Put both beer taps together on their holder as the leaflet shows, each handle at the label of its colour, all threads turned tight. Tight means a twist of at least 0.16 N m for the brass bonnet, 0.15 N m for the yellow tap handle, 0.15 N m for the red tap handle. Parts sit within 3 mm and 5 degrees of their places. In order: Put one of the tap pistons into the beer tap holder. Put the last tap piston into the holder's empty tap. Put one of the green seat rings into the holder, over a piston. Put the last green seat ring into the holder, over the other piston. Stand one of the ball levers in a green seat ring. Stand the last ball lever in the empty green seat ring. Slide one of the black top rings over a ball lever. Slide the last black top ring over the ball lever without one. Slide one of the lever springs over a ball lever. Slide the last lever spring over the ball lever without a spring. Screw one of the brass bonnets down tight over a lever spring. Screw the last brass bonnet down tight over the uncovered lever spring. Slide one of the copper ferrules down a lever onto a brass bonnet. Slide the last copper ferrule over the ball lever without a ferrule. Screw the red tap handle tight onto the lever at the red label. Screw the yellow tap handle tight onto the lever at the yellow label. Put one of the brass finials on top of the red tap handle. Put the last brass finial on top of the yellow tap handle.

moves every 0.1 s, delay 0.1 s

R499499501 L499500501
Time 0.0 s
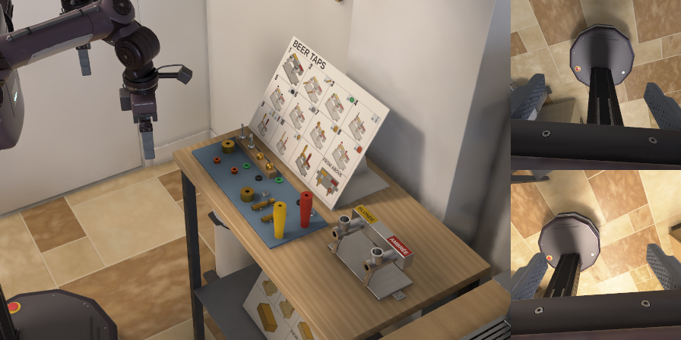C540 R446728550500600500518500402110e388652501 L401726626500600500518500402110e354644689

R498497501 L499497501
R498491500e502491501 L498490500e501491499
R498482500e502482501 L498482500e502482499
R498476500e501477502 L498477500e501478499
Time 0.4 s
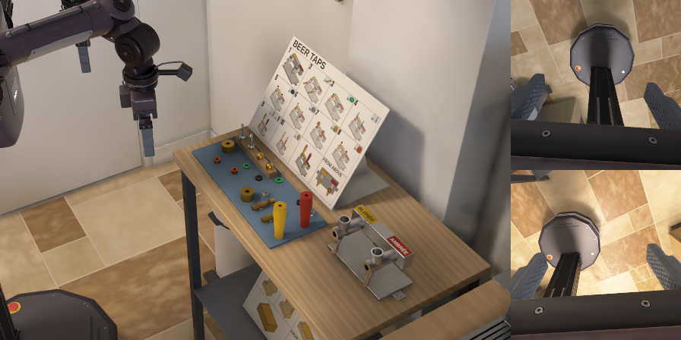C540 R446725550500600500518500402110e388651502 L401723626500600500518500402110e354643689

R498474501e501477503 L498475501e499478499
R499474501e501477503 L499475501e499478499
R499478501e502478502 L499478501e501479499
R499480500e502480501 L499480500e502480499
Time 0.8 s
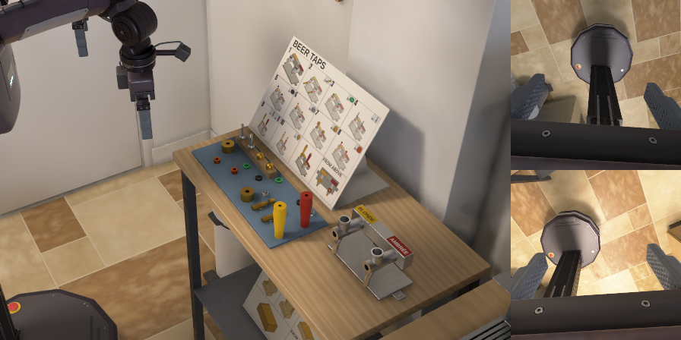C540 R446714550500600500518500402110e387641502 L401712626500600500518500402110e354633689

R499481500e502481501 L498481500e502480499
R499484500e503482500 L498485500e504481500
R498492500e504488500 L498492500e504487500
hold
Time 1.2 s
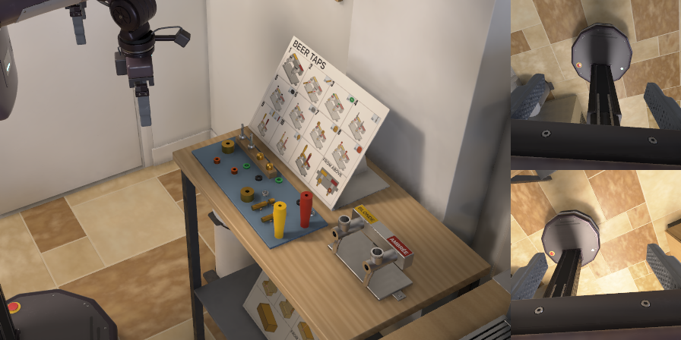C540 R446707550500600500518500402110e388632502 L401705626500600500518500402110e354624689

hold
L499499501
hold
R498498501
B500499503
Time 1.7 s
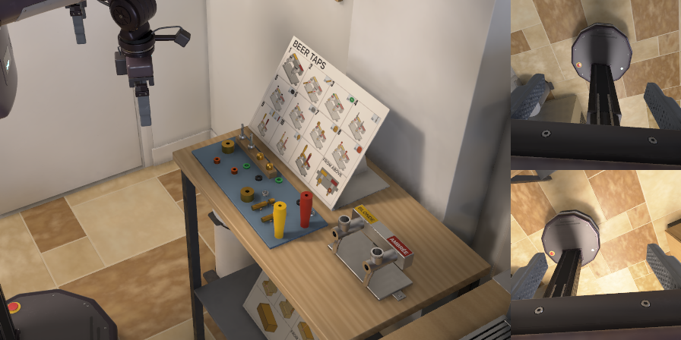C540 R446707550500600500518500402110e388631501 L401705626500600500518500402110e354623689

B499495510
B499491518
B498487526
B498484534
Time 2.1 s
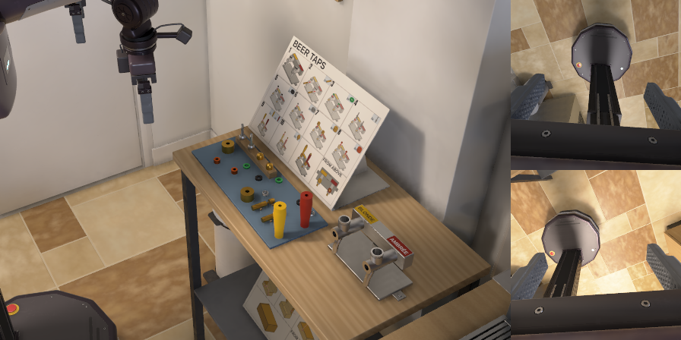C540 R448707552500600500522500402110e393631501 L400705626500600500522500402110e350623687

B497480541
B497477548
B497474555
B497471560
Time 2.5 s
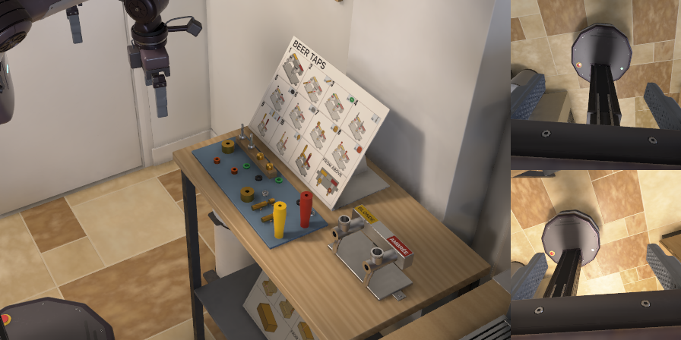C540 R452707558500600500533500405110e402631501 L396705626500600500533500405110e341623681

B497468565
B497466570
B497464574
B497463577
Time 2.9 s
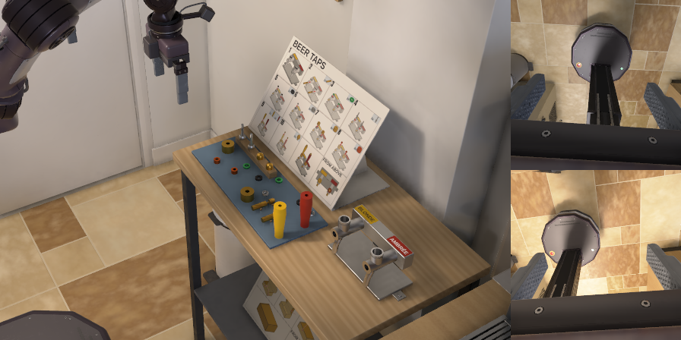C540 R459707569500600500551500414110e421631503 L391705624500600500551500414110e325623668

B497462580
B496461581
B496460582
B497461582
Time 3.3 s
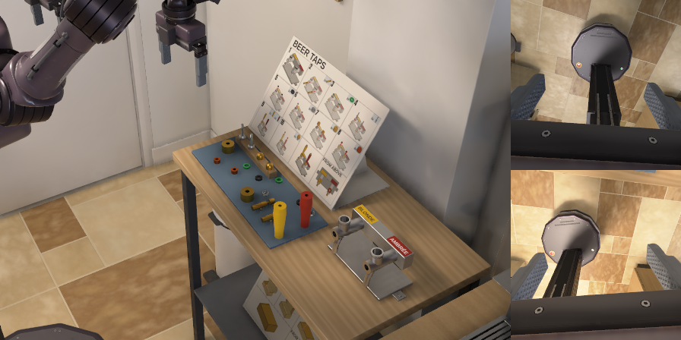C540 R464707584500600500570500429110e443631511 L384705621500600500570500429110e310623648

B497461580
B496462578
B496463577
B497465574
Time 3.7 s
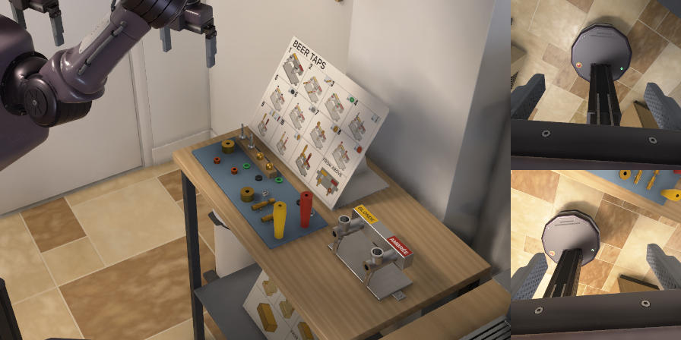C540 R465707600500600500585500448110e462631524 L379705616500600500585500448110e300623624

B497467569
B497469564
B497472559
B497474553
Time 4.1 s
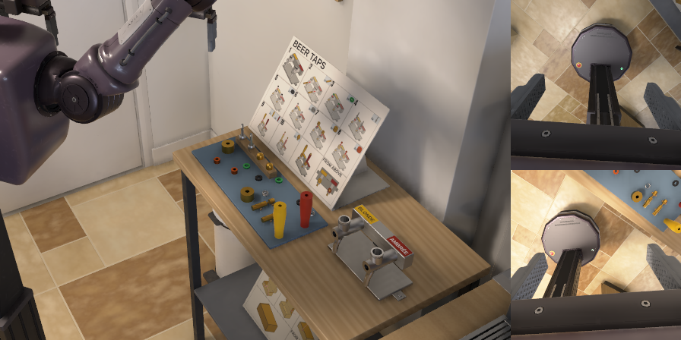C540 R463707613500600500595500467110e476631539 L375705611500600500595500467110e296623602

B497478546
B498481539
B498485532
B498488525
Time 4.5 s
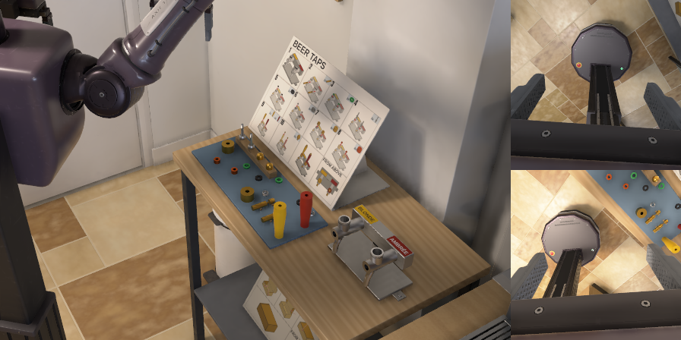C540 R460707622500600500598500481110e484631551 L373705607500600500598500481110e297623587

B499492516
B500496508
hold
hold
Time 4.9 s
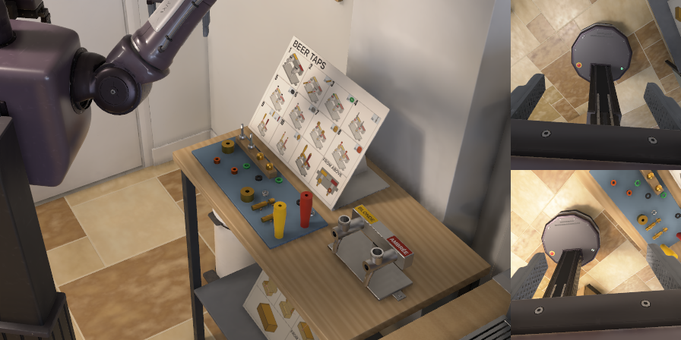C540 R458707626500600500599500487110e486631556 L372705606500600500599500487110e297623582

hold
hold
hold
R501501498500500500460
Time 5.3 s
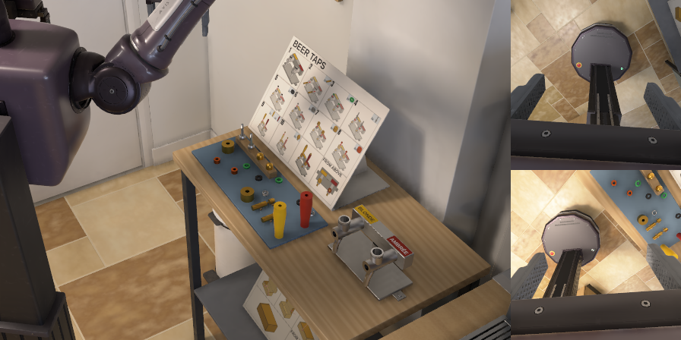C540 R458707626500600500599500487110e486631555 L372705606500600500599500487110e297623582

R505509494502503500460
R510519490503505499460
R517530485505508499500e519514482
R522538480507510499460e523520476
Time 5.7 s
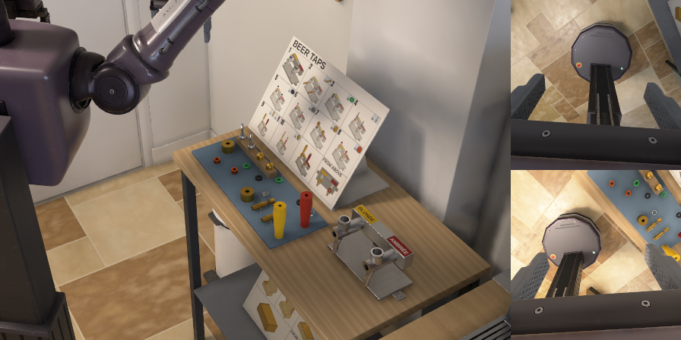C540 R460711624501600502599500483099e490634553 L372705606500600500599500487110e297623582

R524542478507511498460e523524475
R524543479507512498460e520525478
R523543480507512497468e520529480
R522543481507511497500
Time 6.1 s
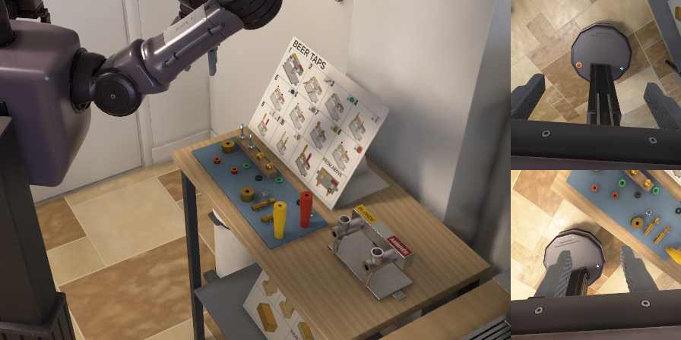C540 R471729615504599512594500467046e500644542 L372705606500600500599500487110e297623582

R522543482506511497500
R521541482506512496500e514535481
R520540481506511496500e506523482
R519538481505510496500
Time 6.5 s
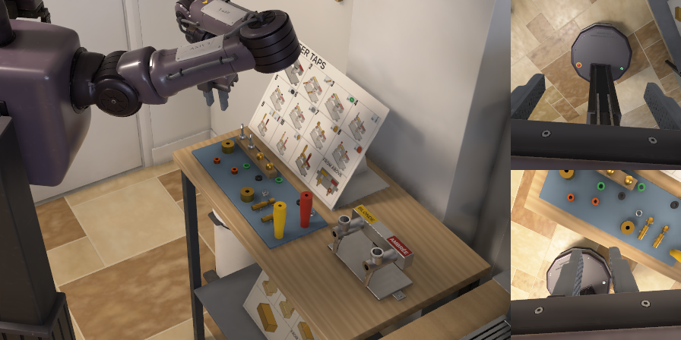C540 R481749608511597520587501451029e508661533 L372705606500600500599500487110e297623582

R520540479505511495500
R521542477505512495500
R522542476506513495500
R523542475506513495500
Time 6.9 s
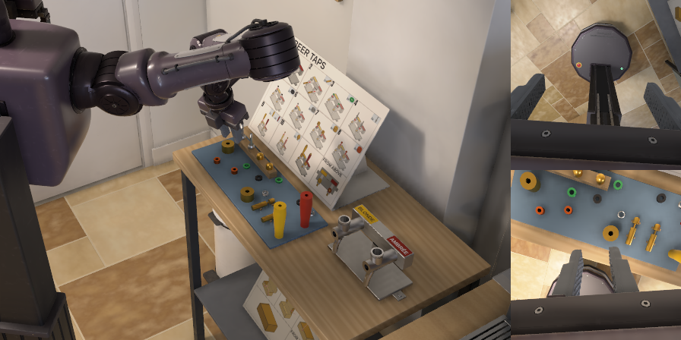C540 R491769599522594526576500435029e508661528 L372705606500600500599500487110e297623582

R524542474506512494500
R523541474505512494500
R522540473505513494500
R521540473505513494500
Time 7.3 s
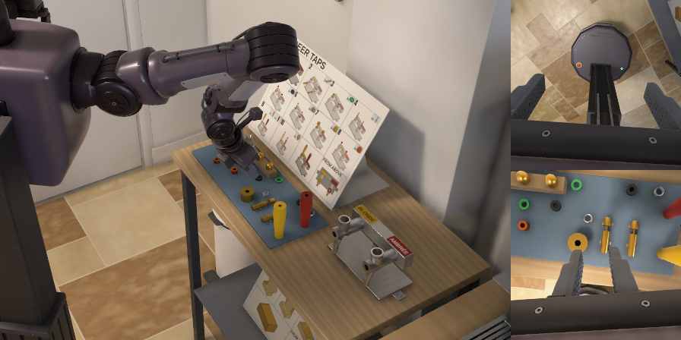C540 R500786589533590528564500423029e509664530 L372705606500600500599500487110e297623582

R518533476504510494500
R513524482503507496500
R506513490502505498500
R501504496
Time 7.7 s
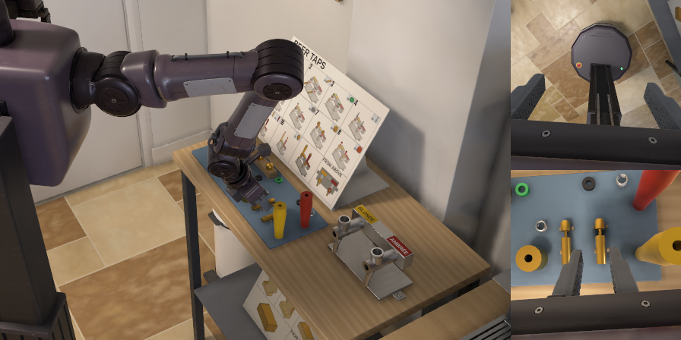C540 R509801579545585527552500414029e512674532 L372705606500600500599500487110e297623582

hold
hold
hold
hold
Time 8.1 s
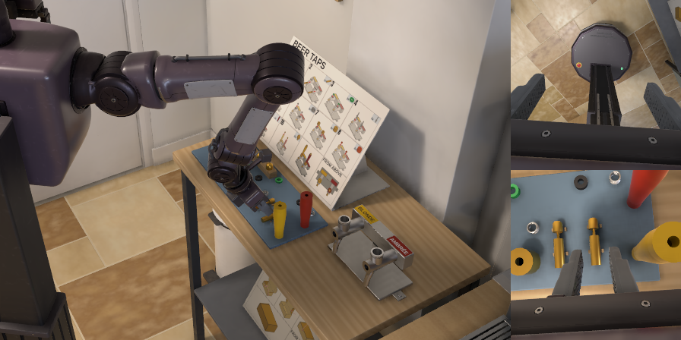C540 R509802579546585527550500413029e512675532 L372705606500600500599500487110e297623582

hold
hold
R498498499
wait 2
R499501500
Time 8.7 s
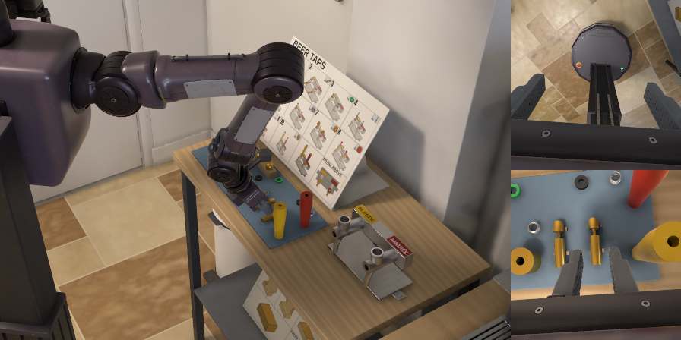C540 R509802579546585527550500413029e512675532 L372705606500600500599500487110e297623582

R498510500
R498519500
R498521499
R499518499
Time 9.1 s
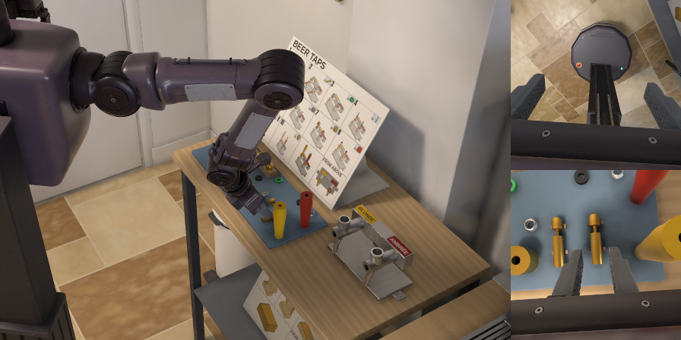C540 R509806579546585527550500413029e512680532 L372705606500600500599500487110e297623582

R499510499
hold
hold
R499499499500500499472
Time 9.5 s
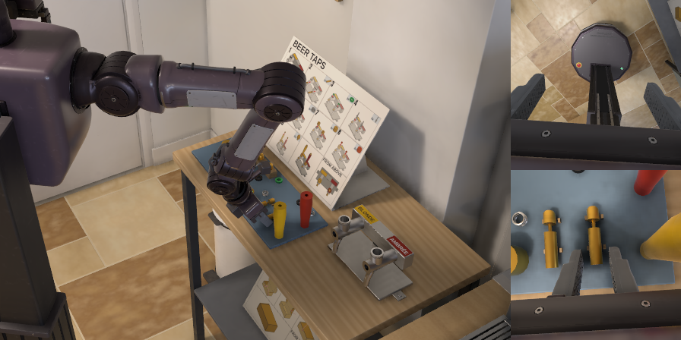C540 R509811579546585527550500413029e513685532 L372705606500600500599500487110e297623582

R499499499
hold
hold
hold
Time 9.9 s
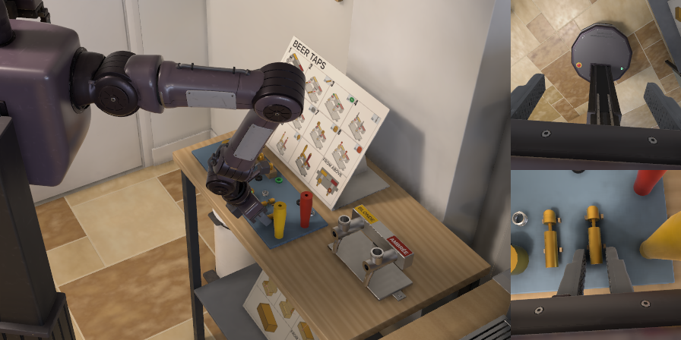C540 R509811579546585526550500413015e513686532 L372705606500600500599500487110e297623582

hold
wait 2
R498491499
R496483497500499500500
R488481489
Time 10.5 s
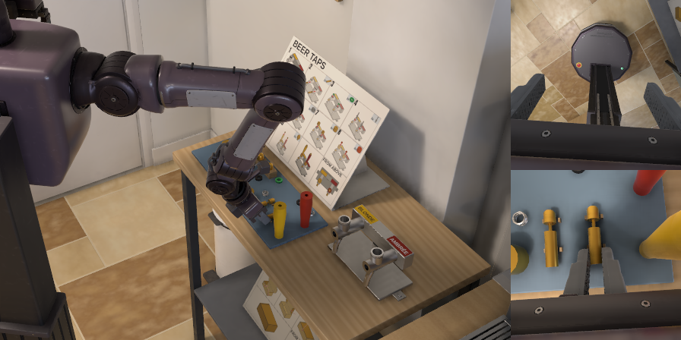C540 R509810579546585526550500413013e513684532 L372705606500600500599500487110e297623582

R479483478500499500500
R473485468501498500500
R472486461
R482485458500499499500
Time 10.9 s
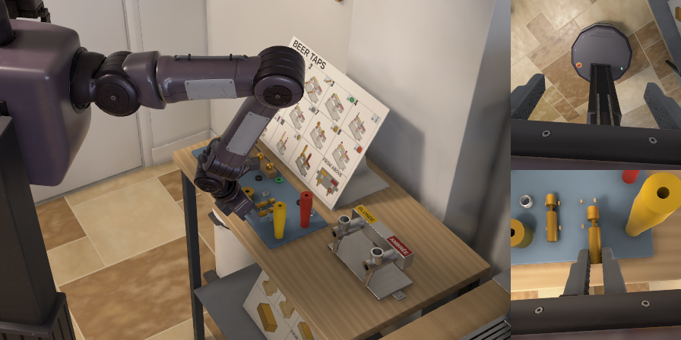C540 R501803571545585528552500414013e512677532 L372705606500600500599500487110e297623582

R495484459500499499500
R511484463
R525484467
R537485471
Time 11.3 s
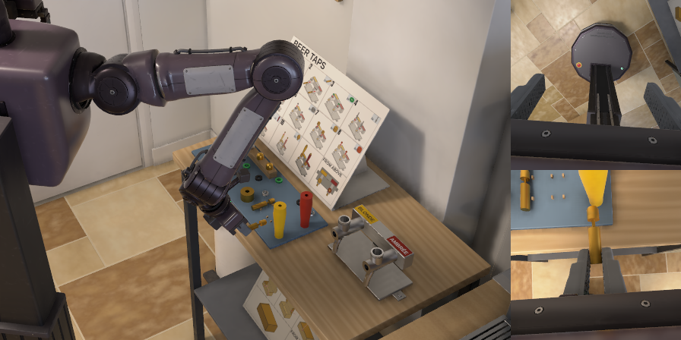C540 R498796553545585528553500415013e512674535 L372705606500600500599500487110e297623582

R544486474
R548486476500501500500
R548486477e493481513
R548486478500501499500e494486511
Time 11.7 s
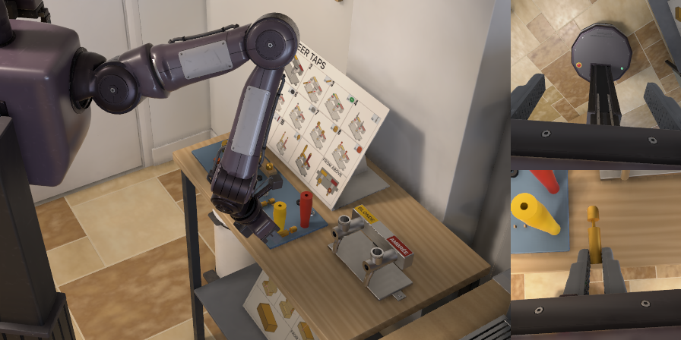C540 R517790542545585528553500415013e509661540 L372705606500600500599500487110e297623582

R546486479500501499500e496491507
R537488483
R526491487
R513495494
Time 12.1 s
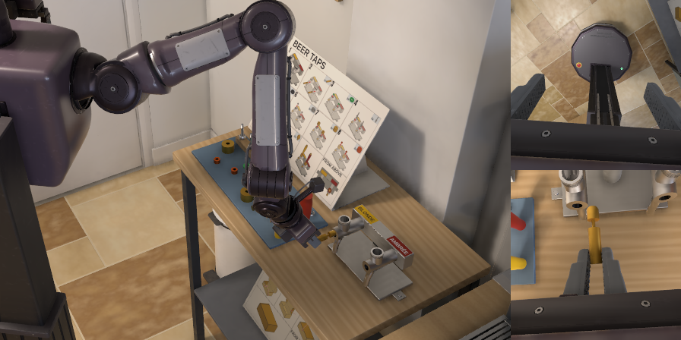C540 R537785533545585528552500415013e507657543 L372705606500600500599500487110e297623582

hold
R499499499
hold
R499500498
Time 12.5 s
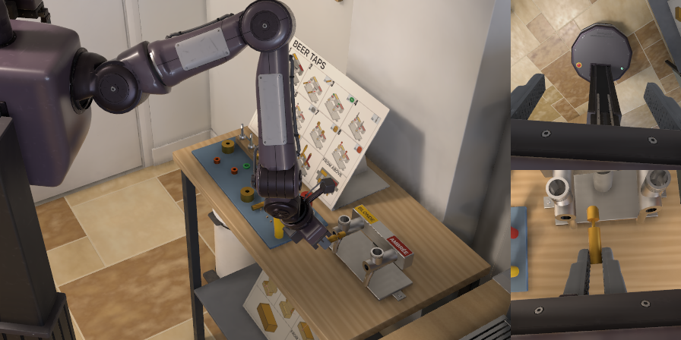C540 R541784532546585528552500414013e507657543 L372705606500600500599500487110e297623582

R499503489
R500508478
R504514467
R507518459
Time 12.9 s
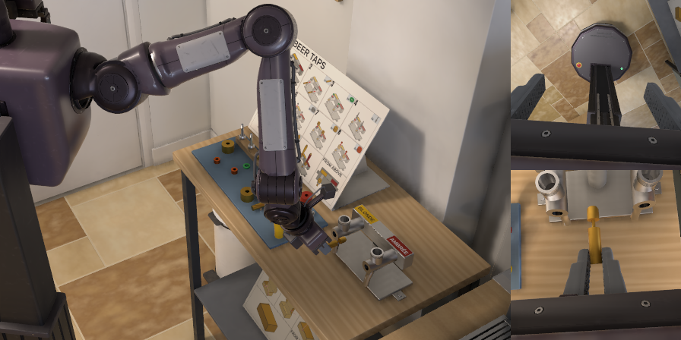C540 R541786527546585528552500414013e508660541 L372705606500600500599500487110e297623582

R507517464
R506513474
R509506489
R512501501
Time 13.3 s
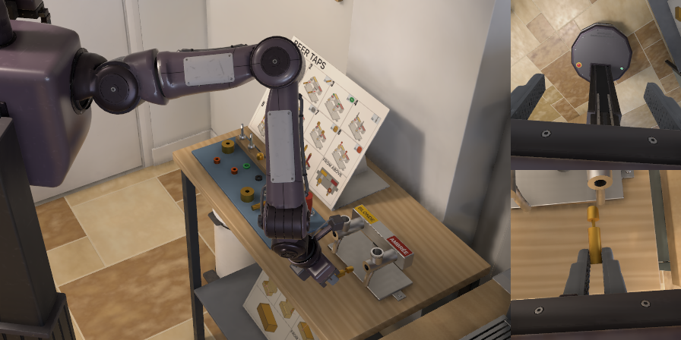C540 R544793512546585528552500415013e512673535 L373705606500600500599500487110e297623582

R513499508
R513499508
R511499506
R511499505
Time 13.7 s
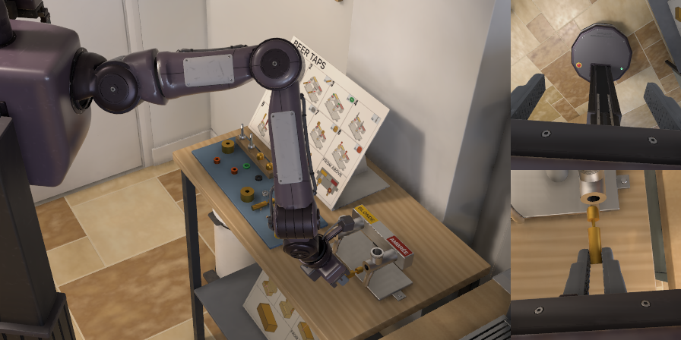C540 R551794515546585528552500414013e512672535 L372705606500600500599500487110e297623582

R512498507
R514498509
R518499512
R520499513
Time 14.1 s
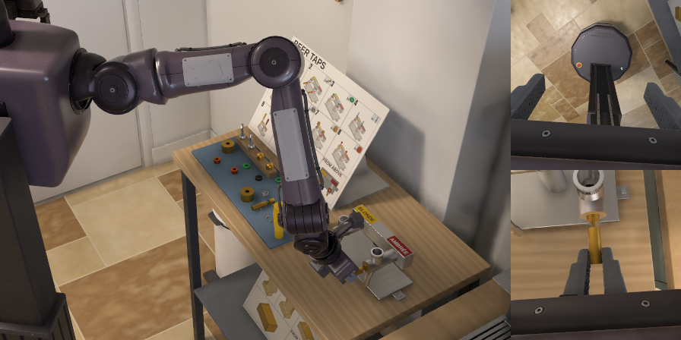C540 R555794517545585527552500414013e511671535 L372705606500600500599500487110e297623582

R519499512
R518499511
R512498508
hold
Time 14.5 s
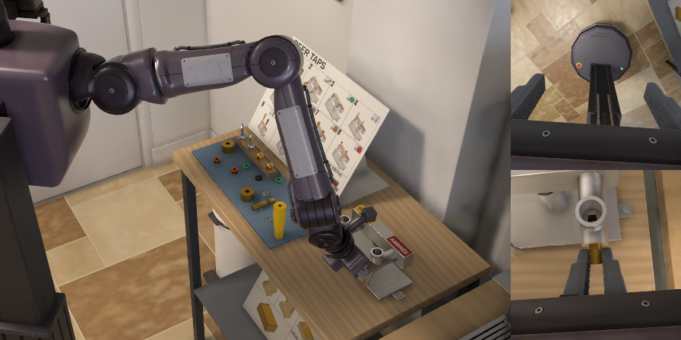C540 R562794521544586527551500414013e511670535 L372705606500600500599500487110e298623582

hold
hold
R503498503
R500498501502499498515
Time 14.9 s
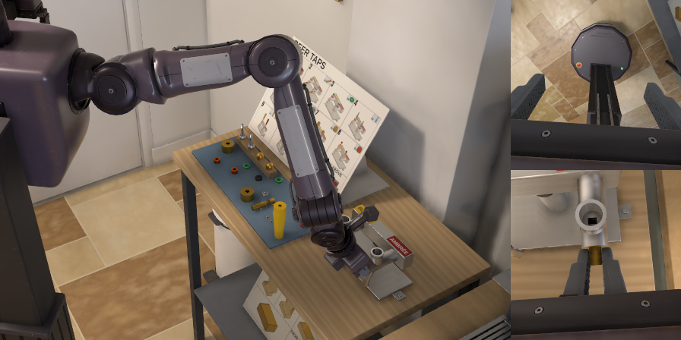C540 R562794521544586526551500414013e511670535 L372705606500600500599500487110e298623582

R499498500
hold
hold
R499499500500500499500
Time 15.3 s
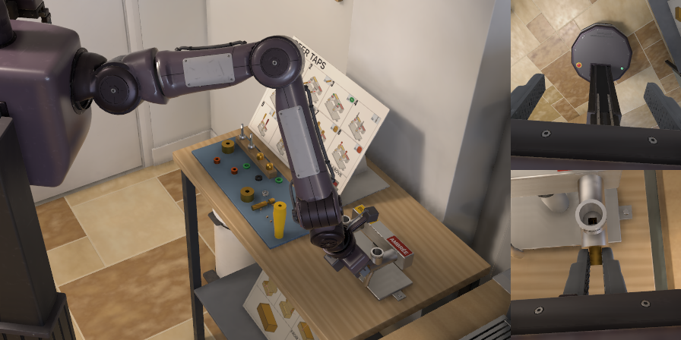C540 R562794522545585528552501415026e511671535 L372705606500600500599500487110e297623582

hold
hold
hold
hold
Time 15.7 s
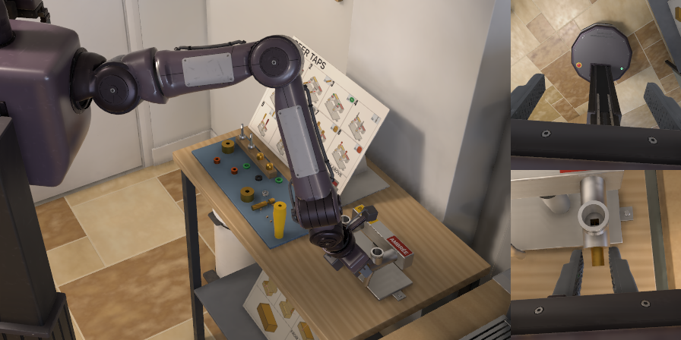C540 R562794522545585528552500415028e511671535 L372705606500600500599500487110e297623582

hold
R496491497
R492484496500500500497
R487484499
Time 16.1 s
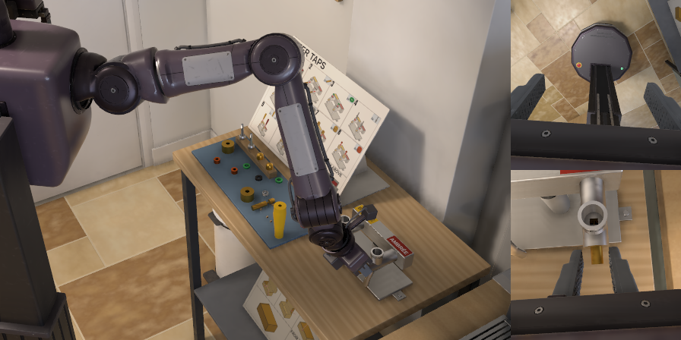C540 R561791521546585528552500415028e511670536 L373705606500600500599500487110e297623582

R482489504
R473495513e497489509
R464500521500501500500e496488510
R459504526e496489507
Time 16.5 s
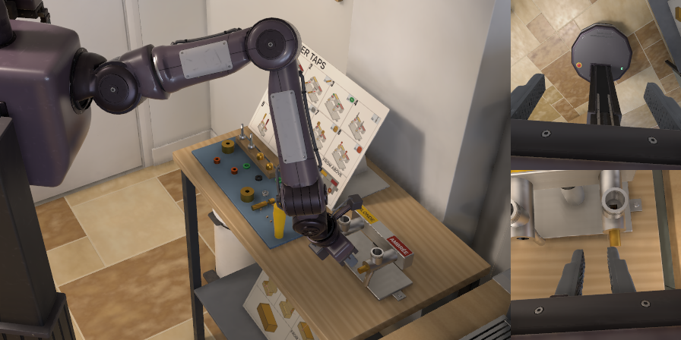C540 R552788525545585528552500415025e510664539 L372705606500600500599500487110e297623582

R458505528
R457505528
R457506528
R458506529
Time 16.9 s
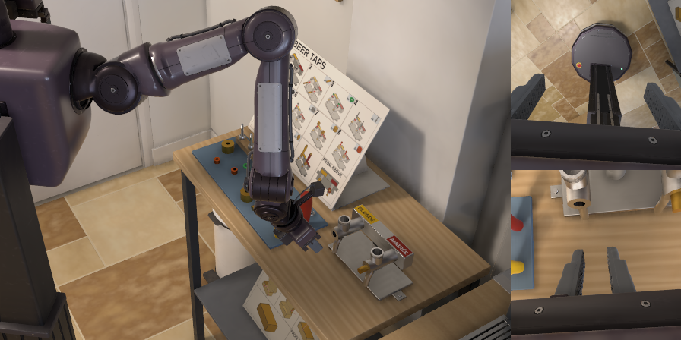C540 R534790537546585527551500414025e508660541 L372705606500600500599500487110e297623582

R458506530
R459506531
R462507533500501500500
R465508536
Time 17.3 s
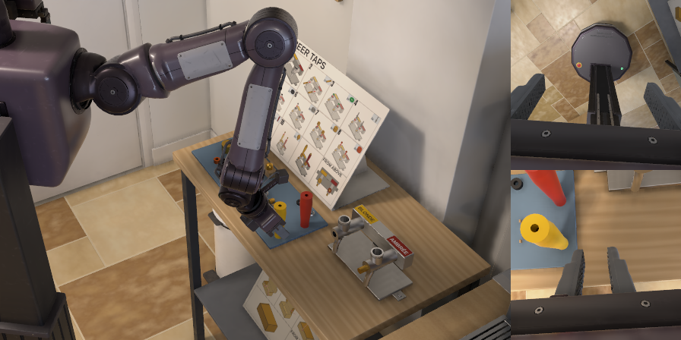C540 R514794553546585527551500414025e509662538 L372705606500600500599500487110e297623582

R470508540
R477509543
R484509546
R491509547
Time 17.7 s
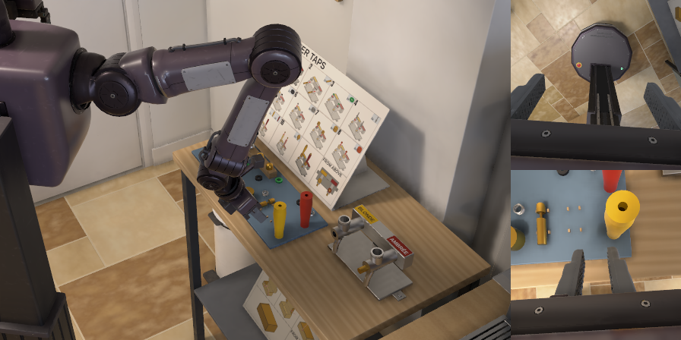C540 R504798570546585527551500414025e511668535 L372705606500600500599500487110e297623582

R495508545
R498505535
R498503523
R498501511
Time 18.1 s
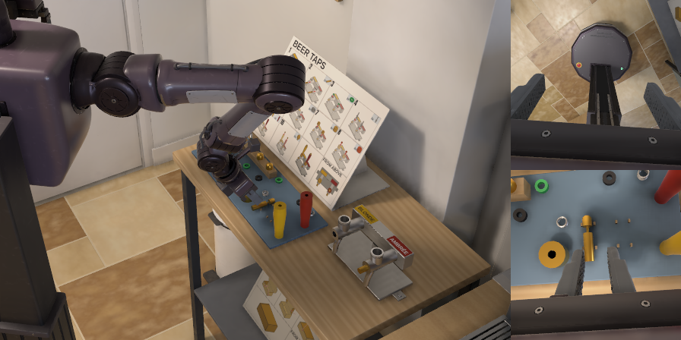C540 R503801588546585527550500414025e513682532 L372705606500600500599500487110e297623582

hold
hold
R499500498
R499502499
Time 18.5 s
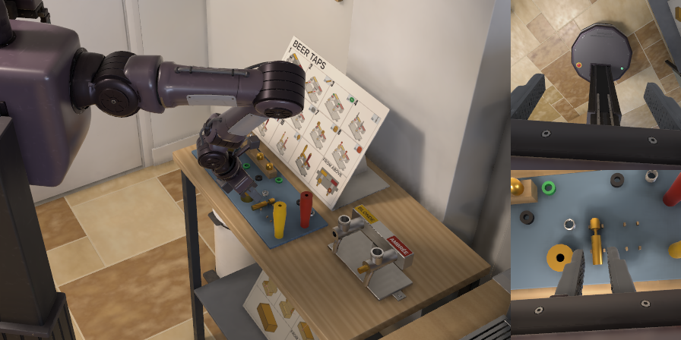C540 R503801590546585527550500414025e513685532 L372705606500600500599500487110e297623582

R499511499
R499519498
R499522498
R499519498
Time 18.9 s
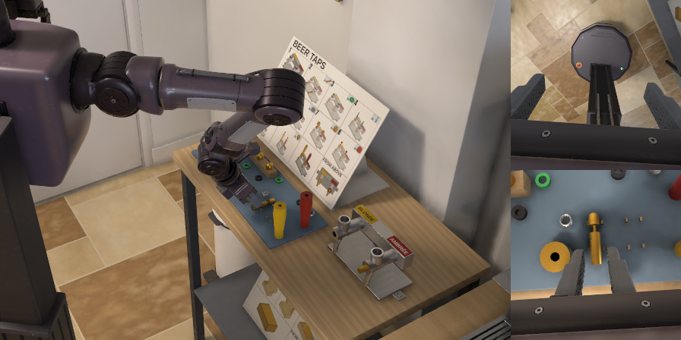C540 R503807590546585527550500414025e513689532 L372705606500600500599500487110e297623582

R498511499
hold
hold
R499498499500501500475
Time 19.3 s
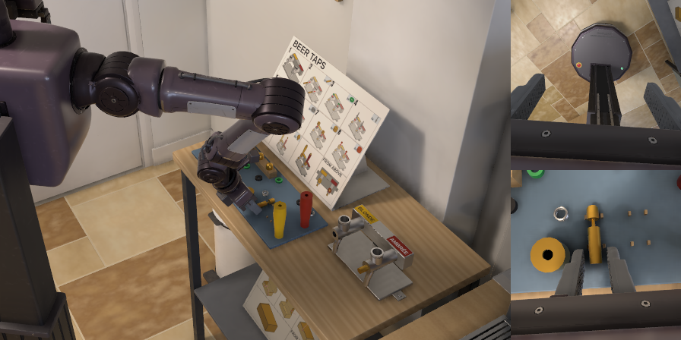C540 R503811590546585527550500414025e512694532 L372705606500600500599500487110e297623582

hold
hold
hold
hold
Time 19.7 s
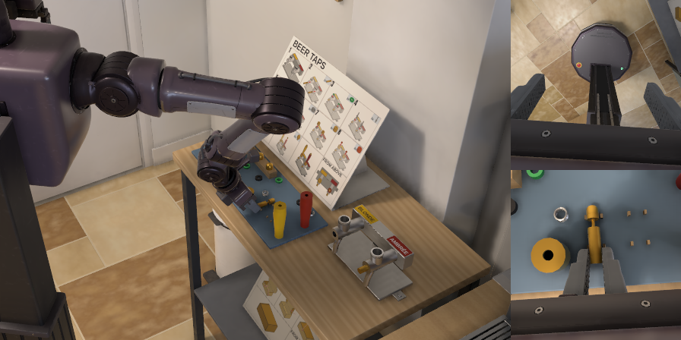C540 R503811590546585526550500413013e512694532 L372705606500600500599500487110e297623582

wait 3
R499489498
R500477496
R504465488500499500500
R508459479
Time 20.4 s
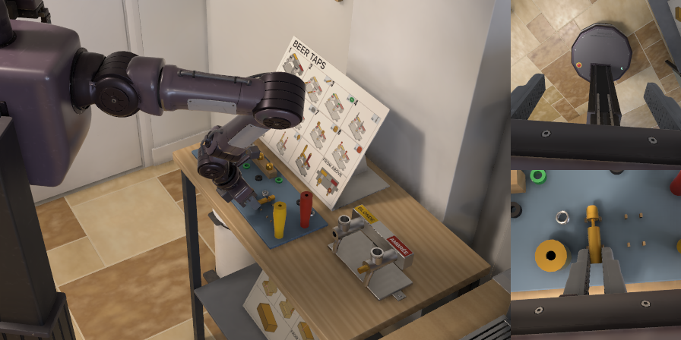C540 R503807589546585526550500413013e513689532 L372705606500600500599500487110e297623582

R511456472
R513457469e482429505
R519464467500499500500
R524473465
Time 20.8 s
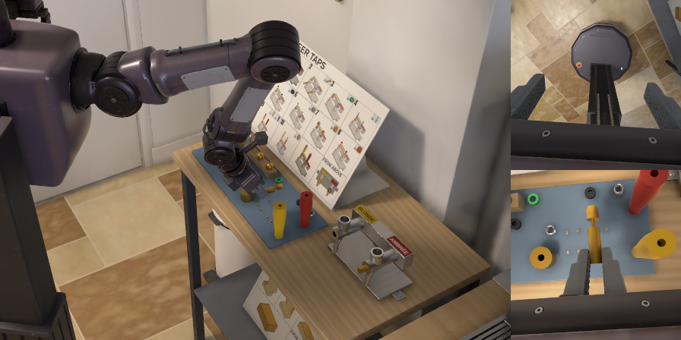C540 R509786576545585527551500414013e505654534 L372705606500600500599500487110e297623582

R530486463
R532497463
R527504470501499499500
R518507479
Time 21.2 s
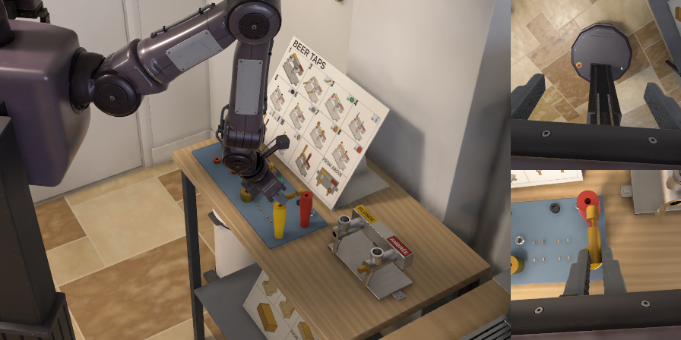C540 R520782563545585527551500414013e501646536 L372705606500600500599500487110e297623582

R508505488
hold
hold
hold
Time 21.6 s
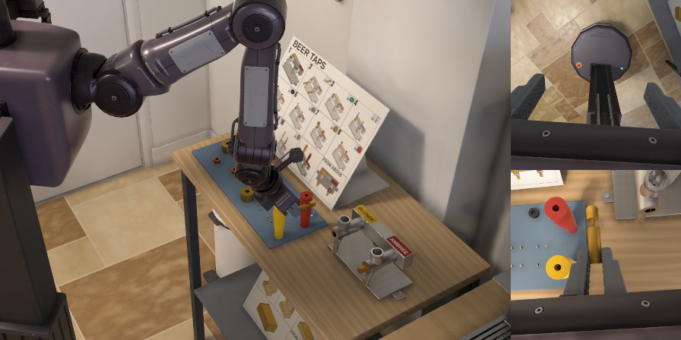C540 R525784557545585528552500415013e502648536 L373705606500600500599500487110e297623582

R499503489
R501509476
R504515464500501500500
R508518459
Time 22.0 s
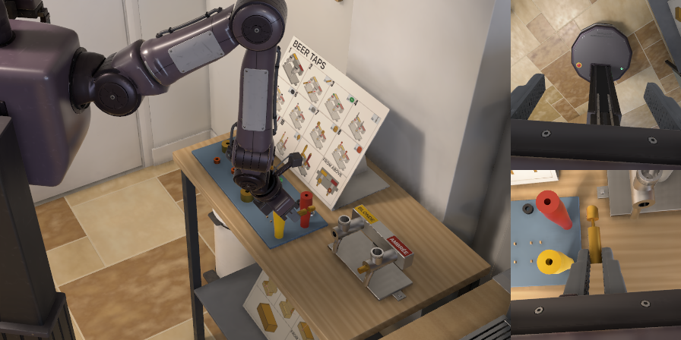C540 R526787551545585528552500414013e505653535 L372705606500600500599500487110e297623582

R507516465
R506512476
R508506490
R512501502
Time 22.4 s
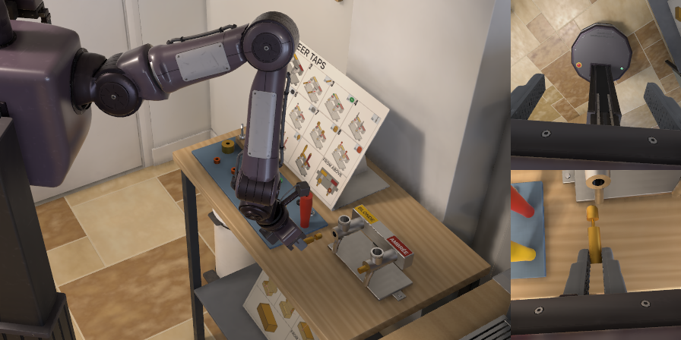C540 R529793538545585527551500414013e508660534 L373705606500600500599500487110e297623582

R514499507
R513499507
R511499507
R510499506
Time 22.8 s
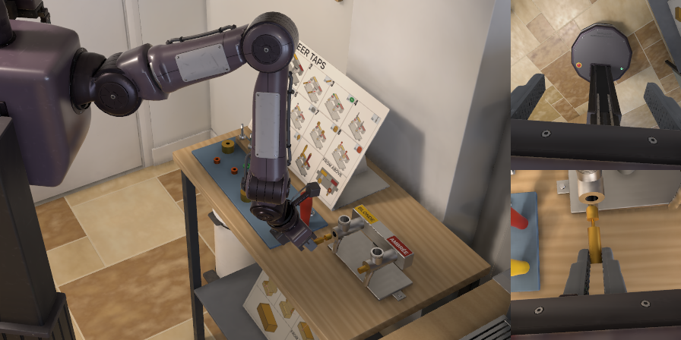C540 R535794540546585527551500414013e508660534 L372705606500600500599500487110e297623582

R512499507
R515498509
R519498512
R522498514
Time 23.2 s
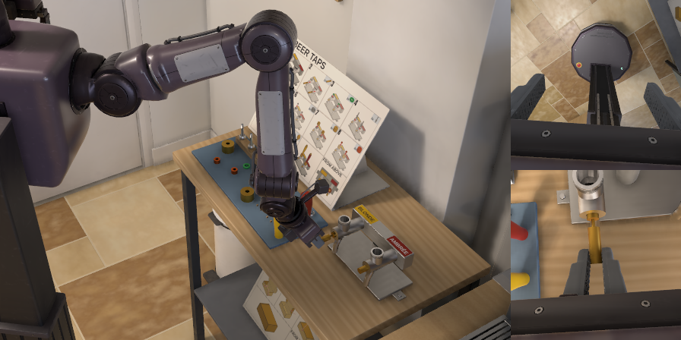C540 R539794542545586526551500414013e508659533 L372705606500600500599500487110e297623582

R521499513
R519499512
R513498508e501502503
hold
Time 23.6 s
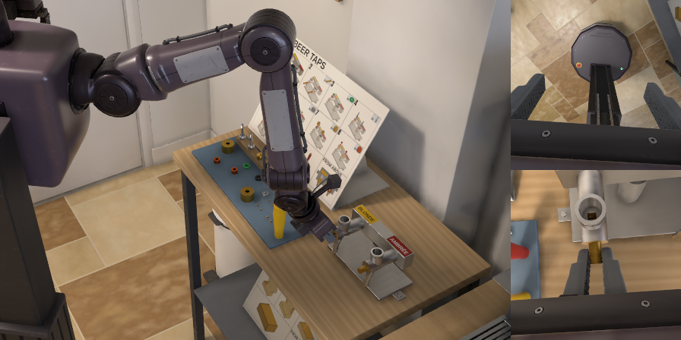C540 R546794547544586526551500414013e507659533 L372705606500600500599500487110e298623582

hold
hold
R503498502
R500498500502500498515
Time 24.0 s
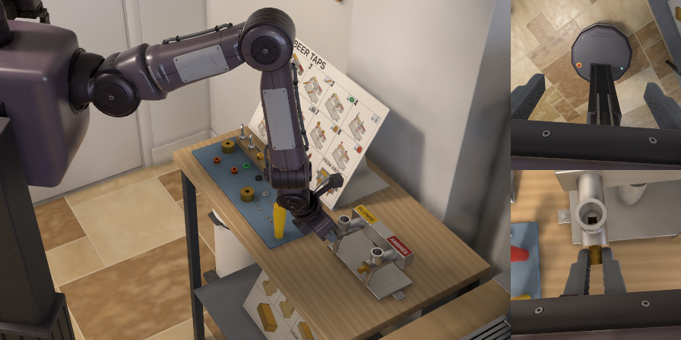C540 R546794547544586526551500414013e508659534 L372705606500600500599500487110e298623582

R499498500
hold
hold
hold
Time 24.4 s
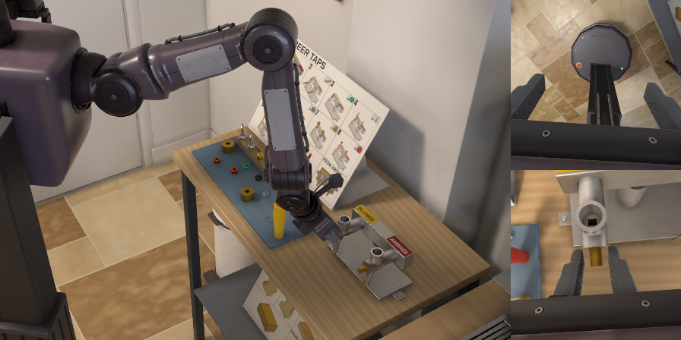C540 R546794547545585527551500414028e508659534 L373705606500600500599500487110e297623582

hold
hold
hold
hold
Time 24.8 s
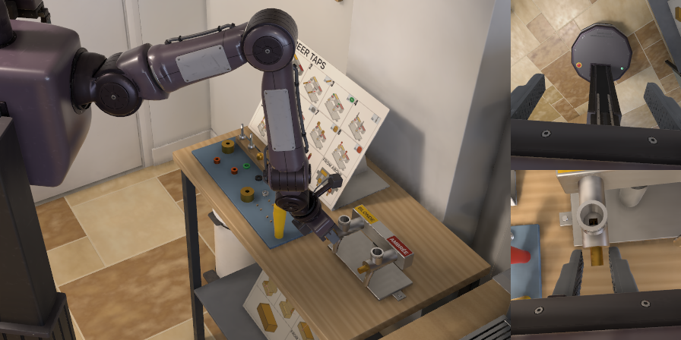C540 R546794547545585527551501414028e508659534 L372705606500600500599500487110e297623582

hold
R498499498
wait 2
R499499499
hold
R499498499500500500506
R495490497499499500500
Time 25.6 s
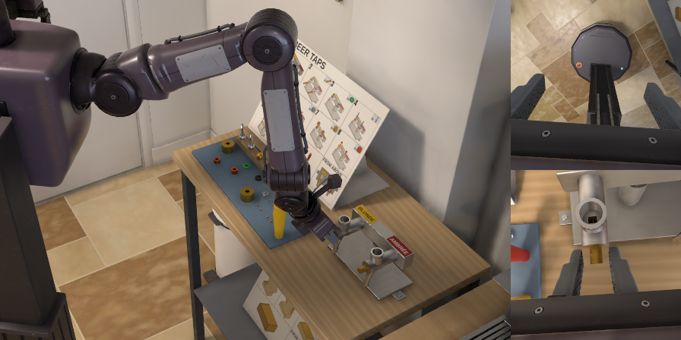C540 R546794547545585527551500414028e508659534 L372705606500600500599500487110e297623582

R491481497499496501500
R487480506498488503500
R484483517496480505500
R481486532495476506500
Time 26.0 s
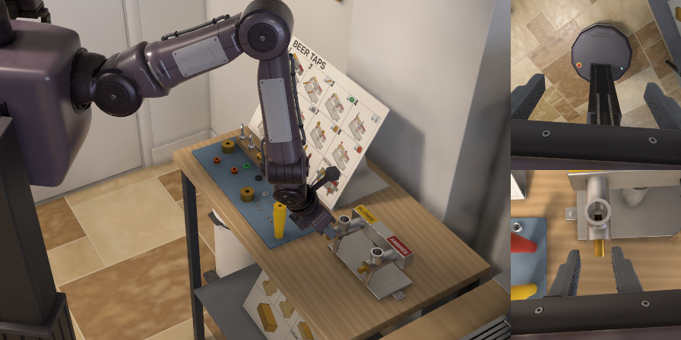C540 R543788547541586529558500419034e505653536 L372705606500600500599500487110e297623582

R480488544493474506500e490483516
R480490551492472506500e491486519
R482493552492471505500e493491520
R483498551491471504500e497499521
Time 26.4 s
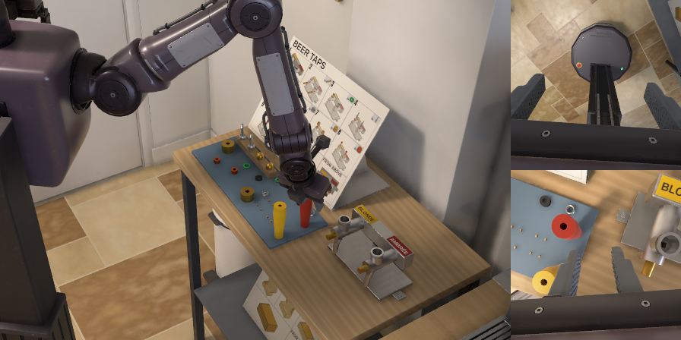C540 R534782568518593532588500452034e500645544 L372705606500600500599500487110e297623582

R483504550490470503500e501506525
R484511548490470502500e504514529
R484518546490470501500e505521534
R483523545490471500500e503526541
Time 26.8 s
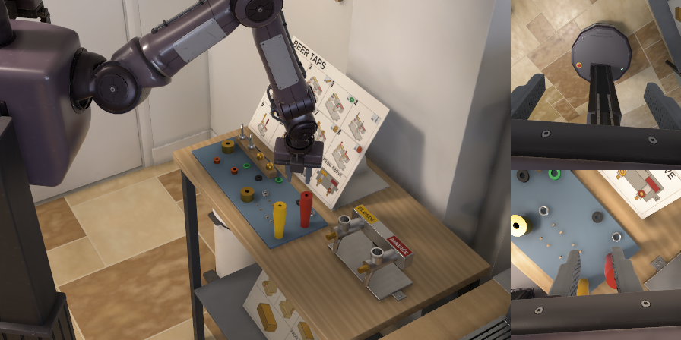C540 R528785587503597523600499490034e501647553 L372705606500600500599500487110e297623582

R484525544490472499500
R484527542491472497500e496532543
R484526540492473497500e495533537
R487520531494478497500e494528529
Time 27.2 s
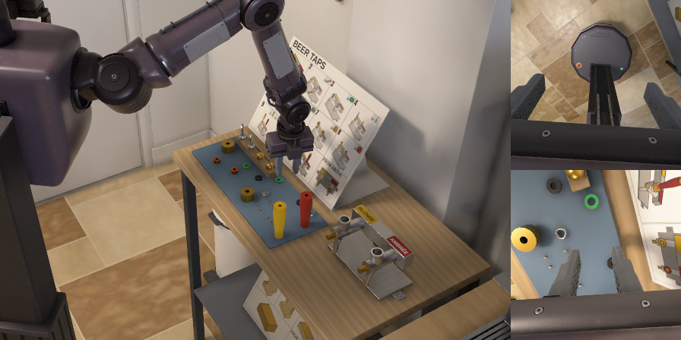C540 R522797607498600507594500534034e500660571 L372705606500600500599500487110e297623582

R491513521496485498500e494520521
R495506510498492498500e496512512
R498500502500498499500e498503504
R499499499
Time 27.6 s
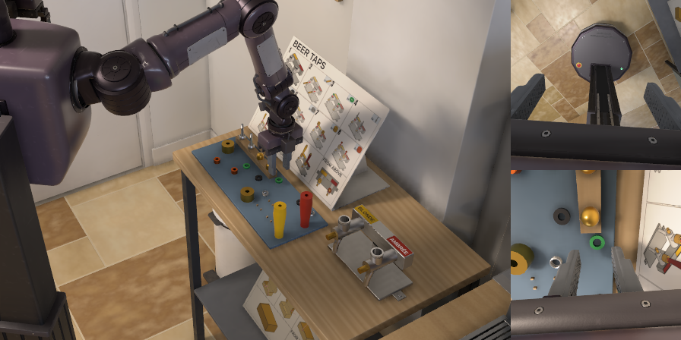C540 R518804617500600499583500556034e498668580 L372705606500600500599500487110e297623582

hold
R499500500
R499506500
R499507499
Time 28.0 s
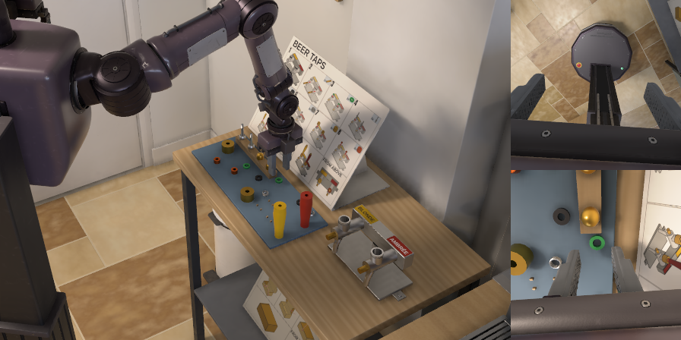C540 R518804617500600500583500555034e498669581 L372705606500600500599500487110e297623582

hold
R499499499
hold
hold
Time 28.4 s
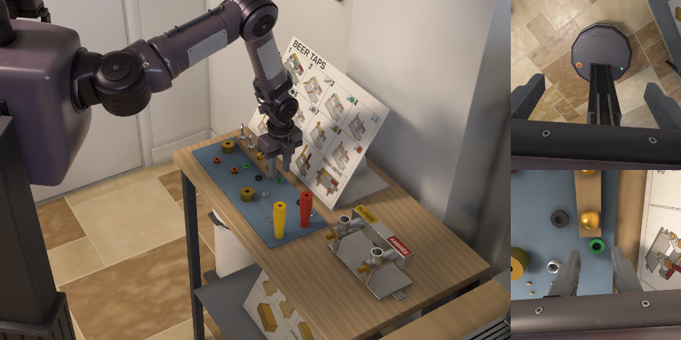C540 R518806617500600500583500555034e498670581 L372705606500600500599500487110e297623582

R495490493
R491480487
R485470480
R480463473
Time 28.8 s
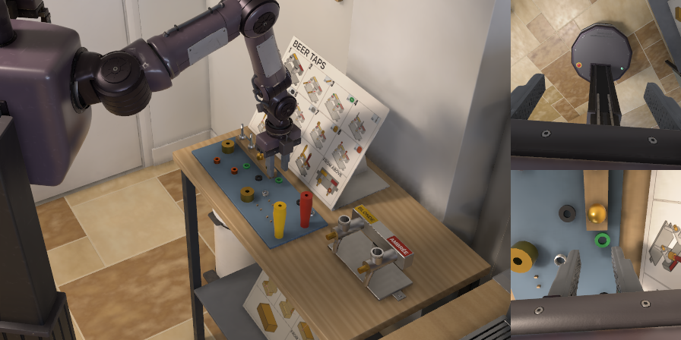C540 R517802615500600500583500555034e499666578 L372705606500600500599500487110e297623582

R477461471
R477461470500500500500
R477462470e496469464
R477462471e496473459
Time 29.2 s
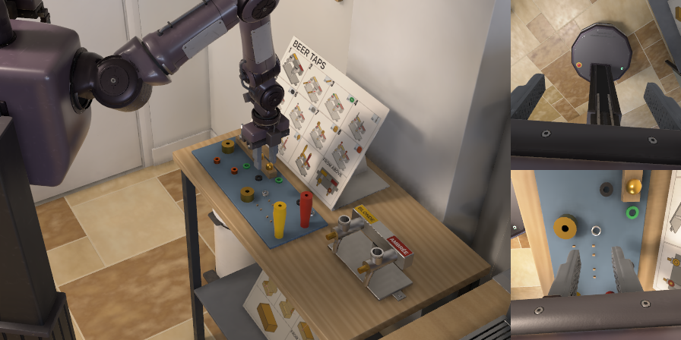C540 R508786603500600501583499555034e498650565 L372705606500600500599500487110e297623582

R477463471e493476457
R478465472e493481456
R482472478e495489462
R487480485e498496472
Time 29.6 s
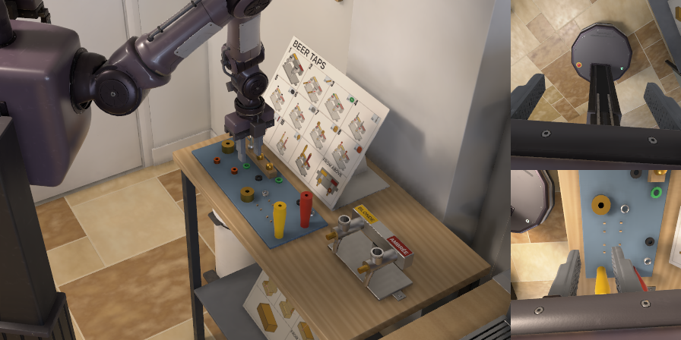C540 R498770591500600501583499555034e496639545 L372705606500600500599500487110e297623582

R493490492e500499486
hold
hold
hold
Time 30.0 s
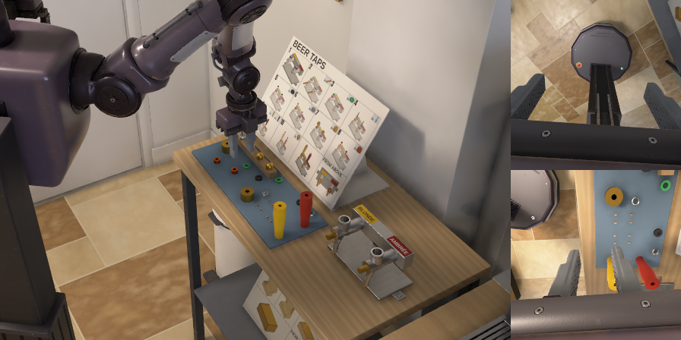C540 R494765587500600500583500555034e495638537 L372705606500600500599500487110e297623582

hold
hold
R499498498
R499498499
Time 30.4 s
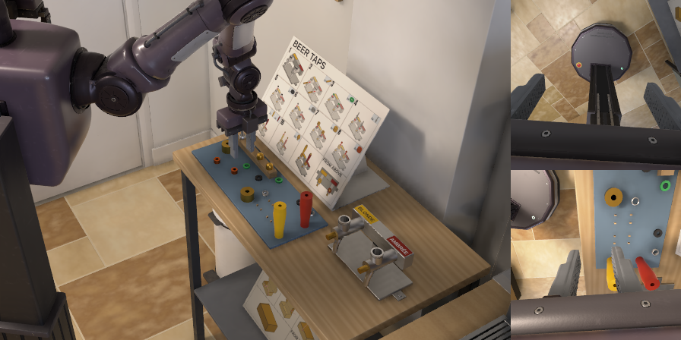C540 R495765587500600500583500555034e495638537 L372705606500600500599500487110e297623582

hold
hold
R499499499
hold
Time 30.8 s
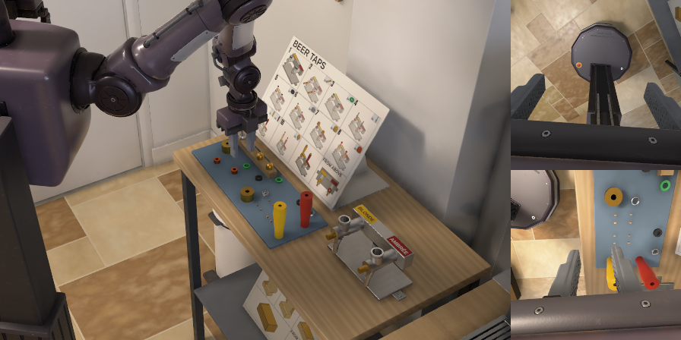C540 R495765587500600500583500555034e495638537 L372705606500600500599500487110e297623582

hold
R501499499501500500500
R505499500502502500500e503504495
R509500500502503499500e506508490
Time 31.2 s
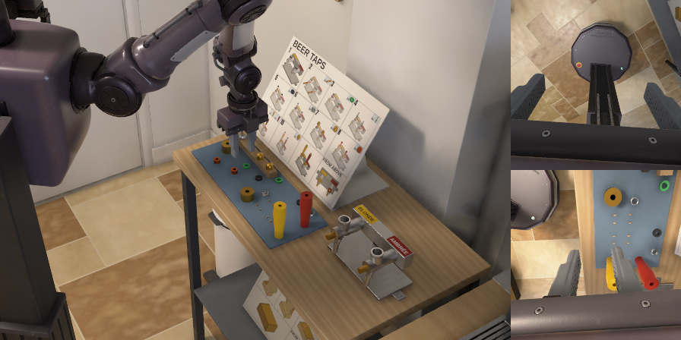C540 R495765587500600501584500555034e495638537 L372705606500600500599500487110e297623582

R512501500503504499500e507511487
R515501500503506500500e508513485
R517502499504507500500e510516483
R517505499504506500500e512520481
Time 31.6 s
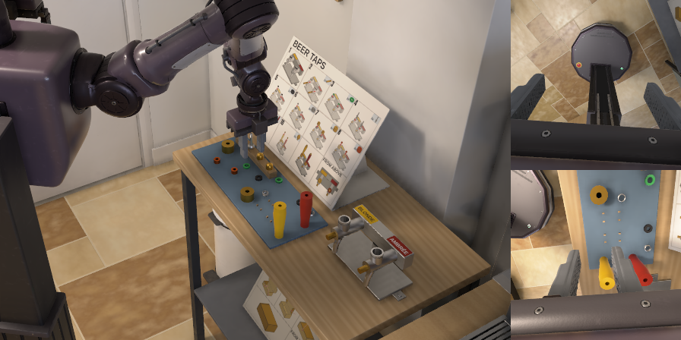C540 R502765587500600505588497548034e497642531 L372705606500600500599500487110e297623582

R517508498503506500500e512525482
R515512498503507501500e512528483
R513515498503506501500e512531485
R510517499502504501500e512533488
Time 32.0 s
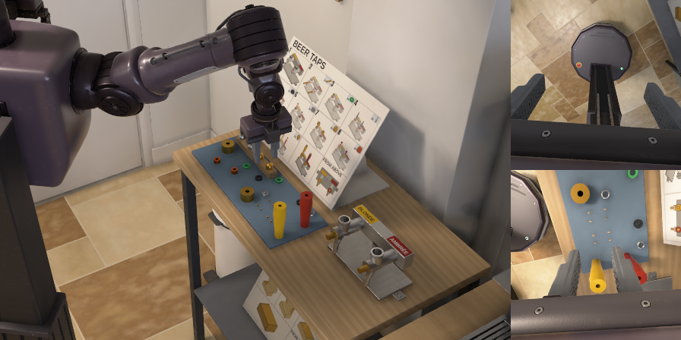C540 R509770587500599510592496539034e502652522 L372705606500600500599500487110e297623582

R506520501501503502500e512535493
R502522503500502503500e512537497
R499523505499500502500e511536502
R496522507498498501500e510534507
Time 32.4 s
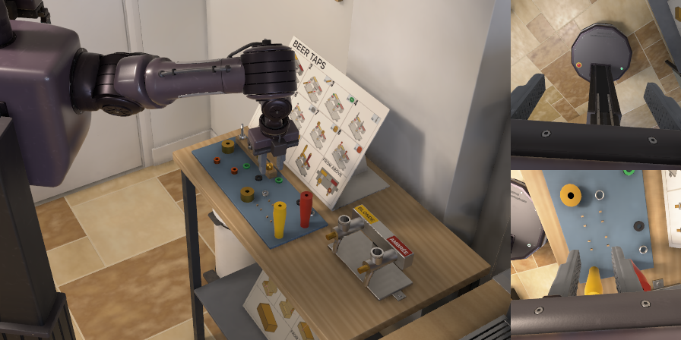C540 R512780588497599511593499536034e507666518 L372705606500600500599500487110e297623582

R494520509498497501500e509532511
R494518511498496501500e507528515
R494516511497495500500e506524518
R495513511497494499500e505522519 Le502502499
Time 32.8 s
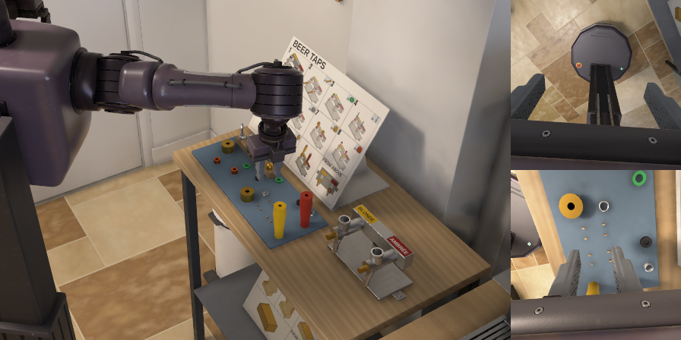C540 R510789593494600508591502541034e511680523 L372705606500600500599500487110e297623582

R497509513498493498500
R498507512498493498500
R498505510497494497500
R499503510498495497500
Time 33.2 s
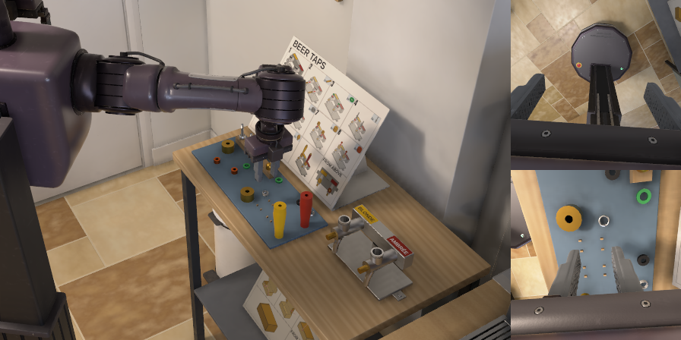C540 R509793598496600503587502550034e513687530 L372705606500600500599500487110e297624581

R501501508498496497500e501505514
R501499506499497498500e501502512
R500499504499497499500e501502508
Re501503505
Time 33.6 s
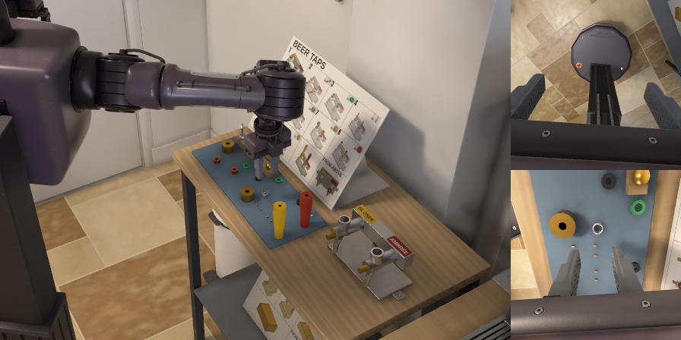C540 R510794602499600500584500555034e513689536 L372705606500600500599500487110e297623582

hold
hold
R504504507500501499500
R509509516501502499500
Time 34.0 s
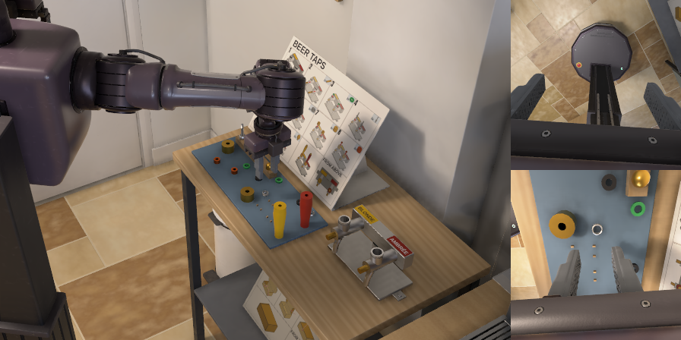C540 R510794602500600500583500555034e513690537 L372705606500600500599500487110e297623582

R514515525501503500500
R517518530500504500500
R513515526500504499500
R508509517500503499500
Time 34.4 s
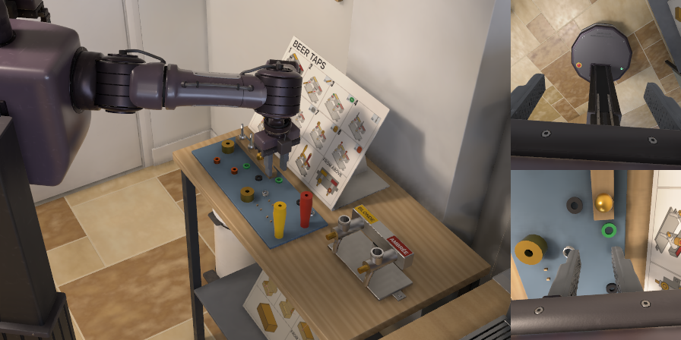C540 R517801614500600500586500551034e512696547 L372705606500600500599500487110e297623582

R504504507
hold
hold
hold
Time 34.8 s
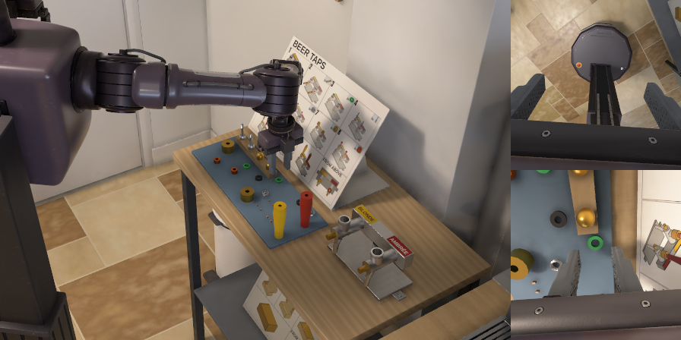C540 R519803617500600500587500550034e511699552 L372705606500600500599500487110e297623582

R499499500
hold
R499499501
R499499501
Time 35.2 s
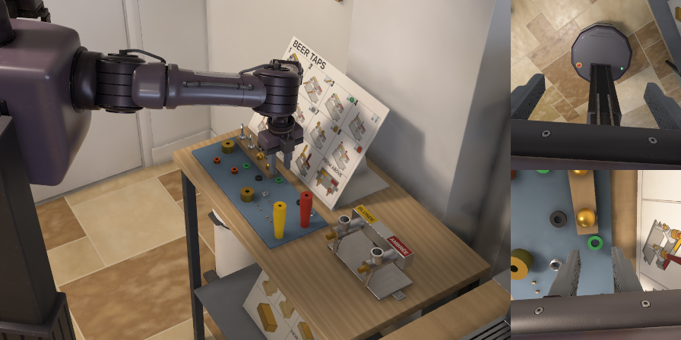C540 R519803617501600500587500550034e511699552 L372705606500600500599500487110e297623582

R499499500
hold
hold
R499509498
R498518498
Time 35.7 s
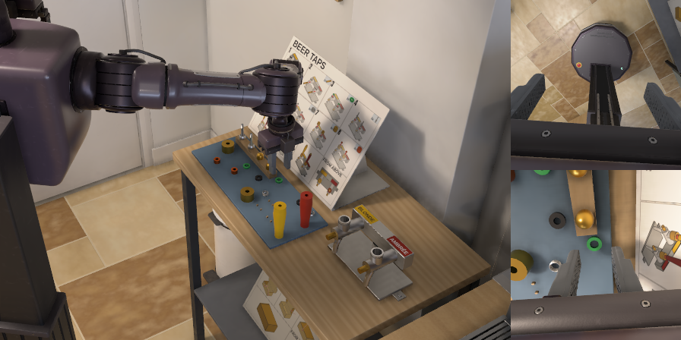C540 R519803618501600500587500550034e511699553 L372705606500600500599500487110e297623582

R498520498
R499516499
R499509499
R499502499
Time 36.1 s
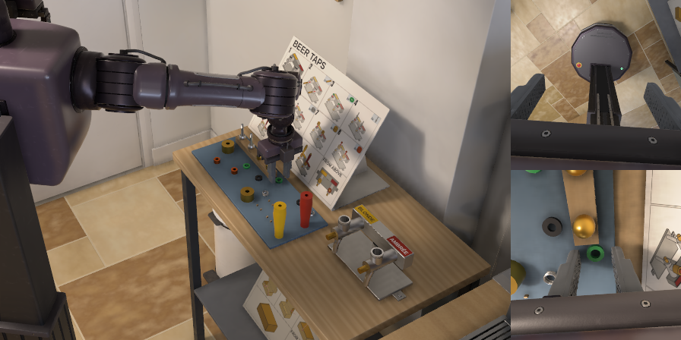C540 R518812617500600500587500550034e510702555 L372705606500600500599500487110e297623582

hold
R499498499500500500466
hold
hold
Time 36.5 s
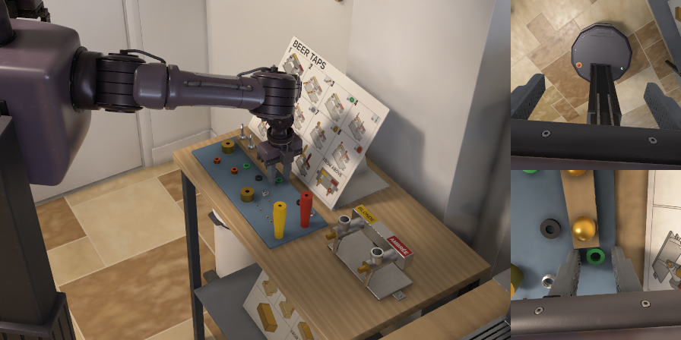C540 R519812617500600500587500550034e510703555 L372705606500600500599500487110e297623582

hold
hold
hold
hold
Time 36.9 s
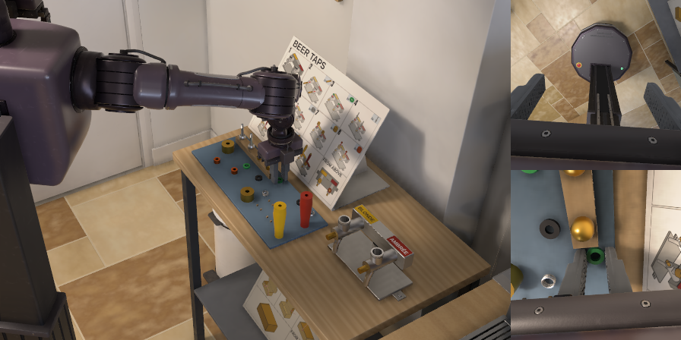C540 R519812618500600500587500550018e510703555 L372705606500600500599500487110e297623582

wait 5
R499499498
hold
hold
hold
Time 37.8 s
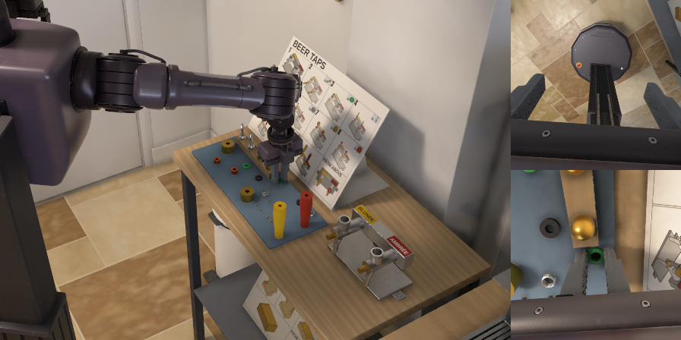C540 R519812617500600500587500550018e510703555 L372705606500600500599500487110e297623582

R499489498
R501479496
R509472488
R517471478500499501500
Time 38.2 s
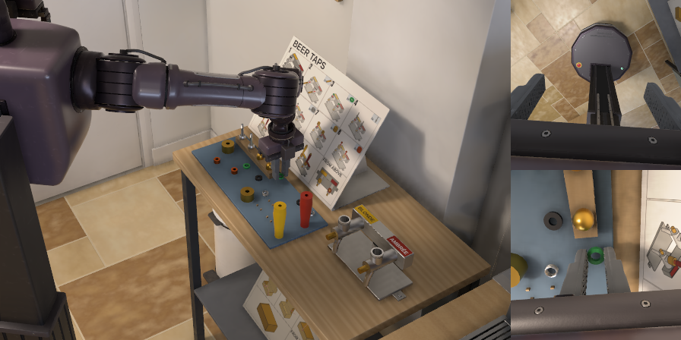C540 R519807616500600500587500550018e511701553 L372705606500600500599500487110e297623582

R524471469
R528472463
R530473461
R530475460
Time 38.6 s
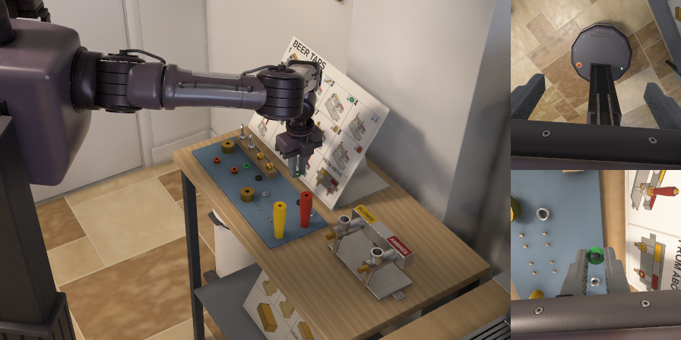C540 R533793600500600500586500550018e513690537 L372705606500600500599500487110e297623582

R528477458
R527478457
R527480456
R526482454e494488474
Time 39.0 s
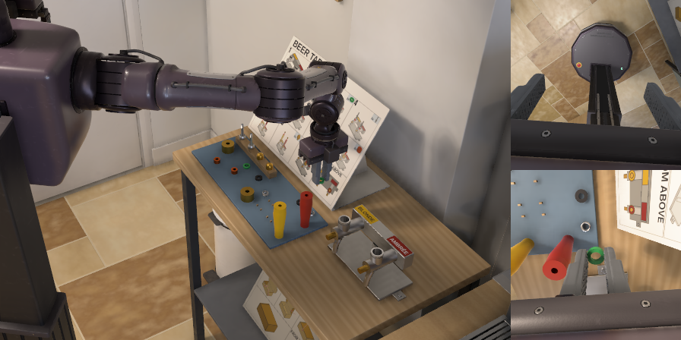C540 R544785584500600500586500550018e512684527 L372705606500600500599500487110e297623582

R524485451
R523487450500499500500
R522490450
R521492449
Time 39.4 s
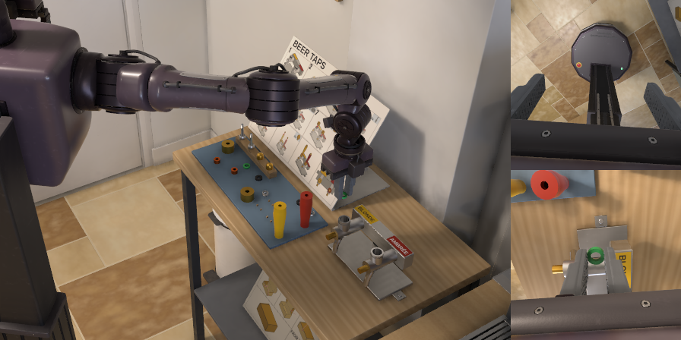C540 R555779563499600500586500551018e509678516 L372705606500600500599500487110e297623582

R520494449500500499500
R519495448
R517498448e495497490
R516501450
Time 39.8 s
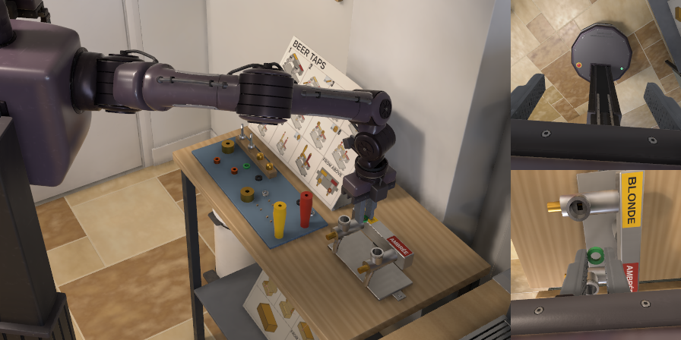C540 R564777541500600500586500551018e505672509 L372705606500600500599500487110e297623582

R512502460
R507503472
R503501486
hold
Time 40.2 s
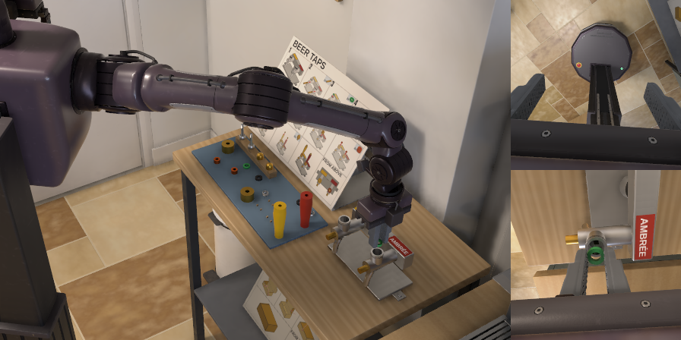C540 R569778525500600500586500551018e504672507 L372705606500600500599500487110e297623582

R498499500
hold
hold
hold
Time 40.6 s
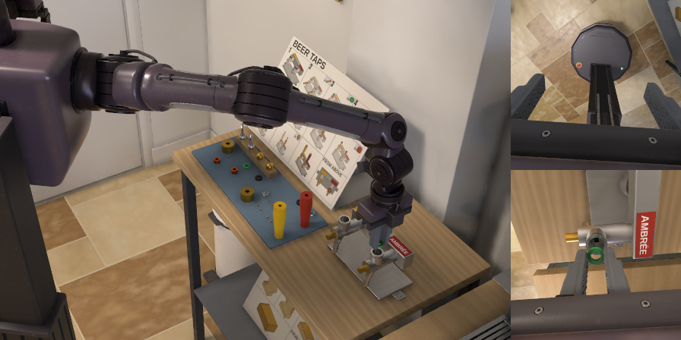C540 R569778525500600500586500551018e504672507 L372705606500600500599500487110e297623582

R499508500500499500500
R499516501
R499515501
R499510499
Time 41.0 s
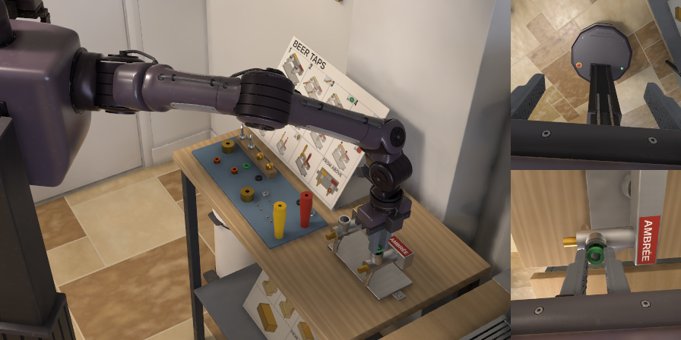C540 R569783526500600500585500552018e505674509 L372705606500600500599500487110e297623582

hold
hold
hold
hold
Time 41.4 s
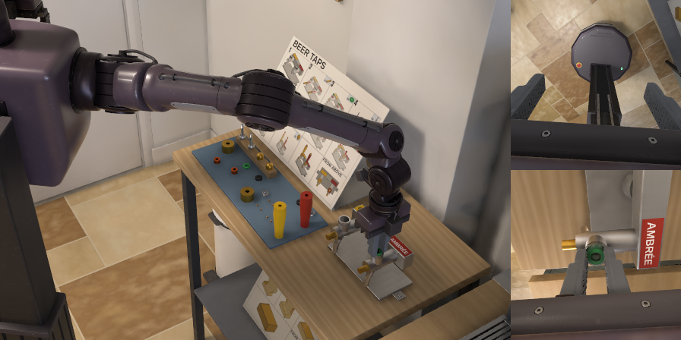C540 R569785525500600500585500552018e506675509 L372705606500600500599500487110e297623582

R499500500
hold
R498500501
hold
R499500501
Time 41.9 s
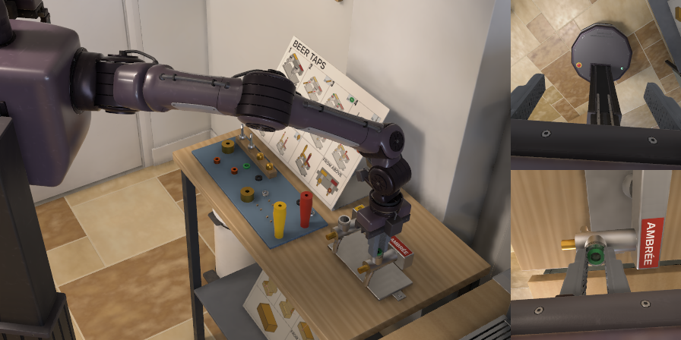C540 R569785526500600500586500552018e506675509 L372705606500600500599500487110e297623582

hold
R499500500
R499500499
hold
hold
R499500499500500500516
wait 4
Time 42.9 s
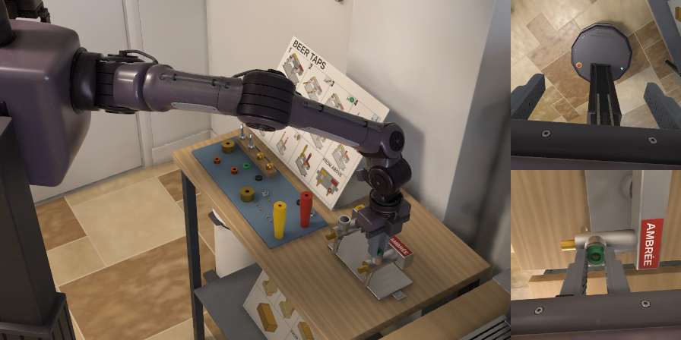C540 R569785526500600500585500552018e506675510 L372705606500600500599500487110e297623582

hold
hold
hold
hold
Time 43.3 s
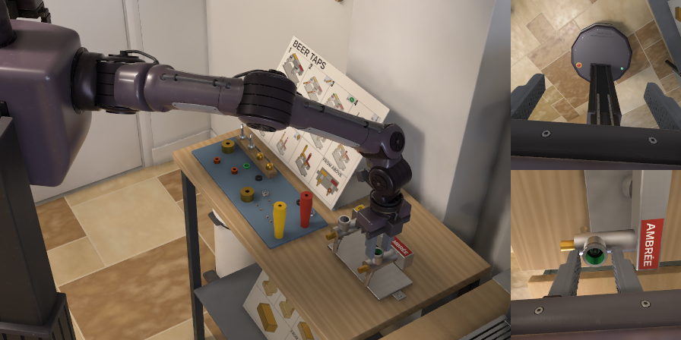C540 R569785526500600500585500552034e506675510 L373705606500600500599500487110e297623582

hold
hold
hold
R498492500500503500500
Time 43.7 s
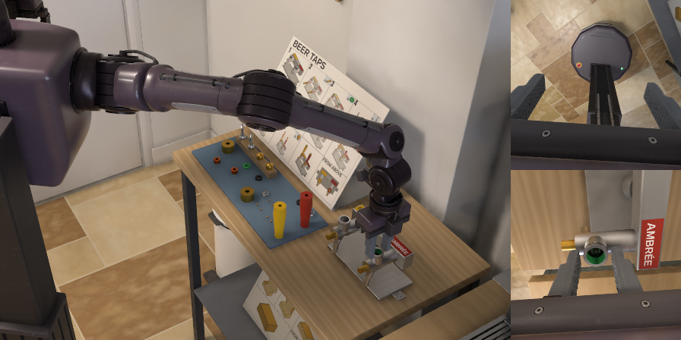C540 R569785526500600500585500552034e506675509 L372705606500600500599500487110e297623582

R496486503500506500500
R491486512500509500500
R484490524500513500500
R478494535500515500500
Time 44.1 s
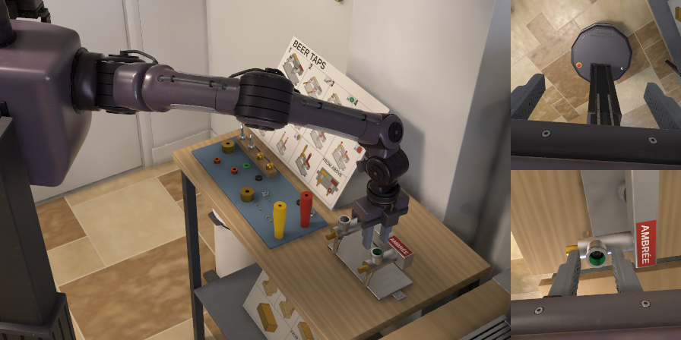C540 R567780530500600500591500542034e505674508 L372705606500600500599500487110e297623582

R474497543500515500500
R471499546500514500500e502508501
R470500546501514500500e503511502
R471501545501514500500
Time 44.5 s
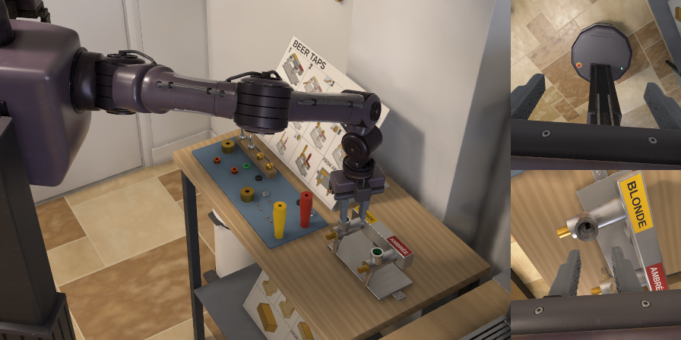C540 R556780549500600500598500521034e504675506 L372705606500600500599500487110e297623582

R470502544500515500500
R469504544500515500500
R469505544500515500500
R469506544500515500500
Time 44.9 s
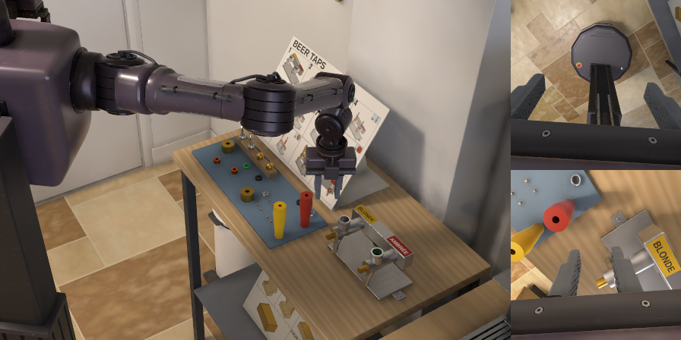C540 R543781569500600500600500499034e507679511 L372705606500600500599500487110e297623582

R469508544501515501500
R468510543501514501500
R468511541500514500500
R468512541500514500500
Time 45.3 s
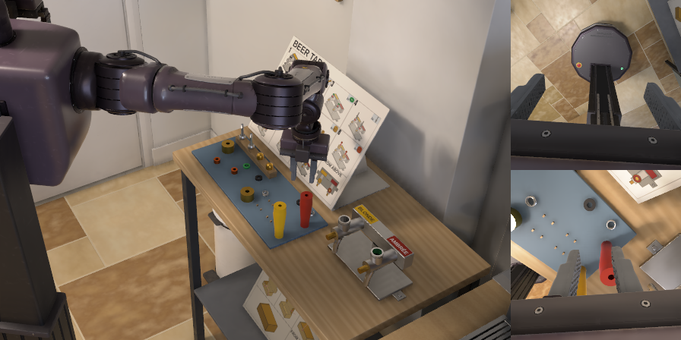C540 R530785588500600500597500477034e511684522 L372705606500600500599500487110e297623582

R468513541500514500500
R467514541500513500500
R467514540500513500500
R467514539501513500500
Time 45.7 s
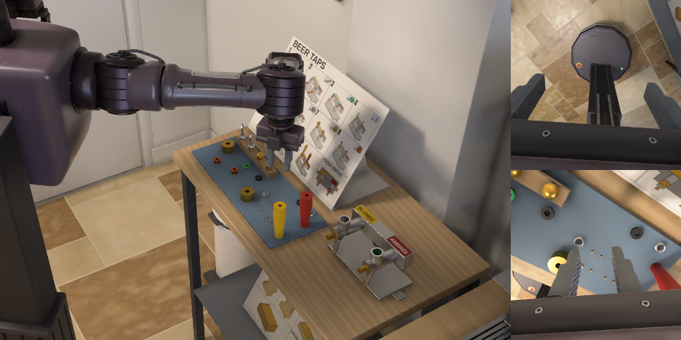C540 R516792607500600499590500457034e513690538 L372705606500600500599500487110e297623582

R467516539501513500500e494514543
R468517539500513500500
R471516537500512499500
R476514528500509500500
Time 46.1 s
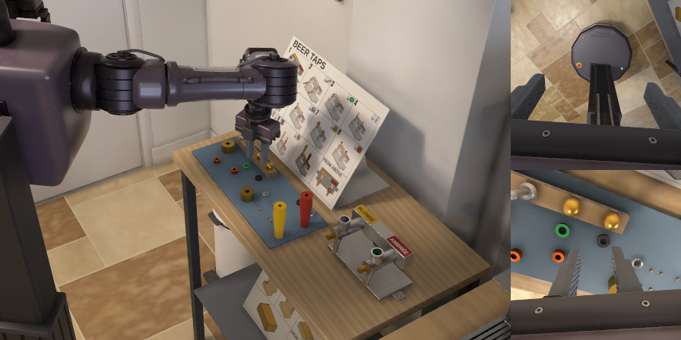C540 R502799625500600500580500440034e511696557 L372705606500600500599500487110e297623582

R484510519501506500500
R492504509501503500500
hold
hold
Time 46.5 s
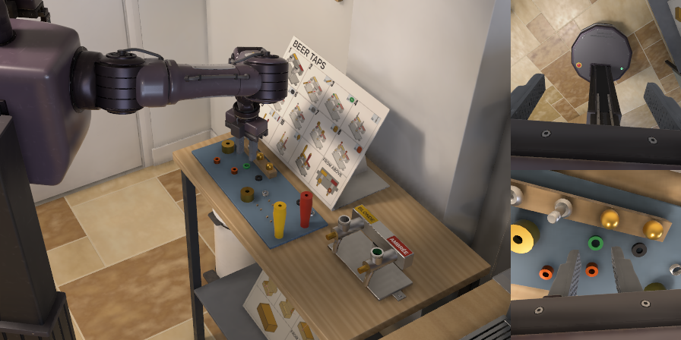C540 R497803632500600500575500434034e507701567 L372705606500600500599500487110e297623582

R499499499
R499501500
R499509500
R499518499
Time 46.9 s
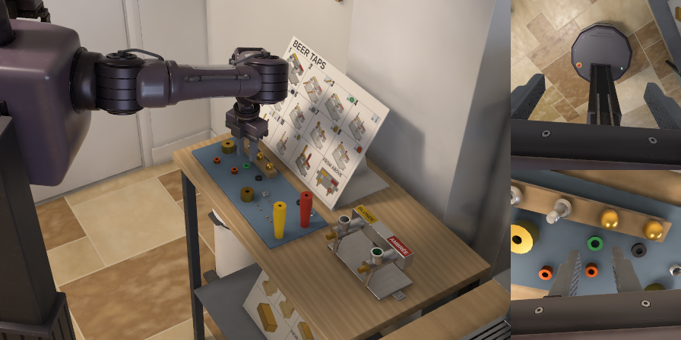C540 R497804632500600500575500434034e507701567 L372705606500600500599500487110e297623582

R499520498
R499516498
R499509498
hold
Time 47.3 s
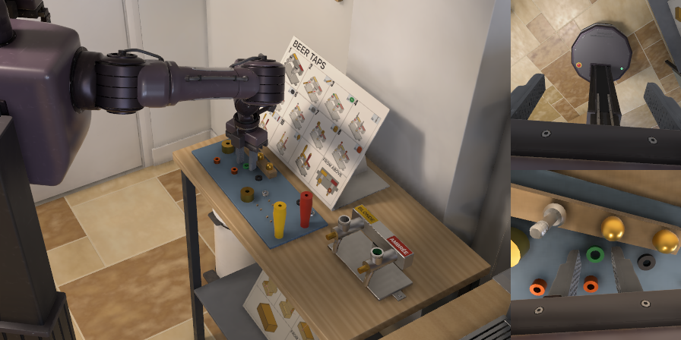C540 R497812632500600500575500434034e505704569 L372705606500600500599500487110e297623582

R499499499
R499499499500500500466
hold
hold
hold
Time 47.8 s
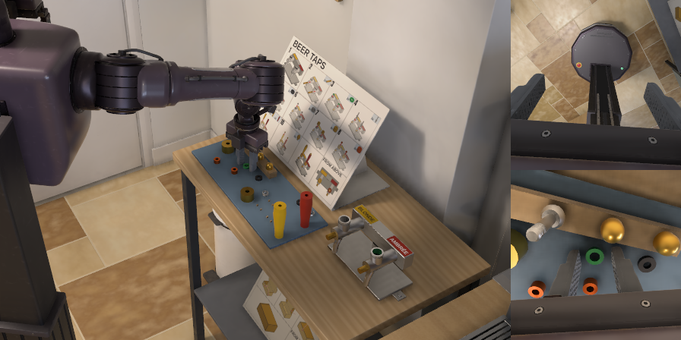C540 R497812632500600500575500434034e505705569 L372705606500600500599500487110e297623582

hold
hold
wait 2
R499490498
R501481496
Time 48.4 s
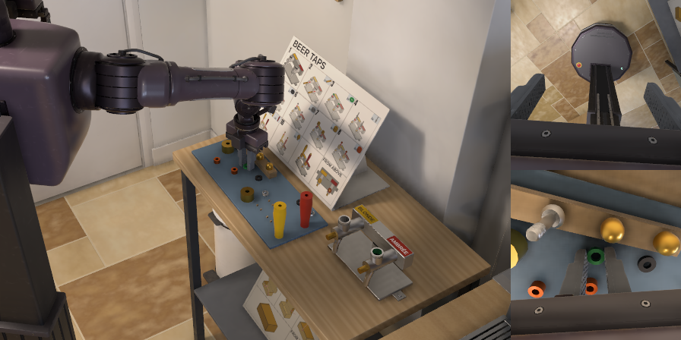C540 R497812632500600500575500434019e505705569 L372705606500600500599500487110e297623582

R506476487
R511475477
R517476468
R522477461
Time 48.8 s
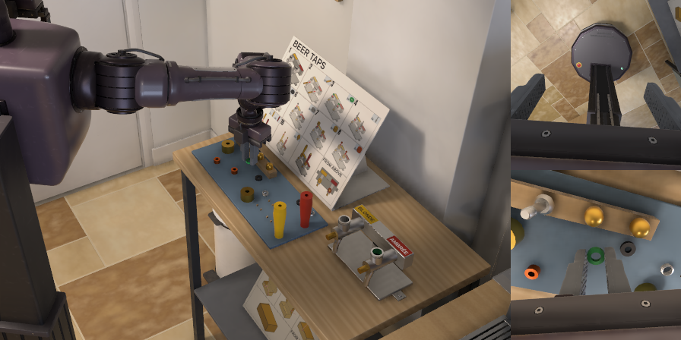C540 R500803627500600500575500434019e509700561 L372705606500600500599500487110e297623582

R525478459
R526478460
R526479461
R528480461
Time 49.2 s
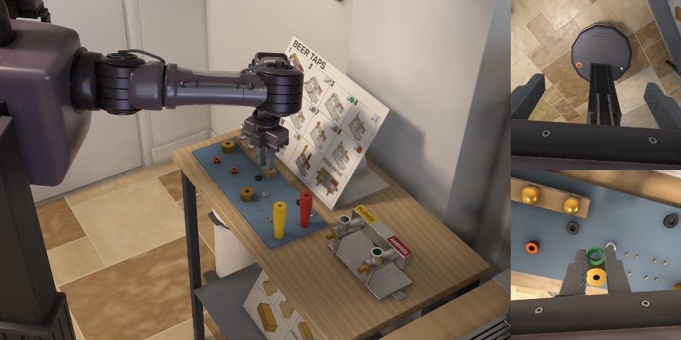C540 R511794610500600500575500434019e513692543 L372705606500600500599500487110e297623582

R529480461
R529481461500499499500
R528482460
R528483459e493492470
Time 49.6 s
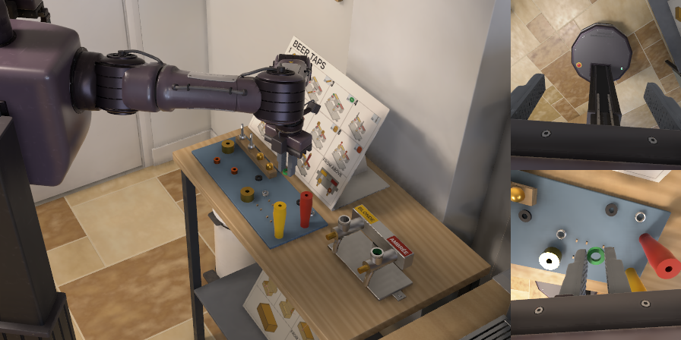C540 R524785593500600500576500435019e512685526 L372705606500600500599500487110e297623582

R529485459
R529487459
R529490457
R529492458
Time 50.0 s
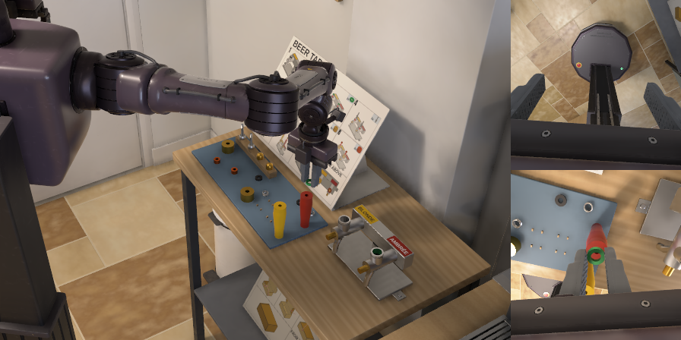C540 R537779575500600500576500435019e508681513 L372705606500600500599500487110e297623582

R528496458
R527500460
R521502468
R514502478500499500500
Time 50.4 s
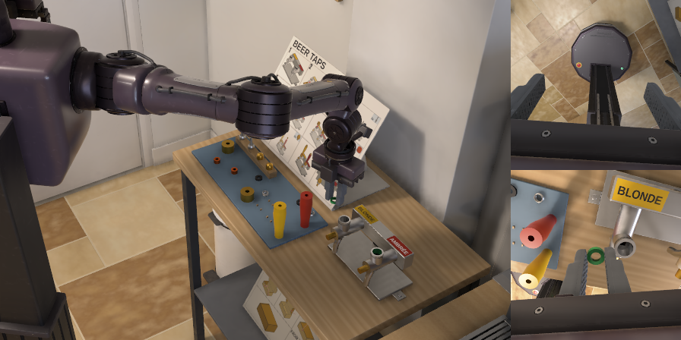C540 R549778557500600500576500435019e505677506 L372705606500600500599500487110e297623582

R506501489
R501499497
hold
hold
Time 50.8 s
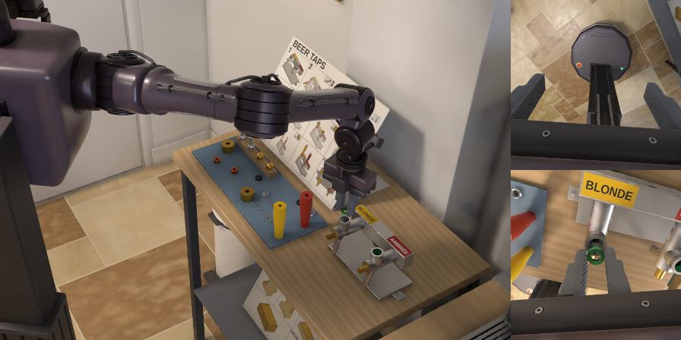C540 R554778551500600500577500436019e504676506 L372705606500600500599500487110e297623582

R499508499
R499516499
R499515499
R499509499
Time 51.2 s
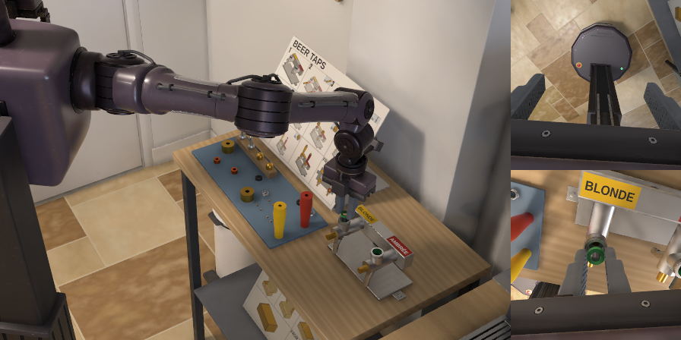C540 R554782551500600500577500436019e505677507 L372705606500600500599500487110e297623582

R499504499
hold
hold
hold
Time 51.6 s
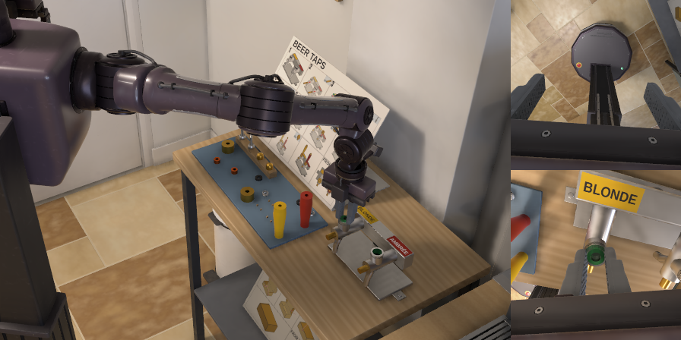C540 R554785551500600500577500436019e505678508 L372705606500600500599500487110e297623582

hold
R499500499500500500516
hold
hold
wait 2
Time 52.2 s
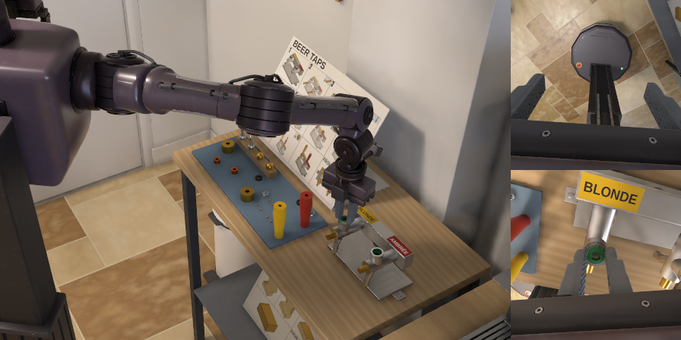C540 R553785551500600500577500436028e506678508 L372705606500600500599500487110e297623582

hold
hold
hold
hold
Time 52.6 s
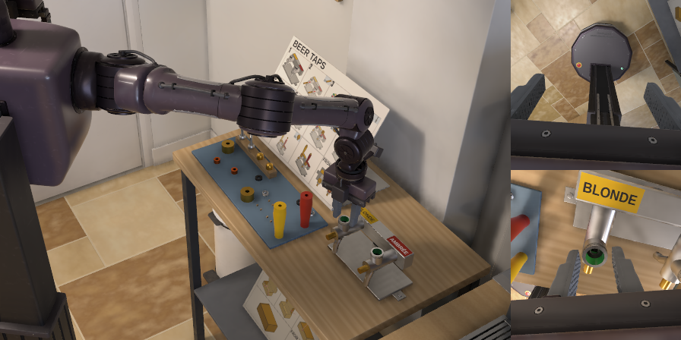C540 R554785551500600500577500436035e506678508 L372705606500600500599500487110e297623582

hold
R498492501500501500491
R497486504
R492487513
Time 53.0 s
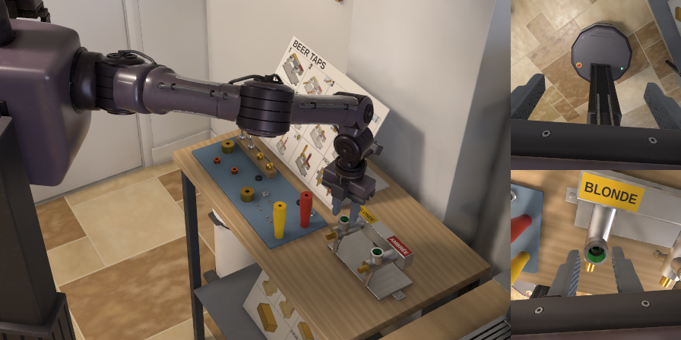C540 R554783552500600500576500435035e505677508 L372705606500600500599500487110e297623582

R486491525
R480496538e507510513
R476499546
R475502549
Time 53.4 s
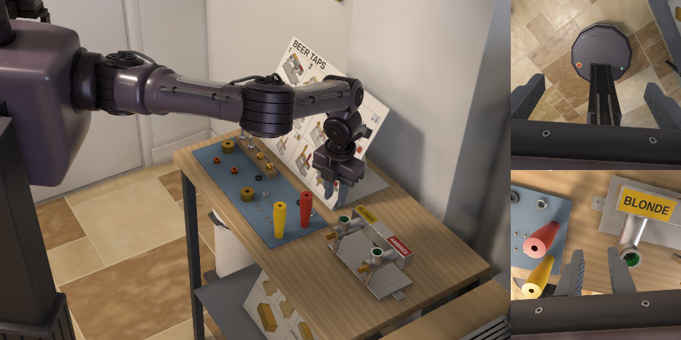C540 R547780565500600500576500435026e506679510 L372705606500600500599500487110e297623582

R474503549
R474504549
R474504548
R473505547
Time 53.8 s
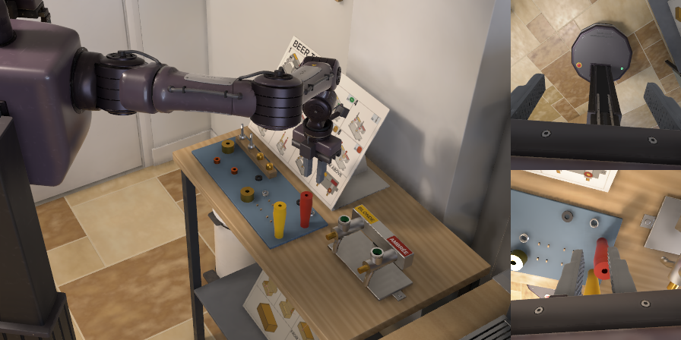C540 R537782587500600500576500435026e511683521 L372705606500600500599500487110e297623582

R473506547
R472506546500501500500
R471505546
R470505546
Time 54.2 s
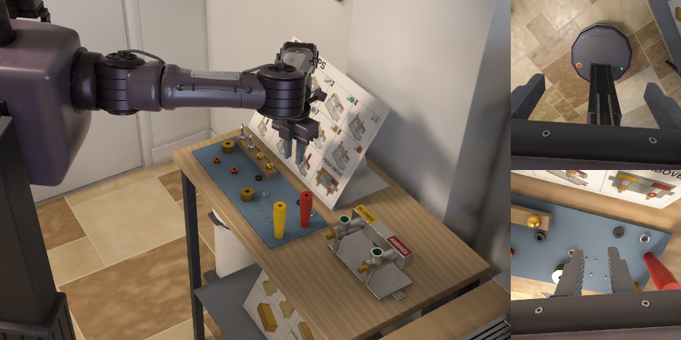C540 R525785608500600500576500434026e513689538 L372705606500600500599500487110e297623582

R469506545e494511543
R468506544e491510545
R468506544e488508544
R469506544
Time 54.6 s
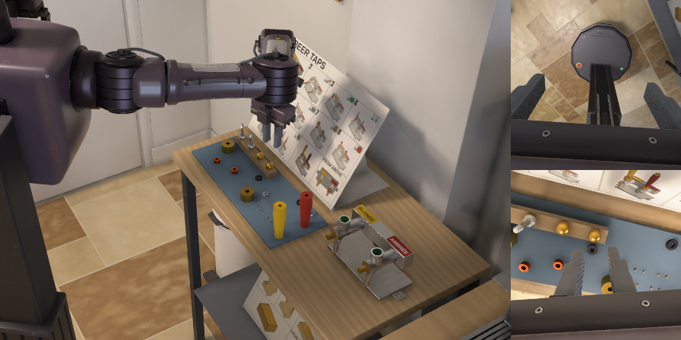C540 R512788628500600500575500434026e511694556 L372705606500600500599500487110e297622582

R471505542
R477505533
R484503522
R492501510501501500500
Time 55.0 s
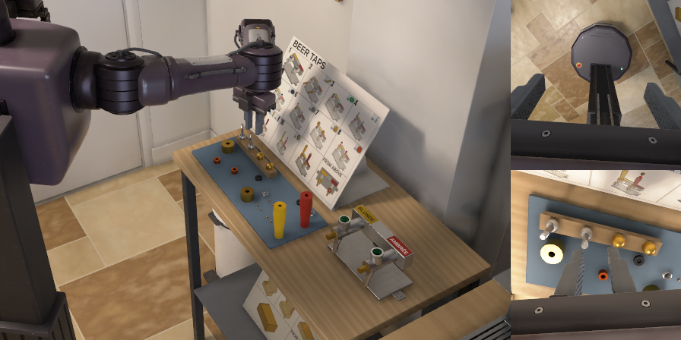C540 R501791645500600499576500434026e504698574 L372705607500600500599500487110e297623582

R497499502
hold
hold
R499506499
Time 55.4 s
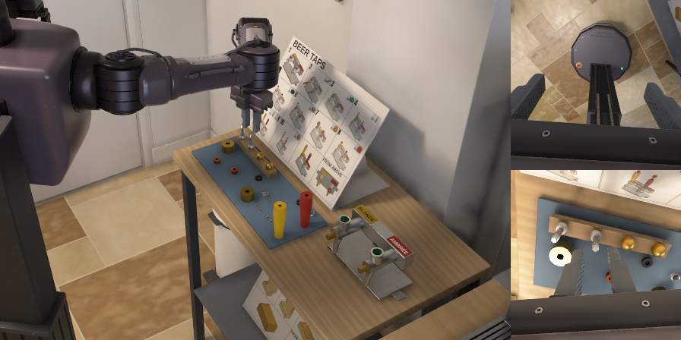C540 R500791647500600500575500434026e502699577 L372705606500600500599500487110e297623582

R499512499
R499516499
R499517499
R499515498
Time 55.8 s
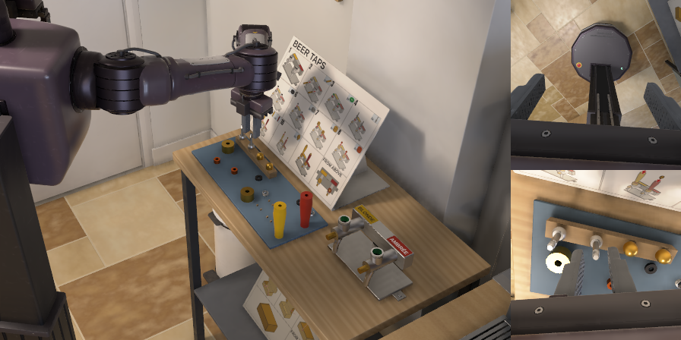C540 R500798647500600500575500434026e501702578 L372705606500600500599500487110e297623582

R498512498
hold
R499501499
R499499499500500499474
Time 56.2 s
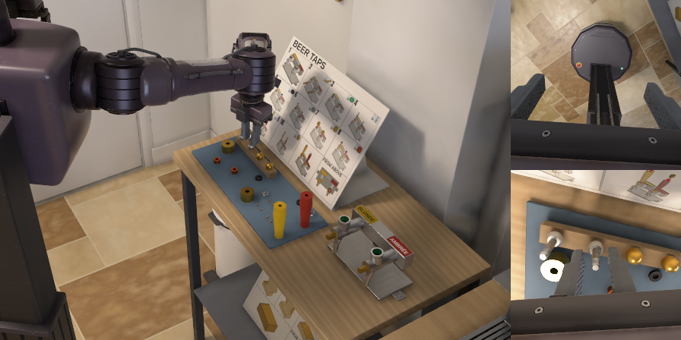C540 R500801647500600500575500434026e500703578 L372705606500600500599500487110e297623582

hold
hold
hold
hold
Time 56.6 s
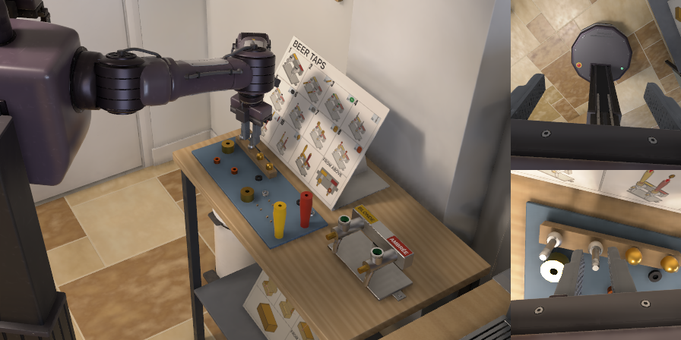C540 R500801647500600500575500434012e500703579 L372705606500600500599500487110e297623582

hold
hold
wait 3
R499487499
R499476498
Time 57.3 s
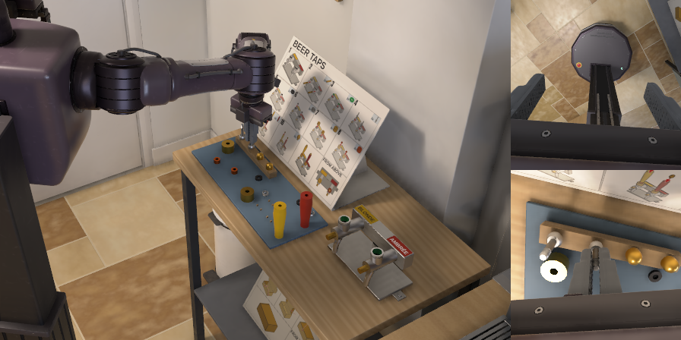C540 R500801647500600500575500434007e500703579 L372705606500600500599500487110e297623582

R502472493
R506473487
R514475474
R521477463
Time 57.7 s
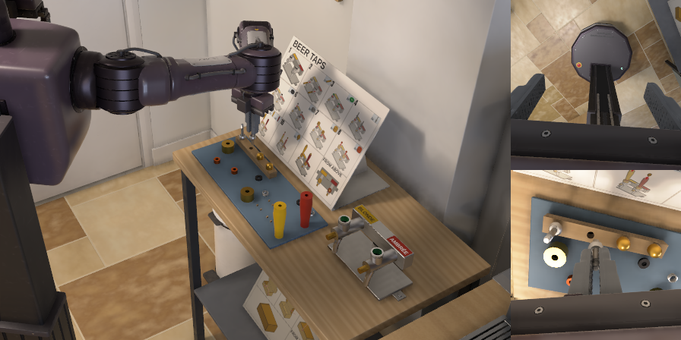C540 R501791644501600500575500434007e504699574 L372705606500600500599500487110e297623582

R525481456
R526484453500499501500
R527487453
R528489454
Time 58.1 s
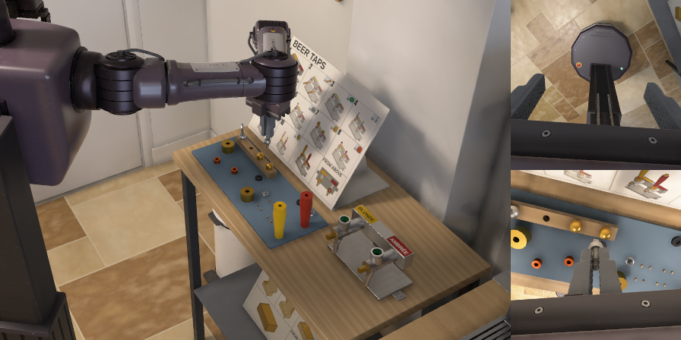C540 R512783626500600500575500434007e511694555 L372705606500600500599500487110e297623582

R528490454
R528490453
R528490453
R528489453
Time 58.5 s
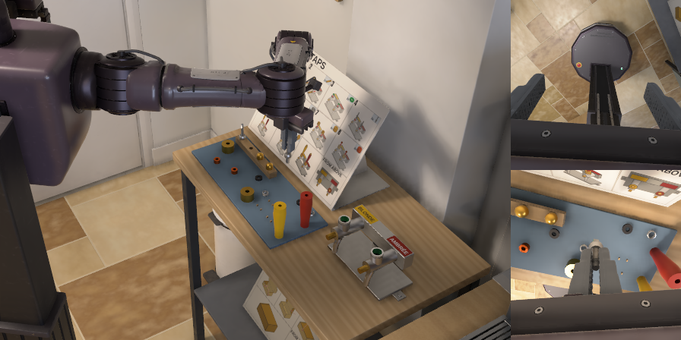C540 R525778606500600500576500435007e513688536 L372705606500600500599500487110e297623582

R528489453
R527489453e494493468
R527489453e492493471
R526488452e491485475
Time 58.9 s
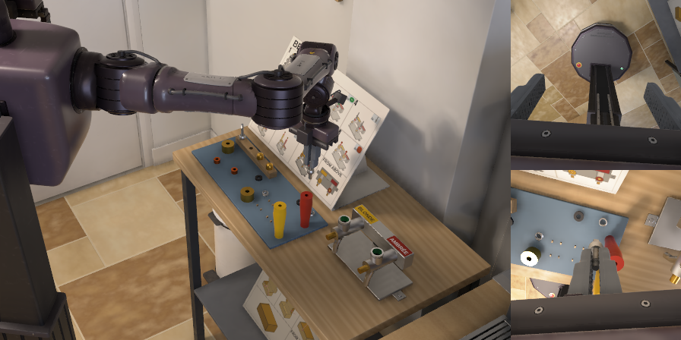C540 R538774585500600500576500435007e511683520 L372705606500600500599500487110e297623582

R526489451e490475479
R525489452500499499500e490476483
R525490451
R525492451
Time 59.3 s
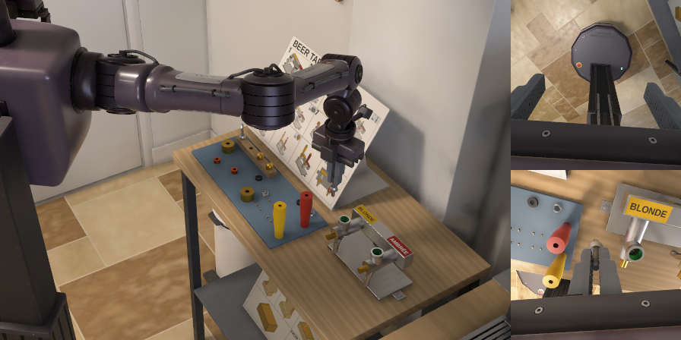C540 R549770565500600500576500435007e506674510 L372705606500600500599500487110e297623582

R524496450
R523499449
R523501450
R522503453
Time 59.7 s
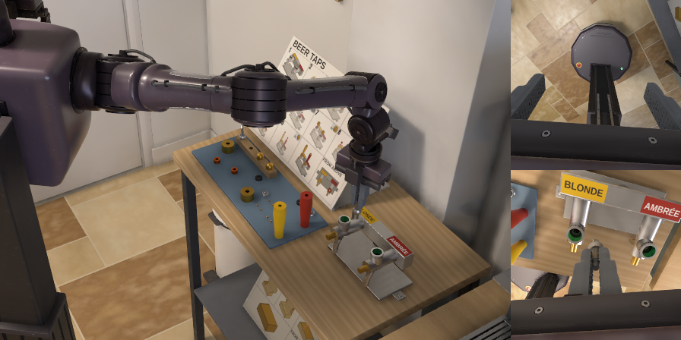C540 R562768540500600500576500435007e502670504 L372705606500600500599500487110e297623582

R517503462
R511503474
R505502487
hold
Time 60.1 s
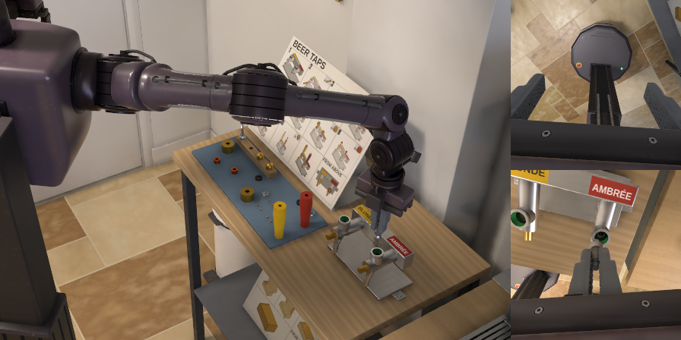C540 R569770526500600500576500435007e502670505 L372705606500600500599500487110e297623582

hold
R498498499
hold
hold
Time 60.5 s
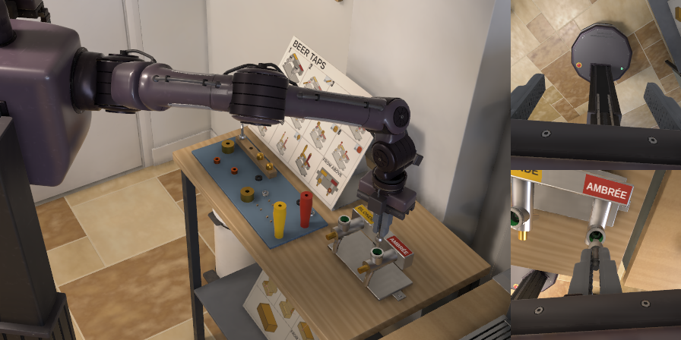C540 R569770526500600500576500435007e503670505 L372705606500600500599500487110e297623582

R499507499500499500500
R499514499
R499515500
R499514499
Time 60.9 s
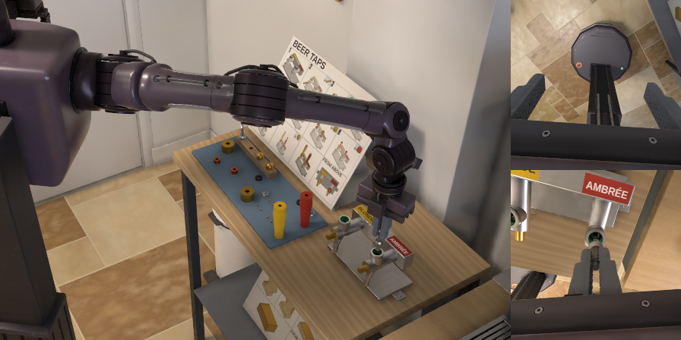C540 R569773525500600500577500436007e503671506 L372705606500600500599500487110e297623582

R498513499
R498512499
R498511499
R499509499
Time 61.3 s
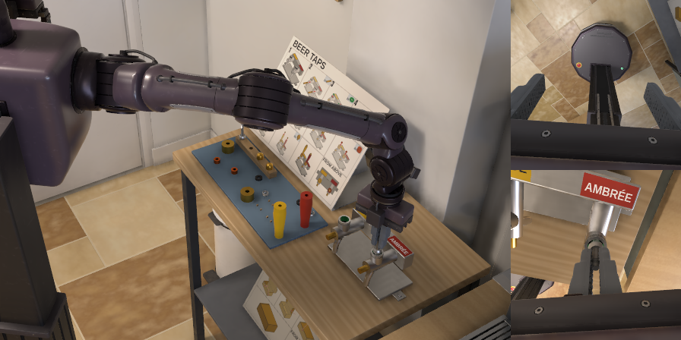C540 R569780526500600500577500436007e504674507 L372705606500600500599500487110e297623582

R499505499
hold
hold
hold
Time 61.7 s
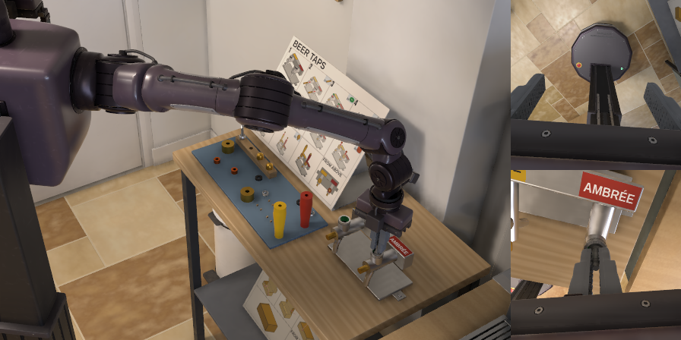C540 R569782525500600500577500436007e505675508 L372705606500600500599500487110e297623582

R499500500500500500519
hold
hold
hold
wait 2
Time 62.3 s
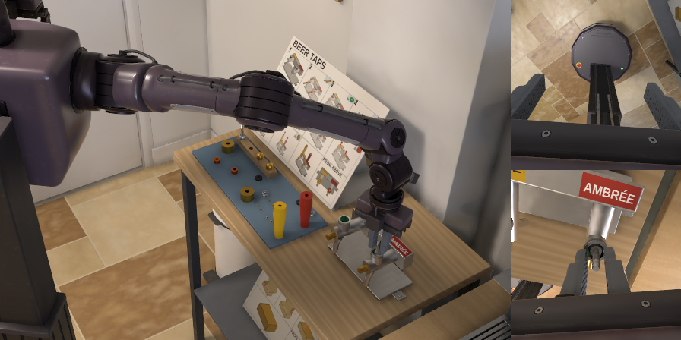C540 R569782526500600500577500436025e505675508 L372705606500600500599500487110e297623582

R498499499
hold
hold
hold
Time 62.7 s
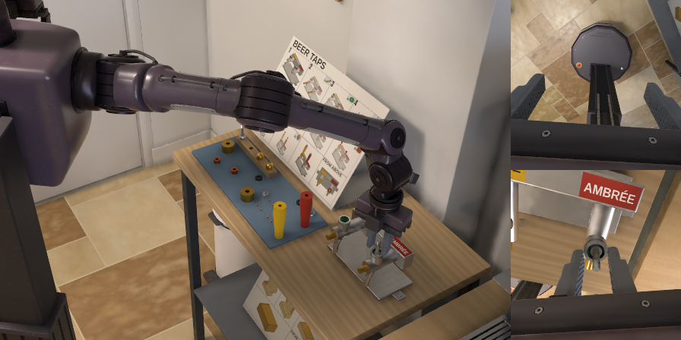C540 R569782525500600500577500436026e505675508 L372705606500600500599500487110e297623582

hold
R499488499
R499478500
R497477501
R494481506
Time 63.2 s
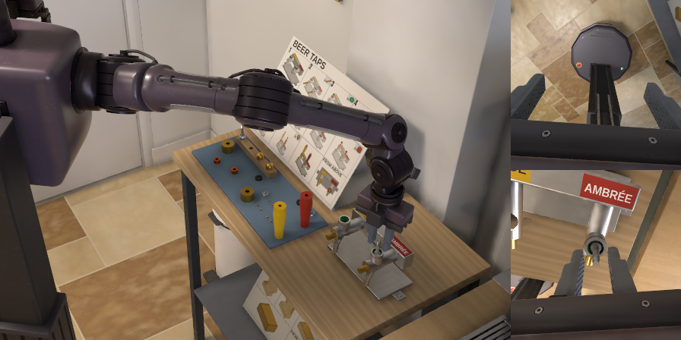C540 R569778526500600500577500436026e504673507 L373705606500600500599500487110e297623582

R489486517
R483492530
R478497539e501504500
R476499544e503508502
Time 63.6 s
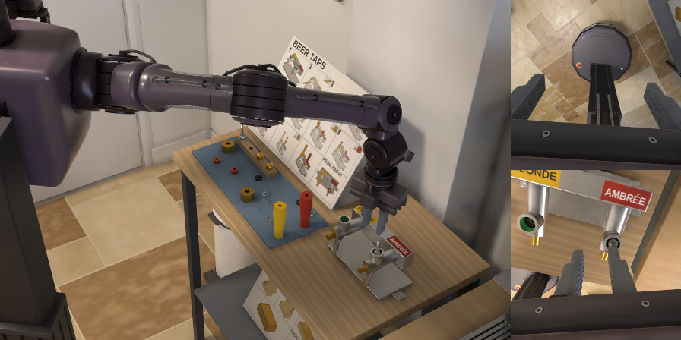C540 R565772533500600500577500436026e503670505 L372705606500600500599500487110e297623582

R475502546
R474504545
R473505544
R473506544500501500500
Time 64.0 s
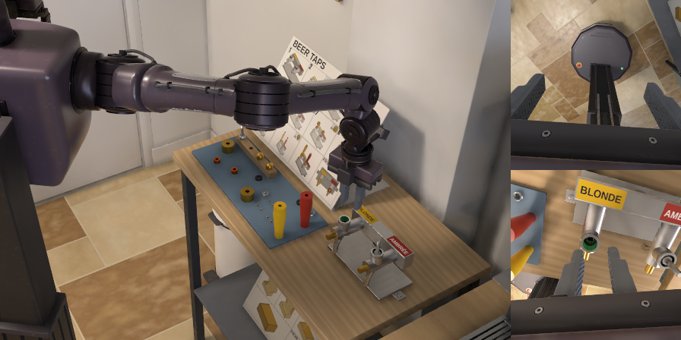C540 R555773553500600500577500436026e504673507 L372705606500600500599500487110e297623582

R473507544
R473507544
R473508545
R473508544
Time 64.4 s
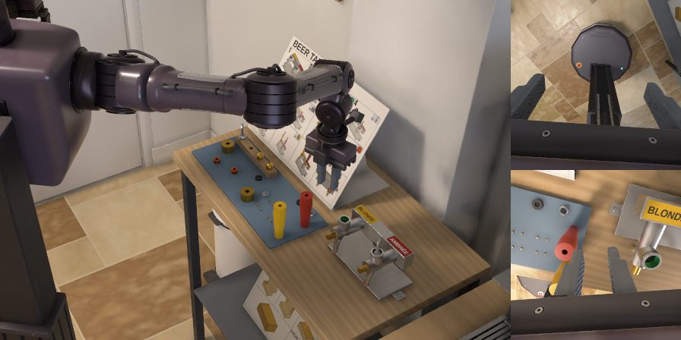C540 R543776573501600500576499435026e508678515 L372705606500600500599500487110e297623582

R473508543
R473507544
R473507544
R473507544
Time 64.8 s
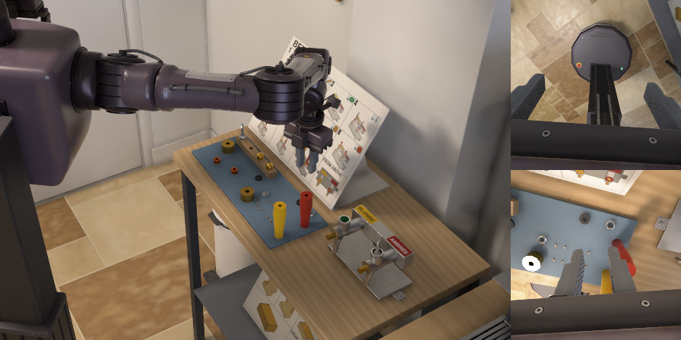C540 R531781596500600500576499435026e513686531 L372705606500600500599500487110e297623582

R472507543
R472506544501501500500
R472506543
R473506543e493515543
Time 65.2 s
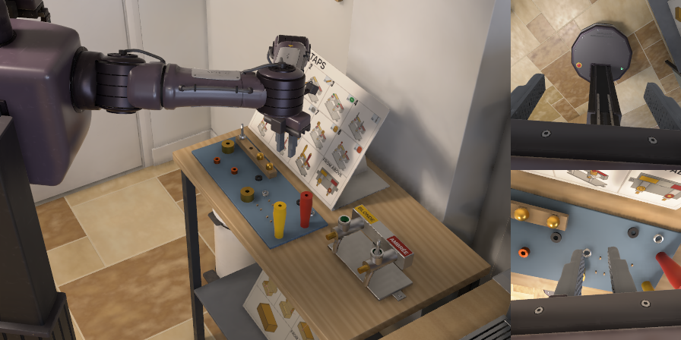C540 R520784613500600500576500435026e513692543 L372705606500600500599500487110e297623582

R472506543e490514546
R472506544e487511545
R472507543500500500500e483512546
R472506543
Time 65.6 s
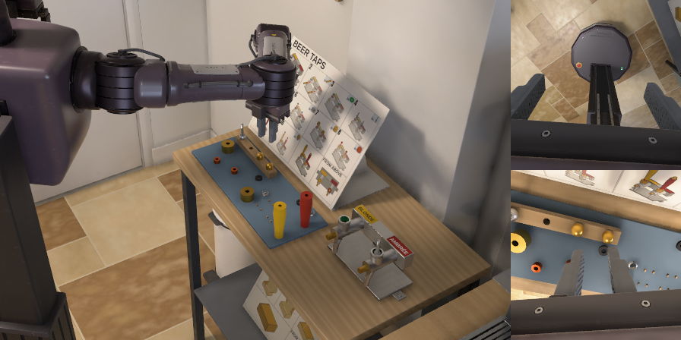C540 R509787633500600500575500434026e509698562 L372705606500600500599500487110e297623582

R472506542
R474505540
R479504531
R485503521
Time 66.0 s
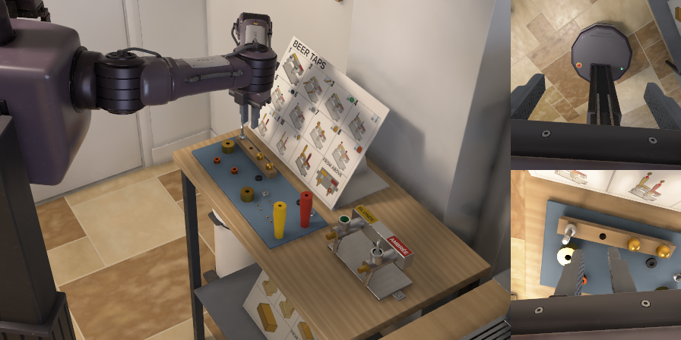C540 R497790652500600499575500434026e499702581 L372705606500600500599500487110e297623582

R492501509
R497499501
hold
hold
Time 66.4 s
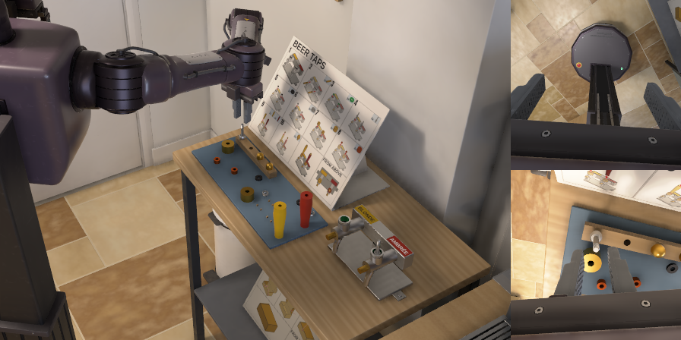C540 R493791658500600500575500434026e494703587 L372705606500600500599500487110e297623582

R499506499
R499513499
R498516498
R499516499
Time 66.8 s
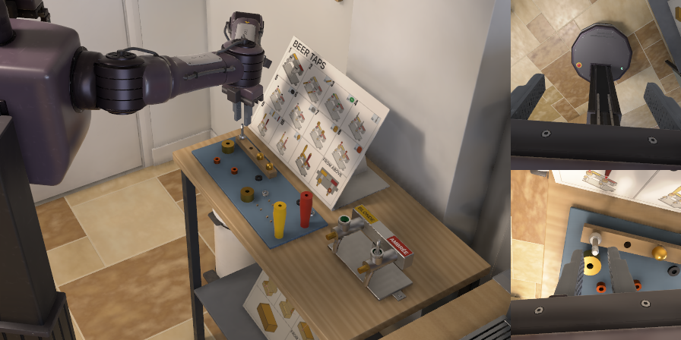C540 R494794658500600500575500434026e494704587 L372705606500600500599500487110e297623582

R499515498
R499511498
R499505499
hold
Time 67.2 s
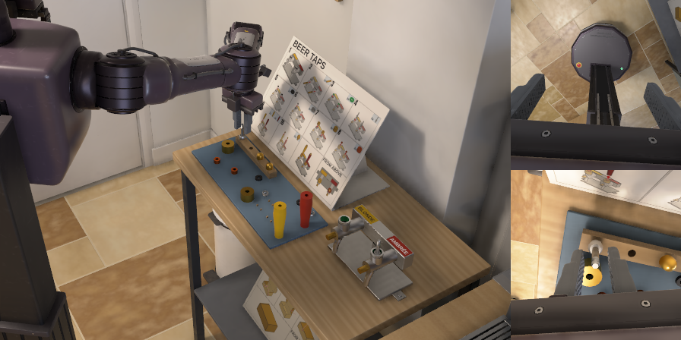C540 R494801658500600500575500434026e492707588 L372705606500600500599500487110e297623582

hold
R498499498500500500474
hold
hold
hold
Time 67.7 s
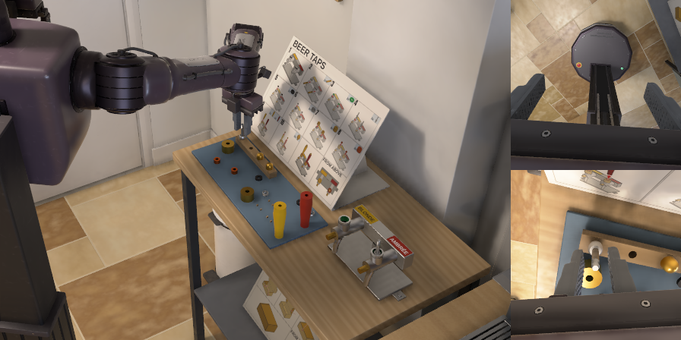C540 R493801657500600500575500434026e492707588 L372705606500600500599500487110e297623582

hold
hold
hold
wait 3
R499488499
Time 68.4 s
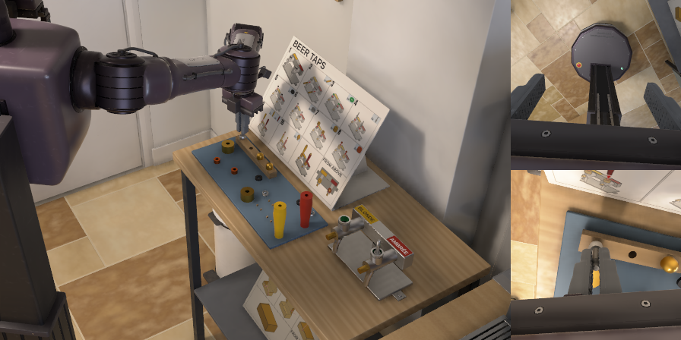C540 R493801657500600500575500434007e492707588 L372705606500600500599500487110e297623582

R500478498
R502476494
R505480488
R512483476
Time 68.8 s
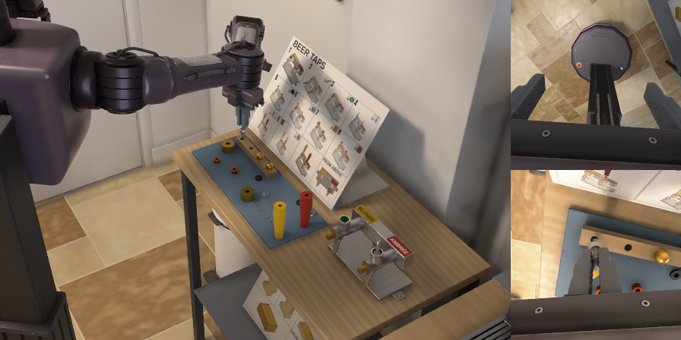C540 R494795657500600500575500434007e494705586 L372705606500600500599500487110e297623582

R519484464
R524485456e525488462
R525486454e522487459
R525487454e519486457
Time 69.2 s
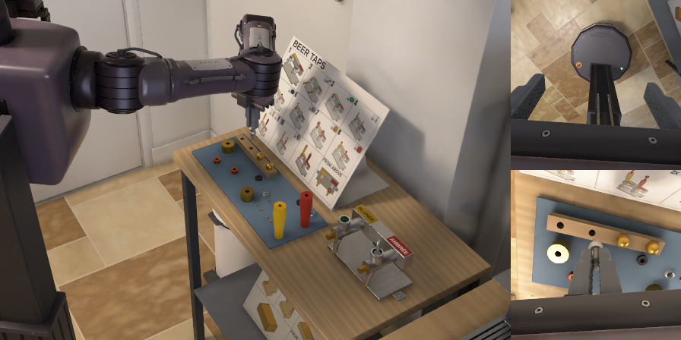C540 R502788643500600500575500434007e504701572 L372705606500600500599500487110e297623582

R524487454
R525486454
R525486455
R525487455500499500500
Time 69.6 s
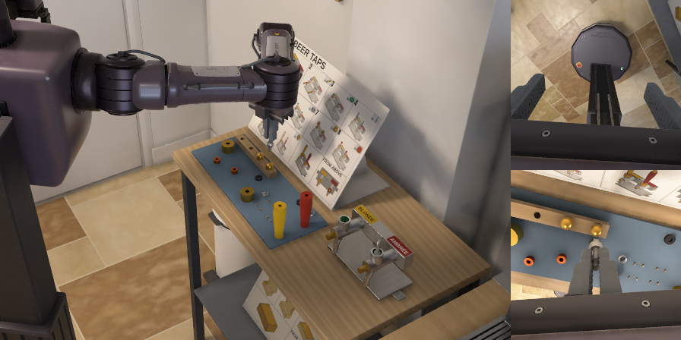C540 R515782620500600500575500434007e513693547 L372705606500600500599500487110e297623581

R526487454
R526488453
R525488454
R525488454
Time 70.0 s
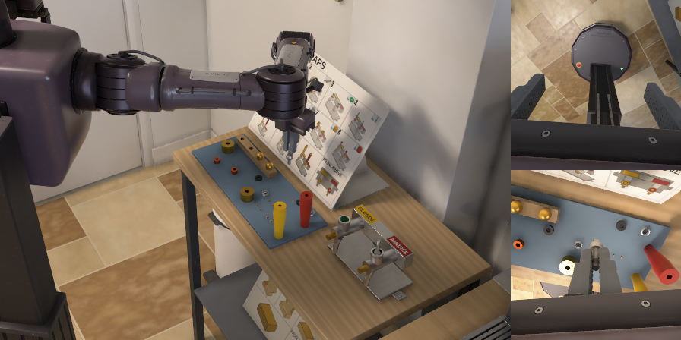C540 R526777603500600500576500435007e513687533 L372705606500600500599500487110e297623582

R525488454
R525489454
R525489453
R524490452e490481477
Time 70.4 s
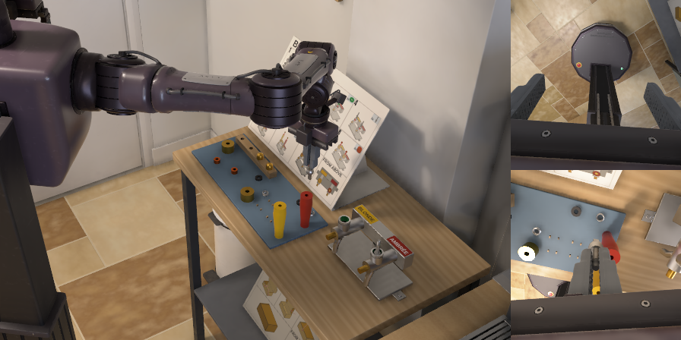C540 R537773583500600500576500435007e510680518 L372705606500600500599500487110e297623582

R524491453
R523494453
R522497455
R517500464
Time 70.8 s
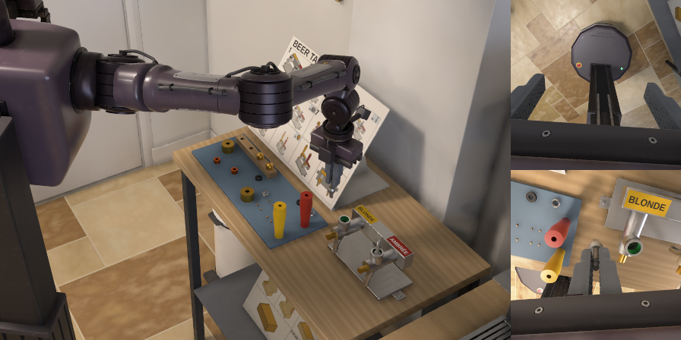C540 R548769562500600500576500435007e505673508 L372705606500600500599500487110e297623582

R511501475
R505500488500499499500
R500500496
hold
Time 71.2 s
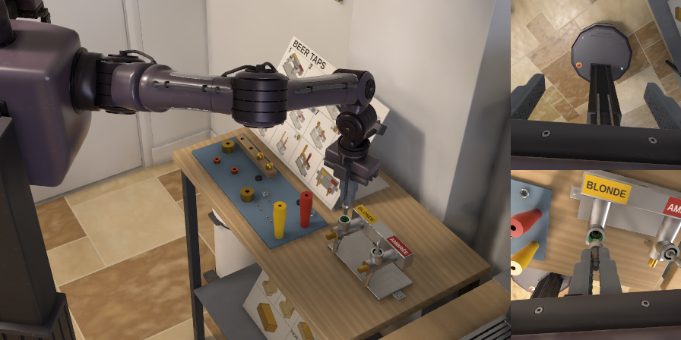C540 R554770551500600500576500436007e503671505 L372705606500600500599500487110e297623582

hold
R499506499
R498513499
R498516499
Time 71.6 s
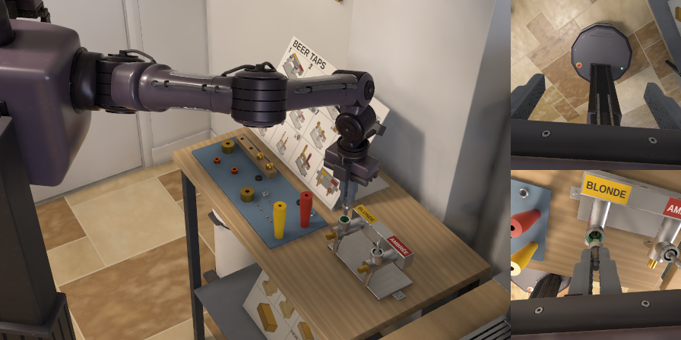C540 R554771551500600500577500436007e503671505 L372705606500600500599500487110e297623582

R499515499
R499513499
R498511499
R498511499
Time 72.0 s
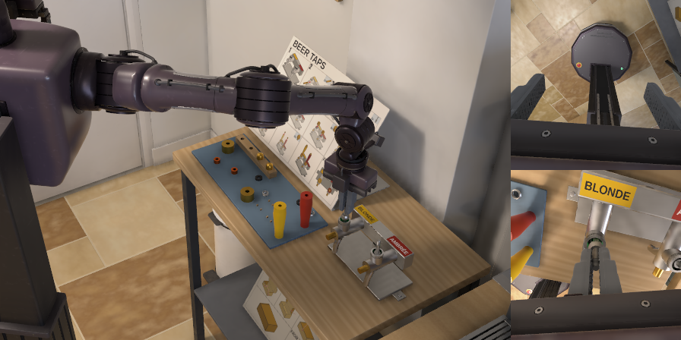C540 R554779551500600500577500436007e505673507 L372705606500600500599500487110e297623582

R499510499
R499505499
hold
hold
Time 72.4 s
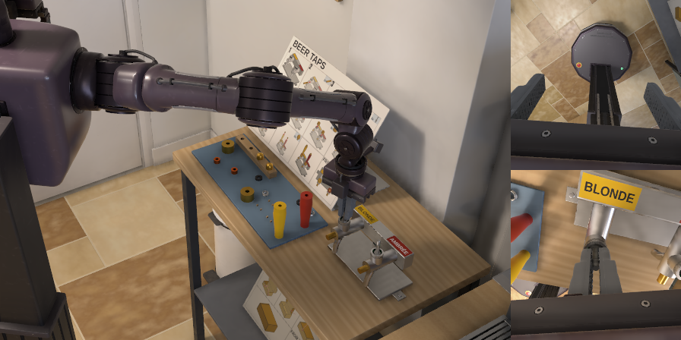C540 R554782551501600500577500436007e505674508 L372705606500600500599500487110e297623582

R499501499500501501519
hold
R499501499500500500500
hold
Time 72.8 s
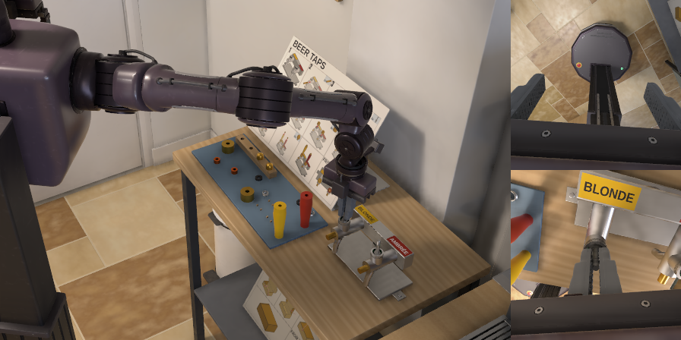C540 R554782551500600500576500435007e505674509 L372705606500600500599500487110e297623582

hold
hold
R498498499
hold
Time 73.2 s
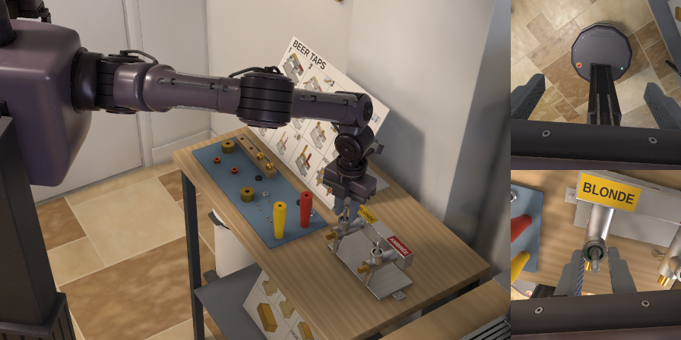C540 R554783551500600500576500435026e505674509 L373705606500600500599500487110e297623582

hold
hold
R499499499
R499493499
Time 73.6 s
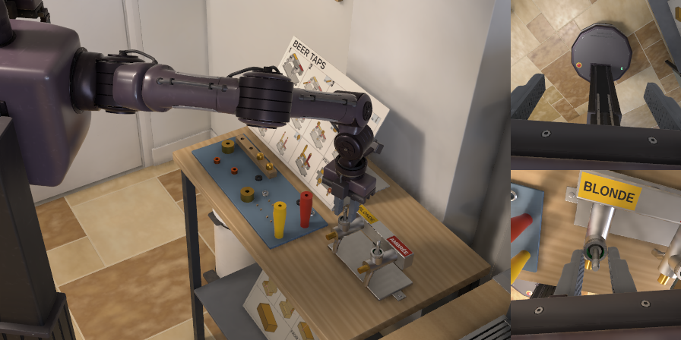C540 R554782551500600500576500435026e505674509 L372705606500600500599500487110e297623582

R499482499
R498476500500500500508
R498478504
R498485514
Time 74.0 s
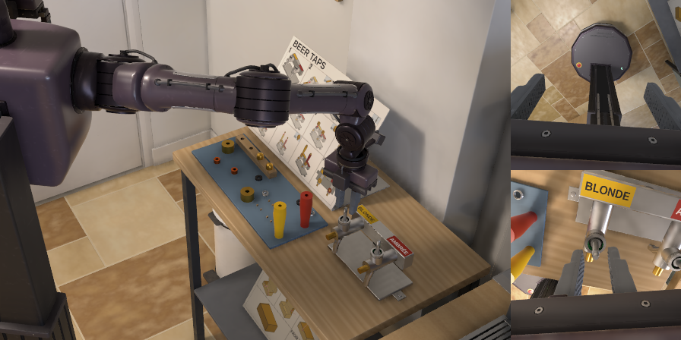C540 R554775552500600500576500435026e504672507 L372705606500600500599500487110e297623582

R498493526
R495504536
R488516540499501500500
R483523540
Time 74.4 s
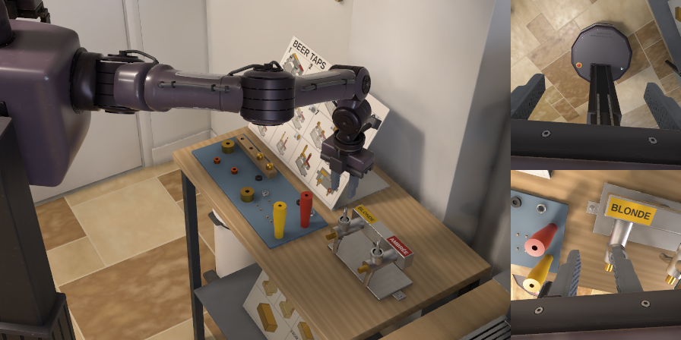C540 R552775564500600500576500435034e507674512 L372705606500600500599500487110e297623582

R479527538
R476530536
R475531534
R475532533
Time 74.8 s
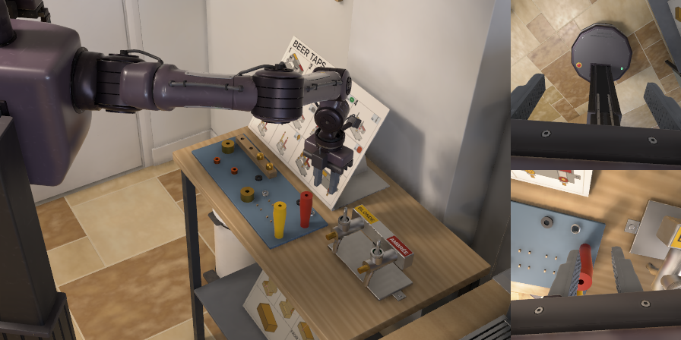C540 R543788581500600499576500435034e511681523 L372705606500600500599500487110e297623582

R475533531501501500500
R477529525
R483521518
R489512510
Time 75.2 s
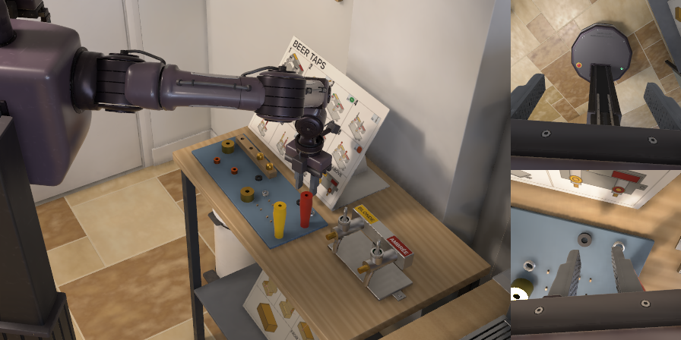C540 R534801594500600500575500434034e513689535 L372705606500600500599500487110e297623582

R495504503
hold
hold
hold
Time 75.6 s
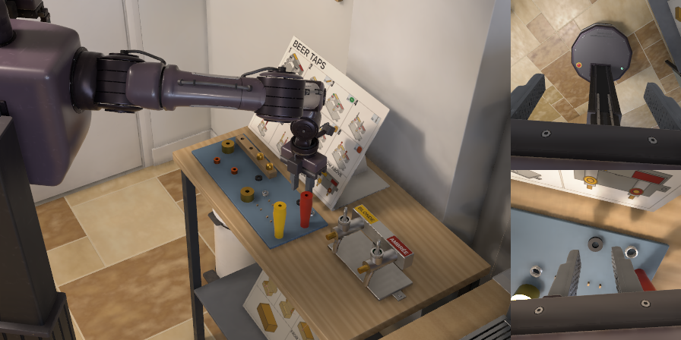C540 R532804596500600500575500434034e513692537 L372705606500600500599500487110e297623582

R499508499
R498518499
R498520498
R498517498
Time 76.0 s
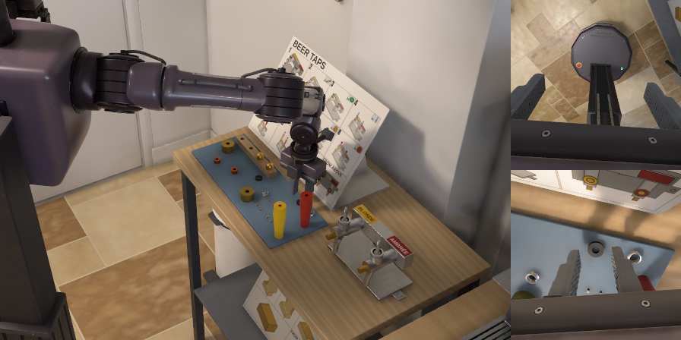C540 R532809596500600500575500434034e513693539 L372705606500600500599500487110e297623582

R499509499
hold
hold
R498499499500500499466
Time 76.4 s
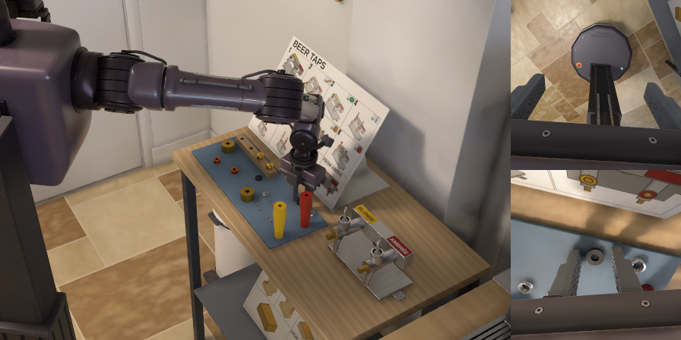C540 R532812596500600500575500434034e513695541 L372705606500600500599500487110e297623582

hold
R499499499500500500500
hold
hold
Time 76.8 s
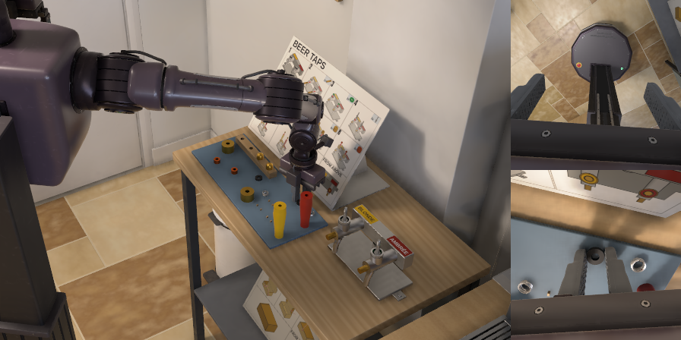C540 R532812596500600500575500434018e513695541 L372705606500600500599500487110e297623582

hold
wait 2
R499490499
R501480497
R508474490
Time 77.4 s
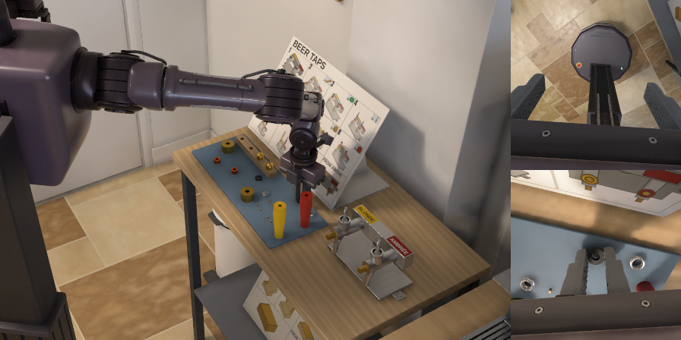C540 R532810596500600500575500434018e513695540 L372705606500600500599500487110e297623582

R515473482
R521472475
R526471470
R528471467500499500500
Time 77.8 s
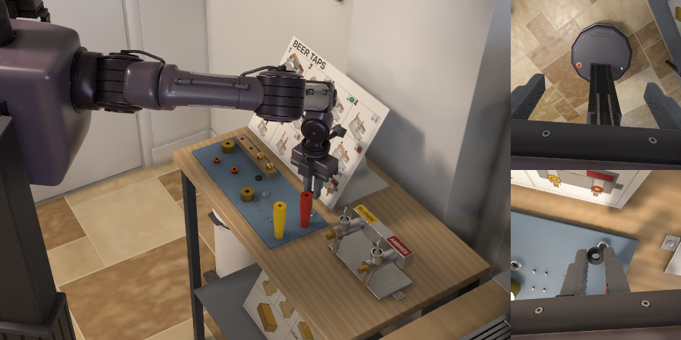C540 R540798587500600500575500434018e513688532 L372705606500600500599500487110e297623582

R527472466e497488478
R525472465
R524472465
R524473462
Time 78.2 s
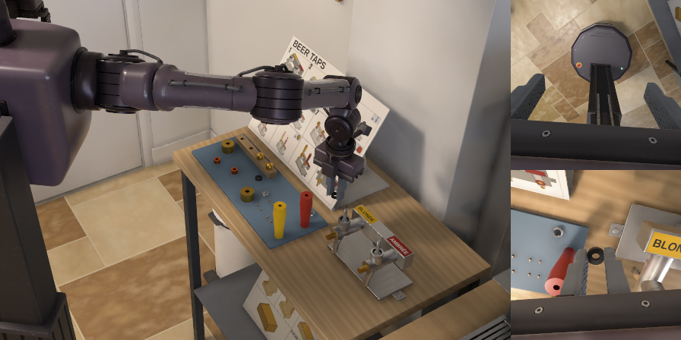C540 R552786572500600500576500435018e511681522 L372705606500600500599500487110e297623582

R523475461
R521477459
R519478457500499500500
R516481455
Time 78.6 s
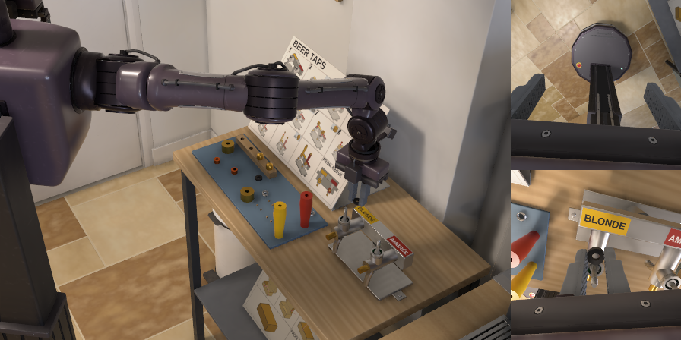C540 R562776555500600500576500435018e508676515 L372705606500600500599500487110e297623582

R512485453
R509488451
R507491453
R505494462
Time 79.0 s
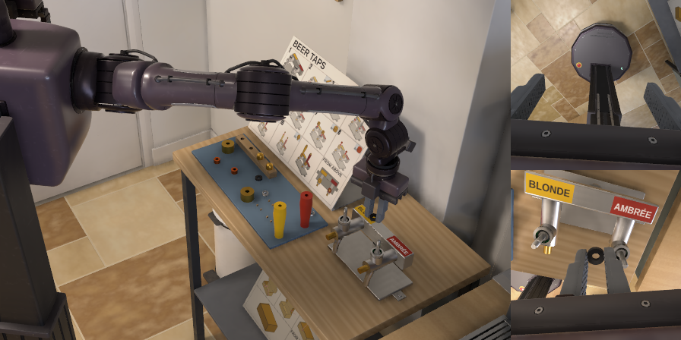C540 R568770535500600500576500435018e504670508 L372705606500600500599500487110e297623582

R503497474
R501499487
hold
hold
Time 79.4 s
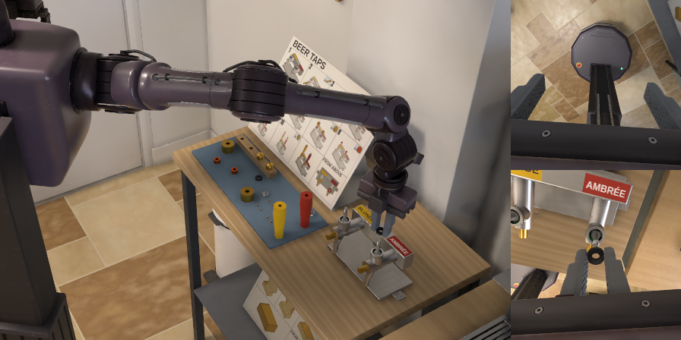C540 R569769525500600500576500435018e503668506 L372705606500600500599500487110e297623582

hold
hold
hold
R498508499
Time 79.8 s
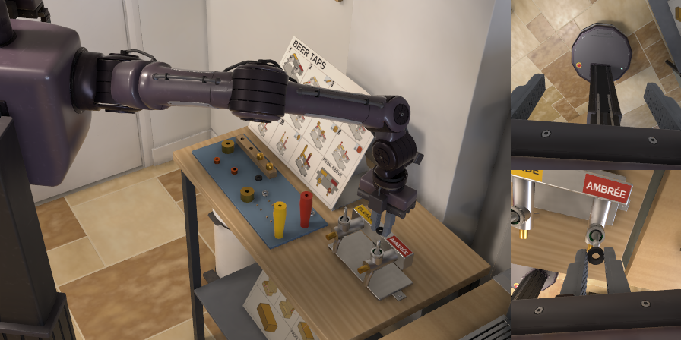C540 R569769525500600500576500435018e503668506 L372705606500600500599500487110e297623582

R499517499
R499517499
R499514500
R498516499
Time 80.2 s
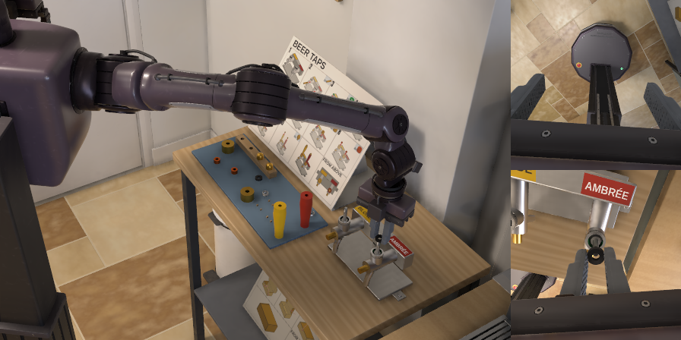C540 R569775525500600500576500435018e504671507 L372705606500600500599500487110e297623582

R498520499
R499519500
R499514499
R499507499
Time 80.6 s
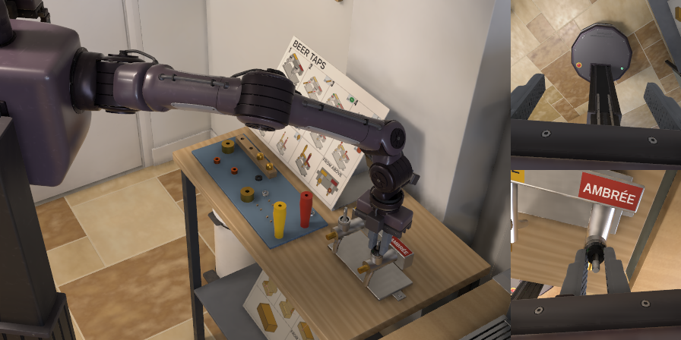C540 R569784525500600500576500435018e505674509 L372705606500600500599500487110e297623582

hold
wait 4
R498499499500500500517
hold
hold
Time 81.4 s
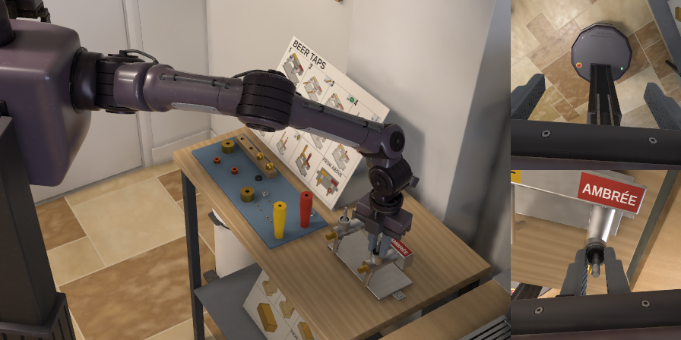C540 R569785526500600500576500435018e506675509 L372705606500600500599500487110e297623582

hold
hold
hold
hold
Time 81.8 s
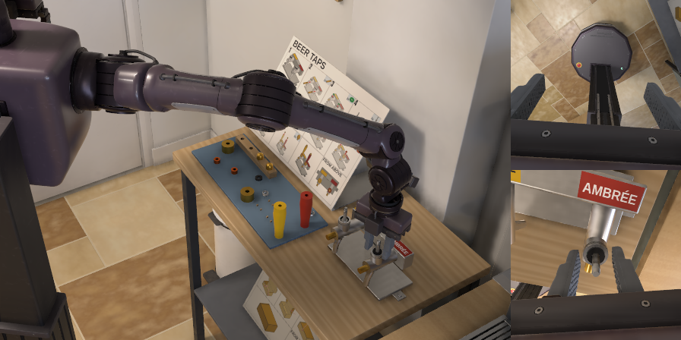C540 R569785525500600500576500435035e506675509 L372705606500600500599500487110e297623582

hold
R499487500
R499476500e496494494
R497472500
R494474503
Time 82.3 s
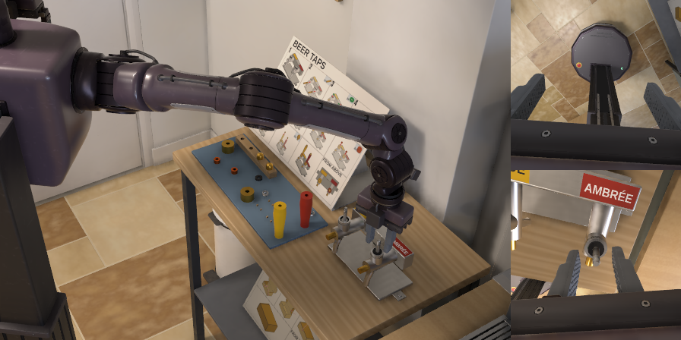C540 R569778526500600500576500435035e505673507 L372705606500600500599500487110e297623582

R487479512500501500500
R479484523
R471489533500502500500
R466494538
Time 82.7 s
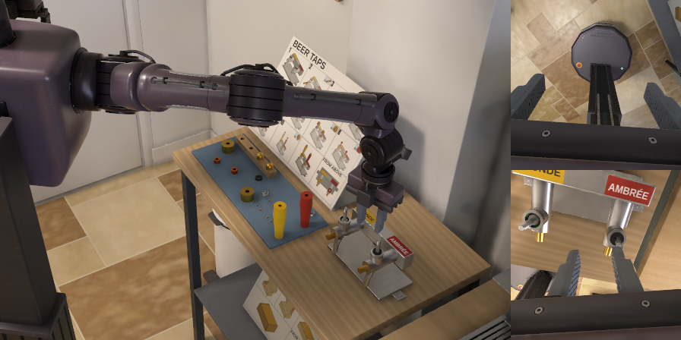C540 R563770533500600500575500434035e502669503 L372705606500600500599500487110e297623582

R465499541500501500500
R466503542500501500500
R467507542
R468510542501501501500
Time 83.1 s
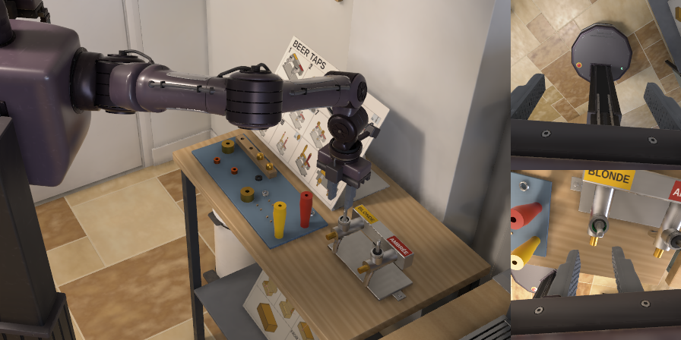C540 R548770552501600500574499433035e501669502 L372705606500600500599500487110e297623582

R470513542
R471515542500501500500
R471516542
R471517542500501500500
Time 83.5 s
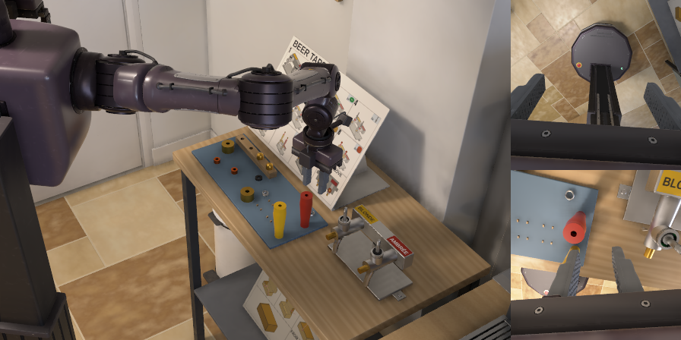C540 R535777571500600500573500432035e506674509 L372705606500600500599500487110e297623582

R472518542
R472520542
R473521541501501500500
R473521541
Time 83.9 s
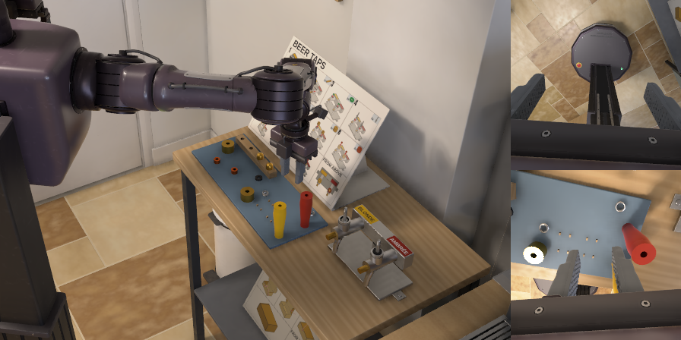C540 R523786590500600500572500431035e511682523 L372705606500600500599500487110e297623582

R474522540
R474523539500501500500
R474523539
R475522537e495520542
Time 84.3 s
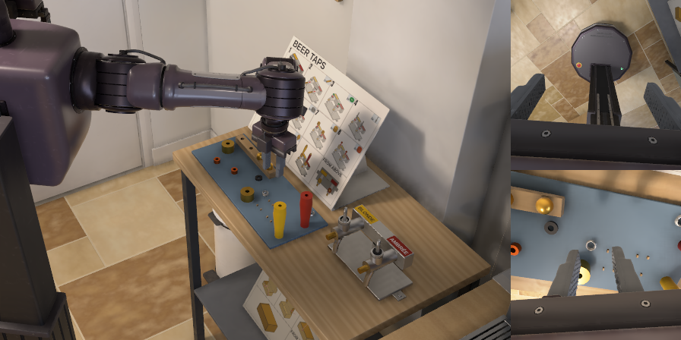C540 R512796608500600500571500430035e513692540 L372705606500600500599500487110e297623582

R480518529
R486511520501501499500
R492505508
hold
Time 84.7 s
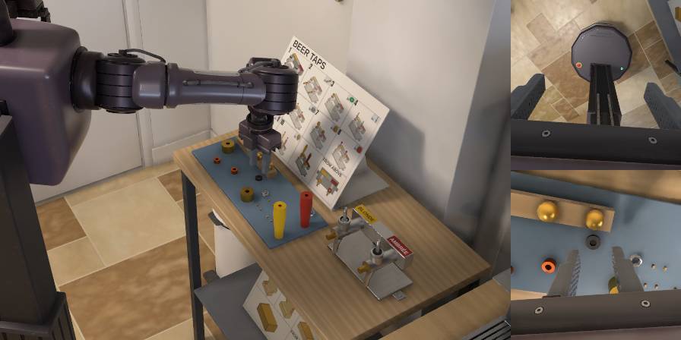C540 R505803620500600500571500429035e511699554 L372705606500600500599500487110e297623582

hold
hold
R499509500
R499518500
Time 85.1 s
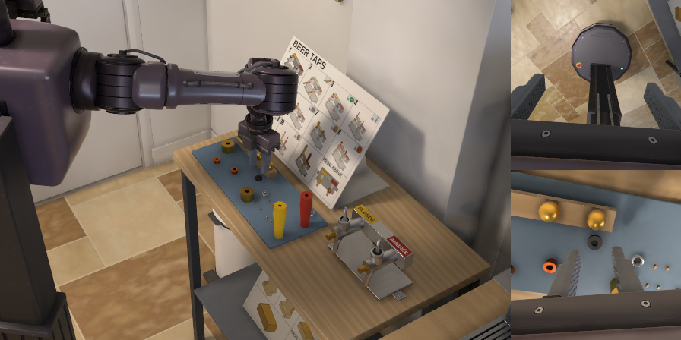C540 R505804620500600500570500429035e511699554 L372705606500600500599500487110e297623582

R499520499
R499517499
R499510498
hold
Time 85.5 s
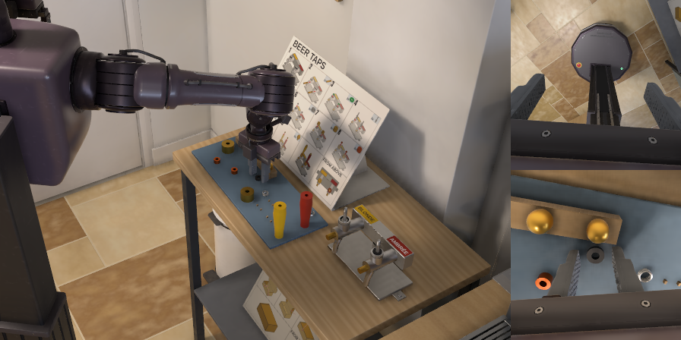C540 R505812620500600500571500429035e509702557 L372705606500600500599500487110e297623582

hold
R499498499500500500465
hold
hold
hold
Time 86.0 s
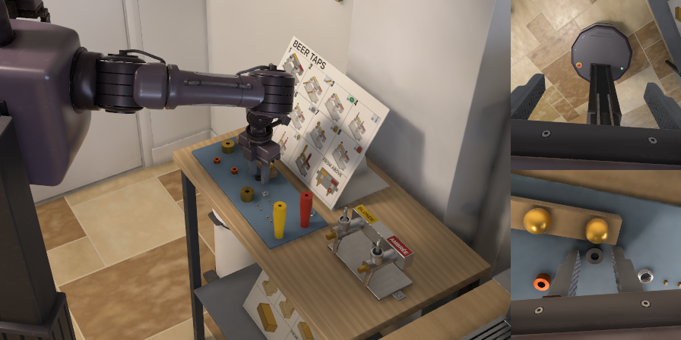C540 R505812620500600500571500429034e509703557 L372705606500600500599500487110e297623582

hold
hold
hold
hold
R500491498
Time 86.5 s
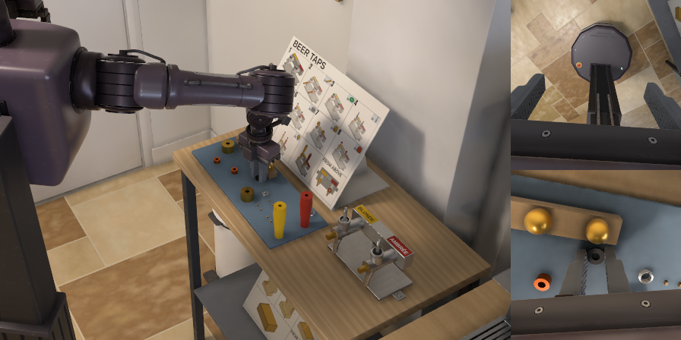C540 R505812620500600500571500429019e509703557 L372705606500600500599500487110e297623582

R501482496
R505477487
R510477477
R516475468
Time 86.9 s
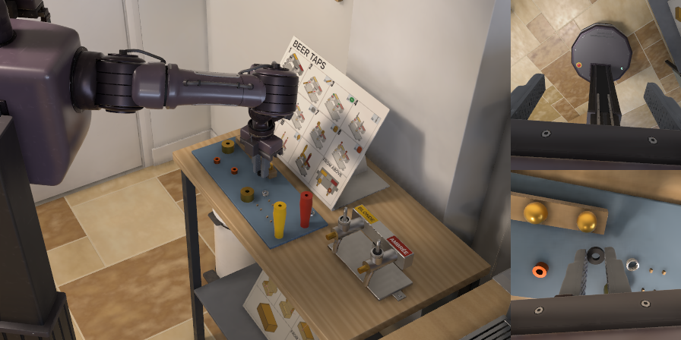C540 R507805616500600500571500429019e511699553 L372705606500600500599500487110e297623582

R521474462500499500500
R524473460
R525473462
R525473464
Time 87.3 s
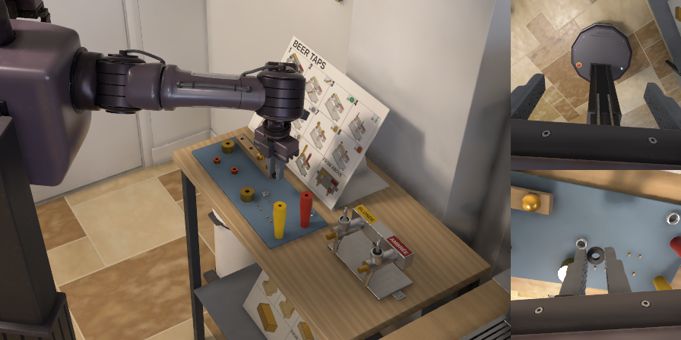C540 R517794600500600500571500430019e513690537 L372705606500600500599500487110e297623582

R526473465
R527474464
R527475462
R527476461500499500500e491488473
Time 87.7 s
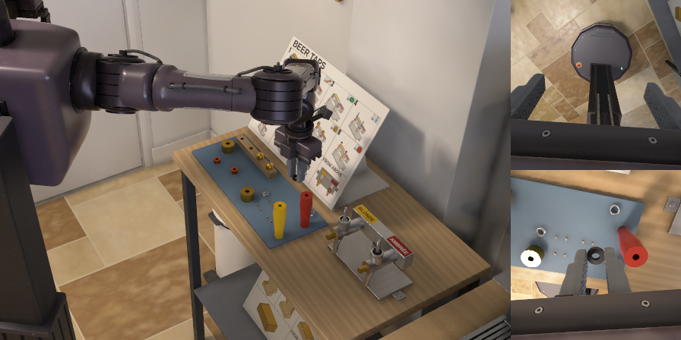C540 R529783584500600500571500430019e511681522 L372705606500600500599500487110e297623582

R528478461
R528480461
R528482460
R528484460
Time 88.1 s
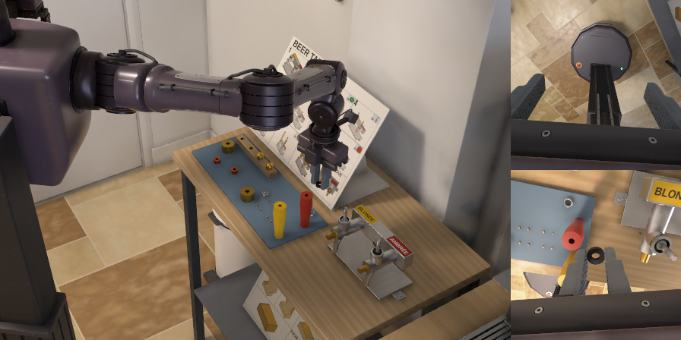C540 R543773565500600500572500430019e505674508 L372705606500600500599500487110e297623582

R527487462
R521491469
R514495478
R507498489
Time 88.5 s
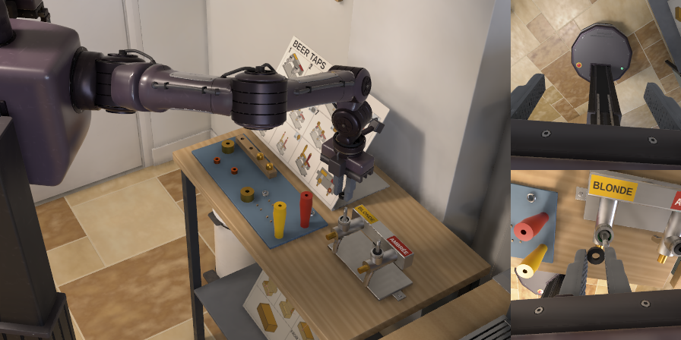C540 R553769552500600500572500430019e503671505 L372705606500600500599500487110e297623582

hold
hold
hold
hold
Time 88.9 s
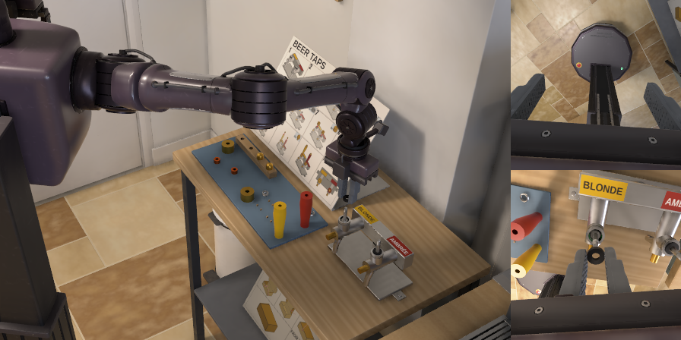C540 R554769551500600500572500430019e503671505 L372705606500600500599500487110e297623582

hold
R499508499
R499517499
R499517500
R499514500
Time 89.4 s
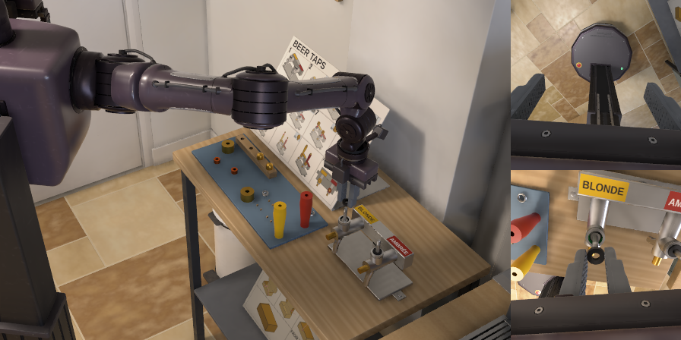C540 R554773551500600500572500430019e503672506 L372705606500600500599500487110e297623582

R498516499
R498520499
R498519499
R499514499
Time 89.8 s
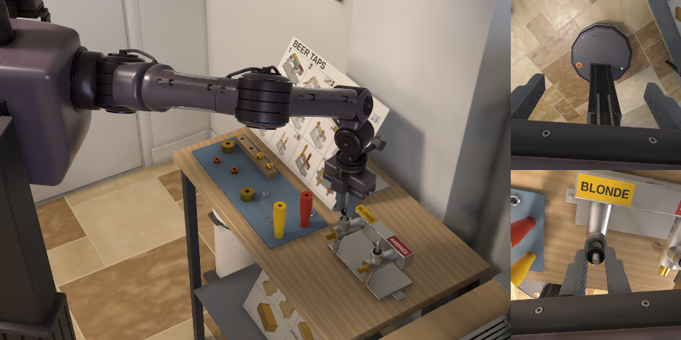C540 R554781551500600500572500430019e505674508 L372705606500600500599500487110e297623582

R499507499
hold
hold
hold
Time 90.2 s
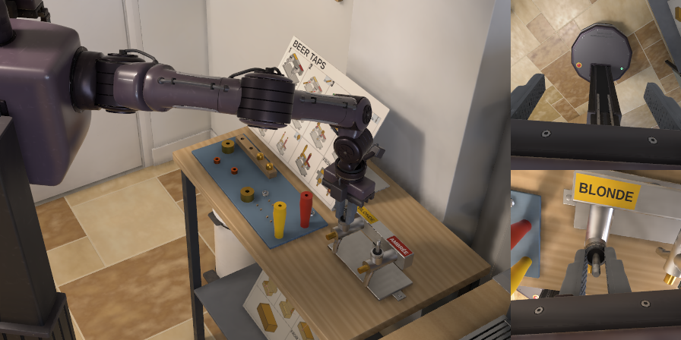C540 R554785551500600500572500430019e506675509 L372705606500600500599500487110e297623582

R499499498500500500515
hold
hold
hold
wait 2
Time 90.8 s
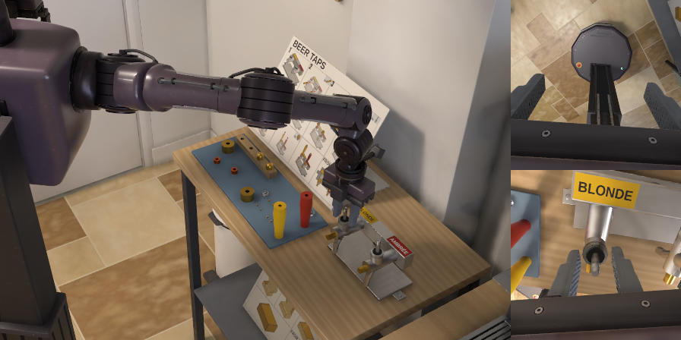C540 R554785551500600500572500430034e506675509 L372705606500600500599500487110e297623582

hold
R498499500
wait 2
R499499499
R499497499
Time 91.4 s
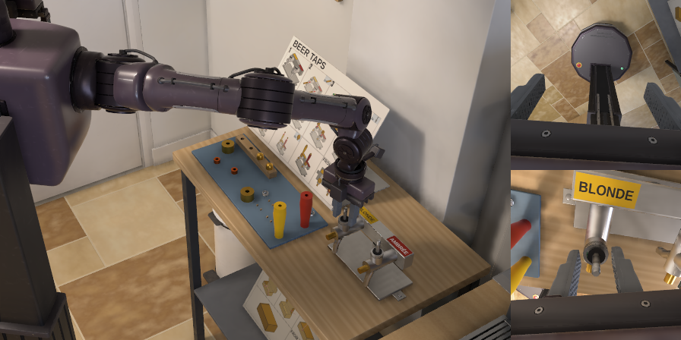C540 R553785551500600500572500430034e506675509 L372705606500600500599500487110e297623582

R499488499
R499478499500499500497e496497493
R498473500e496497493
R496473502500498500500e497495496
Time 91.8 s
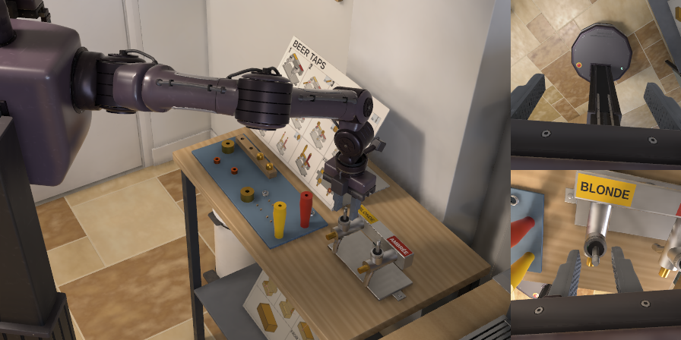C540 R554779551500600500572500431034e505674507 L372705606500600500599500487110e297623582

R490479509500497500500e499498499
R484487518500496500500
R476496529500495500500
R470504536500494500500
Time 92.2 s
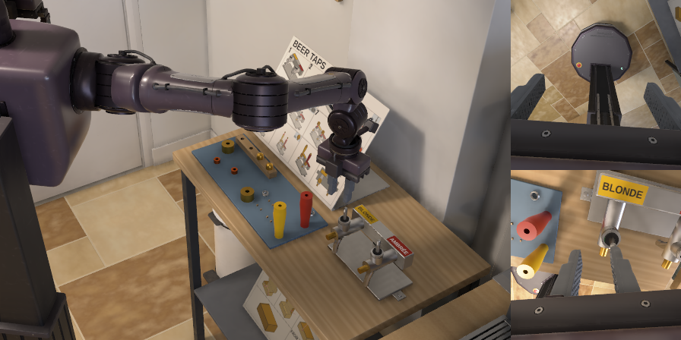C540 R549771557500600500576500435031e503672505 L372705606500600500599500487110e297623582

R469510539500494500500
R469515537500494500500
R469518536500494500500
R470520535500495500500
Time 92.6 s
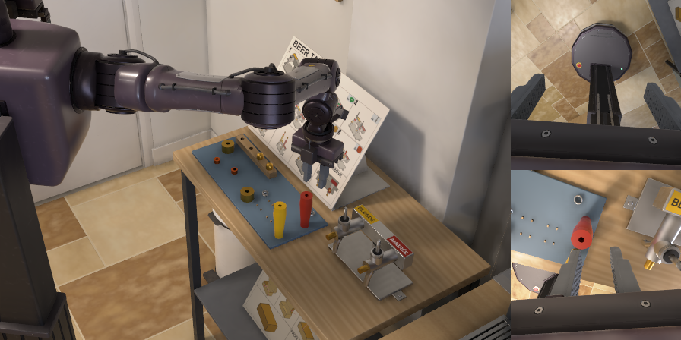C540 R536777574500600500581500442031e507676512 L372705606500600500599500487110e297623582

R470522534500495500500
R470524533500495500500
R470526532501495500500
R471528530501495500500
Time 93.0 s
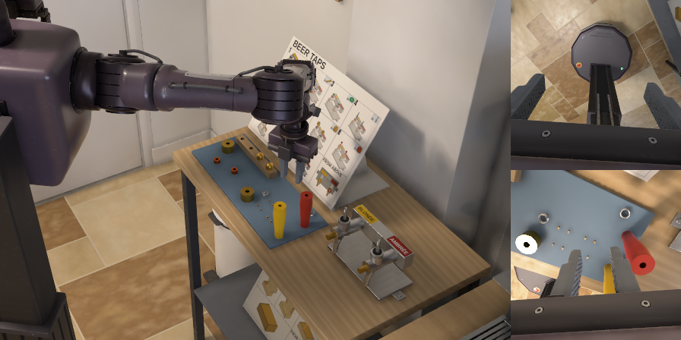C540 R521789591500600500586500449031e512684527 L372705606500600500599500487110e297623582

R472530527500495500500
R474530524500496500500
R480524518500497500500
R486515512500498500500
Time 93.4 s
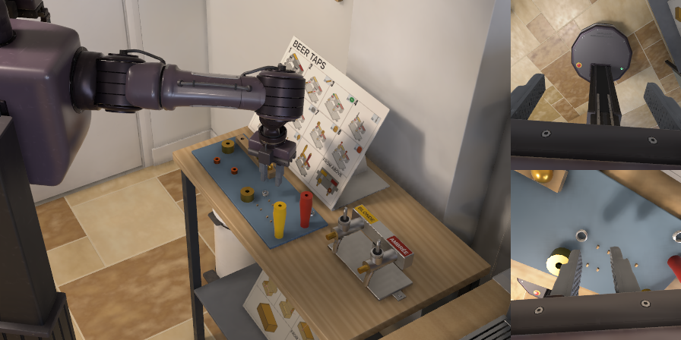C540 R512800601500600499589500454031e513691537 L372705606500600500599500487110e297623582

R493507506501499500500
hold
hold
hold
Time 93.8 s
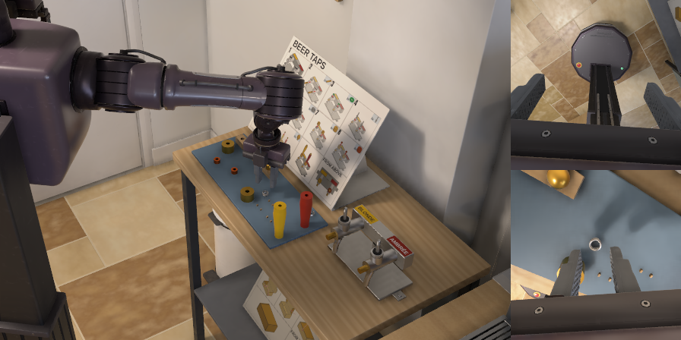C540 R509804604500600500589500455031e513694541 L372705606500600500599500487110e297623582

R498508499
R498518499
R499520499
R499517499
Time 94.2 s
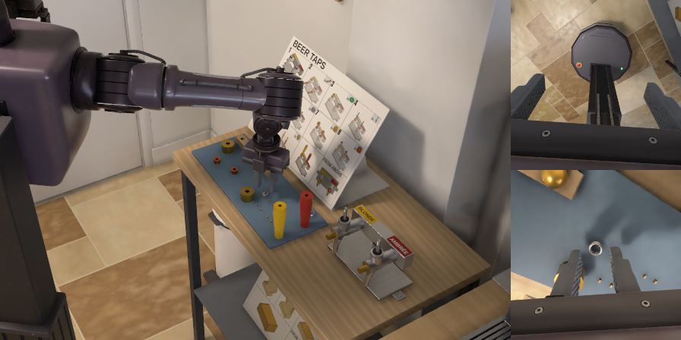C540 R509809604500600500590500456031e513695543 L372705606500600500599500487110e297623582

R499509499
hold
hold
R499499499500500500469
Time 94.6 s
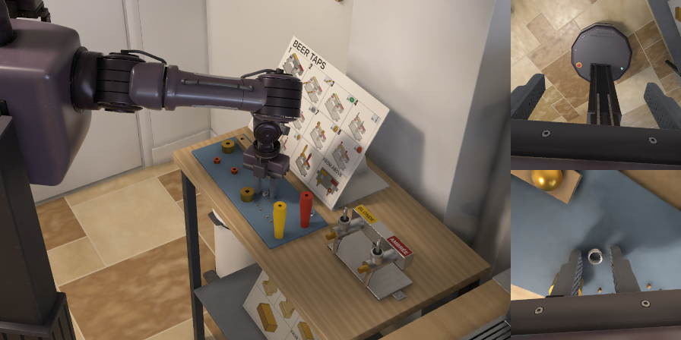C540 R509812604500600500590500455031e512697545 L372705606500600500599500487110e297623582

R499499499
hold
hold
hold
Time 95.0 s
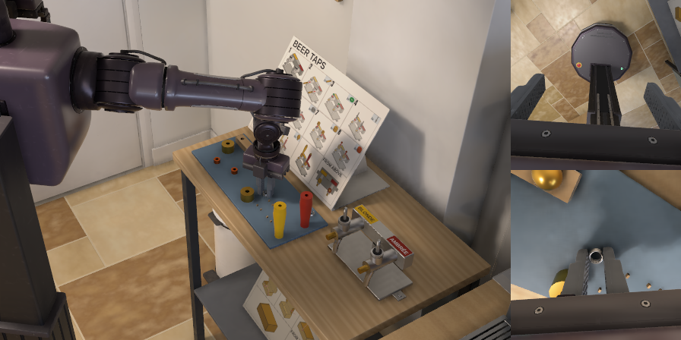C540 R509812604500600500590500455016e512697545 L372705606500600500599500487110e297623582

hold
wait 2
R499489498
R500477496
R505468488
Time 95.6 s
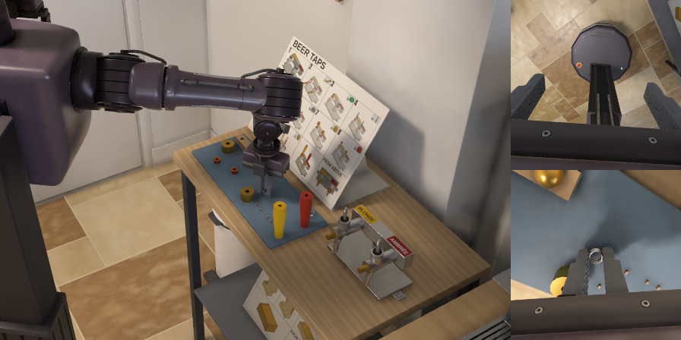C540 R509809603500600500590500455015e512697544 L372705606500600500599500487110e297623582

R509463478500499500500
R514463469
R517466463
R520468461e493477462
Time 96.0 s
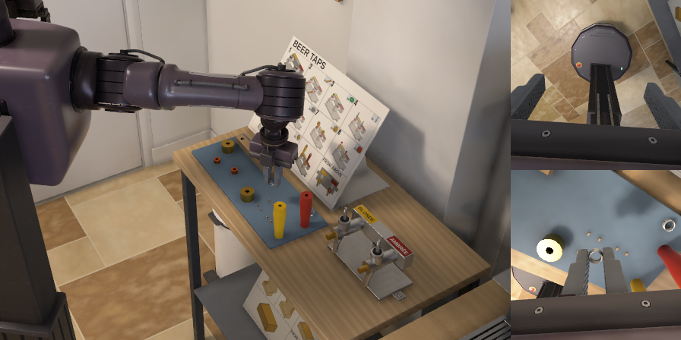C540 R515794593500600500590500456015e513687532 L372705606500600500599500487110e297623582

R521471461e490480462
R523474460e488481465
R525476459e487481469
R528478459e487484474
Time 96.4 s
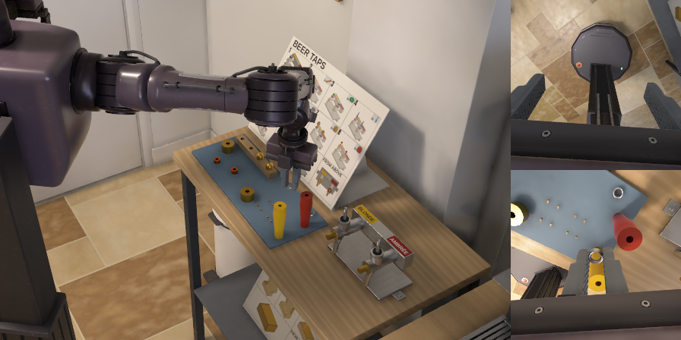C540 R525782576500600500590500456015e508677515 L372705606500600500599500487110e297623582

R529482459
R530485459
R532487459500499499500
R534488459
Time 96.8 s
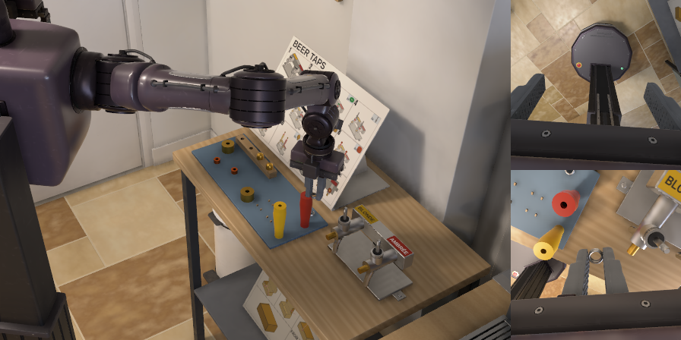C540 R538775558500600500590500456015e502670504 L372705606500600500599500487110e297623582

R534490460
R535492461
R536493461
R536494462
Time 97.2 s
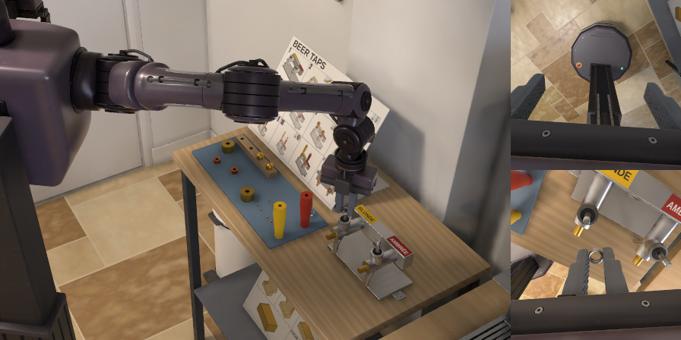C540 R554771541500600500590500457015e500666502 L372705606500600500599500487110e297623582

R534495465
R527496472
R518497481
R508498489
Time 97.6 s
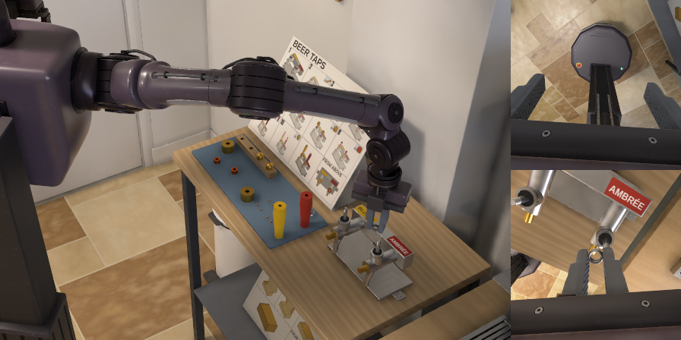C540 R568769527500600500590500457015e502667505 L372705606500600500599500487110e297623582

hold
hold
hold
R499499499
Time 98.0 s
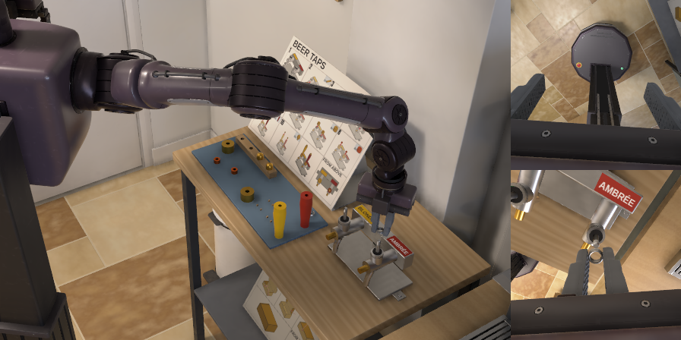C540 R569769526500600500590500457015e502667506 L372705606500600500599500487110e297623582

hold
R499504499
R499512499500499500500
R499515499
R499513499500500500500
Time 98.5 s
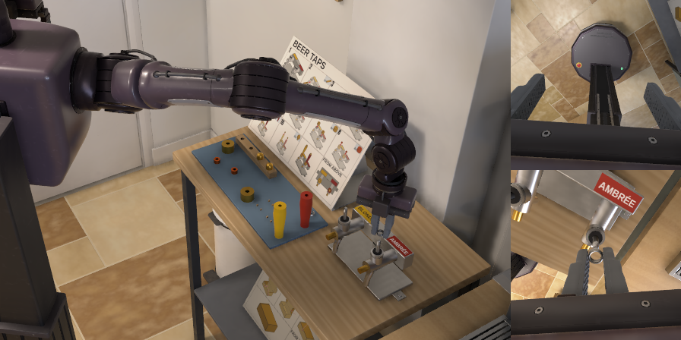C540 R569772525500600500591500458015e503668507 L372705606500600500599500487110e297623582

R498513499
R498516499
R499517499
R499515500
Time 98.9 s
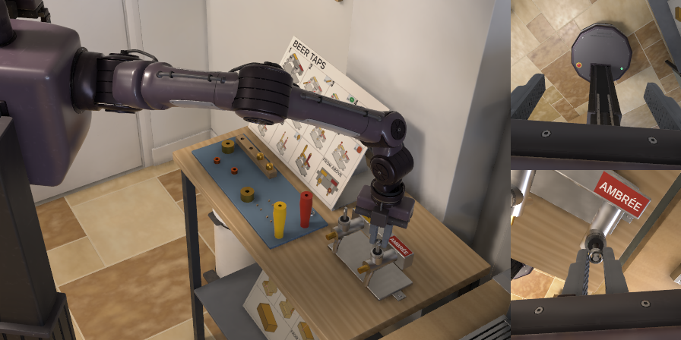C540 R569779525500600500591500458015e505671508 L372705606500600500599500487110e297623582

R499509500500500500515
R498503499
hold
hold
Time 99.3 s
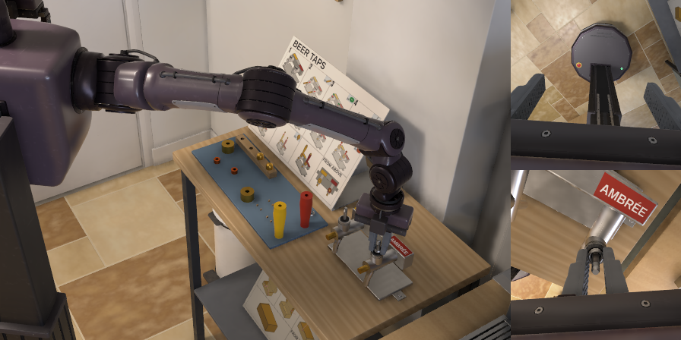C540 R569784526500600500591500458015e506673510 L372705606500600500599500487110e297623582

R499499499
hold
hold
hold
R499488499
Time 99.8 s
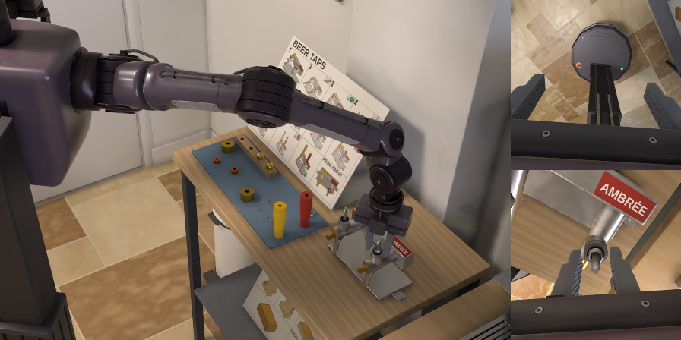C540 R569784525500600500591500458030e506673510 L372705606500600500599500487110e297623582

R499477500e496495494
R498475500
R497479504500502500500
R497485515500503500500
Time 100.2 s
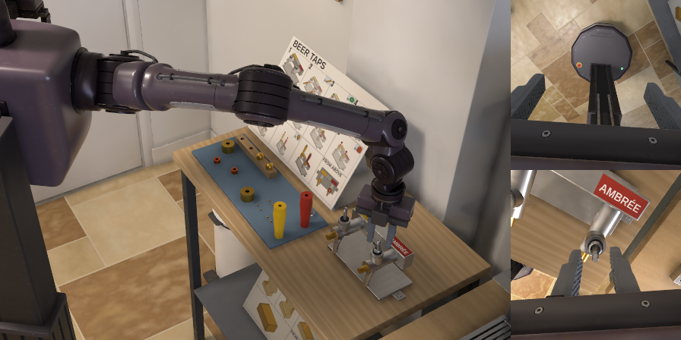C540 R569776526500600500590500457030e504671507 L372705606500600500599500487110e297623582

R497492527500504500500
R494498539500504500500
R492501547500504500500
R488504549500505500500
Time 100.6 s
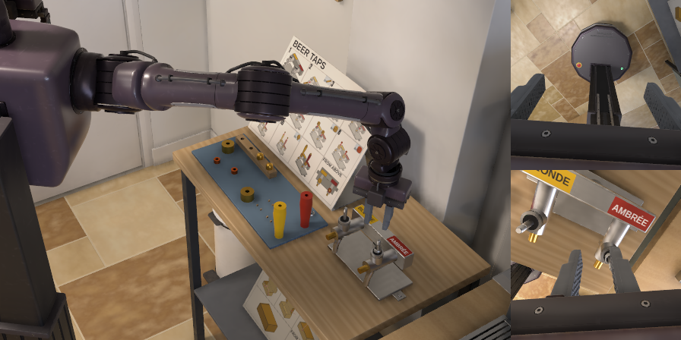C540 R568773540500600500588500452030e506672511 L372705606500600500599500487110e297623582

R484508548500505500500
R480513545500504500500
R478517542500503500500
R476521539501503500500
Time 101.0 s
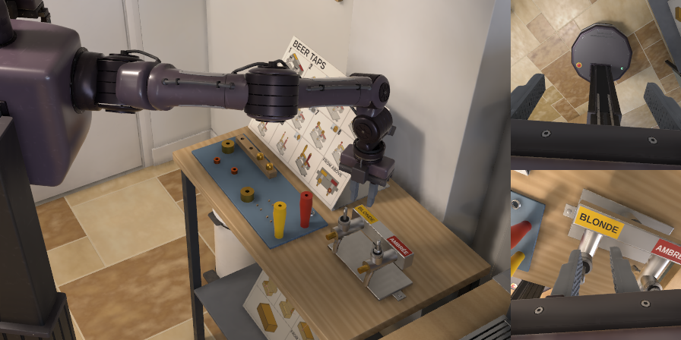C540 R562776558500600500584500447030e509676516 L372705606500600500599500487110e297623582

R474525536501504500500
R474529532500503500500
R473531529500503500500
R472533525500503500500
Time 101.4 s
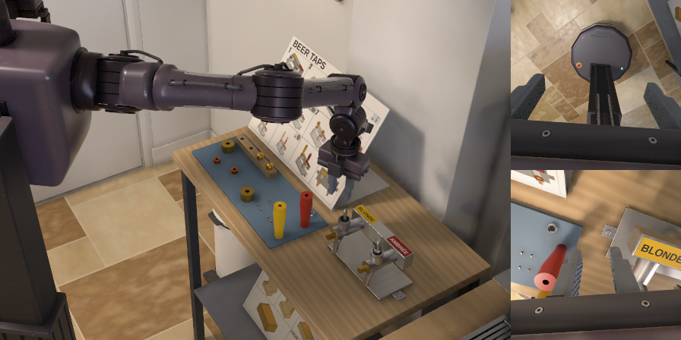C540 R552788575500600500582500442030e511682524 L372705606500600500599500487110e297623582

R472532522
R477525515501501500500
R483516508501501500500
R491507502
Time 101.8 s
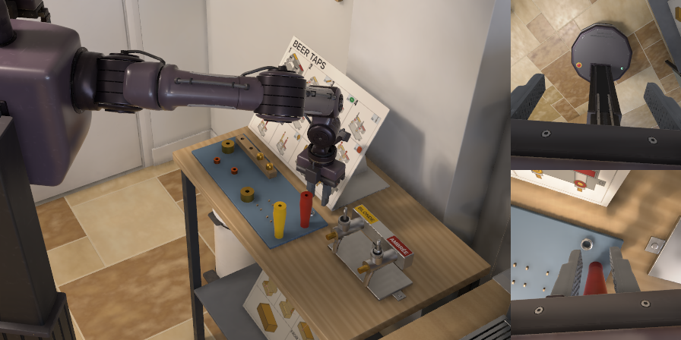C540 R541801585500600500580500440030e513687531 L372705606500600500599500487110e297623582

hold
R499499499
hold
R499500500
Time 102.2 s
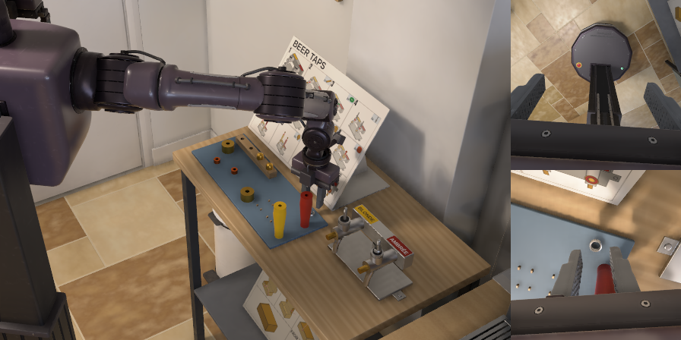C540 R539804586500600500580500439030e513688532 L372705606500600500599500487110e297623582

R499508500
R499517499
R499520499
R499517499
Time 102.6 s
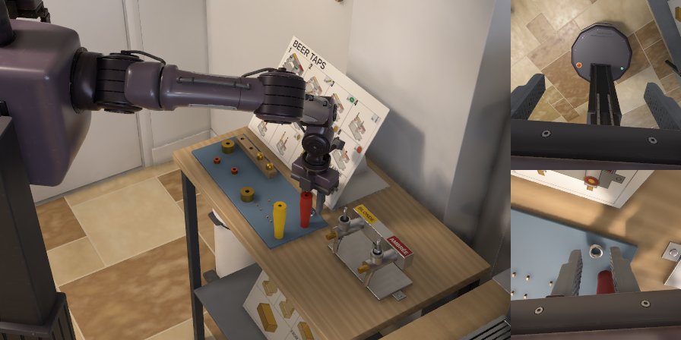C540 R539809586499600500580501439030e513690534 L372705606500600500599500487110e297623582

R499509499
hold
hold
R498498499500500499470
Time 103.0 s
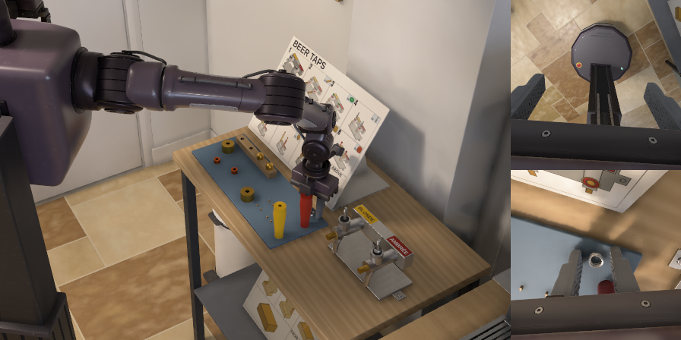C540 R539813586499600500580500439030e513692536 L372705606500600500599500487110e297623582

hold
hold
R500499499
hold
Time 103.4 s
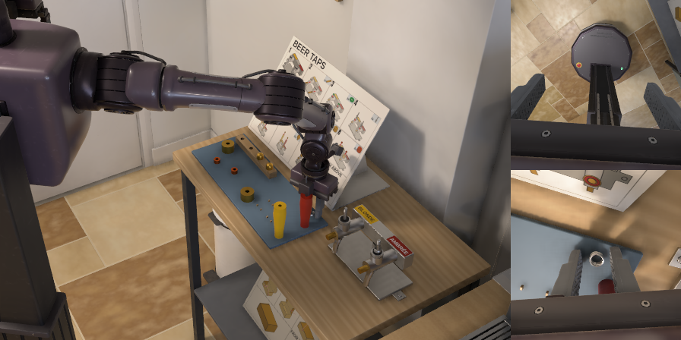C540 R538812586500600500580500439024e513692536 L372705606500600500599500487110e297623582

hold
hold
hold
R499489499
R500478498
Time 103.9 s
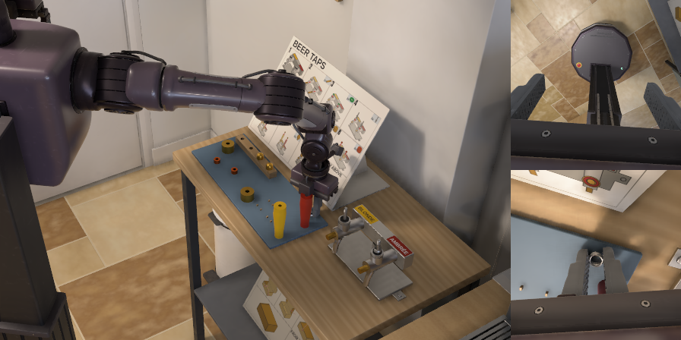C540 R538812586500600500580500439015e513692536 L372705606500600500599500487110e297623582

R505472496
R511469492
R517466485
R520463479
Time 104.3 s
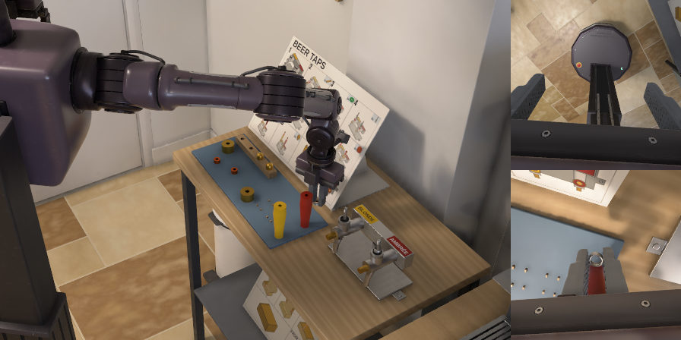C540 R542800583500600500580500439015e513687531 L372705606500600500599500487110e297623582

R517462473
R513462468500499500500e493484473
R509463466e491485472
R507464465e490485475
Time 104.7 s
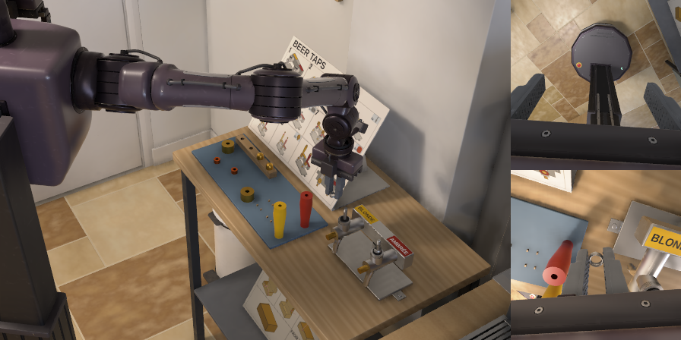C540 R550783571500600500580500440015e510679520 L372705606500600500599500487110e297623582

R507467464
R507472464
R506482471
R504491478500499500500
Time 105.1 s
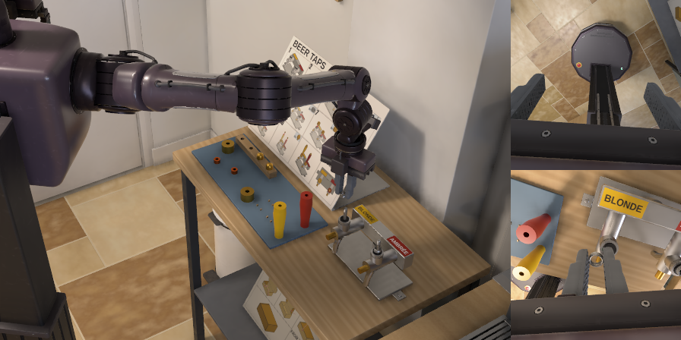C540 R553770556500600500580500440015e505672509 L372705606500600500599500487110e297623582

R502497488
hold
hold
hold
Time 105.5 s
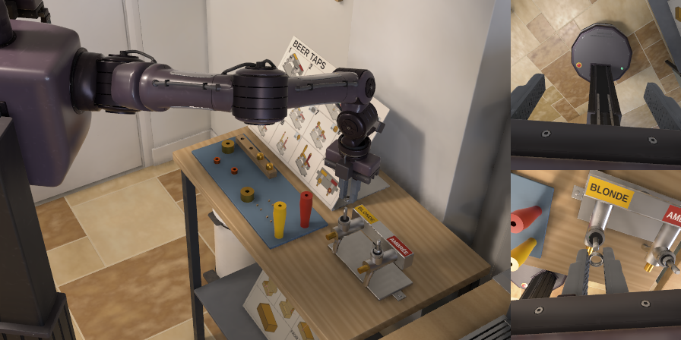C540 R554769552500600500581500441015e503670506 L372705606500600500599500487110e297623582

R498507499
R499515498
R499516499
R499513499
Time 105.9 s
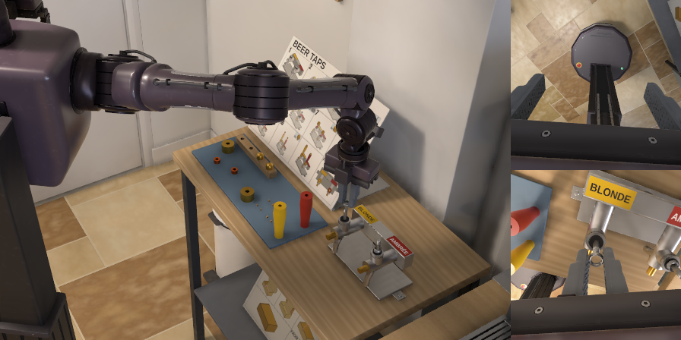C540 R554774552500600500581500441015e504671507 L372705606500600500599500487110e297623582

R499514499
R498517500
R498516500
R499512499500500500515
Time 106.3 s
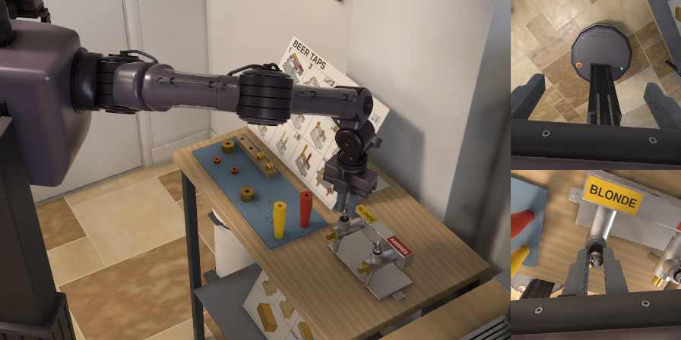C540 R554781552500600500581500441015e505673509 L372705606500600500599500487110e297623582

R499506499
hold
hold
hold
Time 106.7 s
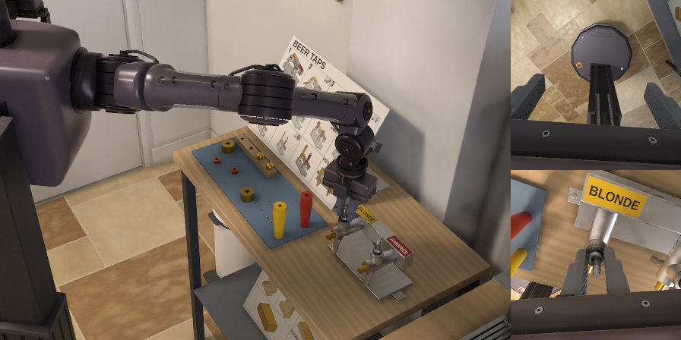C540 R554784552500600500581500441025e506674510 L372705606500600500599500487110e297623582

hold
R499499499
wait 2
R499488499
R498477499500499500519
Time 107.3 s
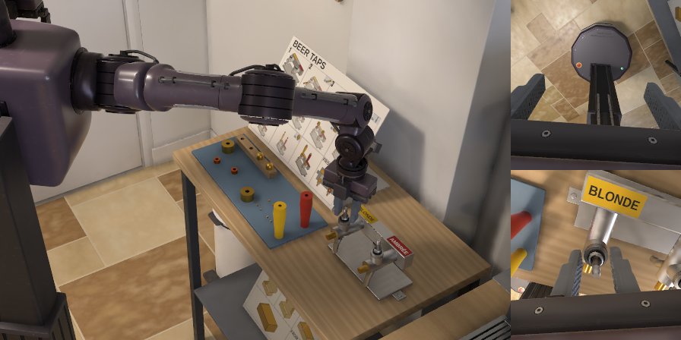C540 R554782552500600500581500441030e506673510 L372705606500600500599500487110e297623582

R497473501500491500500
R494476505500481500500e497494496
R488485514500471500500e500497501
R482494523500465500500e503499507
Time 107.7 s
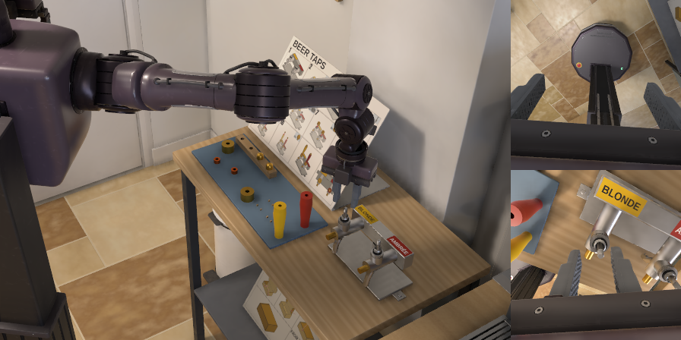C540 R553773554500600500591500458040e504670508 L372705606500600500599500487110e297623582

R474504530500462500500e505501510
R467511534500460500500e506504511
R463515533500461500500
R462518530500462500500
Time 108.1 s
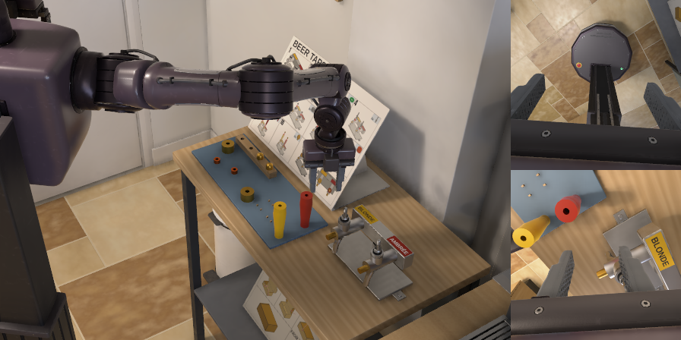C540 R541776568500600500599500516049e506671511 L372705606500600500599500487110e297623582

R462519528500464500500
R461521527500464500500
R462521528501464500500
R462521528501464500500
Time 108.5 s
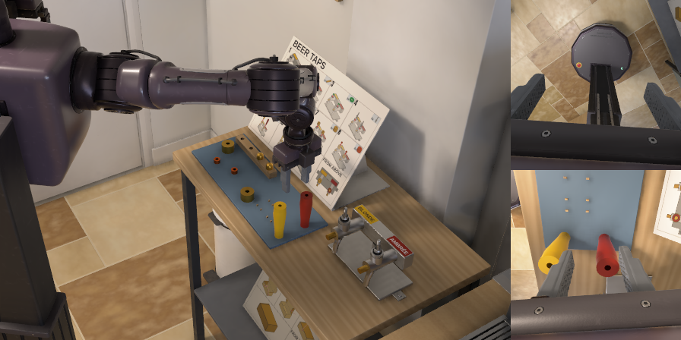C540 R525785581500600500575500566049e509675519 L372705606500600500599500487110e297623582

R462522527500464500500
R462523526500464500500
R462523524500465500500
R464522522500467500500
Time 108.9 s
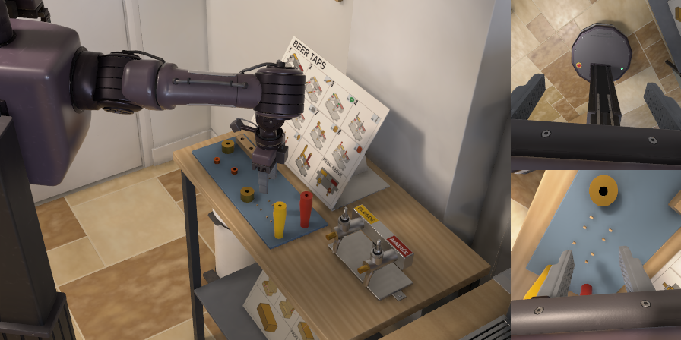C540 R508795593500600500529500596049e512684529 L372705606500600500599500487110e297623582

R472517518501473500500
R481511512501482500500
R490505505500491499500
hold
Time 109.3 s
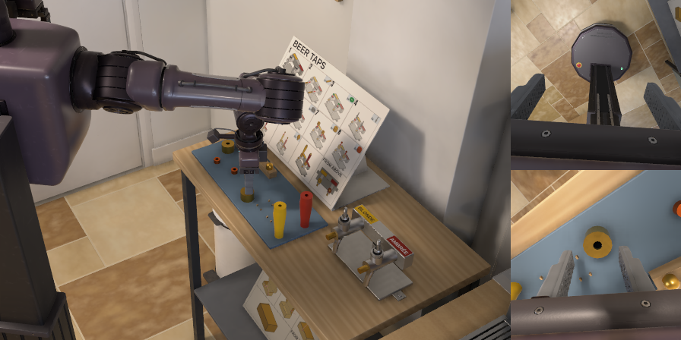C540 R498802600500600500494500600049e513693538 L372705606500600500599500487110e297623582

R499499500501500500500
hold
R499499499
R499500499
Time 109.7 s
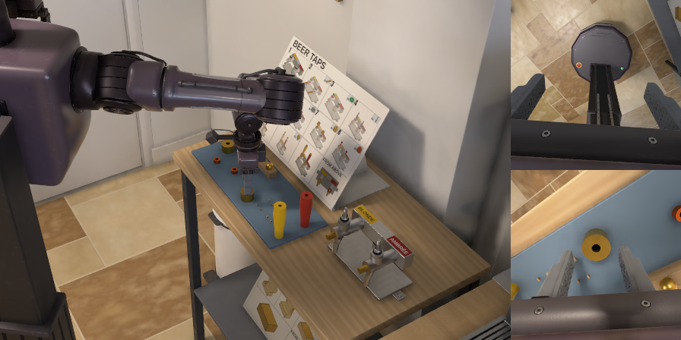C540 R498802600500600500493500600049e513694539 L372705606500600500599500487110e297623582

R499508499
R499517500
R499520500
R499517499
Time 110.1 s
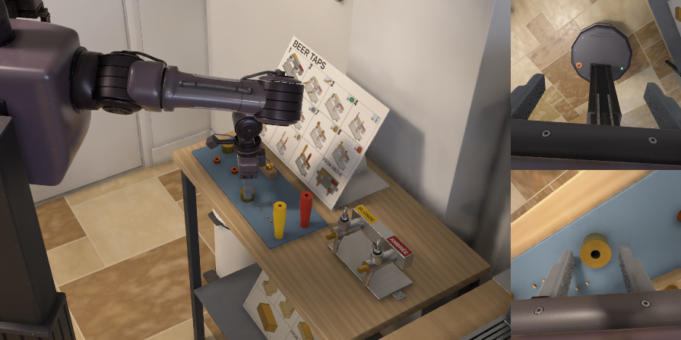C540 R498808601500600500493500600049e513696540 L372705606500600500599500487110e297623582

R499510499
hold
hold
R499498499500500500460
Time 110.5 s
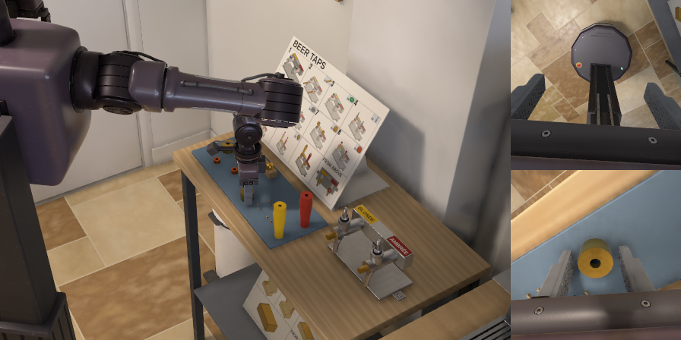C540 R498811600500600500493500600049e512698542 L372705606500600500599500487110e297623582

R499499499500500500460
R499499500500500500460
hold
hold
R499499499500500500463
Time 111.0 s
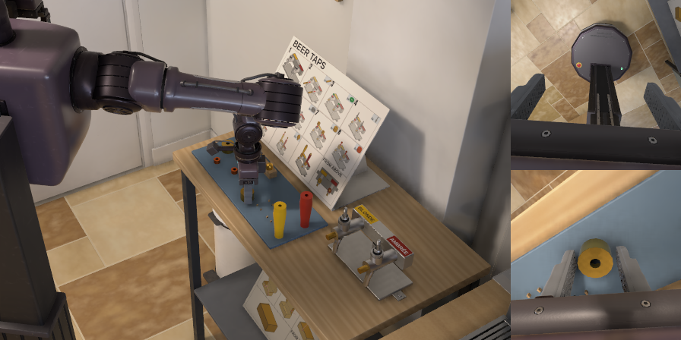C540 R498811601500600500493500600037e512698542 L372705606500600500599500487110e297623582

hold
hold
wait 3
R499490498500498500500
R501480497500494500500
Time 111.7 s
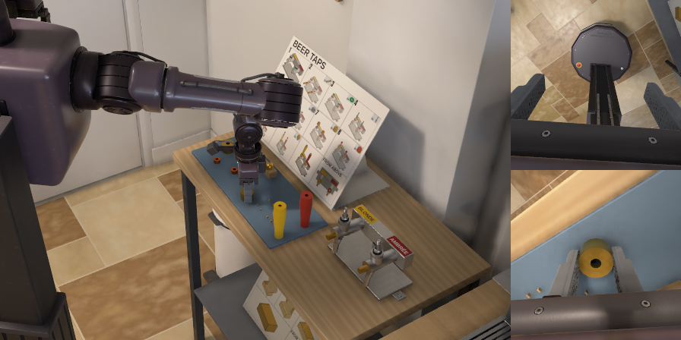C540 R498811600500600500493500600034e512698542 L372705606500600500599500487110e297623582

R508473492500486500500
R515470485500478500500
R523468478500476500500
R528469472500476500500
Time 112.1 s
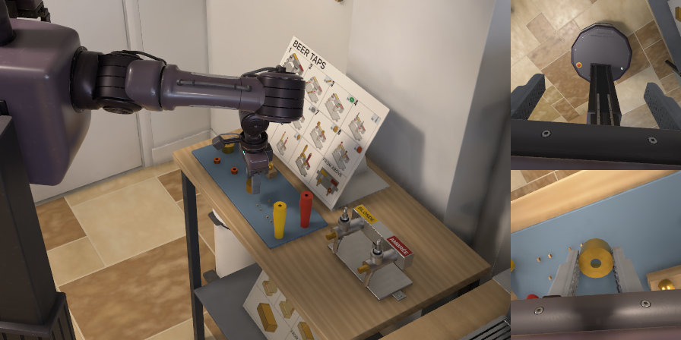C540 R504798595500600500465500594034e513688533 L372705606500600500599500487110e297623582

R530472469500476500500
R531473469500477500500e493475471
R531474468500477500500
R530475467500476500500
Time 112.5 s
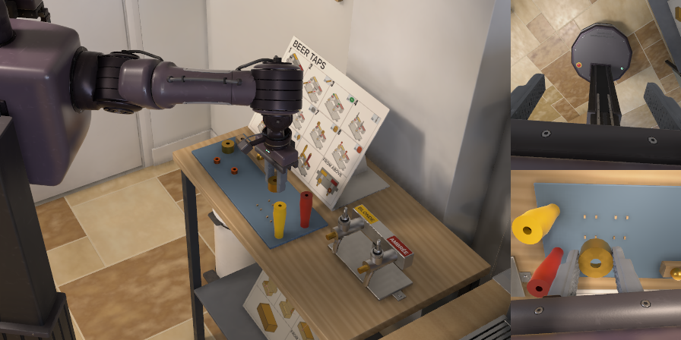C540 R518786581500600500434500575034e510675520 L372705606500600500599500487110e297623582

R530476466500475500500
R530477465500475500500
R530479464500475500500
R531481464500475500500
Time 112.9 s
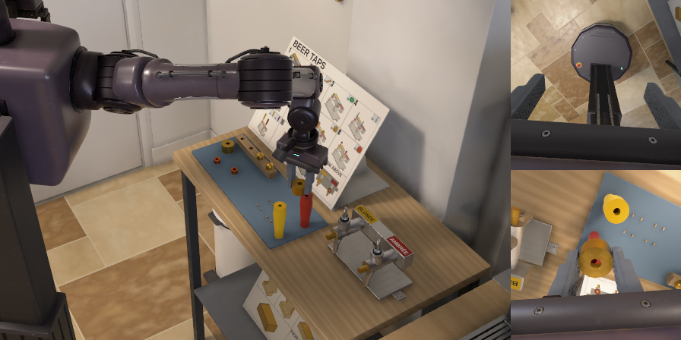C540 R530777568500600500413500550034e505667513 L372705606500600500599500487110e297623582

R532483463500474499500
R532485463500474499500e491487493
R533485463500475500500
R533486463500475500500
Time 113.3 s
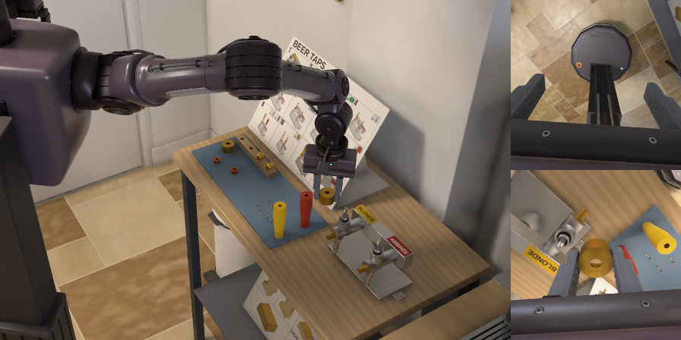C540 R545770552500600500401500513034e500659508 L372705606500600500599500487110e297623582

R533486463500475500500
R532486463500475499500
R531487463500475499500
R530487465500476499500
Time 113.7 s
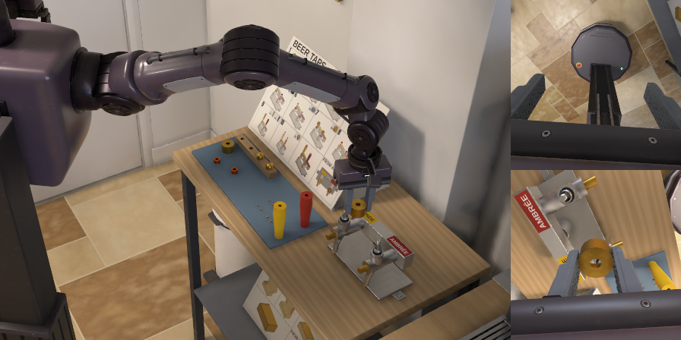C540 R560765536500600500403500476034e499654510 L372705606500600500599500487110e297623582

R523490473499481500500
R515493482499487500500
R506496490500494500500
R501497496500498499500
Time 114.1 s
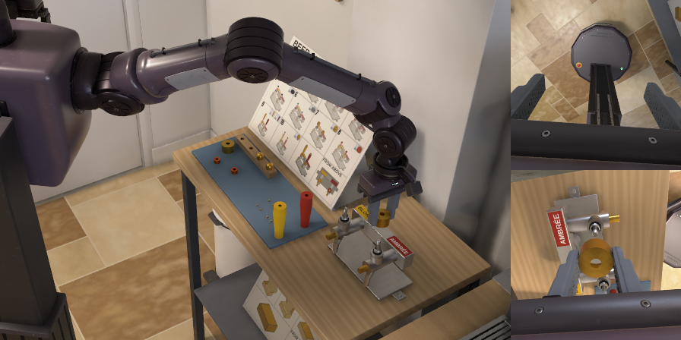C540 R569761526500600500412500452034e501653515 L372705606500600500599500487110e297623582

hold
R498499499500500500500
hold
hold
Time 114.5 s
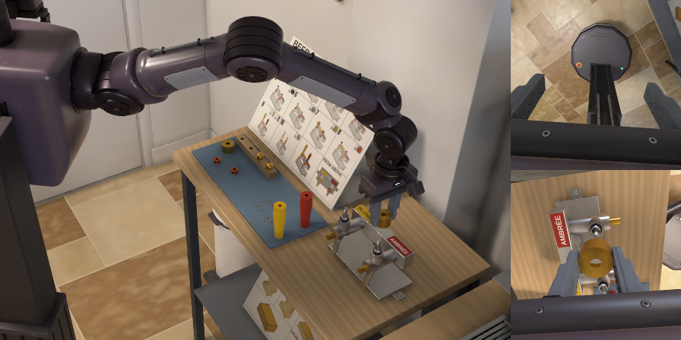C540 R569761526500600500412500452034e500653515 L372705606500600500599500487110e297623582

hold
hold
R498509499
R498520499
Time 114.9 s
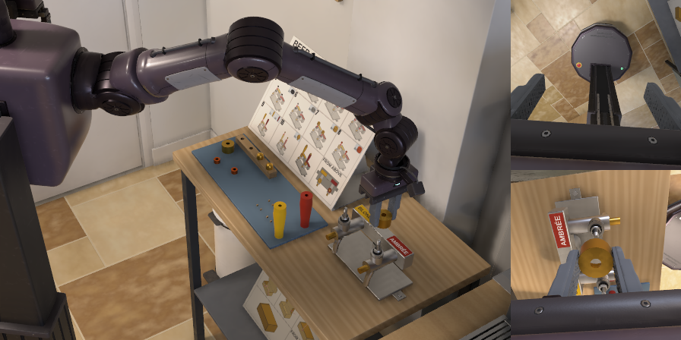C540 R569762526500600500412500452034e501653515 L372705606500600500599500487110e297623582

R499526500
R500525500e508519500
R499520499
R499514499
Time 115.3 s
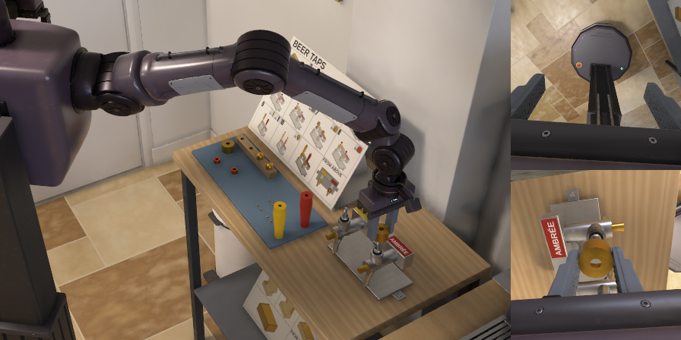C540 R569773526500600500412500452034e504659515 L372705606500600500599500487110e297623582

R498515499
R497520499
R498518499
R499513499
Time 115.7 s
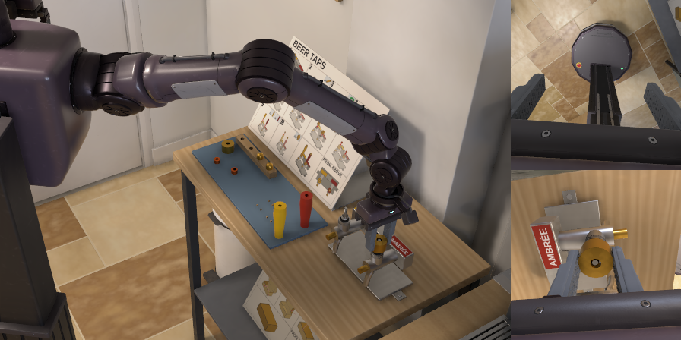C540 R569781526500600500412500452034e506664516 L372705606500600500599500487110e297623582

R500506499
R499501499
hold
hold
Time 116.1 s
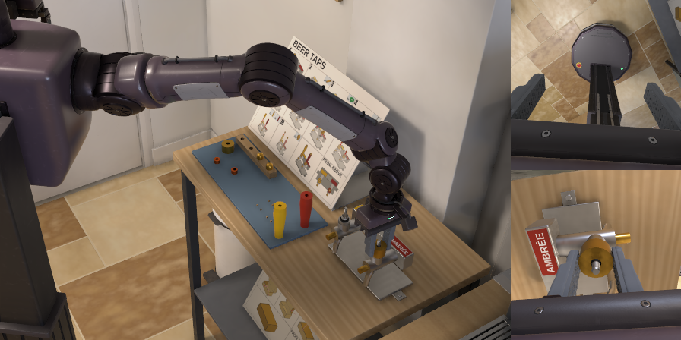C540 R569784526500600500412500452034e507667517 L372705606500600500599500487110e297623582

R499502499
R499504499500504500500
R499502499500523500500
R499502499501544500500
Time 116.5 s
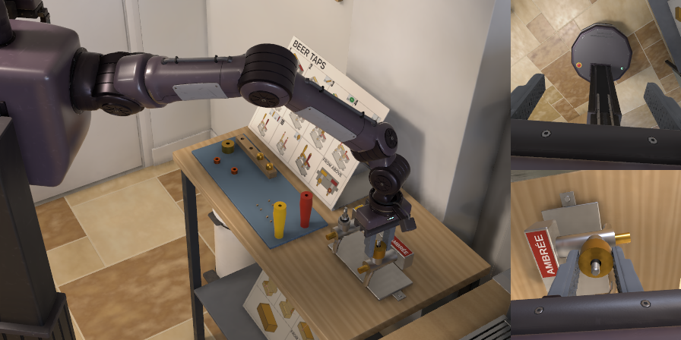C540 R569784526500600500409500458035e507667517 L372705606500600500599500487110e297623582

R499502499501553500500
R499502499500555500500e499513489
R499502499500556500500
R499502499500556500500
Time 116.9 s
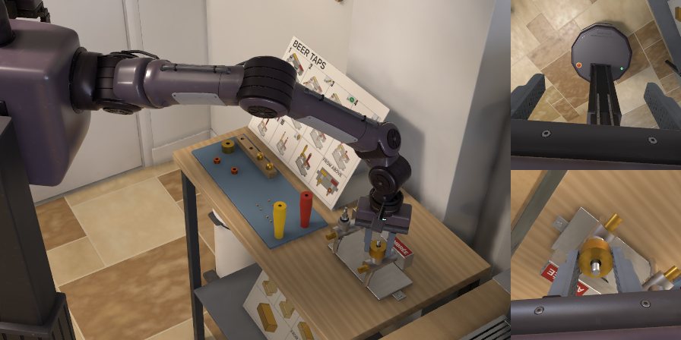C540 R569784526500600500406500535034e507671513 L372705606500600500599500487110e297623582

R499501499500555500500
R498501499500556500500
R498501499500556499500e499512493
R498501499500555500500
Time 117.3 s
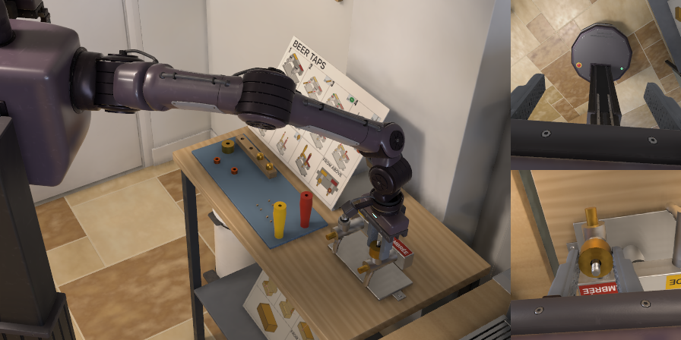C540 R569784526500600500463500593034e506675510 L372705606500600500599500487110e297623582

R498501499500555500500
R498501500500556500500e499515494
R498501500500556500500
R498501500500556500500
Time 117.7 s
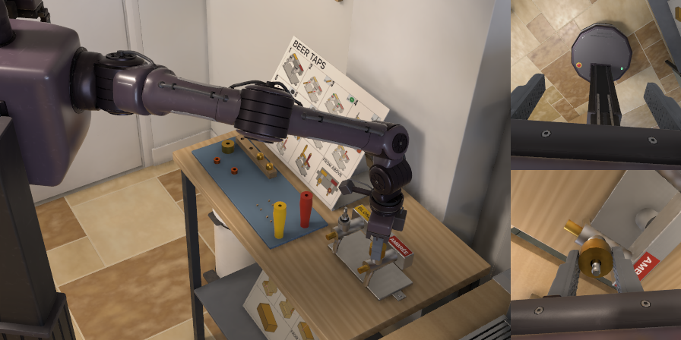C540 R569785525500600500544500590034e505680507 L372705606500600500599500487110e297623582

R498501500500556500500
R499501500500555500500
R499501500500555500500e499515498
R499501500500556500500
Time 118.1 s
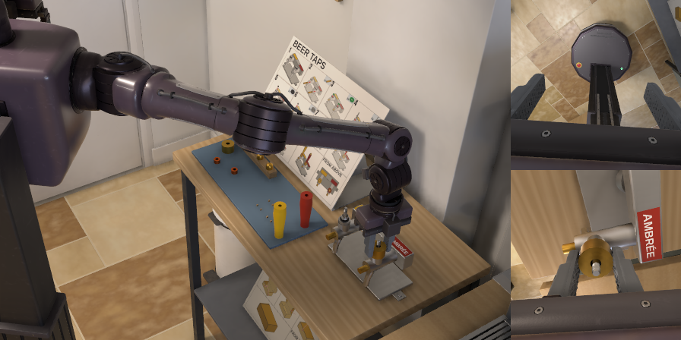C540 R569785525500600500596500529034e504684505 L372705606500600500599500487110e297623582

R499501500500556500500
R499501500500556500500e500505501
R499501500500555500500e501501502
R499501500500555500500e500500502
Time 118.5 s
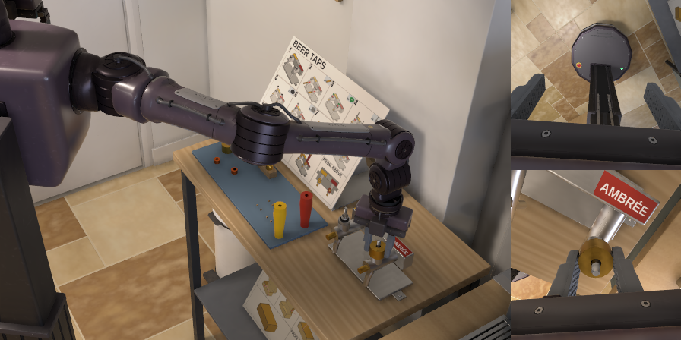C540 R569785525500600500585500448034e504689503 L372705606500600500599500487110e297623582

R499501500500556500500e501500502
R499501500500556500500e502501502
R499500500500556500500e502500502
R499500500500556500500
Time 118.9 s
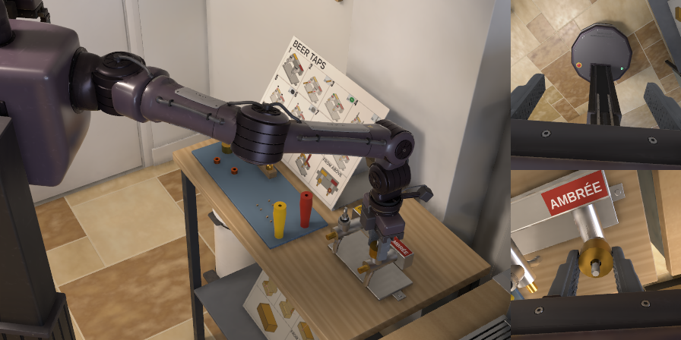C540 R569785526500600500519500402034e504689503 L372705606500600500599500487110e297623582

R500500500500555500500
R500500500500551500500
R499500500500532500500
hold
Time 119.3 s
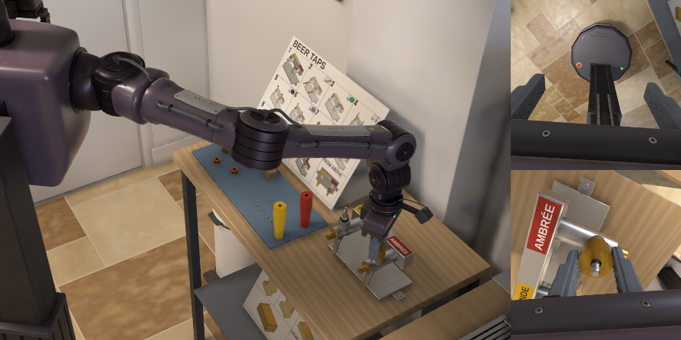C540 R569785526500600500445500416034e503691503 L372705606500600500599500487110e297623582

R499500499500502500500
hold
hold
R499500499500500500513
hold
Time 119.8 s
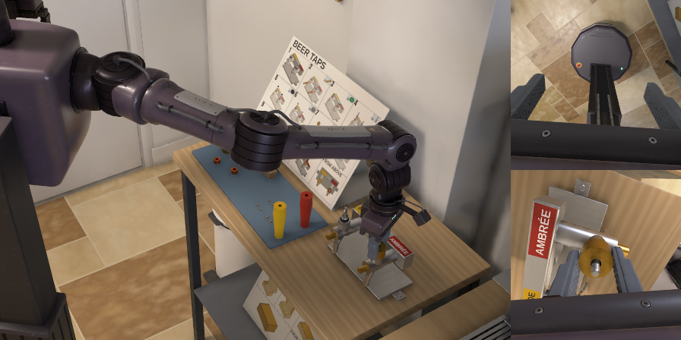C540 R569785526500600500441500419034e503692503 L372705606500600500599500487110e297623582

hold
hold
R499499500500495500500
R499499499500476500500
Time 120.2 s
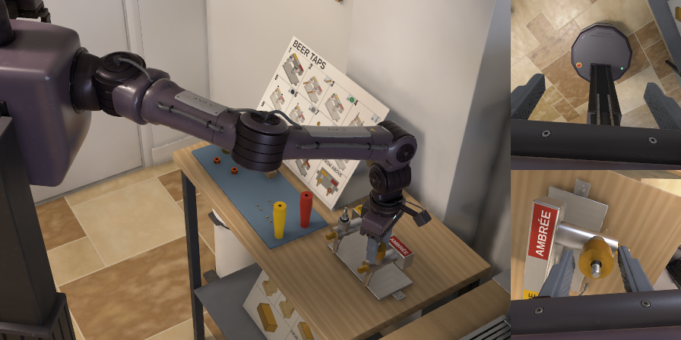C540 R569785526500600500442500419047e503692503 L372705606500600500599500487110e297623582

R498499499500456500500
R498499499500447500500
R499499500500445500500
R499499500500445500500
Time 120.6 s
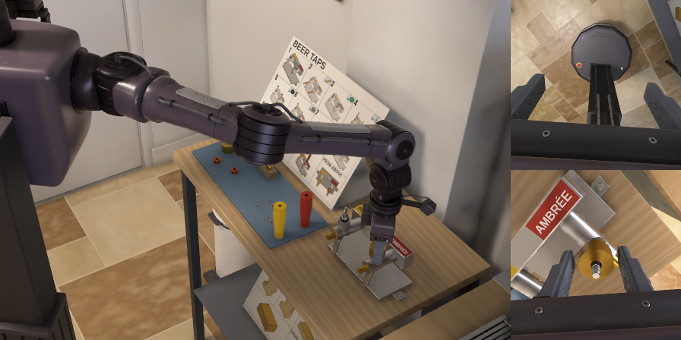C540 R569785526500600500493500400047e504688504 L372705606500600500599500487110e297623582

R498499499501445500500
R498499499501445500500
R499498499500445499500
R499499499500445499500e502492505
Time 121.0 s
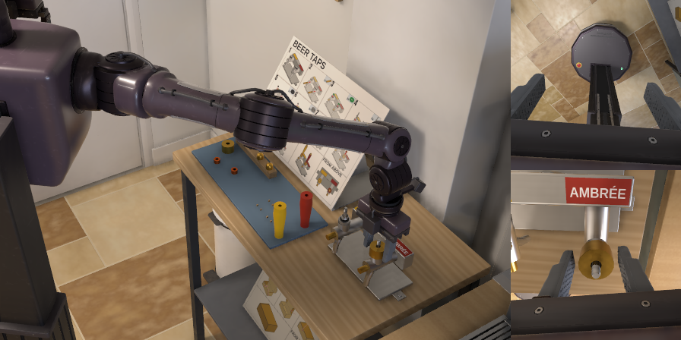C540 R569785526500600500576500435047e505681506 L372705606500600500599500487110e297623582

R498499499500445500500
R499499499500445500500
R499499499500445500500
R499499499500446500500
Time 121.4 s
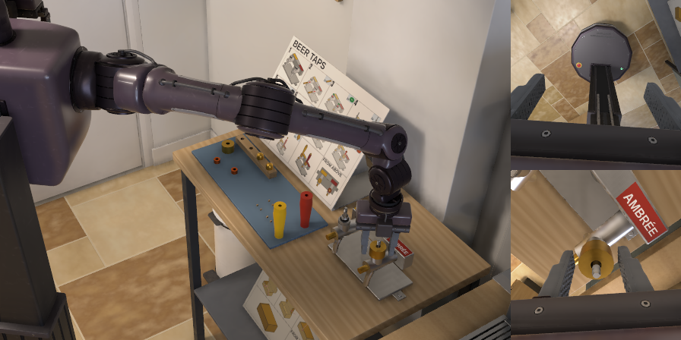C540 R569785526500600500600500503047e506678508 L372705606500600500599500487110e297623582

R499499500500446500500
R498499499500445500500
R498499499500445499500e501493506
R499499499501445499500
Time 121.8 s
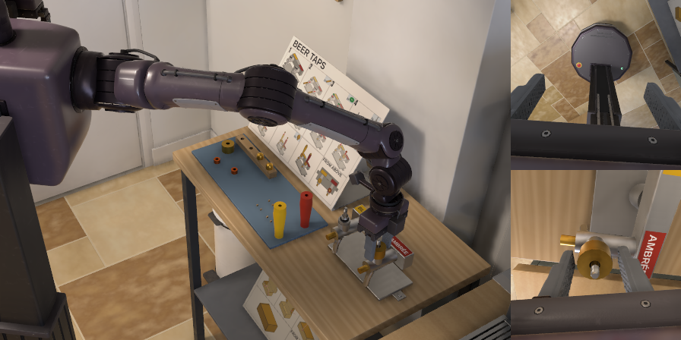C540 R569785526499600500565501576047e506673512 L372705606500600500599500487110e297623582

R499498499501446500500
R499498499500446500500
R499499499500445500500
R499500500500445500500
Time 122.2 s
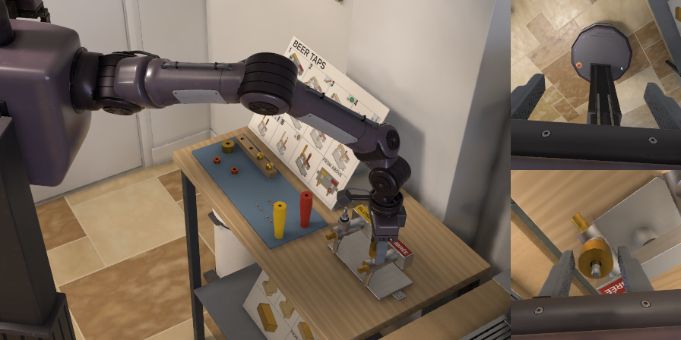C540 R569785526500600500488500599047e507669515 L372705606500600500599500487110e297623582

R498499500500445500500e502496509
R498499499500445500500
R499499499501446500500
R499499498500446500500
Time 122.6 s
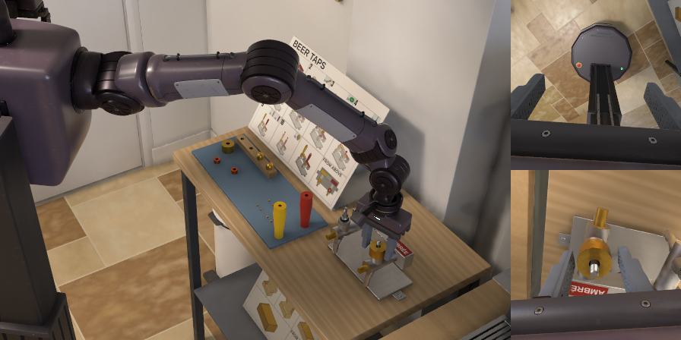C540 R569785526500600500418500557047e507666519 L372705606500600500599500487110e297623582

R499499499500445500500
R499499499500445500500
R499499500501449500500
R499498499501469500500
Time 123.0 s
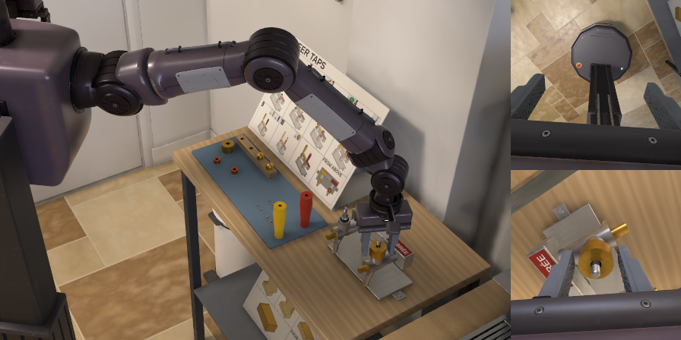C540 R569785526500600499402500478047e508663525 L372705606500600500599500487110e297623582

R499498498500489500500
R499499499
R499499499500501499460
R499499499500501499460
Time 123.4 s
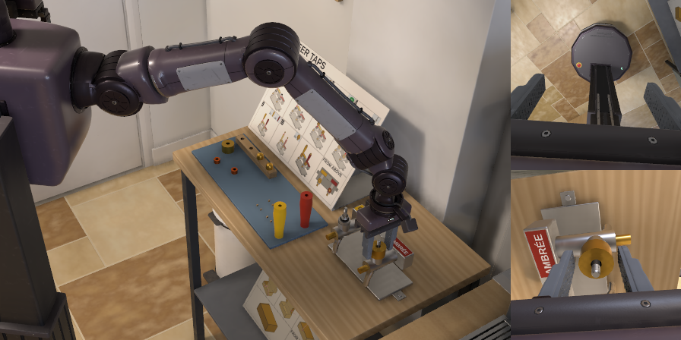C540 R569785526500600500413499451047e508663527 L372705606500600500599500487110e297623582

R499499499500500500460
hold
R498499499500500500460
R499499500501500500490
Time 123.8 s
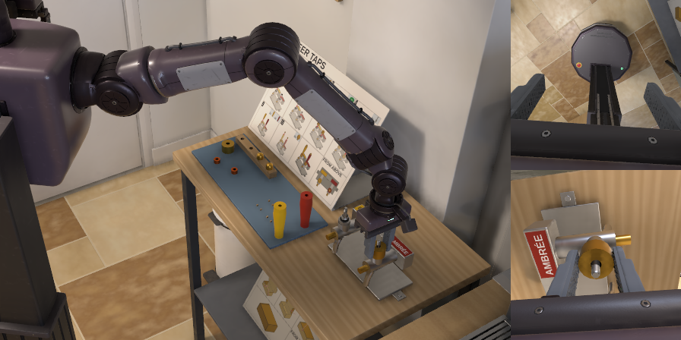C540 R569785526500600500413500452036e508663527 L372705606500600500599500487110e297623582

R499499500501504500490
R499499500500523500490
R499499499500544500500e499505488
R499499499500553499500
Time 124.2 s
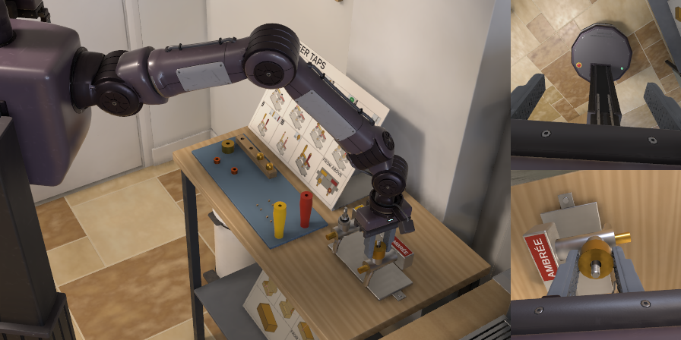C540 R569785526500600500406500465035e508663526 L372705606500600500599500487110e297623582

R499499499500555500500
R499499499500555500500
R499499500500555499500
R499499500500555500500e499510488
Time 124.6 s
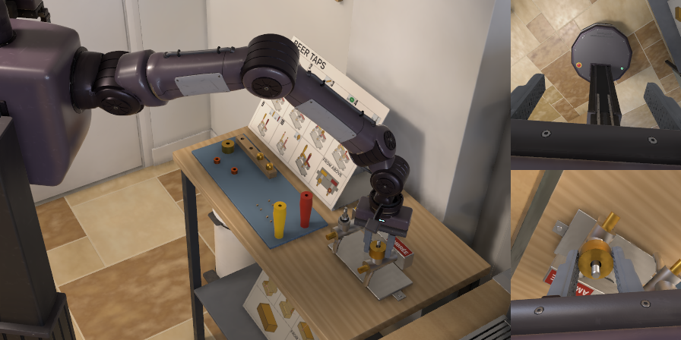C540 R569785526500600500410500545035e508665521 L372705606500600500599500487110e297623582

R499499500500555500500
R499498500500555499500
R499498499500555500500
R499498500500555500500
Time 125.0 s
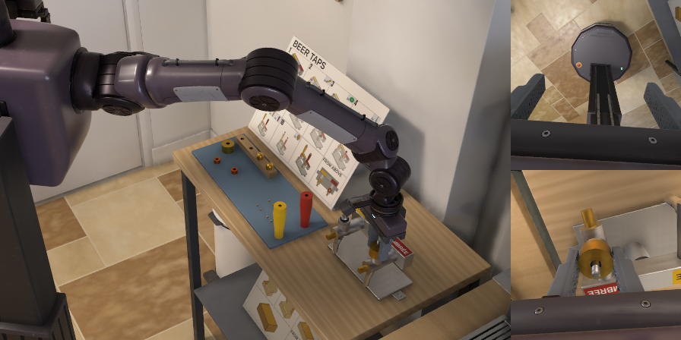C540 R569785526500600500473500596035e507669515 L372705606500600500599500487110e297623582

R499498500500554500500
R499498500500555500500
R499498500500555500500e499512492
R499498500500555500500
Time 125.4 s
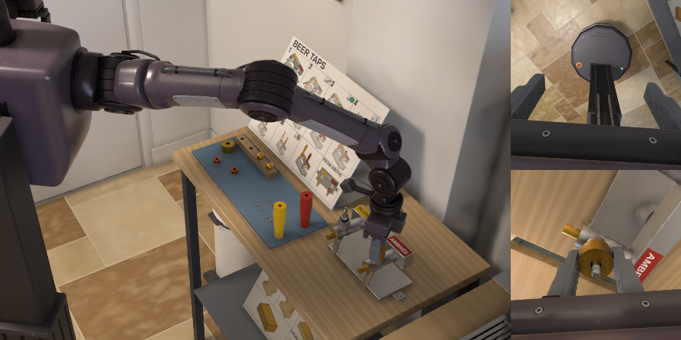C540 R569785526500600500553500585035e506672512 L372705606500600500599500487110e297623582

R499498500500555500500
R499498500500555500500
R499498500500555500500
R499498500500555500500e499513494
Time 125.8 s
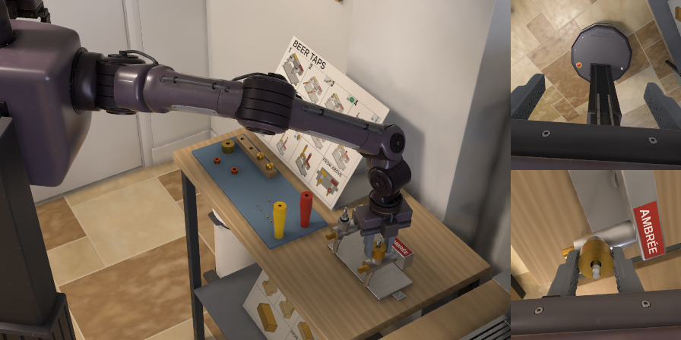C540 R569785526500600500598500518035e506677508 L372705606500600500599500487110e297623582

R499498500500555500500
R499498500500555500500
R499498500500555500500
R499498500500555500500
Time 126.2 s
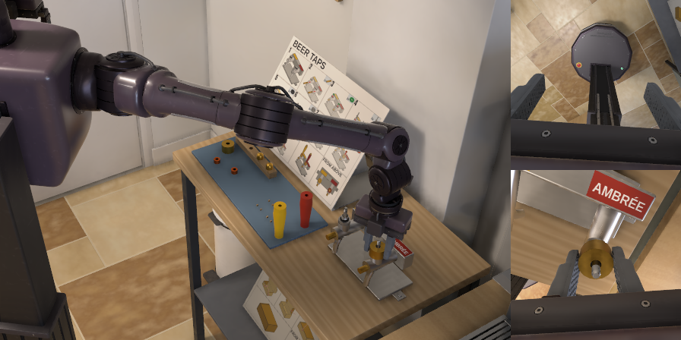C540 R569785526500600500579500439035e505682506 L372705606500600500599500487110e297623582

R499498500500555500500e500514498
R499498500500555499500
R499498500500555499500
R499497500500555499500
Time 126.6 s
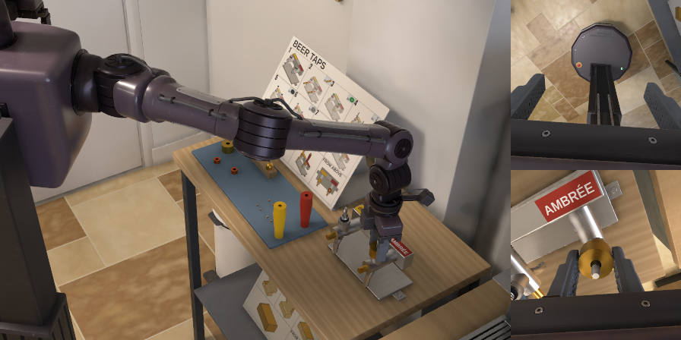C540 R569785526500600500508500400035e504687504 L372705606500600500599500487110e297624581

R499497500500551499500
R499497500500532500500
hold
hold
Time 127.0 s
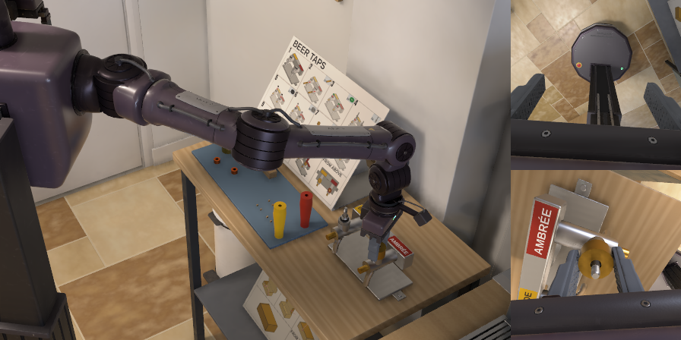C540 R569785526500600500443500418035e503691503 L372705606500600500599500487110e297624581

hold
R499497500500500500512
hold
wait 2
R498498498500499500500
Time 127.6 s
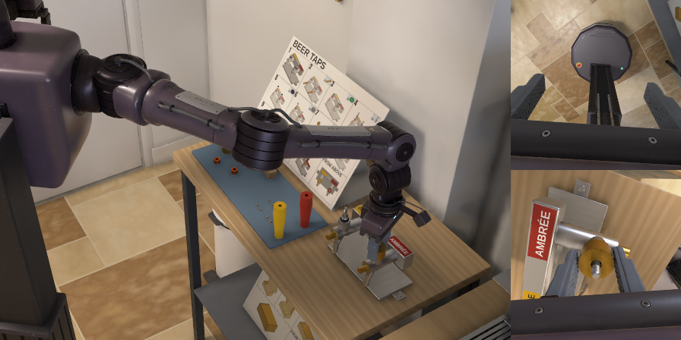C540 R569785526500600500441500419047e504691503 L372705606500600500599500487110e297624581

hold
R499500498500487500500
R499500499500466500500
R499499500500451500500e503493504
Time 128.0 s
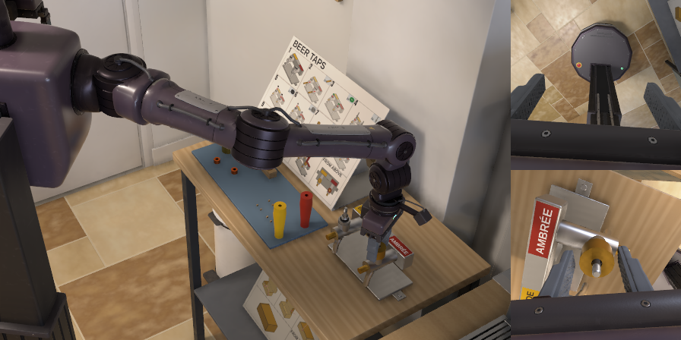C540 R569785526500600500448500414047e504690503 L372705606500600500599500487110e297624581

R498498500500445500500 Le502496502
R498498499500445500500e503491504
R498499498500445500500
R499500499500445500500
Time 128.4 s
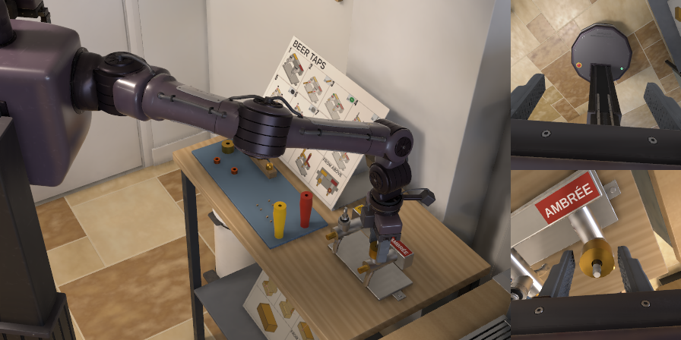C540 R569785526500600500533500406047e504685504 L372705606500600500599500487110e297623582

R499499499500445500500
R499499500501445500500
R499499500501445500500
R498499499500445500500
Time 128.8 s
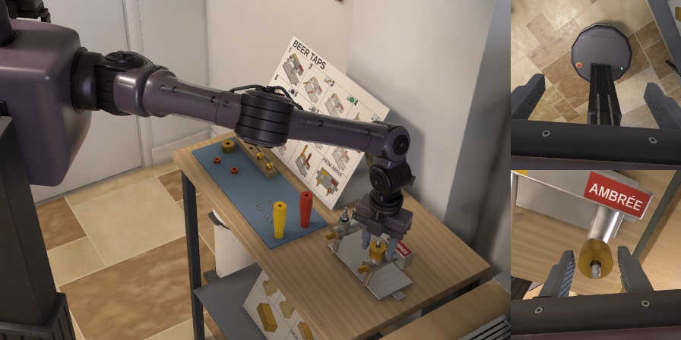C540 R569785526500600500588500452047e505681506 L372705606500600500599500487110e297623582

R499498499500445499500
R499498499500446499500e501492505
R499499499500446500500
R498499498500445500500
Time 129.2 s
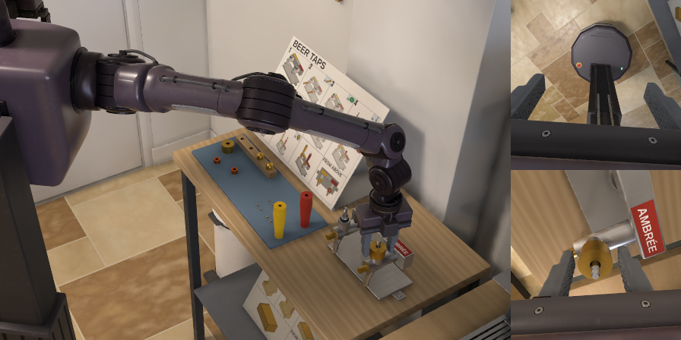C540 R569785526500600500594500533047e506676509 L372705606500600500599500487110e297623582

R498499499500445500500
R499499499500445500500
R499499500500445500500
R498499500501445500500e502494508
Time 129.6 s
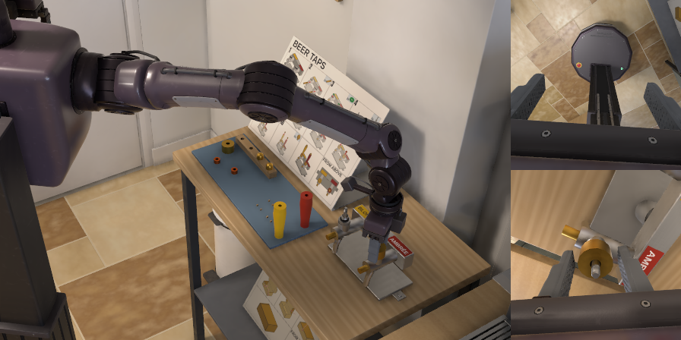C540 R569785526500600500539500592047e506672513 L372705606500600500599500487110e297623582

R499499499501445500500
R499499499500446499500
R499499499500446499500
R499498499500445500500
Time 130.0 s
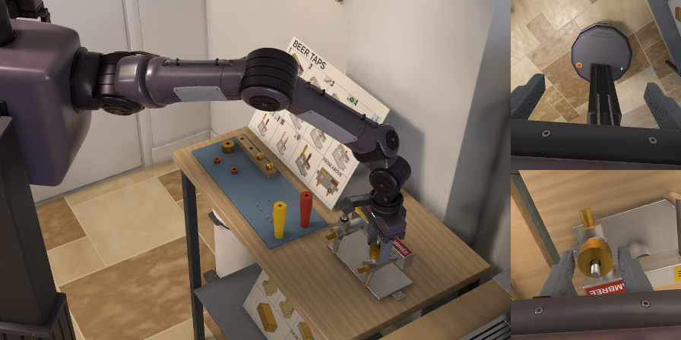C540 R569785526500600500458500591047e507668516 L372705606500600500599500487110e297623582

R499498499500445500500
R498499499500445500500e502497510
R498499499500445500500
R499499499501458500500
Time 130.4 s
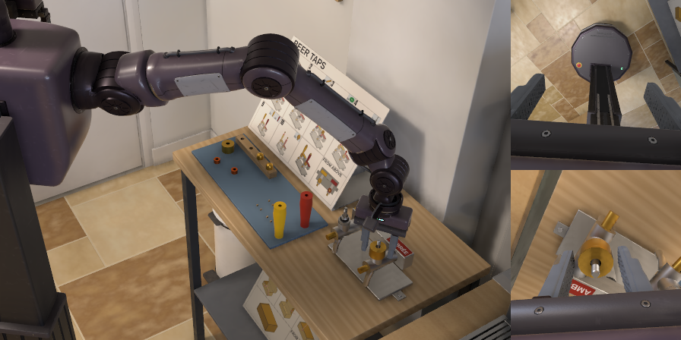C540 R569785526500600500404500529047e508665521 L372705606500600500599500487110e297623582

R499499499500480500500
hold
R499499499
R499499499501501500460
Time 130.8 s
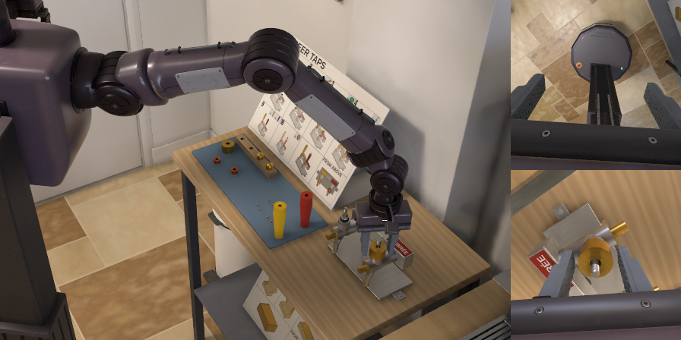C540 R569785526500600500400500491047e508664524 L372705606500600500599500487110e297623582

R499499499501500500460
R499499499500500500460
hold
hold
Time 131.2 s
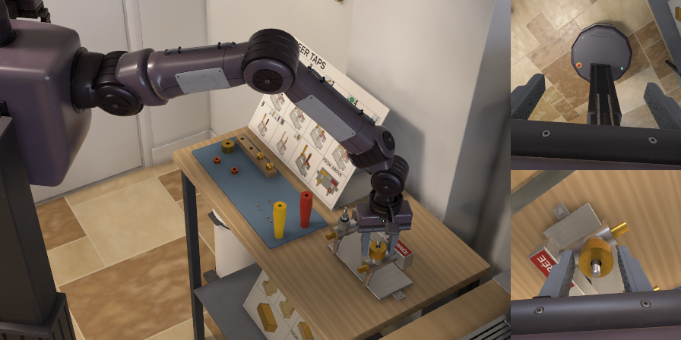C540 R569785526500600500400500491047e508664524 L372705606500600500599500487110e297623582

R498499499500500500462
hold
hold
R499499499500513500500
R499499499500535500500
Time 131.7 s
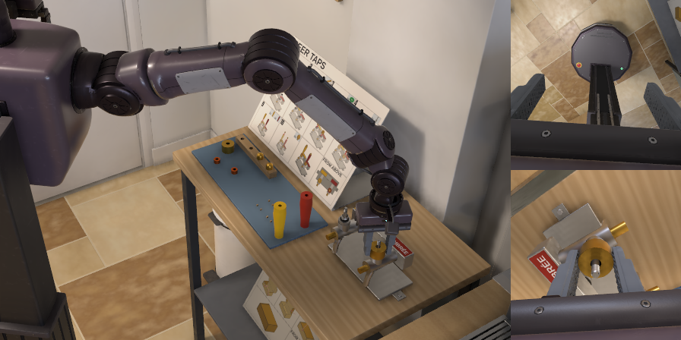C540 R569785526500600500400500491036e508664524 L372705606500600500599500487110e297623582

R499499499500550499500
R499498499500554500500
R499498499500554500500e499509488
R498498499500555500500
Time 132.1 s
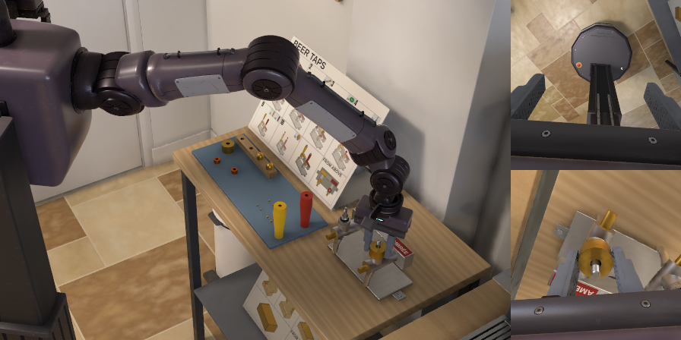C540 R569785526500600500416500554036e507666520 L372705606500600500599500487110e297623582

R498498499500555500500
R498498499500555500500
R498498499500555500500
R498498500500555500500
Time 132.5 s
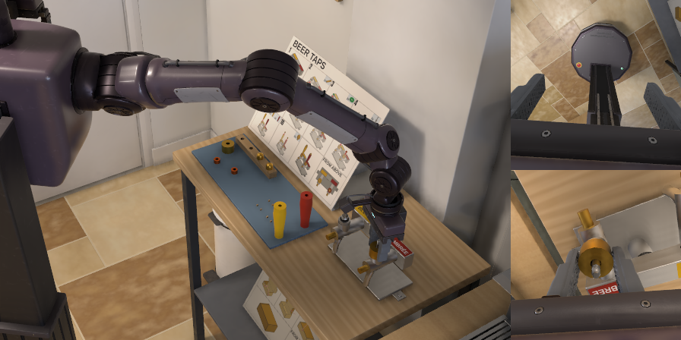C540 R569785526500600500483500599036e507669515 L372705606500600500599500487110e297623582

R498498500500555500500
R498498500500555500500e499513491
R498498500500555500500
R498498500500555500500
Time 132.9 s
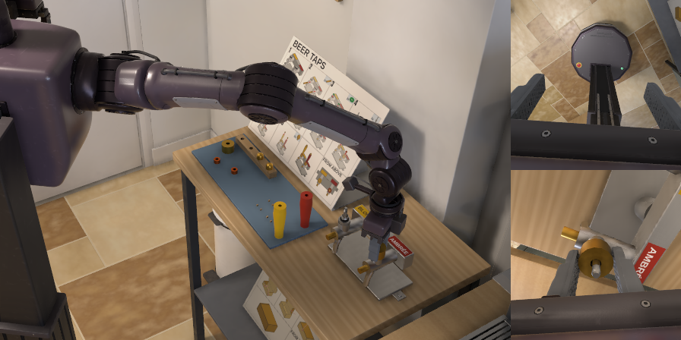C540 R569785525500600500570500572036e506674510 L372705606500600500599500487110e297623582

R498498500500555500500
R499498500500554500500
R499498500500554500500
R499498500500555500500
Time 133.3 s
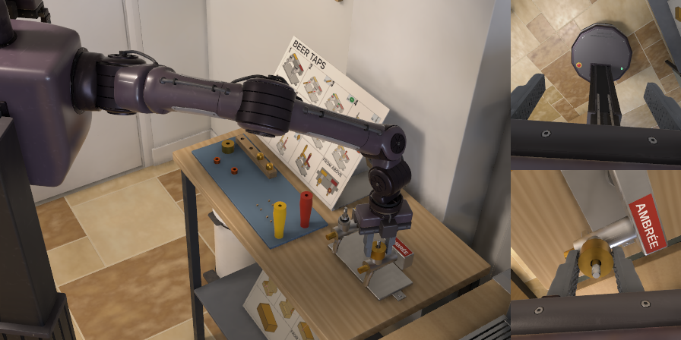C540 R569785525500600500600500507036e505677508 L372705606500600500599500487110e297623582

R499498500500555500500e500514496
R499498500500555500500
R499498500500555500500
R499497500500555499500
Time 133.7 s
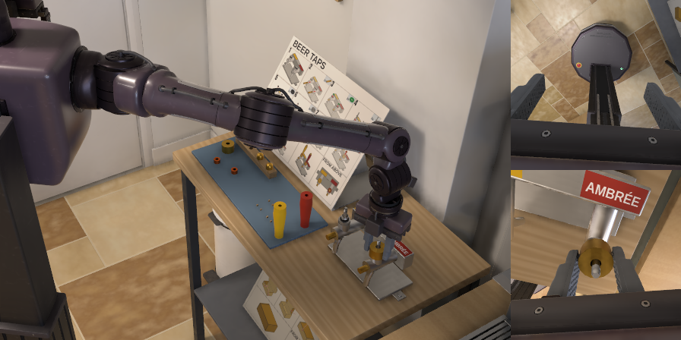C540 R569785525500600500572500431036e505683505 L372705606500600500599500487110e297622582

R500497500500555499500
R500497500500555499500e499514498
R500497500500555499500e498511499
R500497500500555499500
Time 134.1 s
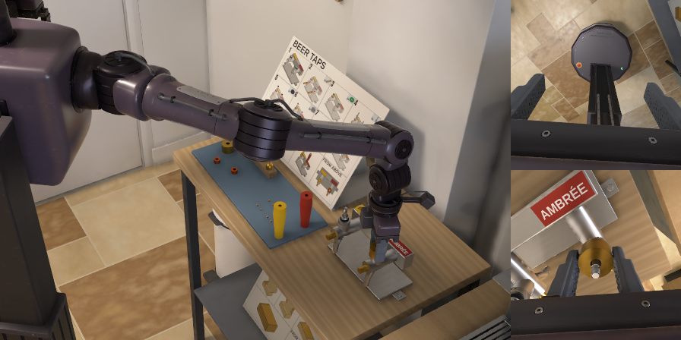C540 R569785526499600500498500400036e504688504 L372705606500600500599500487110e297623582

R500497500500543499500
R500497499500520499500
hold
hold
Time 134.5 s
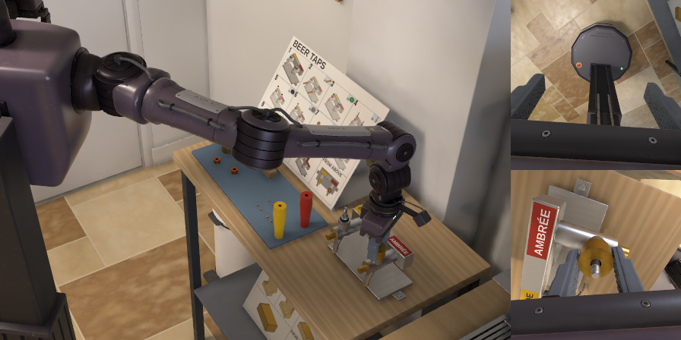C540 R569786526499600500442500419036e503691503 L372705606500600500599500487110e297623582

R500497499500500499512
hold
hold
hold
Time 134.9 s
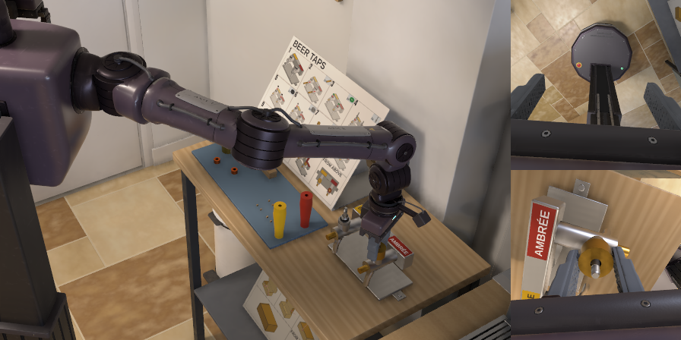C540 R569785526500600500441500419042e503691503 L372705606500600500599500487110e297623582

R498499499500495500500
R498499499500476500500
R499499499500456500500
R499499500500447500500
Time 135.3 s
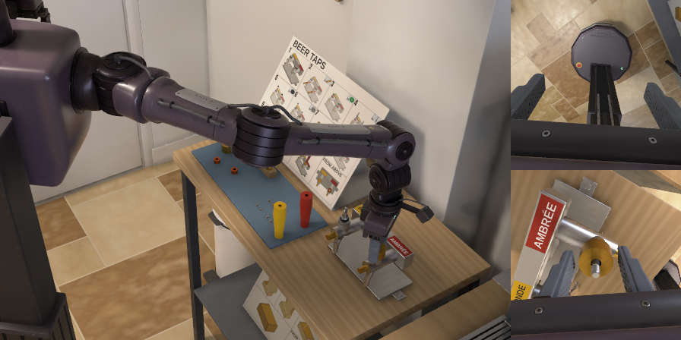C540 R569785526500600500463500407048e504690503 L372705606500600500599500487110e297623582

R499499500500446500500
R498499499500445500500
R498499499500445500500
R499499499501445500500
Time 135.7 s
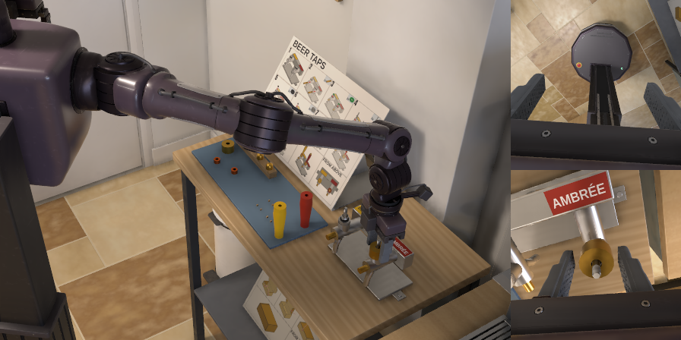C540 R569785526500600500544500410048e505684505 L372705606500600500599500487110e297623582

R499499499501445500500
R498499499500445500500
R499498500500445500500
R499499499500445500500
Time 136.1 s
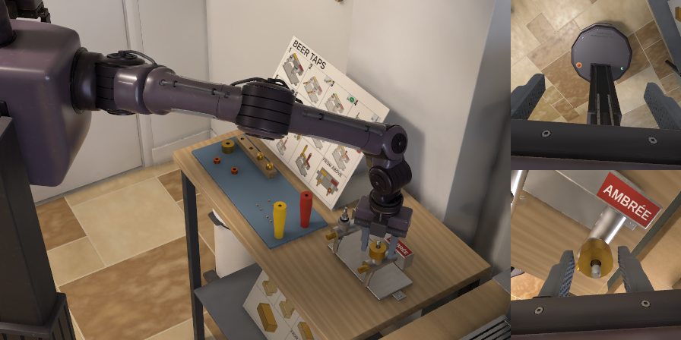C540 R569785526500600500596500472048e505679507 L372705606500600500599500487110e297623582

R498499499500445499500
R498499499500445499500e501493505
R499498499500446500500
R499499499500446500500
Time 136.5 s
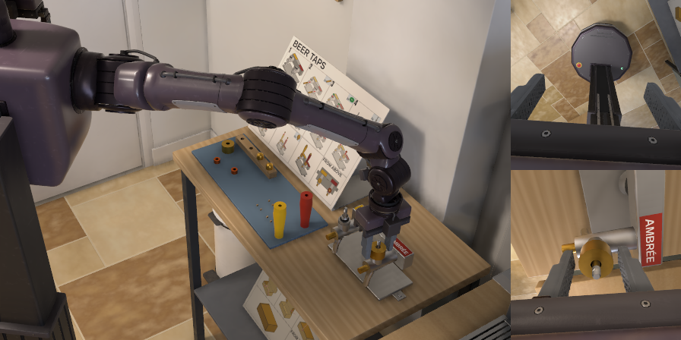C540 R569785526500600500585500552048e506674510 L372705606500600500599500487110e297623582

R499499499500445500500
R499499499500445500500
R499499499500445500500
R498499500501445500500
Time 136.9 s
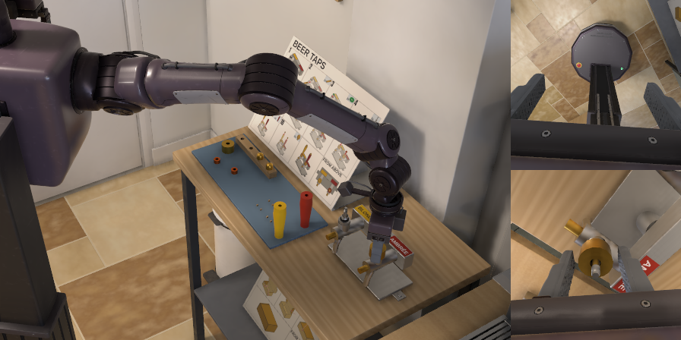C540 R569785526500600499519501598048e507670514 L372705606500600500599500487110e297623582

R498499499501446500500
R499498499500446500500e502496509
R499498499500445499500
R499499500501445500500
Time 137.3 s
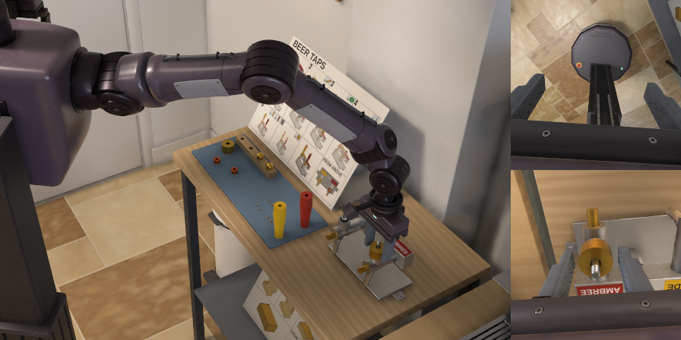C540 R569785526500600500440500580048e507666519 L372705606500600500599500487110e297623582

R499499498500445500500
R499499499500446500500
R498499499500449500500
R499499499500468500500
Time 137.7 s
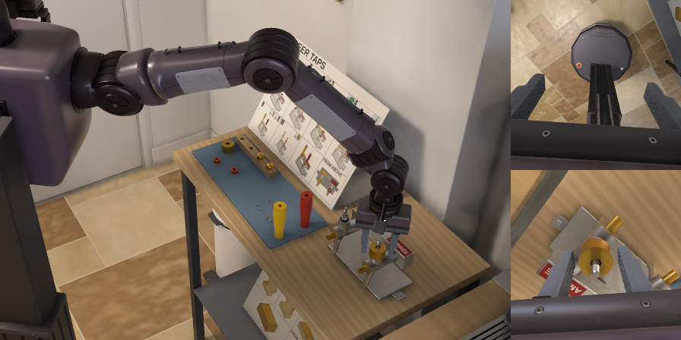C540 R569785526500600500401500510048e508664524 L372705606500600500599500487110e297623582

hold
R499499499
R499499499501500500460
R499499499500500500460
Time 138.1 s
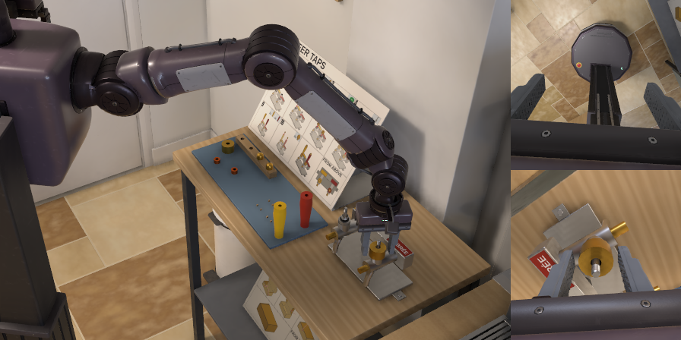C540 R569785526500600500400500491048e508663526 L372705606500600500599500487110e297623582

R499499499500500499460
hold
R498499499500500500460
R499498499500500500490
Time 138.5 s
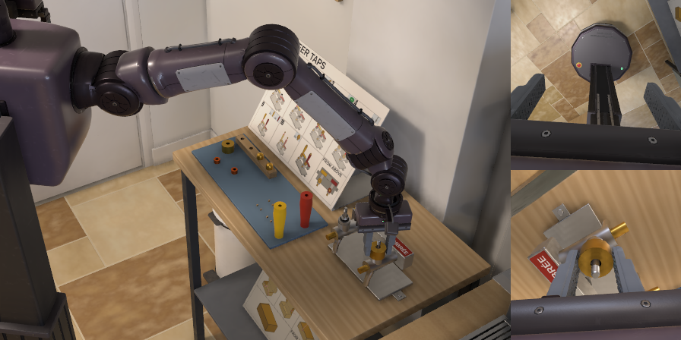C540 R569785526500600500400500491035e508663526 L372705606500600500599500487110e297623582

R499498499500504500490
R499498499500523500490
R499498499500544500500
R499498499500554500500e499508486
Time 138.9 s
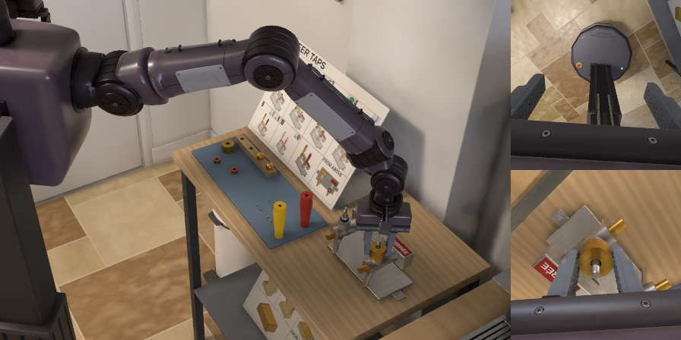C540 R569785526500600500403500525035e508664524 L372705606500600500599500487110e297623582

R499498499501555500500
R499498500501555500500
R499498500500555500500
R499498500500555500500
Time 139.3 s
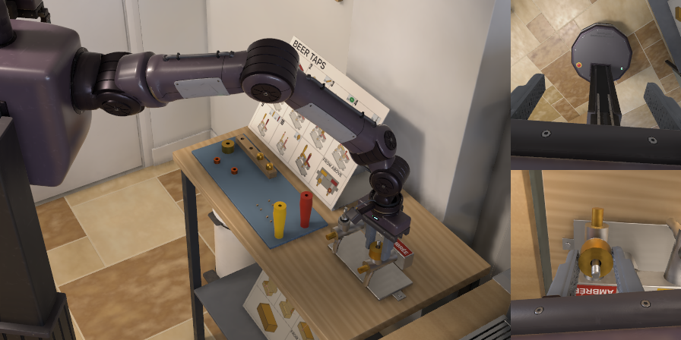C540 R569785526500600500445500583035e507666519 L372705606500600500599500487110e297623582

R499498500500555500500
R499498500500554500500
R499498500500555500500
R499498500500555499500e499511490
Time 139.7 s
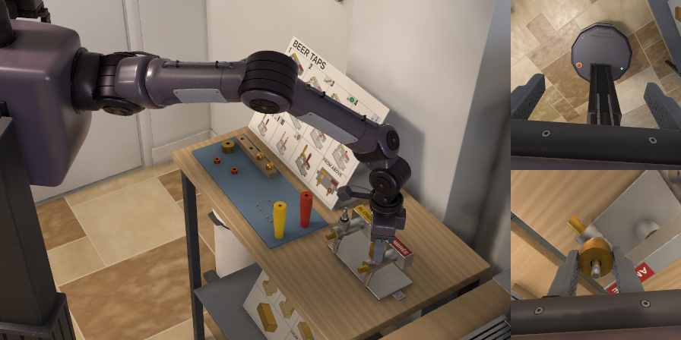C540 R569785526500600500535500594035e507670514 L372705606500600500599500487110e297623582

R499498500500555499500
R499498500500555500500
R499498500500555500500
R499498500500555500500
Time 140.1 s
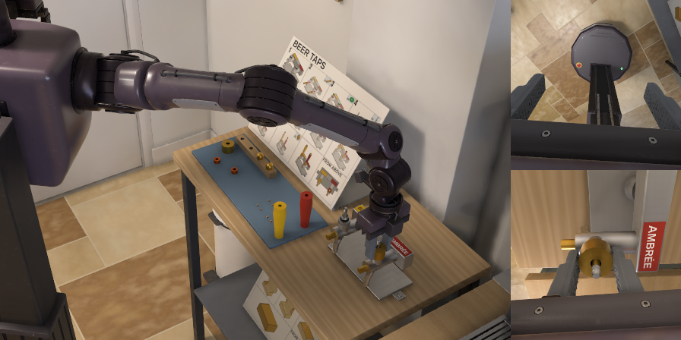C540 R569785525500600500588500547035e506673511 L372705606500600500599500487110e297623582

R499498500500554500500
R499498500501554500500e499513494
R499498500501555499500
R499498500500555499500
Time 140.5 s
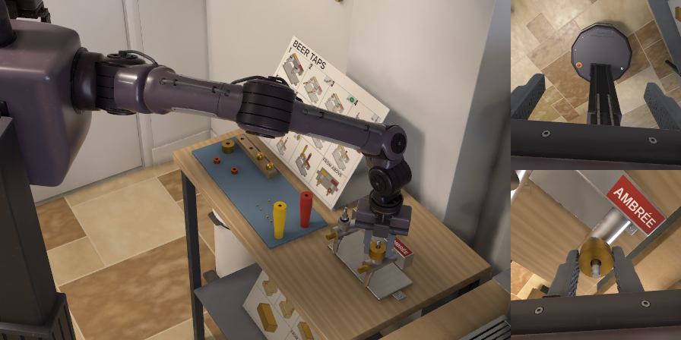C540 R569785525500600500594500466035e506678508 L372705606500600500599500487110e297623582

R499497500500555500500
R499497500500555500500
R499497500500555499500e499513495
R499497500500555499500
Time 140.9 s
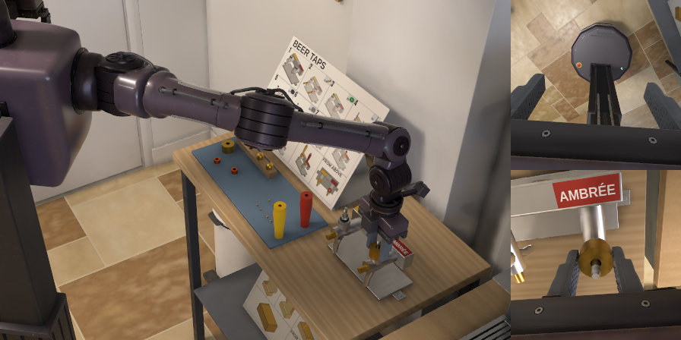C540 R569785526499600500538500408035e505682506 L372705606500600500599500487110e297623582

R499497500500551499500
R499497500500532500500
R498498500500512500500
hold
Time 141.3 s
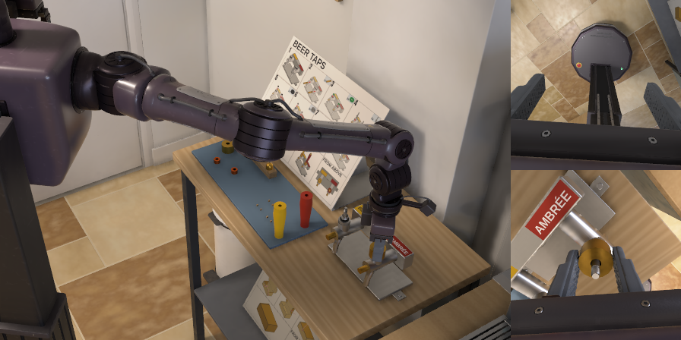C540 R569785526500600500481500402036e504687504 L372705606500600500599500487110e297623582

hold
R499498500500506500500
R499498500500511500500
R499498500501508500500
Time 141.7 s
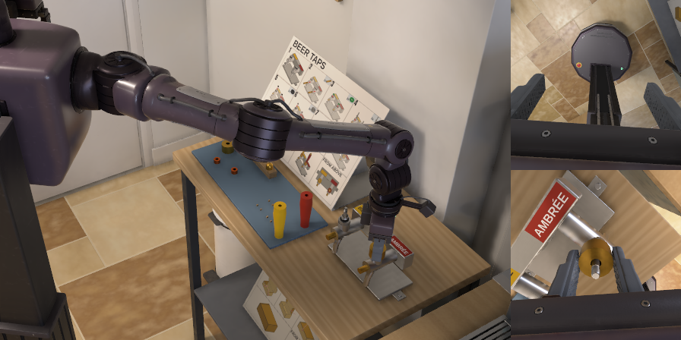C540 R569785526500600500474500403035e504687504 L372705606500600500599500487110e297623582

hold
hold
R498498500500517500500
R498498500500531500500
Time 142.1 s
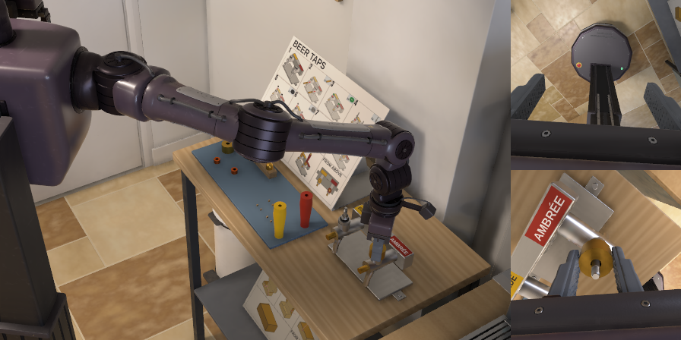C540 R569785526500600500467500406035e504687504 L372705606500600500599500487110e297623582

R498498500500523500500
hold
hold
R499499500500502499514
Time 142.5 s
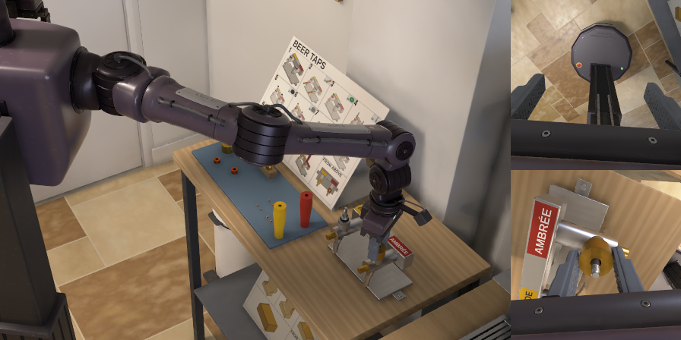C540 R569785526500600500444500417036e504689503 L372705606500600500599500487110e297623582

hold
hold
hold
hold
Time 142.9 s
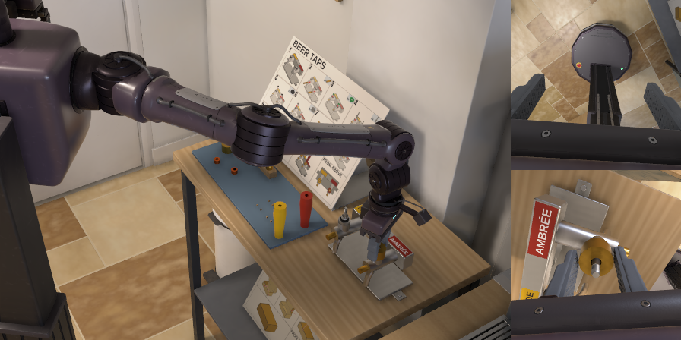C540 R569785526500600500443500417046e504689503 L372705606500600500599500487110e297623582

hold
hold
hold
hold
R499487499
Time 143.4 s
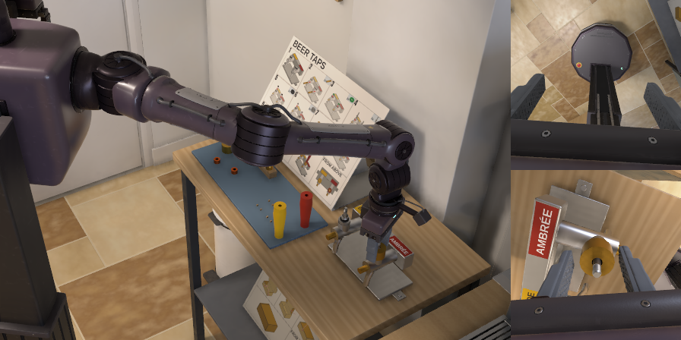C540 R569785526500600500443500418050e504689503 L372705606500600500599500487110e297623582

R499475499500498500500
R497471500500488500500e498484497
R494473504500477500500e499475500
R488480515500465500500e500473503
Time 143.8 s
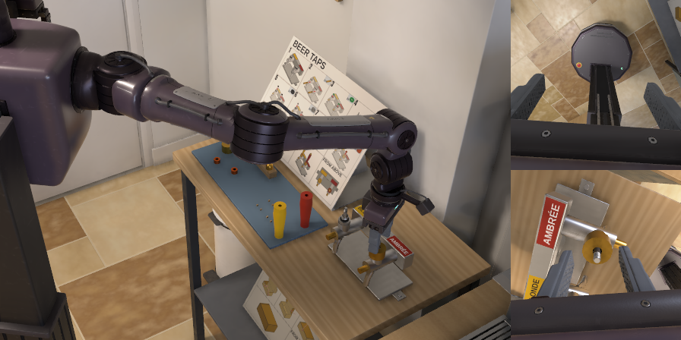C540 R569776526500600500454500411050e502682501 L372705606500600500599500487110e297623582

R481487527500456500500e499479502
R475492536500453500500
R472494542500454500500
R470497544500456500500
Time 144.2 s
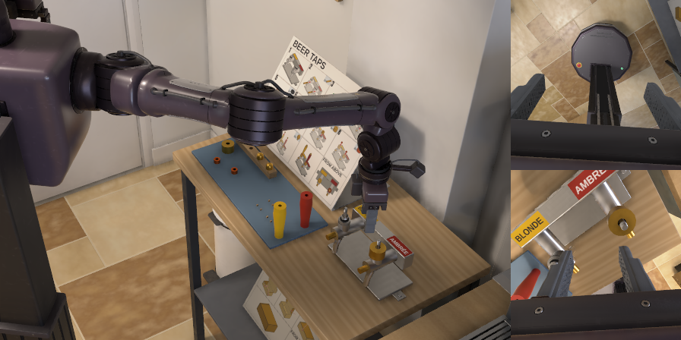C540 R562771537500600500509500400050e502676501 L372705606500600500599500487110e297623582

R470500544500458501500
R470502544500459501500
R471504544500459500500
R470506544500458500500
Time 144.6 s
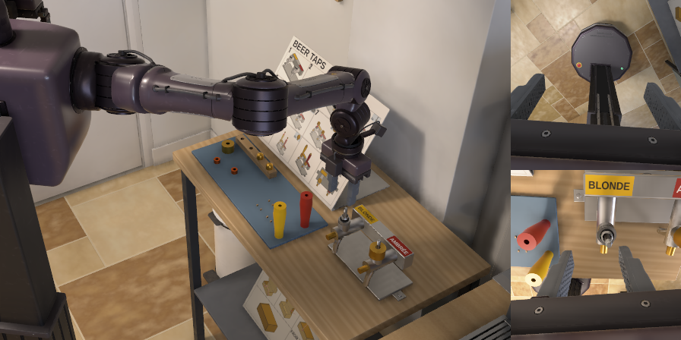C540 R549771557500600500568500426050e504674505 L372705606500600500599500487110e297623582

R470508544500458500500e511510521
R470509543501458500500e511513524
R470510542501458500500e510513525
R470512541500459500500
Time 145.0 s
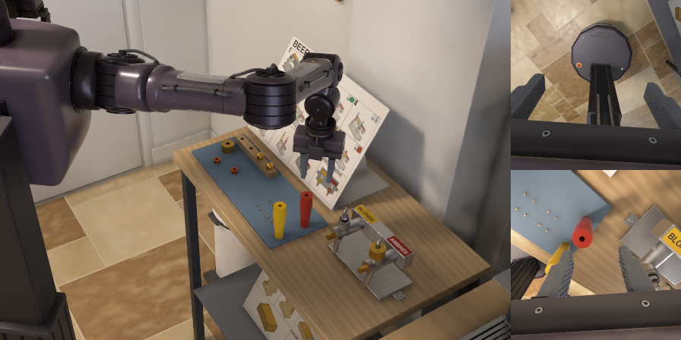C540 R537774577500600500598500482050e508677514 L372705606500600500599500487110e297623582

R469513541500460500500
R469514541500460500500
R469515541500460500500
R469515540500460500500
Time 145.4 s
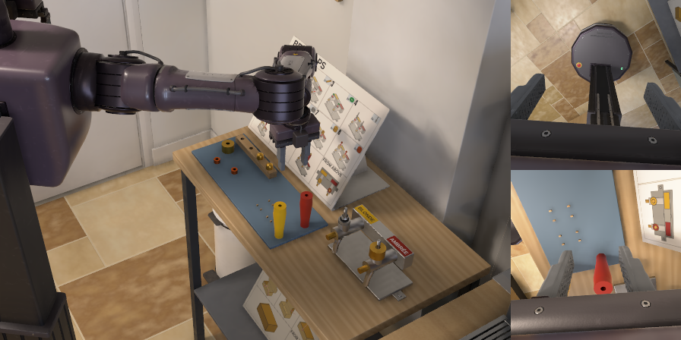C540 R524780595500600500590500543050e512684528 L372705606500600500599500487110e297623581

R469515540501461500500e501520538
R469515540501461500500e498518541
R468515540500460500500e495517543
R468515540500460500500
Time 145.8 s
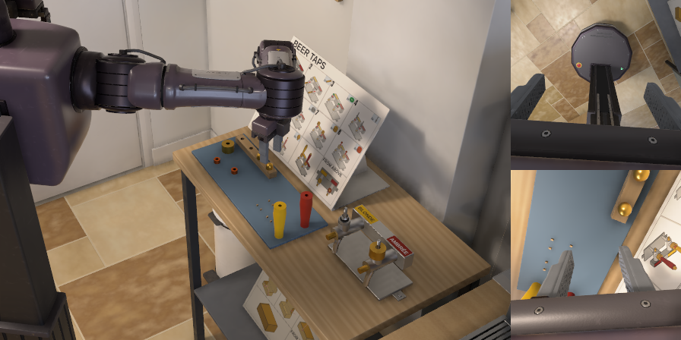C540 R511788613500600500550500587050e513693544 L372705606500600500599500487110e297623582

R469515541501461500500
R469515540501461499500
R469515540501460499500
R469515539500460500500
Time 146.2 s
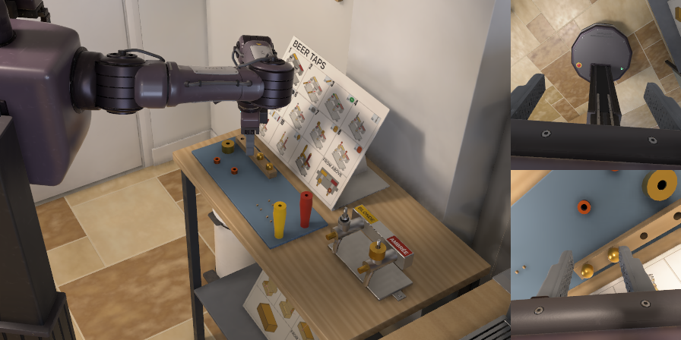C540 R497795632500600500492500600050e508700564 L372705606500600500599500487110e297623582

R471514537500463500500
R477511529501471500500
R484507520501479500500
R492503509501489500500
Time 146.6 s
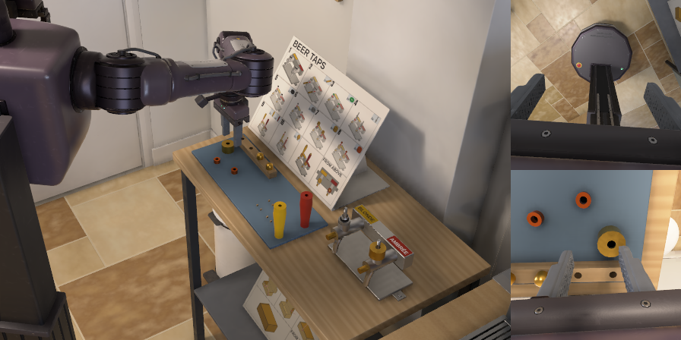C540 R485801648500600500442500581050e498705580 L372705606500600500599500487110e297623582

R497499501
hold
hold
R499509499
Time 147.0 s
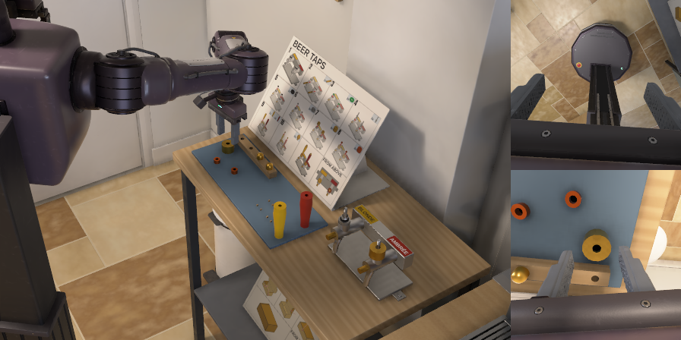C540 R484802650500600500434500575050e497705583 L372705606500600500599500487110e297623582

R498518499
R498520499
R499517499
R499510499
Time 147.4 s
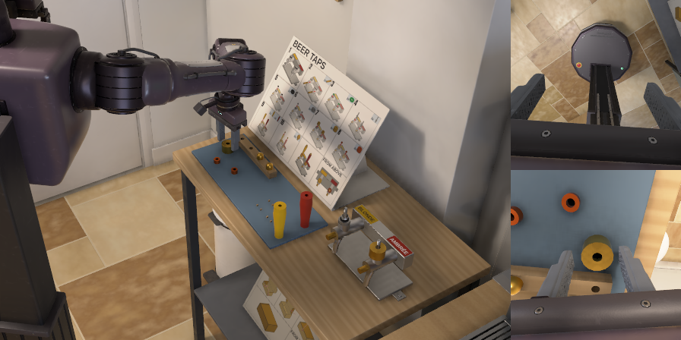C540 R483809651500600500434500575050e495708584 L372705606500600500599500487110e297623582

hold
hold
R499498499500500499460
R499498499500500500460
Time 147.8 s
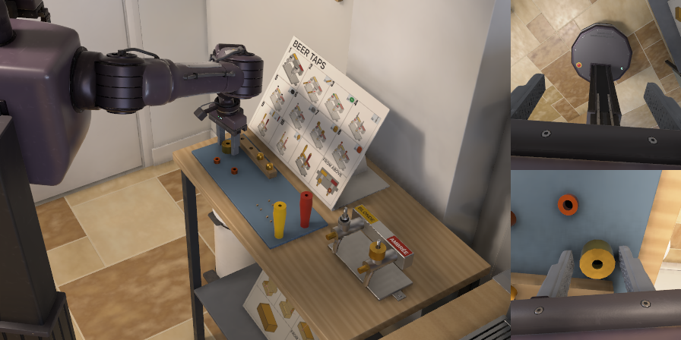C540 R484812650500600500434500575050e494710584 L372705606500600500599500487110e297623582

R498499499500500500460
R499499499
R499499499500500500465
hold
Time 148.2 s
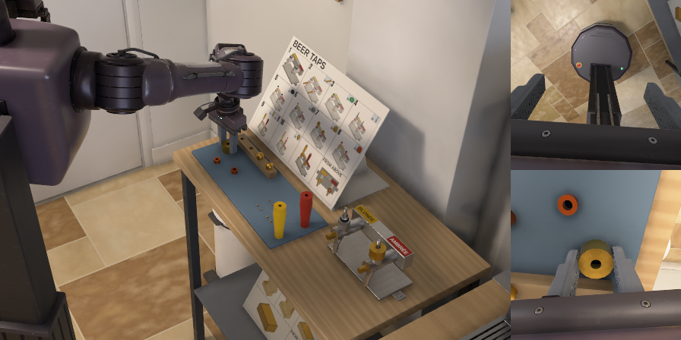C540 R483811651500600500434500575035e494709584 L372705606500600500599500487110e297623582

hold
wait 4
R499490498500498500500
R501482496500495500500
R508478487500490500500
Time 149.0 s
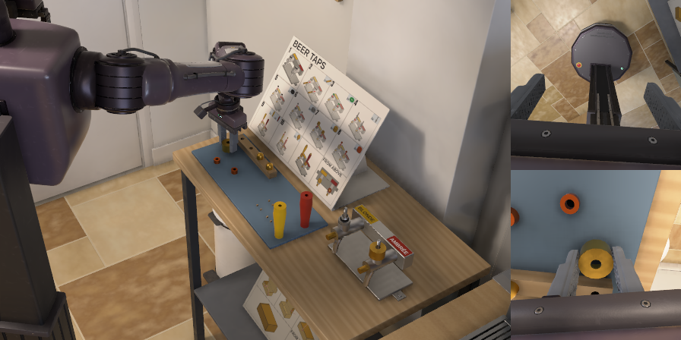C540 R484809650500600500432500574035e494709584 L372705606500600500599500487110e297623582

R515479477500486500500
R522479467500484500500e522482473
R526480461500484500500
R528481459500485500500
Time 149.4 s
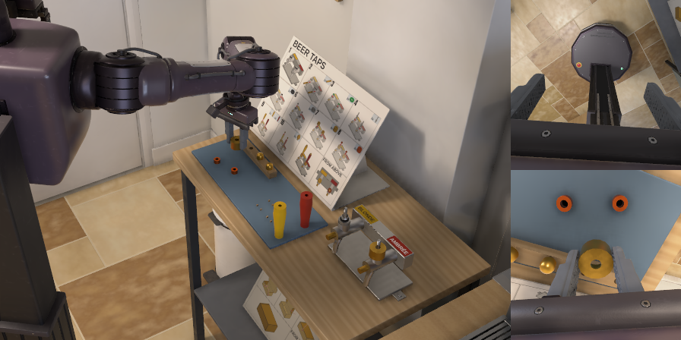C540 R493799637500600501417500555035e505700570 L372705606500600500599500487110e297623582

R528482458499486500500
R528482459499486500500
R528481459500485500500
R528481459500485500500
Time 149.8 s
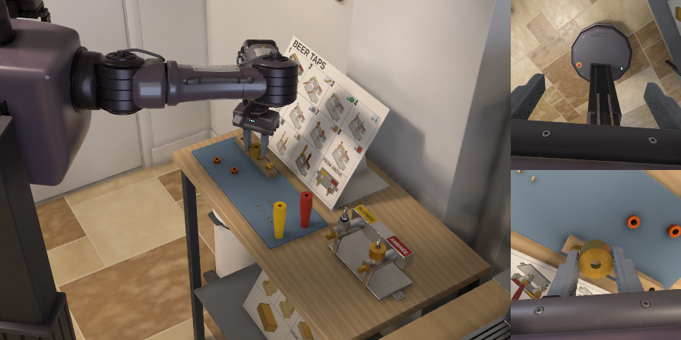C540 R504792622500600500408500538035e511695556 L372705606500600500599500487110e297623582

R528481459500485500500
R528481459500485500500
R528481459500486500500
R528481459500486500500
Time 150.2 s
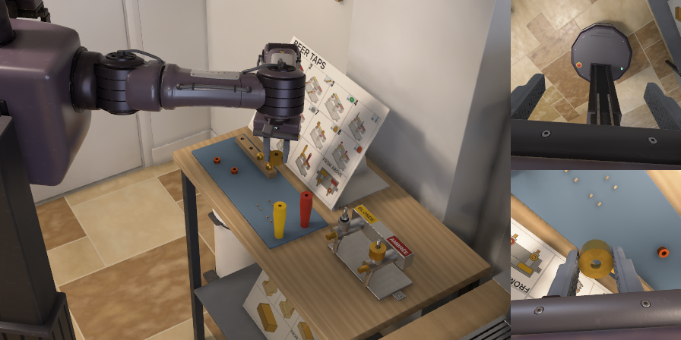C540 R519783602500600500401500514035e513687533 L372705606500600500599500487110e297623582

R527481459499485500500
R527481458499485499500
R527481458500486500500
R528482458500486500500
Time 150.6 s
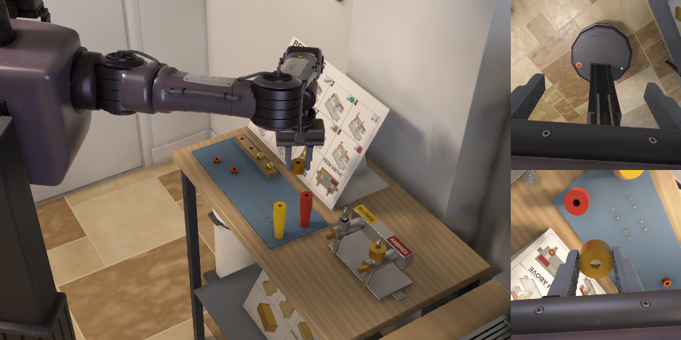C540 R530776586500600500400500494035e511683521 L372705606500600500599500487110e297623582

R528482458500486500500e490481477
R527481459500486500500e490475483
R527480459500485500500e490474487
R527480460500486499500e490475490
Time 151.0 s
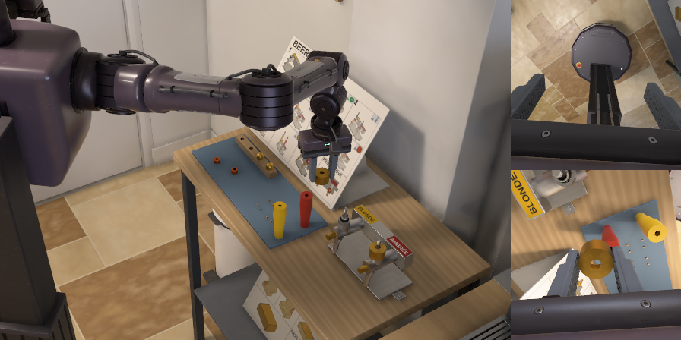C540 R542769568500600500404500473035e506675510 L372705606500600500599500487110e297623582

R525482462500487499500
R519485469500489500500
R513489478500493500500
R506494489
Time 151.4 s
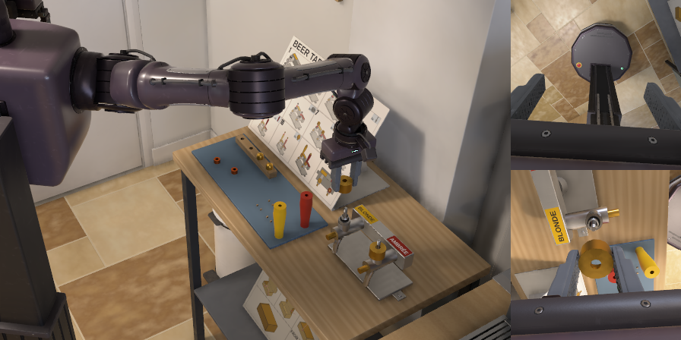C540 R552762553500600500410500456035e502666505 L372705606500600500599500487110e297623582

R501498496500499500500
hold
hold
hold
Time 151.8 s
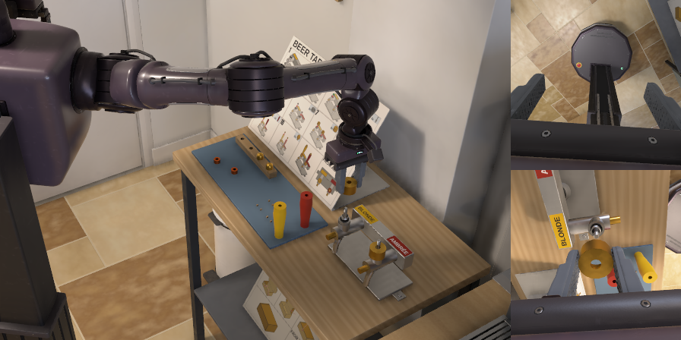C540 R554761551500600500411500454035e501665505 L372705606500600500599500487110e297623582

hold
R499510499
R499521499
R499525499
R499524499
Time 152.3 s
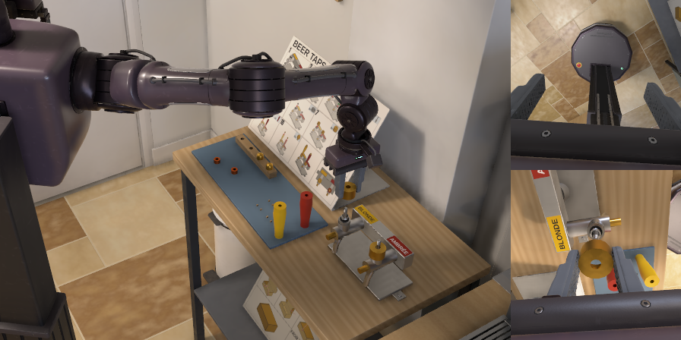C540 R554766551500600500411500455035e502667506 L372705606500600500599500487110e297623582

R499519499
R498514499
R498516499
R499519498
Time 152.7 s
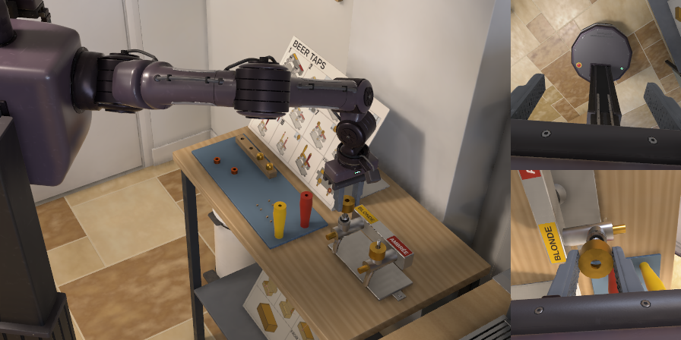C540 R554775551500600500411500455035e504669508 L372705606500600500599500487110e297623582

R499518499
R499514499e504509505
R499507499
hold
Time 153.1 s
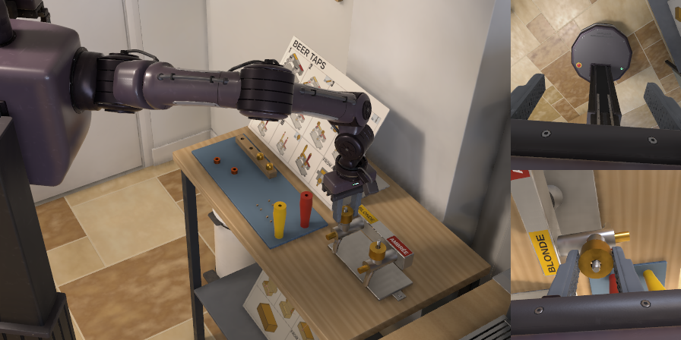C540 R554783551500600500411500455035e506672511 L372705606500600500599500487110e297623582

hold
hold
R499501499
R499503499500503500500
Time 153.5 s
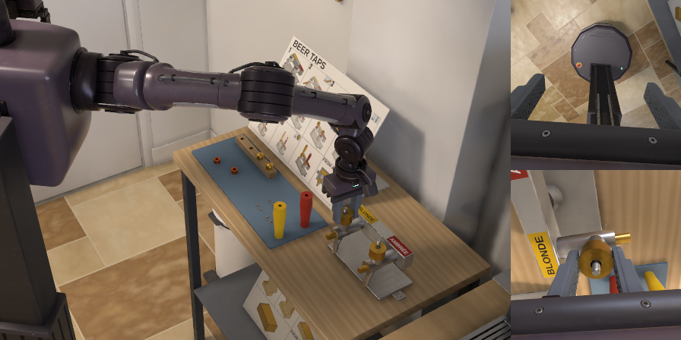C540 R554784551500600500411500455035e506672511 L372705606500600500599500487110e297623582

R499502499500523500500
R499502499500544500500
R499502499500553500500e500509496
R499502499500555500500
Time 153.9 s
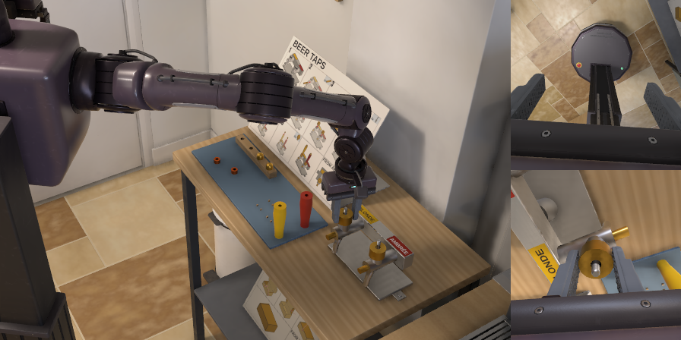C540 R554784551500600500401500486035e506673510 L372705606500600500599500487110e297623582

R499502499500556500500
R500502499500556500500e500511497
R500502499500556500500
R500502499500556500500
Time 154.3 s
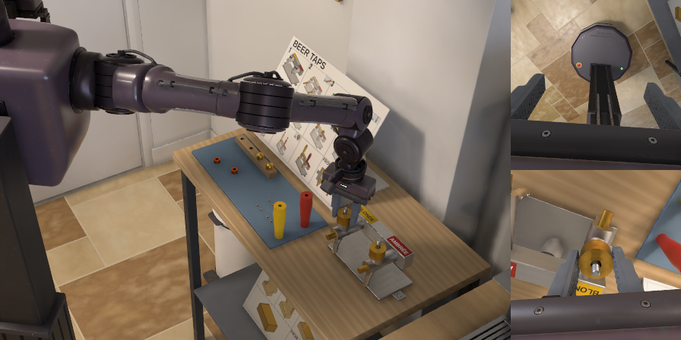C540 R554784551500600500423500564035e506677508 L372705606500600500599500487110e297623582

R500502499500556500500e500509498
R500502499500556500500
R500502499500556500500e500510498
R500502499500556500500
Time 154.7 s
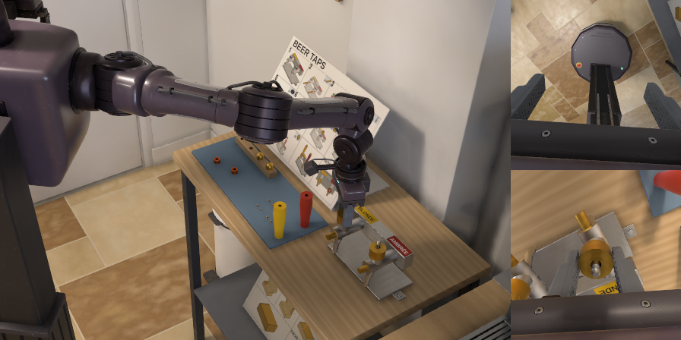C540 R553784551500600500496500600035e505681507 L372705606500600500599500487110e297623582

R500501499500556500500e499512498
R500501498500556500500
R500501498500556500500
R500501498500556500500
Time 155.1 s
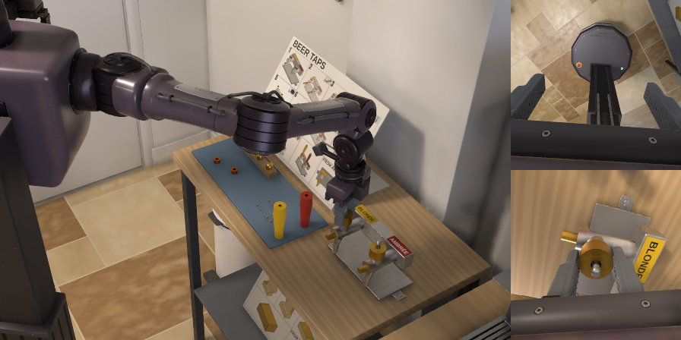C540 R553785551500600500571500570035e504685505 L372705606500600500599500487110e297623582

R500501498500556500500
R500501498500556500500
R500501498500556500500
R499501498500556500500e501500501
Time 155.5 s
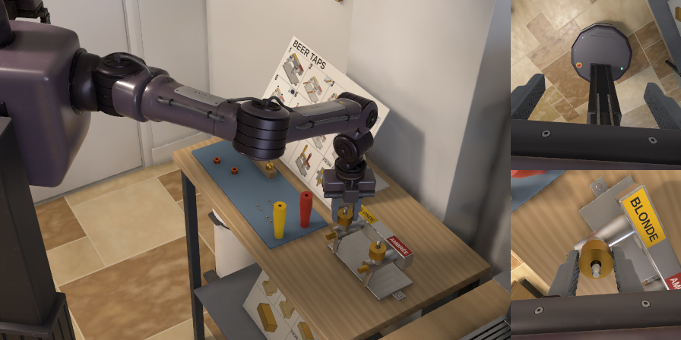C540 R554785551500600500600500495035e504687504 L372705606500600500599500487110e297623582

R499501498500556500500
R499501498500555500500e500499501
R499501498500555500500
R499501498500556500500e500499501
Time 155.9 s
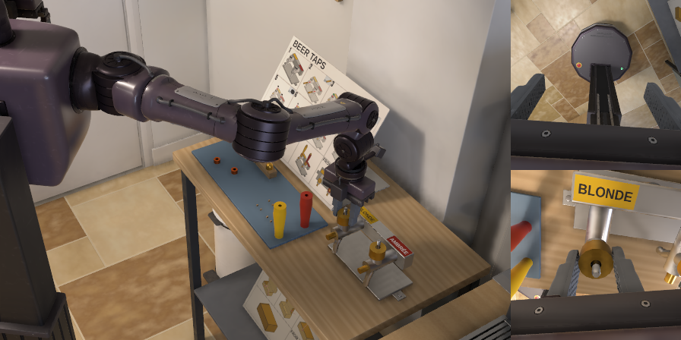C540 R554785551500600500563500423035e504688504 L372705606500600500599500487110e297623582

R499501498500556500500
R499501498500553500500
R499501499500540500500
R499501499500525500500
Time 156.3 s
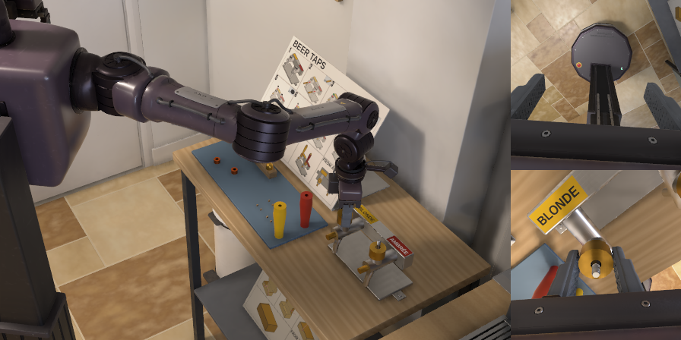C540 R554785551500600500487500401035e504688504 L372705606500600500599500487110e297623582

R499501499500518500500
R499501499500516500500
R499501499500516500500
R499500499500516500500e499512499
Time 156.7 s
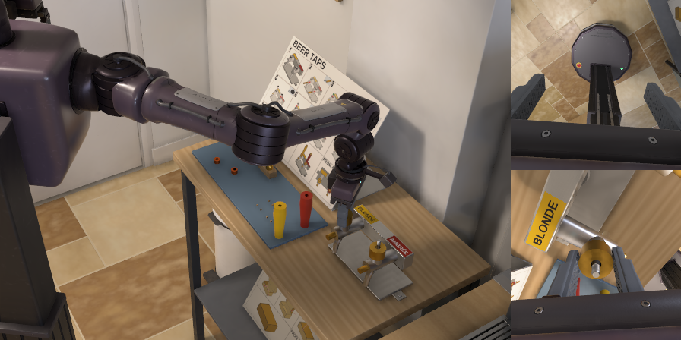C540 R554785551500600500456500410035e504689504 L372705606500600500599500487110e297623582

R499500499500515500500e495524496
R499501499500509500500
hold
hold
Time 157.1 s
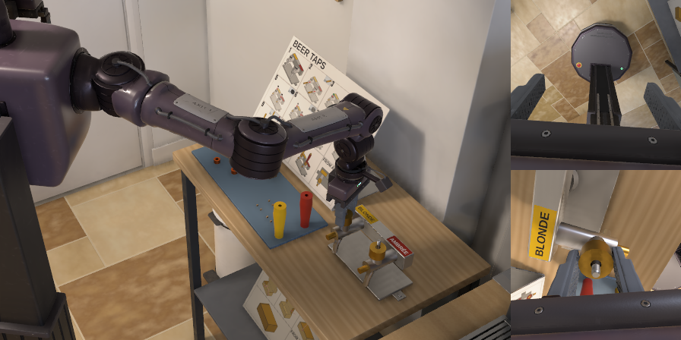C540 R554785551500600500440500420035e503696503 L372705606500600500599500487110e297623582

hold
R499501499500500500512
hold
hold
hold
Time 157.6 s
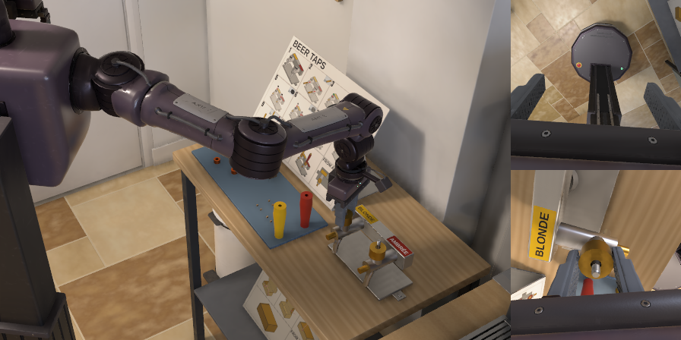C540 R554785551500600500439500420036e503696503 L372705606500600500599500487110e297623582

R499499499500495500500
R498498499500475500500
R498498499500455500500
R498498499500446499500e505481504
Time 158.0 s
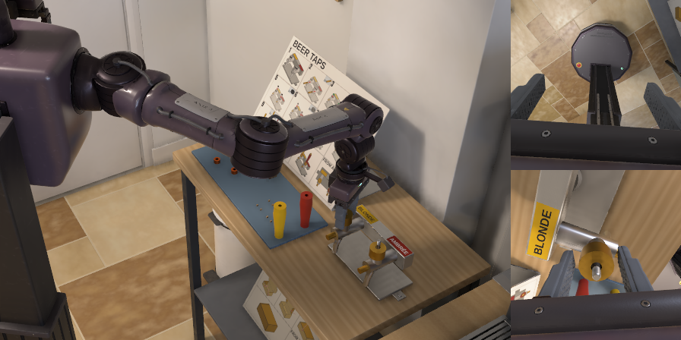C540 R554785551500600500453500412047e503695503 L372705606500600500599500487110e297623582

R498499500501445500500
R499500500500445500500
R499499500500445500500
R499499499500445500500
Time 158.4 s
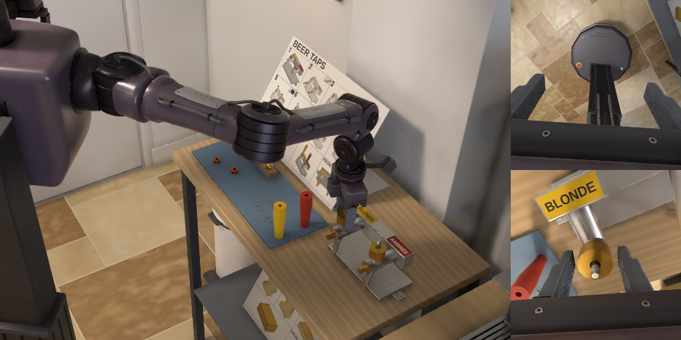C540 R554785551500600500533500406047e504688504 L372705606500600500599500487110e297623582

R499499498500445500500
R498499499500445500500
R499499499500445500500e502494504
R499499499500445500500
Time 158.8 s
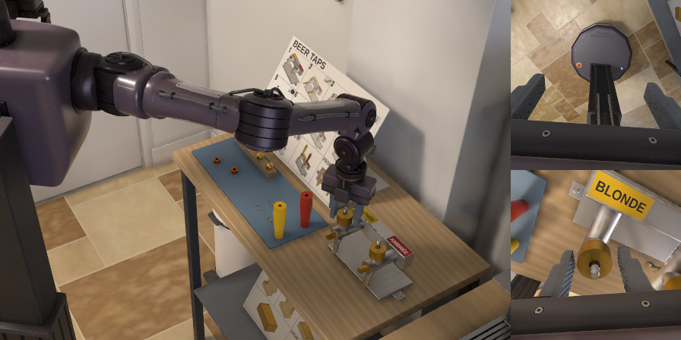C540 R554785551500600500592500461047e505683506 L372705606500600500599500487110e297623582

R499499500500445500500
R498499499500445500500
R499499499500445500500e501495503
R499499499500445500500
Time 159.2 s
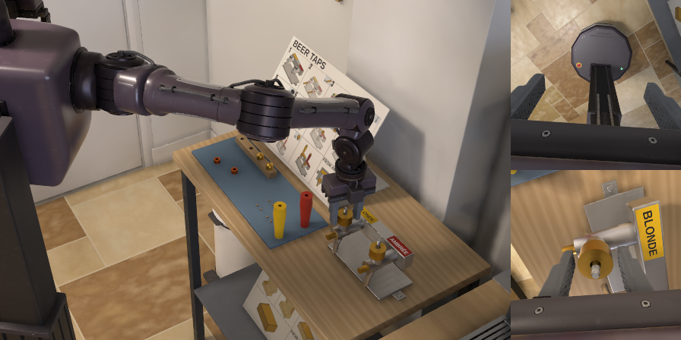C540 R554785551500600500586500551047e506679508 L372705606500600500599500487110e297623582

R499498499501445500500
R499499499500445500500
R499499499500445499500
R498499499500445500500
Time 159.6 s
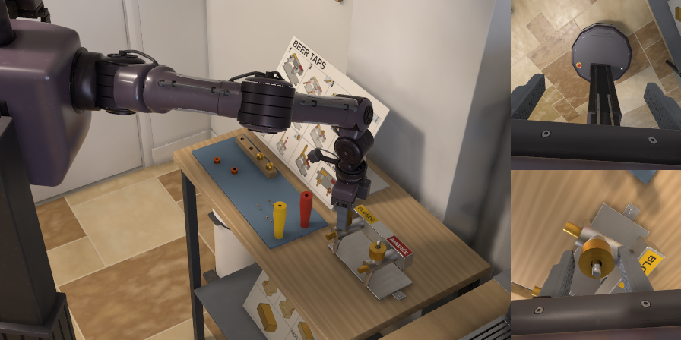C540 R554785551500600500530500595047e506676509 L372705606500600500599500487110e297623582

R499499499500446500500e501495504
R499499500501445500500
R499499499500445500500
R499499498500445500500
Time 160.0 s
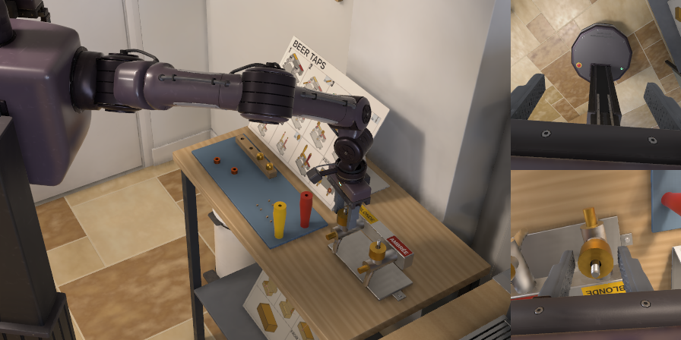C540 R554785551500600500449500586047e506673511 L372705606500600500599500487110e297623582

R498499499500445500500e501495506
R499499499500445500500
R499499499500445500500
R499499499500445500500
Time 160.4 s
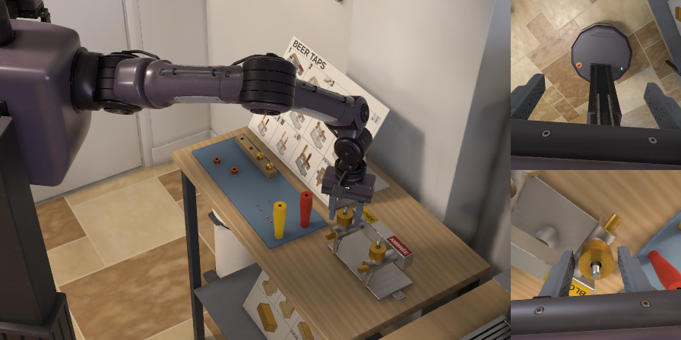C540 R554785551500600500402500520047e506669514 L372705606500600500599500487110e297623582

R499498499501450500500e500495504
R498498499501471500500
R498499499500491500500
hold
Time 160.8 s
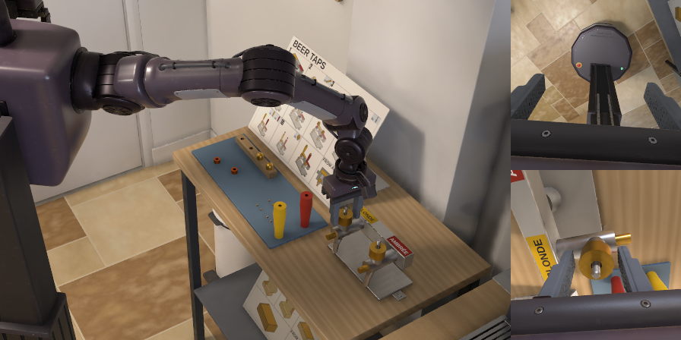C540 R554785551500600500410500455047e506667516 L372705606500600500599500487110e297623582

R499499499500500500460
R499499499500500500460
R499499499500500500460
hold
R499499499500500500460
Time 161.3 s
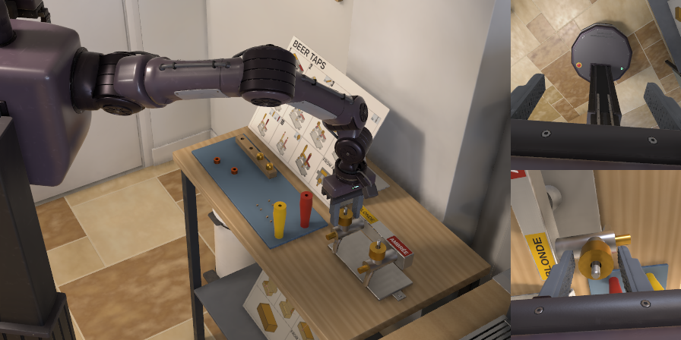C540 R554785551500600500411500454037e507667516 L372705606500600500599500487110e297623582

R499499499500500500490
R499499499500506499490
R499499499500526499490
R499499499500545500500
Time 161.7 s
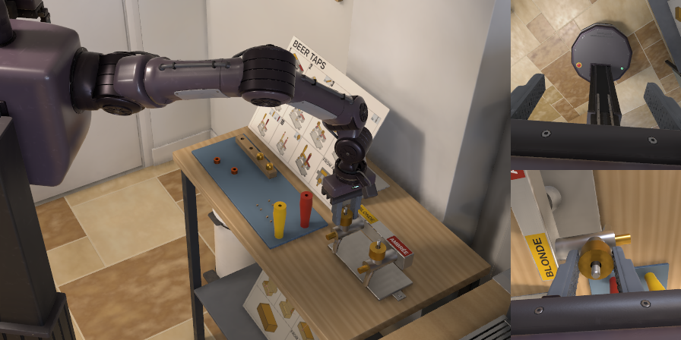C540 R554785551500600500410500457035e507667516 L372705606500600500599500487110e297623582

R499499499500553500500
R499499499500555500500
R499499499500555499500e500510493
R500499499500555499500
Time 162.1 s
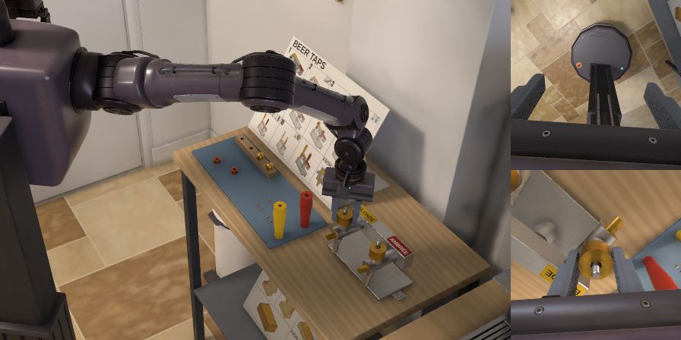C540 R554785551500600500405500530035e506669514 L372705606500600500599500487110e297623582

R500499499500555500500
R500499499500555499500
R500499499500555499500e499509494
R500499499500555500500
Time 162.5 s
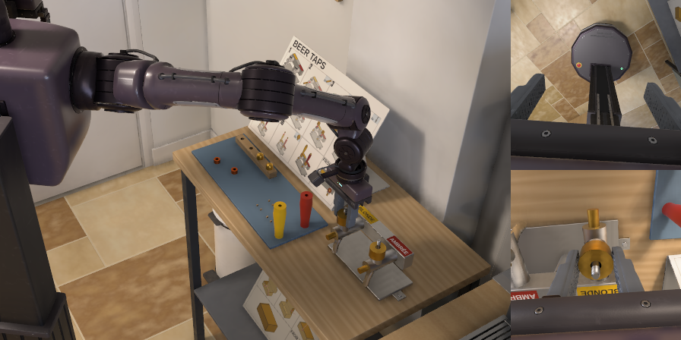C540 R554785551500600500468500595035e506674510 L372705606500600500599500487110e297623582

R500499499500555499500
R500499499500555499500
R500498499500555500500e500509497
R500498498500555500500
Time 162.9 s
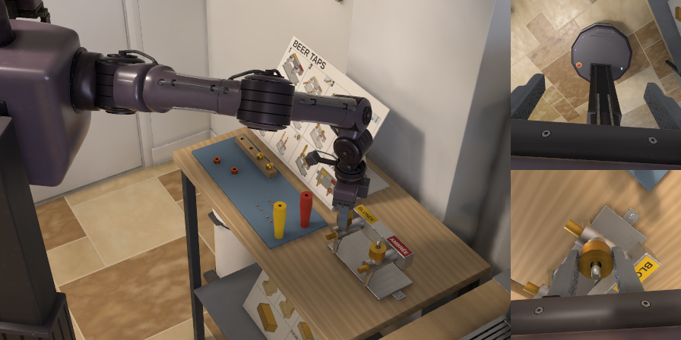C540 R554785551500600500548500588035e506677508 L372705606500600500599500487110e297623582

R500498498500555500500
R500498498500555500500e500509498
R500498498500556500500
R500498498500556500500
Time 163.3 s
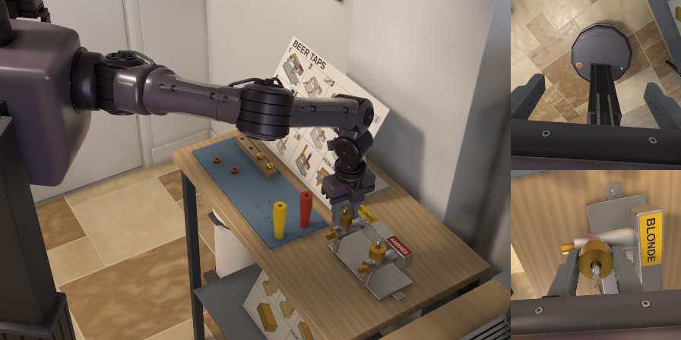C540 R554785551500600500594500533035e505680507 L372705606500600500599500487110e297623582

R499498498500555500500e499512496
R499498498500555500500
R499498498500555500500
R499498498500555500500
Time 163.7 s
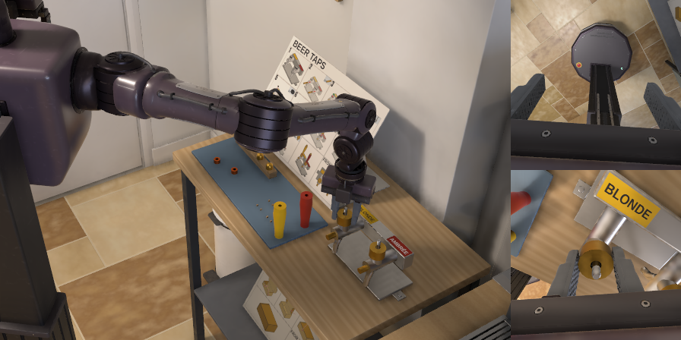C540 R554785551500600500588500452035e505684505 L372705606500600500599500487110e297623582

R499498498500555500500
R499498498500555500500e499510499
R499498498500555500500
R499498499500552500500
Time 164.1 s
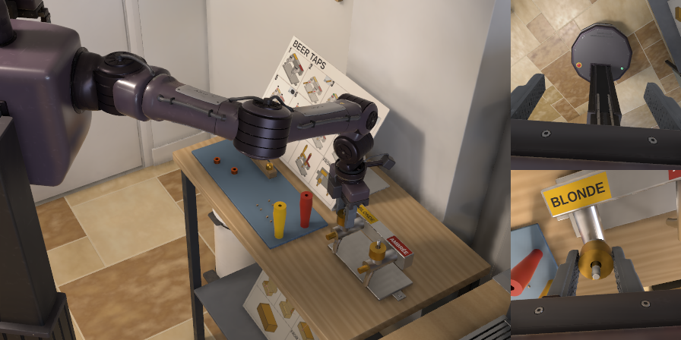C540 R554785551500600500524500403035e504687504 L372705606500600500599500487110e297623582

R499498499500538500500
R499498499500524500500
R499498499500518500500e499507500
R499498499500517500500
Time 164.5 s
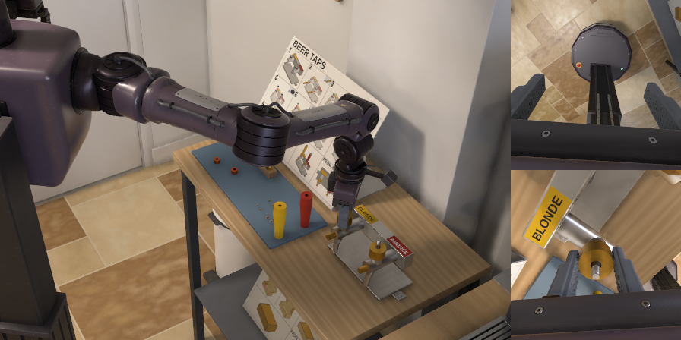C540 R554785551500600500466500406035e504690504 L372705606500600500599500487110e297623582

R499498499500517500500
R499497499500517500500e498515500
R499498499500511500500e497519499
R499498499500504500500
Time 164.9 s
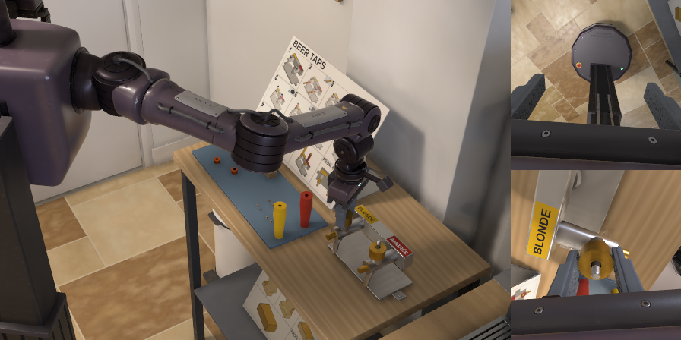C540 R554785551500600500442500418035e503694503 L372705606500600500599500487110e297623582

hold
hold
R499498499500500500512
hold
hold
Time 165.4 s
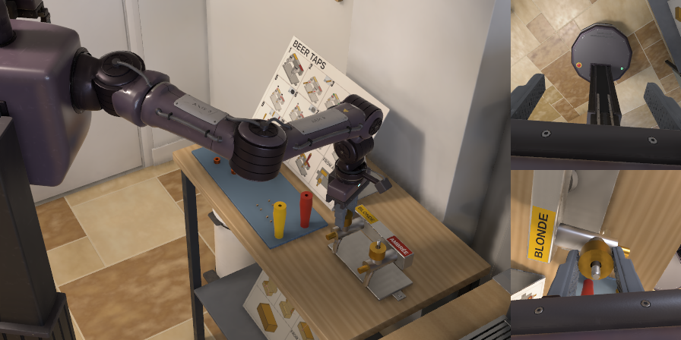C540 R554785551500600500439500421035e503697502 L372705606500600500599500487110e297623582

hold
hold
hold
R498499499500499500500
R499498499500483500500e502490502
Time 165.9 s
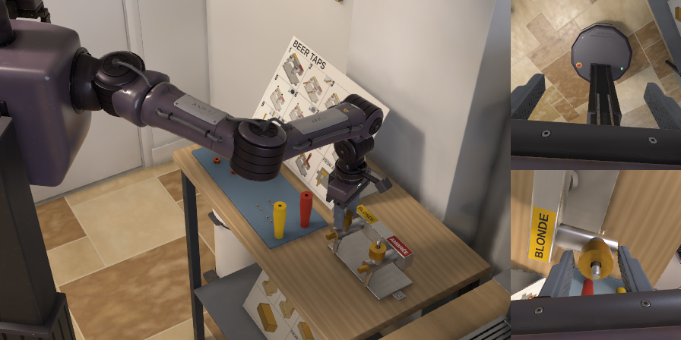C540 R554785551500600500439500421047e503697503 L372705606500600500599500487110e297623582

R499498499500461500500
R498499500500449500500
R498499500500446500500e504481505
R499499499500445500500
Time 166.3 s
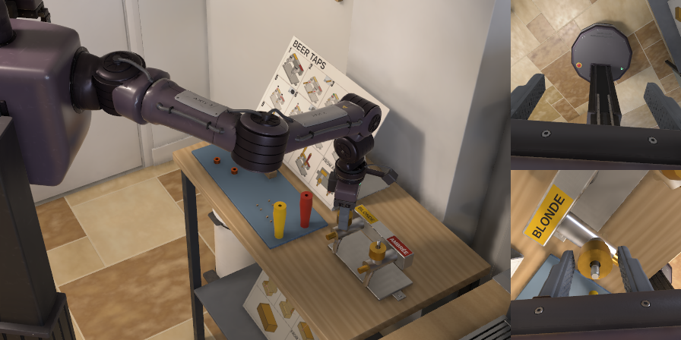C540 R554785551500600500483500401047e503692503 L372705606500600500599500487110e297623582

R499499499500445500500
R499499499501445500500
R498499499500445500500e502492504
R499499499500445500500
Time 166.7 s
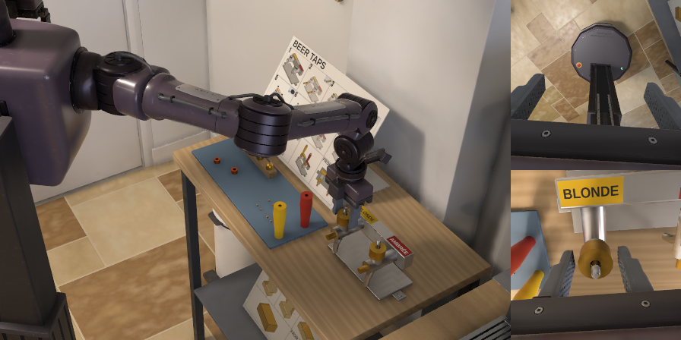C540 R554785551500600500562500422047e505685505 L372705606500600500599500487110e297623582

R499499499500445500500
R499499499500445500500e502494505
R499499499500445499500
R499499499500445500500
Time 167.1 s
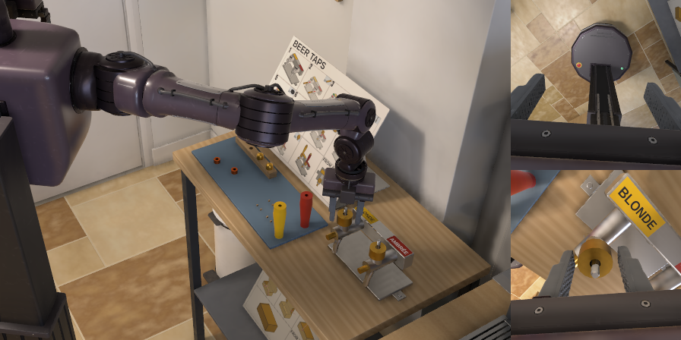C540 R554785551500600500600500493047e505681506 L372705606500600500599500487110e297623582

R498498499500445500500
R498499499500445500500e501495503
R499499499500445500500
R500499499500445500500
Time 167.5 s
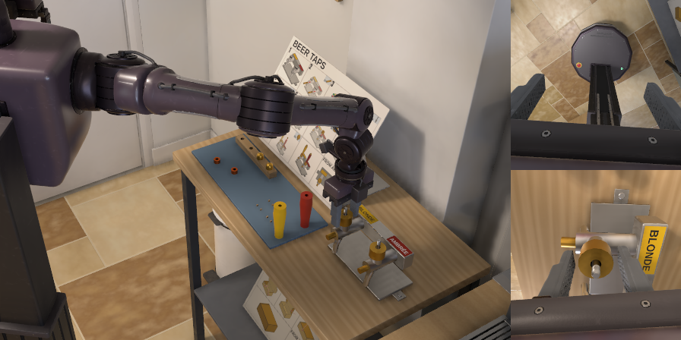C540 R554785551500600500572500570047e506678508 L372705606500600500599500487110e297623582

R499499499500445500500
R498499499501445500500
R499499499501446500500e501495504
R499498499500445500500
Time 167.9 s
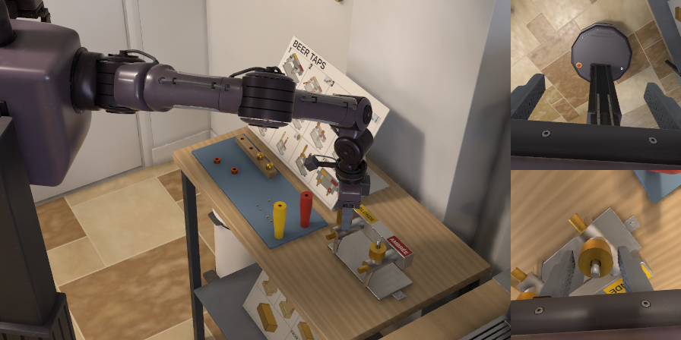C540 R554785551500600500497500600047e506674510 L372705606500600500599500487110e297623582

R499499500500445499500
R498500499500445500500
R498499499500445500500e501495506
R499498499500445500500
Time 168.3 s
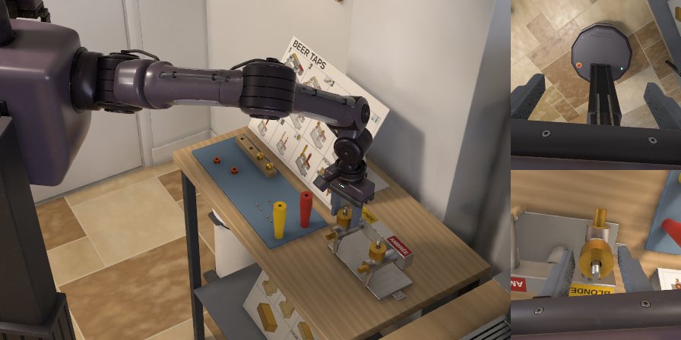C540 R554785551500600500418500557047e506670513 L372705606500600500599500487110e297623582

R499498499500446500500
R499499499500462500500
R499499499501484500500
hold
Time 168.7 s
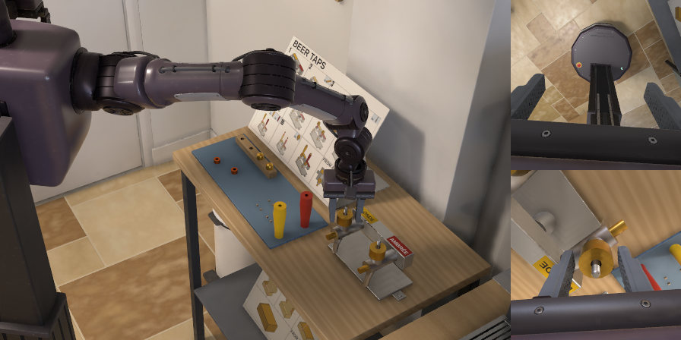C540 R554785551500600499400500497047e507668515 L372705606500600500599500487110e297623582

R499499499500500500460
R499499499500500500460
R499499499500500500460
R499499499500500500460
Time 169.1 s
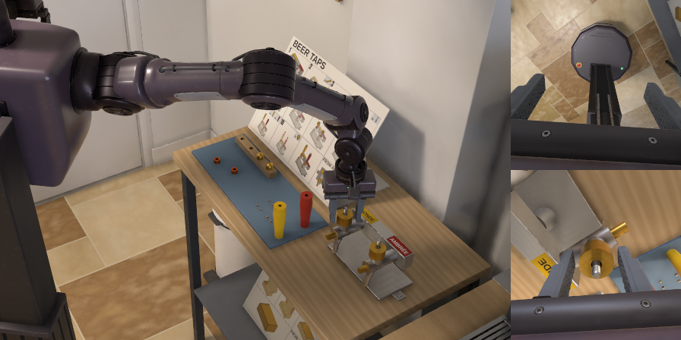C540 R554785551500600500400500494044e506668515 L372705606500600500599500487110e297623582

R499499499500500499490
R499499499500500499490
R499499499500501500490
R499499499500517500500
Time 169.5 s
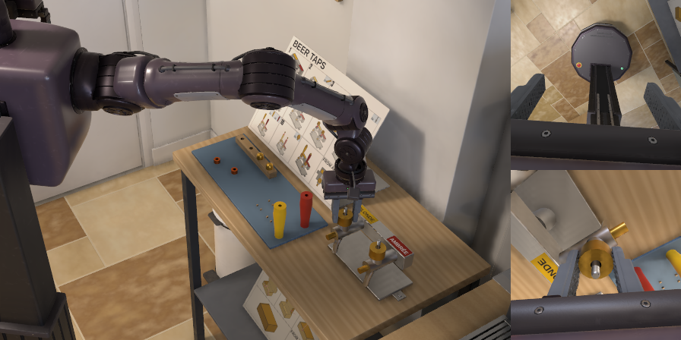C540 R554785551500600500400500494035e506668515 L372705606500600500599500487110e297623582

R499499499500539500500e501510495
R499499499500552500500
R499499500500555500500
R500499499500555500500
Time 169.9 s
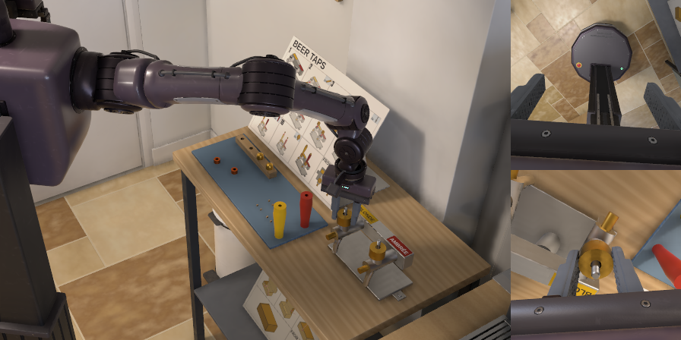C540 R554785551500600500414500551035e506670513 L372705606500600500599500487110e297623582

R500499499500555499500
R500499499500555499500e499510493
R500499499500555499500
R500499499500555499500
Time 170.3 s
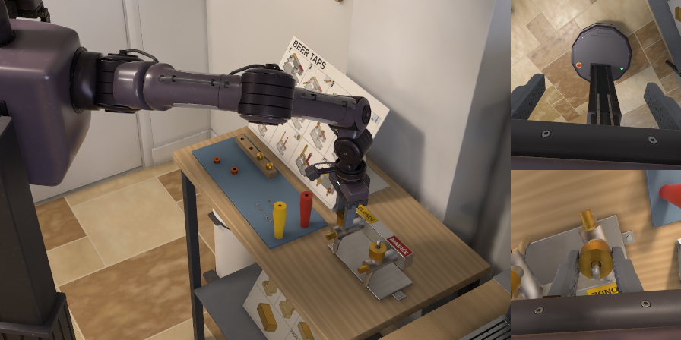C540 R553785551500600500480500598035e506674511 L372705606500600500599500487110e297623582

R500499499500555499500
R500499499500555499500
R500498498500555500500e499509495
R500498498500555500500
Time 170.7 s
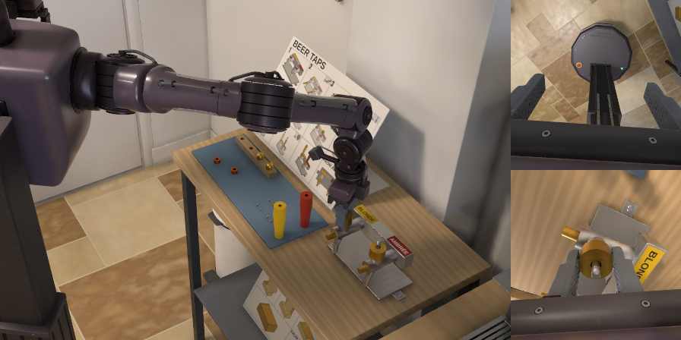C540 R553785551500600500559500581035e506676509 L372705606500600500599500487110e297623582

R500498498500555500500
R500498498500556500500
R500498498500556500500e500511498
R500498498500555500500
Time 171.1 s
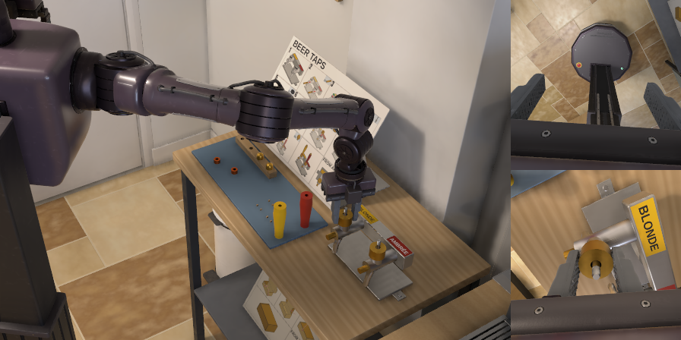C540 R554785551500600500599500511035e505680507 L372705606500600500599500487110e297623582

R499498498500555500500
R499498498500555500500
R499498498500555500500e499511498
R499498498500555500500
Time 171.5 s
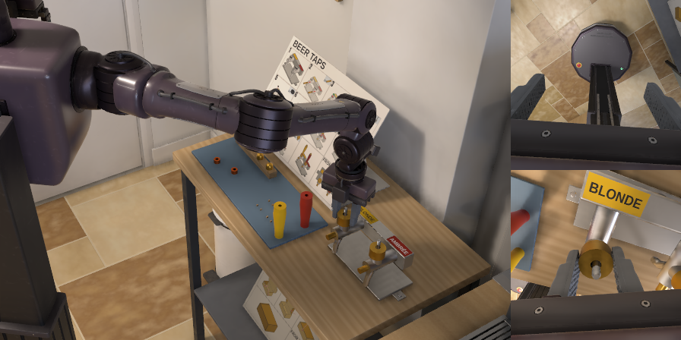C540 R554785551500600500575500434035e505684505 L372705606500600500599500487110e297622582

R499498498500555500500
R499498498500555500500
R499498498500555500500e499512499
R499498499500544500500
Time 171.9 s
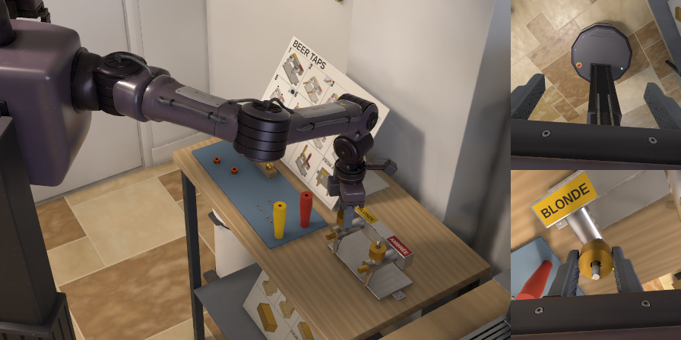C540 R554785551500600500491500400035e504689503 L372705606500600500599500487110e297623582

R499498499500529500500
R499498499500519500500
R499498499500517500500
R499498499500517500500
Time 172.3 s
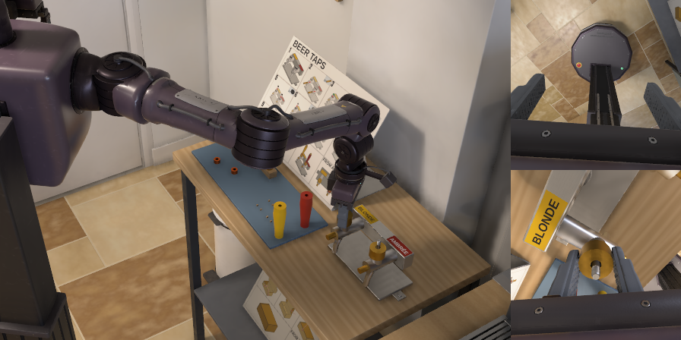C540 R554785551500600500459500409035e504691503 L372705606500600500599500487110e297623582

R499497499500517500500e499510500
R499497499500514500500e497520499
R499498499500508500500
hold
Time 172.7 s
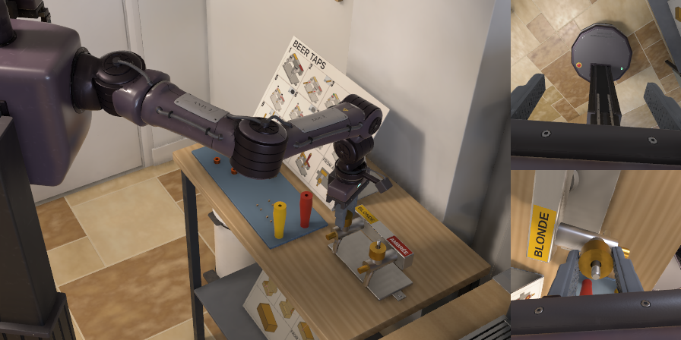C540 R554785551500600500440500420035e503695502 L372705606500600500599500487110e297623582

hold
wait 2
R499498499500499500513
hold
hold
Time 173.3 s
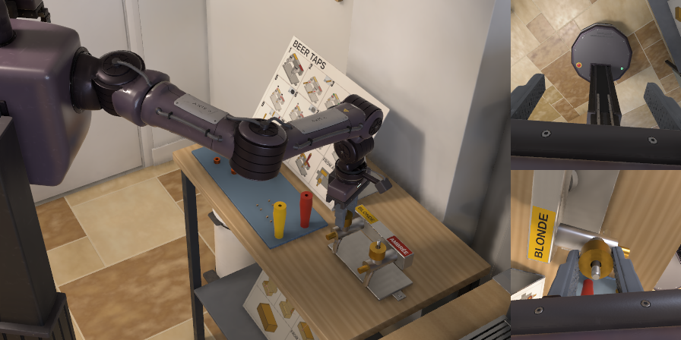C540 R554785551500600500440500420035e503696503 L372705606500600500599500487110e297623582

hold
hold
hold
R498499499500499500500
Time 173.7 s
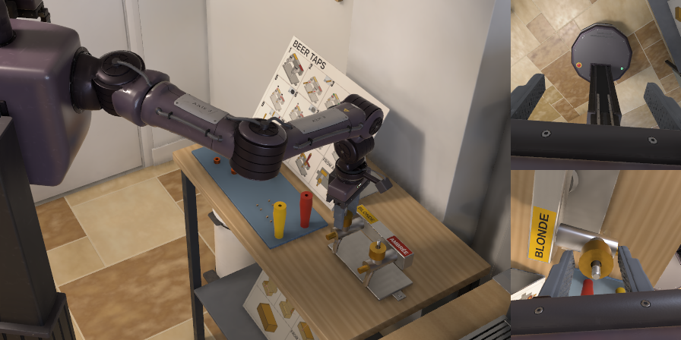C540 R554785551500600500440500420048e503696503 L372705606500600500599500487110e297623582

R498499499500482500500e502492502
R499498499500459500500
R499499500500448500500
R498499499500445500500e505482505
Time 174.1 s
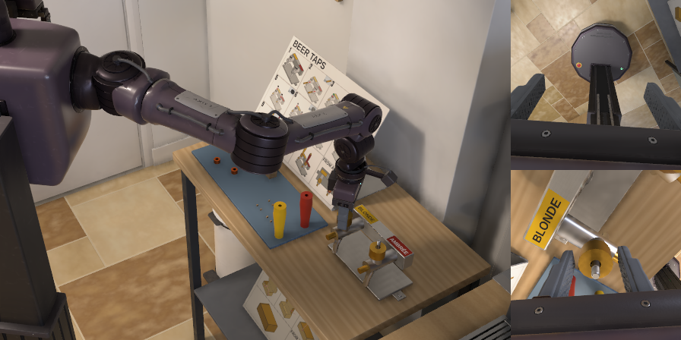C540 R554785551500600500476500403048e503693503 L372705606500600500599500487110e297622582

R498499499500445500500
R498499499500445500500
R499498500501445500500
R499499499500445500500
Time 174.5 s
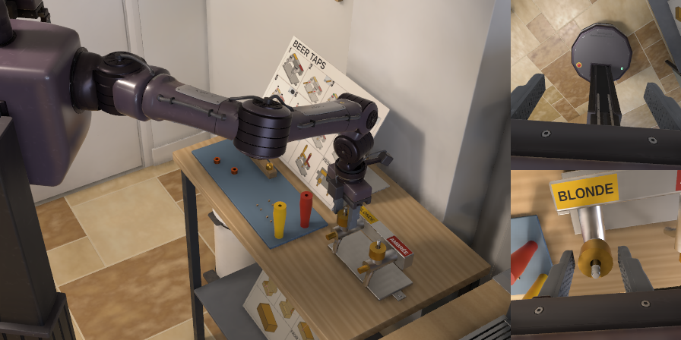C540 R554785551500600500555500417048e504686505 L372705606500600500599500487110e297623582

R499499499500445500500
R499499499500445500500e502494504
R499499499500445500500
R499499499500445499500
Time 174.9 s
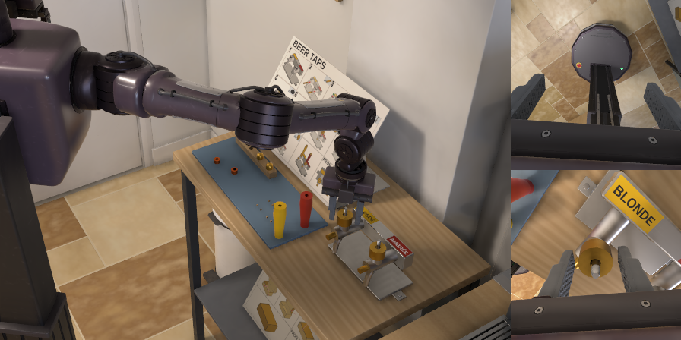C540 R554785551500600500599500485048e505682506 L372705606500600500599500487110e297623582

R499499499500445500500
R498499499500445500500e501496503
R499499499500445500500
R499499499500445500500
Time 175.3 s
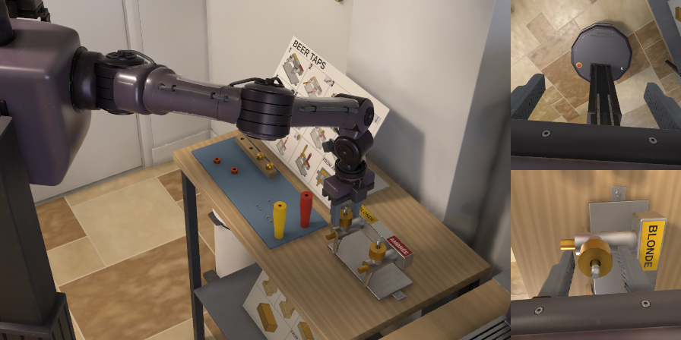C540 R554785551500600500577500563048e506679508 L372705606500600500599500487110e297623582

R499499499500445500500
R498499499500445500500
R499498499501445500500
R499498499501445500500e501494505
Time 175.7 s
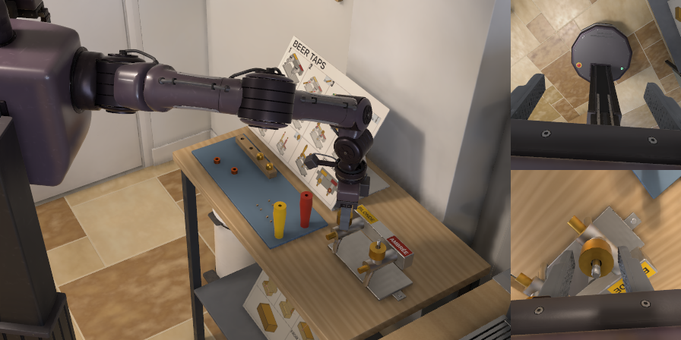C540 R554785551500600500505500600048e506675510 L372705606500600500599500487110e297623582

R499499499500446500500
R499499499500446500500
R498499499500445500500e501495505
R498499499500445500500
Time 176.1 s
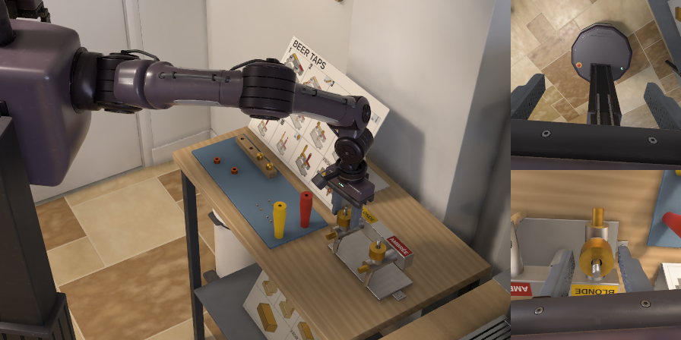C540 R554785551500600500430500571048e506672512 L372705606500600500599500487110e297623582

R499499500501445500500
R499499498500446500500
R499499499500464499500
R499499499500486500500
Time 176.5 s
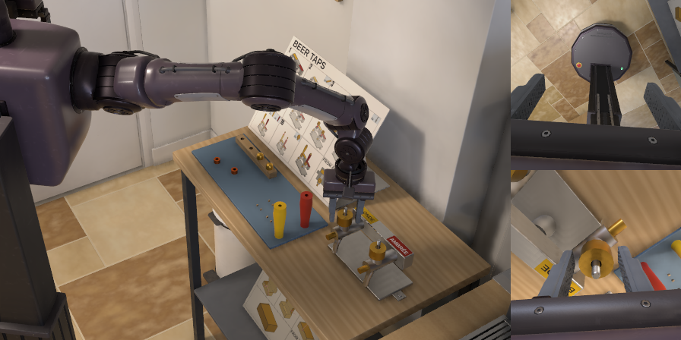C540 R554785551500600500400500500048e507668515 L372705606500600500599500487110e297623582

R499499499500497500500
R499499499500500500460
R499499499501500500460
R499499499501500500460
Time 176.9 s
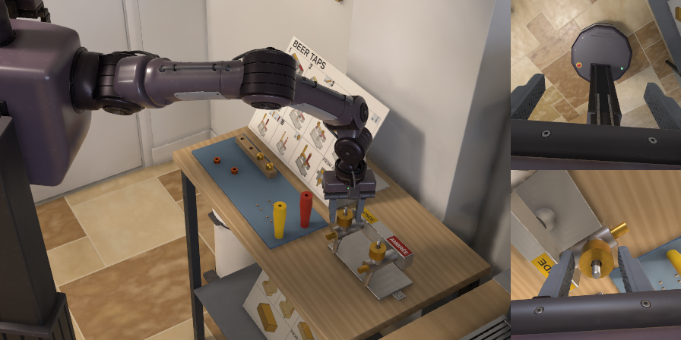C540 R554785551500600500400500494048e507668515 L372705606500600500599500487110e297623582

R498499499500500500460
R499498499500501499490
R499498499500501499490
R499498499500502500490
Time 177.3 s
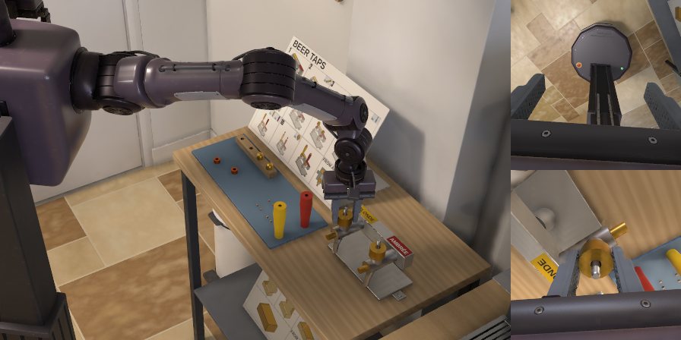C540 R554785551500600500400500494035e506668515 L372705606500600500599500487110e297623582

R499498499500518500500e501508497
R499498499500540500500
R499498499500552500500
R499498499500555500500
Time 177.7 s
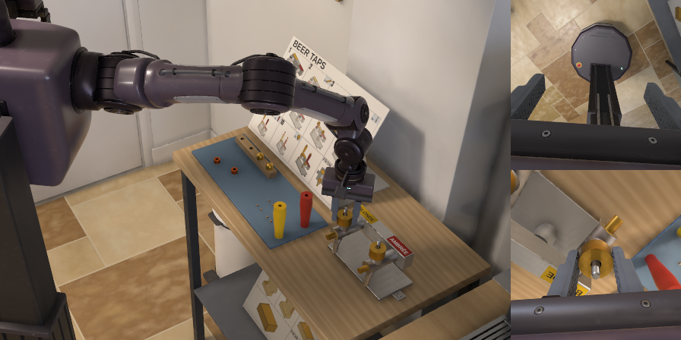C540 R554785551500600500406500534035e506670513 L372705606500600500599500487110e297623582

R500498499500555500500
R500498499500555500500
R500498499500555500500e500511495
R500498499500556499500
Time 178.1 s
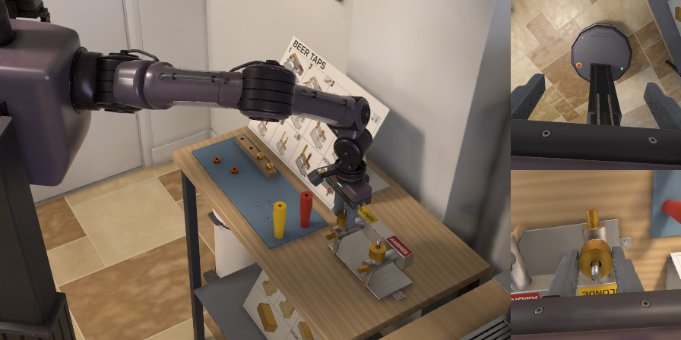C540 R553785551500600500461500592035e506672511 L372705606500600500599500487110e297623582

R500498499500555499500
R500498499500555499500
R500498499500555500500
R500498499500555500500e500512496
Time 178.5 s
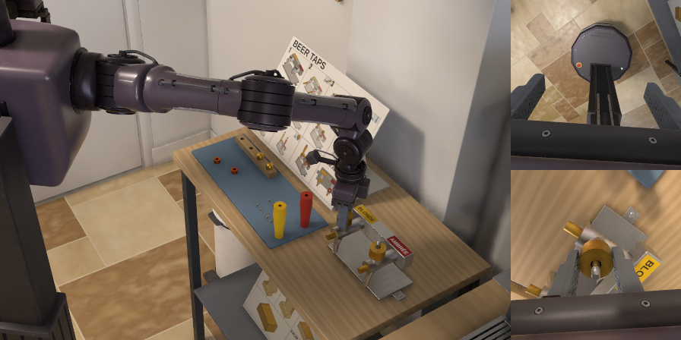C540 R553785551500600500543500590035e506676509 L372705606500600500599500487110e297623582

R500498498500555499500
R500498498500555499500
R500498498500555500500
R500498498500555500500
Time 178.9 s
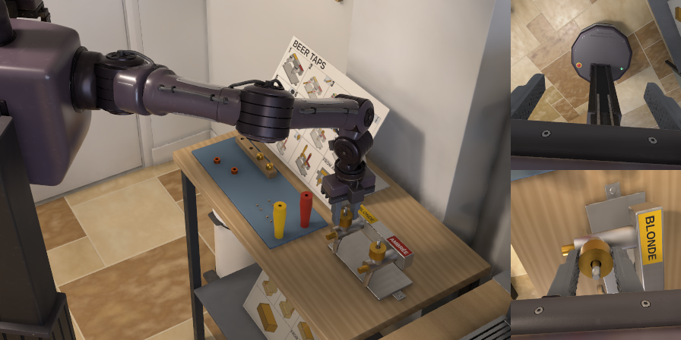C540 R554785551500600500596500530035e505680507 L372705606500600500599500487110e297623582

R500498498500556500500e499510496
R499498498500556500500
R499498498500555500500
R499498498500555500500
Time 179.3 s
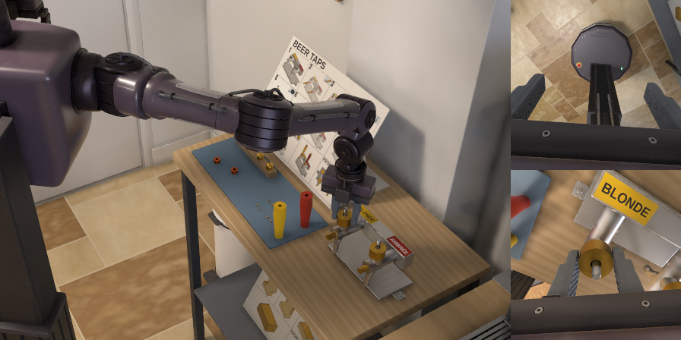C540 R554785551500600500586500449035e505684505 L372705606500600500599500487110e297623582

R499497498500555500500e499511499
R499497498500555500500
R499497498500555500500
R499497498500553500500
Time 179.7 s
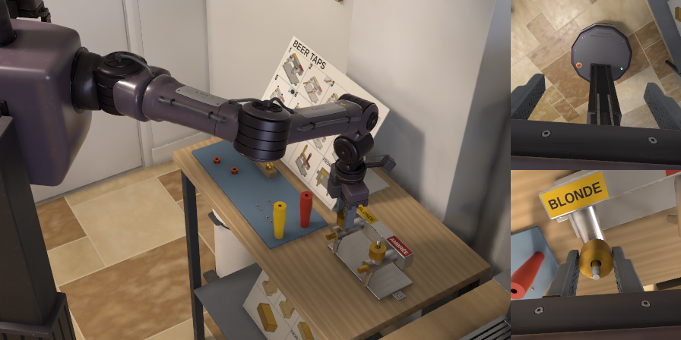C540 R554786551500600500520500402035e504687504 L372705606500600500599500487110e297623582

R499497499500536500500
R498498499500515500500
hold
hold
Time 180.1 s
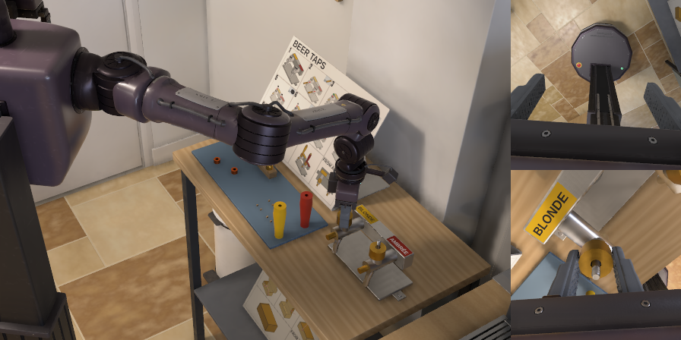C540 R554785551500600500478500402035e504689504 L372705606500600500599500487110e297623582

hold
hold
R498498499500501500515
hold
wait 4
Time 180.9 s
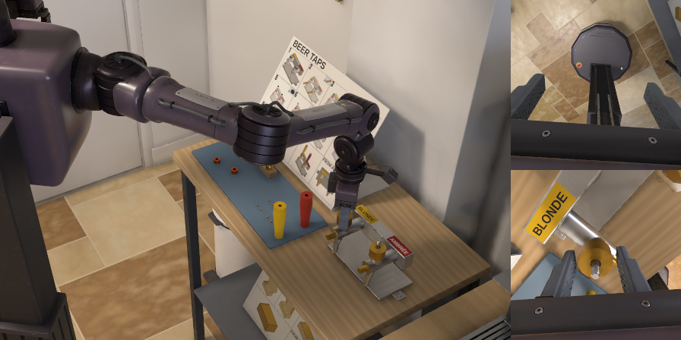C540 R554785551500600500478500403050e504689504 L372705606500600500599500487110e297623582

hold
hold
R500488499
R499476499500500500483e499493497
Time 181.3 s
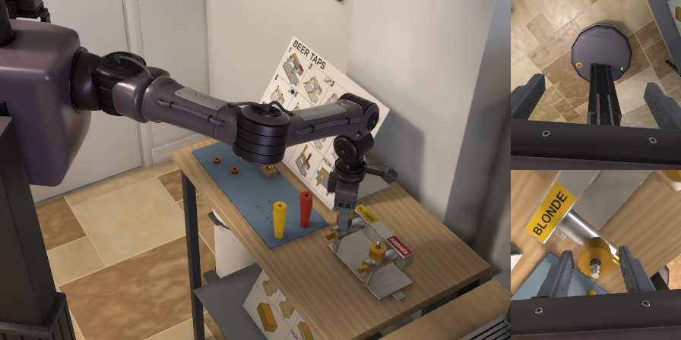C540 R554785551500600500477500403050e504689504 L372705606500600500599500487110e297623582

R497473499500499500500e499487497
R495476501500497500500e499485498
R489484507500493500500e500488500
R480493514500490500500e500488501
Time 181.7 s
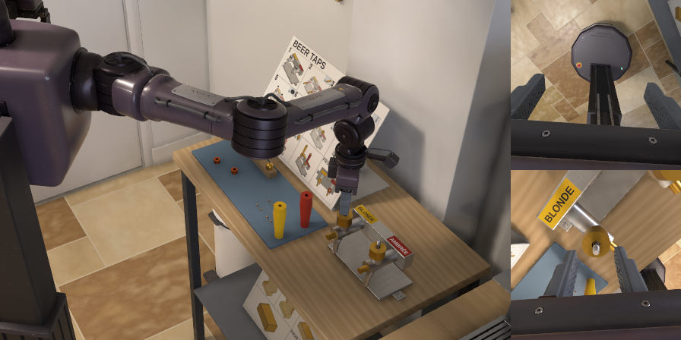C540 R553774552500600500481500402033e503684502 L372705606500600500599500487110e297623582

R471501523500488500500e502486505
R463507530500486500500e504491509
R462510535500485500500e507500513
R464513536500484500500
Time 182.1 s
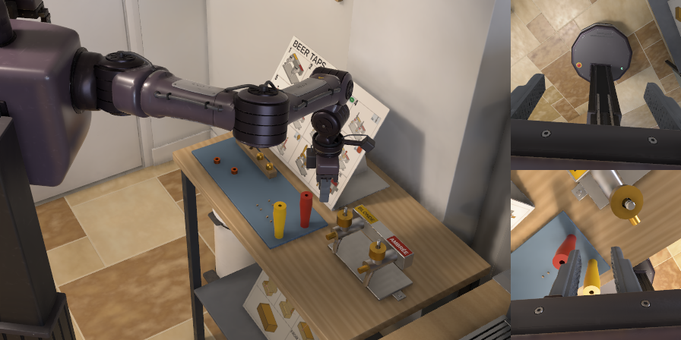C540 R539776563500600500500500400033e504679504 L372705606500600500599500487110e297623582

R466515538500484500500
R468517538500485500500
R469517539501485500500
R468517539501485500500
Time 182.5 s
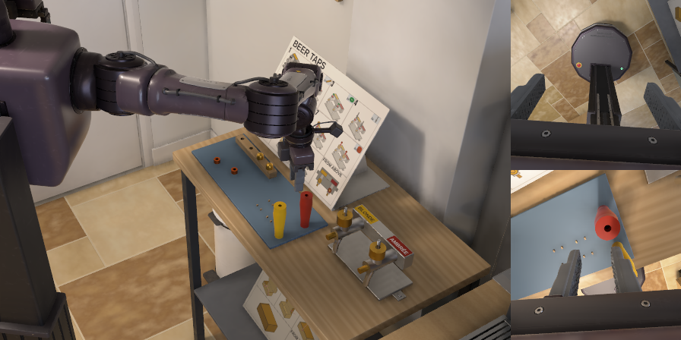C540 R525783580500600499524499403033e508682514 L372705606500600500599500487110e297623582

R468516539500485500500
R467516538500485500500
R467516537500485500500
R467516537501485500500
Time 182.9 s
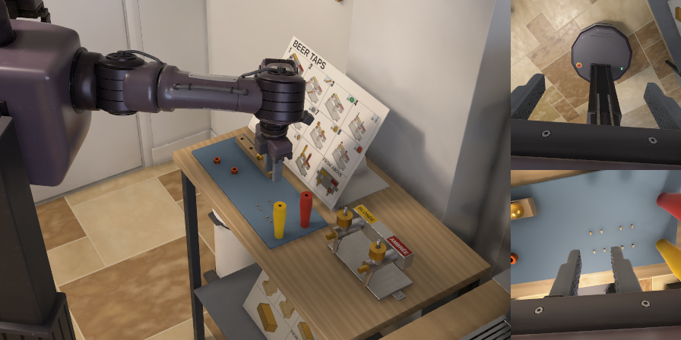C540 R510792600500600499548499412033e513689534 L372705606500600500599500487110e297623582

R468516538501485500500
R468516537500486500500e496513547
R468515537500486500500
R470514536501486500500
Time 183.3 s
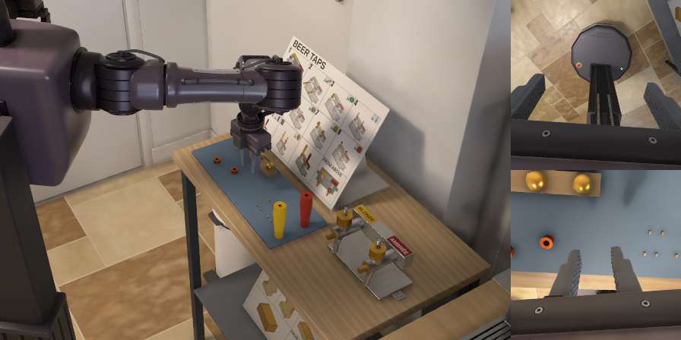C540 R498798615500600499564500423033e512693549 L372705606500600500599500487110e297623582

R475512527500489500500
R482508518500492500500
R491503508
R497500501
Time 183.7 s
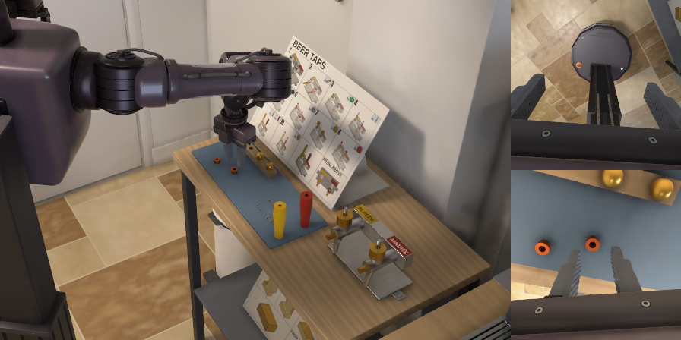C540 R488803626500600499575500434033e508698564 L372705606500600500599500487110e297623582

hold
hold
R499509500
R499518500
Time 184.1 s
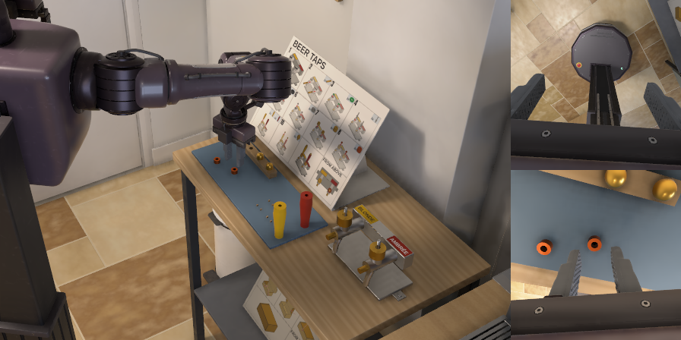C540 R489804626500600500575500434033e508698564 L372705606500600500599500487110e297623582

R499520499
R499517500
R499509499
hold
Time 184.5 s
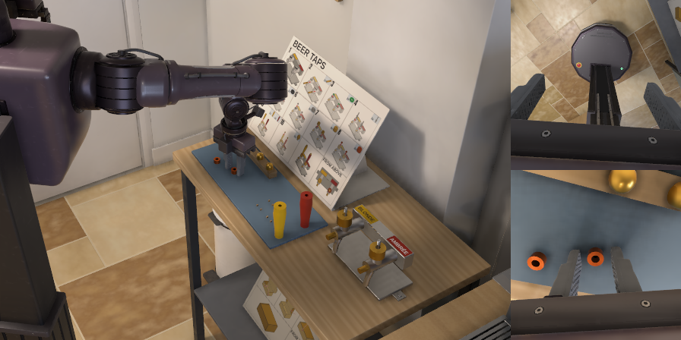C540 R488812626500600499575500434033e506702567 L372705606500600500599500487110e297623582

hold
R499499500501500499468
R499499500
R499499499500500500500
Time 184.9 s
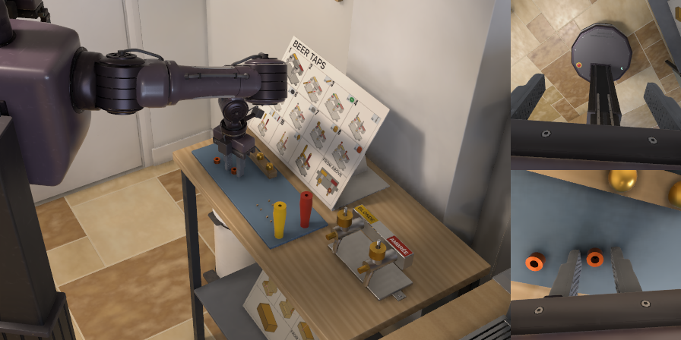C540 R488812626500600500575500434033e506702567 L372705606500600500599500487110e297623582

hold
hold
hold
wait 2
R500490498
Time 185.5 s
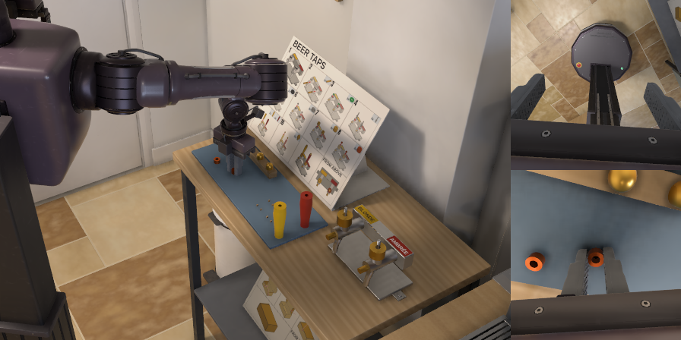C540 R489812626500600500575500434016e506702567 L372705606500600500599500487110e297623582

R502481495
R508478486
R515478475
R522478465500499500500
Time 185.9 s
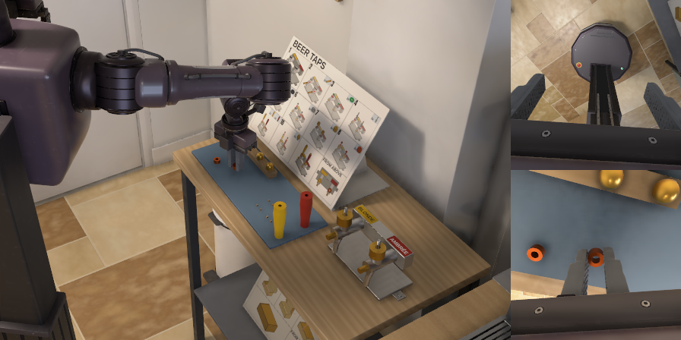C540 R490806624500600500575500434016e509699562 L372705606500600500599500487110e297623582

R526479458
R527480456
R528480457
R528480457
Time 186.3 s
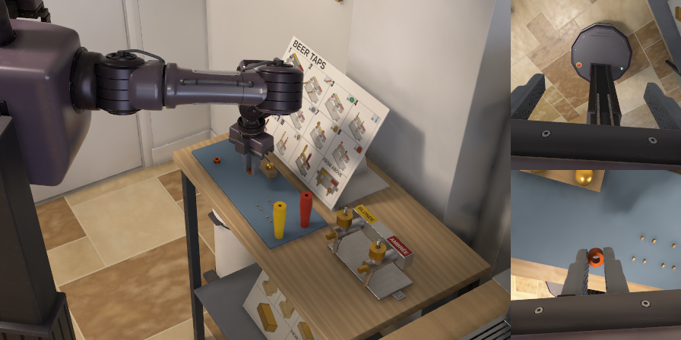C540 R502797607500600501575500434016e513692543 L372705606500600500599500487110e297623582

R528480457
R528481457
R529481457e491490460
R530481457e488491462
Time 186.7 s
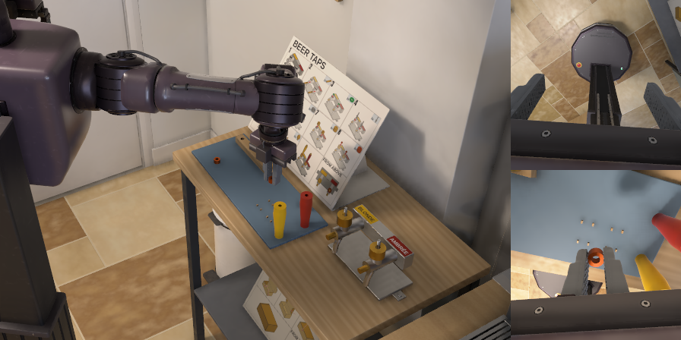C540 R514789588500600500576500434016e511684523 L372705606500600500599500487110e297623582

R529481458
R530482457
R531483458
R532484459500499500500
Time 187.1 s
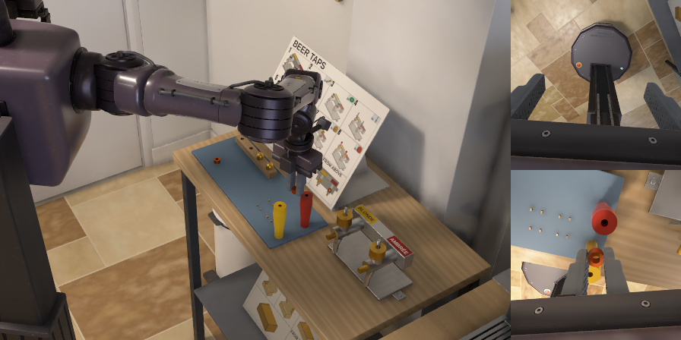C540 R528781569500600500576500434016e505680506 L372705606500600500599500487110e297623582

R533486458
R534487459e492496488
R535488460
R536489460
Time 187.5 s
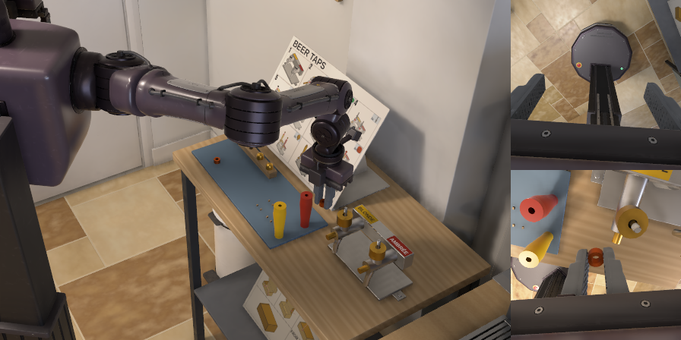C540 R543775551500600500576501435016e500676499 L372705606500600500599500487110e297623582

R536490460
R537491462
R536492465
R529494472
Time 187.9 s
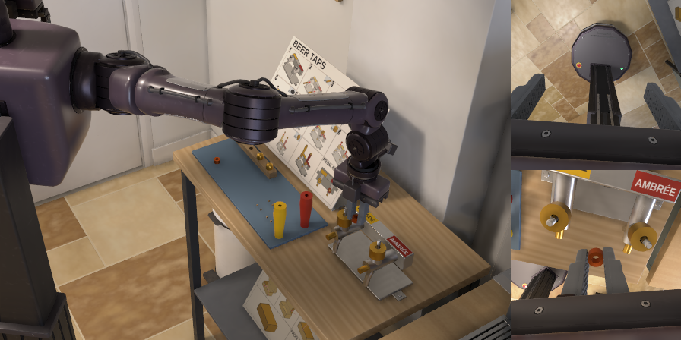C540 R562770532499600501576501435016e501674501 L372705606500600500599500487110e297623582

R519496481
R509497490
hold
hold
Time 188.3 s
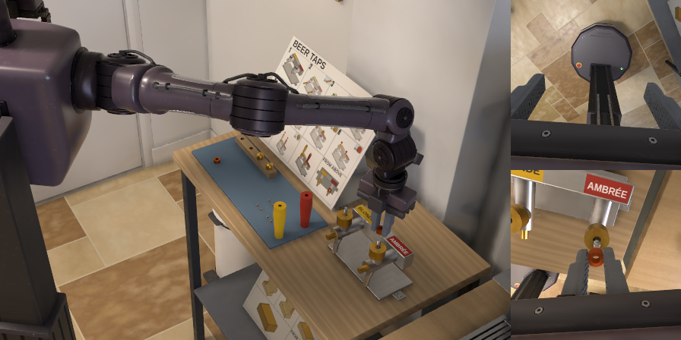C540 R569769526500600500576501435016e502674503 L373705606500600500599500487110e297623582

hold
R499499499
hold
R499504499
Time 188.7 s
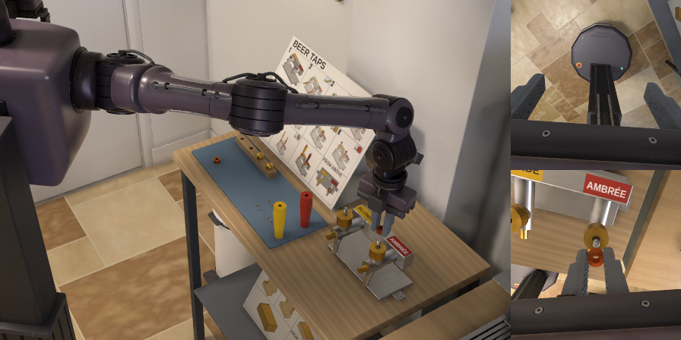C540 R569769526500600500576500435016e502674503 L372705606500600500599500487110e297623582

R498512499
R498516499
R499513500
R499507500
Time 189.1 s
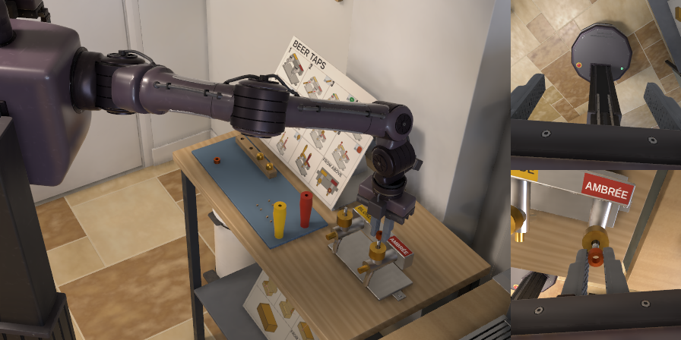C540 R569774525500600500576500435016e503675504 L372705606500600500599500487110e297623582

hold
hold
R498499499
hold
R499502499
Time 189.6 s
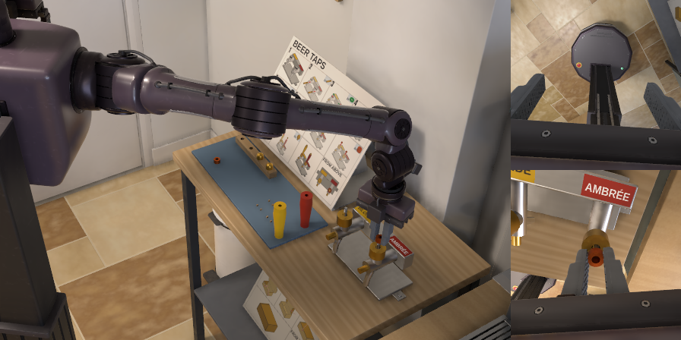C540 R569776526500600500576500435016e504676504 L372705606500600500599500487110e297623582

R499506499
R499509499
R499510499
R498507499500499500516
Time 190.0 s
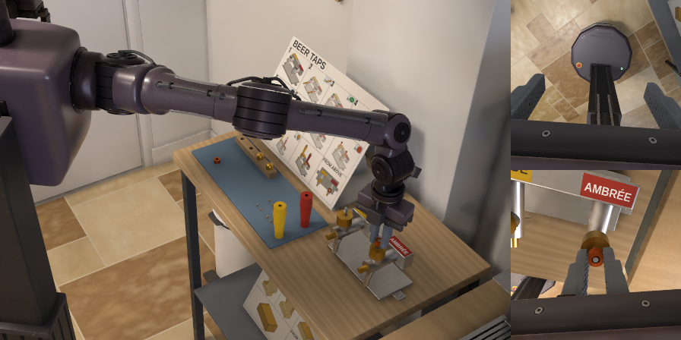C540 R569779526500600500576500435016e504677505 L372705606500600500599500487110e297623582

hold
hold
R499499499
hold
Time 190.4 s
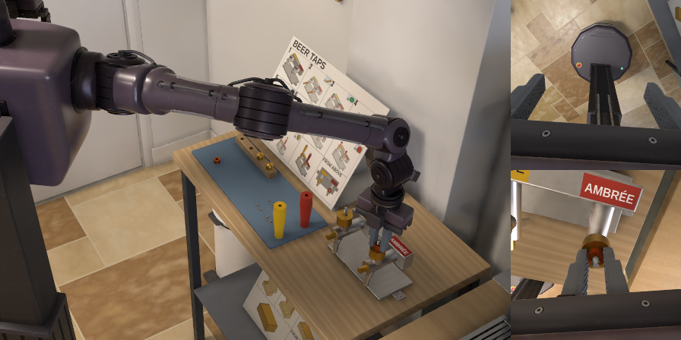C540 R569781526500600500577501436016e504678506 L372705606500600500599500487110e297623582

hold
hold
hold
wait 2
R498488499
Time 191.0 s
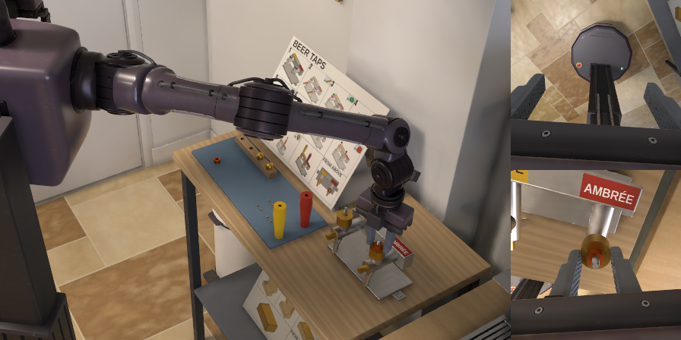C540 R569781526500600500577500436032e505678506 L372705606500600500599500487110e297623582

R498478500
R494477503
R488482509e495497492
R478487520500501500500
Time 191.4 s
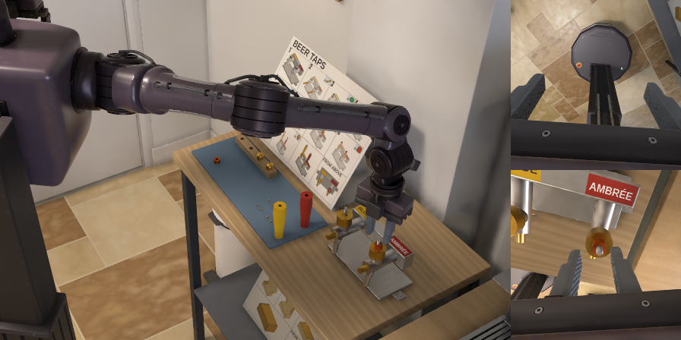C540 R568773527500600500577500436032e503675504 L372705606500600500599500487110e297623582

R469491530
R464496536
R463500538
R463504539e502497504
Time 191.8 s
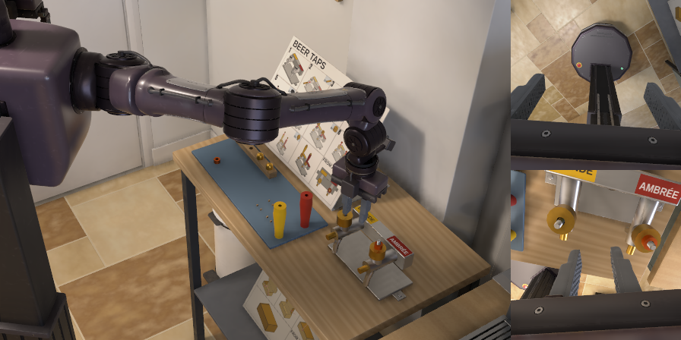C540 R555770541500600500576500435032e500674499 L372705606500600500599500487110e297623582

R463507539
R464510539500500500500
R465511540
R466513540
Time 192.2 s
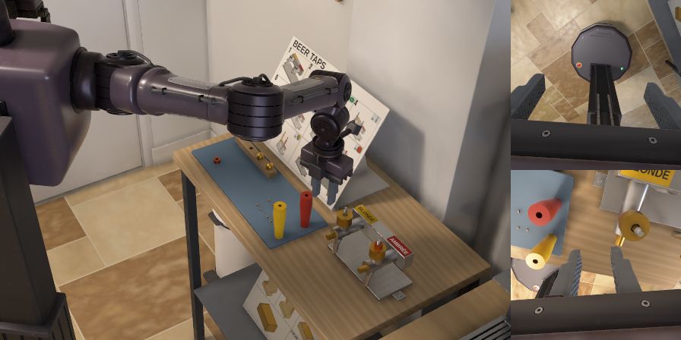C540 R537775561500600500576499435032e503675503 L372705606500600500599500487110e297623582

R466514540
R467514539
R467514539
R466514539500501500500
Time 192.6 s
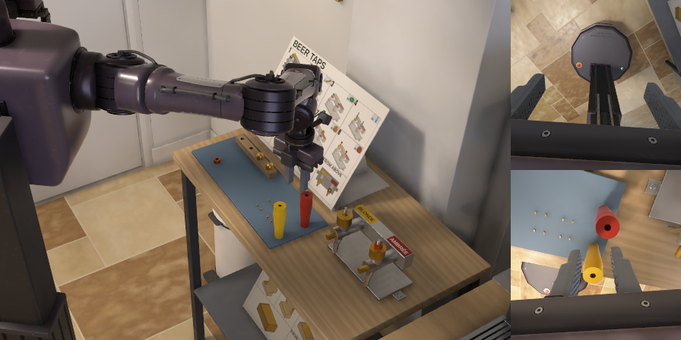C540 R523782578500600500576500435032e508680514 L372705606500600500599500487110e297623582

R466514539
R467514540
R467514540
R467514539
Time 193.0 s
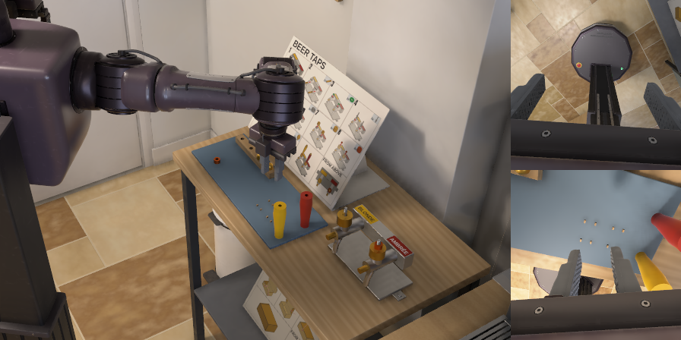C540 R511787594500600499575499434032e512685526 L372705606500600500599500487110e297623582

R467514539
R467514539501500500500
R466514539
R466513539e491515548
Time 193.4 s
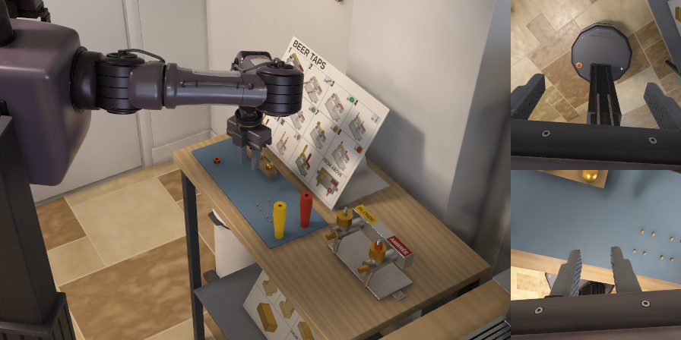C540 R497794612500600500575500434032e513693545 L372705606500600500599500487110e297623582

R466513539
R467513539
R468514536
R475510529
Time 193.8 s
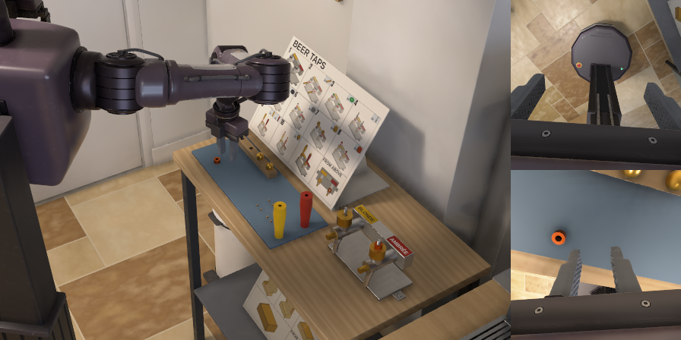C540 R482801630500600500575500434032e508700565 L372705606500600500599500487110e297623582

R483506519
R491502508
R497500501
hold
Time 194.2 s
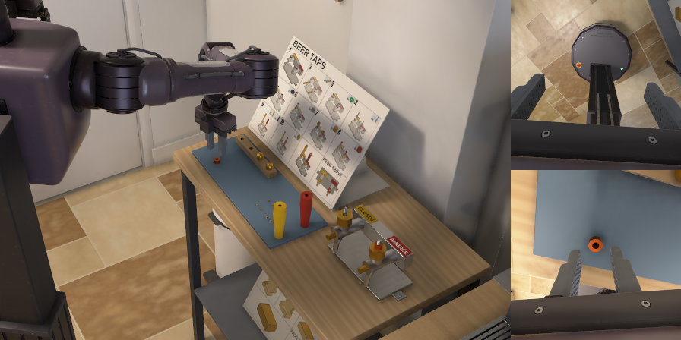C540 R476803637500600500575500434032e502704575 L372705606500600500599500487110e297623582

hold
R499509499
R499519500500501500500
R499520500
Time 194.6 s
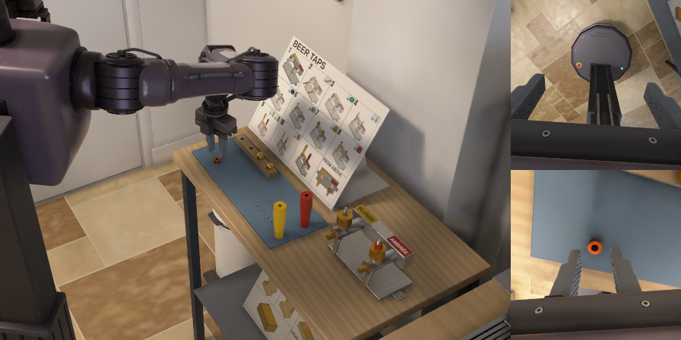C540 R476806637500600500575500434032e502704575 L372705606500600500599500487110e297623582

R499516499
R499509499
hold
R499499499
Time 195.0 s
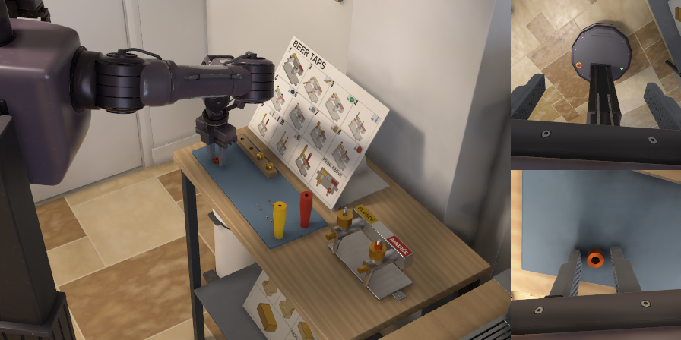C540 R476813637500600500575500434032e500708577 L372705606500600500599500487110e297623582

R499499499500500500468
R499499499
hold
hold
hold
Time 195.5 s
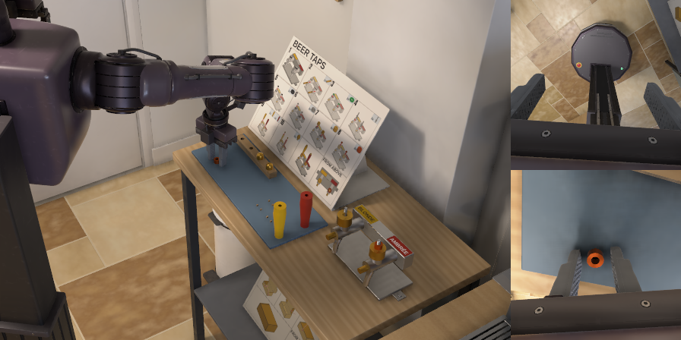C540 R476813637500600500575500434030e500708577 L372705606500600500599500487110e297623582

hold
hold
hold
R500490498
R502482496
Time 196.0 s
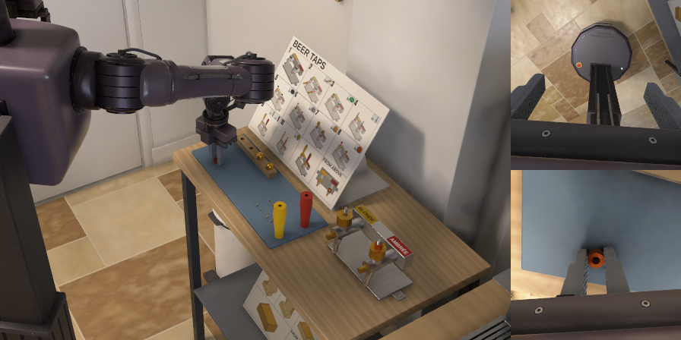C540 R476813637500600500575500434017e500708577 L372705606500600500599500487110e297623582

R510479488
R518480478500499500500
R526480469e518482469
R532481463
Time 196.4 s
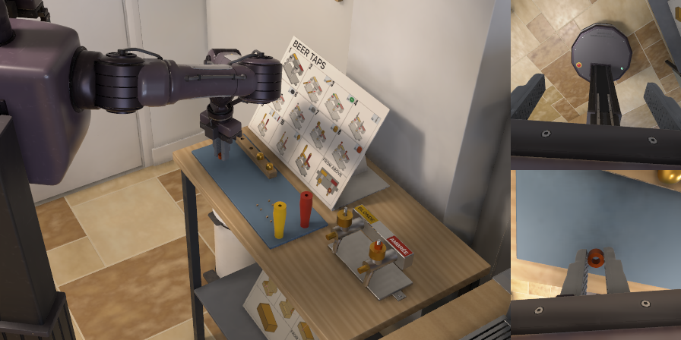C540 R481805632500600500575500434017e505703570 L372705606500600500599500487110e297623582

R534482461
R534482462
R534482462
R534482461
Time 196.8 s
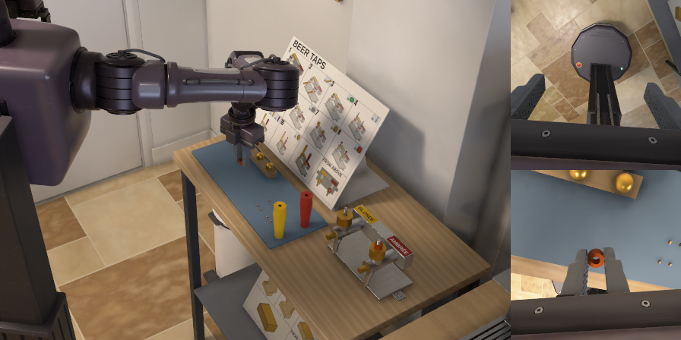C540 R498796614500600500575500434017e513693546 L372705606500600500599500487110e297623582

R533481461
R533481461
R534482461
R534482461
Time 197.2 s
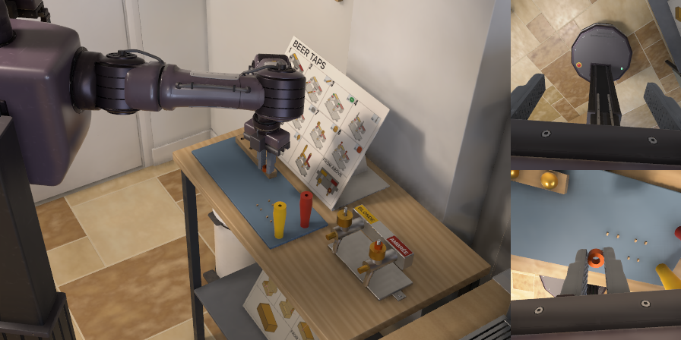C540 R513788597500600500575500434017e512686528 L372705606500600500599500487110e297623582

R534482461500499500500
R533483461e492491471
R533483461
R533482461
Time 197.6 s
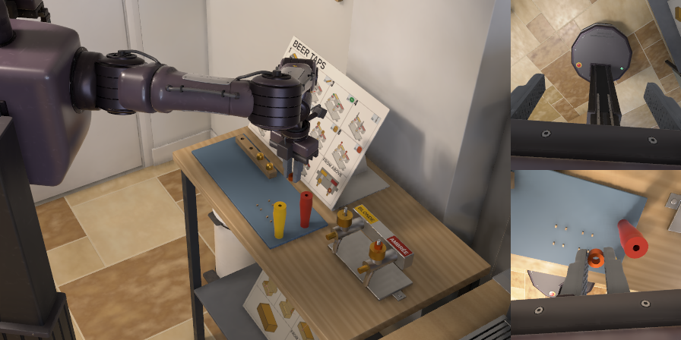C540 R526782582500600500576501435017e509682517 L372705606500600500599500487110e297623582

R533482460
R533483460
R533484460
R532486462e494489492
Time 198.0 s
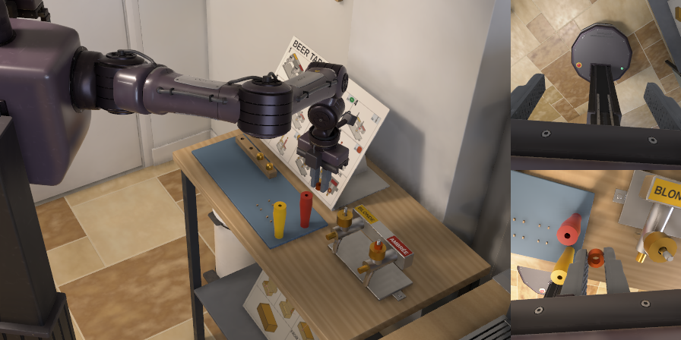C540 R542774565499600500576501435017e505677507 L372705606500600500599500487110e297623582

R525489470e497488499
R517492479e498493499
R508495489
hold
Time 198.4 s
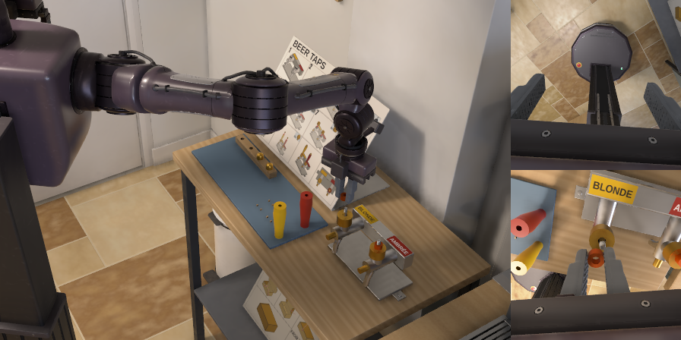C540 R553770552500600500576501435017e503673504 L372705606500600500599500487110e297623582

R499500499499499499500
hold
R498499500500500500500
R498500499
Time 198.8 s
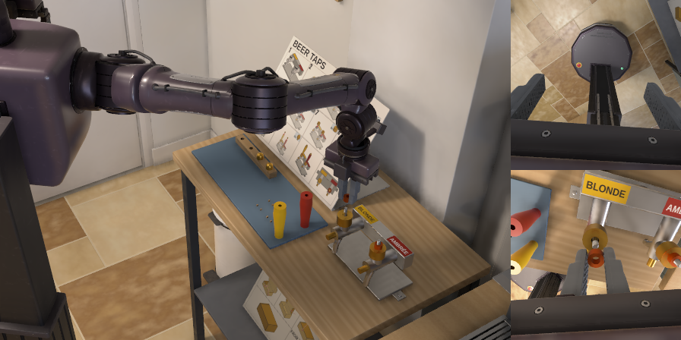C540 R554769551500600500577499436017e503673504 L372705606500600500599500487110e297623582

R499508499
R499515499
R499515500
R499510499
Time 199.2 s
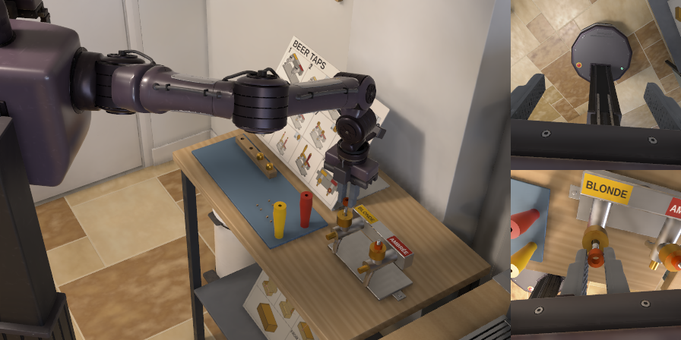C540 R554774551500600500576500436017e504674506 L372705606500600500599500487110e297623582

R499504499
hold
R498499499
hold
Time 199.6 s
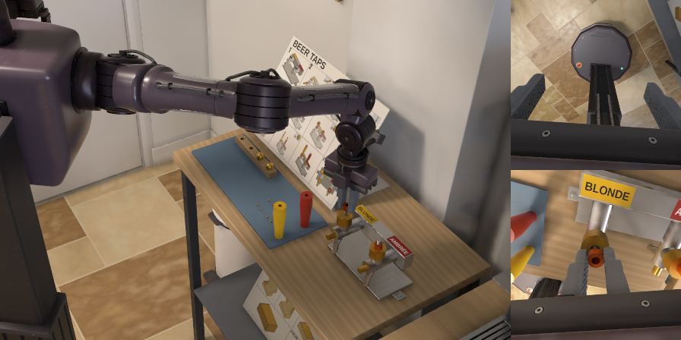C540 R554776551500600500576500436017e504674506 L372705606500600500599500487110e297623582

R499500499
R499504499
R499508500
R499510499
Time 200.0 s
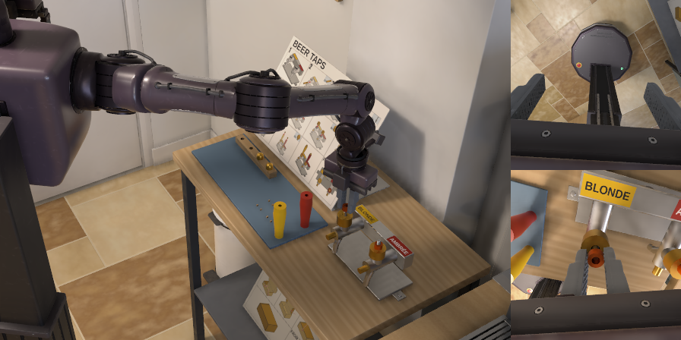C540 R554777551500600500576500436017e504674506 L372705606500600500599500487110e297623582

R499509499500500500515
R499508498
R499507498500500500500
hold
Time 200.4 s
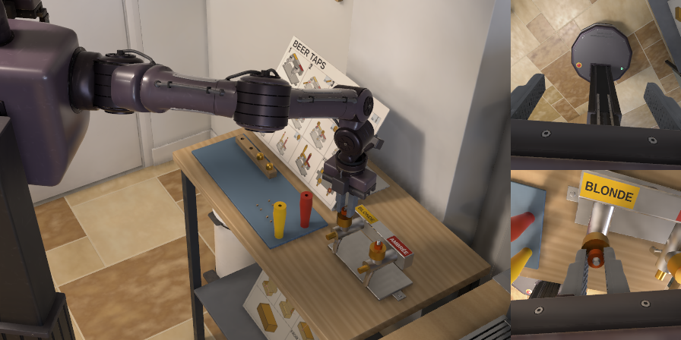C540 R554780551500600500577500436017e505675508 L372705606500600500599500487110e297623582

hold
R497498500
hold
hold
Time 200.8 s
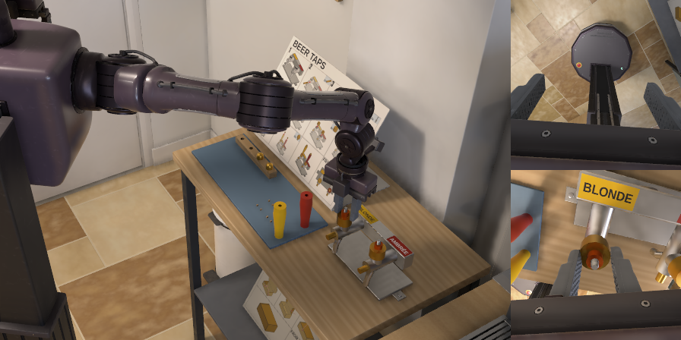C540 R554781551500600500576500435032e505675507 L372705606500600500599500487110e297623582

hold
hold
hold
R499488499
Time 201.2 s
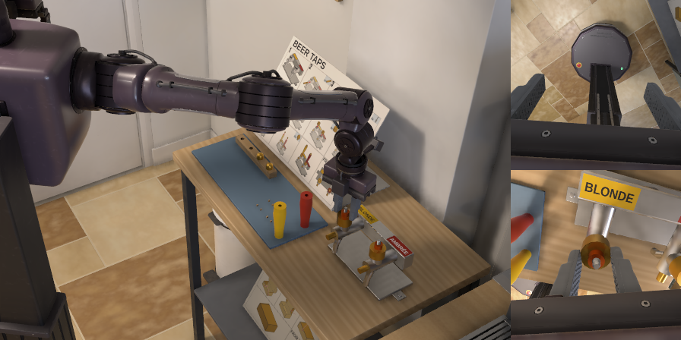C540 R554781551500600500576500435032e505675508 L372705606500600500599500487110e297623582

R498477499500497500514
R497477502500482500500
R495484507500465500500
R493493513500455500500
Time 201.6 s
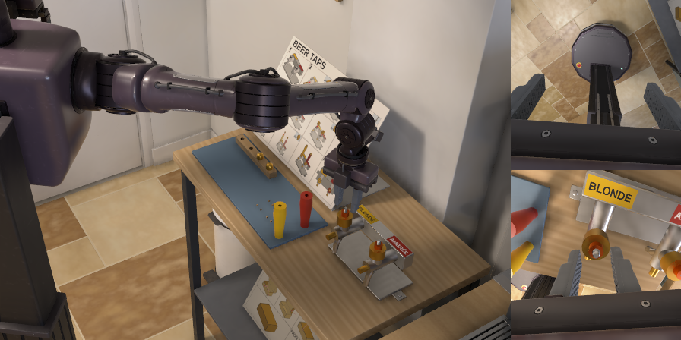C540 R554774552500600500583500445032e504673506 L372705606500600500599500487110e297623582

R491500517500452500500e504499509
R488505519500451500500e505502510
R485508519500451500500
R483509518500451500500
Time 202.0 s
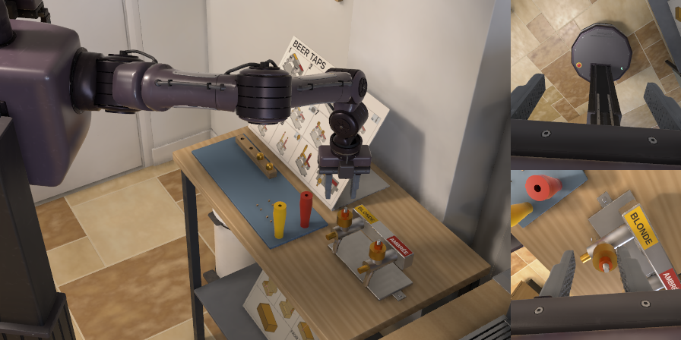C540 R550774559500600500599500512046e505672509 L372705606500600500599500487110e297623582

R482510517500451500500
R481510518501451500500
R479510517500452500500
R478510517500452500500
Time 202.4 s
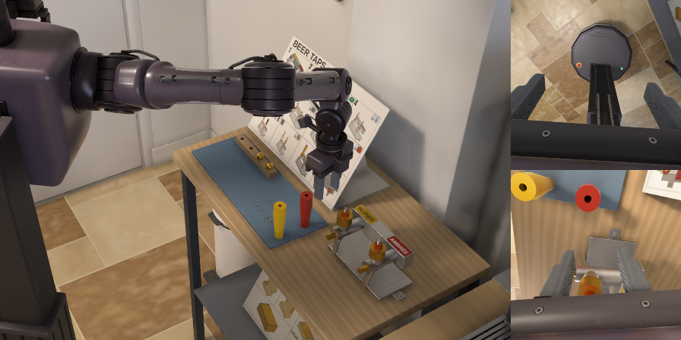C540 R543778567500600500564500577046e507671514 L372705606500600500599500487110e297623582

R479511515501455500500e504506508
R484509511501464500500
R490505507500476500500
R495502503500488499500
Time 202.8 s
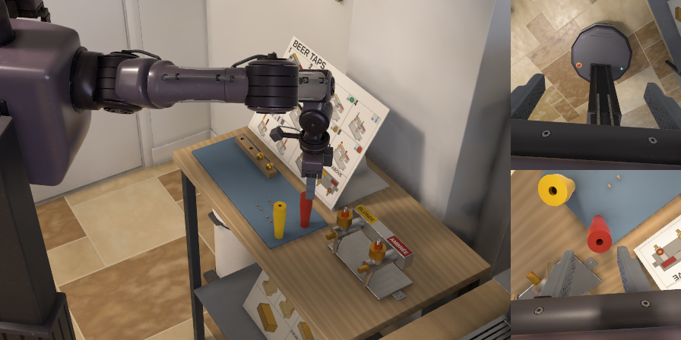C540 R535783574500600500505500600046e508673517 L372705606500600500599500487110e297623582

hold
R498499499500500500500
hold
R499500499
R499508499
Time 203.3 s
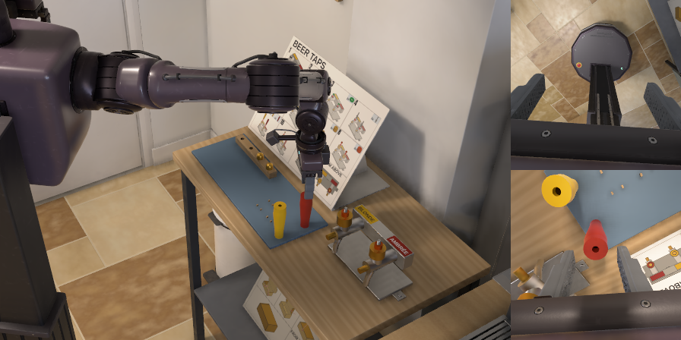C540 R534784575500600500494500600046e509673518 L372705606500600500599500487110e297623582

R498518498
R498524498
R499524500
R499522499
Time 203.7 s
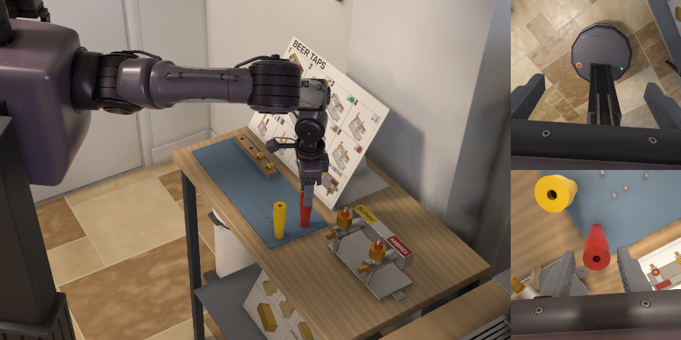C540 R533791575500600500494500600046e510676521 L372705606500600500599500487110e297623582

R499518499
R498510499
R499502499
hold
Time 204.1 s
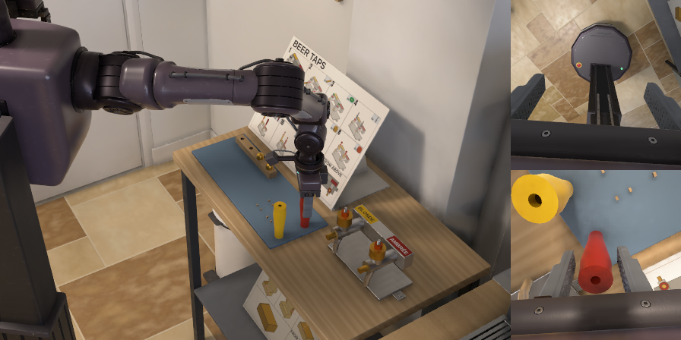C540 R533799575500600500494500600046e511679524 L372705606500600500599500487110e297623582

R499499499500499500460
R499499499500499500460
R499499499500500500460
hold
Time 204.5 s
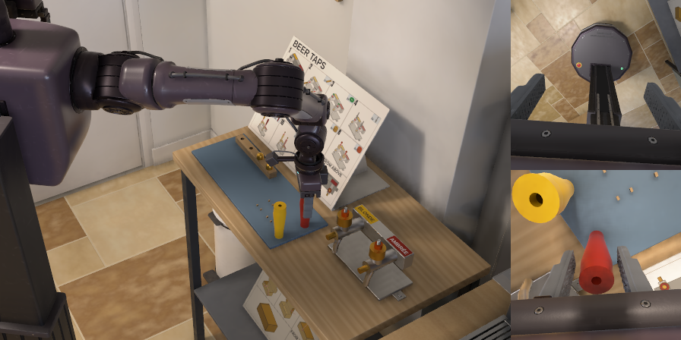C540 R533799575500600500493500600046e511679524 L372705606500600500599500487110e297623582

hold
R498499499500500500467
hold
hold
hold
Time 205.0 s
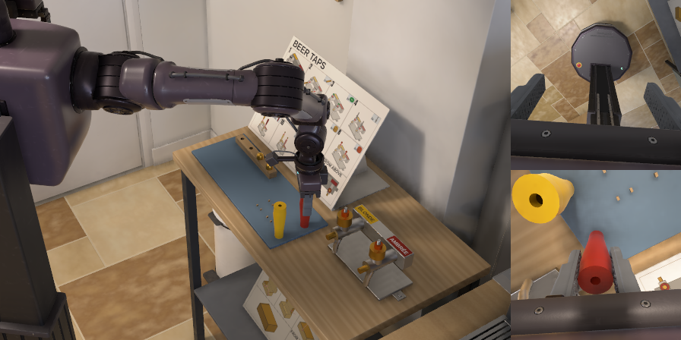C540 R533799575500600500493500600031e511679524 L372705606500600500599500487110e297623582

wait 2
R499488499
R499478499501499500500
R500472494501491500500
R501472487500482500500
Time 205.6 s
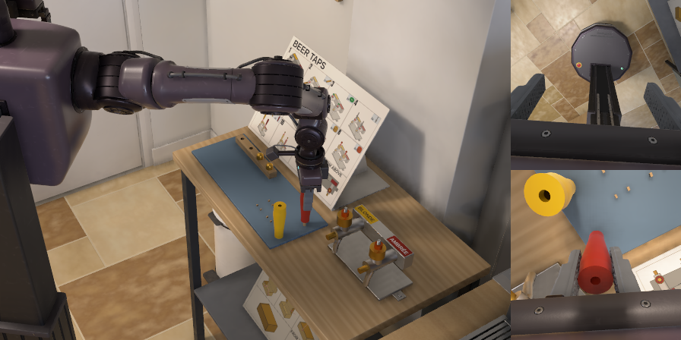C540 R533793575500600500491500600031e510677522 L372705606500600500599500487110e297623582

R504471475500475500500e490480481
R506471464500472500500
R508470459500471500500
R508470458500471500500
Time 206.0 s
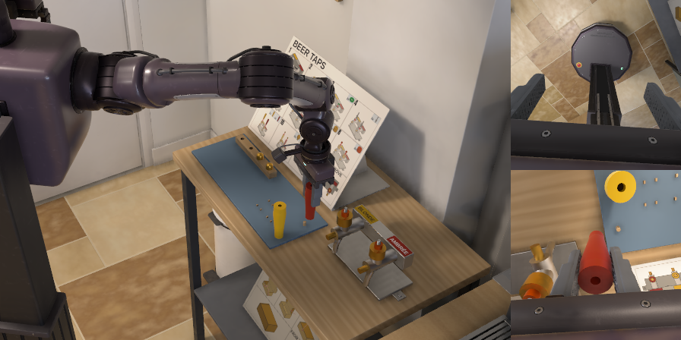C540 R536781563500600500455500589031e506667514 L372705606500600500599500487110e297623582

R510471458500470500500
R514471460500469500500
R522473463500469500500
R529475466500469500500e493485503
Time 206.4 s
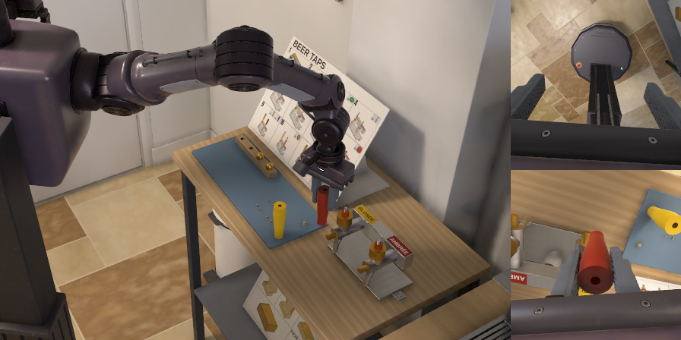C540 R542768545500600500420500560031e497653507 L372705606500600500599500487110e297623582

R534477470500469500500e498490508
R537478472500470500500
R538479474499471499500
R537480477500472499500
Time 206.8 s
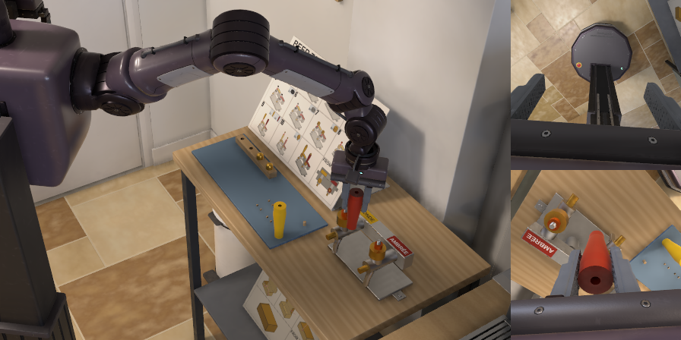C540 R558759532500600500402500518031e495647510 L372705606500600500599500487110e297623582

R528484482500478500500
R518489487500485500500
R508494492500492499500
hold
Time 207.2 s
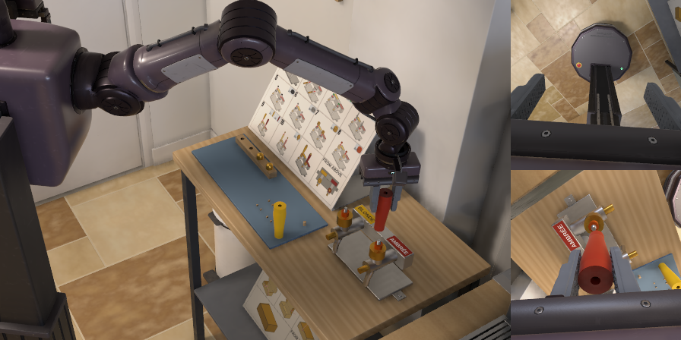C540 R569753526500600500401500488031e498647517 L372705606500600500599500487110e297623582

hold
hold
R499499500
hold
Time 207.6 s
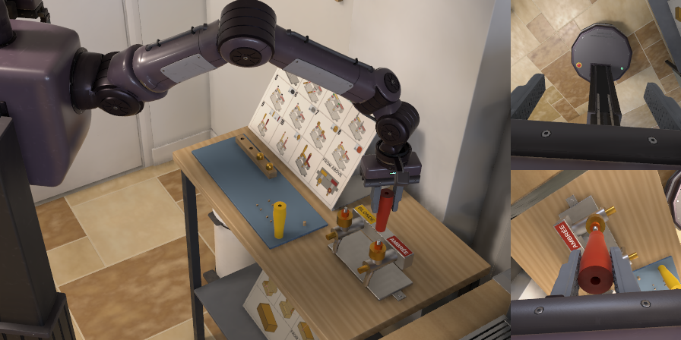C540 R569753525500600500401500488031e498647517 L372705606500600500599500487110e297623582

R499503499
R499510499
R499515500
R500517500
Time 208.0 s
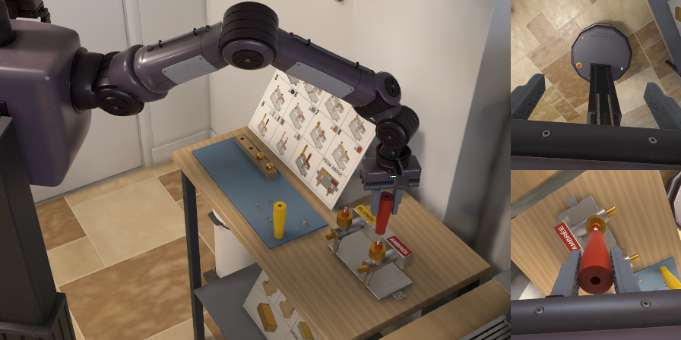C540 R569757526500600500401500488031e499649517 L372705606500600500599500487110e297623582

R499515499
R499511499
R498505499
R498501499
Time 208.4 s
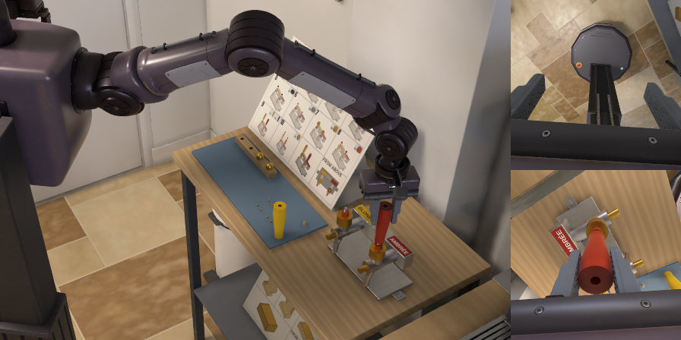C540 R570763526500600500401500488031e501652518 L372705606500600500599500487110e297623582

hold
hold
hold
R499502499
R499504499500504500500
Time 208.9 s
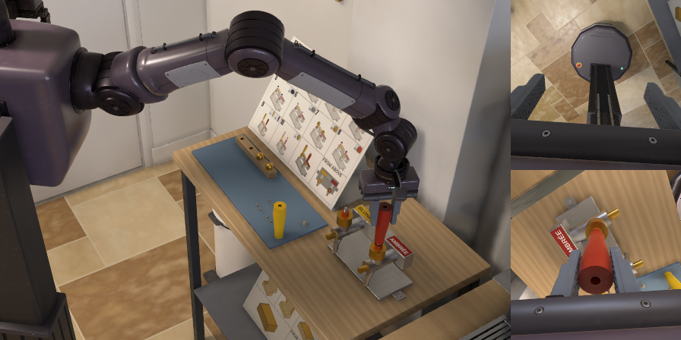C540 R569763526500600500401500488031e501652518 L372705606500600500599500487110e297623582

R499502499500523500500
R499501499500544500500
R499501499500553500500e502515486
R499501500501555500500
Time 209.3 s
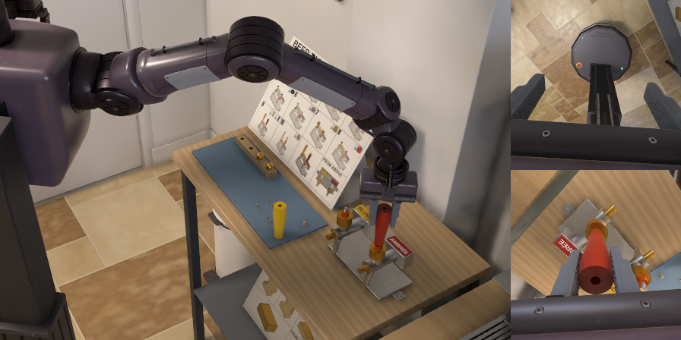C540 R569764526501600500402501521031e501654515 L372705606500600500599500487110e297623582

R499501500501555500500
R499501500501556500500
R499501500501556500500
R499501500501555500500
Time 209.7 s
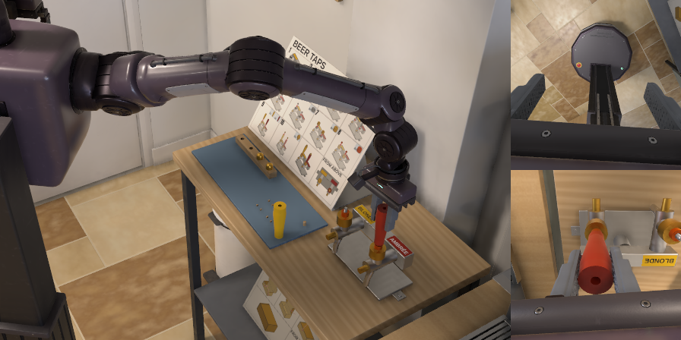C540 R569764526500600500450501587031e502660510 L372705606500600500599500487110e297623582

R499501500501555500500
R499501500501555500500e502518491
R499501500501556500500
R499501500501556500500
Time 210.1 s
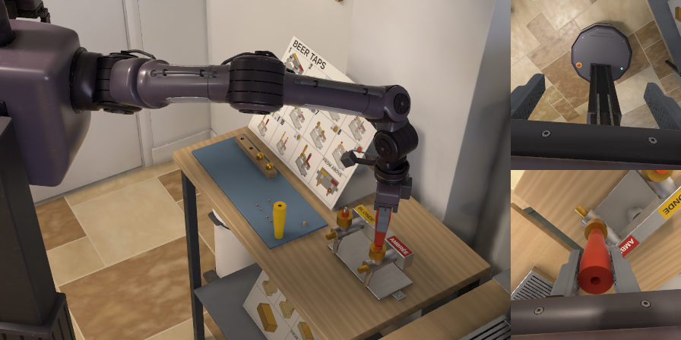C540 R569764526500600499530501595031e502666506 L372705606500600500599500487110e297623582

R499501500501555499500
R499501501501555499500
R500501501501556500500e501506500
R500501500501556499500e501501501
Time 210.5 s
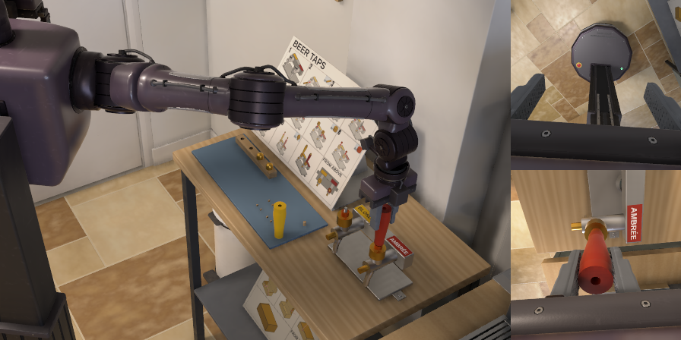C540 R569764525500600499591501542031e502671503 L372705606500600500599500487110e297623582

R500501500500555499500e500501500
R500501500500555499500e500503499
R500501500500555499500e500500500
R500501500500555499500e500500500
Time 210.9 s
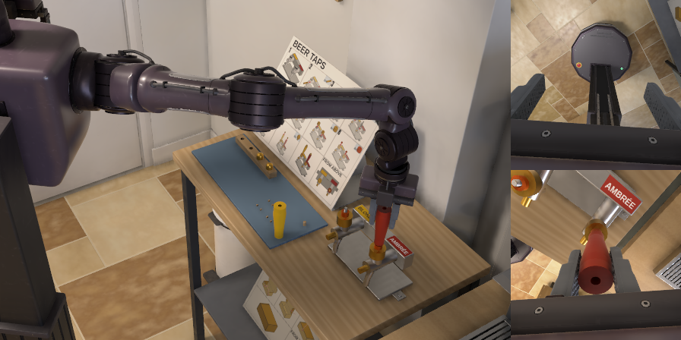C540 R569764526499600500592501460031e502672503 L372705606500600500599500487110e297623582

R500501500500555499500e501501501
R500501500500556499500e500500500
R500501500500556499500e501500501
R500500500500555500500
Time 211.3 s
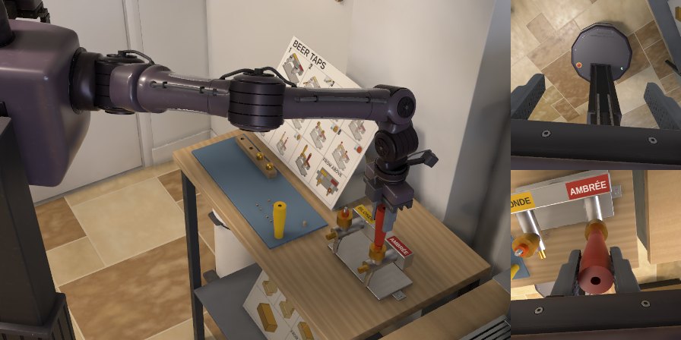C540 R569764526500600500532501405031e502671503 L372705606500600500599500487110e297623582

R500500500499555500500
R500500500499551500500
R500500499500532499500
hold
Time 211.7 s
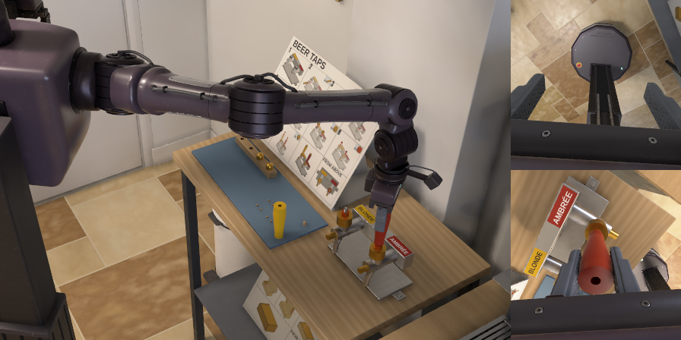C540 R569764526500600500453500411031e502674502 L372705606500600500599500487110e297623582

R500500500500502500500
hold
hold
R500500500500500500513
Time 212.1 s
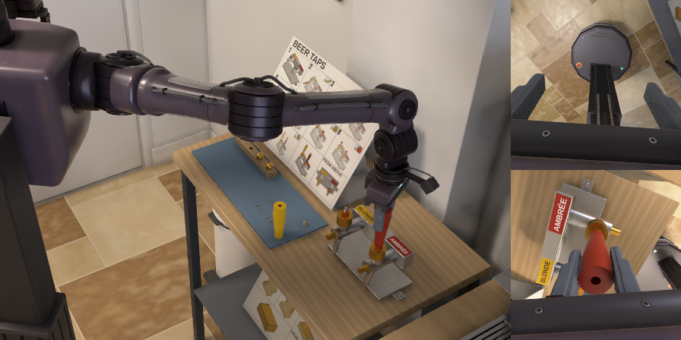C540 R569764526500600500444500417031e502675502 L372705606500600500599500487110e297623582

hold
hold
hold
hold
R497499498
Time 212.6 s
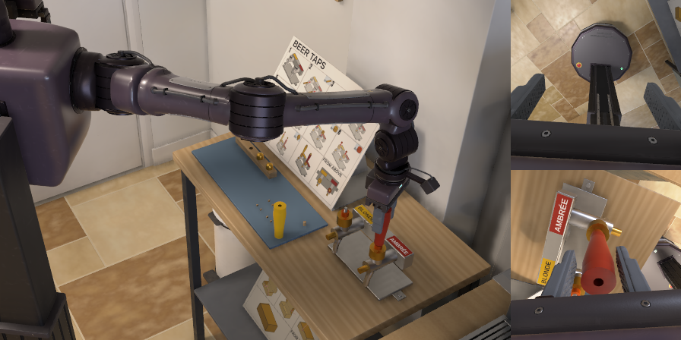C540 R570764526500600500444500417044e502675502 L372705606500600500599500487110e297623582

R497498498500496500500
R498498499500477500500
R499499499500456500500
R499500499500446500500
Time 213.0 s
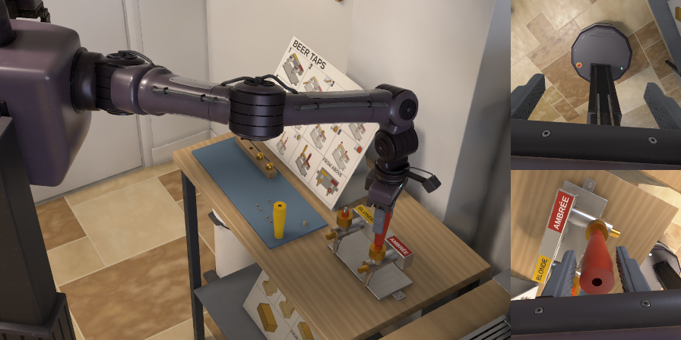C540 R569764526500600500457500410044e502674502 L372705606500600500599500487110e297623582

R499500500500445500500
R498499499500445500500
R498498498500445499500
R498499499500445499500
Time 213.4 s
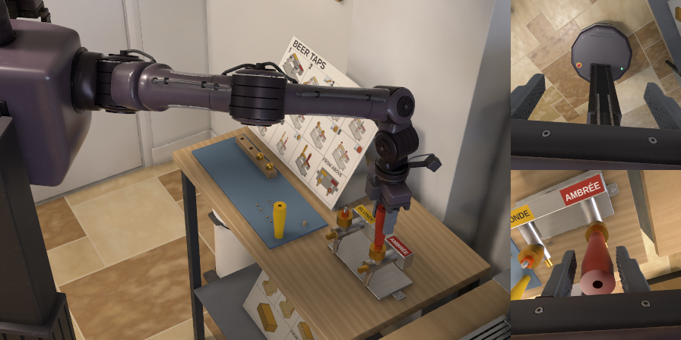C540 R570764526500600500537500407044e502669505 L372705606500600500599500487110e297623582

R499499499500445500500
R499499499500446500500
R499499499500446500500
R499499499500445500500
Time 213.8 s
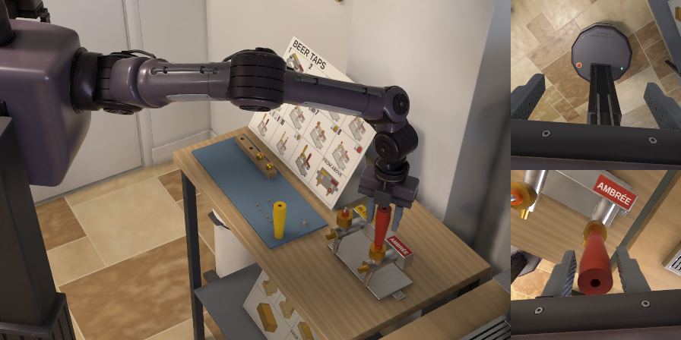C540 R569764526500600500594500465044e502663508 L372705606500600500599500487110e297623582

R498499499500445500500
R498499499500445500500
R498499499500445500500
R499499499501445500500
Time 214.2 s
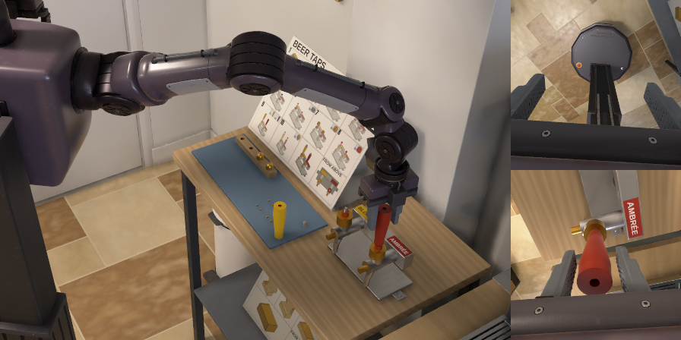C540 R569764526500600500583500555044e502656514 L372705606500600500599500487110e297623582

R499499499501446500500
R499499499500446499500
R499499499500445499500
R498499499500445500500
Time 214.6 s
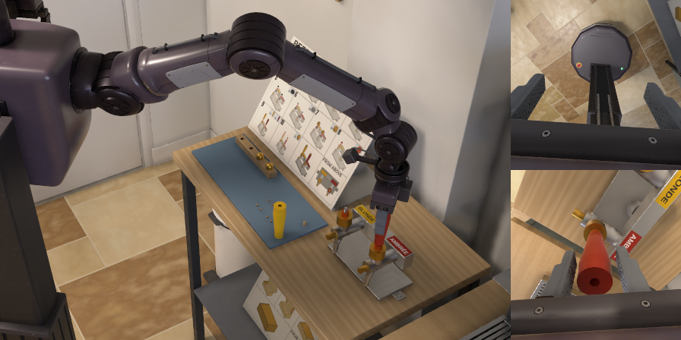C540 R570764526500600500526500597044e502652519 L372705606500600500599500487110e297623582

R499499499500445500500
R499498499500446500500
R499499499500446500500
R499499499501445500500
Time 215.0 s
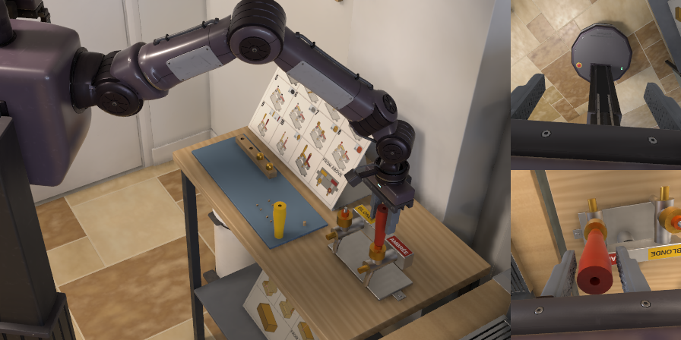C540 R569764526500600499446500584044e502649526 L372705606500600500599500487110e297623582

R498499499501445500500
R498499499500446500500
R499499499500449500500
R499499499500468500500
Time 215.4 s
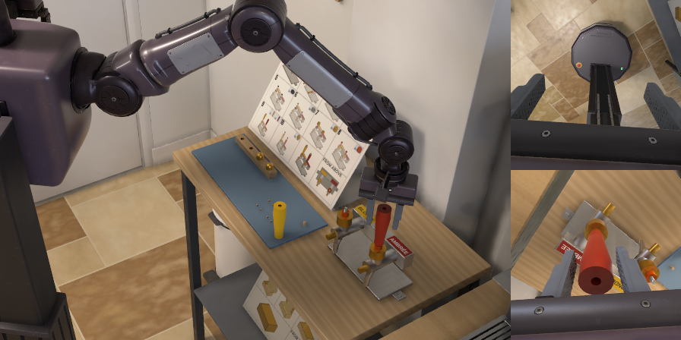C540 R569764526500600500401500516044e502648534 L372705606500600500599500487110e297623582

hold
R499499499501499500500
R499499499501500500460
R498499499500500500460
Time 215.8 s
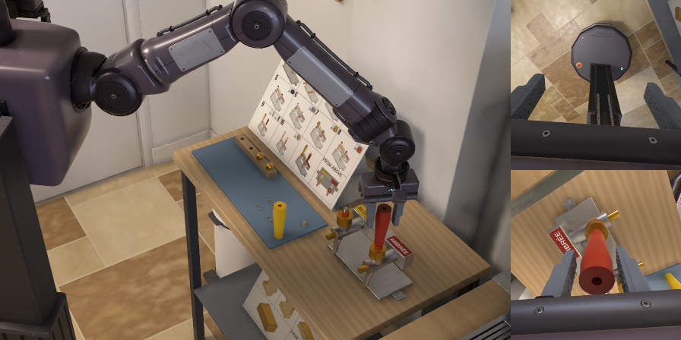C540 R570764526500600500401500487044e503648536 L372705606500600500599500487110e297623582

R498499499500501500460
hold
R499499499500500500460
hold
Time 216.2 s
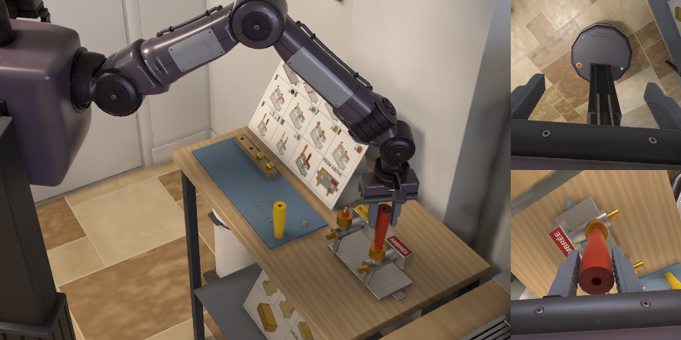C540 R569764526500600500401500488032e503648536 L372705606500600500599500487110e297623582

R499499499500504500500
R499499499500523500500
R499499499500544500500
R499499499500553500500
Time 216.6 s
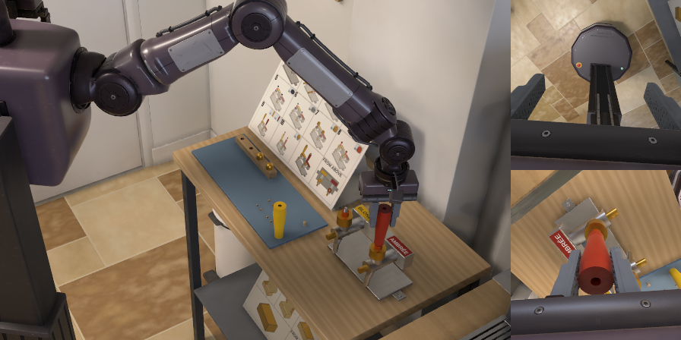C540 R569764526500600500400500502031e503648535 L372705606500600500599500487110e297623582

R499499499500555500500
R499499500500555499500
R499499500500554499500
R499499500501554500500
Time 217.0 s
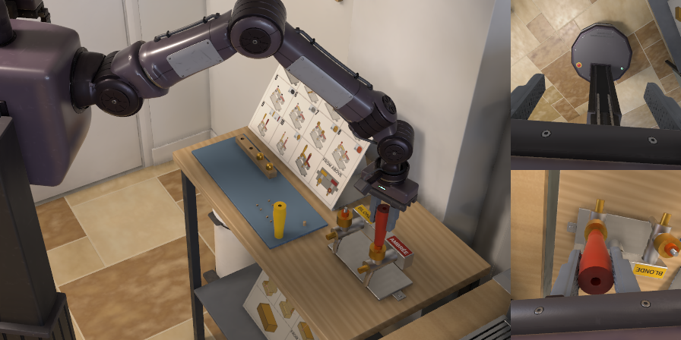C540 R569764526500600500434500575031e502649527 L372705606500600500599500487110e297623582

R499499499500555500500
R499499500500555499500
R499499500500555499500
R499499500500555500500
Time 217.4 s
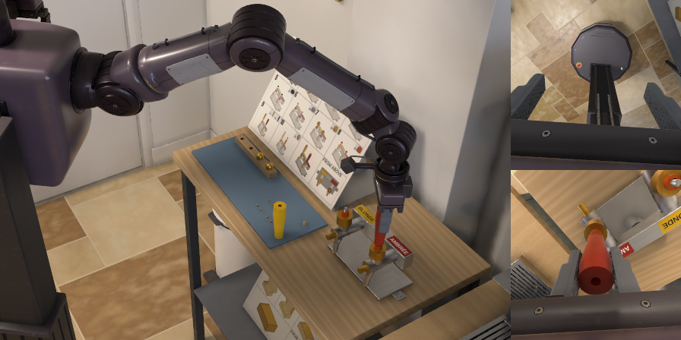C540 R569764526500600500511500599031e502651520 L372705606500600500599500487110e297623582

R499499500500555500500
R499499500500555500500
R499499500500555500500
R499499500500554500500
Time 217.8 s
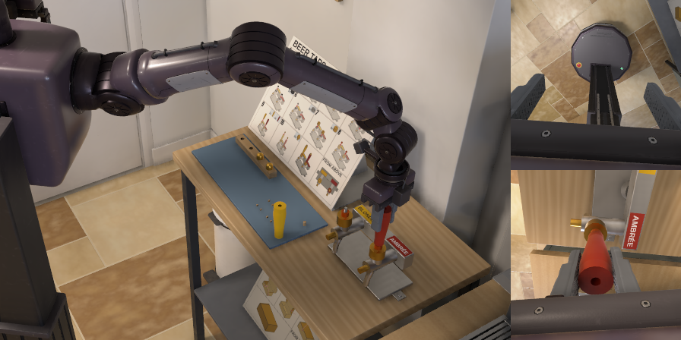C540 R569764526500600500581500558031e502656514 L372705606500600500599500487110e297623582

R499498500501554500500
R499498500501555499500
R499498501500555500500
R500498500500555500500
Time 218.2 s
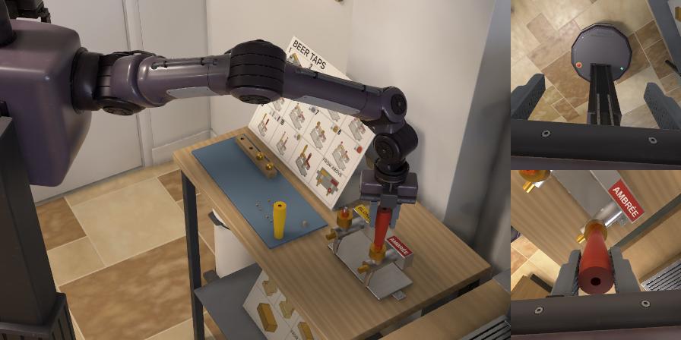C540 R569764525500600500598500479031e502661509 L372705606500600500599500487110e297623582

R500498501500555499500
R500498500501555499500
R500498500501554499500
R500498500500554499500
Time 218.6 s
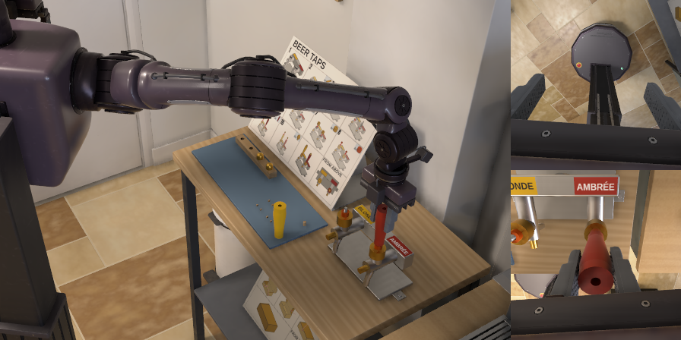C540 R569764526500600500550500414031e502667505 L372705606500600500599500487110e297623582

R500498500500555499500
R500498500500555499500
R500498500500551499500
R500498500500532500500
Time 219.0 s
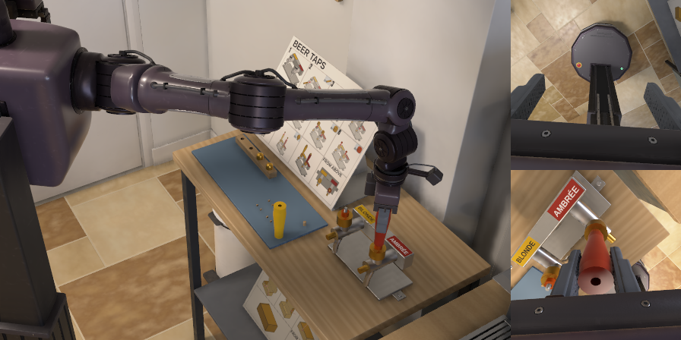C540 R569764526500600500470500404031e502672503 L372705606500600500599500487110e297623582

hold
R500498500500502499500
hold
hold
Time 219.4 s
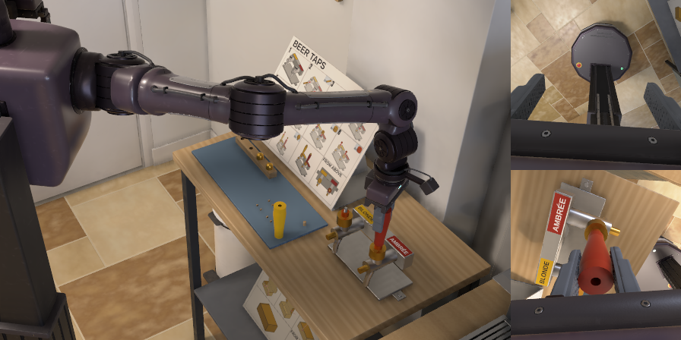C540 R569764526500600500444500417031e502674502 L372705606500600500599500487110e297623582

R500498499500499500513
hold
hold
hold
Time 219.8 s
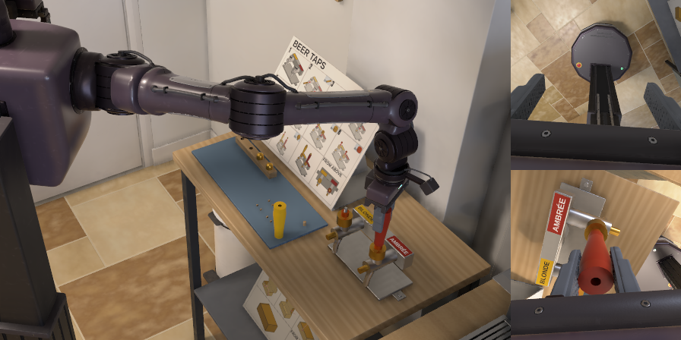C540 R569764526500600500444500417043e502674502 L372705606500600500599500487110e297623582

hold
hold
R499499499500496499500
R499499499500477499500
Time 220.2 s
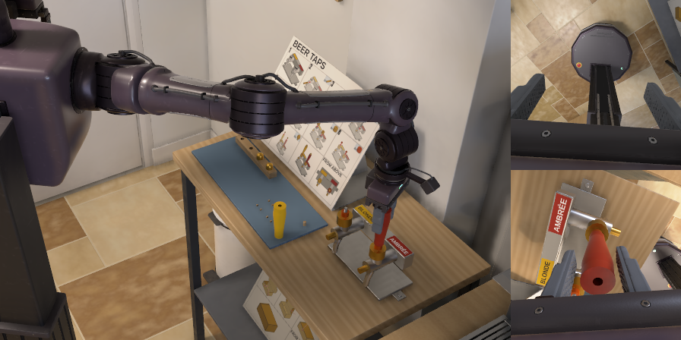C540 R569764526500600500445500416044e502674503 L372705606500600500599500487110e297623582

R498499499500456500500
R498499499500446500500
R499499499500445500500
R499499499500445500500
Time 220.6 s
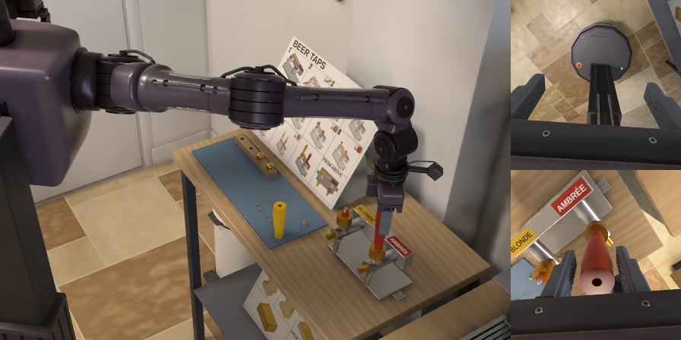C540 R570764526500600500507500400044e502670503 L372705606500600500599500487110e297623582

R498499500500445500500
R498499499500445500500
R498499499500445500500
R499499499500445500500
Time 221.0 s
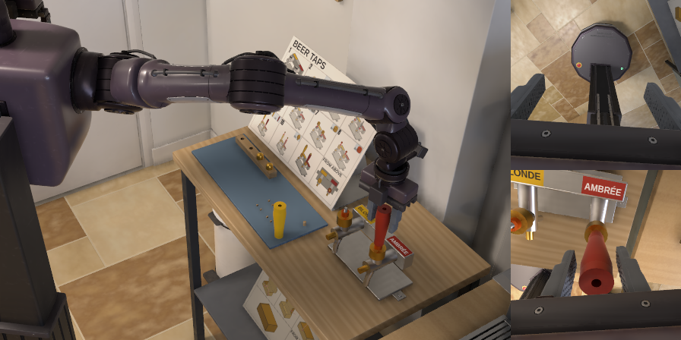C540 R569764526500600500579500438044e502665507 L372705606500600500599500487110e297623582

R499498499500446500500
R499499499500446500500
R499499499500445500500
R498499499500445500500
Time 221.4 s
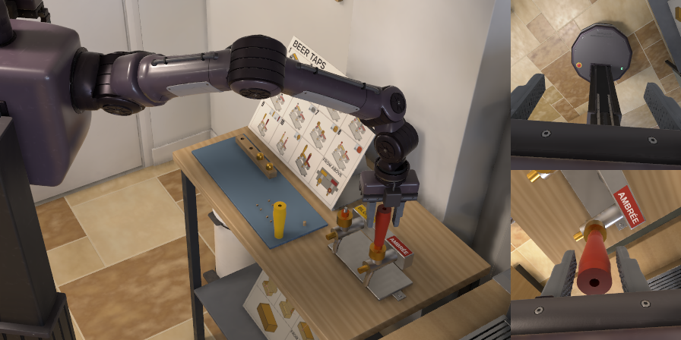C540 R570764526500600500599500516044e502659511 L372705606500600500599500487110e297623582

R498499499501445500500
R499499499501445500500
R499499498500445499500e500493510
R499499499500446499500
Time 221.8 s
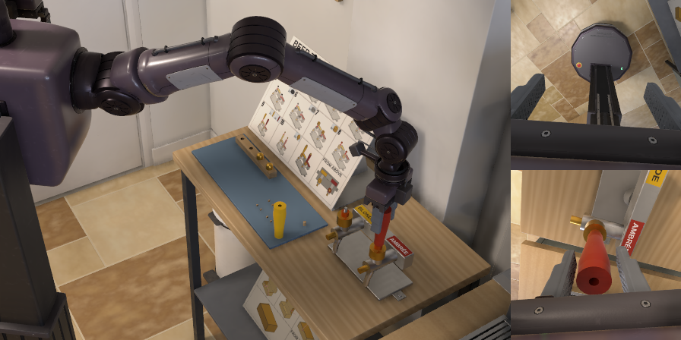C540 R569764526500600500554500584044e502654517 L372705606500600500599500487110e297623582

R499499499500446500500
R498499499500445500500
R498499499501445500500
R499498499501445500500
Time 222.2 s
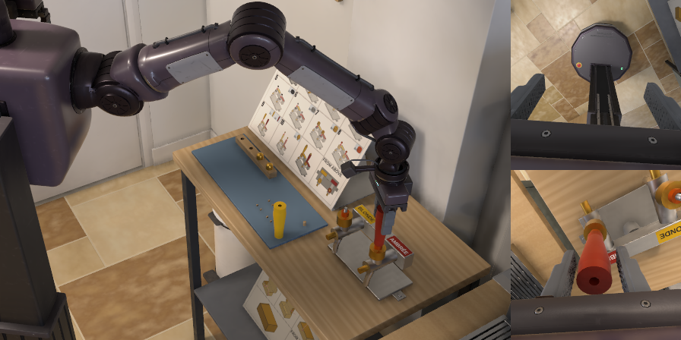C540 R569764526500600500464500593044e502650524 L372705606500600500599500487110e297623582

R499498499500445500500
R499499499500446500500
R498500499500450500500
R498499499500468500500
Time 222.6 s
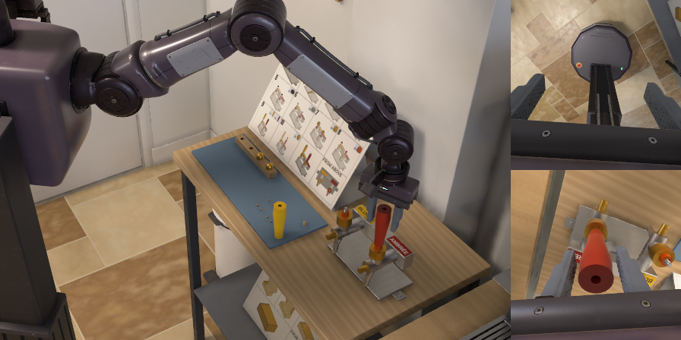C540 R569764526500600500408500538044e502648532 L372705606500600500599500487110e297623582

hold
hold
R499499498501500500460
R499499499501500500460
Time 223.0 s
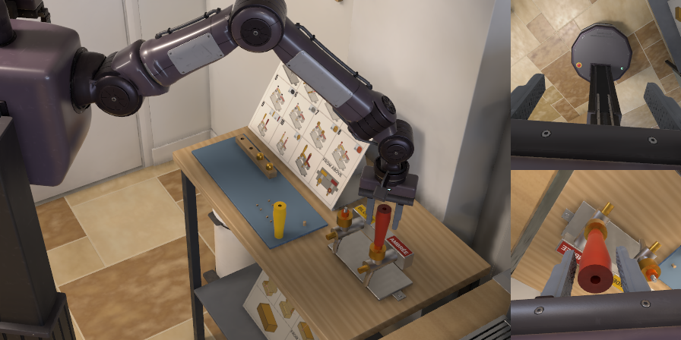C540 R569764526500600500404500529044e502648532 L372705606500600500599500487110e297623582

R499499499500501500460
R499499499500501499462
R499499499500500499500
hold
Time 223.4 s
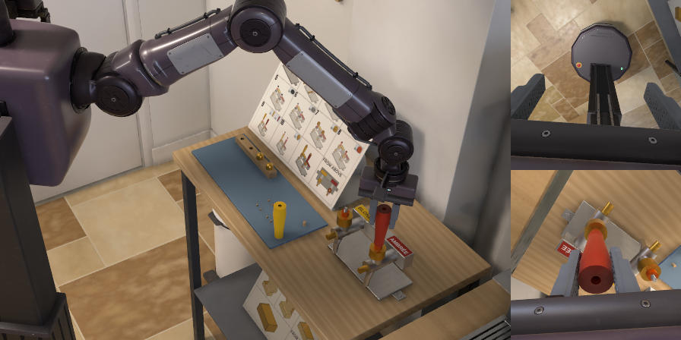C540 R569764526500600500404500529031e502648532 L372705606500600500599500487110e297623582

R499499499500504500500
R499499499500523500500
R499499499500544500500
R499499499500553499500
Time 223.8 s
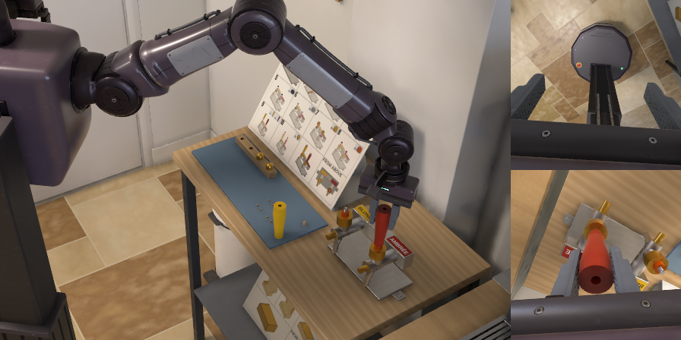C540 R569764526500600500414500551031e502648531 L372705606500600500599500487110e297623582

R499499499500554499500
R499499499500555500500
R499499499500555500500
R499499500500555499500
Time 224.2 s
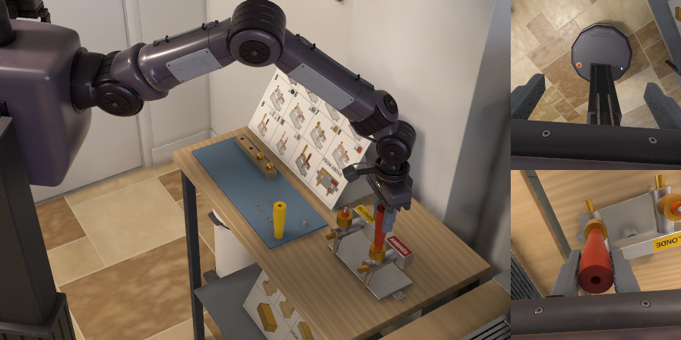C540 R569764526500600500480500598031e502650524 L372705606500600500599500487110e297623582

R499499500500555499500
R499499500500554500500
R499499500500555500500
R499499500500555500500
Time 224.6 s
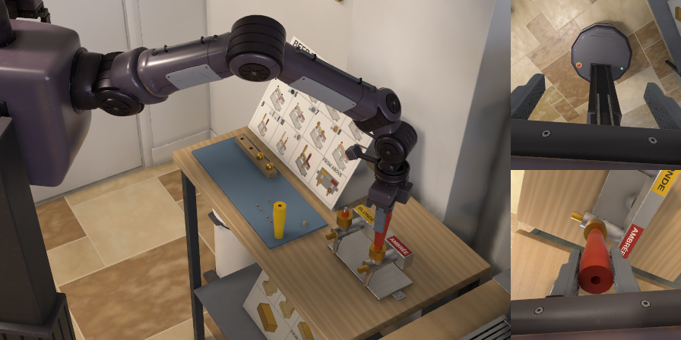C540 R569764526500600500559500581031e502654517 L372705606500600500599500487110e297623582

R499499500500554500500
R499499500500554500500
R499499500500555500500
R499499501501555500500
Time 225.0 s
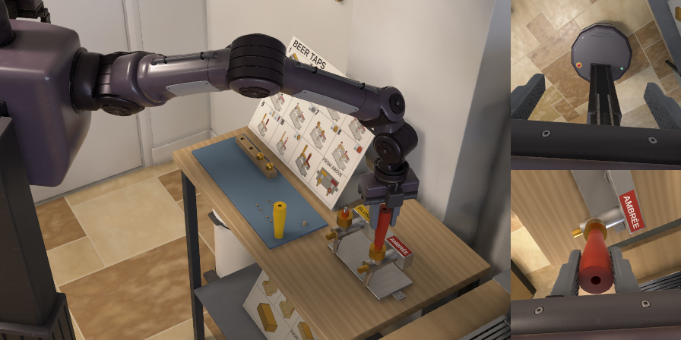C540 R569764525500600500599500511031e502659511 L372705606500600500599500487110e297623582

R499499501501555500500
R500499501500555500500
R500499501500554500500
R500499501501554499500
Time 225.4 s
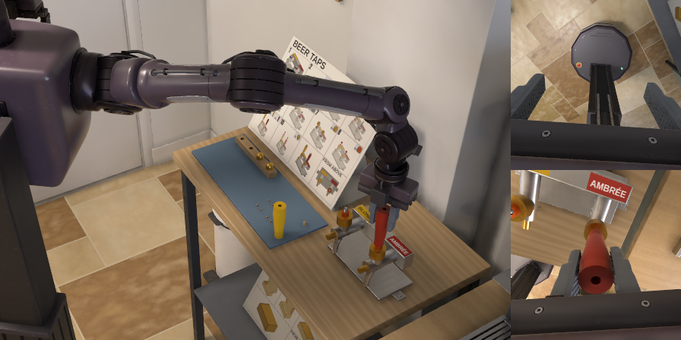C540 R569764525499600499575500433031e502664507 L372705606500600500599500487110e297623582

R500499501501555499500
R500498500501555499500
R500498500500555499500
R501498500500555499500
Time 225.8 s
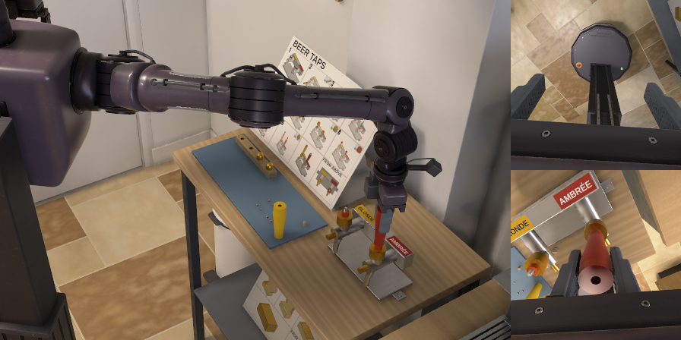C540 R569764526500600500501500400031e502670504 L372705606500600500599500487110e297623582

R500498500500551499500
R500498500500532499500
hold
hold
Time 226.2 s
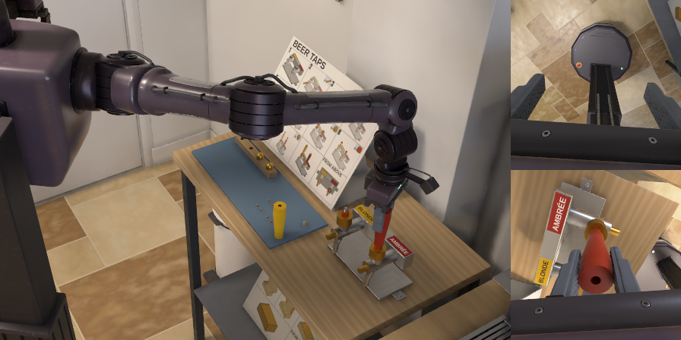C540 R569764526500600500445500417031e502674502 L372705606500600500599500487110e297623582

hold
R500498499500500500513
hold
R500498499500499499500
hold
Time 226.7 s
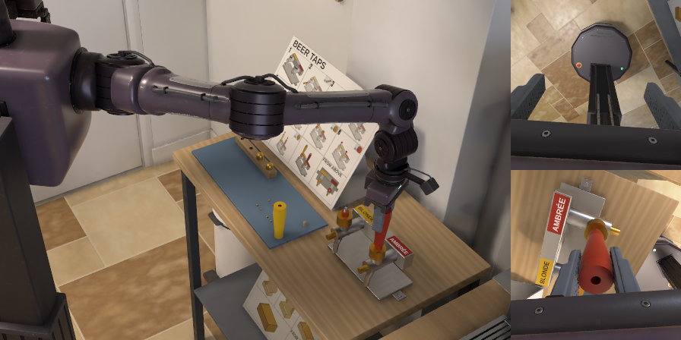C540 R569764526499600500444500417031e502674502 L372705606500600500599500487110e297623582

hold
hold
R499499499500487500500
R499499499500465500500
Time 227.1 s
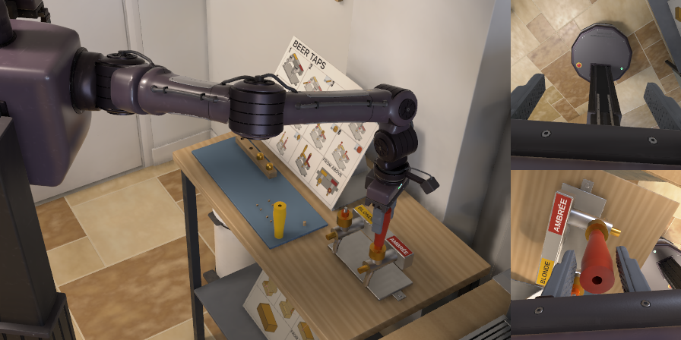C540 R569764526500600500445500417044e502674502 L372705606500600500599500487110e297623582

R499499500500450500500
R498499499500446500500
R498499499500446500500
R498499499500445500500
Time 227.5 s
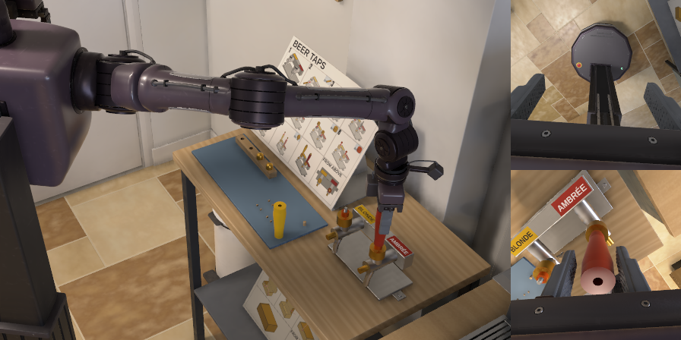C540 R570764526500600500507500400044e502670504 L372705606500600500599500487110e297623582

R499499499500445500500
R499499499500445500500e501492507
R499499499500445500500
R499499499501445500500
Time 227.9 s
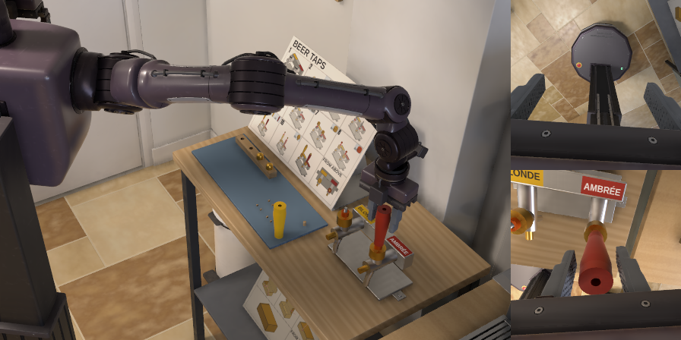C540 R569764526500600500579500438044e502665507 L372705606500600500599500487110e297623582

R498499499500445500500
R498499499500446500500
R499499499500446500500
R499499499500445499500
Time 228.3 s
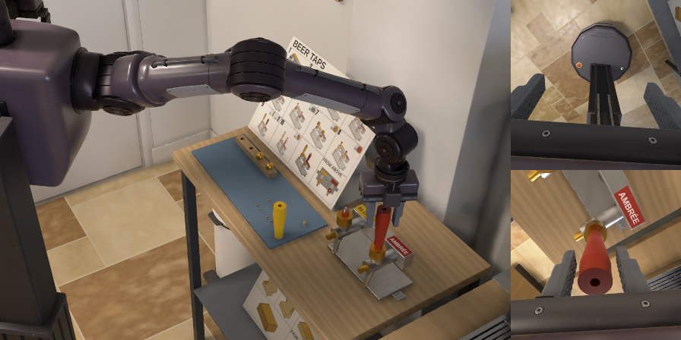C540 R569764526500600500599501516044e502659511 L372705606500600500599500487110e297623582

R498499499501445500500
R499498499501445500500
R499499499500445500500
R499499499500446500500
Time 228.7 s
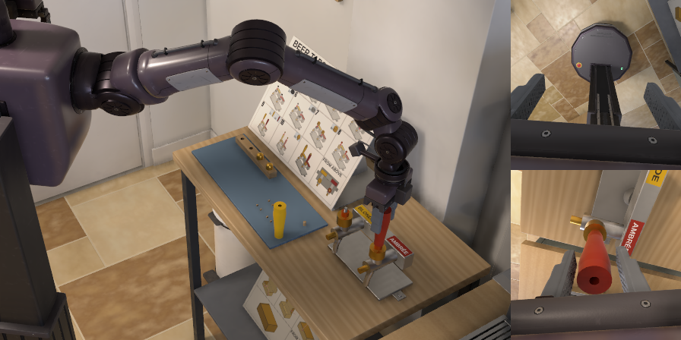C540 R569764526500600500554500584044e502654516 L372705606500600500599500487110e297623582

R499499499500446500500
R498499499501445499500
R498499499501445500500
R499498498500445500500
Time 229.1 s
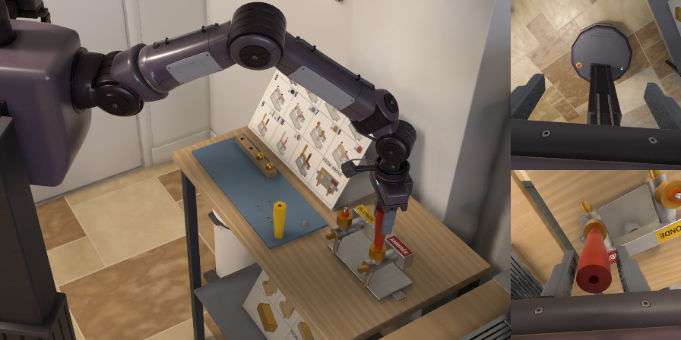C540 R569764526500600500474500597044e502650523 L372705606500600500599500487110e297623582

R499499499500445499500
R499499499501446500500
R499499499500458500500
R499499499500480500500
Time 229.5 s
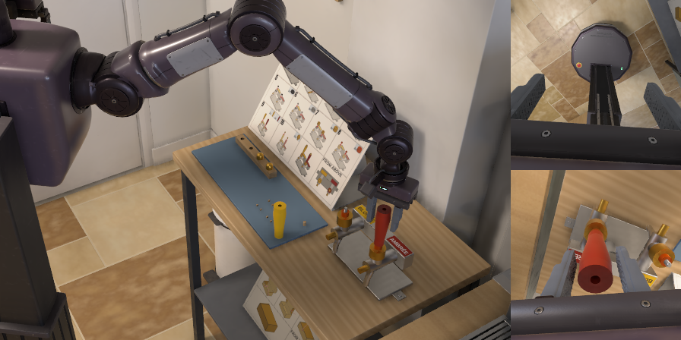C540 R570764526500600500408500538044e502648532 L372705606500600500599500487110e297623582

hold
R498499499
R498499499500500500460
R499499499500500500460
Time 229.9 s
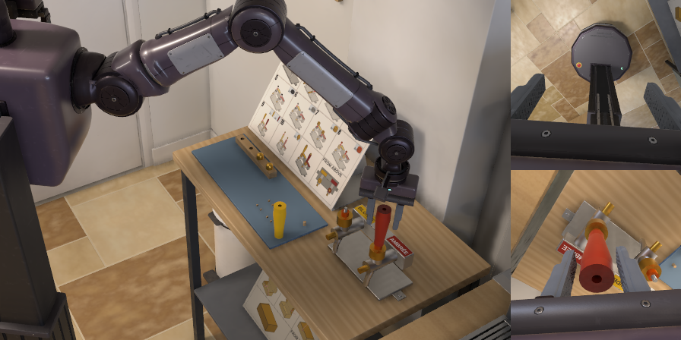C540 R569764526500600500404500529044e502648532 L372705606500600500599500487110e297623582

R499499499500500500460
R498499499500500500463
R499499499
hold
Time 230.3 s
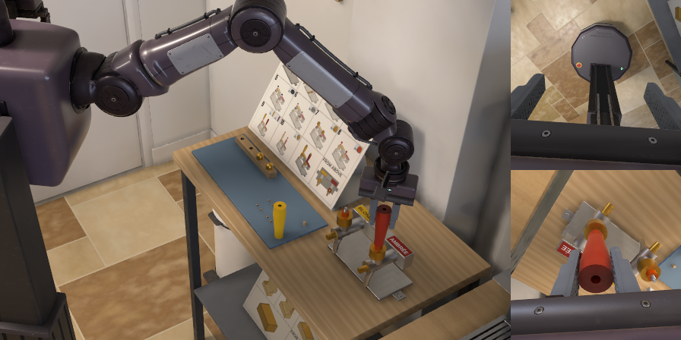C540 R569764526500600500404500529031e502648532 L372705606500600500599500487110e297623582

R499499499500513499500
R499499499500535499500
R499499499500550500500
R499499499500554499500
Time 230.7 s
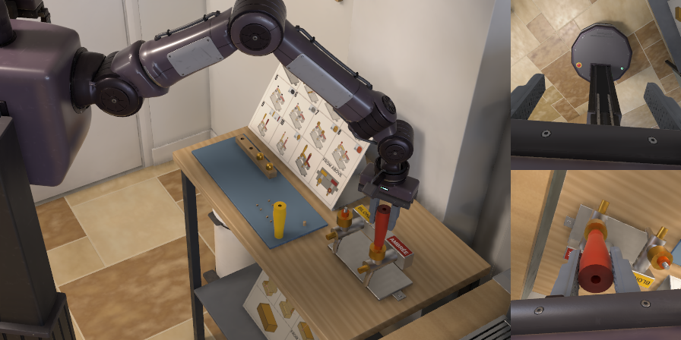C540 R569764526500600500420500560031e502648530 L372705606500600500599500487110e297623582

R499499499500554499500
R499499499500555499500
R499499499500555499500
R499499500500555499500
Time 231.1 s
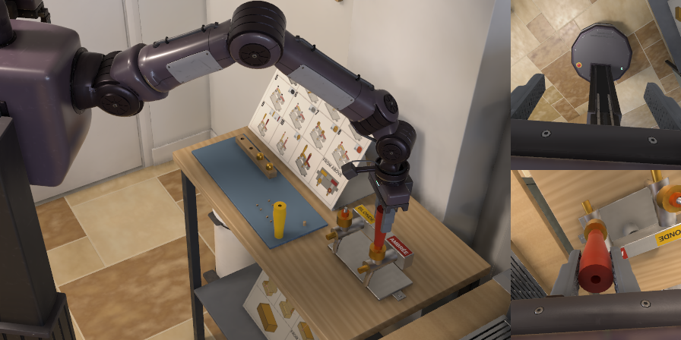C540 R569764526500600500490500599031e502650523 L372705606500600500599500487110e297623582

R499499500500555500500
R499499500500554500500
R499499500500555500500
R499499500500555500500
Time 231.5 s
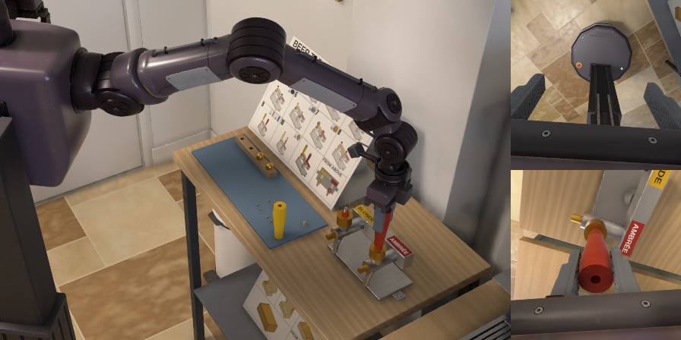C540 R569764525500600500567500574031e502654516 L372705606500600500599500487110e297623582

R499499500500555500500
R499499500500555500500
R499499501500554500500
R499499501500554500500
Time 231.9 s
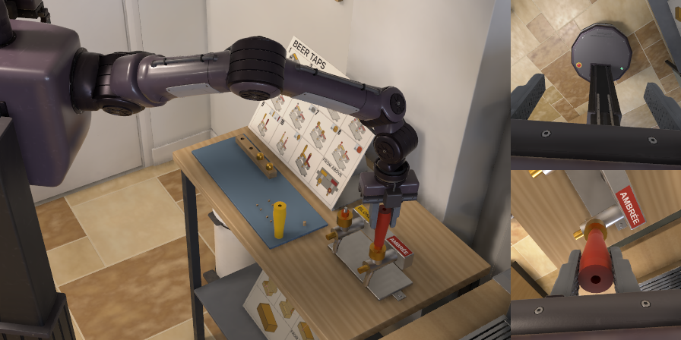C540 R569764525500600500600500500031e502659511 L372705606500600500599500487110e297623582

R500499501501555500500
R500499501501555499500
R500498501501554499500
R500498501501555499500
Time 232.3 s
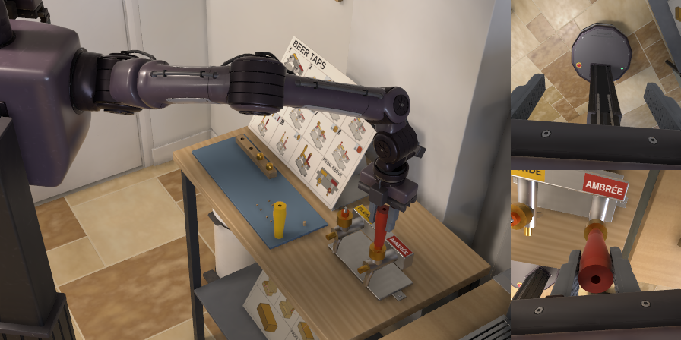C540 R569764525500600500567500426031e502665506 L372705606500600500599500487110e297623582

R500498501500555499500
R501498500500555499500
R501498500501555499500
R501498500500555499500
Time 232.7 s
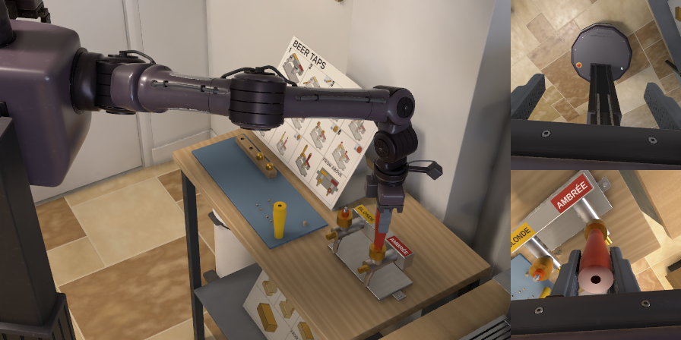C540 R569764526499600500490500400031e502671504 L372705606500600500599500487110e297623582

R501498500500542499500
R500498499500520499500
hold
hold
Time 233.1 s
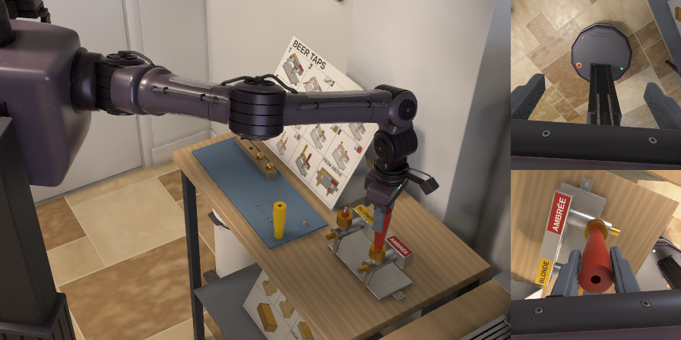C540 R569764526500600500444500417031e502674502 L372705606500600500599500487110e297623582

R500498500500500499513
hold
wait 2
R500498499
hold
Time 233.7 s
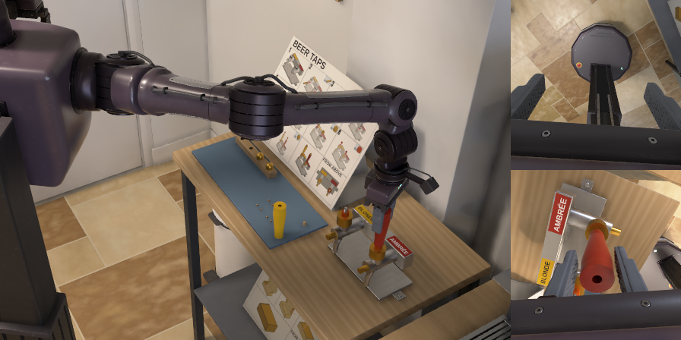C540 R569764526500600500444500417044e502674502 L372705606500600500599500487110e297623582

R499499498500496500500
R499499499500476500500
R499499499500456500500e501487507
R498499499500447500500
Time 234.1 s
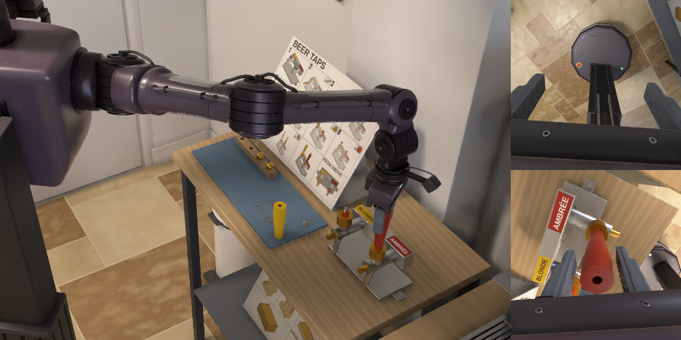C540 R570764526500600500458500409044e502673503 L372705606500600500599500487110e297623582

R498499499500445500500
R498499500500445500500
R499499499500445500500
R499499499500445500500
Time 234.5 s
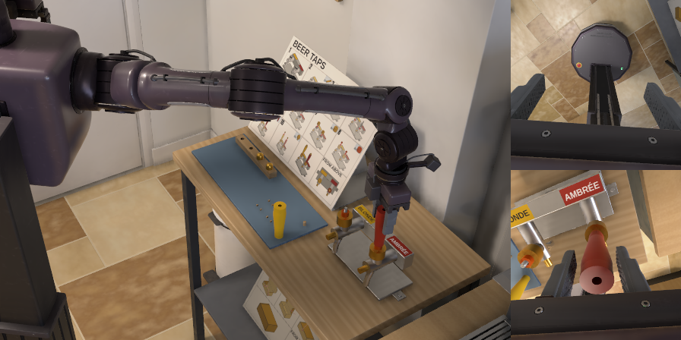C540 R569764526500600500537500407044e502667505 L372705606500600500599500487110e297623582

R499499499500445500500
R499499499500445500500
R499499499500445500500
R498499499500445500500
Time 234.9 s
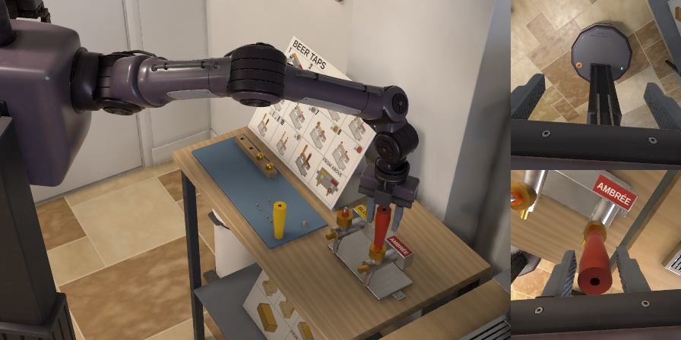C540 R570764526500600500597500475044e502660511 L372705606500600500599500487110e297623582

R498499499501445500500
R498499499501446500500
R499499499500446499500
R499498499500446499500
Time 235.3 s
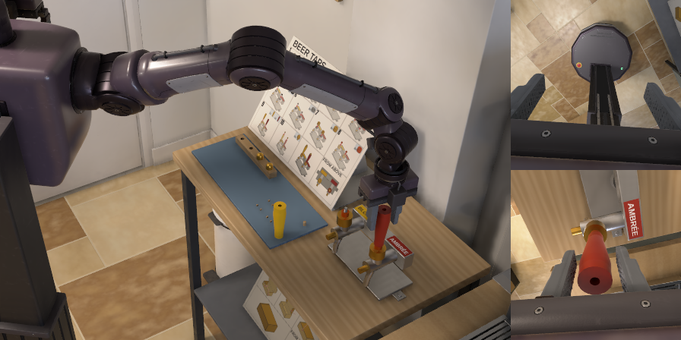C540 R569764526500600500589500546044e502656514 L372705606500600500599500487110e297623582

R499499499500445500500
R499499499500445500500
R498499499500445500500
R499499499500445500500
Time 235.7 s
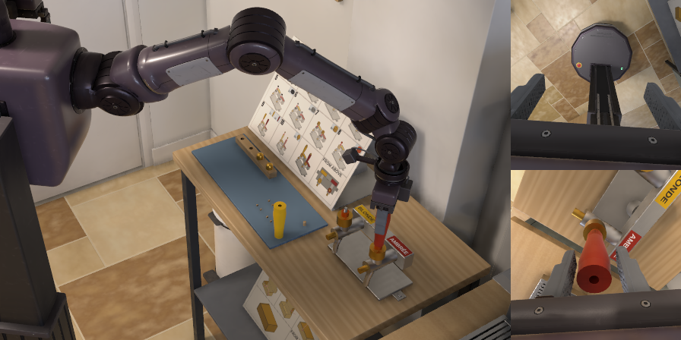C540 R569764526500600500515500599044e502650522 L372705606500600500599500487110e297623582

R499499499500446500500
R499499499501446500500
R499499499501445500500
R498499499500445500500
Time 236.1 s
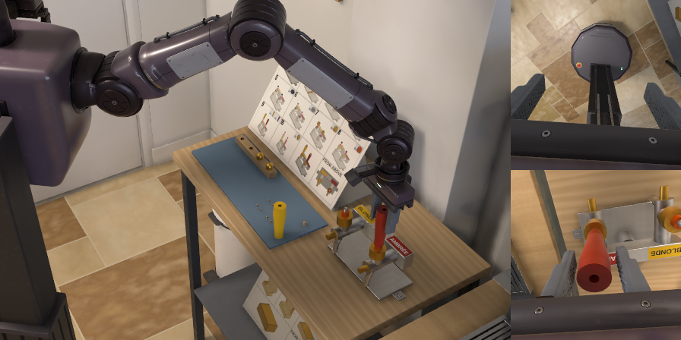C540 R570764526500600500446500584044e502649528 L372705606500600500599500487110e297623582

R498499499500449500500
R498499499501469500500
R499499499501490500500
hold
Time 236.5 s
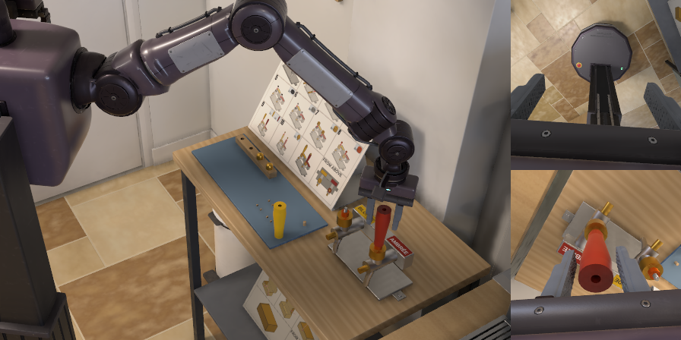C540 R569764526500600500405500530044e502648534 L372705606500600500599500487110e297623582

R499499499500500500460
R498499499500500500460
R498499499500500500460
hold
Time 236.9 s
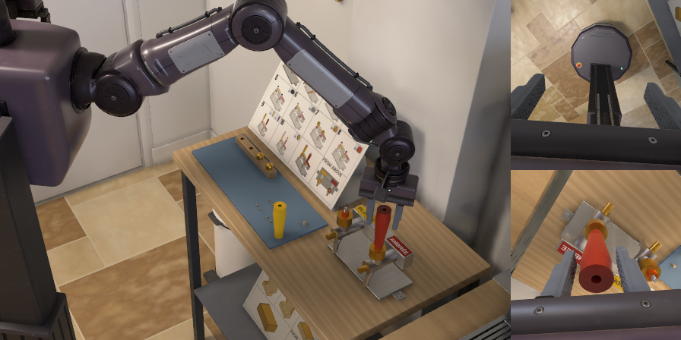C540 R569764526500600500404500529044e503648534 L372705606500600500599500487110e297623582

hold
R499499499500500499466
R499499499500504499500
R499499499500523500500
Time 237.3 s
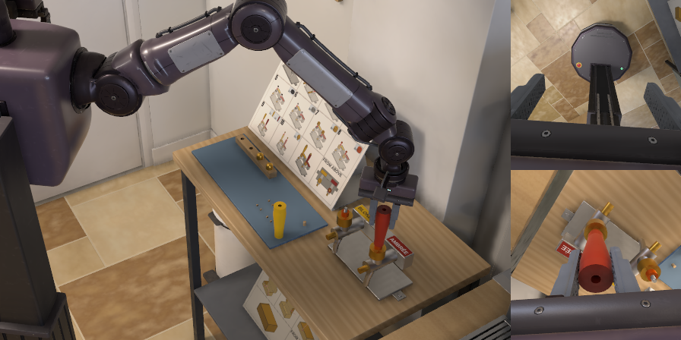C540 R569764526500600500404500529031e502648534 L372705606500600500599500487110e297623582

R499499499500544500500
R499499499500553499500
R499499499500555499500
R499499499500555500500
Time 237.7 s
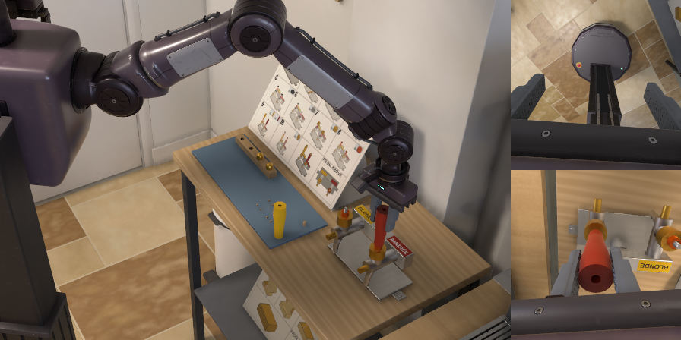C540 R569764526500600500442500581031e502649529 L372705606500600500599500487110e297623582

R499499499500555500500
R499498500500555499500
R499498500500555499500
R499498500500554500500
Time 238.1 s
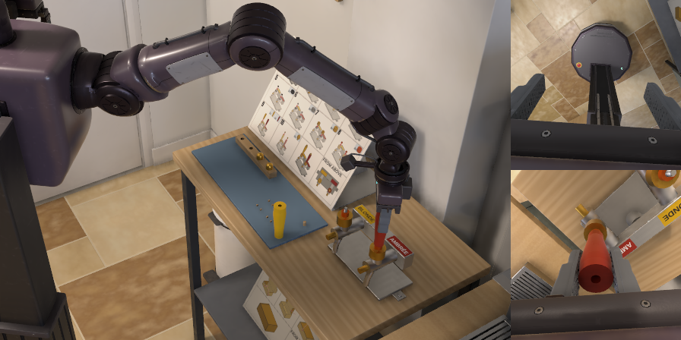C540 R569764526500600500532500595031e502651520 L372705606500600500599500487110e297623582

R499498500500554500500
R499498500500555500500
R499498500500555500500
R499498500500555500500
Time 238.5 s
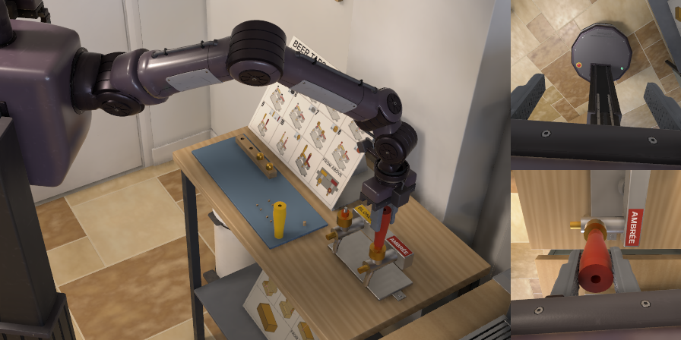C540 R569764525500600500587500550031e502655515 L372705606500600500599500487110e297623582

R499498500500555500500
R499498501500555500500
R499498501501554500500
R500498501501554500500
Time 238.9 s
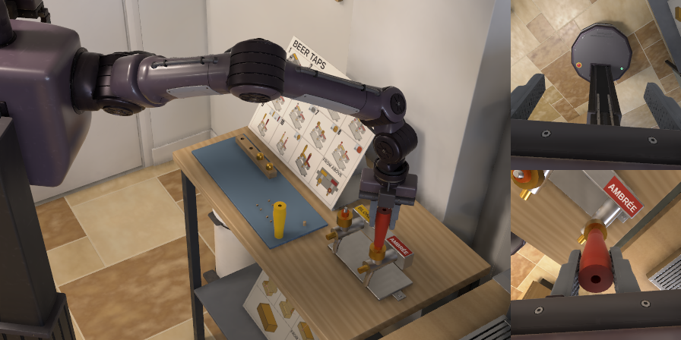C540 R569764525500600499595500469031e502660510 L372705606500600500599500487110e297623582

R500498501501555500500
R500498501501555499500
R500498501501555499500
R500498500501555499500
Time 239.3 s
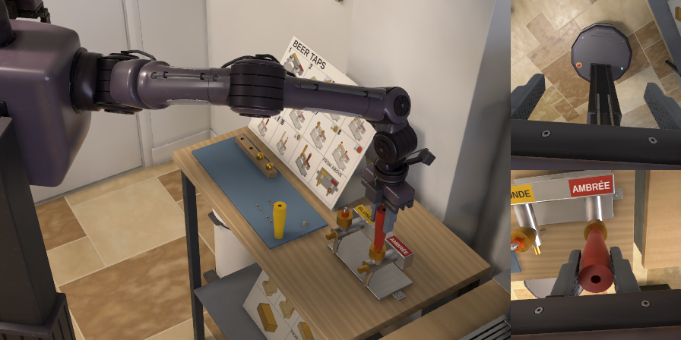C540 R569765526500600500531500405031e502667505 L372705606500600500599500487110e297623582

R500498500501551499500
R500498500500532500500
hold
hold
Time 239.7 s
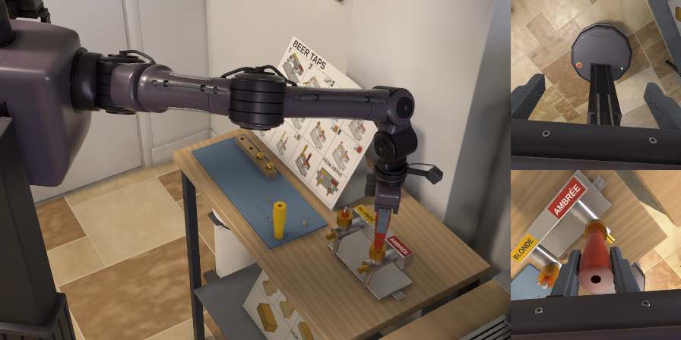C540 R569765526499600500484500401031e502670504 L372705606500600500599500487110e297623582

hold
R501498500500501499516
hold
hold
hold
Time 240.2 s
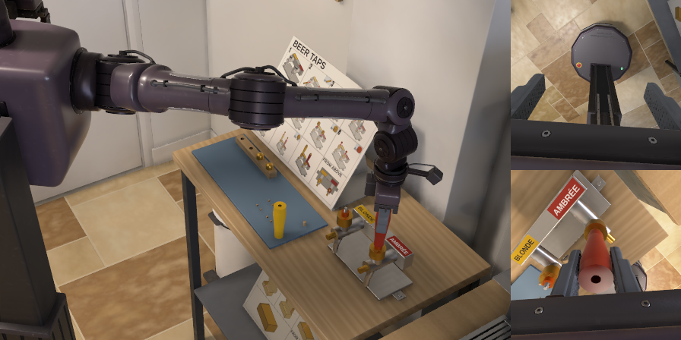C540 R569765526499600500483500401031e502671504 L372705606500600500599500487110e297623582

hold
hold
hold
hold
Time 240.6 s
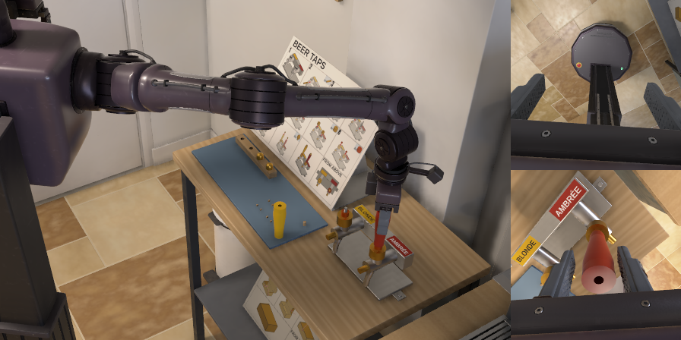C540 R570764526500600500483500402047e502671504 L372705606500600500599500487110e297623582

hold
hold
hold
R498487499
R498476499501499500500e497487501
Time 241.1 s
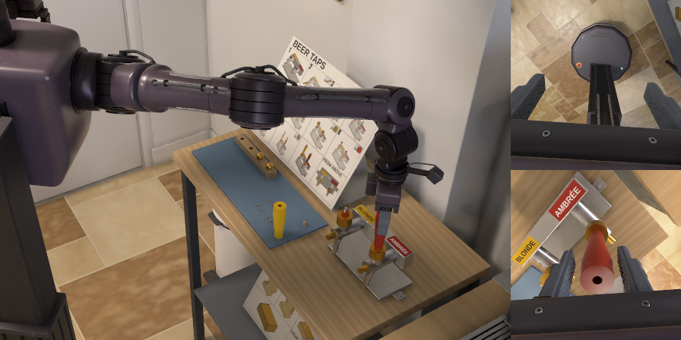C540 R570764526500600500483500402047e502671504 L372705606500600500599500487110e297623582

R498471499501495500500e497481504
R497473500500490500500e497479507
R494479503500481500500e496479507
R490486506500470500500
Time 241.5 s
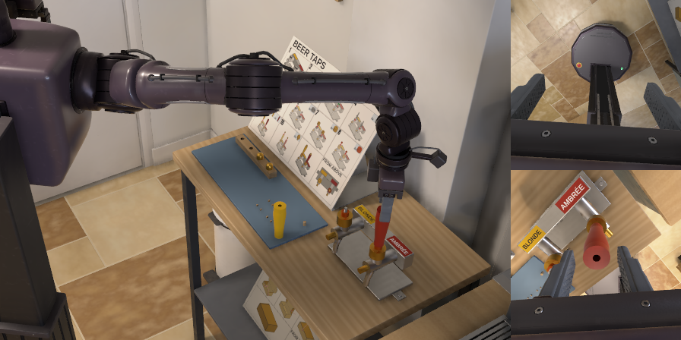C540 R569753526500600500490500400047e500663504 L372705606500600500599500487110e297623582

R484490511500461500500
R477493516500455500500
R472498519500452500500
R470503521500451500500
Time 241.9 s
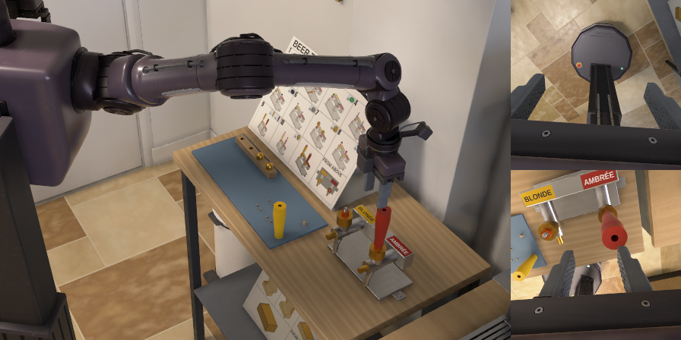C540 R563749531500600500545500411047e496655504 L372705606500600500599500487110e297623582

R471511521500450500500
R472517520501450500500
R472521519501451500500
R473523519500451500500
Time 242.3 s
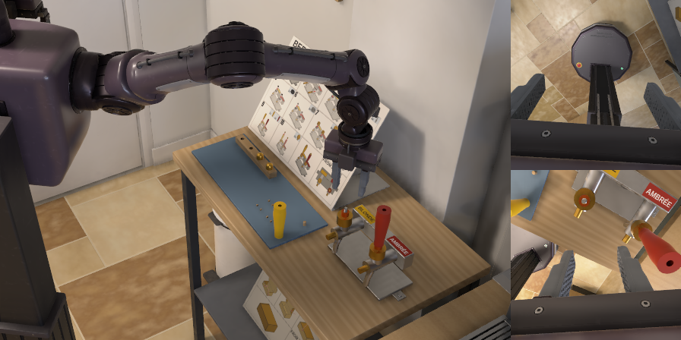C540 R550754541500600500594500466047e493650504 L372705606500600500599500487110e297623582

R472524519500450500500
R471523520500450500500
R471523520500450500500
R471524521500450500500
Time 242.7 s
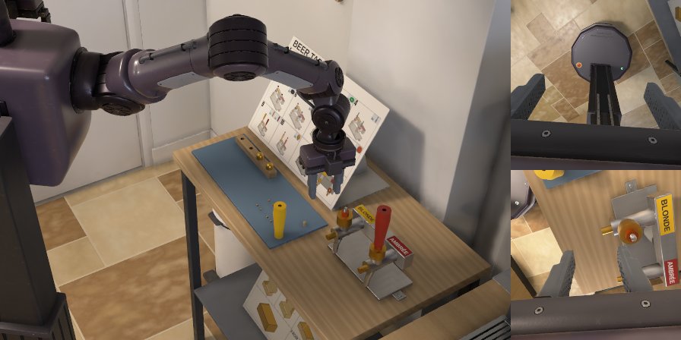C540 R537766551500600500588500548047e495648510 L372705606500600500599500487110e297623582

R472524520500451500500
R472524520501451500500
R473524519501451500500
R474522518500453500500
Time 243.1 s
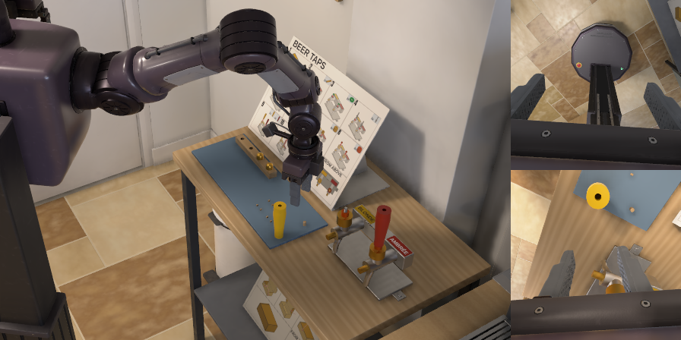C540 R525777560500600500531500595047e500651518 L372705606500600500599500487110e297623582

R479517514500463500500
R485512510500475500500
R492505504500487500500
R497501500
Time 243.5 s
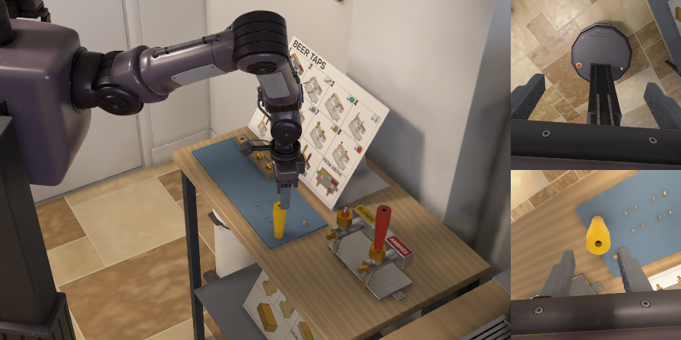C540 R518784566500600500484500599047e503654522 L372705606500600500599500487110e297623582

R499499499
hold
R499500499
R499508499
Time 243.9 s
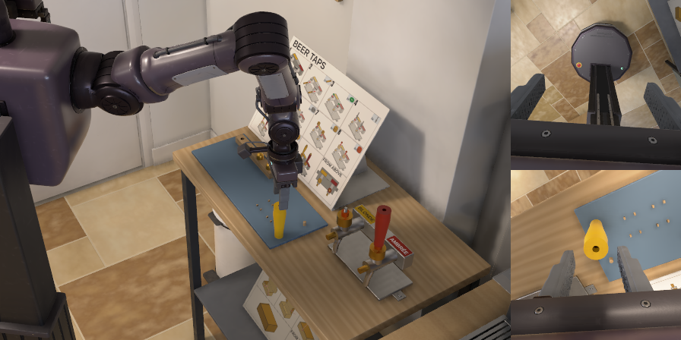C540 R517784566500600500480500598047e504655522 L372705606500600500599500487110e297623582

R498518499
R498524499
R499524499
R499522499
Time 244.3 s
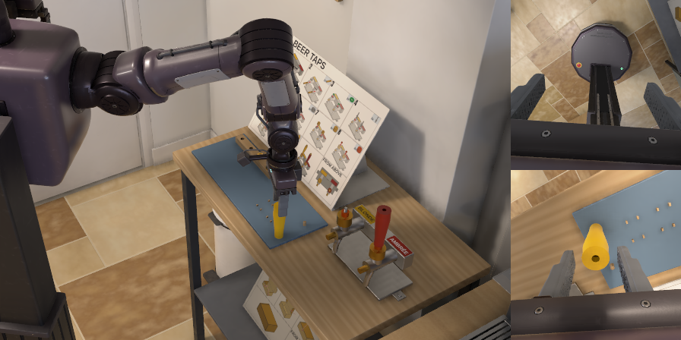C540 R517791566500600500481500598047e507660524 L372705606500600500599500487110e297623582

R499519498
R499510499
hold
hold
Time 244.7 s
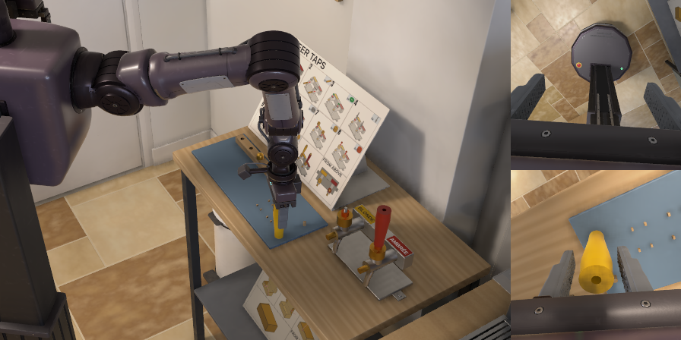C540 R517799566500600500481500598047e509666526 L372705606500600500599500487110e297623582

R499499499500500500460
R499500499500500500460
R499500499501500500460
R499499499
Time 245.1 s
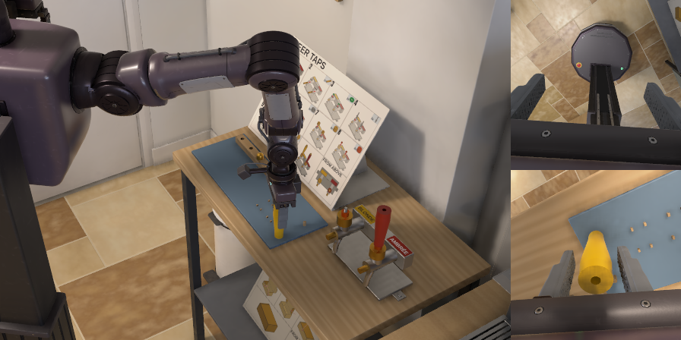C540 R517799566500600500481500598047e509666526 L372705606500600500599500487110e297623582

hold
R499499499500500500467
hold
hold
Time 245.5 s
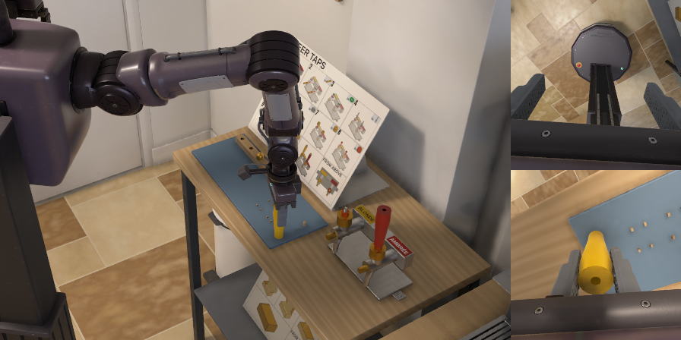C540 R517799566500600500481500598031e509666526 L372705606500600500599500487110e297623582

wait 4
R498487499
R499476499500497499500
R505470497500484499500
R511468495500469500500
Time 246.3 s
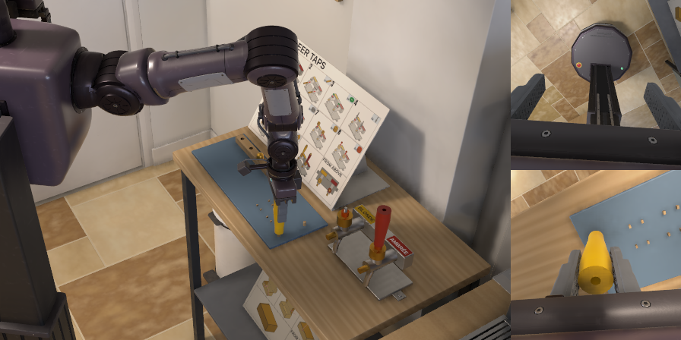C540 R517794566500600500479500598031e507662525 L373705606500600500599500487110e297623582

R520465491500459500500
R528464487500453500500
R532463486500451500500
R532462486500451500500
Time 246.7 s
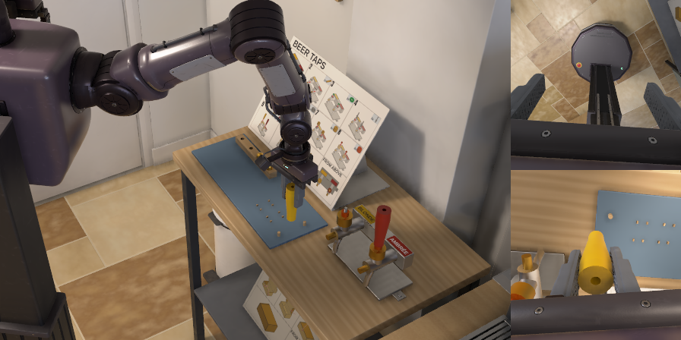C540 R528778562500600500423500564031e499645526 L372705606500600500599500487110e297623582

R532462486500451500500
R532463486500450500500
R533465485500451500500
R533469485500454500500
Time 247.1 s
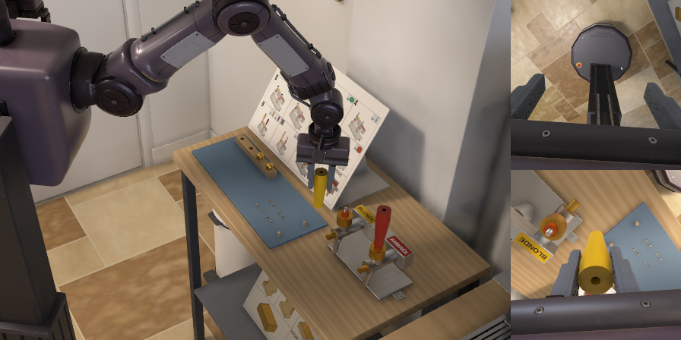C540 R541764557500600500400500503031e494637530 L372705606500600500599500487110e297623582

R528477487500464500500
R519486491500475500500
R509492495500487499500
hold
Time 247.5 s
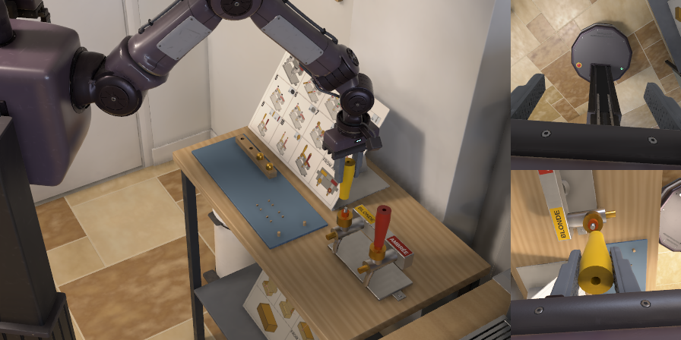C540 R554754551499600500414500448031e492634536 L372705606500600500599500487110e297623582

hold
R498499499
R499501499
R499507499
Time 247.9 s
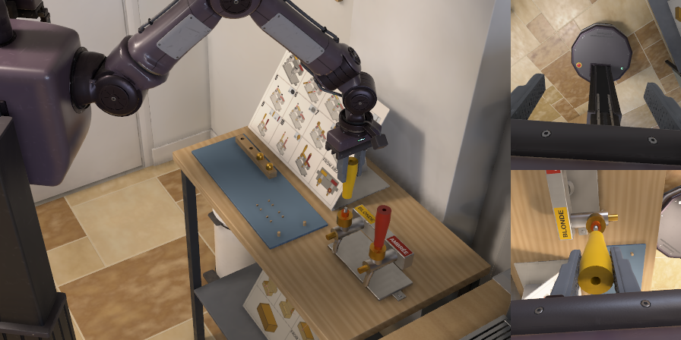C540 R554753551500600500415500448031e492634536 L372705606500600500599500487110e297623582

R499513499
R499517499
R499517499
R498513499
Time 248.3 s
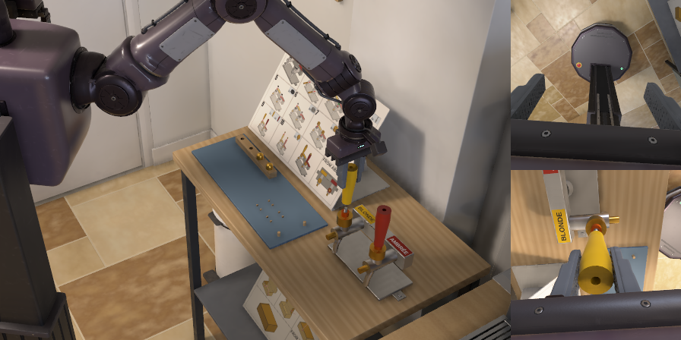C540 R554759551500600500415500448031e494637536 L372705606500600500599500487110e297623582

R498507499
R498503499
hold
hold
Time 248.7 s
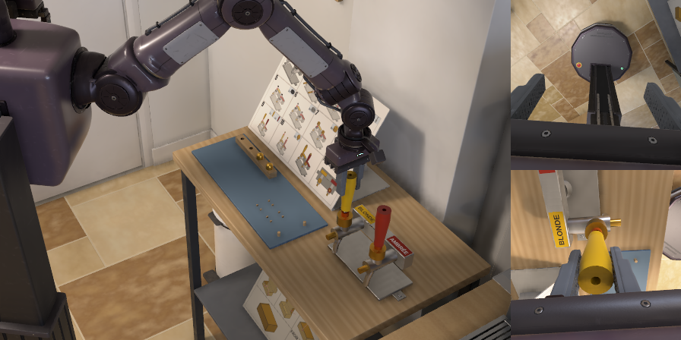C540 R554763551500600500415500448031e496639537 L372705606500600500599500487110e297623582

hold
R499501499
R499504499500504500500
R499503499500523500500
R499502499500544500500
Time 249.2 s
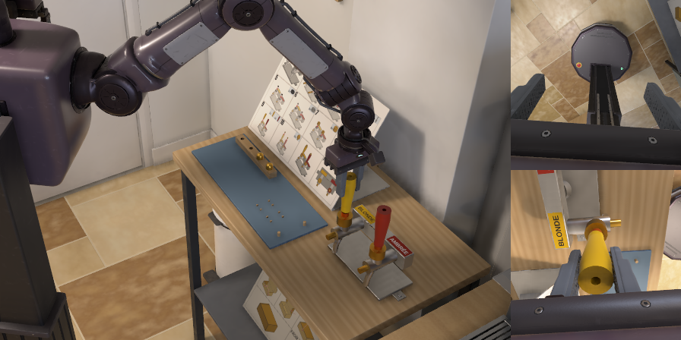C540 R554764551500600500414500450031e497640536 L372705606500600500599500487110e297623582

R499502499500553500500
R499502499501555500500
R499502499501556500500e505513477
R498502499500556500500
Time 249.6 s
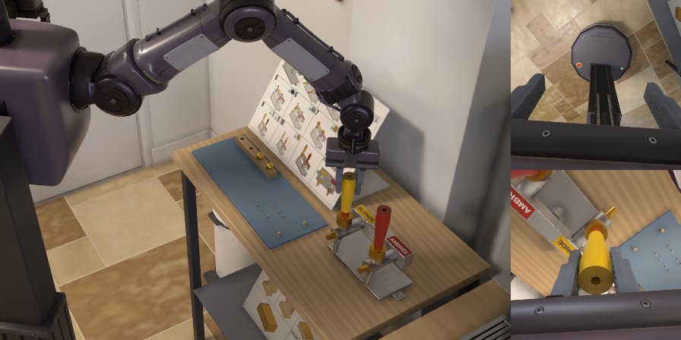C540 R554764551500600500402500519031e498642529 L372705606500600500599500487110e297623582

R498502499500556500500
R498502499500556500500
R498502499500556500500
R498501499501556500500
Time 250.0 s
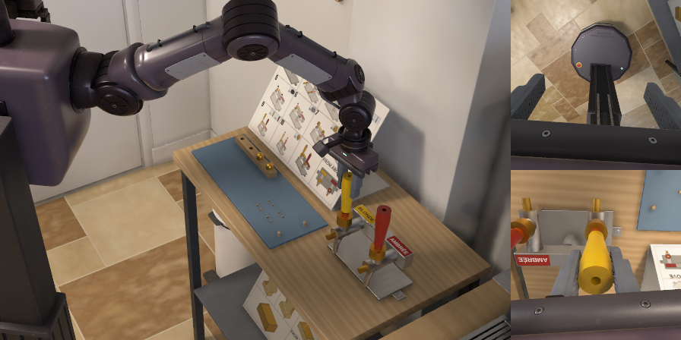C540 R554764551500600500449500586031e499647521 L372705606500600500599500487110e297623582

R498501499501556500500
R498501500500555500500
R498501500500555500500
R498501500501556500500
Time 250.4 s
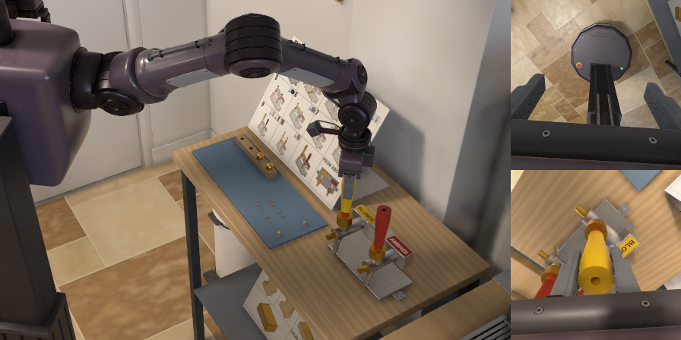C540 R554764551500600500529500596031e500652515 L372705606500600500599500487110e297623582

R498501500501556500500
R499501500500556500500
R499501500500556500500
R499501500501556500500
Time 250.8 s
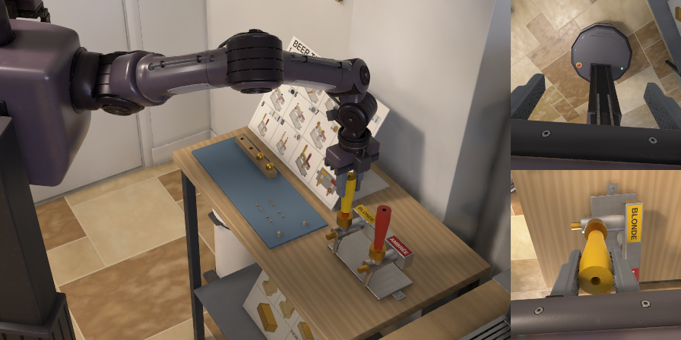C540 R554764551500600500591500543031e501658511 L372705606500600500599500487110e297623582

R499501500501555500500
R499501500500555500500
R499501500500556500500
R499501500500556499500
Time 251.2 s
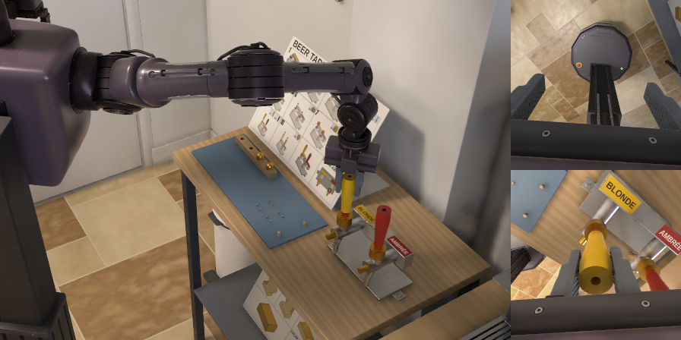C540 R554764551500600500592500462031e502663508 L372705606500600500599500487110e297623582

R499501500500556499500
R499501500500556500500e502515495
R499501500500555500500
R499501500500551500500
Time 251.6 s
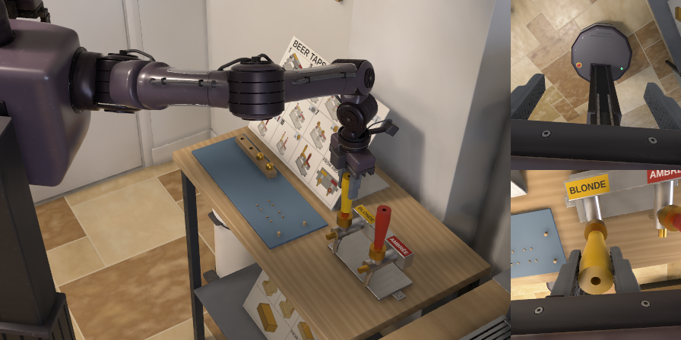C540 R554764551500600500533500406031e502668505 L372705606500600500599500487110e297623582

R499501499500533500500
hold
hold
hold
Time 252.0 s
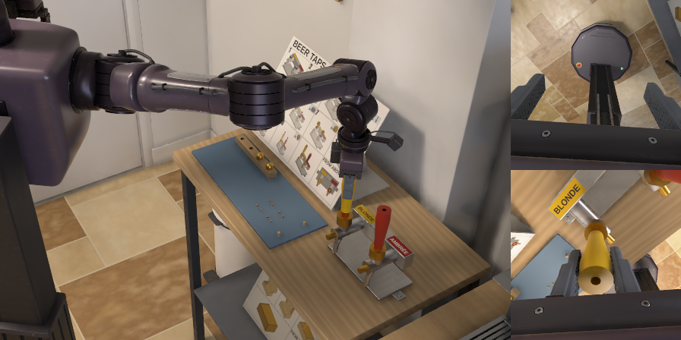C540 R554764551500600500485500401031e502670504 L372705606500600500599500487110e297623582

R499501499500501500513
hold
hold
hold
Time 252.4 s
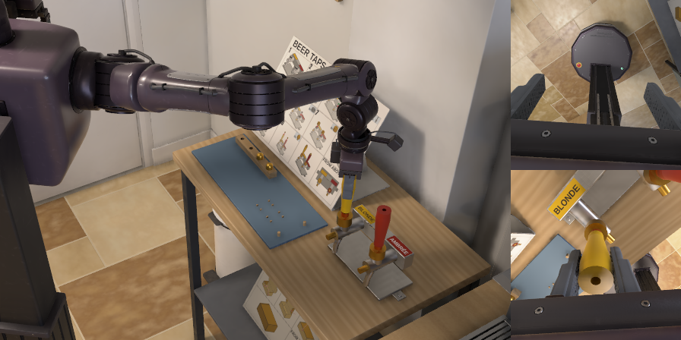C540 R554764551500600500484500401031e502670504 L372705606500600500599500487110e297623582

hold
hold
R498498500500487499500
R498498499500465499500
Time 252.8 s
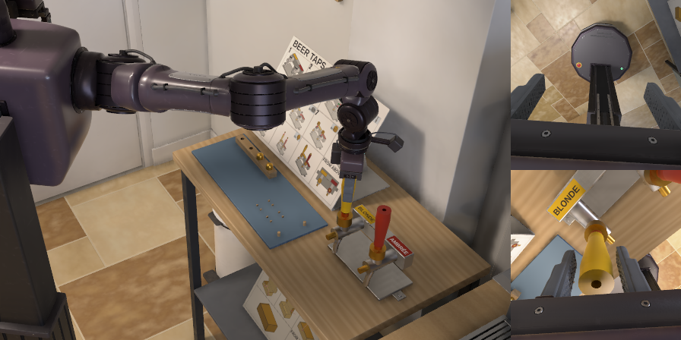C540 R554765551500600500486500401044e502671504 L373705606500600500599500487110e297623582

R498499499500450500500
R499499499500446500500
R499499499500445500500
R499499499500445500500e501493506
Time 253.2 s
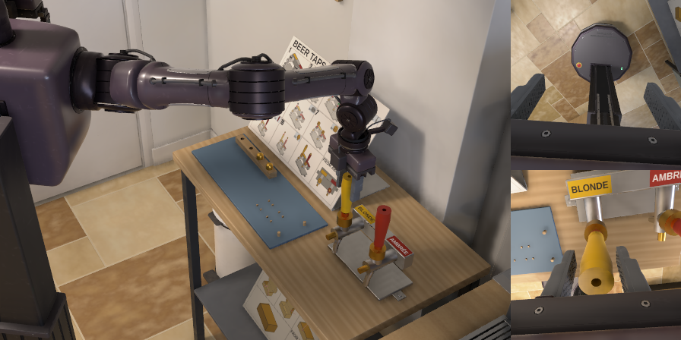C540 R554764551500600500556500417044e502667505 L372705606500600500599500487110e297623582

R499499499500445500500
R499499499500445500500
R499499499500445500500
R498499499500445500500
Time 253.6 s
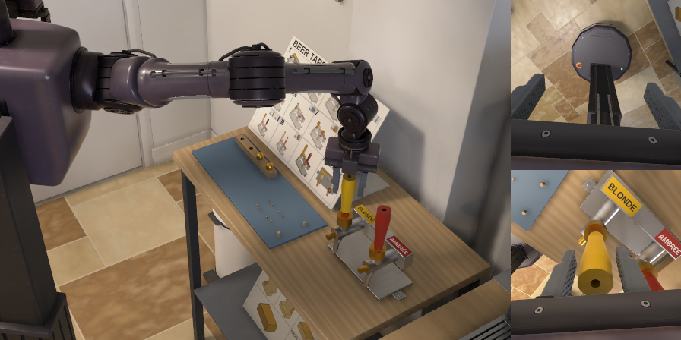C540 R554764551500600500600500497044e502661509 L372705606500600500599500487110e297623582

R498499499500445500500
R499499499500445500500
R499499499501445500500
R499499499501445500500
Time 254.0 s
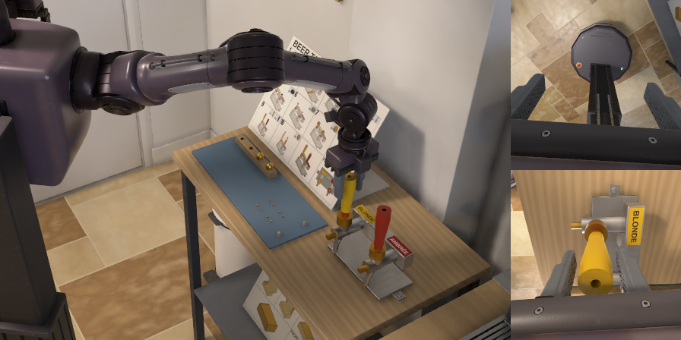C540 R554764551500600500577501564044e501657512 L372705606500600500599500487110e297623582

R499499499500445499500
R498499499500445499500
R498498499500445500500
R499499499500446500500e499492511
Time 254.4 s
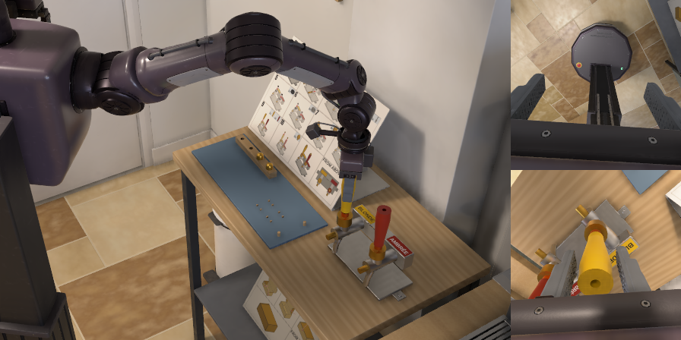C540 R554764551500600500503500600044e500651516 L372705606500600500599500487110e297623582

R499499499500446500500
R499499499501445500500
R499499499500445500500
R498499499500445500500
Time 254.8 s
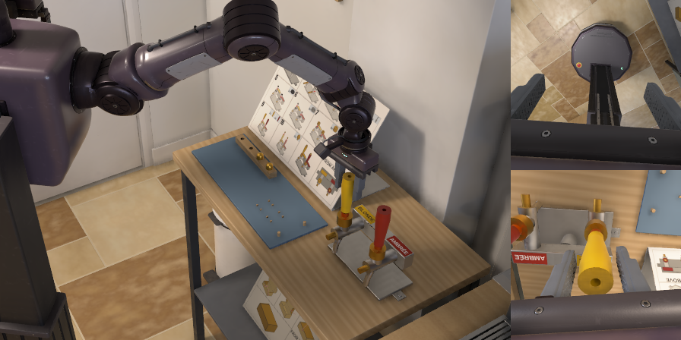C540 R554764551500600500429500570044e499647522 L372705606500600500599500487110e297623582

R499498499500445500500
R499499499500445500500
R499499499500445500500
R498499499501445500500
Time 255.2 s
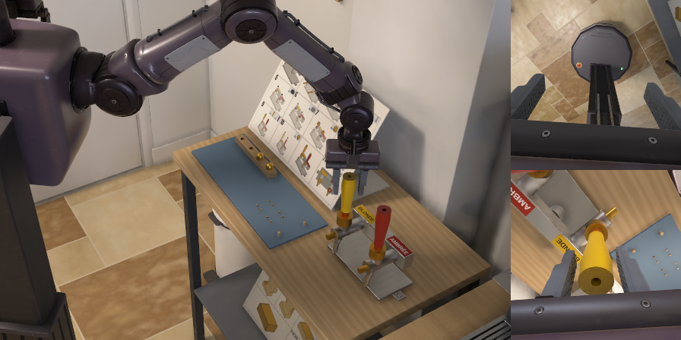C540 R554764551500600499401500483044e498642532 L372705606500600500599500487110e297623582

R498499499501458500500
R499499498500480500500
hold
hold
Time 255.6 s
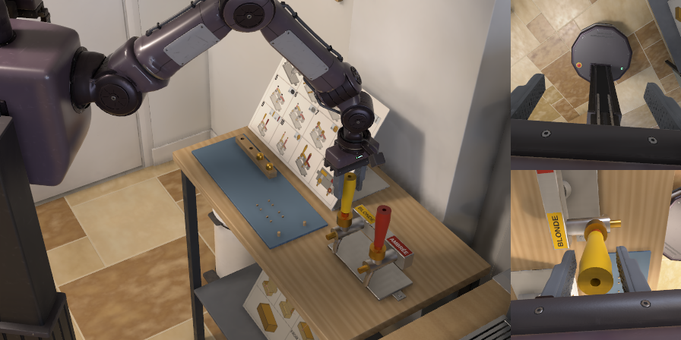C540 R554764551500600500415500447044e497640536 L372705606500600500599500487110e297623582

R499499499500501500460
R499499499500500500460
R498499499500500500460
hold
R499499499500500500462
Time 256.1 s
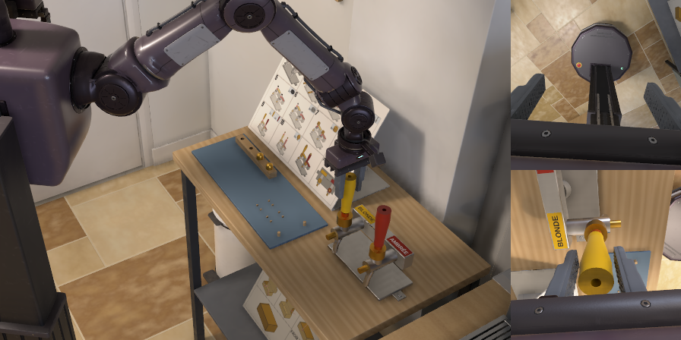C540 R554764551500600500415500447032e497640536 L372705606500600500599500487110e297623582

hold
R499499499500513499500
R499499499500535499500
R499499499501550500500
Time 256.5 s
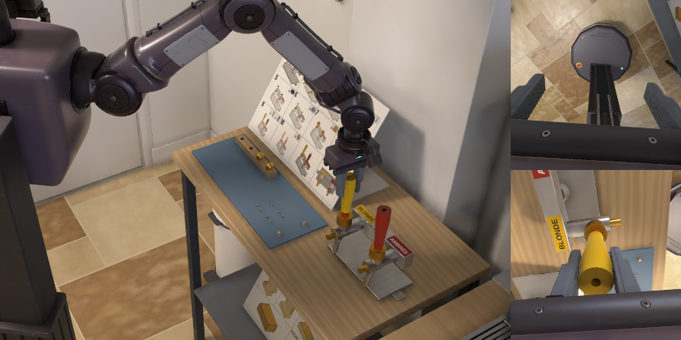C540 R554764551500600499405500470031e498641534 L372705606500600500599500487110e297623582

R499499499501554499500
R499499499500555499500
R499499499500555500500
R499499499500555500500
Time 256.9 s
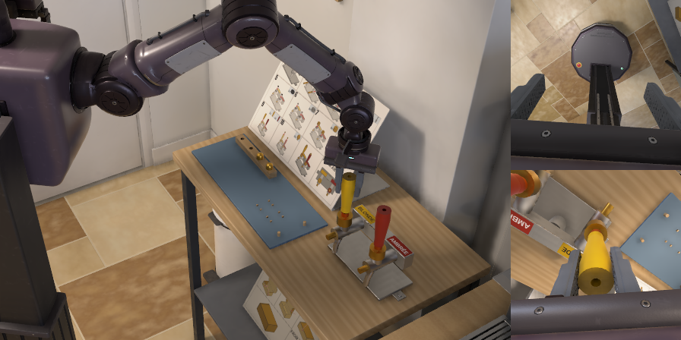C540 R554764551500600500409500540031e499644527 L372705606500600500599500487110e297623582

R499499499500555499500
R499499499500555499500
R499499499500555500500e504515484
R498498499500555500500
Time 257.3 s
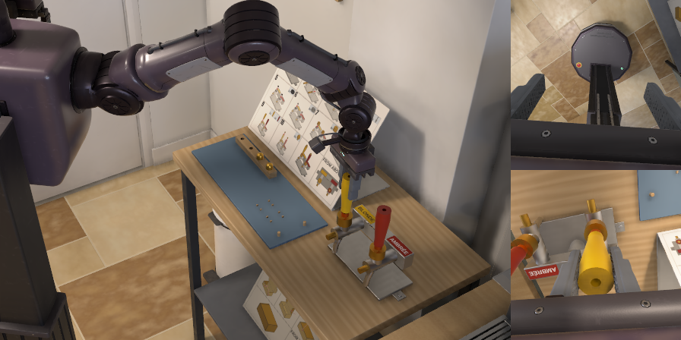C540 R554765551500600500468500595031e500648520 L372705606500600500599500487110e297623582

R498498499500555500500
R498498499500554500500
R498498499500555500500
R498498499500555500500
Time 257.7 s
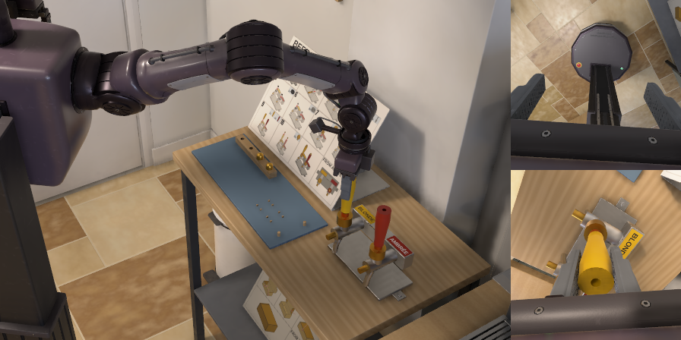C540 R554765551500600500549500587031e500654514 L372705606500600500599500487110e297623582

R498498500500555500500
R498498500500555500500
R499498500500555500500
R499498500500555500500
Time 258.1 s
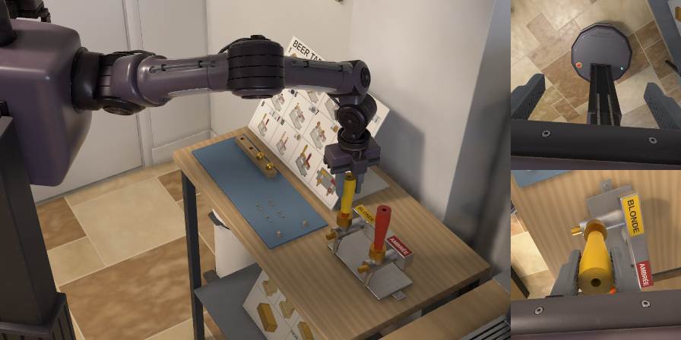C540 R554765551500600500598500522031e501659509 L372705606500600500599500487110e297623582

R499498500501555500500
R499498500501555500500
R499498500500555500500
R499498500500555500500
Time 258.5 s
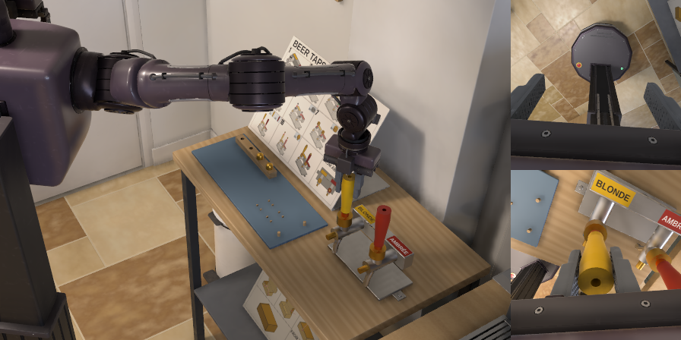C540 R554765551500600499576500435031e502665506 L372705606500600500599500487110e297623582

R499498500501555500500e501514494
R499498500501555500500
R499498500501555500500
R499498500501542500500
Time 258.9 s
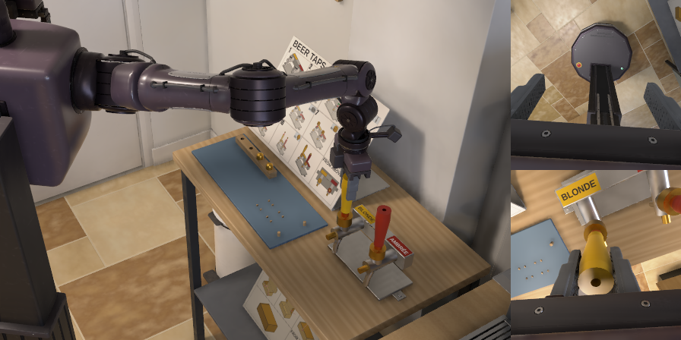C540 R554765551500600500513500401031e502669505 L372705606500600500599500487110e297623582

R499498500500520500500
hold
hold
R499498499501500499513
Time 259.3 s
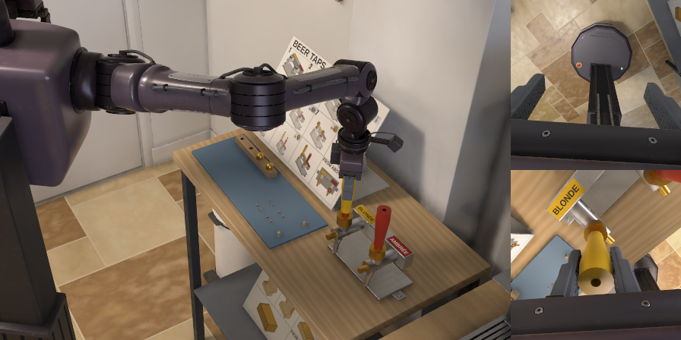C540 R554765551500600500484500401031e502671504 L372705606500600500599500487110e297623582

hold
hold
hold
R498499499500496500500
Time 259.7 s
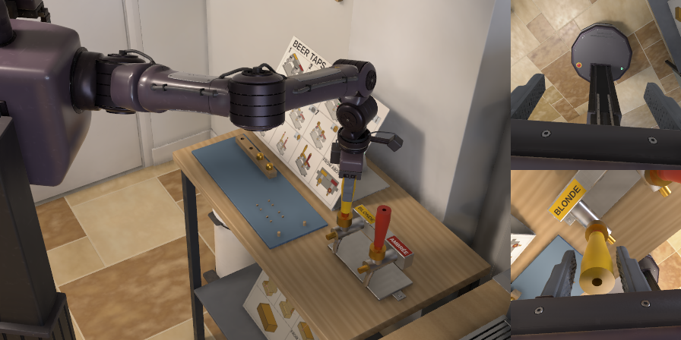C540 R554764551500600500484500401044e502671504 L372705606500600500599500487110e297623582

R498499499500477500500
R499499499500456500500
R499499499500447500500
R498499499500445500500
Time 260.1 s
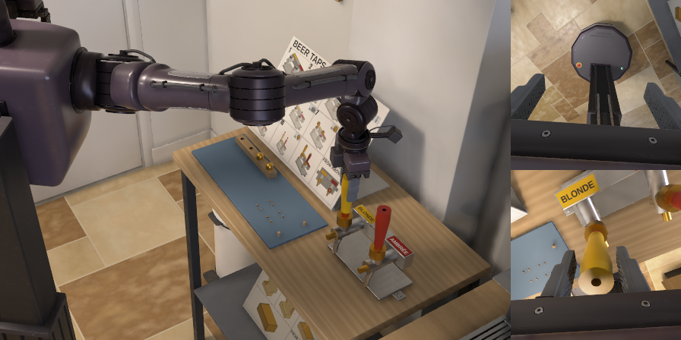C540 R554764551500600500528500404044e502669504 L372705606500600500599500487110e297623582

R498499499500445500500
R499499499500445500500e500492505
R499499499500445500500
R499498499500445500500
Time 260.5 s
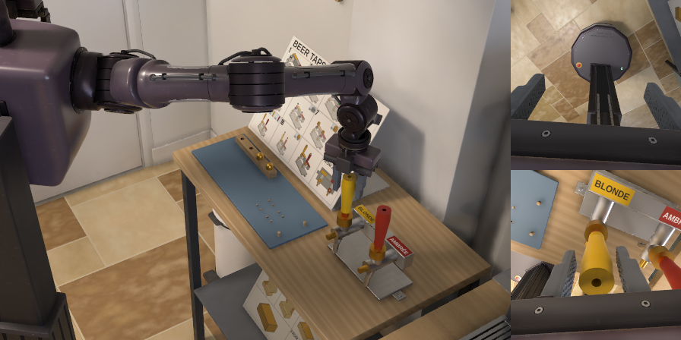C540 R554765551500600500590500456044e502664507 L372705606500600500599500487110e297623582

R499498499500445500500
R499499499500445499500
R498499499500445499500
R498499499500445500500
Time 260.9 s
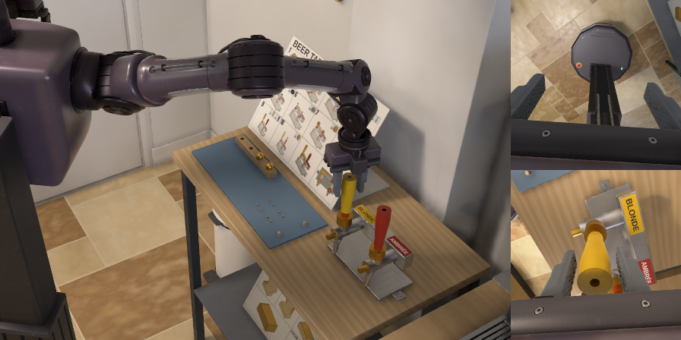C540 R554764551500600500593500538044e501659510 L372705606500600500599500487110e297623582

R499499499500445500500
R499499499500445500500e500492509
R498499499500445500500
R499499499500445500500
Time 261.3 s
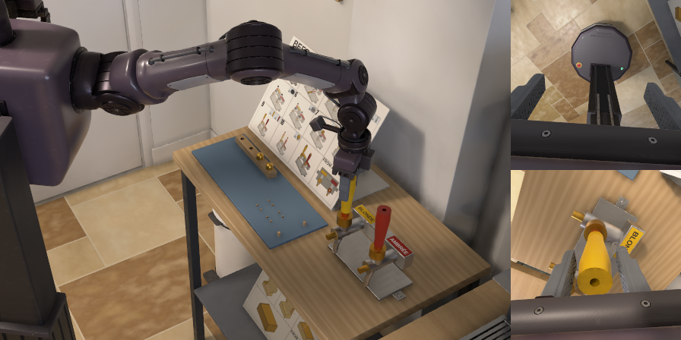C540 R554764551500600500534500594044e501654514 L372705606500600500599500487110e297623582

R499499499500445500500
R499499499501445500500
R498499499501445500500
R499498498500445500500
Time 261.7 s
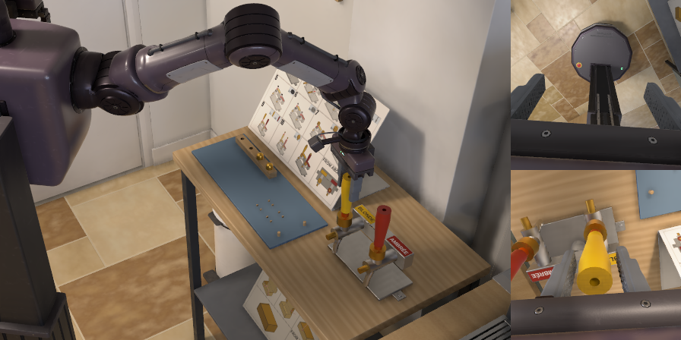C540 R554765551500600500453500588044e500649519 L372705606500600500599500487110e297623582

R499499499500445500500
R499499499500446500500
R498499499500446500500
R499499499501449500500
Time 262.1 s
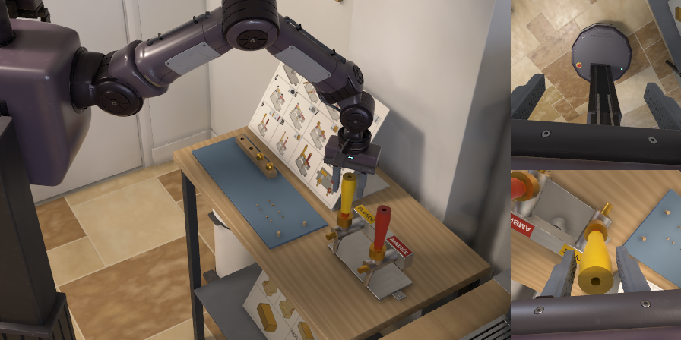C540 R554764551500600499401500515044e498643529 L372705606500600500599500487110e297623582

R499499499501468500500
R498499499500489500500
hold
R499499499500501500460
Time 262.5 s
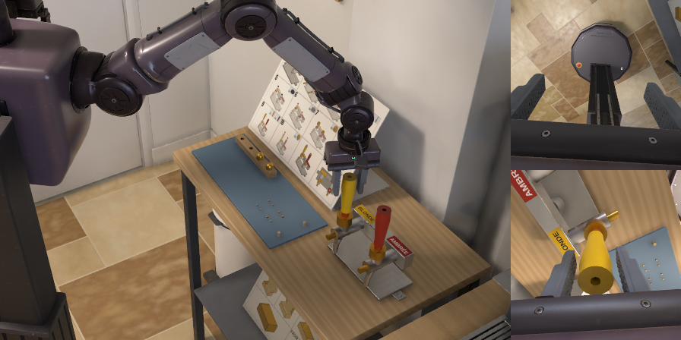C540 R554764551500600500401500486044e498642531 L372705606500600500599500487110e297623582

R499499499500501500460
R499499499500500500460
hold
R499499499501500499469
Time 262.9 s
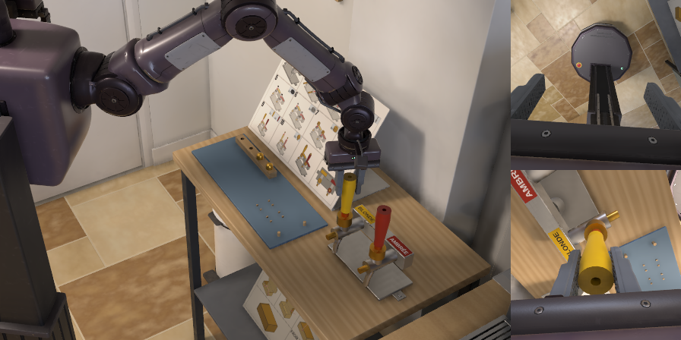C540 R554764551500600500401500486031e498642531 L372705606500600500599500487110e297623582

hold
R499499499500504500500
R499499499500523500500
R499499499500544500500
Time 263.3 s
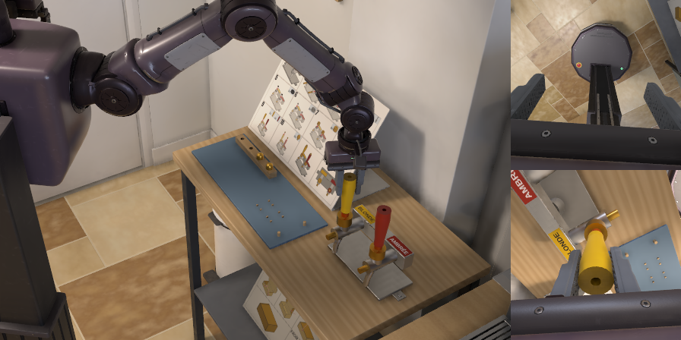C540 R554764551500600500400500493031e498642531 L372705606500600500599500487110e297623582

R499499499500553500500
R499499499500555500500
R498499499500555500500
R498499499500555499500
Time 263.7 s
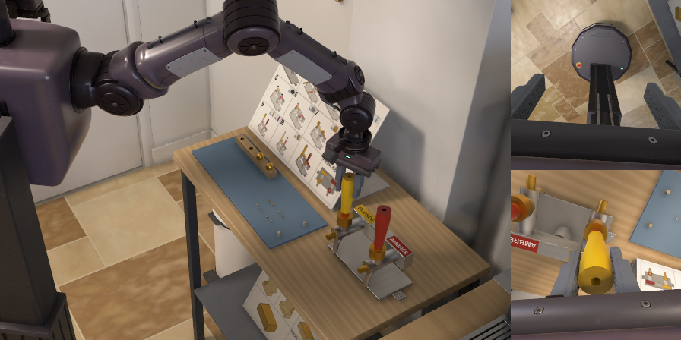C540 R554765551500600500425500567031e499645524 L372705606500600500599500487110e297623582

R498499499500555500500
R498498499500555500500e503515484
R498498499500555500500
R498498499500555500500
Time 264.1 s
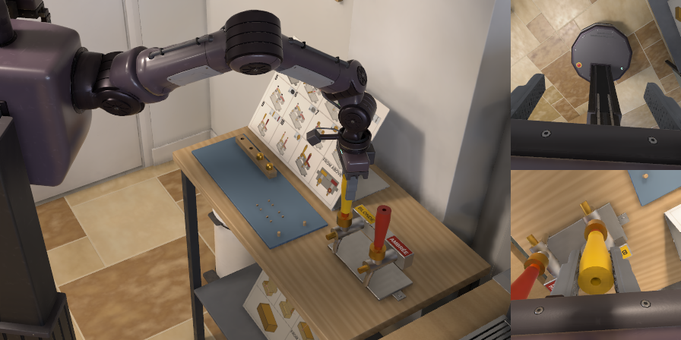C540 R554765551500600500499500600031e500651517 L372705606500600500599500487110e297623582

R498498499500555500500
R498498500500555500500
R498498500500555500500
R498498500500554500500
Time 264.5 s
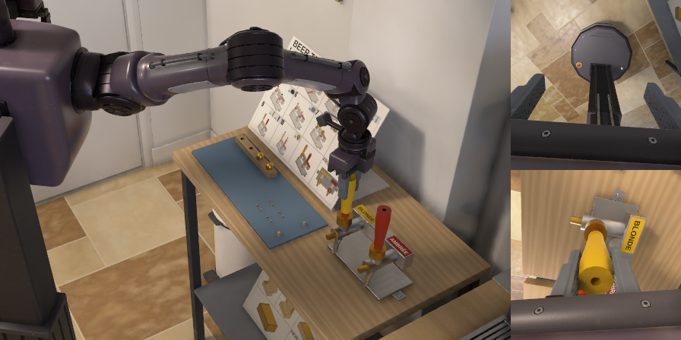C540 R554765551500600500574500568031e501656512 L372705606500600500599500487110e297623582

R498498500500555500500
R498498500500555500500
R499498500500555500500
R499498500501555500500
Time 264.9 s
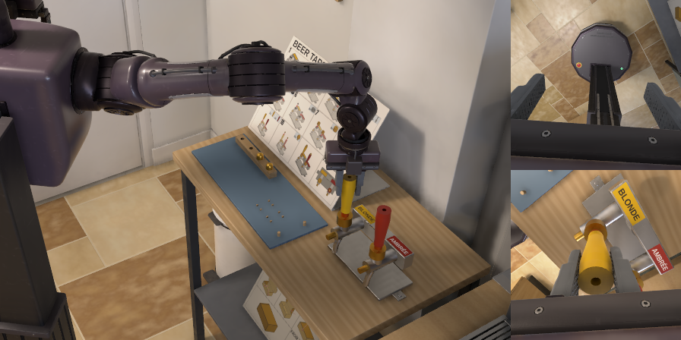C540 R554765551500600500600500491031e501661508 L372705606500600500599500487110e297623582

R499498500501555500500
R499498500500555500500
R499498500500555500500
R499498500501555500500
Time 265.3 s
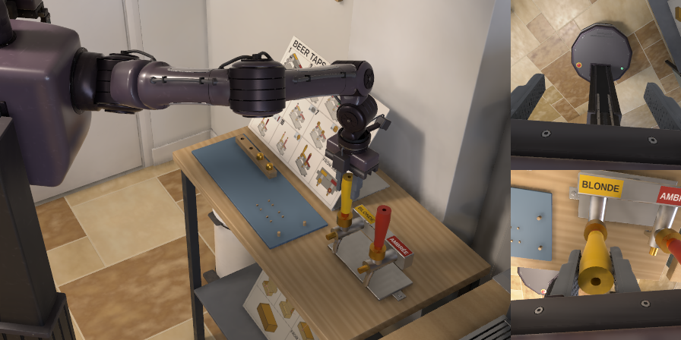C540 R554765551500600500560500420031e502666506 L372705606500600500599500487110e297623582

R499498500500555499500e501513495
R499498500500551499500
R499498499501532500500
R499498499500511500500
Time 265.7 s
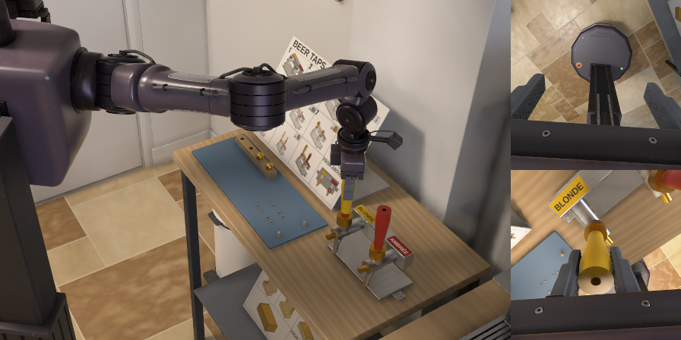C540 R554765551500600500489500401031e502671504 L372705606500600500599500487110e297623582

hold
hold
R499498499500500500513
hold
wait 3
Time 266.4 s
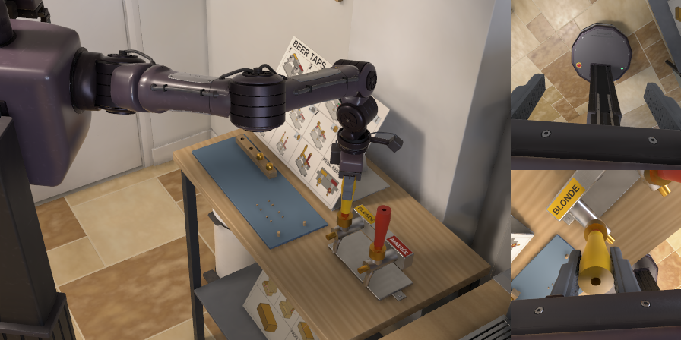C540 R554765551500600500484500401031e502671504 L372705606500600500599500487110e297623582

R499498499
R499499499500496500500
R498499499500477500500
R498499499500457500500
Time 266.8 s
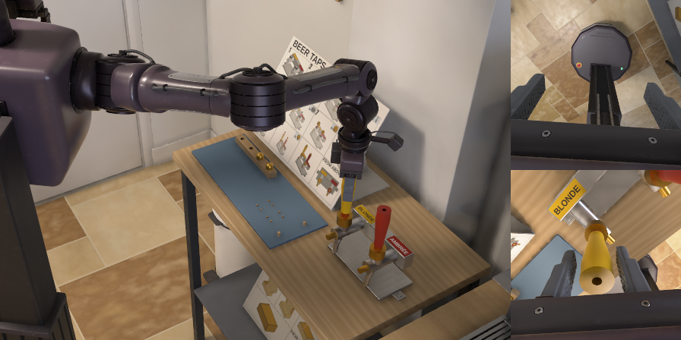C540 R554764551500600500487500401044e502671504 L372705606500600500599500487110e297623582

R499499499501447500500
R499499499500445500500
R498499499500445500500
R498499500500445500500
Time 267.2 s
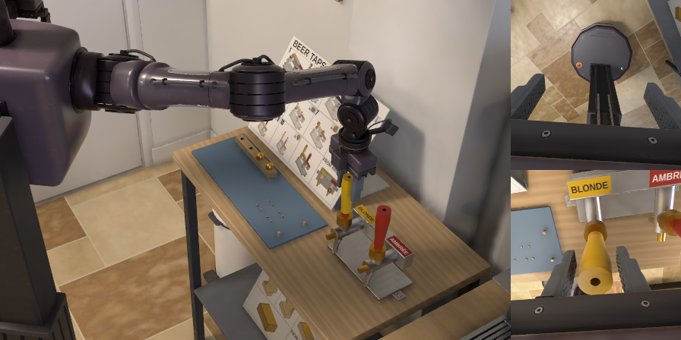C540 R554764551500600500556500417044e502667506 L372705606500600500599500487110e297623582

R499499499500445500500e500493505
R499499499500445499500
R499499499501445500500
R498499498500445500500
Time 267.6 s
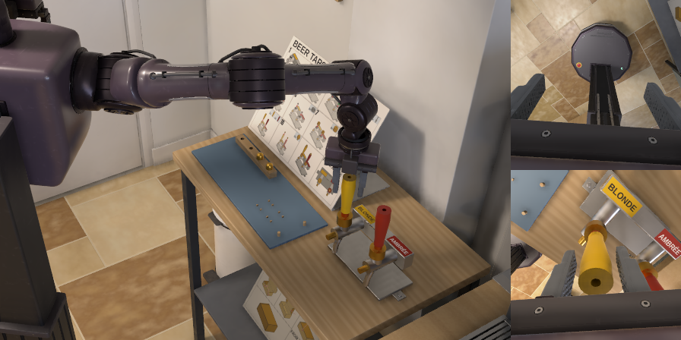C540 R554764551500600500599500486044e502663508 L372705606500600500599500487110e297623582

R499499499500445500500
R499499500500445500500
R499498499500445500500
R499498499501445500500
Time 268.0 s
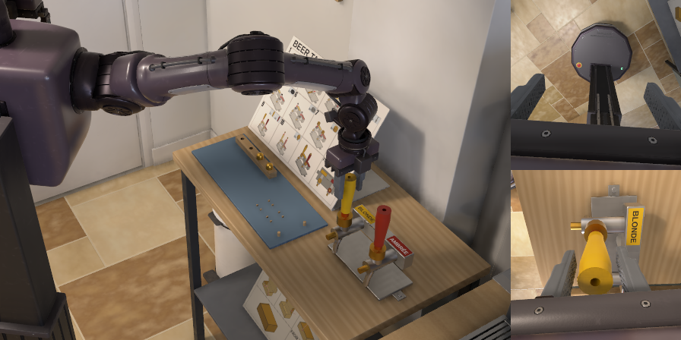C540 R554765551500600500577501564044e501657511 L372705606500600500599500487110e297623582

R498499499501445500500
R498499499500445499500
R499499499500445499500
R499499499500445500500e500492512
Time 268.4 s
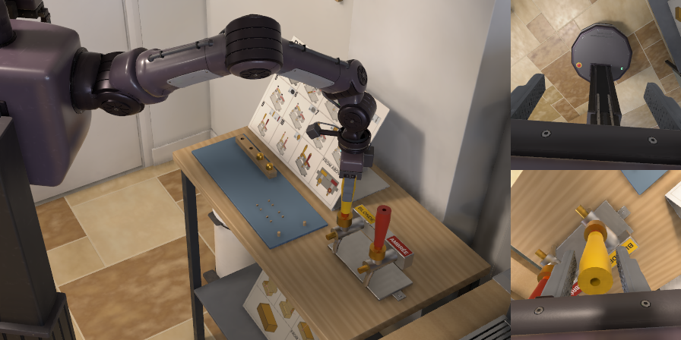C540 R554764551500600500504500600044e500651516 L372705606500600500599500487110e297623582

R499499499500445500500
R499499499500445500500
R498499499500445500500
R498499499501445500500
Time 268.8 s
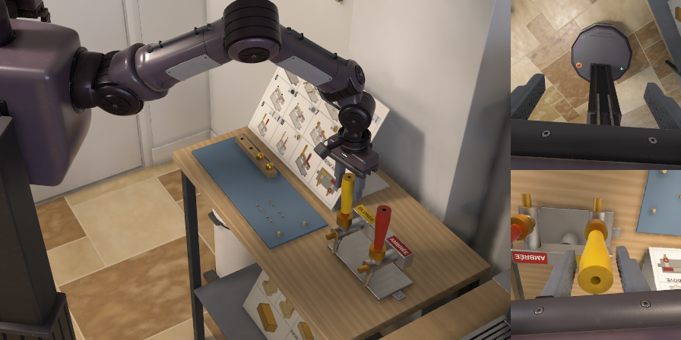C540 R554764551500600500428500570044e499647522 L372705606500600500599500487110e297623582

R499498499501446500500
R499499498500449500500
R499499499500468500500
R498499499500489500500
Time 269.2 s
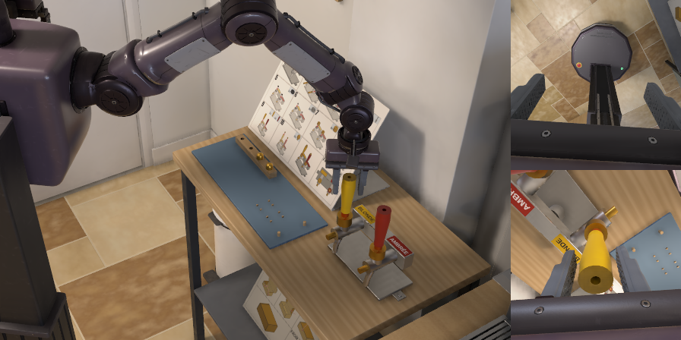C540 R554764551500600500400500496044e498642529 L372705606500600500599500487110e297623582

hold
R499499498500501500460
R499499499500501500460
R499499499500500500460
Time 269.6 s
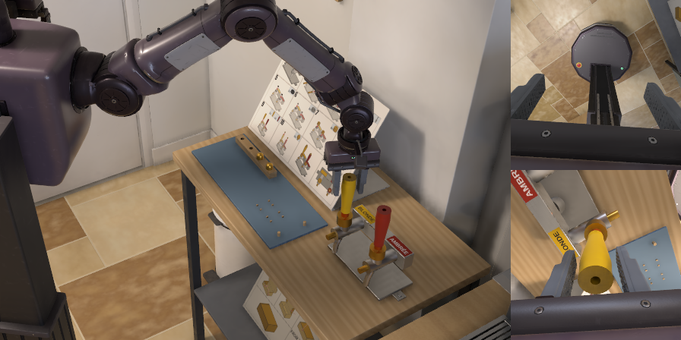C540 R554764551500600500401500486044e498642530 L372705606500600500599500487110e297623582

hold
R498499499500500500463
hold
R499499499500504500500
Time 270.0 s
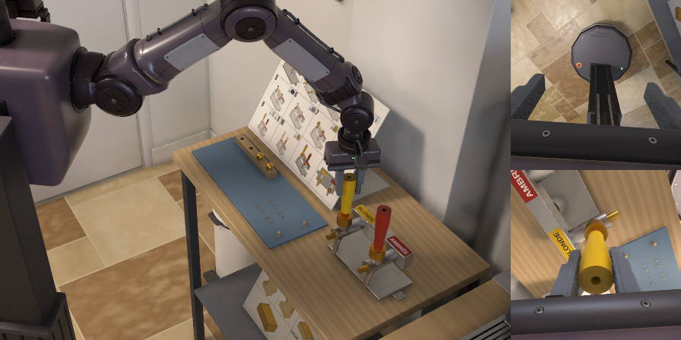C540 R554764551500600500401500486031e498642530 L372705606500600500599500487110e297623582

R499499499500523500500
R499499499500544500500
R499499499500553500500
R499499499501555500500
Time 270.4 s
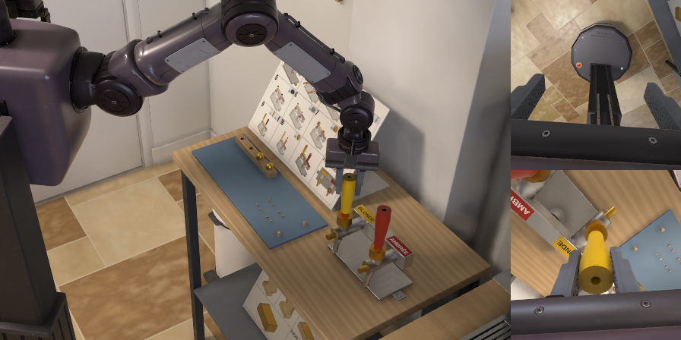C540 R554764551500600500402500521031e499644527 L372705606500600500599500487110e297623582

R499499499501555499500
R499499499500555499500
R499499499500555500500
R498499499500555500500
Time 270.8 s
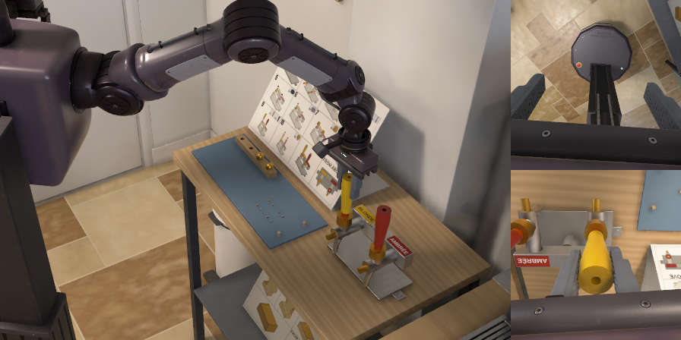C540 R554764551500600500449500586031e500648520 L372705606500600500599500487110e297623582

R498499499500555500500
R498499499500555500500
R498499499500555500500
R498499500500555500500
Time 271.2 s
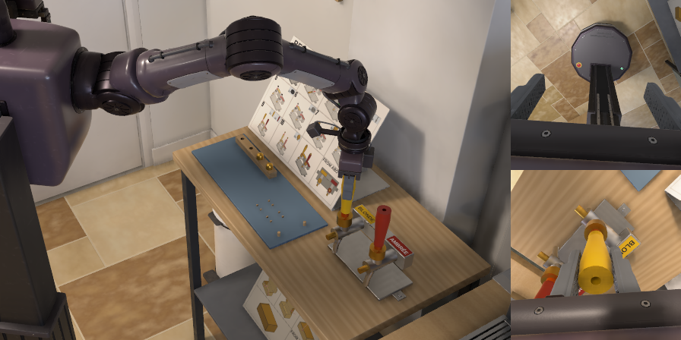C540 R554764551500600500530500595031e500653514 L372705606500600500599500487110e297623582

R498499500500555500500e503516490
R499499500500555500500
R499499500500555500500
R499499500501555500500
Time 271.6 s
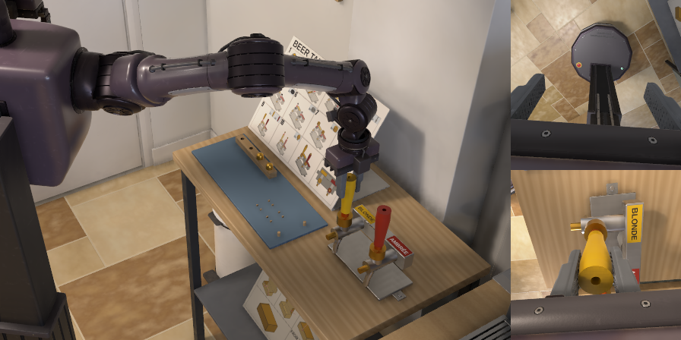C540 R554764551500600500591500542031e501659510 L372705606500600500599500487110e297623582

R499499500501555500500
R499499500500555500500
R499499500500554500500
R499499500500555500500
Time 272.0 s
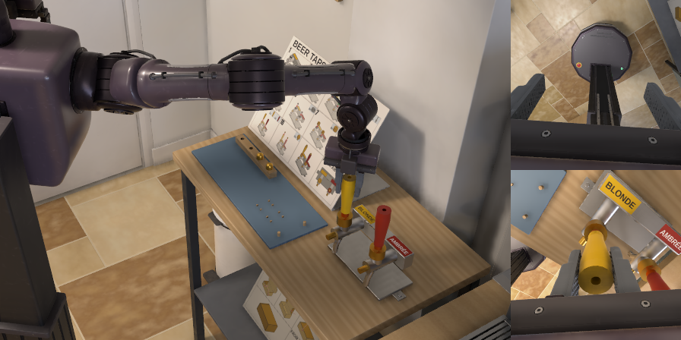C540 R554764551500600500592500461031e502664507 L372705606500600500599500487110e297623582

R499499500500555500500
R499498500500555499500
R499498500500555499500e501513495
R499498499501551500500
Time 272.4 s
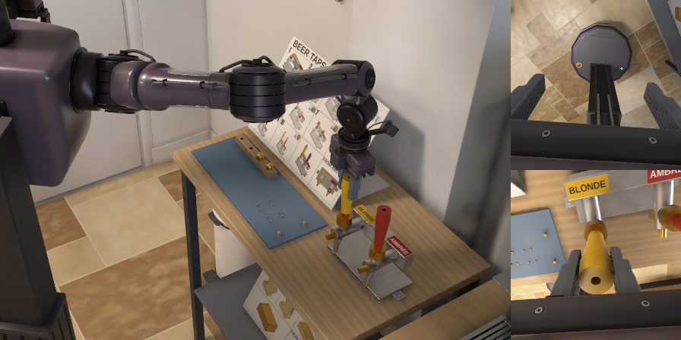C540 R554765551500600500533500406031e502668505 L372705606500600500599500487110e297623582

R499498499500532500500
hold
R499498499500502499500
hold
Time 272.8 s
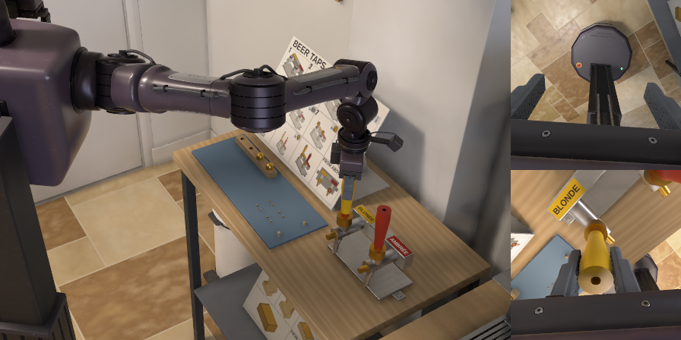C540 R554765551500600500485500401031e502671504 L372705606500600500599500487110e297623582

R499498500500500500500
hold
hold
R499498499500500500513
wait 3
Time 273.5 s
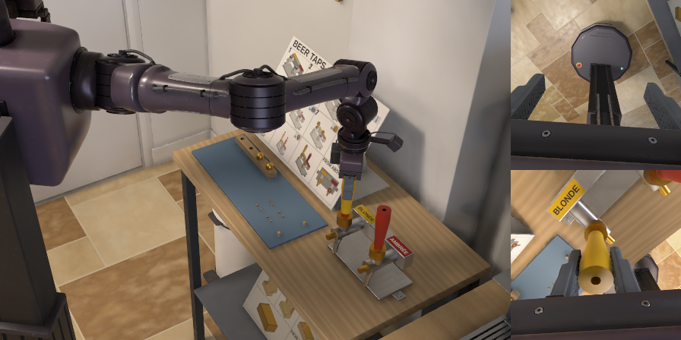C540 R554765551500600500484500401032e502671504 L372705606500600500599500487110e297623582

hold
hold
R498500499500496500500
R498499499500477500500
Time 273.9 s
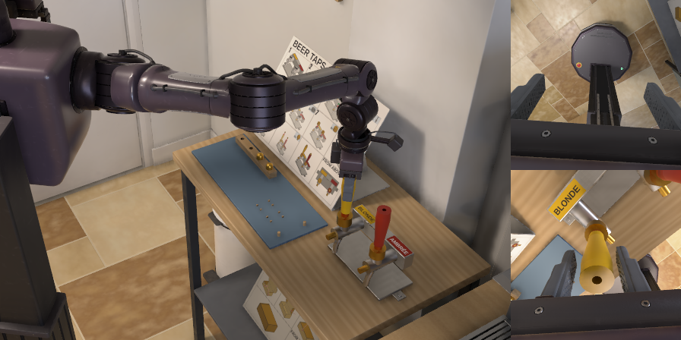C540 R554764551500600500484500401044e502671504 L372705606500600500599500487110e297623582

R499499499500456500500
R499499499500447500500
R498499499500445500500
R498499499500445500500
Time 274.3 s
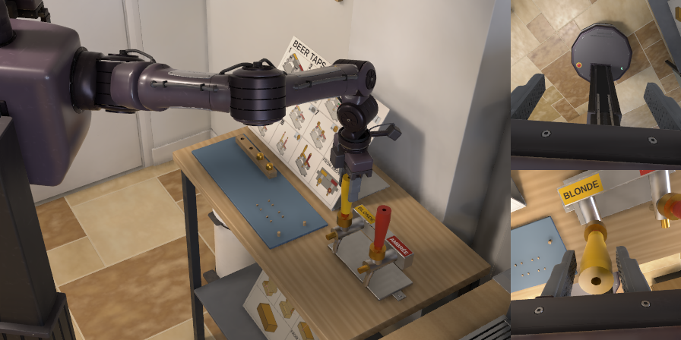C540 R554764551500600500538500407044e502668505 L372705606500600500599500487110e297623582

R499499500501445500500
R499499499501445500500e500493505
R499499498500445500500
R499498499500445500500
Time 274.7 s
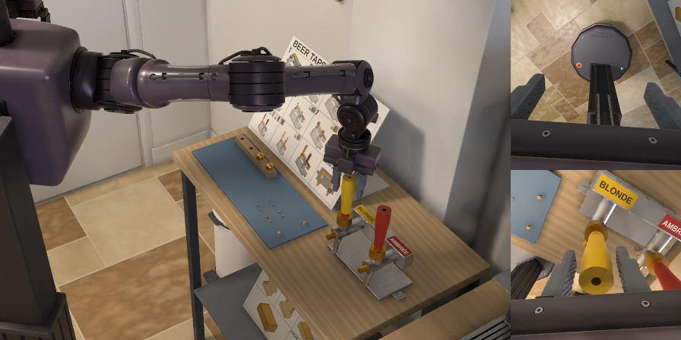C540 R554765551500600500594500466044e502664507 L372705606500600500599500487110e297623582

R499499499500445499500
R498499499500445499500
R498499499500445500500
R499499499500445500500
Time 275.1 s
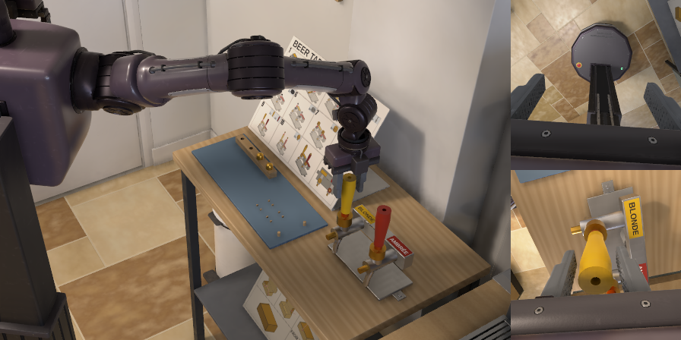C540 R554764551500600500588500547044e501659510 L372705606500600500599500487110e297623582

R499499499500445500500
R499499499500445500500
R499499499500445500500
R498498499501445500500e499491510
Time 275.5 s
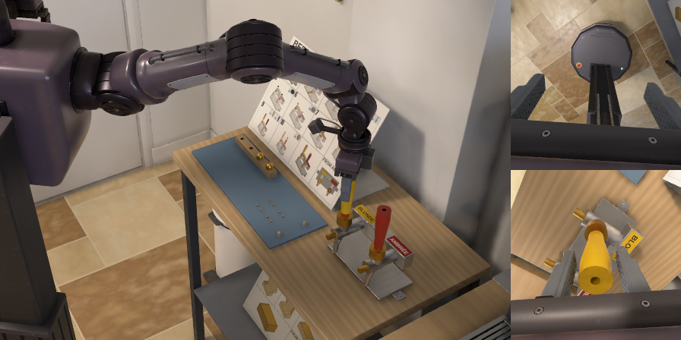C540 R554765551500600500524500597044e501653515 L372705606500600500599500487110e297623582

R498499499501446500500
R499499499500446500500
R499499499500445500500
R499499499500445500500
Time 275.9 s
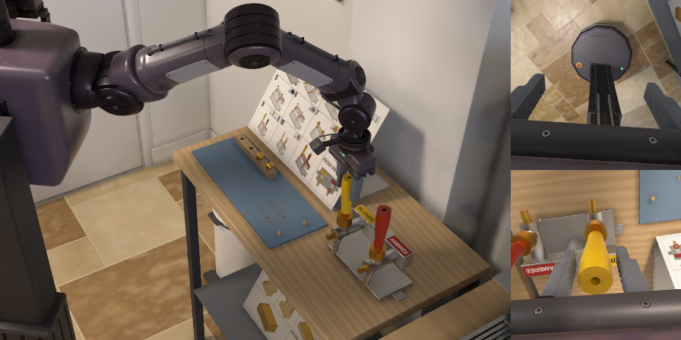C540 R554764551500600500445500583044e500648520 L372705606500600500599500487110e297623582

R499499499501445500500
R499499499501445500500
R498499499500449499500
R498499499500468500500
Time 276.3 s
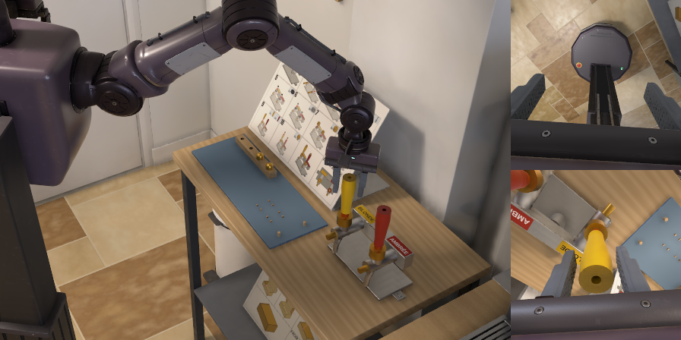C540 R554764551500600500401500515044e499644527 L372705606500600500599500487110e297623582

hold
R499499499
R499499499500500500460
R499499499500500499460
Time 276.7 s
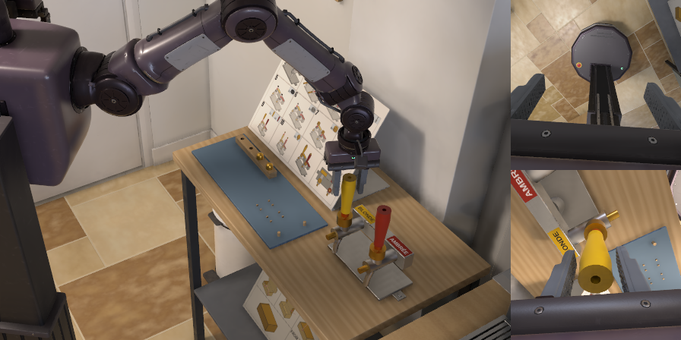C540 R554764551500600500401500486044e498642530 L372705606500600500599500487110e297623582

R499499499500501499460
hold
R498499499500500500468
hold
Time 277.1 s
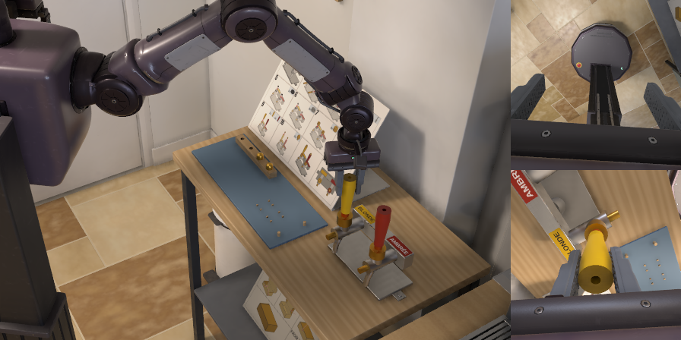C540 R554764551500600500401500487031e498642530 L372705606500600500599500487110e297623582

R499499499500504500500
R499499499501523500500
R499499499501544500500
R499499499500553500500
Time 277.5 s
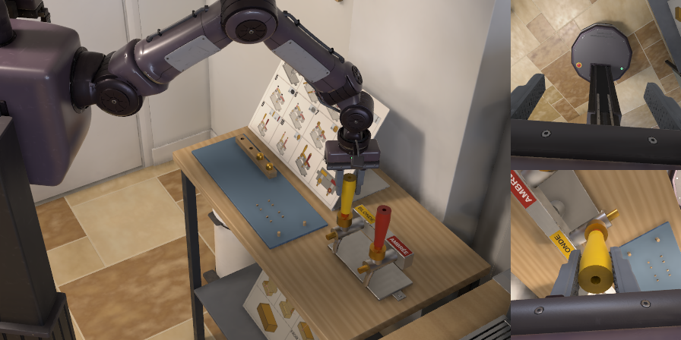C540 R554764551500600500400500501031e498643529 L372705606500600500599500487110e297623582

R498499499500554500500
R498499499500555500500
R498499499501555500500e504515482
R498499499501555500500
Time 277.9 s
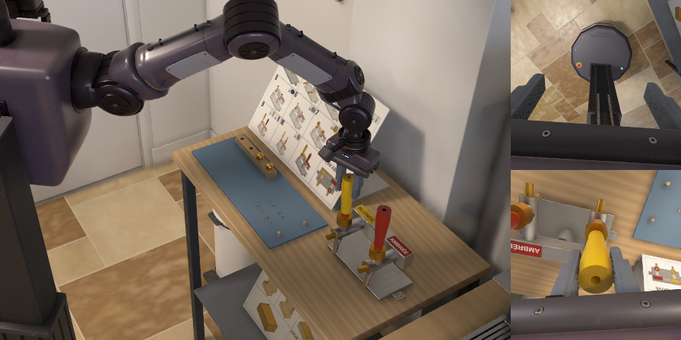C540 R554765551500600500441500580031e500649519 L372705606500600500599500487110e297623582

R498498499500555500500
R498498499500555500500
R498498499501555500500
R498498500500555500500
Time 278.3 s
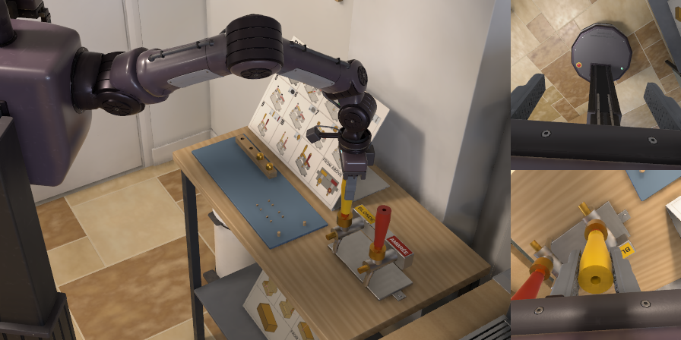C540 R554765551500600500510500600031e500653515 L372705606500600500599500487110e297623582

R498498500500555500500
R498498500501555500500
R498498500500555500500
R499498500500555500500
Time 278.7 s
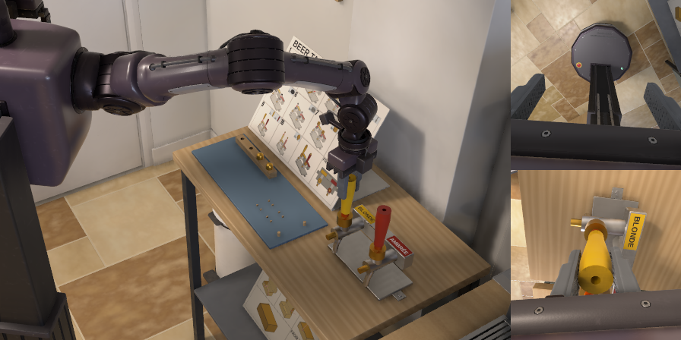C540 R554765551500600500580500560031e501658510 L372705606500600500599500487110e297623582

R499498500500555500500
R499498500500555499500
R499498500500555499500
R499498500501555500500
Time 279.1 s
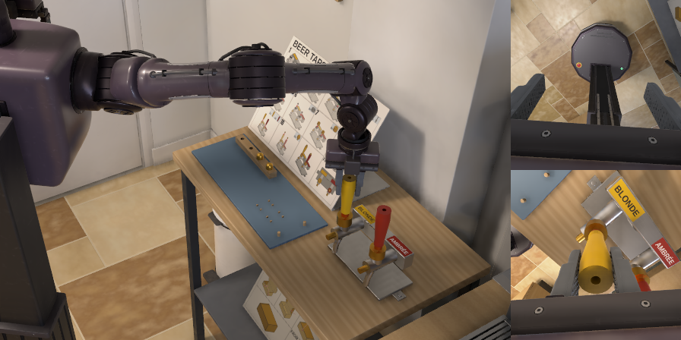C540 R554765551500600500596500471031e502664507 L372705606500600500599500487110e297623582

R499498500501555499500e501513494
R499498500500555499500
R499498500500551500500
R499498500500532500500
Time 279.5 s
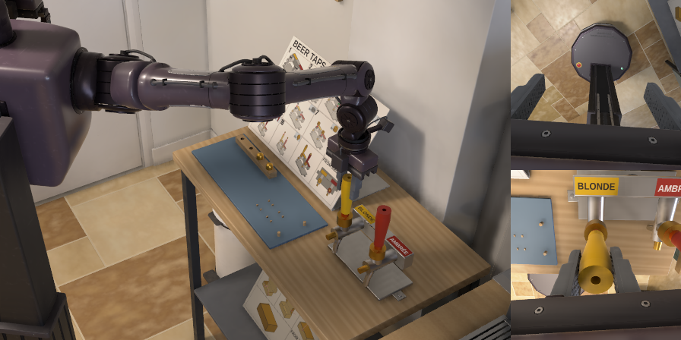C540 R554765551500600500552500414031e502668505 L372705606500600500599500487110e297623582

hold
hold
R499498500500501499500
hold
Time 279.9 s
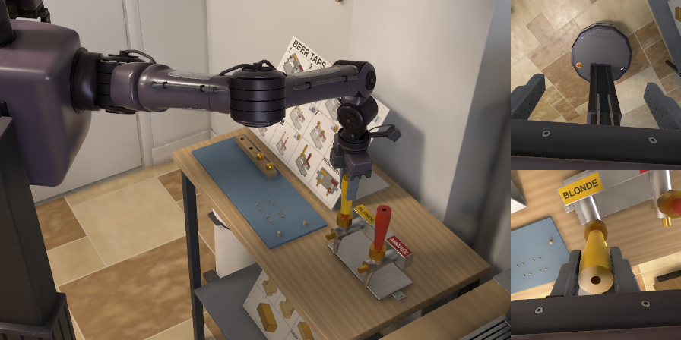C540 R554765551499600500526500404031e502669504 L372705606500600500599500487110e297623582

hold
R499498500500500500516
hold
hold
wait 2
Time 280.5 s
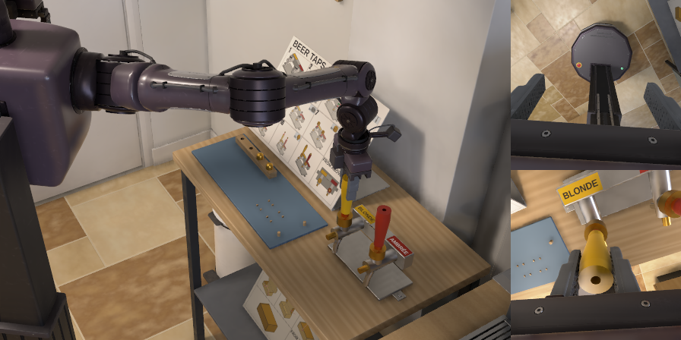C540 R554765551500600500526500403031e502669504 L372705606500600500599500487110e297623582

R499499498
hold
hold
hold
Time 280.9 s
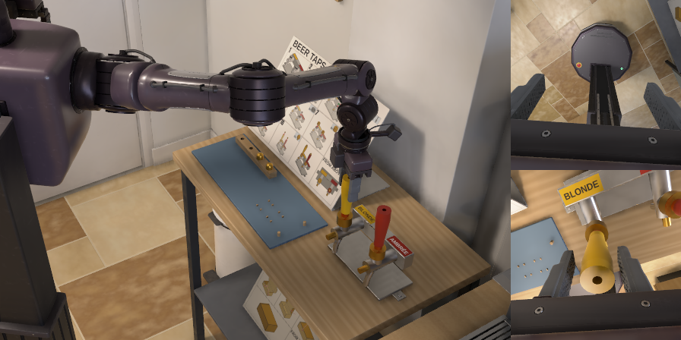C540 R554764551500600500526500403047e502669504 L372705606500600500599500487110e297623582

hold
hold
R498488499
R498476499500500500488e497487501
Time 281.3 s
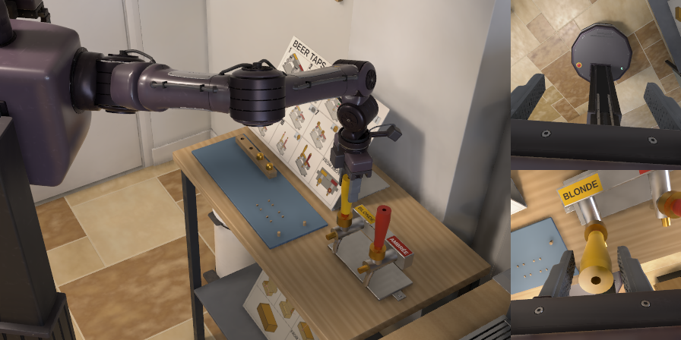C540 R554764551500600500526500403047e502669504 L372705606500600500599500487110e297623582

R498471499e495478504
R497471501500499499500e494475506
R493477508500496500500e496481507
R487484517500494500500e498484510
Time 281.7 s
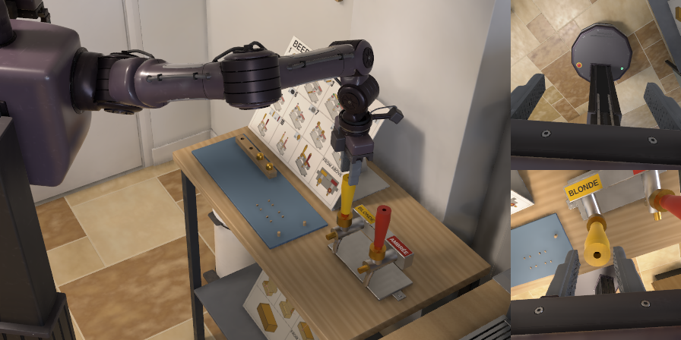C540 R553752552500600500527500404035e500661505 L372705606500600500599500487110e297623582

R480492529500493500500e502490512
R474500538500492500500e506499512
R473510540500492500500
R475518539500492500500
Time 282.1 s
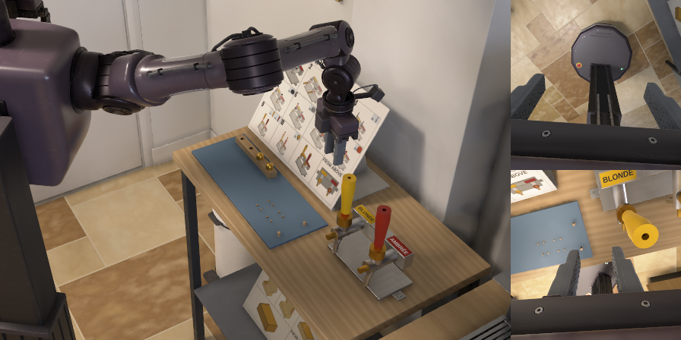C540 R544750566500600500538500408035e500657509 L372705606500600500599500487110e297623582

R477525536501492500500
R479530534501492500500
R480532534500492500500
R480532534500492500500
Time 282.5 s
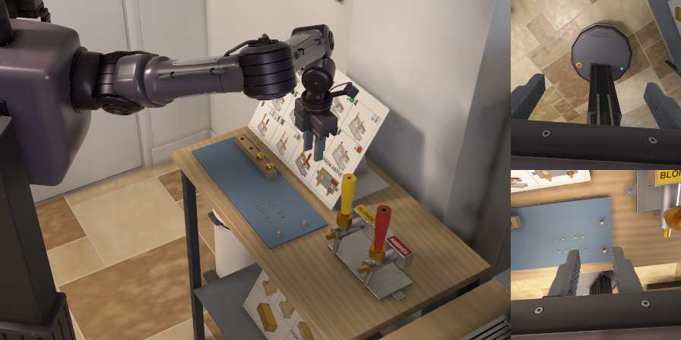C540 R534764584500600500550500414035e508668520 L372705606500600500599500487110e297623582

R480532534500492500500
R479530535501492500500
R479529536501492500500
R479529536500492499500
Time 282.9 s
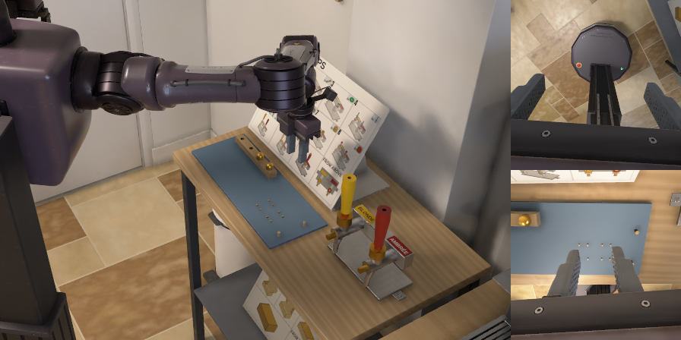C540 R526777598499600500559500420035e512679529 L372705606500600500599500487110e297623582

R479529535500492499500
R480529535500491500500
R480528535501491500500e493535535
R480527534501492499500
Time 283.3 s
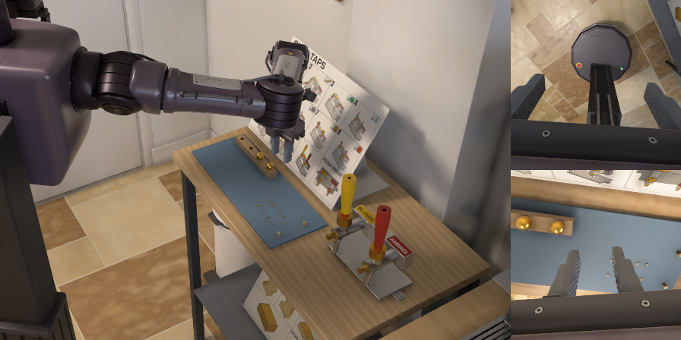C540 R518790614499600500569500428035e512698543 L372705606500600500599500487110e297623582

R484520527501494499500
R489514517500496500500
R494506507
hold
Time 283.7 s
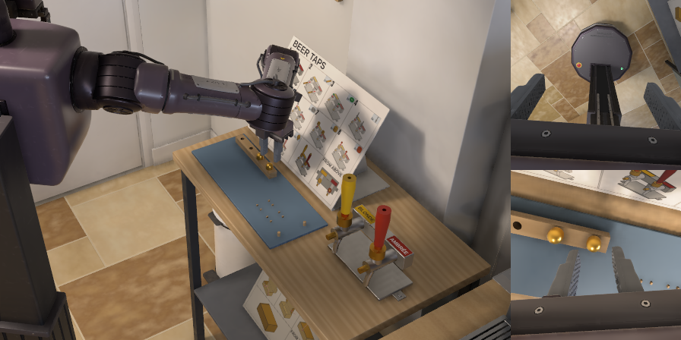C540 R512799625500600500575500434035e508708554 L372705606500600500599500487110e297623582

R500498499
R500498499
R499500499
R499508499
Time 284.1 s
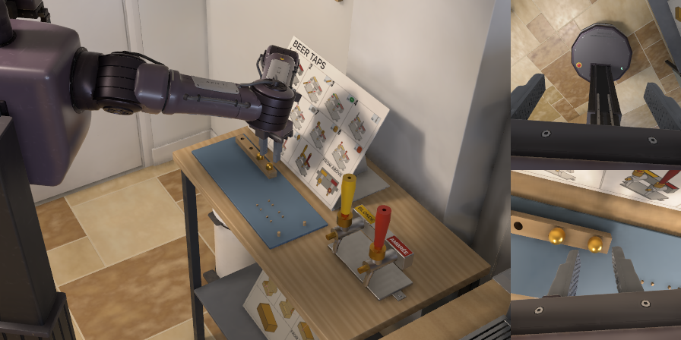C540 R512799625500600500575500434035e508709555 L372705606500600500599500487110e297623582

R499517499
R498520498
R499517499
R499509499
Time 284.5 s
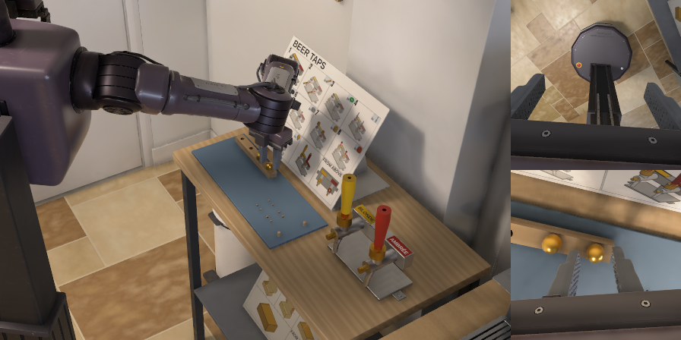C540 R512806625500600500575500434035e507711556 L372705606500600500599500487110e297623582

hold
hold
R499499498500500500465
hold
R499499499
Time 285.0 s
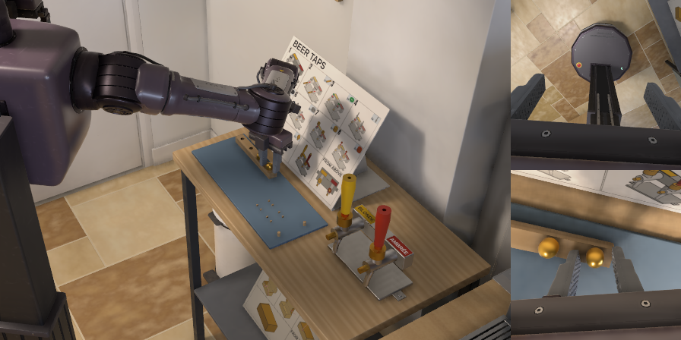C540 R512808625500600500575500434035e507712556 L372705606500600500599500487110e297623582

hold
hold
hold
hold
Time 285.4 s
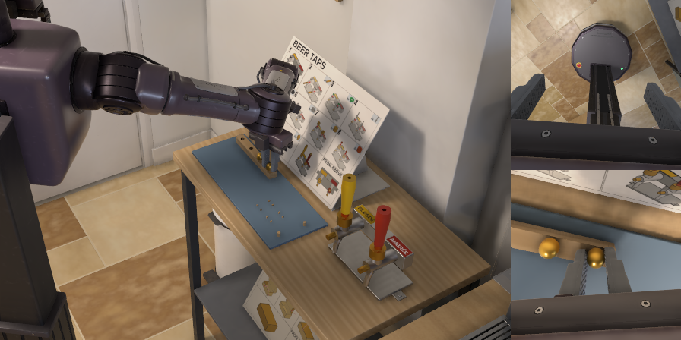C540 R512808625500600500575500434019e507712556 L372705606500600500599500487110e297623582

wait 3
R499486499
R500474498
R503466493
R508464485
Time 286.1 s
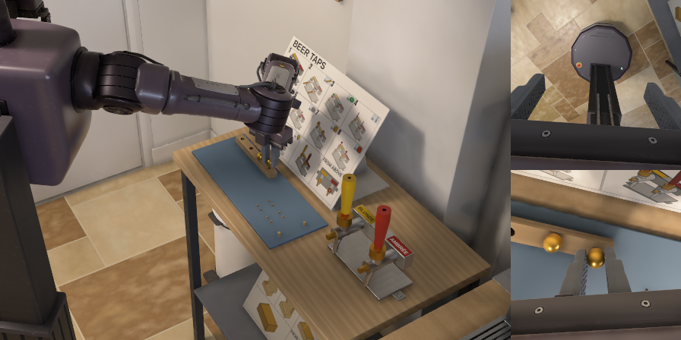C540 R513801624500600500575500434019e509708553 L372705606500600500599500487110e297623582

R515463475
R520465467500499500500
R523466463
R524467461
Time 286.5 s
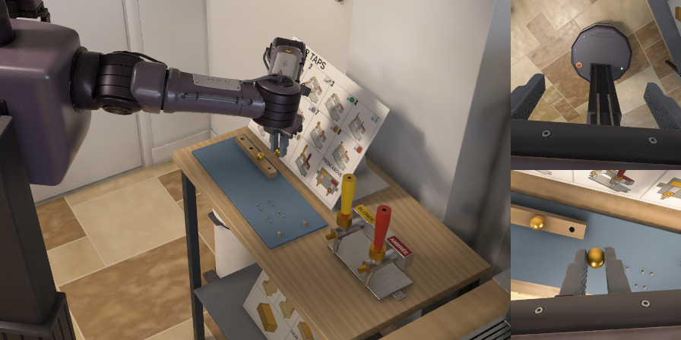C540 R520785613500600500576500435019e513695541 L372705606500600500599500487110e297623582

R524468461
R524469462
R523469461
R523468461
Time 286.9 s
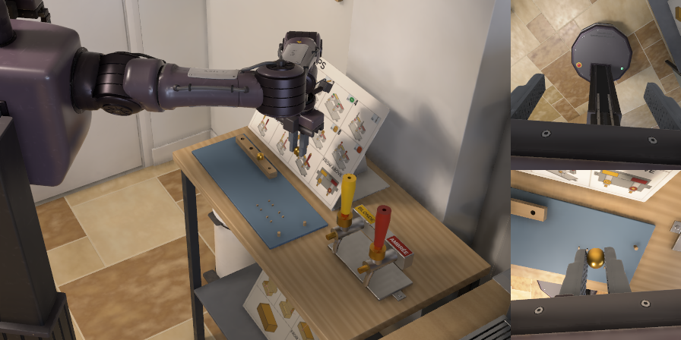C540 R530773598500600500576500435019e512682530 L372705606500600500599500487110e297623582

R523468461
R524468461
R524468461e487471483
R524469460
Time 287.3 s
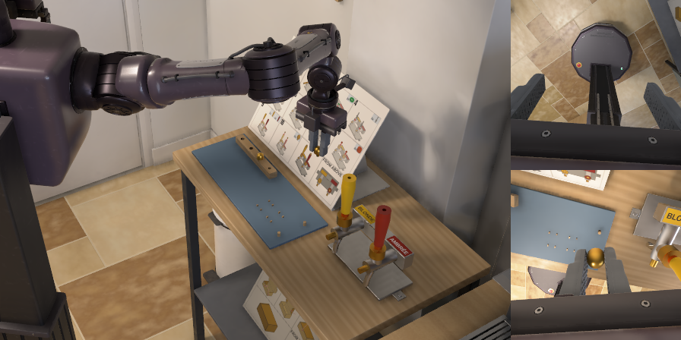C540 R541760582500600500576500435019e508667519 L372705606500600500599500487110e297623582

R524472459
R523476457500499500500
R523481454
R523486452
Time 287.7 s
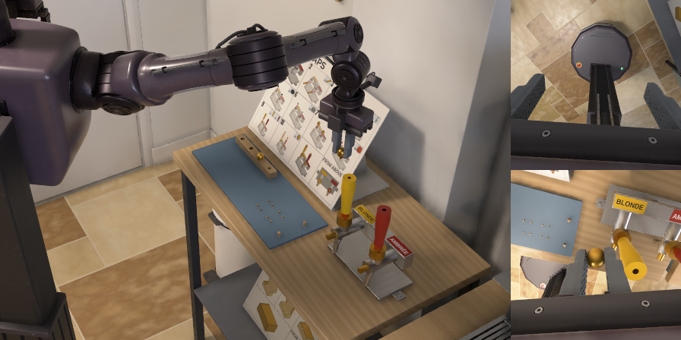C540 R552748564500600500576500435019e501656513 L372705606500600500599500487110e297623582

R523493451
R521499450
R520503450
R518506453
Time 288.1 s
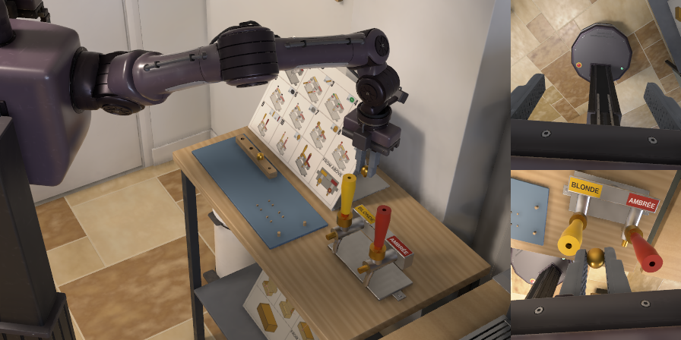C540 R563745540500600500576501435019e498653509 L372705606500600500599500487110e297623582

R514506463
R509504475
R503502487
hold
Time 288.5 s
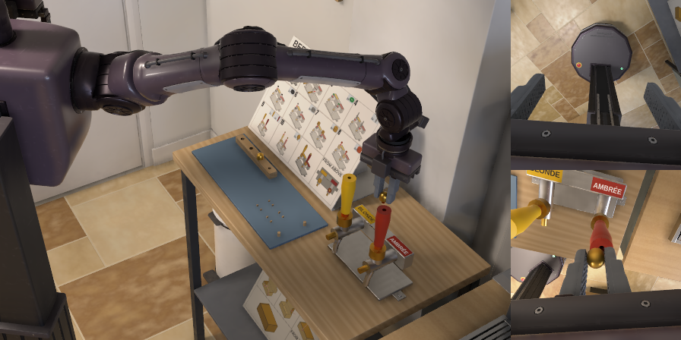C540 R569747526500600500576501435019e498654508 L372705606500600500599500487110e297623582

hold
hold
R499503499
R500507499
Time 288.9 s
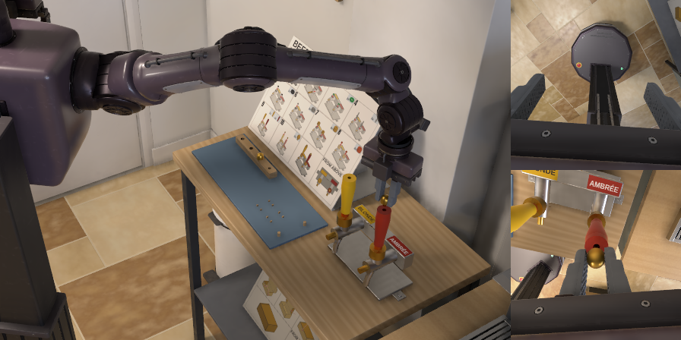C540 R569748526500600500576500435019e498654508 L372705606500600500599500487110e297623582

R499508499
R499506499
R498503500
hold
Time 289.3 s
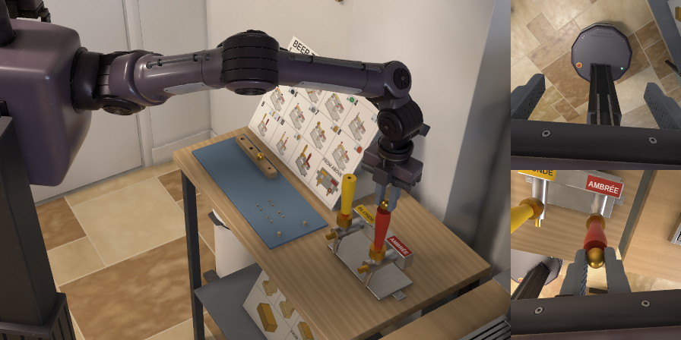C540 R569751526500600500576500435019e499656508 L372705606500600500599500487110e297623582

hold
hold
R499503499
R499507499500500500516
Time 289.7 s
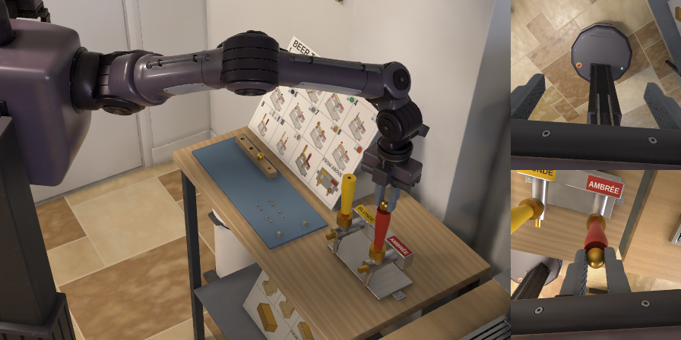C540 R569752526500600500576500435019e499656508 L372705606500600500599500487110e297623582

R499506499
hold
hold
R499500499
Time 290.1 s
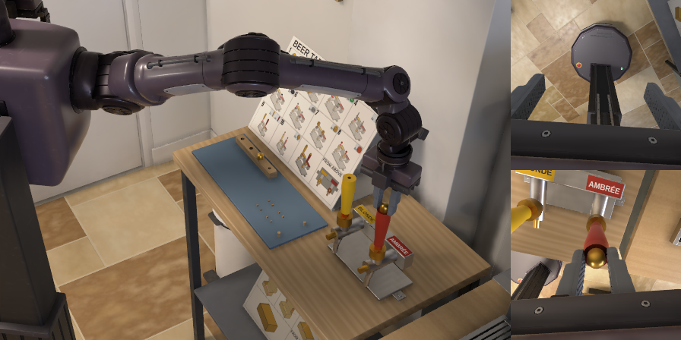C540 R569754526500600500576500435031e500657508 L372705606500600500599500487110e297623582

hold
hold
hold
hold
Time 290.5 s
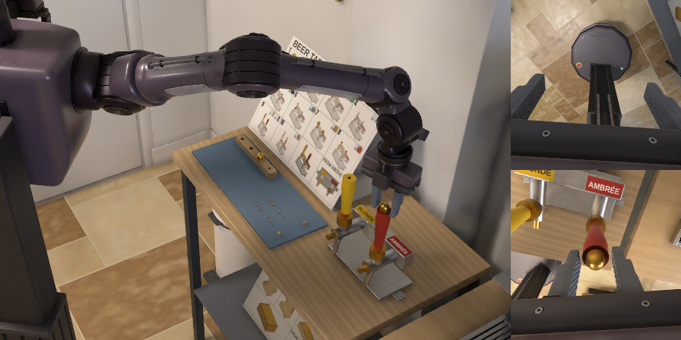C540 R569754526500600500576500435035e500657508 L372705606500600500599500487110e297623582

hold
R499489499
R498481500
R494480506
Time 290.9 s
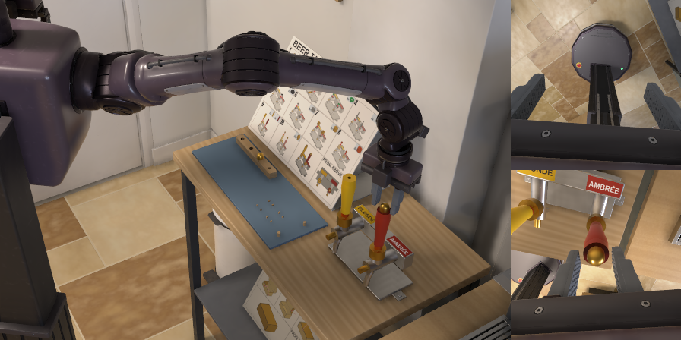C540 R570751526500600500576500435035e499656508 L372705606500600500599500487110e297623582

R488485515
R482489527
R476493537
R472497543
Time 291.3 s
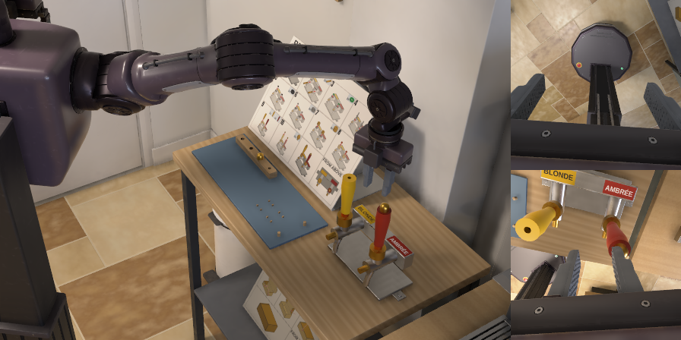C540 R564745535500600500576500435035e497653507 L372705606500600500599500487110e297623582

R471501546
R470507546
R471512544
R472516543
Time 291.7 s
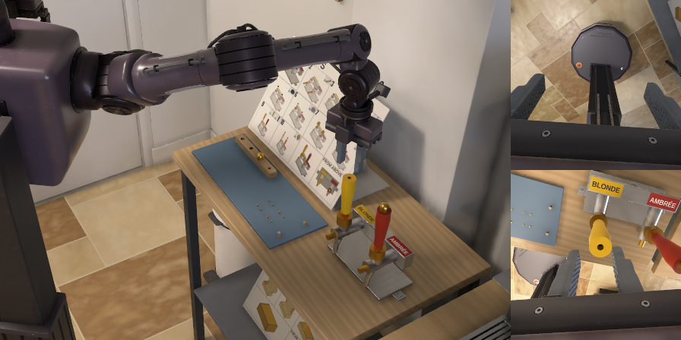C540 R552747555500600500576500435035e498654508 L372705606500600500599500487110e297623582

R473520542
R473524541
R474526540
R475528539501501500500
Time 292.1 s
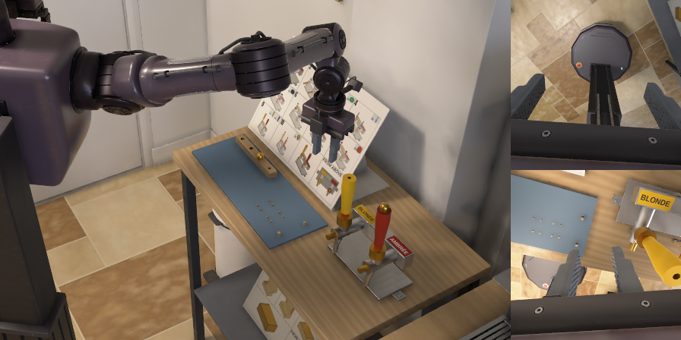C540 R540757574500600500576500435035e503661513 L372705606500600500599500487110e297623582

R476529538
R476530538
R477530538
R477531538
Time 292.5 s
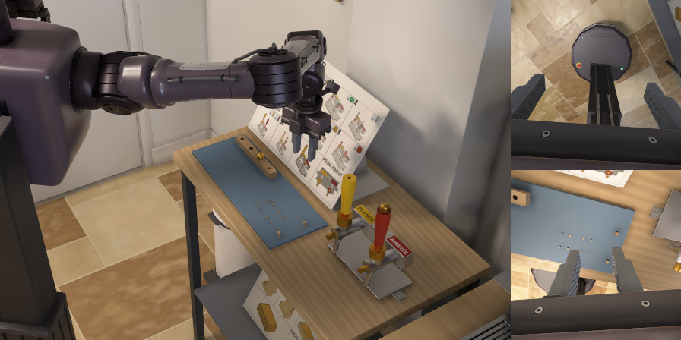C540 R529772594500600500576500434035e511677527 L372705606500600500599500487110e297623582

R477531538
R477530538
R476528538500500499500
R475527539
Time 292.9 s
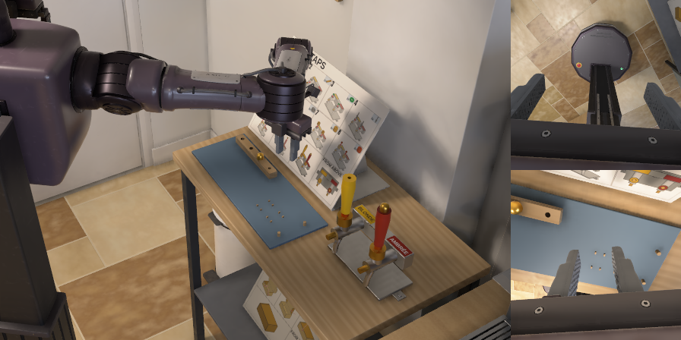C540 R519786611500600500575500434035e513696541 L372705606500600500599500487110e297623582

R475525541
R476523541e487528543
R477519540e486516543
R481512534e487510536
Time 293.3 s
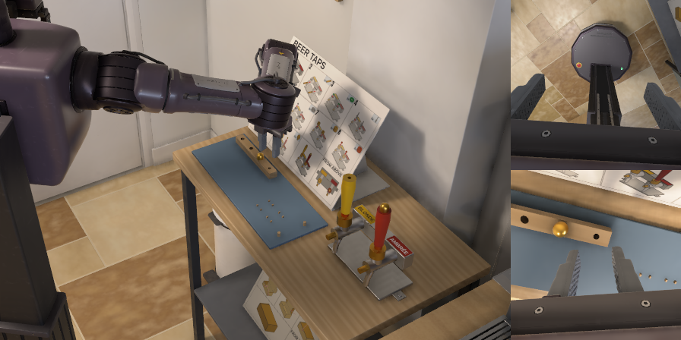C540 R509796629500600500575500434035e507708559 L372705606500600500599500487110e297623582

R487507523
R493503510
hold
hold
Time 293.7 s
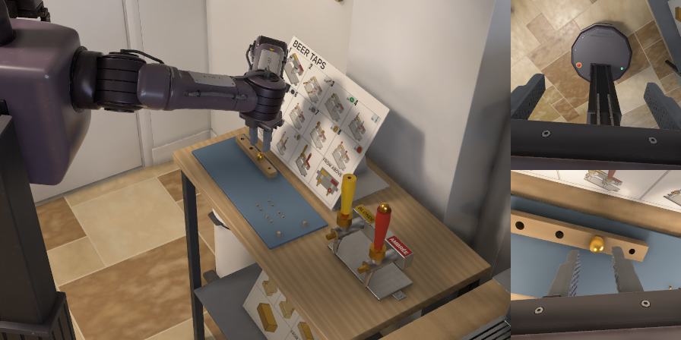C540 R506799636500600500575500434035e505710565 L372705606500600500599500487110e297623582

hold
R499508499500501500500
R499518499
R499520498
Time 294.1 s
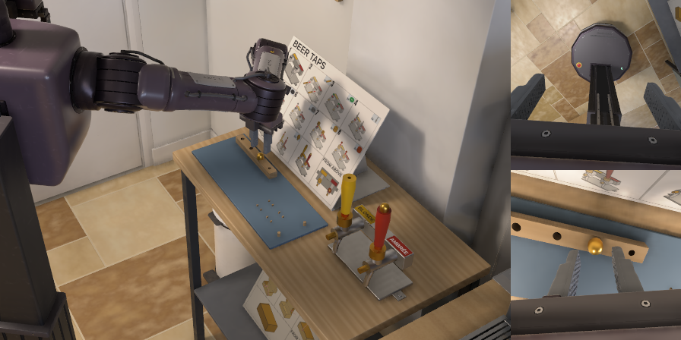C540 R506801636500600500575500434035e504711565 L372705606500600500599500487110e297623582

R499517498
R499509499
R499502499
hold
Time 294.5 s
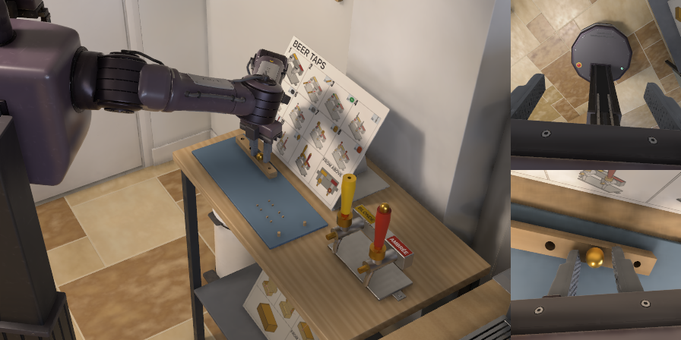C540 R506808636500600500575500434035e503713566 L372705606500600500599500487110e297623582

R499499499500500500466
hold
hold
hold
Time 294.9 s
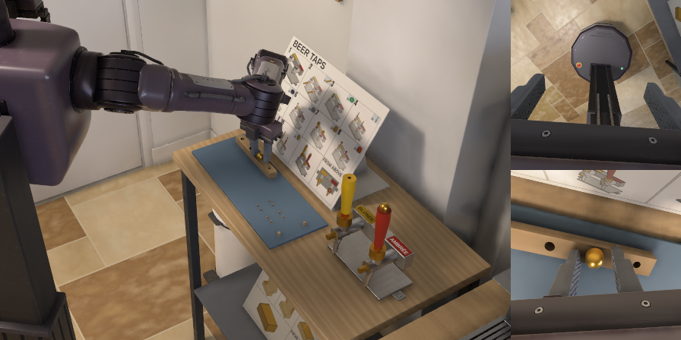C540 R506808636500600500575500434026e503714566 L372705606500600500599500487110e297623582

hold
hold
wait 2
R499487499
R499476498
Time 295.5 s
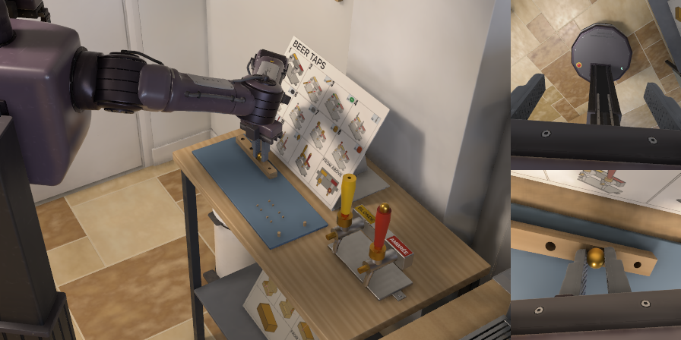C540 R506807636500600500575500434019e503713566 L372705606500600500599500487110e297623582

R502471493
R505471487e510482487
R511470476e514476478
R516470466500499500500
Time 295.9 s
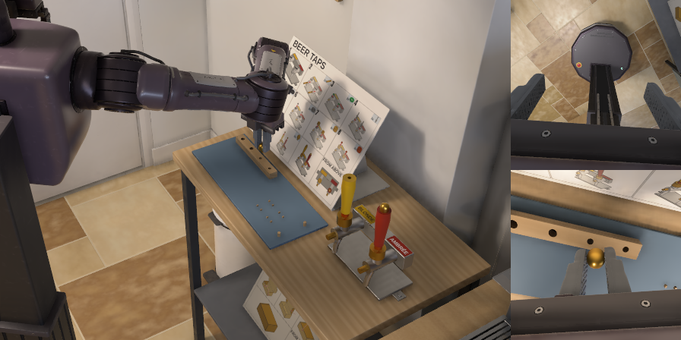C540 R507797633500600500575500434019e506708562 L372705606500600500599500487110e297623582

R519471460
R520473459
R520475459
R520475459
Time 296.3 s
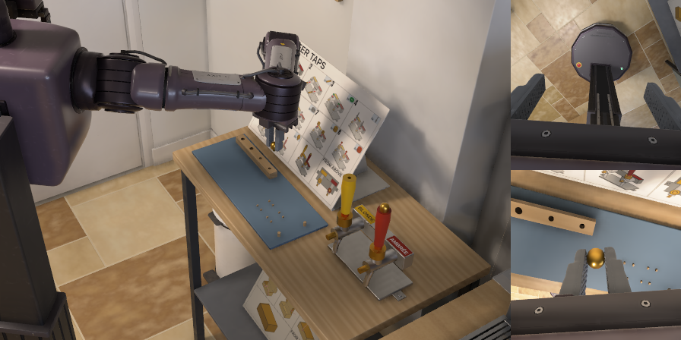C540 R516784617500600500575500434019e512697546 L372705606500600500599500487110e297623582

R520474459
R520474459
R521473460
R521473459
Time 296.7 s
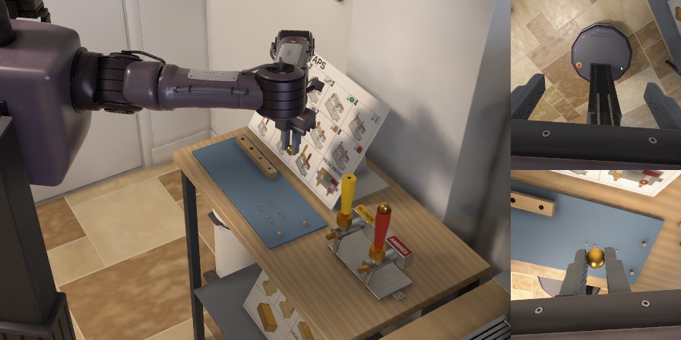C540 R525774600500600500575500434019e512683530 L372705606500600500599500487110e297623582

R521473460e490468475
R521472461500499500500e487463479
R521471461e485462483
R521471462e484469484
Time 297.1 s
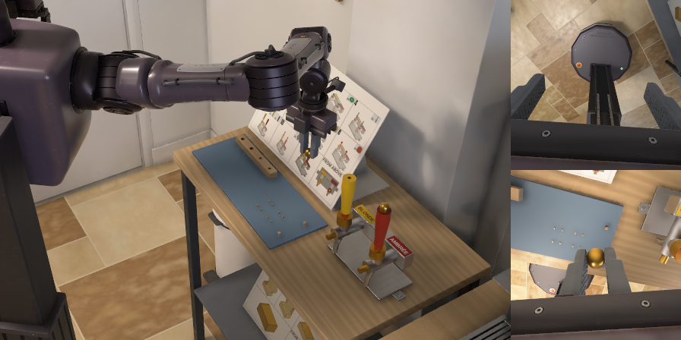C540 R536760580500600500576500435019e506664515 L372705606500600500599500487110e297623582

R522472462
R523475460
R523481459
R522488461
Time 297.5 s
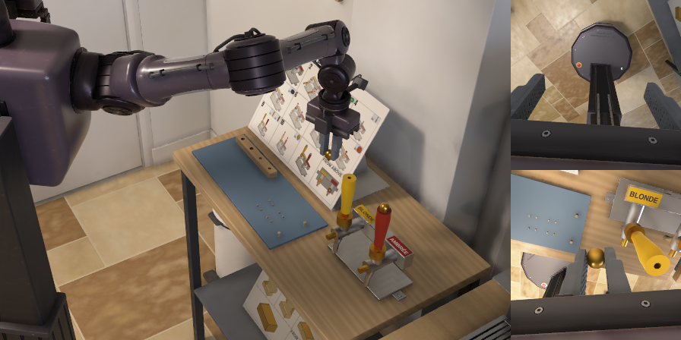C540 R545750565500600500576500435019e500657510 L372705606500600500599500487110e297623582

R517495469
R511499478
R505501489
hold
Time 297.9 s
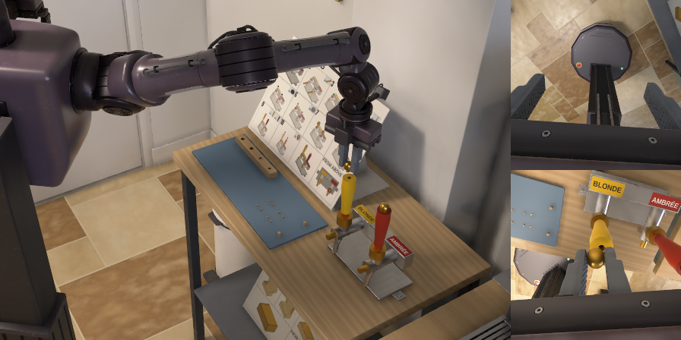C540 R554748551500600500576500435019e497654507 L372705606500600500599500487110e297623582

R498499499
hold
hold
hold
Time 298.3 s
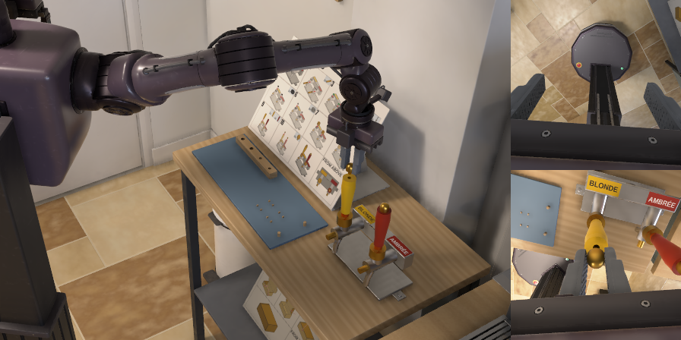C540 R554748551500600500576500435019e497654507 L372705606500600500599500487110e297623582

R499503499
R499507499
R499508499
R499506500
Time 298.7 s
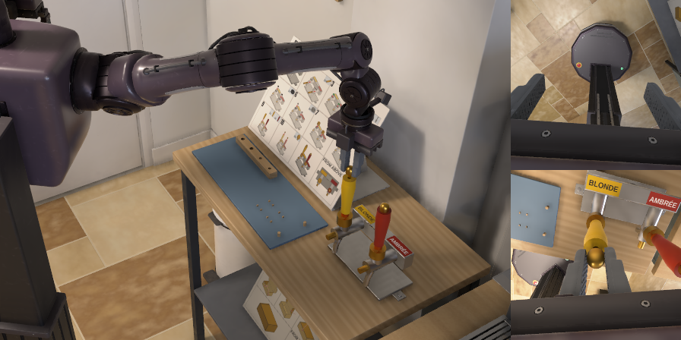C540 R554750551500600500576500435019e498655507 L372705606500600500599500487110e297623582

R499503499
hold
hold
hold
R498503499
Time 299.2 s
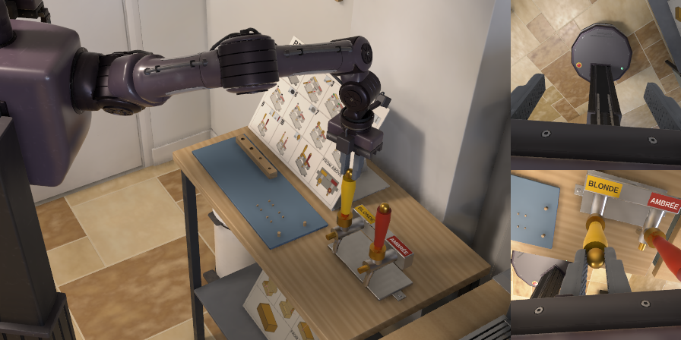C540 R554752551500600500576500435019e498655507 L372705606500600500599500487110e297623582

R498507499500499500516
R499505500
R499501499500500500500
hold
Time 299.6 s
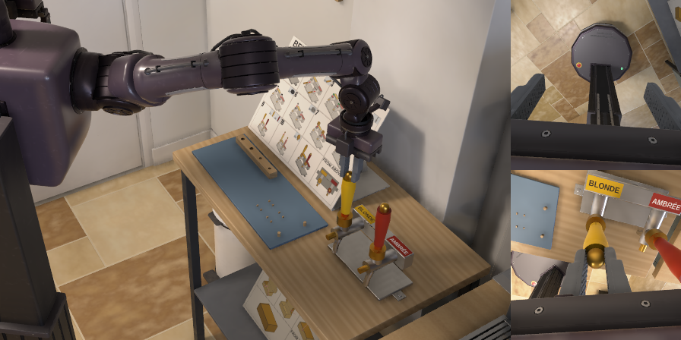C540 R554753551500600500577500436019e499656508 L372705606500600500599500487110e297623582

hold
hold
hold
hold
R498489499500500500525
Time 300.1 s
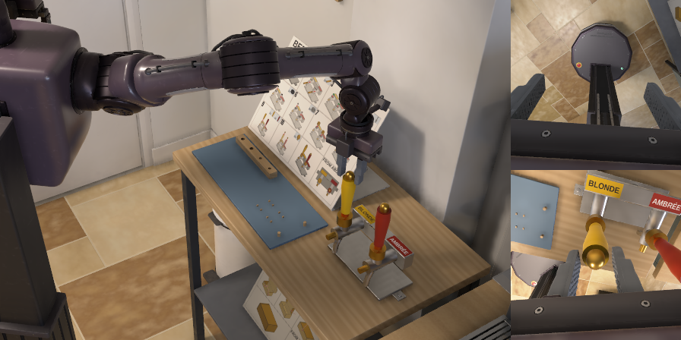C540 R554754551500600500576500436035e499656508 L372705606500600500599500487110e297623582

R498480499
R493479499
R485483498
R471488499
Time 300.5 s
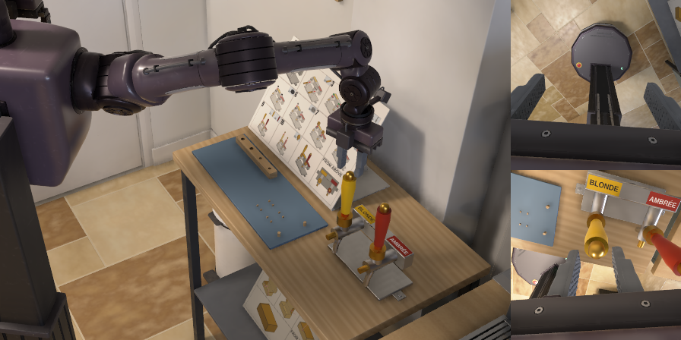C540 R553748551500600500576500436035e497654507 L372705606500600500599500487110e297623582

R458492499
R451495499
R450496499
R460498499
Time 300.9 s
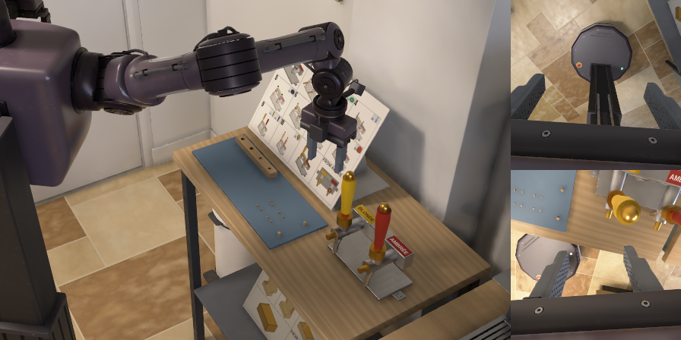C540 R537744551500600500576500436060e489651498 L372705606500600500599500487110e297623582

R473499499
R487500499
hold
hold
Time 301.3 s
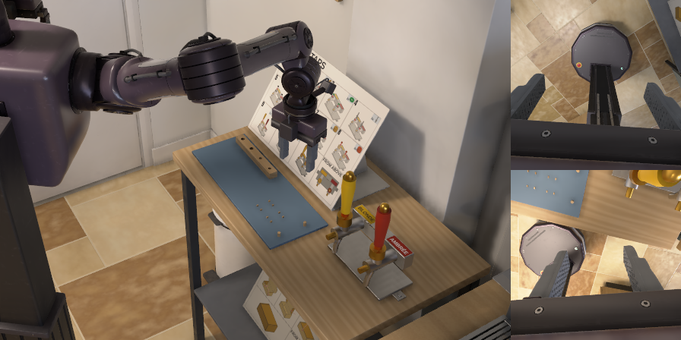C540 R524744551500600500576500436060e484650493 L372705606500600500599500487110e297623582

hold
hold
hold
R498499499
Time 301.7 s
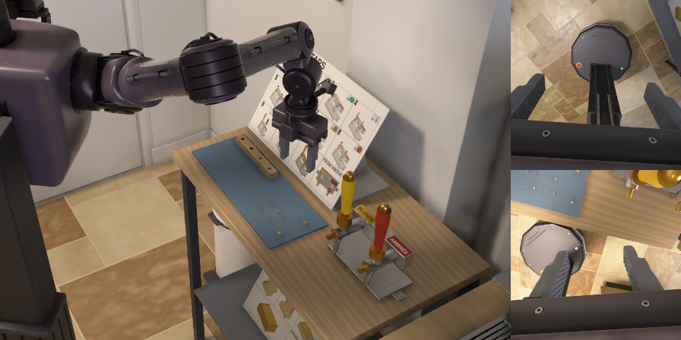C540 R525744551500600500576500436060e484650493 L372705606500600500599500487110e297623582

hold
hold
hold
hold
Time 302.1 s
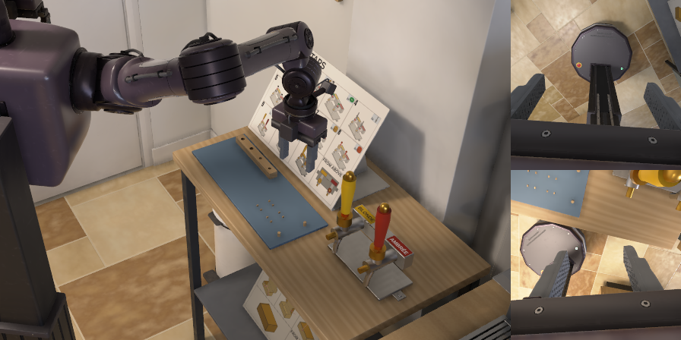C540 R525744551500600500576500436060e484650493 L372705606500600500599500487110e297623582

hold
hold
hold
hold
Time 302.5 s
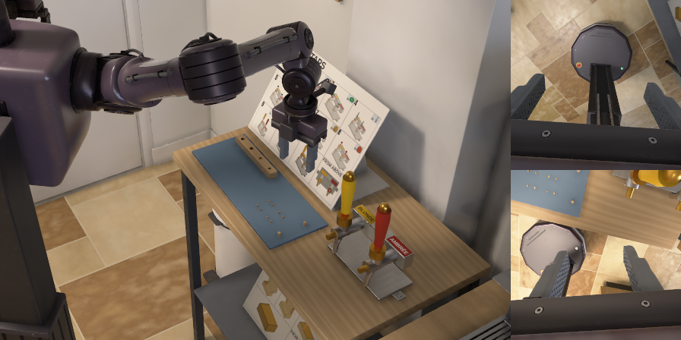C540 R525744551500600500576500436060e484650493 L372705606500600500599500487110e297623582

hold
hold
hold
hold
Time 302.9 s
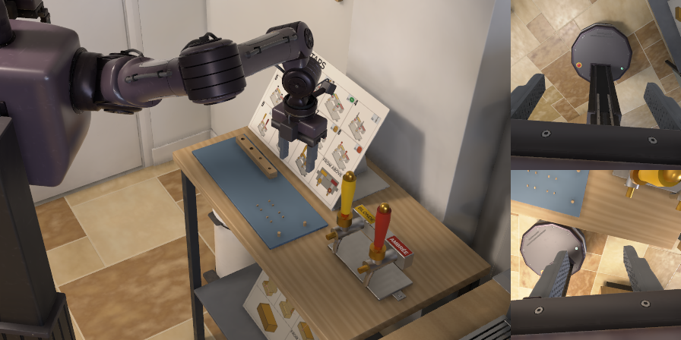C540 R525744551500600500576500436060e484650493 L372705606500600500599500487110e297623582

done
